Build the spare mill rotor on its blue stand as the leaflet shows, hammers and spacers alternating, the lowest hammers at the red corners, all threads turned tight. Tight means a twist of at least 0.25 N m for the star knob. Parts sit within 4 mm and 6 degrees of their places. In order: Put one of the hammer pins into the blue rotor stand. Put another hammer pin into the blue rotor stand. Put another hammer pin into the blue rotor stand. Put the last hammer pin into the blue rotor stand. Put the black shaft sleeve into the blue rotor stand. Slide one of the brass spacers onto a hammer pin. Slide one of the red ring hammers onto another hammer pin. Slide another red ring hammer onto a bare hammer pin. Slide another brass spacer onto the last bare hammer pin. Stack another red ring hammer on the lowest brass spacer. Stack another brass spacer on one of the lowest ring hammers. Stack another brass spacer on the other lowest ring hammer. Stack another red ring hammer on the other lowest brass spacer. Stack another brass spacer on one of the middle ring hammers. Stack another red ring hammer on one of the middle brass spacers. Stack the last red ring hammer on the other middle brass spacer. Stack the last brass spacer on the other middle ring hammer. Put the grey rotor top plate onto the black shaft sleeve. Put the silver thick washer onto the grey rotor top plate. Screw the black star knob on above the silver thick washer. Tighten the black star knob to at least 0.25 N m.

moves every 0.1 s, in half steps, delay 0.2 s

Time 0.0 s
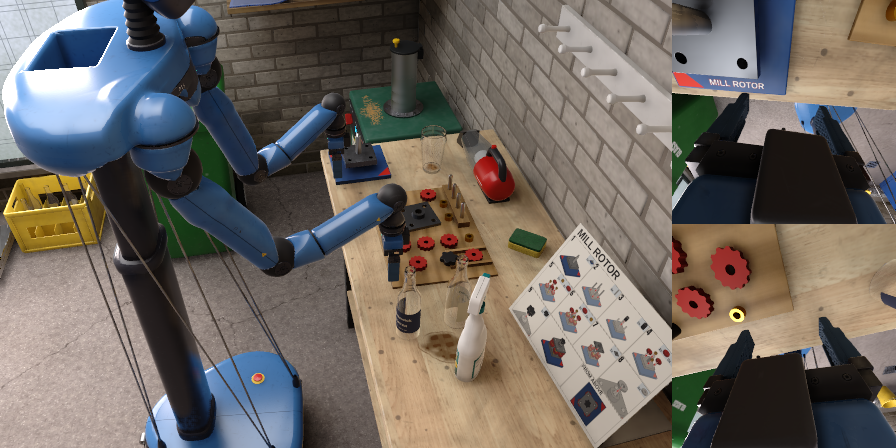C540 R522802560500600500504500400094e450759529 L487802678500600500504500400094e426767633

hold
R500494500 L500494500
R500480500e500482500 L500480500e500482500
R500464500e500464500 L500464500e500464500
R500456500e500456500 L498456500e500456500
R498458500e500458500 L498458500e500458500
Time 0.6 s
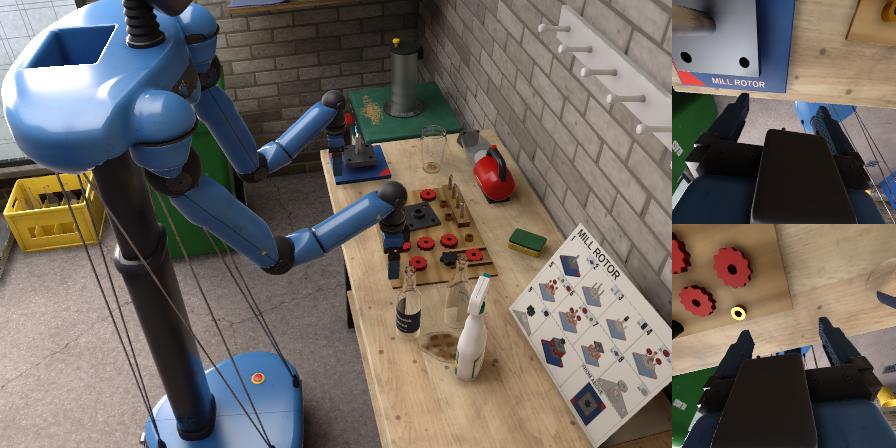C540 R522798560500600500504500400094e451755529 L488797678500600500504500400094e426763634

R498466500e498462500 L498468500e498462498
R500484500e498478500 L500484500e498478498
hold
R500500500
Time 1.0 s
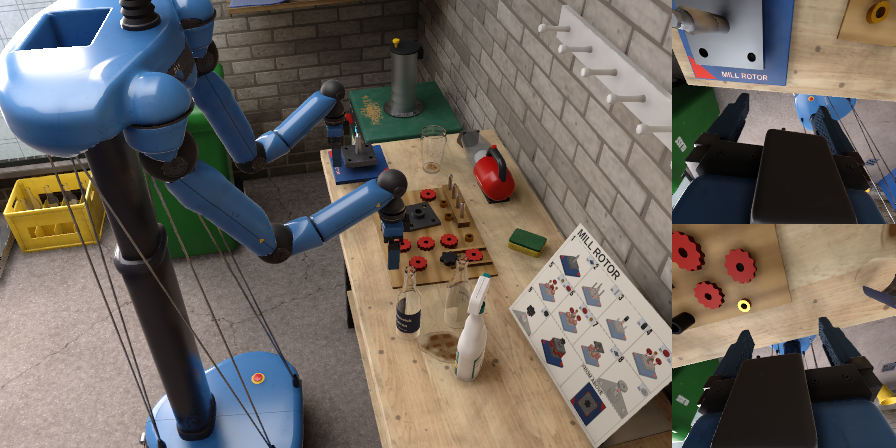C540 R522791560500600500504500400094e450747529 L487791678500600500504500400094e426756633

hold
hold
R485498489
R468498475
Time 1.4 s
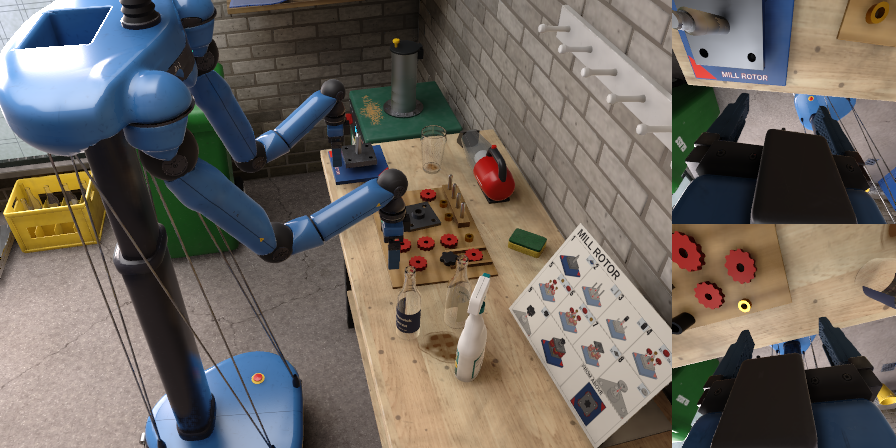C540 R522791560500600500504500400094e450747529 L488791678500600500504500400094e426756633

R447500458
R428500440
R417500433502500496500
R415500433503500492500
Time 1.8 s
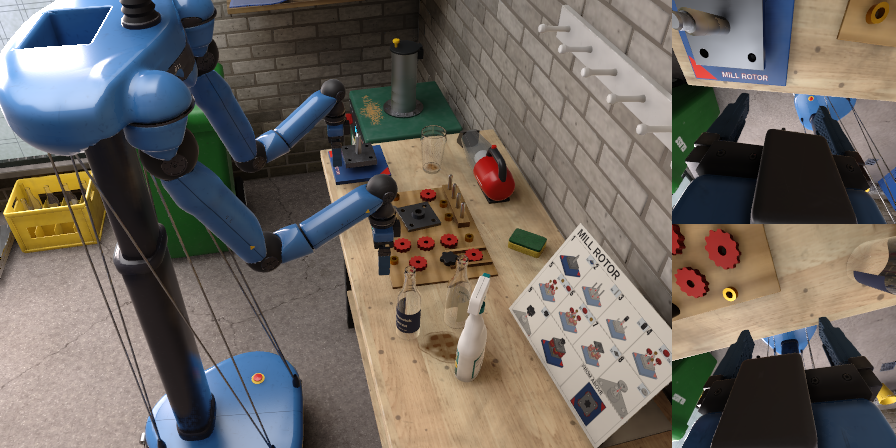C540 R511791551500600500504500400094e440753523 L488791678500600500504500400094e426756633

R415500431501500492500
R415500431500500494500
R415500431
R415500431
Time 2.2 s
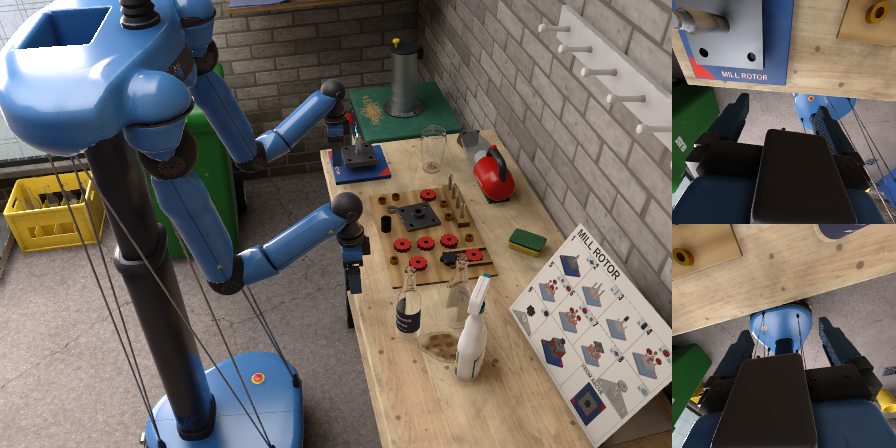C540 R492791536506600502504502400094e417759513 L487791678500600500504500400094e426756633

R415502431
R415502431496500504500
R413500431496500506500
R413500431498500506500
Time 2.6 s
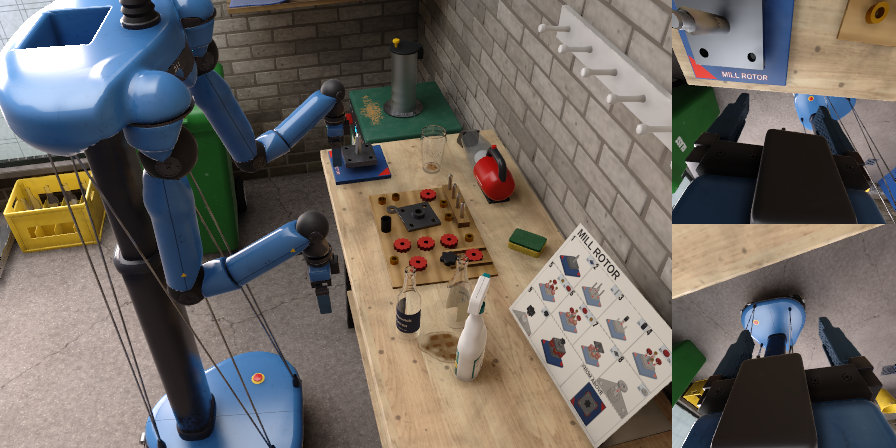C540 R473791520506600501504501400094e396759509 L487791678500600500504500400094e426756633

R415502431497500508500
R419502435497500508500
R438500449
R460500467
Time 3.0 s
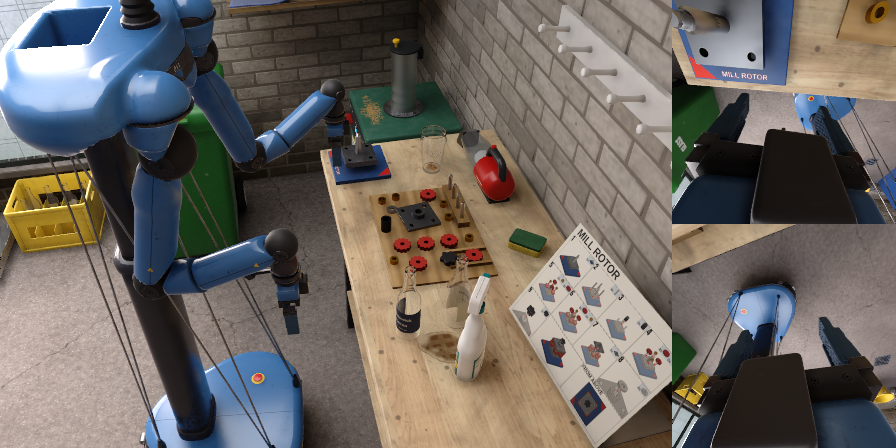C540 R454791505501600501504501400094e378754514 L487791678500600500504500400094e426756633

R481502482
hold
hold
hold
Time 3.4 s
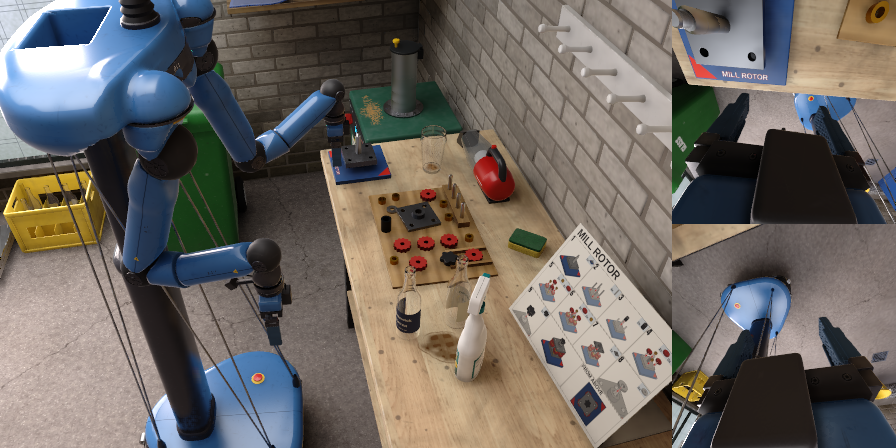C540 R449791501500600500504500400094e373752519 L487791678500600500504500400094e426756633

hold
B504497495
B511493486
B519488476
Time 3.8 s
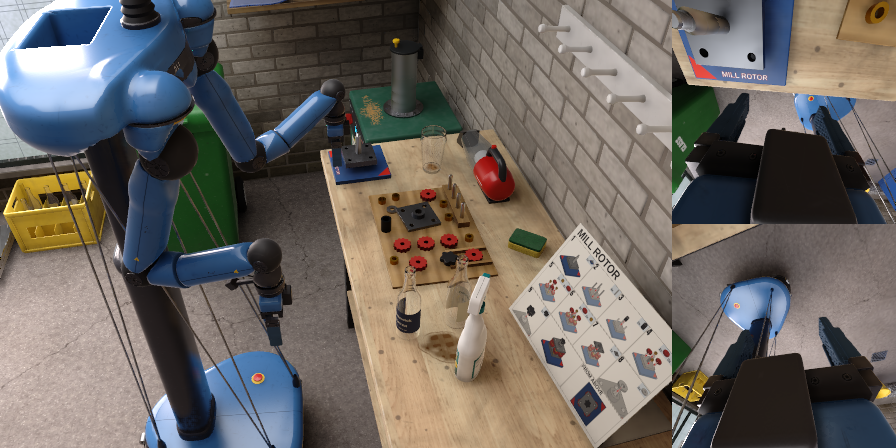C540 R449791500500600500503500400094e374752518 L488791677500600500503500400094e427756633

B525484467
B530480461
B533477456
B535475453
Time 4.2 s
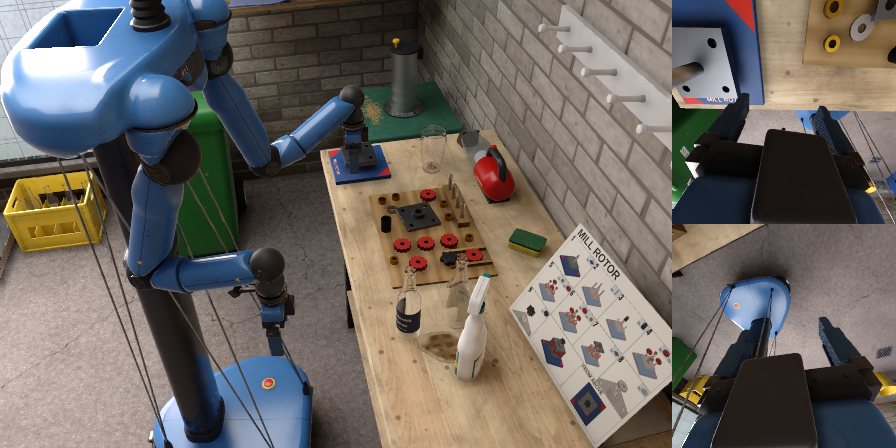C540 R453791488500600500494500400094e380752513 L509791661500600500493500400094e443756622

B535475453
B533477455
B530480459
B526483465
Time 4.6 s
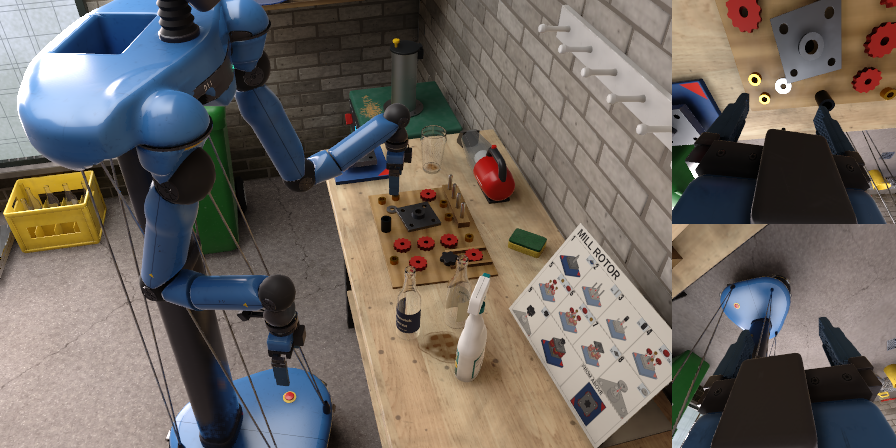C540 R458791468500600500479500402094e389752504 L538791630500600500479500402094e467756602

B521486472
B514491481
B506496491
hold
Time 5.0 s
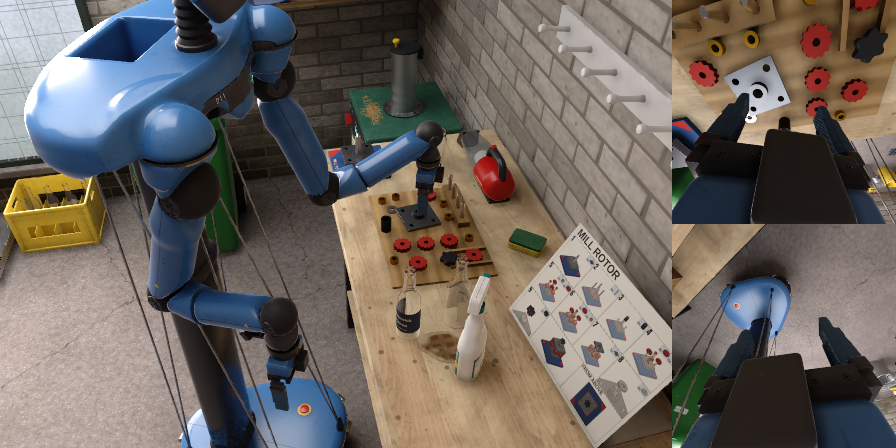C540 R459791456500600500471500404094e393752498 L554791610500600500470500404094e480756589

hold
hold
hold
hold
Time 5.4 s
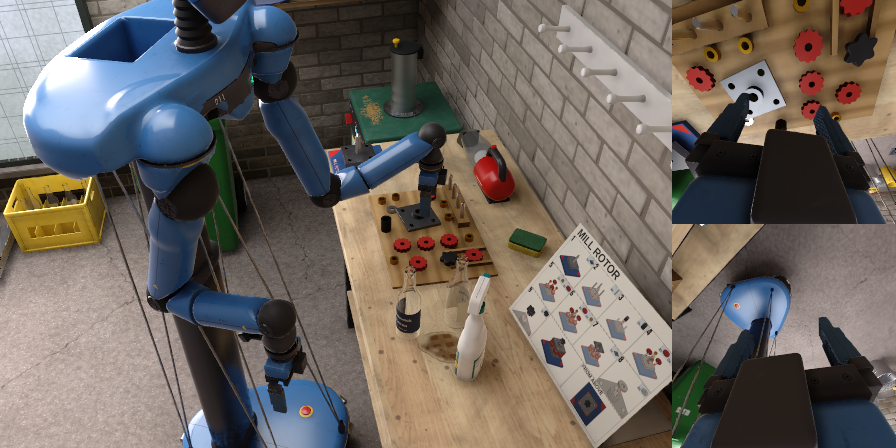C540 R458790456500600500470500404094e393752498 L553791611500600500470500405094e480756589

hold
hold
hold
hold
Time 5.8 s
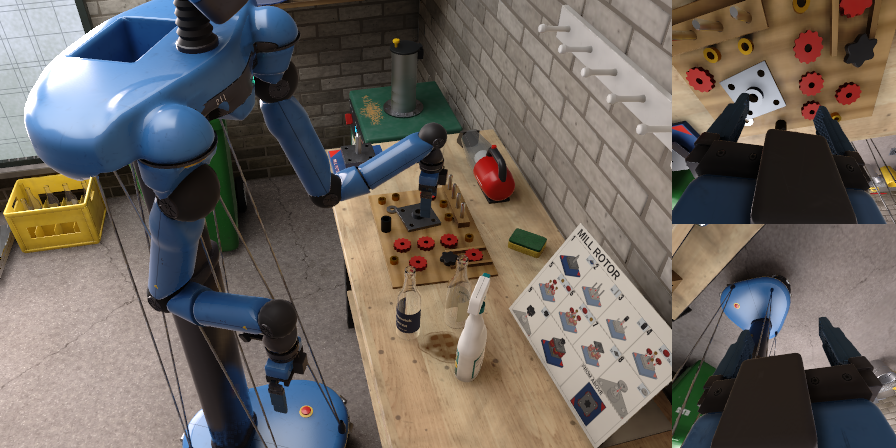C540 R459791455500600500470500404094e393752498 L554791610500600500470500405094e480756589

L505500514500498498500
L516498529500494498460
L528496550500488500460
L539496571500484502460
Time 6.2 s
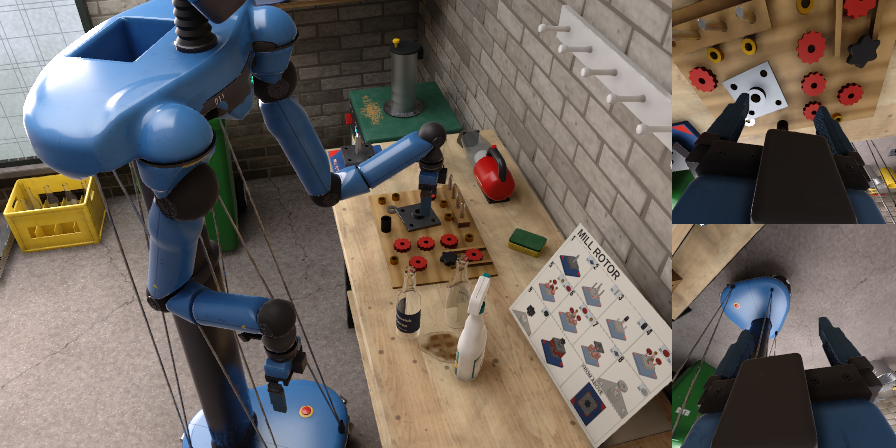C540 R458791456500600500470500404094e393752498 L555791613501600500472500404094e482755590

L542494583500478502500
L543492590500472500460
L543490592500472498462
L543490590502472498500
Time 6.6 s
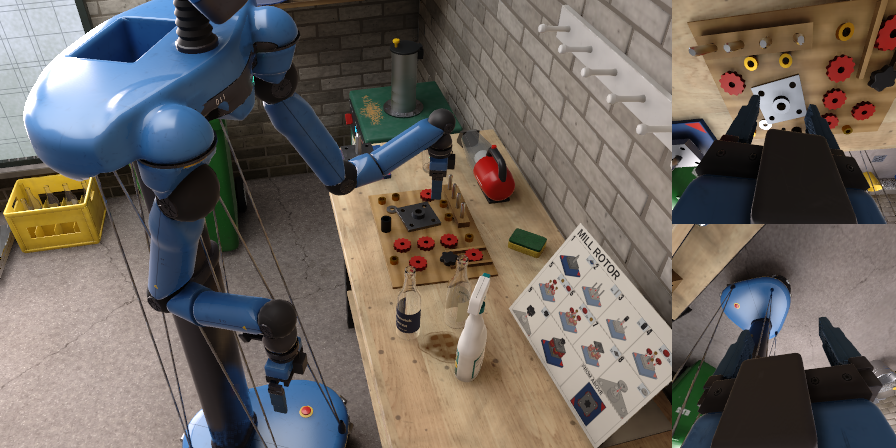C540 R458791456500600500470500404094e393752498 L564790631499600499489499401054e493749599

L543490586502474500500
L542494581502476500500
L535502567502482498500
L524510548500490498500
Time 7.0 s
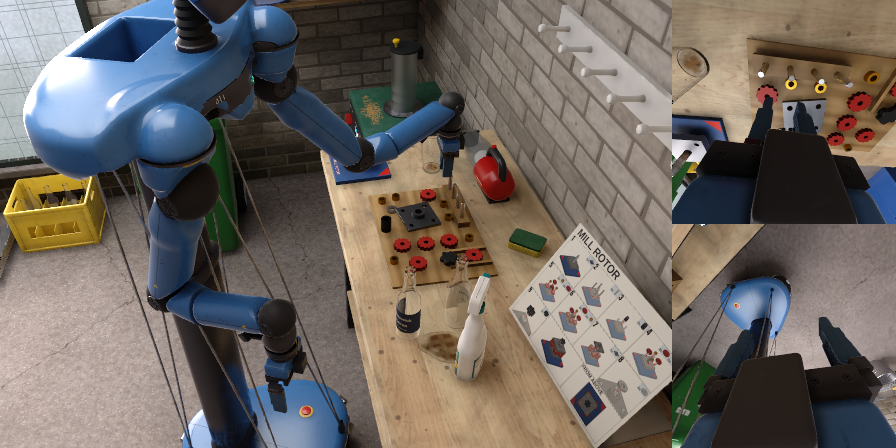C540 R458791456500600500470500404094e393752498 L573788650499600500509500400028e505739611

L512512527
L505508508
L502504500
L500500500
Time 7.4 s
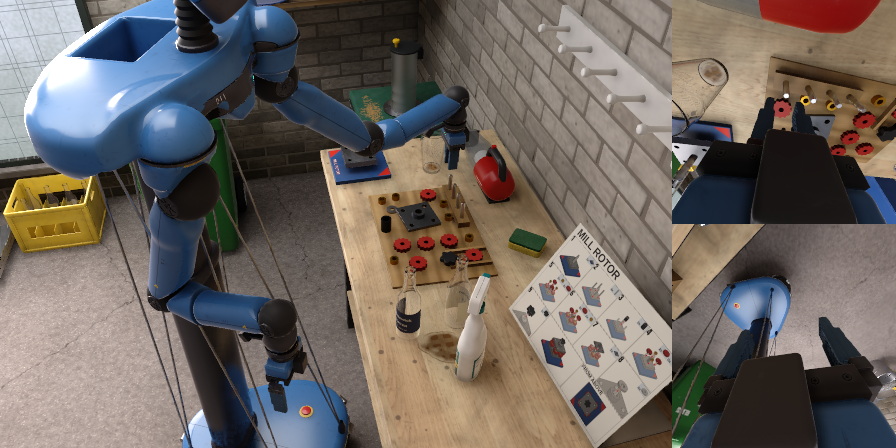C540 R458791456500600500470500404094e393752498 L577790657500600499513499401028e509734615

hold
hold
L500516498
L502530496
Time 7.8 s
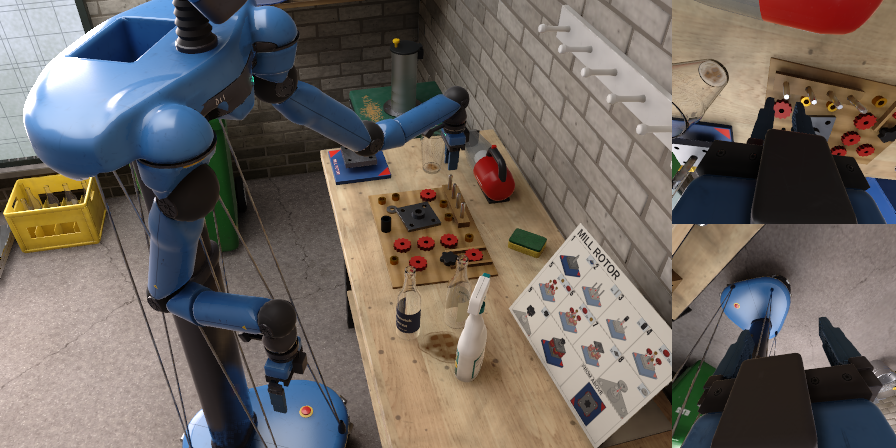C540 R458791456500600500470500404094e393752498 L577790657500600500513500401028e509734615

L502534494
L502534496
L500544498
L500550498
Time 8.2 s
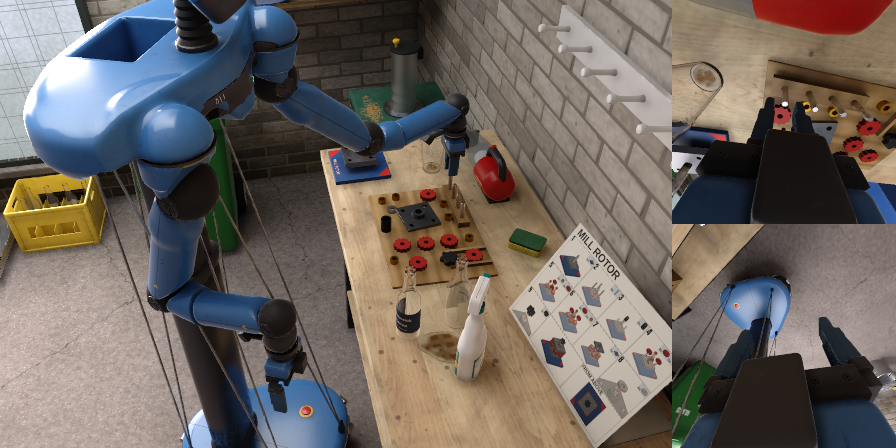C540 R458791456500600500470500404094e393752498 L577798657500600500513500401028e509734615

L500544500
L500534500
L500520500
hold
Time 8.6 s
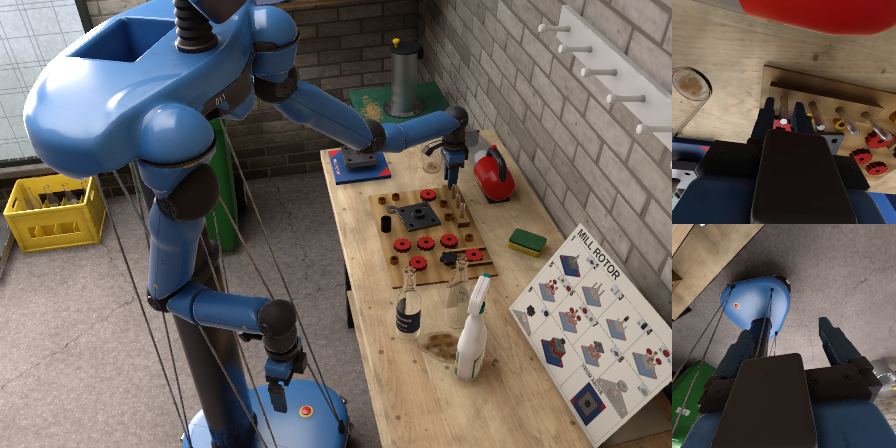C540 R458791456500600500470500404094e393752498 L577808657500600500513500401028e511732616

hold
L500498500500498500472
hold
hold
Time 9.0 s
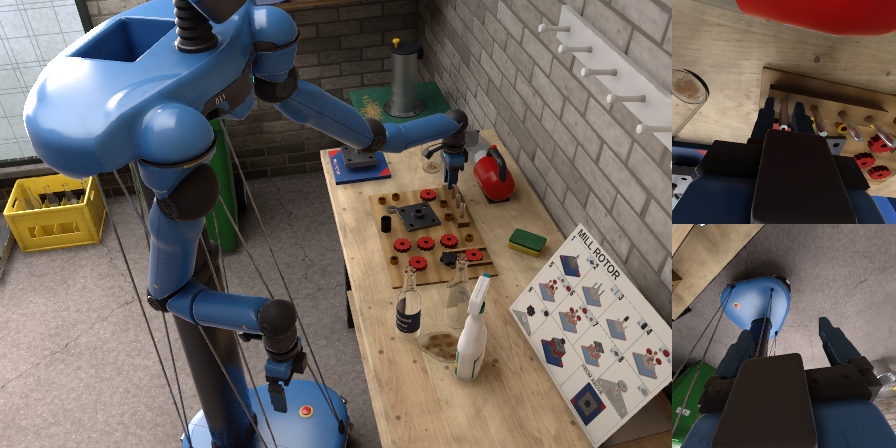C540 R458791456500600500470500404094e393752498 L577808657500600500514500401028e511732616

hold
hold
hold
L498496500
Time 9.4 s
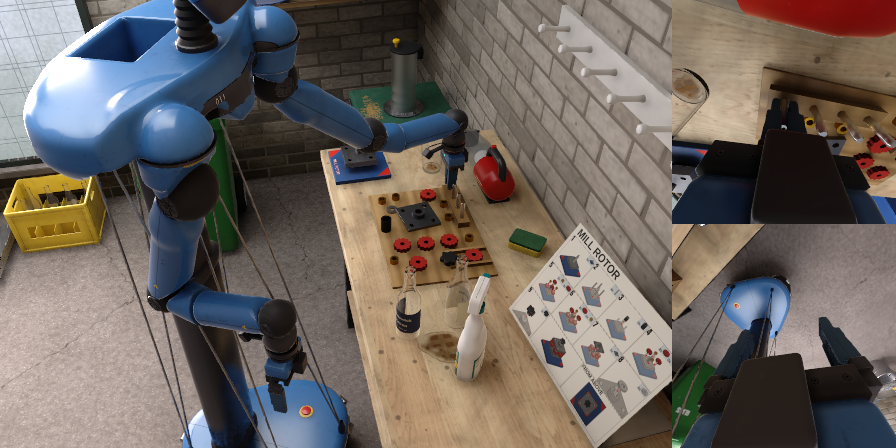C540 R458791456500600500470500404094e393752498 L577808657500600500514500401011e511732616

L498474500
L498454502
L481452517
L461462535
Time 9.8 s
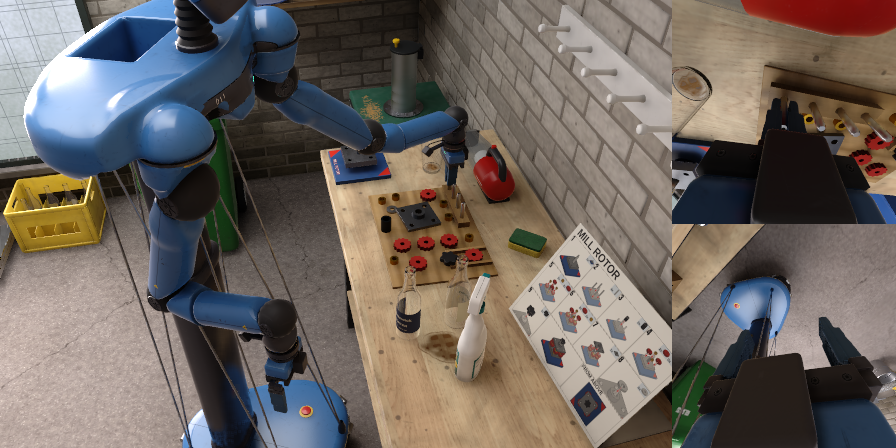C540 R458791456500600500470500404094e393752498 L577803657500600500514500401011e510733615

L442470552
L431474561502500502500
L427474565
L427470565
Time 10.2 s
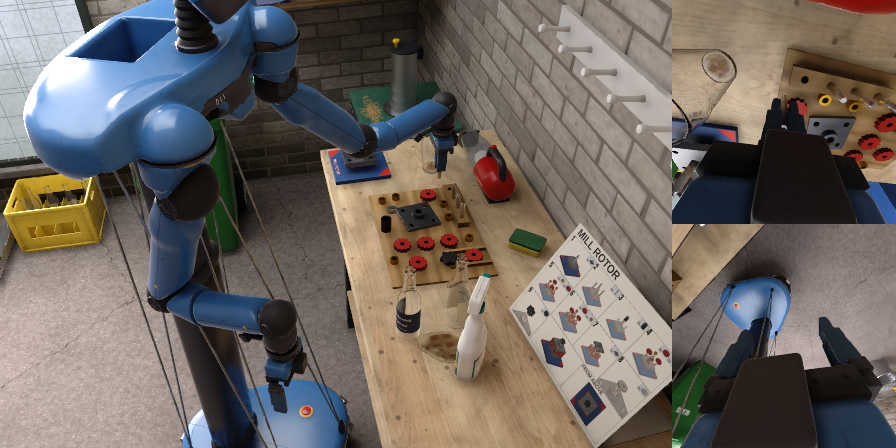C540 R458791456500600500470500404094e393752498 L565796667500600500514500401011e502737618

L427470565
L427474565
L427482566
L425490566
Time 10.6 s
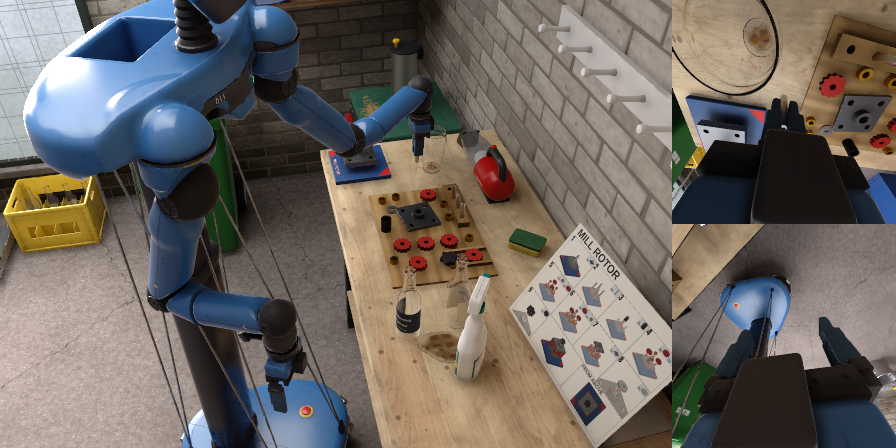C540 R458791456500600500470500404094e393752498 L549790682500600500514500401011e495739623

L424494568
L424498568
L427500566
L427500565
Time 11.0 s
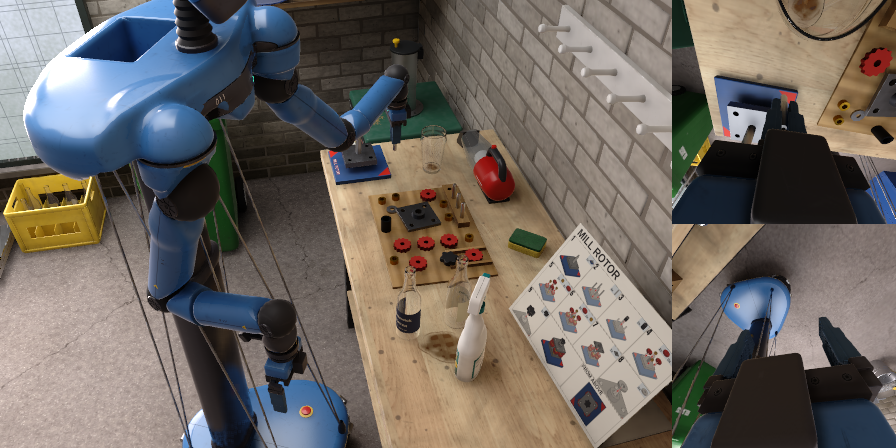C540 R458791456500600500470500404094e393752498 L532788697500600500514500401011e488738630

L429500563
L438504555
L457508539
L476512520
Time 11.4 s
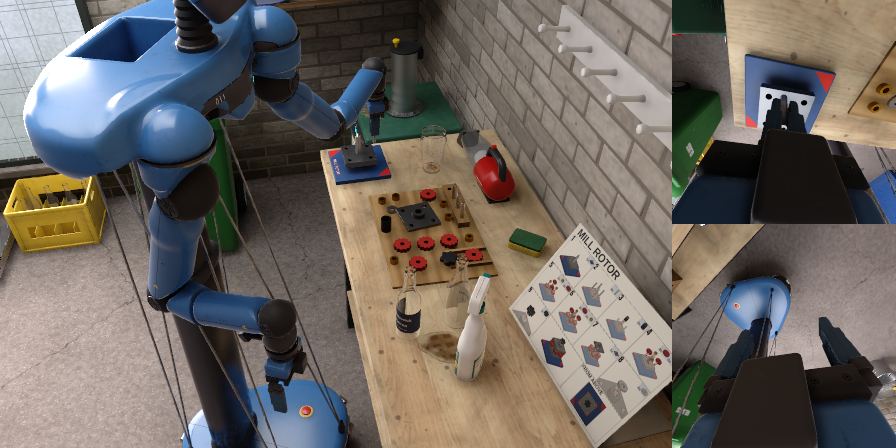C540 R458791456500600500470500404094e393752498 L517789711500600500514500401011e483734638

L489510509
L498506502
hold
hold
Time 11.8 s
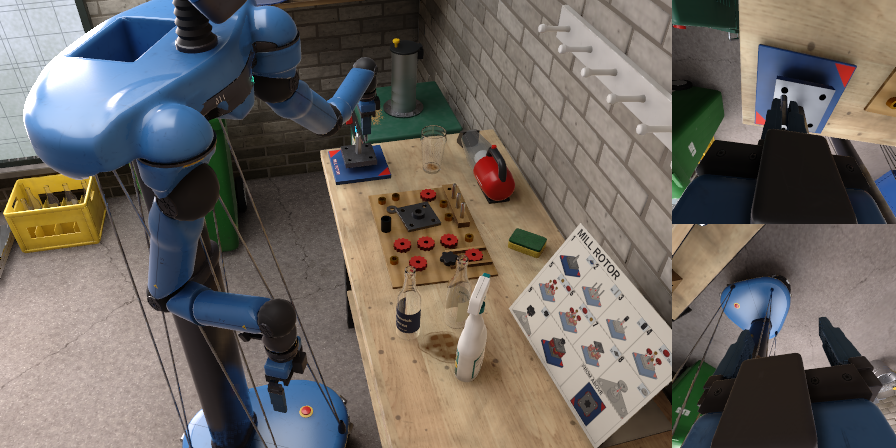C540 R458791456500600500470500404094e393752498 L513792714500600501514501401011e481733640

hold
hold
L500504500
L502508500
L502510500
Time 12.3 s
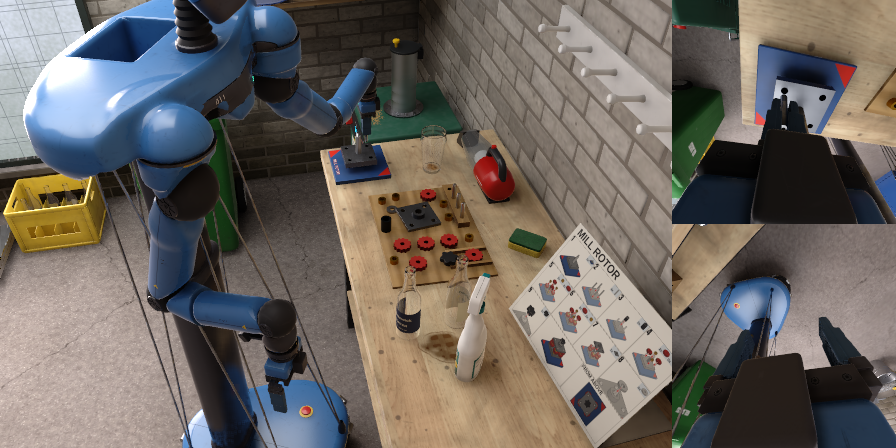C540 R458791456500600500470500404094e393752498 L513792714500600501514501401011e481733640

L502510498
L502508498
L502510500
L502510500
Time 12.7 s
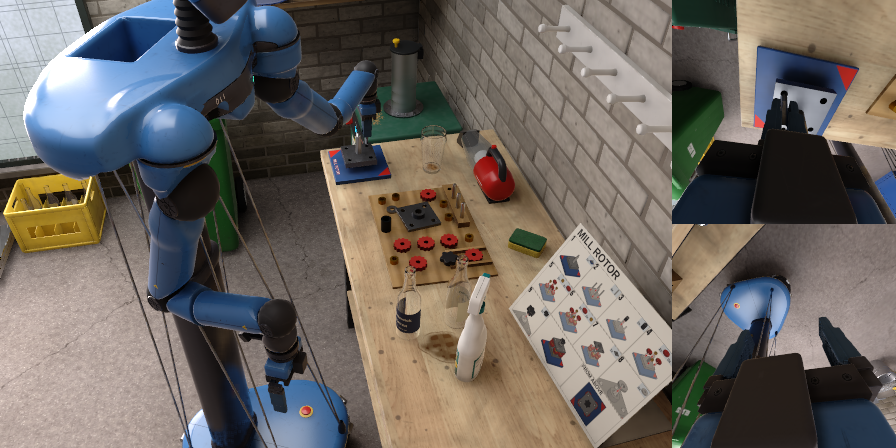C540 R458791456500600500470500404094e393752498 L514794713500600501514501401011e482733640

L502510500
L500510500
L500510498
L500510498
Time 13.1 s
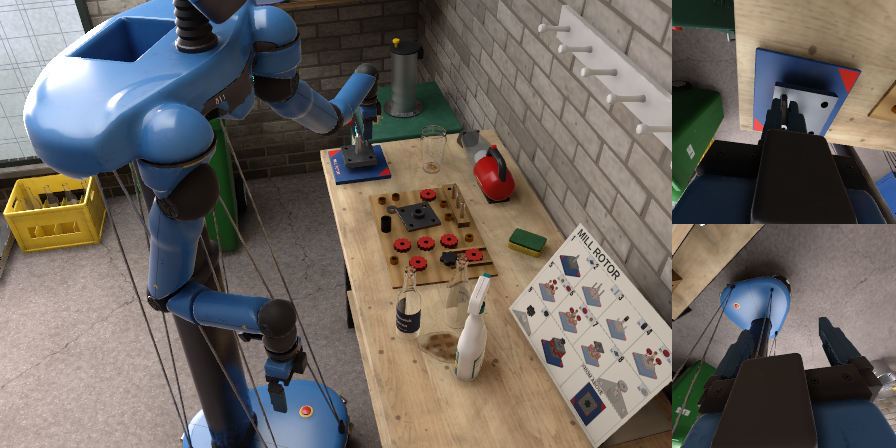C540 R458791456500600500470500404094e393752498 L514797714499600500514501401011e482732640

L500510500
L500510500
L500510500
L500510500
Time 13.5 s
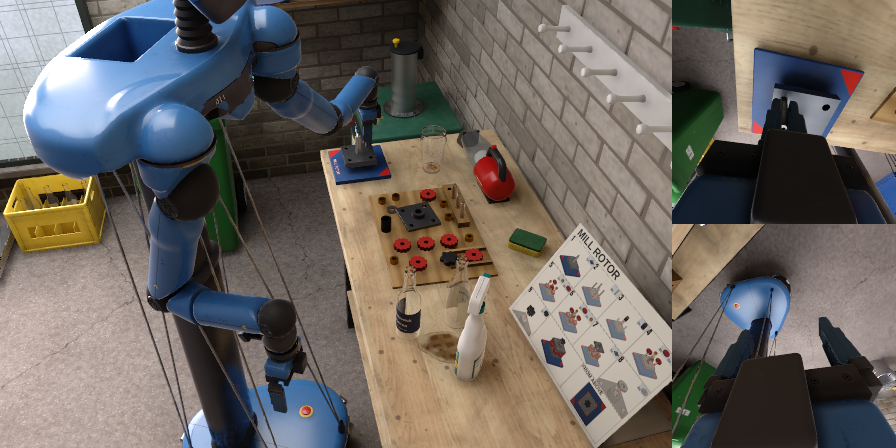C540 R458791456500600500470500404094e393752498 L514799713499600501514501401011e482732641

L500506500
hold
hold
L500502500500500500514
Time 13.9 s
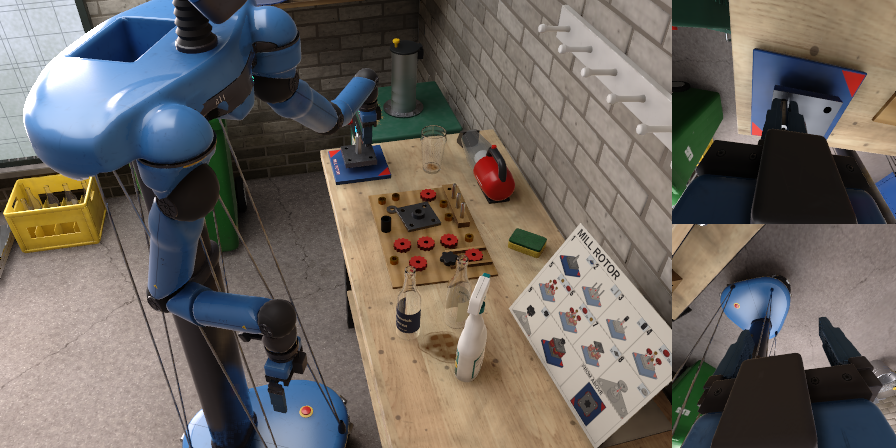C540 R458791456500600500470500404094e393752498 L514801713500600501514501401011e482732641

hold
hold
hold
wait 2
L500498500
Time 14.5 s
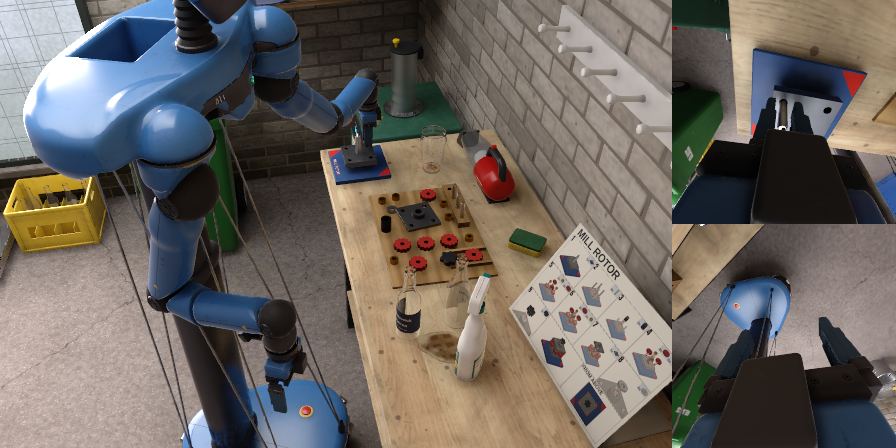C540 R458791456500600500470500404094e393752498 L514801713500600501514501401025e482732641

L500484500
L500468500
L500456500
L500448498
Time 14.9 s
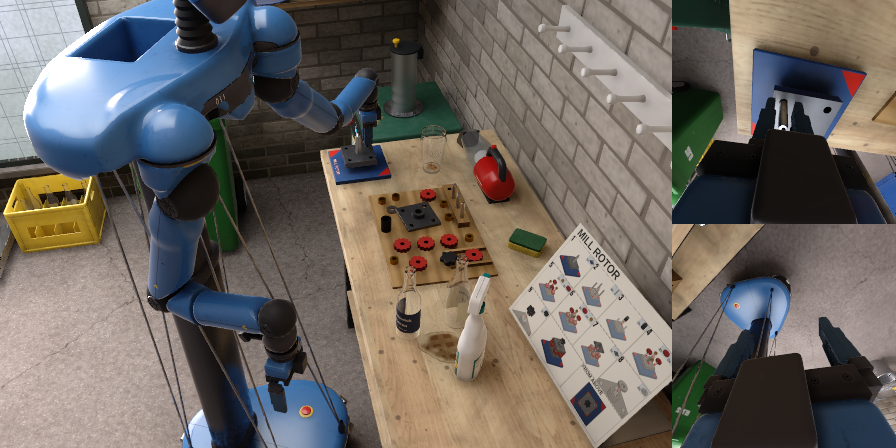C540 R458791456500600500470500404094e393752498 L514799714500600501514501401025e482733640

L515454483
L533468464498500500500
L552484446
L566498431498500500503
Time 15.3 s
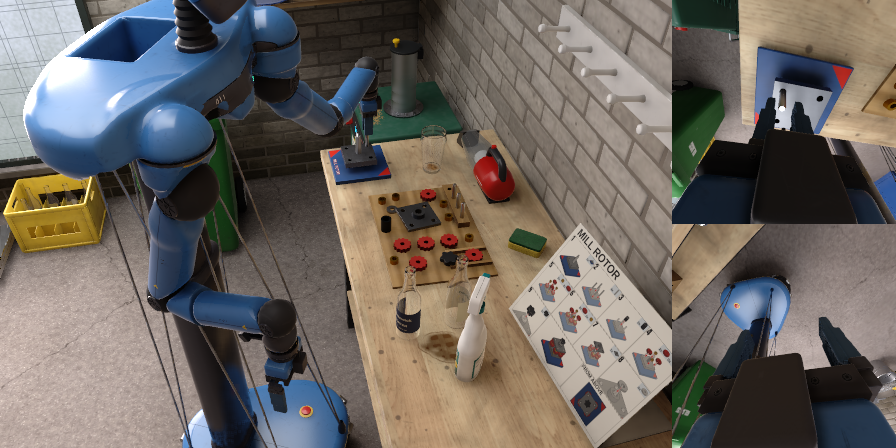C540 R458791456500600500470500404094e393752498 L517789711500600501514501401025e483734638

L570504423
L570508423
L570508423
L570508425
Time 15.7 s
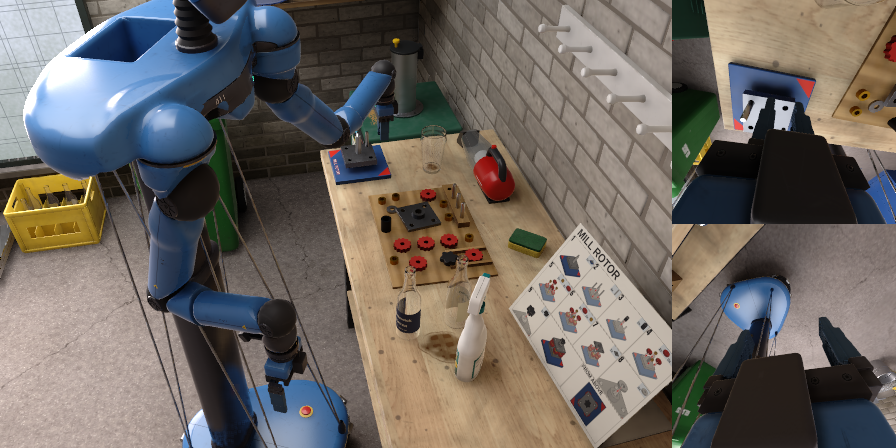C540 R458791456500600500470500404094e393752498 L531788696500600500514500401028e488739628

L570510425
L572510425
L572510425
L570510425
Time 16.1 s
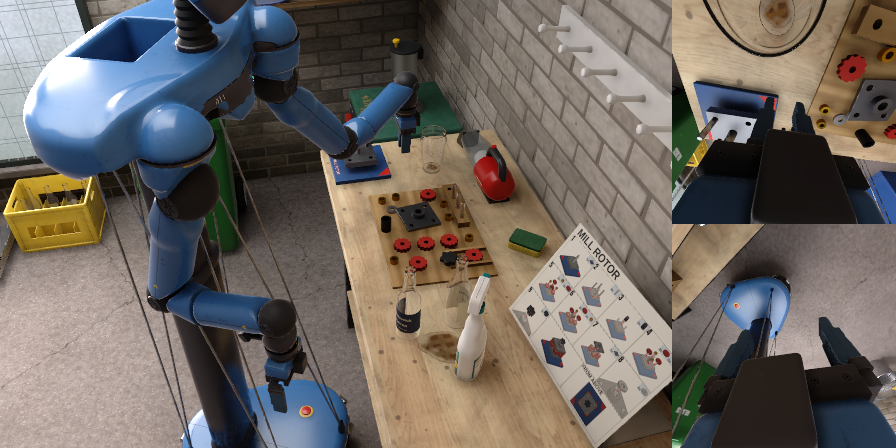C540 R458791456500600500470500404094e393752498 L547790679500600500514500401028e494742620

L570510425
L570508425
L570506425
L568504427
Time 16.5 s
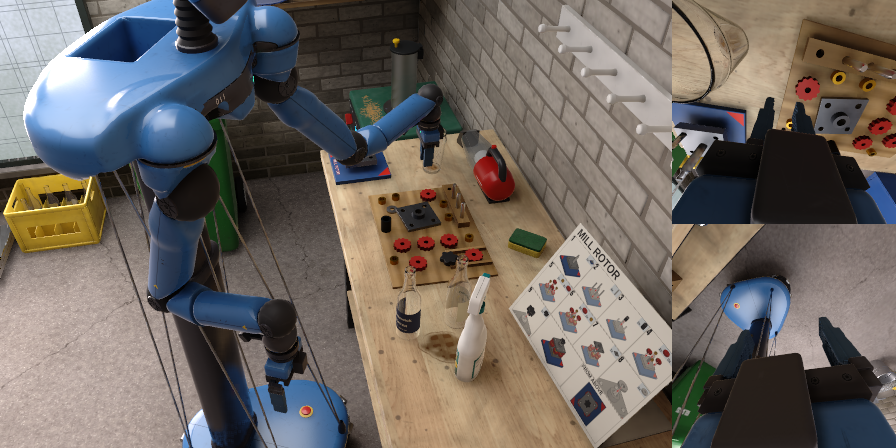C540 R458791456500600500470500404094e393752498 L563793662499600500514500401028e500741613

L557506438500500498500
L544512453
L526514472
L511512489
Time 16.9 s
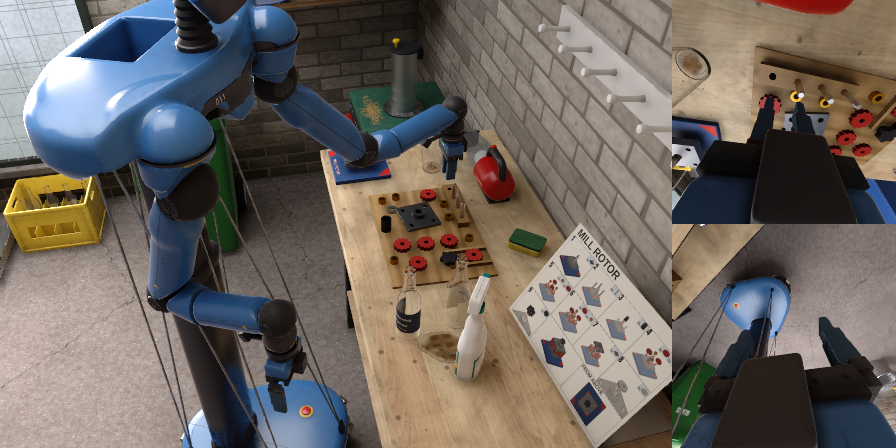C540 R458791456500600500470500404094e393752498 L576795647500600500514500401028e507738609

L502506498
hold
L498500500
hold
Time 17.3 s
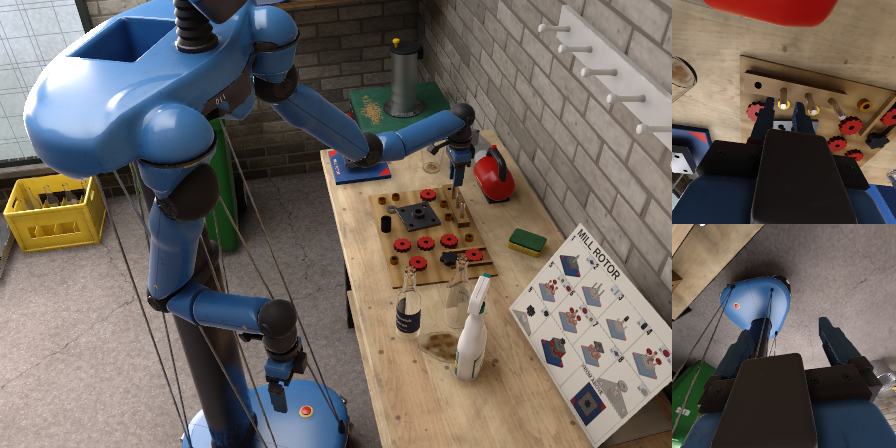C540 R458791456500600500470500404094e393752498 L579797645500600500514500401028e508738608

hold
L500510500
L498526500
L498536502
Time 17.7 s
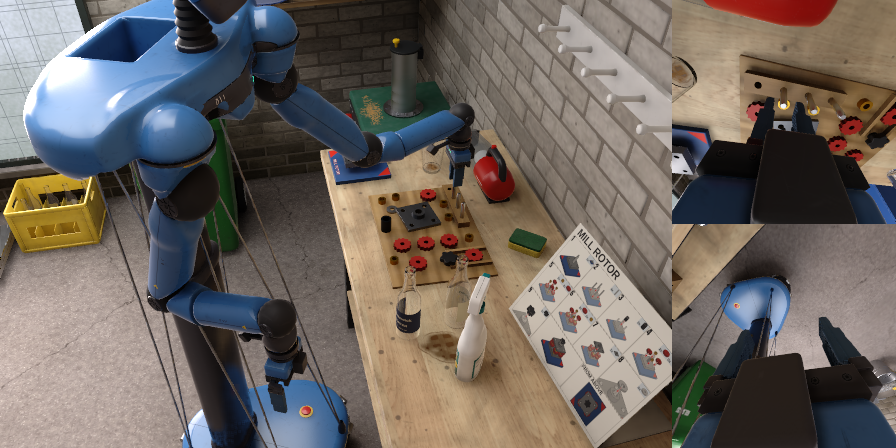C540 R458791456500600500470500404094e393752498 L579797645500600500514500401028e508738608

L498542502
L500538500
L500530498
L500516500
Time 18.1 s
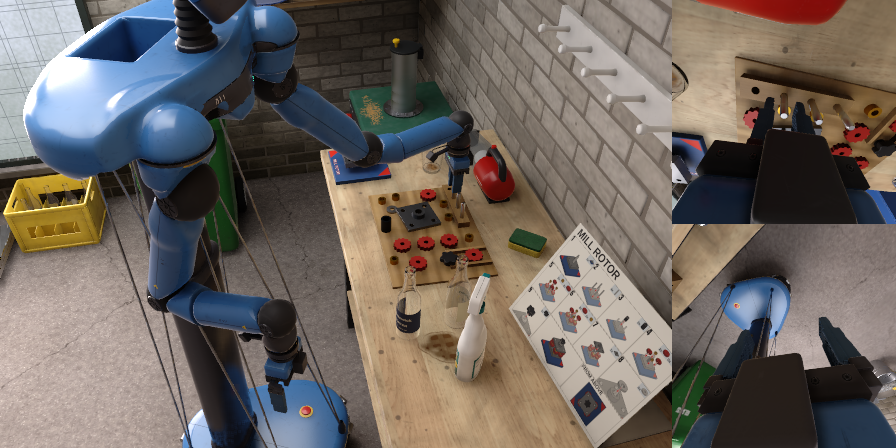C540 R458791456500600500470500404094e393752498 L579805645500600500514500401028e508738608

L500504500
hold
L500498500500500500472
hold
hold
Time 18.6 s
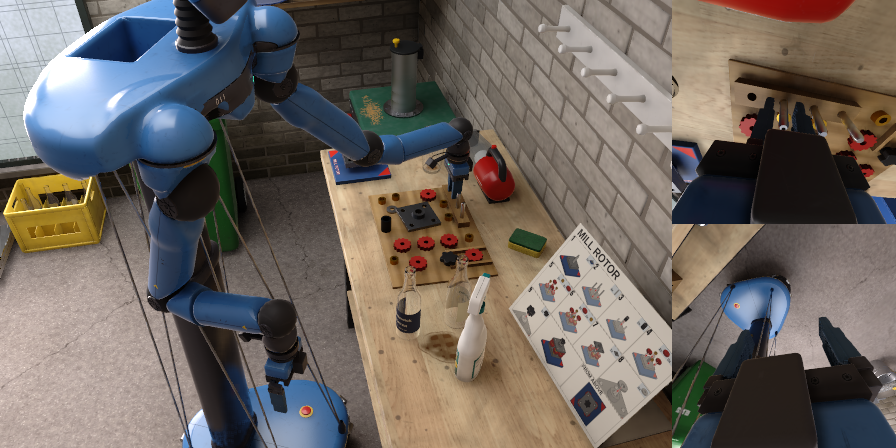C540 R458791456500600500470500404094e393752498 L579809645500600500514500401028e508737608

hold
hold
hold
L500498500
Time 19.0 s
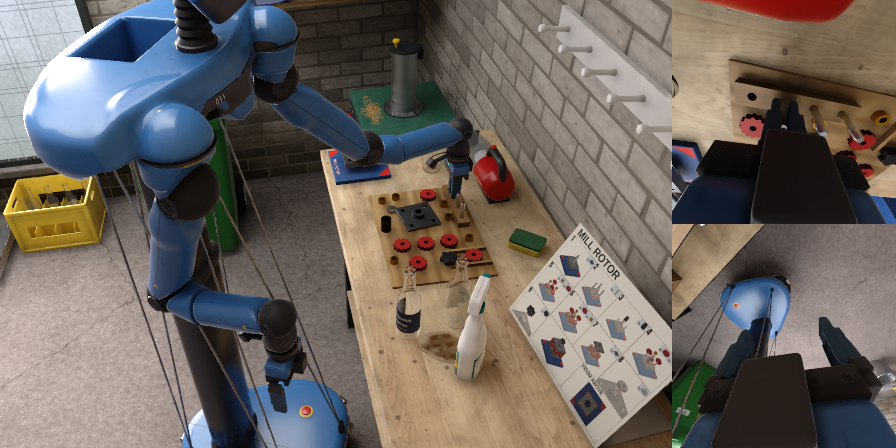C540 R458791456500600500470500404094e393752498 L579808645500600500514500401011e508737609

L500480500
L500456502
L483452513
L459462531
L440472549
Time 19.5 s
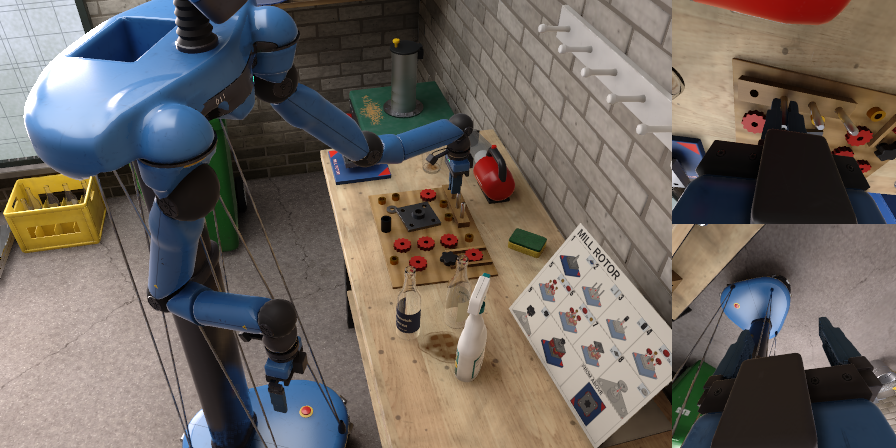C540 R458791456500600500470500404094e393752498 L579802645500600500514500401011e507739608

L429478563
L422478568
L424472568
L427466566
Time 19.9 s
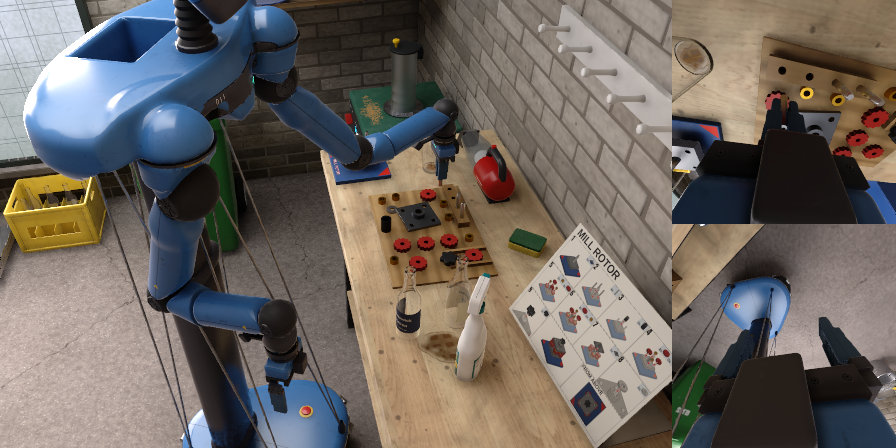C540 R458791456500600500470500404094e393752498 L565796657501600500514500401011e498743612

L427464566
L429462567
L431460565
L429458565
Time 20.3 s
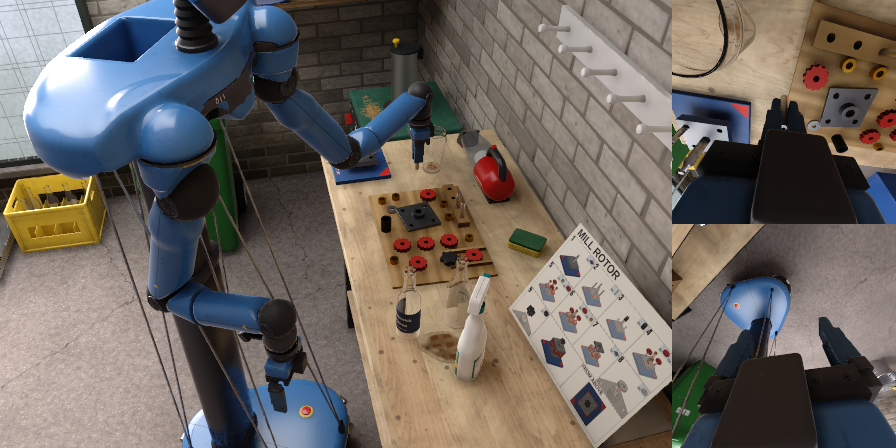C540 R458791456500600500470500404094e393752498 L548789672501600500514500401011e491744618

L427458565
L427460565504502500500
L427462565508502497500
L425462562508500497500
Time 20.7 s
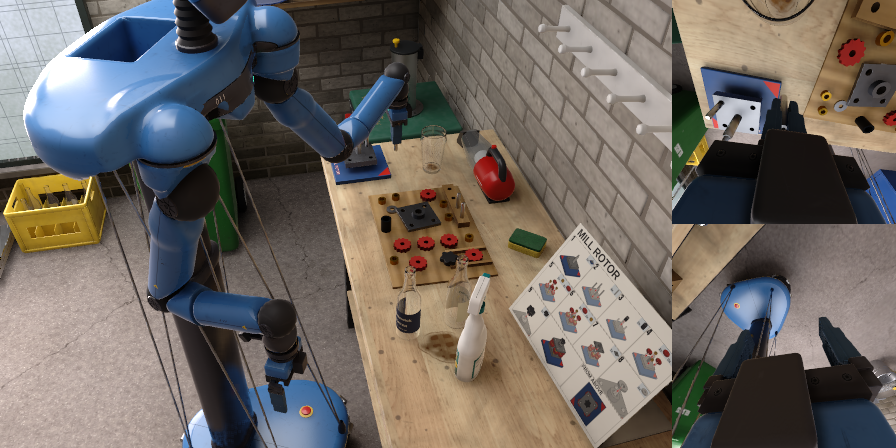C540 R458791456500600500470500404094e393752498 L532780686501600500514500401011e486743625

L421466560508500497500
L419476560506500498500
L417490556
L424522546496500504500
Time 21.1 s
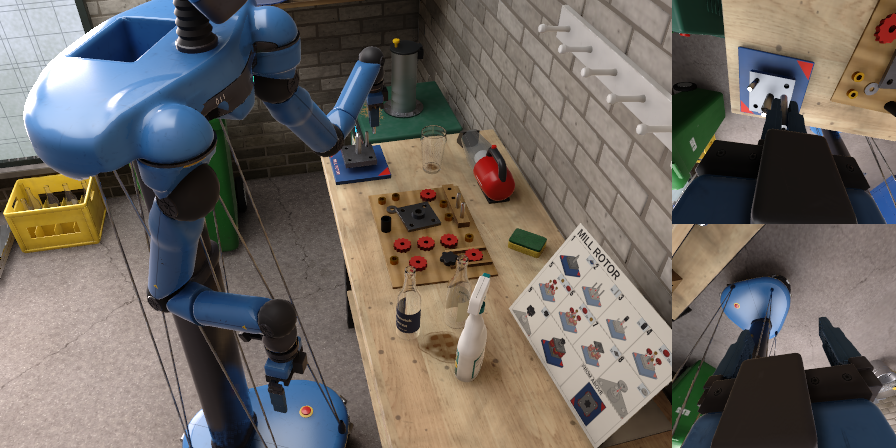C540 R458791456500600500470500404094e393752498 L515772700504600506513506401011e479741631

L435556537492500505500
L454578524492500505500
L473586512494500504500
L490570503
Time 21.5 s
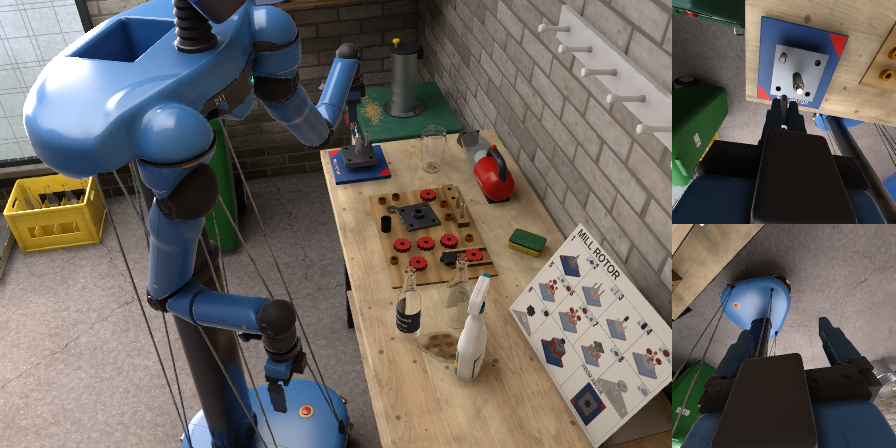C540 R458791456500600500470500404094e393752498 L499780710501600502513502401011e473739636

L496546500
L500524498
L500510498
L500504498
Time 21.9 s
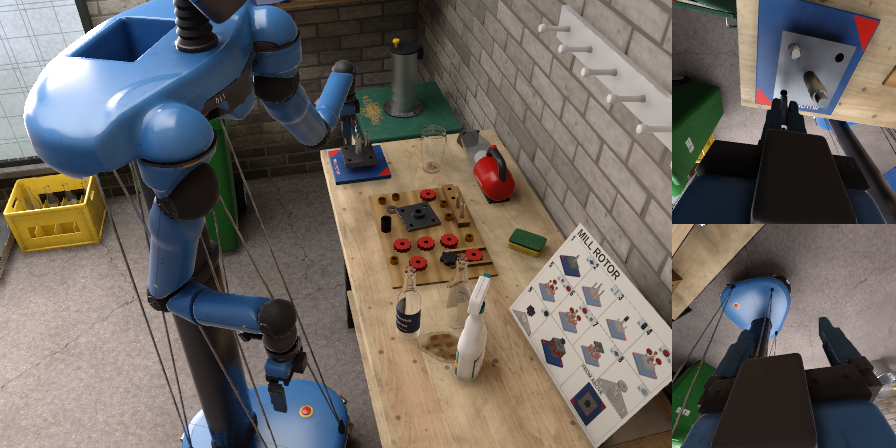C540 R458791456500600500470500404094e393752498 L496794711500600500513500401011e472740635

hold
hold
hold
hold
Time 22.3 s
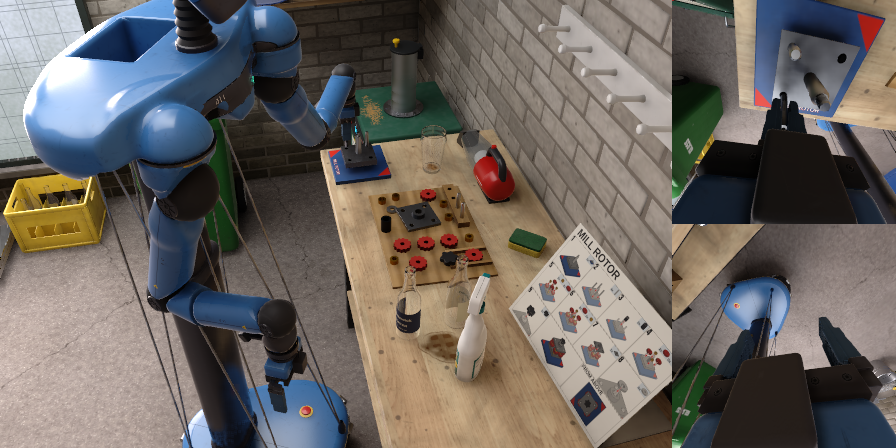C540 R458791456500600500470500404094e393752498 L496795711500600500513500401011e472740635

L500498500
hold
L500498500
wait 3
L498504500
L498508500
L498510500
L500510500
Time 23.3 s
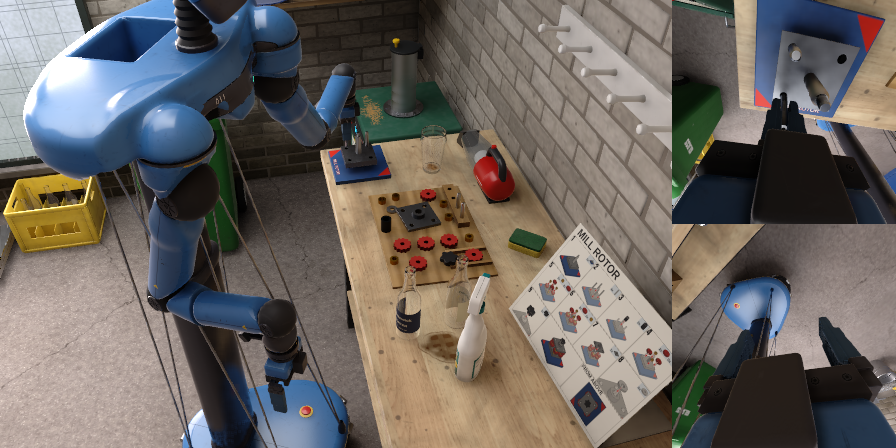C540 R458791456500600500470500404094e393752498 L496795711500600500513500401011e472740635

L500510500
L500510500
L500510500
L500510500
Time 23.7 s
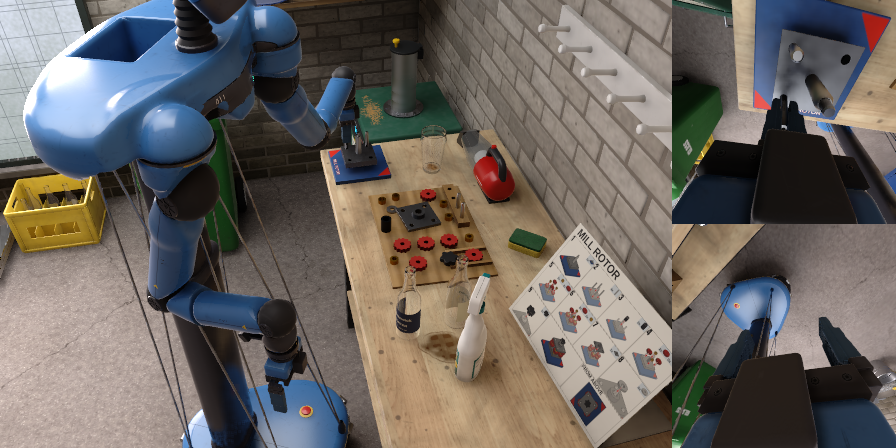C540 R458791456500600500470500404094e393752498 L496798711500600500513500401011e472740635

L500510500
L500510498
hold
hold
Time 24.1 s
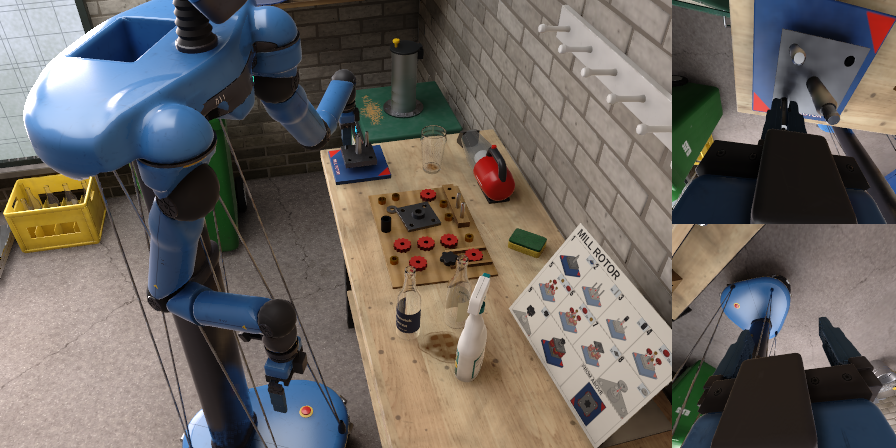C540 R458791456500600500470500404094e393752498 L496800711500600500513500401011e472740635

L500500500
hold
L500500500500500500514
hold
hold
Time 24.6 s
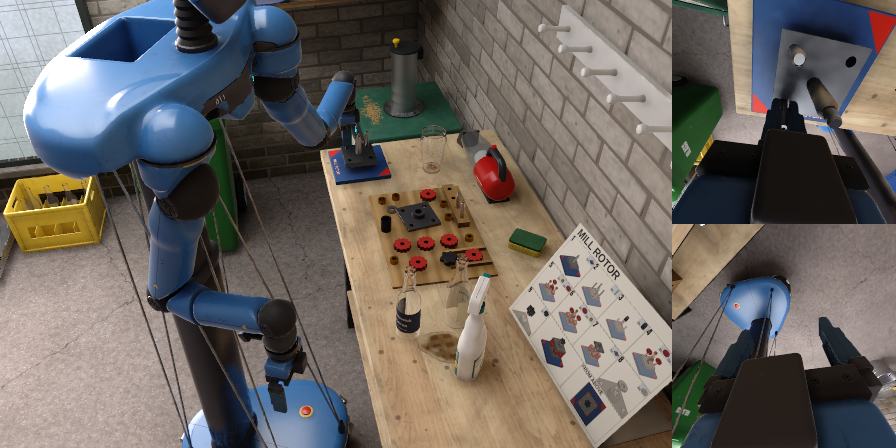C540 R458791456500600500470500404094e393752498 L496801711500600500513500401011e472740635

hold
hold
hold
L500498500
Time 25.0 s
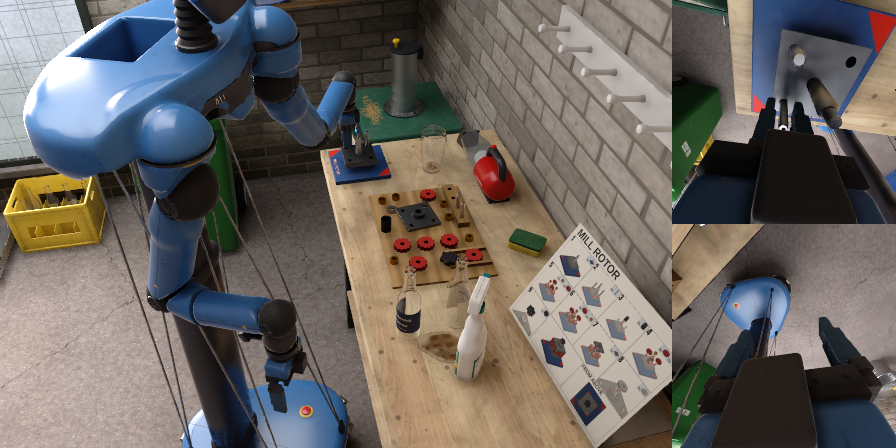C540 R458791456500600500470500404094e393752498 L496801711500600500513500401025e472740635

L500484500
L500468500
L500456500
L500446498
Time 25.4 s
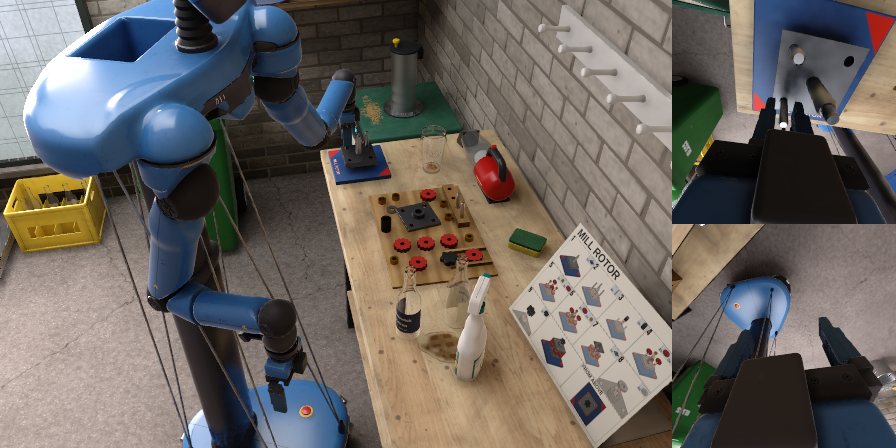C540 R458791456500600500470500404094e393752498 L496797711500600500513500401025e472740635

L509438491
L522434478
L543446459
L565466441
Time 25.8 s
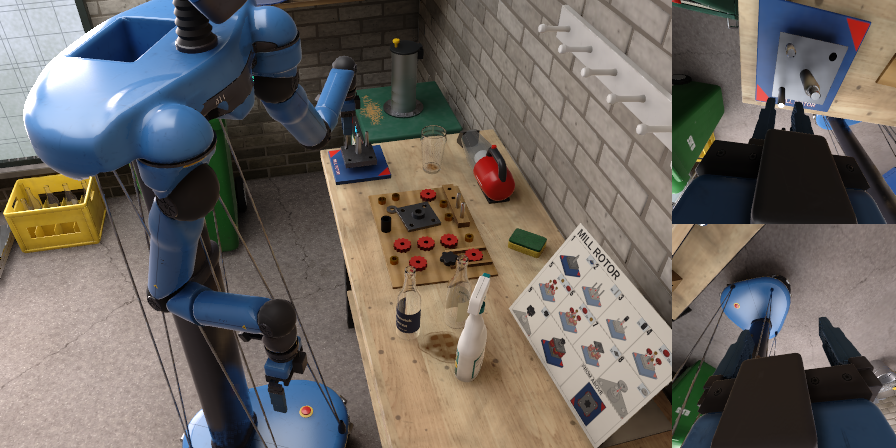C540 R458791456500600500470500404094e393752498 L499784709500600500513500401025e473740634

L574486432
L576502428500500500503
L576512428
L576516430
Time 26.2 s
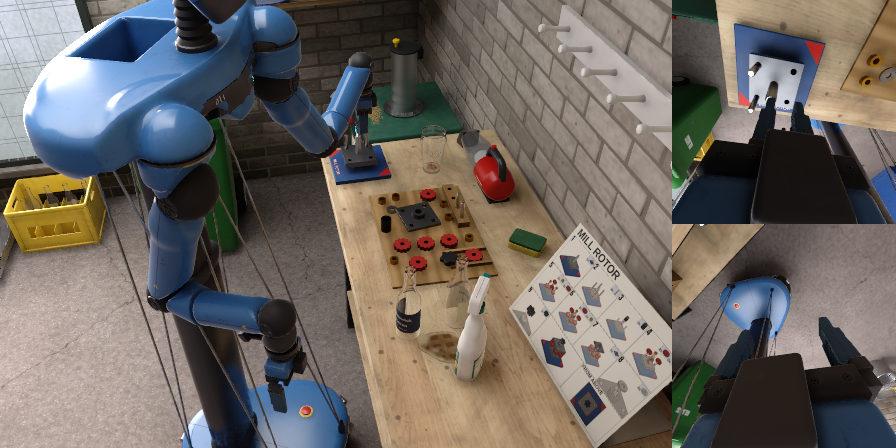C540 R458791456500600500470500404094e393752498 L514780694500600501513501401025e479744626

L576518430498498500500
L576518432
L574520430
L574520430
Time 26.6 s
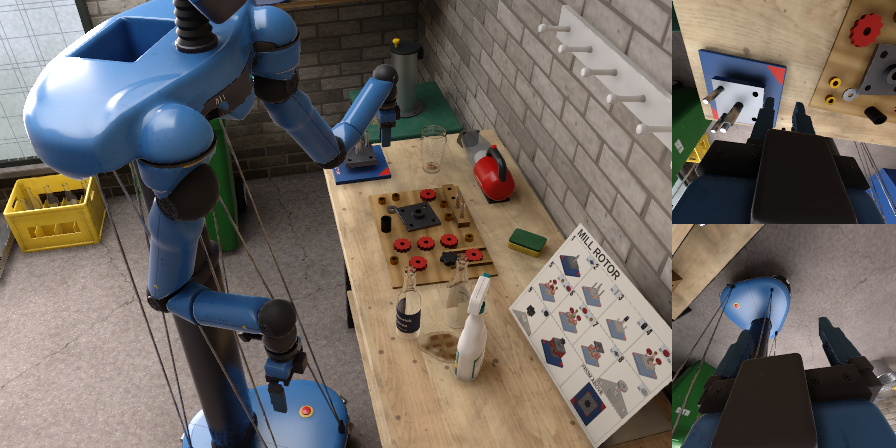C540 R458791456500600500470500404094e393752498 L531784679500600500514500401028e484747618

L574518430
L576518430
L576518430
L576516432
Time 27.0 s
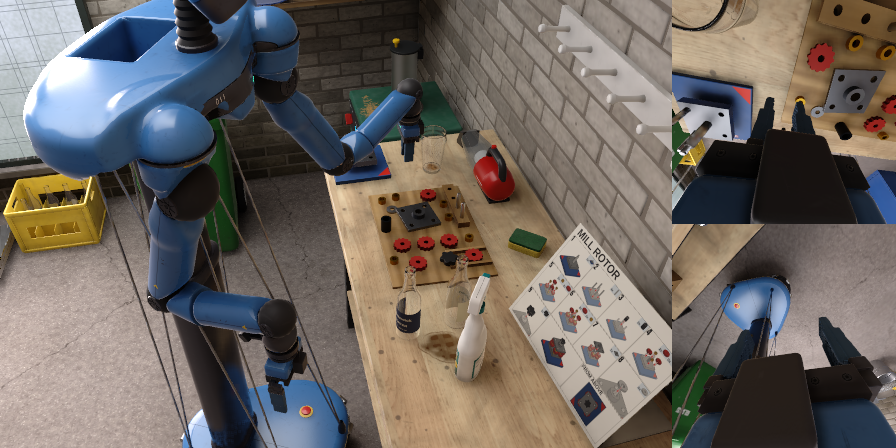C540 R458791456500600500470500404094e393752498 L548788663499600500514500401028e490747611

L574514432
L576514430
L576512430
L574508430
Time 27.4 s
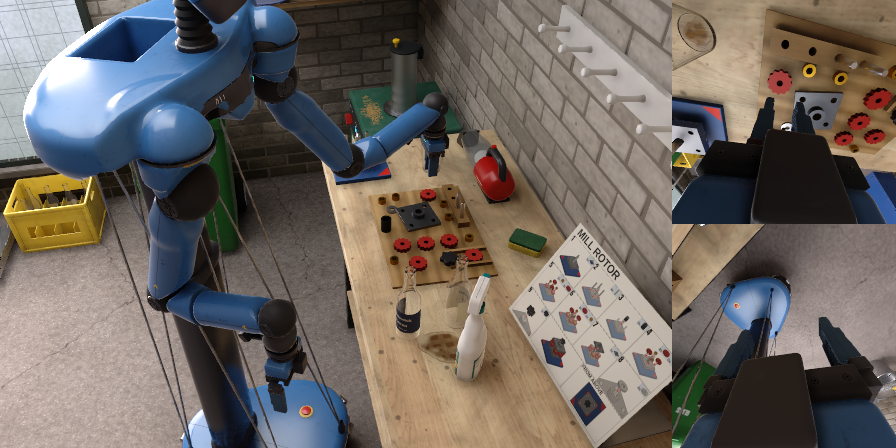C540 R458791456500600500470500404094e393752498 L565792647499600500514500401028e497745606

L563510441
L548512456
L528512474
L511512491
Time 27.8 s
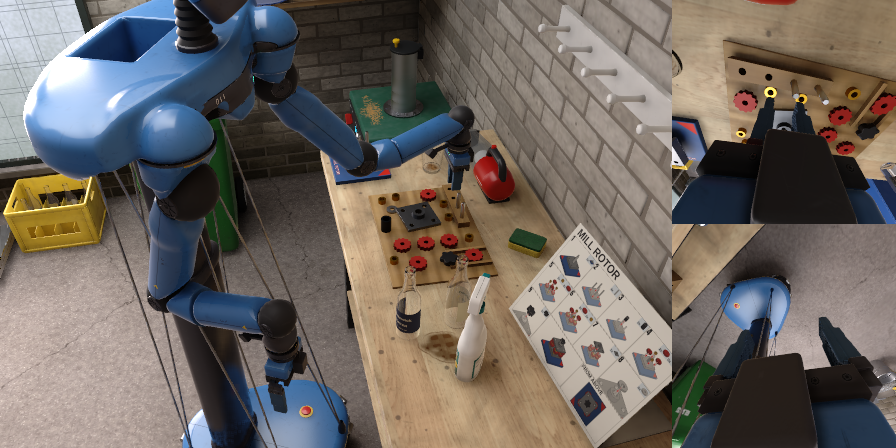C540 R458791456500600500470500404094e393752498 L579795634499600500514500401028e506741603

L502506498
hold
hold
hold
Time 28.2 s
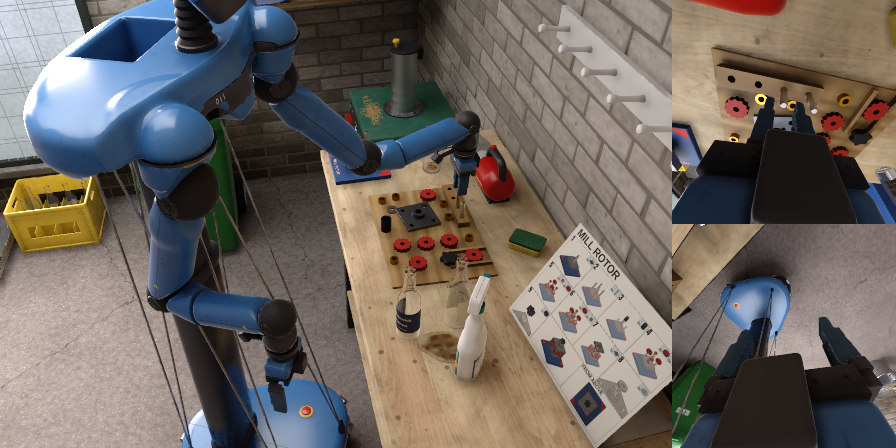C540 R458791456500600500470500404094e393752498 L580796633500600500514500401028e507741602

L500514500
L500530500
L498540500
L500542500
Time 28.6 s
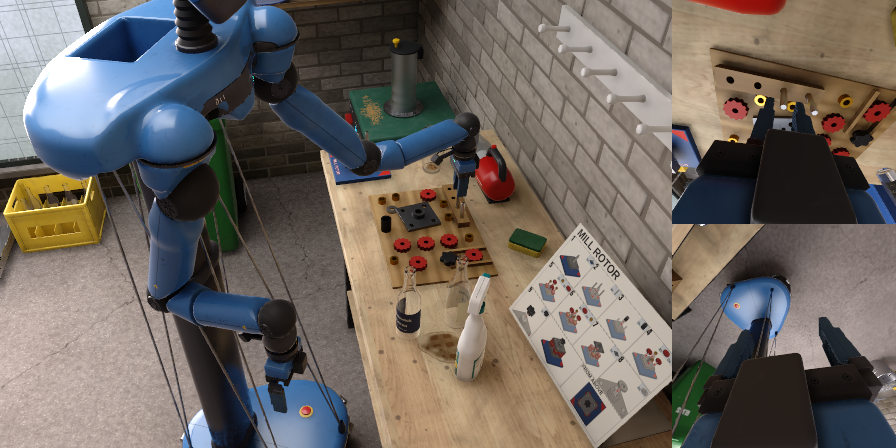C540 R458791456500600500470500404094e393752498 L580800633500600500514500401028e507741602

L500538500
L500530500
L500516500
hold
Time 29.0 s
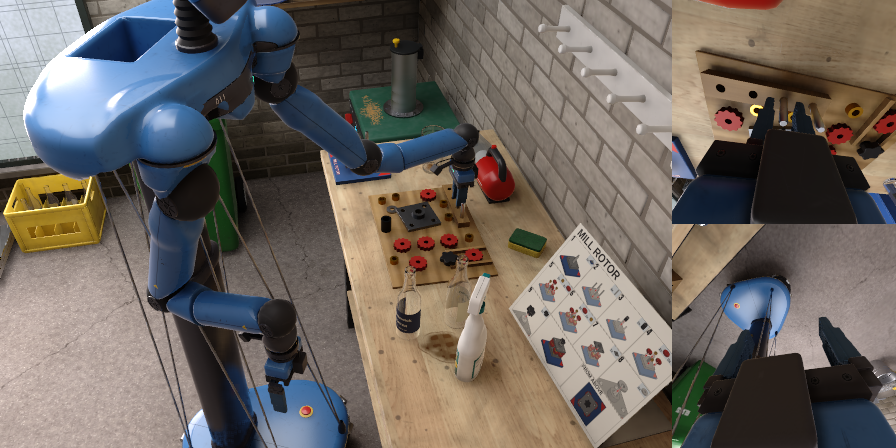C540 R458791456500600500470500404094e393752498 L580808633500600500514500401028e507741602

hold
L498500500500500500472
hold
hold
hold
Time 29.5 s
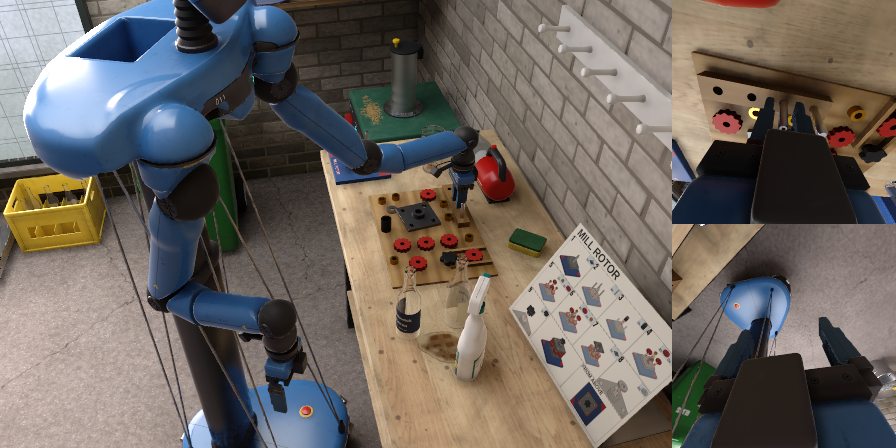C540 R458791456500600500470500404094e393752498 L580809633500600500514500401028e507741602

hold
hold
L500494500
L500474500
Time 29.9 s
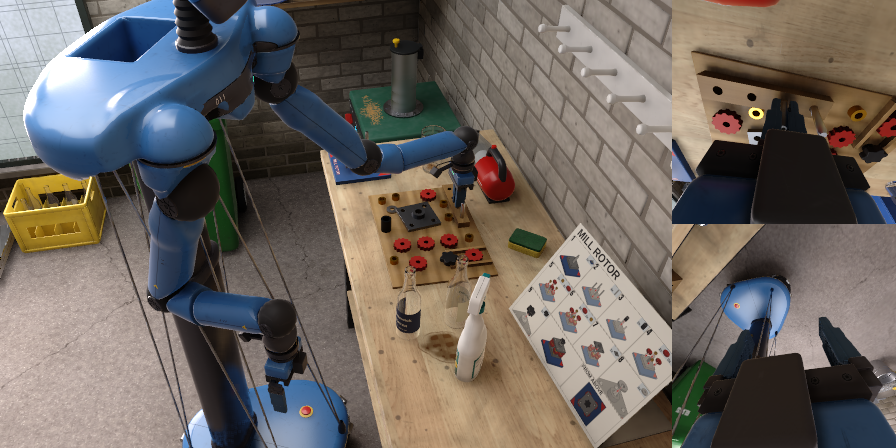C540 R458791456500600500470500404094e393752498 L580809633500600500514500401011e507741602

L498454502
L481454519
L461466539
L442480556500500500500
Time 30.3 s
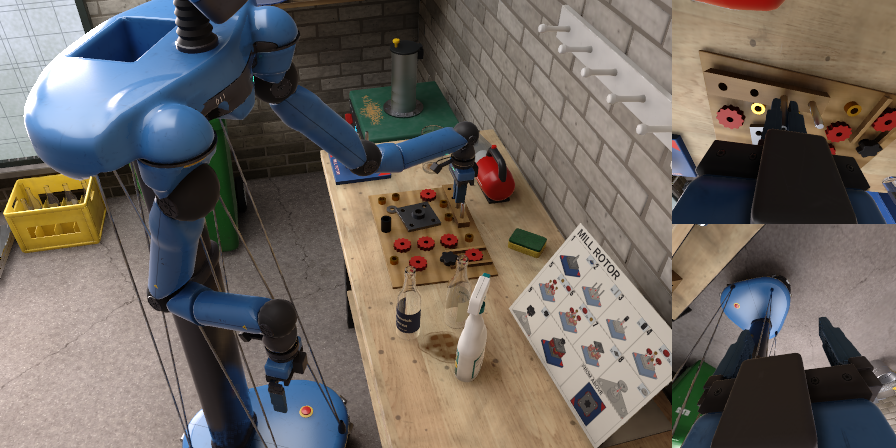C540 R458791456500600500470500404094e393752498 L580802633500600500514500401011e505742603

L430488569
L426492572
L426490572
L426488572
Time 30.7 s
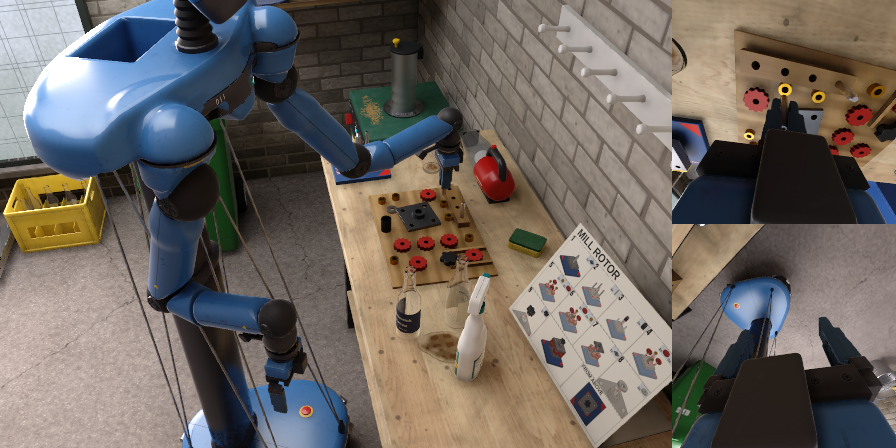C540 R458791456500600500470500404094e393752498 L566798647500600500514500401011e496746607

L428488573
L428488573
L428486573
L426486572
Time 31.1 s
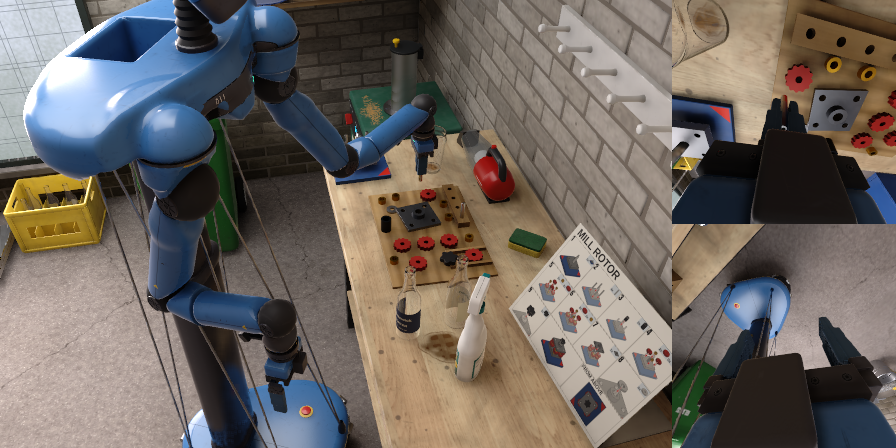C540 R458791456500600500470500404094e393752498 L550795663500600500514500401011e489747612

L426486572
L428488573
L428490571
L430494569
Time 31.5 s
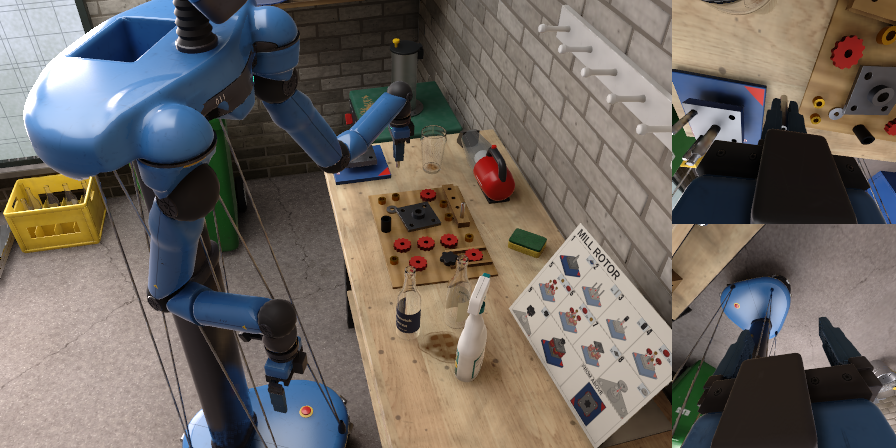C540 R458791456500600500470500404094e393752498 L533793679500600500514500401011e484747618

L437500561
L456506545
L474512524
L489510509
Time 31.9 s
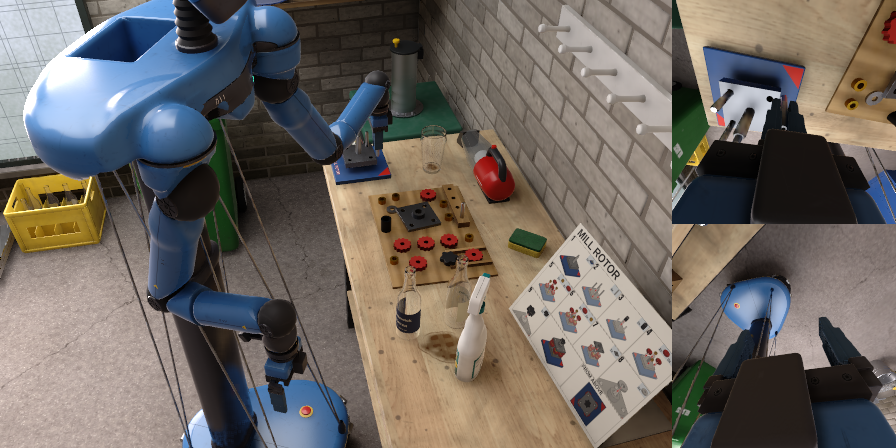C540 R458791456500600500470500404094e393752498 L519792693500600500514500401011e480745625

L498506504
L500502500
hold
hold
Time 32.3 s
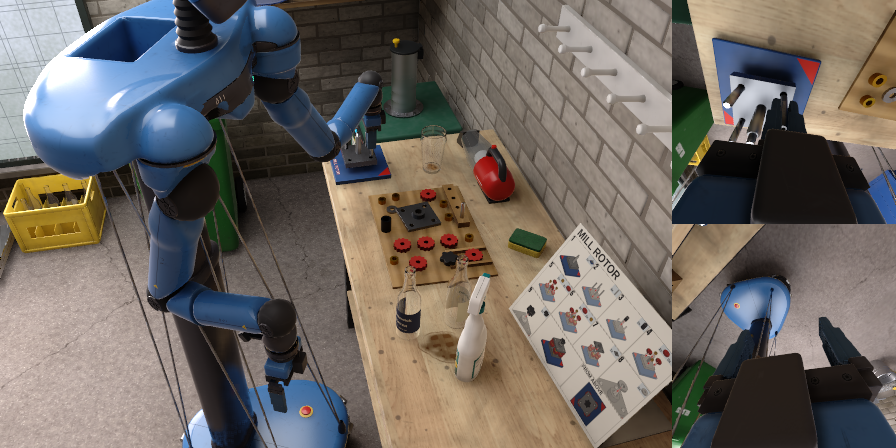C540 R458791456500600500470500404094e393752498 L517794696500600500514500401011e479744626

hold
L500502500
L498506500
L498508500
L498508500
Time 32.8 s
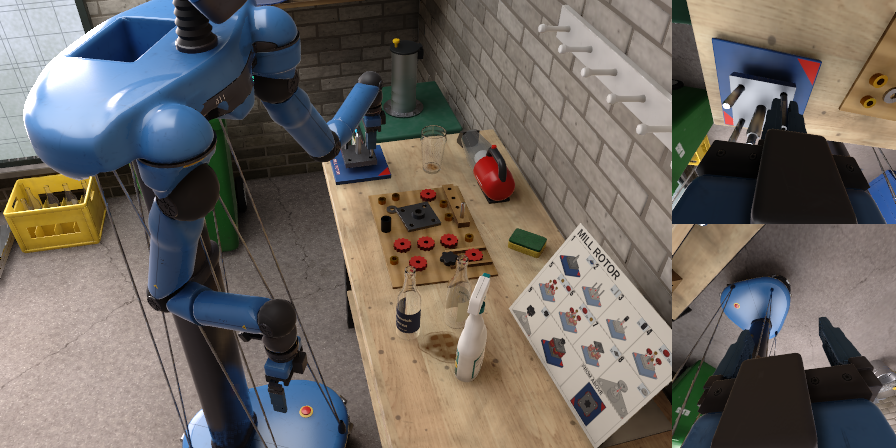C540 R458791456500600500470500404094e393752498 L516795696500600500514500401011e479744626

L500510500
L500510500
L500510500
L500510500
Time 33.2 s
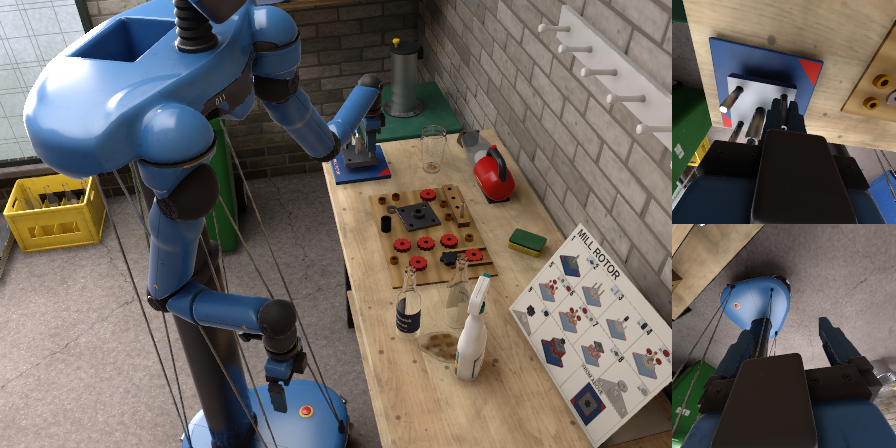C540 R458791456500600500470500404094e393752498 L516797696500600500514500401011e479745625

L500510500
L500510500
L500510500
hold
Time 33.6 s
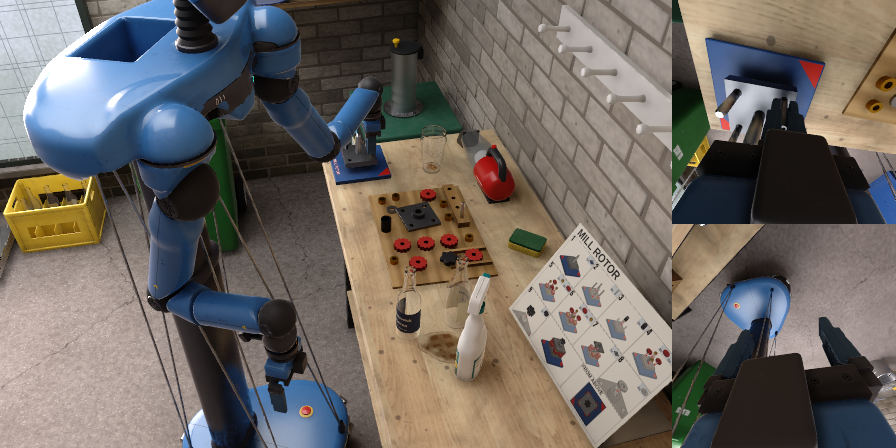C540 R458791456500600500470500404094e393752498 L516800696500600500514500401011e479745625

hold
hold
L500498500500502500514
hold
hold
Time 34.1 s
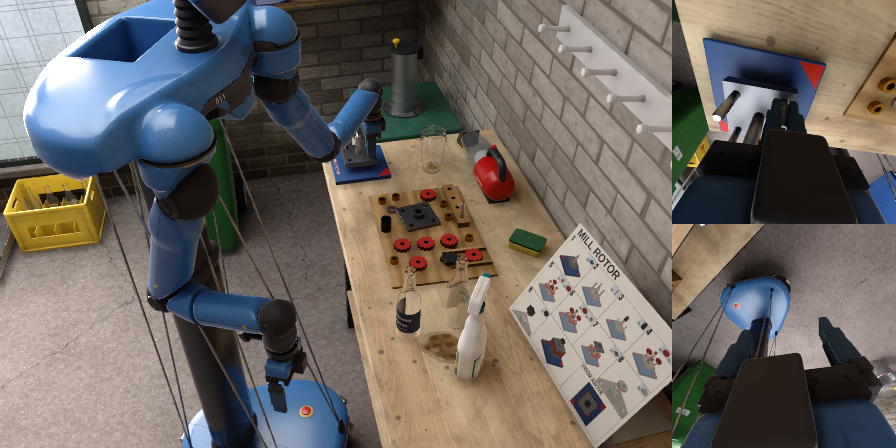C540 R458791456500600500470500404094e393752498 L516801696500600500514500401011e479745625

hold
hold
hold
L498492500
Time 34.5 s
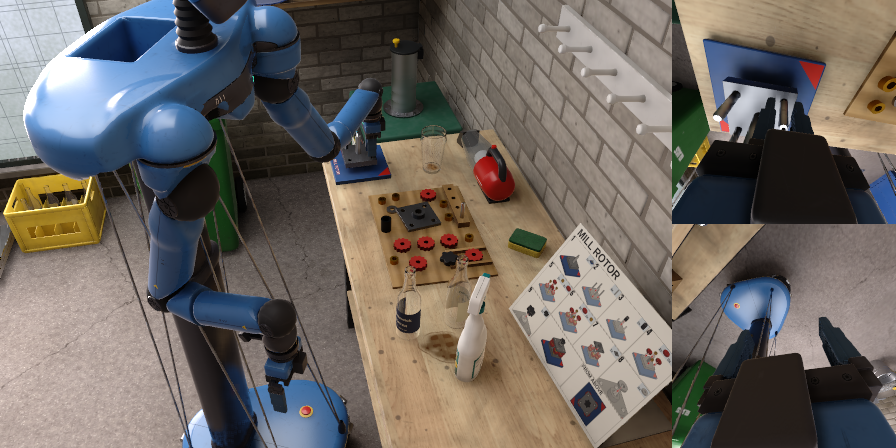C540 R458791456500600500470500404094e393752498 L516801696500600500513500401025e479745625

L498476500
L500460498
L500448498
L511450489
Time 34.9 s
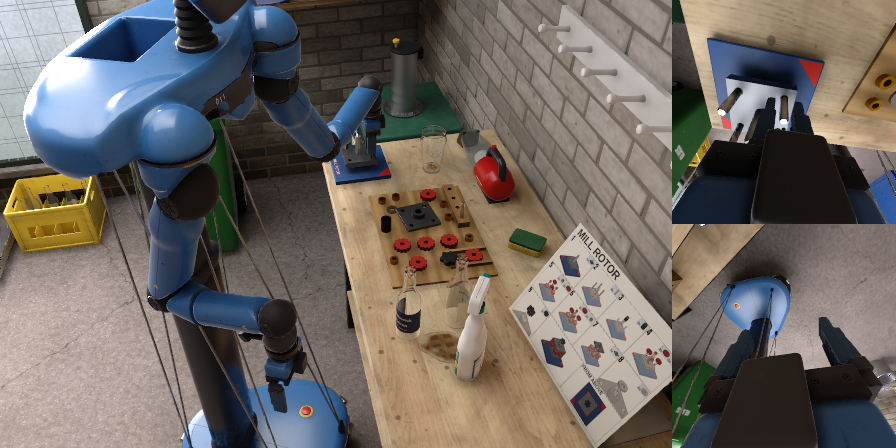C540 R458791456500600500470500404094e393752498 L516796696500600500513500401025e479745625

L529462468
L546478445
L562494429
L568504419500500500503
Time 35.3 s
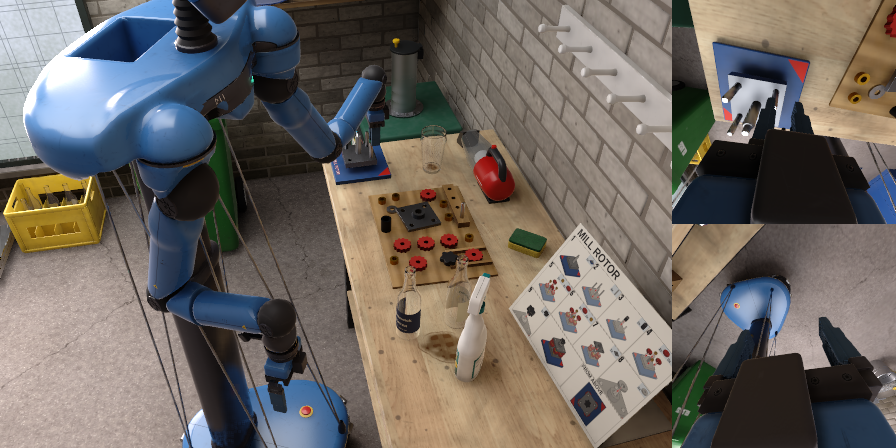C540 R458791456500600500470500404094e393752498 L522787689500600500513500401025e481746623

L571508417
L570508419
L570508419
L570510419
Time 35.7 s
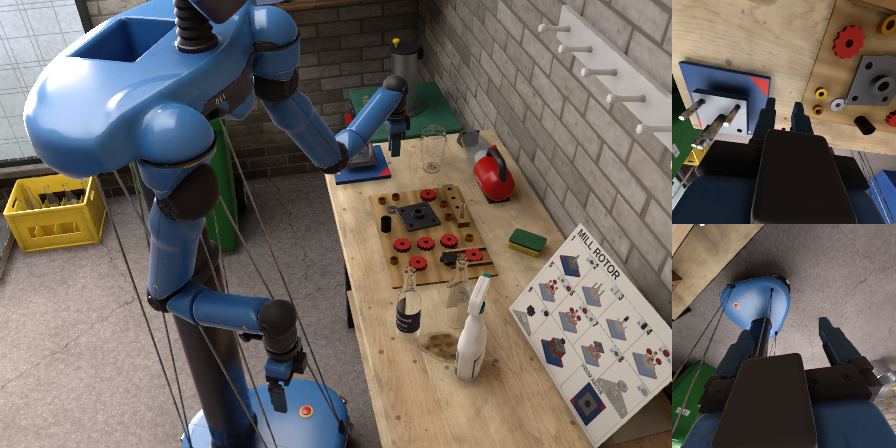C540 R458791456500600500470500404094e393752498 L538788671500600501513501401028e485748614

L570510419
L568508419
L570508419
L570508419
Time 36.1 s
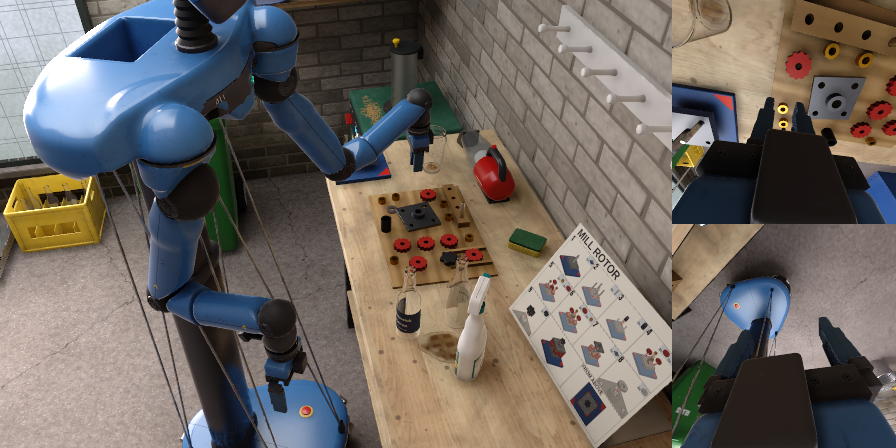C540 R458791456500600500470500404094e393752498 L554791653500600501513501401028e490749607

L570508419
L568506419
L570504419
L564506427
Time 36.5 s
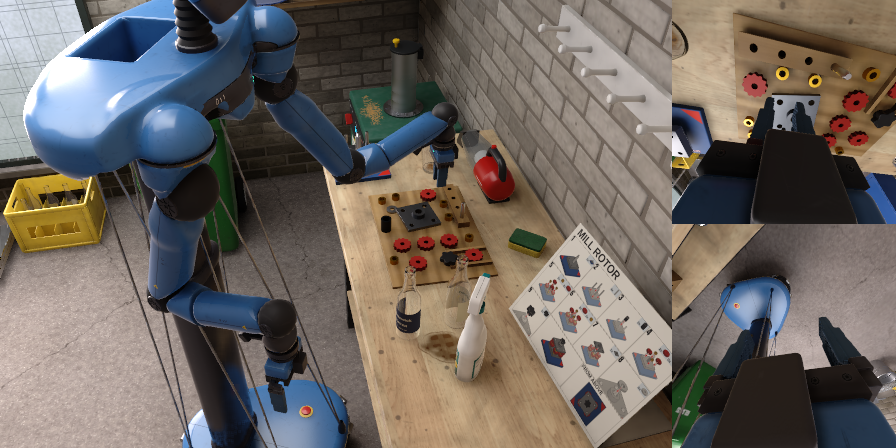C540 R458791456500600500470500404094e393752498 L569793635499600500513501401028e498747601

L549510442
L533514460
L516512481
L504508494
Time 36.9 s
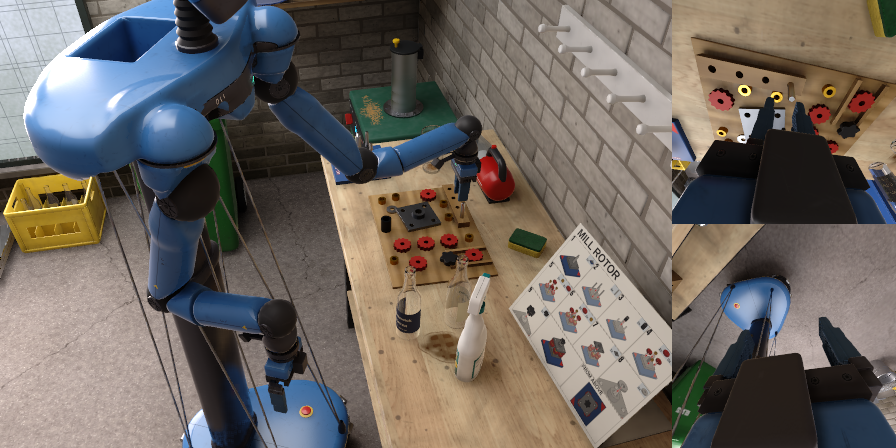C540 R458791456500600500470500404094e393752498 L581795621500600501513501401028e505743597

L500504500
hold
hold
hold
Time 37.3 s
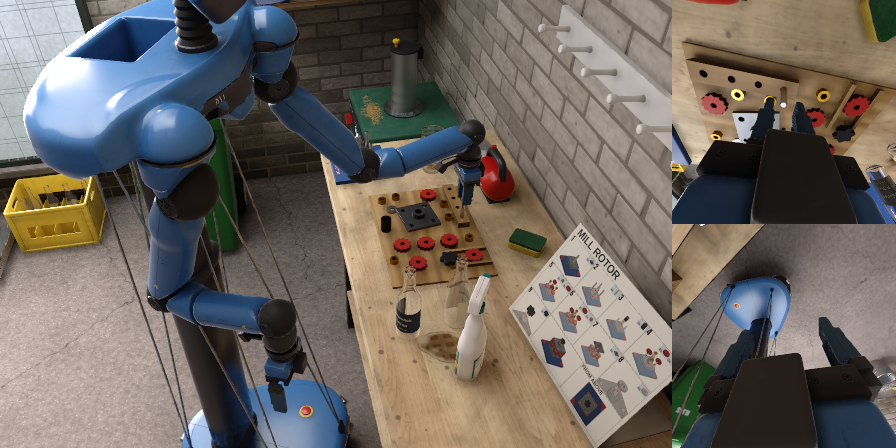C540 R458791456500600500470500404094e393752498 L581796621500600500513500401028e505743597

L500514500
L500530502
L498540502
L500544502
L500540500
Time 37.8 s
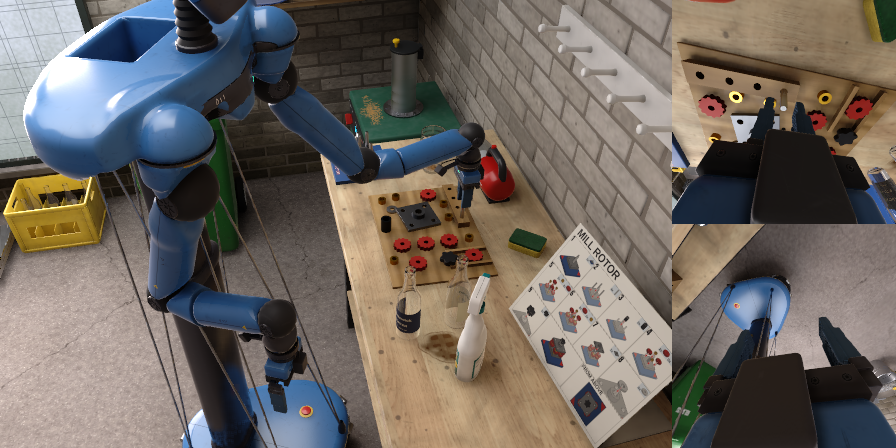C540 R458791456500600500470500404094e393752498 L582801621500600500513500401028e505743597

L500530500500500498500
L500516500
hold
hold
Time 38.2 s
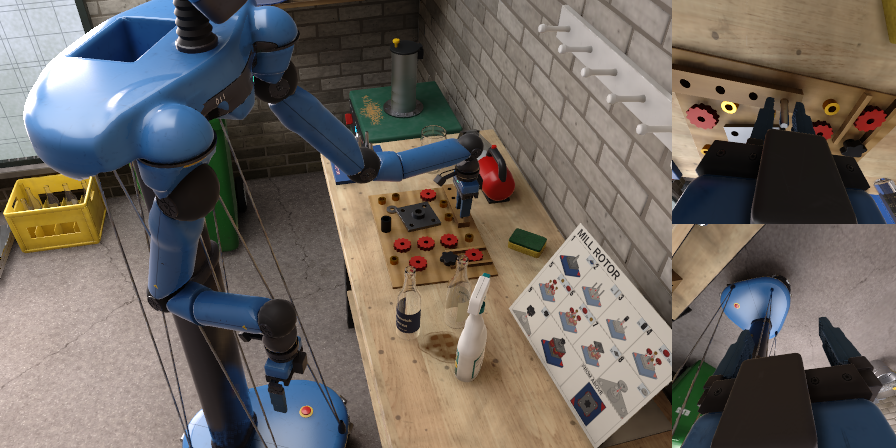C540 R458791456500600500470500404094e393752498 L581809621500600500513500401028e505743597

L500498500500500500472
hold
hold
hold
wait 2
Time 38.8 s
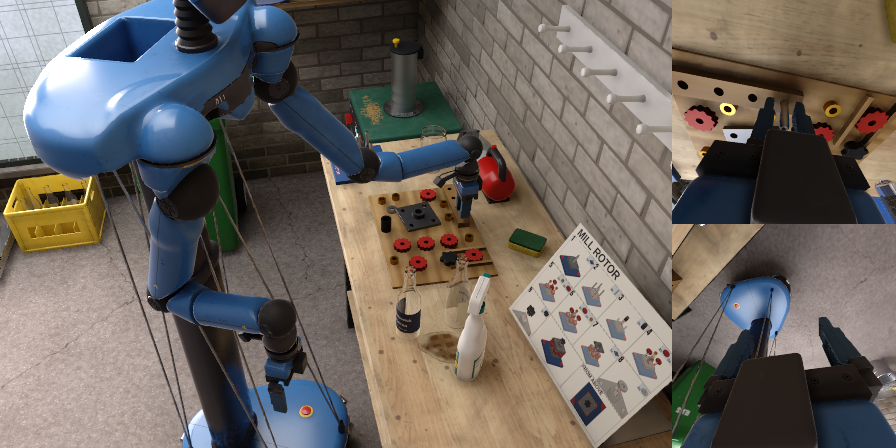C540 R458791456500600500470500404094e393752498 L582809621500600500513500401023e505743597

L498500500
hold
L500496500
L500474500
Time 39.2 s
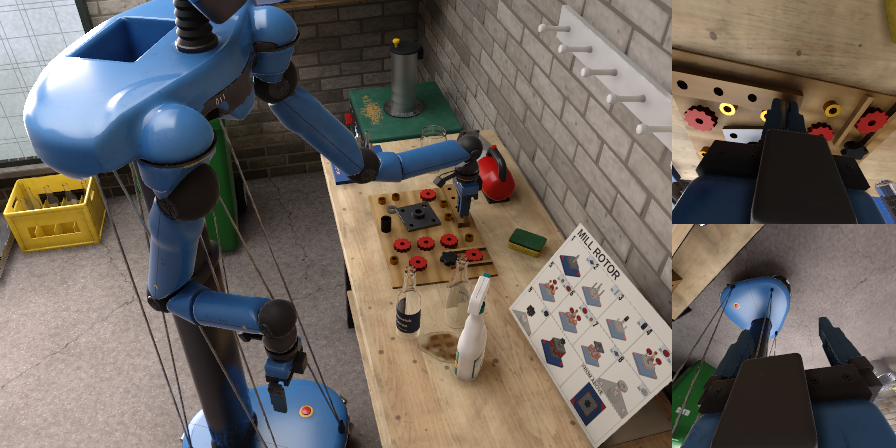C540 R458791456500600500470500404094e393752498 L581809621501600500513500401011e505743597

L498452504
L479454516
L459468535
L440482551
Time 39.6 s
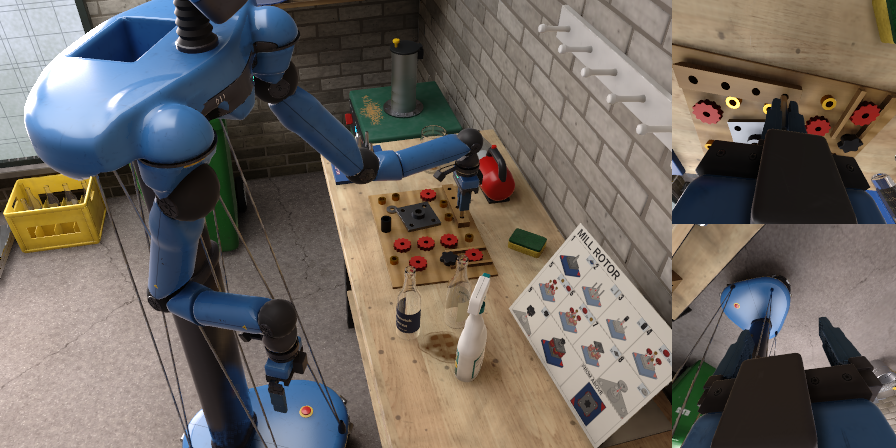C540 R458791456500600500470500404094e393752498 L580801622501600500513500401011e503744597

L429490563
L425494566
L423492566
L425490566
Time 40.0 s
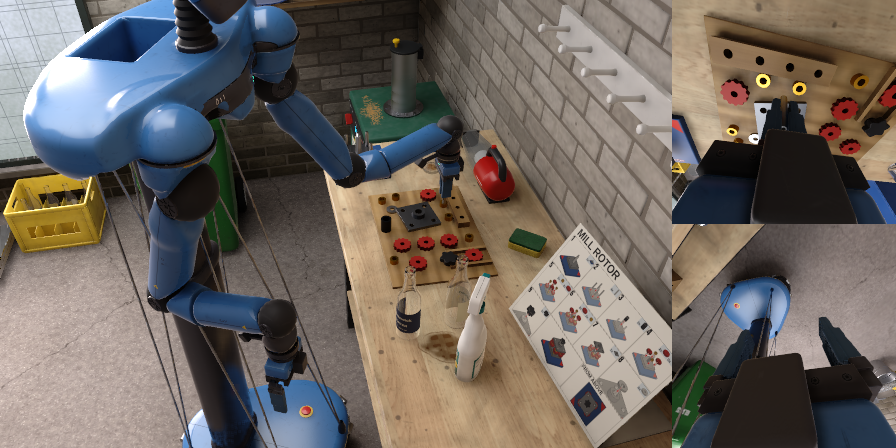C540 R458791456500600500470500404094e393752498 L565798635501600500513500401011e493749600

L425490566
L425490566
L425490566
L423490566
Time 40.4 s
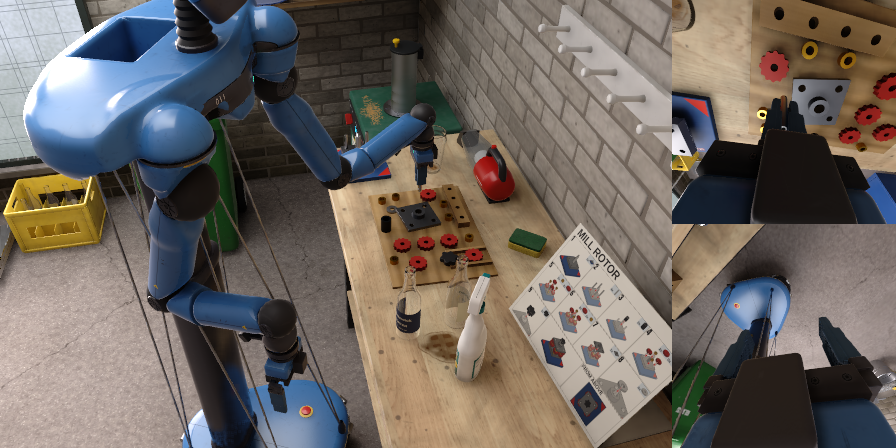C540 R458791456500600500470500404094e393752498 L548796650501600500513500401011e485752603

L425488566
L425488566
L425490566
L425490566
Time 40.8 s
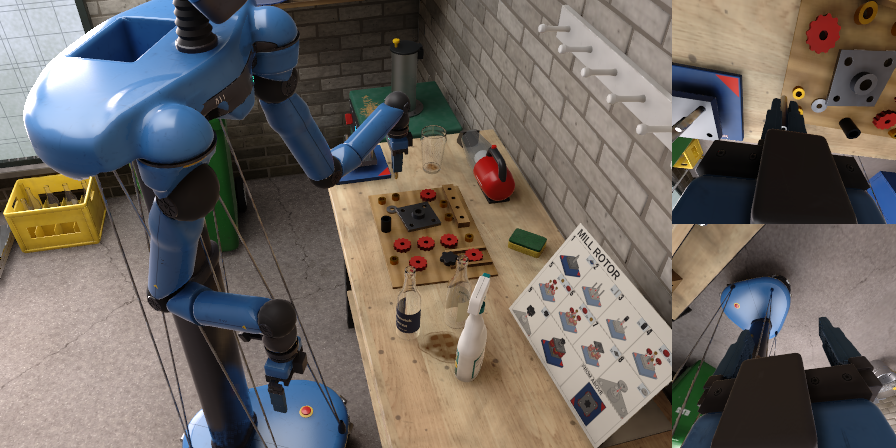C540 R458791456500600500470500404094e393752498 L531794665501600500513500401011e478753607

L425490566
L425492566
L425492566
L429496563
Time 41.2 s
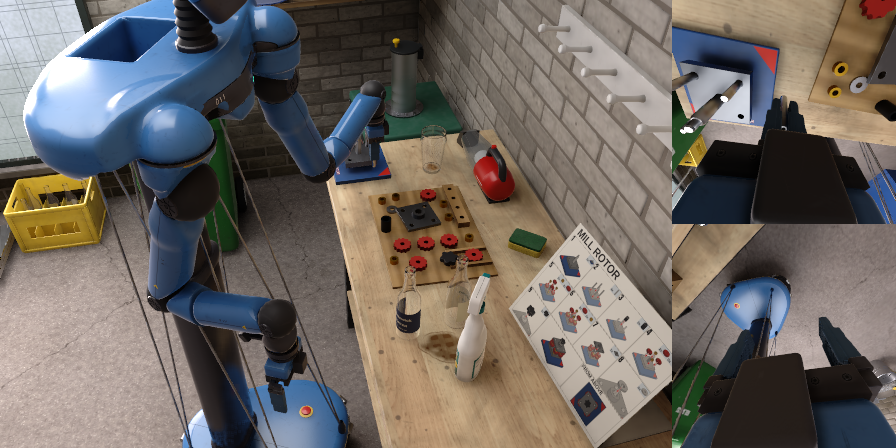C540 R458791456500600500470500404094e393752498 L514792680501600500513500401011e474752613

L436500555
L455506539
L476512520
L491510509
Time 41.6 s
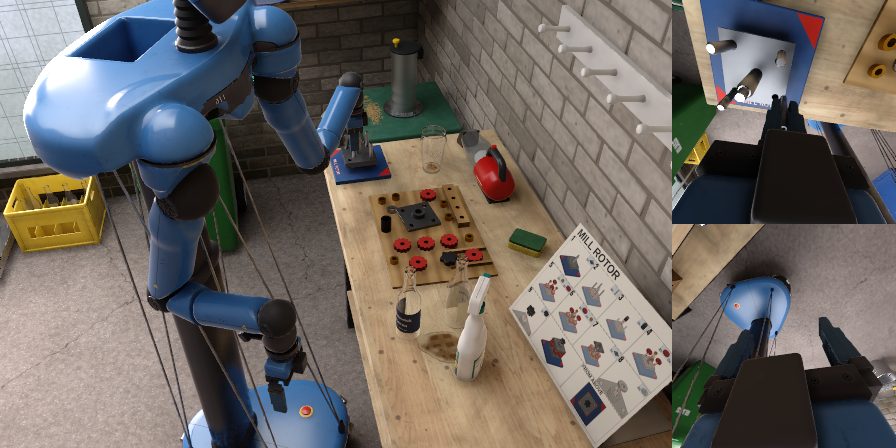C540 R458791456500600500470500404094e393752498 L500792692501600500513500401011e471750619

L498506504
hold
hold
hold
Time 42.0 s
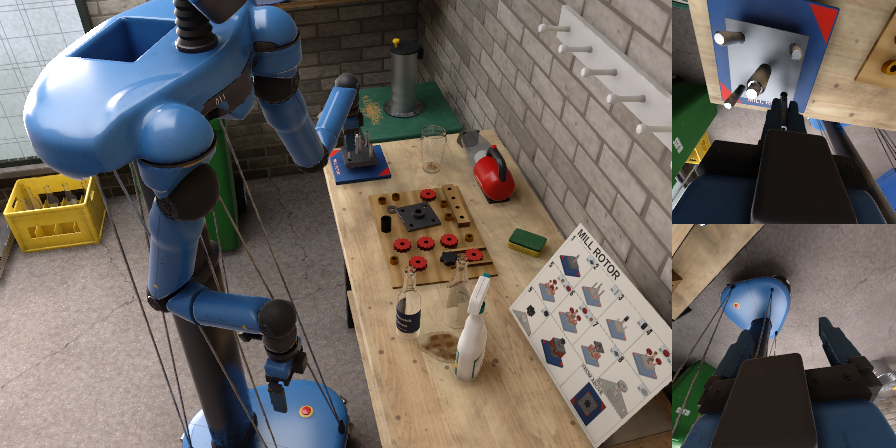C540 R458791456500600500470500404094e393752498 L499794693501600500513500401011e470750620

L498502500
L498506500
L498510498
L498510498
L500510500
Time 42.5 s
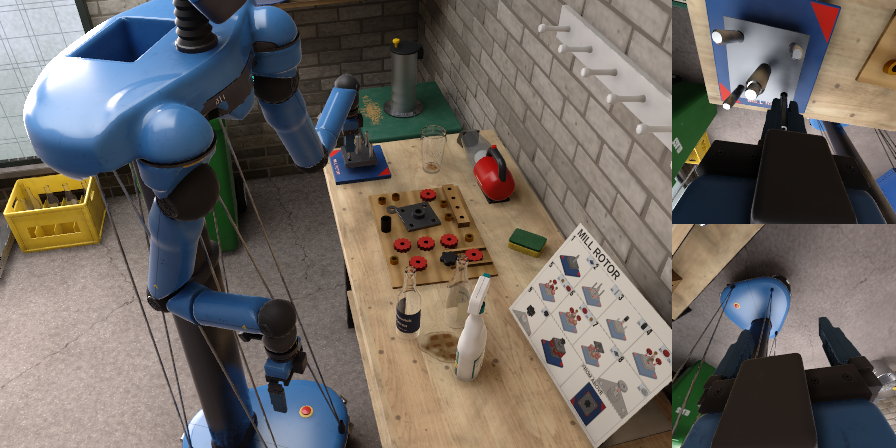C540 R458791456500600500470500404094e393752498 L498796693501600500513500401011e470750619

L500510500
L500510500
L498512500
L498510500
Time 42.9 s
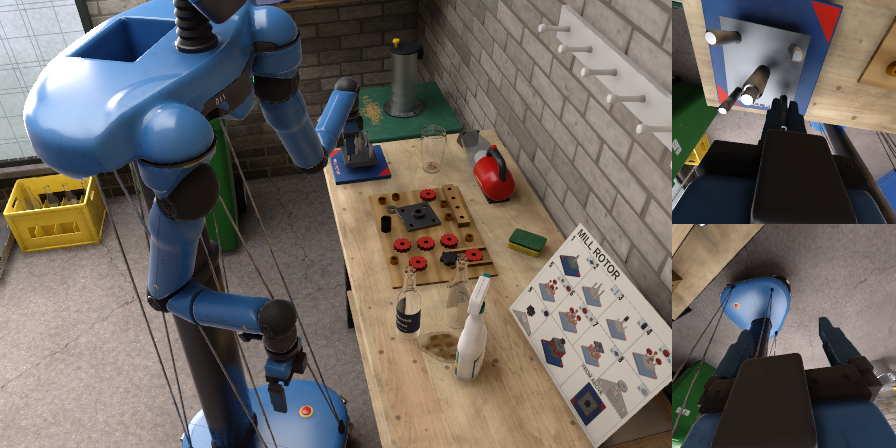C540 R458791456500600500470500404094e393752498 L499798693501600500513500401011e470750619

L498510500
L498510500
L498508498
hold
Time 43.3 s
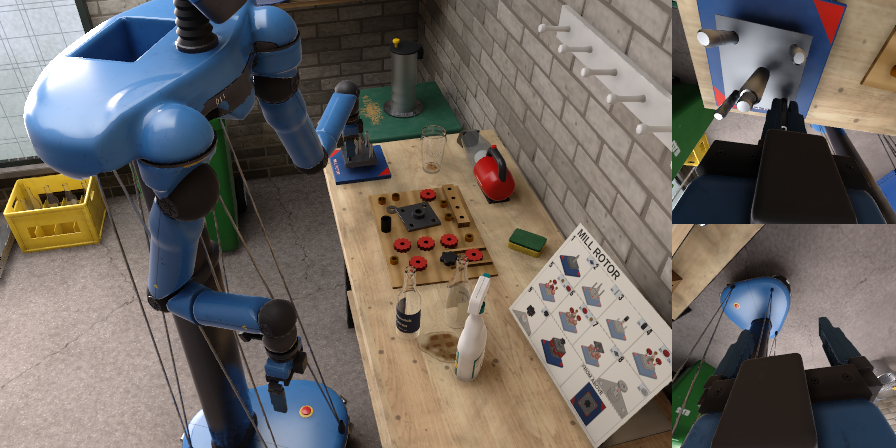C540 R458791456500600500470500404094e393752498 L499800693501600500513500401011e470750619

hold
L498500500
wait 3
L498500500500498502514
hold
L498500500500500500500
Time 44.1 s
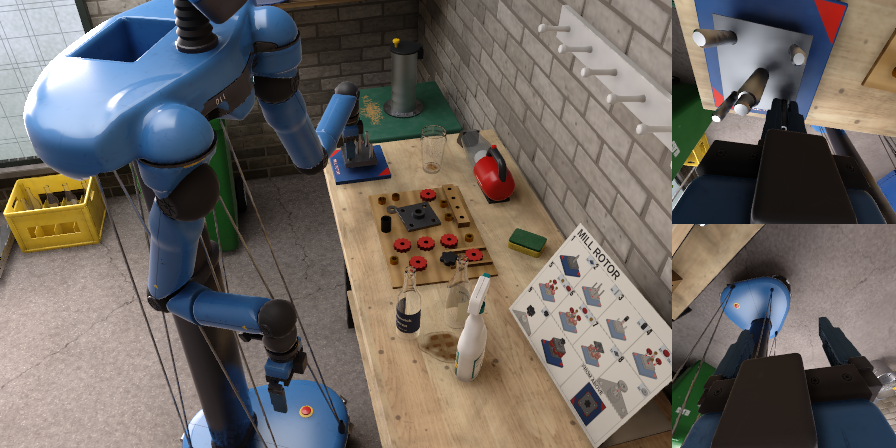C540 R458791456500600500470500404094e393752498 L499801693501600500513500401011e470750619

hold
hold
hold
L500490500
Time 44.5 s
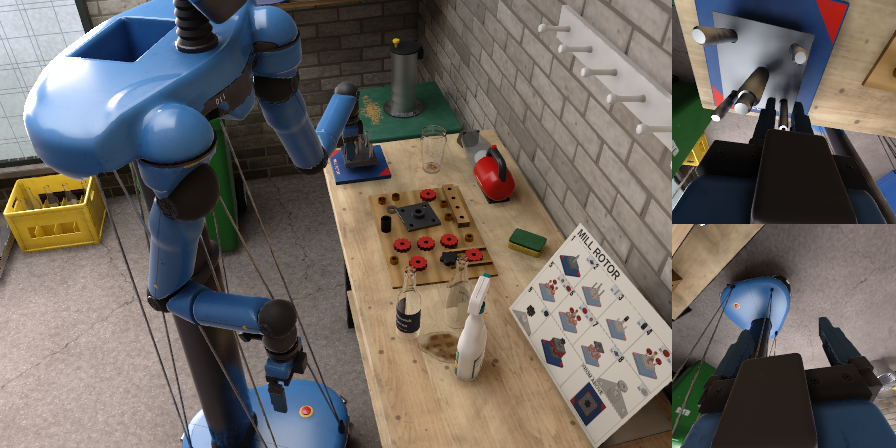C540 R458791456500600500470500404094e393752498 L498801693501600500514500401025e470750619

L500474500
L500460500
L500448500
L505448488
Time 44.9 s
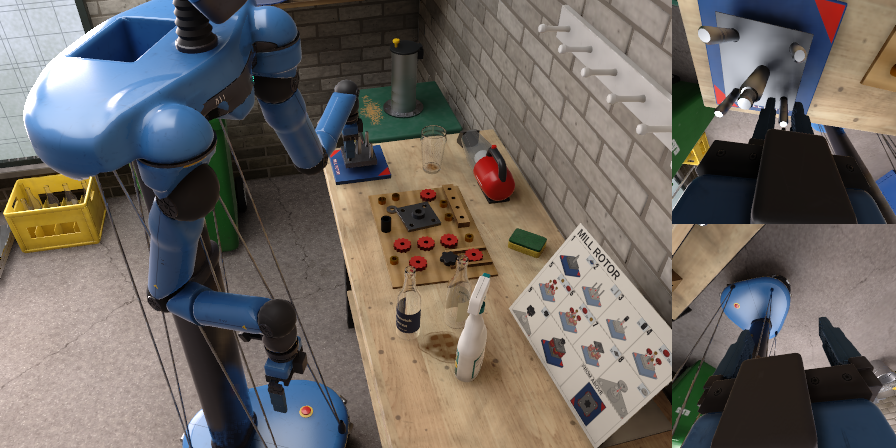C540 R458791456500600500470500404094e393752498 L498797693501600500514500401025e470750619

L511454467502500500500
L519472441504500498500
L526496418506500498500
L532512404504500498519
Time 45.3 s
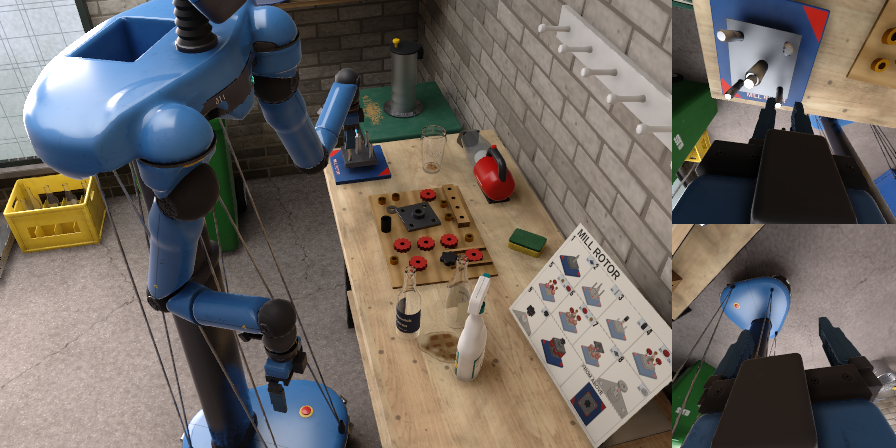C540 R458791456500600500470500404094e393752498 L500787688501600502514502401025e470752615

L532520402500500500500
L530526402496500502500
L530530404494500502500
L530530404494500502500
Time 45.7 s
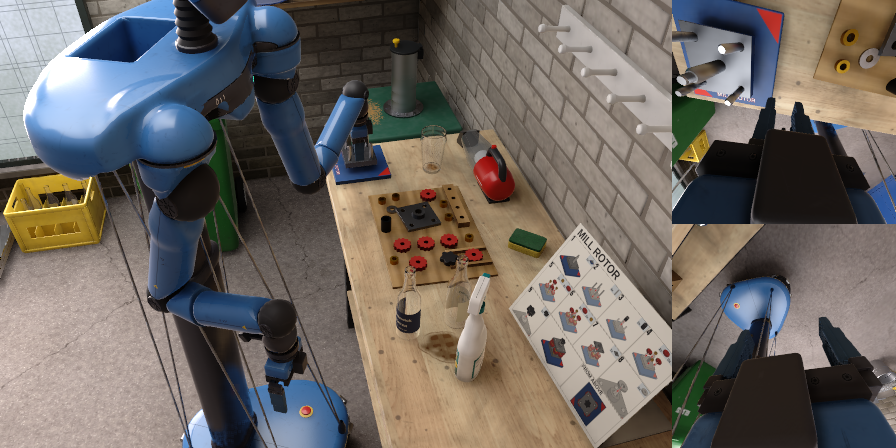C540 R458791456500600500470500404094e393752498 L507790667501600504514504401033e467757599

L530528404494500502500
L530528404
L530526402
L530522402
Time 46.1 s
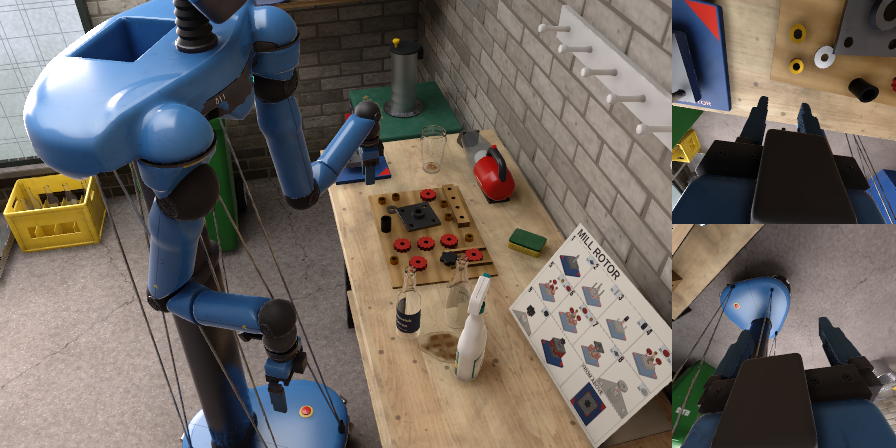C540 R458791456500600500470500404094e393752498 L514796646500600500514500401044e461759587

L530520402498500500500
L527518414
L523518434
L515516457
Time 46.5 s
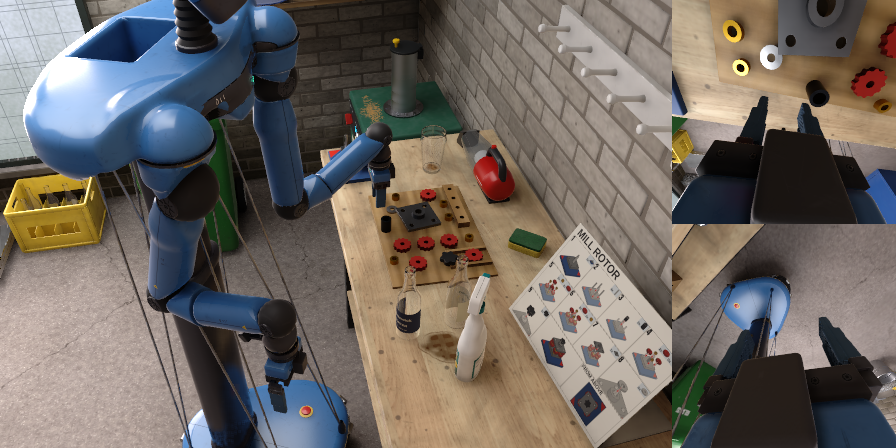C540 R458791456500600500470500404094e393752498 L520801624499600500514500401044e455760581

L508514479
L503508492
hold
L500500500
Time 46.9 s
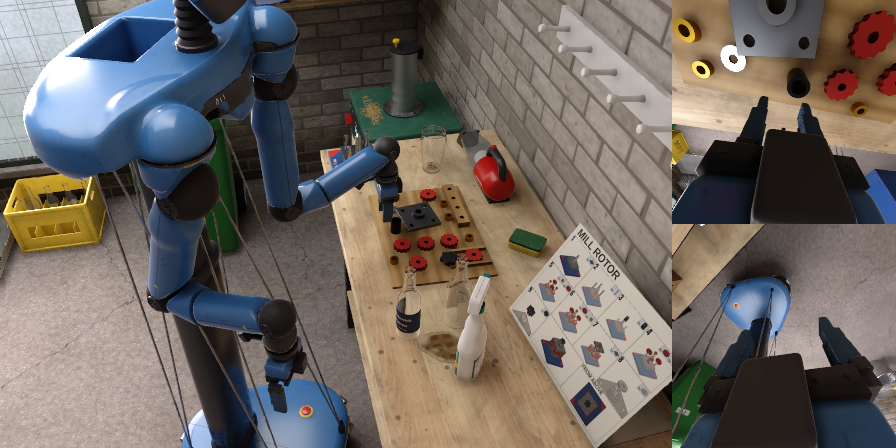C540 R458791456500600500470500404094e393752498 L523804616499600500514500401044e453760580

hold
hold
L508490499
L520482496
L533490491
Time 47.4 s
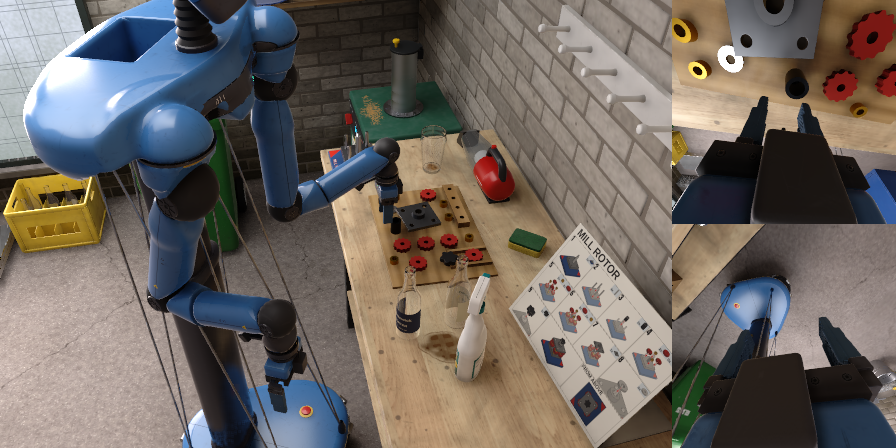C540 R458791456500600500470500404094e393752498 L524804616500600500514500401044e454760580

L539504489
L527510492
L512510497500500498500
hold
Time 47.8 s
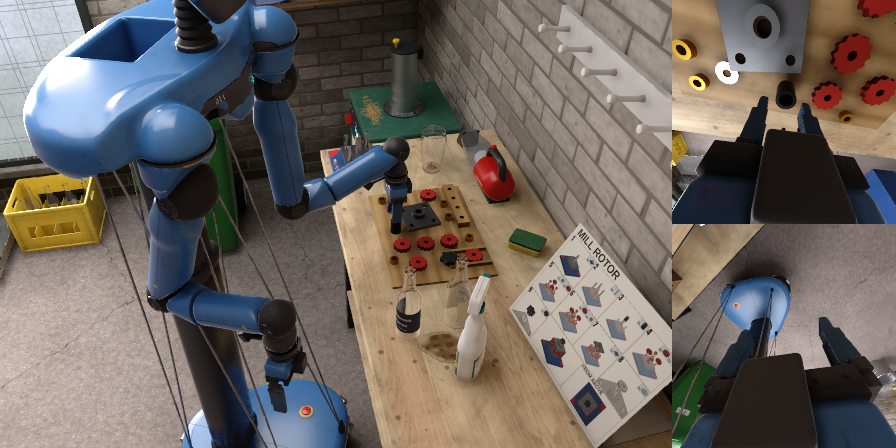C540 R458791456500600500470500404094e393752498 L530804614499600500514500401044e459760583

L498502500
hold
hold
L500514500
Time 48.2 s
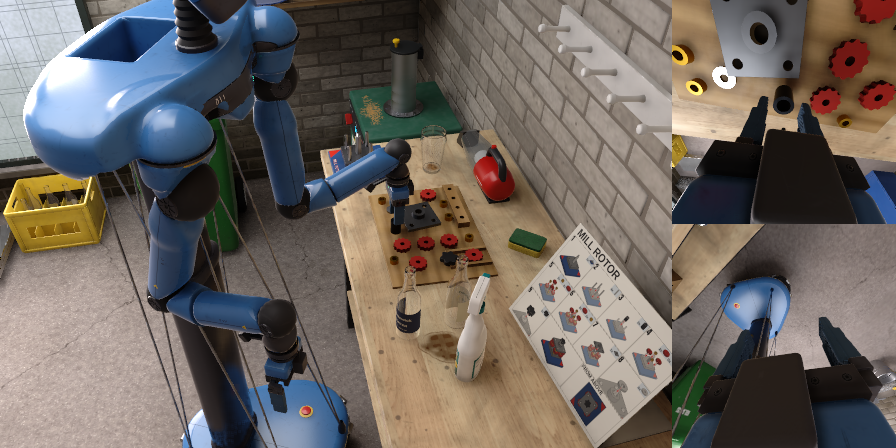C540 R458791456500600500470500404094e393752498 L531804614500600500514500401044e459760583

L498528500
L498528500
L498522500
L500518500
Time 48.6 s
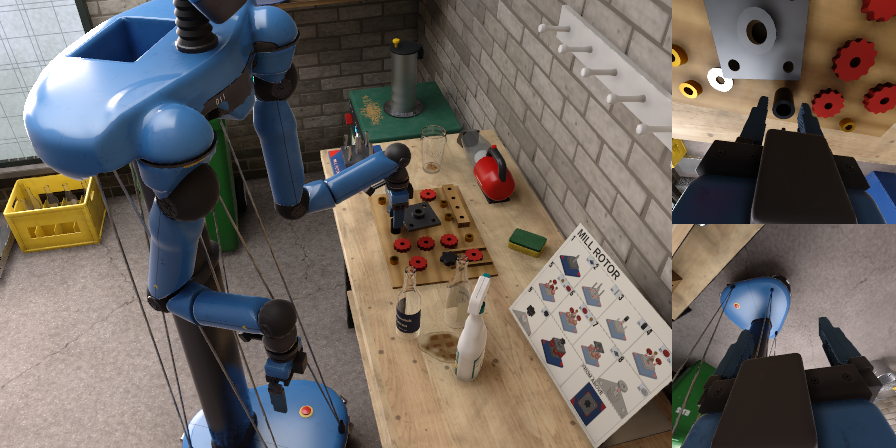C540 R458791456500600500470500404094e393752498 L531809614500600500514500401044e458760582

L500514500
L500506500
hold
L500500500500500500460
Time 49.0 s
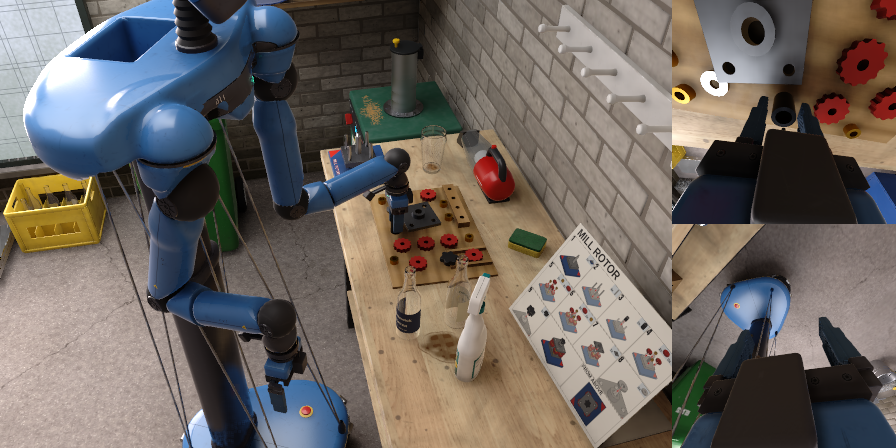C540 R458791456500600500470500404094e393752498 L530812614500600500514500401044e457760582

L500500500500500500460
L500500500500500500460
hold
L500498500500500500462
hold
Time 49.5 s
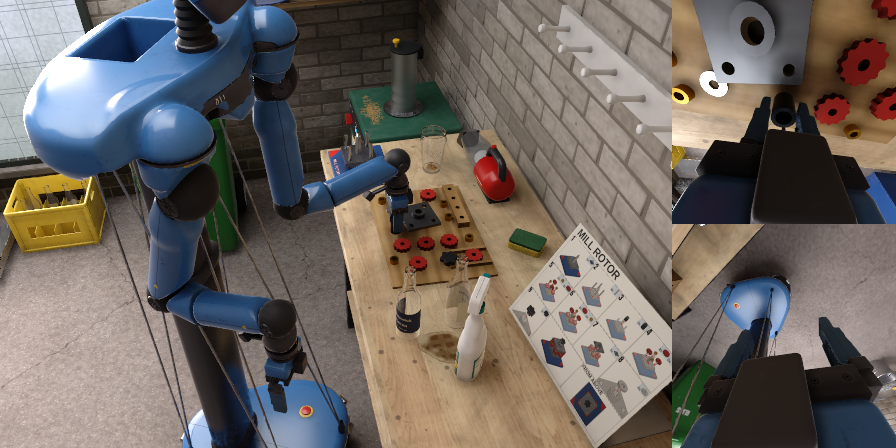C540 R458791456500600500470500404094e393752498 L530812614500600500514500401031e457760582

L500496502
L497486508
L494474520
L488468551502500500500
L482468581
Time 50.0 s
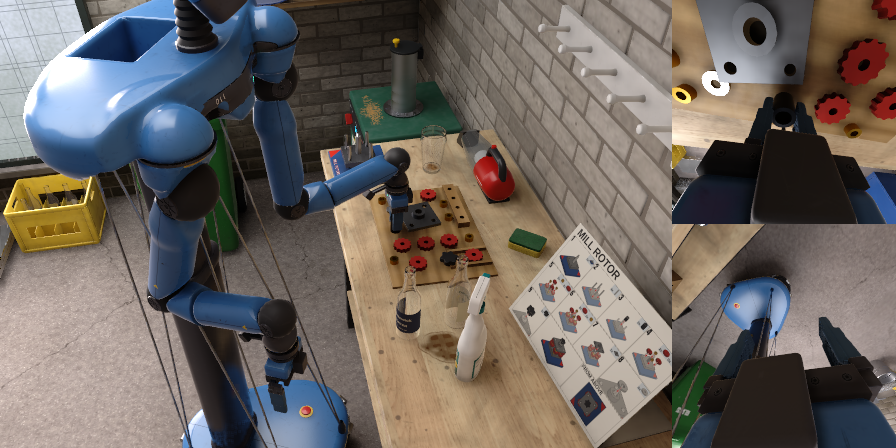C540 R458791456500600500470500404094e393752498 L530810615500600500514500401031e458760582

L478468597
L480466601
L482462599
L482456597
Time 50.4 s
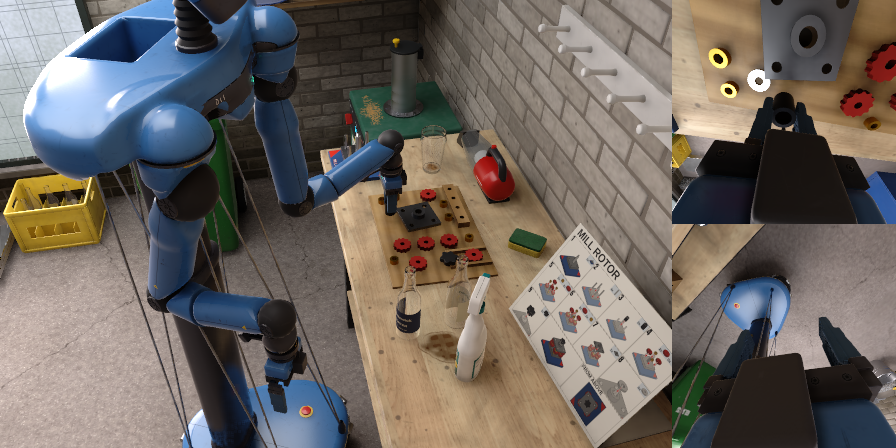C540 R458791456500600500470500404094e393752498 L526803633500600500514500401031e464759588

L483452595
L481450595504500500500
L481450595508500497500
L481450595508500495500
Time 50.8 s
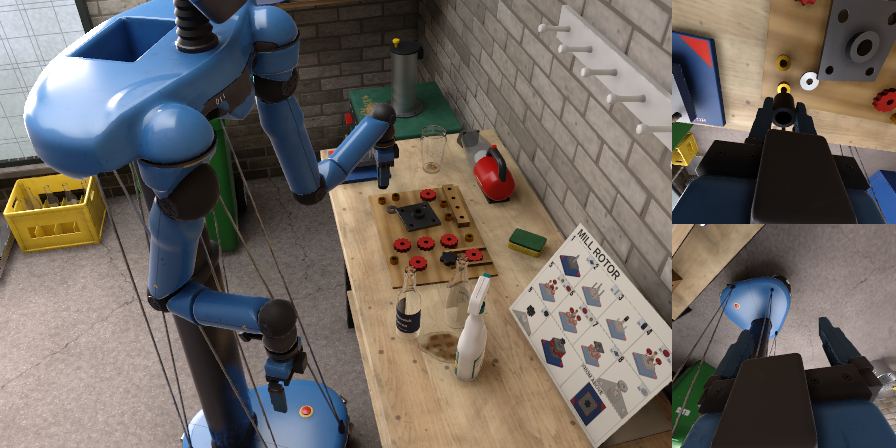C540 R458791456500600500470500404094e393752498 L522794655500600500514500401031e471757599

L479450595508500495500
L476452596508500497500
L472458596508500499500
L469462594
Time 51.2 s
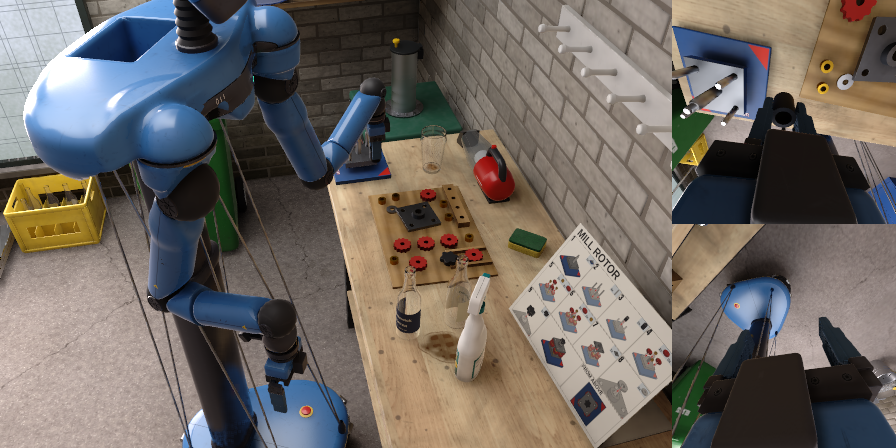C540 R458791456500600500470500404094e393752498 L518783676504600506514506401031e475752612

L465470592500500502500
L463482583494500506500
L471498558489500507500
L482508531490500505500
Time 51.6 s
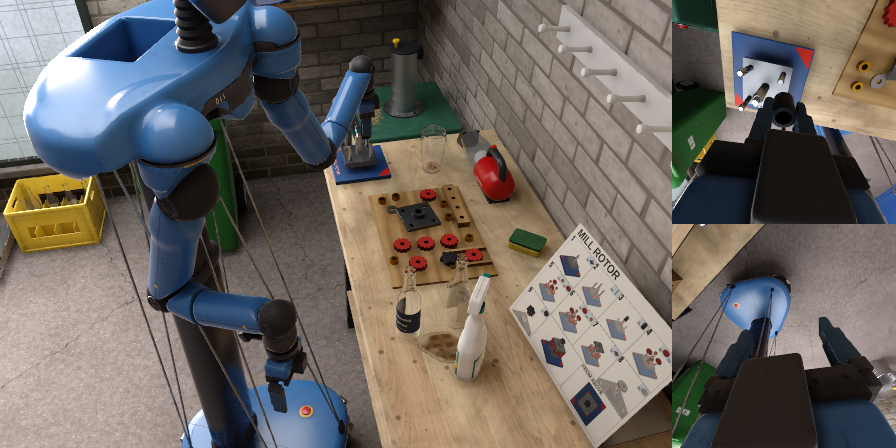C540 R458791456500600500470500404094e393752498 L510776697503600507514507401031e476744627

L491510513494500504500
L496506504
hold
hold
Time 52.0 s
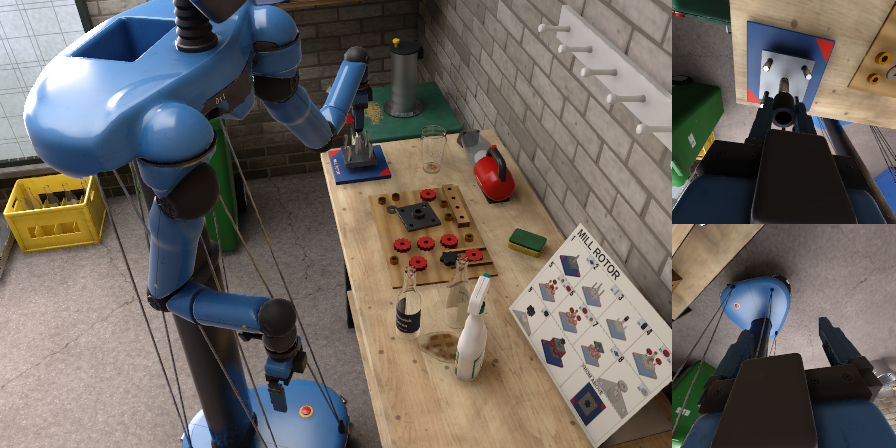C540 R458791456500600500470500404094e393752498 L507778704500600500513500401031e477741632

hold
hold
L498502498
L498506498
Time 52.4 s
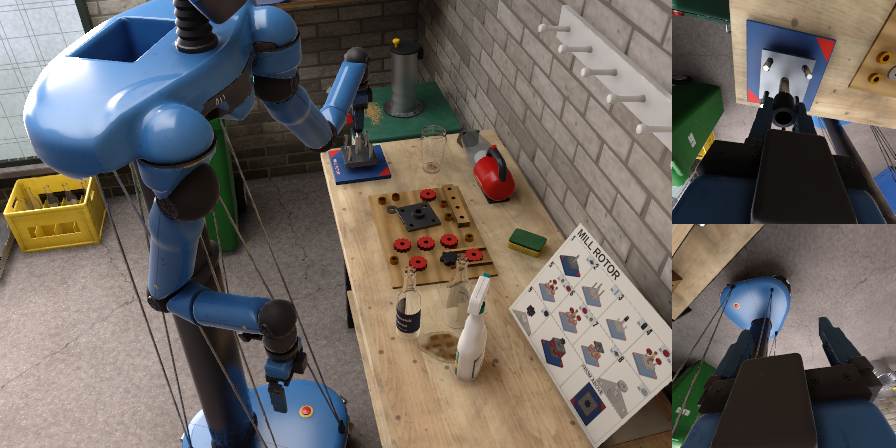C540 R458791456500600500470500404094e393752498 L506778703500600501513501401031e477741632

L498514498
L498520498
L500522500
L500522500
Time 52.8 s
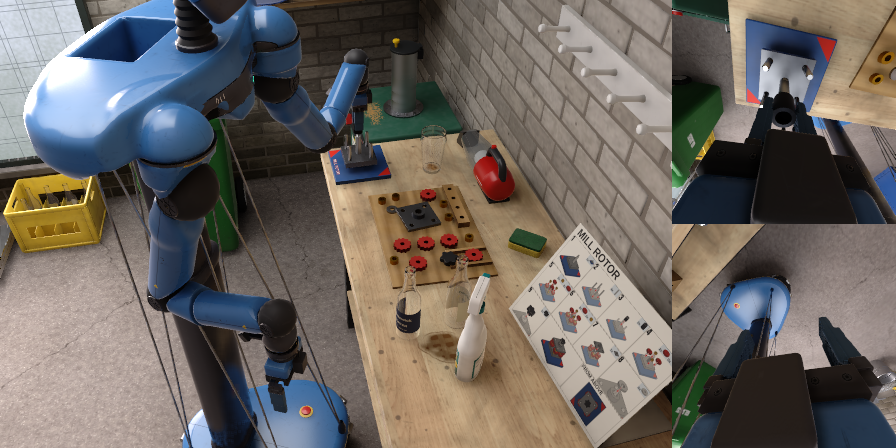C540 R458791456500600500470500404094e393752498 L506780703500600501513501401031e476742631

L500524500
L500528498
L500536500
L500544500
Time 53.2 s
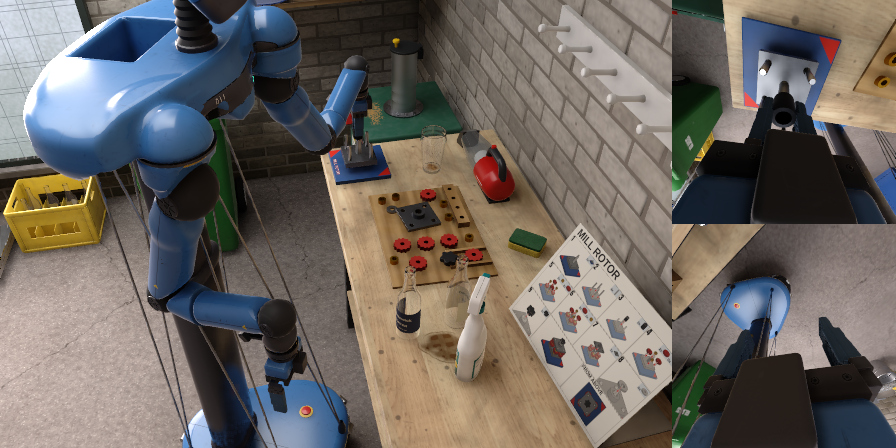C540 R458791456500600500470500404094e393752498 L506786703500600500513500401031e476742630

L500544500
L500538498
L498530498
L498522498
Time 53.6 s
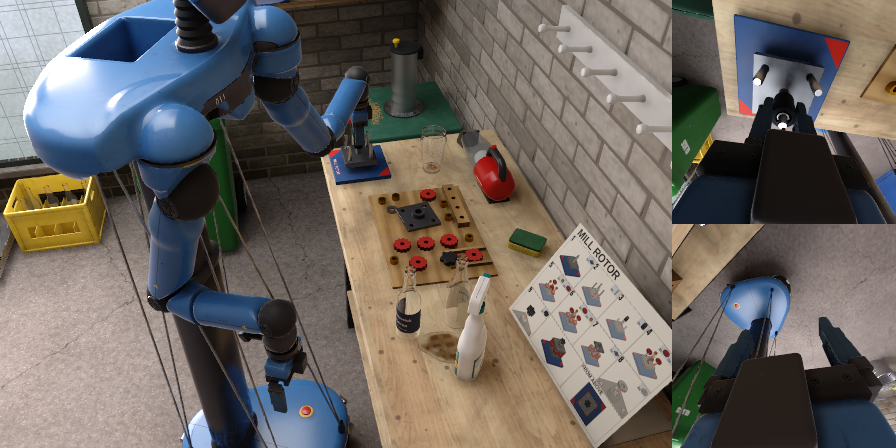C540 R458791456500600500470500404094e393752498 L506796703500600500514500401031e476743629

L500510498
hold
hold
L500498500500500500510
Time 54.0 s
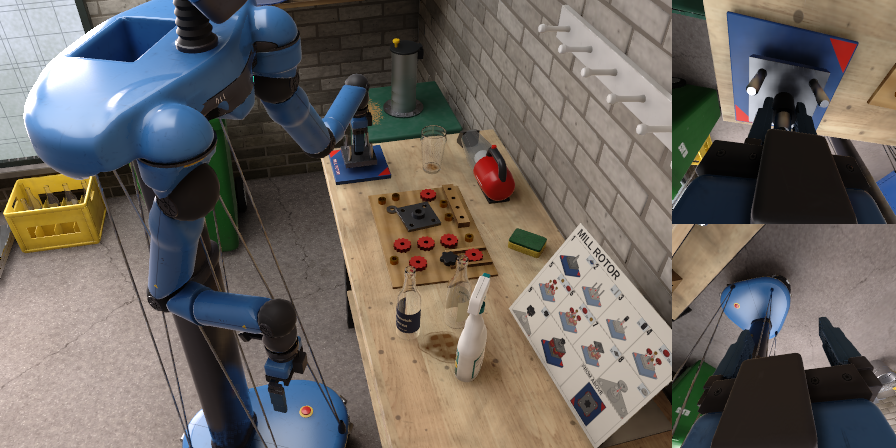C540 R458791456500600500470500404094e393752498 L506800703500600501514501401031e475743629

hold
hold
hold
L500496498
L500476500
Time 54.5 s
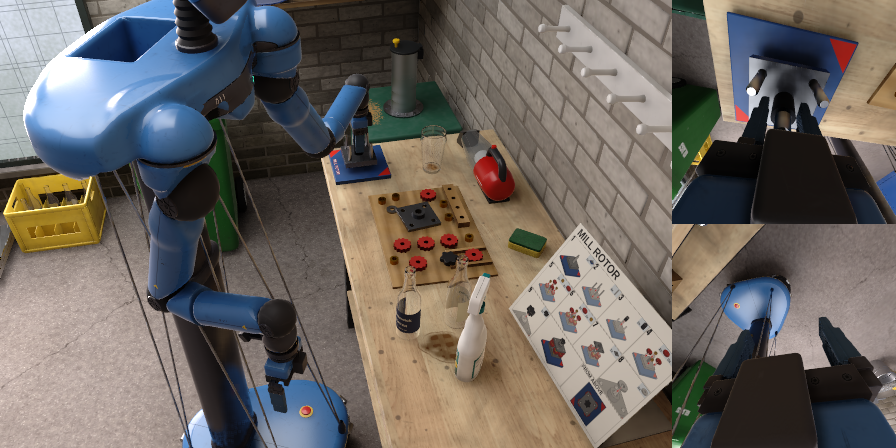C540 R458791456500600500470500404094e393752498 L506800703500600501513501401041e476743629

L500452500
L506430496
L517420485
L531434462500500498500
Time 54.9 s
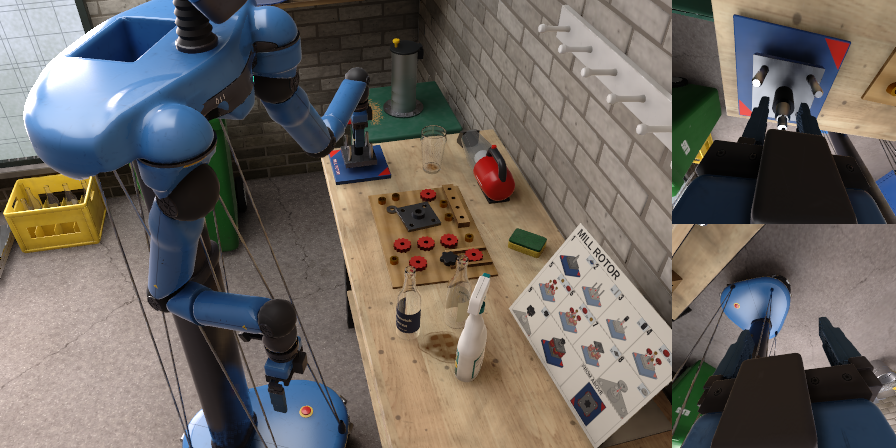C540 R458791456500600500470500404094e393752498 L507790703500600501514501401041e476743630

L543460441500500498496
L544500423
L539534415496500502500
L533558416
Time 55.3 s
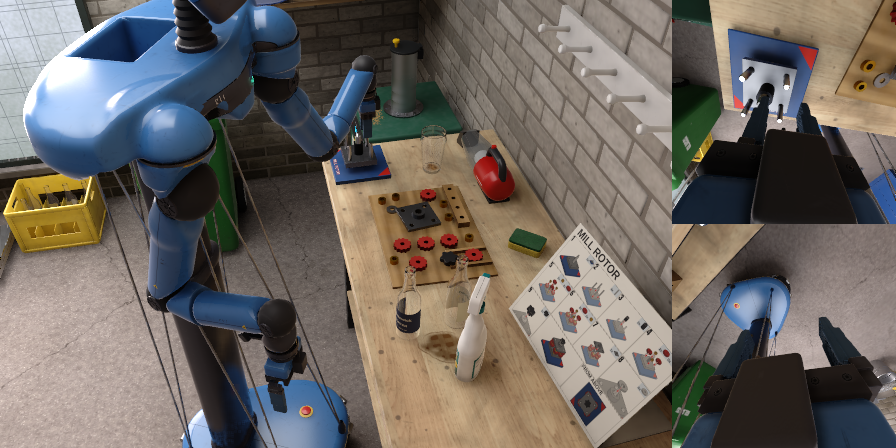C540 R458791456500600500470500404094e393752498 L515781691501600502514501401041e478746623

L530568422
L528572422
L528568422
L532562420
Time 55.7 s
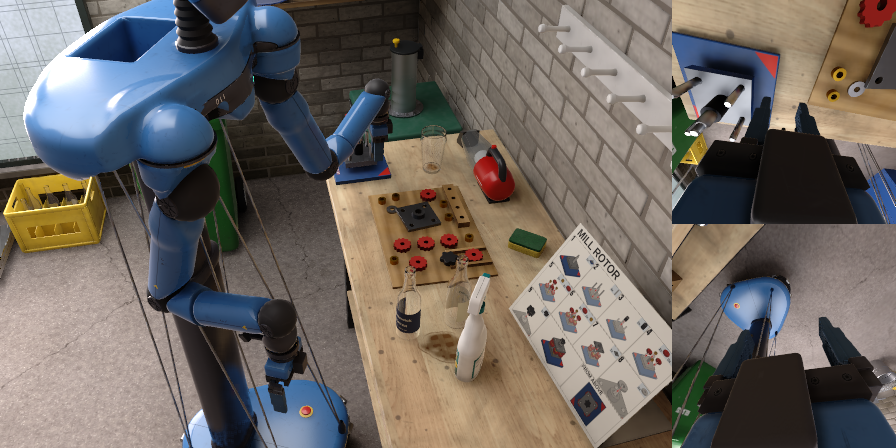C540 R458791456500600500470500404094e393752498 L522796673500600500514500401037e476753610

L538556421
L541544437
L538530455
L524520476
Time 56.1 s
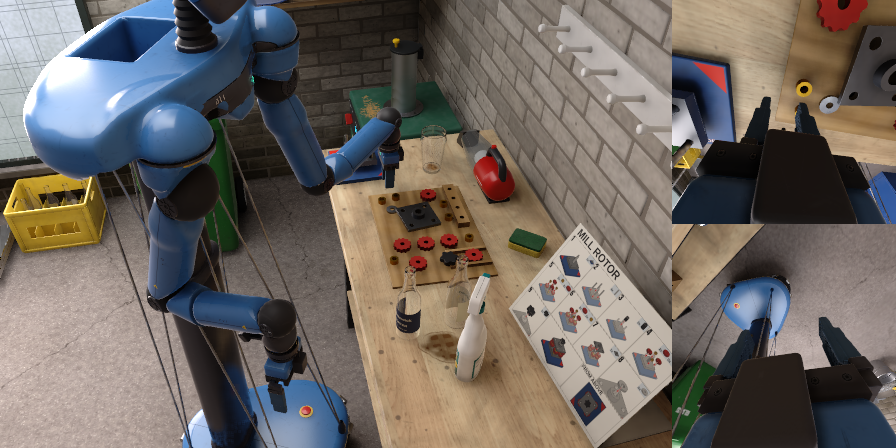C540 R458791456500600500470500404094e393752498 L530808656500600500514500401037e474756600

L511514493
L504506500
hold
hold
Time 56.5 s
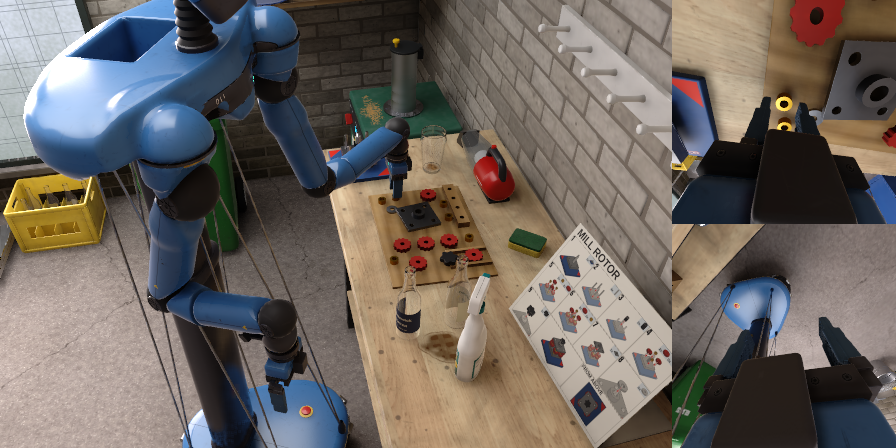C540 R458791456500600500470500404094e393752498 L534811653500600500514500401037e475756599

L500510498
L502520498
L502524500
L500520502
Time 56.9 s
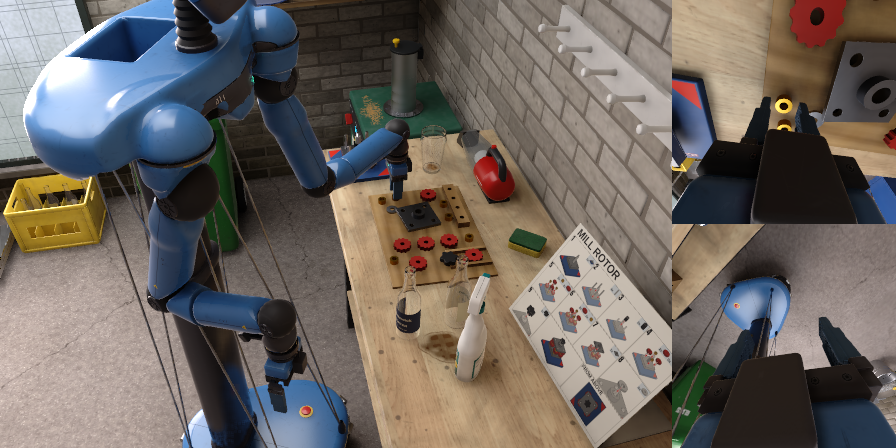C540 R458791456500600500470500404094e393752498 L534814653500600500514500401037e475756599

L500510500
hold
hold
L500500500500500500463
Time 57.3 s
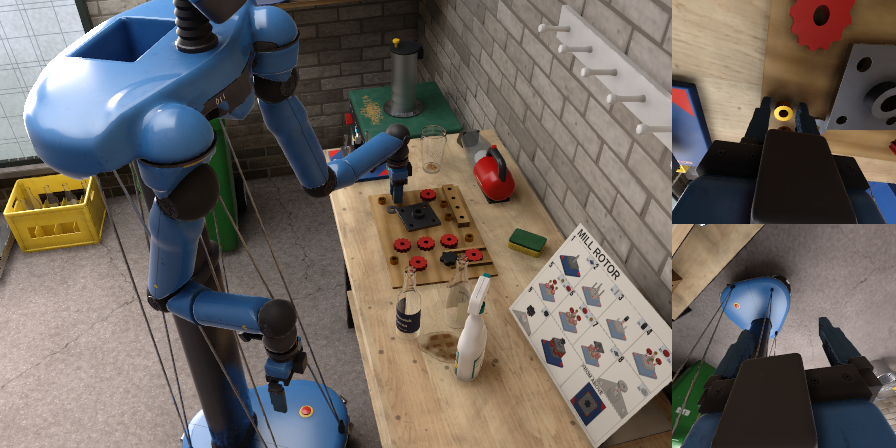C540 R458791456500600500470500404094e393752498 L534817653500600500514500401037e475756599

hold
hold
hold
hold
hold
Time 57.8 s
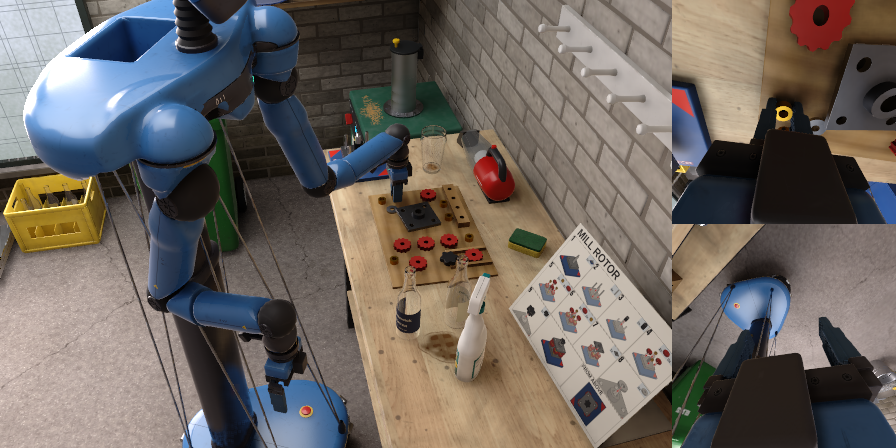C540 R458791456500600500470500404094e393752498 L534817653500600499514500401023e475756599

L498496502
L495488510
L492476521
L486458545
L479442565502500500500
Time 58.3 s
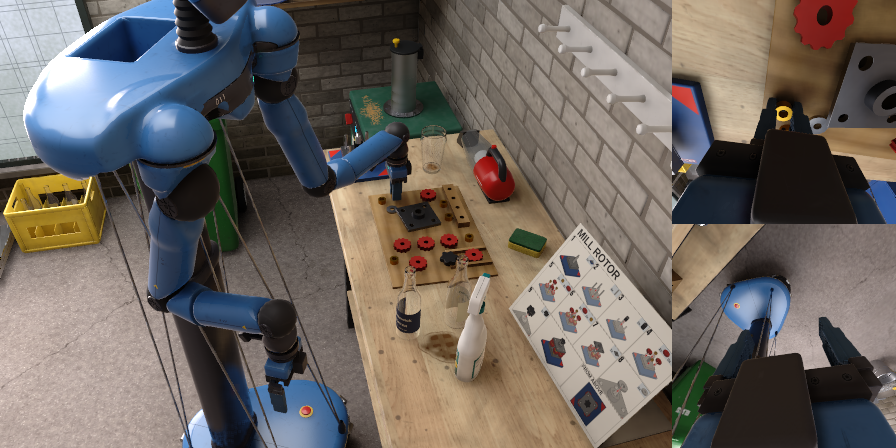C540 R458791456500600500470500404094e393752498 L533814655500600500514500401023e476755601

L477430568
L477422566
L477420566500500500500
L477426568
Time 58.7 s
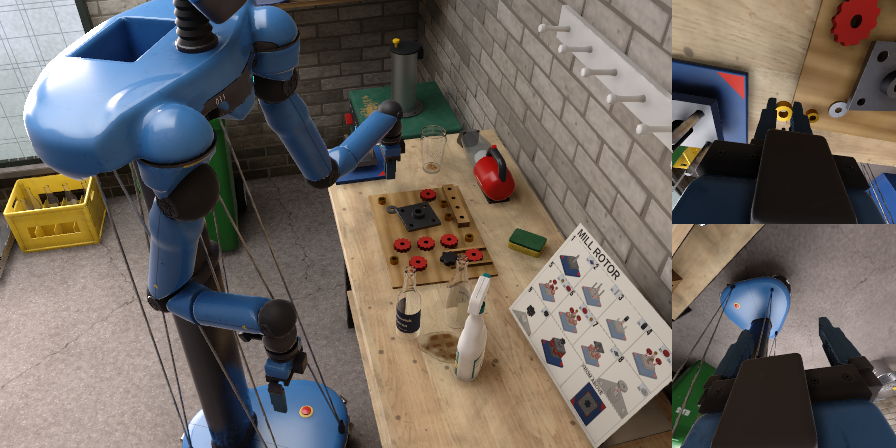C540 R458791456500600500470500404094e393752498 L529799670500600500514500401022e478752609

L474442578
L471462588
L468482596
L468494598
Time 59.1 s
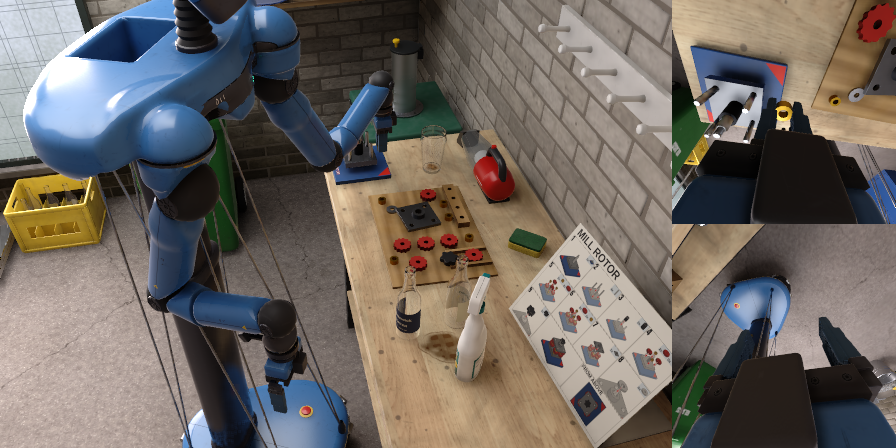C540 R458791456500600500470500404094e393752498 L523786687500600500514500401022e481746622

L468500596
L471504586
L479508561
L489512535
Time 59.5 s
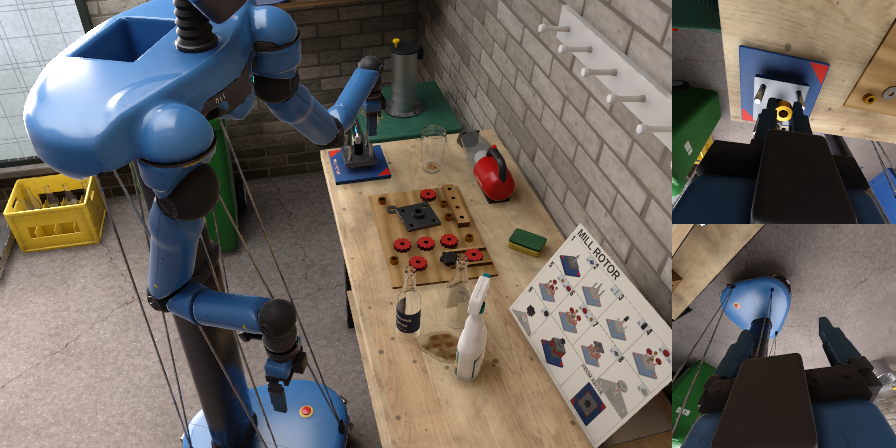C540 R458791456500600500470500404094e393752498 L516786709500600500514500401022e482736637

L497512516
L500506504
L500504500
hold
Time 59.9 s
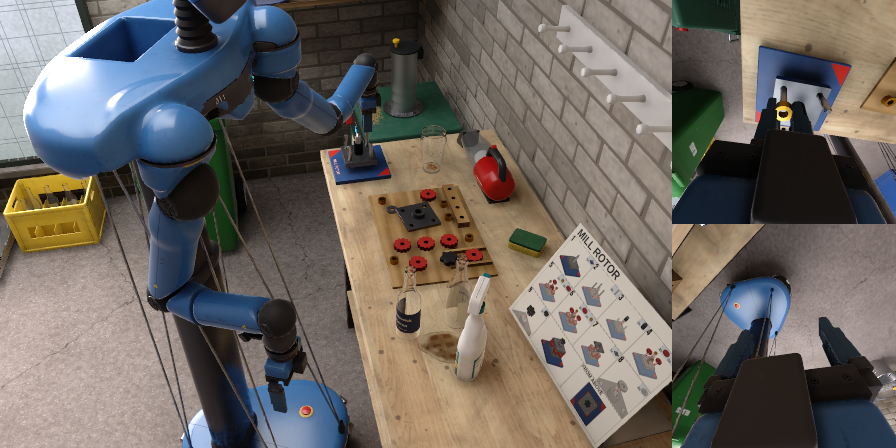C540 R458791456500600500470500404094e393752498 L514788714500600500514500401022e482733640

hold
hold
L500502498
L500506498
L502512498
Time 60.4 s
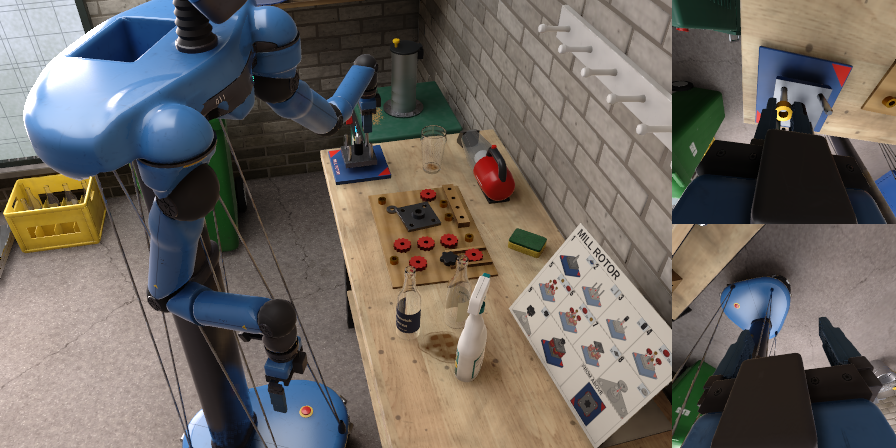C540 R458791456500600500470500404094e393752498 L514789714500600500514500401022e482733640

L500516500
L500518500
L500522500
L500530500
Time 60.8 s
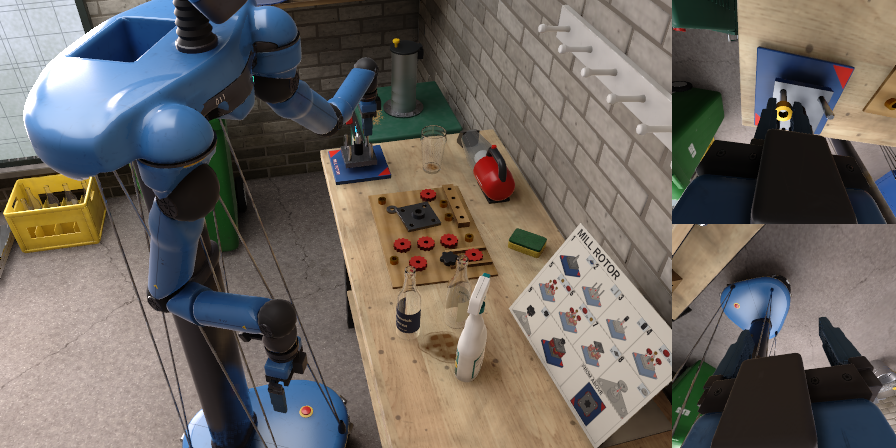C540 R458791456500600500470500404094e393752498 L514792713500600500514500401022e482733640

L500536500
L500536500
L500532500
L500524500
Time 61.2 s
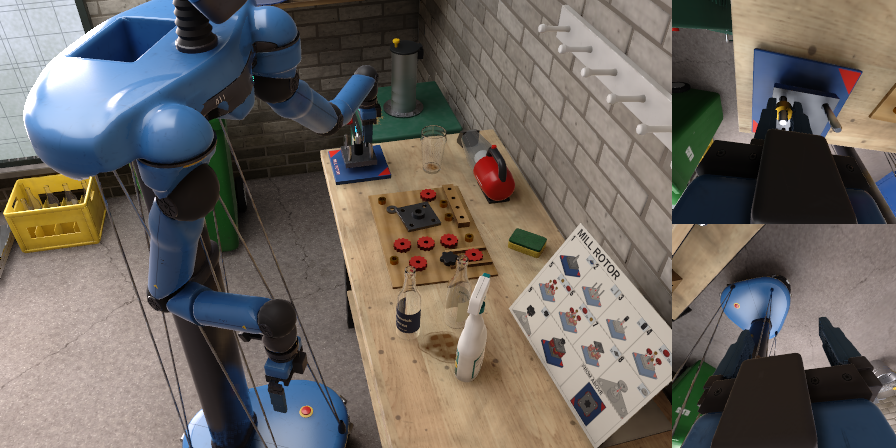C540 R458791456500600500470500404094e393752498 L514800713500600500514500401022e482732641

L500516500
L500508500
hold
hold
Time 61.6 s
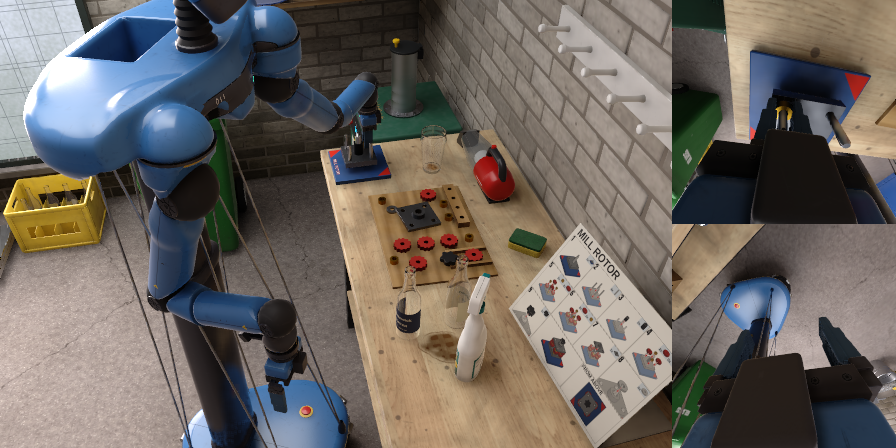C540 R458791456500600500470500404094e393752498 L514804713500600500514500401022e482732641

L500500500500500500511
hold
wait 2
L500496500
L500484500
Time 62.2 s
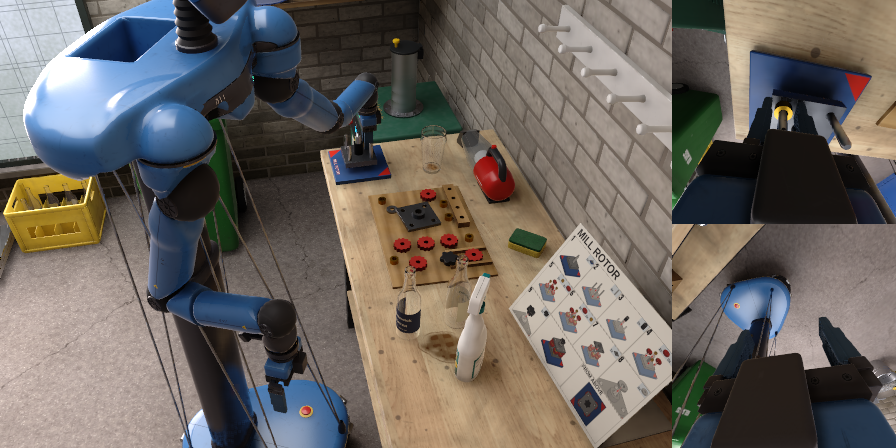C540 R458791456500600500470500404094e393752498 L514804713500600500514500401033e482731641

L500468498
L504442494
L513422489500498500500
L532428472500494500500
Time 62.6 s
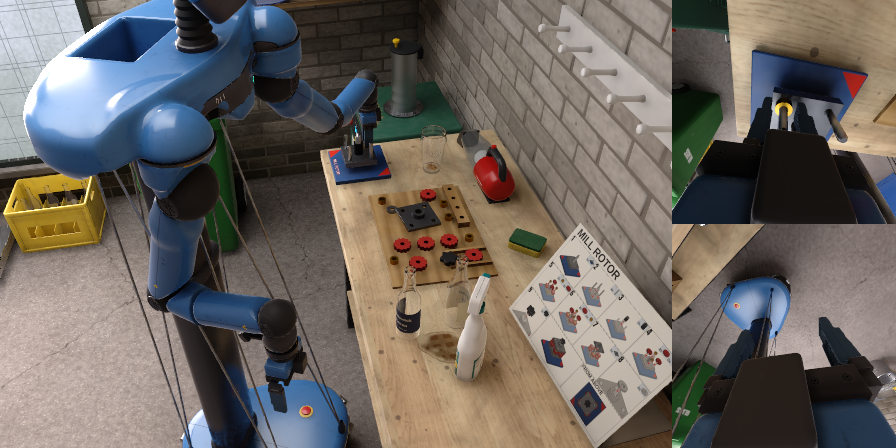C540 R458791456500600500470500404094e393752498 L514799713500600500514500401033e482733640

L552448454498490500530
L563486437498486502500
L568522427500484502500
L566540421500480500500
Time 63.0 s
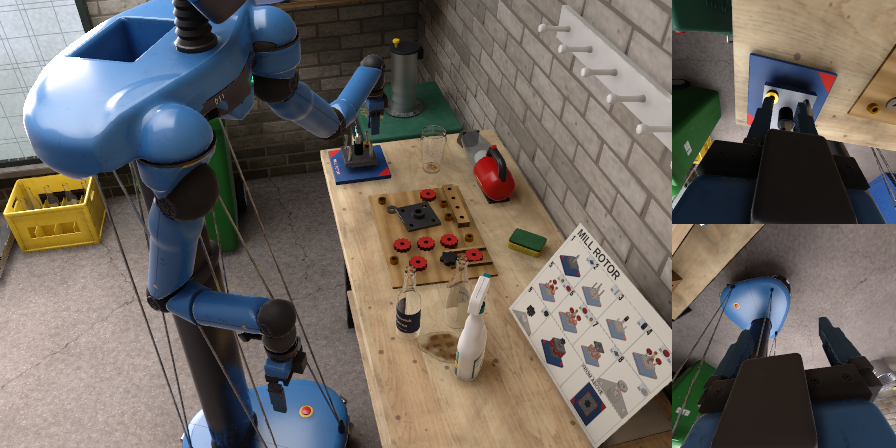C540 R458791456500600500470500404094e393752498 L523786706500600500519500402033e486736634

L563544419500478500500
L557546418498478500500
L555546418498480498500
L553546416500480498500
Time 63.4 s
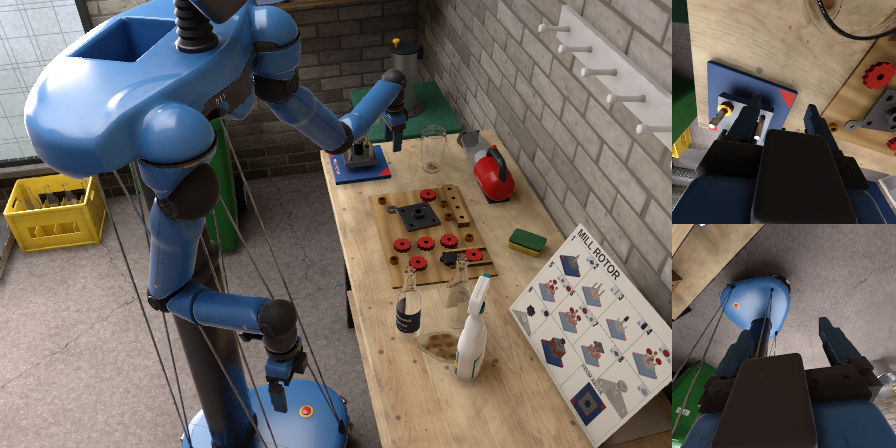C540 R458791456500600500470500404094e393752498 L538794688499600500534501406063e489742623

L553544414500478500500
L555538412500480500500
L555532414500482500500
L548526427498486500500
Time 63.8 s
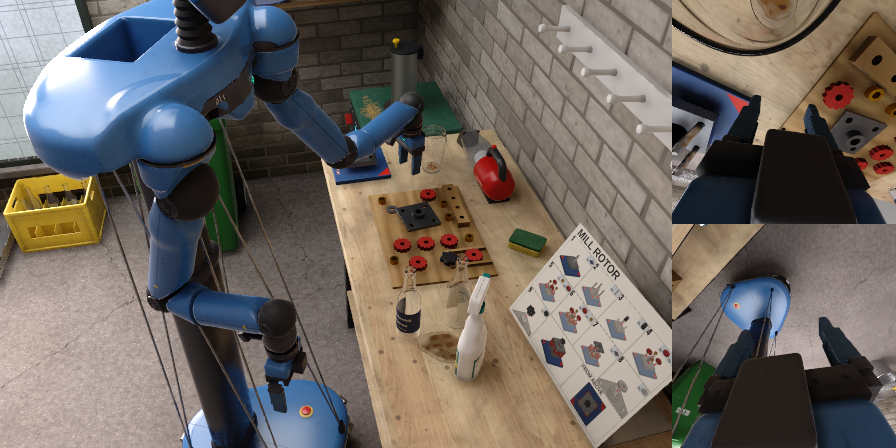C540 R458791456500600500470500404094e393752498 L550804669500600500549501413063e492746613

L538522445498492498500
L523516468500496498500
L509512489
L502506498
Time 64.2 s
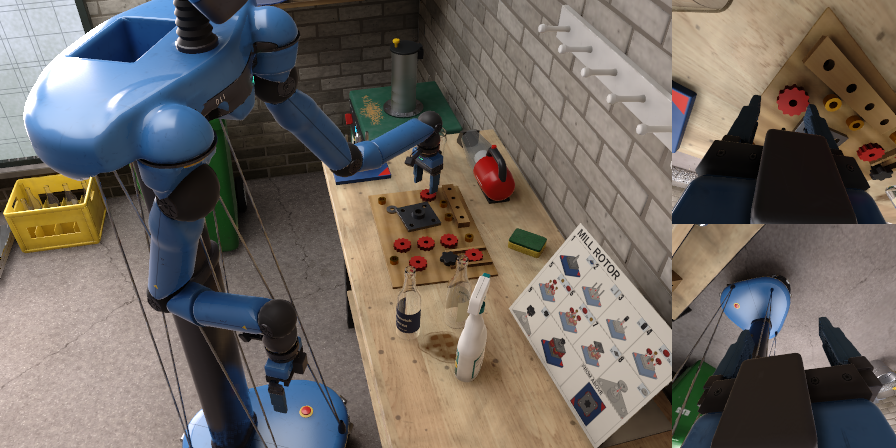C540 R458791456500600500470500404094e393752498 L559810654500600500557500418063e494746608

hold
hold
L500510500
L500522498
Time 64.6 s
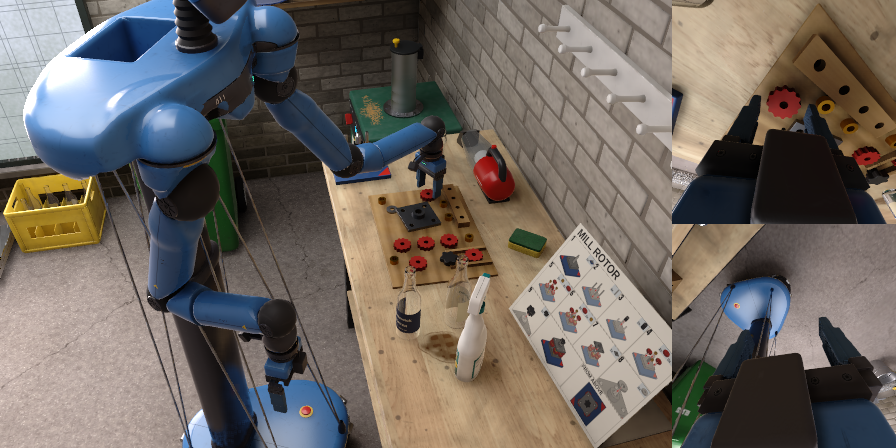C540 R458791456500600500470500404094e393752498 L560811654500600500557500418063e494746608

L500524498
L500518500
L500510500
hold
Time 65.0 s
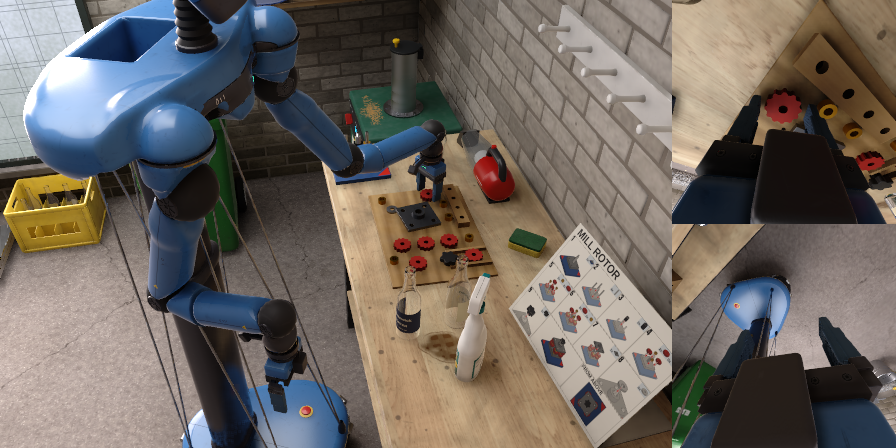C540 R458791456500600500470500404094e393752498 L560816653500600500557500418063e495746608

hold
L500498500500500500460
L498500500500500500460
L500500500500500500460
hold
L500498500
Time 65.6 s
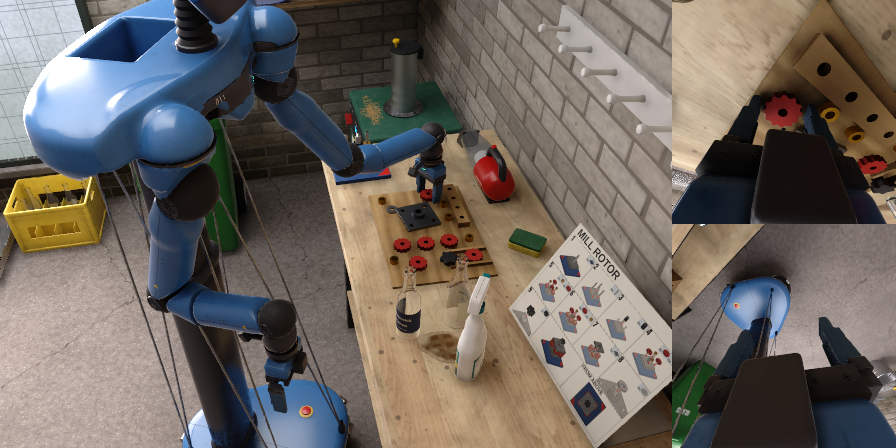C540 R458791456500600500470500404094e393752498 L560817653500600500557500418063e495746608

L498498500500500500460
L498496502500500500490
L491488509500500500490
L481474519500502500490
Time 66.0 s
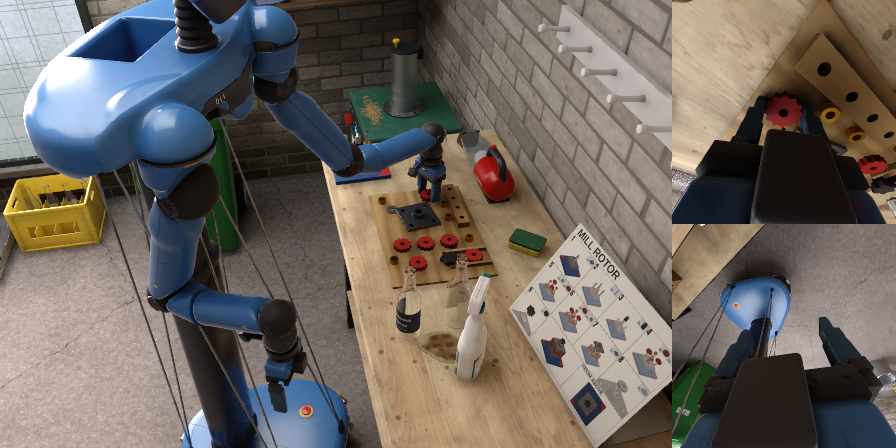C540 R458791456500600500470500404094e393752498 L560817653500600500557500418051e495746608

L463458537500506500500
L448446554500510500500
L443434560500510500500
L445424558500512500500
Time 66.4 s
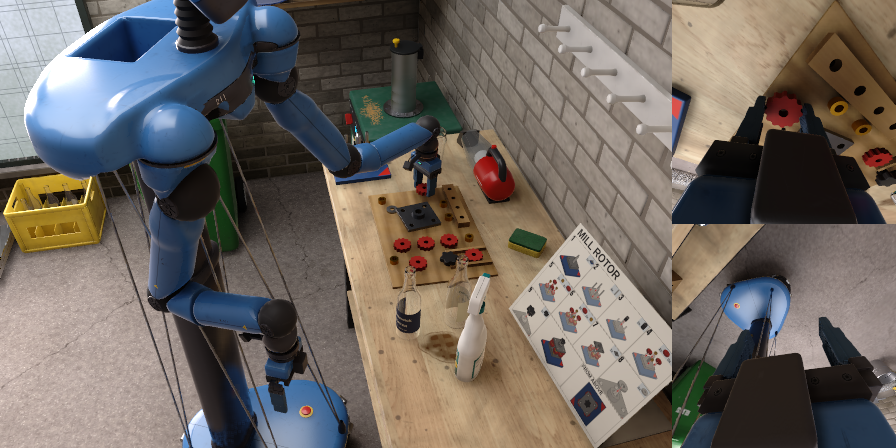C540 R458791456500600500470500404094e393752498 L554810660500600500554500416051e491747610

L449420556500512502500
L451418556500512502500
L447420556500514500500
L441428558500516500500
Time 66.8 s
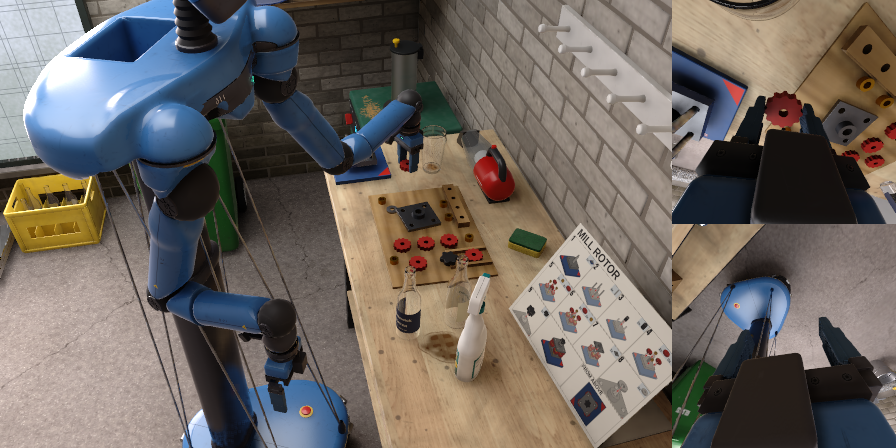C540 R458791456500600500470500404094e393752498 L542793673500600500547500412051e487746616

L435446565500518500500
L428466571502520500500
L420484570502520502500
L416494570500520502500
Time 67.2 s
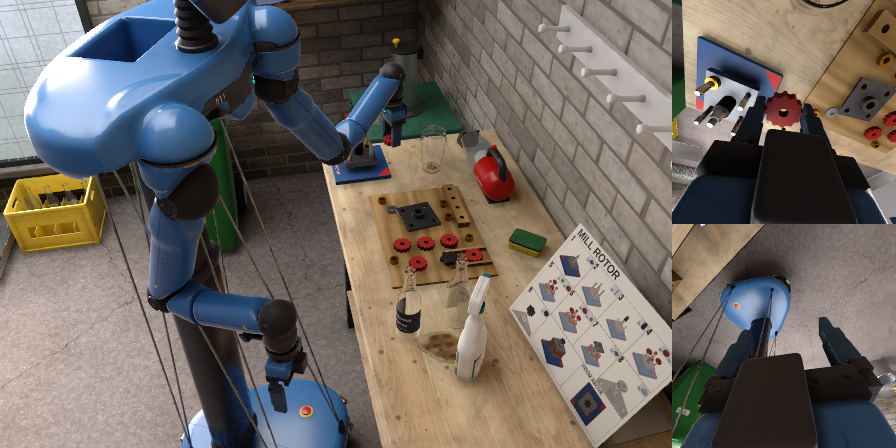C540 R458791456500600500470500404094e393752498 L528780687501600500534500406051e484744624

L414500568500518500500
L415504564500516500500
L419518556500514502500
L428532551502510500500
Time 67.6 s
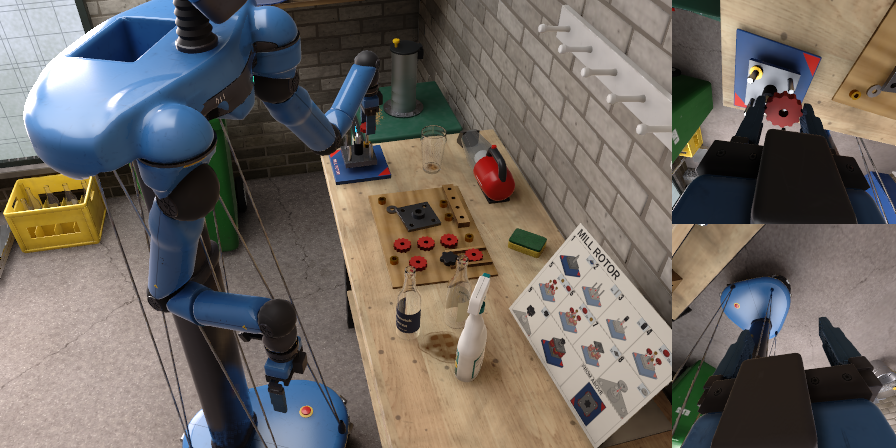C540 R458791456500600500470500404094e393752498 L510779702500600500520500402051e477741633

L453538530502506500500
L479534512
L496520504
L500508500
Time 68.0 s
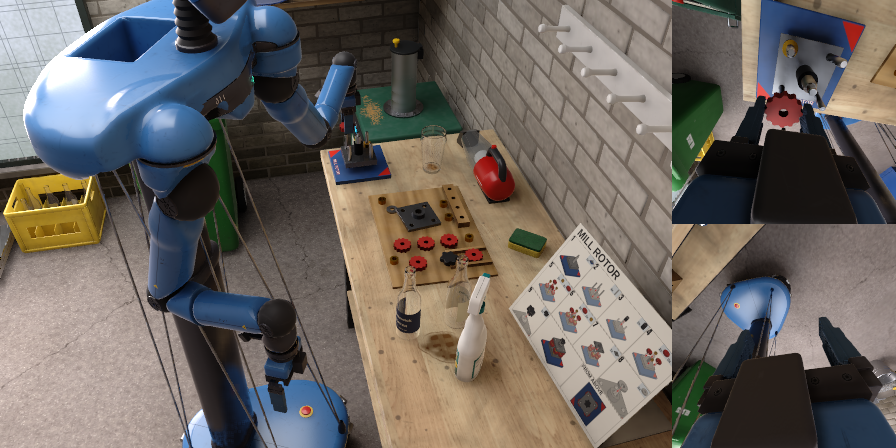C540 R458791456500600500470500404094e393752498 L496786711500600500513500401051e473740636

L500502498
L500500498
hold
hold
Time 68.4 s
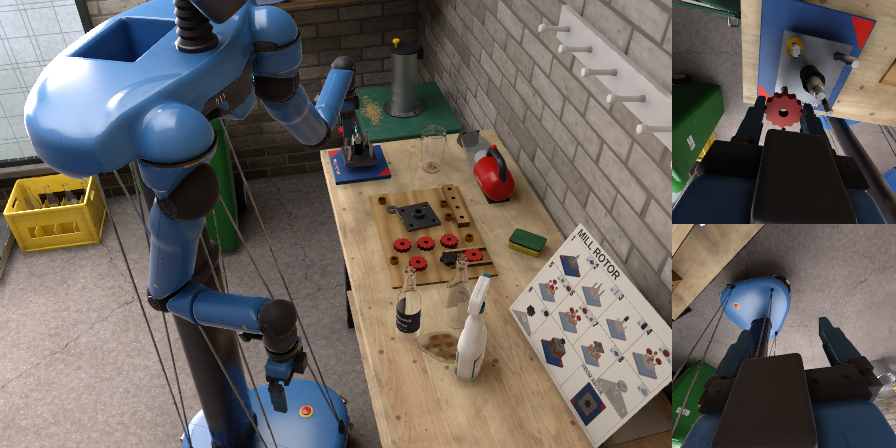C540 R458791456500600500470500404094e393752498 L496789711500600500514500401051e472740635

L500502498
L500508498
L500512498
L500514498
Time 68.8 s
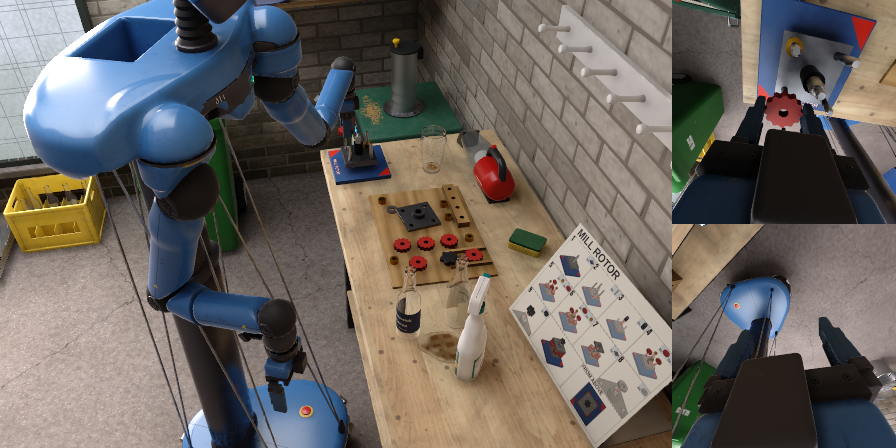C540 R458791456500600500470500404094e393752498 L496789711500600500514500401051e472740635

L498518498
L498522500
L500530500
L500534500
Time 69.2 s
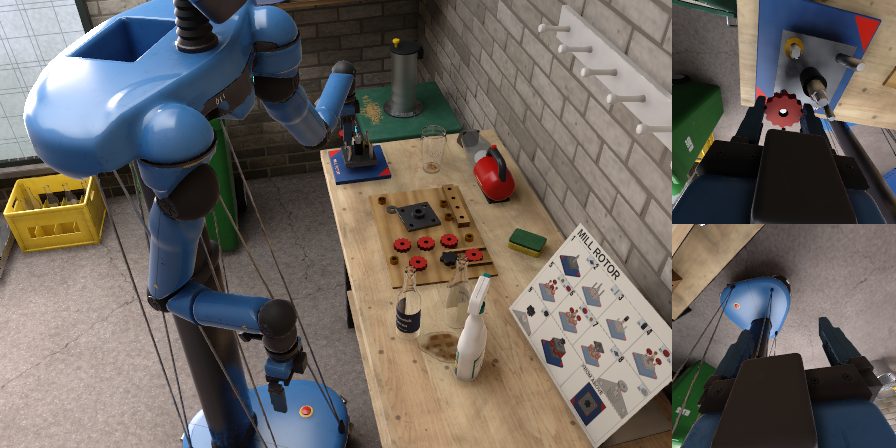C540 R458791456500600500470500404094e393752498 L496794711500600500514500401051e472740635

L500534500
L500530500
L500524500
L500516500
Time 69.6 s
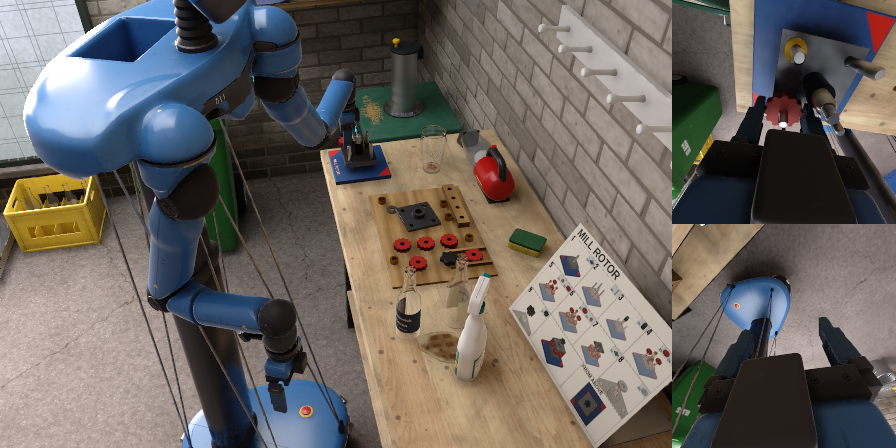C540 R458791456500600500470500404094e393752498 L496801711500600500514500401051e472740635

L500506500
hold
hold
L500500498500500500510
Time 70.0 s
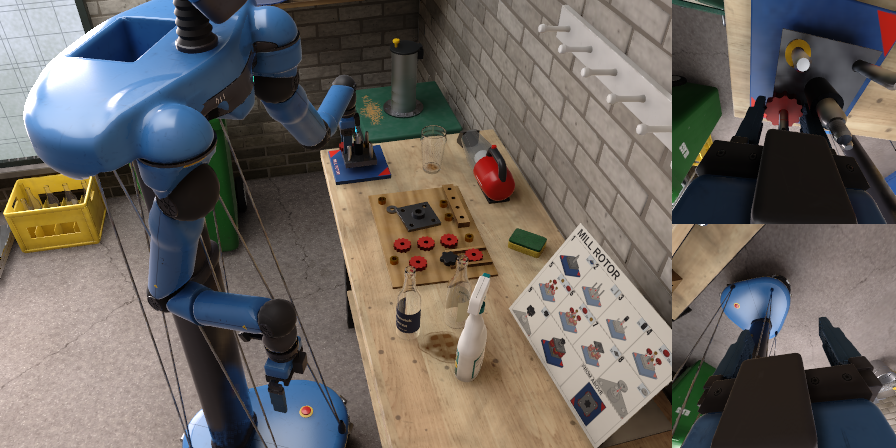C540 R458791456500600500470500404094e393752498 L496804711500600500514500401051e472740635

hold
hold
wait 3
L498492500
L498478500
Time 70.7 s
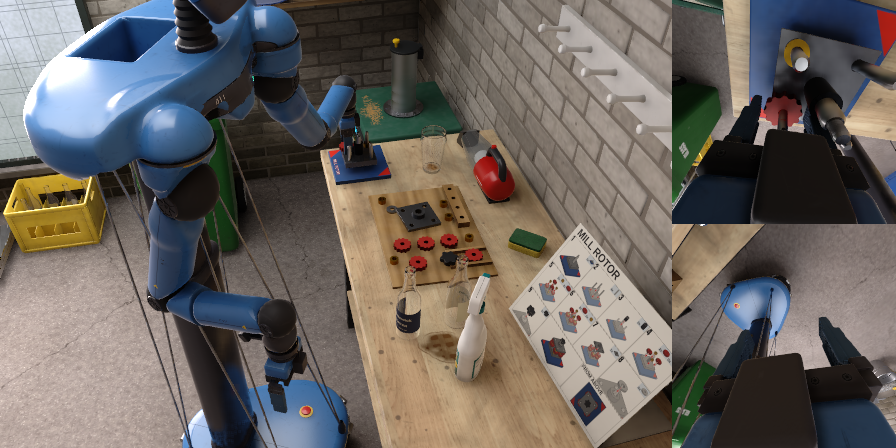C540 R458791456500600500470500404094e393752498 L496805711500600500514500401061e472740635

L500456496
L501430488
L502418470502500500500
L506422444506500498500
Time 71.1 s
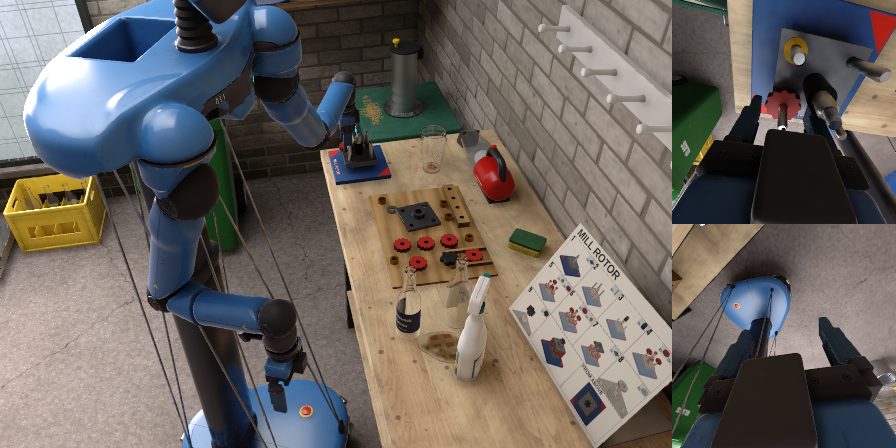C540 R458791456500600500470500404094e393752498 L496797710500600500514500401061e472741633

L512438423510500495500
L521460407510500495500
L528484400508500495503
L532504398504500496500
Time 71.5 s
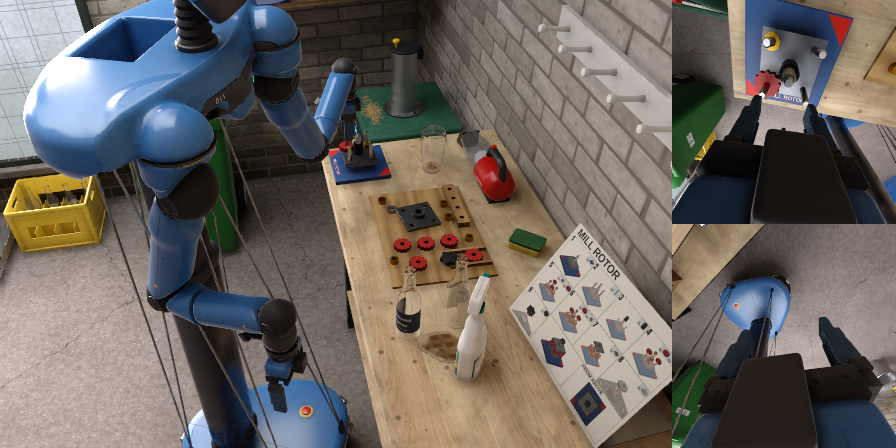C540 R458791456500600500470500404094e393752498 L498782697502600507514506401061e470750620

L534518398500500498500
L534530400496500498500
L534536400494500500500
L536538402492502503500
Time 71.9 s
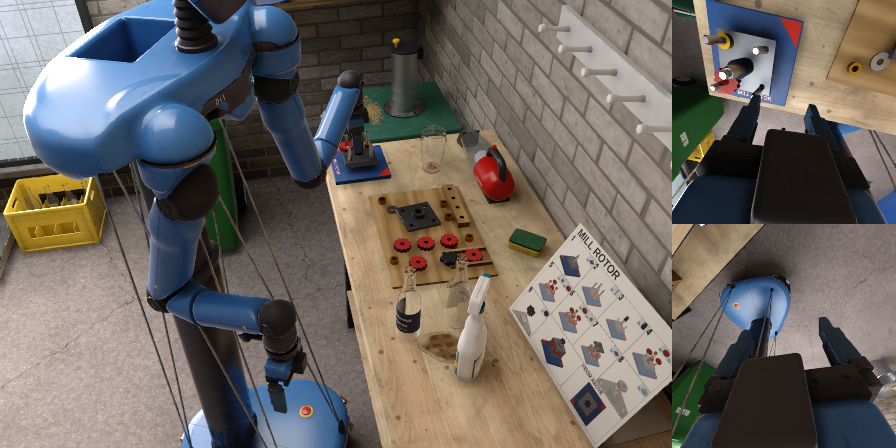C540 R458791456500600500470500404094e393752498 L505783674505599510514509401064e467756602

L536540402490502505500
L534542402488500505500
L534542402490500505500
L536540404494500504500
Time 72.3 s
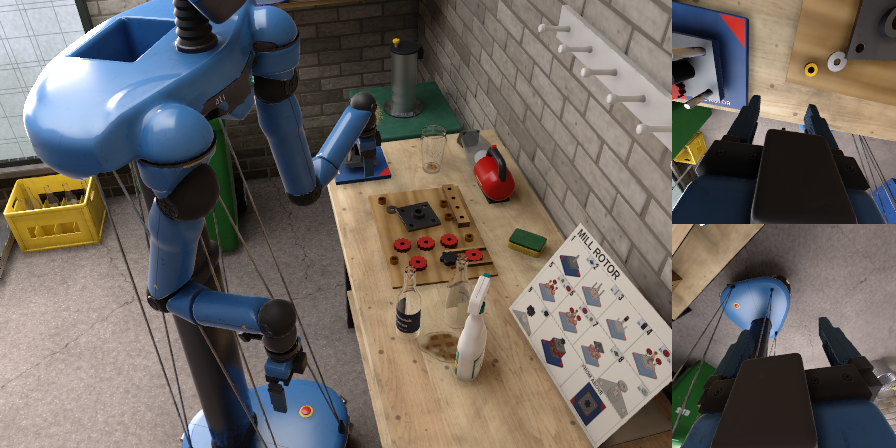C540 R458791456500600500470500404094e393752498 L513792653502600504513504401064e464759591

L535538406
L536536404
L536534402
L536530402
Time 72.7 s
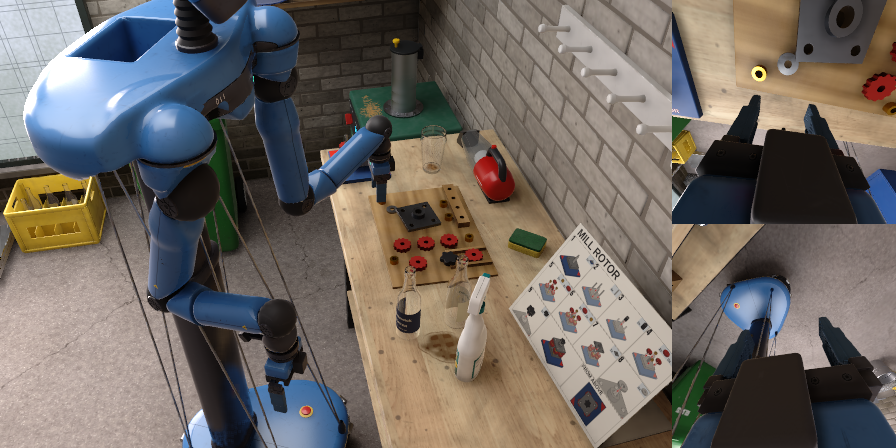C540 R458791456500600500470500404094e393752498 L521801631499600500513500401064e458760583

L536526402
L536522400
L531518408
L526518426
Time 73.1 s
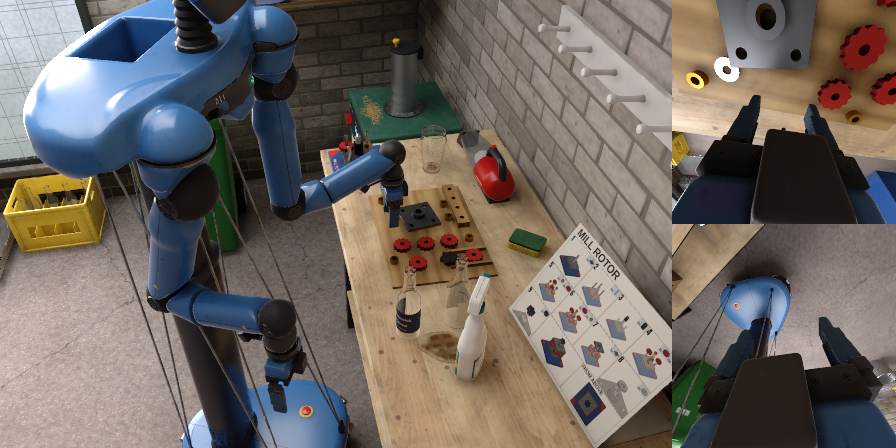C540 R458791456500600500470500404094e393752498 L529807609499600501513501401064e455760581

L518516451
L510514477
L505508492
hold
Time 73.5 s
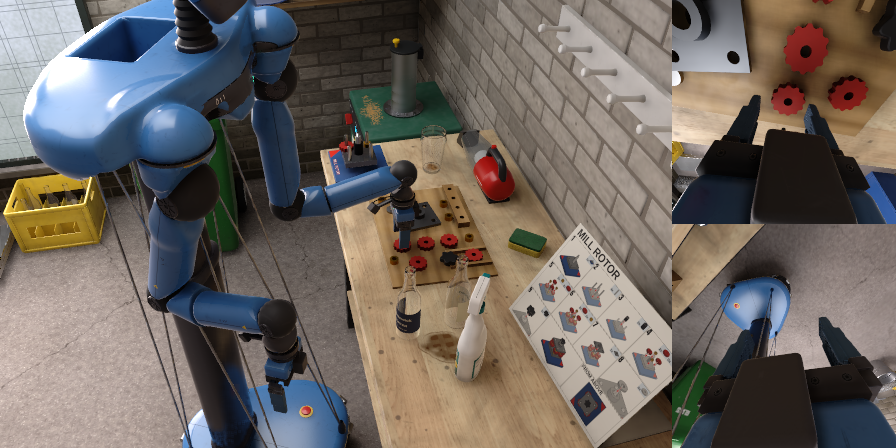C540 R458791456500600500470500404094e393752498 L533811595500600501513501401064e455760581

hold
L502510500
L502522500
L502524500
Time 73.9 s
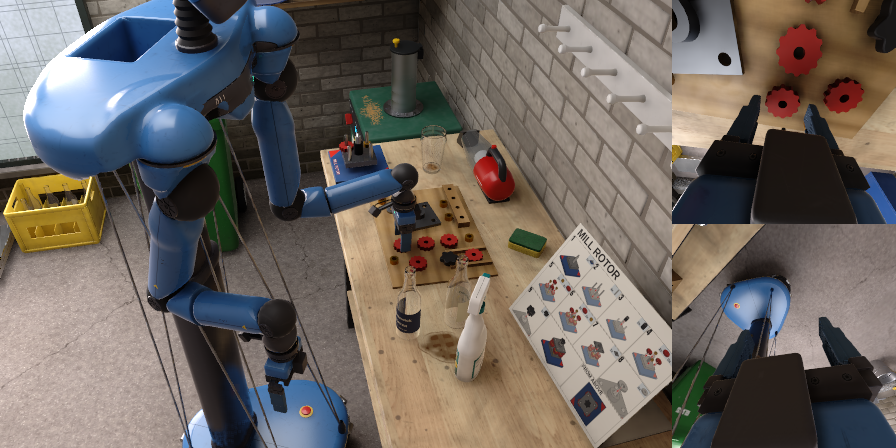C540 R458791456500600500470500404094e393752498 L534812595500600500513500401064e455760581

L502520500
L502510500
hold
hold
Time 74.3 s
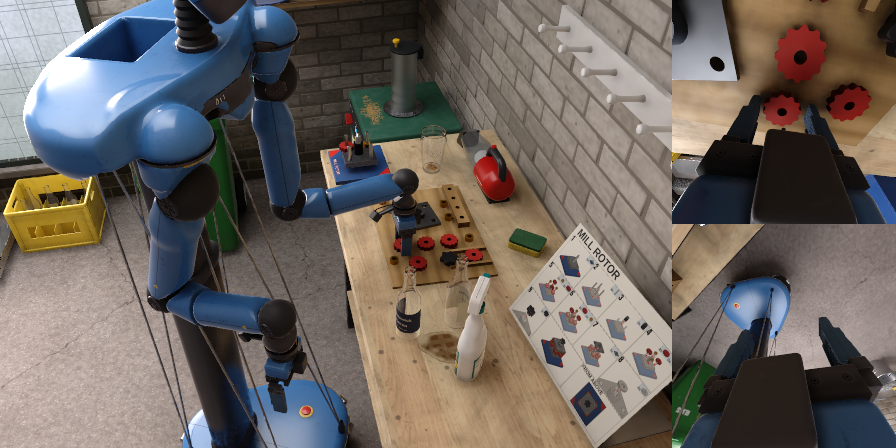C540 R458791456500600500470500404094e393752498 L534817595500600500513500401064e455760581

L498500500500500500460
L498500500500500500460
L500500500500500500460
hold
L500498500500500500460
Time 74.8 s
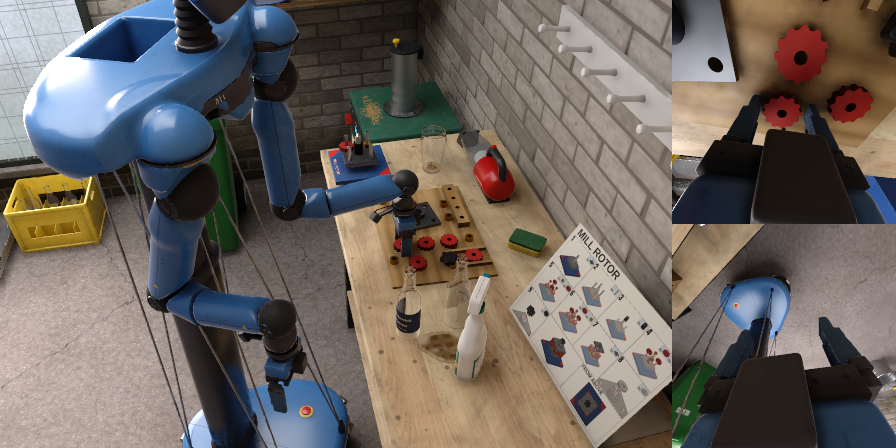C540 R458791456500600500470500404094e393752498 L534817595500600500513500401058e455760581

L500498500500500500490
L498492504500500500490
L495480510500500500490
L486472529
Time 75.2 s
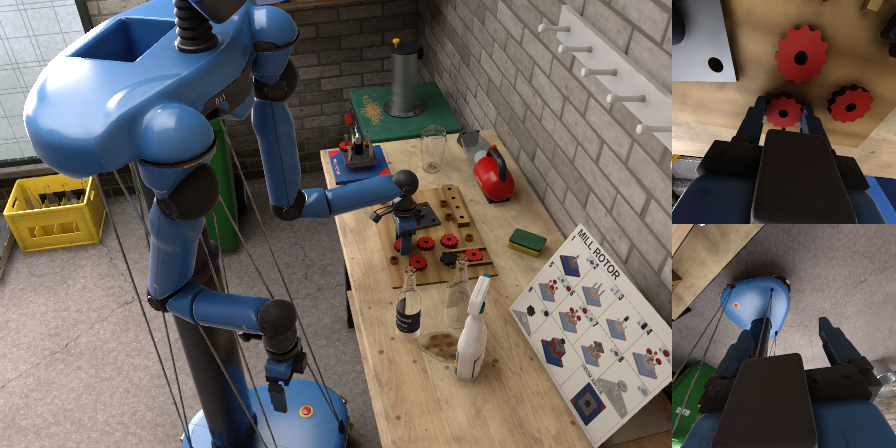C540 R458791456500600500470500404094e393752498 L534816595500600500513500401051e455760581

L475472560
L471476584
L472476596
L478474601500500500500
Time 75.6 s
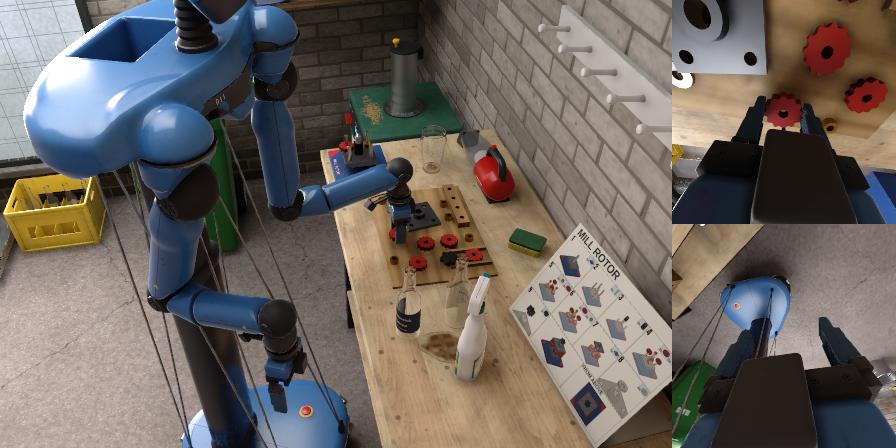C540 R458791456500600500470500404094e393752498 L529811607500600500513500401051e454760581

L484472599
L486468597
L488464597
L488462597
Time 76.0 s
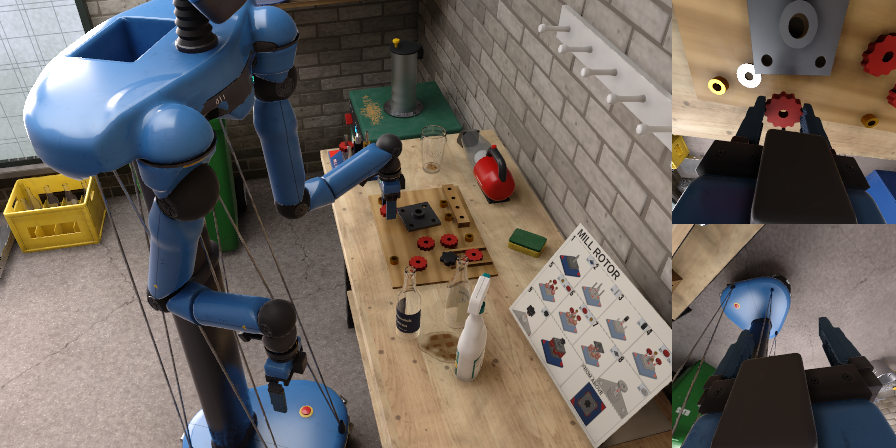C540 R458791456500600500470500404094e393752498 L525805629500600499513499401051e460759585

L488462599
L490462598
L490462598
L490462598
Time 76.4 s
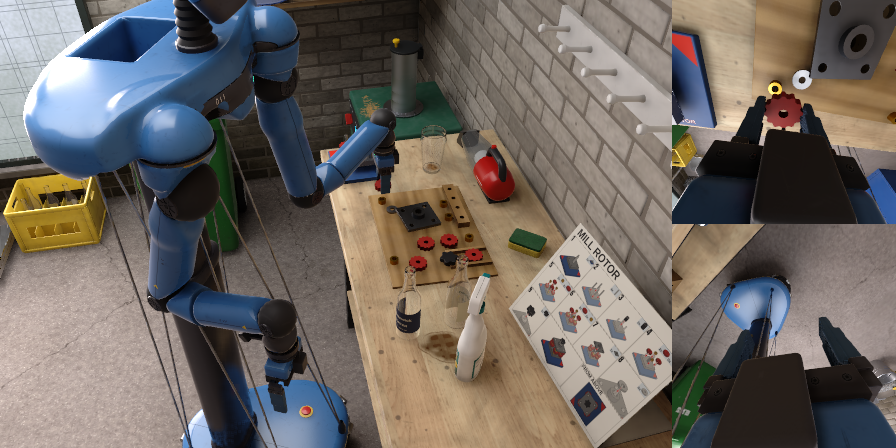C540 R458791456500600500470500404094e393752498 L523797651500600499513499401051e469758595

L490464598
L488468597
L486472599
L484478597
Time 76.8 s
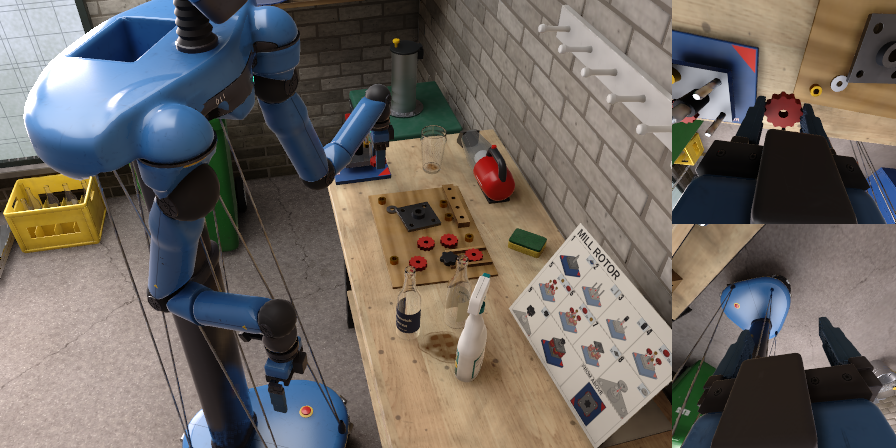C540 R458791456500600500470500404094e393752498 L520789673500600499513499401051e476752610

L485486593
L488496575
L492506548
L496510522
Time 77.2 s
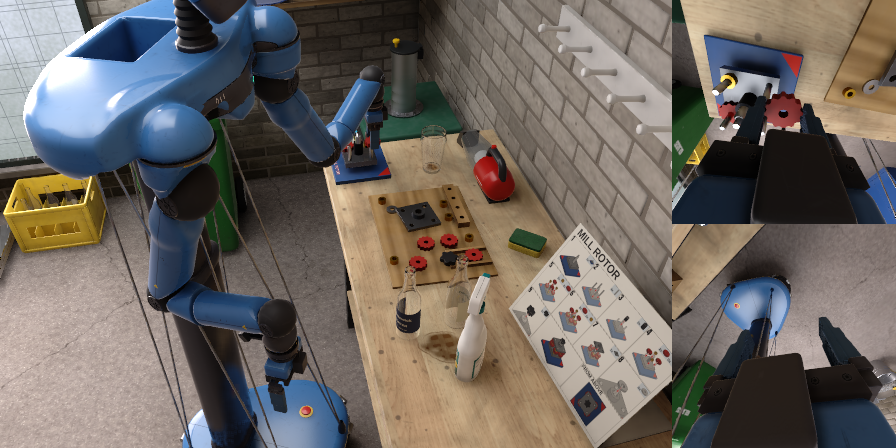C540 R458791456500600500470500404094e393752498 L517787693500600499513499401051e479745625

L499506508
hold
L500500498
hold
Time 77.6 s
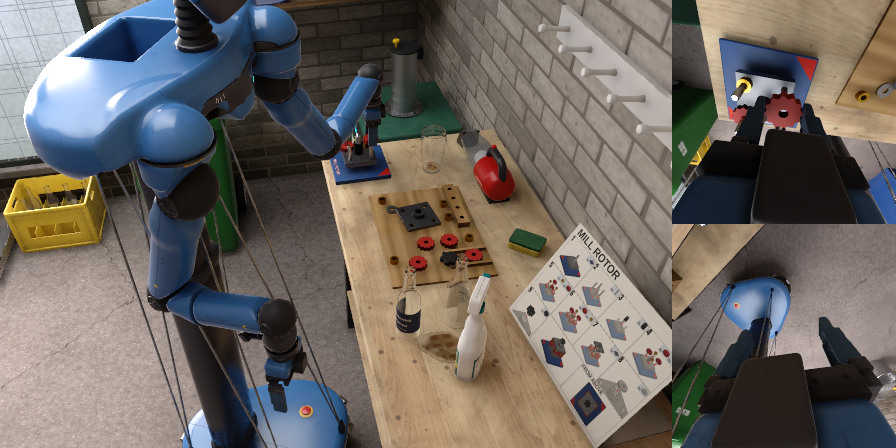C540 R458791456500600500470500404094e393752498 L517789696500600499513499401051e480744627

hold
hold
L500502498
L498506498
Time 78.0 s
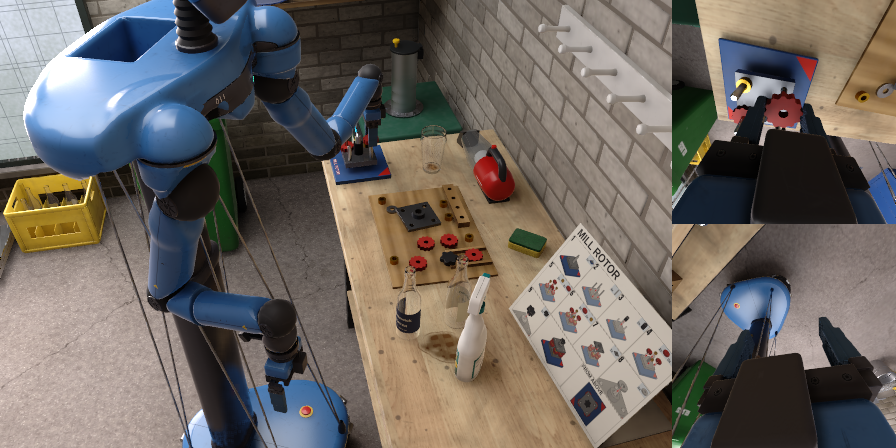C540 R458791456500600500470500404094e393752498 L517789696500600499513499401051e480744627

L498510498
L500514500
L500518500
L500522500
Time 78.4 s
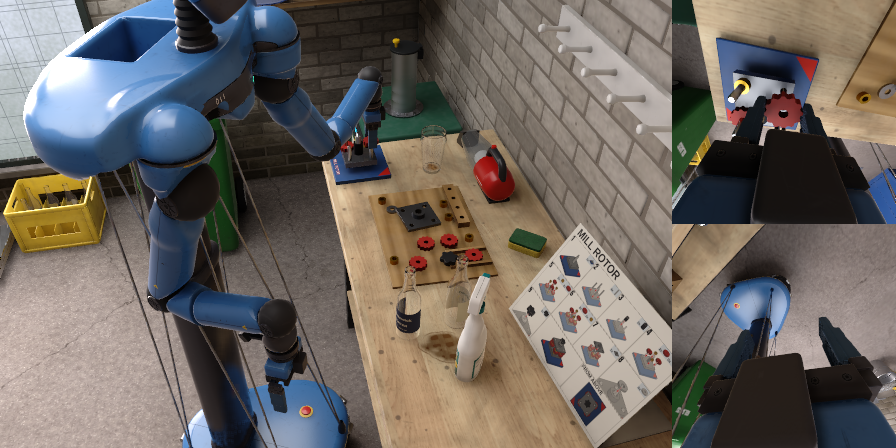C540 R458791456500600500470500404094e393752498 L517792696500600499513499401051e479744626

L500528500
L500534498
L500534498
L500532500
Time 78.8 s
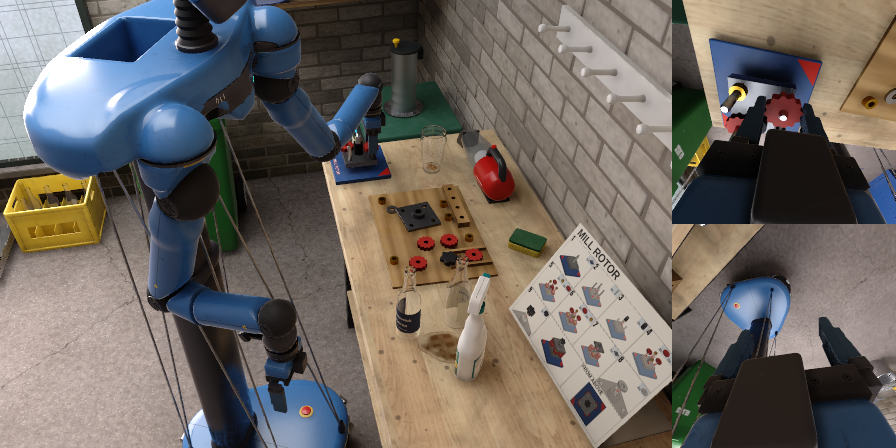C540 R458791456500600500470500404094e393752498 L517798696500600499513499401051e479745626

L498524500
L498516500
L500508500
hold
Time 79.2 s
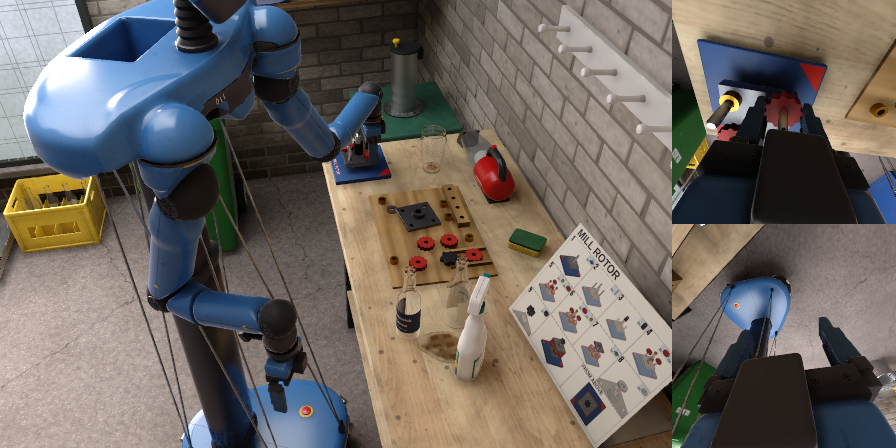C540 R458791456500600500470500404094e393752498 L517804696500600499513499401051e479745625

hold
L500498498500500500510
hold
hold
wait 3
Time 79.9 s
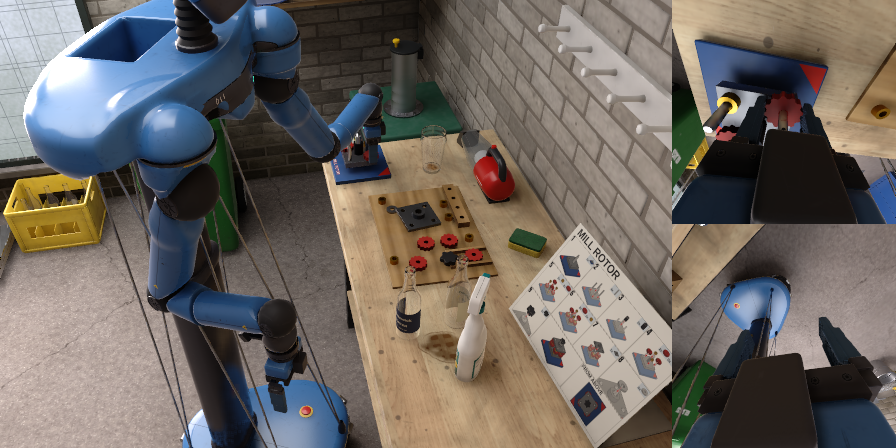C540 R458791456500600500470500404094e393752498 L517805696500600500513500401054e479745625

L500498500
L500486500
L500468500
L501444492
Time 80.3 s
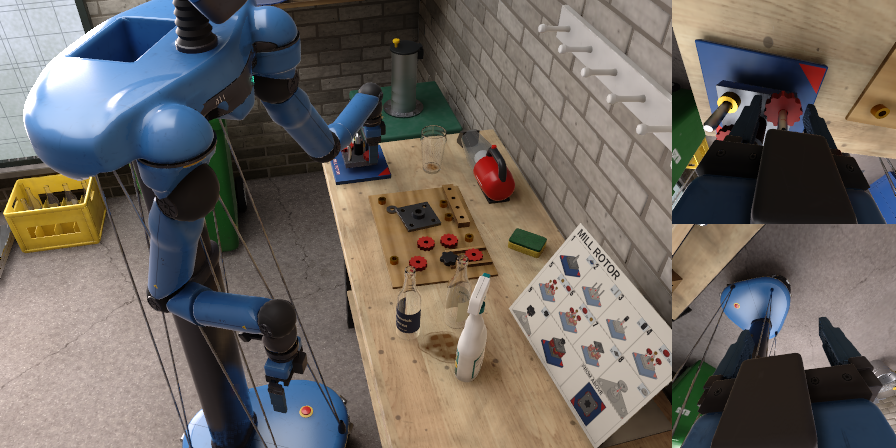C540 R458791456500600500470500404094e393752498 L517803696500600500513500401061e479745625

L502426478500504500476
L506436448500512502500
L508460420500520502500
L511484405502528500500
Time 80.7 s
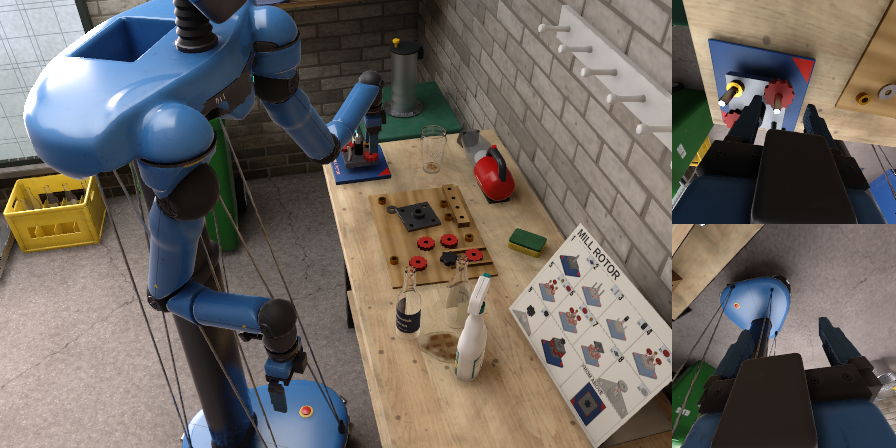C540 R458791456500600500470500404094e393752498 L517790690500600500509500400061e479747622

L512504403502532498500
L511534409500532500500
L511562417496530502500
L510576425496526502500
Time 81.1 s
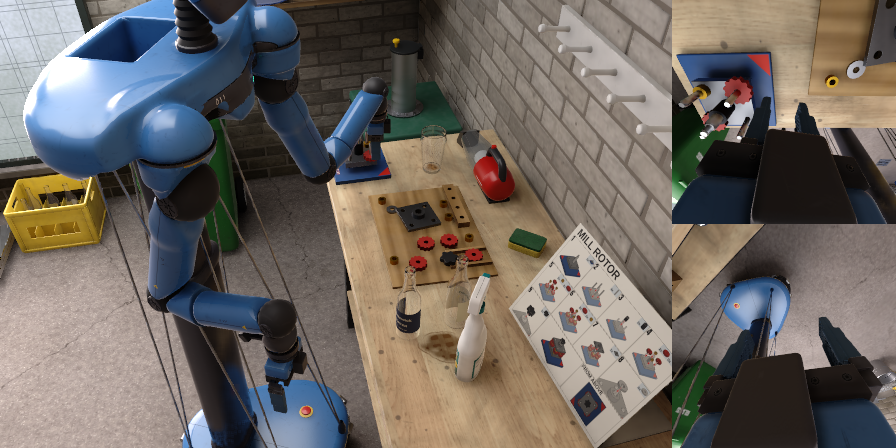C540 R458791456500600500470500404094e393752498 L520791669500600502487502401037e474754607

L508580428498522500500
L507566436500516500500
L506548448500512500500
L504530468
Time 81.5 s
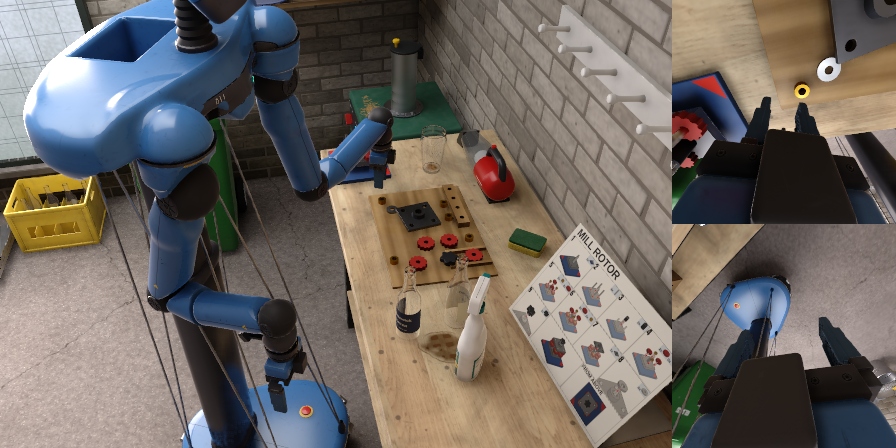C540 R458791456500600500470500404094e393752498 L522807653499600500470500405037e468758595

L501516486
L500506496
hold
hold
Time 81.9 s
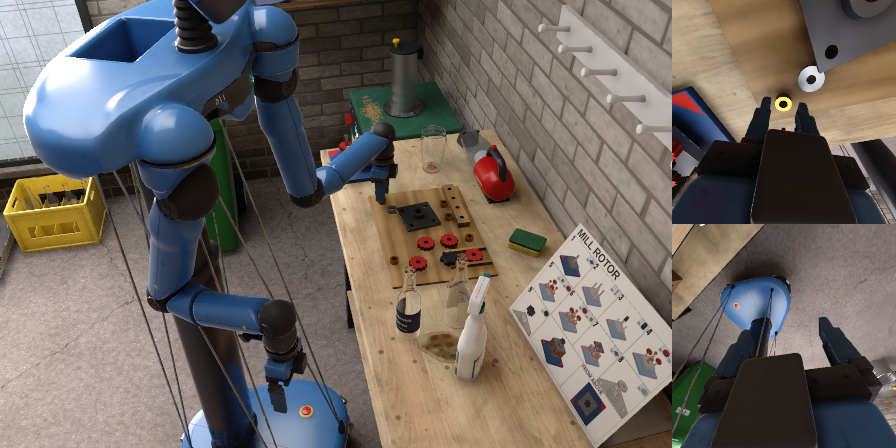C540 R458791456500600500470500404094e393752498 L522811649500600500467500405037e466758592

hold
L500510502500508500500
L502522502500512498500
L502524500500508498500
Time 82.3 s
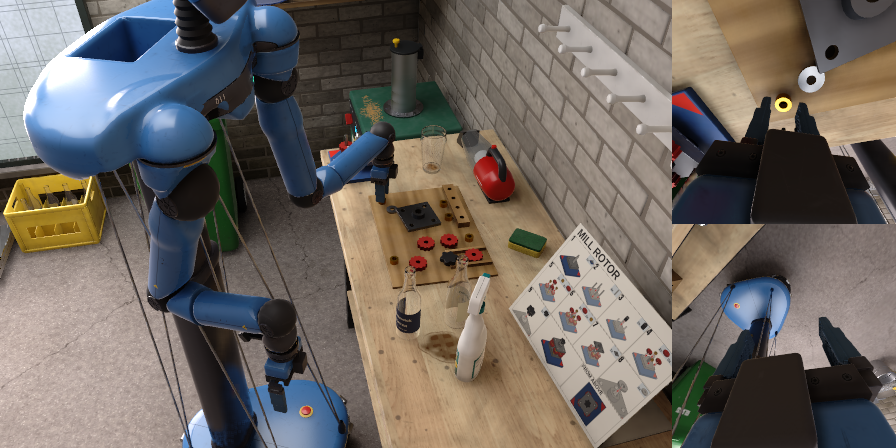C540 R458791456500600500470500404094e393752498 L523813649500600500465500406037e467758592

L500520500
L500510500
hold
L500500500
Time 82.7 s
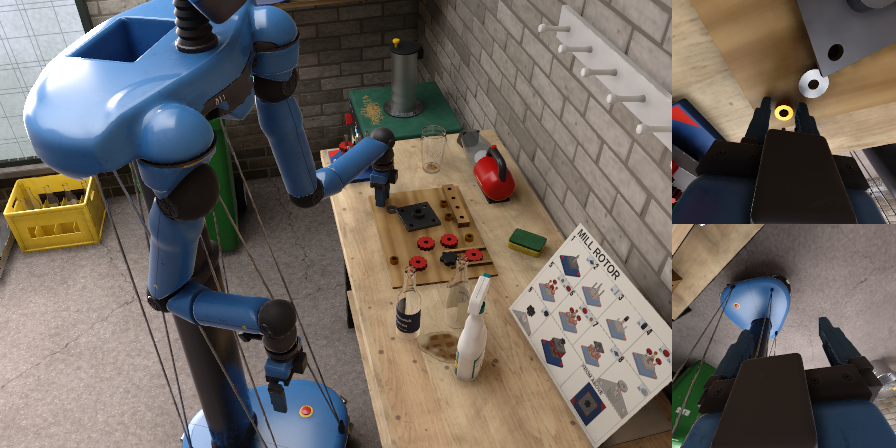C540 R458791456500600500470500404094e393752498 L523817649500600500462500408037e466758592

L500500500500500500463
hold
hold
hold
hold
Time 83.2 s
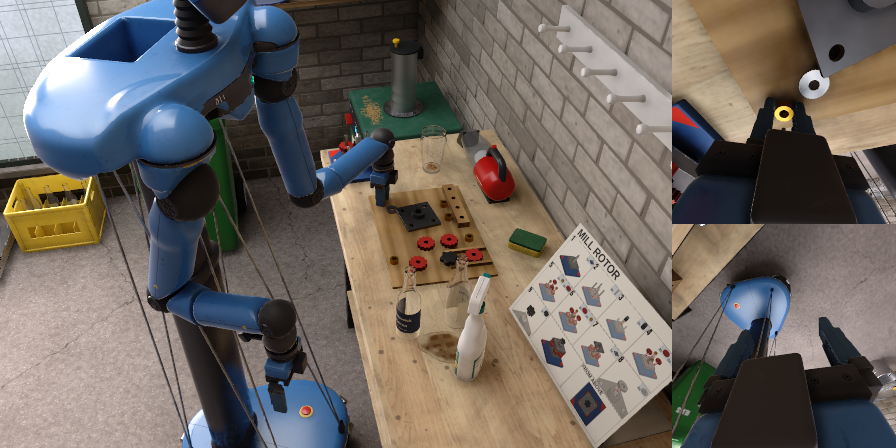C540 R458791456500600500470500404094e393752498 L523817649500600500462500408023e466758592

hold
L498494504
L491484513500498500500
L480472531500492500500
L462462551500484500500
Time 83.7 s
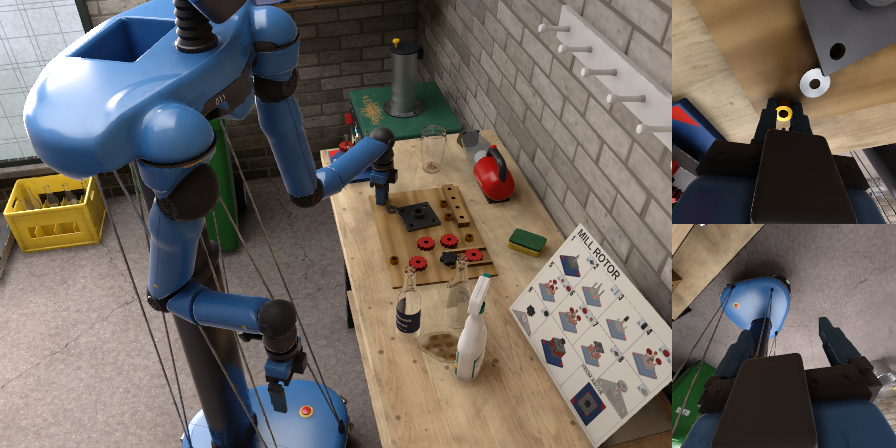C540 R458791456500600500470500404094e393752498 L522815651500600500462500407022e466758593

L451454564500478502500
L449444566500474502500
L453436567500472500500
L457434565500472500500
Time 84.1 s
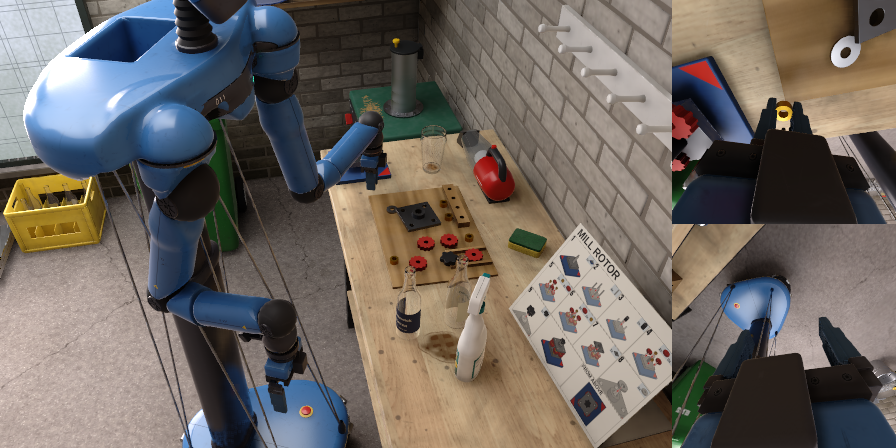C540 R458791456500600500470500404094e393752498 L512805663500600500477500403022e467757598

L461434567502472500500
L464436571504472500500
L470446576502474500500
L474464580500476500500
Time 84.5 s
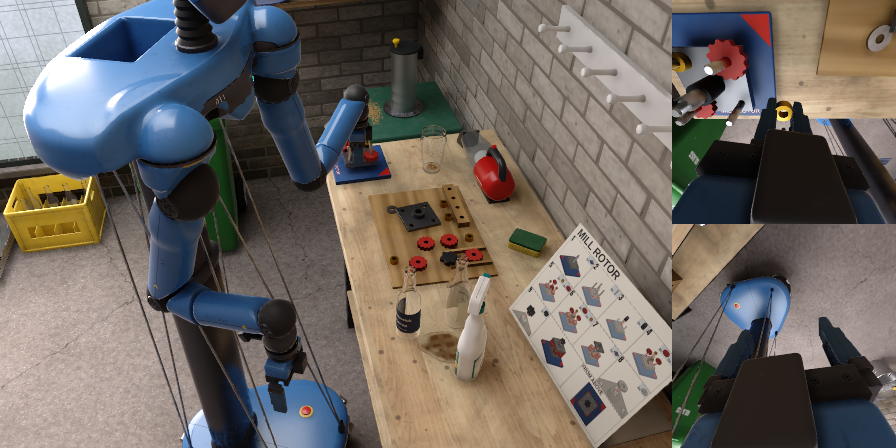C540 R458791456500600500470500404094e393752498 L503791679501600501499501400022e469754609

L479486567500482502500
L489508539498490502500
L497516518
L498510504
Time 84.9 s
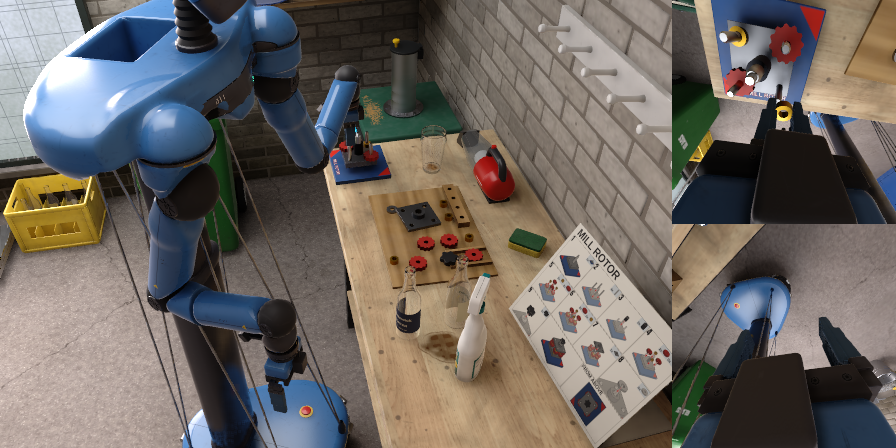C540 R458791456500600500470500404094e393752498 L499787693500600500513500401022e471749621

L500504500
hold
hold
hold
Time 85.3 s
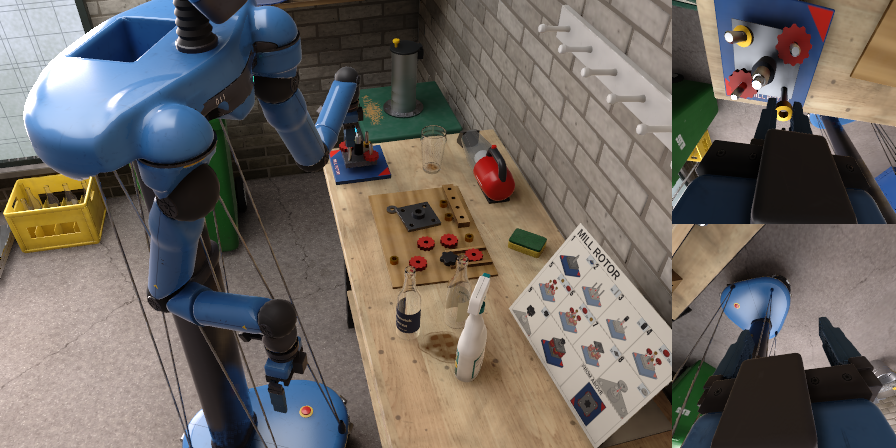C540 R458791456500600500470500404094e393752498 L499789693500600500513500401022e471749621

hold
L498504498
L498508496
L500512498
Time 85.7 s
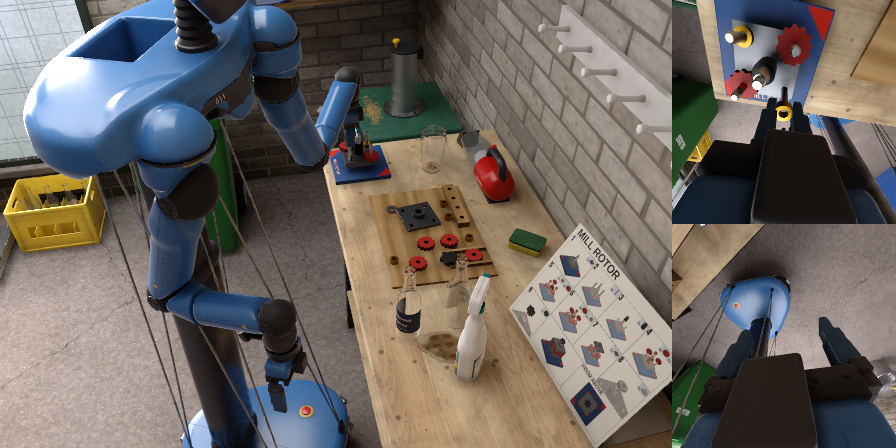C540 R458791456500600500470500404094e393752498 L499789693500600500513500401022e471749621

L500516498
L500520500
L500524500
L500530500
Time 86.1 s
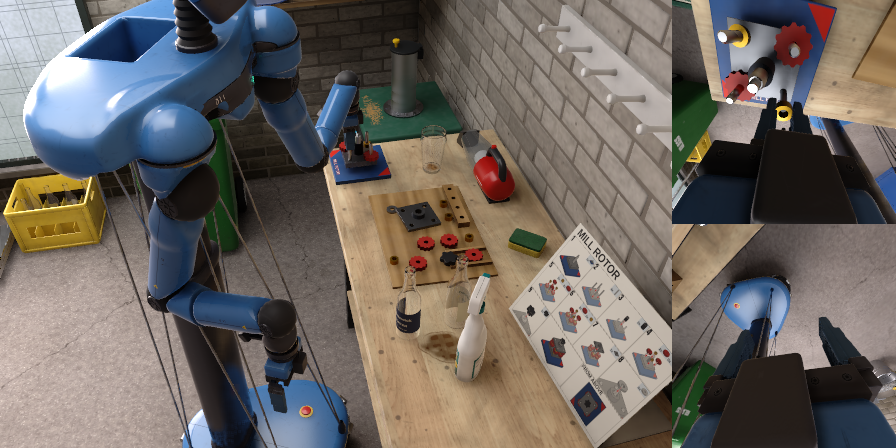C540 R458791456500600500470500404094e393752498 L499793693500600500513500401022e470750620

L500536500
L500534500
L500532500
L500526500
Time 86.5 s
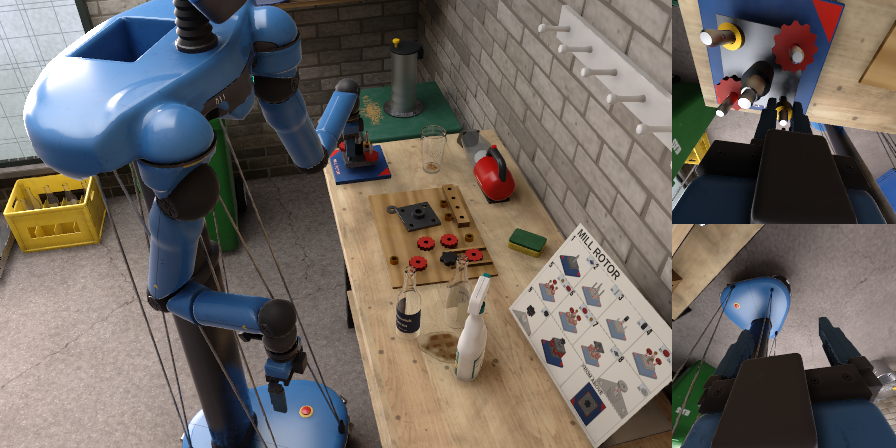C540 R458791456500600500470500404094e393752498 L499800693500600500513500401022e470750619

L500518500
hold
hold
hold
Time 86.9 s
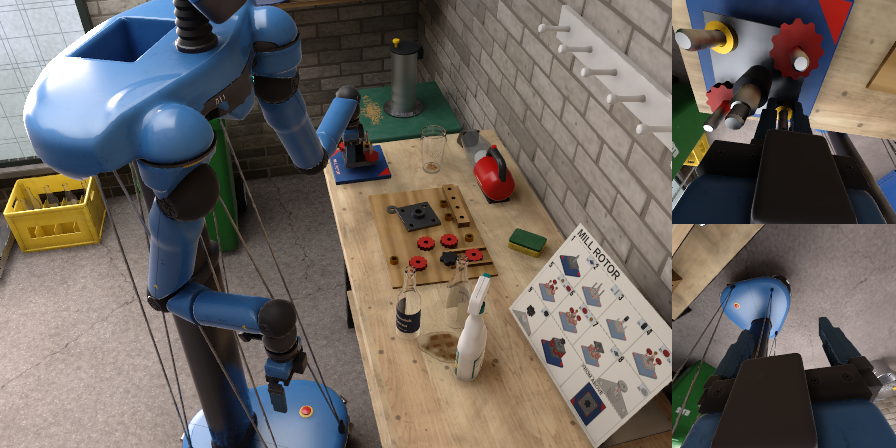C540 R458791456500600500470500404094e393752498 L499805693500600500513500401023e470750619

L498500500500500500511
hold
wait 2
L500492500
L500478500
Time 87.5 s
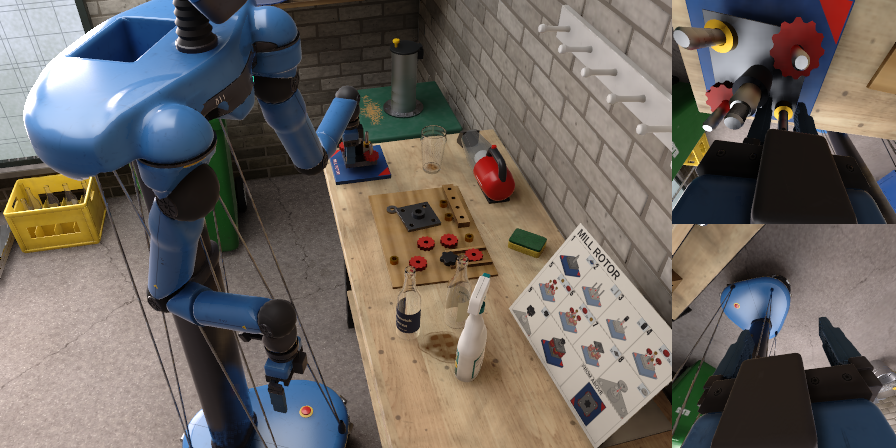C540 R458791456500600500470500404094e393752498 L498805693500600500513500401034e470750619

L504454496
L509430493
L519422481502500498500
L535432461506500496500
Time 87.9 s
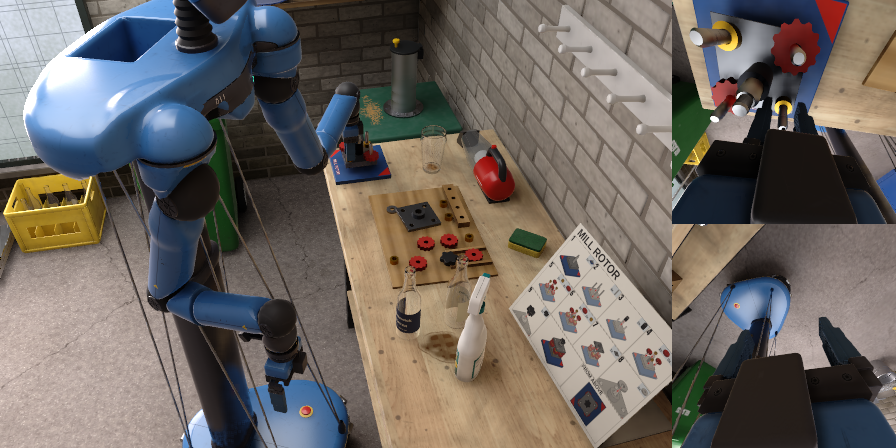C540 R458791456500600500470500404094e393752498 L499797693500600500513500401034e470750619

L549460438506500496500
L556492420
L557514410500500500530
L553524408496500500500
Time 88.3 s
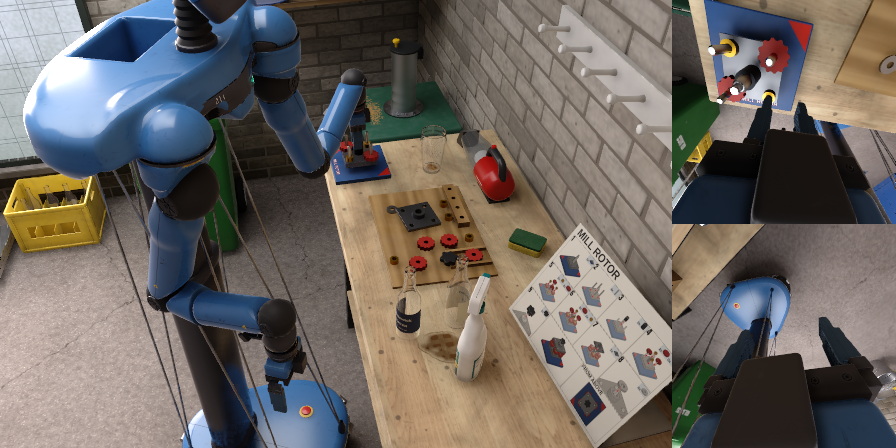C540 R458791456500600500470500404094e393752498 L508785682502600505513504401034e472753611

L549528408494500502500
L547530407494500504500
L545532407494500504500
L545532407
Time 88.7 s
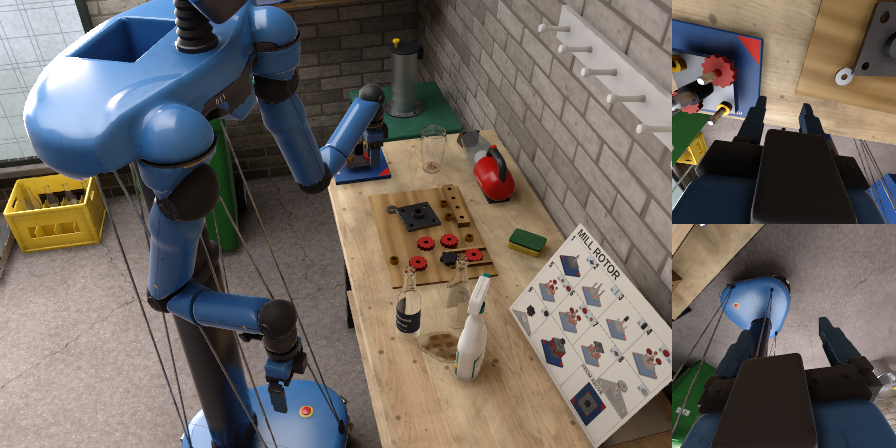C540 R458791456500600500470500404094e393752498 L519791662501600502513502401062e471756600

L545534407
L545534407
L545532407
L543530407
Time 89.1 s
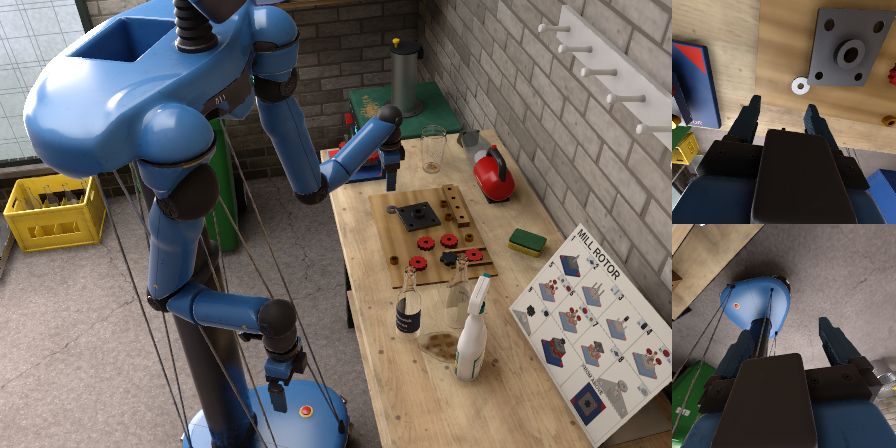C540 R458791456500600500470500404094e393752498 L530798641499600500513500401064e469758591

L543528407
L545528407
L546524405
L546518403
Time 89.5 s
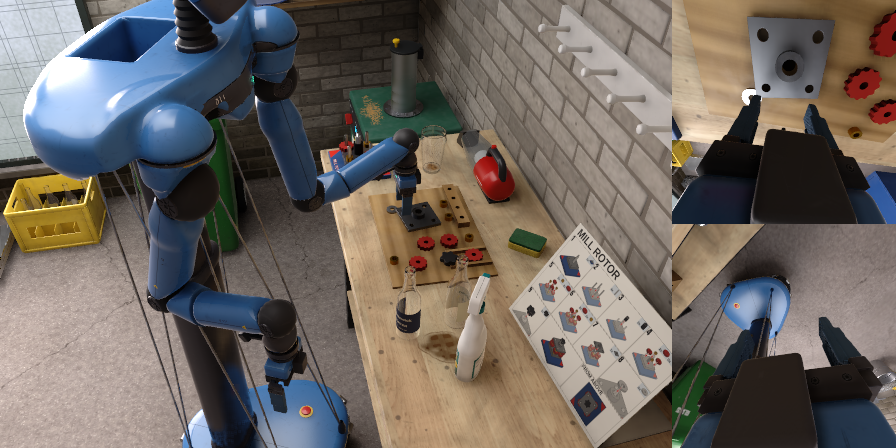C540 R458791456500600500470500404094e393752498 L539805620499600500513500401064e468759587

L543514413
L535514433
L524516456
L512514479
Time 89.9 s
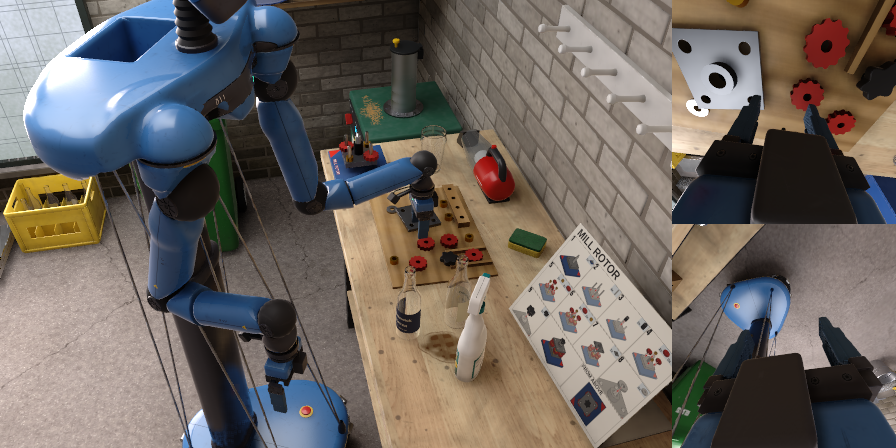C540 R458791456500600500470500404094e393752498 L549809600499600500513501401064e472758584

L505508492
hold
L500500500
hold
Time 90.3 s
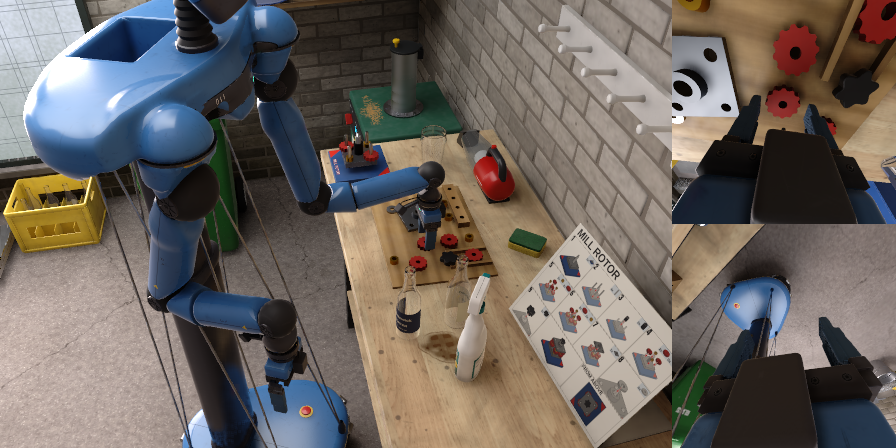C540 R458791456500600500470500404094e393752498 L551812596500600500513500401064e473758584

hold
L502510502
L502522504
L500524504
L500520502
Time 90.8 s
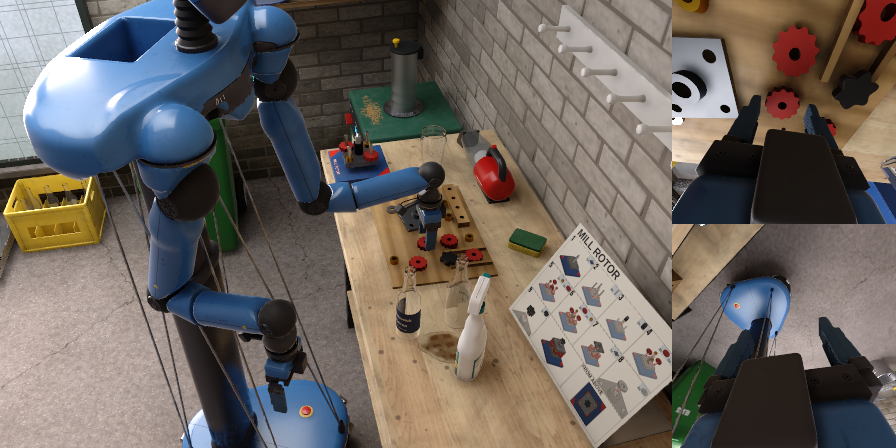C540 R458791456500600500470500404094e393752498 L551813596500600500513500401064e473758584

hold
L500502500
hold
L500500500500498500460
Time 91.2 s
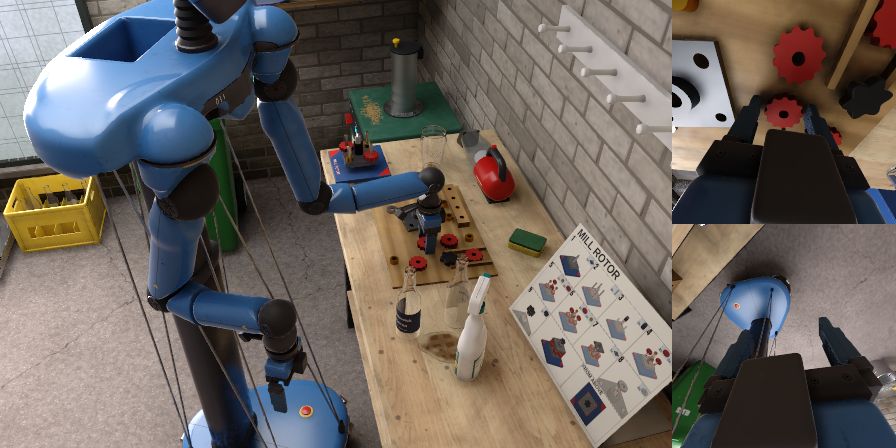C540 R458791456500600500470500404094e393752498 L552817596500600500513500401064e473758584

L500500500500498500460
L500500500500500500460
L500498500500500500460
L500498500500500500490
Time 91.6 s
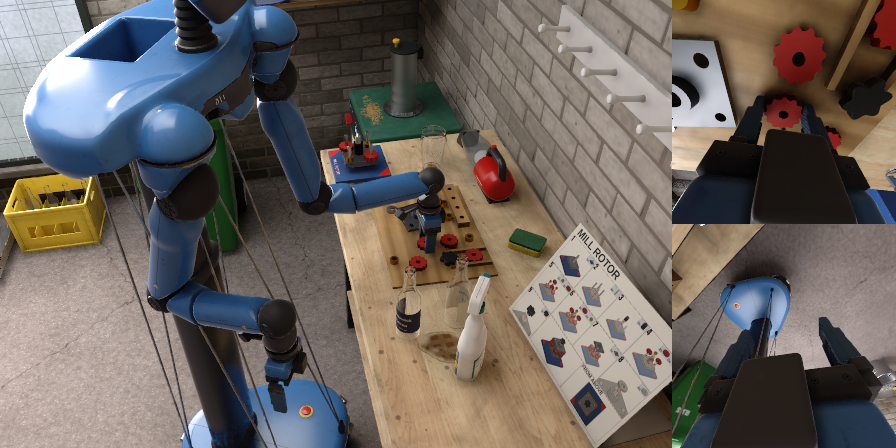C540 R458791456500600500470500404094e393752498 L552817596500600500514500401051e473758584

L500498500500500498490
L498492502500500498490
L493478508500500500500
L486466527
L476458554
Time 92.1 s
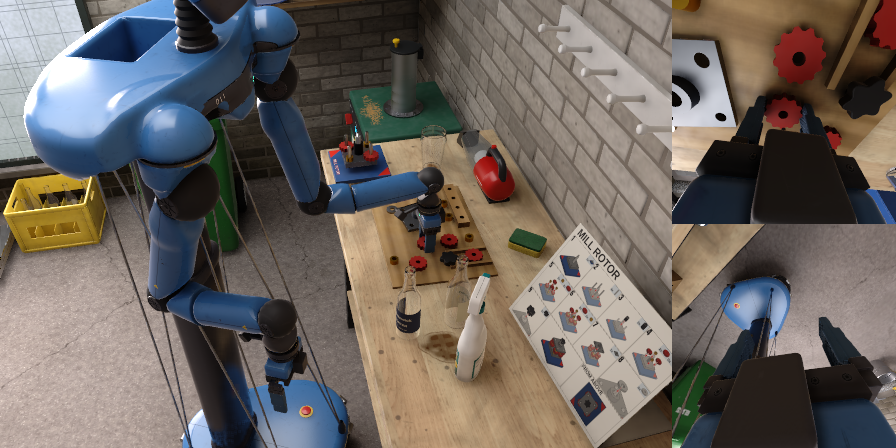C540 R458791456500600500470500404094e393752498 L551816597500600500514500401051e472758584

L470458576
L471460588
L475458592
L481454593
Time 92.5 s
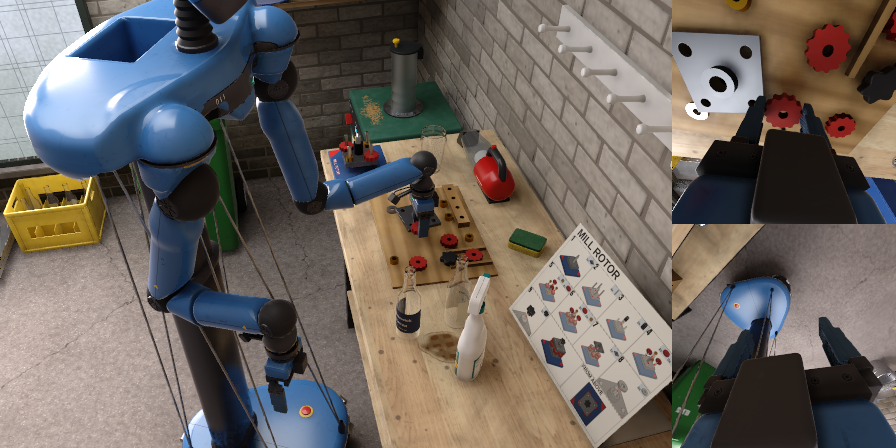C540 R458791456500600500470500404094e393752498 L546807610500600500514499401051e470758586

L485452593
L487452591
L487450593502500498500
L487454593504500496500
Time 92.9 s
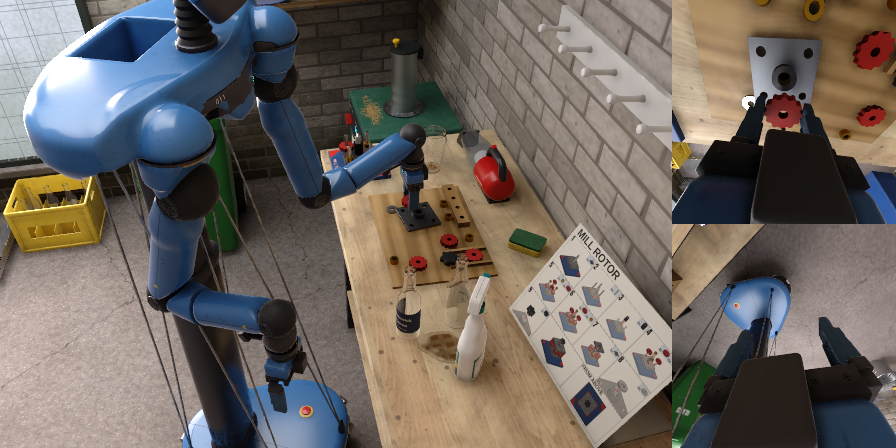C540 R458791456500600500470500404094e393752498 L542797630500600499514499401051e475757593

L485460595506500496500
L480466597
L478476599
L476488598498500504500
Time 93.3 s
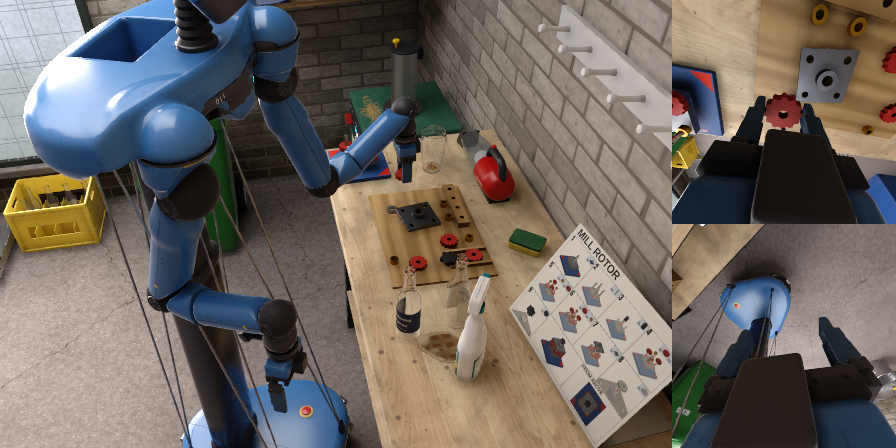C540 R458791456500600500470500404094e393752498 L538788651503600502514502401051e479754603

L472496598496500506500
L468498598
L466498598
L462496597
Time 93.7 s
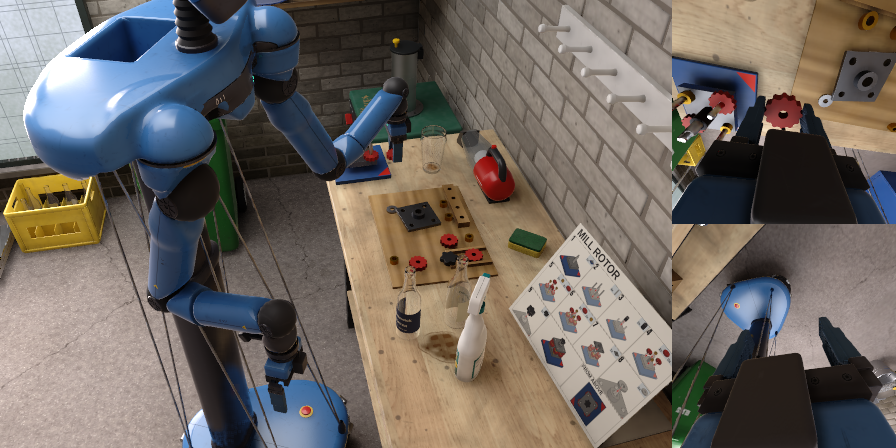C540 R458791456500600500470500404094e393752498 L533786674500600500514500401051e483748616

L460496595
L459496593
L457498589
L455500585
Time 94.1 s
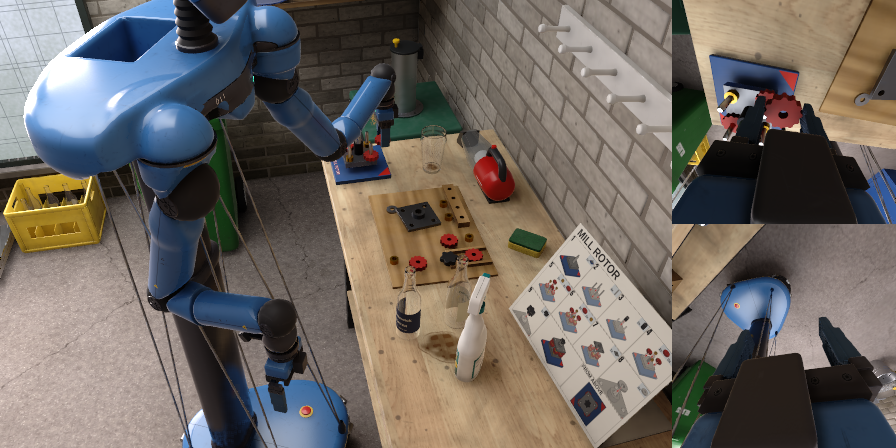C540 R458791456500600500470500404094e393752498 L524786695500600499514499401051e483740630

L463504567
L477510542
L488512519
L496506506
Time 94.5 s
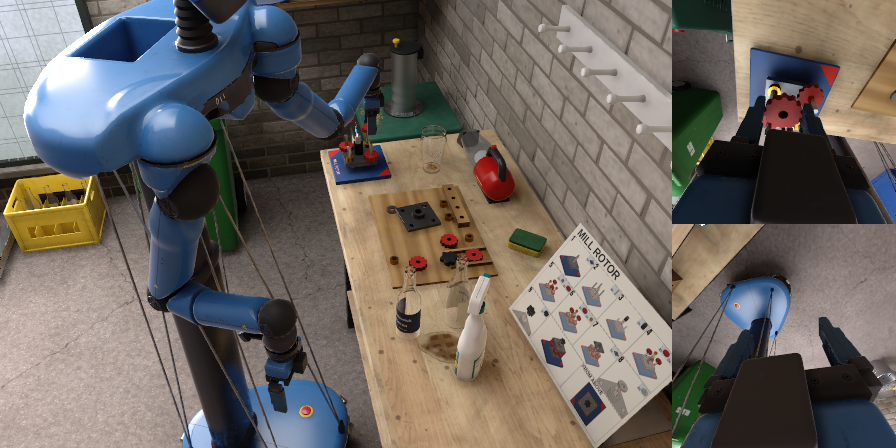C540 R458791456500600500470500404094e393752498 L515787712500600499514499401051e482733640

L500502500
hold
hold
hold
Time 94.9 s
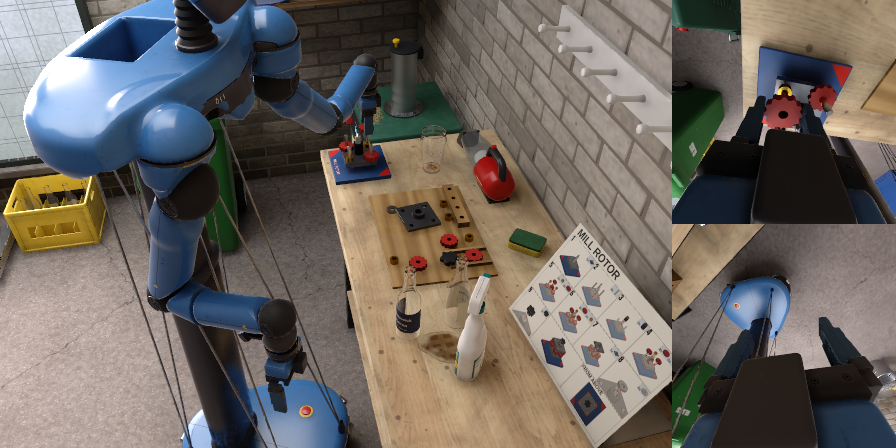C540 R458791456500600500470500404094e393752498 L514789714500600500514500401051e482732641

L500504498
L500508498
L500512498
L502514498
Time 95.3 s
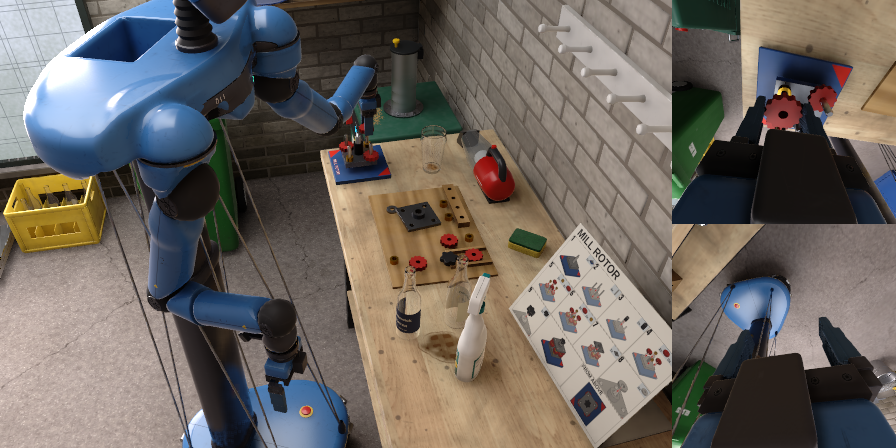C540 R458791456500600500470500404094e393752498 L514790714500600500514500401051e482733640

L500518500
L500522500
L500528500
L500532498
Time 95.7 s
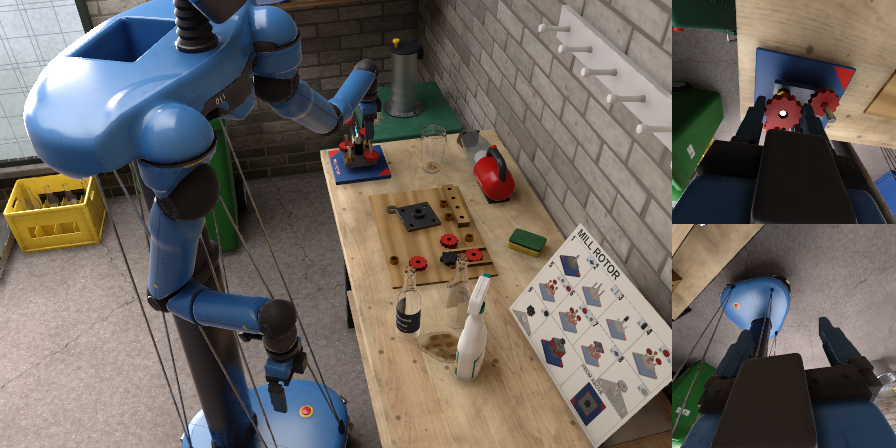C540 R458791456500600500470500404094e393752498 L514795714500600500514500401051e482732641

L500526500
L500518500
L498510500
hold
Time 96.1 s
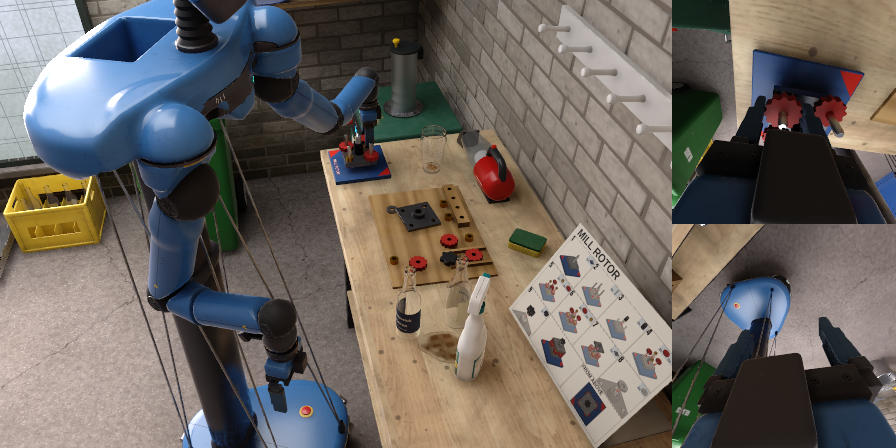C540 R458791456500600500470500404094e393752498 L515801714500600500514500401051e482732641

hold
L500500500500500500510
hold
hold
hold
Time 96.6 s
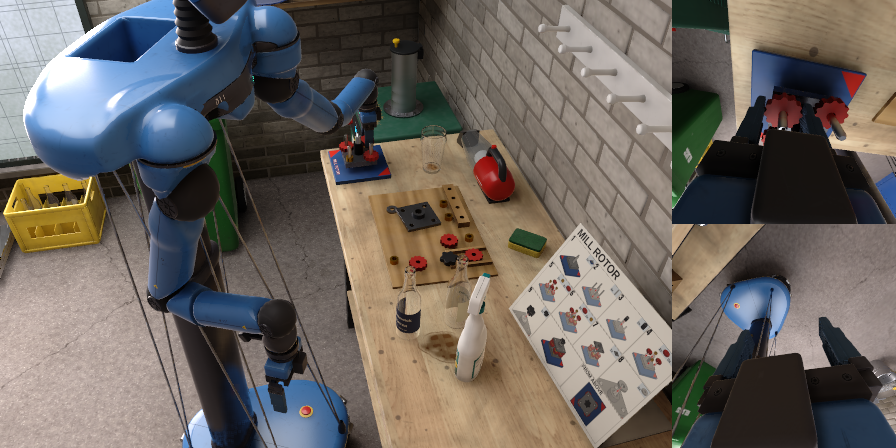C540 R458791456500600500470500404094e393752498 L514801713500600500514500401051e482732641

hold
hold
L500490498
L500478500
L503460492
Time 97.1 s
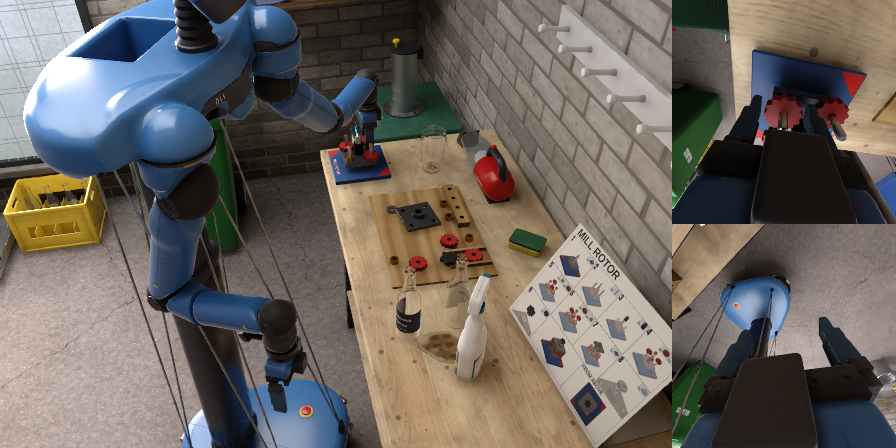C540 R458791456500600500470500404094e393752498 L514801713500600500514500401061e482732641

L506438478
L514438453
L520452425
L523474408
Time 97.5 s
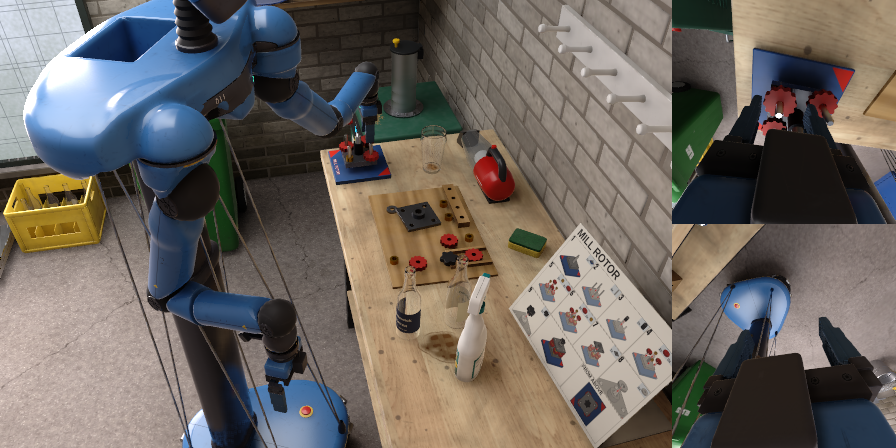C540 R458791456500600500470500404094e393752498 L516790710501600500514500401061e482736636

L526494400
L524510398500500500476
L522518397
L520522399498500502500
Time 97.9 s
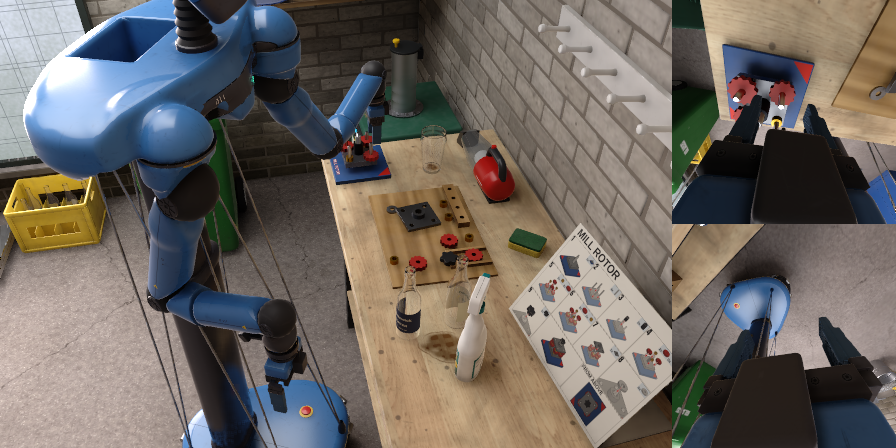C540 R458791456500600500470500404094e393752498 L521786690501600501514501401061e480747621

L516524399
L514526399
L512526399
L510526400
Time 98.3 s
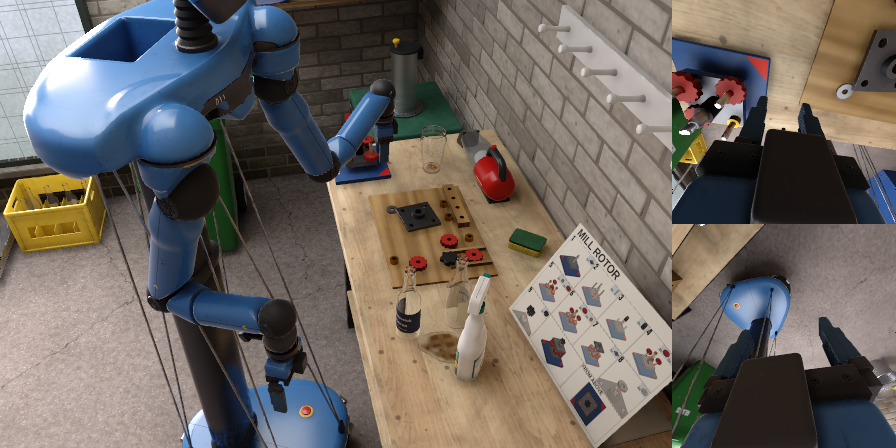C540 R458791456500600500470500404094e393752498 L525791667500600501514501401037e476754605

L508526400
L506526400
L504528400
L504528400
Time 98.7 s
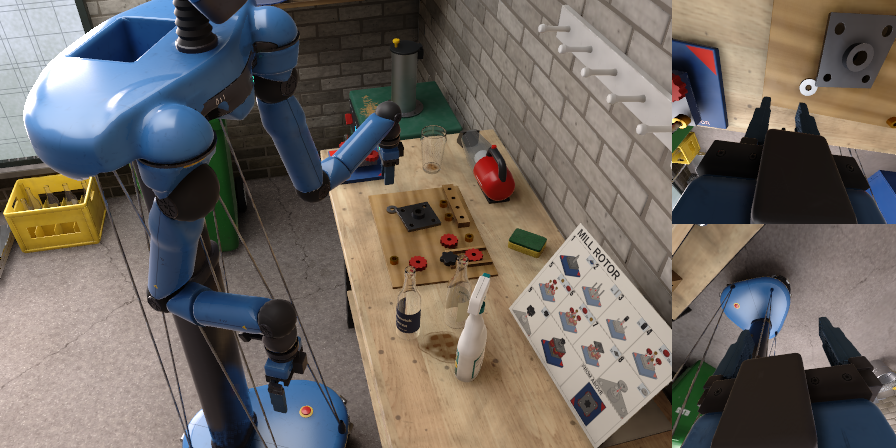C540 R458791456500600500470500404094e393752498 L527797645499600501514501401037e468758592

L502526400
L500522400
L498522400
L496520397
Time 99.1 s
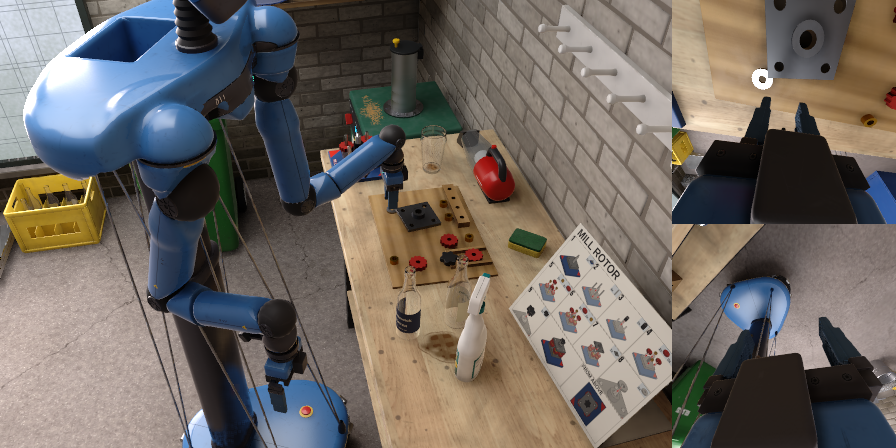C540 R458791456500600500470500404094e393752498 L528803622499600501514501401037e458760583

L496518397
L496516397
L496512397
L499510408
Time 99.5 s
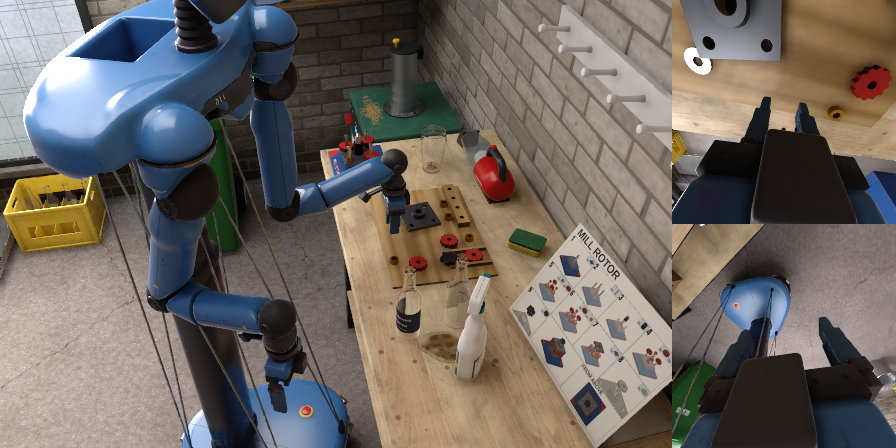C540 R458791456500600500470500404094e393752498 L527807599499600501514501401037e449759580

L502514428
L502516454
L502514478
L503508492
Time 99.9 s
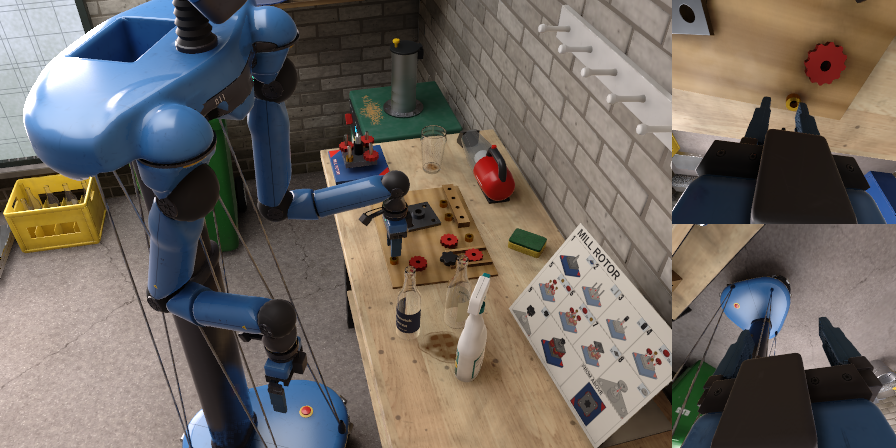C540 R458791456500600500470500404094e393752498 L526810581499600501514501401037e447759581

hold
L500500500
hold
hold
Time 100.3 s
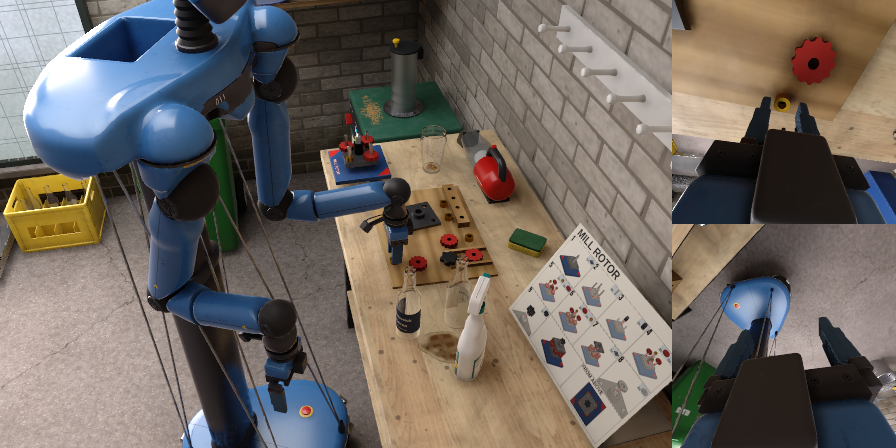C540 R458791456500600500470500404094e393752498 L526812579500600500514500401037e447759581

L502506504
L502516506
L502522504
L500524500
L500516500
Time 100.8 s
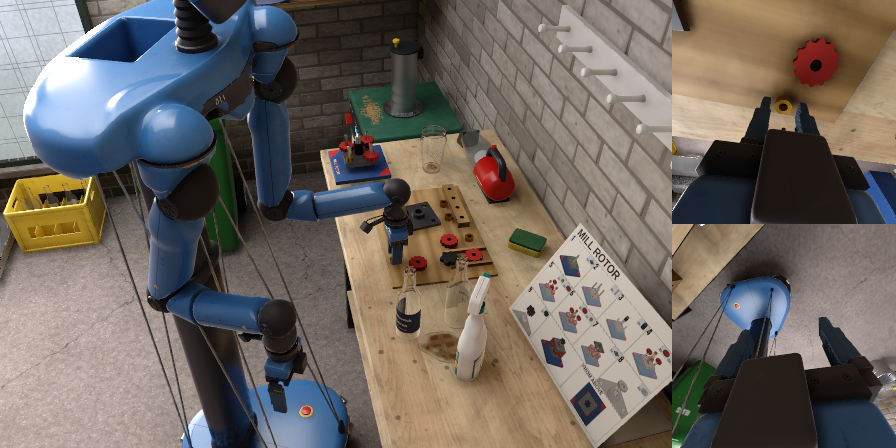C540 R458791456500600500470500404094e393752498 L527814580500600500514500401037e447759581

hold
hold
L500498500500500498463
hold
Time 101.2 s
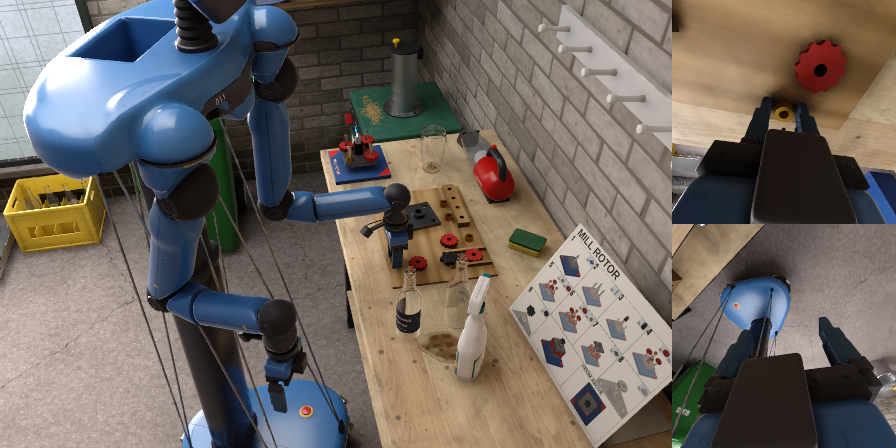C540 R458791456500600500470500404094e393752498 L527817580499600500514500401037e447759581

hold
hold
hold
hold
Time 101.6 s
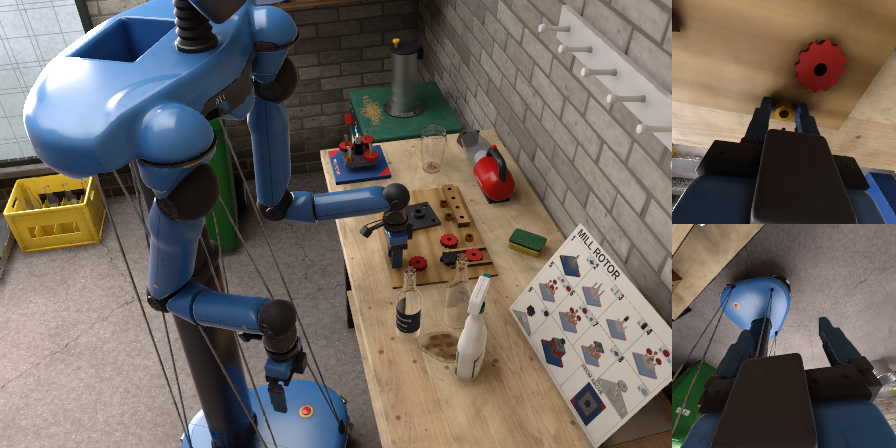C540 R458791456500600500470500404094e393752498 L527817580500600500514500401026e447759581

L500496500
L500484506
L498472520
L492468552
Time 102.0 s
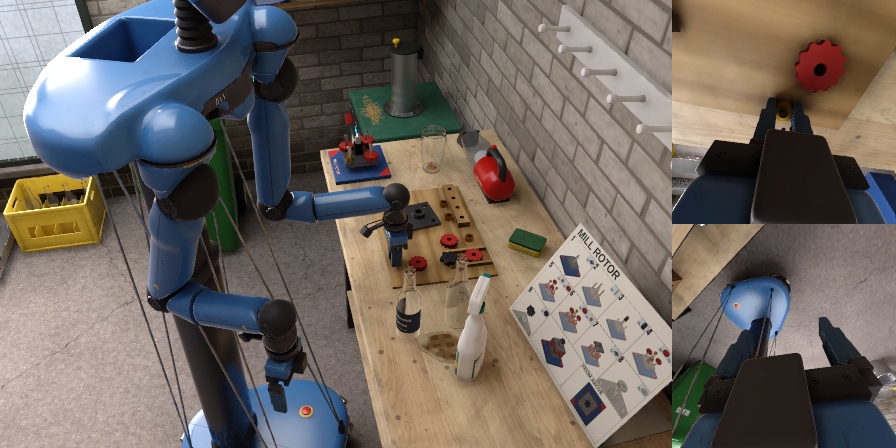C540 R458791456500600500470500404094e393752498 L527816580500600500514500401024e447759581

L487470583
L482476601
L478482607
L474482606
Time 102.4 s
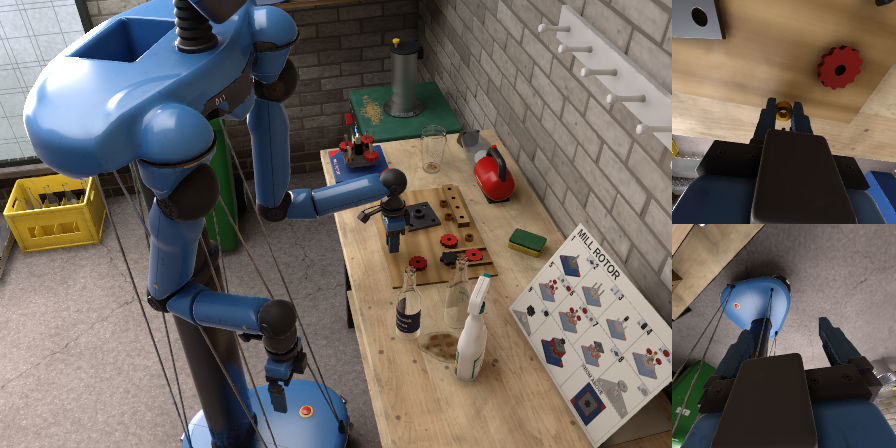C540 R458791456500600500470500404094e393752498 L525810594501600500514499401024e447759579

L470478606
L468474604
L466472604
L464472604
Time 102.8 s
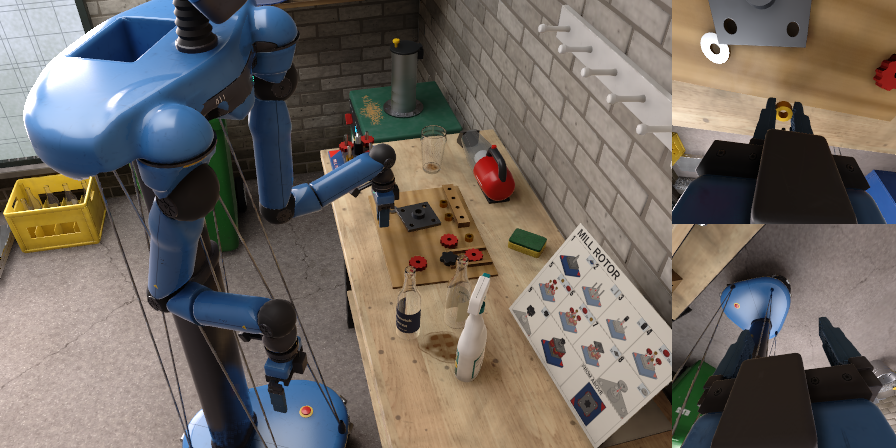C540 R458791456500600500470500404094e393752498 L519805617501600499514499401024e451759578

L462472601
L462470601
L464468602
L466468602504502500500
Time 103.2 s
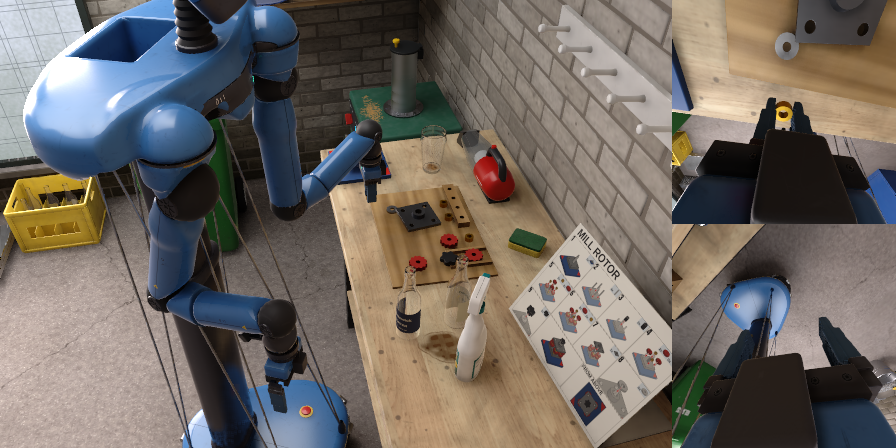C540 R458791456500600500470500404094e393752498 L511799640501600500514500401024e458760584

L466470604506502498500
L468470604506500498500
L472470606506500498500
L474474606
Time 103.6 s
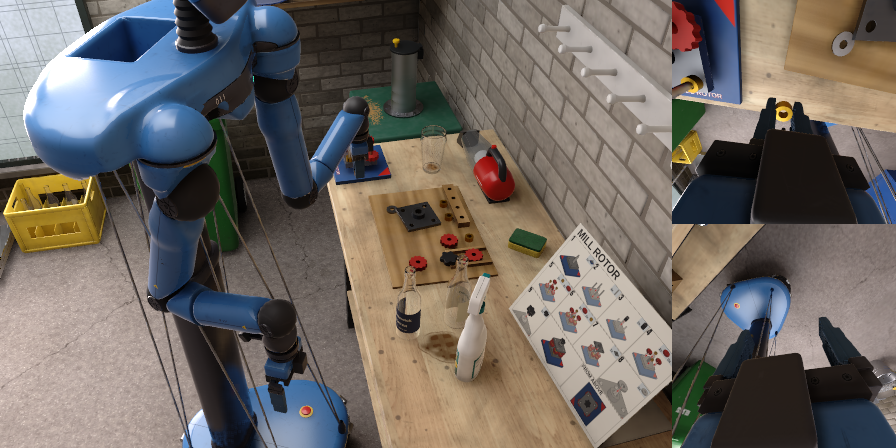C540 R458791456500600500470500404094e393752498 L503792662502600502513502401024e464758597

L478476607500500502500
L482478607496500504500
L486482605494500504500
L494490604
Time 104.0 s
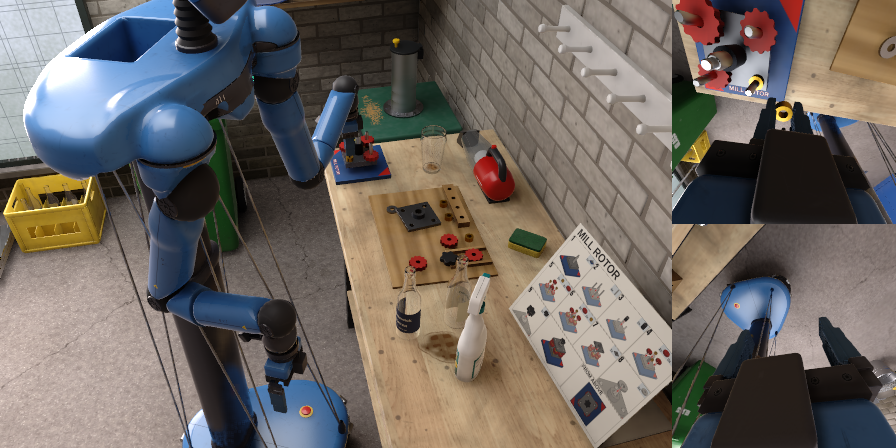C540 R458791456500600500470500404094e393752498 L497787686502600503513502401024e469751617

L498498598
L501510568
L503520536
L503518514
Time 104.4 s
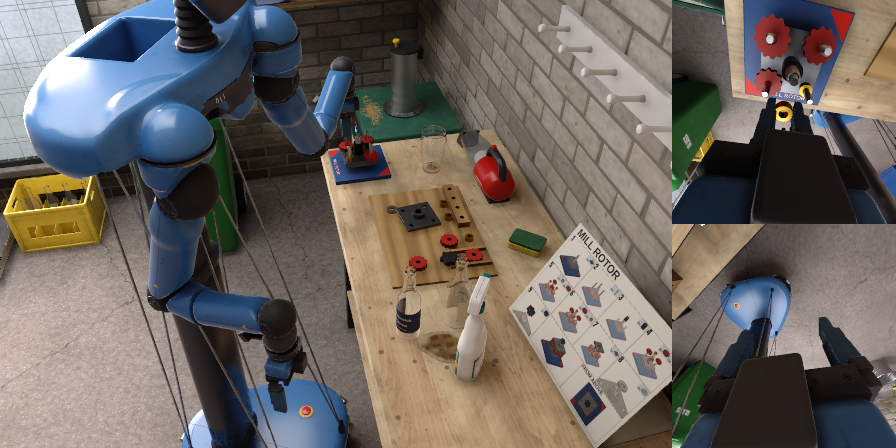C540 R458791456500600500470500404094e393752498 L496785708500600500513499401024e472741634

L502508504
hold
hold
hold
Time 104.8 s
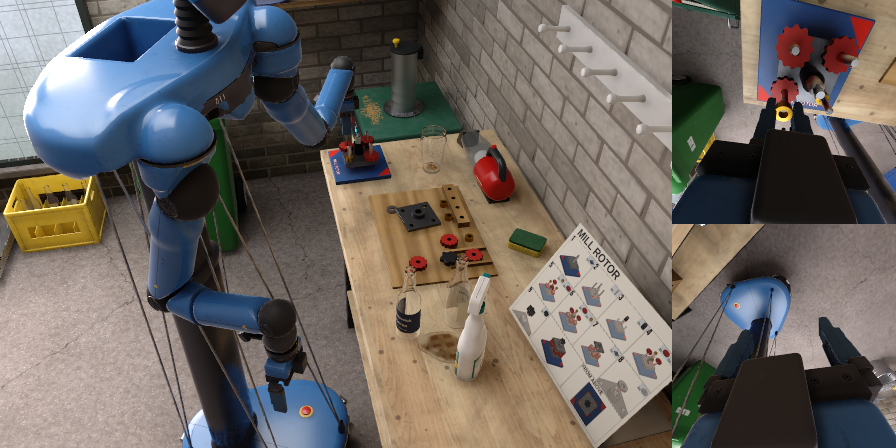C540 R458791456500600500470500404094e393752498 L496789711500600500513500401024e472740635

L500506498
L502510498
L502514498
L500516498
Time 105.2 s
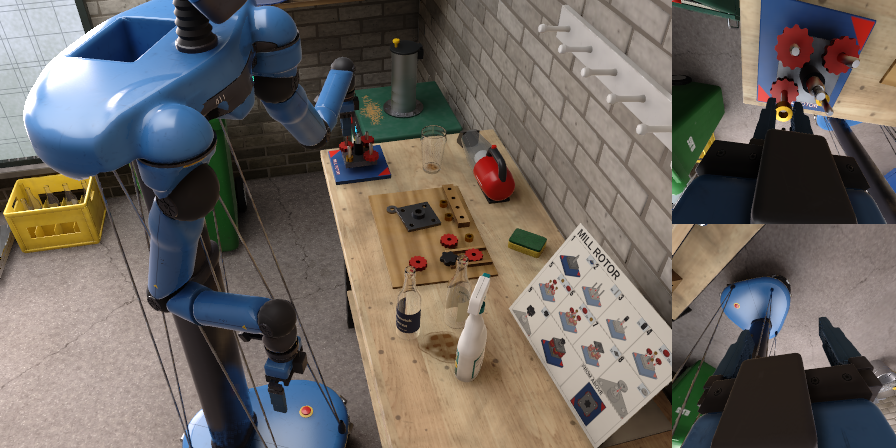C540 R458791456500600500470500404094e393752498 L496790711500600500513500401024e472740635

L500520498
L500524500
L500530500
L498534500
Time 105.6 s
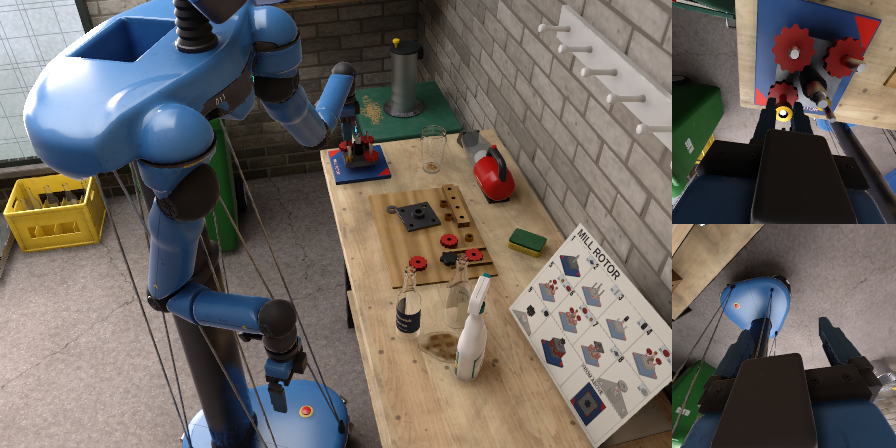C540 R458791456500600500470500404094e393752498 L497795711500600500513500401024e472740635

L500528500
L500520500
L500510500
hold
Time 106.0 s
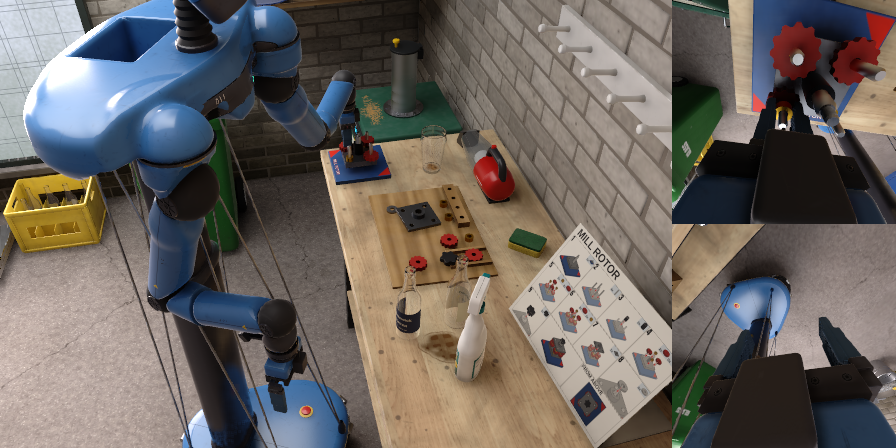C540 R458791456500600500470500404094e393752498 L497801711500600500513500401024e472740634

hold
hold
hold
L500502500500500500510
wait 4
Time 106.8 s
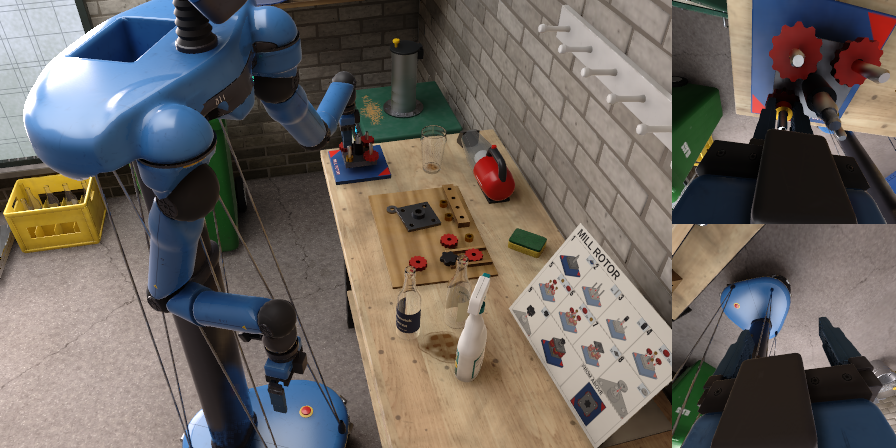C540 R458791456500600500470500404094e393752498 L496801711501600500513500401024e472740635

hold
L500496500
L500484500
L500468500
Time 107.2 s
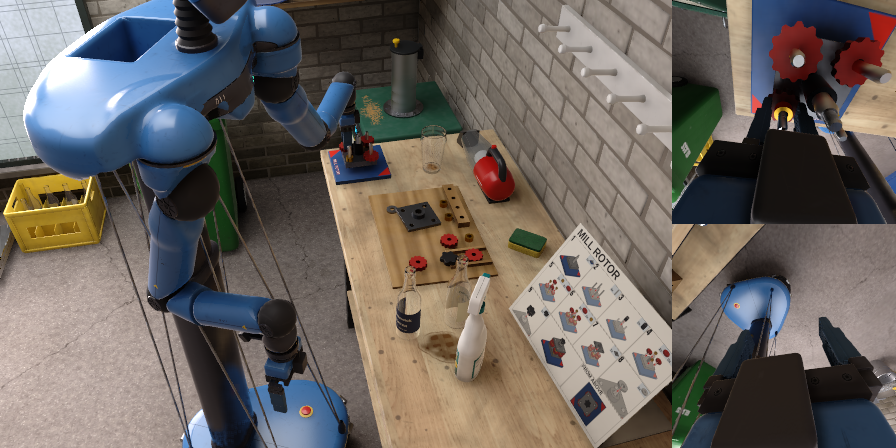C540 R458791456500600500470500404094e393752498 L496801711500600500513500401034e472740635

L502444496
L507424489
L518420469
L532430450
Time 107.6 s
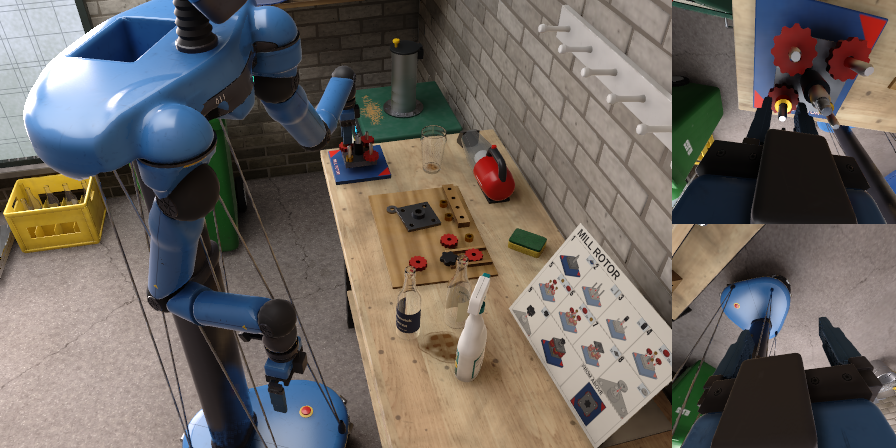C540 R458791456500600500470500404094e393752498 L497792710501600500513500401034e472741634

L545462431502500500500
L557494418504500498500
L561512412
L561518414502500498503
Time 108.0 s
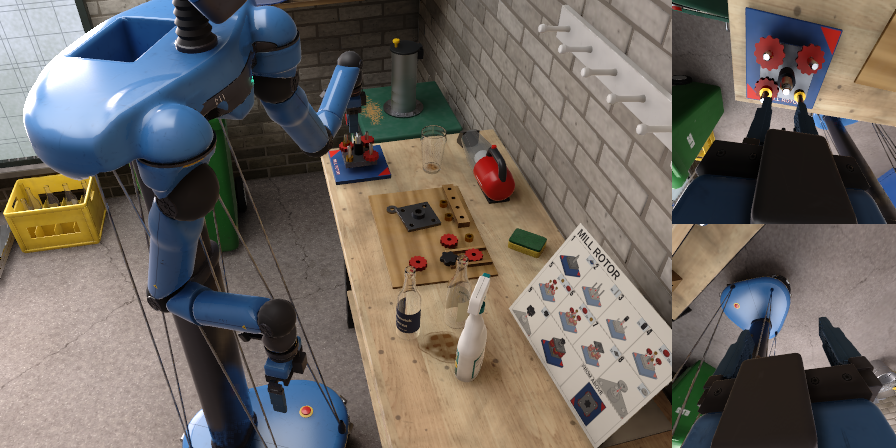C540 R458791456500600500470500404094e393752498 L505780698501600502513502401034e475746625

L559524416500500498500
L559526416496500500500
L559528416494500502500
L559528418494500504500
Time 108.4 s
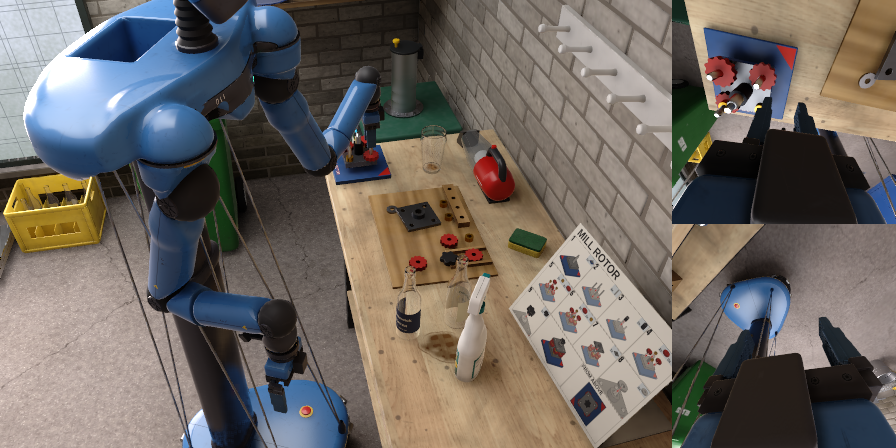C540 R458791456500600500470500404094e393752498 L518785679502600503513503401037e477752612

L561530418
L562530421
L562532421498500500500
L562530423
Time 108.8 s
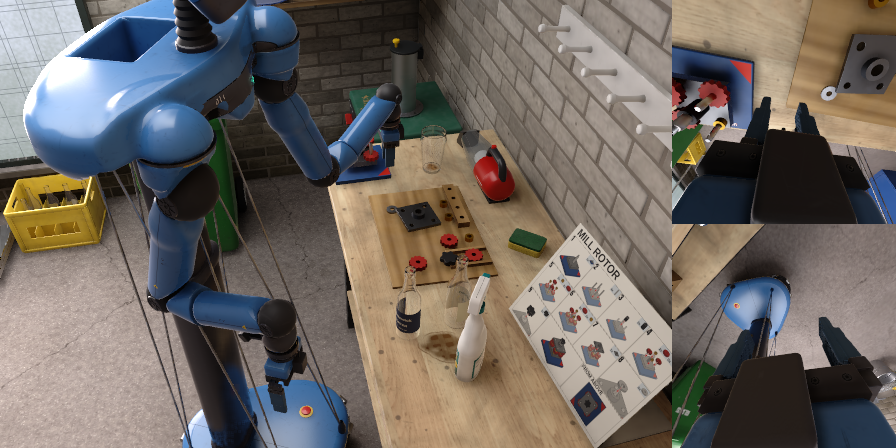C540 R458791456500600500470500404094e393752498 L532791661500600500513501401037e479754604

L562530423
L564530423
L566528425
L566528425
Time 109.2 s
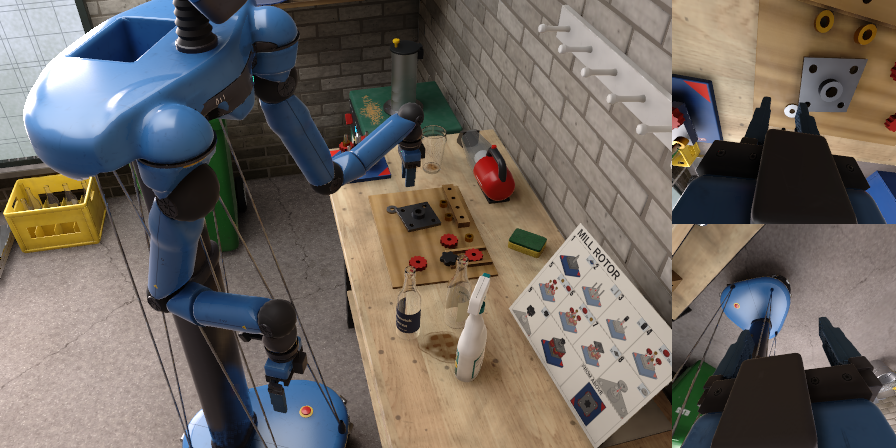C540 R458791456500600500470500404094e393752498 L546798643499600500513500401037e482754598

L566526423
L568522423
L568520425
L568518425
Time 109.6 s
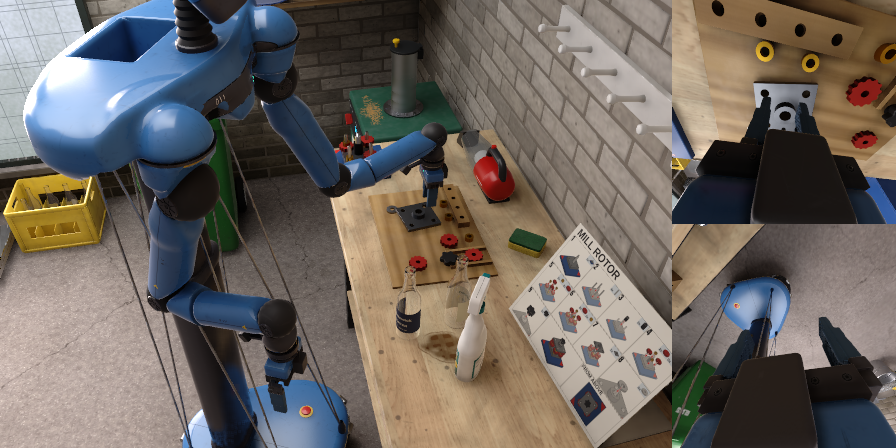C540 R458791456500600500470500404094e393752498 L561804626499600500513500401037e489752595

L568514423
L568510425
L555512438
L540514455
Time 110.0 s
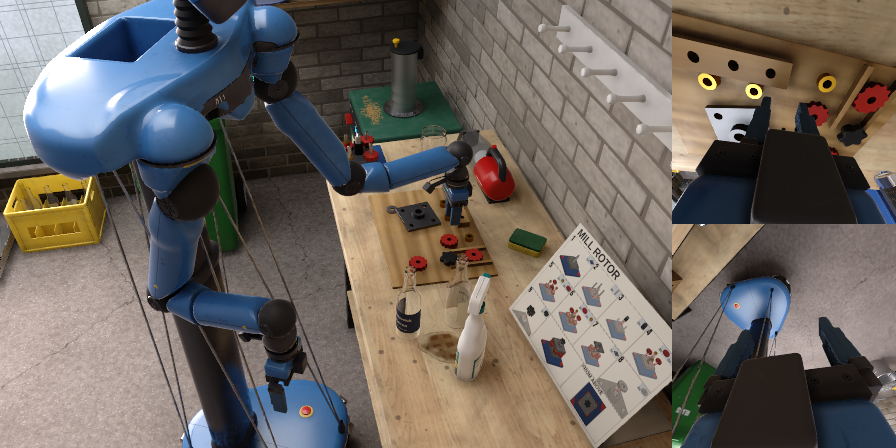C540 R458791456500600500470500404094e393752498 L576808609499600500513500401037e501747591

L522514474
L507510490
L500504498
hold
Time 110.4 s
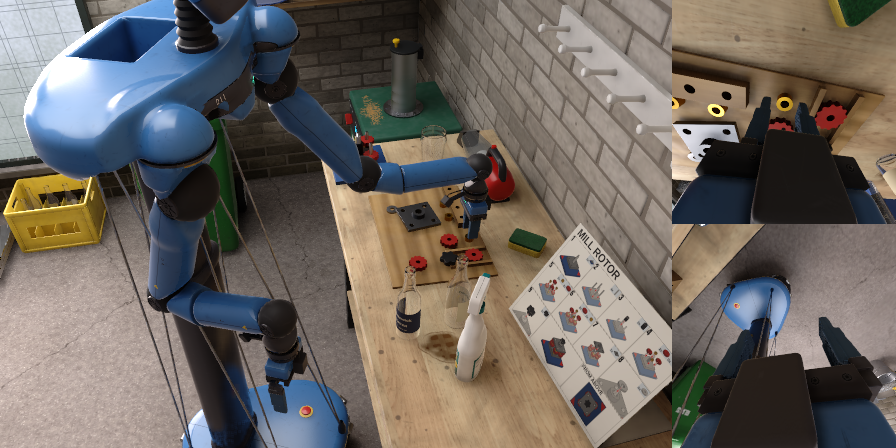C540 R458791456500600500470500404094e393752498 L584812600499600500513500401037e506744589

L500500500
hold
L500502500
L500510502
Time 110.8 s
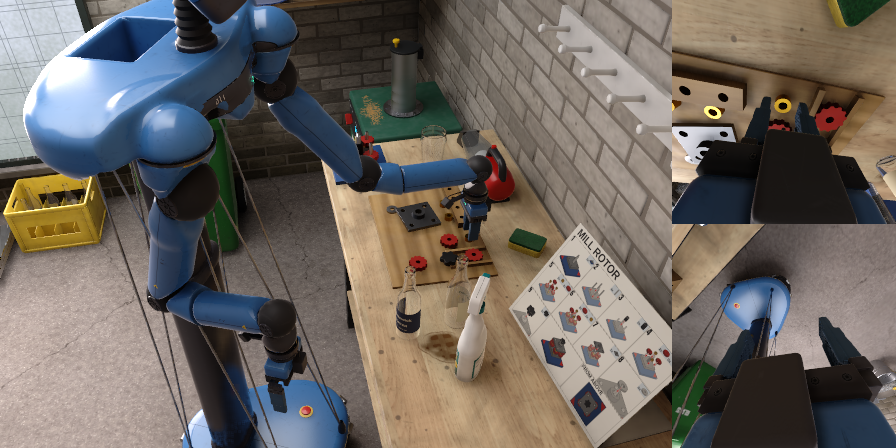C540 R458791456500600500470500404094e393752498 L584812600500600500513500401037e506744589

L498518502
L500520502
L500520502
L500512500
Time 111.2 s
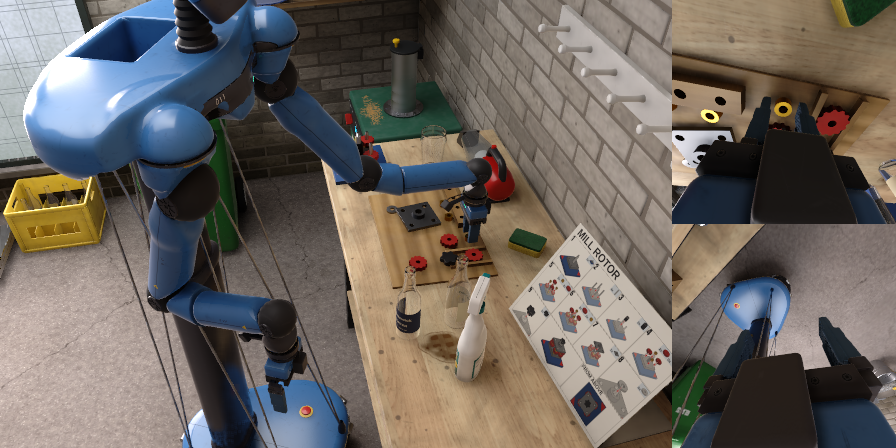C540 R458791456500600500470500404094e393752498 L584815600500600500513500401037e506744589

hold
hold
L500498500500498500463
hold
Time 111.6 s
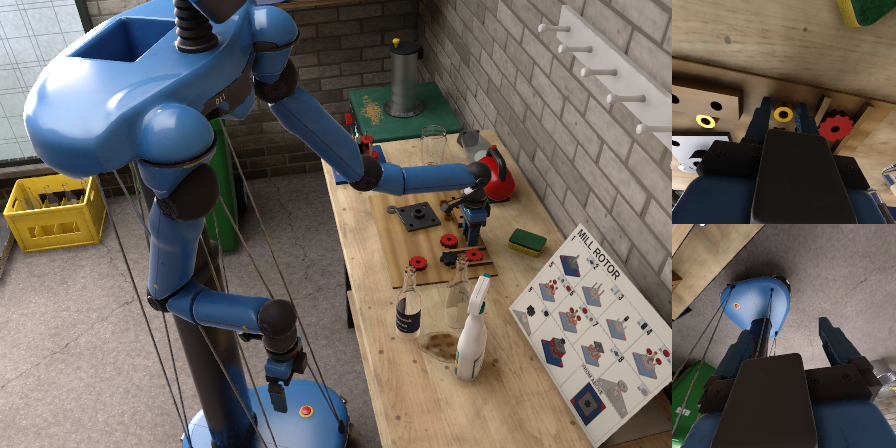C540 R458791456500600500470500404094e393752498 L584817600500600500513500401037e506744589

hold
hold
hold
hold
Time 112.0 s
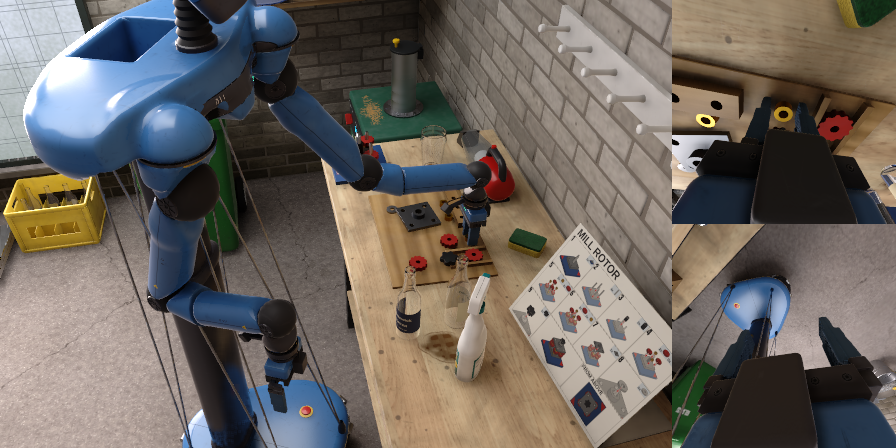C540 R458791456500600500470500404094e393752498 L584817600500600500514500401024e506744589

L498498500
L496484504
L491470511
L473462536
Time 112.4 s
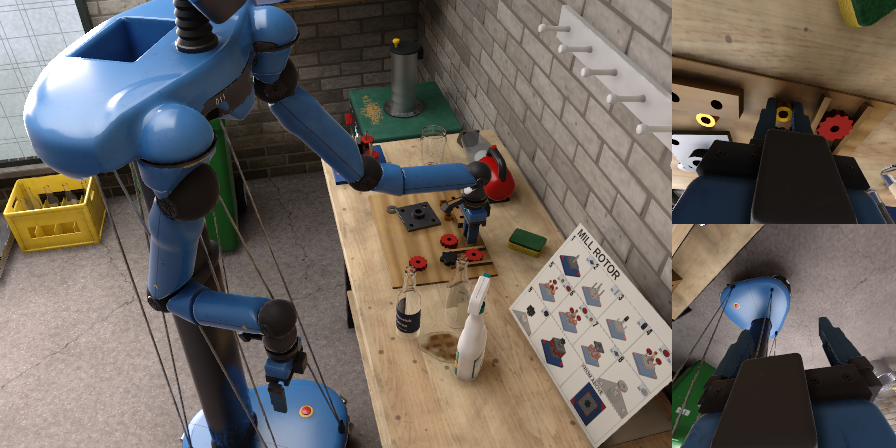C540 R458791456500600500470500404094e393752498 L584816601500600500514500401024e506744589

L453460561
L442468574
L436478579
L433482581
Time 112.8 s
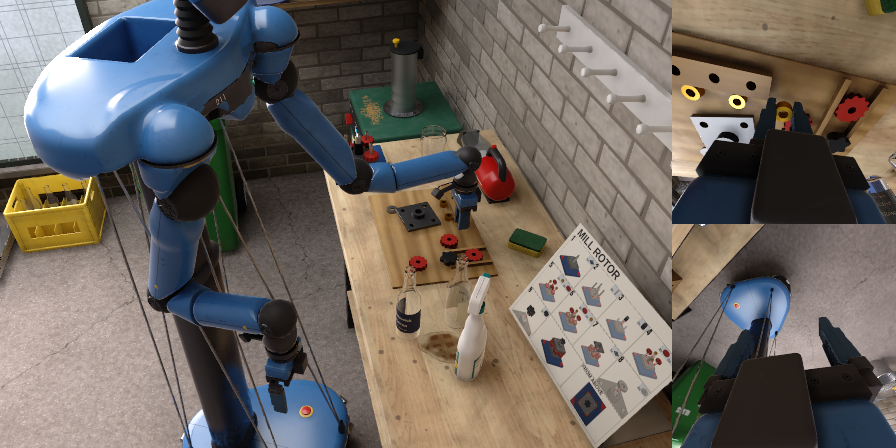C540 R458791456500600500470500404094e393752498 L575808612500600500514500401024e497749592

L434480579
L436476579
L436474579
L436472579
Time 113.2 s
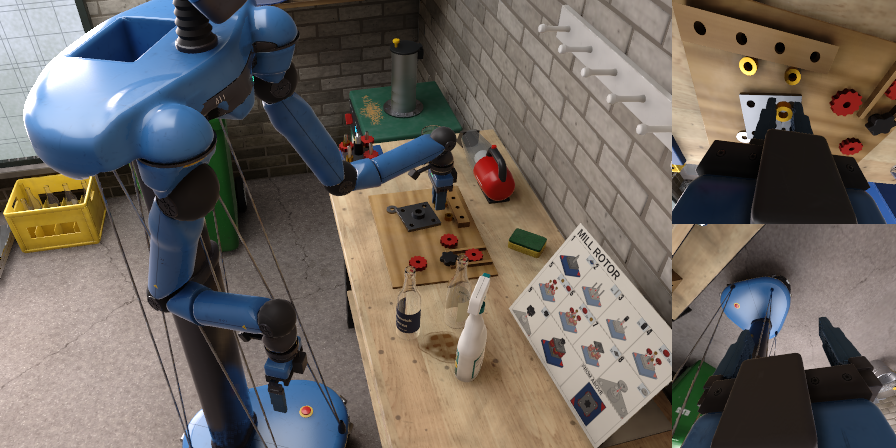C540 R458791456500600500470500404094e393752498 L560803630500600499514499401024e488752597

L437470581
L439470582
L441472582
L443472584
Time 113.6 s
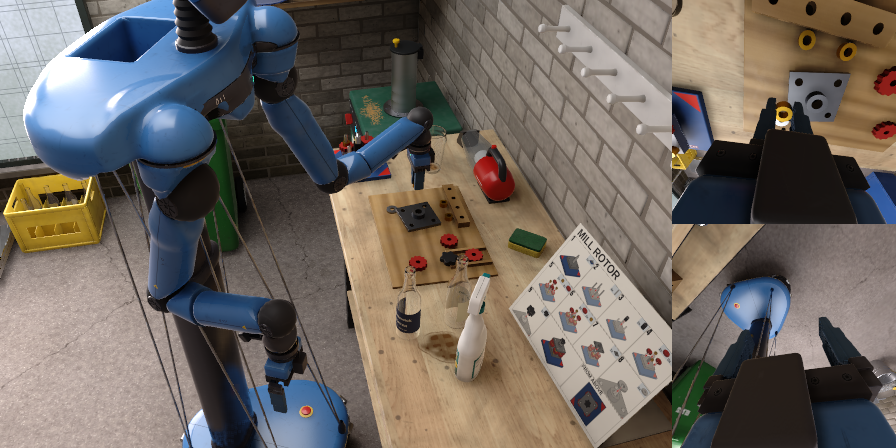C540 R458791456500600500470500404094e393752498 L546796648500600499514499401024e483753602

L443472584
L445472586
L445476586
L447478588
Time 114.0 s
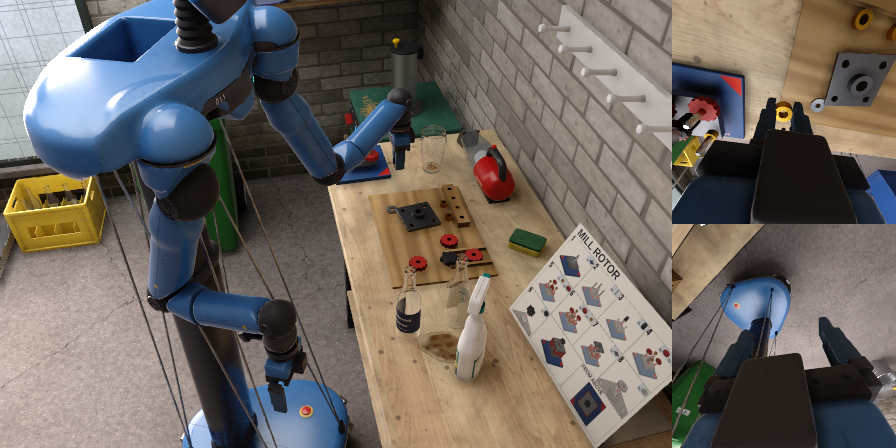C540 R458791456500600500470500404094e393752498 L533790667500600499514499401024e481751610

L447482588
L451488586
L456494579
L467502558
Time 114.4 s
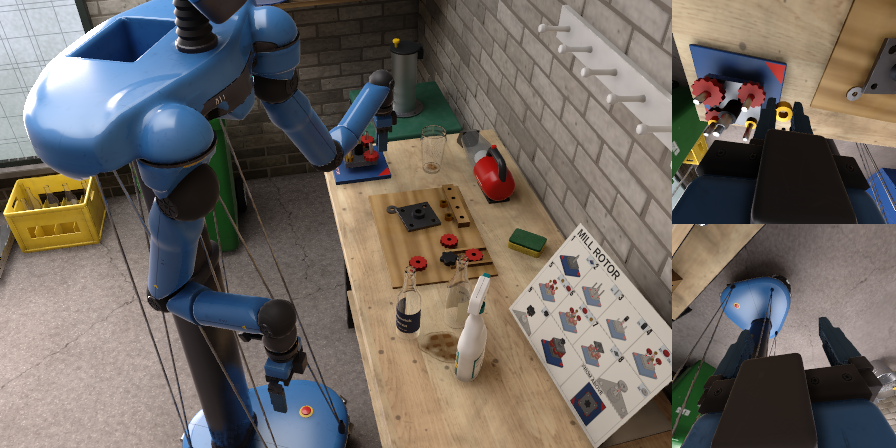C540 R458791456500600500470500404094e393752498 L522787687500600499514499401024e480746621

L481510533
L493512513
L498506504
L500502500
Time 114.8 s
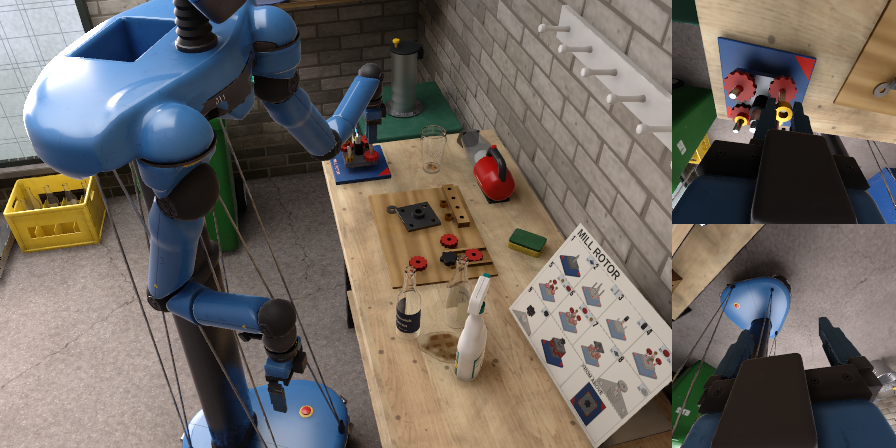C540 R458791456500600500470500404094e393752498 L517788696500600499514500401024e480744627

hold
hold
L500502500
L500506498
L500512498
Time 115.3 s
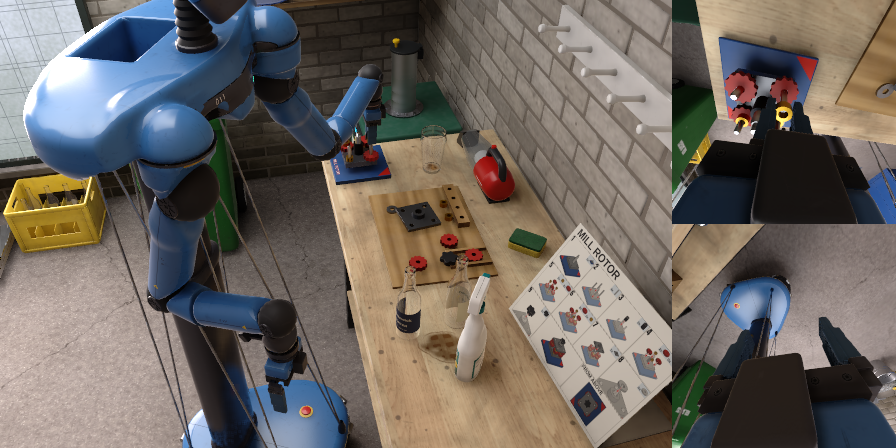C540 R458791456500600500470500404094e393752498 L517789696500600500514500401024e480744627

L502516500
L500520500
L500522500
L500528500
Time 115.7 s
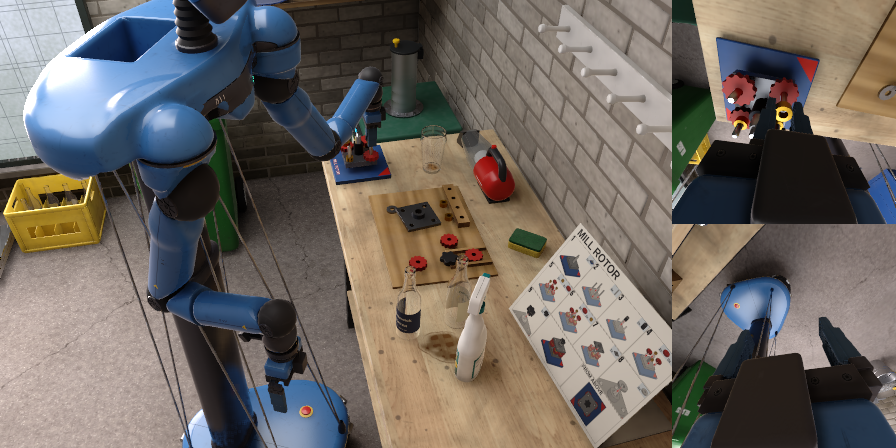C540 R458791456500600500470500404094e393752498 L517792696500600500514500401024e479744626

L500534500
L500530500
L500520500
L500510498
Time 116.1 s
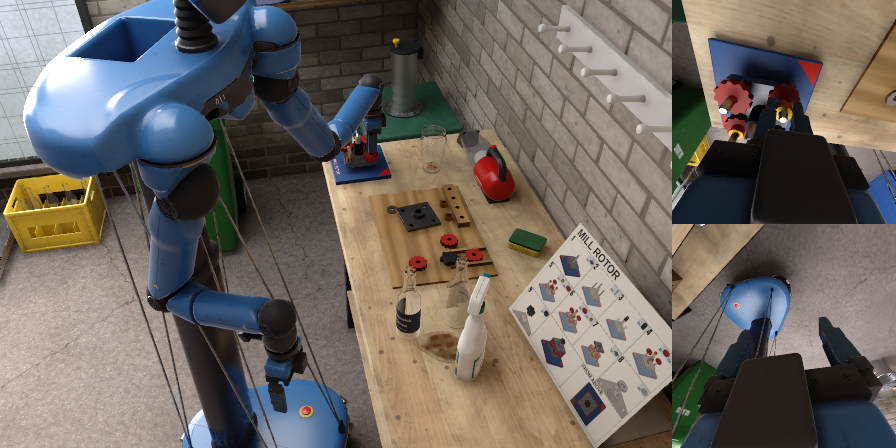C540 R458791456500600500470500404094e393752498 L517799696500600499514500401024e479744626

hold
hold
hold
L498500500500500500510
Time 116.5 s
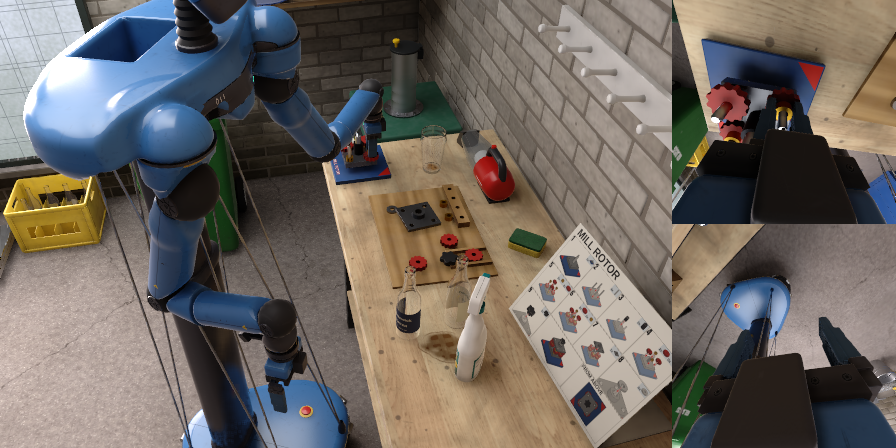C540 R458791456500600500470500404094e393752498 L517801696500600500514500401024e479745625

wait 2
L500498500
L500496500
L500484500
L500468498
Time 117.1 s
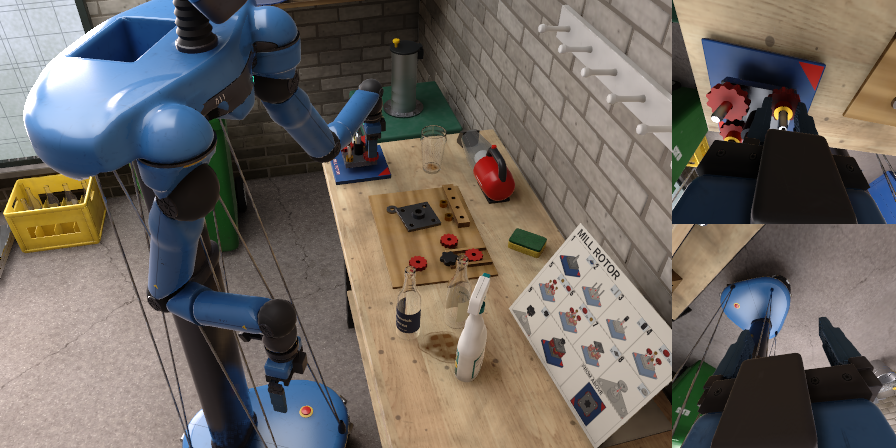C540 R458791456500600500470500404094e393752498 L517801696500600500514500401034e479745625

L503446490
L506432478
L510448453
L516474425500500500500
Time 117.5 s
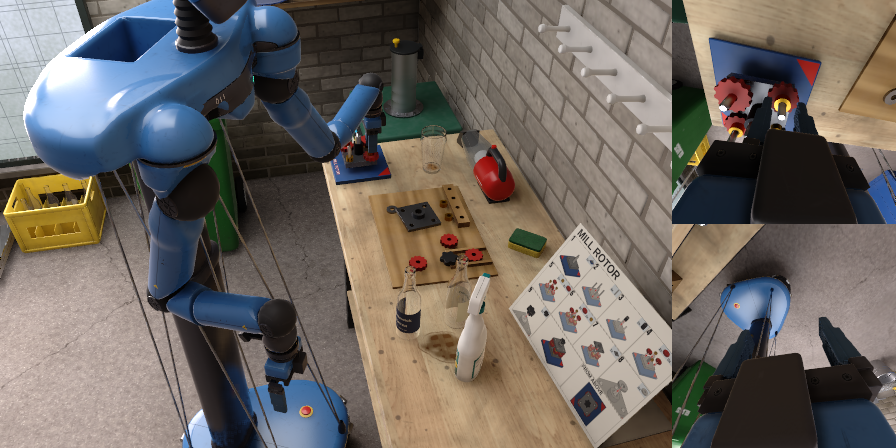C540 R458791456500600500470500404094e393752498 L517792694500600500514500401034e479745624

L519496407500500498500
L522510399502500498530
L522518397
L522520397500500498500
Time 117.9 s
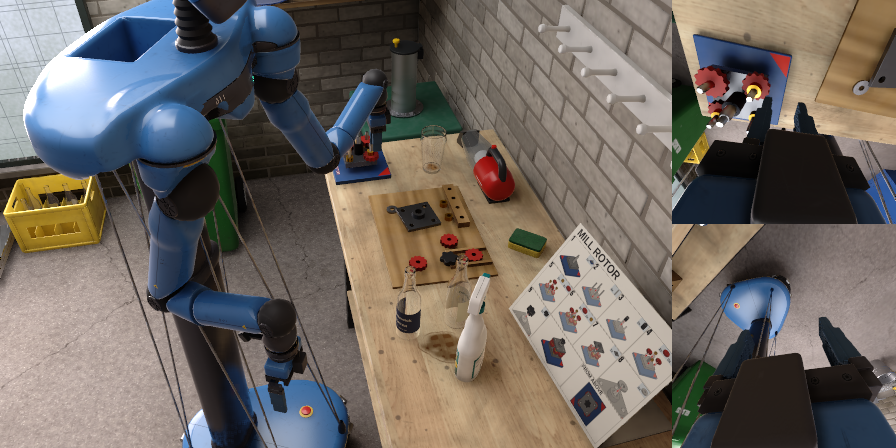C540 R458791456500600500470500404094e393752498 L521787677501600501514501401034e477752611

L522524399498500500500
L522526399496500502500
L522528399
L522528399
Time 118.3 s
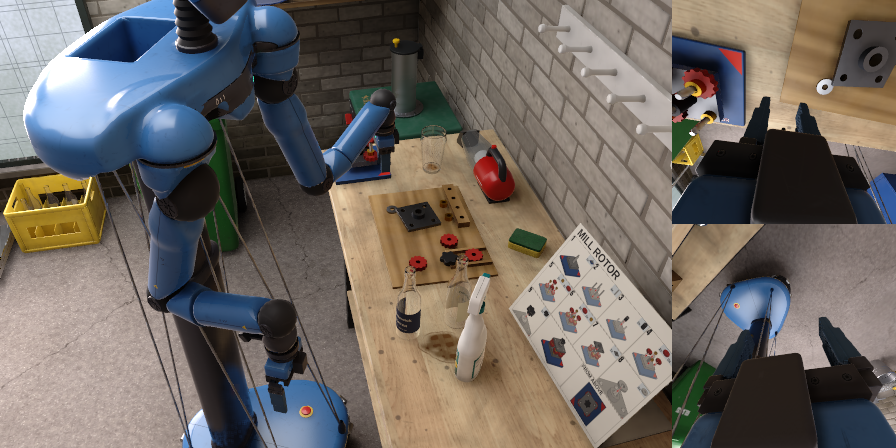C540 R458791456500600500470500404094e393752498 L526792654501600501514501401053e472757597

L522528399
L522528401
L520528401498502500500
L522526401
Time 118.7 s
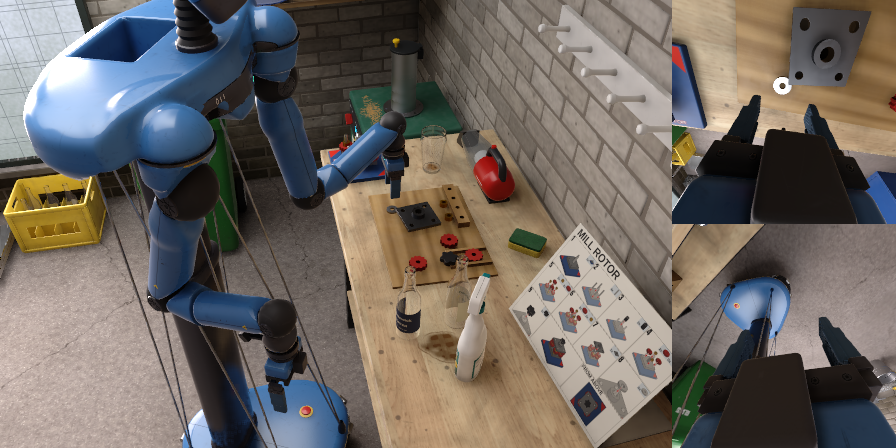C540 R458791456500600500470500404094e393752498 L531798632500600501514501401064e465759587

L522526399
L522524399
L522522399
L524520398
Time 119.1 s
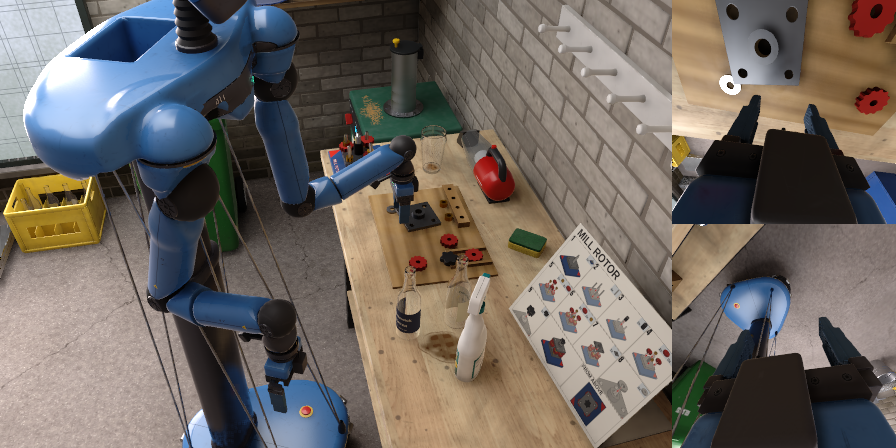C540 R458791456500600500470500404094e393752498 L535804609500600501513501401064e461759583

L524516398
L524512402
L520512417
L515514439
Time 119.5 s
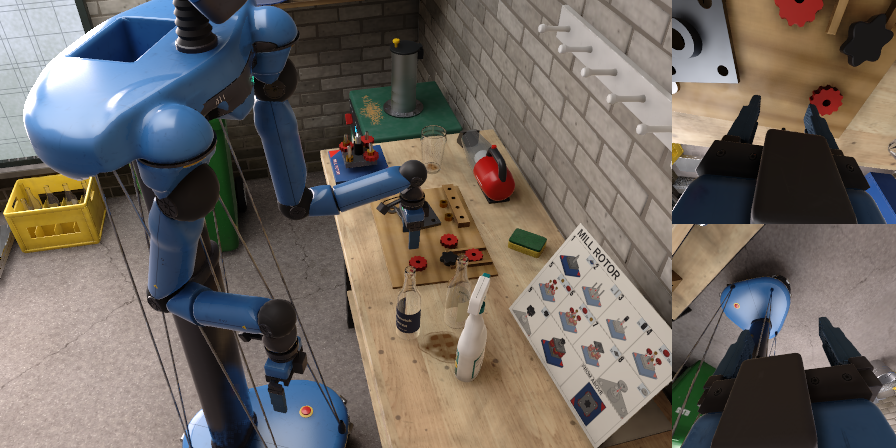C540 R458791456500600500470500404094e393752498 L540808587500600501513501401064e461759581

L509514467
L505512486
hold
hold
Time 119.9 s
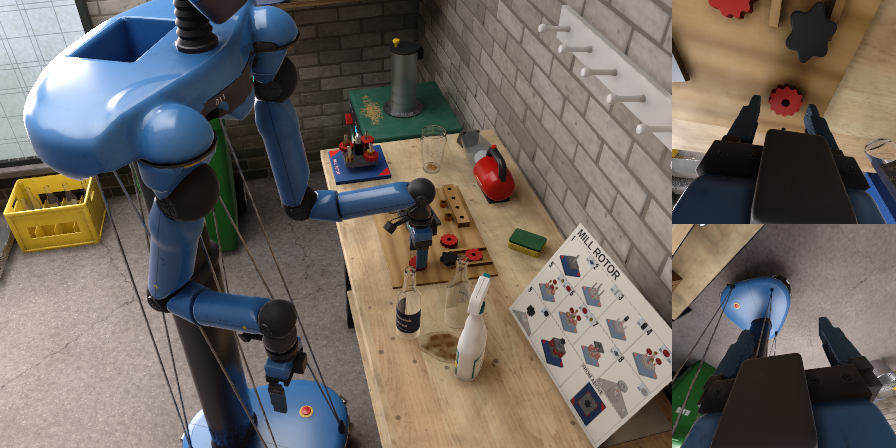C540 R458791456500600500470500404094e393752498 L543811575500600501513500401064e463759581

hold
L502510498
L502522498
L500524498
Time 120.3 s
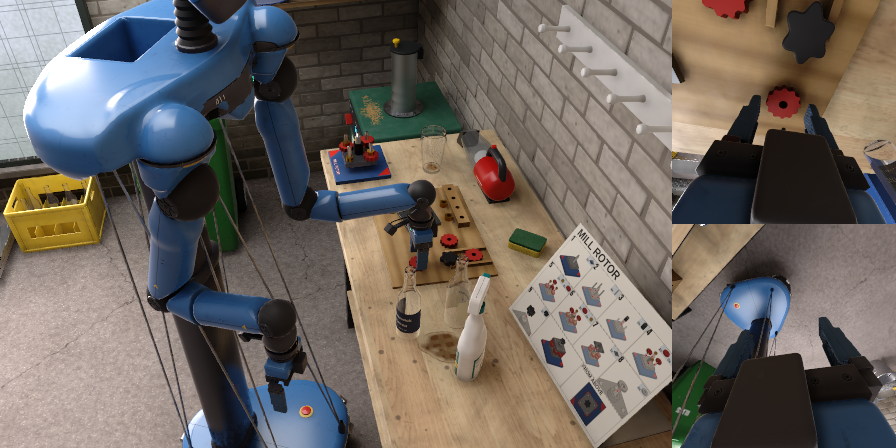C540 R458791456500600500470500404094e393752498 L543812575500600500513500401064e463759581

L500520500
L500512500
hold
hold
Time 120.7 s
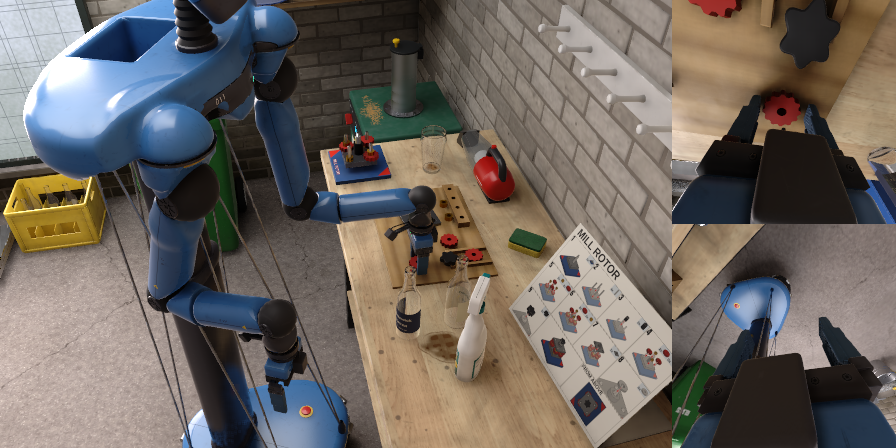C540 R458791456500600500470500404094e393752498 L543817575500600500513500401064e463759581

L500498500500500500460
L500498500500500500460
L500500500500500500460
hold
L500500500500500500460
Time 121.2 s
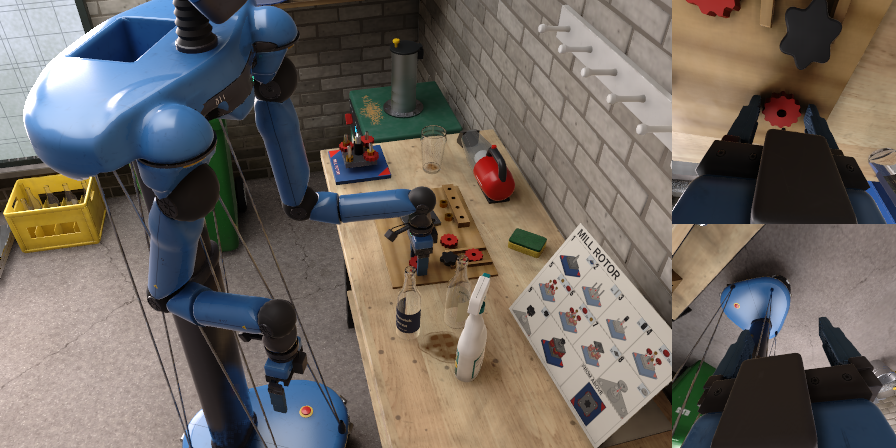C540 R458791456500600500470500404094e393752498 L543817575500600500513500401056e463759581

L500500500500500500490
L500496502500500500490
L498486506500500500490
L495472516
L485466543
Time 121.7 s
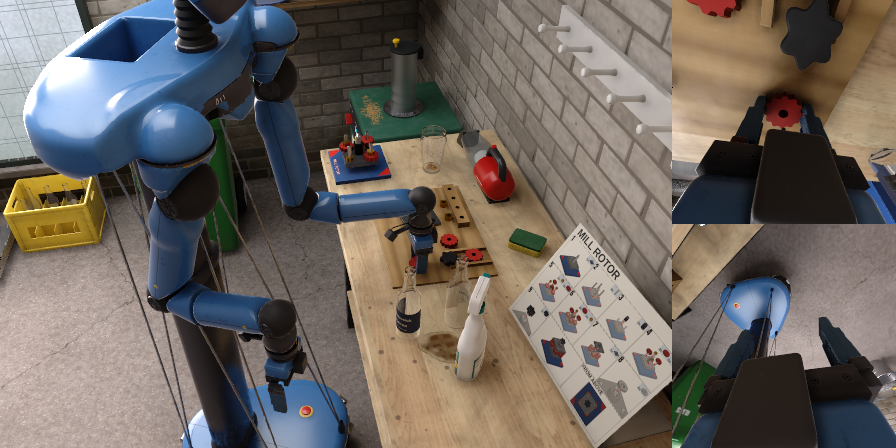C540 R458791456500600500470500404094e393752498 L543816575500600500513500401051e463759581

L472468572
L467474590
L466480596
L468482598
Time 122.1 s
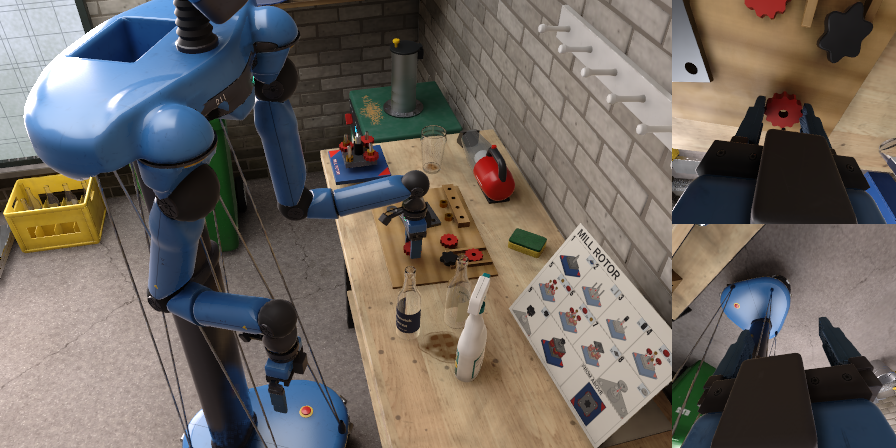C540 R458791456500600500470500404094e393752498 L538809589501600500513499401051e459760582

L470480598
L470476598
L470474598
L470472596
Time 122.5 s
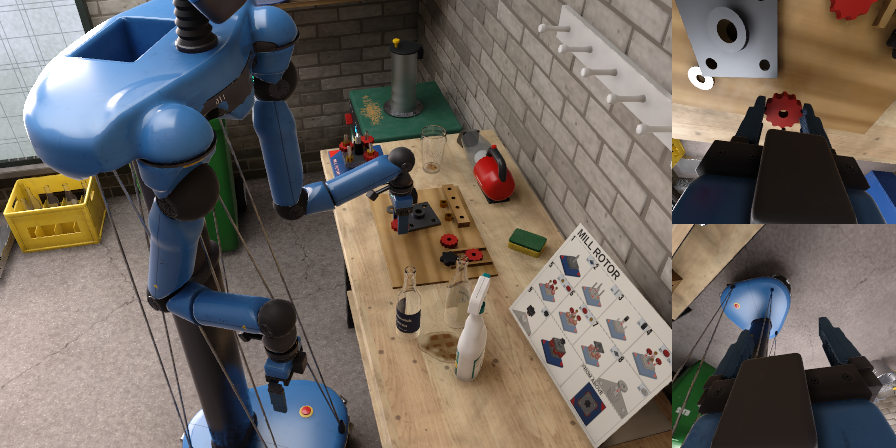C540 R458791456500600500470500404094e393752498 L531805611501600499513499401051e458760582

L470472596
L470470598
L470468598
L468470596
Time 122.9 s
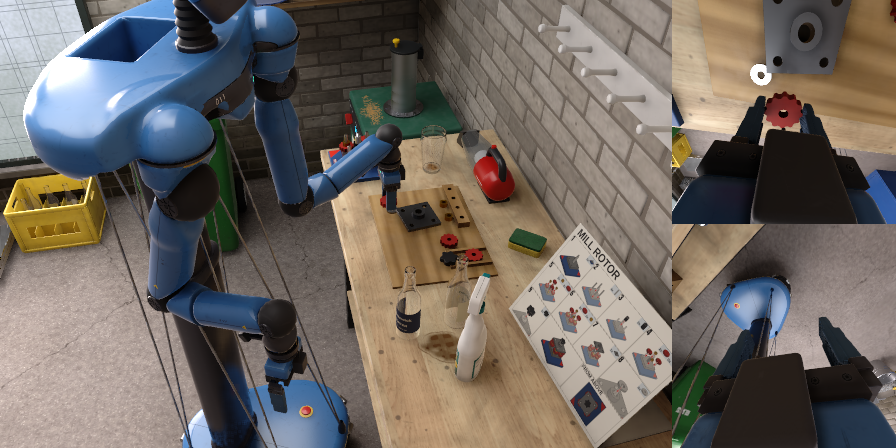C540 R458791456500600500470500404094e393752498 L524799632501600499513499401051e462759586

L468472596504500500500
L466470598506500498500
L466470598506500496500
L464474596
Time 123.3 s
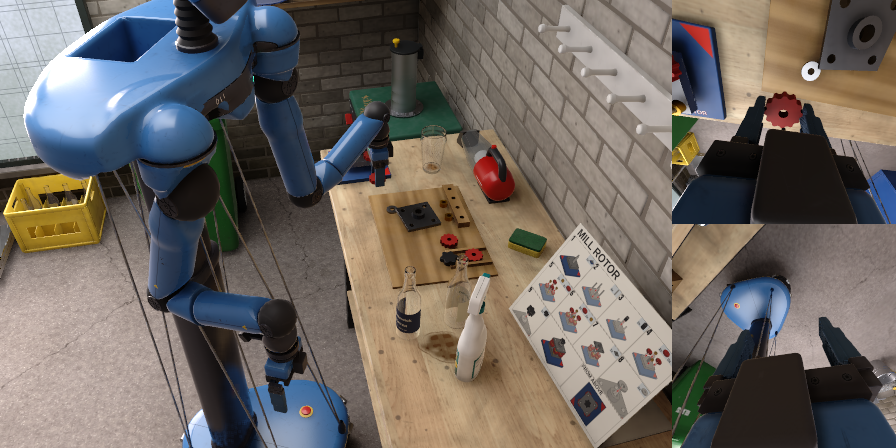C540 R458791456500600500470500404094e393752498 L517793654501600501513501401051e467758595

L462476595504500500500
L458478595
L457482593500500502500
L455488587496500504500
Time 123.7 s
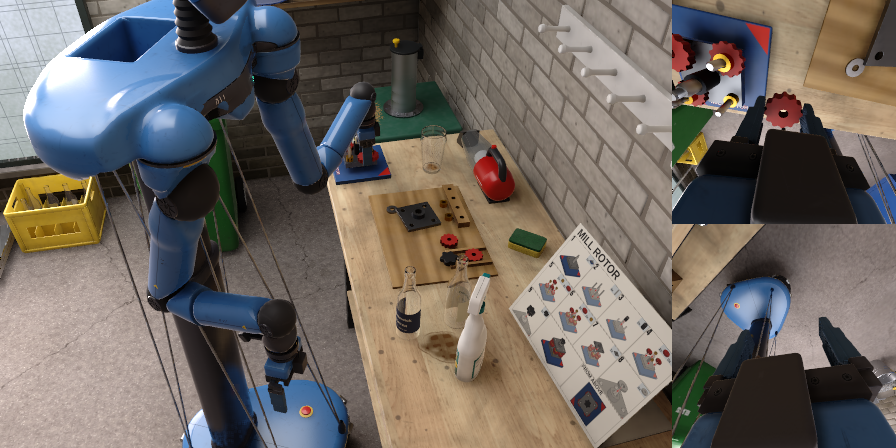C540 R458791456500600500470500404094e393752498 L509788675502600504513503401051e470755607

L458494577494500504500
L470504554
L484510529
L493508511
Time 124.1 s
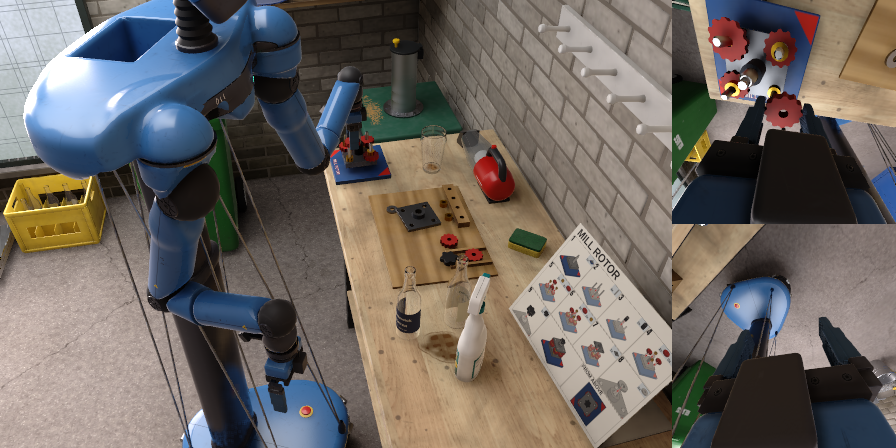C540 R458791456500600500470500404094e393752498 L500787692501600500513500401051e471749620

L498504504
hold
L500500498
hold
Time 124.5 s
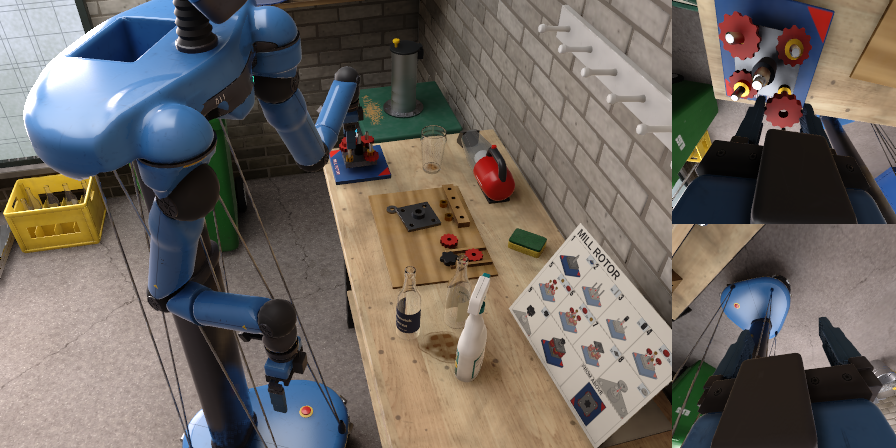C540 R458791456500600500470500404094e393752498 L499789693500600500513500401051e471749621

hold
L498502500
L498506500
L498512498
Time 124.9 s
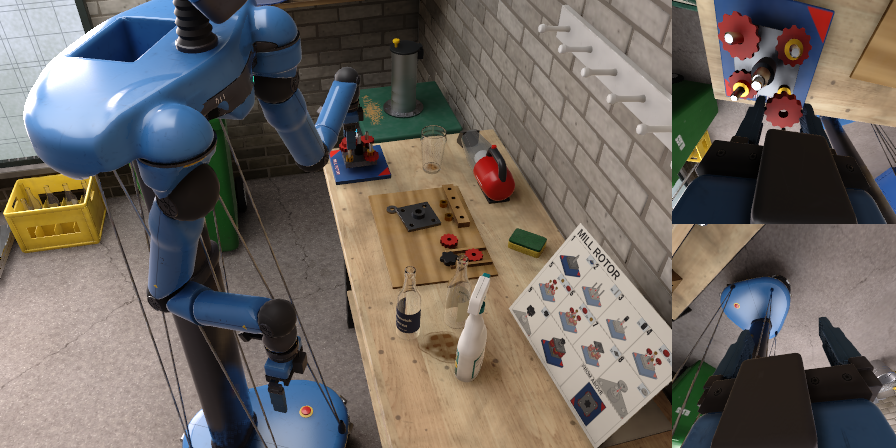C540 R458791456500600500470500404094e393752498 L499789693500600500513500401051e471749621

L500516498
L500520500
L500522500
L500528500
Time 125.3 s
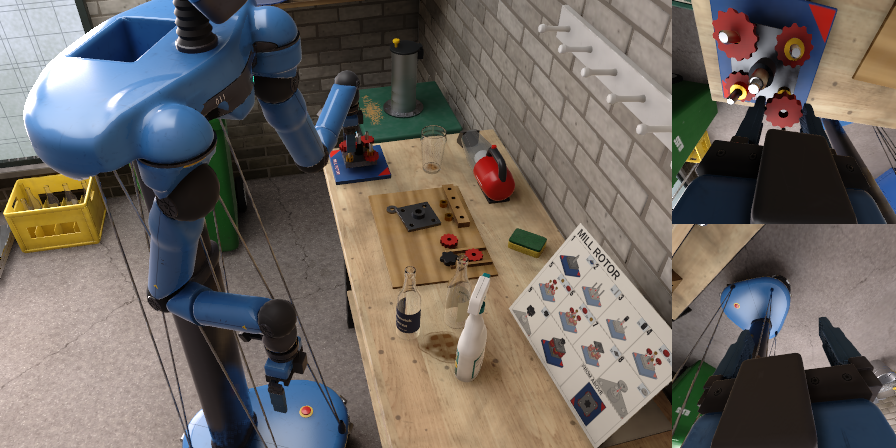C540 R458791456500600500470500404094e393752498 L499793693500600500513500401051e470750620

L500532500
L500526500
L498518500
L498510498
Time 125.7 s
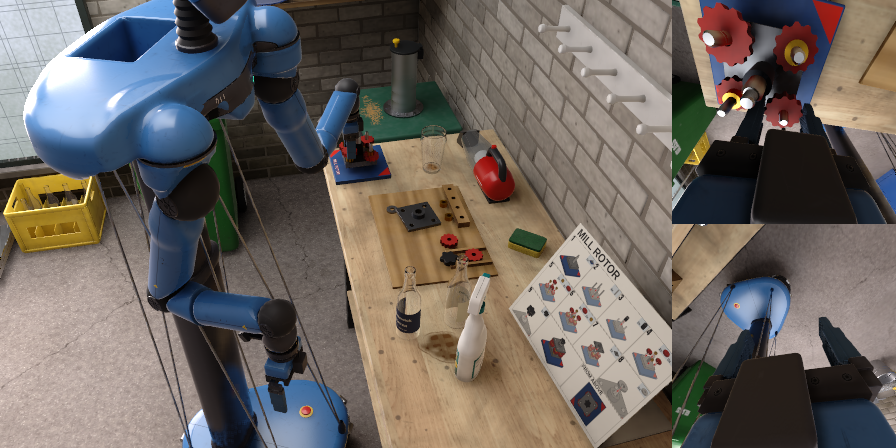C540 R458791456500600500470500404094e393752498 L499800693500600500513500401051e470750619

hold
hold
hold
L500500500500500500510
hold
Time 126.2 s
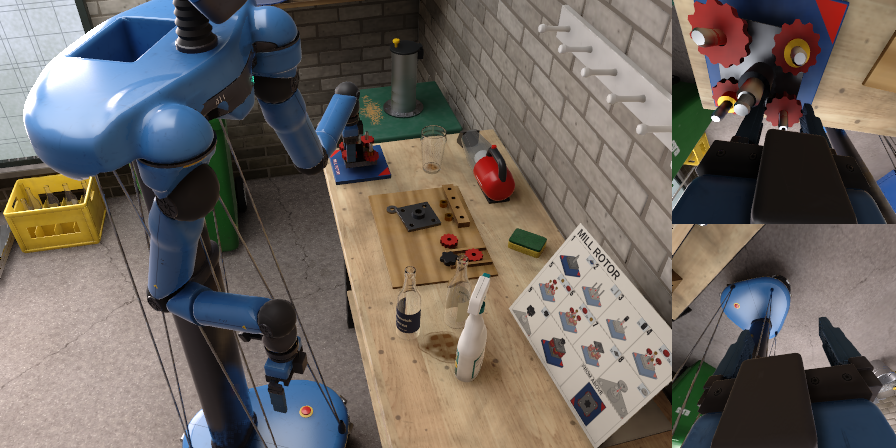C540 R458791456500600500470500404094e393752498 L498801693500600500513500401051e470750619

hold
hold
L500496500
L500484500
L502470498
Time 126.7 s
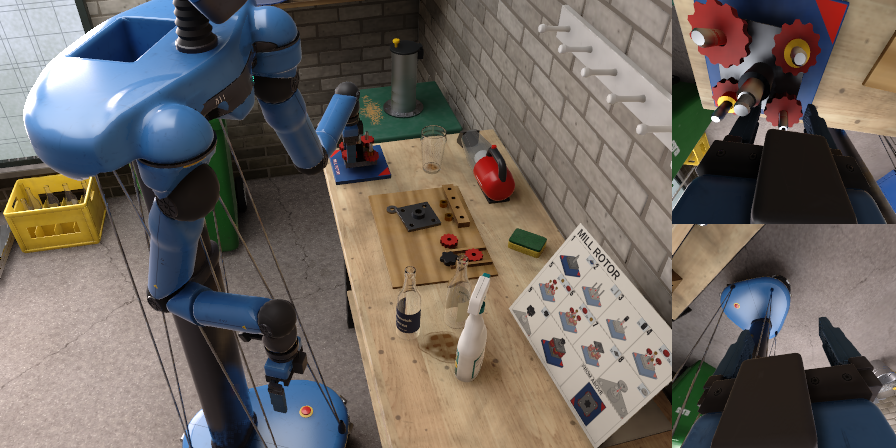C540 R458791456500600500470500404094e393752498 L499801693500600500513500401061e470750619

L509448489
L520434475
L540446453502500500500
L557468432504500498476
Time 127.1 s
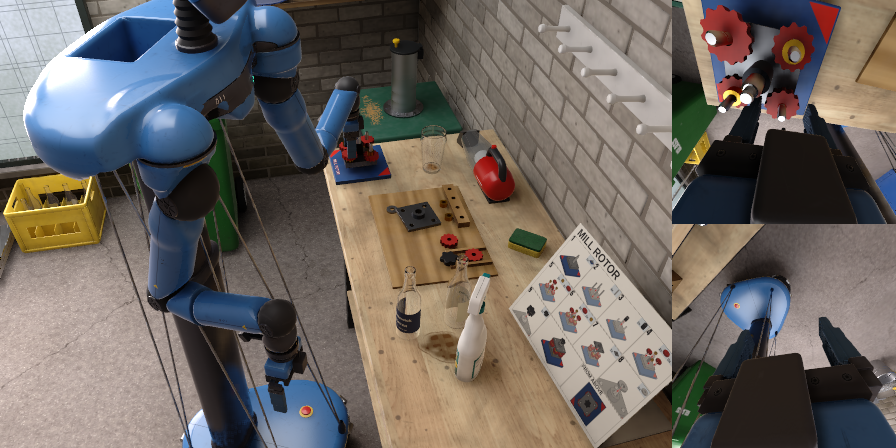C540 R458791456500600500470500404094e393752498 L500792692500600500513500401061e471750618

L566494423
L568512423498500500500
L570524425496500502500
L570530429494500502500
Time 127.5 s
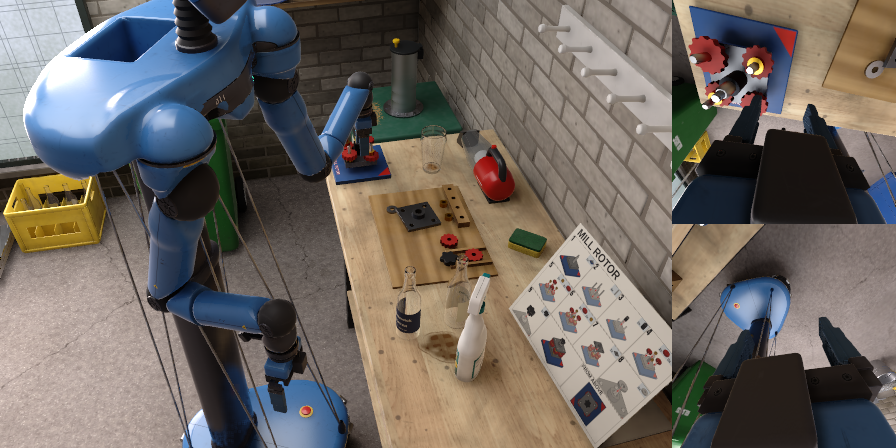C540 R458791456500600500470500404094e393752498 L513787677501600503513502401055e473753609

L570534431
L570536431
L571534433
L573532434
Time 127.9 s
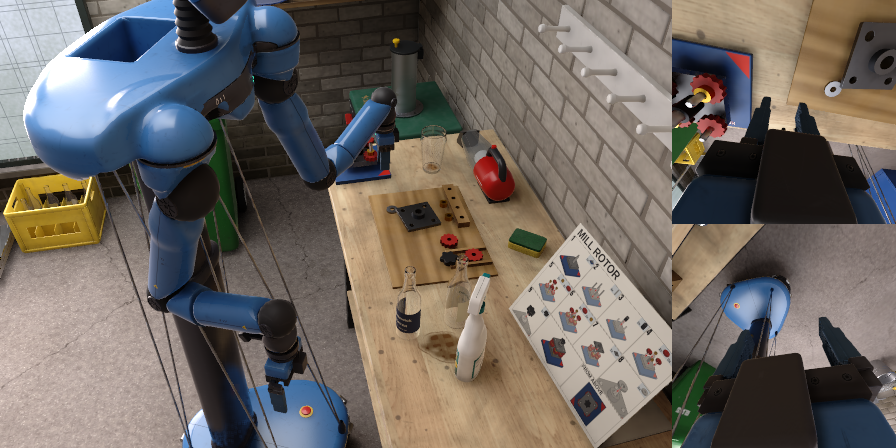C540 R458791456500600500470500404094e393752498 L528794661500600500513500401037e477754603

L575532436
L575532438
L577530440
L579526438
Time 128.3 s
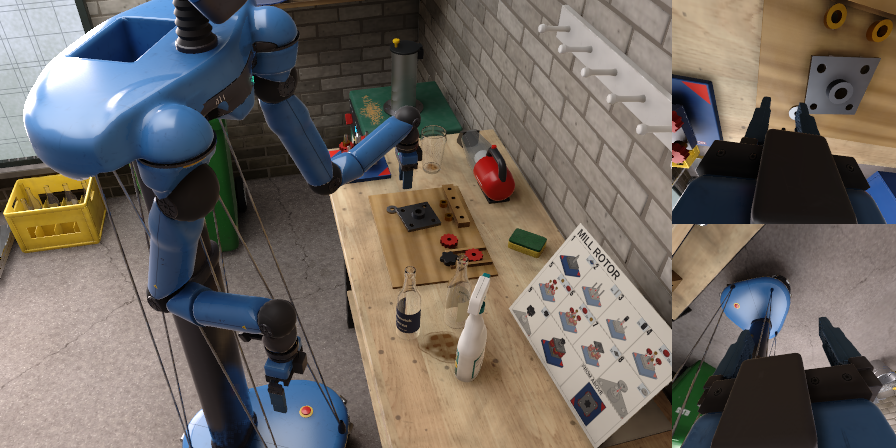C540 R458791456500600500470500404094e393752498 L545802646500600500513500401037e482754600

L579520438
L577516440
L564514449
L545516461
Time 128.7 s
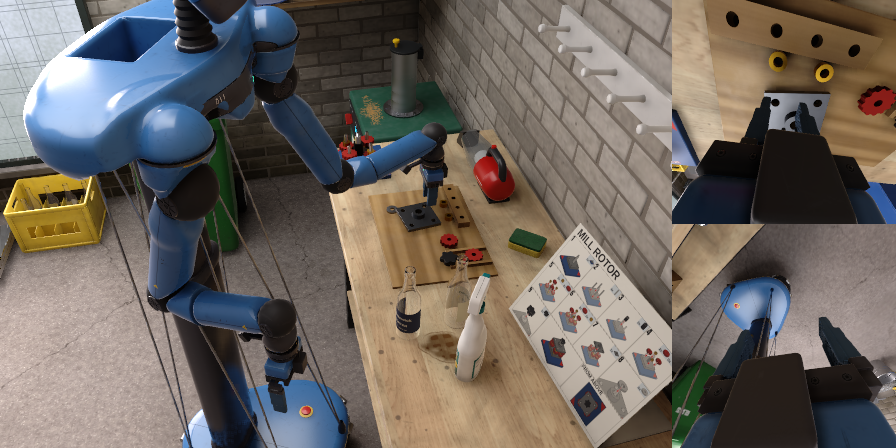C540 R458791456500600500470500404094e393752498 L562807632499600500513500401037e492750598

L524514480
L509510493
hold
L500500500
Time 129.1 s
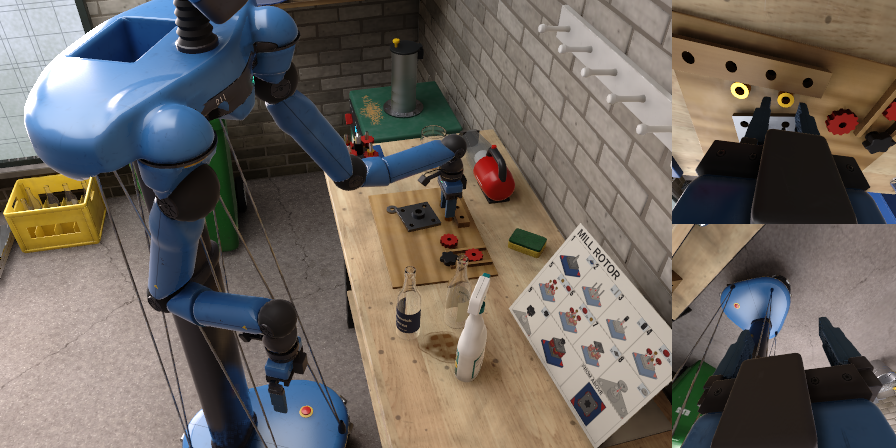C540 R458791456500600500470500404094e393752498 L571811625500600500513500401037e497748597

hold
hold
L500512500
L498524500
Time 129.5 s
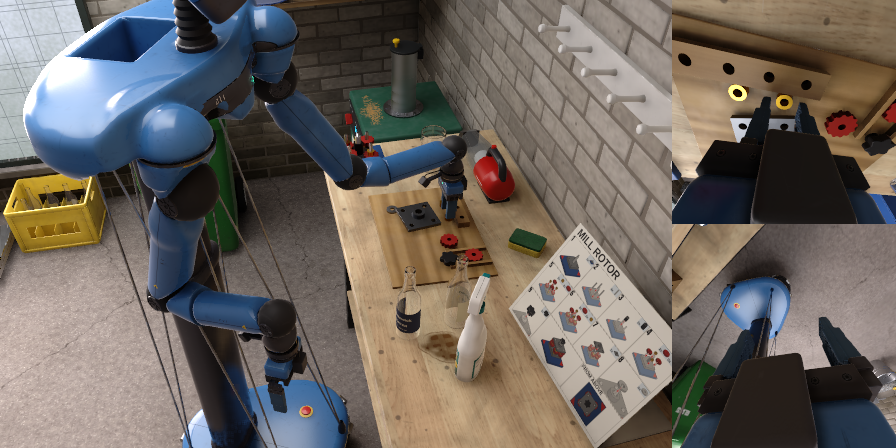C540 R458791456500600500470500404094e393752498 L571811625500600500513500401037e497748597

L498526500
L500522500
L500512500
hold
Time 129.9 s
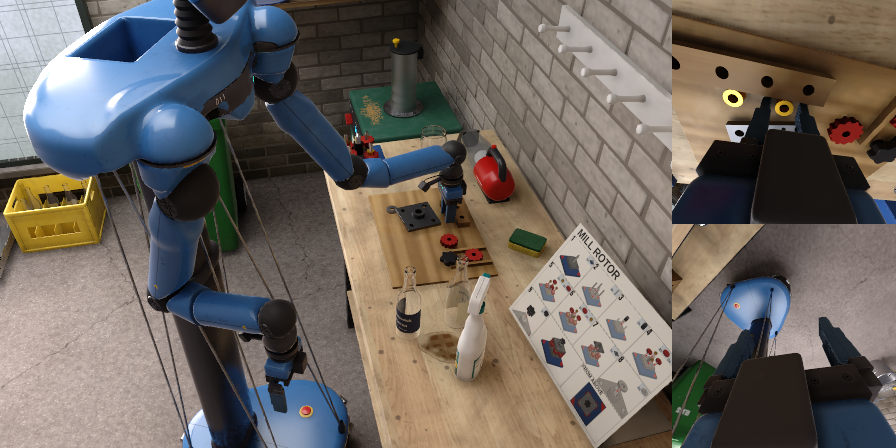C540 R458791456500600500470500404094e393752498 L571817625500600500513500401037e497748597

hold
L498500500500500500463
hold
hold
hold
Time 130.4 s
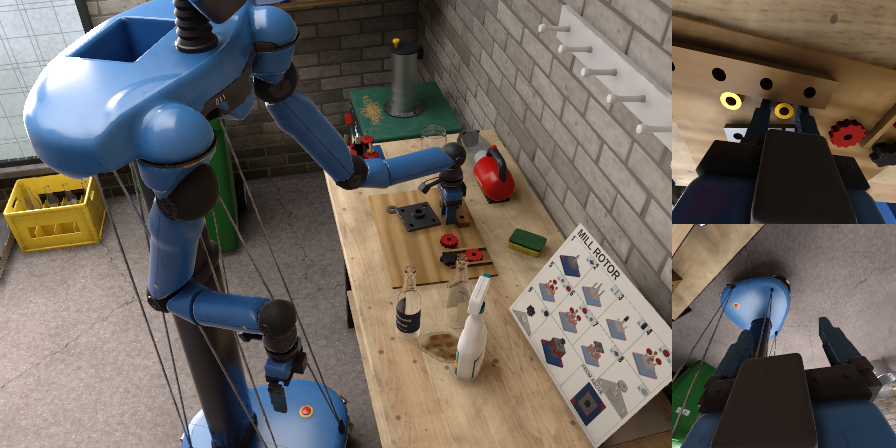C540 R458791456500600500470500404094e393752498 L571817625500600500513500401037e497748597

hold
hold
L500492502
L495478508
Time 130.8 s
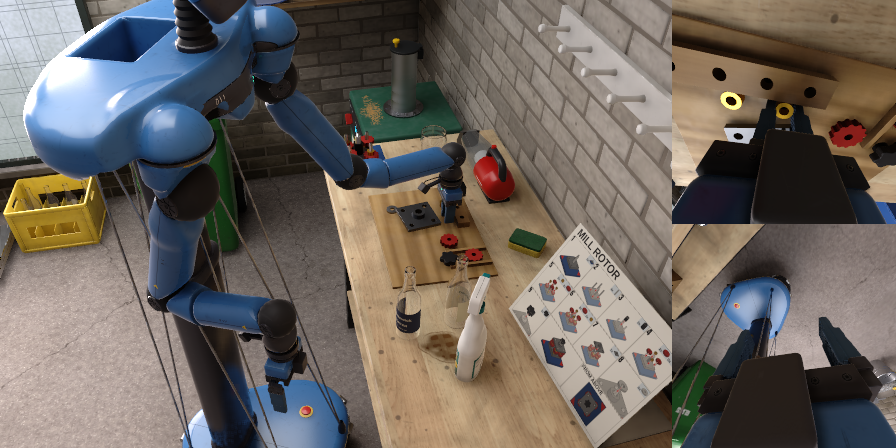C540 R458791456500600500470500404094e393752498 L571817625500600500513500401024e497748597

L484468527500498500500
L466466555500496500500
L456468579500494500500
L451474588502494502500
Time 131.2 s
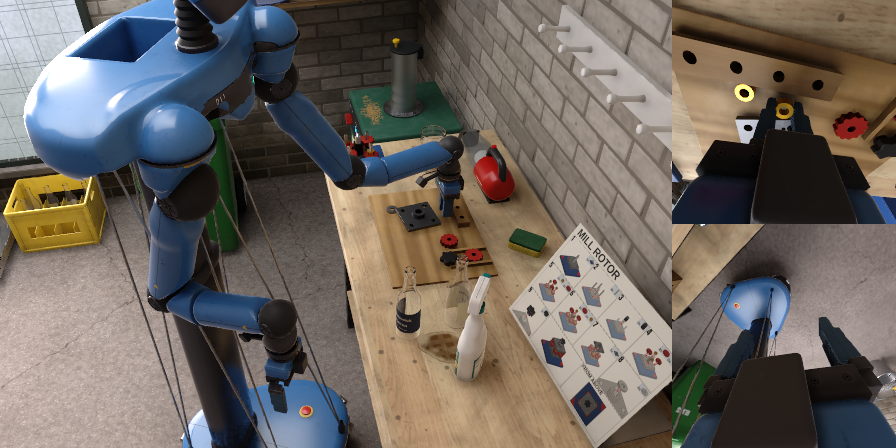C540 R458791456500600500470500404094e393752498 L567811632500600500515500401024e494749599

L449478592502494502500
L451474590500492500500
L451470588500492500500
L451468586502492500500
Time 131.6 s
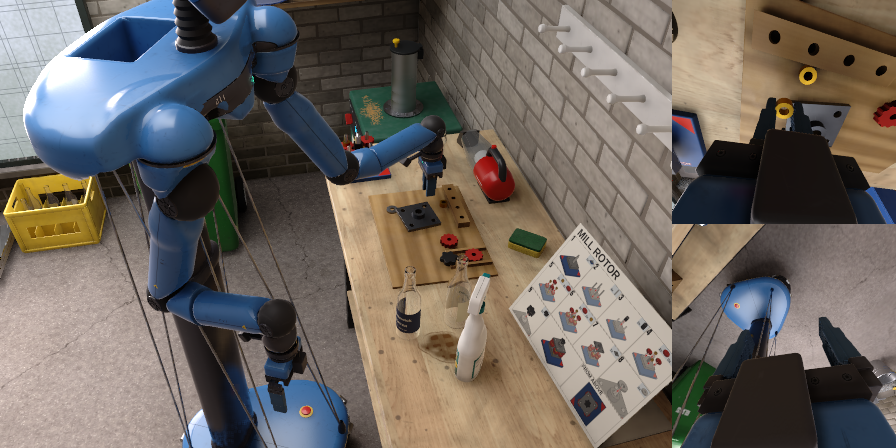C540 R458791456500600500470500404094e393752498 L556805652500600500520500402024e491749606

L449466586502492500500
L447466584500492502500
L445464584500492500500
L445464584500492500500
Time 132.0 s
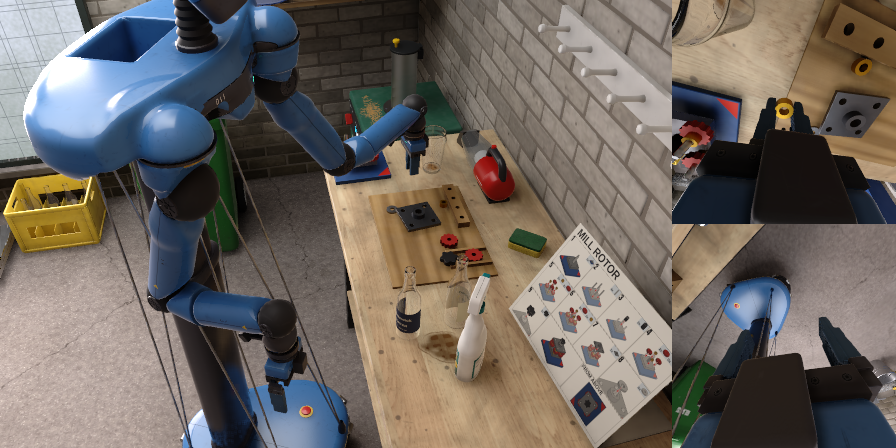C540 R458791456500600500470500404094e393752498 L545798671500600500526500403024e489746615

L443466584502490500500
L441470582502490502500
L439472582500492502500
L437474581500494500500
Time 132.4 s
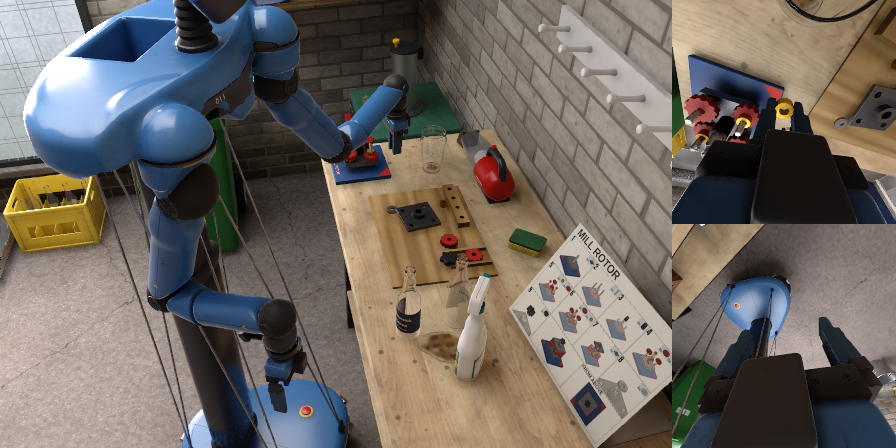C540 R458791456500600500470500404094e393752498 L532791690500600500533500406024e486742625

L436480579500494500500
L438488575502494500500
L449496560502496500500
L467508538
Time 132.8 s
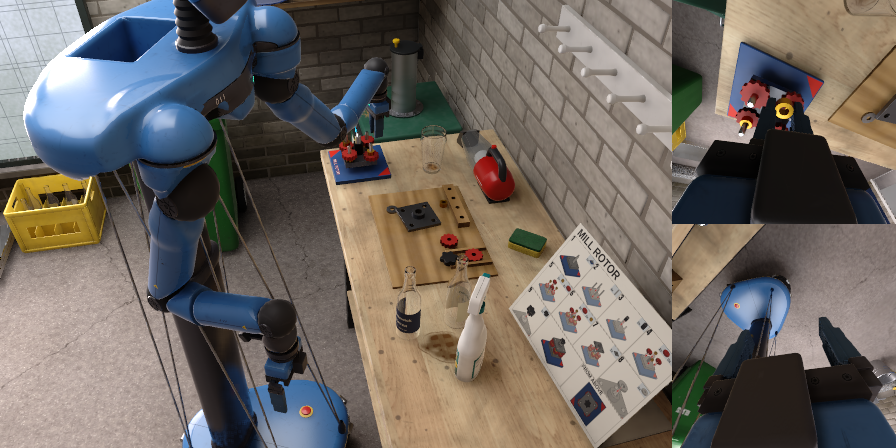C540 R458791456500600500470500404094e393752498 L518787707500600500537500407024e483736636

L482510519
L493508508
L500504502500498500500
hold
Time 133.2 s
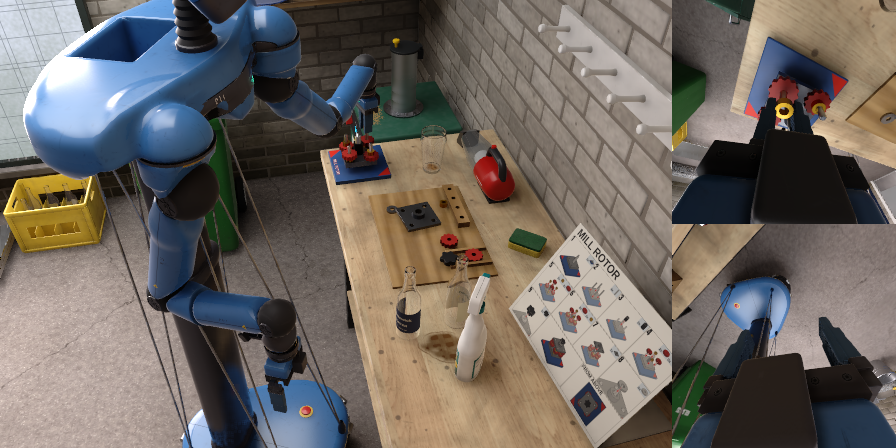C540 R458791456500600500470500404094e393752498 L513789713500600500538500407024e481733640

hold
L498502500
L498506500
L500512500
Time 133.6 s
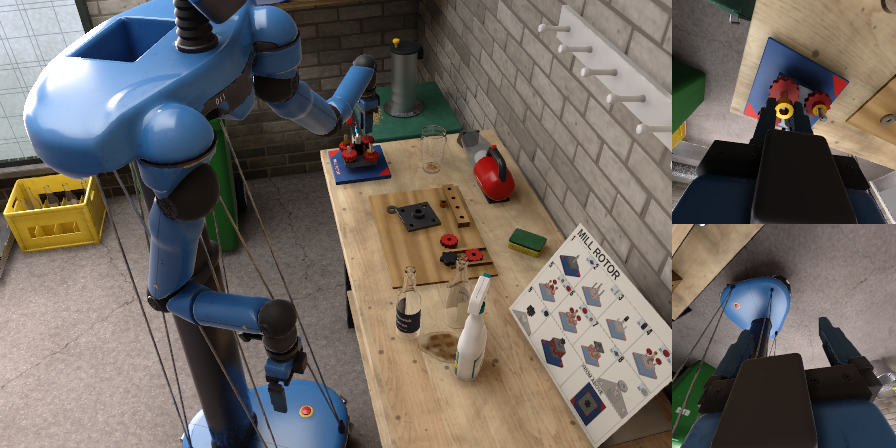C540 R458791456500600500470500404094e393752498 L513789713500600500539500408024e481733640

L500516500
L500522498
L500526500
L500526500
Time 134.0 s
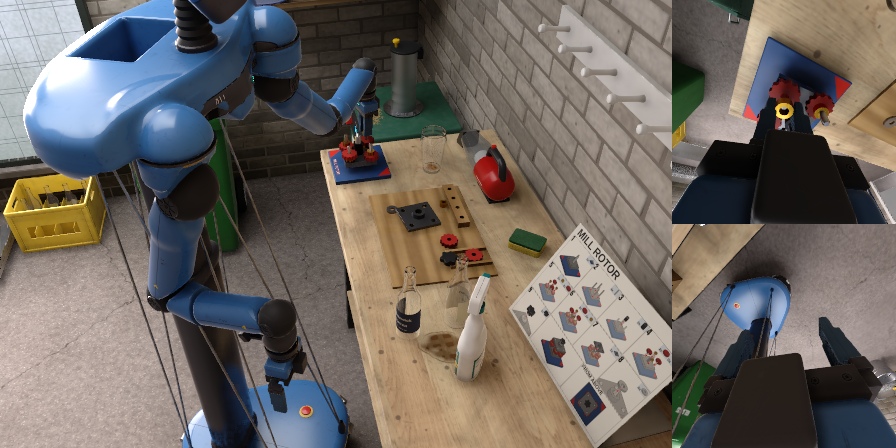C540 R458791456500600500470500404094e393752498 L513793713500600500539500408024e481733640

L500520500
L500512500
hold
hold
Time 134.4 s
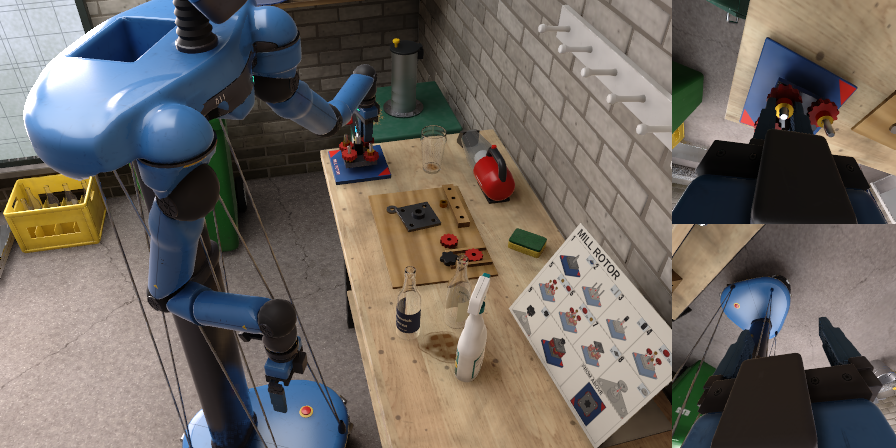C540 R458791456500600500470500404094e393752498 L513798713500600500539500408024e481733640

L498498498500500500510
hold
L500500500
hold
L500496500
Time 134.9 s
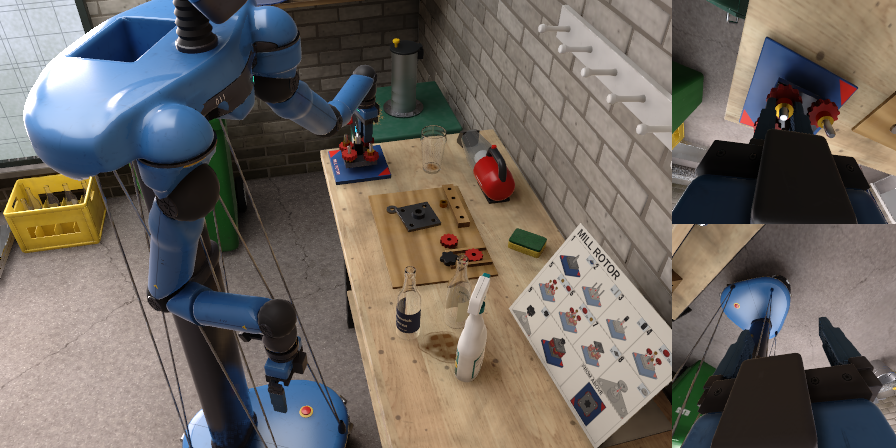C540 R458791456500600500470500404094e393752498 L513798713500600500539500408031e481733640

L500484500
L502470496
L513456485500504500500
L527450468500508500500
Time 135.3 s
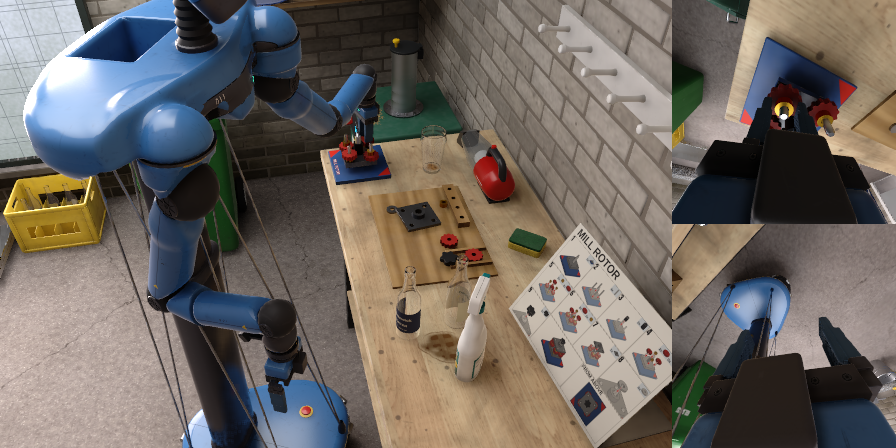C540 R458791456500600500470500404094e393752498 L513795713500600500539500408034e481734640

L543464443500514500500
L556486424500520500500
L559504414500526500500
L557514412500530500530
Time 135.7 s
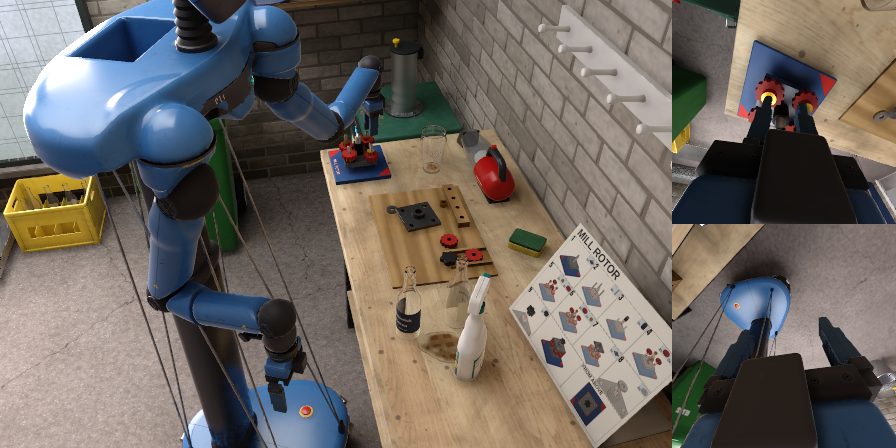C540 R458791456500600500470500404094e393752498 L520787704500600500531500405034e484739632

L551520412498530500500
L547520413498532500500
L545520417500532500500
L540522419500532500500
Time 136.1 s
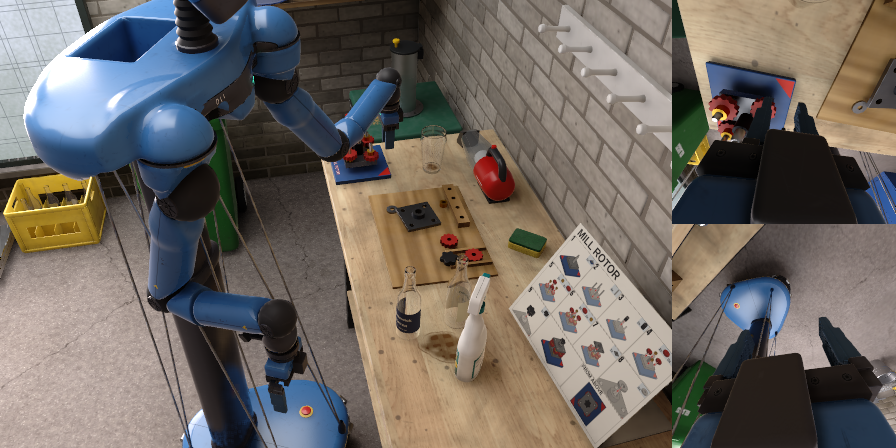C540 R458791456500600500470500404094e393752498 L533790684500600500509500400048e485746620

L538522421498532500500
L538522423498532500500
L536522423500532500500
L534522422500532500500
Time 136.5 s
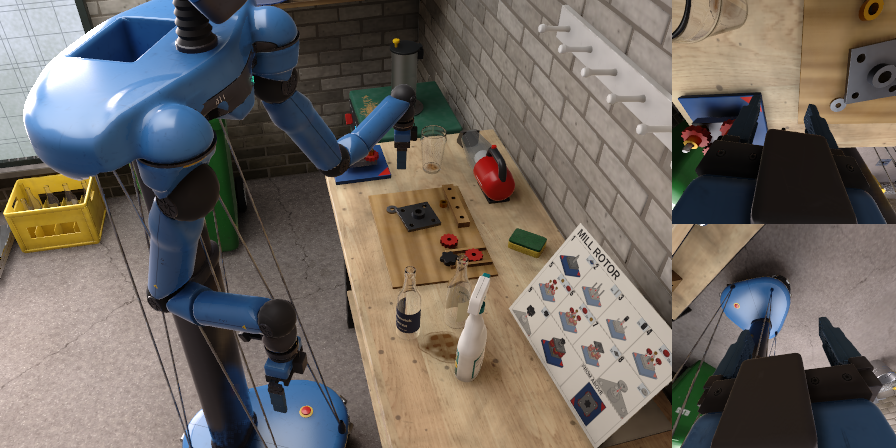C540 R458791456500600500470500404094e393752498 L542795666500600500484500401064e486750610

L532522422500532500500
L532522420498532500500
L532520420498532498500
L532520418500532498500
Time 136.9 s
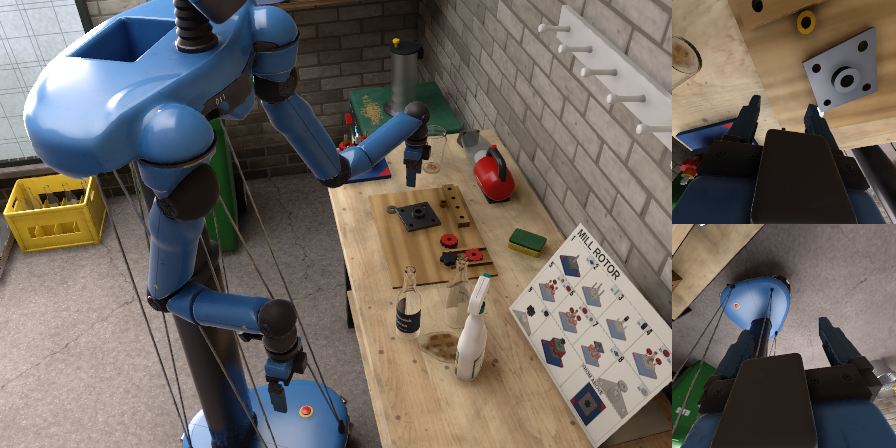C540 R458791456500600500470500404094e393752498 L549800649499600501460500409064e485752602

L535522414500532500500
L535520410500532500500
L535518406500530500500
L534516404498528500500
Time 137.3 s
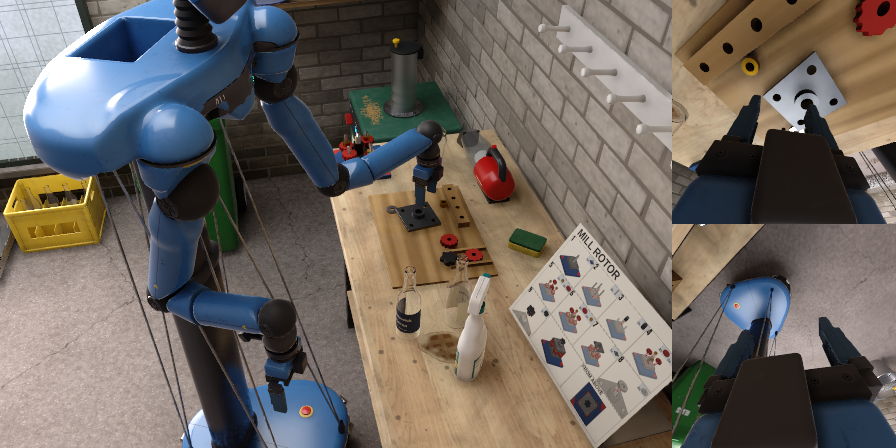C540 R458791456500600500470500404094e393752498 L557805630500600501438500422064e485754594

L534514402498528500500
L533510406498524500500
L528510424500518500500
L520514443500512498500
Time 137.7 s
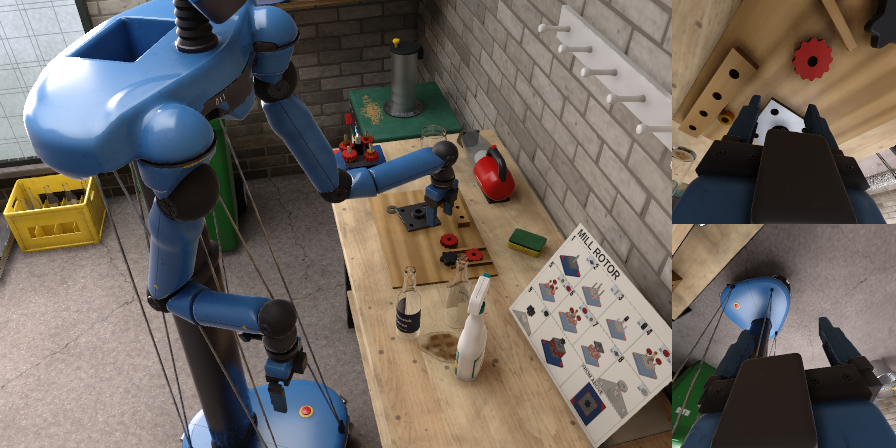C540 R458791456500600500470500404094e393752498 L565808608500600500422500437064e488753588

L510514469
L503512488498502500500
hold
hold
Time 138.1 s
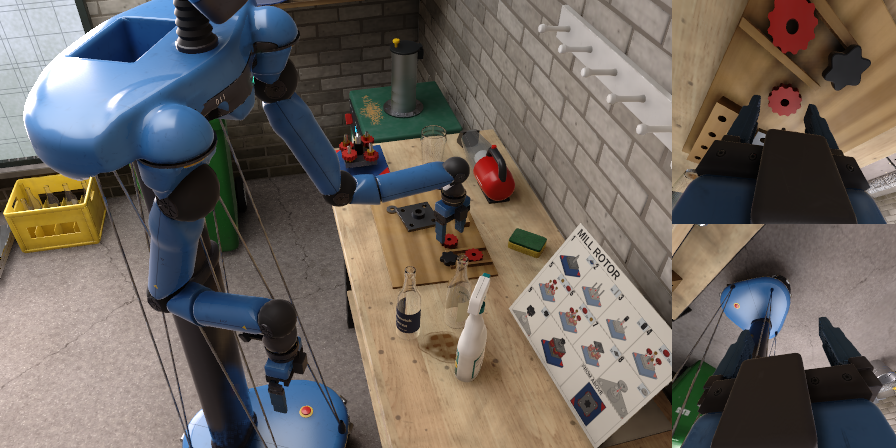C540 R458791456500600500470500404094e393752498 L568811598500600501418501443064e489753586

L500500500
hold
hold
hold
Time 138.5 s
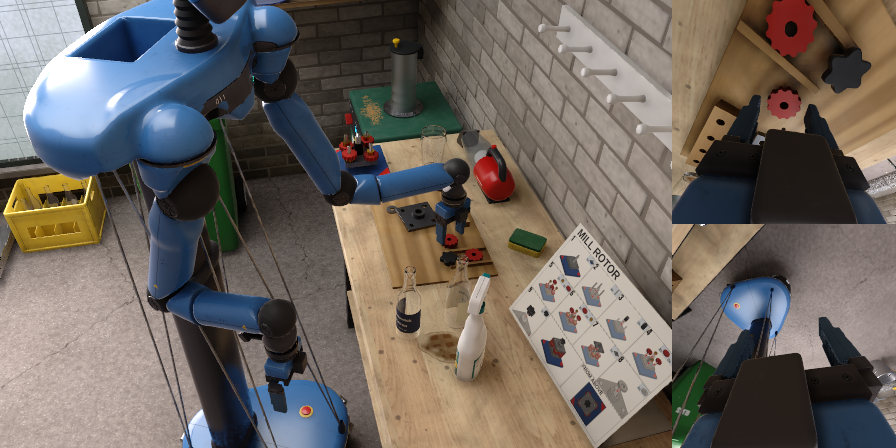C540 R458791456500600500470500404094e393752498 L569812597500600500418500443064e489753586

L498510500
L498522500
L500524500
L500520500
L500510500
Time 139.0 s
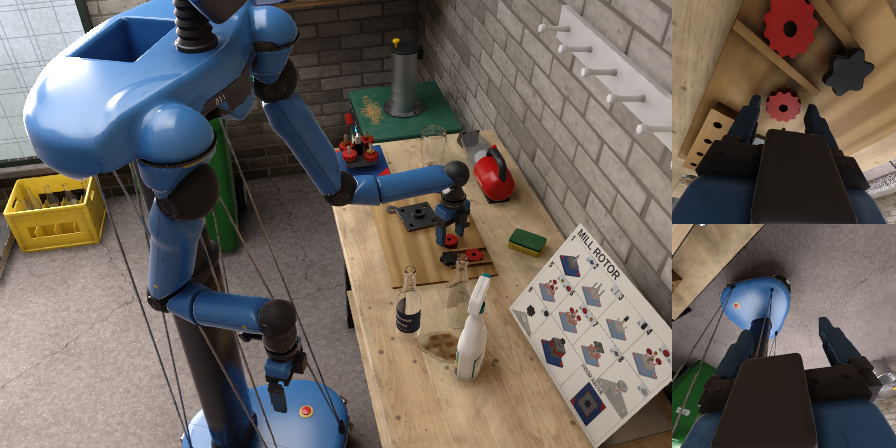C540 R458791456500600500470500404094e393752498 L568815597500600500418500443064e489753586

hold
L500500500
L500500500500500500460
L500500500500500500460
L500498500500500500460
hold
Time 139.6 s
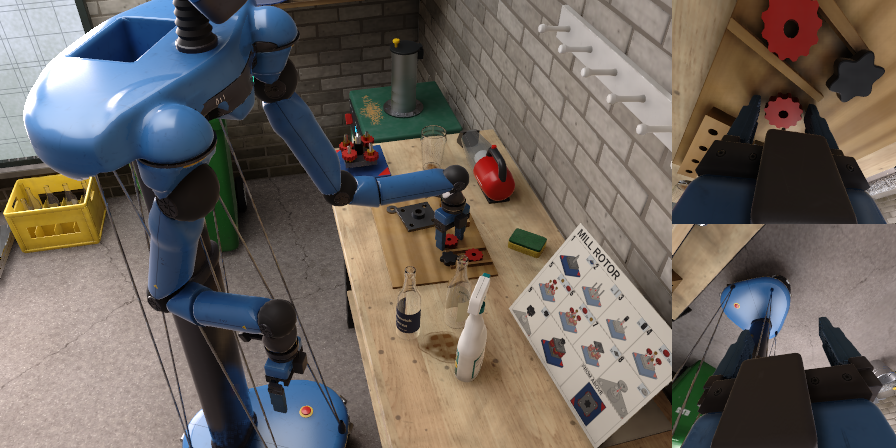C540 R458791456500600500470500404094e393752498 L569817597500600500418500443064e490753586

L500500500500500500460
L500500500500500500490
L498492502500500500490
L496478506500498500490
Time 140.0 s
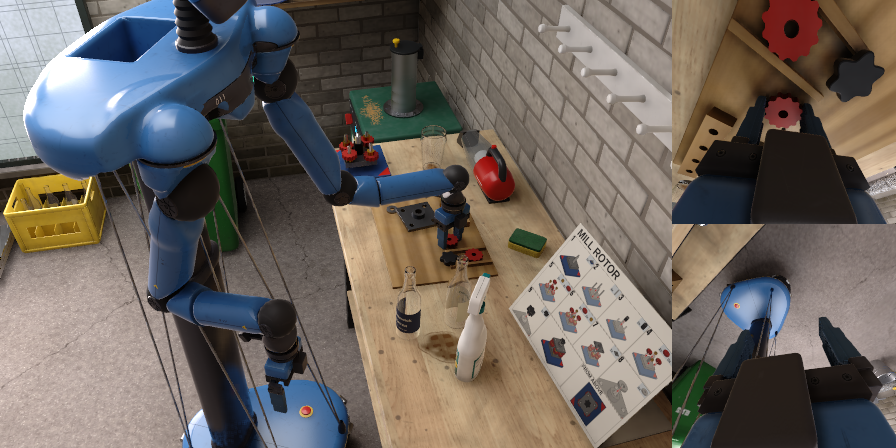C540 R458791456500600500470500404094e393752498 L569817597500600500418500443050e490753586

L486464525500496500500
L468456552500492500500
L454460573500486500500
L447472584500482500500
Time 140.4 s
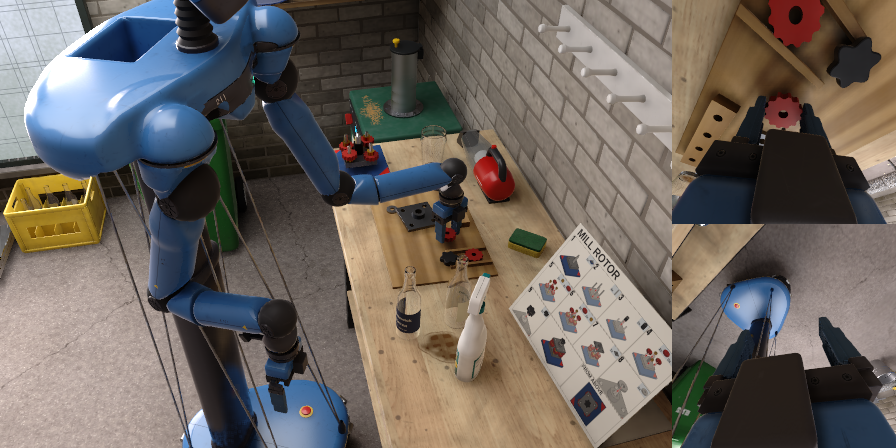C540 R458791456500600500470500404094e393752498 L565810603500600500420500441050e486754587

L447478590500480502500
L449478590502476502500
L451474588502474500500
L451472588500474500500
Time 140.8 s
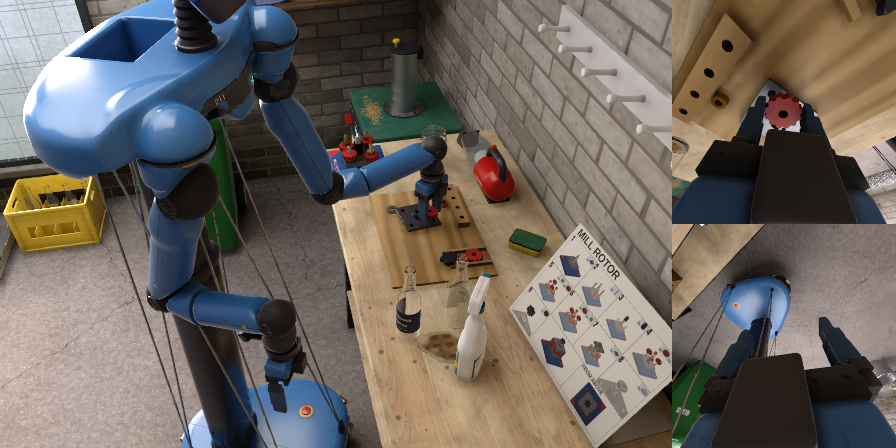C540 R458791456500600500470500404094e393752498 L553805623500600500430500428050e480756592

L449468588500474500500
L449466588502472502500
L451464588502472502500
L453464589500472500500
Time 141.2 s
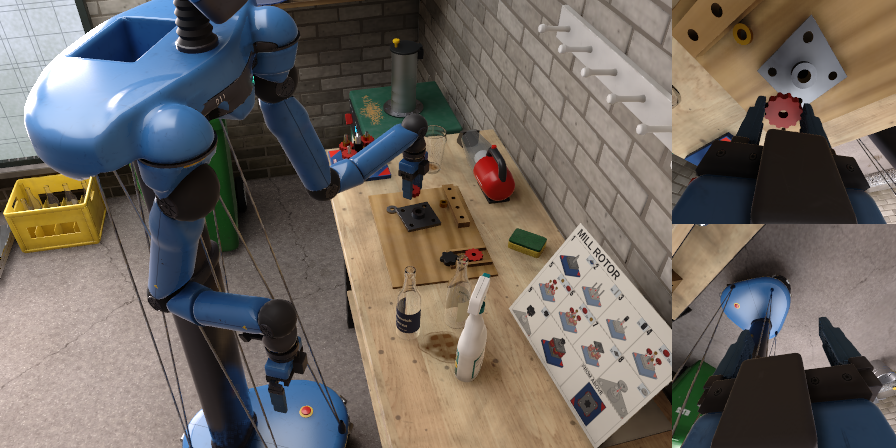C540 R458791456500600500470500404094e393752498 L542798642500600500446500416050e478755597

L451464586500470500500
L449464586502470500500
L449464586502472500500
L449464586504472498500
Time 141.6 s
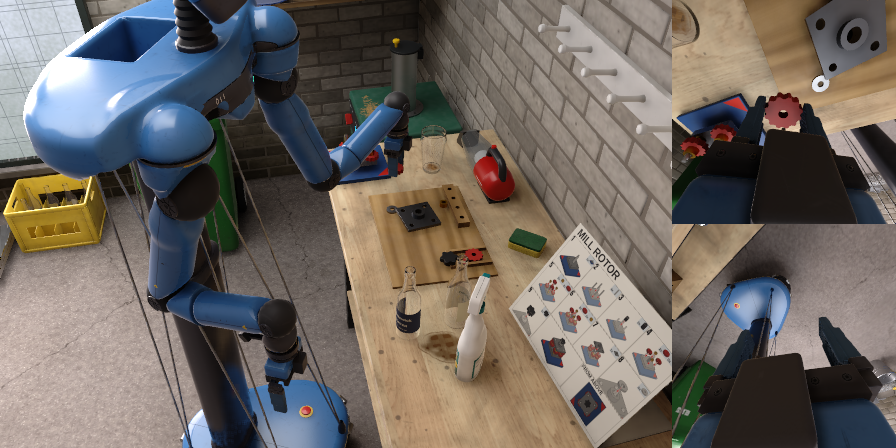C540 R458791456500600500470500404094e393752498 L531790662500600500467500406050e478753606

L447466586506472496500
L445468586506472496500
L443470586504474498500
L441474584500476500500
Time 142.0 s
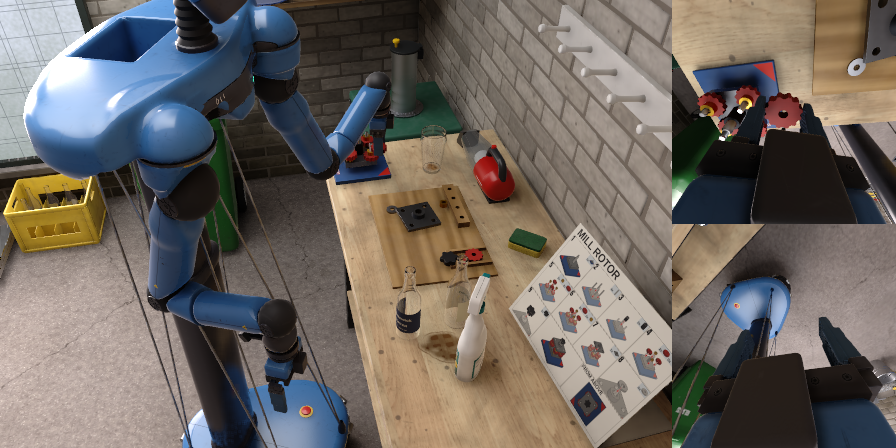C540 R458791456500600500470500404094e393752498 L519783682502600503488504401050e477750616

L439478582498476502500
L435486581494478504500
L438506575494482504500
L445528566498486502500
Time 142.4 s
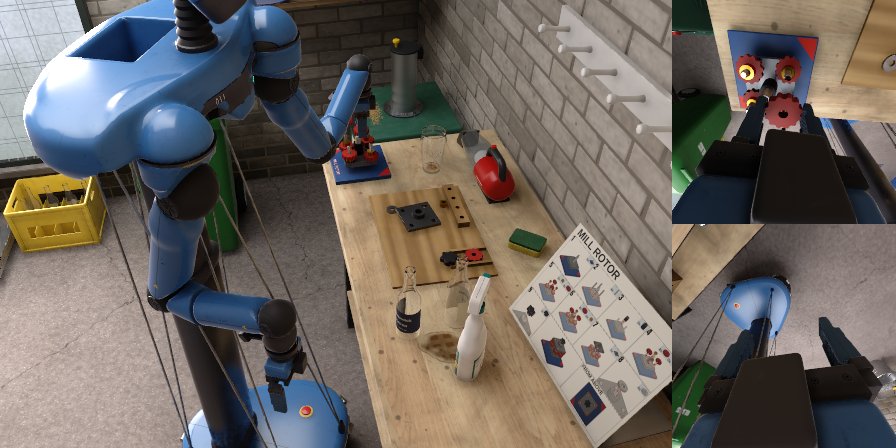C540 R458791456500600500470500404094e393752498 L505779700501600501506501400050e475743629

L458540547502492500500
L478536522502496500500
L494526506
L500514500
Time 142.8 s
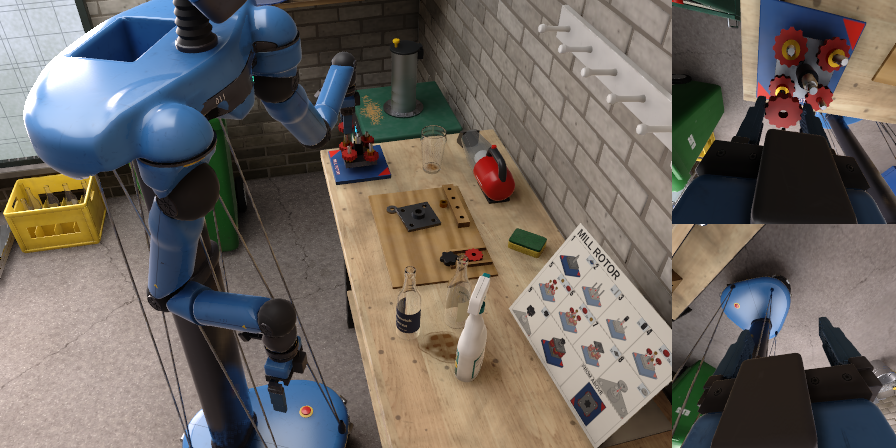C540 R458791456500600500470500404094e393752498 L496786711500600500514500401050e472740636

L502506498
hold
hold
hold
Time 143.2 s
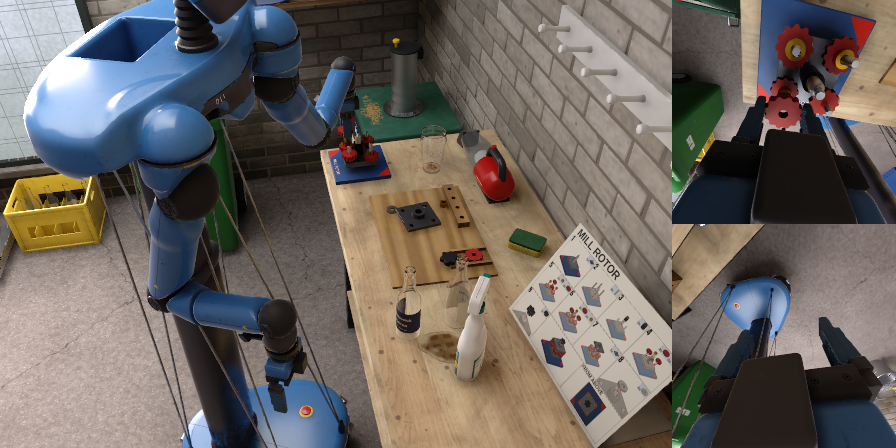C540 R458791456500600500470500404094e393752498 L496789711500600500514500401050e472740635

L500502498
L502508498
L502512498
L500516500
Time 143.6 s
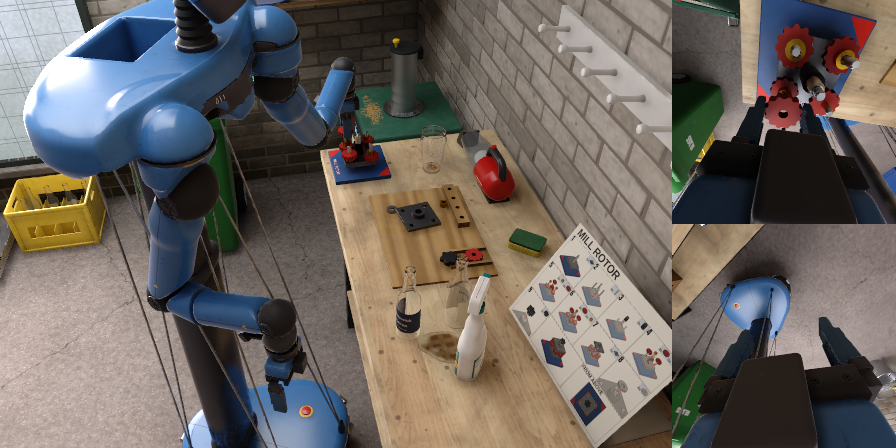C540 R458791456500600500470500404094e393752498 L496790711500600500514500401050e472740635

L500522500
L500524500
L500524500
L498520498
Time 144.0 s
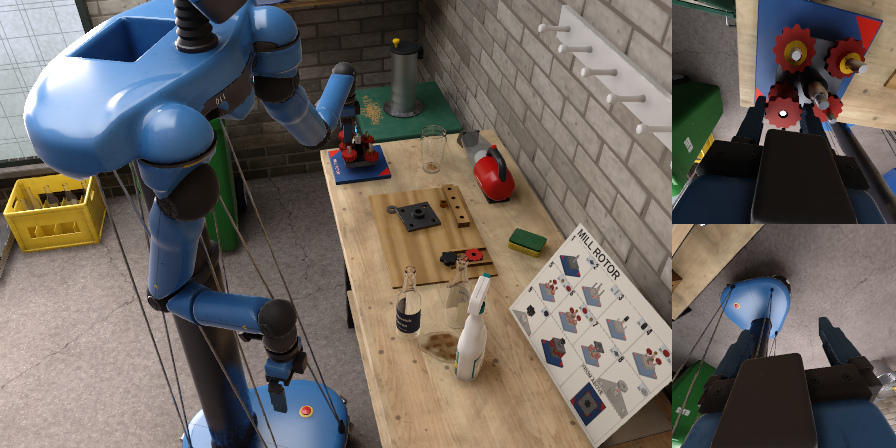C540 R458791456500600500470500404094e393752498 L497795711500600500514500401050e472740635

L500510498
hold
L500500500
hold
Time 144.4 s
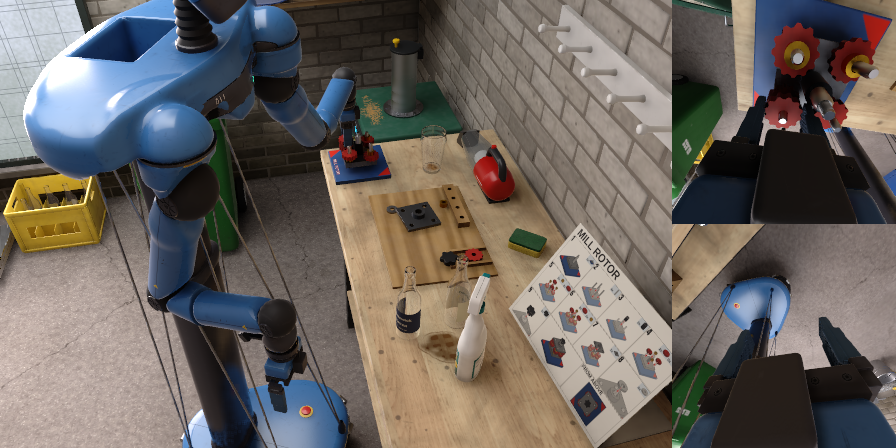C540 R458791456500600500470500404094e393752498 L497798711500600500514500401050e472740635

L500500500500500500511
hold
hold
hold
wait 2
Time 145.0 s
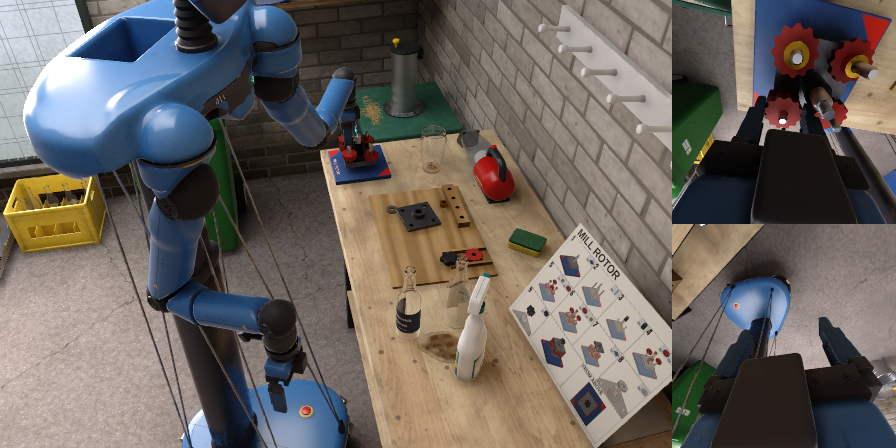C540 R458791456500600500470500404094e393752498 L497798711500600500514500401061e472740635

L500498500
L500486500
L500468498
L507446489500498500500
L520432475500496500500
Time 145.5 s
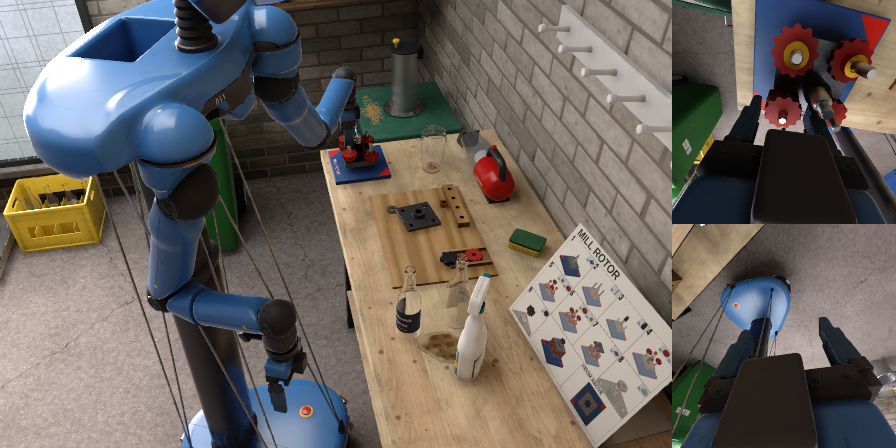C540 R458791456500600500470500404094e393752498 L497796711500600500514500401061e472740635

L538438455500490500500
L553456434500484500500
L562480423500480498500
L567496419502478496500
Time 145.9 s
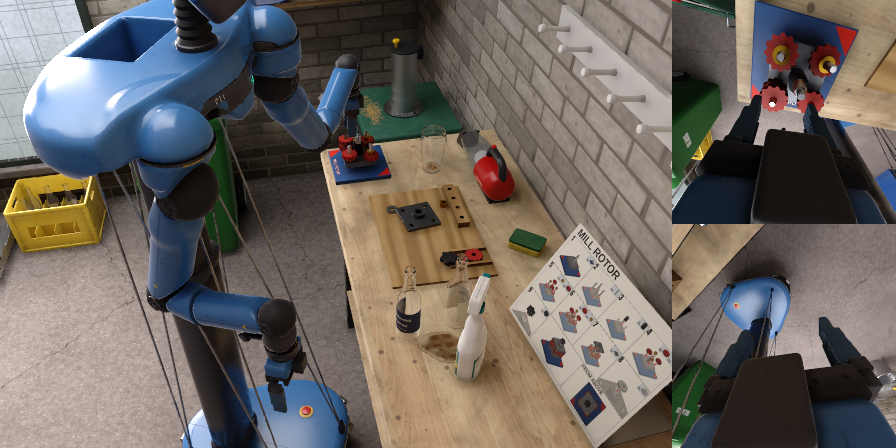C540 R458791456500600500470500404094e393752498 L503782703500600501519501402061e475743629

L567510417502476496500
L565518417502474498503
L563520419498472500500
L563522419494470500500
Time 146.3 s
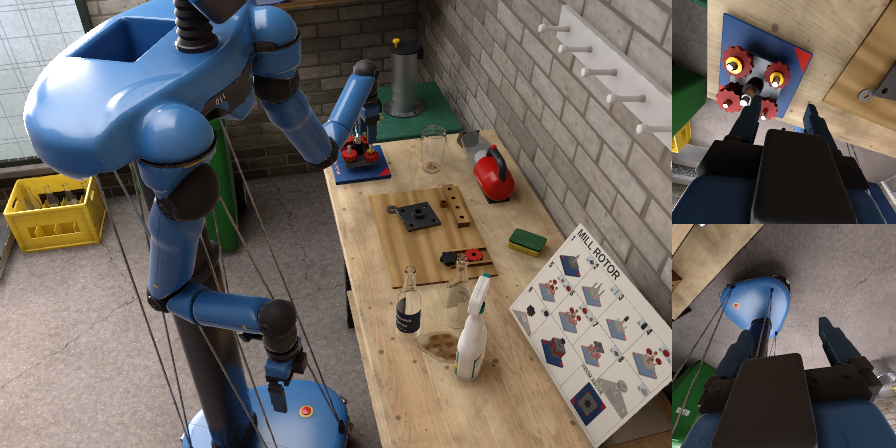C540 R458791456500600500470500404094e393752498 L517782685502600503537502407061e478749617

L561524418494468502500
L561526418496468502500
L558526420498468500500
L556528420498468500500
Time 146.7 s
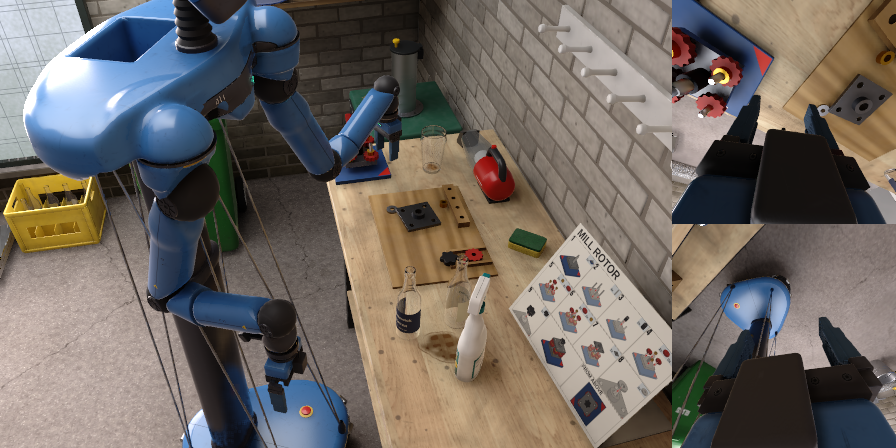C540 R458791456500600500470500404094e393752498 L531787667500600501557501418064e481752608

L556526420498468500500
L556526420498468500500
L556528420500468498500
L556528420500468498500
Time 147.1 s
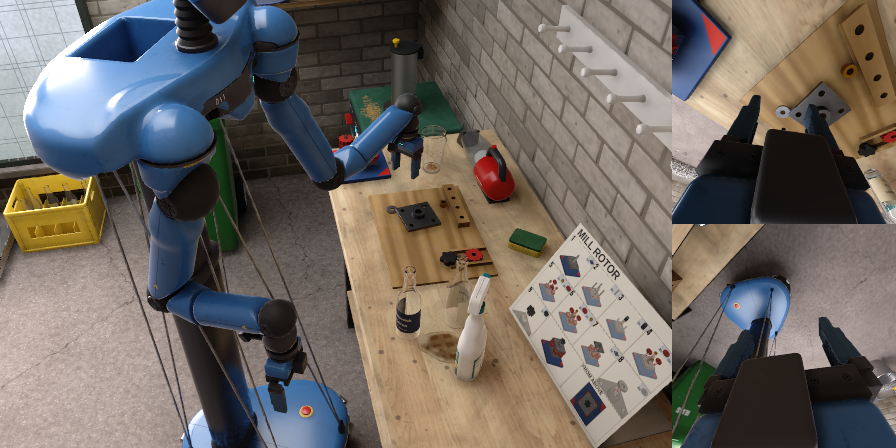C540 R458791456500600500470500404094e393752498 L544793649499600500576500435064e483753601

L554526420498468500500
L557524418498468500500
L557524414500468498500
L555524414500468498500
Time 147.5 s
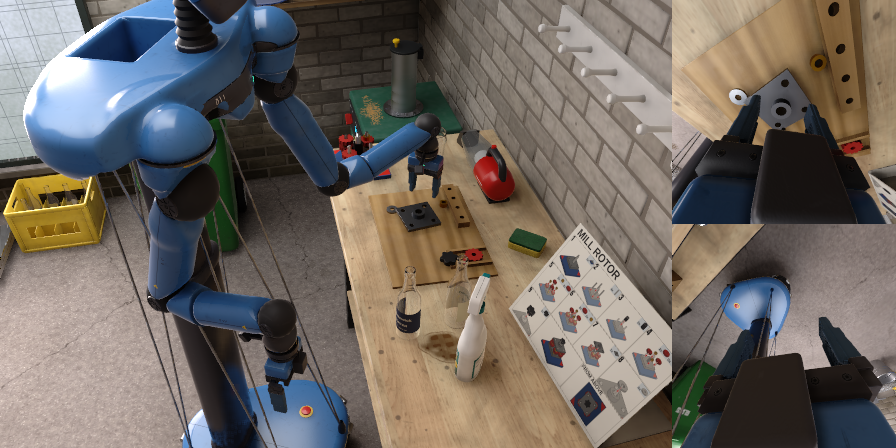C540 R458791456500600500470500404094e393752498 L557800631499600500589501455064e487753596

L553522414500470498500
L553520412500472500500
L551518410498472500500
L549514410498474498500
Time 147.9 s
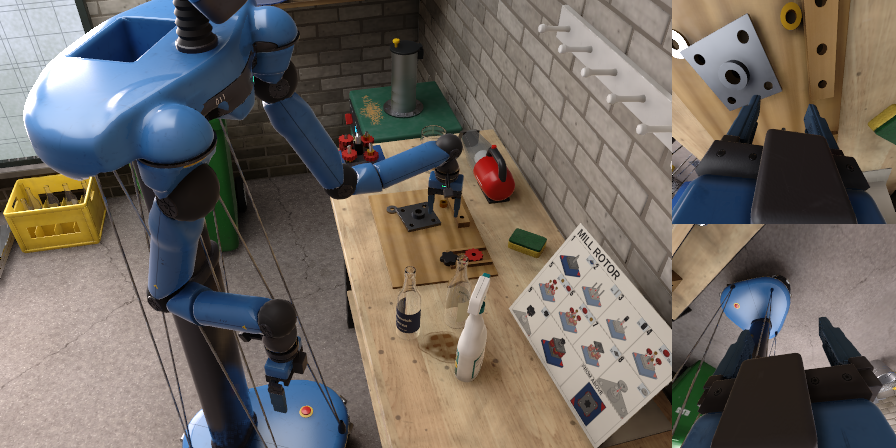C540 R458791456500600500470500404094e393752498 L569805612500600500597500478064e493751590

L545510407500478498500
L541508409500480500500
L532510424498484500500
L522514444498490498500
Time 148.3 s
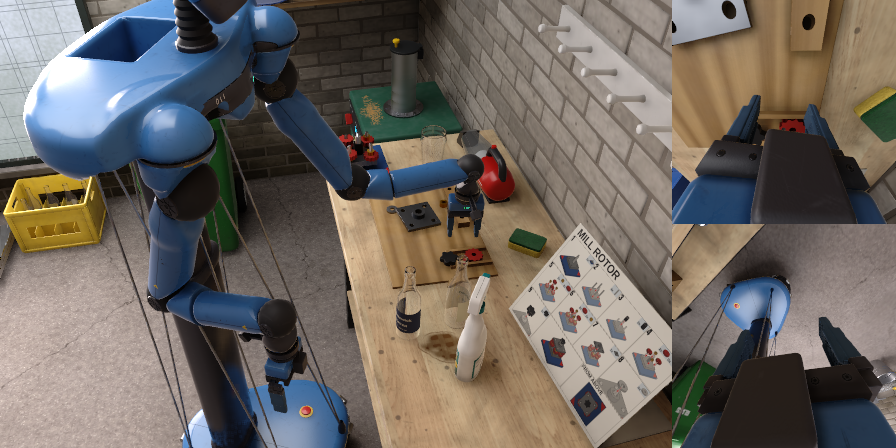C540 R458791456500600500470500404094e393752498 L580808591500600500600500496064e501747584

L510514469
L503510488
hold
L500500500500500500500
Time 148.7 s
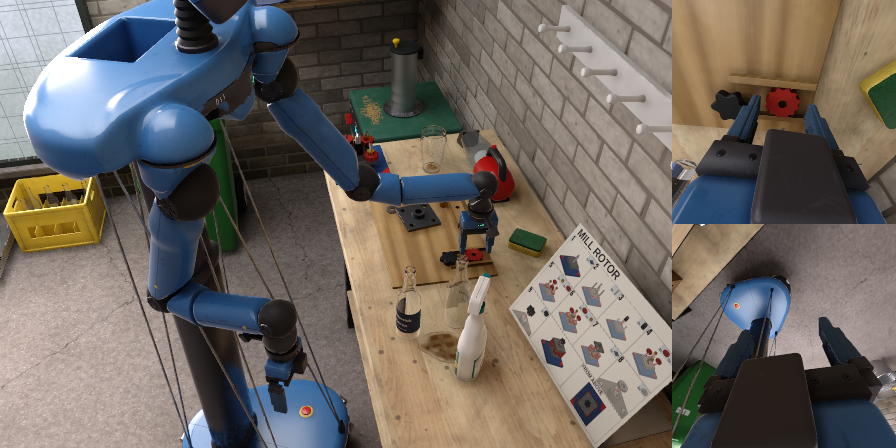C540 R458791456500600500470500404094e393752498 L584811580500600500600500503064e504746581

hold
hold
L498508502500488500500
L496516504500478500500
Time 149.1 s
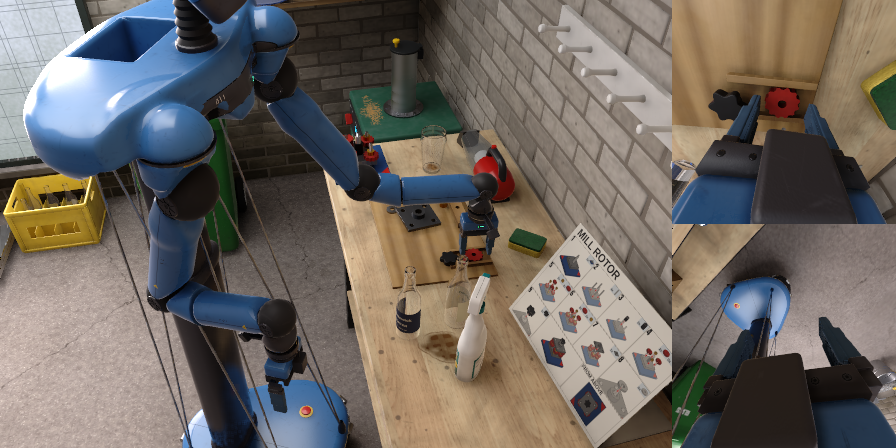C540 R458791456500600500470500404094e393752498 L584812580500600500600500503064e504745581

L496522504500484500500
L498522502
L498514502
L500504500
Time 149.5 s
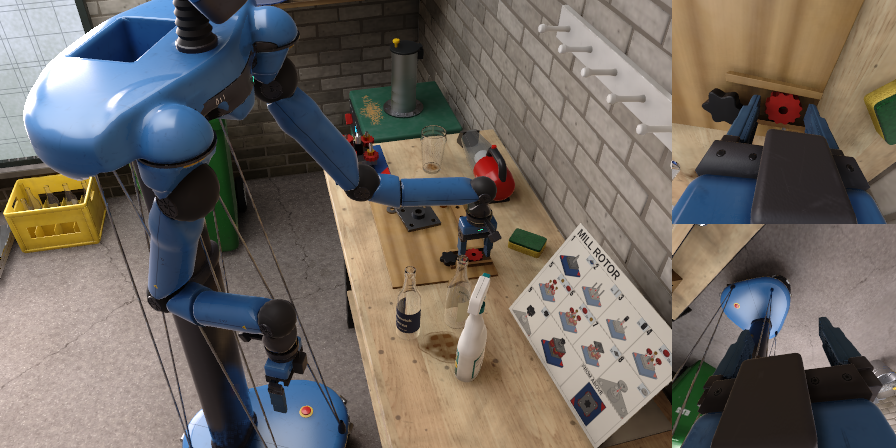C540 R458791456500600500470500404094e393752498 L583816581500600500599500514064e504746581

hold
L500500500500500500460
L500500500500500500460
L500498500500500500460
L500498500500500500460
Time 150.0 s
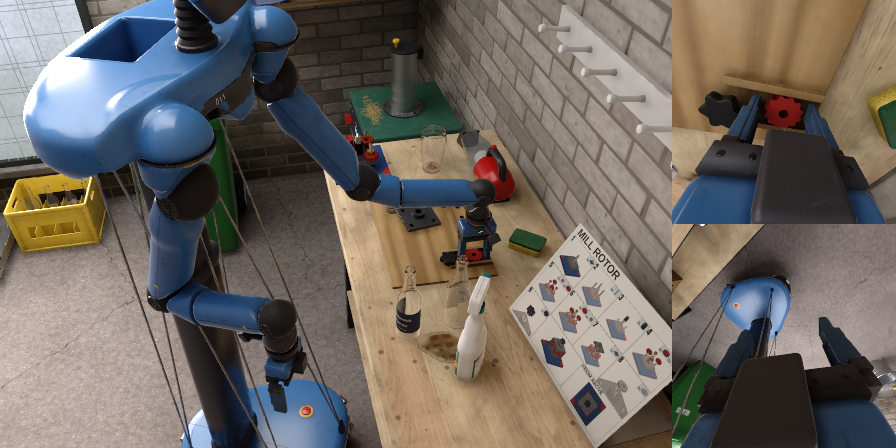C540 R458791456500600500470500404094e393752498 L583817581500600500599500514062e504745581

L500498500500500500490
L500498500500500500490
L500496500500500500490
L500484500
L498472504
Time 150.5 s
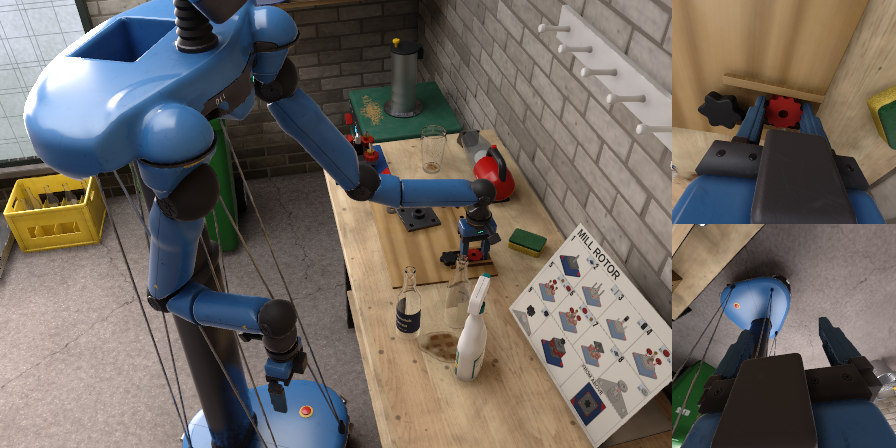C540 R458791456500600500470500404094e393752498 L583817581500600500599500514050e504745581

L484468525500506500500
L470468554500512500500
L456476575500520500500
L449484588500526500500
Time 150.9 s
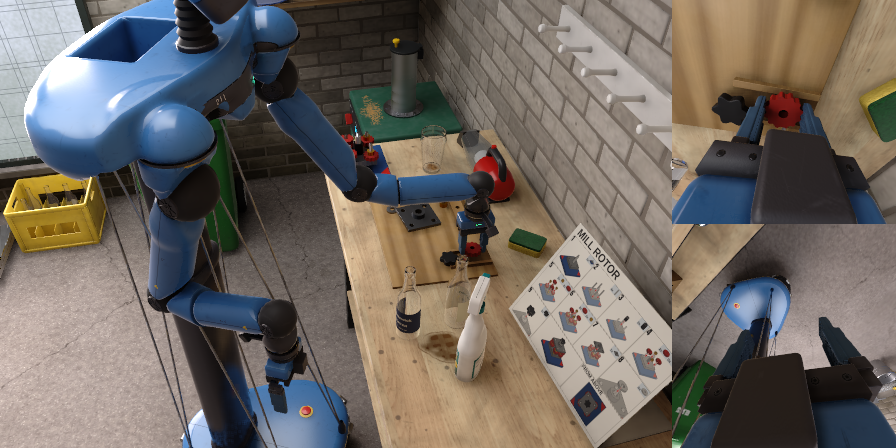C540 R458791456500600500470500404094e393752498 L580811586500600500600500509050e500748583

L447486592500530500500
L449482588500532502500
L451480582502532502500
L454480579502534500500
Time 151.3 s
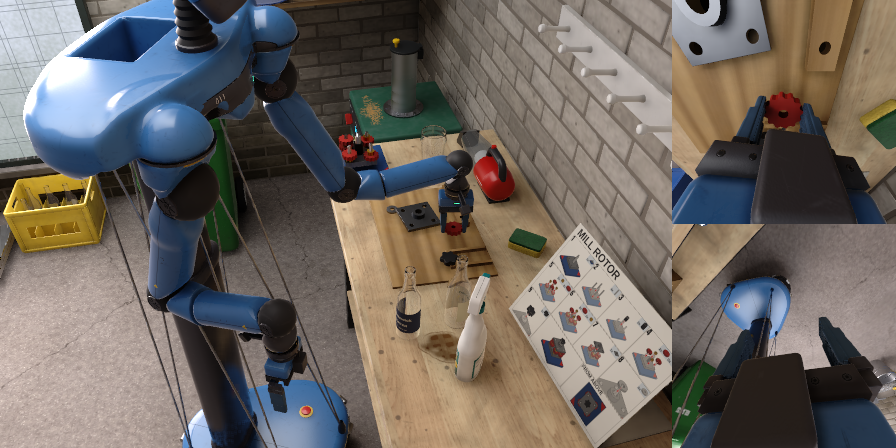C540 R458791456500600500470500404094e393752498 L568807606500600499599500487050e491752589

L456480575502534500500
L458478571500532500500
L458476571500532500500
L458478571500534502500
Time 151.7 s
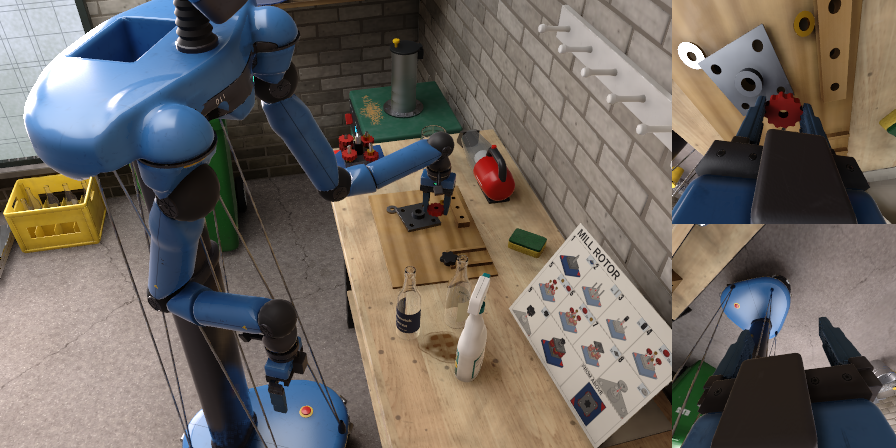C540 R458791456500600500470500404094e393752498 L559803623500600500592499462050e485754593

L461478569502534502500
L463478567502534500500
L461478567500534500500
L461476567500534500500
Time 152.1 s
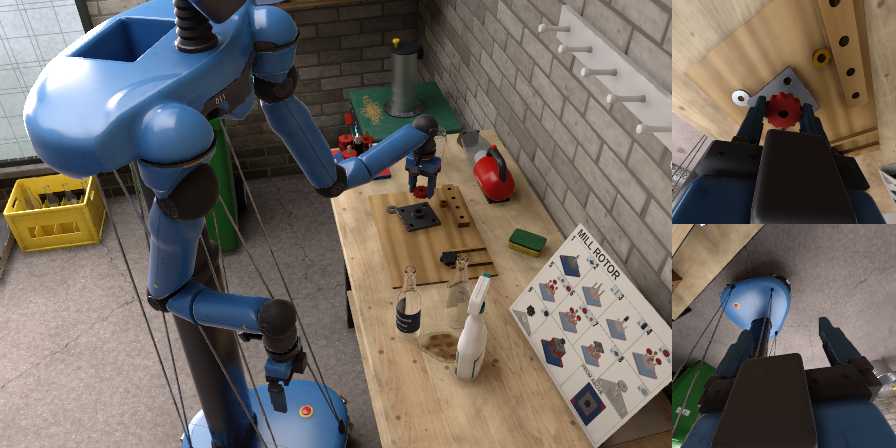C540 R458791456500600500470500404094e393752498 L550798639500600500579500439050e483754598

L461476569502532500500
L459476569502532500500
L458478571500534500500
L458478573500534502500
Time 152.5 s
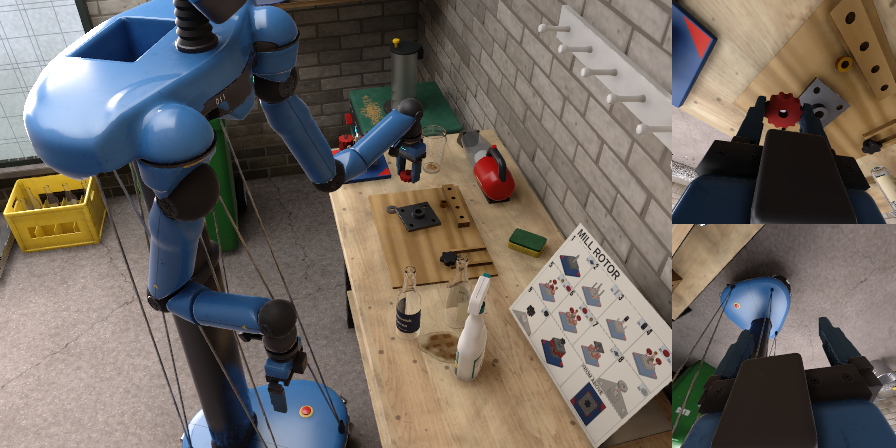C540 R458791456500600500470500404094e393752498 L541793654500600500561500421050e481753604

L456478577500534502500
L454480581502534500500
L449482584502532500500
L447484588500532500500
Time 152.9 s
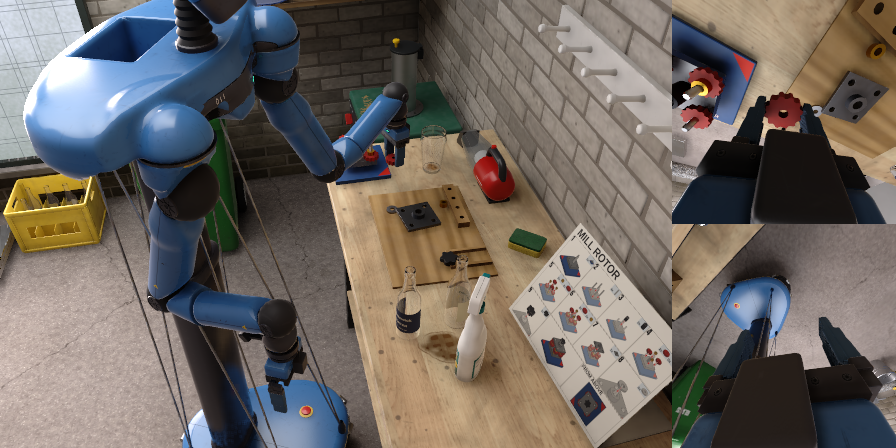C540 R458791456500600500470500404094e393752498 L531789671500600500539500408050e481750612

L449486588500528500500
L451492582502524500500
L465502559502516500500
L479510536502508500500
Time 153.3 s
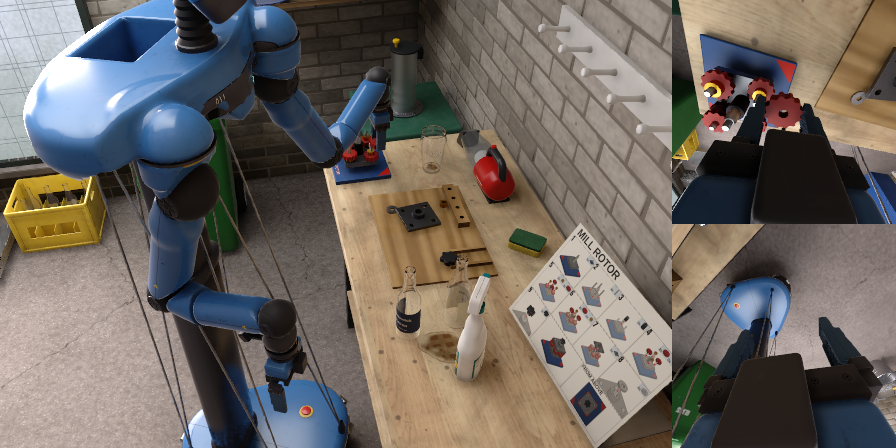C540 R458791456500600500470500404094e393752498 L519786691500600500518500402050e480745624

L491510515
L498504504500502500500
hold
hold
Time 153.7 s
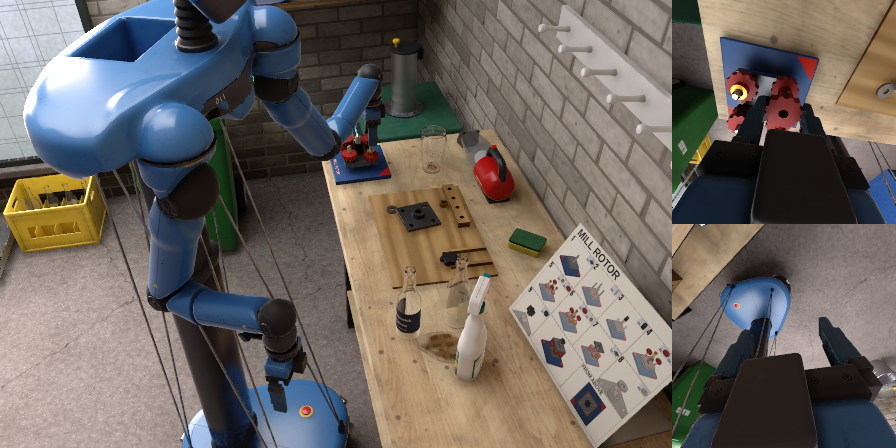C540 R458791456500600500470500404094e393752498 L516789696500600500514500401050e479744626

hold
L500504498
L500508498
L500512498
L500516500
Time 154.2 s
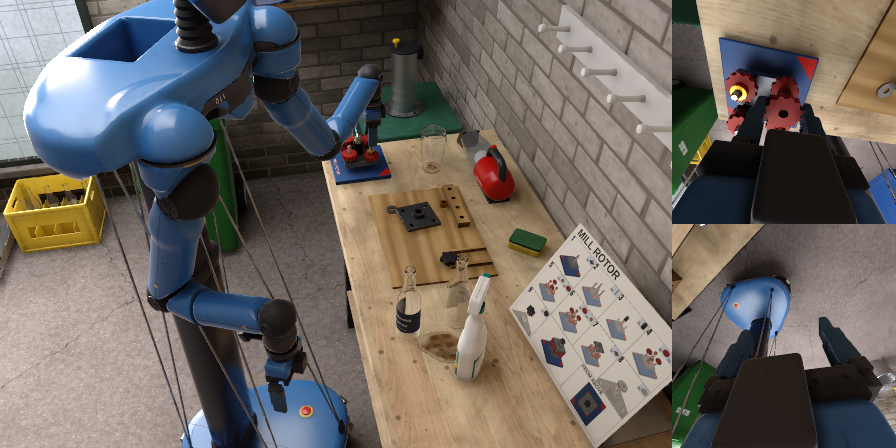C540 R458791456500600500470500404094e393752498 L516790696500600500513500401050e479744626

L500520500
L500524500
L500524500
L500520498
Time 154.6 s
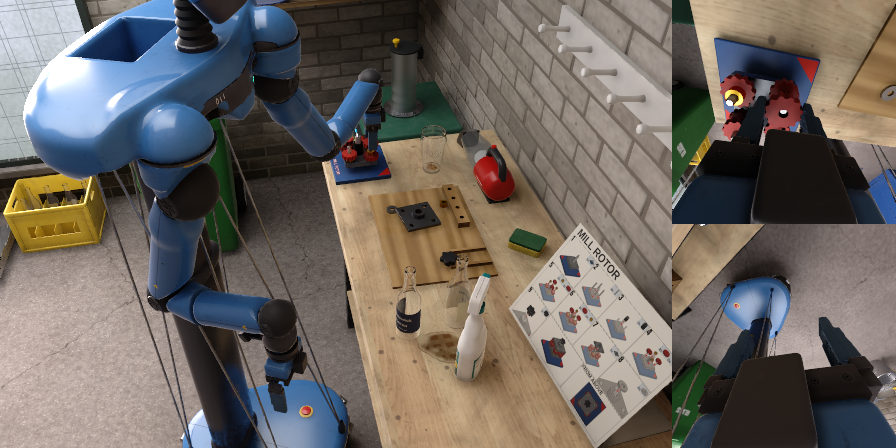C540 R458791456500600500470500404094e393752498 L517794696500600500513500401050e479744626

L500510498
hold
hold
L498500500500500500511
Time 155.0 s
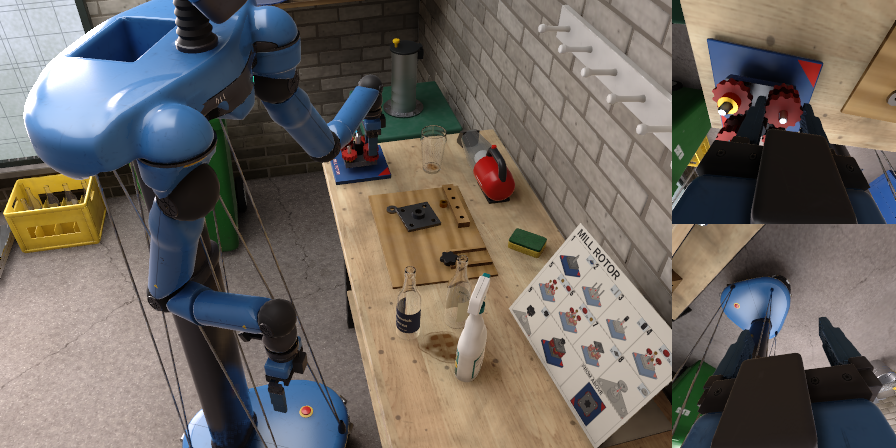C540 R458791456500600500470500404094e393752498 L517798696500600500514500401050e479745625

hold
hold
hold
hold
hold
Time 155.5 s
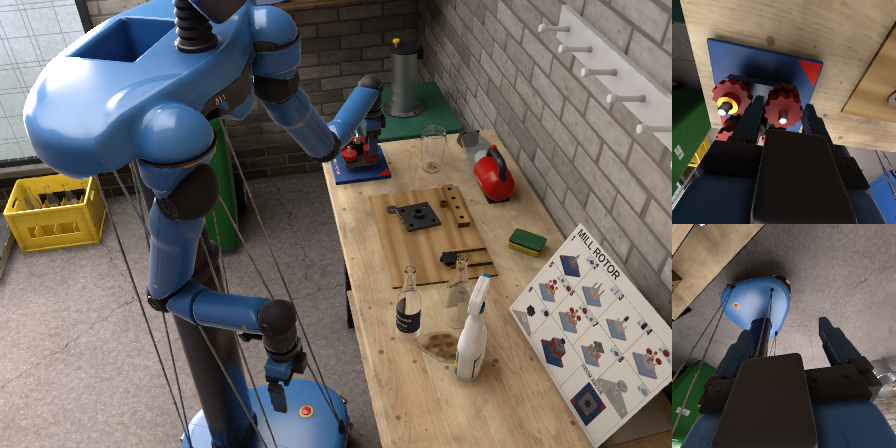C540 R458791456500600500470500404094e393752498 L516798696500600500514500401061e479745625

L500496500
L500484500
L504472498
L525470490
L548474478
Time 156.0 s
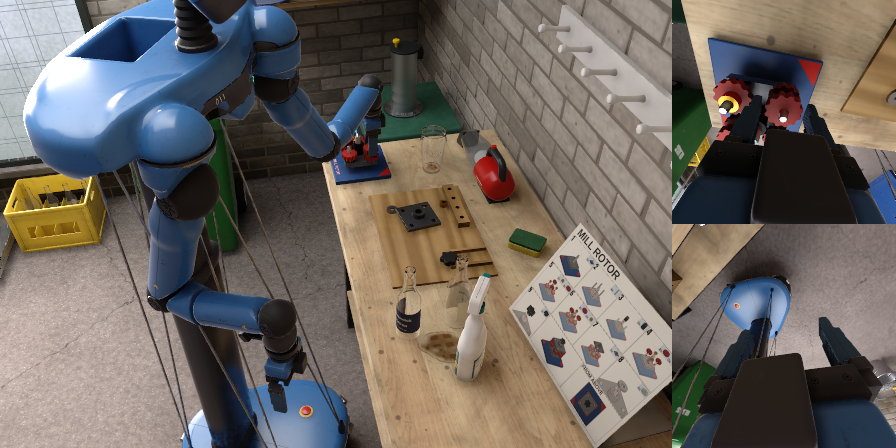C540 R458791456500600500470500404094e393752498 L516796696500600500514500401061e479744626

L567484461
L578494450502500500476
L579500440
L576500432
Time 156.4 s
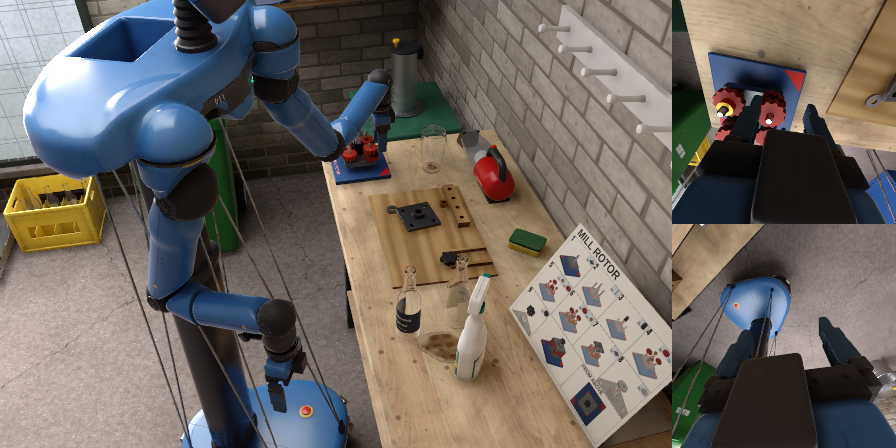C540 R458791456500600500470500404094e393752498 L528791689500600500514500401061e485744623

L572502427
L566510427
L562524429
L558536428498500500500
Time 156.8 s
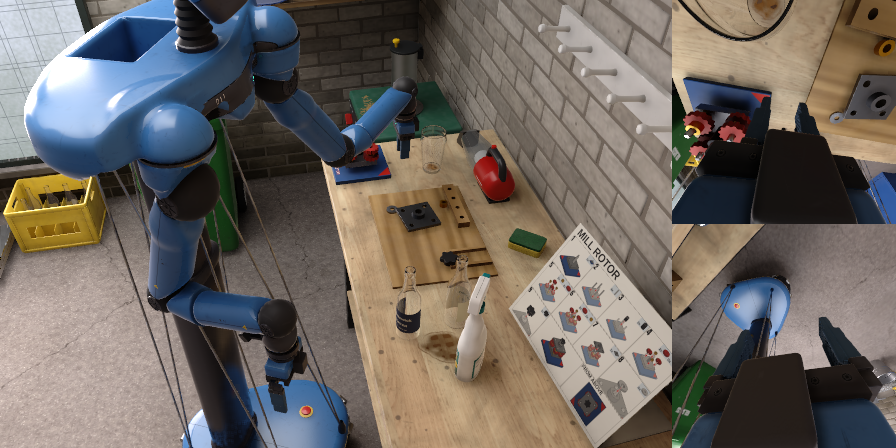C540 R458791456500600500470500404094e393752498 L545792674500600501514501401037e491745616

L554546430
L552550430
L550546428
L548540429
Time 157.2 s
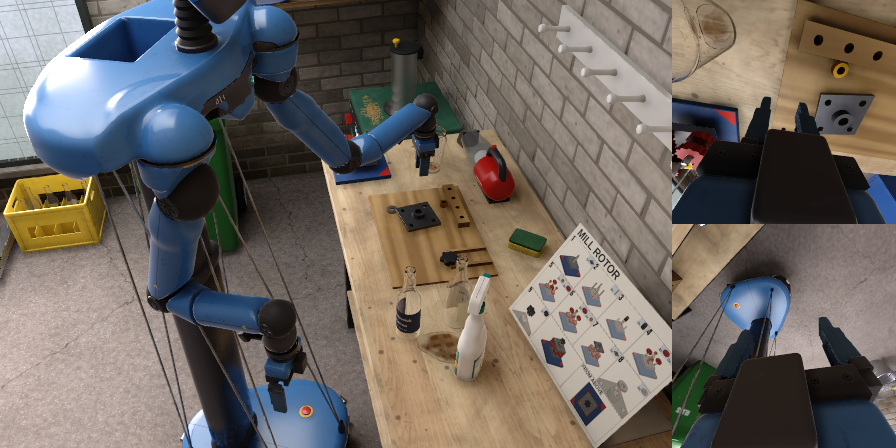C540 R458791456500600500470500404094e393752498 L558800658499600500514500401037e495746609

L539532441
L529524456
L516518475
L507512492
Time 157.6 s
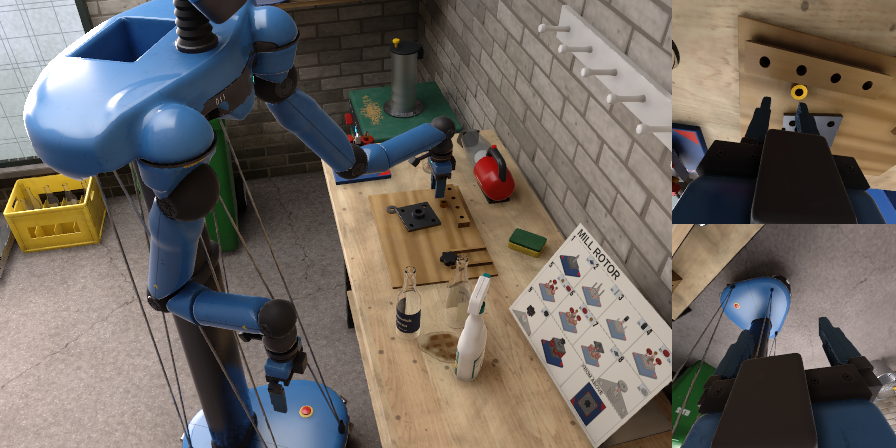C540 R458791456500600500470500404094e393752498 L567809644499600500514500401037e498745605

hold
L500500500
hold
hold
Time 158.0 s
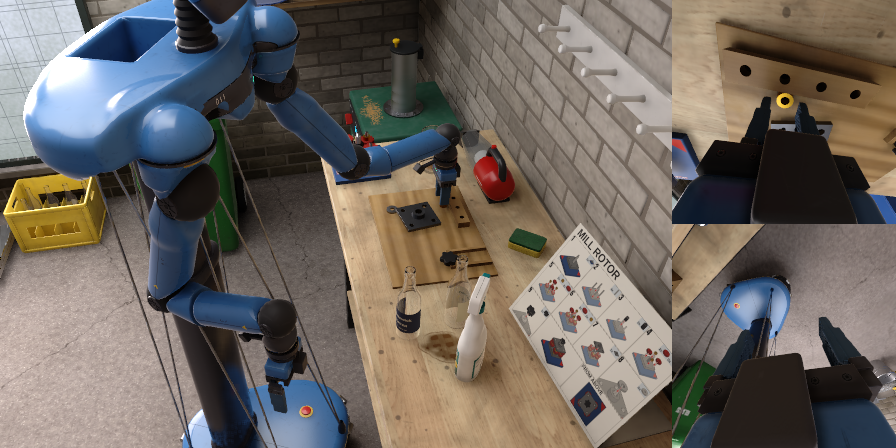C540 R458791456500600500470500404094e393752498 L569811642500600500514500401037e499745604

L500512500
L500524500
L500524500
L500520500
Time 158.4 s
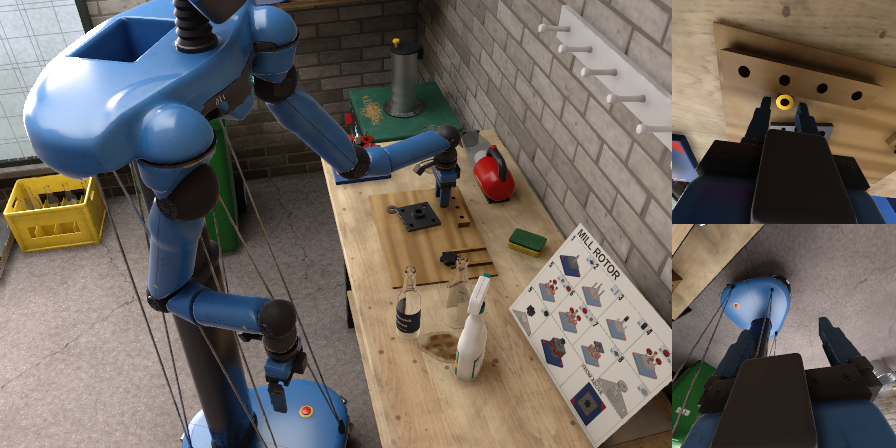C540 R458791456500600500470500404094e393752498 L569814642500600500514500401037e499745604

L500512500
hold
hold
L498498500500500500463
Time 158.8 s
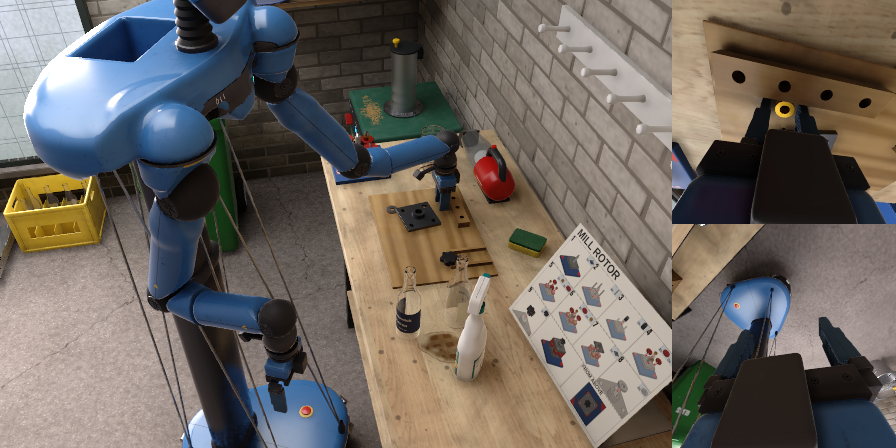C540 R458791456500600500470500404094e393752498 L569817642500600500514500401037e500745605

hold
L500500500
hold
hold
hold
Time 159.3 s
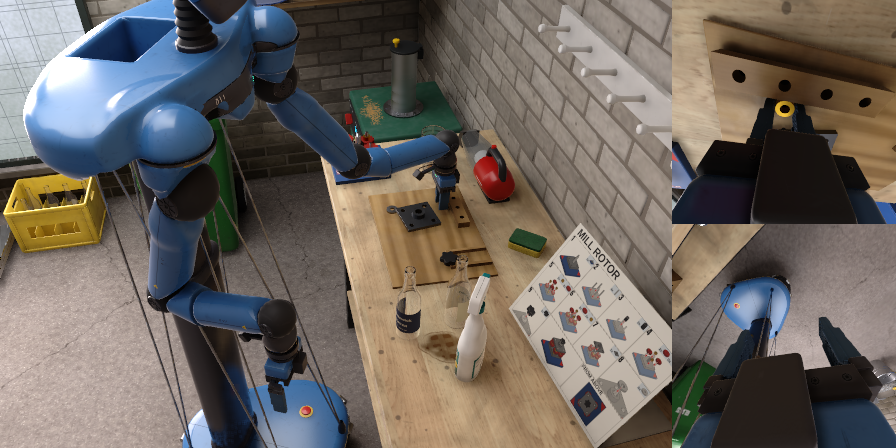C540 R458791456500600500470500404094e393752498 L569817642500600500514500401024e500745605

L500496500
L500478500
L496458502
L477458514
L453466532
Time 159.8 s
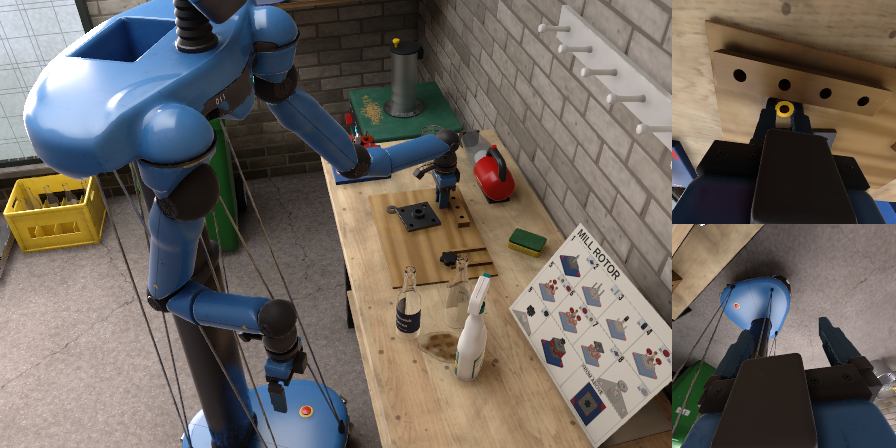C540 R458791456500600500470500404094e393752498 L569813642500600500514500401024e499745604

L434472547
L421478556
L415476560500502500500
L417472560
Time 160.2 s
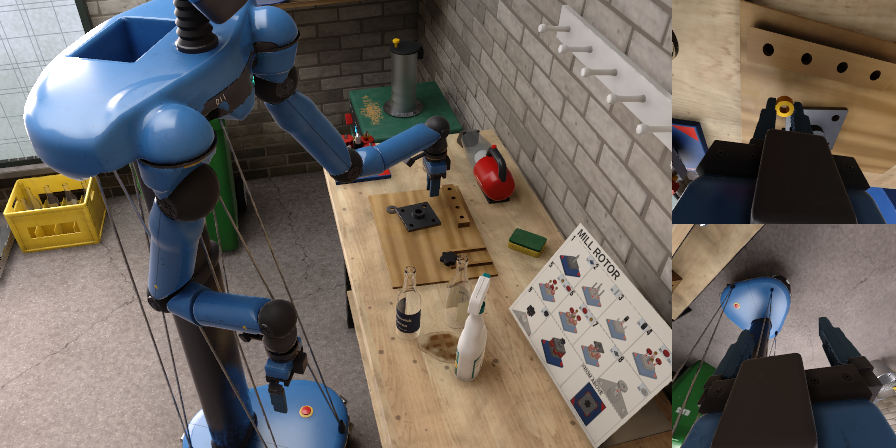C540 R458791456500600500470500404094e393752498 L558806650500600500514500401024e490749605

L419468558
L419464558
L419462558
L419464556
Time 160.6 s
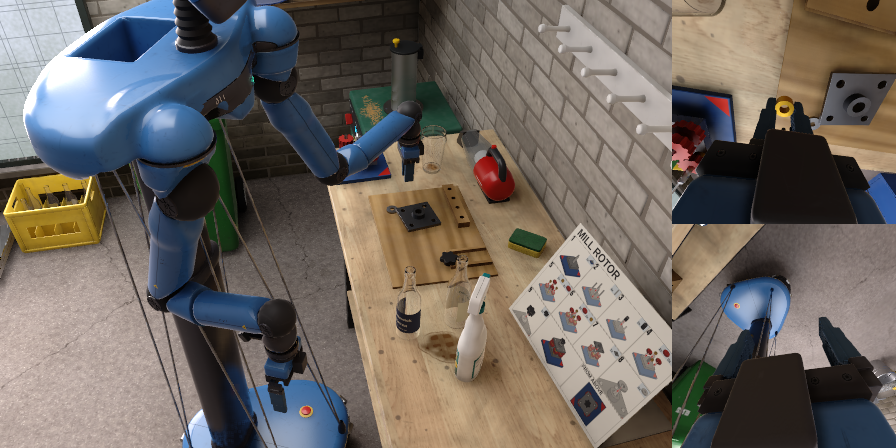C540 R458791456500600500470500404094e393752498 L539800663501600500513500401024e481752608

L419466556500502500500
L419466558
L419468560
L419472560
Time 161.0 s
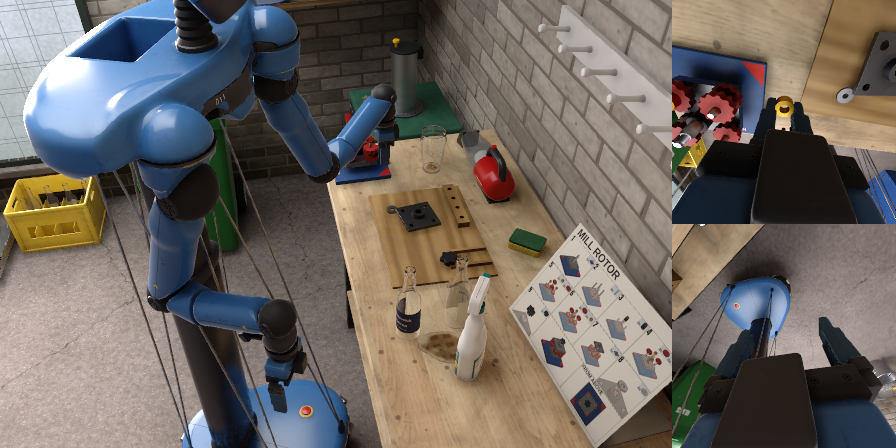C540 R458791456500600500470500404094e393752498 L521792676501600500512500401024e476752613

L421480556
L426490550502502502500
L447502538
L470510524
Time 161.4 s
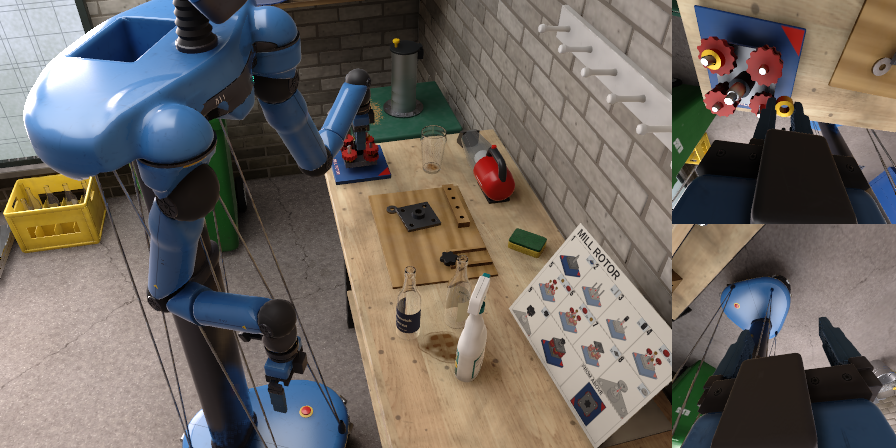C540 R458791456500600500470500404094e393752498 L503786688501600500512500401024e471750619

L487512509
L496508502
hold
hold
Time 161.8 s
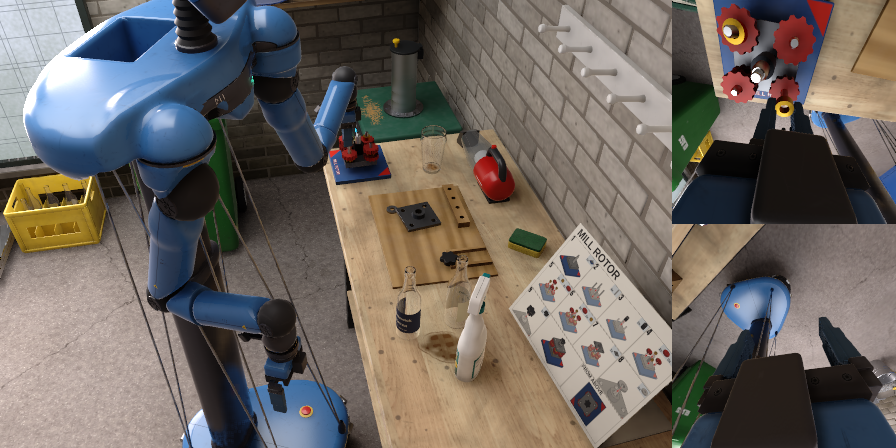C540 R458791456500600500470500404094e393752498 L497788693500600500511500401024e470750620

hold
L500504500
L500508500
L500512500
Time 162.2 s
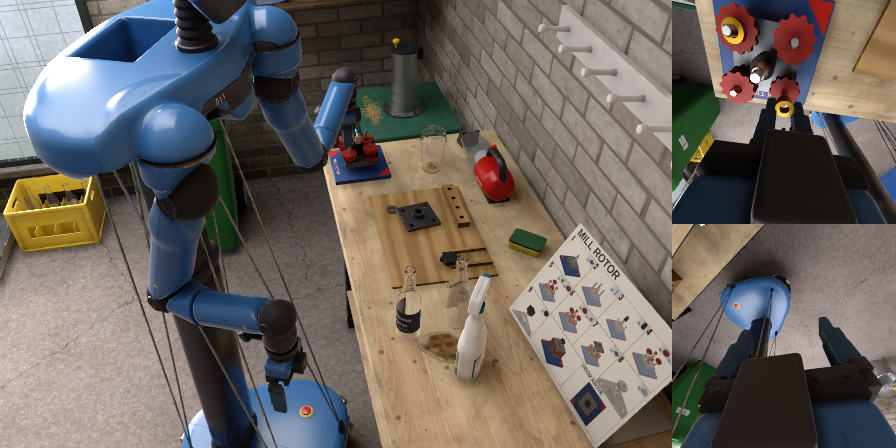C540 R458791456500600500470500404094e393752498 L497789693500600501511501401024e470750620

L500516500
L500522500
L500526500
L500526500
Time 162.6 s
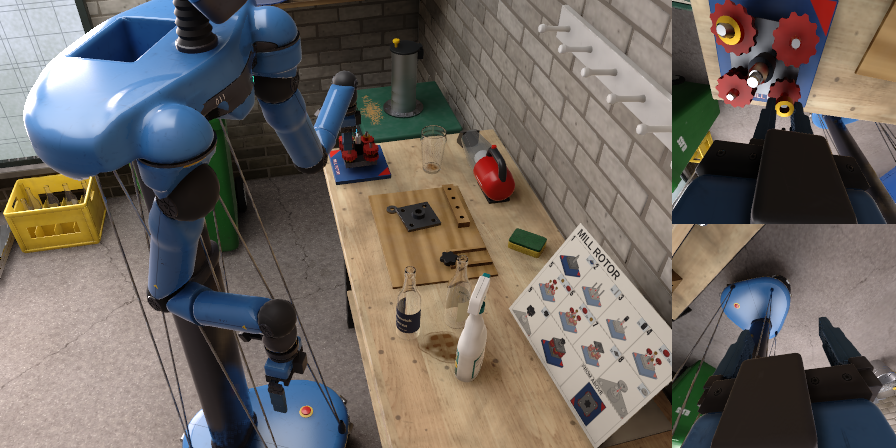C540 R458791456500600500470500404094e393752498 L497793693500600500511500401024e469750619

L500520500
L500512500
hold
hold
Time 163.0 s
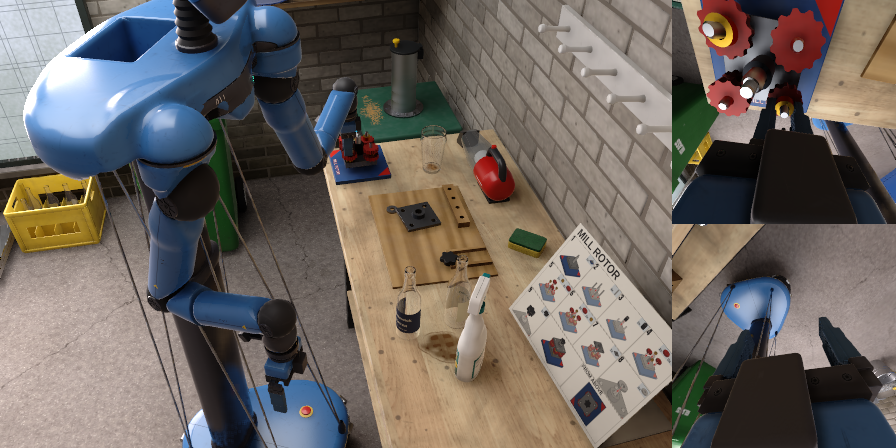C540 R458791456500600500470500404094e393752498 L497798693500600500511500401024e469750619

L500500500500500500510
hold
hold
hold
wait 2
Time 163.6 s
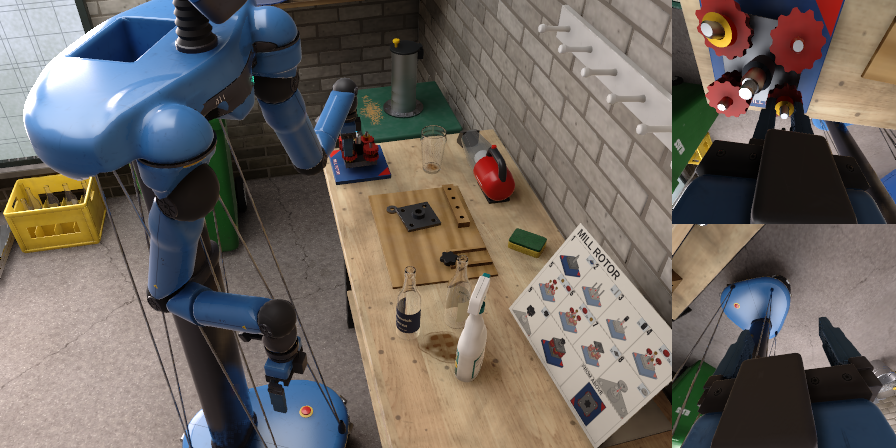C540 R458791456500600500470500404094e393752498 L497798693500600500511500401034e469750619

L500496500
L500484500
L502470496
L513456483
L527450464500498500500
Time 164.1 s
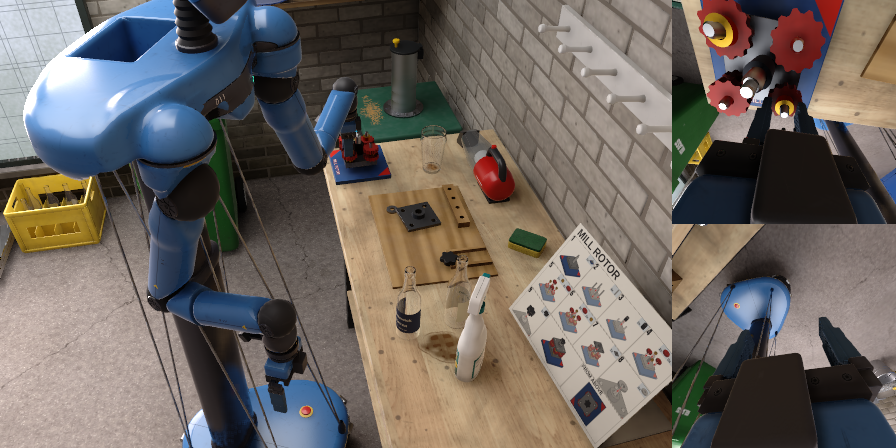C540 R458791456500600500470500404094e393752498 L497795693500600501511501401034e469750619

L547468441500496500500
L562496423500494498518
L567516417498494500500
L565526417496494502500
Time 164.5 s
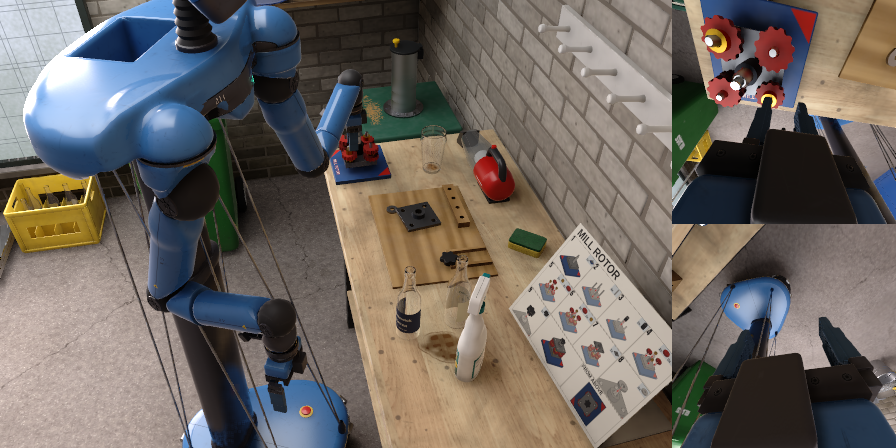C540 R458791456500600500470500404094e393752498 L505787683500600501513501401034e471753612

L565532419498494500500
L565536419498492500500
L565536419498492500500
L565536419500494498500
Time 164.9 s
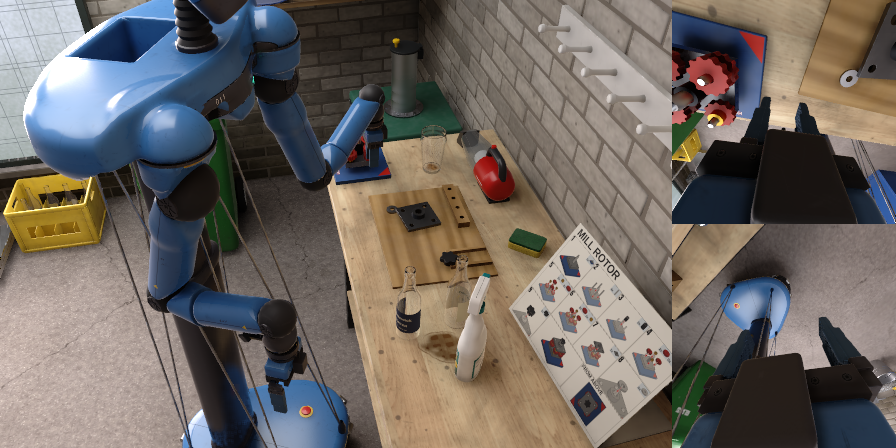C540 R458791456500600500470500404094e393752498 L520794665500600500518500402051e473755602

L563534419500494498500
L565530419500492500500
L567526417498494500500
L565522419498496498500
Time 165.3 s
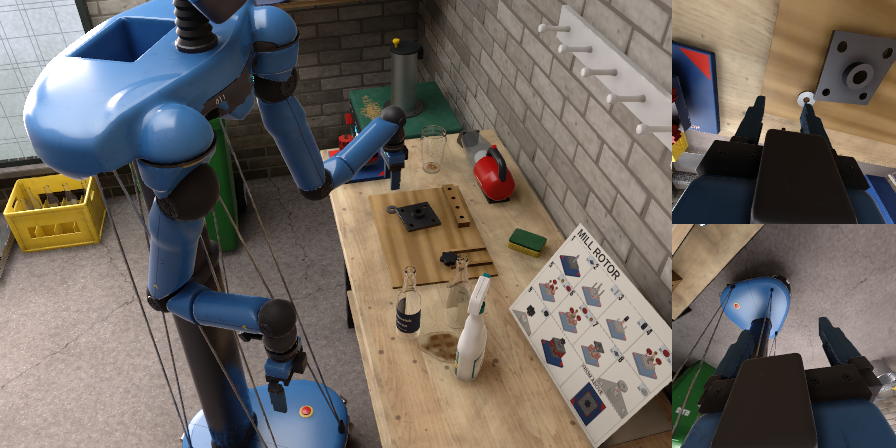C540 R458791456500600500470500404094e393752498 L534801646500600500524500403052e474757596

L553520432500496498500
L542518449
L524514472498498500500
L509510489
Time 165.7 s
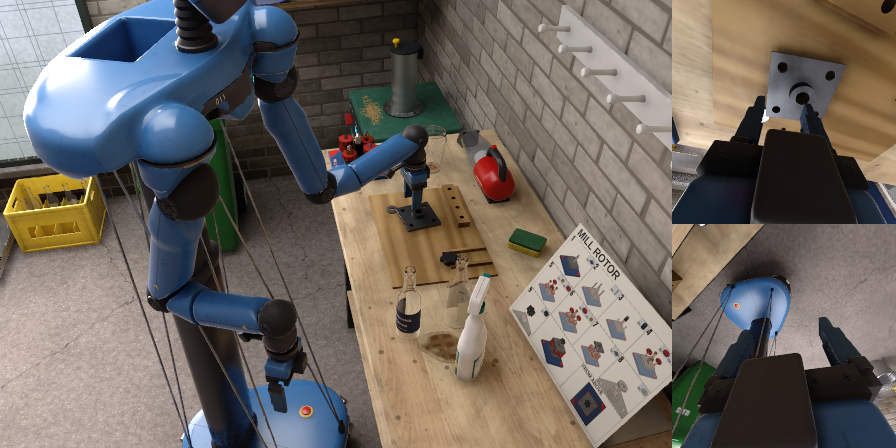C540 R458791456500600500470500404094e393752498 L547807630500600500527500404052e477756592

L502506498
L500502500
hold
hold
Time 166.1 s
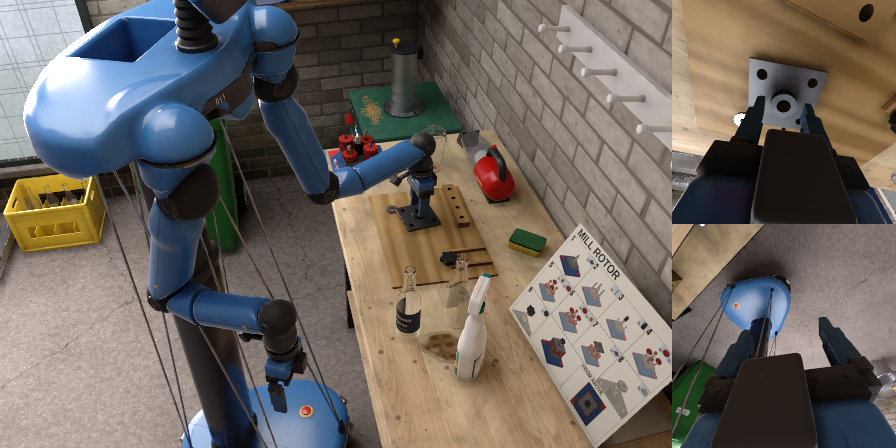C540 R458791456500600500470500404094e393752498 L549809627500600499528500404052e478756592

L500510500504500502500
L500520500506500506500
L500520500
L500518500
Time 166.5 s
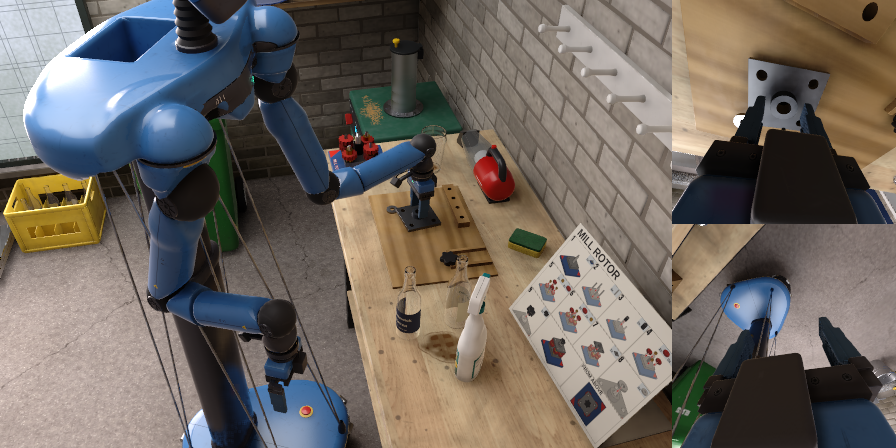C540 R458791456500600500470500404094e393752498 L549811627497600502528502404052e479756592

L498512500
hold
hold
L500498500500500500460
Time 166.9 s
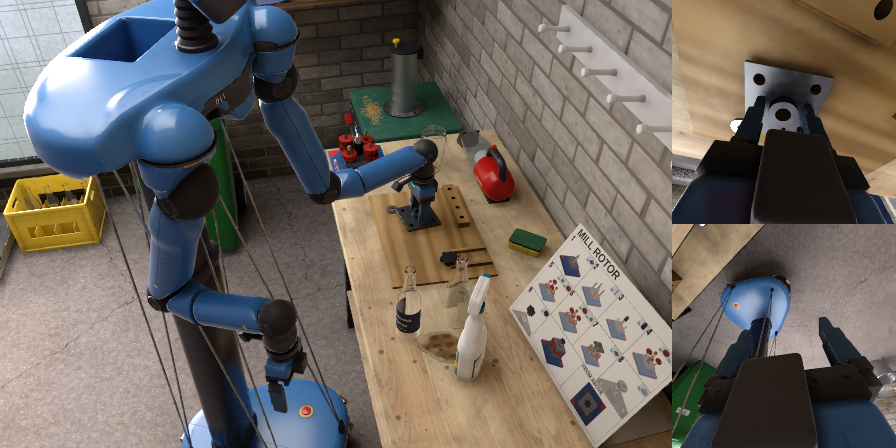C540 R458791456500600500470500404094e393752498 L549814627497600502528503404052e479756592

L500498500500500500460
L500500500500500500460
hold
L500500500500500500460
hold
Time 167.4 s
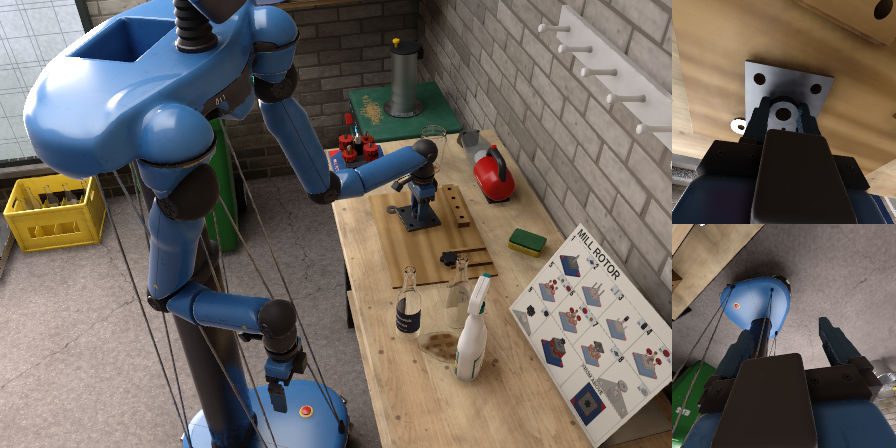C540 R458791456500600500470500404094e393752498 L549813627497600502528503404040e479756592

L500498500
L500488500
L498476504
L490464523
L476460546498502498500
L465454567498502496500
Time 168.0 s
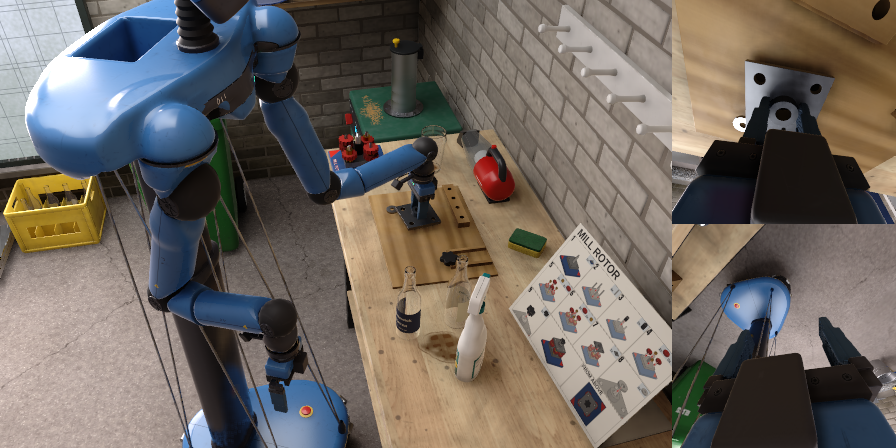C540 R459791456500600500470500404094e393752498 L548810629496600502528503404040e478756593

L460454581498504494500
L459456585
L459452583500504498500
L464446581502506500500
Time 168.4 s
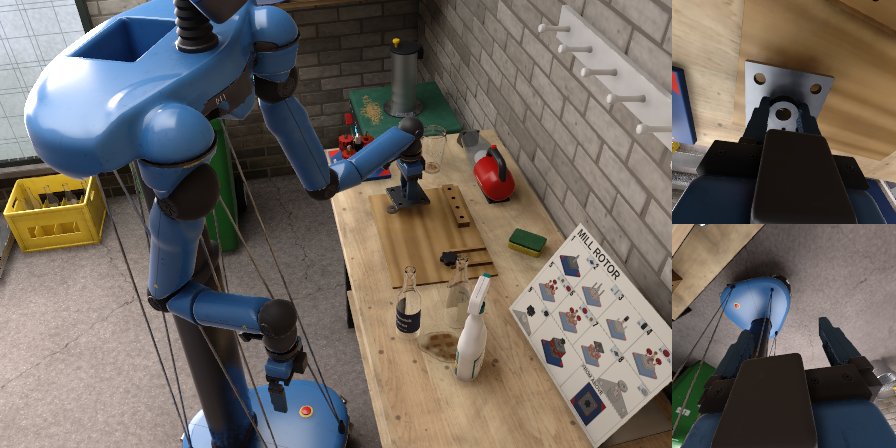C540 R458791456500600500470500404094e393752498 L540802646500600500525500403040e477755598

L464442579502506500500
L464440577502504498500
L462440575502504498500
L462440577506506496500
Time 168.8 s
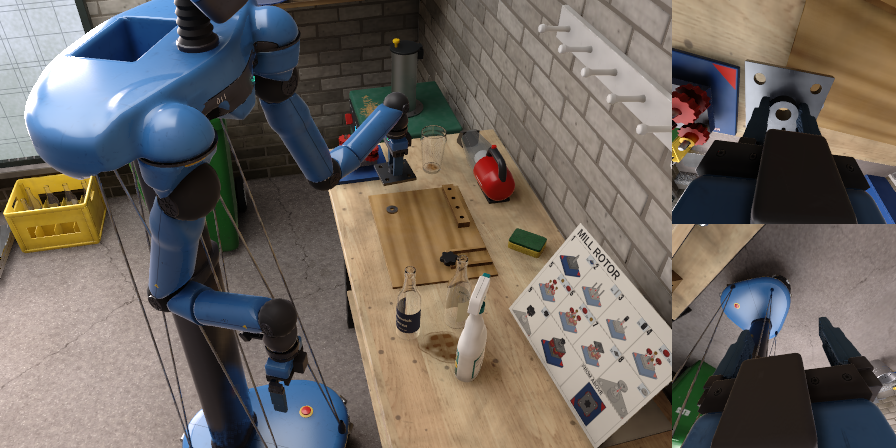C540 R458791456500600500470500404094e393752498 L532791664501600500521500402040e479753607

L462440579510506495500
L458442579513504493500
L454446577512504495500
L450452578508504499500
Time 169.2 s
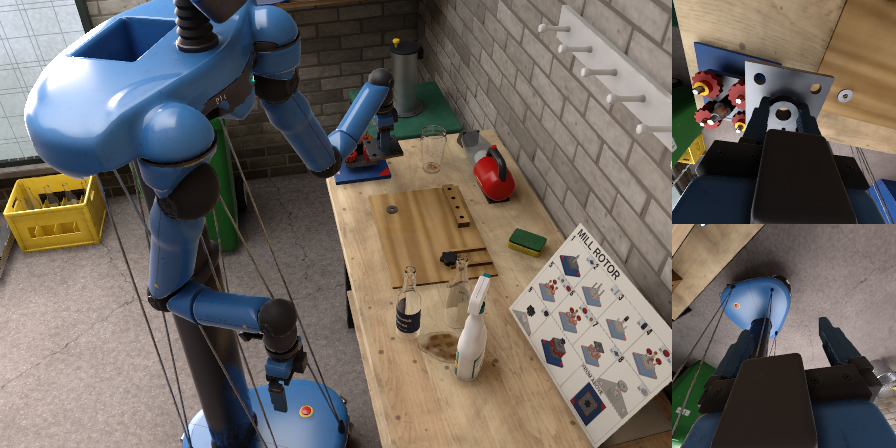C540 R458791456500600500470500404094e393752498 L523780682505600506517506402040e479749616

L446462576504504500500
L445484568498504504500
L450508554491502507500
L465520531487500507500
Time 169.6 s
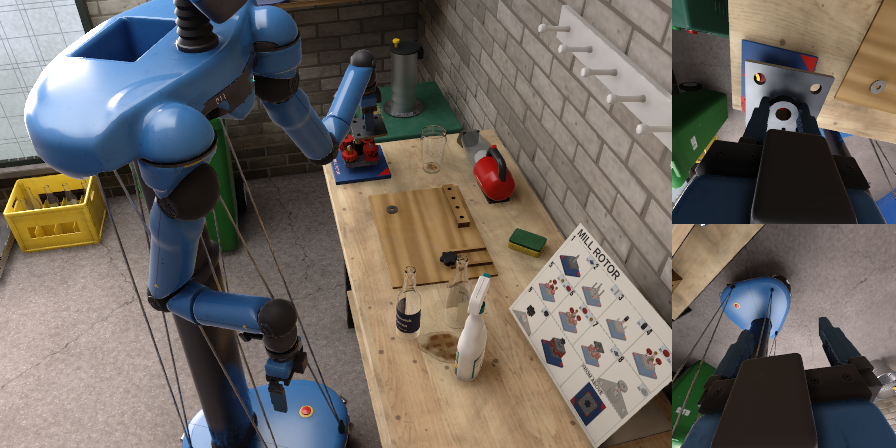C540 R458791456500600500470500404094e393752498 L511774699505600509514508401040e477744627

L485518509488500505500
L496510498
L500502496498500502500
hold
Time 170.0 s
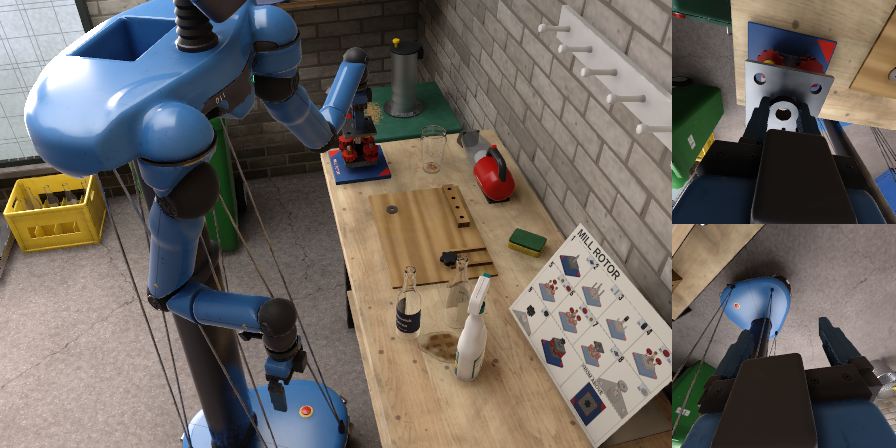C540 R458791456500600500470500404094e393752498 L507779704501600500513500401040e476741632

hold
hold
L498492498
hold
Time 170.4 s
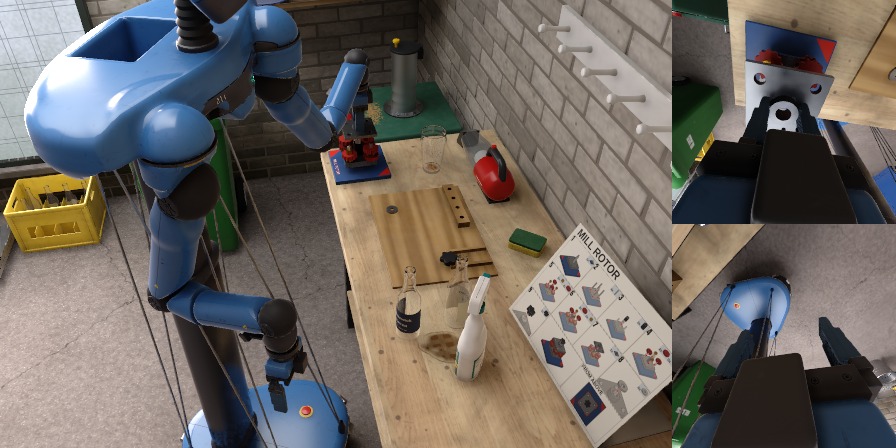C540 R458791456500600500470500404094e393752498 L507779704500600500513500401040e477741632

L498496496
L498500494500502500500
L498502494
L498504496
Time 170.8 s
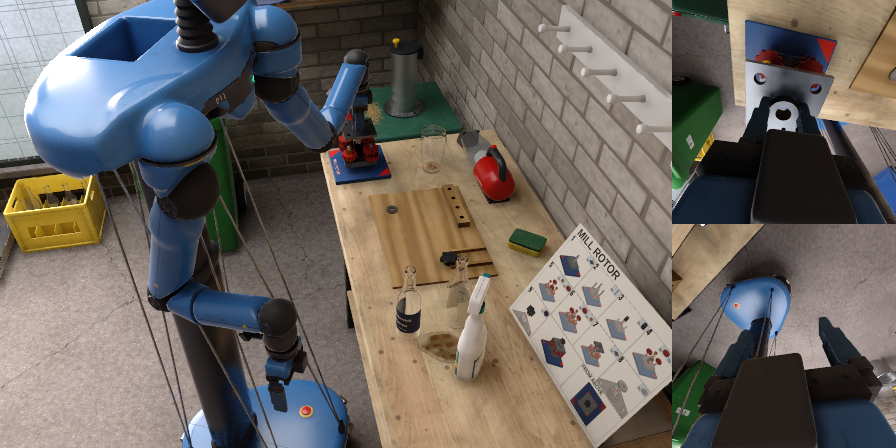C540 R458791456500600500470500404094e393752498 L507780703500600500513500401040e477741632

L498504498
L498504498
L498502498
L498502498
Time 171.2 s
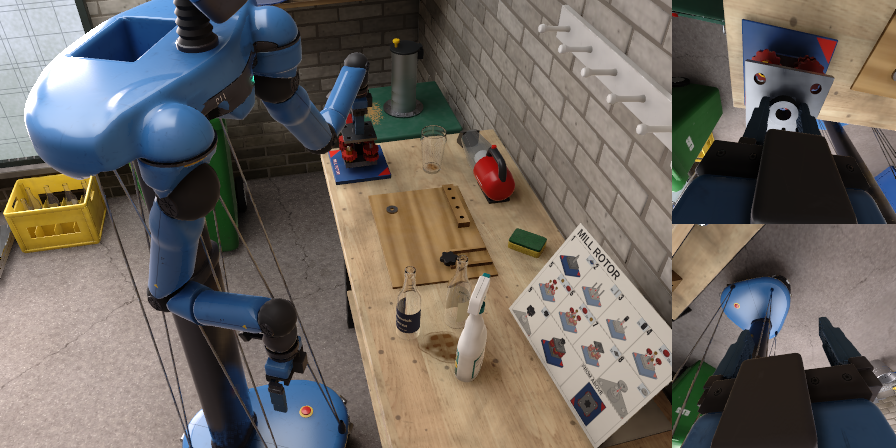C540 R458791456500600500470500404094e393752498 L507783703500600500513500401040e476742631

L498502498
L498504498
L498502498
L498502498
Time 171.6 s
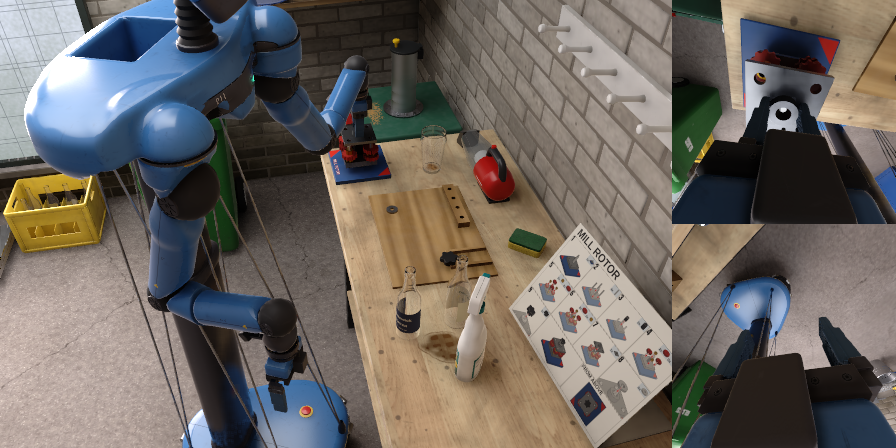C540 R458791456500600500470500404094e393752498 L506785703500600500513500401040e476742631

L500502498
L500502498
L500502498
L498502498
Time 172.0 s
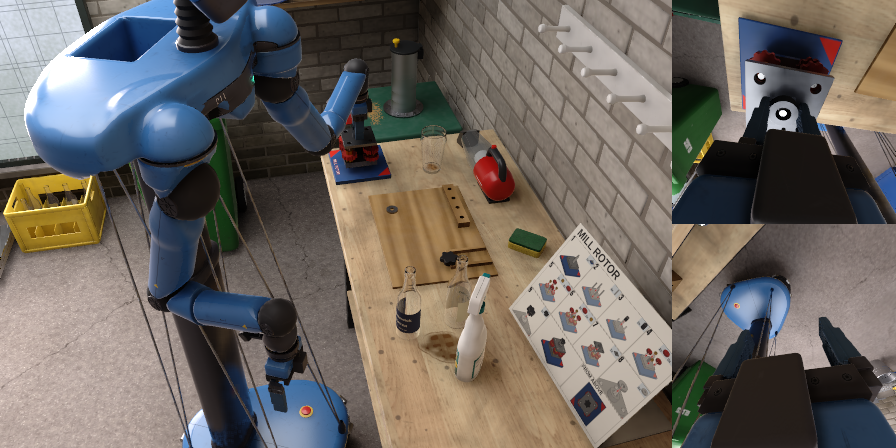C540 R458791456500600500470500404094e393752498 L506788703500600500513500401040e476742630

L498502498
L498502498
L498502498
L498502498
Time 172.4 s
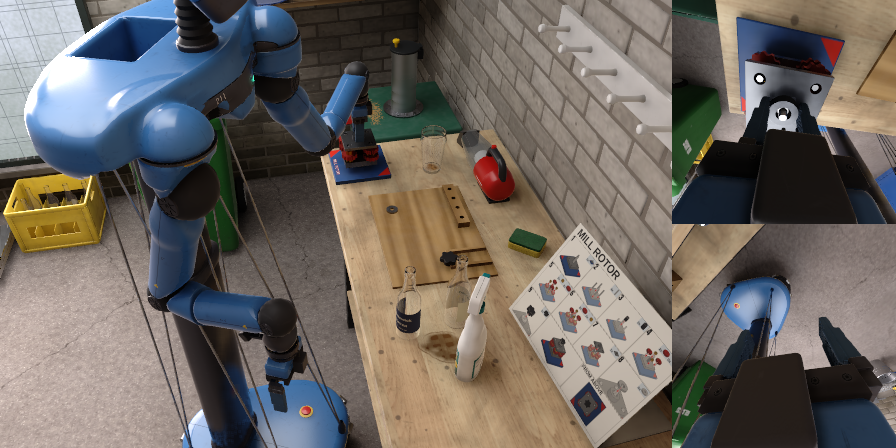C540 R458791456500600500470500404094e393752498 L506790703500600500513500401040e476743630

hold
hold
L500500498500500500510
L500500498500500500509
hold
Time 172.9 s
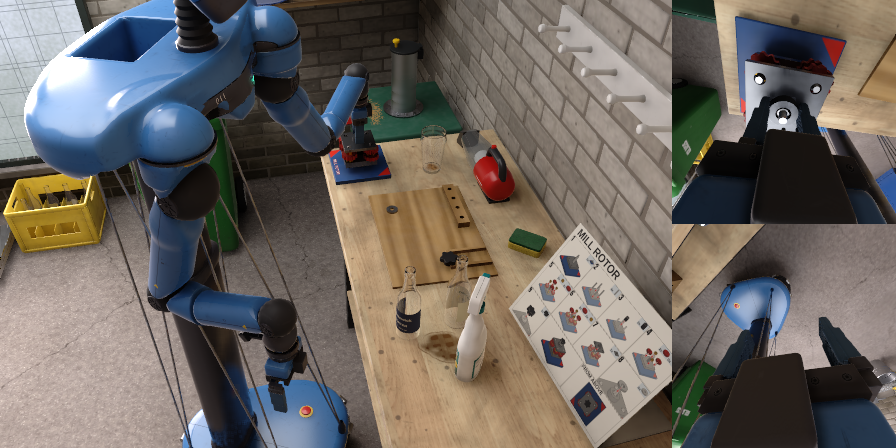C540 R458791456500600500470500404094e393752498 L506791703500600500513500401040e476743630

hold
hold
hold
L498494500
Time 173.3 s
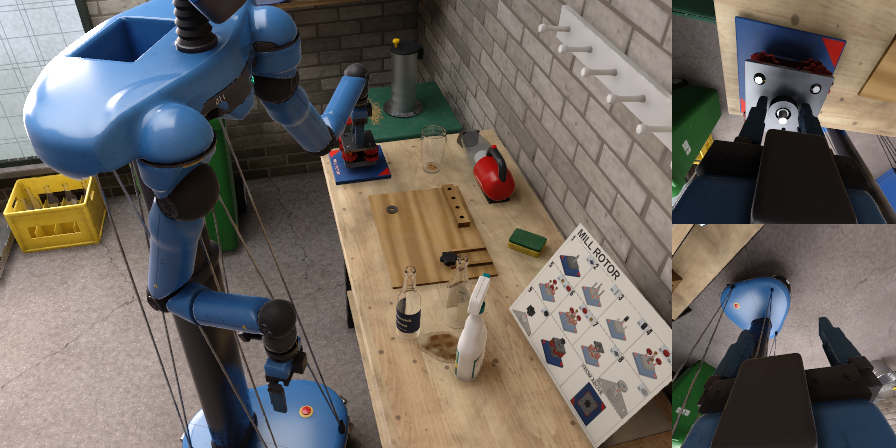C540 R458791456500600500470500404094e393752498 L506791703500600500513500401049e476743630

L498480500
L502464494
L508450481
L515452461502500498500
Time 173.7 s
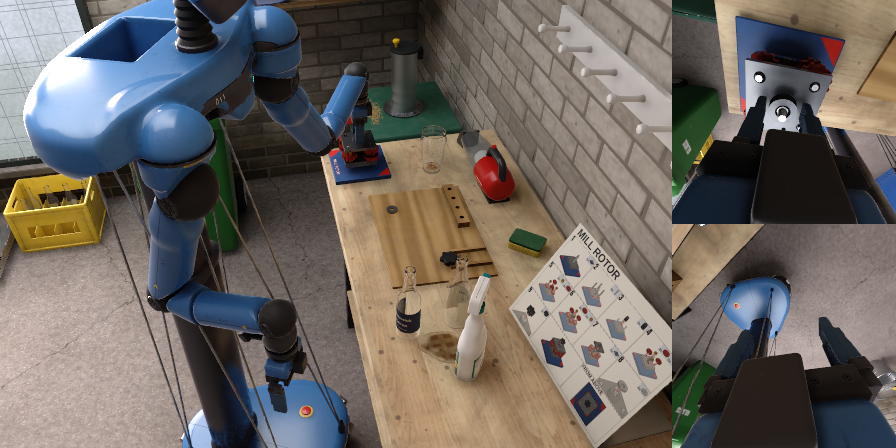C540 R458791456500600500470500404094e393752498 L506788703500600500513500401049e476743630

L523476436506500496500
L531508416506500496500
L531532412500500500500
L529548414494500504500
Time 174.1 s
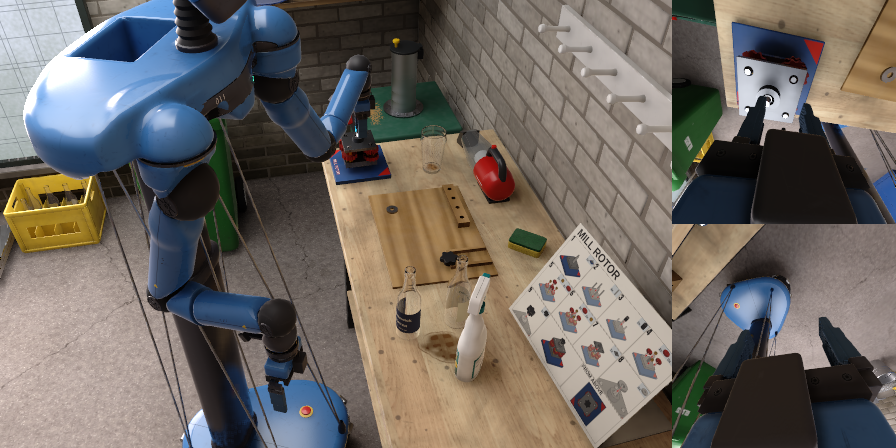C540 R458791456500600500470500404094e393752498 L510781692502600503513503401049e475748620

L526556420494500504500
L526560424
L528558424
L528556422
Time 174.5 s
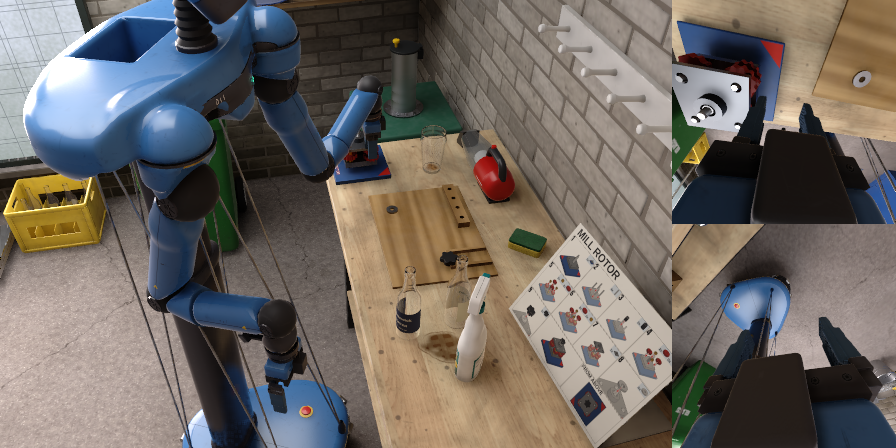C540 R458791456500600500470500404094e393752498 L517792673500600501513501401049e473754607

L528554420
L528550418
L531542416498498500500
L528536422
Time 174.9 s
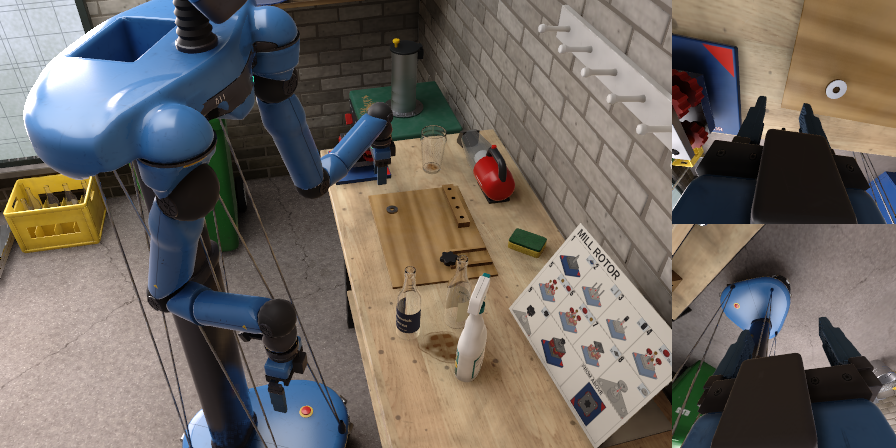C540 R458791456500600500470500404094e393752498 L523804656500600501513501401049e469757596

L523528438
L515520457
L508514479
L503510492
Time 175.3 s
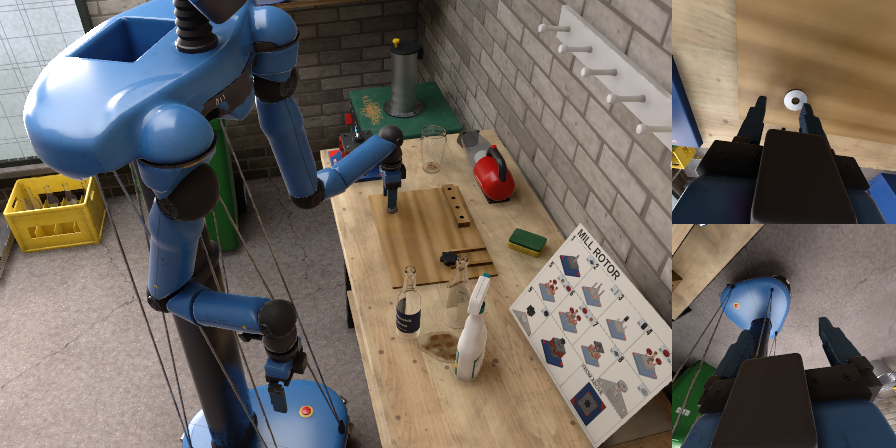C540 R458791456500600500470500404094e393752498 L529812640500600501514501401049e467759590

hold
hold
hold
L500506500
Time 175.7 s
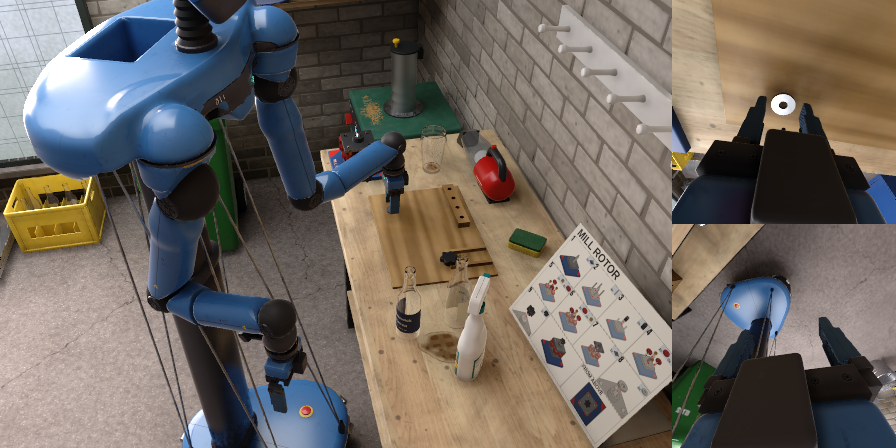C540 R458791456500600500470500404094e393752498 L530814638500600500514500401049e466759590

L500514500
L500514500
L500512500
hold
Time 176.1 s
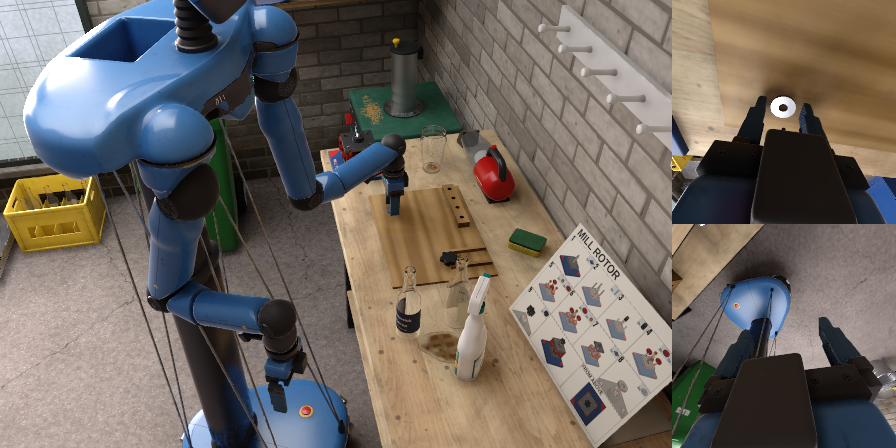C540 R458791456500600500470500404094e393752498 L530816638500600500514500401049e466759590

L500502500
L500500500500500500460
L500500500500500500460
L500498500500500500460
hold
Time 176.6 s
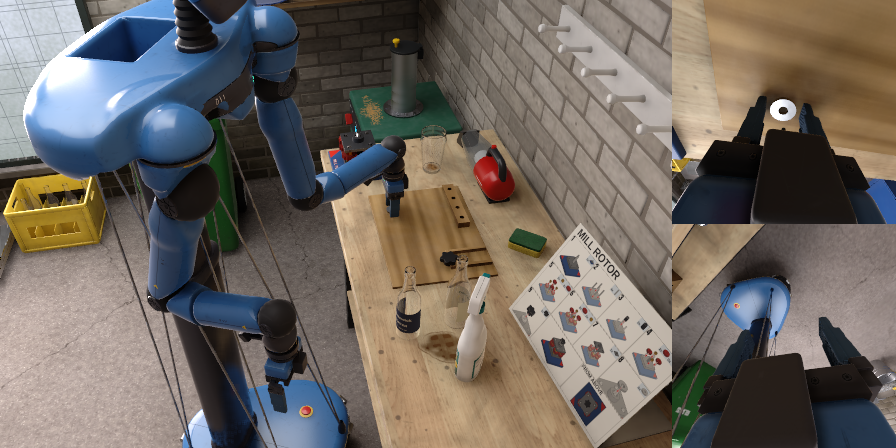C540 R458791456500600500470500404094e393752498 L530817638500600500514500401049e466759590

L500500500500500500461
hold
L498498502
L495490508
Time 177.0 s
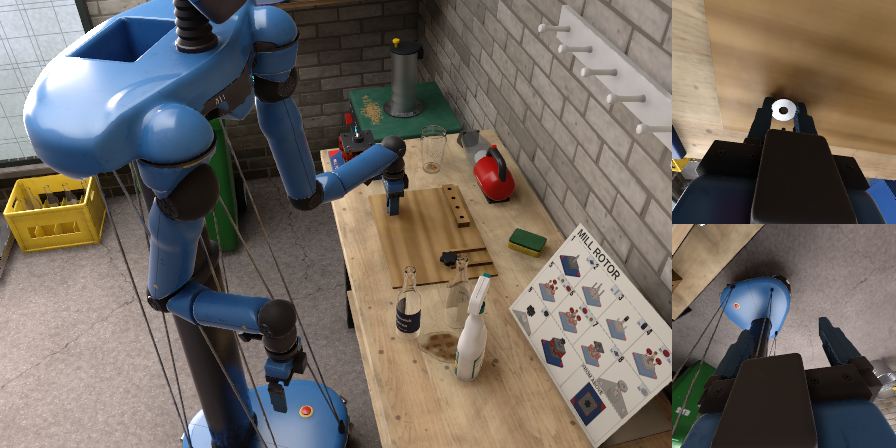C540 R458791456500600500470500404094e393752498 L530817638500600500514500401033e466759590

L488480519
L474474544
L463470565
L460460577
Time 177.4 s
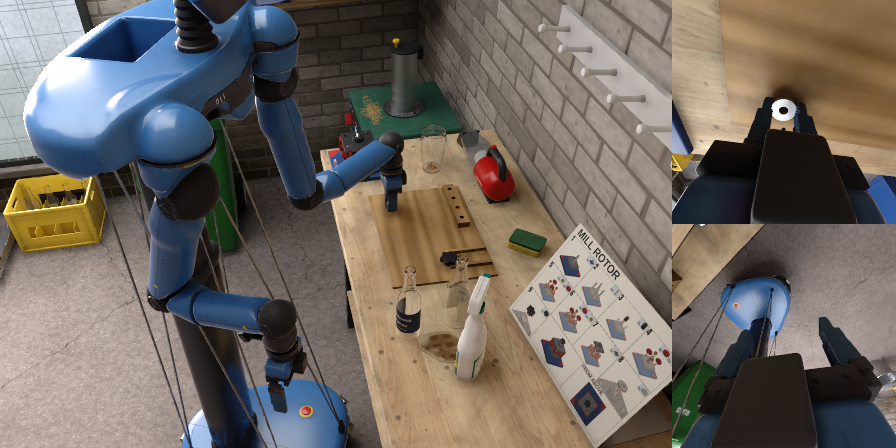C540 R458791456500600500470500404094e393752498 L527813644500600500513500401033e467758591

L462452577
L466446576
L470442576
L474440574
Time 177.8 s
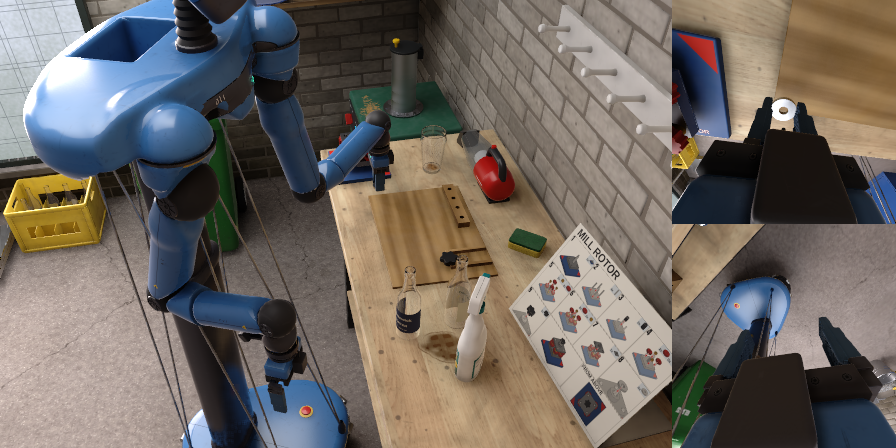C540 R458791456500600500470500404094e393752498 L518803661501600500513500401033e469757599

L476440574
L476440576502500500500
L478440579504500498500
L482444583506500498500
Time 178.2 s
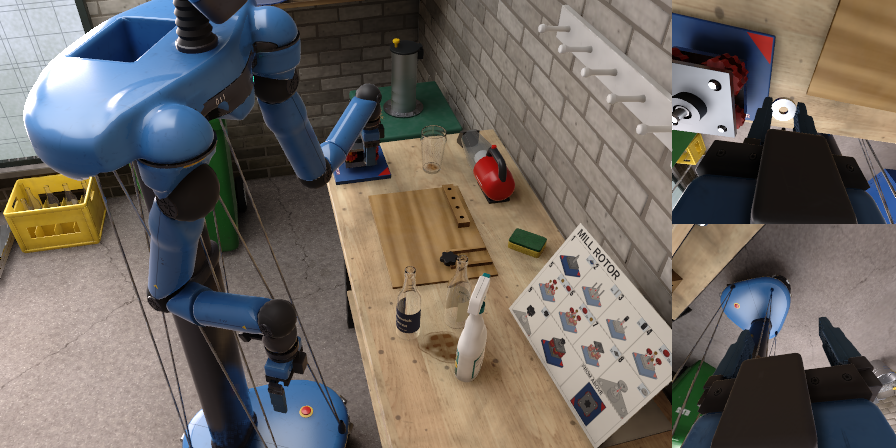C540 R458791456500600500470500404094e393752498 L513790678500600500513500401033e473753611

L481454585504500498500
L482468583500500500500
L482486573496500504500
L486504549
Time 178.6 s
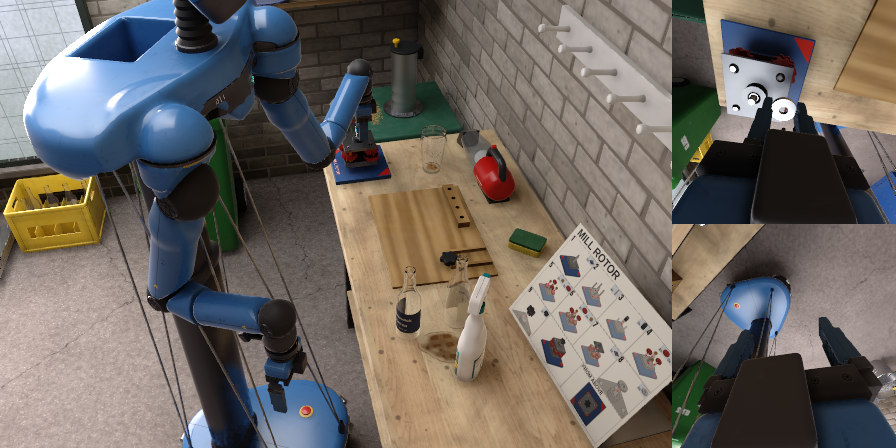C540 R458791456500600500470500404094e393752498 L508780696502600502513502401033e476745626

L492516525
L497514508
L500506500500500500500
L500502498
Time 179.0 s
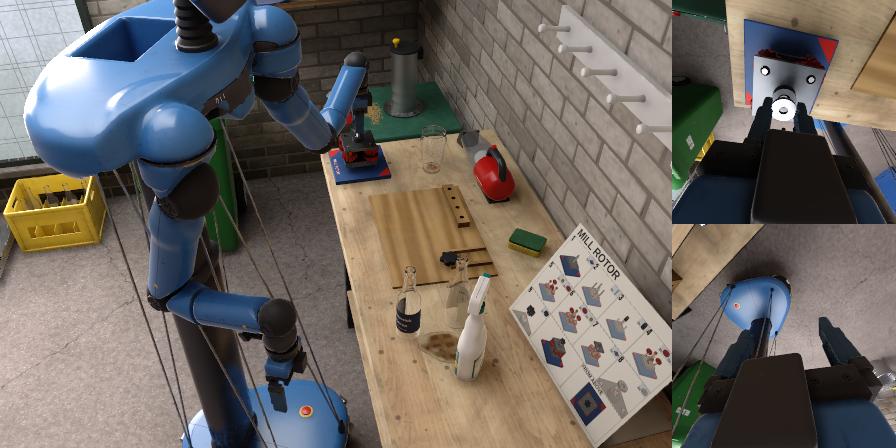C540 R458791456500600500470500404094e393752498 L506782704500600500513500401033e476742631

hold
hold
hold
hold
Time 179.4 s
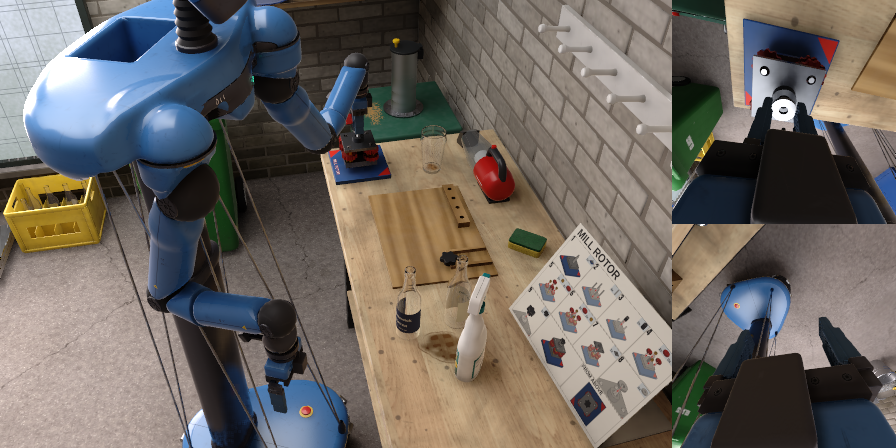C540 R458791456500600500470500404094e393752498 L506782703500600500513500401033e476742631

hold
L500502498
L500506498
L500510498
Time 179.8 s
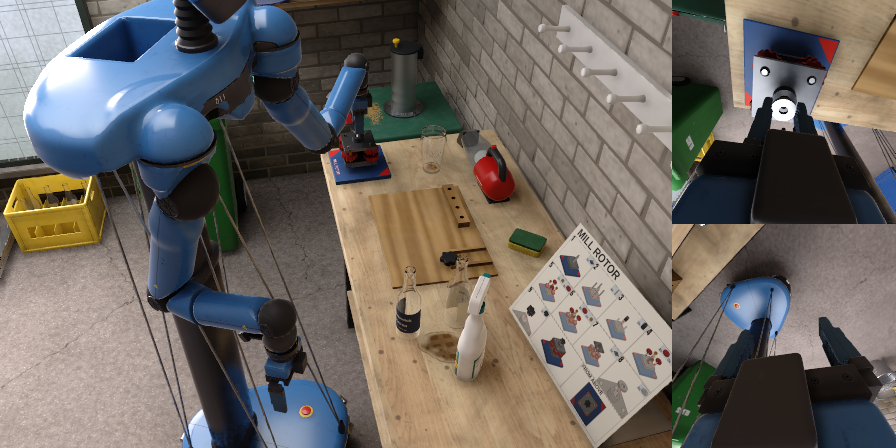C540 R458791456500600500470500404094e393752498 L506783703500600500513500401033e476742631

L500510500
L500510500
L500512500
L500510500
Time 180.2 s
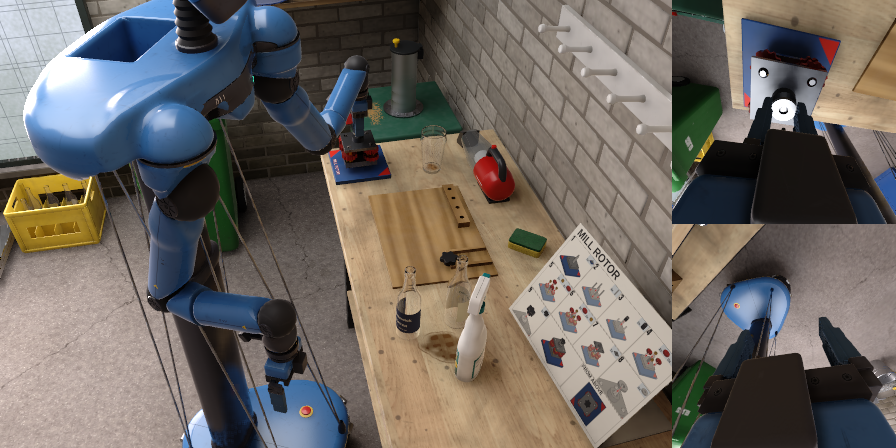C540 R458791456500600500470500404094e393752498 L506785703500600500513500401033e476742631

L498510500
L498510500
hold
hold
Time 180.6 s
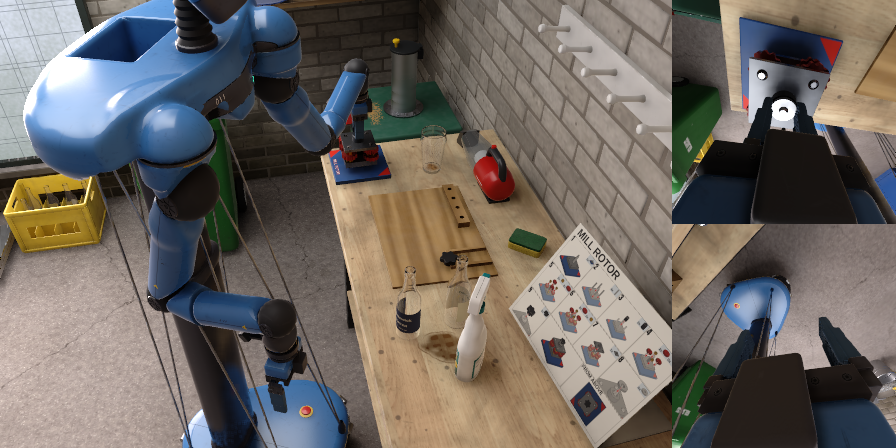C540 R458791456500600500470500404094e393752498 L506788703500600500513500401033e476742630

hold
hold
L500502500500500500512
hold
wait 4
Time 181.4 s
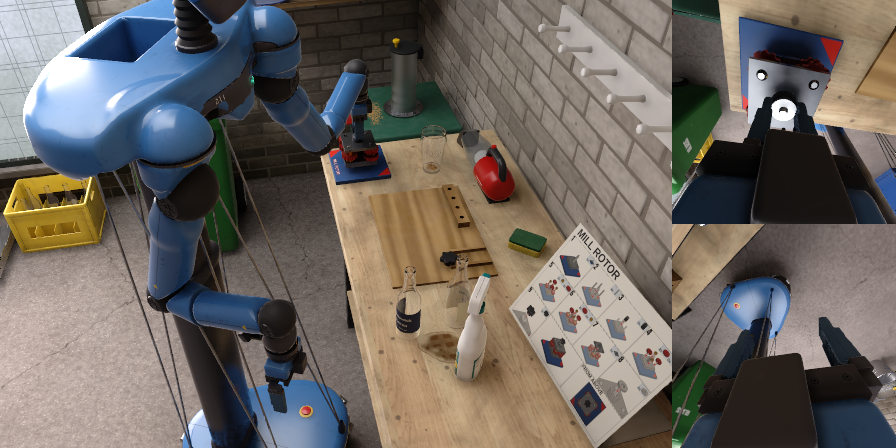C540 R458791456500600500470500404094e393752498 L506788703500600500513500401045e476742630

L502490498
L502474498
L511464485500496500500
L531464460502488500500
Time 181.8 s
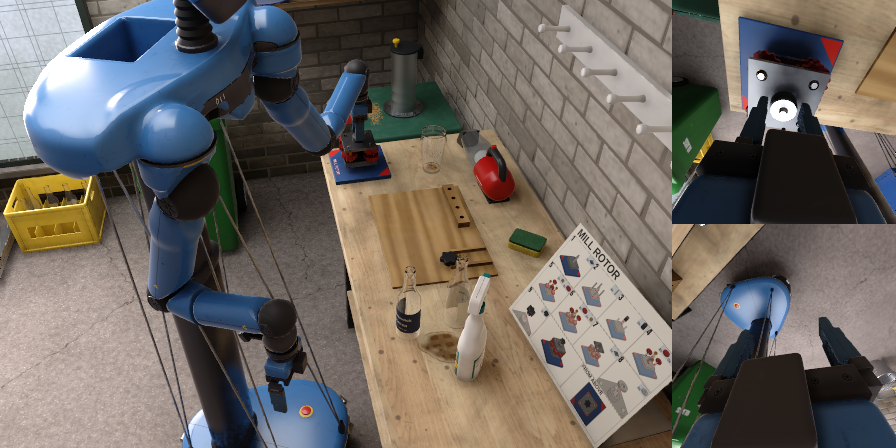C540 R458791456500600500470500404094e393752498 L507787703500600500513500401045e476742631

L547476435504482498500
L556494420504476494500
L557508414504470494500
L553514414502468496500
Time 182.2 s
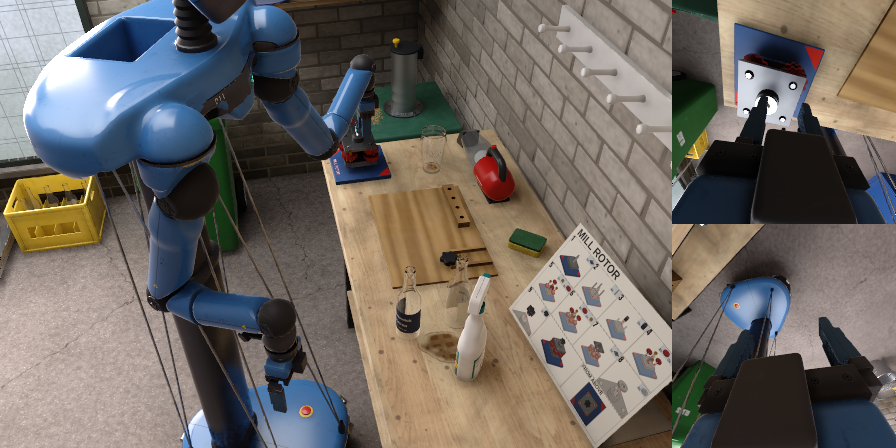C540 R458791456500600500470500404094e393752498 L514780693501600503524503403045e478747622

L546516419500466496517
L542518423496466498500
L538520425494468498500
L536520429496468500500
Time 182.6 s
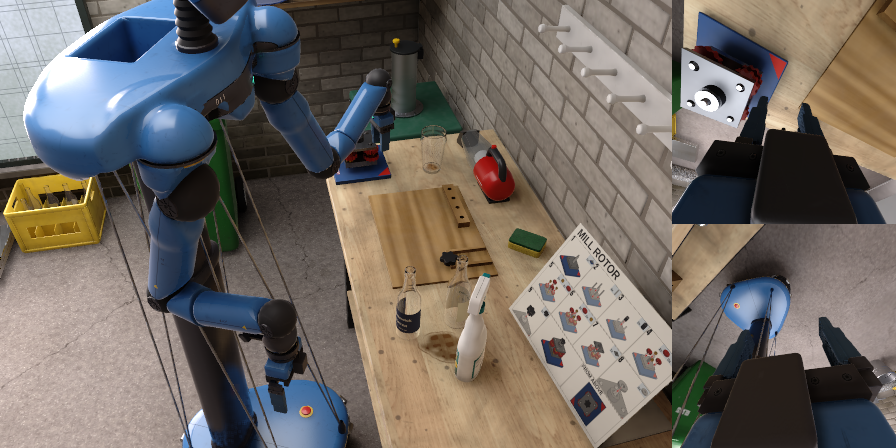C540 R458791456500600500470500404094e393752498 L526783674503600505548503412045e478752610

L534520430496466500500
L532518430496466502500
L530518430494468502500
L530520430494468502500
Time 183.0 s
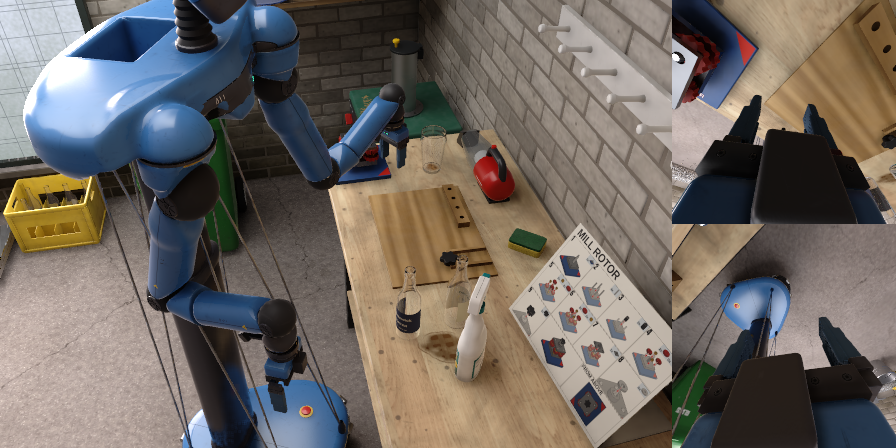C540 R458791456500600500470500404094e393752498 L534788658502600503568501427062e478754603

L529520432496466502500
L527520434498466502500
L527520434500466500500
L527520432500468500500
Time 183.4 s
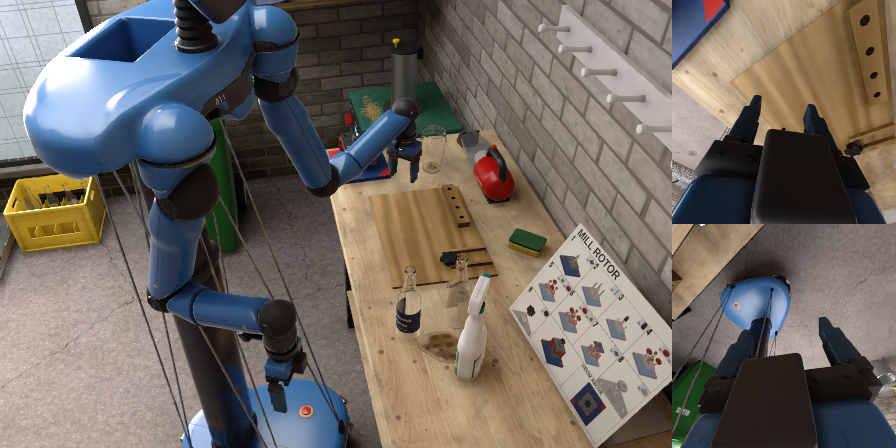C540 R458791456500600500470500404094e393752498 L540792643500600500585500447062e478755597

L527520432498468500500
L527520432498466498500
L528520430500466498500
L528518428500468500500
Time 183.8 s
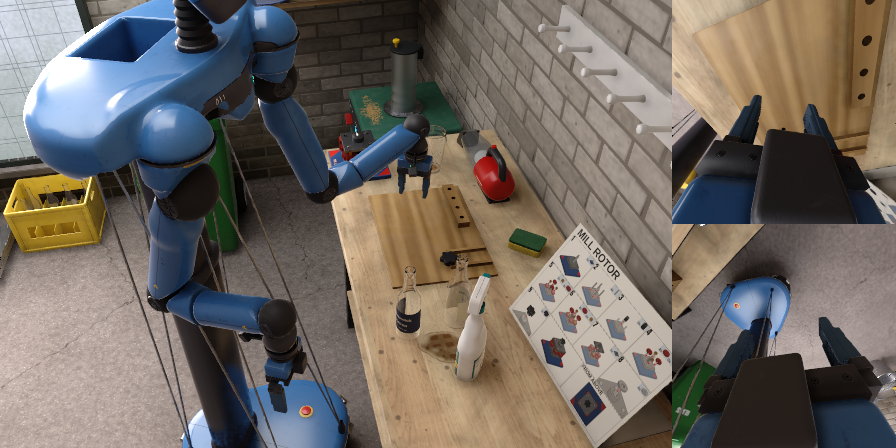C540 R458791456500600500470500404094e393752498 L546797627499600500595501470062e477756592

L528518424498468500500
L530518422498466500500
L528518418500466500500
L531516412500466498500
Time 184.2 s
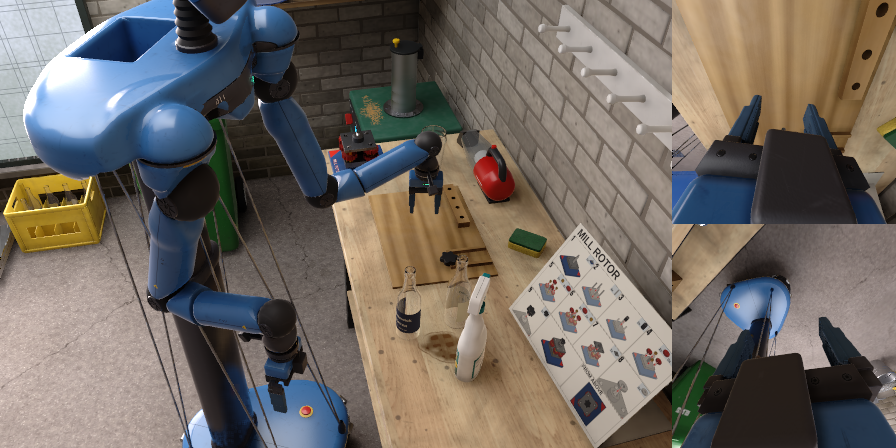C540 R458791456500600500470500404094e393752498 L553801611500600500600500495062e478757588

L533514408500468498500
L534510404498470500500
L533510408498474500500
L526514426500480500500
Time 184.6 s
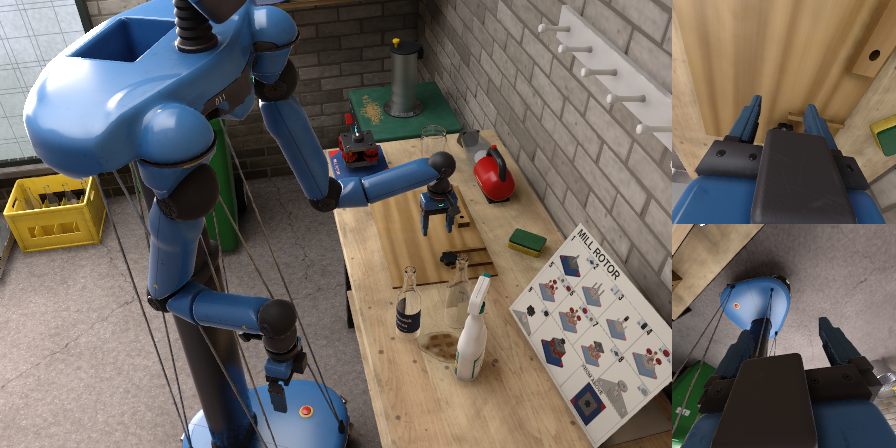C540 R458791456500600500470500404094e393752498 L560805591500600501598500520062e482756583

L518514449500486498500
L508512475
L503508492
L500504500498500500500
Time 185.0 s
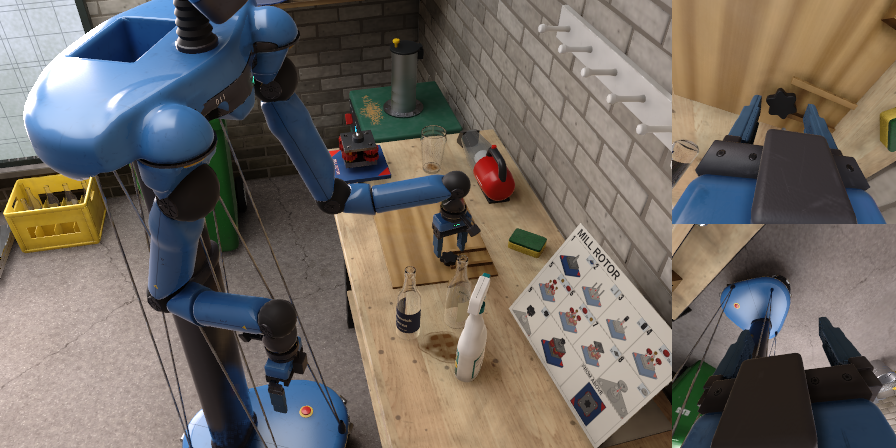C540 R458791456500600500470500404094e393752498 L565808576500600501594500534062e485755580

hold
L500498500
hold
L498502500
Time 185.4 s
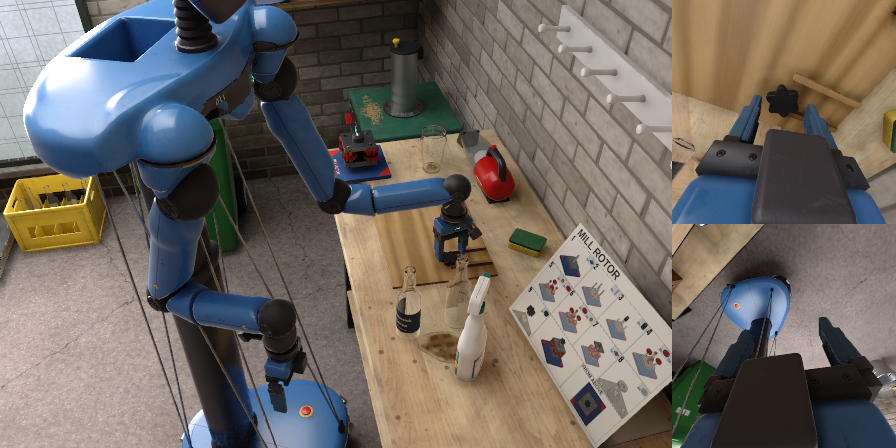C540 R458791456500600500470500404094e393752498 L565809576500600500594500534062e486754580

L496510504
L494518506
L496526504
L498524500
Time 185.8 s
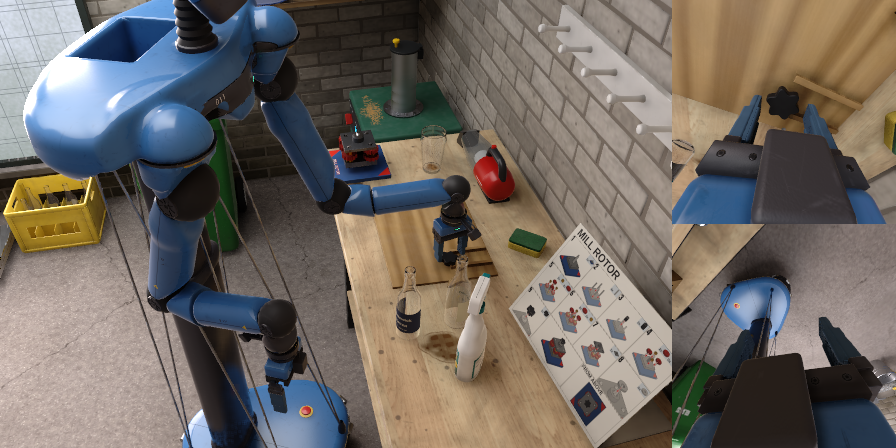C540 R458791456500600500470500404094e393752498 L564811576500600500594500534062e485755580

L500512500
hold
hold
L500500500500500500460
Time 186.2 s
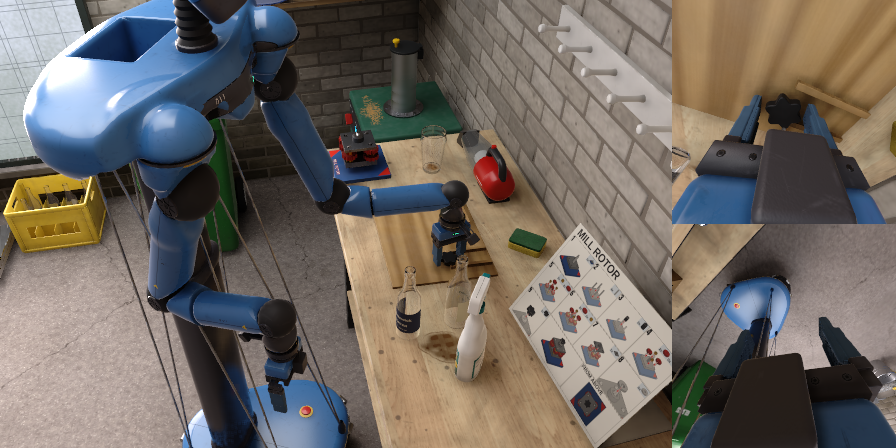C540 R458791456500600500470500404094e393752498 L564814577500600500594500534062e485755580

L500500500500500500460
L500498500500500500460
hold
L500500500500500500460
L500500500500500500490
L500494500500500500490
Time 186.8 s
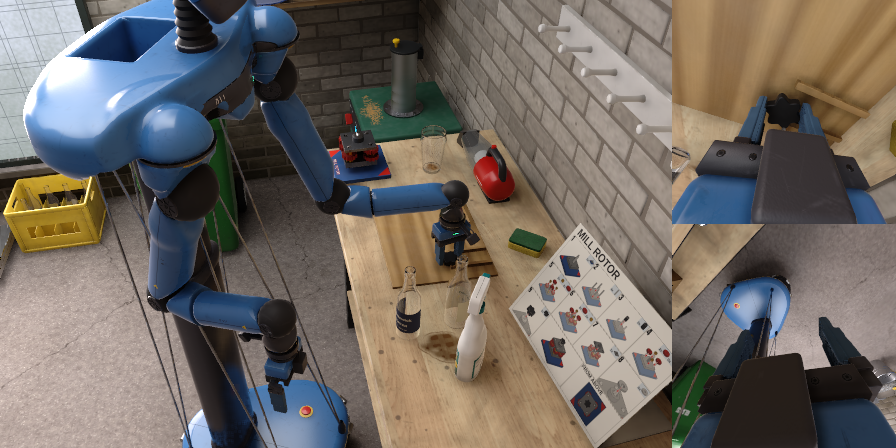C540 R458791456500600500470500404094e393752498 L564814577500600500594500534047e485755580

L500480500500500500490
L495470512
L487468539500502500500
L477472566500506500500
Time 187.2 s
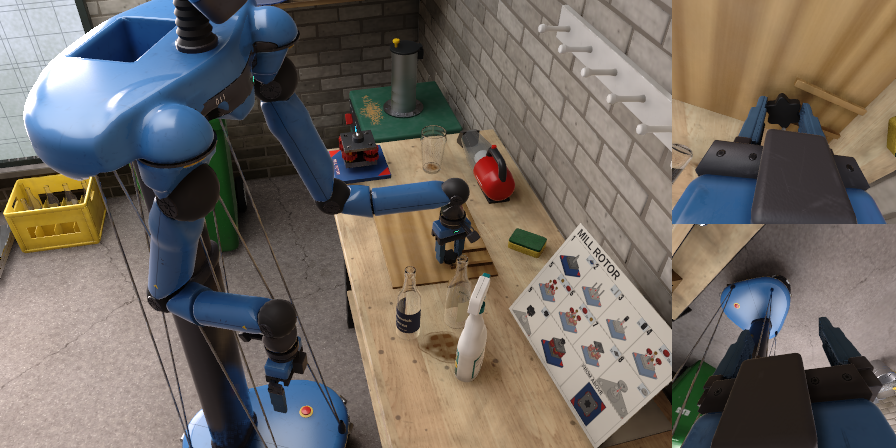C540 R458791456500600500470500404094e393752498 L564811578500600500594500534046e484755580

L469480588500508500500
L464484600500508500500
L464482602500510500500
L464478600502512500500
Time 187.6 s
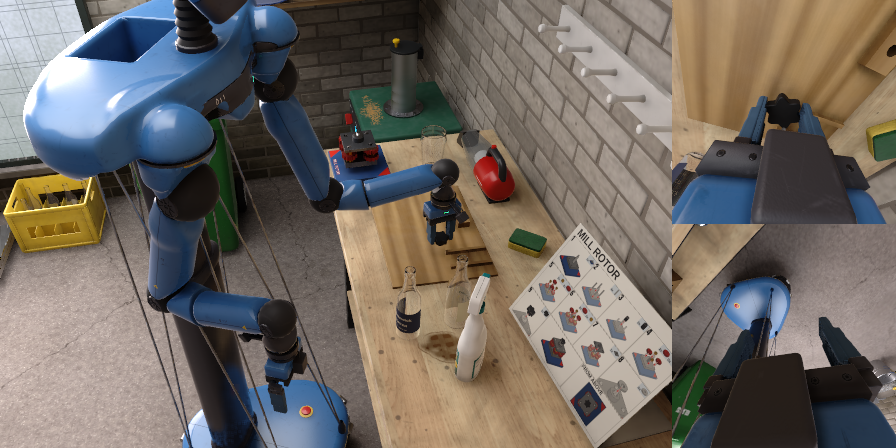C540 R458791456500600500470500404094e393752498 L558806596500600499596500529046e479756585

L464476600502512502500
L464474600502512502500
L464470598502512500500
L462468597500512500500
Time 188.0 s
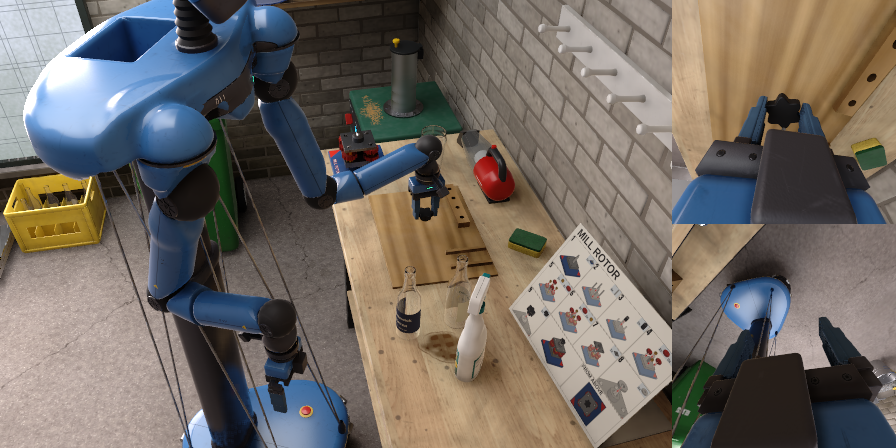C540 R458791456500600500470500404094e393752498 L550800618500600499598500520046e477757590

L462466597500514500500
L462466597502514500500
L462464597504514498500
L462466595504514496500
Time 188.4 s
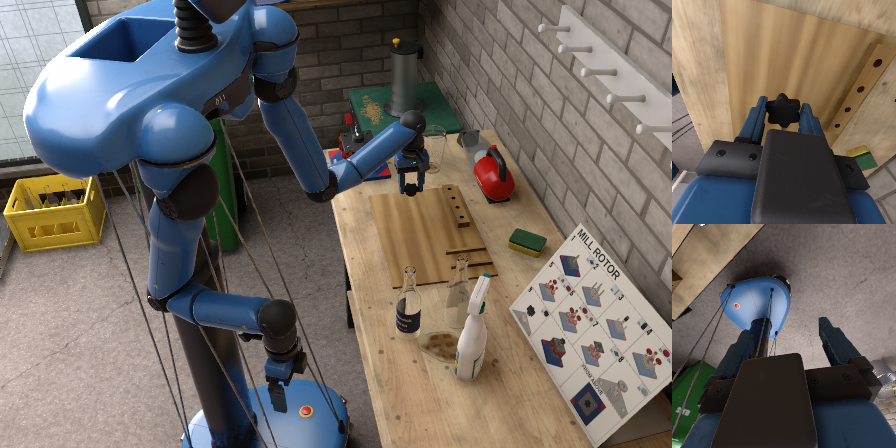C540 R458791456500600500470500404094e393752498 L541793640501600499600500509046e477756596

L460466595506514496500
L458466595508514497500
L456468595508512497500
L454470595506512498500
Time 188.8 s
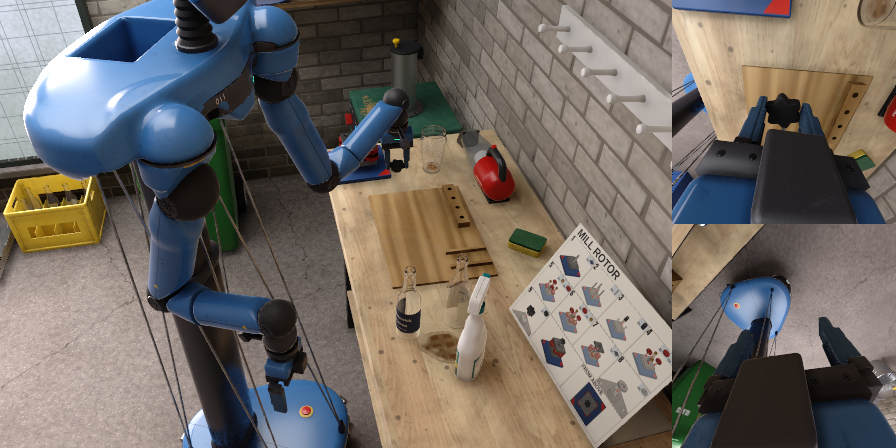C540 R458791456500600500470500404094e393752498 L532786661504600503600496498046e478754605

L454472595504512500500
L451476594504512502500
L447480592502510504500
L443482588498508506500
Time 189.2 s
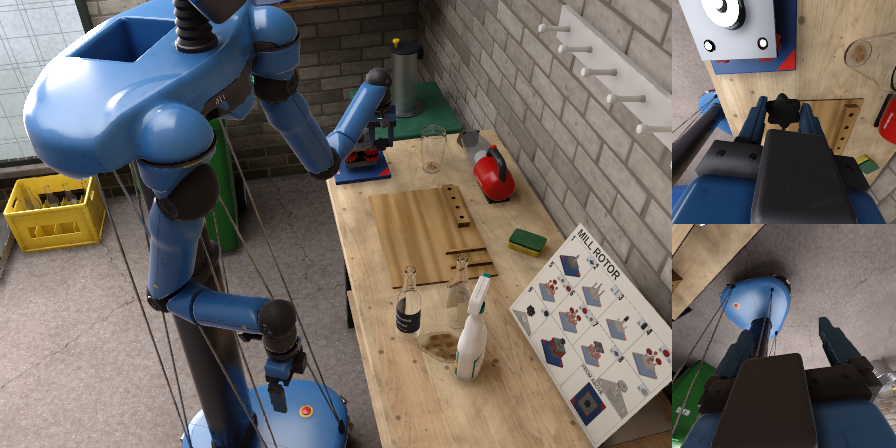C540 R458791456500600500470500404094e393752498 L522780682505600506599496489046e478750616

L441486582494508506500
L449496568494508506500
L463508543496504504500
L478512522496502502500
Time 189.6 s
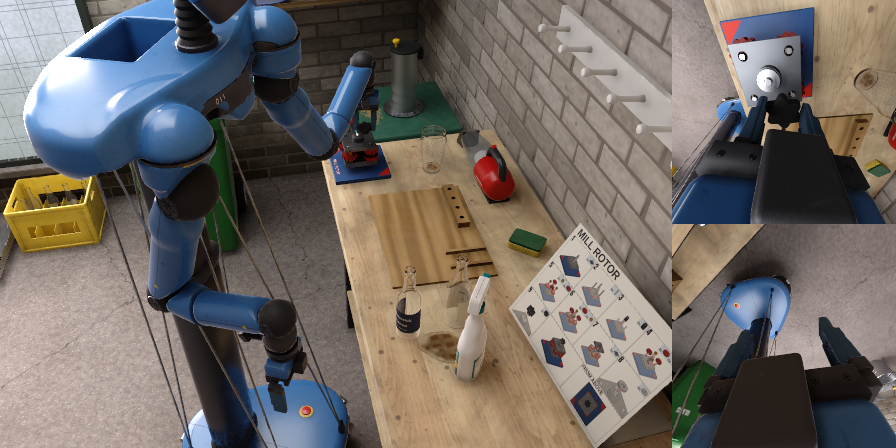C540 R458791456500600500470500404094e393752498 L509777700501600501598499482046e477742630

L491510507498500502500
L498504502
hold
hold
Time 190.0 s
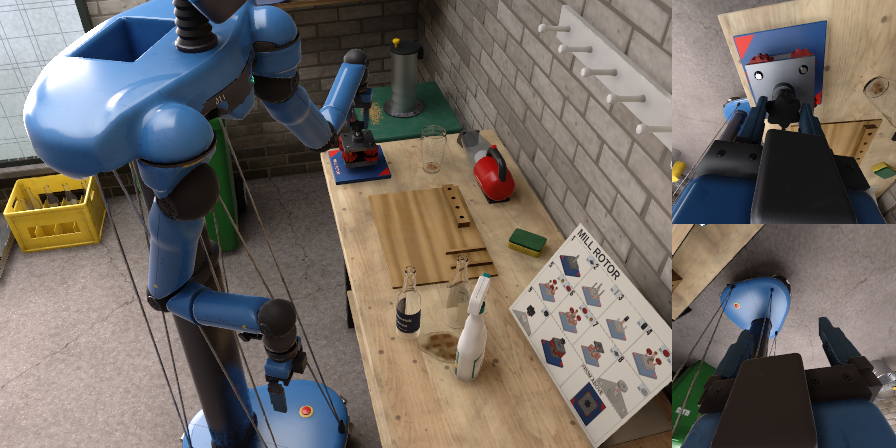C540 R458791456500600500470500404094e393752498 L506780703500600500598500482046e477741632

hold
L500502500
L502504500
L502506500
L502508500
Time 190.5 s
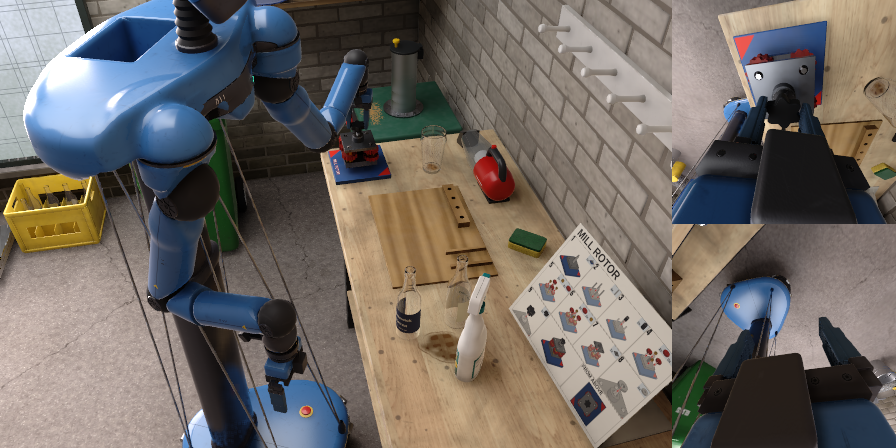C540 R458791456500600500470500404094e393752498 L506780704500600500598500482046e477741632

L500510498
L500510498
L500498500
L502498498
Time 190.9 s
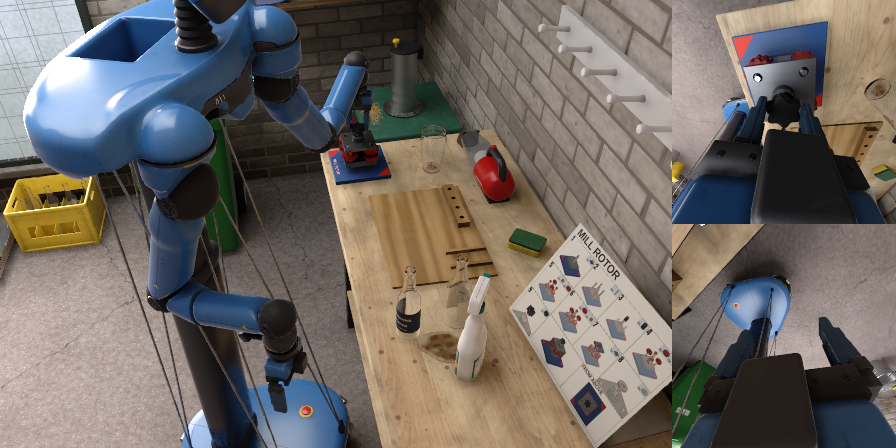C540 R458791456500600500470500404094e393752498 L506781704500600500598500482047e477741632

hold
hold
hold
hold
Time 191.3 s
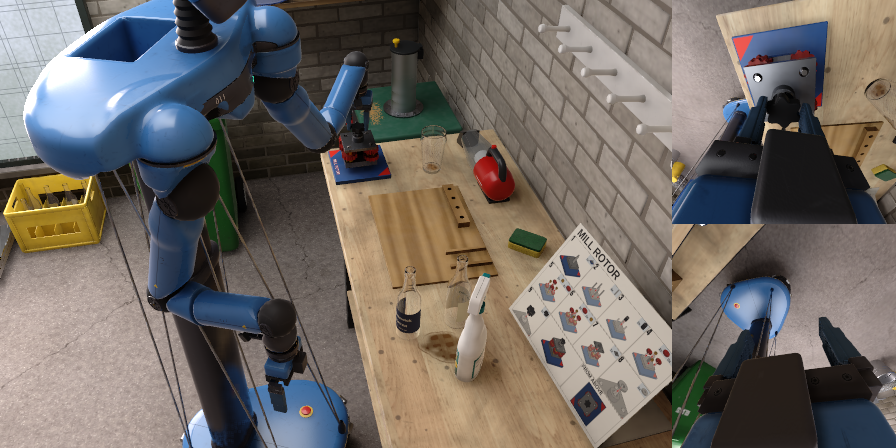C540 R458791456500600500470500404094e393752498 L506781704500600500598500482046e476741632

L502500498500514500500
L502502496500548500500
L502506496500574500500
L502506498500584500500
L502506498500584500500
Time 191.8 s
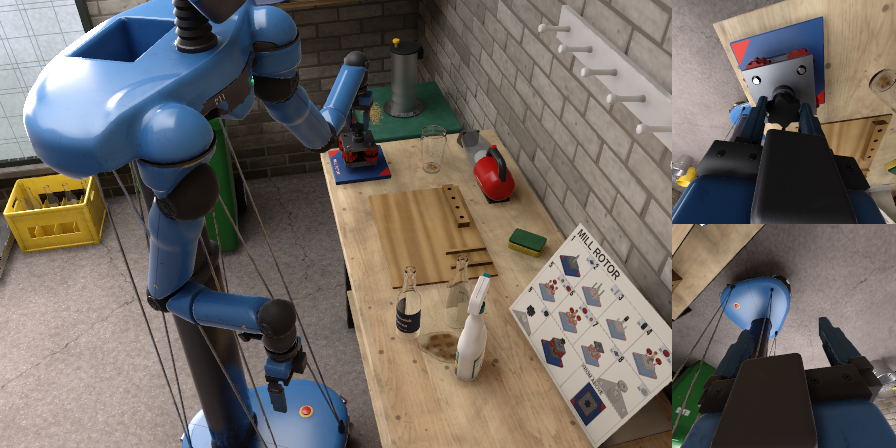C540 R458791456500600500470500404094e393752498 L506781704500600500591500459046e477741632

L502504498500584500500
L502504498500586500500
L502504498500586500500
L502504498500584500500
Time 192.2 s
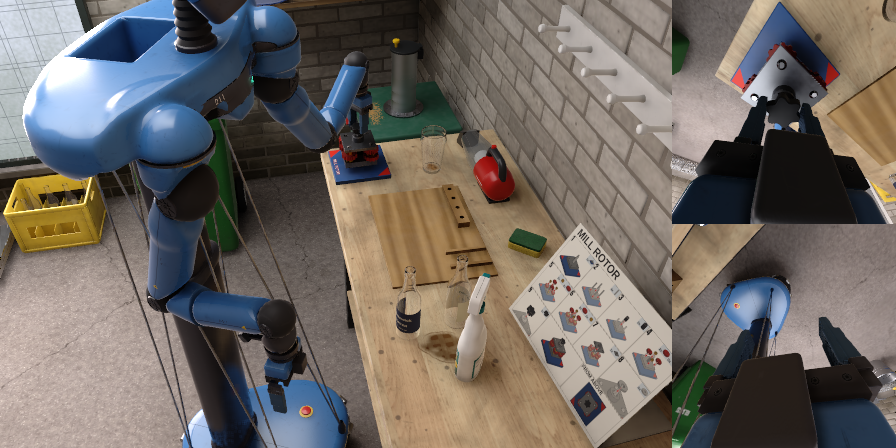C540 R458791456500600500470500404094e393752498 L506782704500600500549500413046e477741632

L500504500500584500500
L500504500500586500500
L500504500500586500500
L502504500500584500500
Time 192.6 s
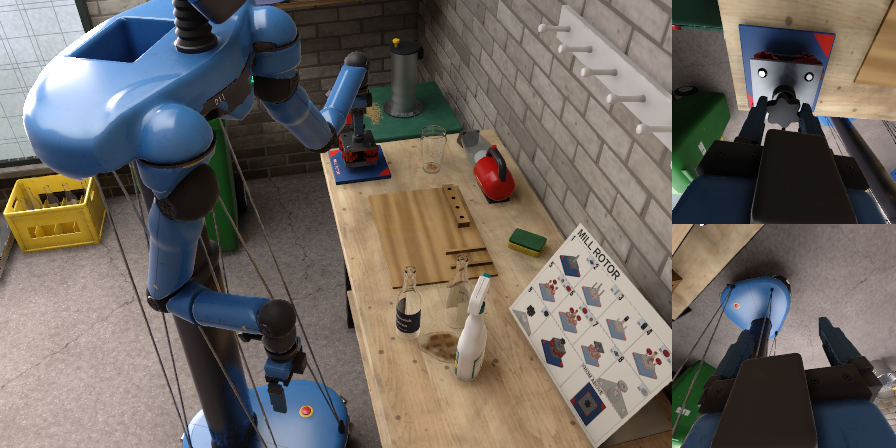C540 R458791456500600500470500404094e393752498 L506782703500600500487500401046e477741632

L502504502500584500500
L502504502500586500500
L502504502500586500500
L502504502500586500500
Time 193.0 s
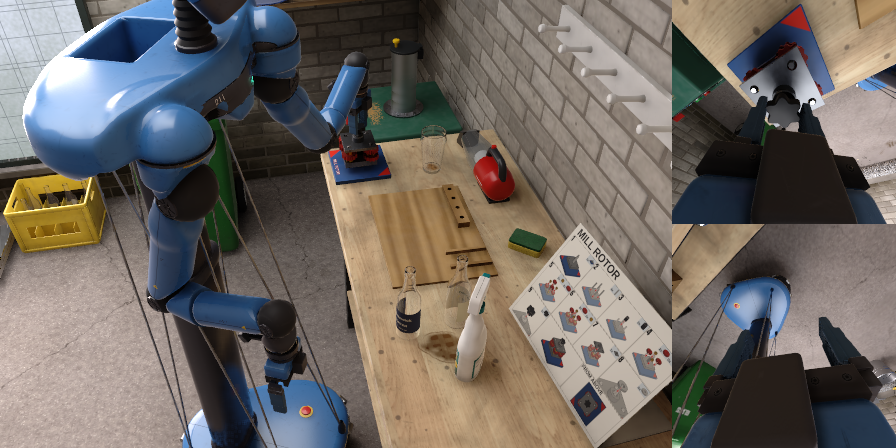C540 R458791456500600500470500404094e393752498 L506782703500600500430500429046e477741632

L502504502500584500500
L502504502500584500500
L504504504500578500500
L504504504500546500500
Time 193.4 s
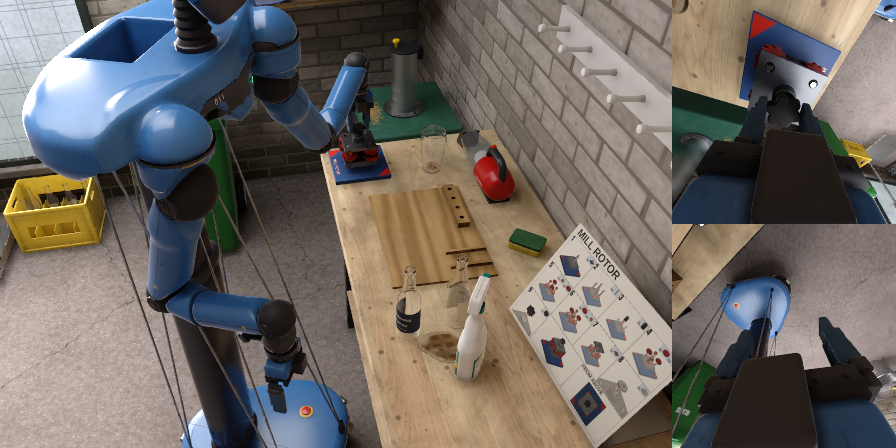C540 R458791456500600500470500404094e393752498 L506782703500600500401500485046e476741632

L504504504500516500500
hold
hold
L502502502500500500500
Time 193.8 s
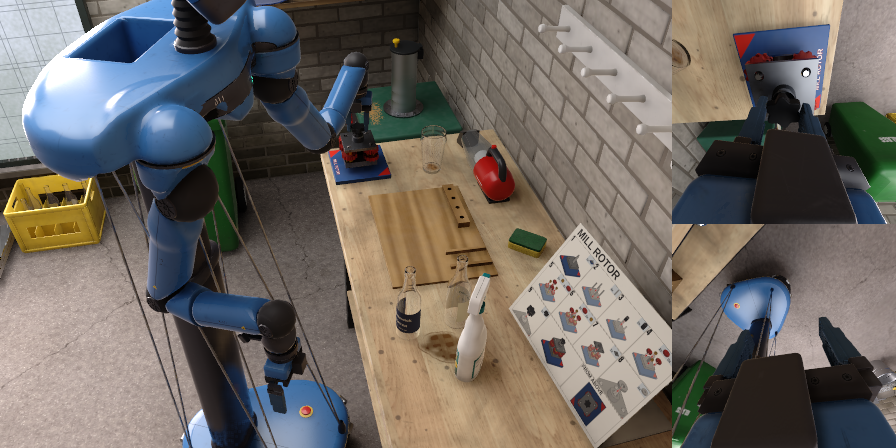C540 R458791456500600500470500404094e393752498 L506782703500600500401500513046e476741632

hold
hold
hold
L500500500
hold
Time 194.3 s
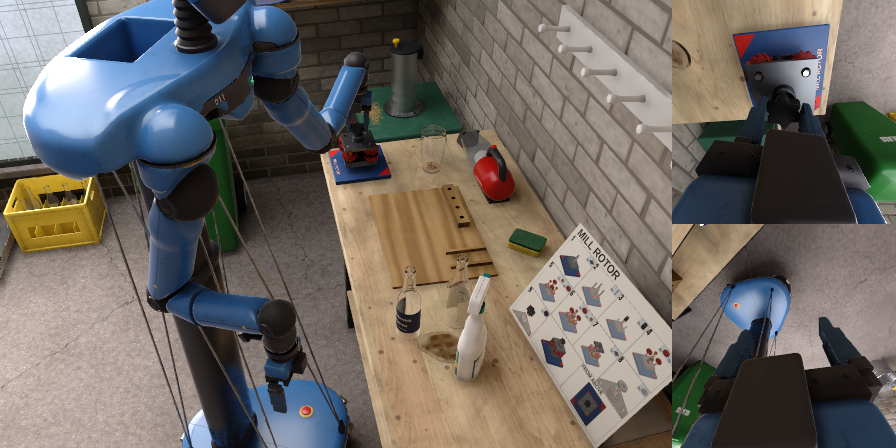C540 R458791456500600500470500404094e393752498 L506782703500600500401500513046e476742632

hold
hold
L502500500500500500511
hold
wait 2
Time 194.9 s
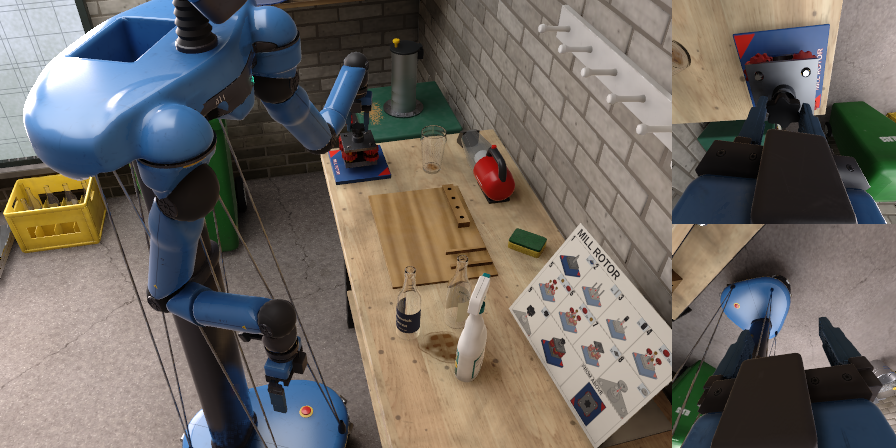C540 R458791456500600500470500404094e393752498 L506782703500600500401500513046e476742631

hold
hold
L498500500500498500500
L500502502500468500500
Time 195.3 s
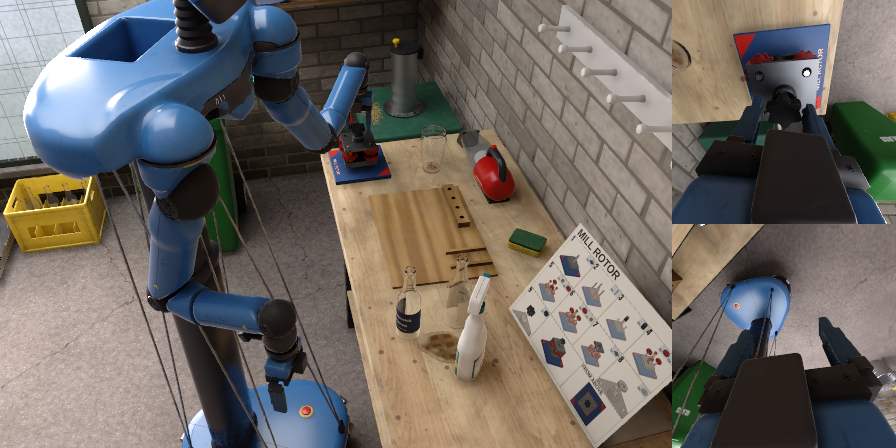C540 R458791456500600500470500404094e393752498 L506782703500600500401500513057e476742631

L502504502500424500500
L502502502500400500500
L500500500500394500500
L500500500500394500500
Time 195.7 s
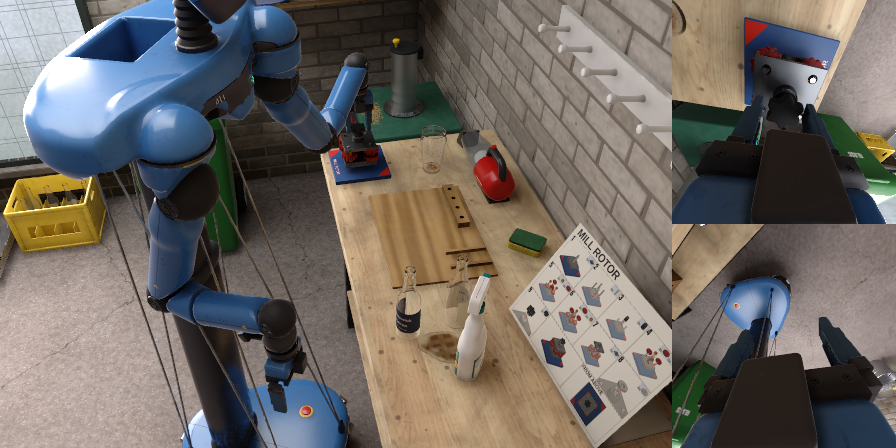C540 R458791456500600500470500404094e393752498 L507782703500600500406500466057e477741632

L500500500500394500500
L500498500500392500500
L500498500500392500500
L500500500500394500500
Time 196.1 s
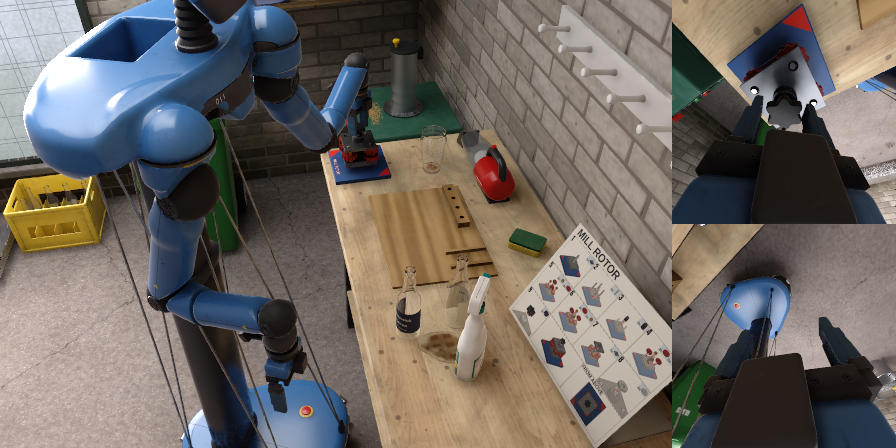C540 R458791456500600500470500404094e393752498 L507782703500600500461500408057e477741632

L500500500500394500500
L500500500500394500500
L500500500500394500500
L498500500500392500500
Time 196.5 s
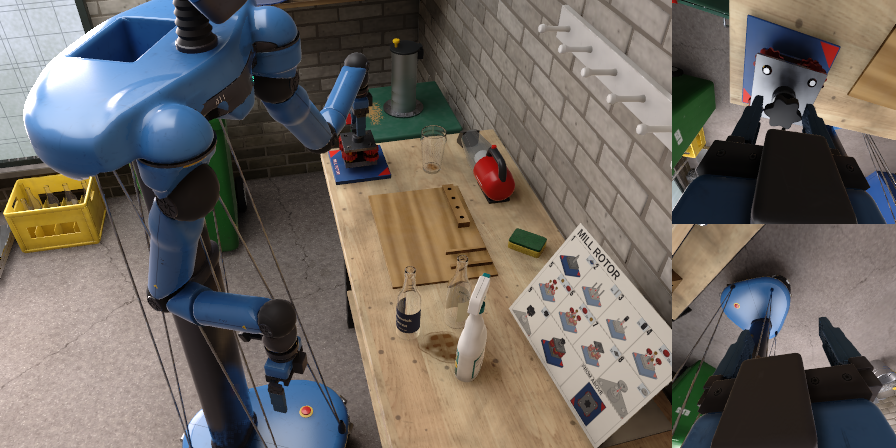C540 R458791456500600500470500404094e393752498 L507782704500600500541500409057e477741632

L498500500500392500500
L500498500500394500500
L500498498500394500500
L500500498500394500500
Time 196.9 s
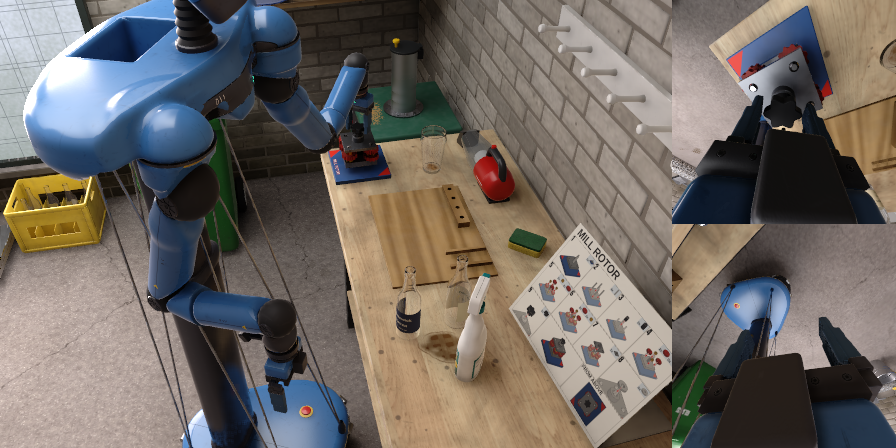C540 R458791456500600500470500404094e393752498 L506782704500600500595500468057e476741632

L500500500500394500500
L500500500500394500500
L500500500500392500500
L500500500500392500500
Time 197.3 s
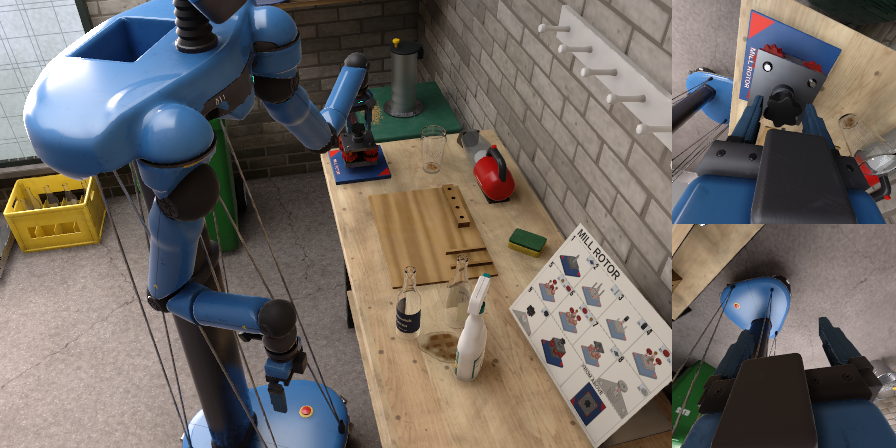C540 R458791456500600500470500404094e393752498 L506782703500600500588500548057e477741632

L500498500500394500500
L500498500500394500500
L500500500500392500500
L500500500502392500500
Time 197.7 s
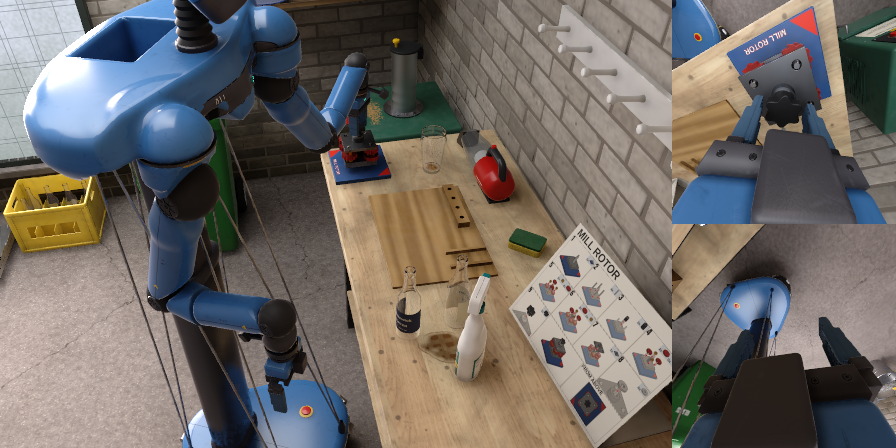C540 R458791456500600500470500404094e393752498 L507782703500600499525501597057e477741632

L500500500502394500500
L500500500500394500500
L500500500500396500500
L500498500500426500500
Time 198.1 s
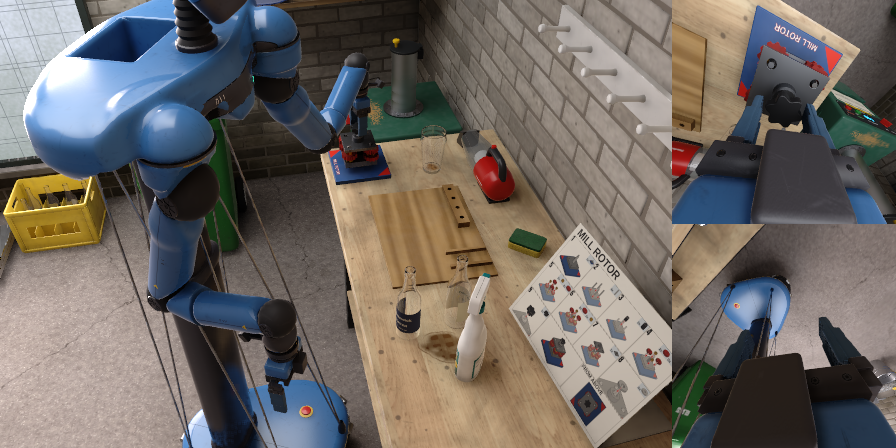C540 R458791456500600500470500404094e393752498 L507782703500600500446500584057e477741632

L500498500500470500500
L500500500500494500500
L500500500500500500460
L500500500500500500460
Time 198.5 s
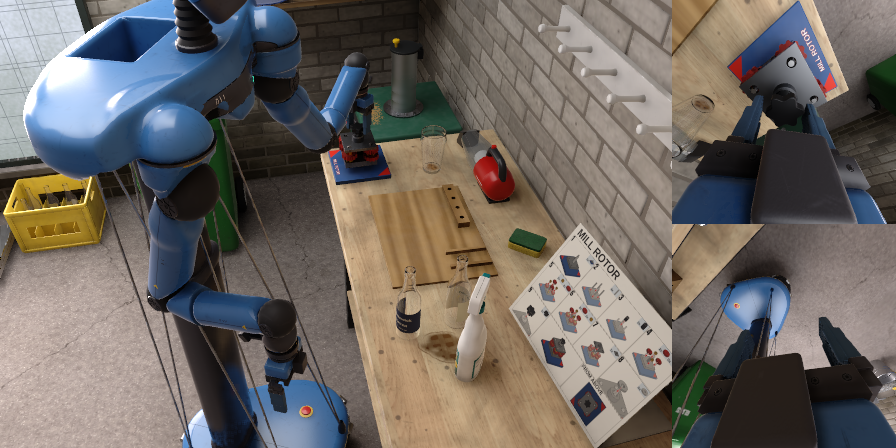C540 R458791456500600500470500404094e393752498 L507782704500600500421500561057e477741632

L500498500500500500460
hold
L500500500500500500460
L500500498500500500490
L500500498500502498490
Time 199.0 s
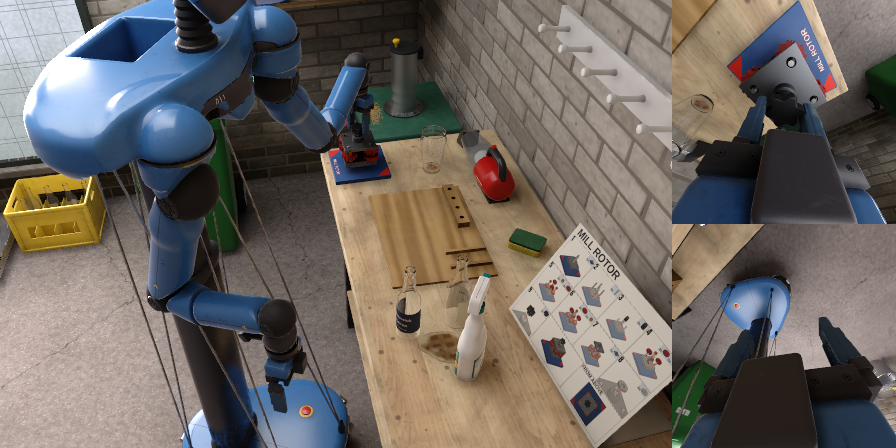C540 R458791456500600500470500404094e393752498 L506782704500600500421500561047e477741632

L500500498500534498490
L500500498500578500500
L500500498500600500500
L500500498500606500500
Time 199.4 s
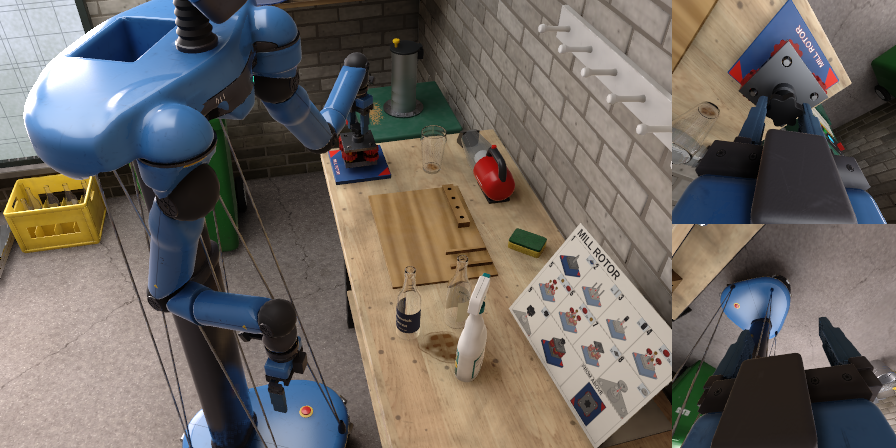C540 R458791456500600500470500404094e393752498 L506782704500600500442500581046e477741632

L500500498500606500500
L500500500500606500500
L500500500500608500500
L500500500500608500500
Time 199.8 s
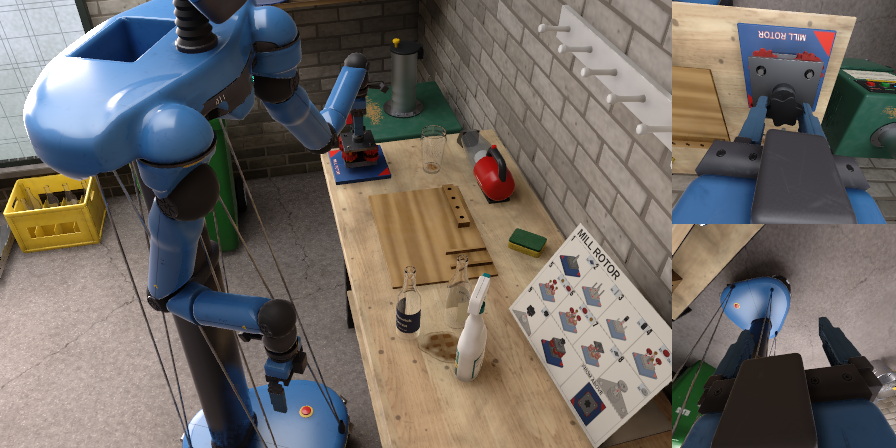C540 R458791456500600500470500404094e393752498 L507782703500600500519500598046e476742631

L500500502500606500500
L500500502500606500500
L500500502500608500500
L502500502500608500500
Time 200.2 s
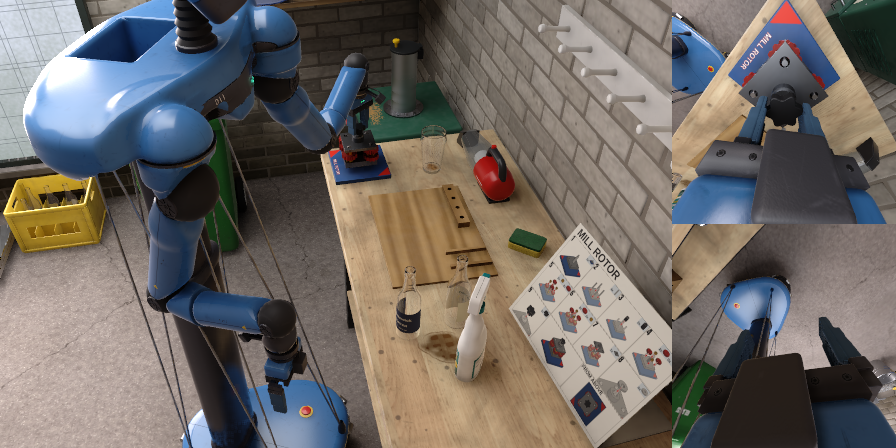C540 R458791456500600500470500404094e393752498 L506782703500600500585500553046e476742631

L502500504500606500500
L502500504500606500500
L504500504500608500500
L504500504500608500500
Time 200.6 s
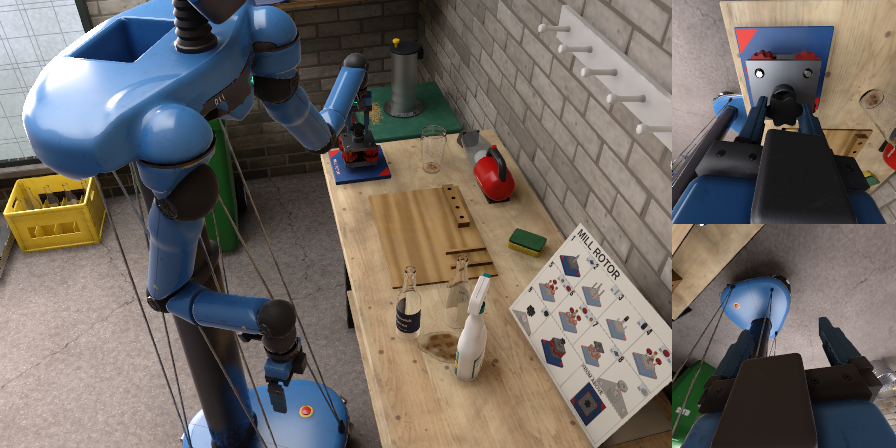C540 R458791456500600500470500404094e393752498 L506782703500600500597500474046e476742631

L504500504500606500500
L504500504500606500500
L506500502500608500500
L506500502500608500500
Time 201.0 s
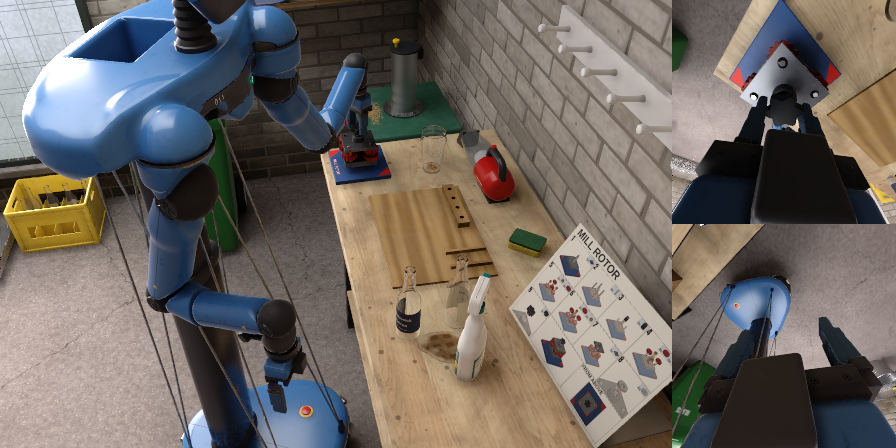C540 R458791456500600500470500404094e393752498 L506783703500600500547500412046e476742632

L506500502500608500500
L506500500500608500500
L506500500500606500500
L506500500500606500500
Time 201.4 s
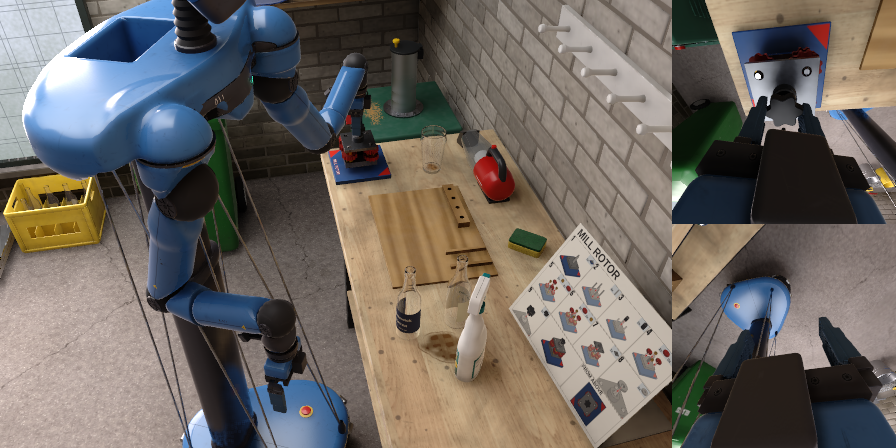C540 R458791456500600500470500404094e393752498 L506783704500600500467500406046e476741632

L506500498500608500500
L506500498500608500500
L504500498500608500500
L504500498500606500500
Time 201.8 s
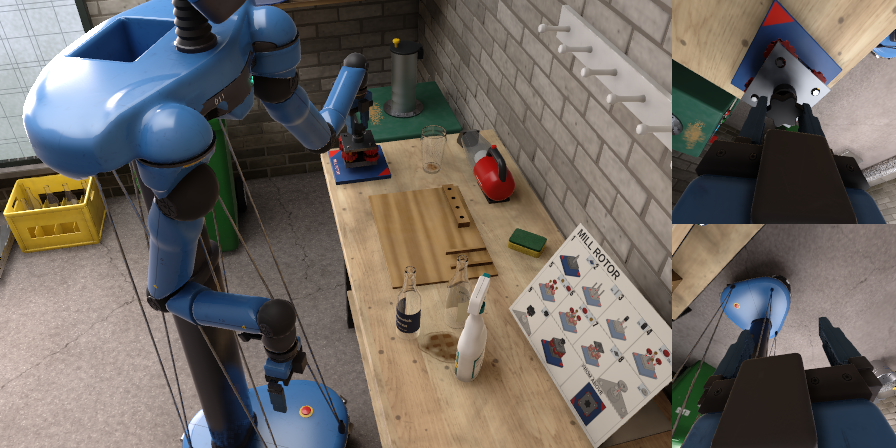C540 R458791456500600500470500404094e393752498 L506783704500600500408500460046e476741632

L504500498500574500500
L504500496500530500500
hold
hold
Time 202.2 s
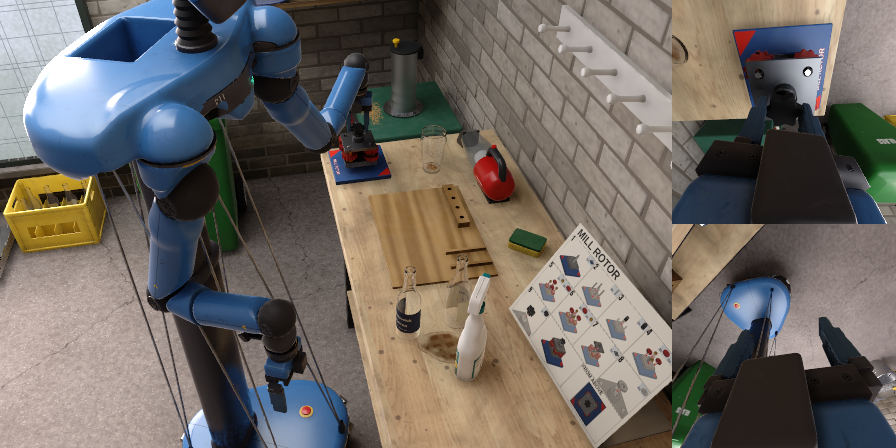C540 R458791456500600500470500404094e393752498 L506783704500600500401500513046e476741632

L500500500
hold
hold
L502500498
L500500500
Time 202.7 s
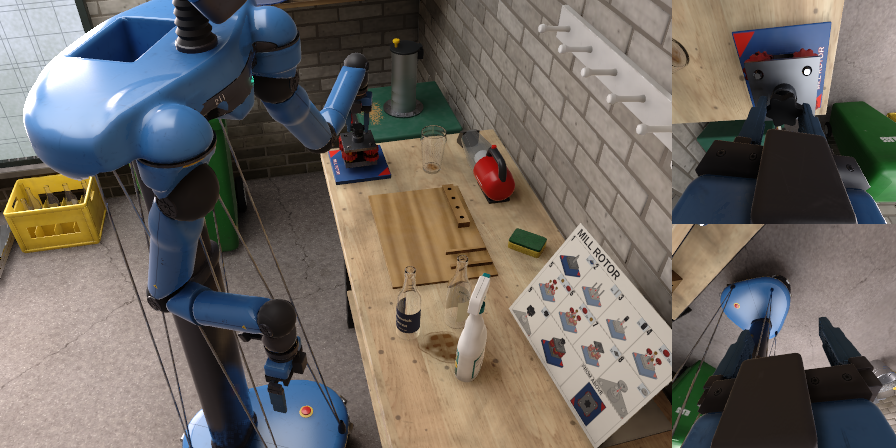C540 R458791456500600500470500404094e393752498 L506783704500600500401500513046e476741632

hold
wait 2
L500500500500500500511
hold
hold
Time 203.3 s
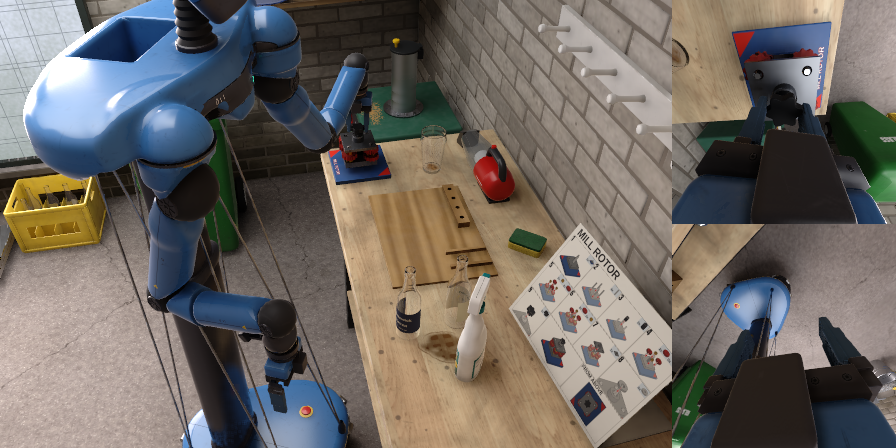C540 R458791456500600500470500404094e393752498 L506783704500600500401500513046e476741632

hold
hold
hold
L500500500500498500500
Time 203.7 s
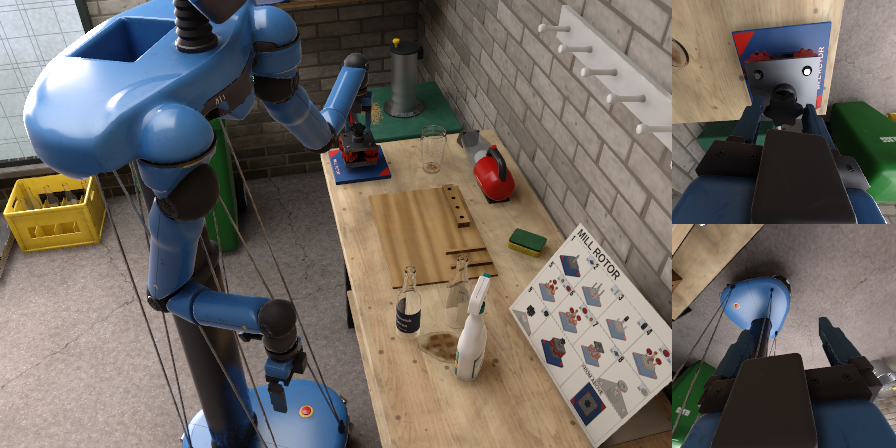C540 R458791456500600500470500404094e393752498 L506783704500600500401500513057e476741632

L500498498500464500500
L502498498500420500500
L502500498500398500500
L502500498500394500500
L500500500500394500500
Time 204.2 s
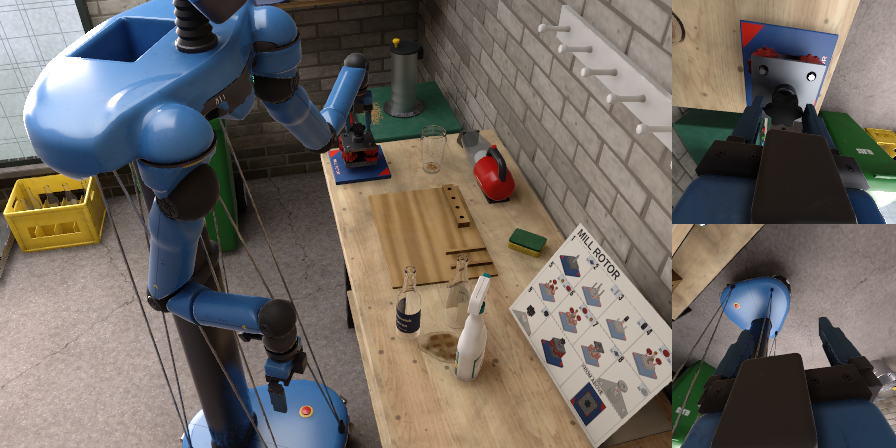C540 R458791456500600500470500404094e393752498 L506783704500600500404500473057e476741632

L500498500500392500500
L500498500500392500500
L500500500500394500500
L498500500500394500500
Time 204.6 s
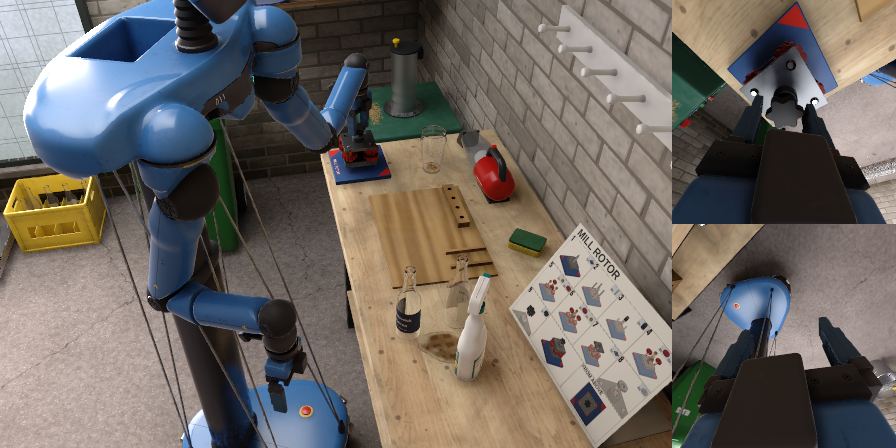C540 R458791456500600500470500404094e393752498 L507783704500600500454500411057e477741632

L498500500500394500500
L500500500500394500500
L500500500500392500500
L500498500500392500500
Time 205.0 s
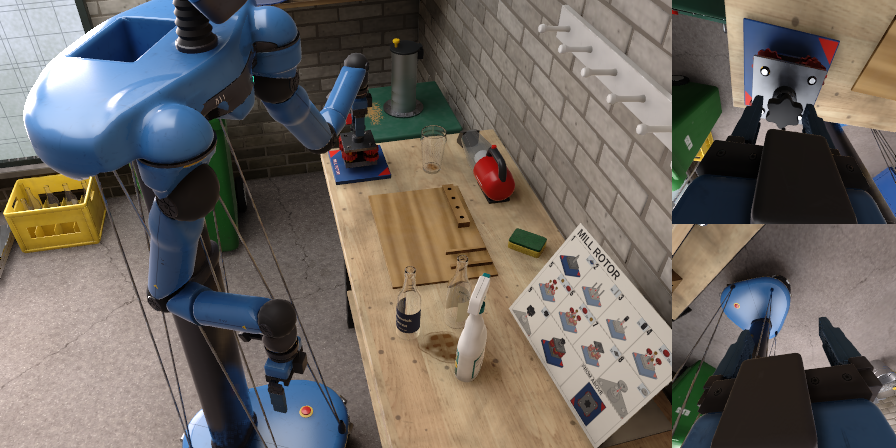C540 R458791456500600500470500404094e393752498 L506783704500600500534500406057e476741632

L500498500500394500500
L500500500500394500500
L500500498500394500500
L500500500500394500500
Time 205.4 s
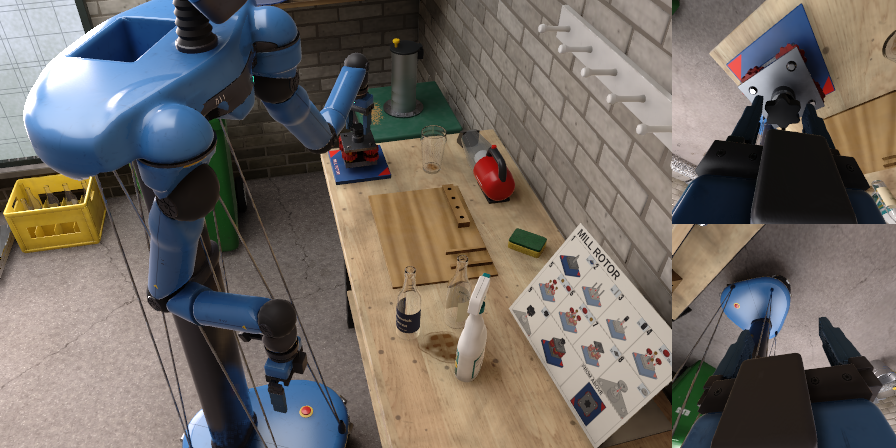C540 R458791456500600500470500404094e393752498 L506783704500600500592500461057e476741632

L500500500500392500500
L500498500500392500500
L500498500500394500500
L500500500500394500500
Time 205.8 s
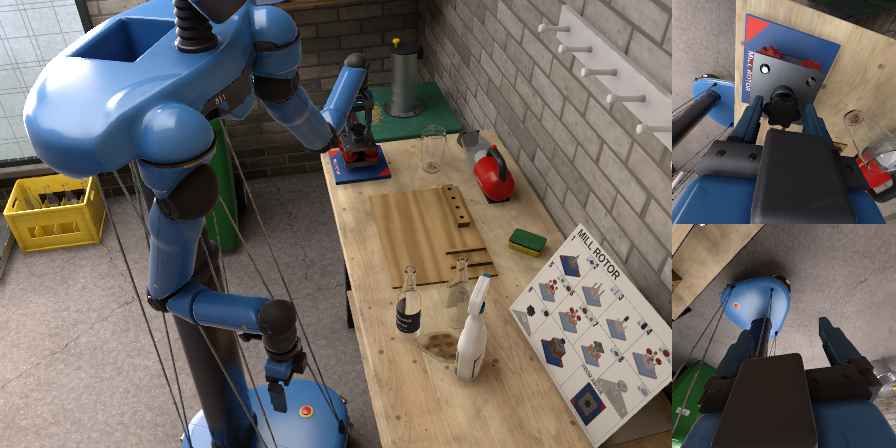C540 R458791456500600500470500404094e393752498 L506783704500600500591500541057e477741632

L500500500500392500500
L500498500500392500500
L500498500502394500500
L500500500502394500500
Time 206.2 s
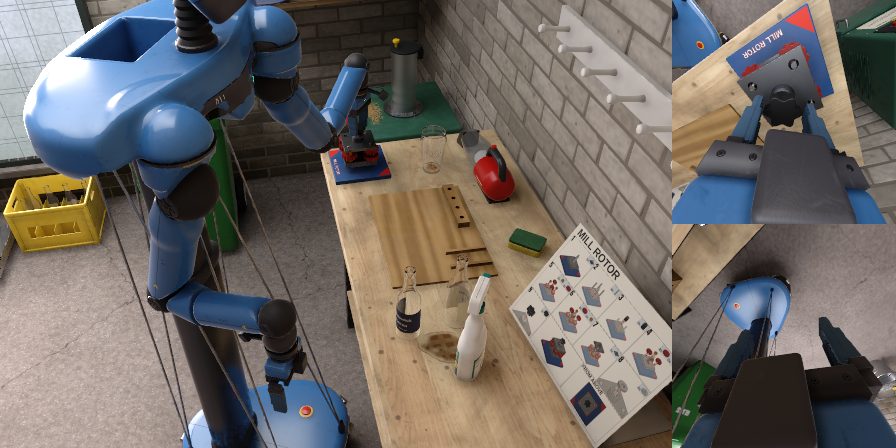C540 R458791456500600500470500404094e393752498 L507783704500600499532501595057e477741632

L500500500500394500500
L500500500500394500500
L500500500500396500500
L500500498500430500500
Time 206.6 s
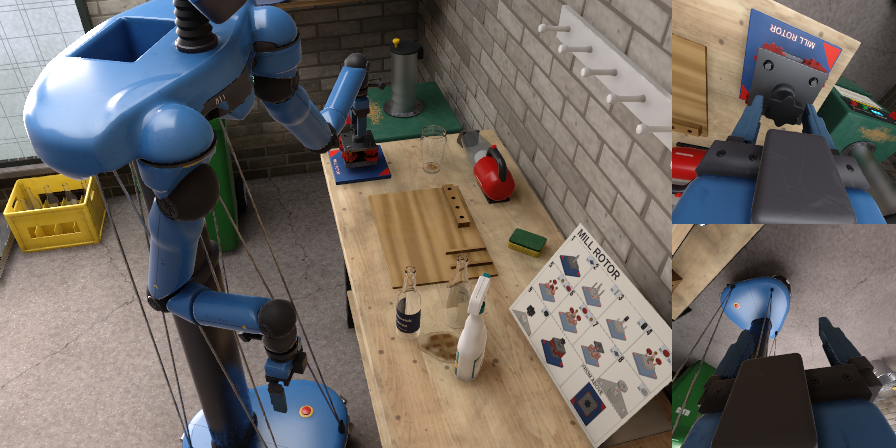C540 R458791456500600500470500404094e393752498 L507783704500600500453500588057e477741632

L498498500500472500500
hold
L500500500500500500460
L500500500500502500460
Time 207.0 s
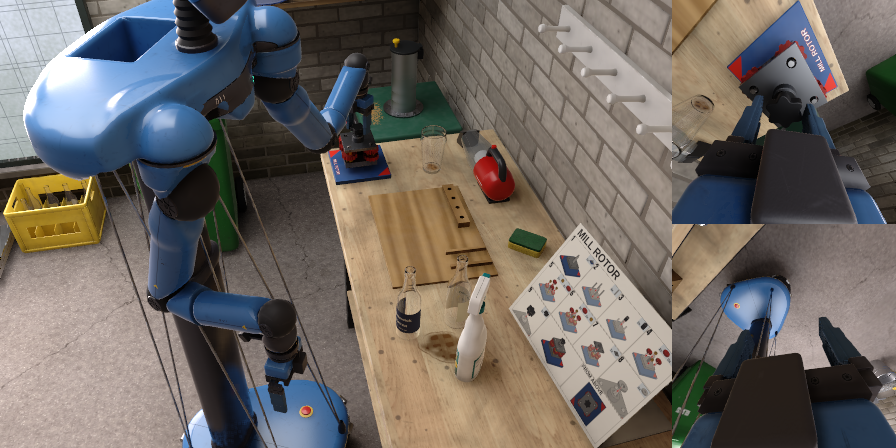C540 R458791456500600500470500404094e393752498 L506783704500600500420500561057e476741632

L500500500500502500460
L500500500500500500460
L500500498500502500490
L500500498500538500490
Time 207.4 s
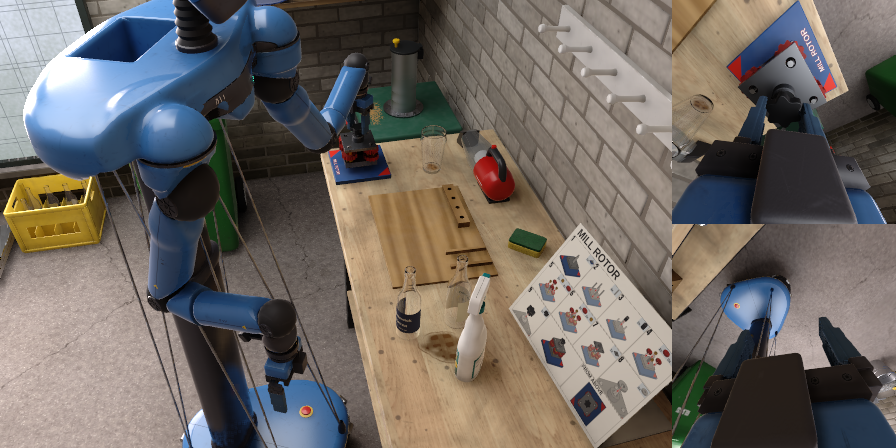C540 R458791456500600500470500404094e393752498 L506783704500600500421500561047e476741632

L500500498500580500490
L500500500500602500500
L500500500500606500500
L500500500500606500500
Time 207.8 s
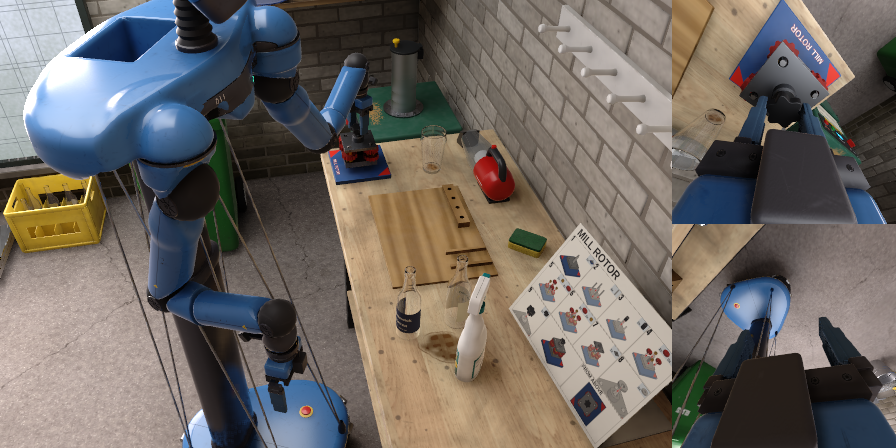C540 R458791456500600500470500404094e393752498 L506783704500600500451500587046e476741632

L500500500500608500500
L500500500500608500500
L500500502500606500500
L500500502500606500500
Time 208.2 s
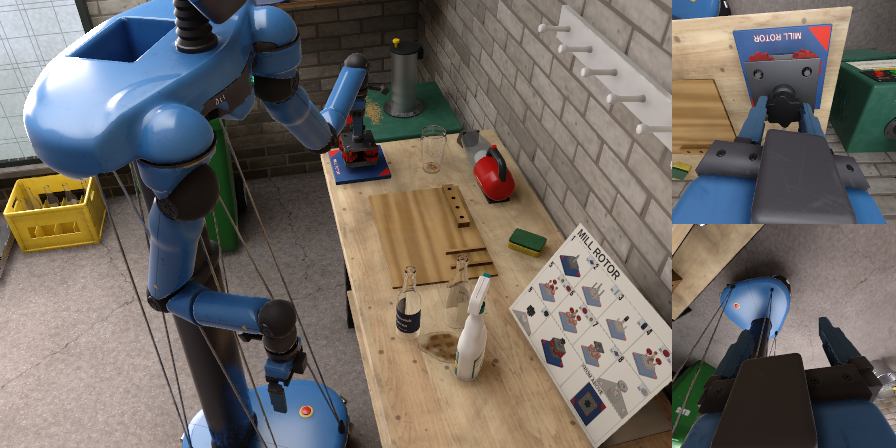C540 R458791456500600500470500404094e393752498 L506783703500600500531500595046e476742631

L500500502500608500500
L502500502500608500500
L502500502500606500500
L502500504500606500500
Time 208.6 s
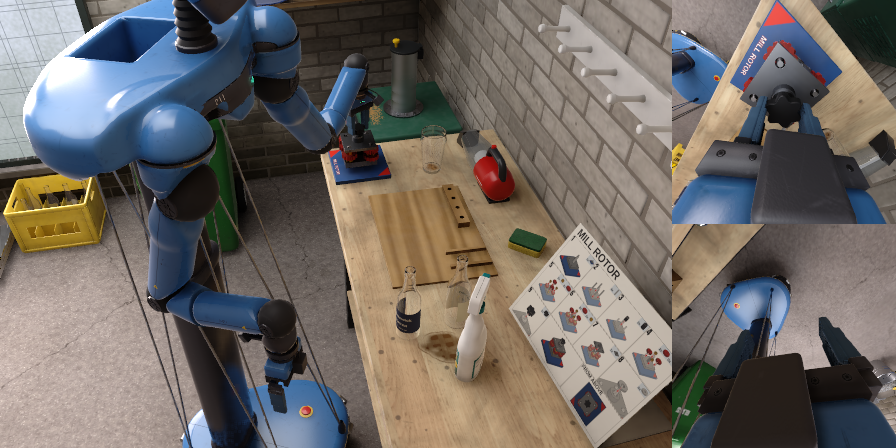C540 R458791456500600500470500404094e393752498 L506783703500600500591500542046e476742631

L502500504500608500500
L502500504500608500500
L504500504500608500500
L504500504500606500500
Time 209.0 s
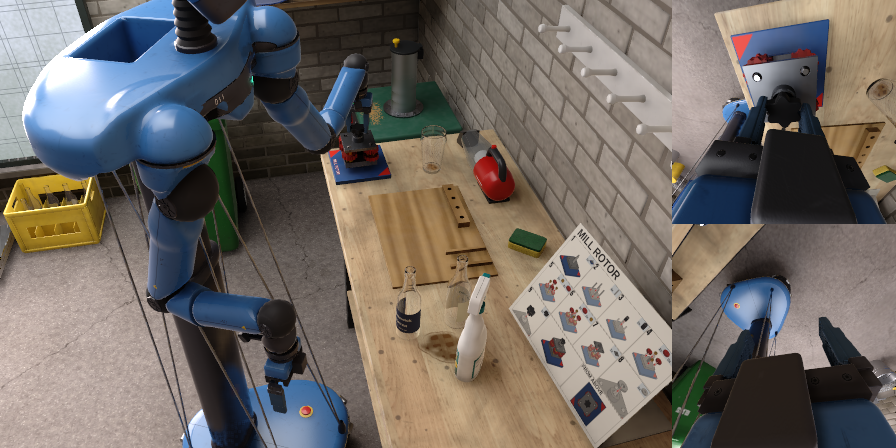C540 R458791456500600500470500404094e393752498 L506783703500600500593500462046e476742631

L504500502500606500500
L504500502500608500500
L504500502500608500500
L504500502500608500500
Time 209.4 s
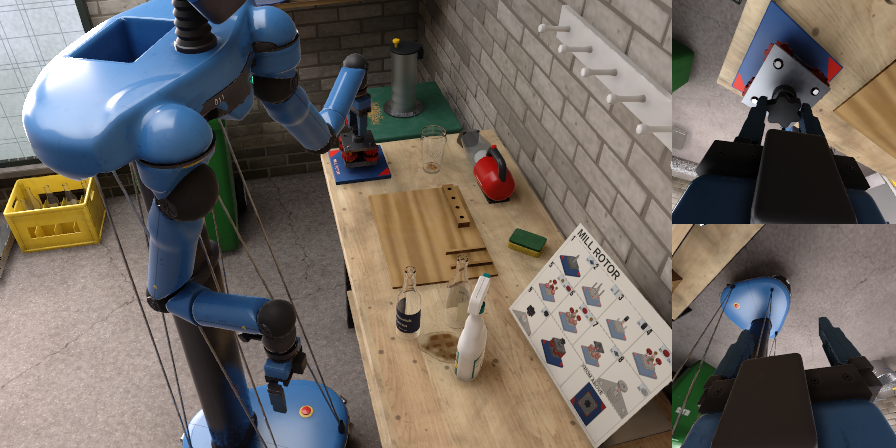C540 R458791456500600500470500404094e393752498 L506783703500600500536500407046e476742631

L506500502500608500500
L506500500500608500500
L504500500500608500500
L504500500500606500500
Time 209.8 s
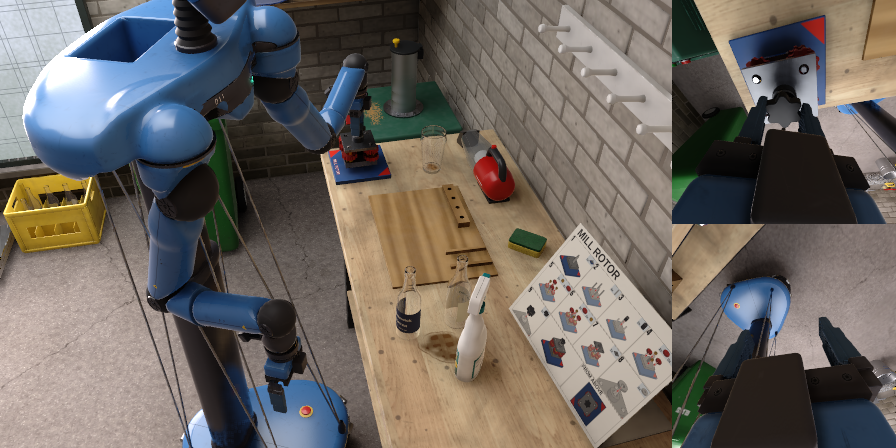C540 R458791456500600500470500404094e393752498 L506783704500600500455500411046e476742632

L504500500502606500500
L504500498500608500500
L504500498500604500500
L504500498500570500500
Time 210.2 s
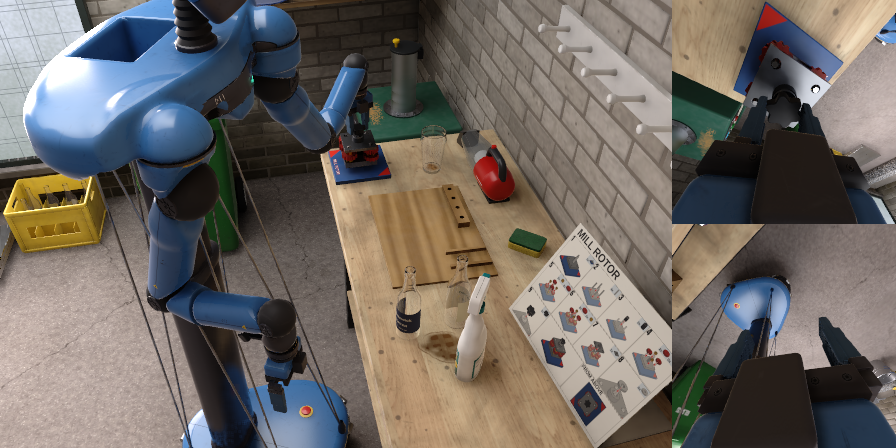C540 R458791456500600500470500404094e393752498 L506783704500600500404500472046e476741632

L502500498500528500500
hold
hold
L502498498500500500511
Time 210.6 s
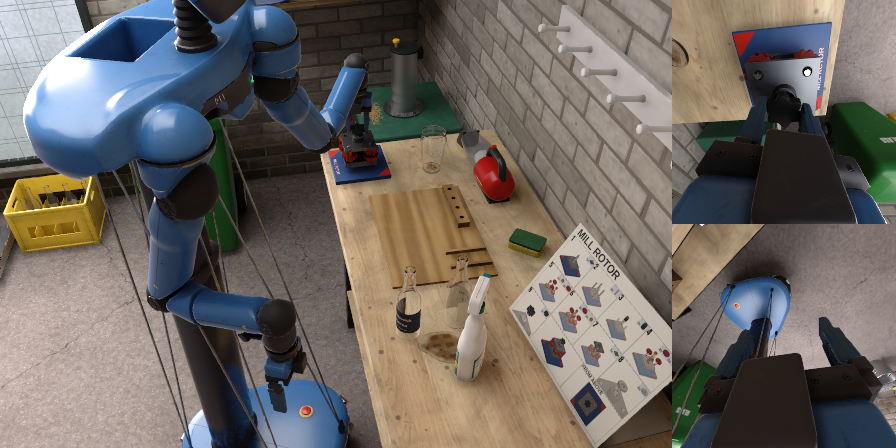C540 R458791456500600500470500404094e393752498 L506783704500600500401500514046e476741632

hold
hold
hold
L500500498500496500500
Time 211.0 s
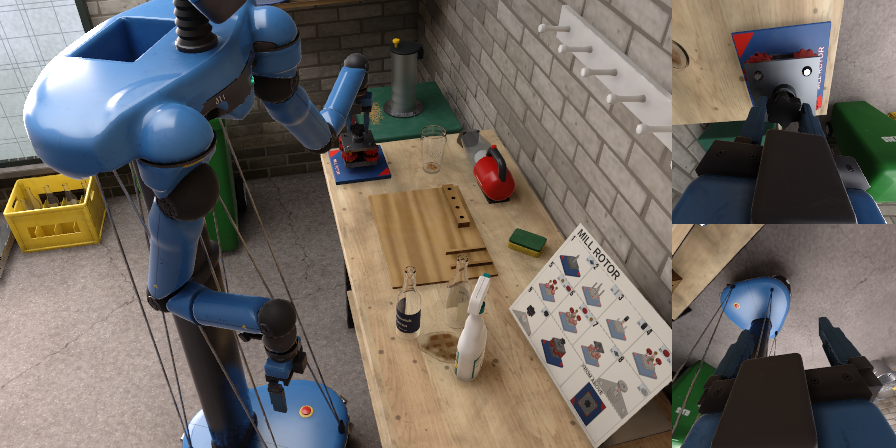C540 R458791456500600500470500404094e393752498 L506783704500600500401500514058e476741632

L500500500500462500500
L500500500500420500500
L500500500500398500500
L500500500500394500500
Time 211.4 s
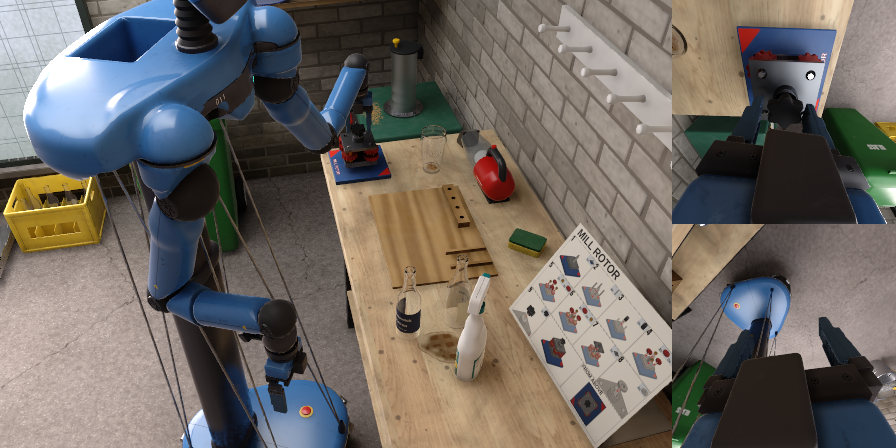C540 R458791456500600500470500404094e393752498 L507783703500600500401500483057e476742632

L500500500500392500500
L500500500500392500500
L500498500500394500500
L500498500500394500500
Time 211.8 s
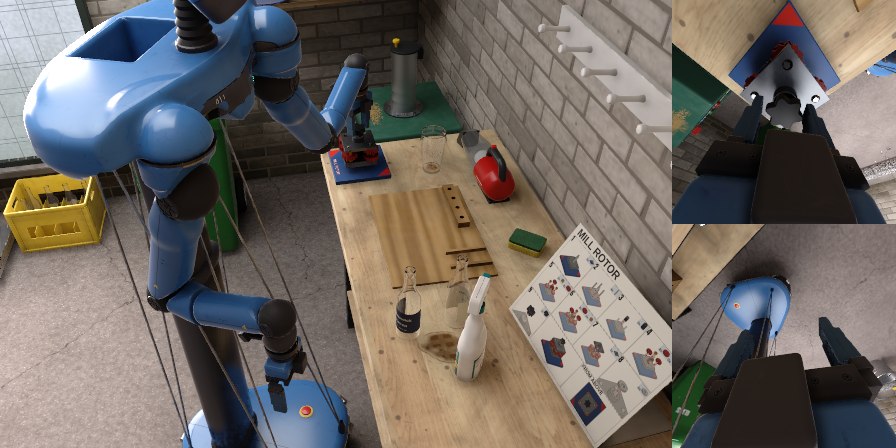C540 R458791456500600500470500404094e393752498 L507783704500600500445500416057e476742632

L498500500500394500500
L498500500500394500500
L500500500500394500500
L500500500500394500500
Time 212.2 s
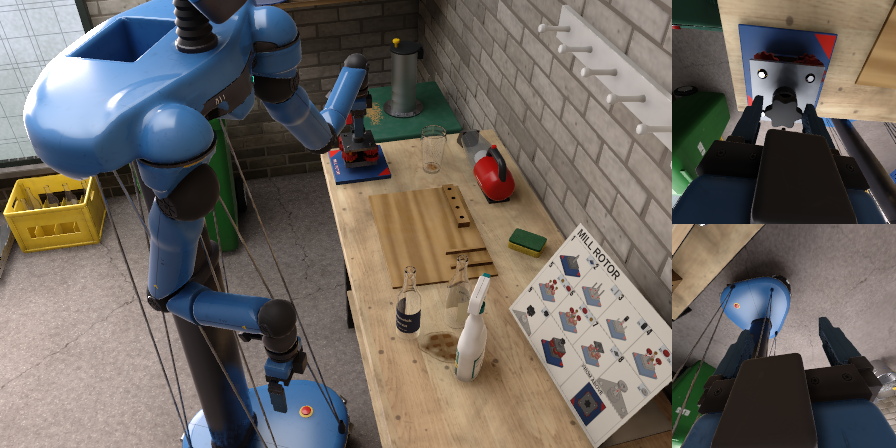C540 R458791456500600500470500404094e393752498 L506783704500600500524500403057e476742631

L500500500500392500500
L500498500500392500500
L500498500500394500500
L500500500500394500500
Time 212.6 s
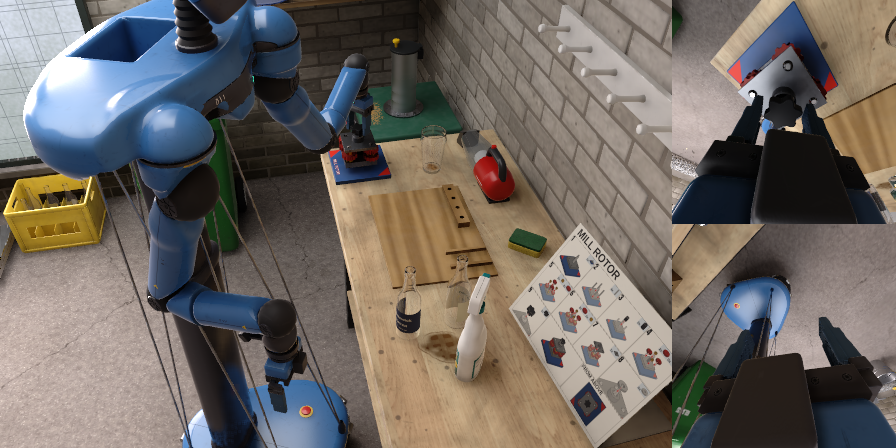C540 R458791456500600500470500404094e393752498 L506783704500600500588500452057e476741632

L500500500500394500500
L500498500500394500500
L500498498500392500500
L500500500500392500500
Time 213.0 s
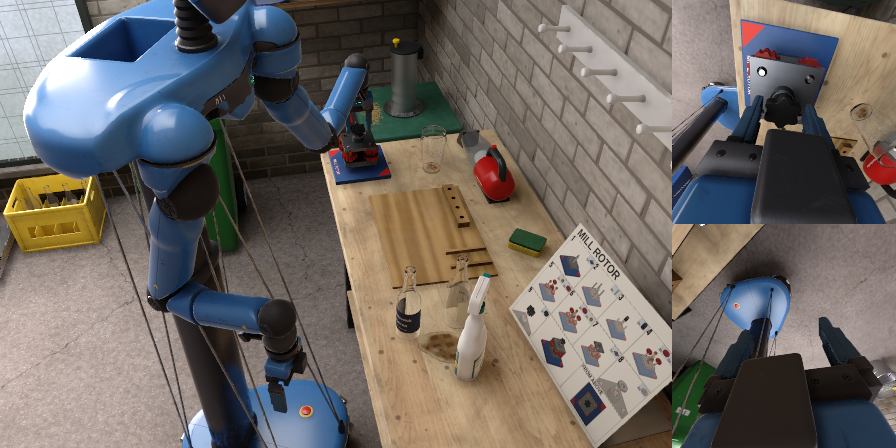C540 R458791456500600500470500404094e393752498 L506783704500600500595501531057e477741632

L500500500500394500500
L500500500502394500500
L500500500502392500500
L500500500500392498500
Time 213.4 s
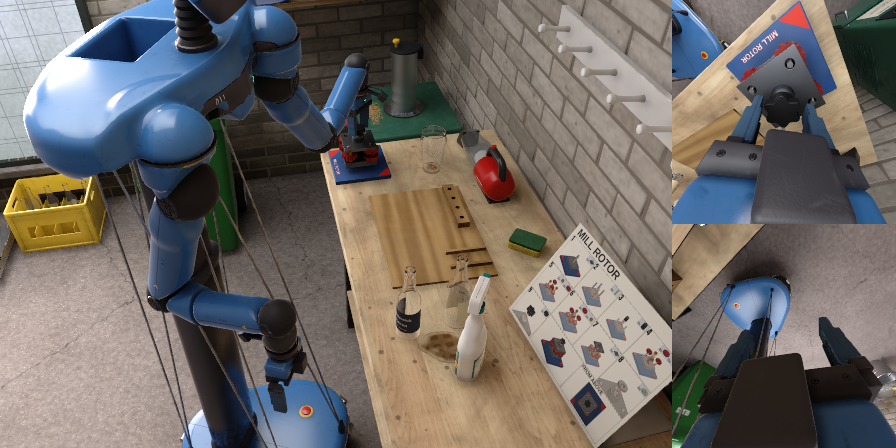C540 R458791456500600500470500404094e393752498 L506783704500600500542500591057e477741632

L500498500500394498500
L500498500500394500500
L500500498500394500500
L500500500500396500500
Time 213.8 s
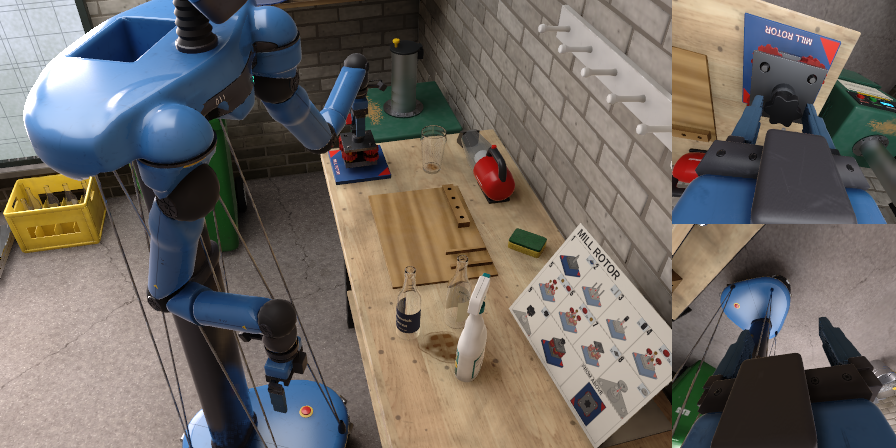C540 R458791456500600500470500404094e393752498 L507783704500600500462500592057e476741632

L500500500500430500500
L500500500500474500500
hold
L498500500500500500460
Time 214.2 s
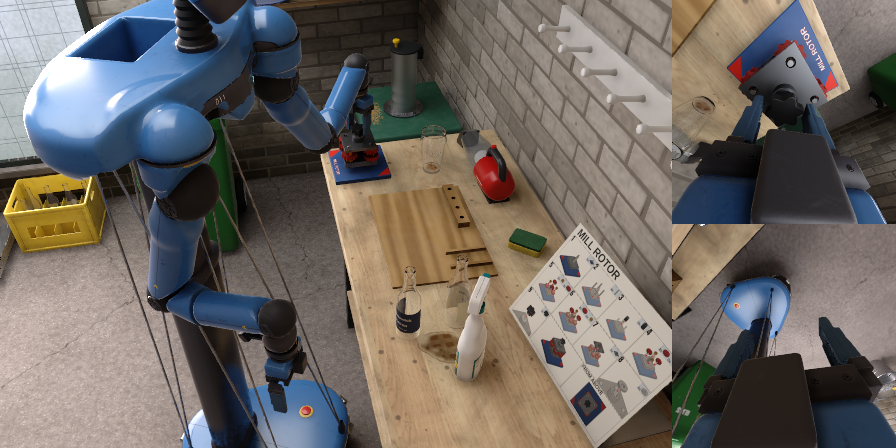C540 R458791456500600500470500404094e393752498 L507783704500600500421500561057e476742632

L498498500500500500460
L500498500500500500460
L500500500500500500460
L500500498500504500490
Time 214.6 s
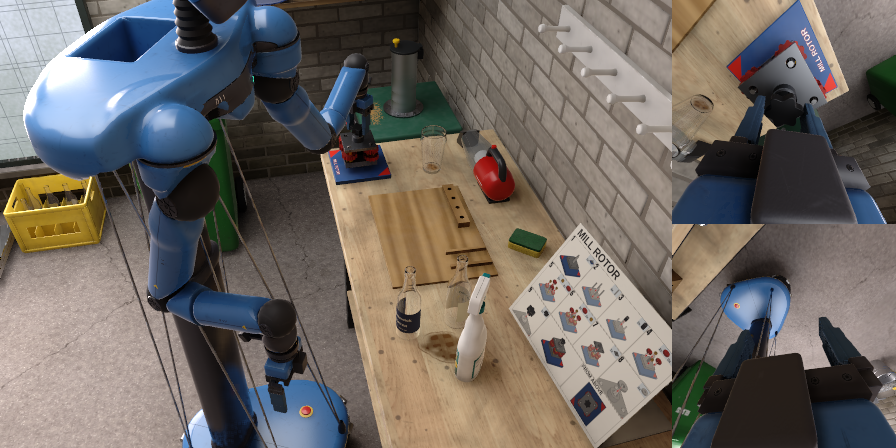C540 R458791456500600500470500404094e393752498 L506783704500600500421500561047e476742632

L500500498500538500490
L500500498500580500490
L500500500500602500500
L500500500500606500500
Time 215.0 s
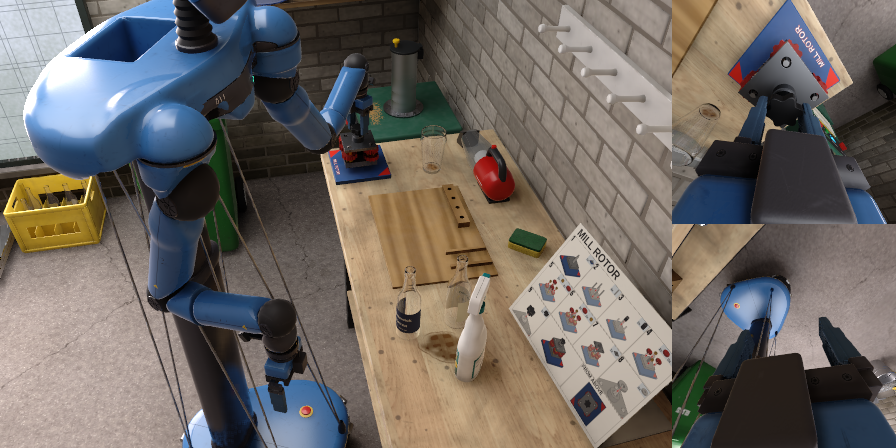C540 R458791456500600500470500404094e393752498 L506783704500600500443500582046e476742631

L500500500500606500500
L500500500500606500500
L500500500500606500500
L500500502500608500500
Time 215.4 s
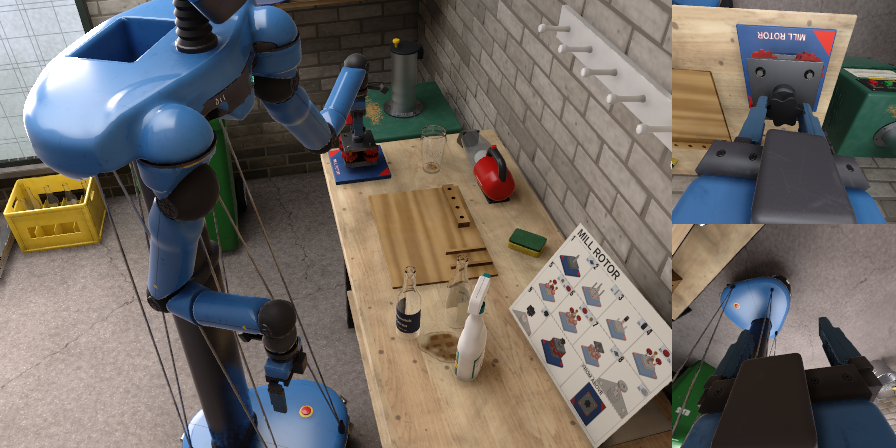C540 R458791456500600500470500404094e393752498 L506783703500600500521500598046e476742632

L500500502500608500500
L500500502500606500500
L502500502500606500500
L502500502500608500500
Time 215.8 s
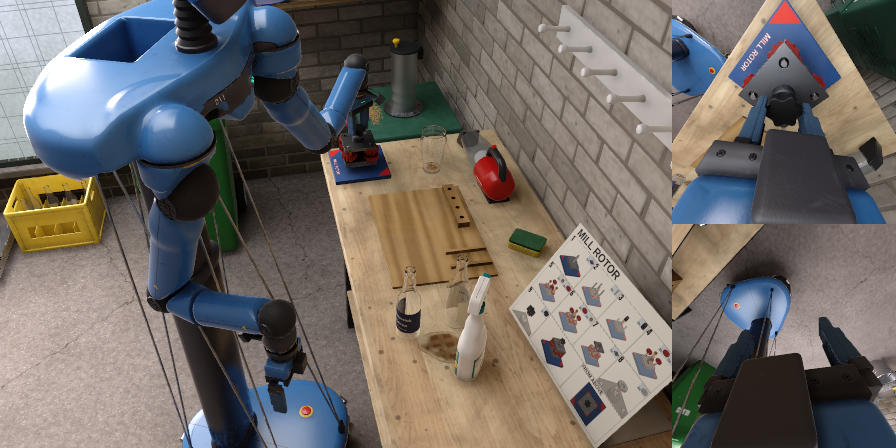C540 R458791456500600500470500404094e393752498 L506783703500600500586500551046e476742632

L502500504500608500500
L502500504500606500500
L502500504500606500500
L504500504500608500500
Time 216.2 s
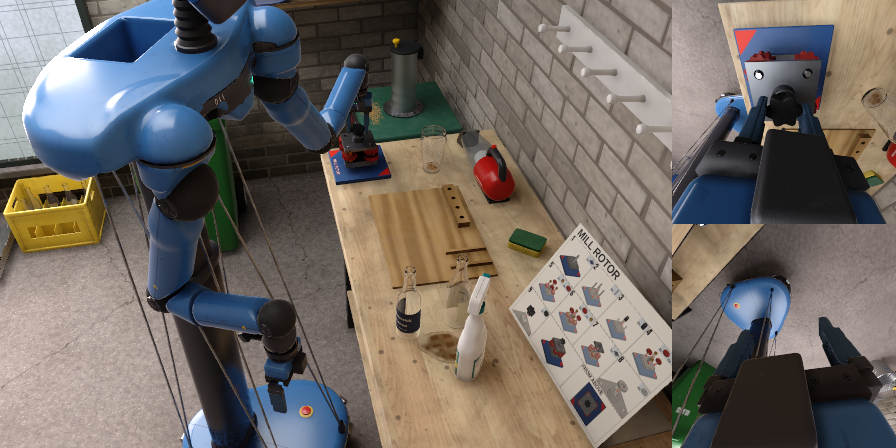C540 R458791456500600500470500404094e393752498 L506783703500600500596500472046e476742631

L504500502500608500500
L504500502500606500500
L504500502500606500500
L504500502500606500500
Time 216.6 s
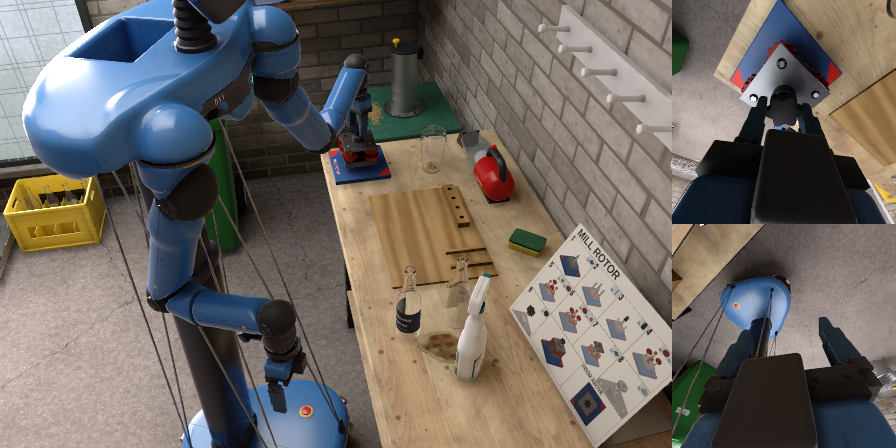C540 R458791456500600500470500404094e393752498 L506783703500600500545500411046e476742631

L504500502500608500500
L504500502500608500500
L504500500500606500500
L504500500500606500500
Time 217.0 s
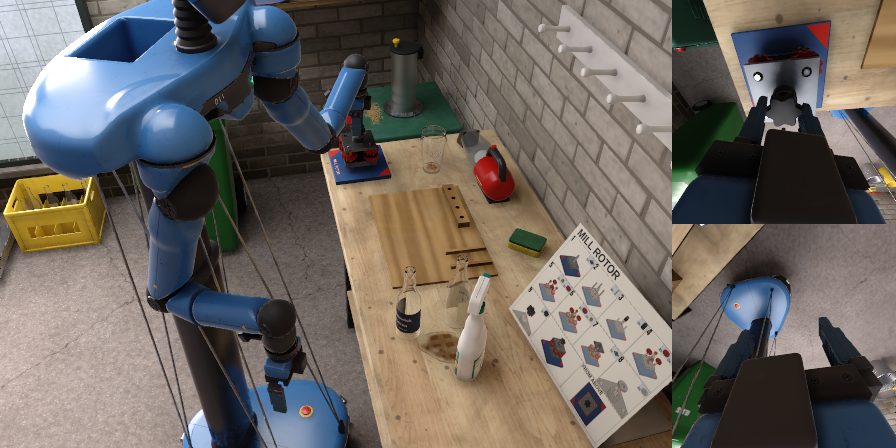C540 R458791456500600500470500404094e393752498 L506783704500600500465500406046e476742631

L504500500500608500500
L504500500500608500500
L504500498500608500500
L504500498500604500500
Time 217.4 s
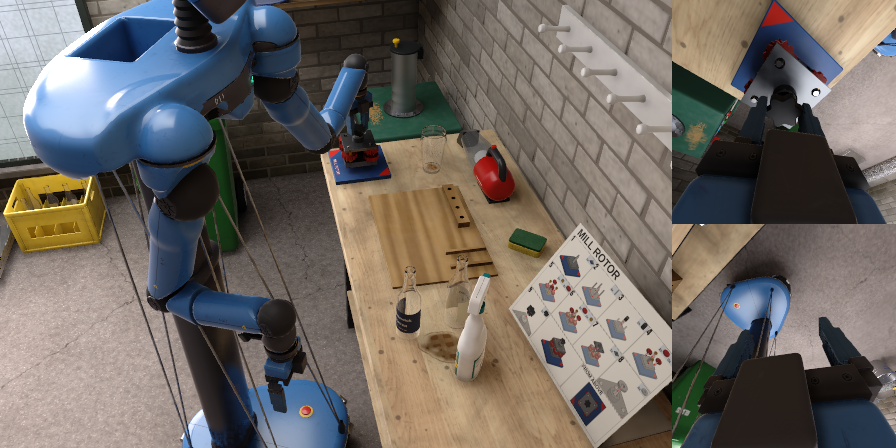C540 R458791456500600500470500404094e393752498 L506783704500600500408500462046e476742631

L504500498500570500500
L502500498500526500500
hold
L502500498500500500500
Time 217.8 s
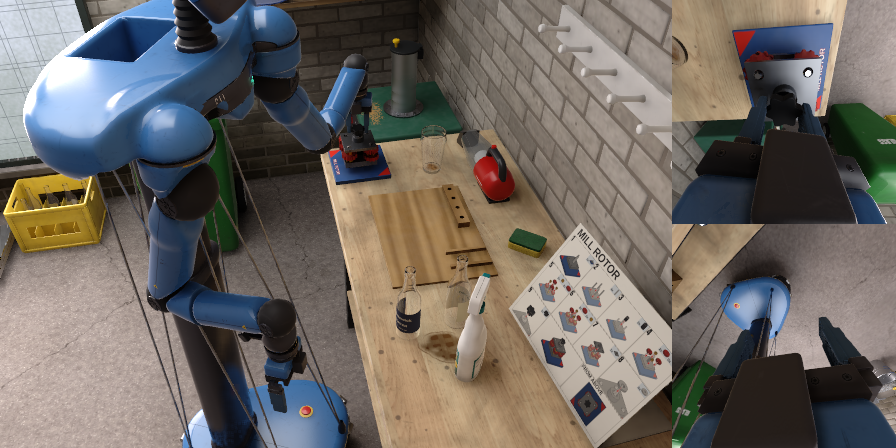C540 R458791456500600500470500404094e393752498 L506783704500600500401500513046e476742631

L502500498500500500511
hold
hold
hold
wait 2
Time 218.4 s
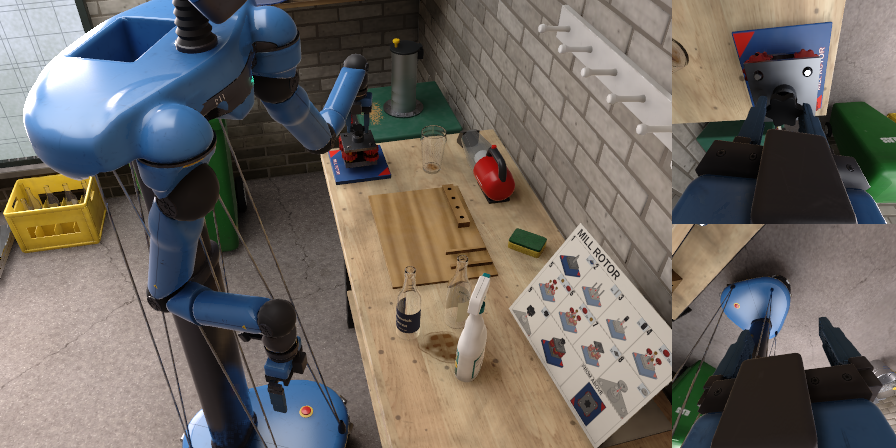C540 R458791456500600500470500404094e393752498 L506783704500600500401500513058e476742631

L500498500500498500500
L500498500500464500500
L500500500500420500500
L500500500500398500500
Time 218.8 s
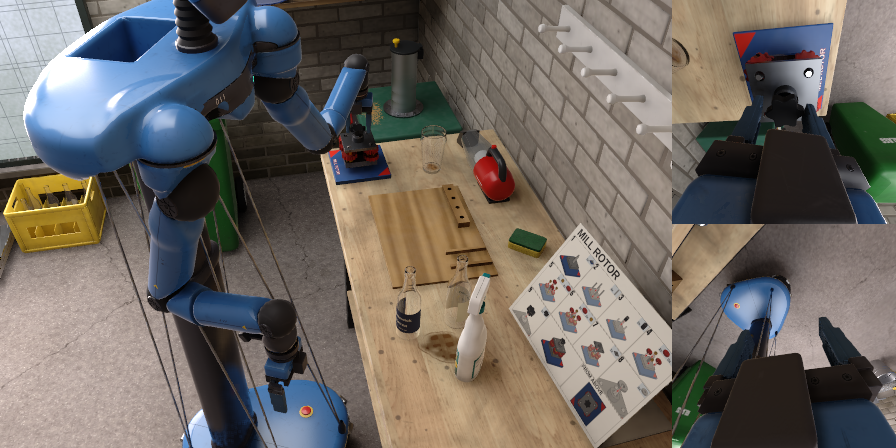C540 R458791456500600500470500404094e393752498 L507783703500600500400500501057e476742631

L500500500500394500500
L500500500500392500500
L498500500500392500500
L498498500500394500500
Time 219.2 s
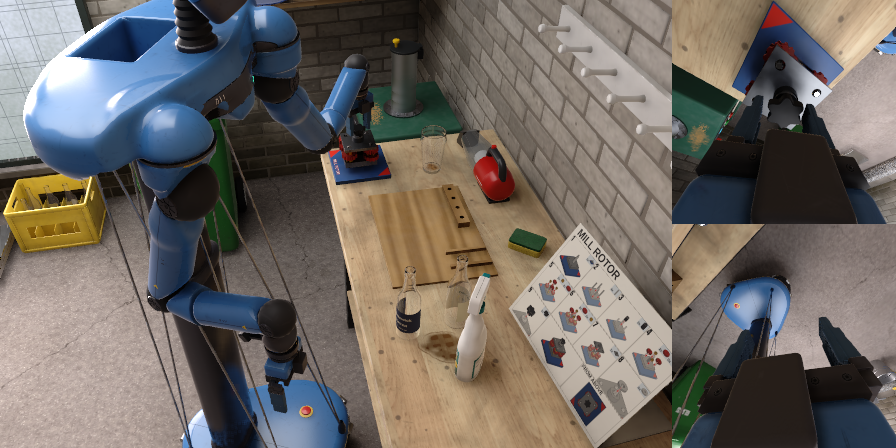C540 R458791456500600500470500404094e393752498 L507784704500600500430500429057e476742631

L500498500500394500500
L500500500500394500500
L500500500500392500500
L500500500500392500500
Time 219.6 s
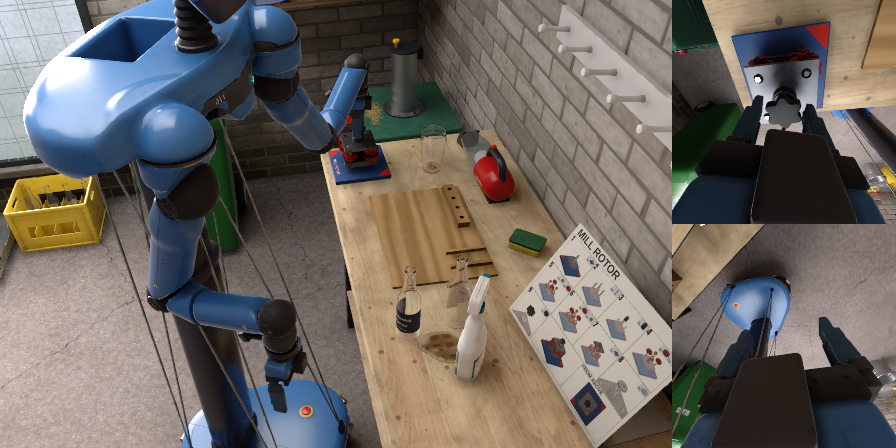C540 R458791456500600500470500404094e393752498 L506783704500600500504500400057e476742631

L500498500500394500500
L500498500500394500500
L500500500500392500500
L500500500500394500500
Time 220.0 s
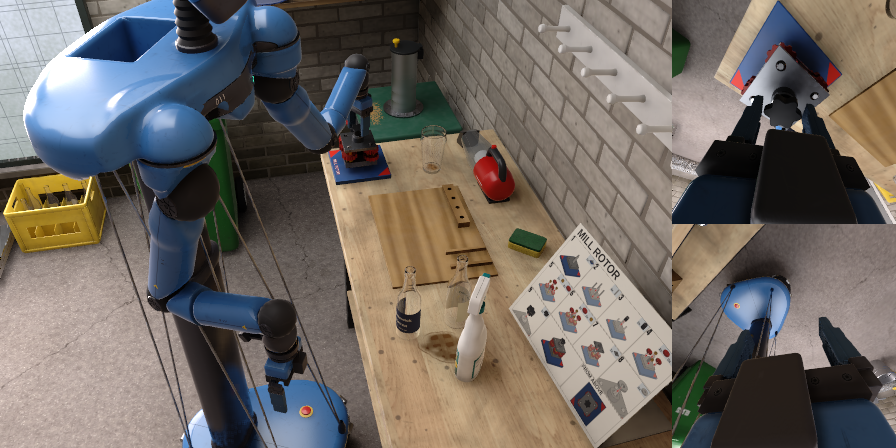C540 R458791456500600500470500404094e393752498 L506783704499600500576500435057e477741632

L500500500500394498500
L500500500500394498500
L500500498500394500500
L500498498500392500500
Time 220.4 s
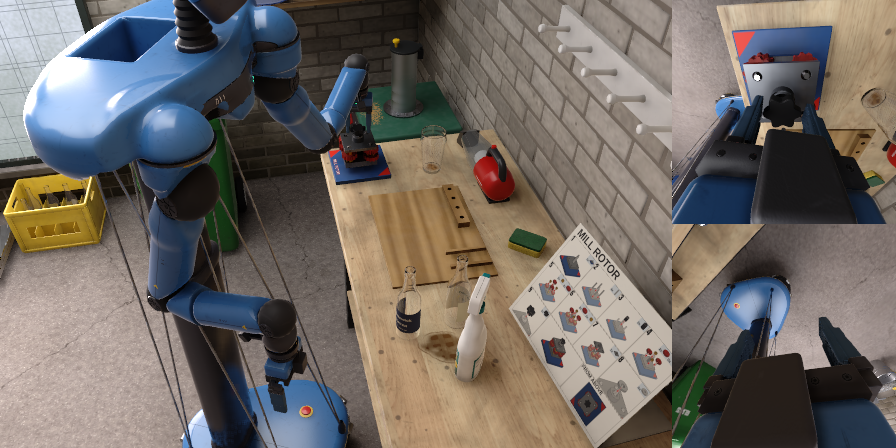C540 R458791456500600500470500404094e393752498 L506784704500600500599500512057e476741632

L500498500500392500500
L500500500500394500500
L500500500500394500500
L500500500500394500500
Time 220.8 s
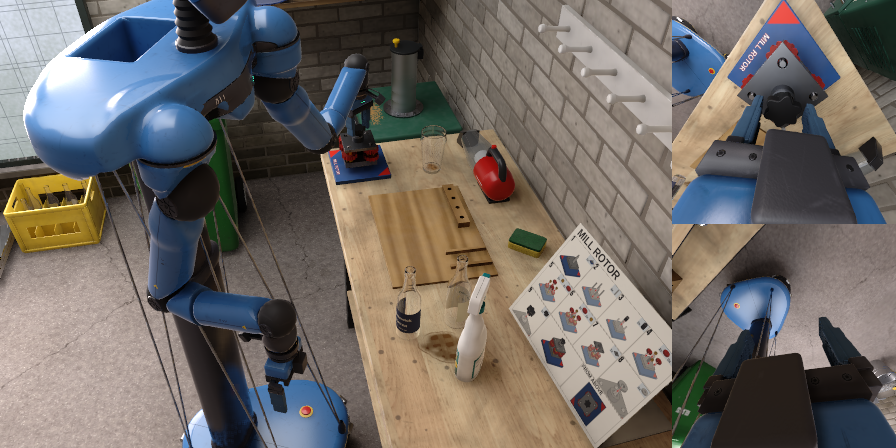C540 R458791456500600500470500404094e393752498 L507783704500600500559500581057e476741632

L500500500500394500500
L500500500500392500500
L500498500500392500500
L498498500500394500500
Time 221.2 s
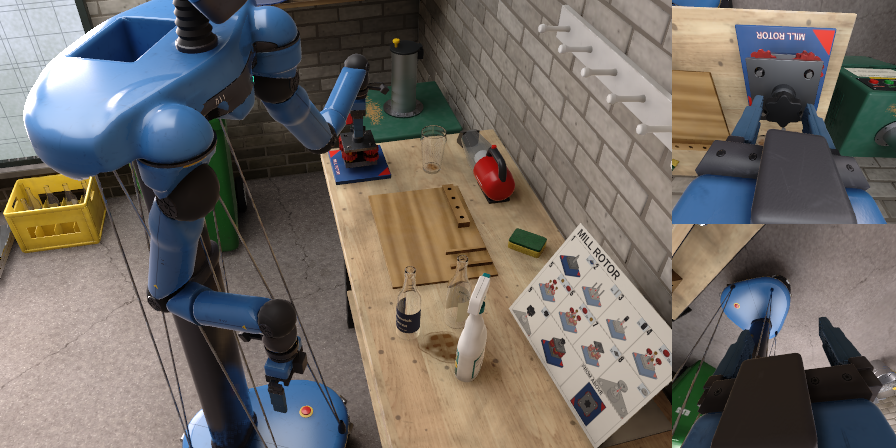C540 R458791456500600500470500404094e393752498 L507784704500600500481500598057e476741632

L498500500500396500500
L500500500500430500500
L500500500500474500500
hold
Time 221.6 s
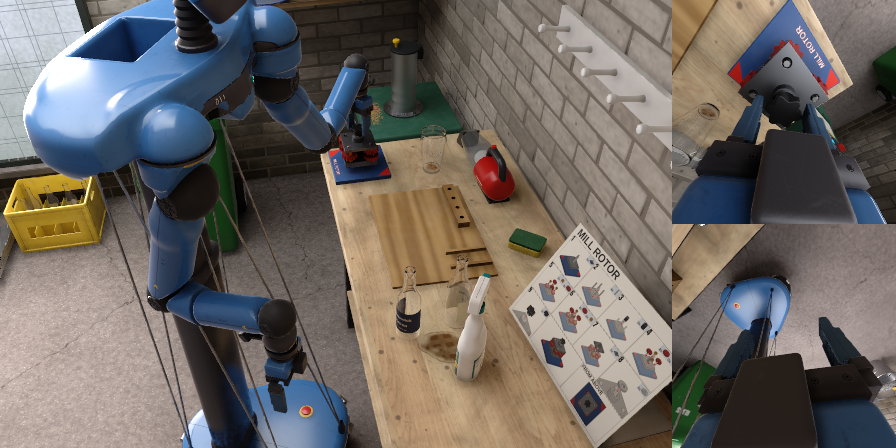C540 R458791456500600500470500404094e393752498 L506783704500600500422500562057e476741632

L500500500500500500460
L500498500500500500460
L500498500500500500460
hold
L500500498500500500460
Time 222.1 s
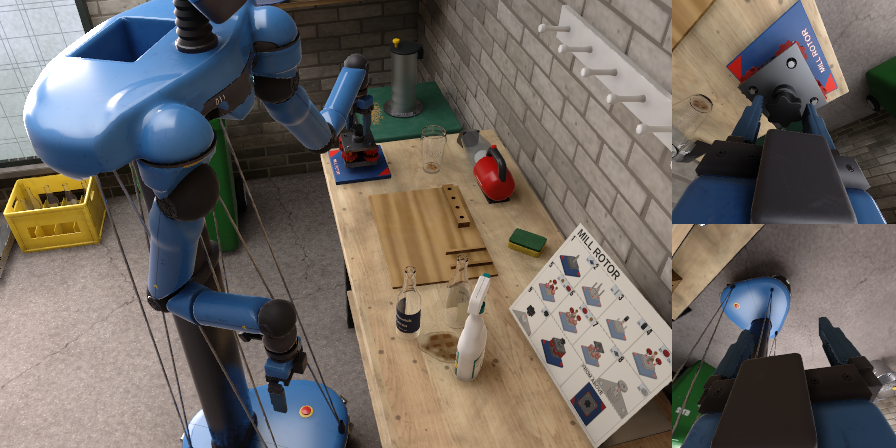C540 R458791456500600500470500404094e393752498 L506783704500600500420500560056e476741632

L500500498500500500490
L500500498500504500490
L500500498500538500490
L500500498500580500500
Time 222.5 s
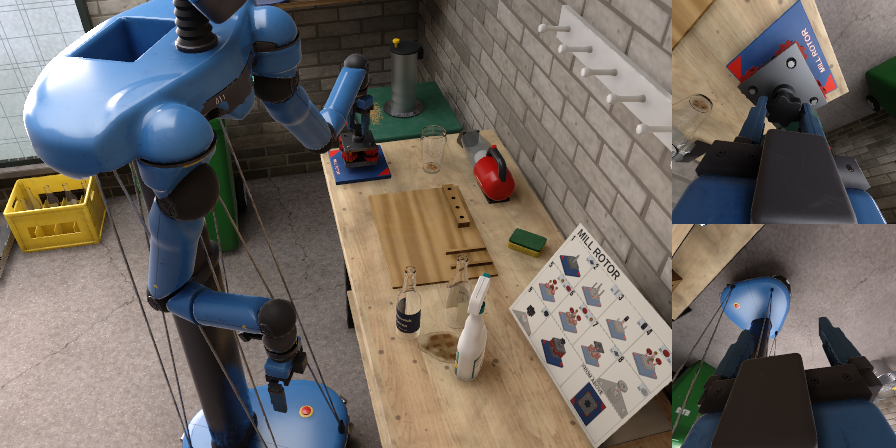C540 R458791456500600500470500404094e393752498 L506783704500600500421500561046e476741632

L500500498500600500500
L500500500500604500500
L500500500500604500500
L500500500500606500500
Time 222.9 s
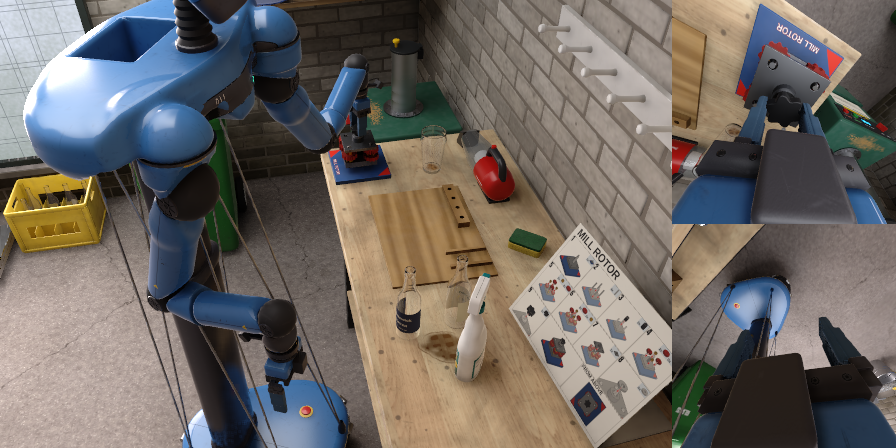C540 R458791456500600500470500404094e393752498 L506783703500600500479500598046e476741632

L500500500500606500500
L500500502500606500500
L500500502500606500500
L500500502500604500500
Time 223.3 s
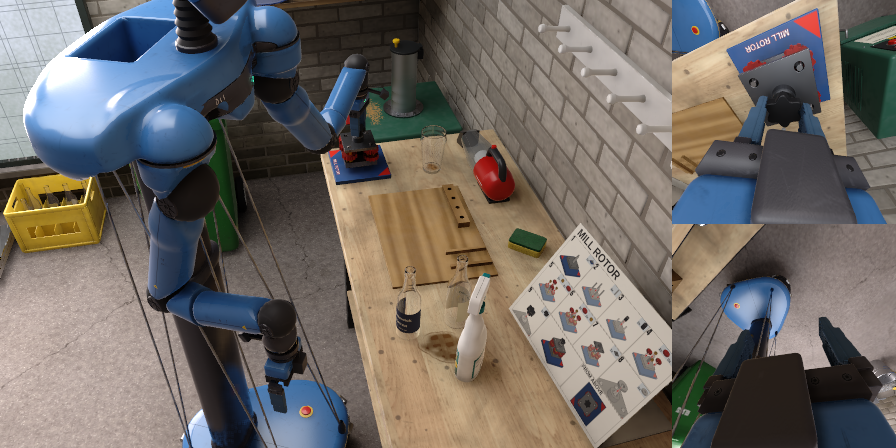C540 R458791456500600500470500404094e393752498 L506783703500600500556500583046e476742631

L500500502500604500500
L502500504500606500500
L502500504500606500500
L502500504500606500500
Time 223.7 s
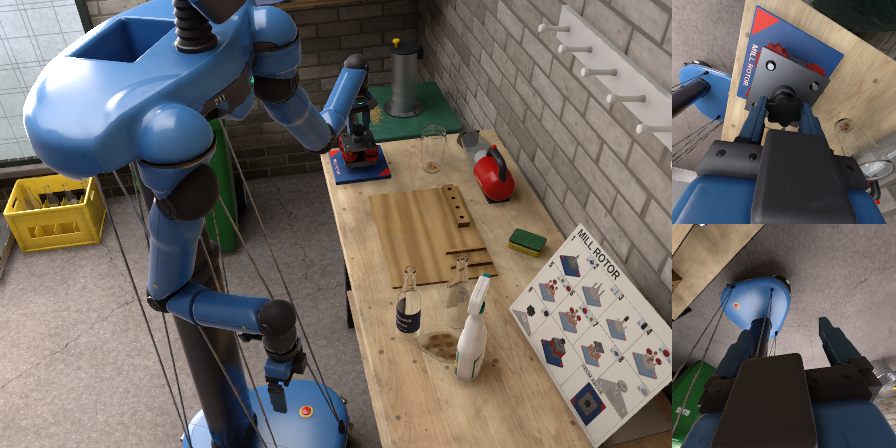C540 R458791456500600500470500404094e393752498 L506784703500600500599500517046e476742631

L502500504500606500500
L504500504500606500500
L504500504500606500500
L504500504500604500500
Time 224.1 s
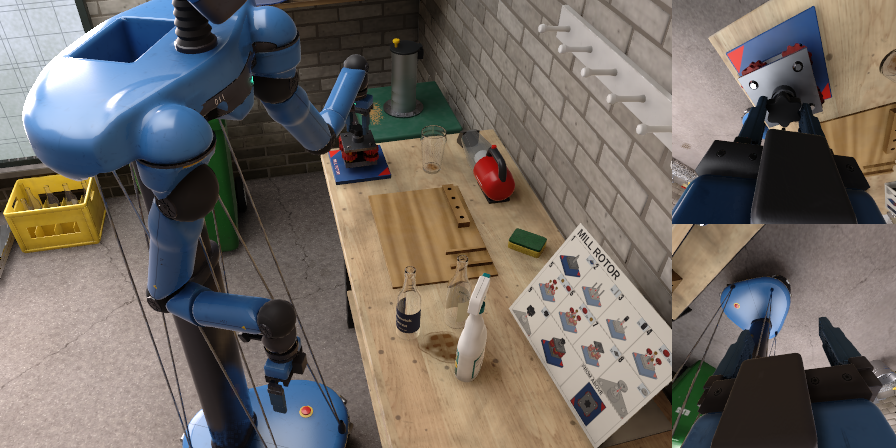C540 R458791456500600500470500404094e393752498 L506784703500600500580500440046e476742631

L504500502500604500500
L504500502500606500500
L506500502500606500500
L506500502500606500500
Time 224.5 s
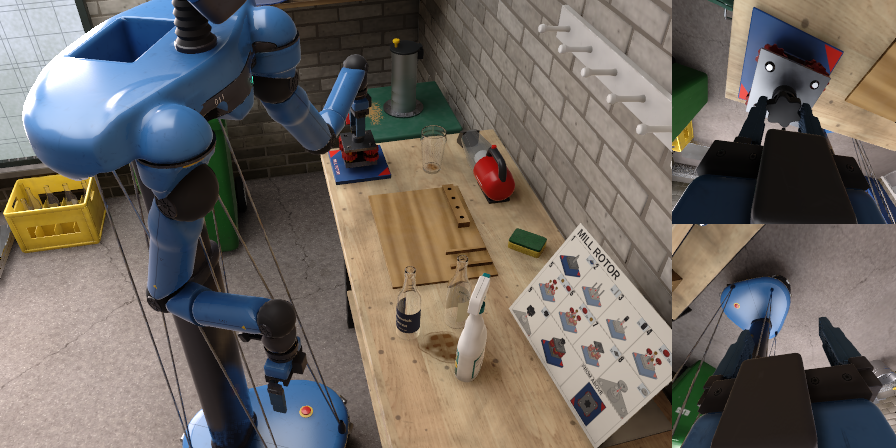C540 R458791456500600500470500404094e393752498 L506784703500600500512500401046e476742631

L506500500500606500500
L506500500500604500500
L504500500500588500500
L504500500500566500500
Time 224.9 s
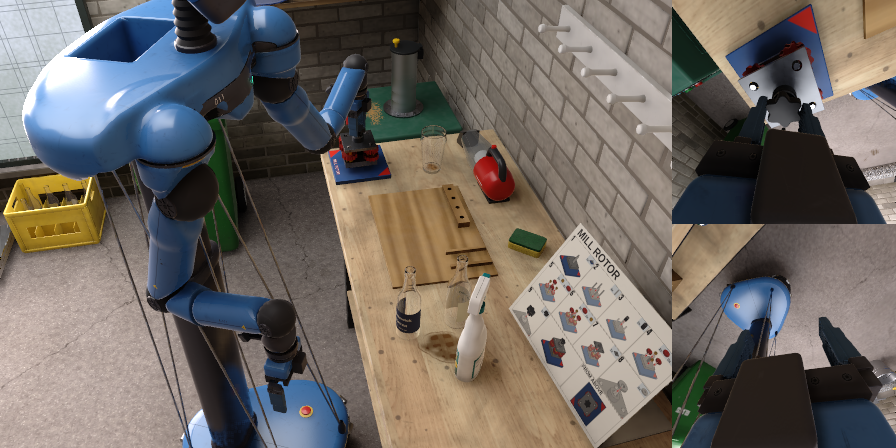C540 R458791456500600500470500404094e393752498 L506784704500600500437500423046e476742631

L504500498500556500500
L504500498500554500500
L504500500500538500500
L502500502500520500500
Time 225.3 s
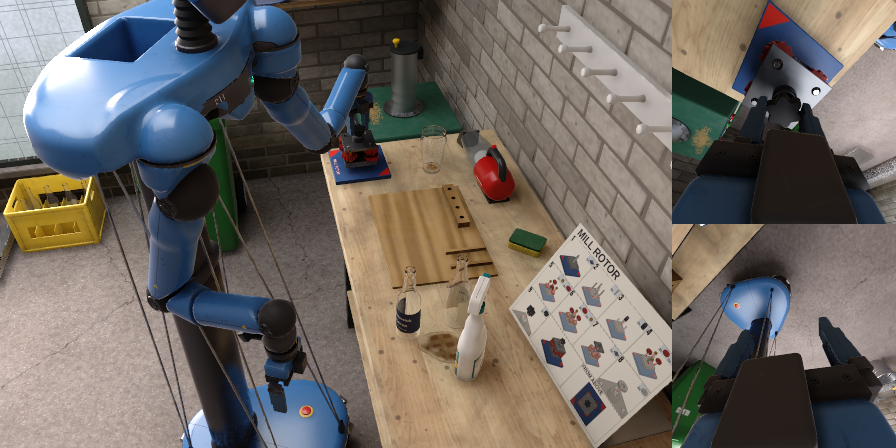C540 R458791456500600500470500404094e393752498 L506784703500600500410500457048e476742631

L502500502
hold
L502500502500504500517
hold
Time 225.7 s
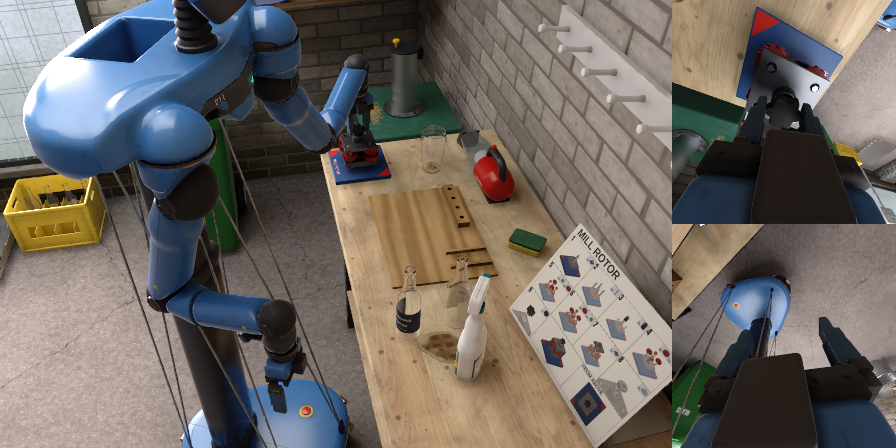C540 R458791456500600500470500404094e393752498 L506784703500600500407500463048e476742631

hold
hold
hold
hold
L500498500
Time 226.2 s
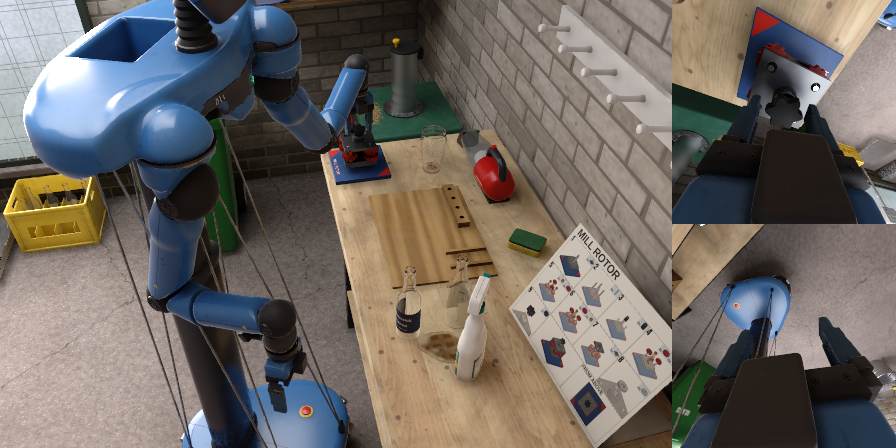C540 R458791456500600500470500404094e393752498 L506784703500600500407500464065e476742631

L500484500
L500468498
L515464483504498496500
L537470463510496495529
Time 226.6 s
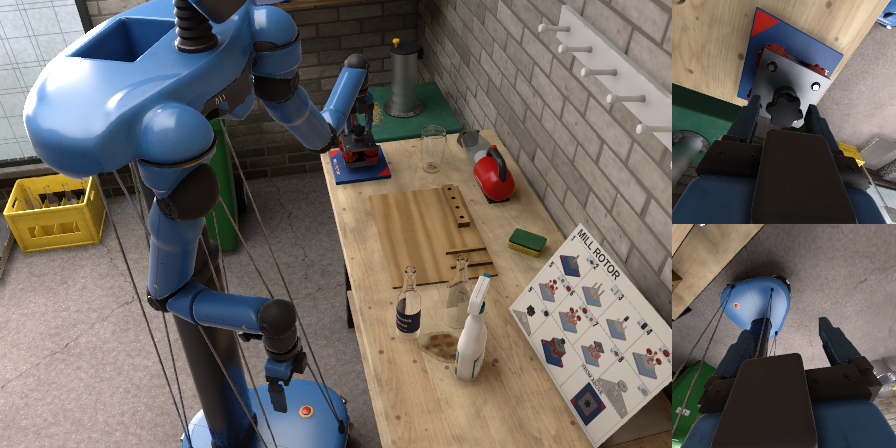C540 R458791456500600500470500404094e393752498 L506781703500600500406500465065e477741632

L555482440510494495500
L566494425509492493500
L572498419507492492500
L572498419505492492500
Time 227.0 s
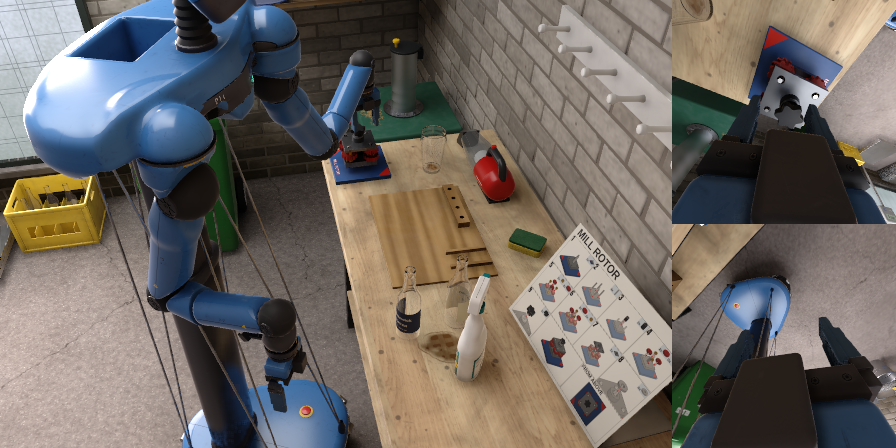C540 R458791456500600500470500404094e393752498 L516776694503600507408506461074e479747622

L562504431502494494500
L546510445498496498500
L529512466494496502500
L511512485492498505500
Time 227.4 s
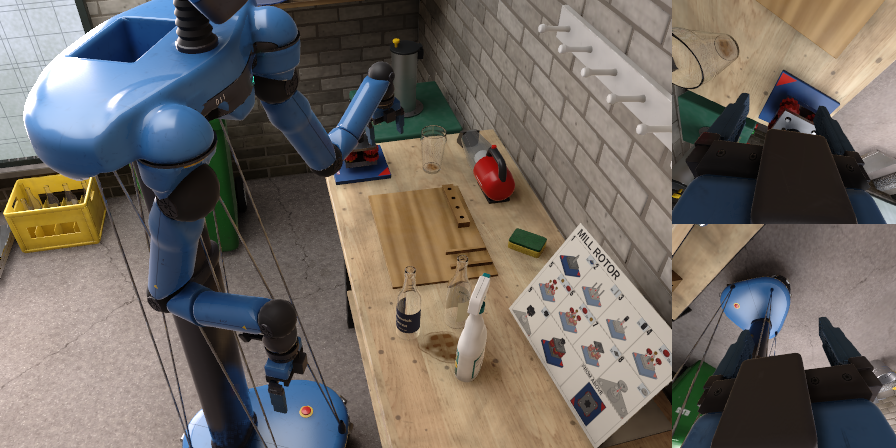C540 R458791456500600500470500404094e393752498 L530777677507599510410511457094e481750613

L502508494
hold
L498500500498500500500
hold
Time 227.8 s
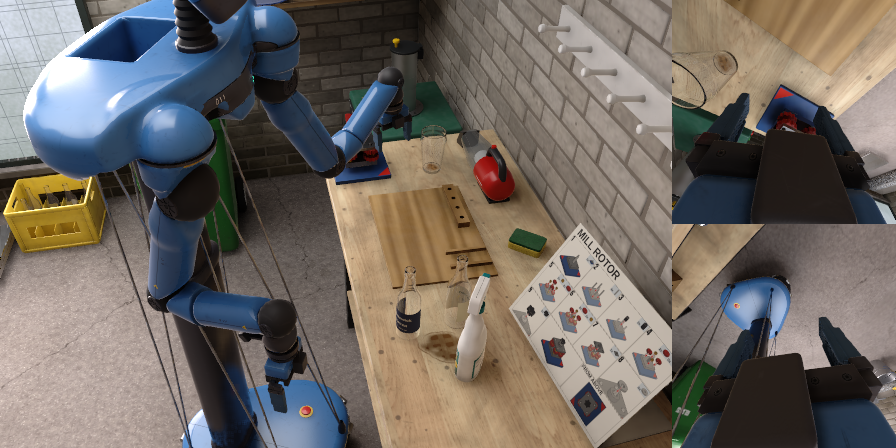C540 R458791456500600500470500404094e393752498 L533779674505600506411507455094e482750613

hold
hold
hold
hold
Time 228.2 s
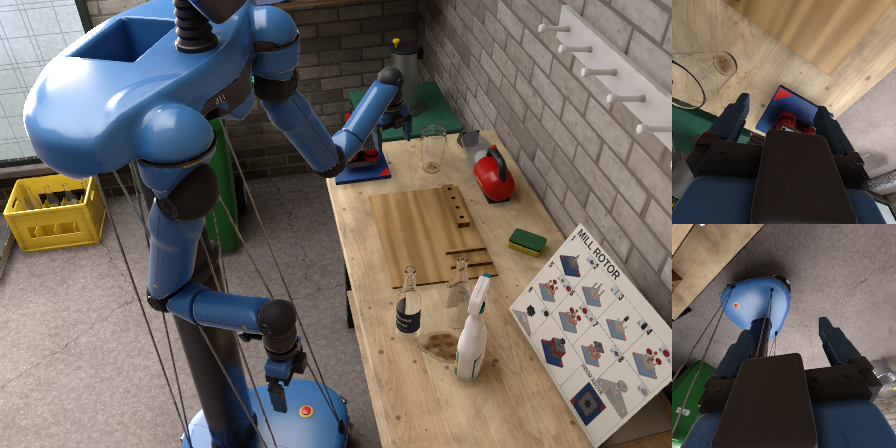C540 R458791456500600500470500404094e393752498 L533779674505600506411507455094e482749613

hold
hold
hold
hold
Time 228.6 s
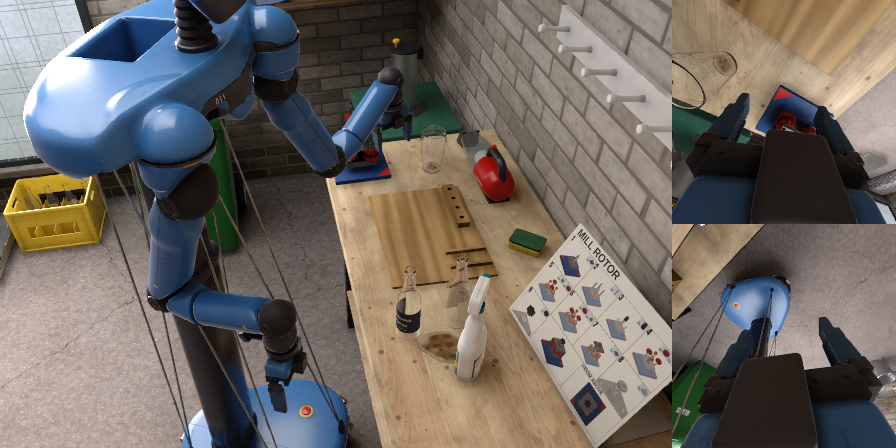C540 R458791456500600500470500404094e393752498 L533779674505600506411507455094e482749613

hold
hold
hold
hold
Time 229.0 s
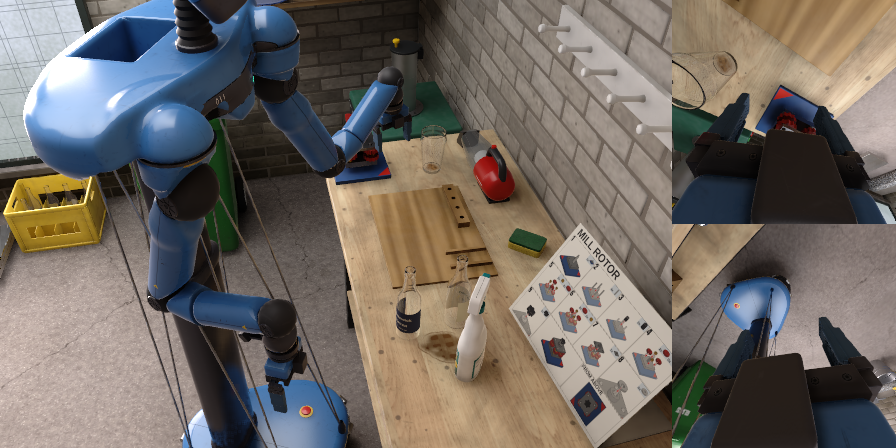C540 R458791456500600500470500404094e393752498 L533779674505600506411507455094e482749613

done
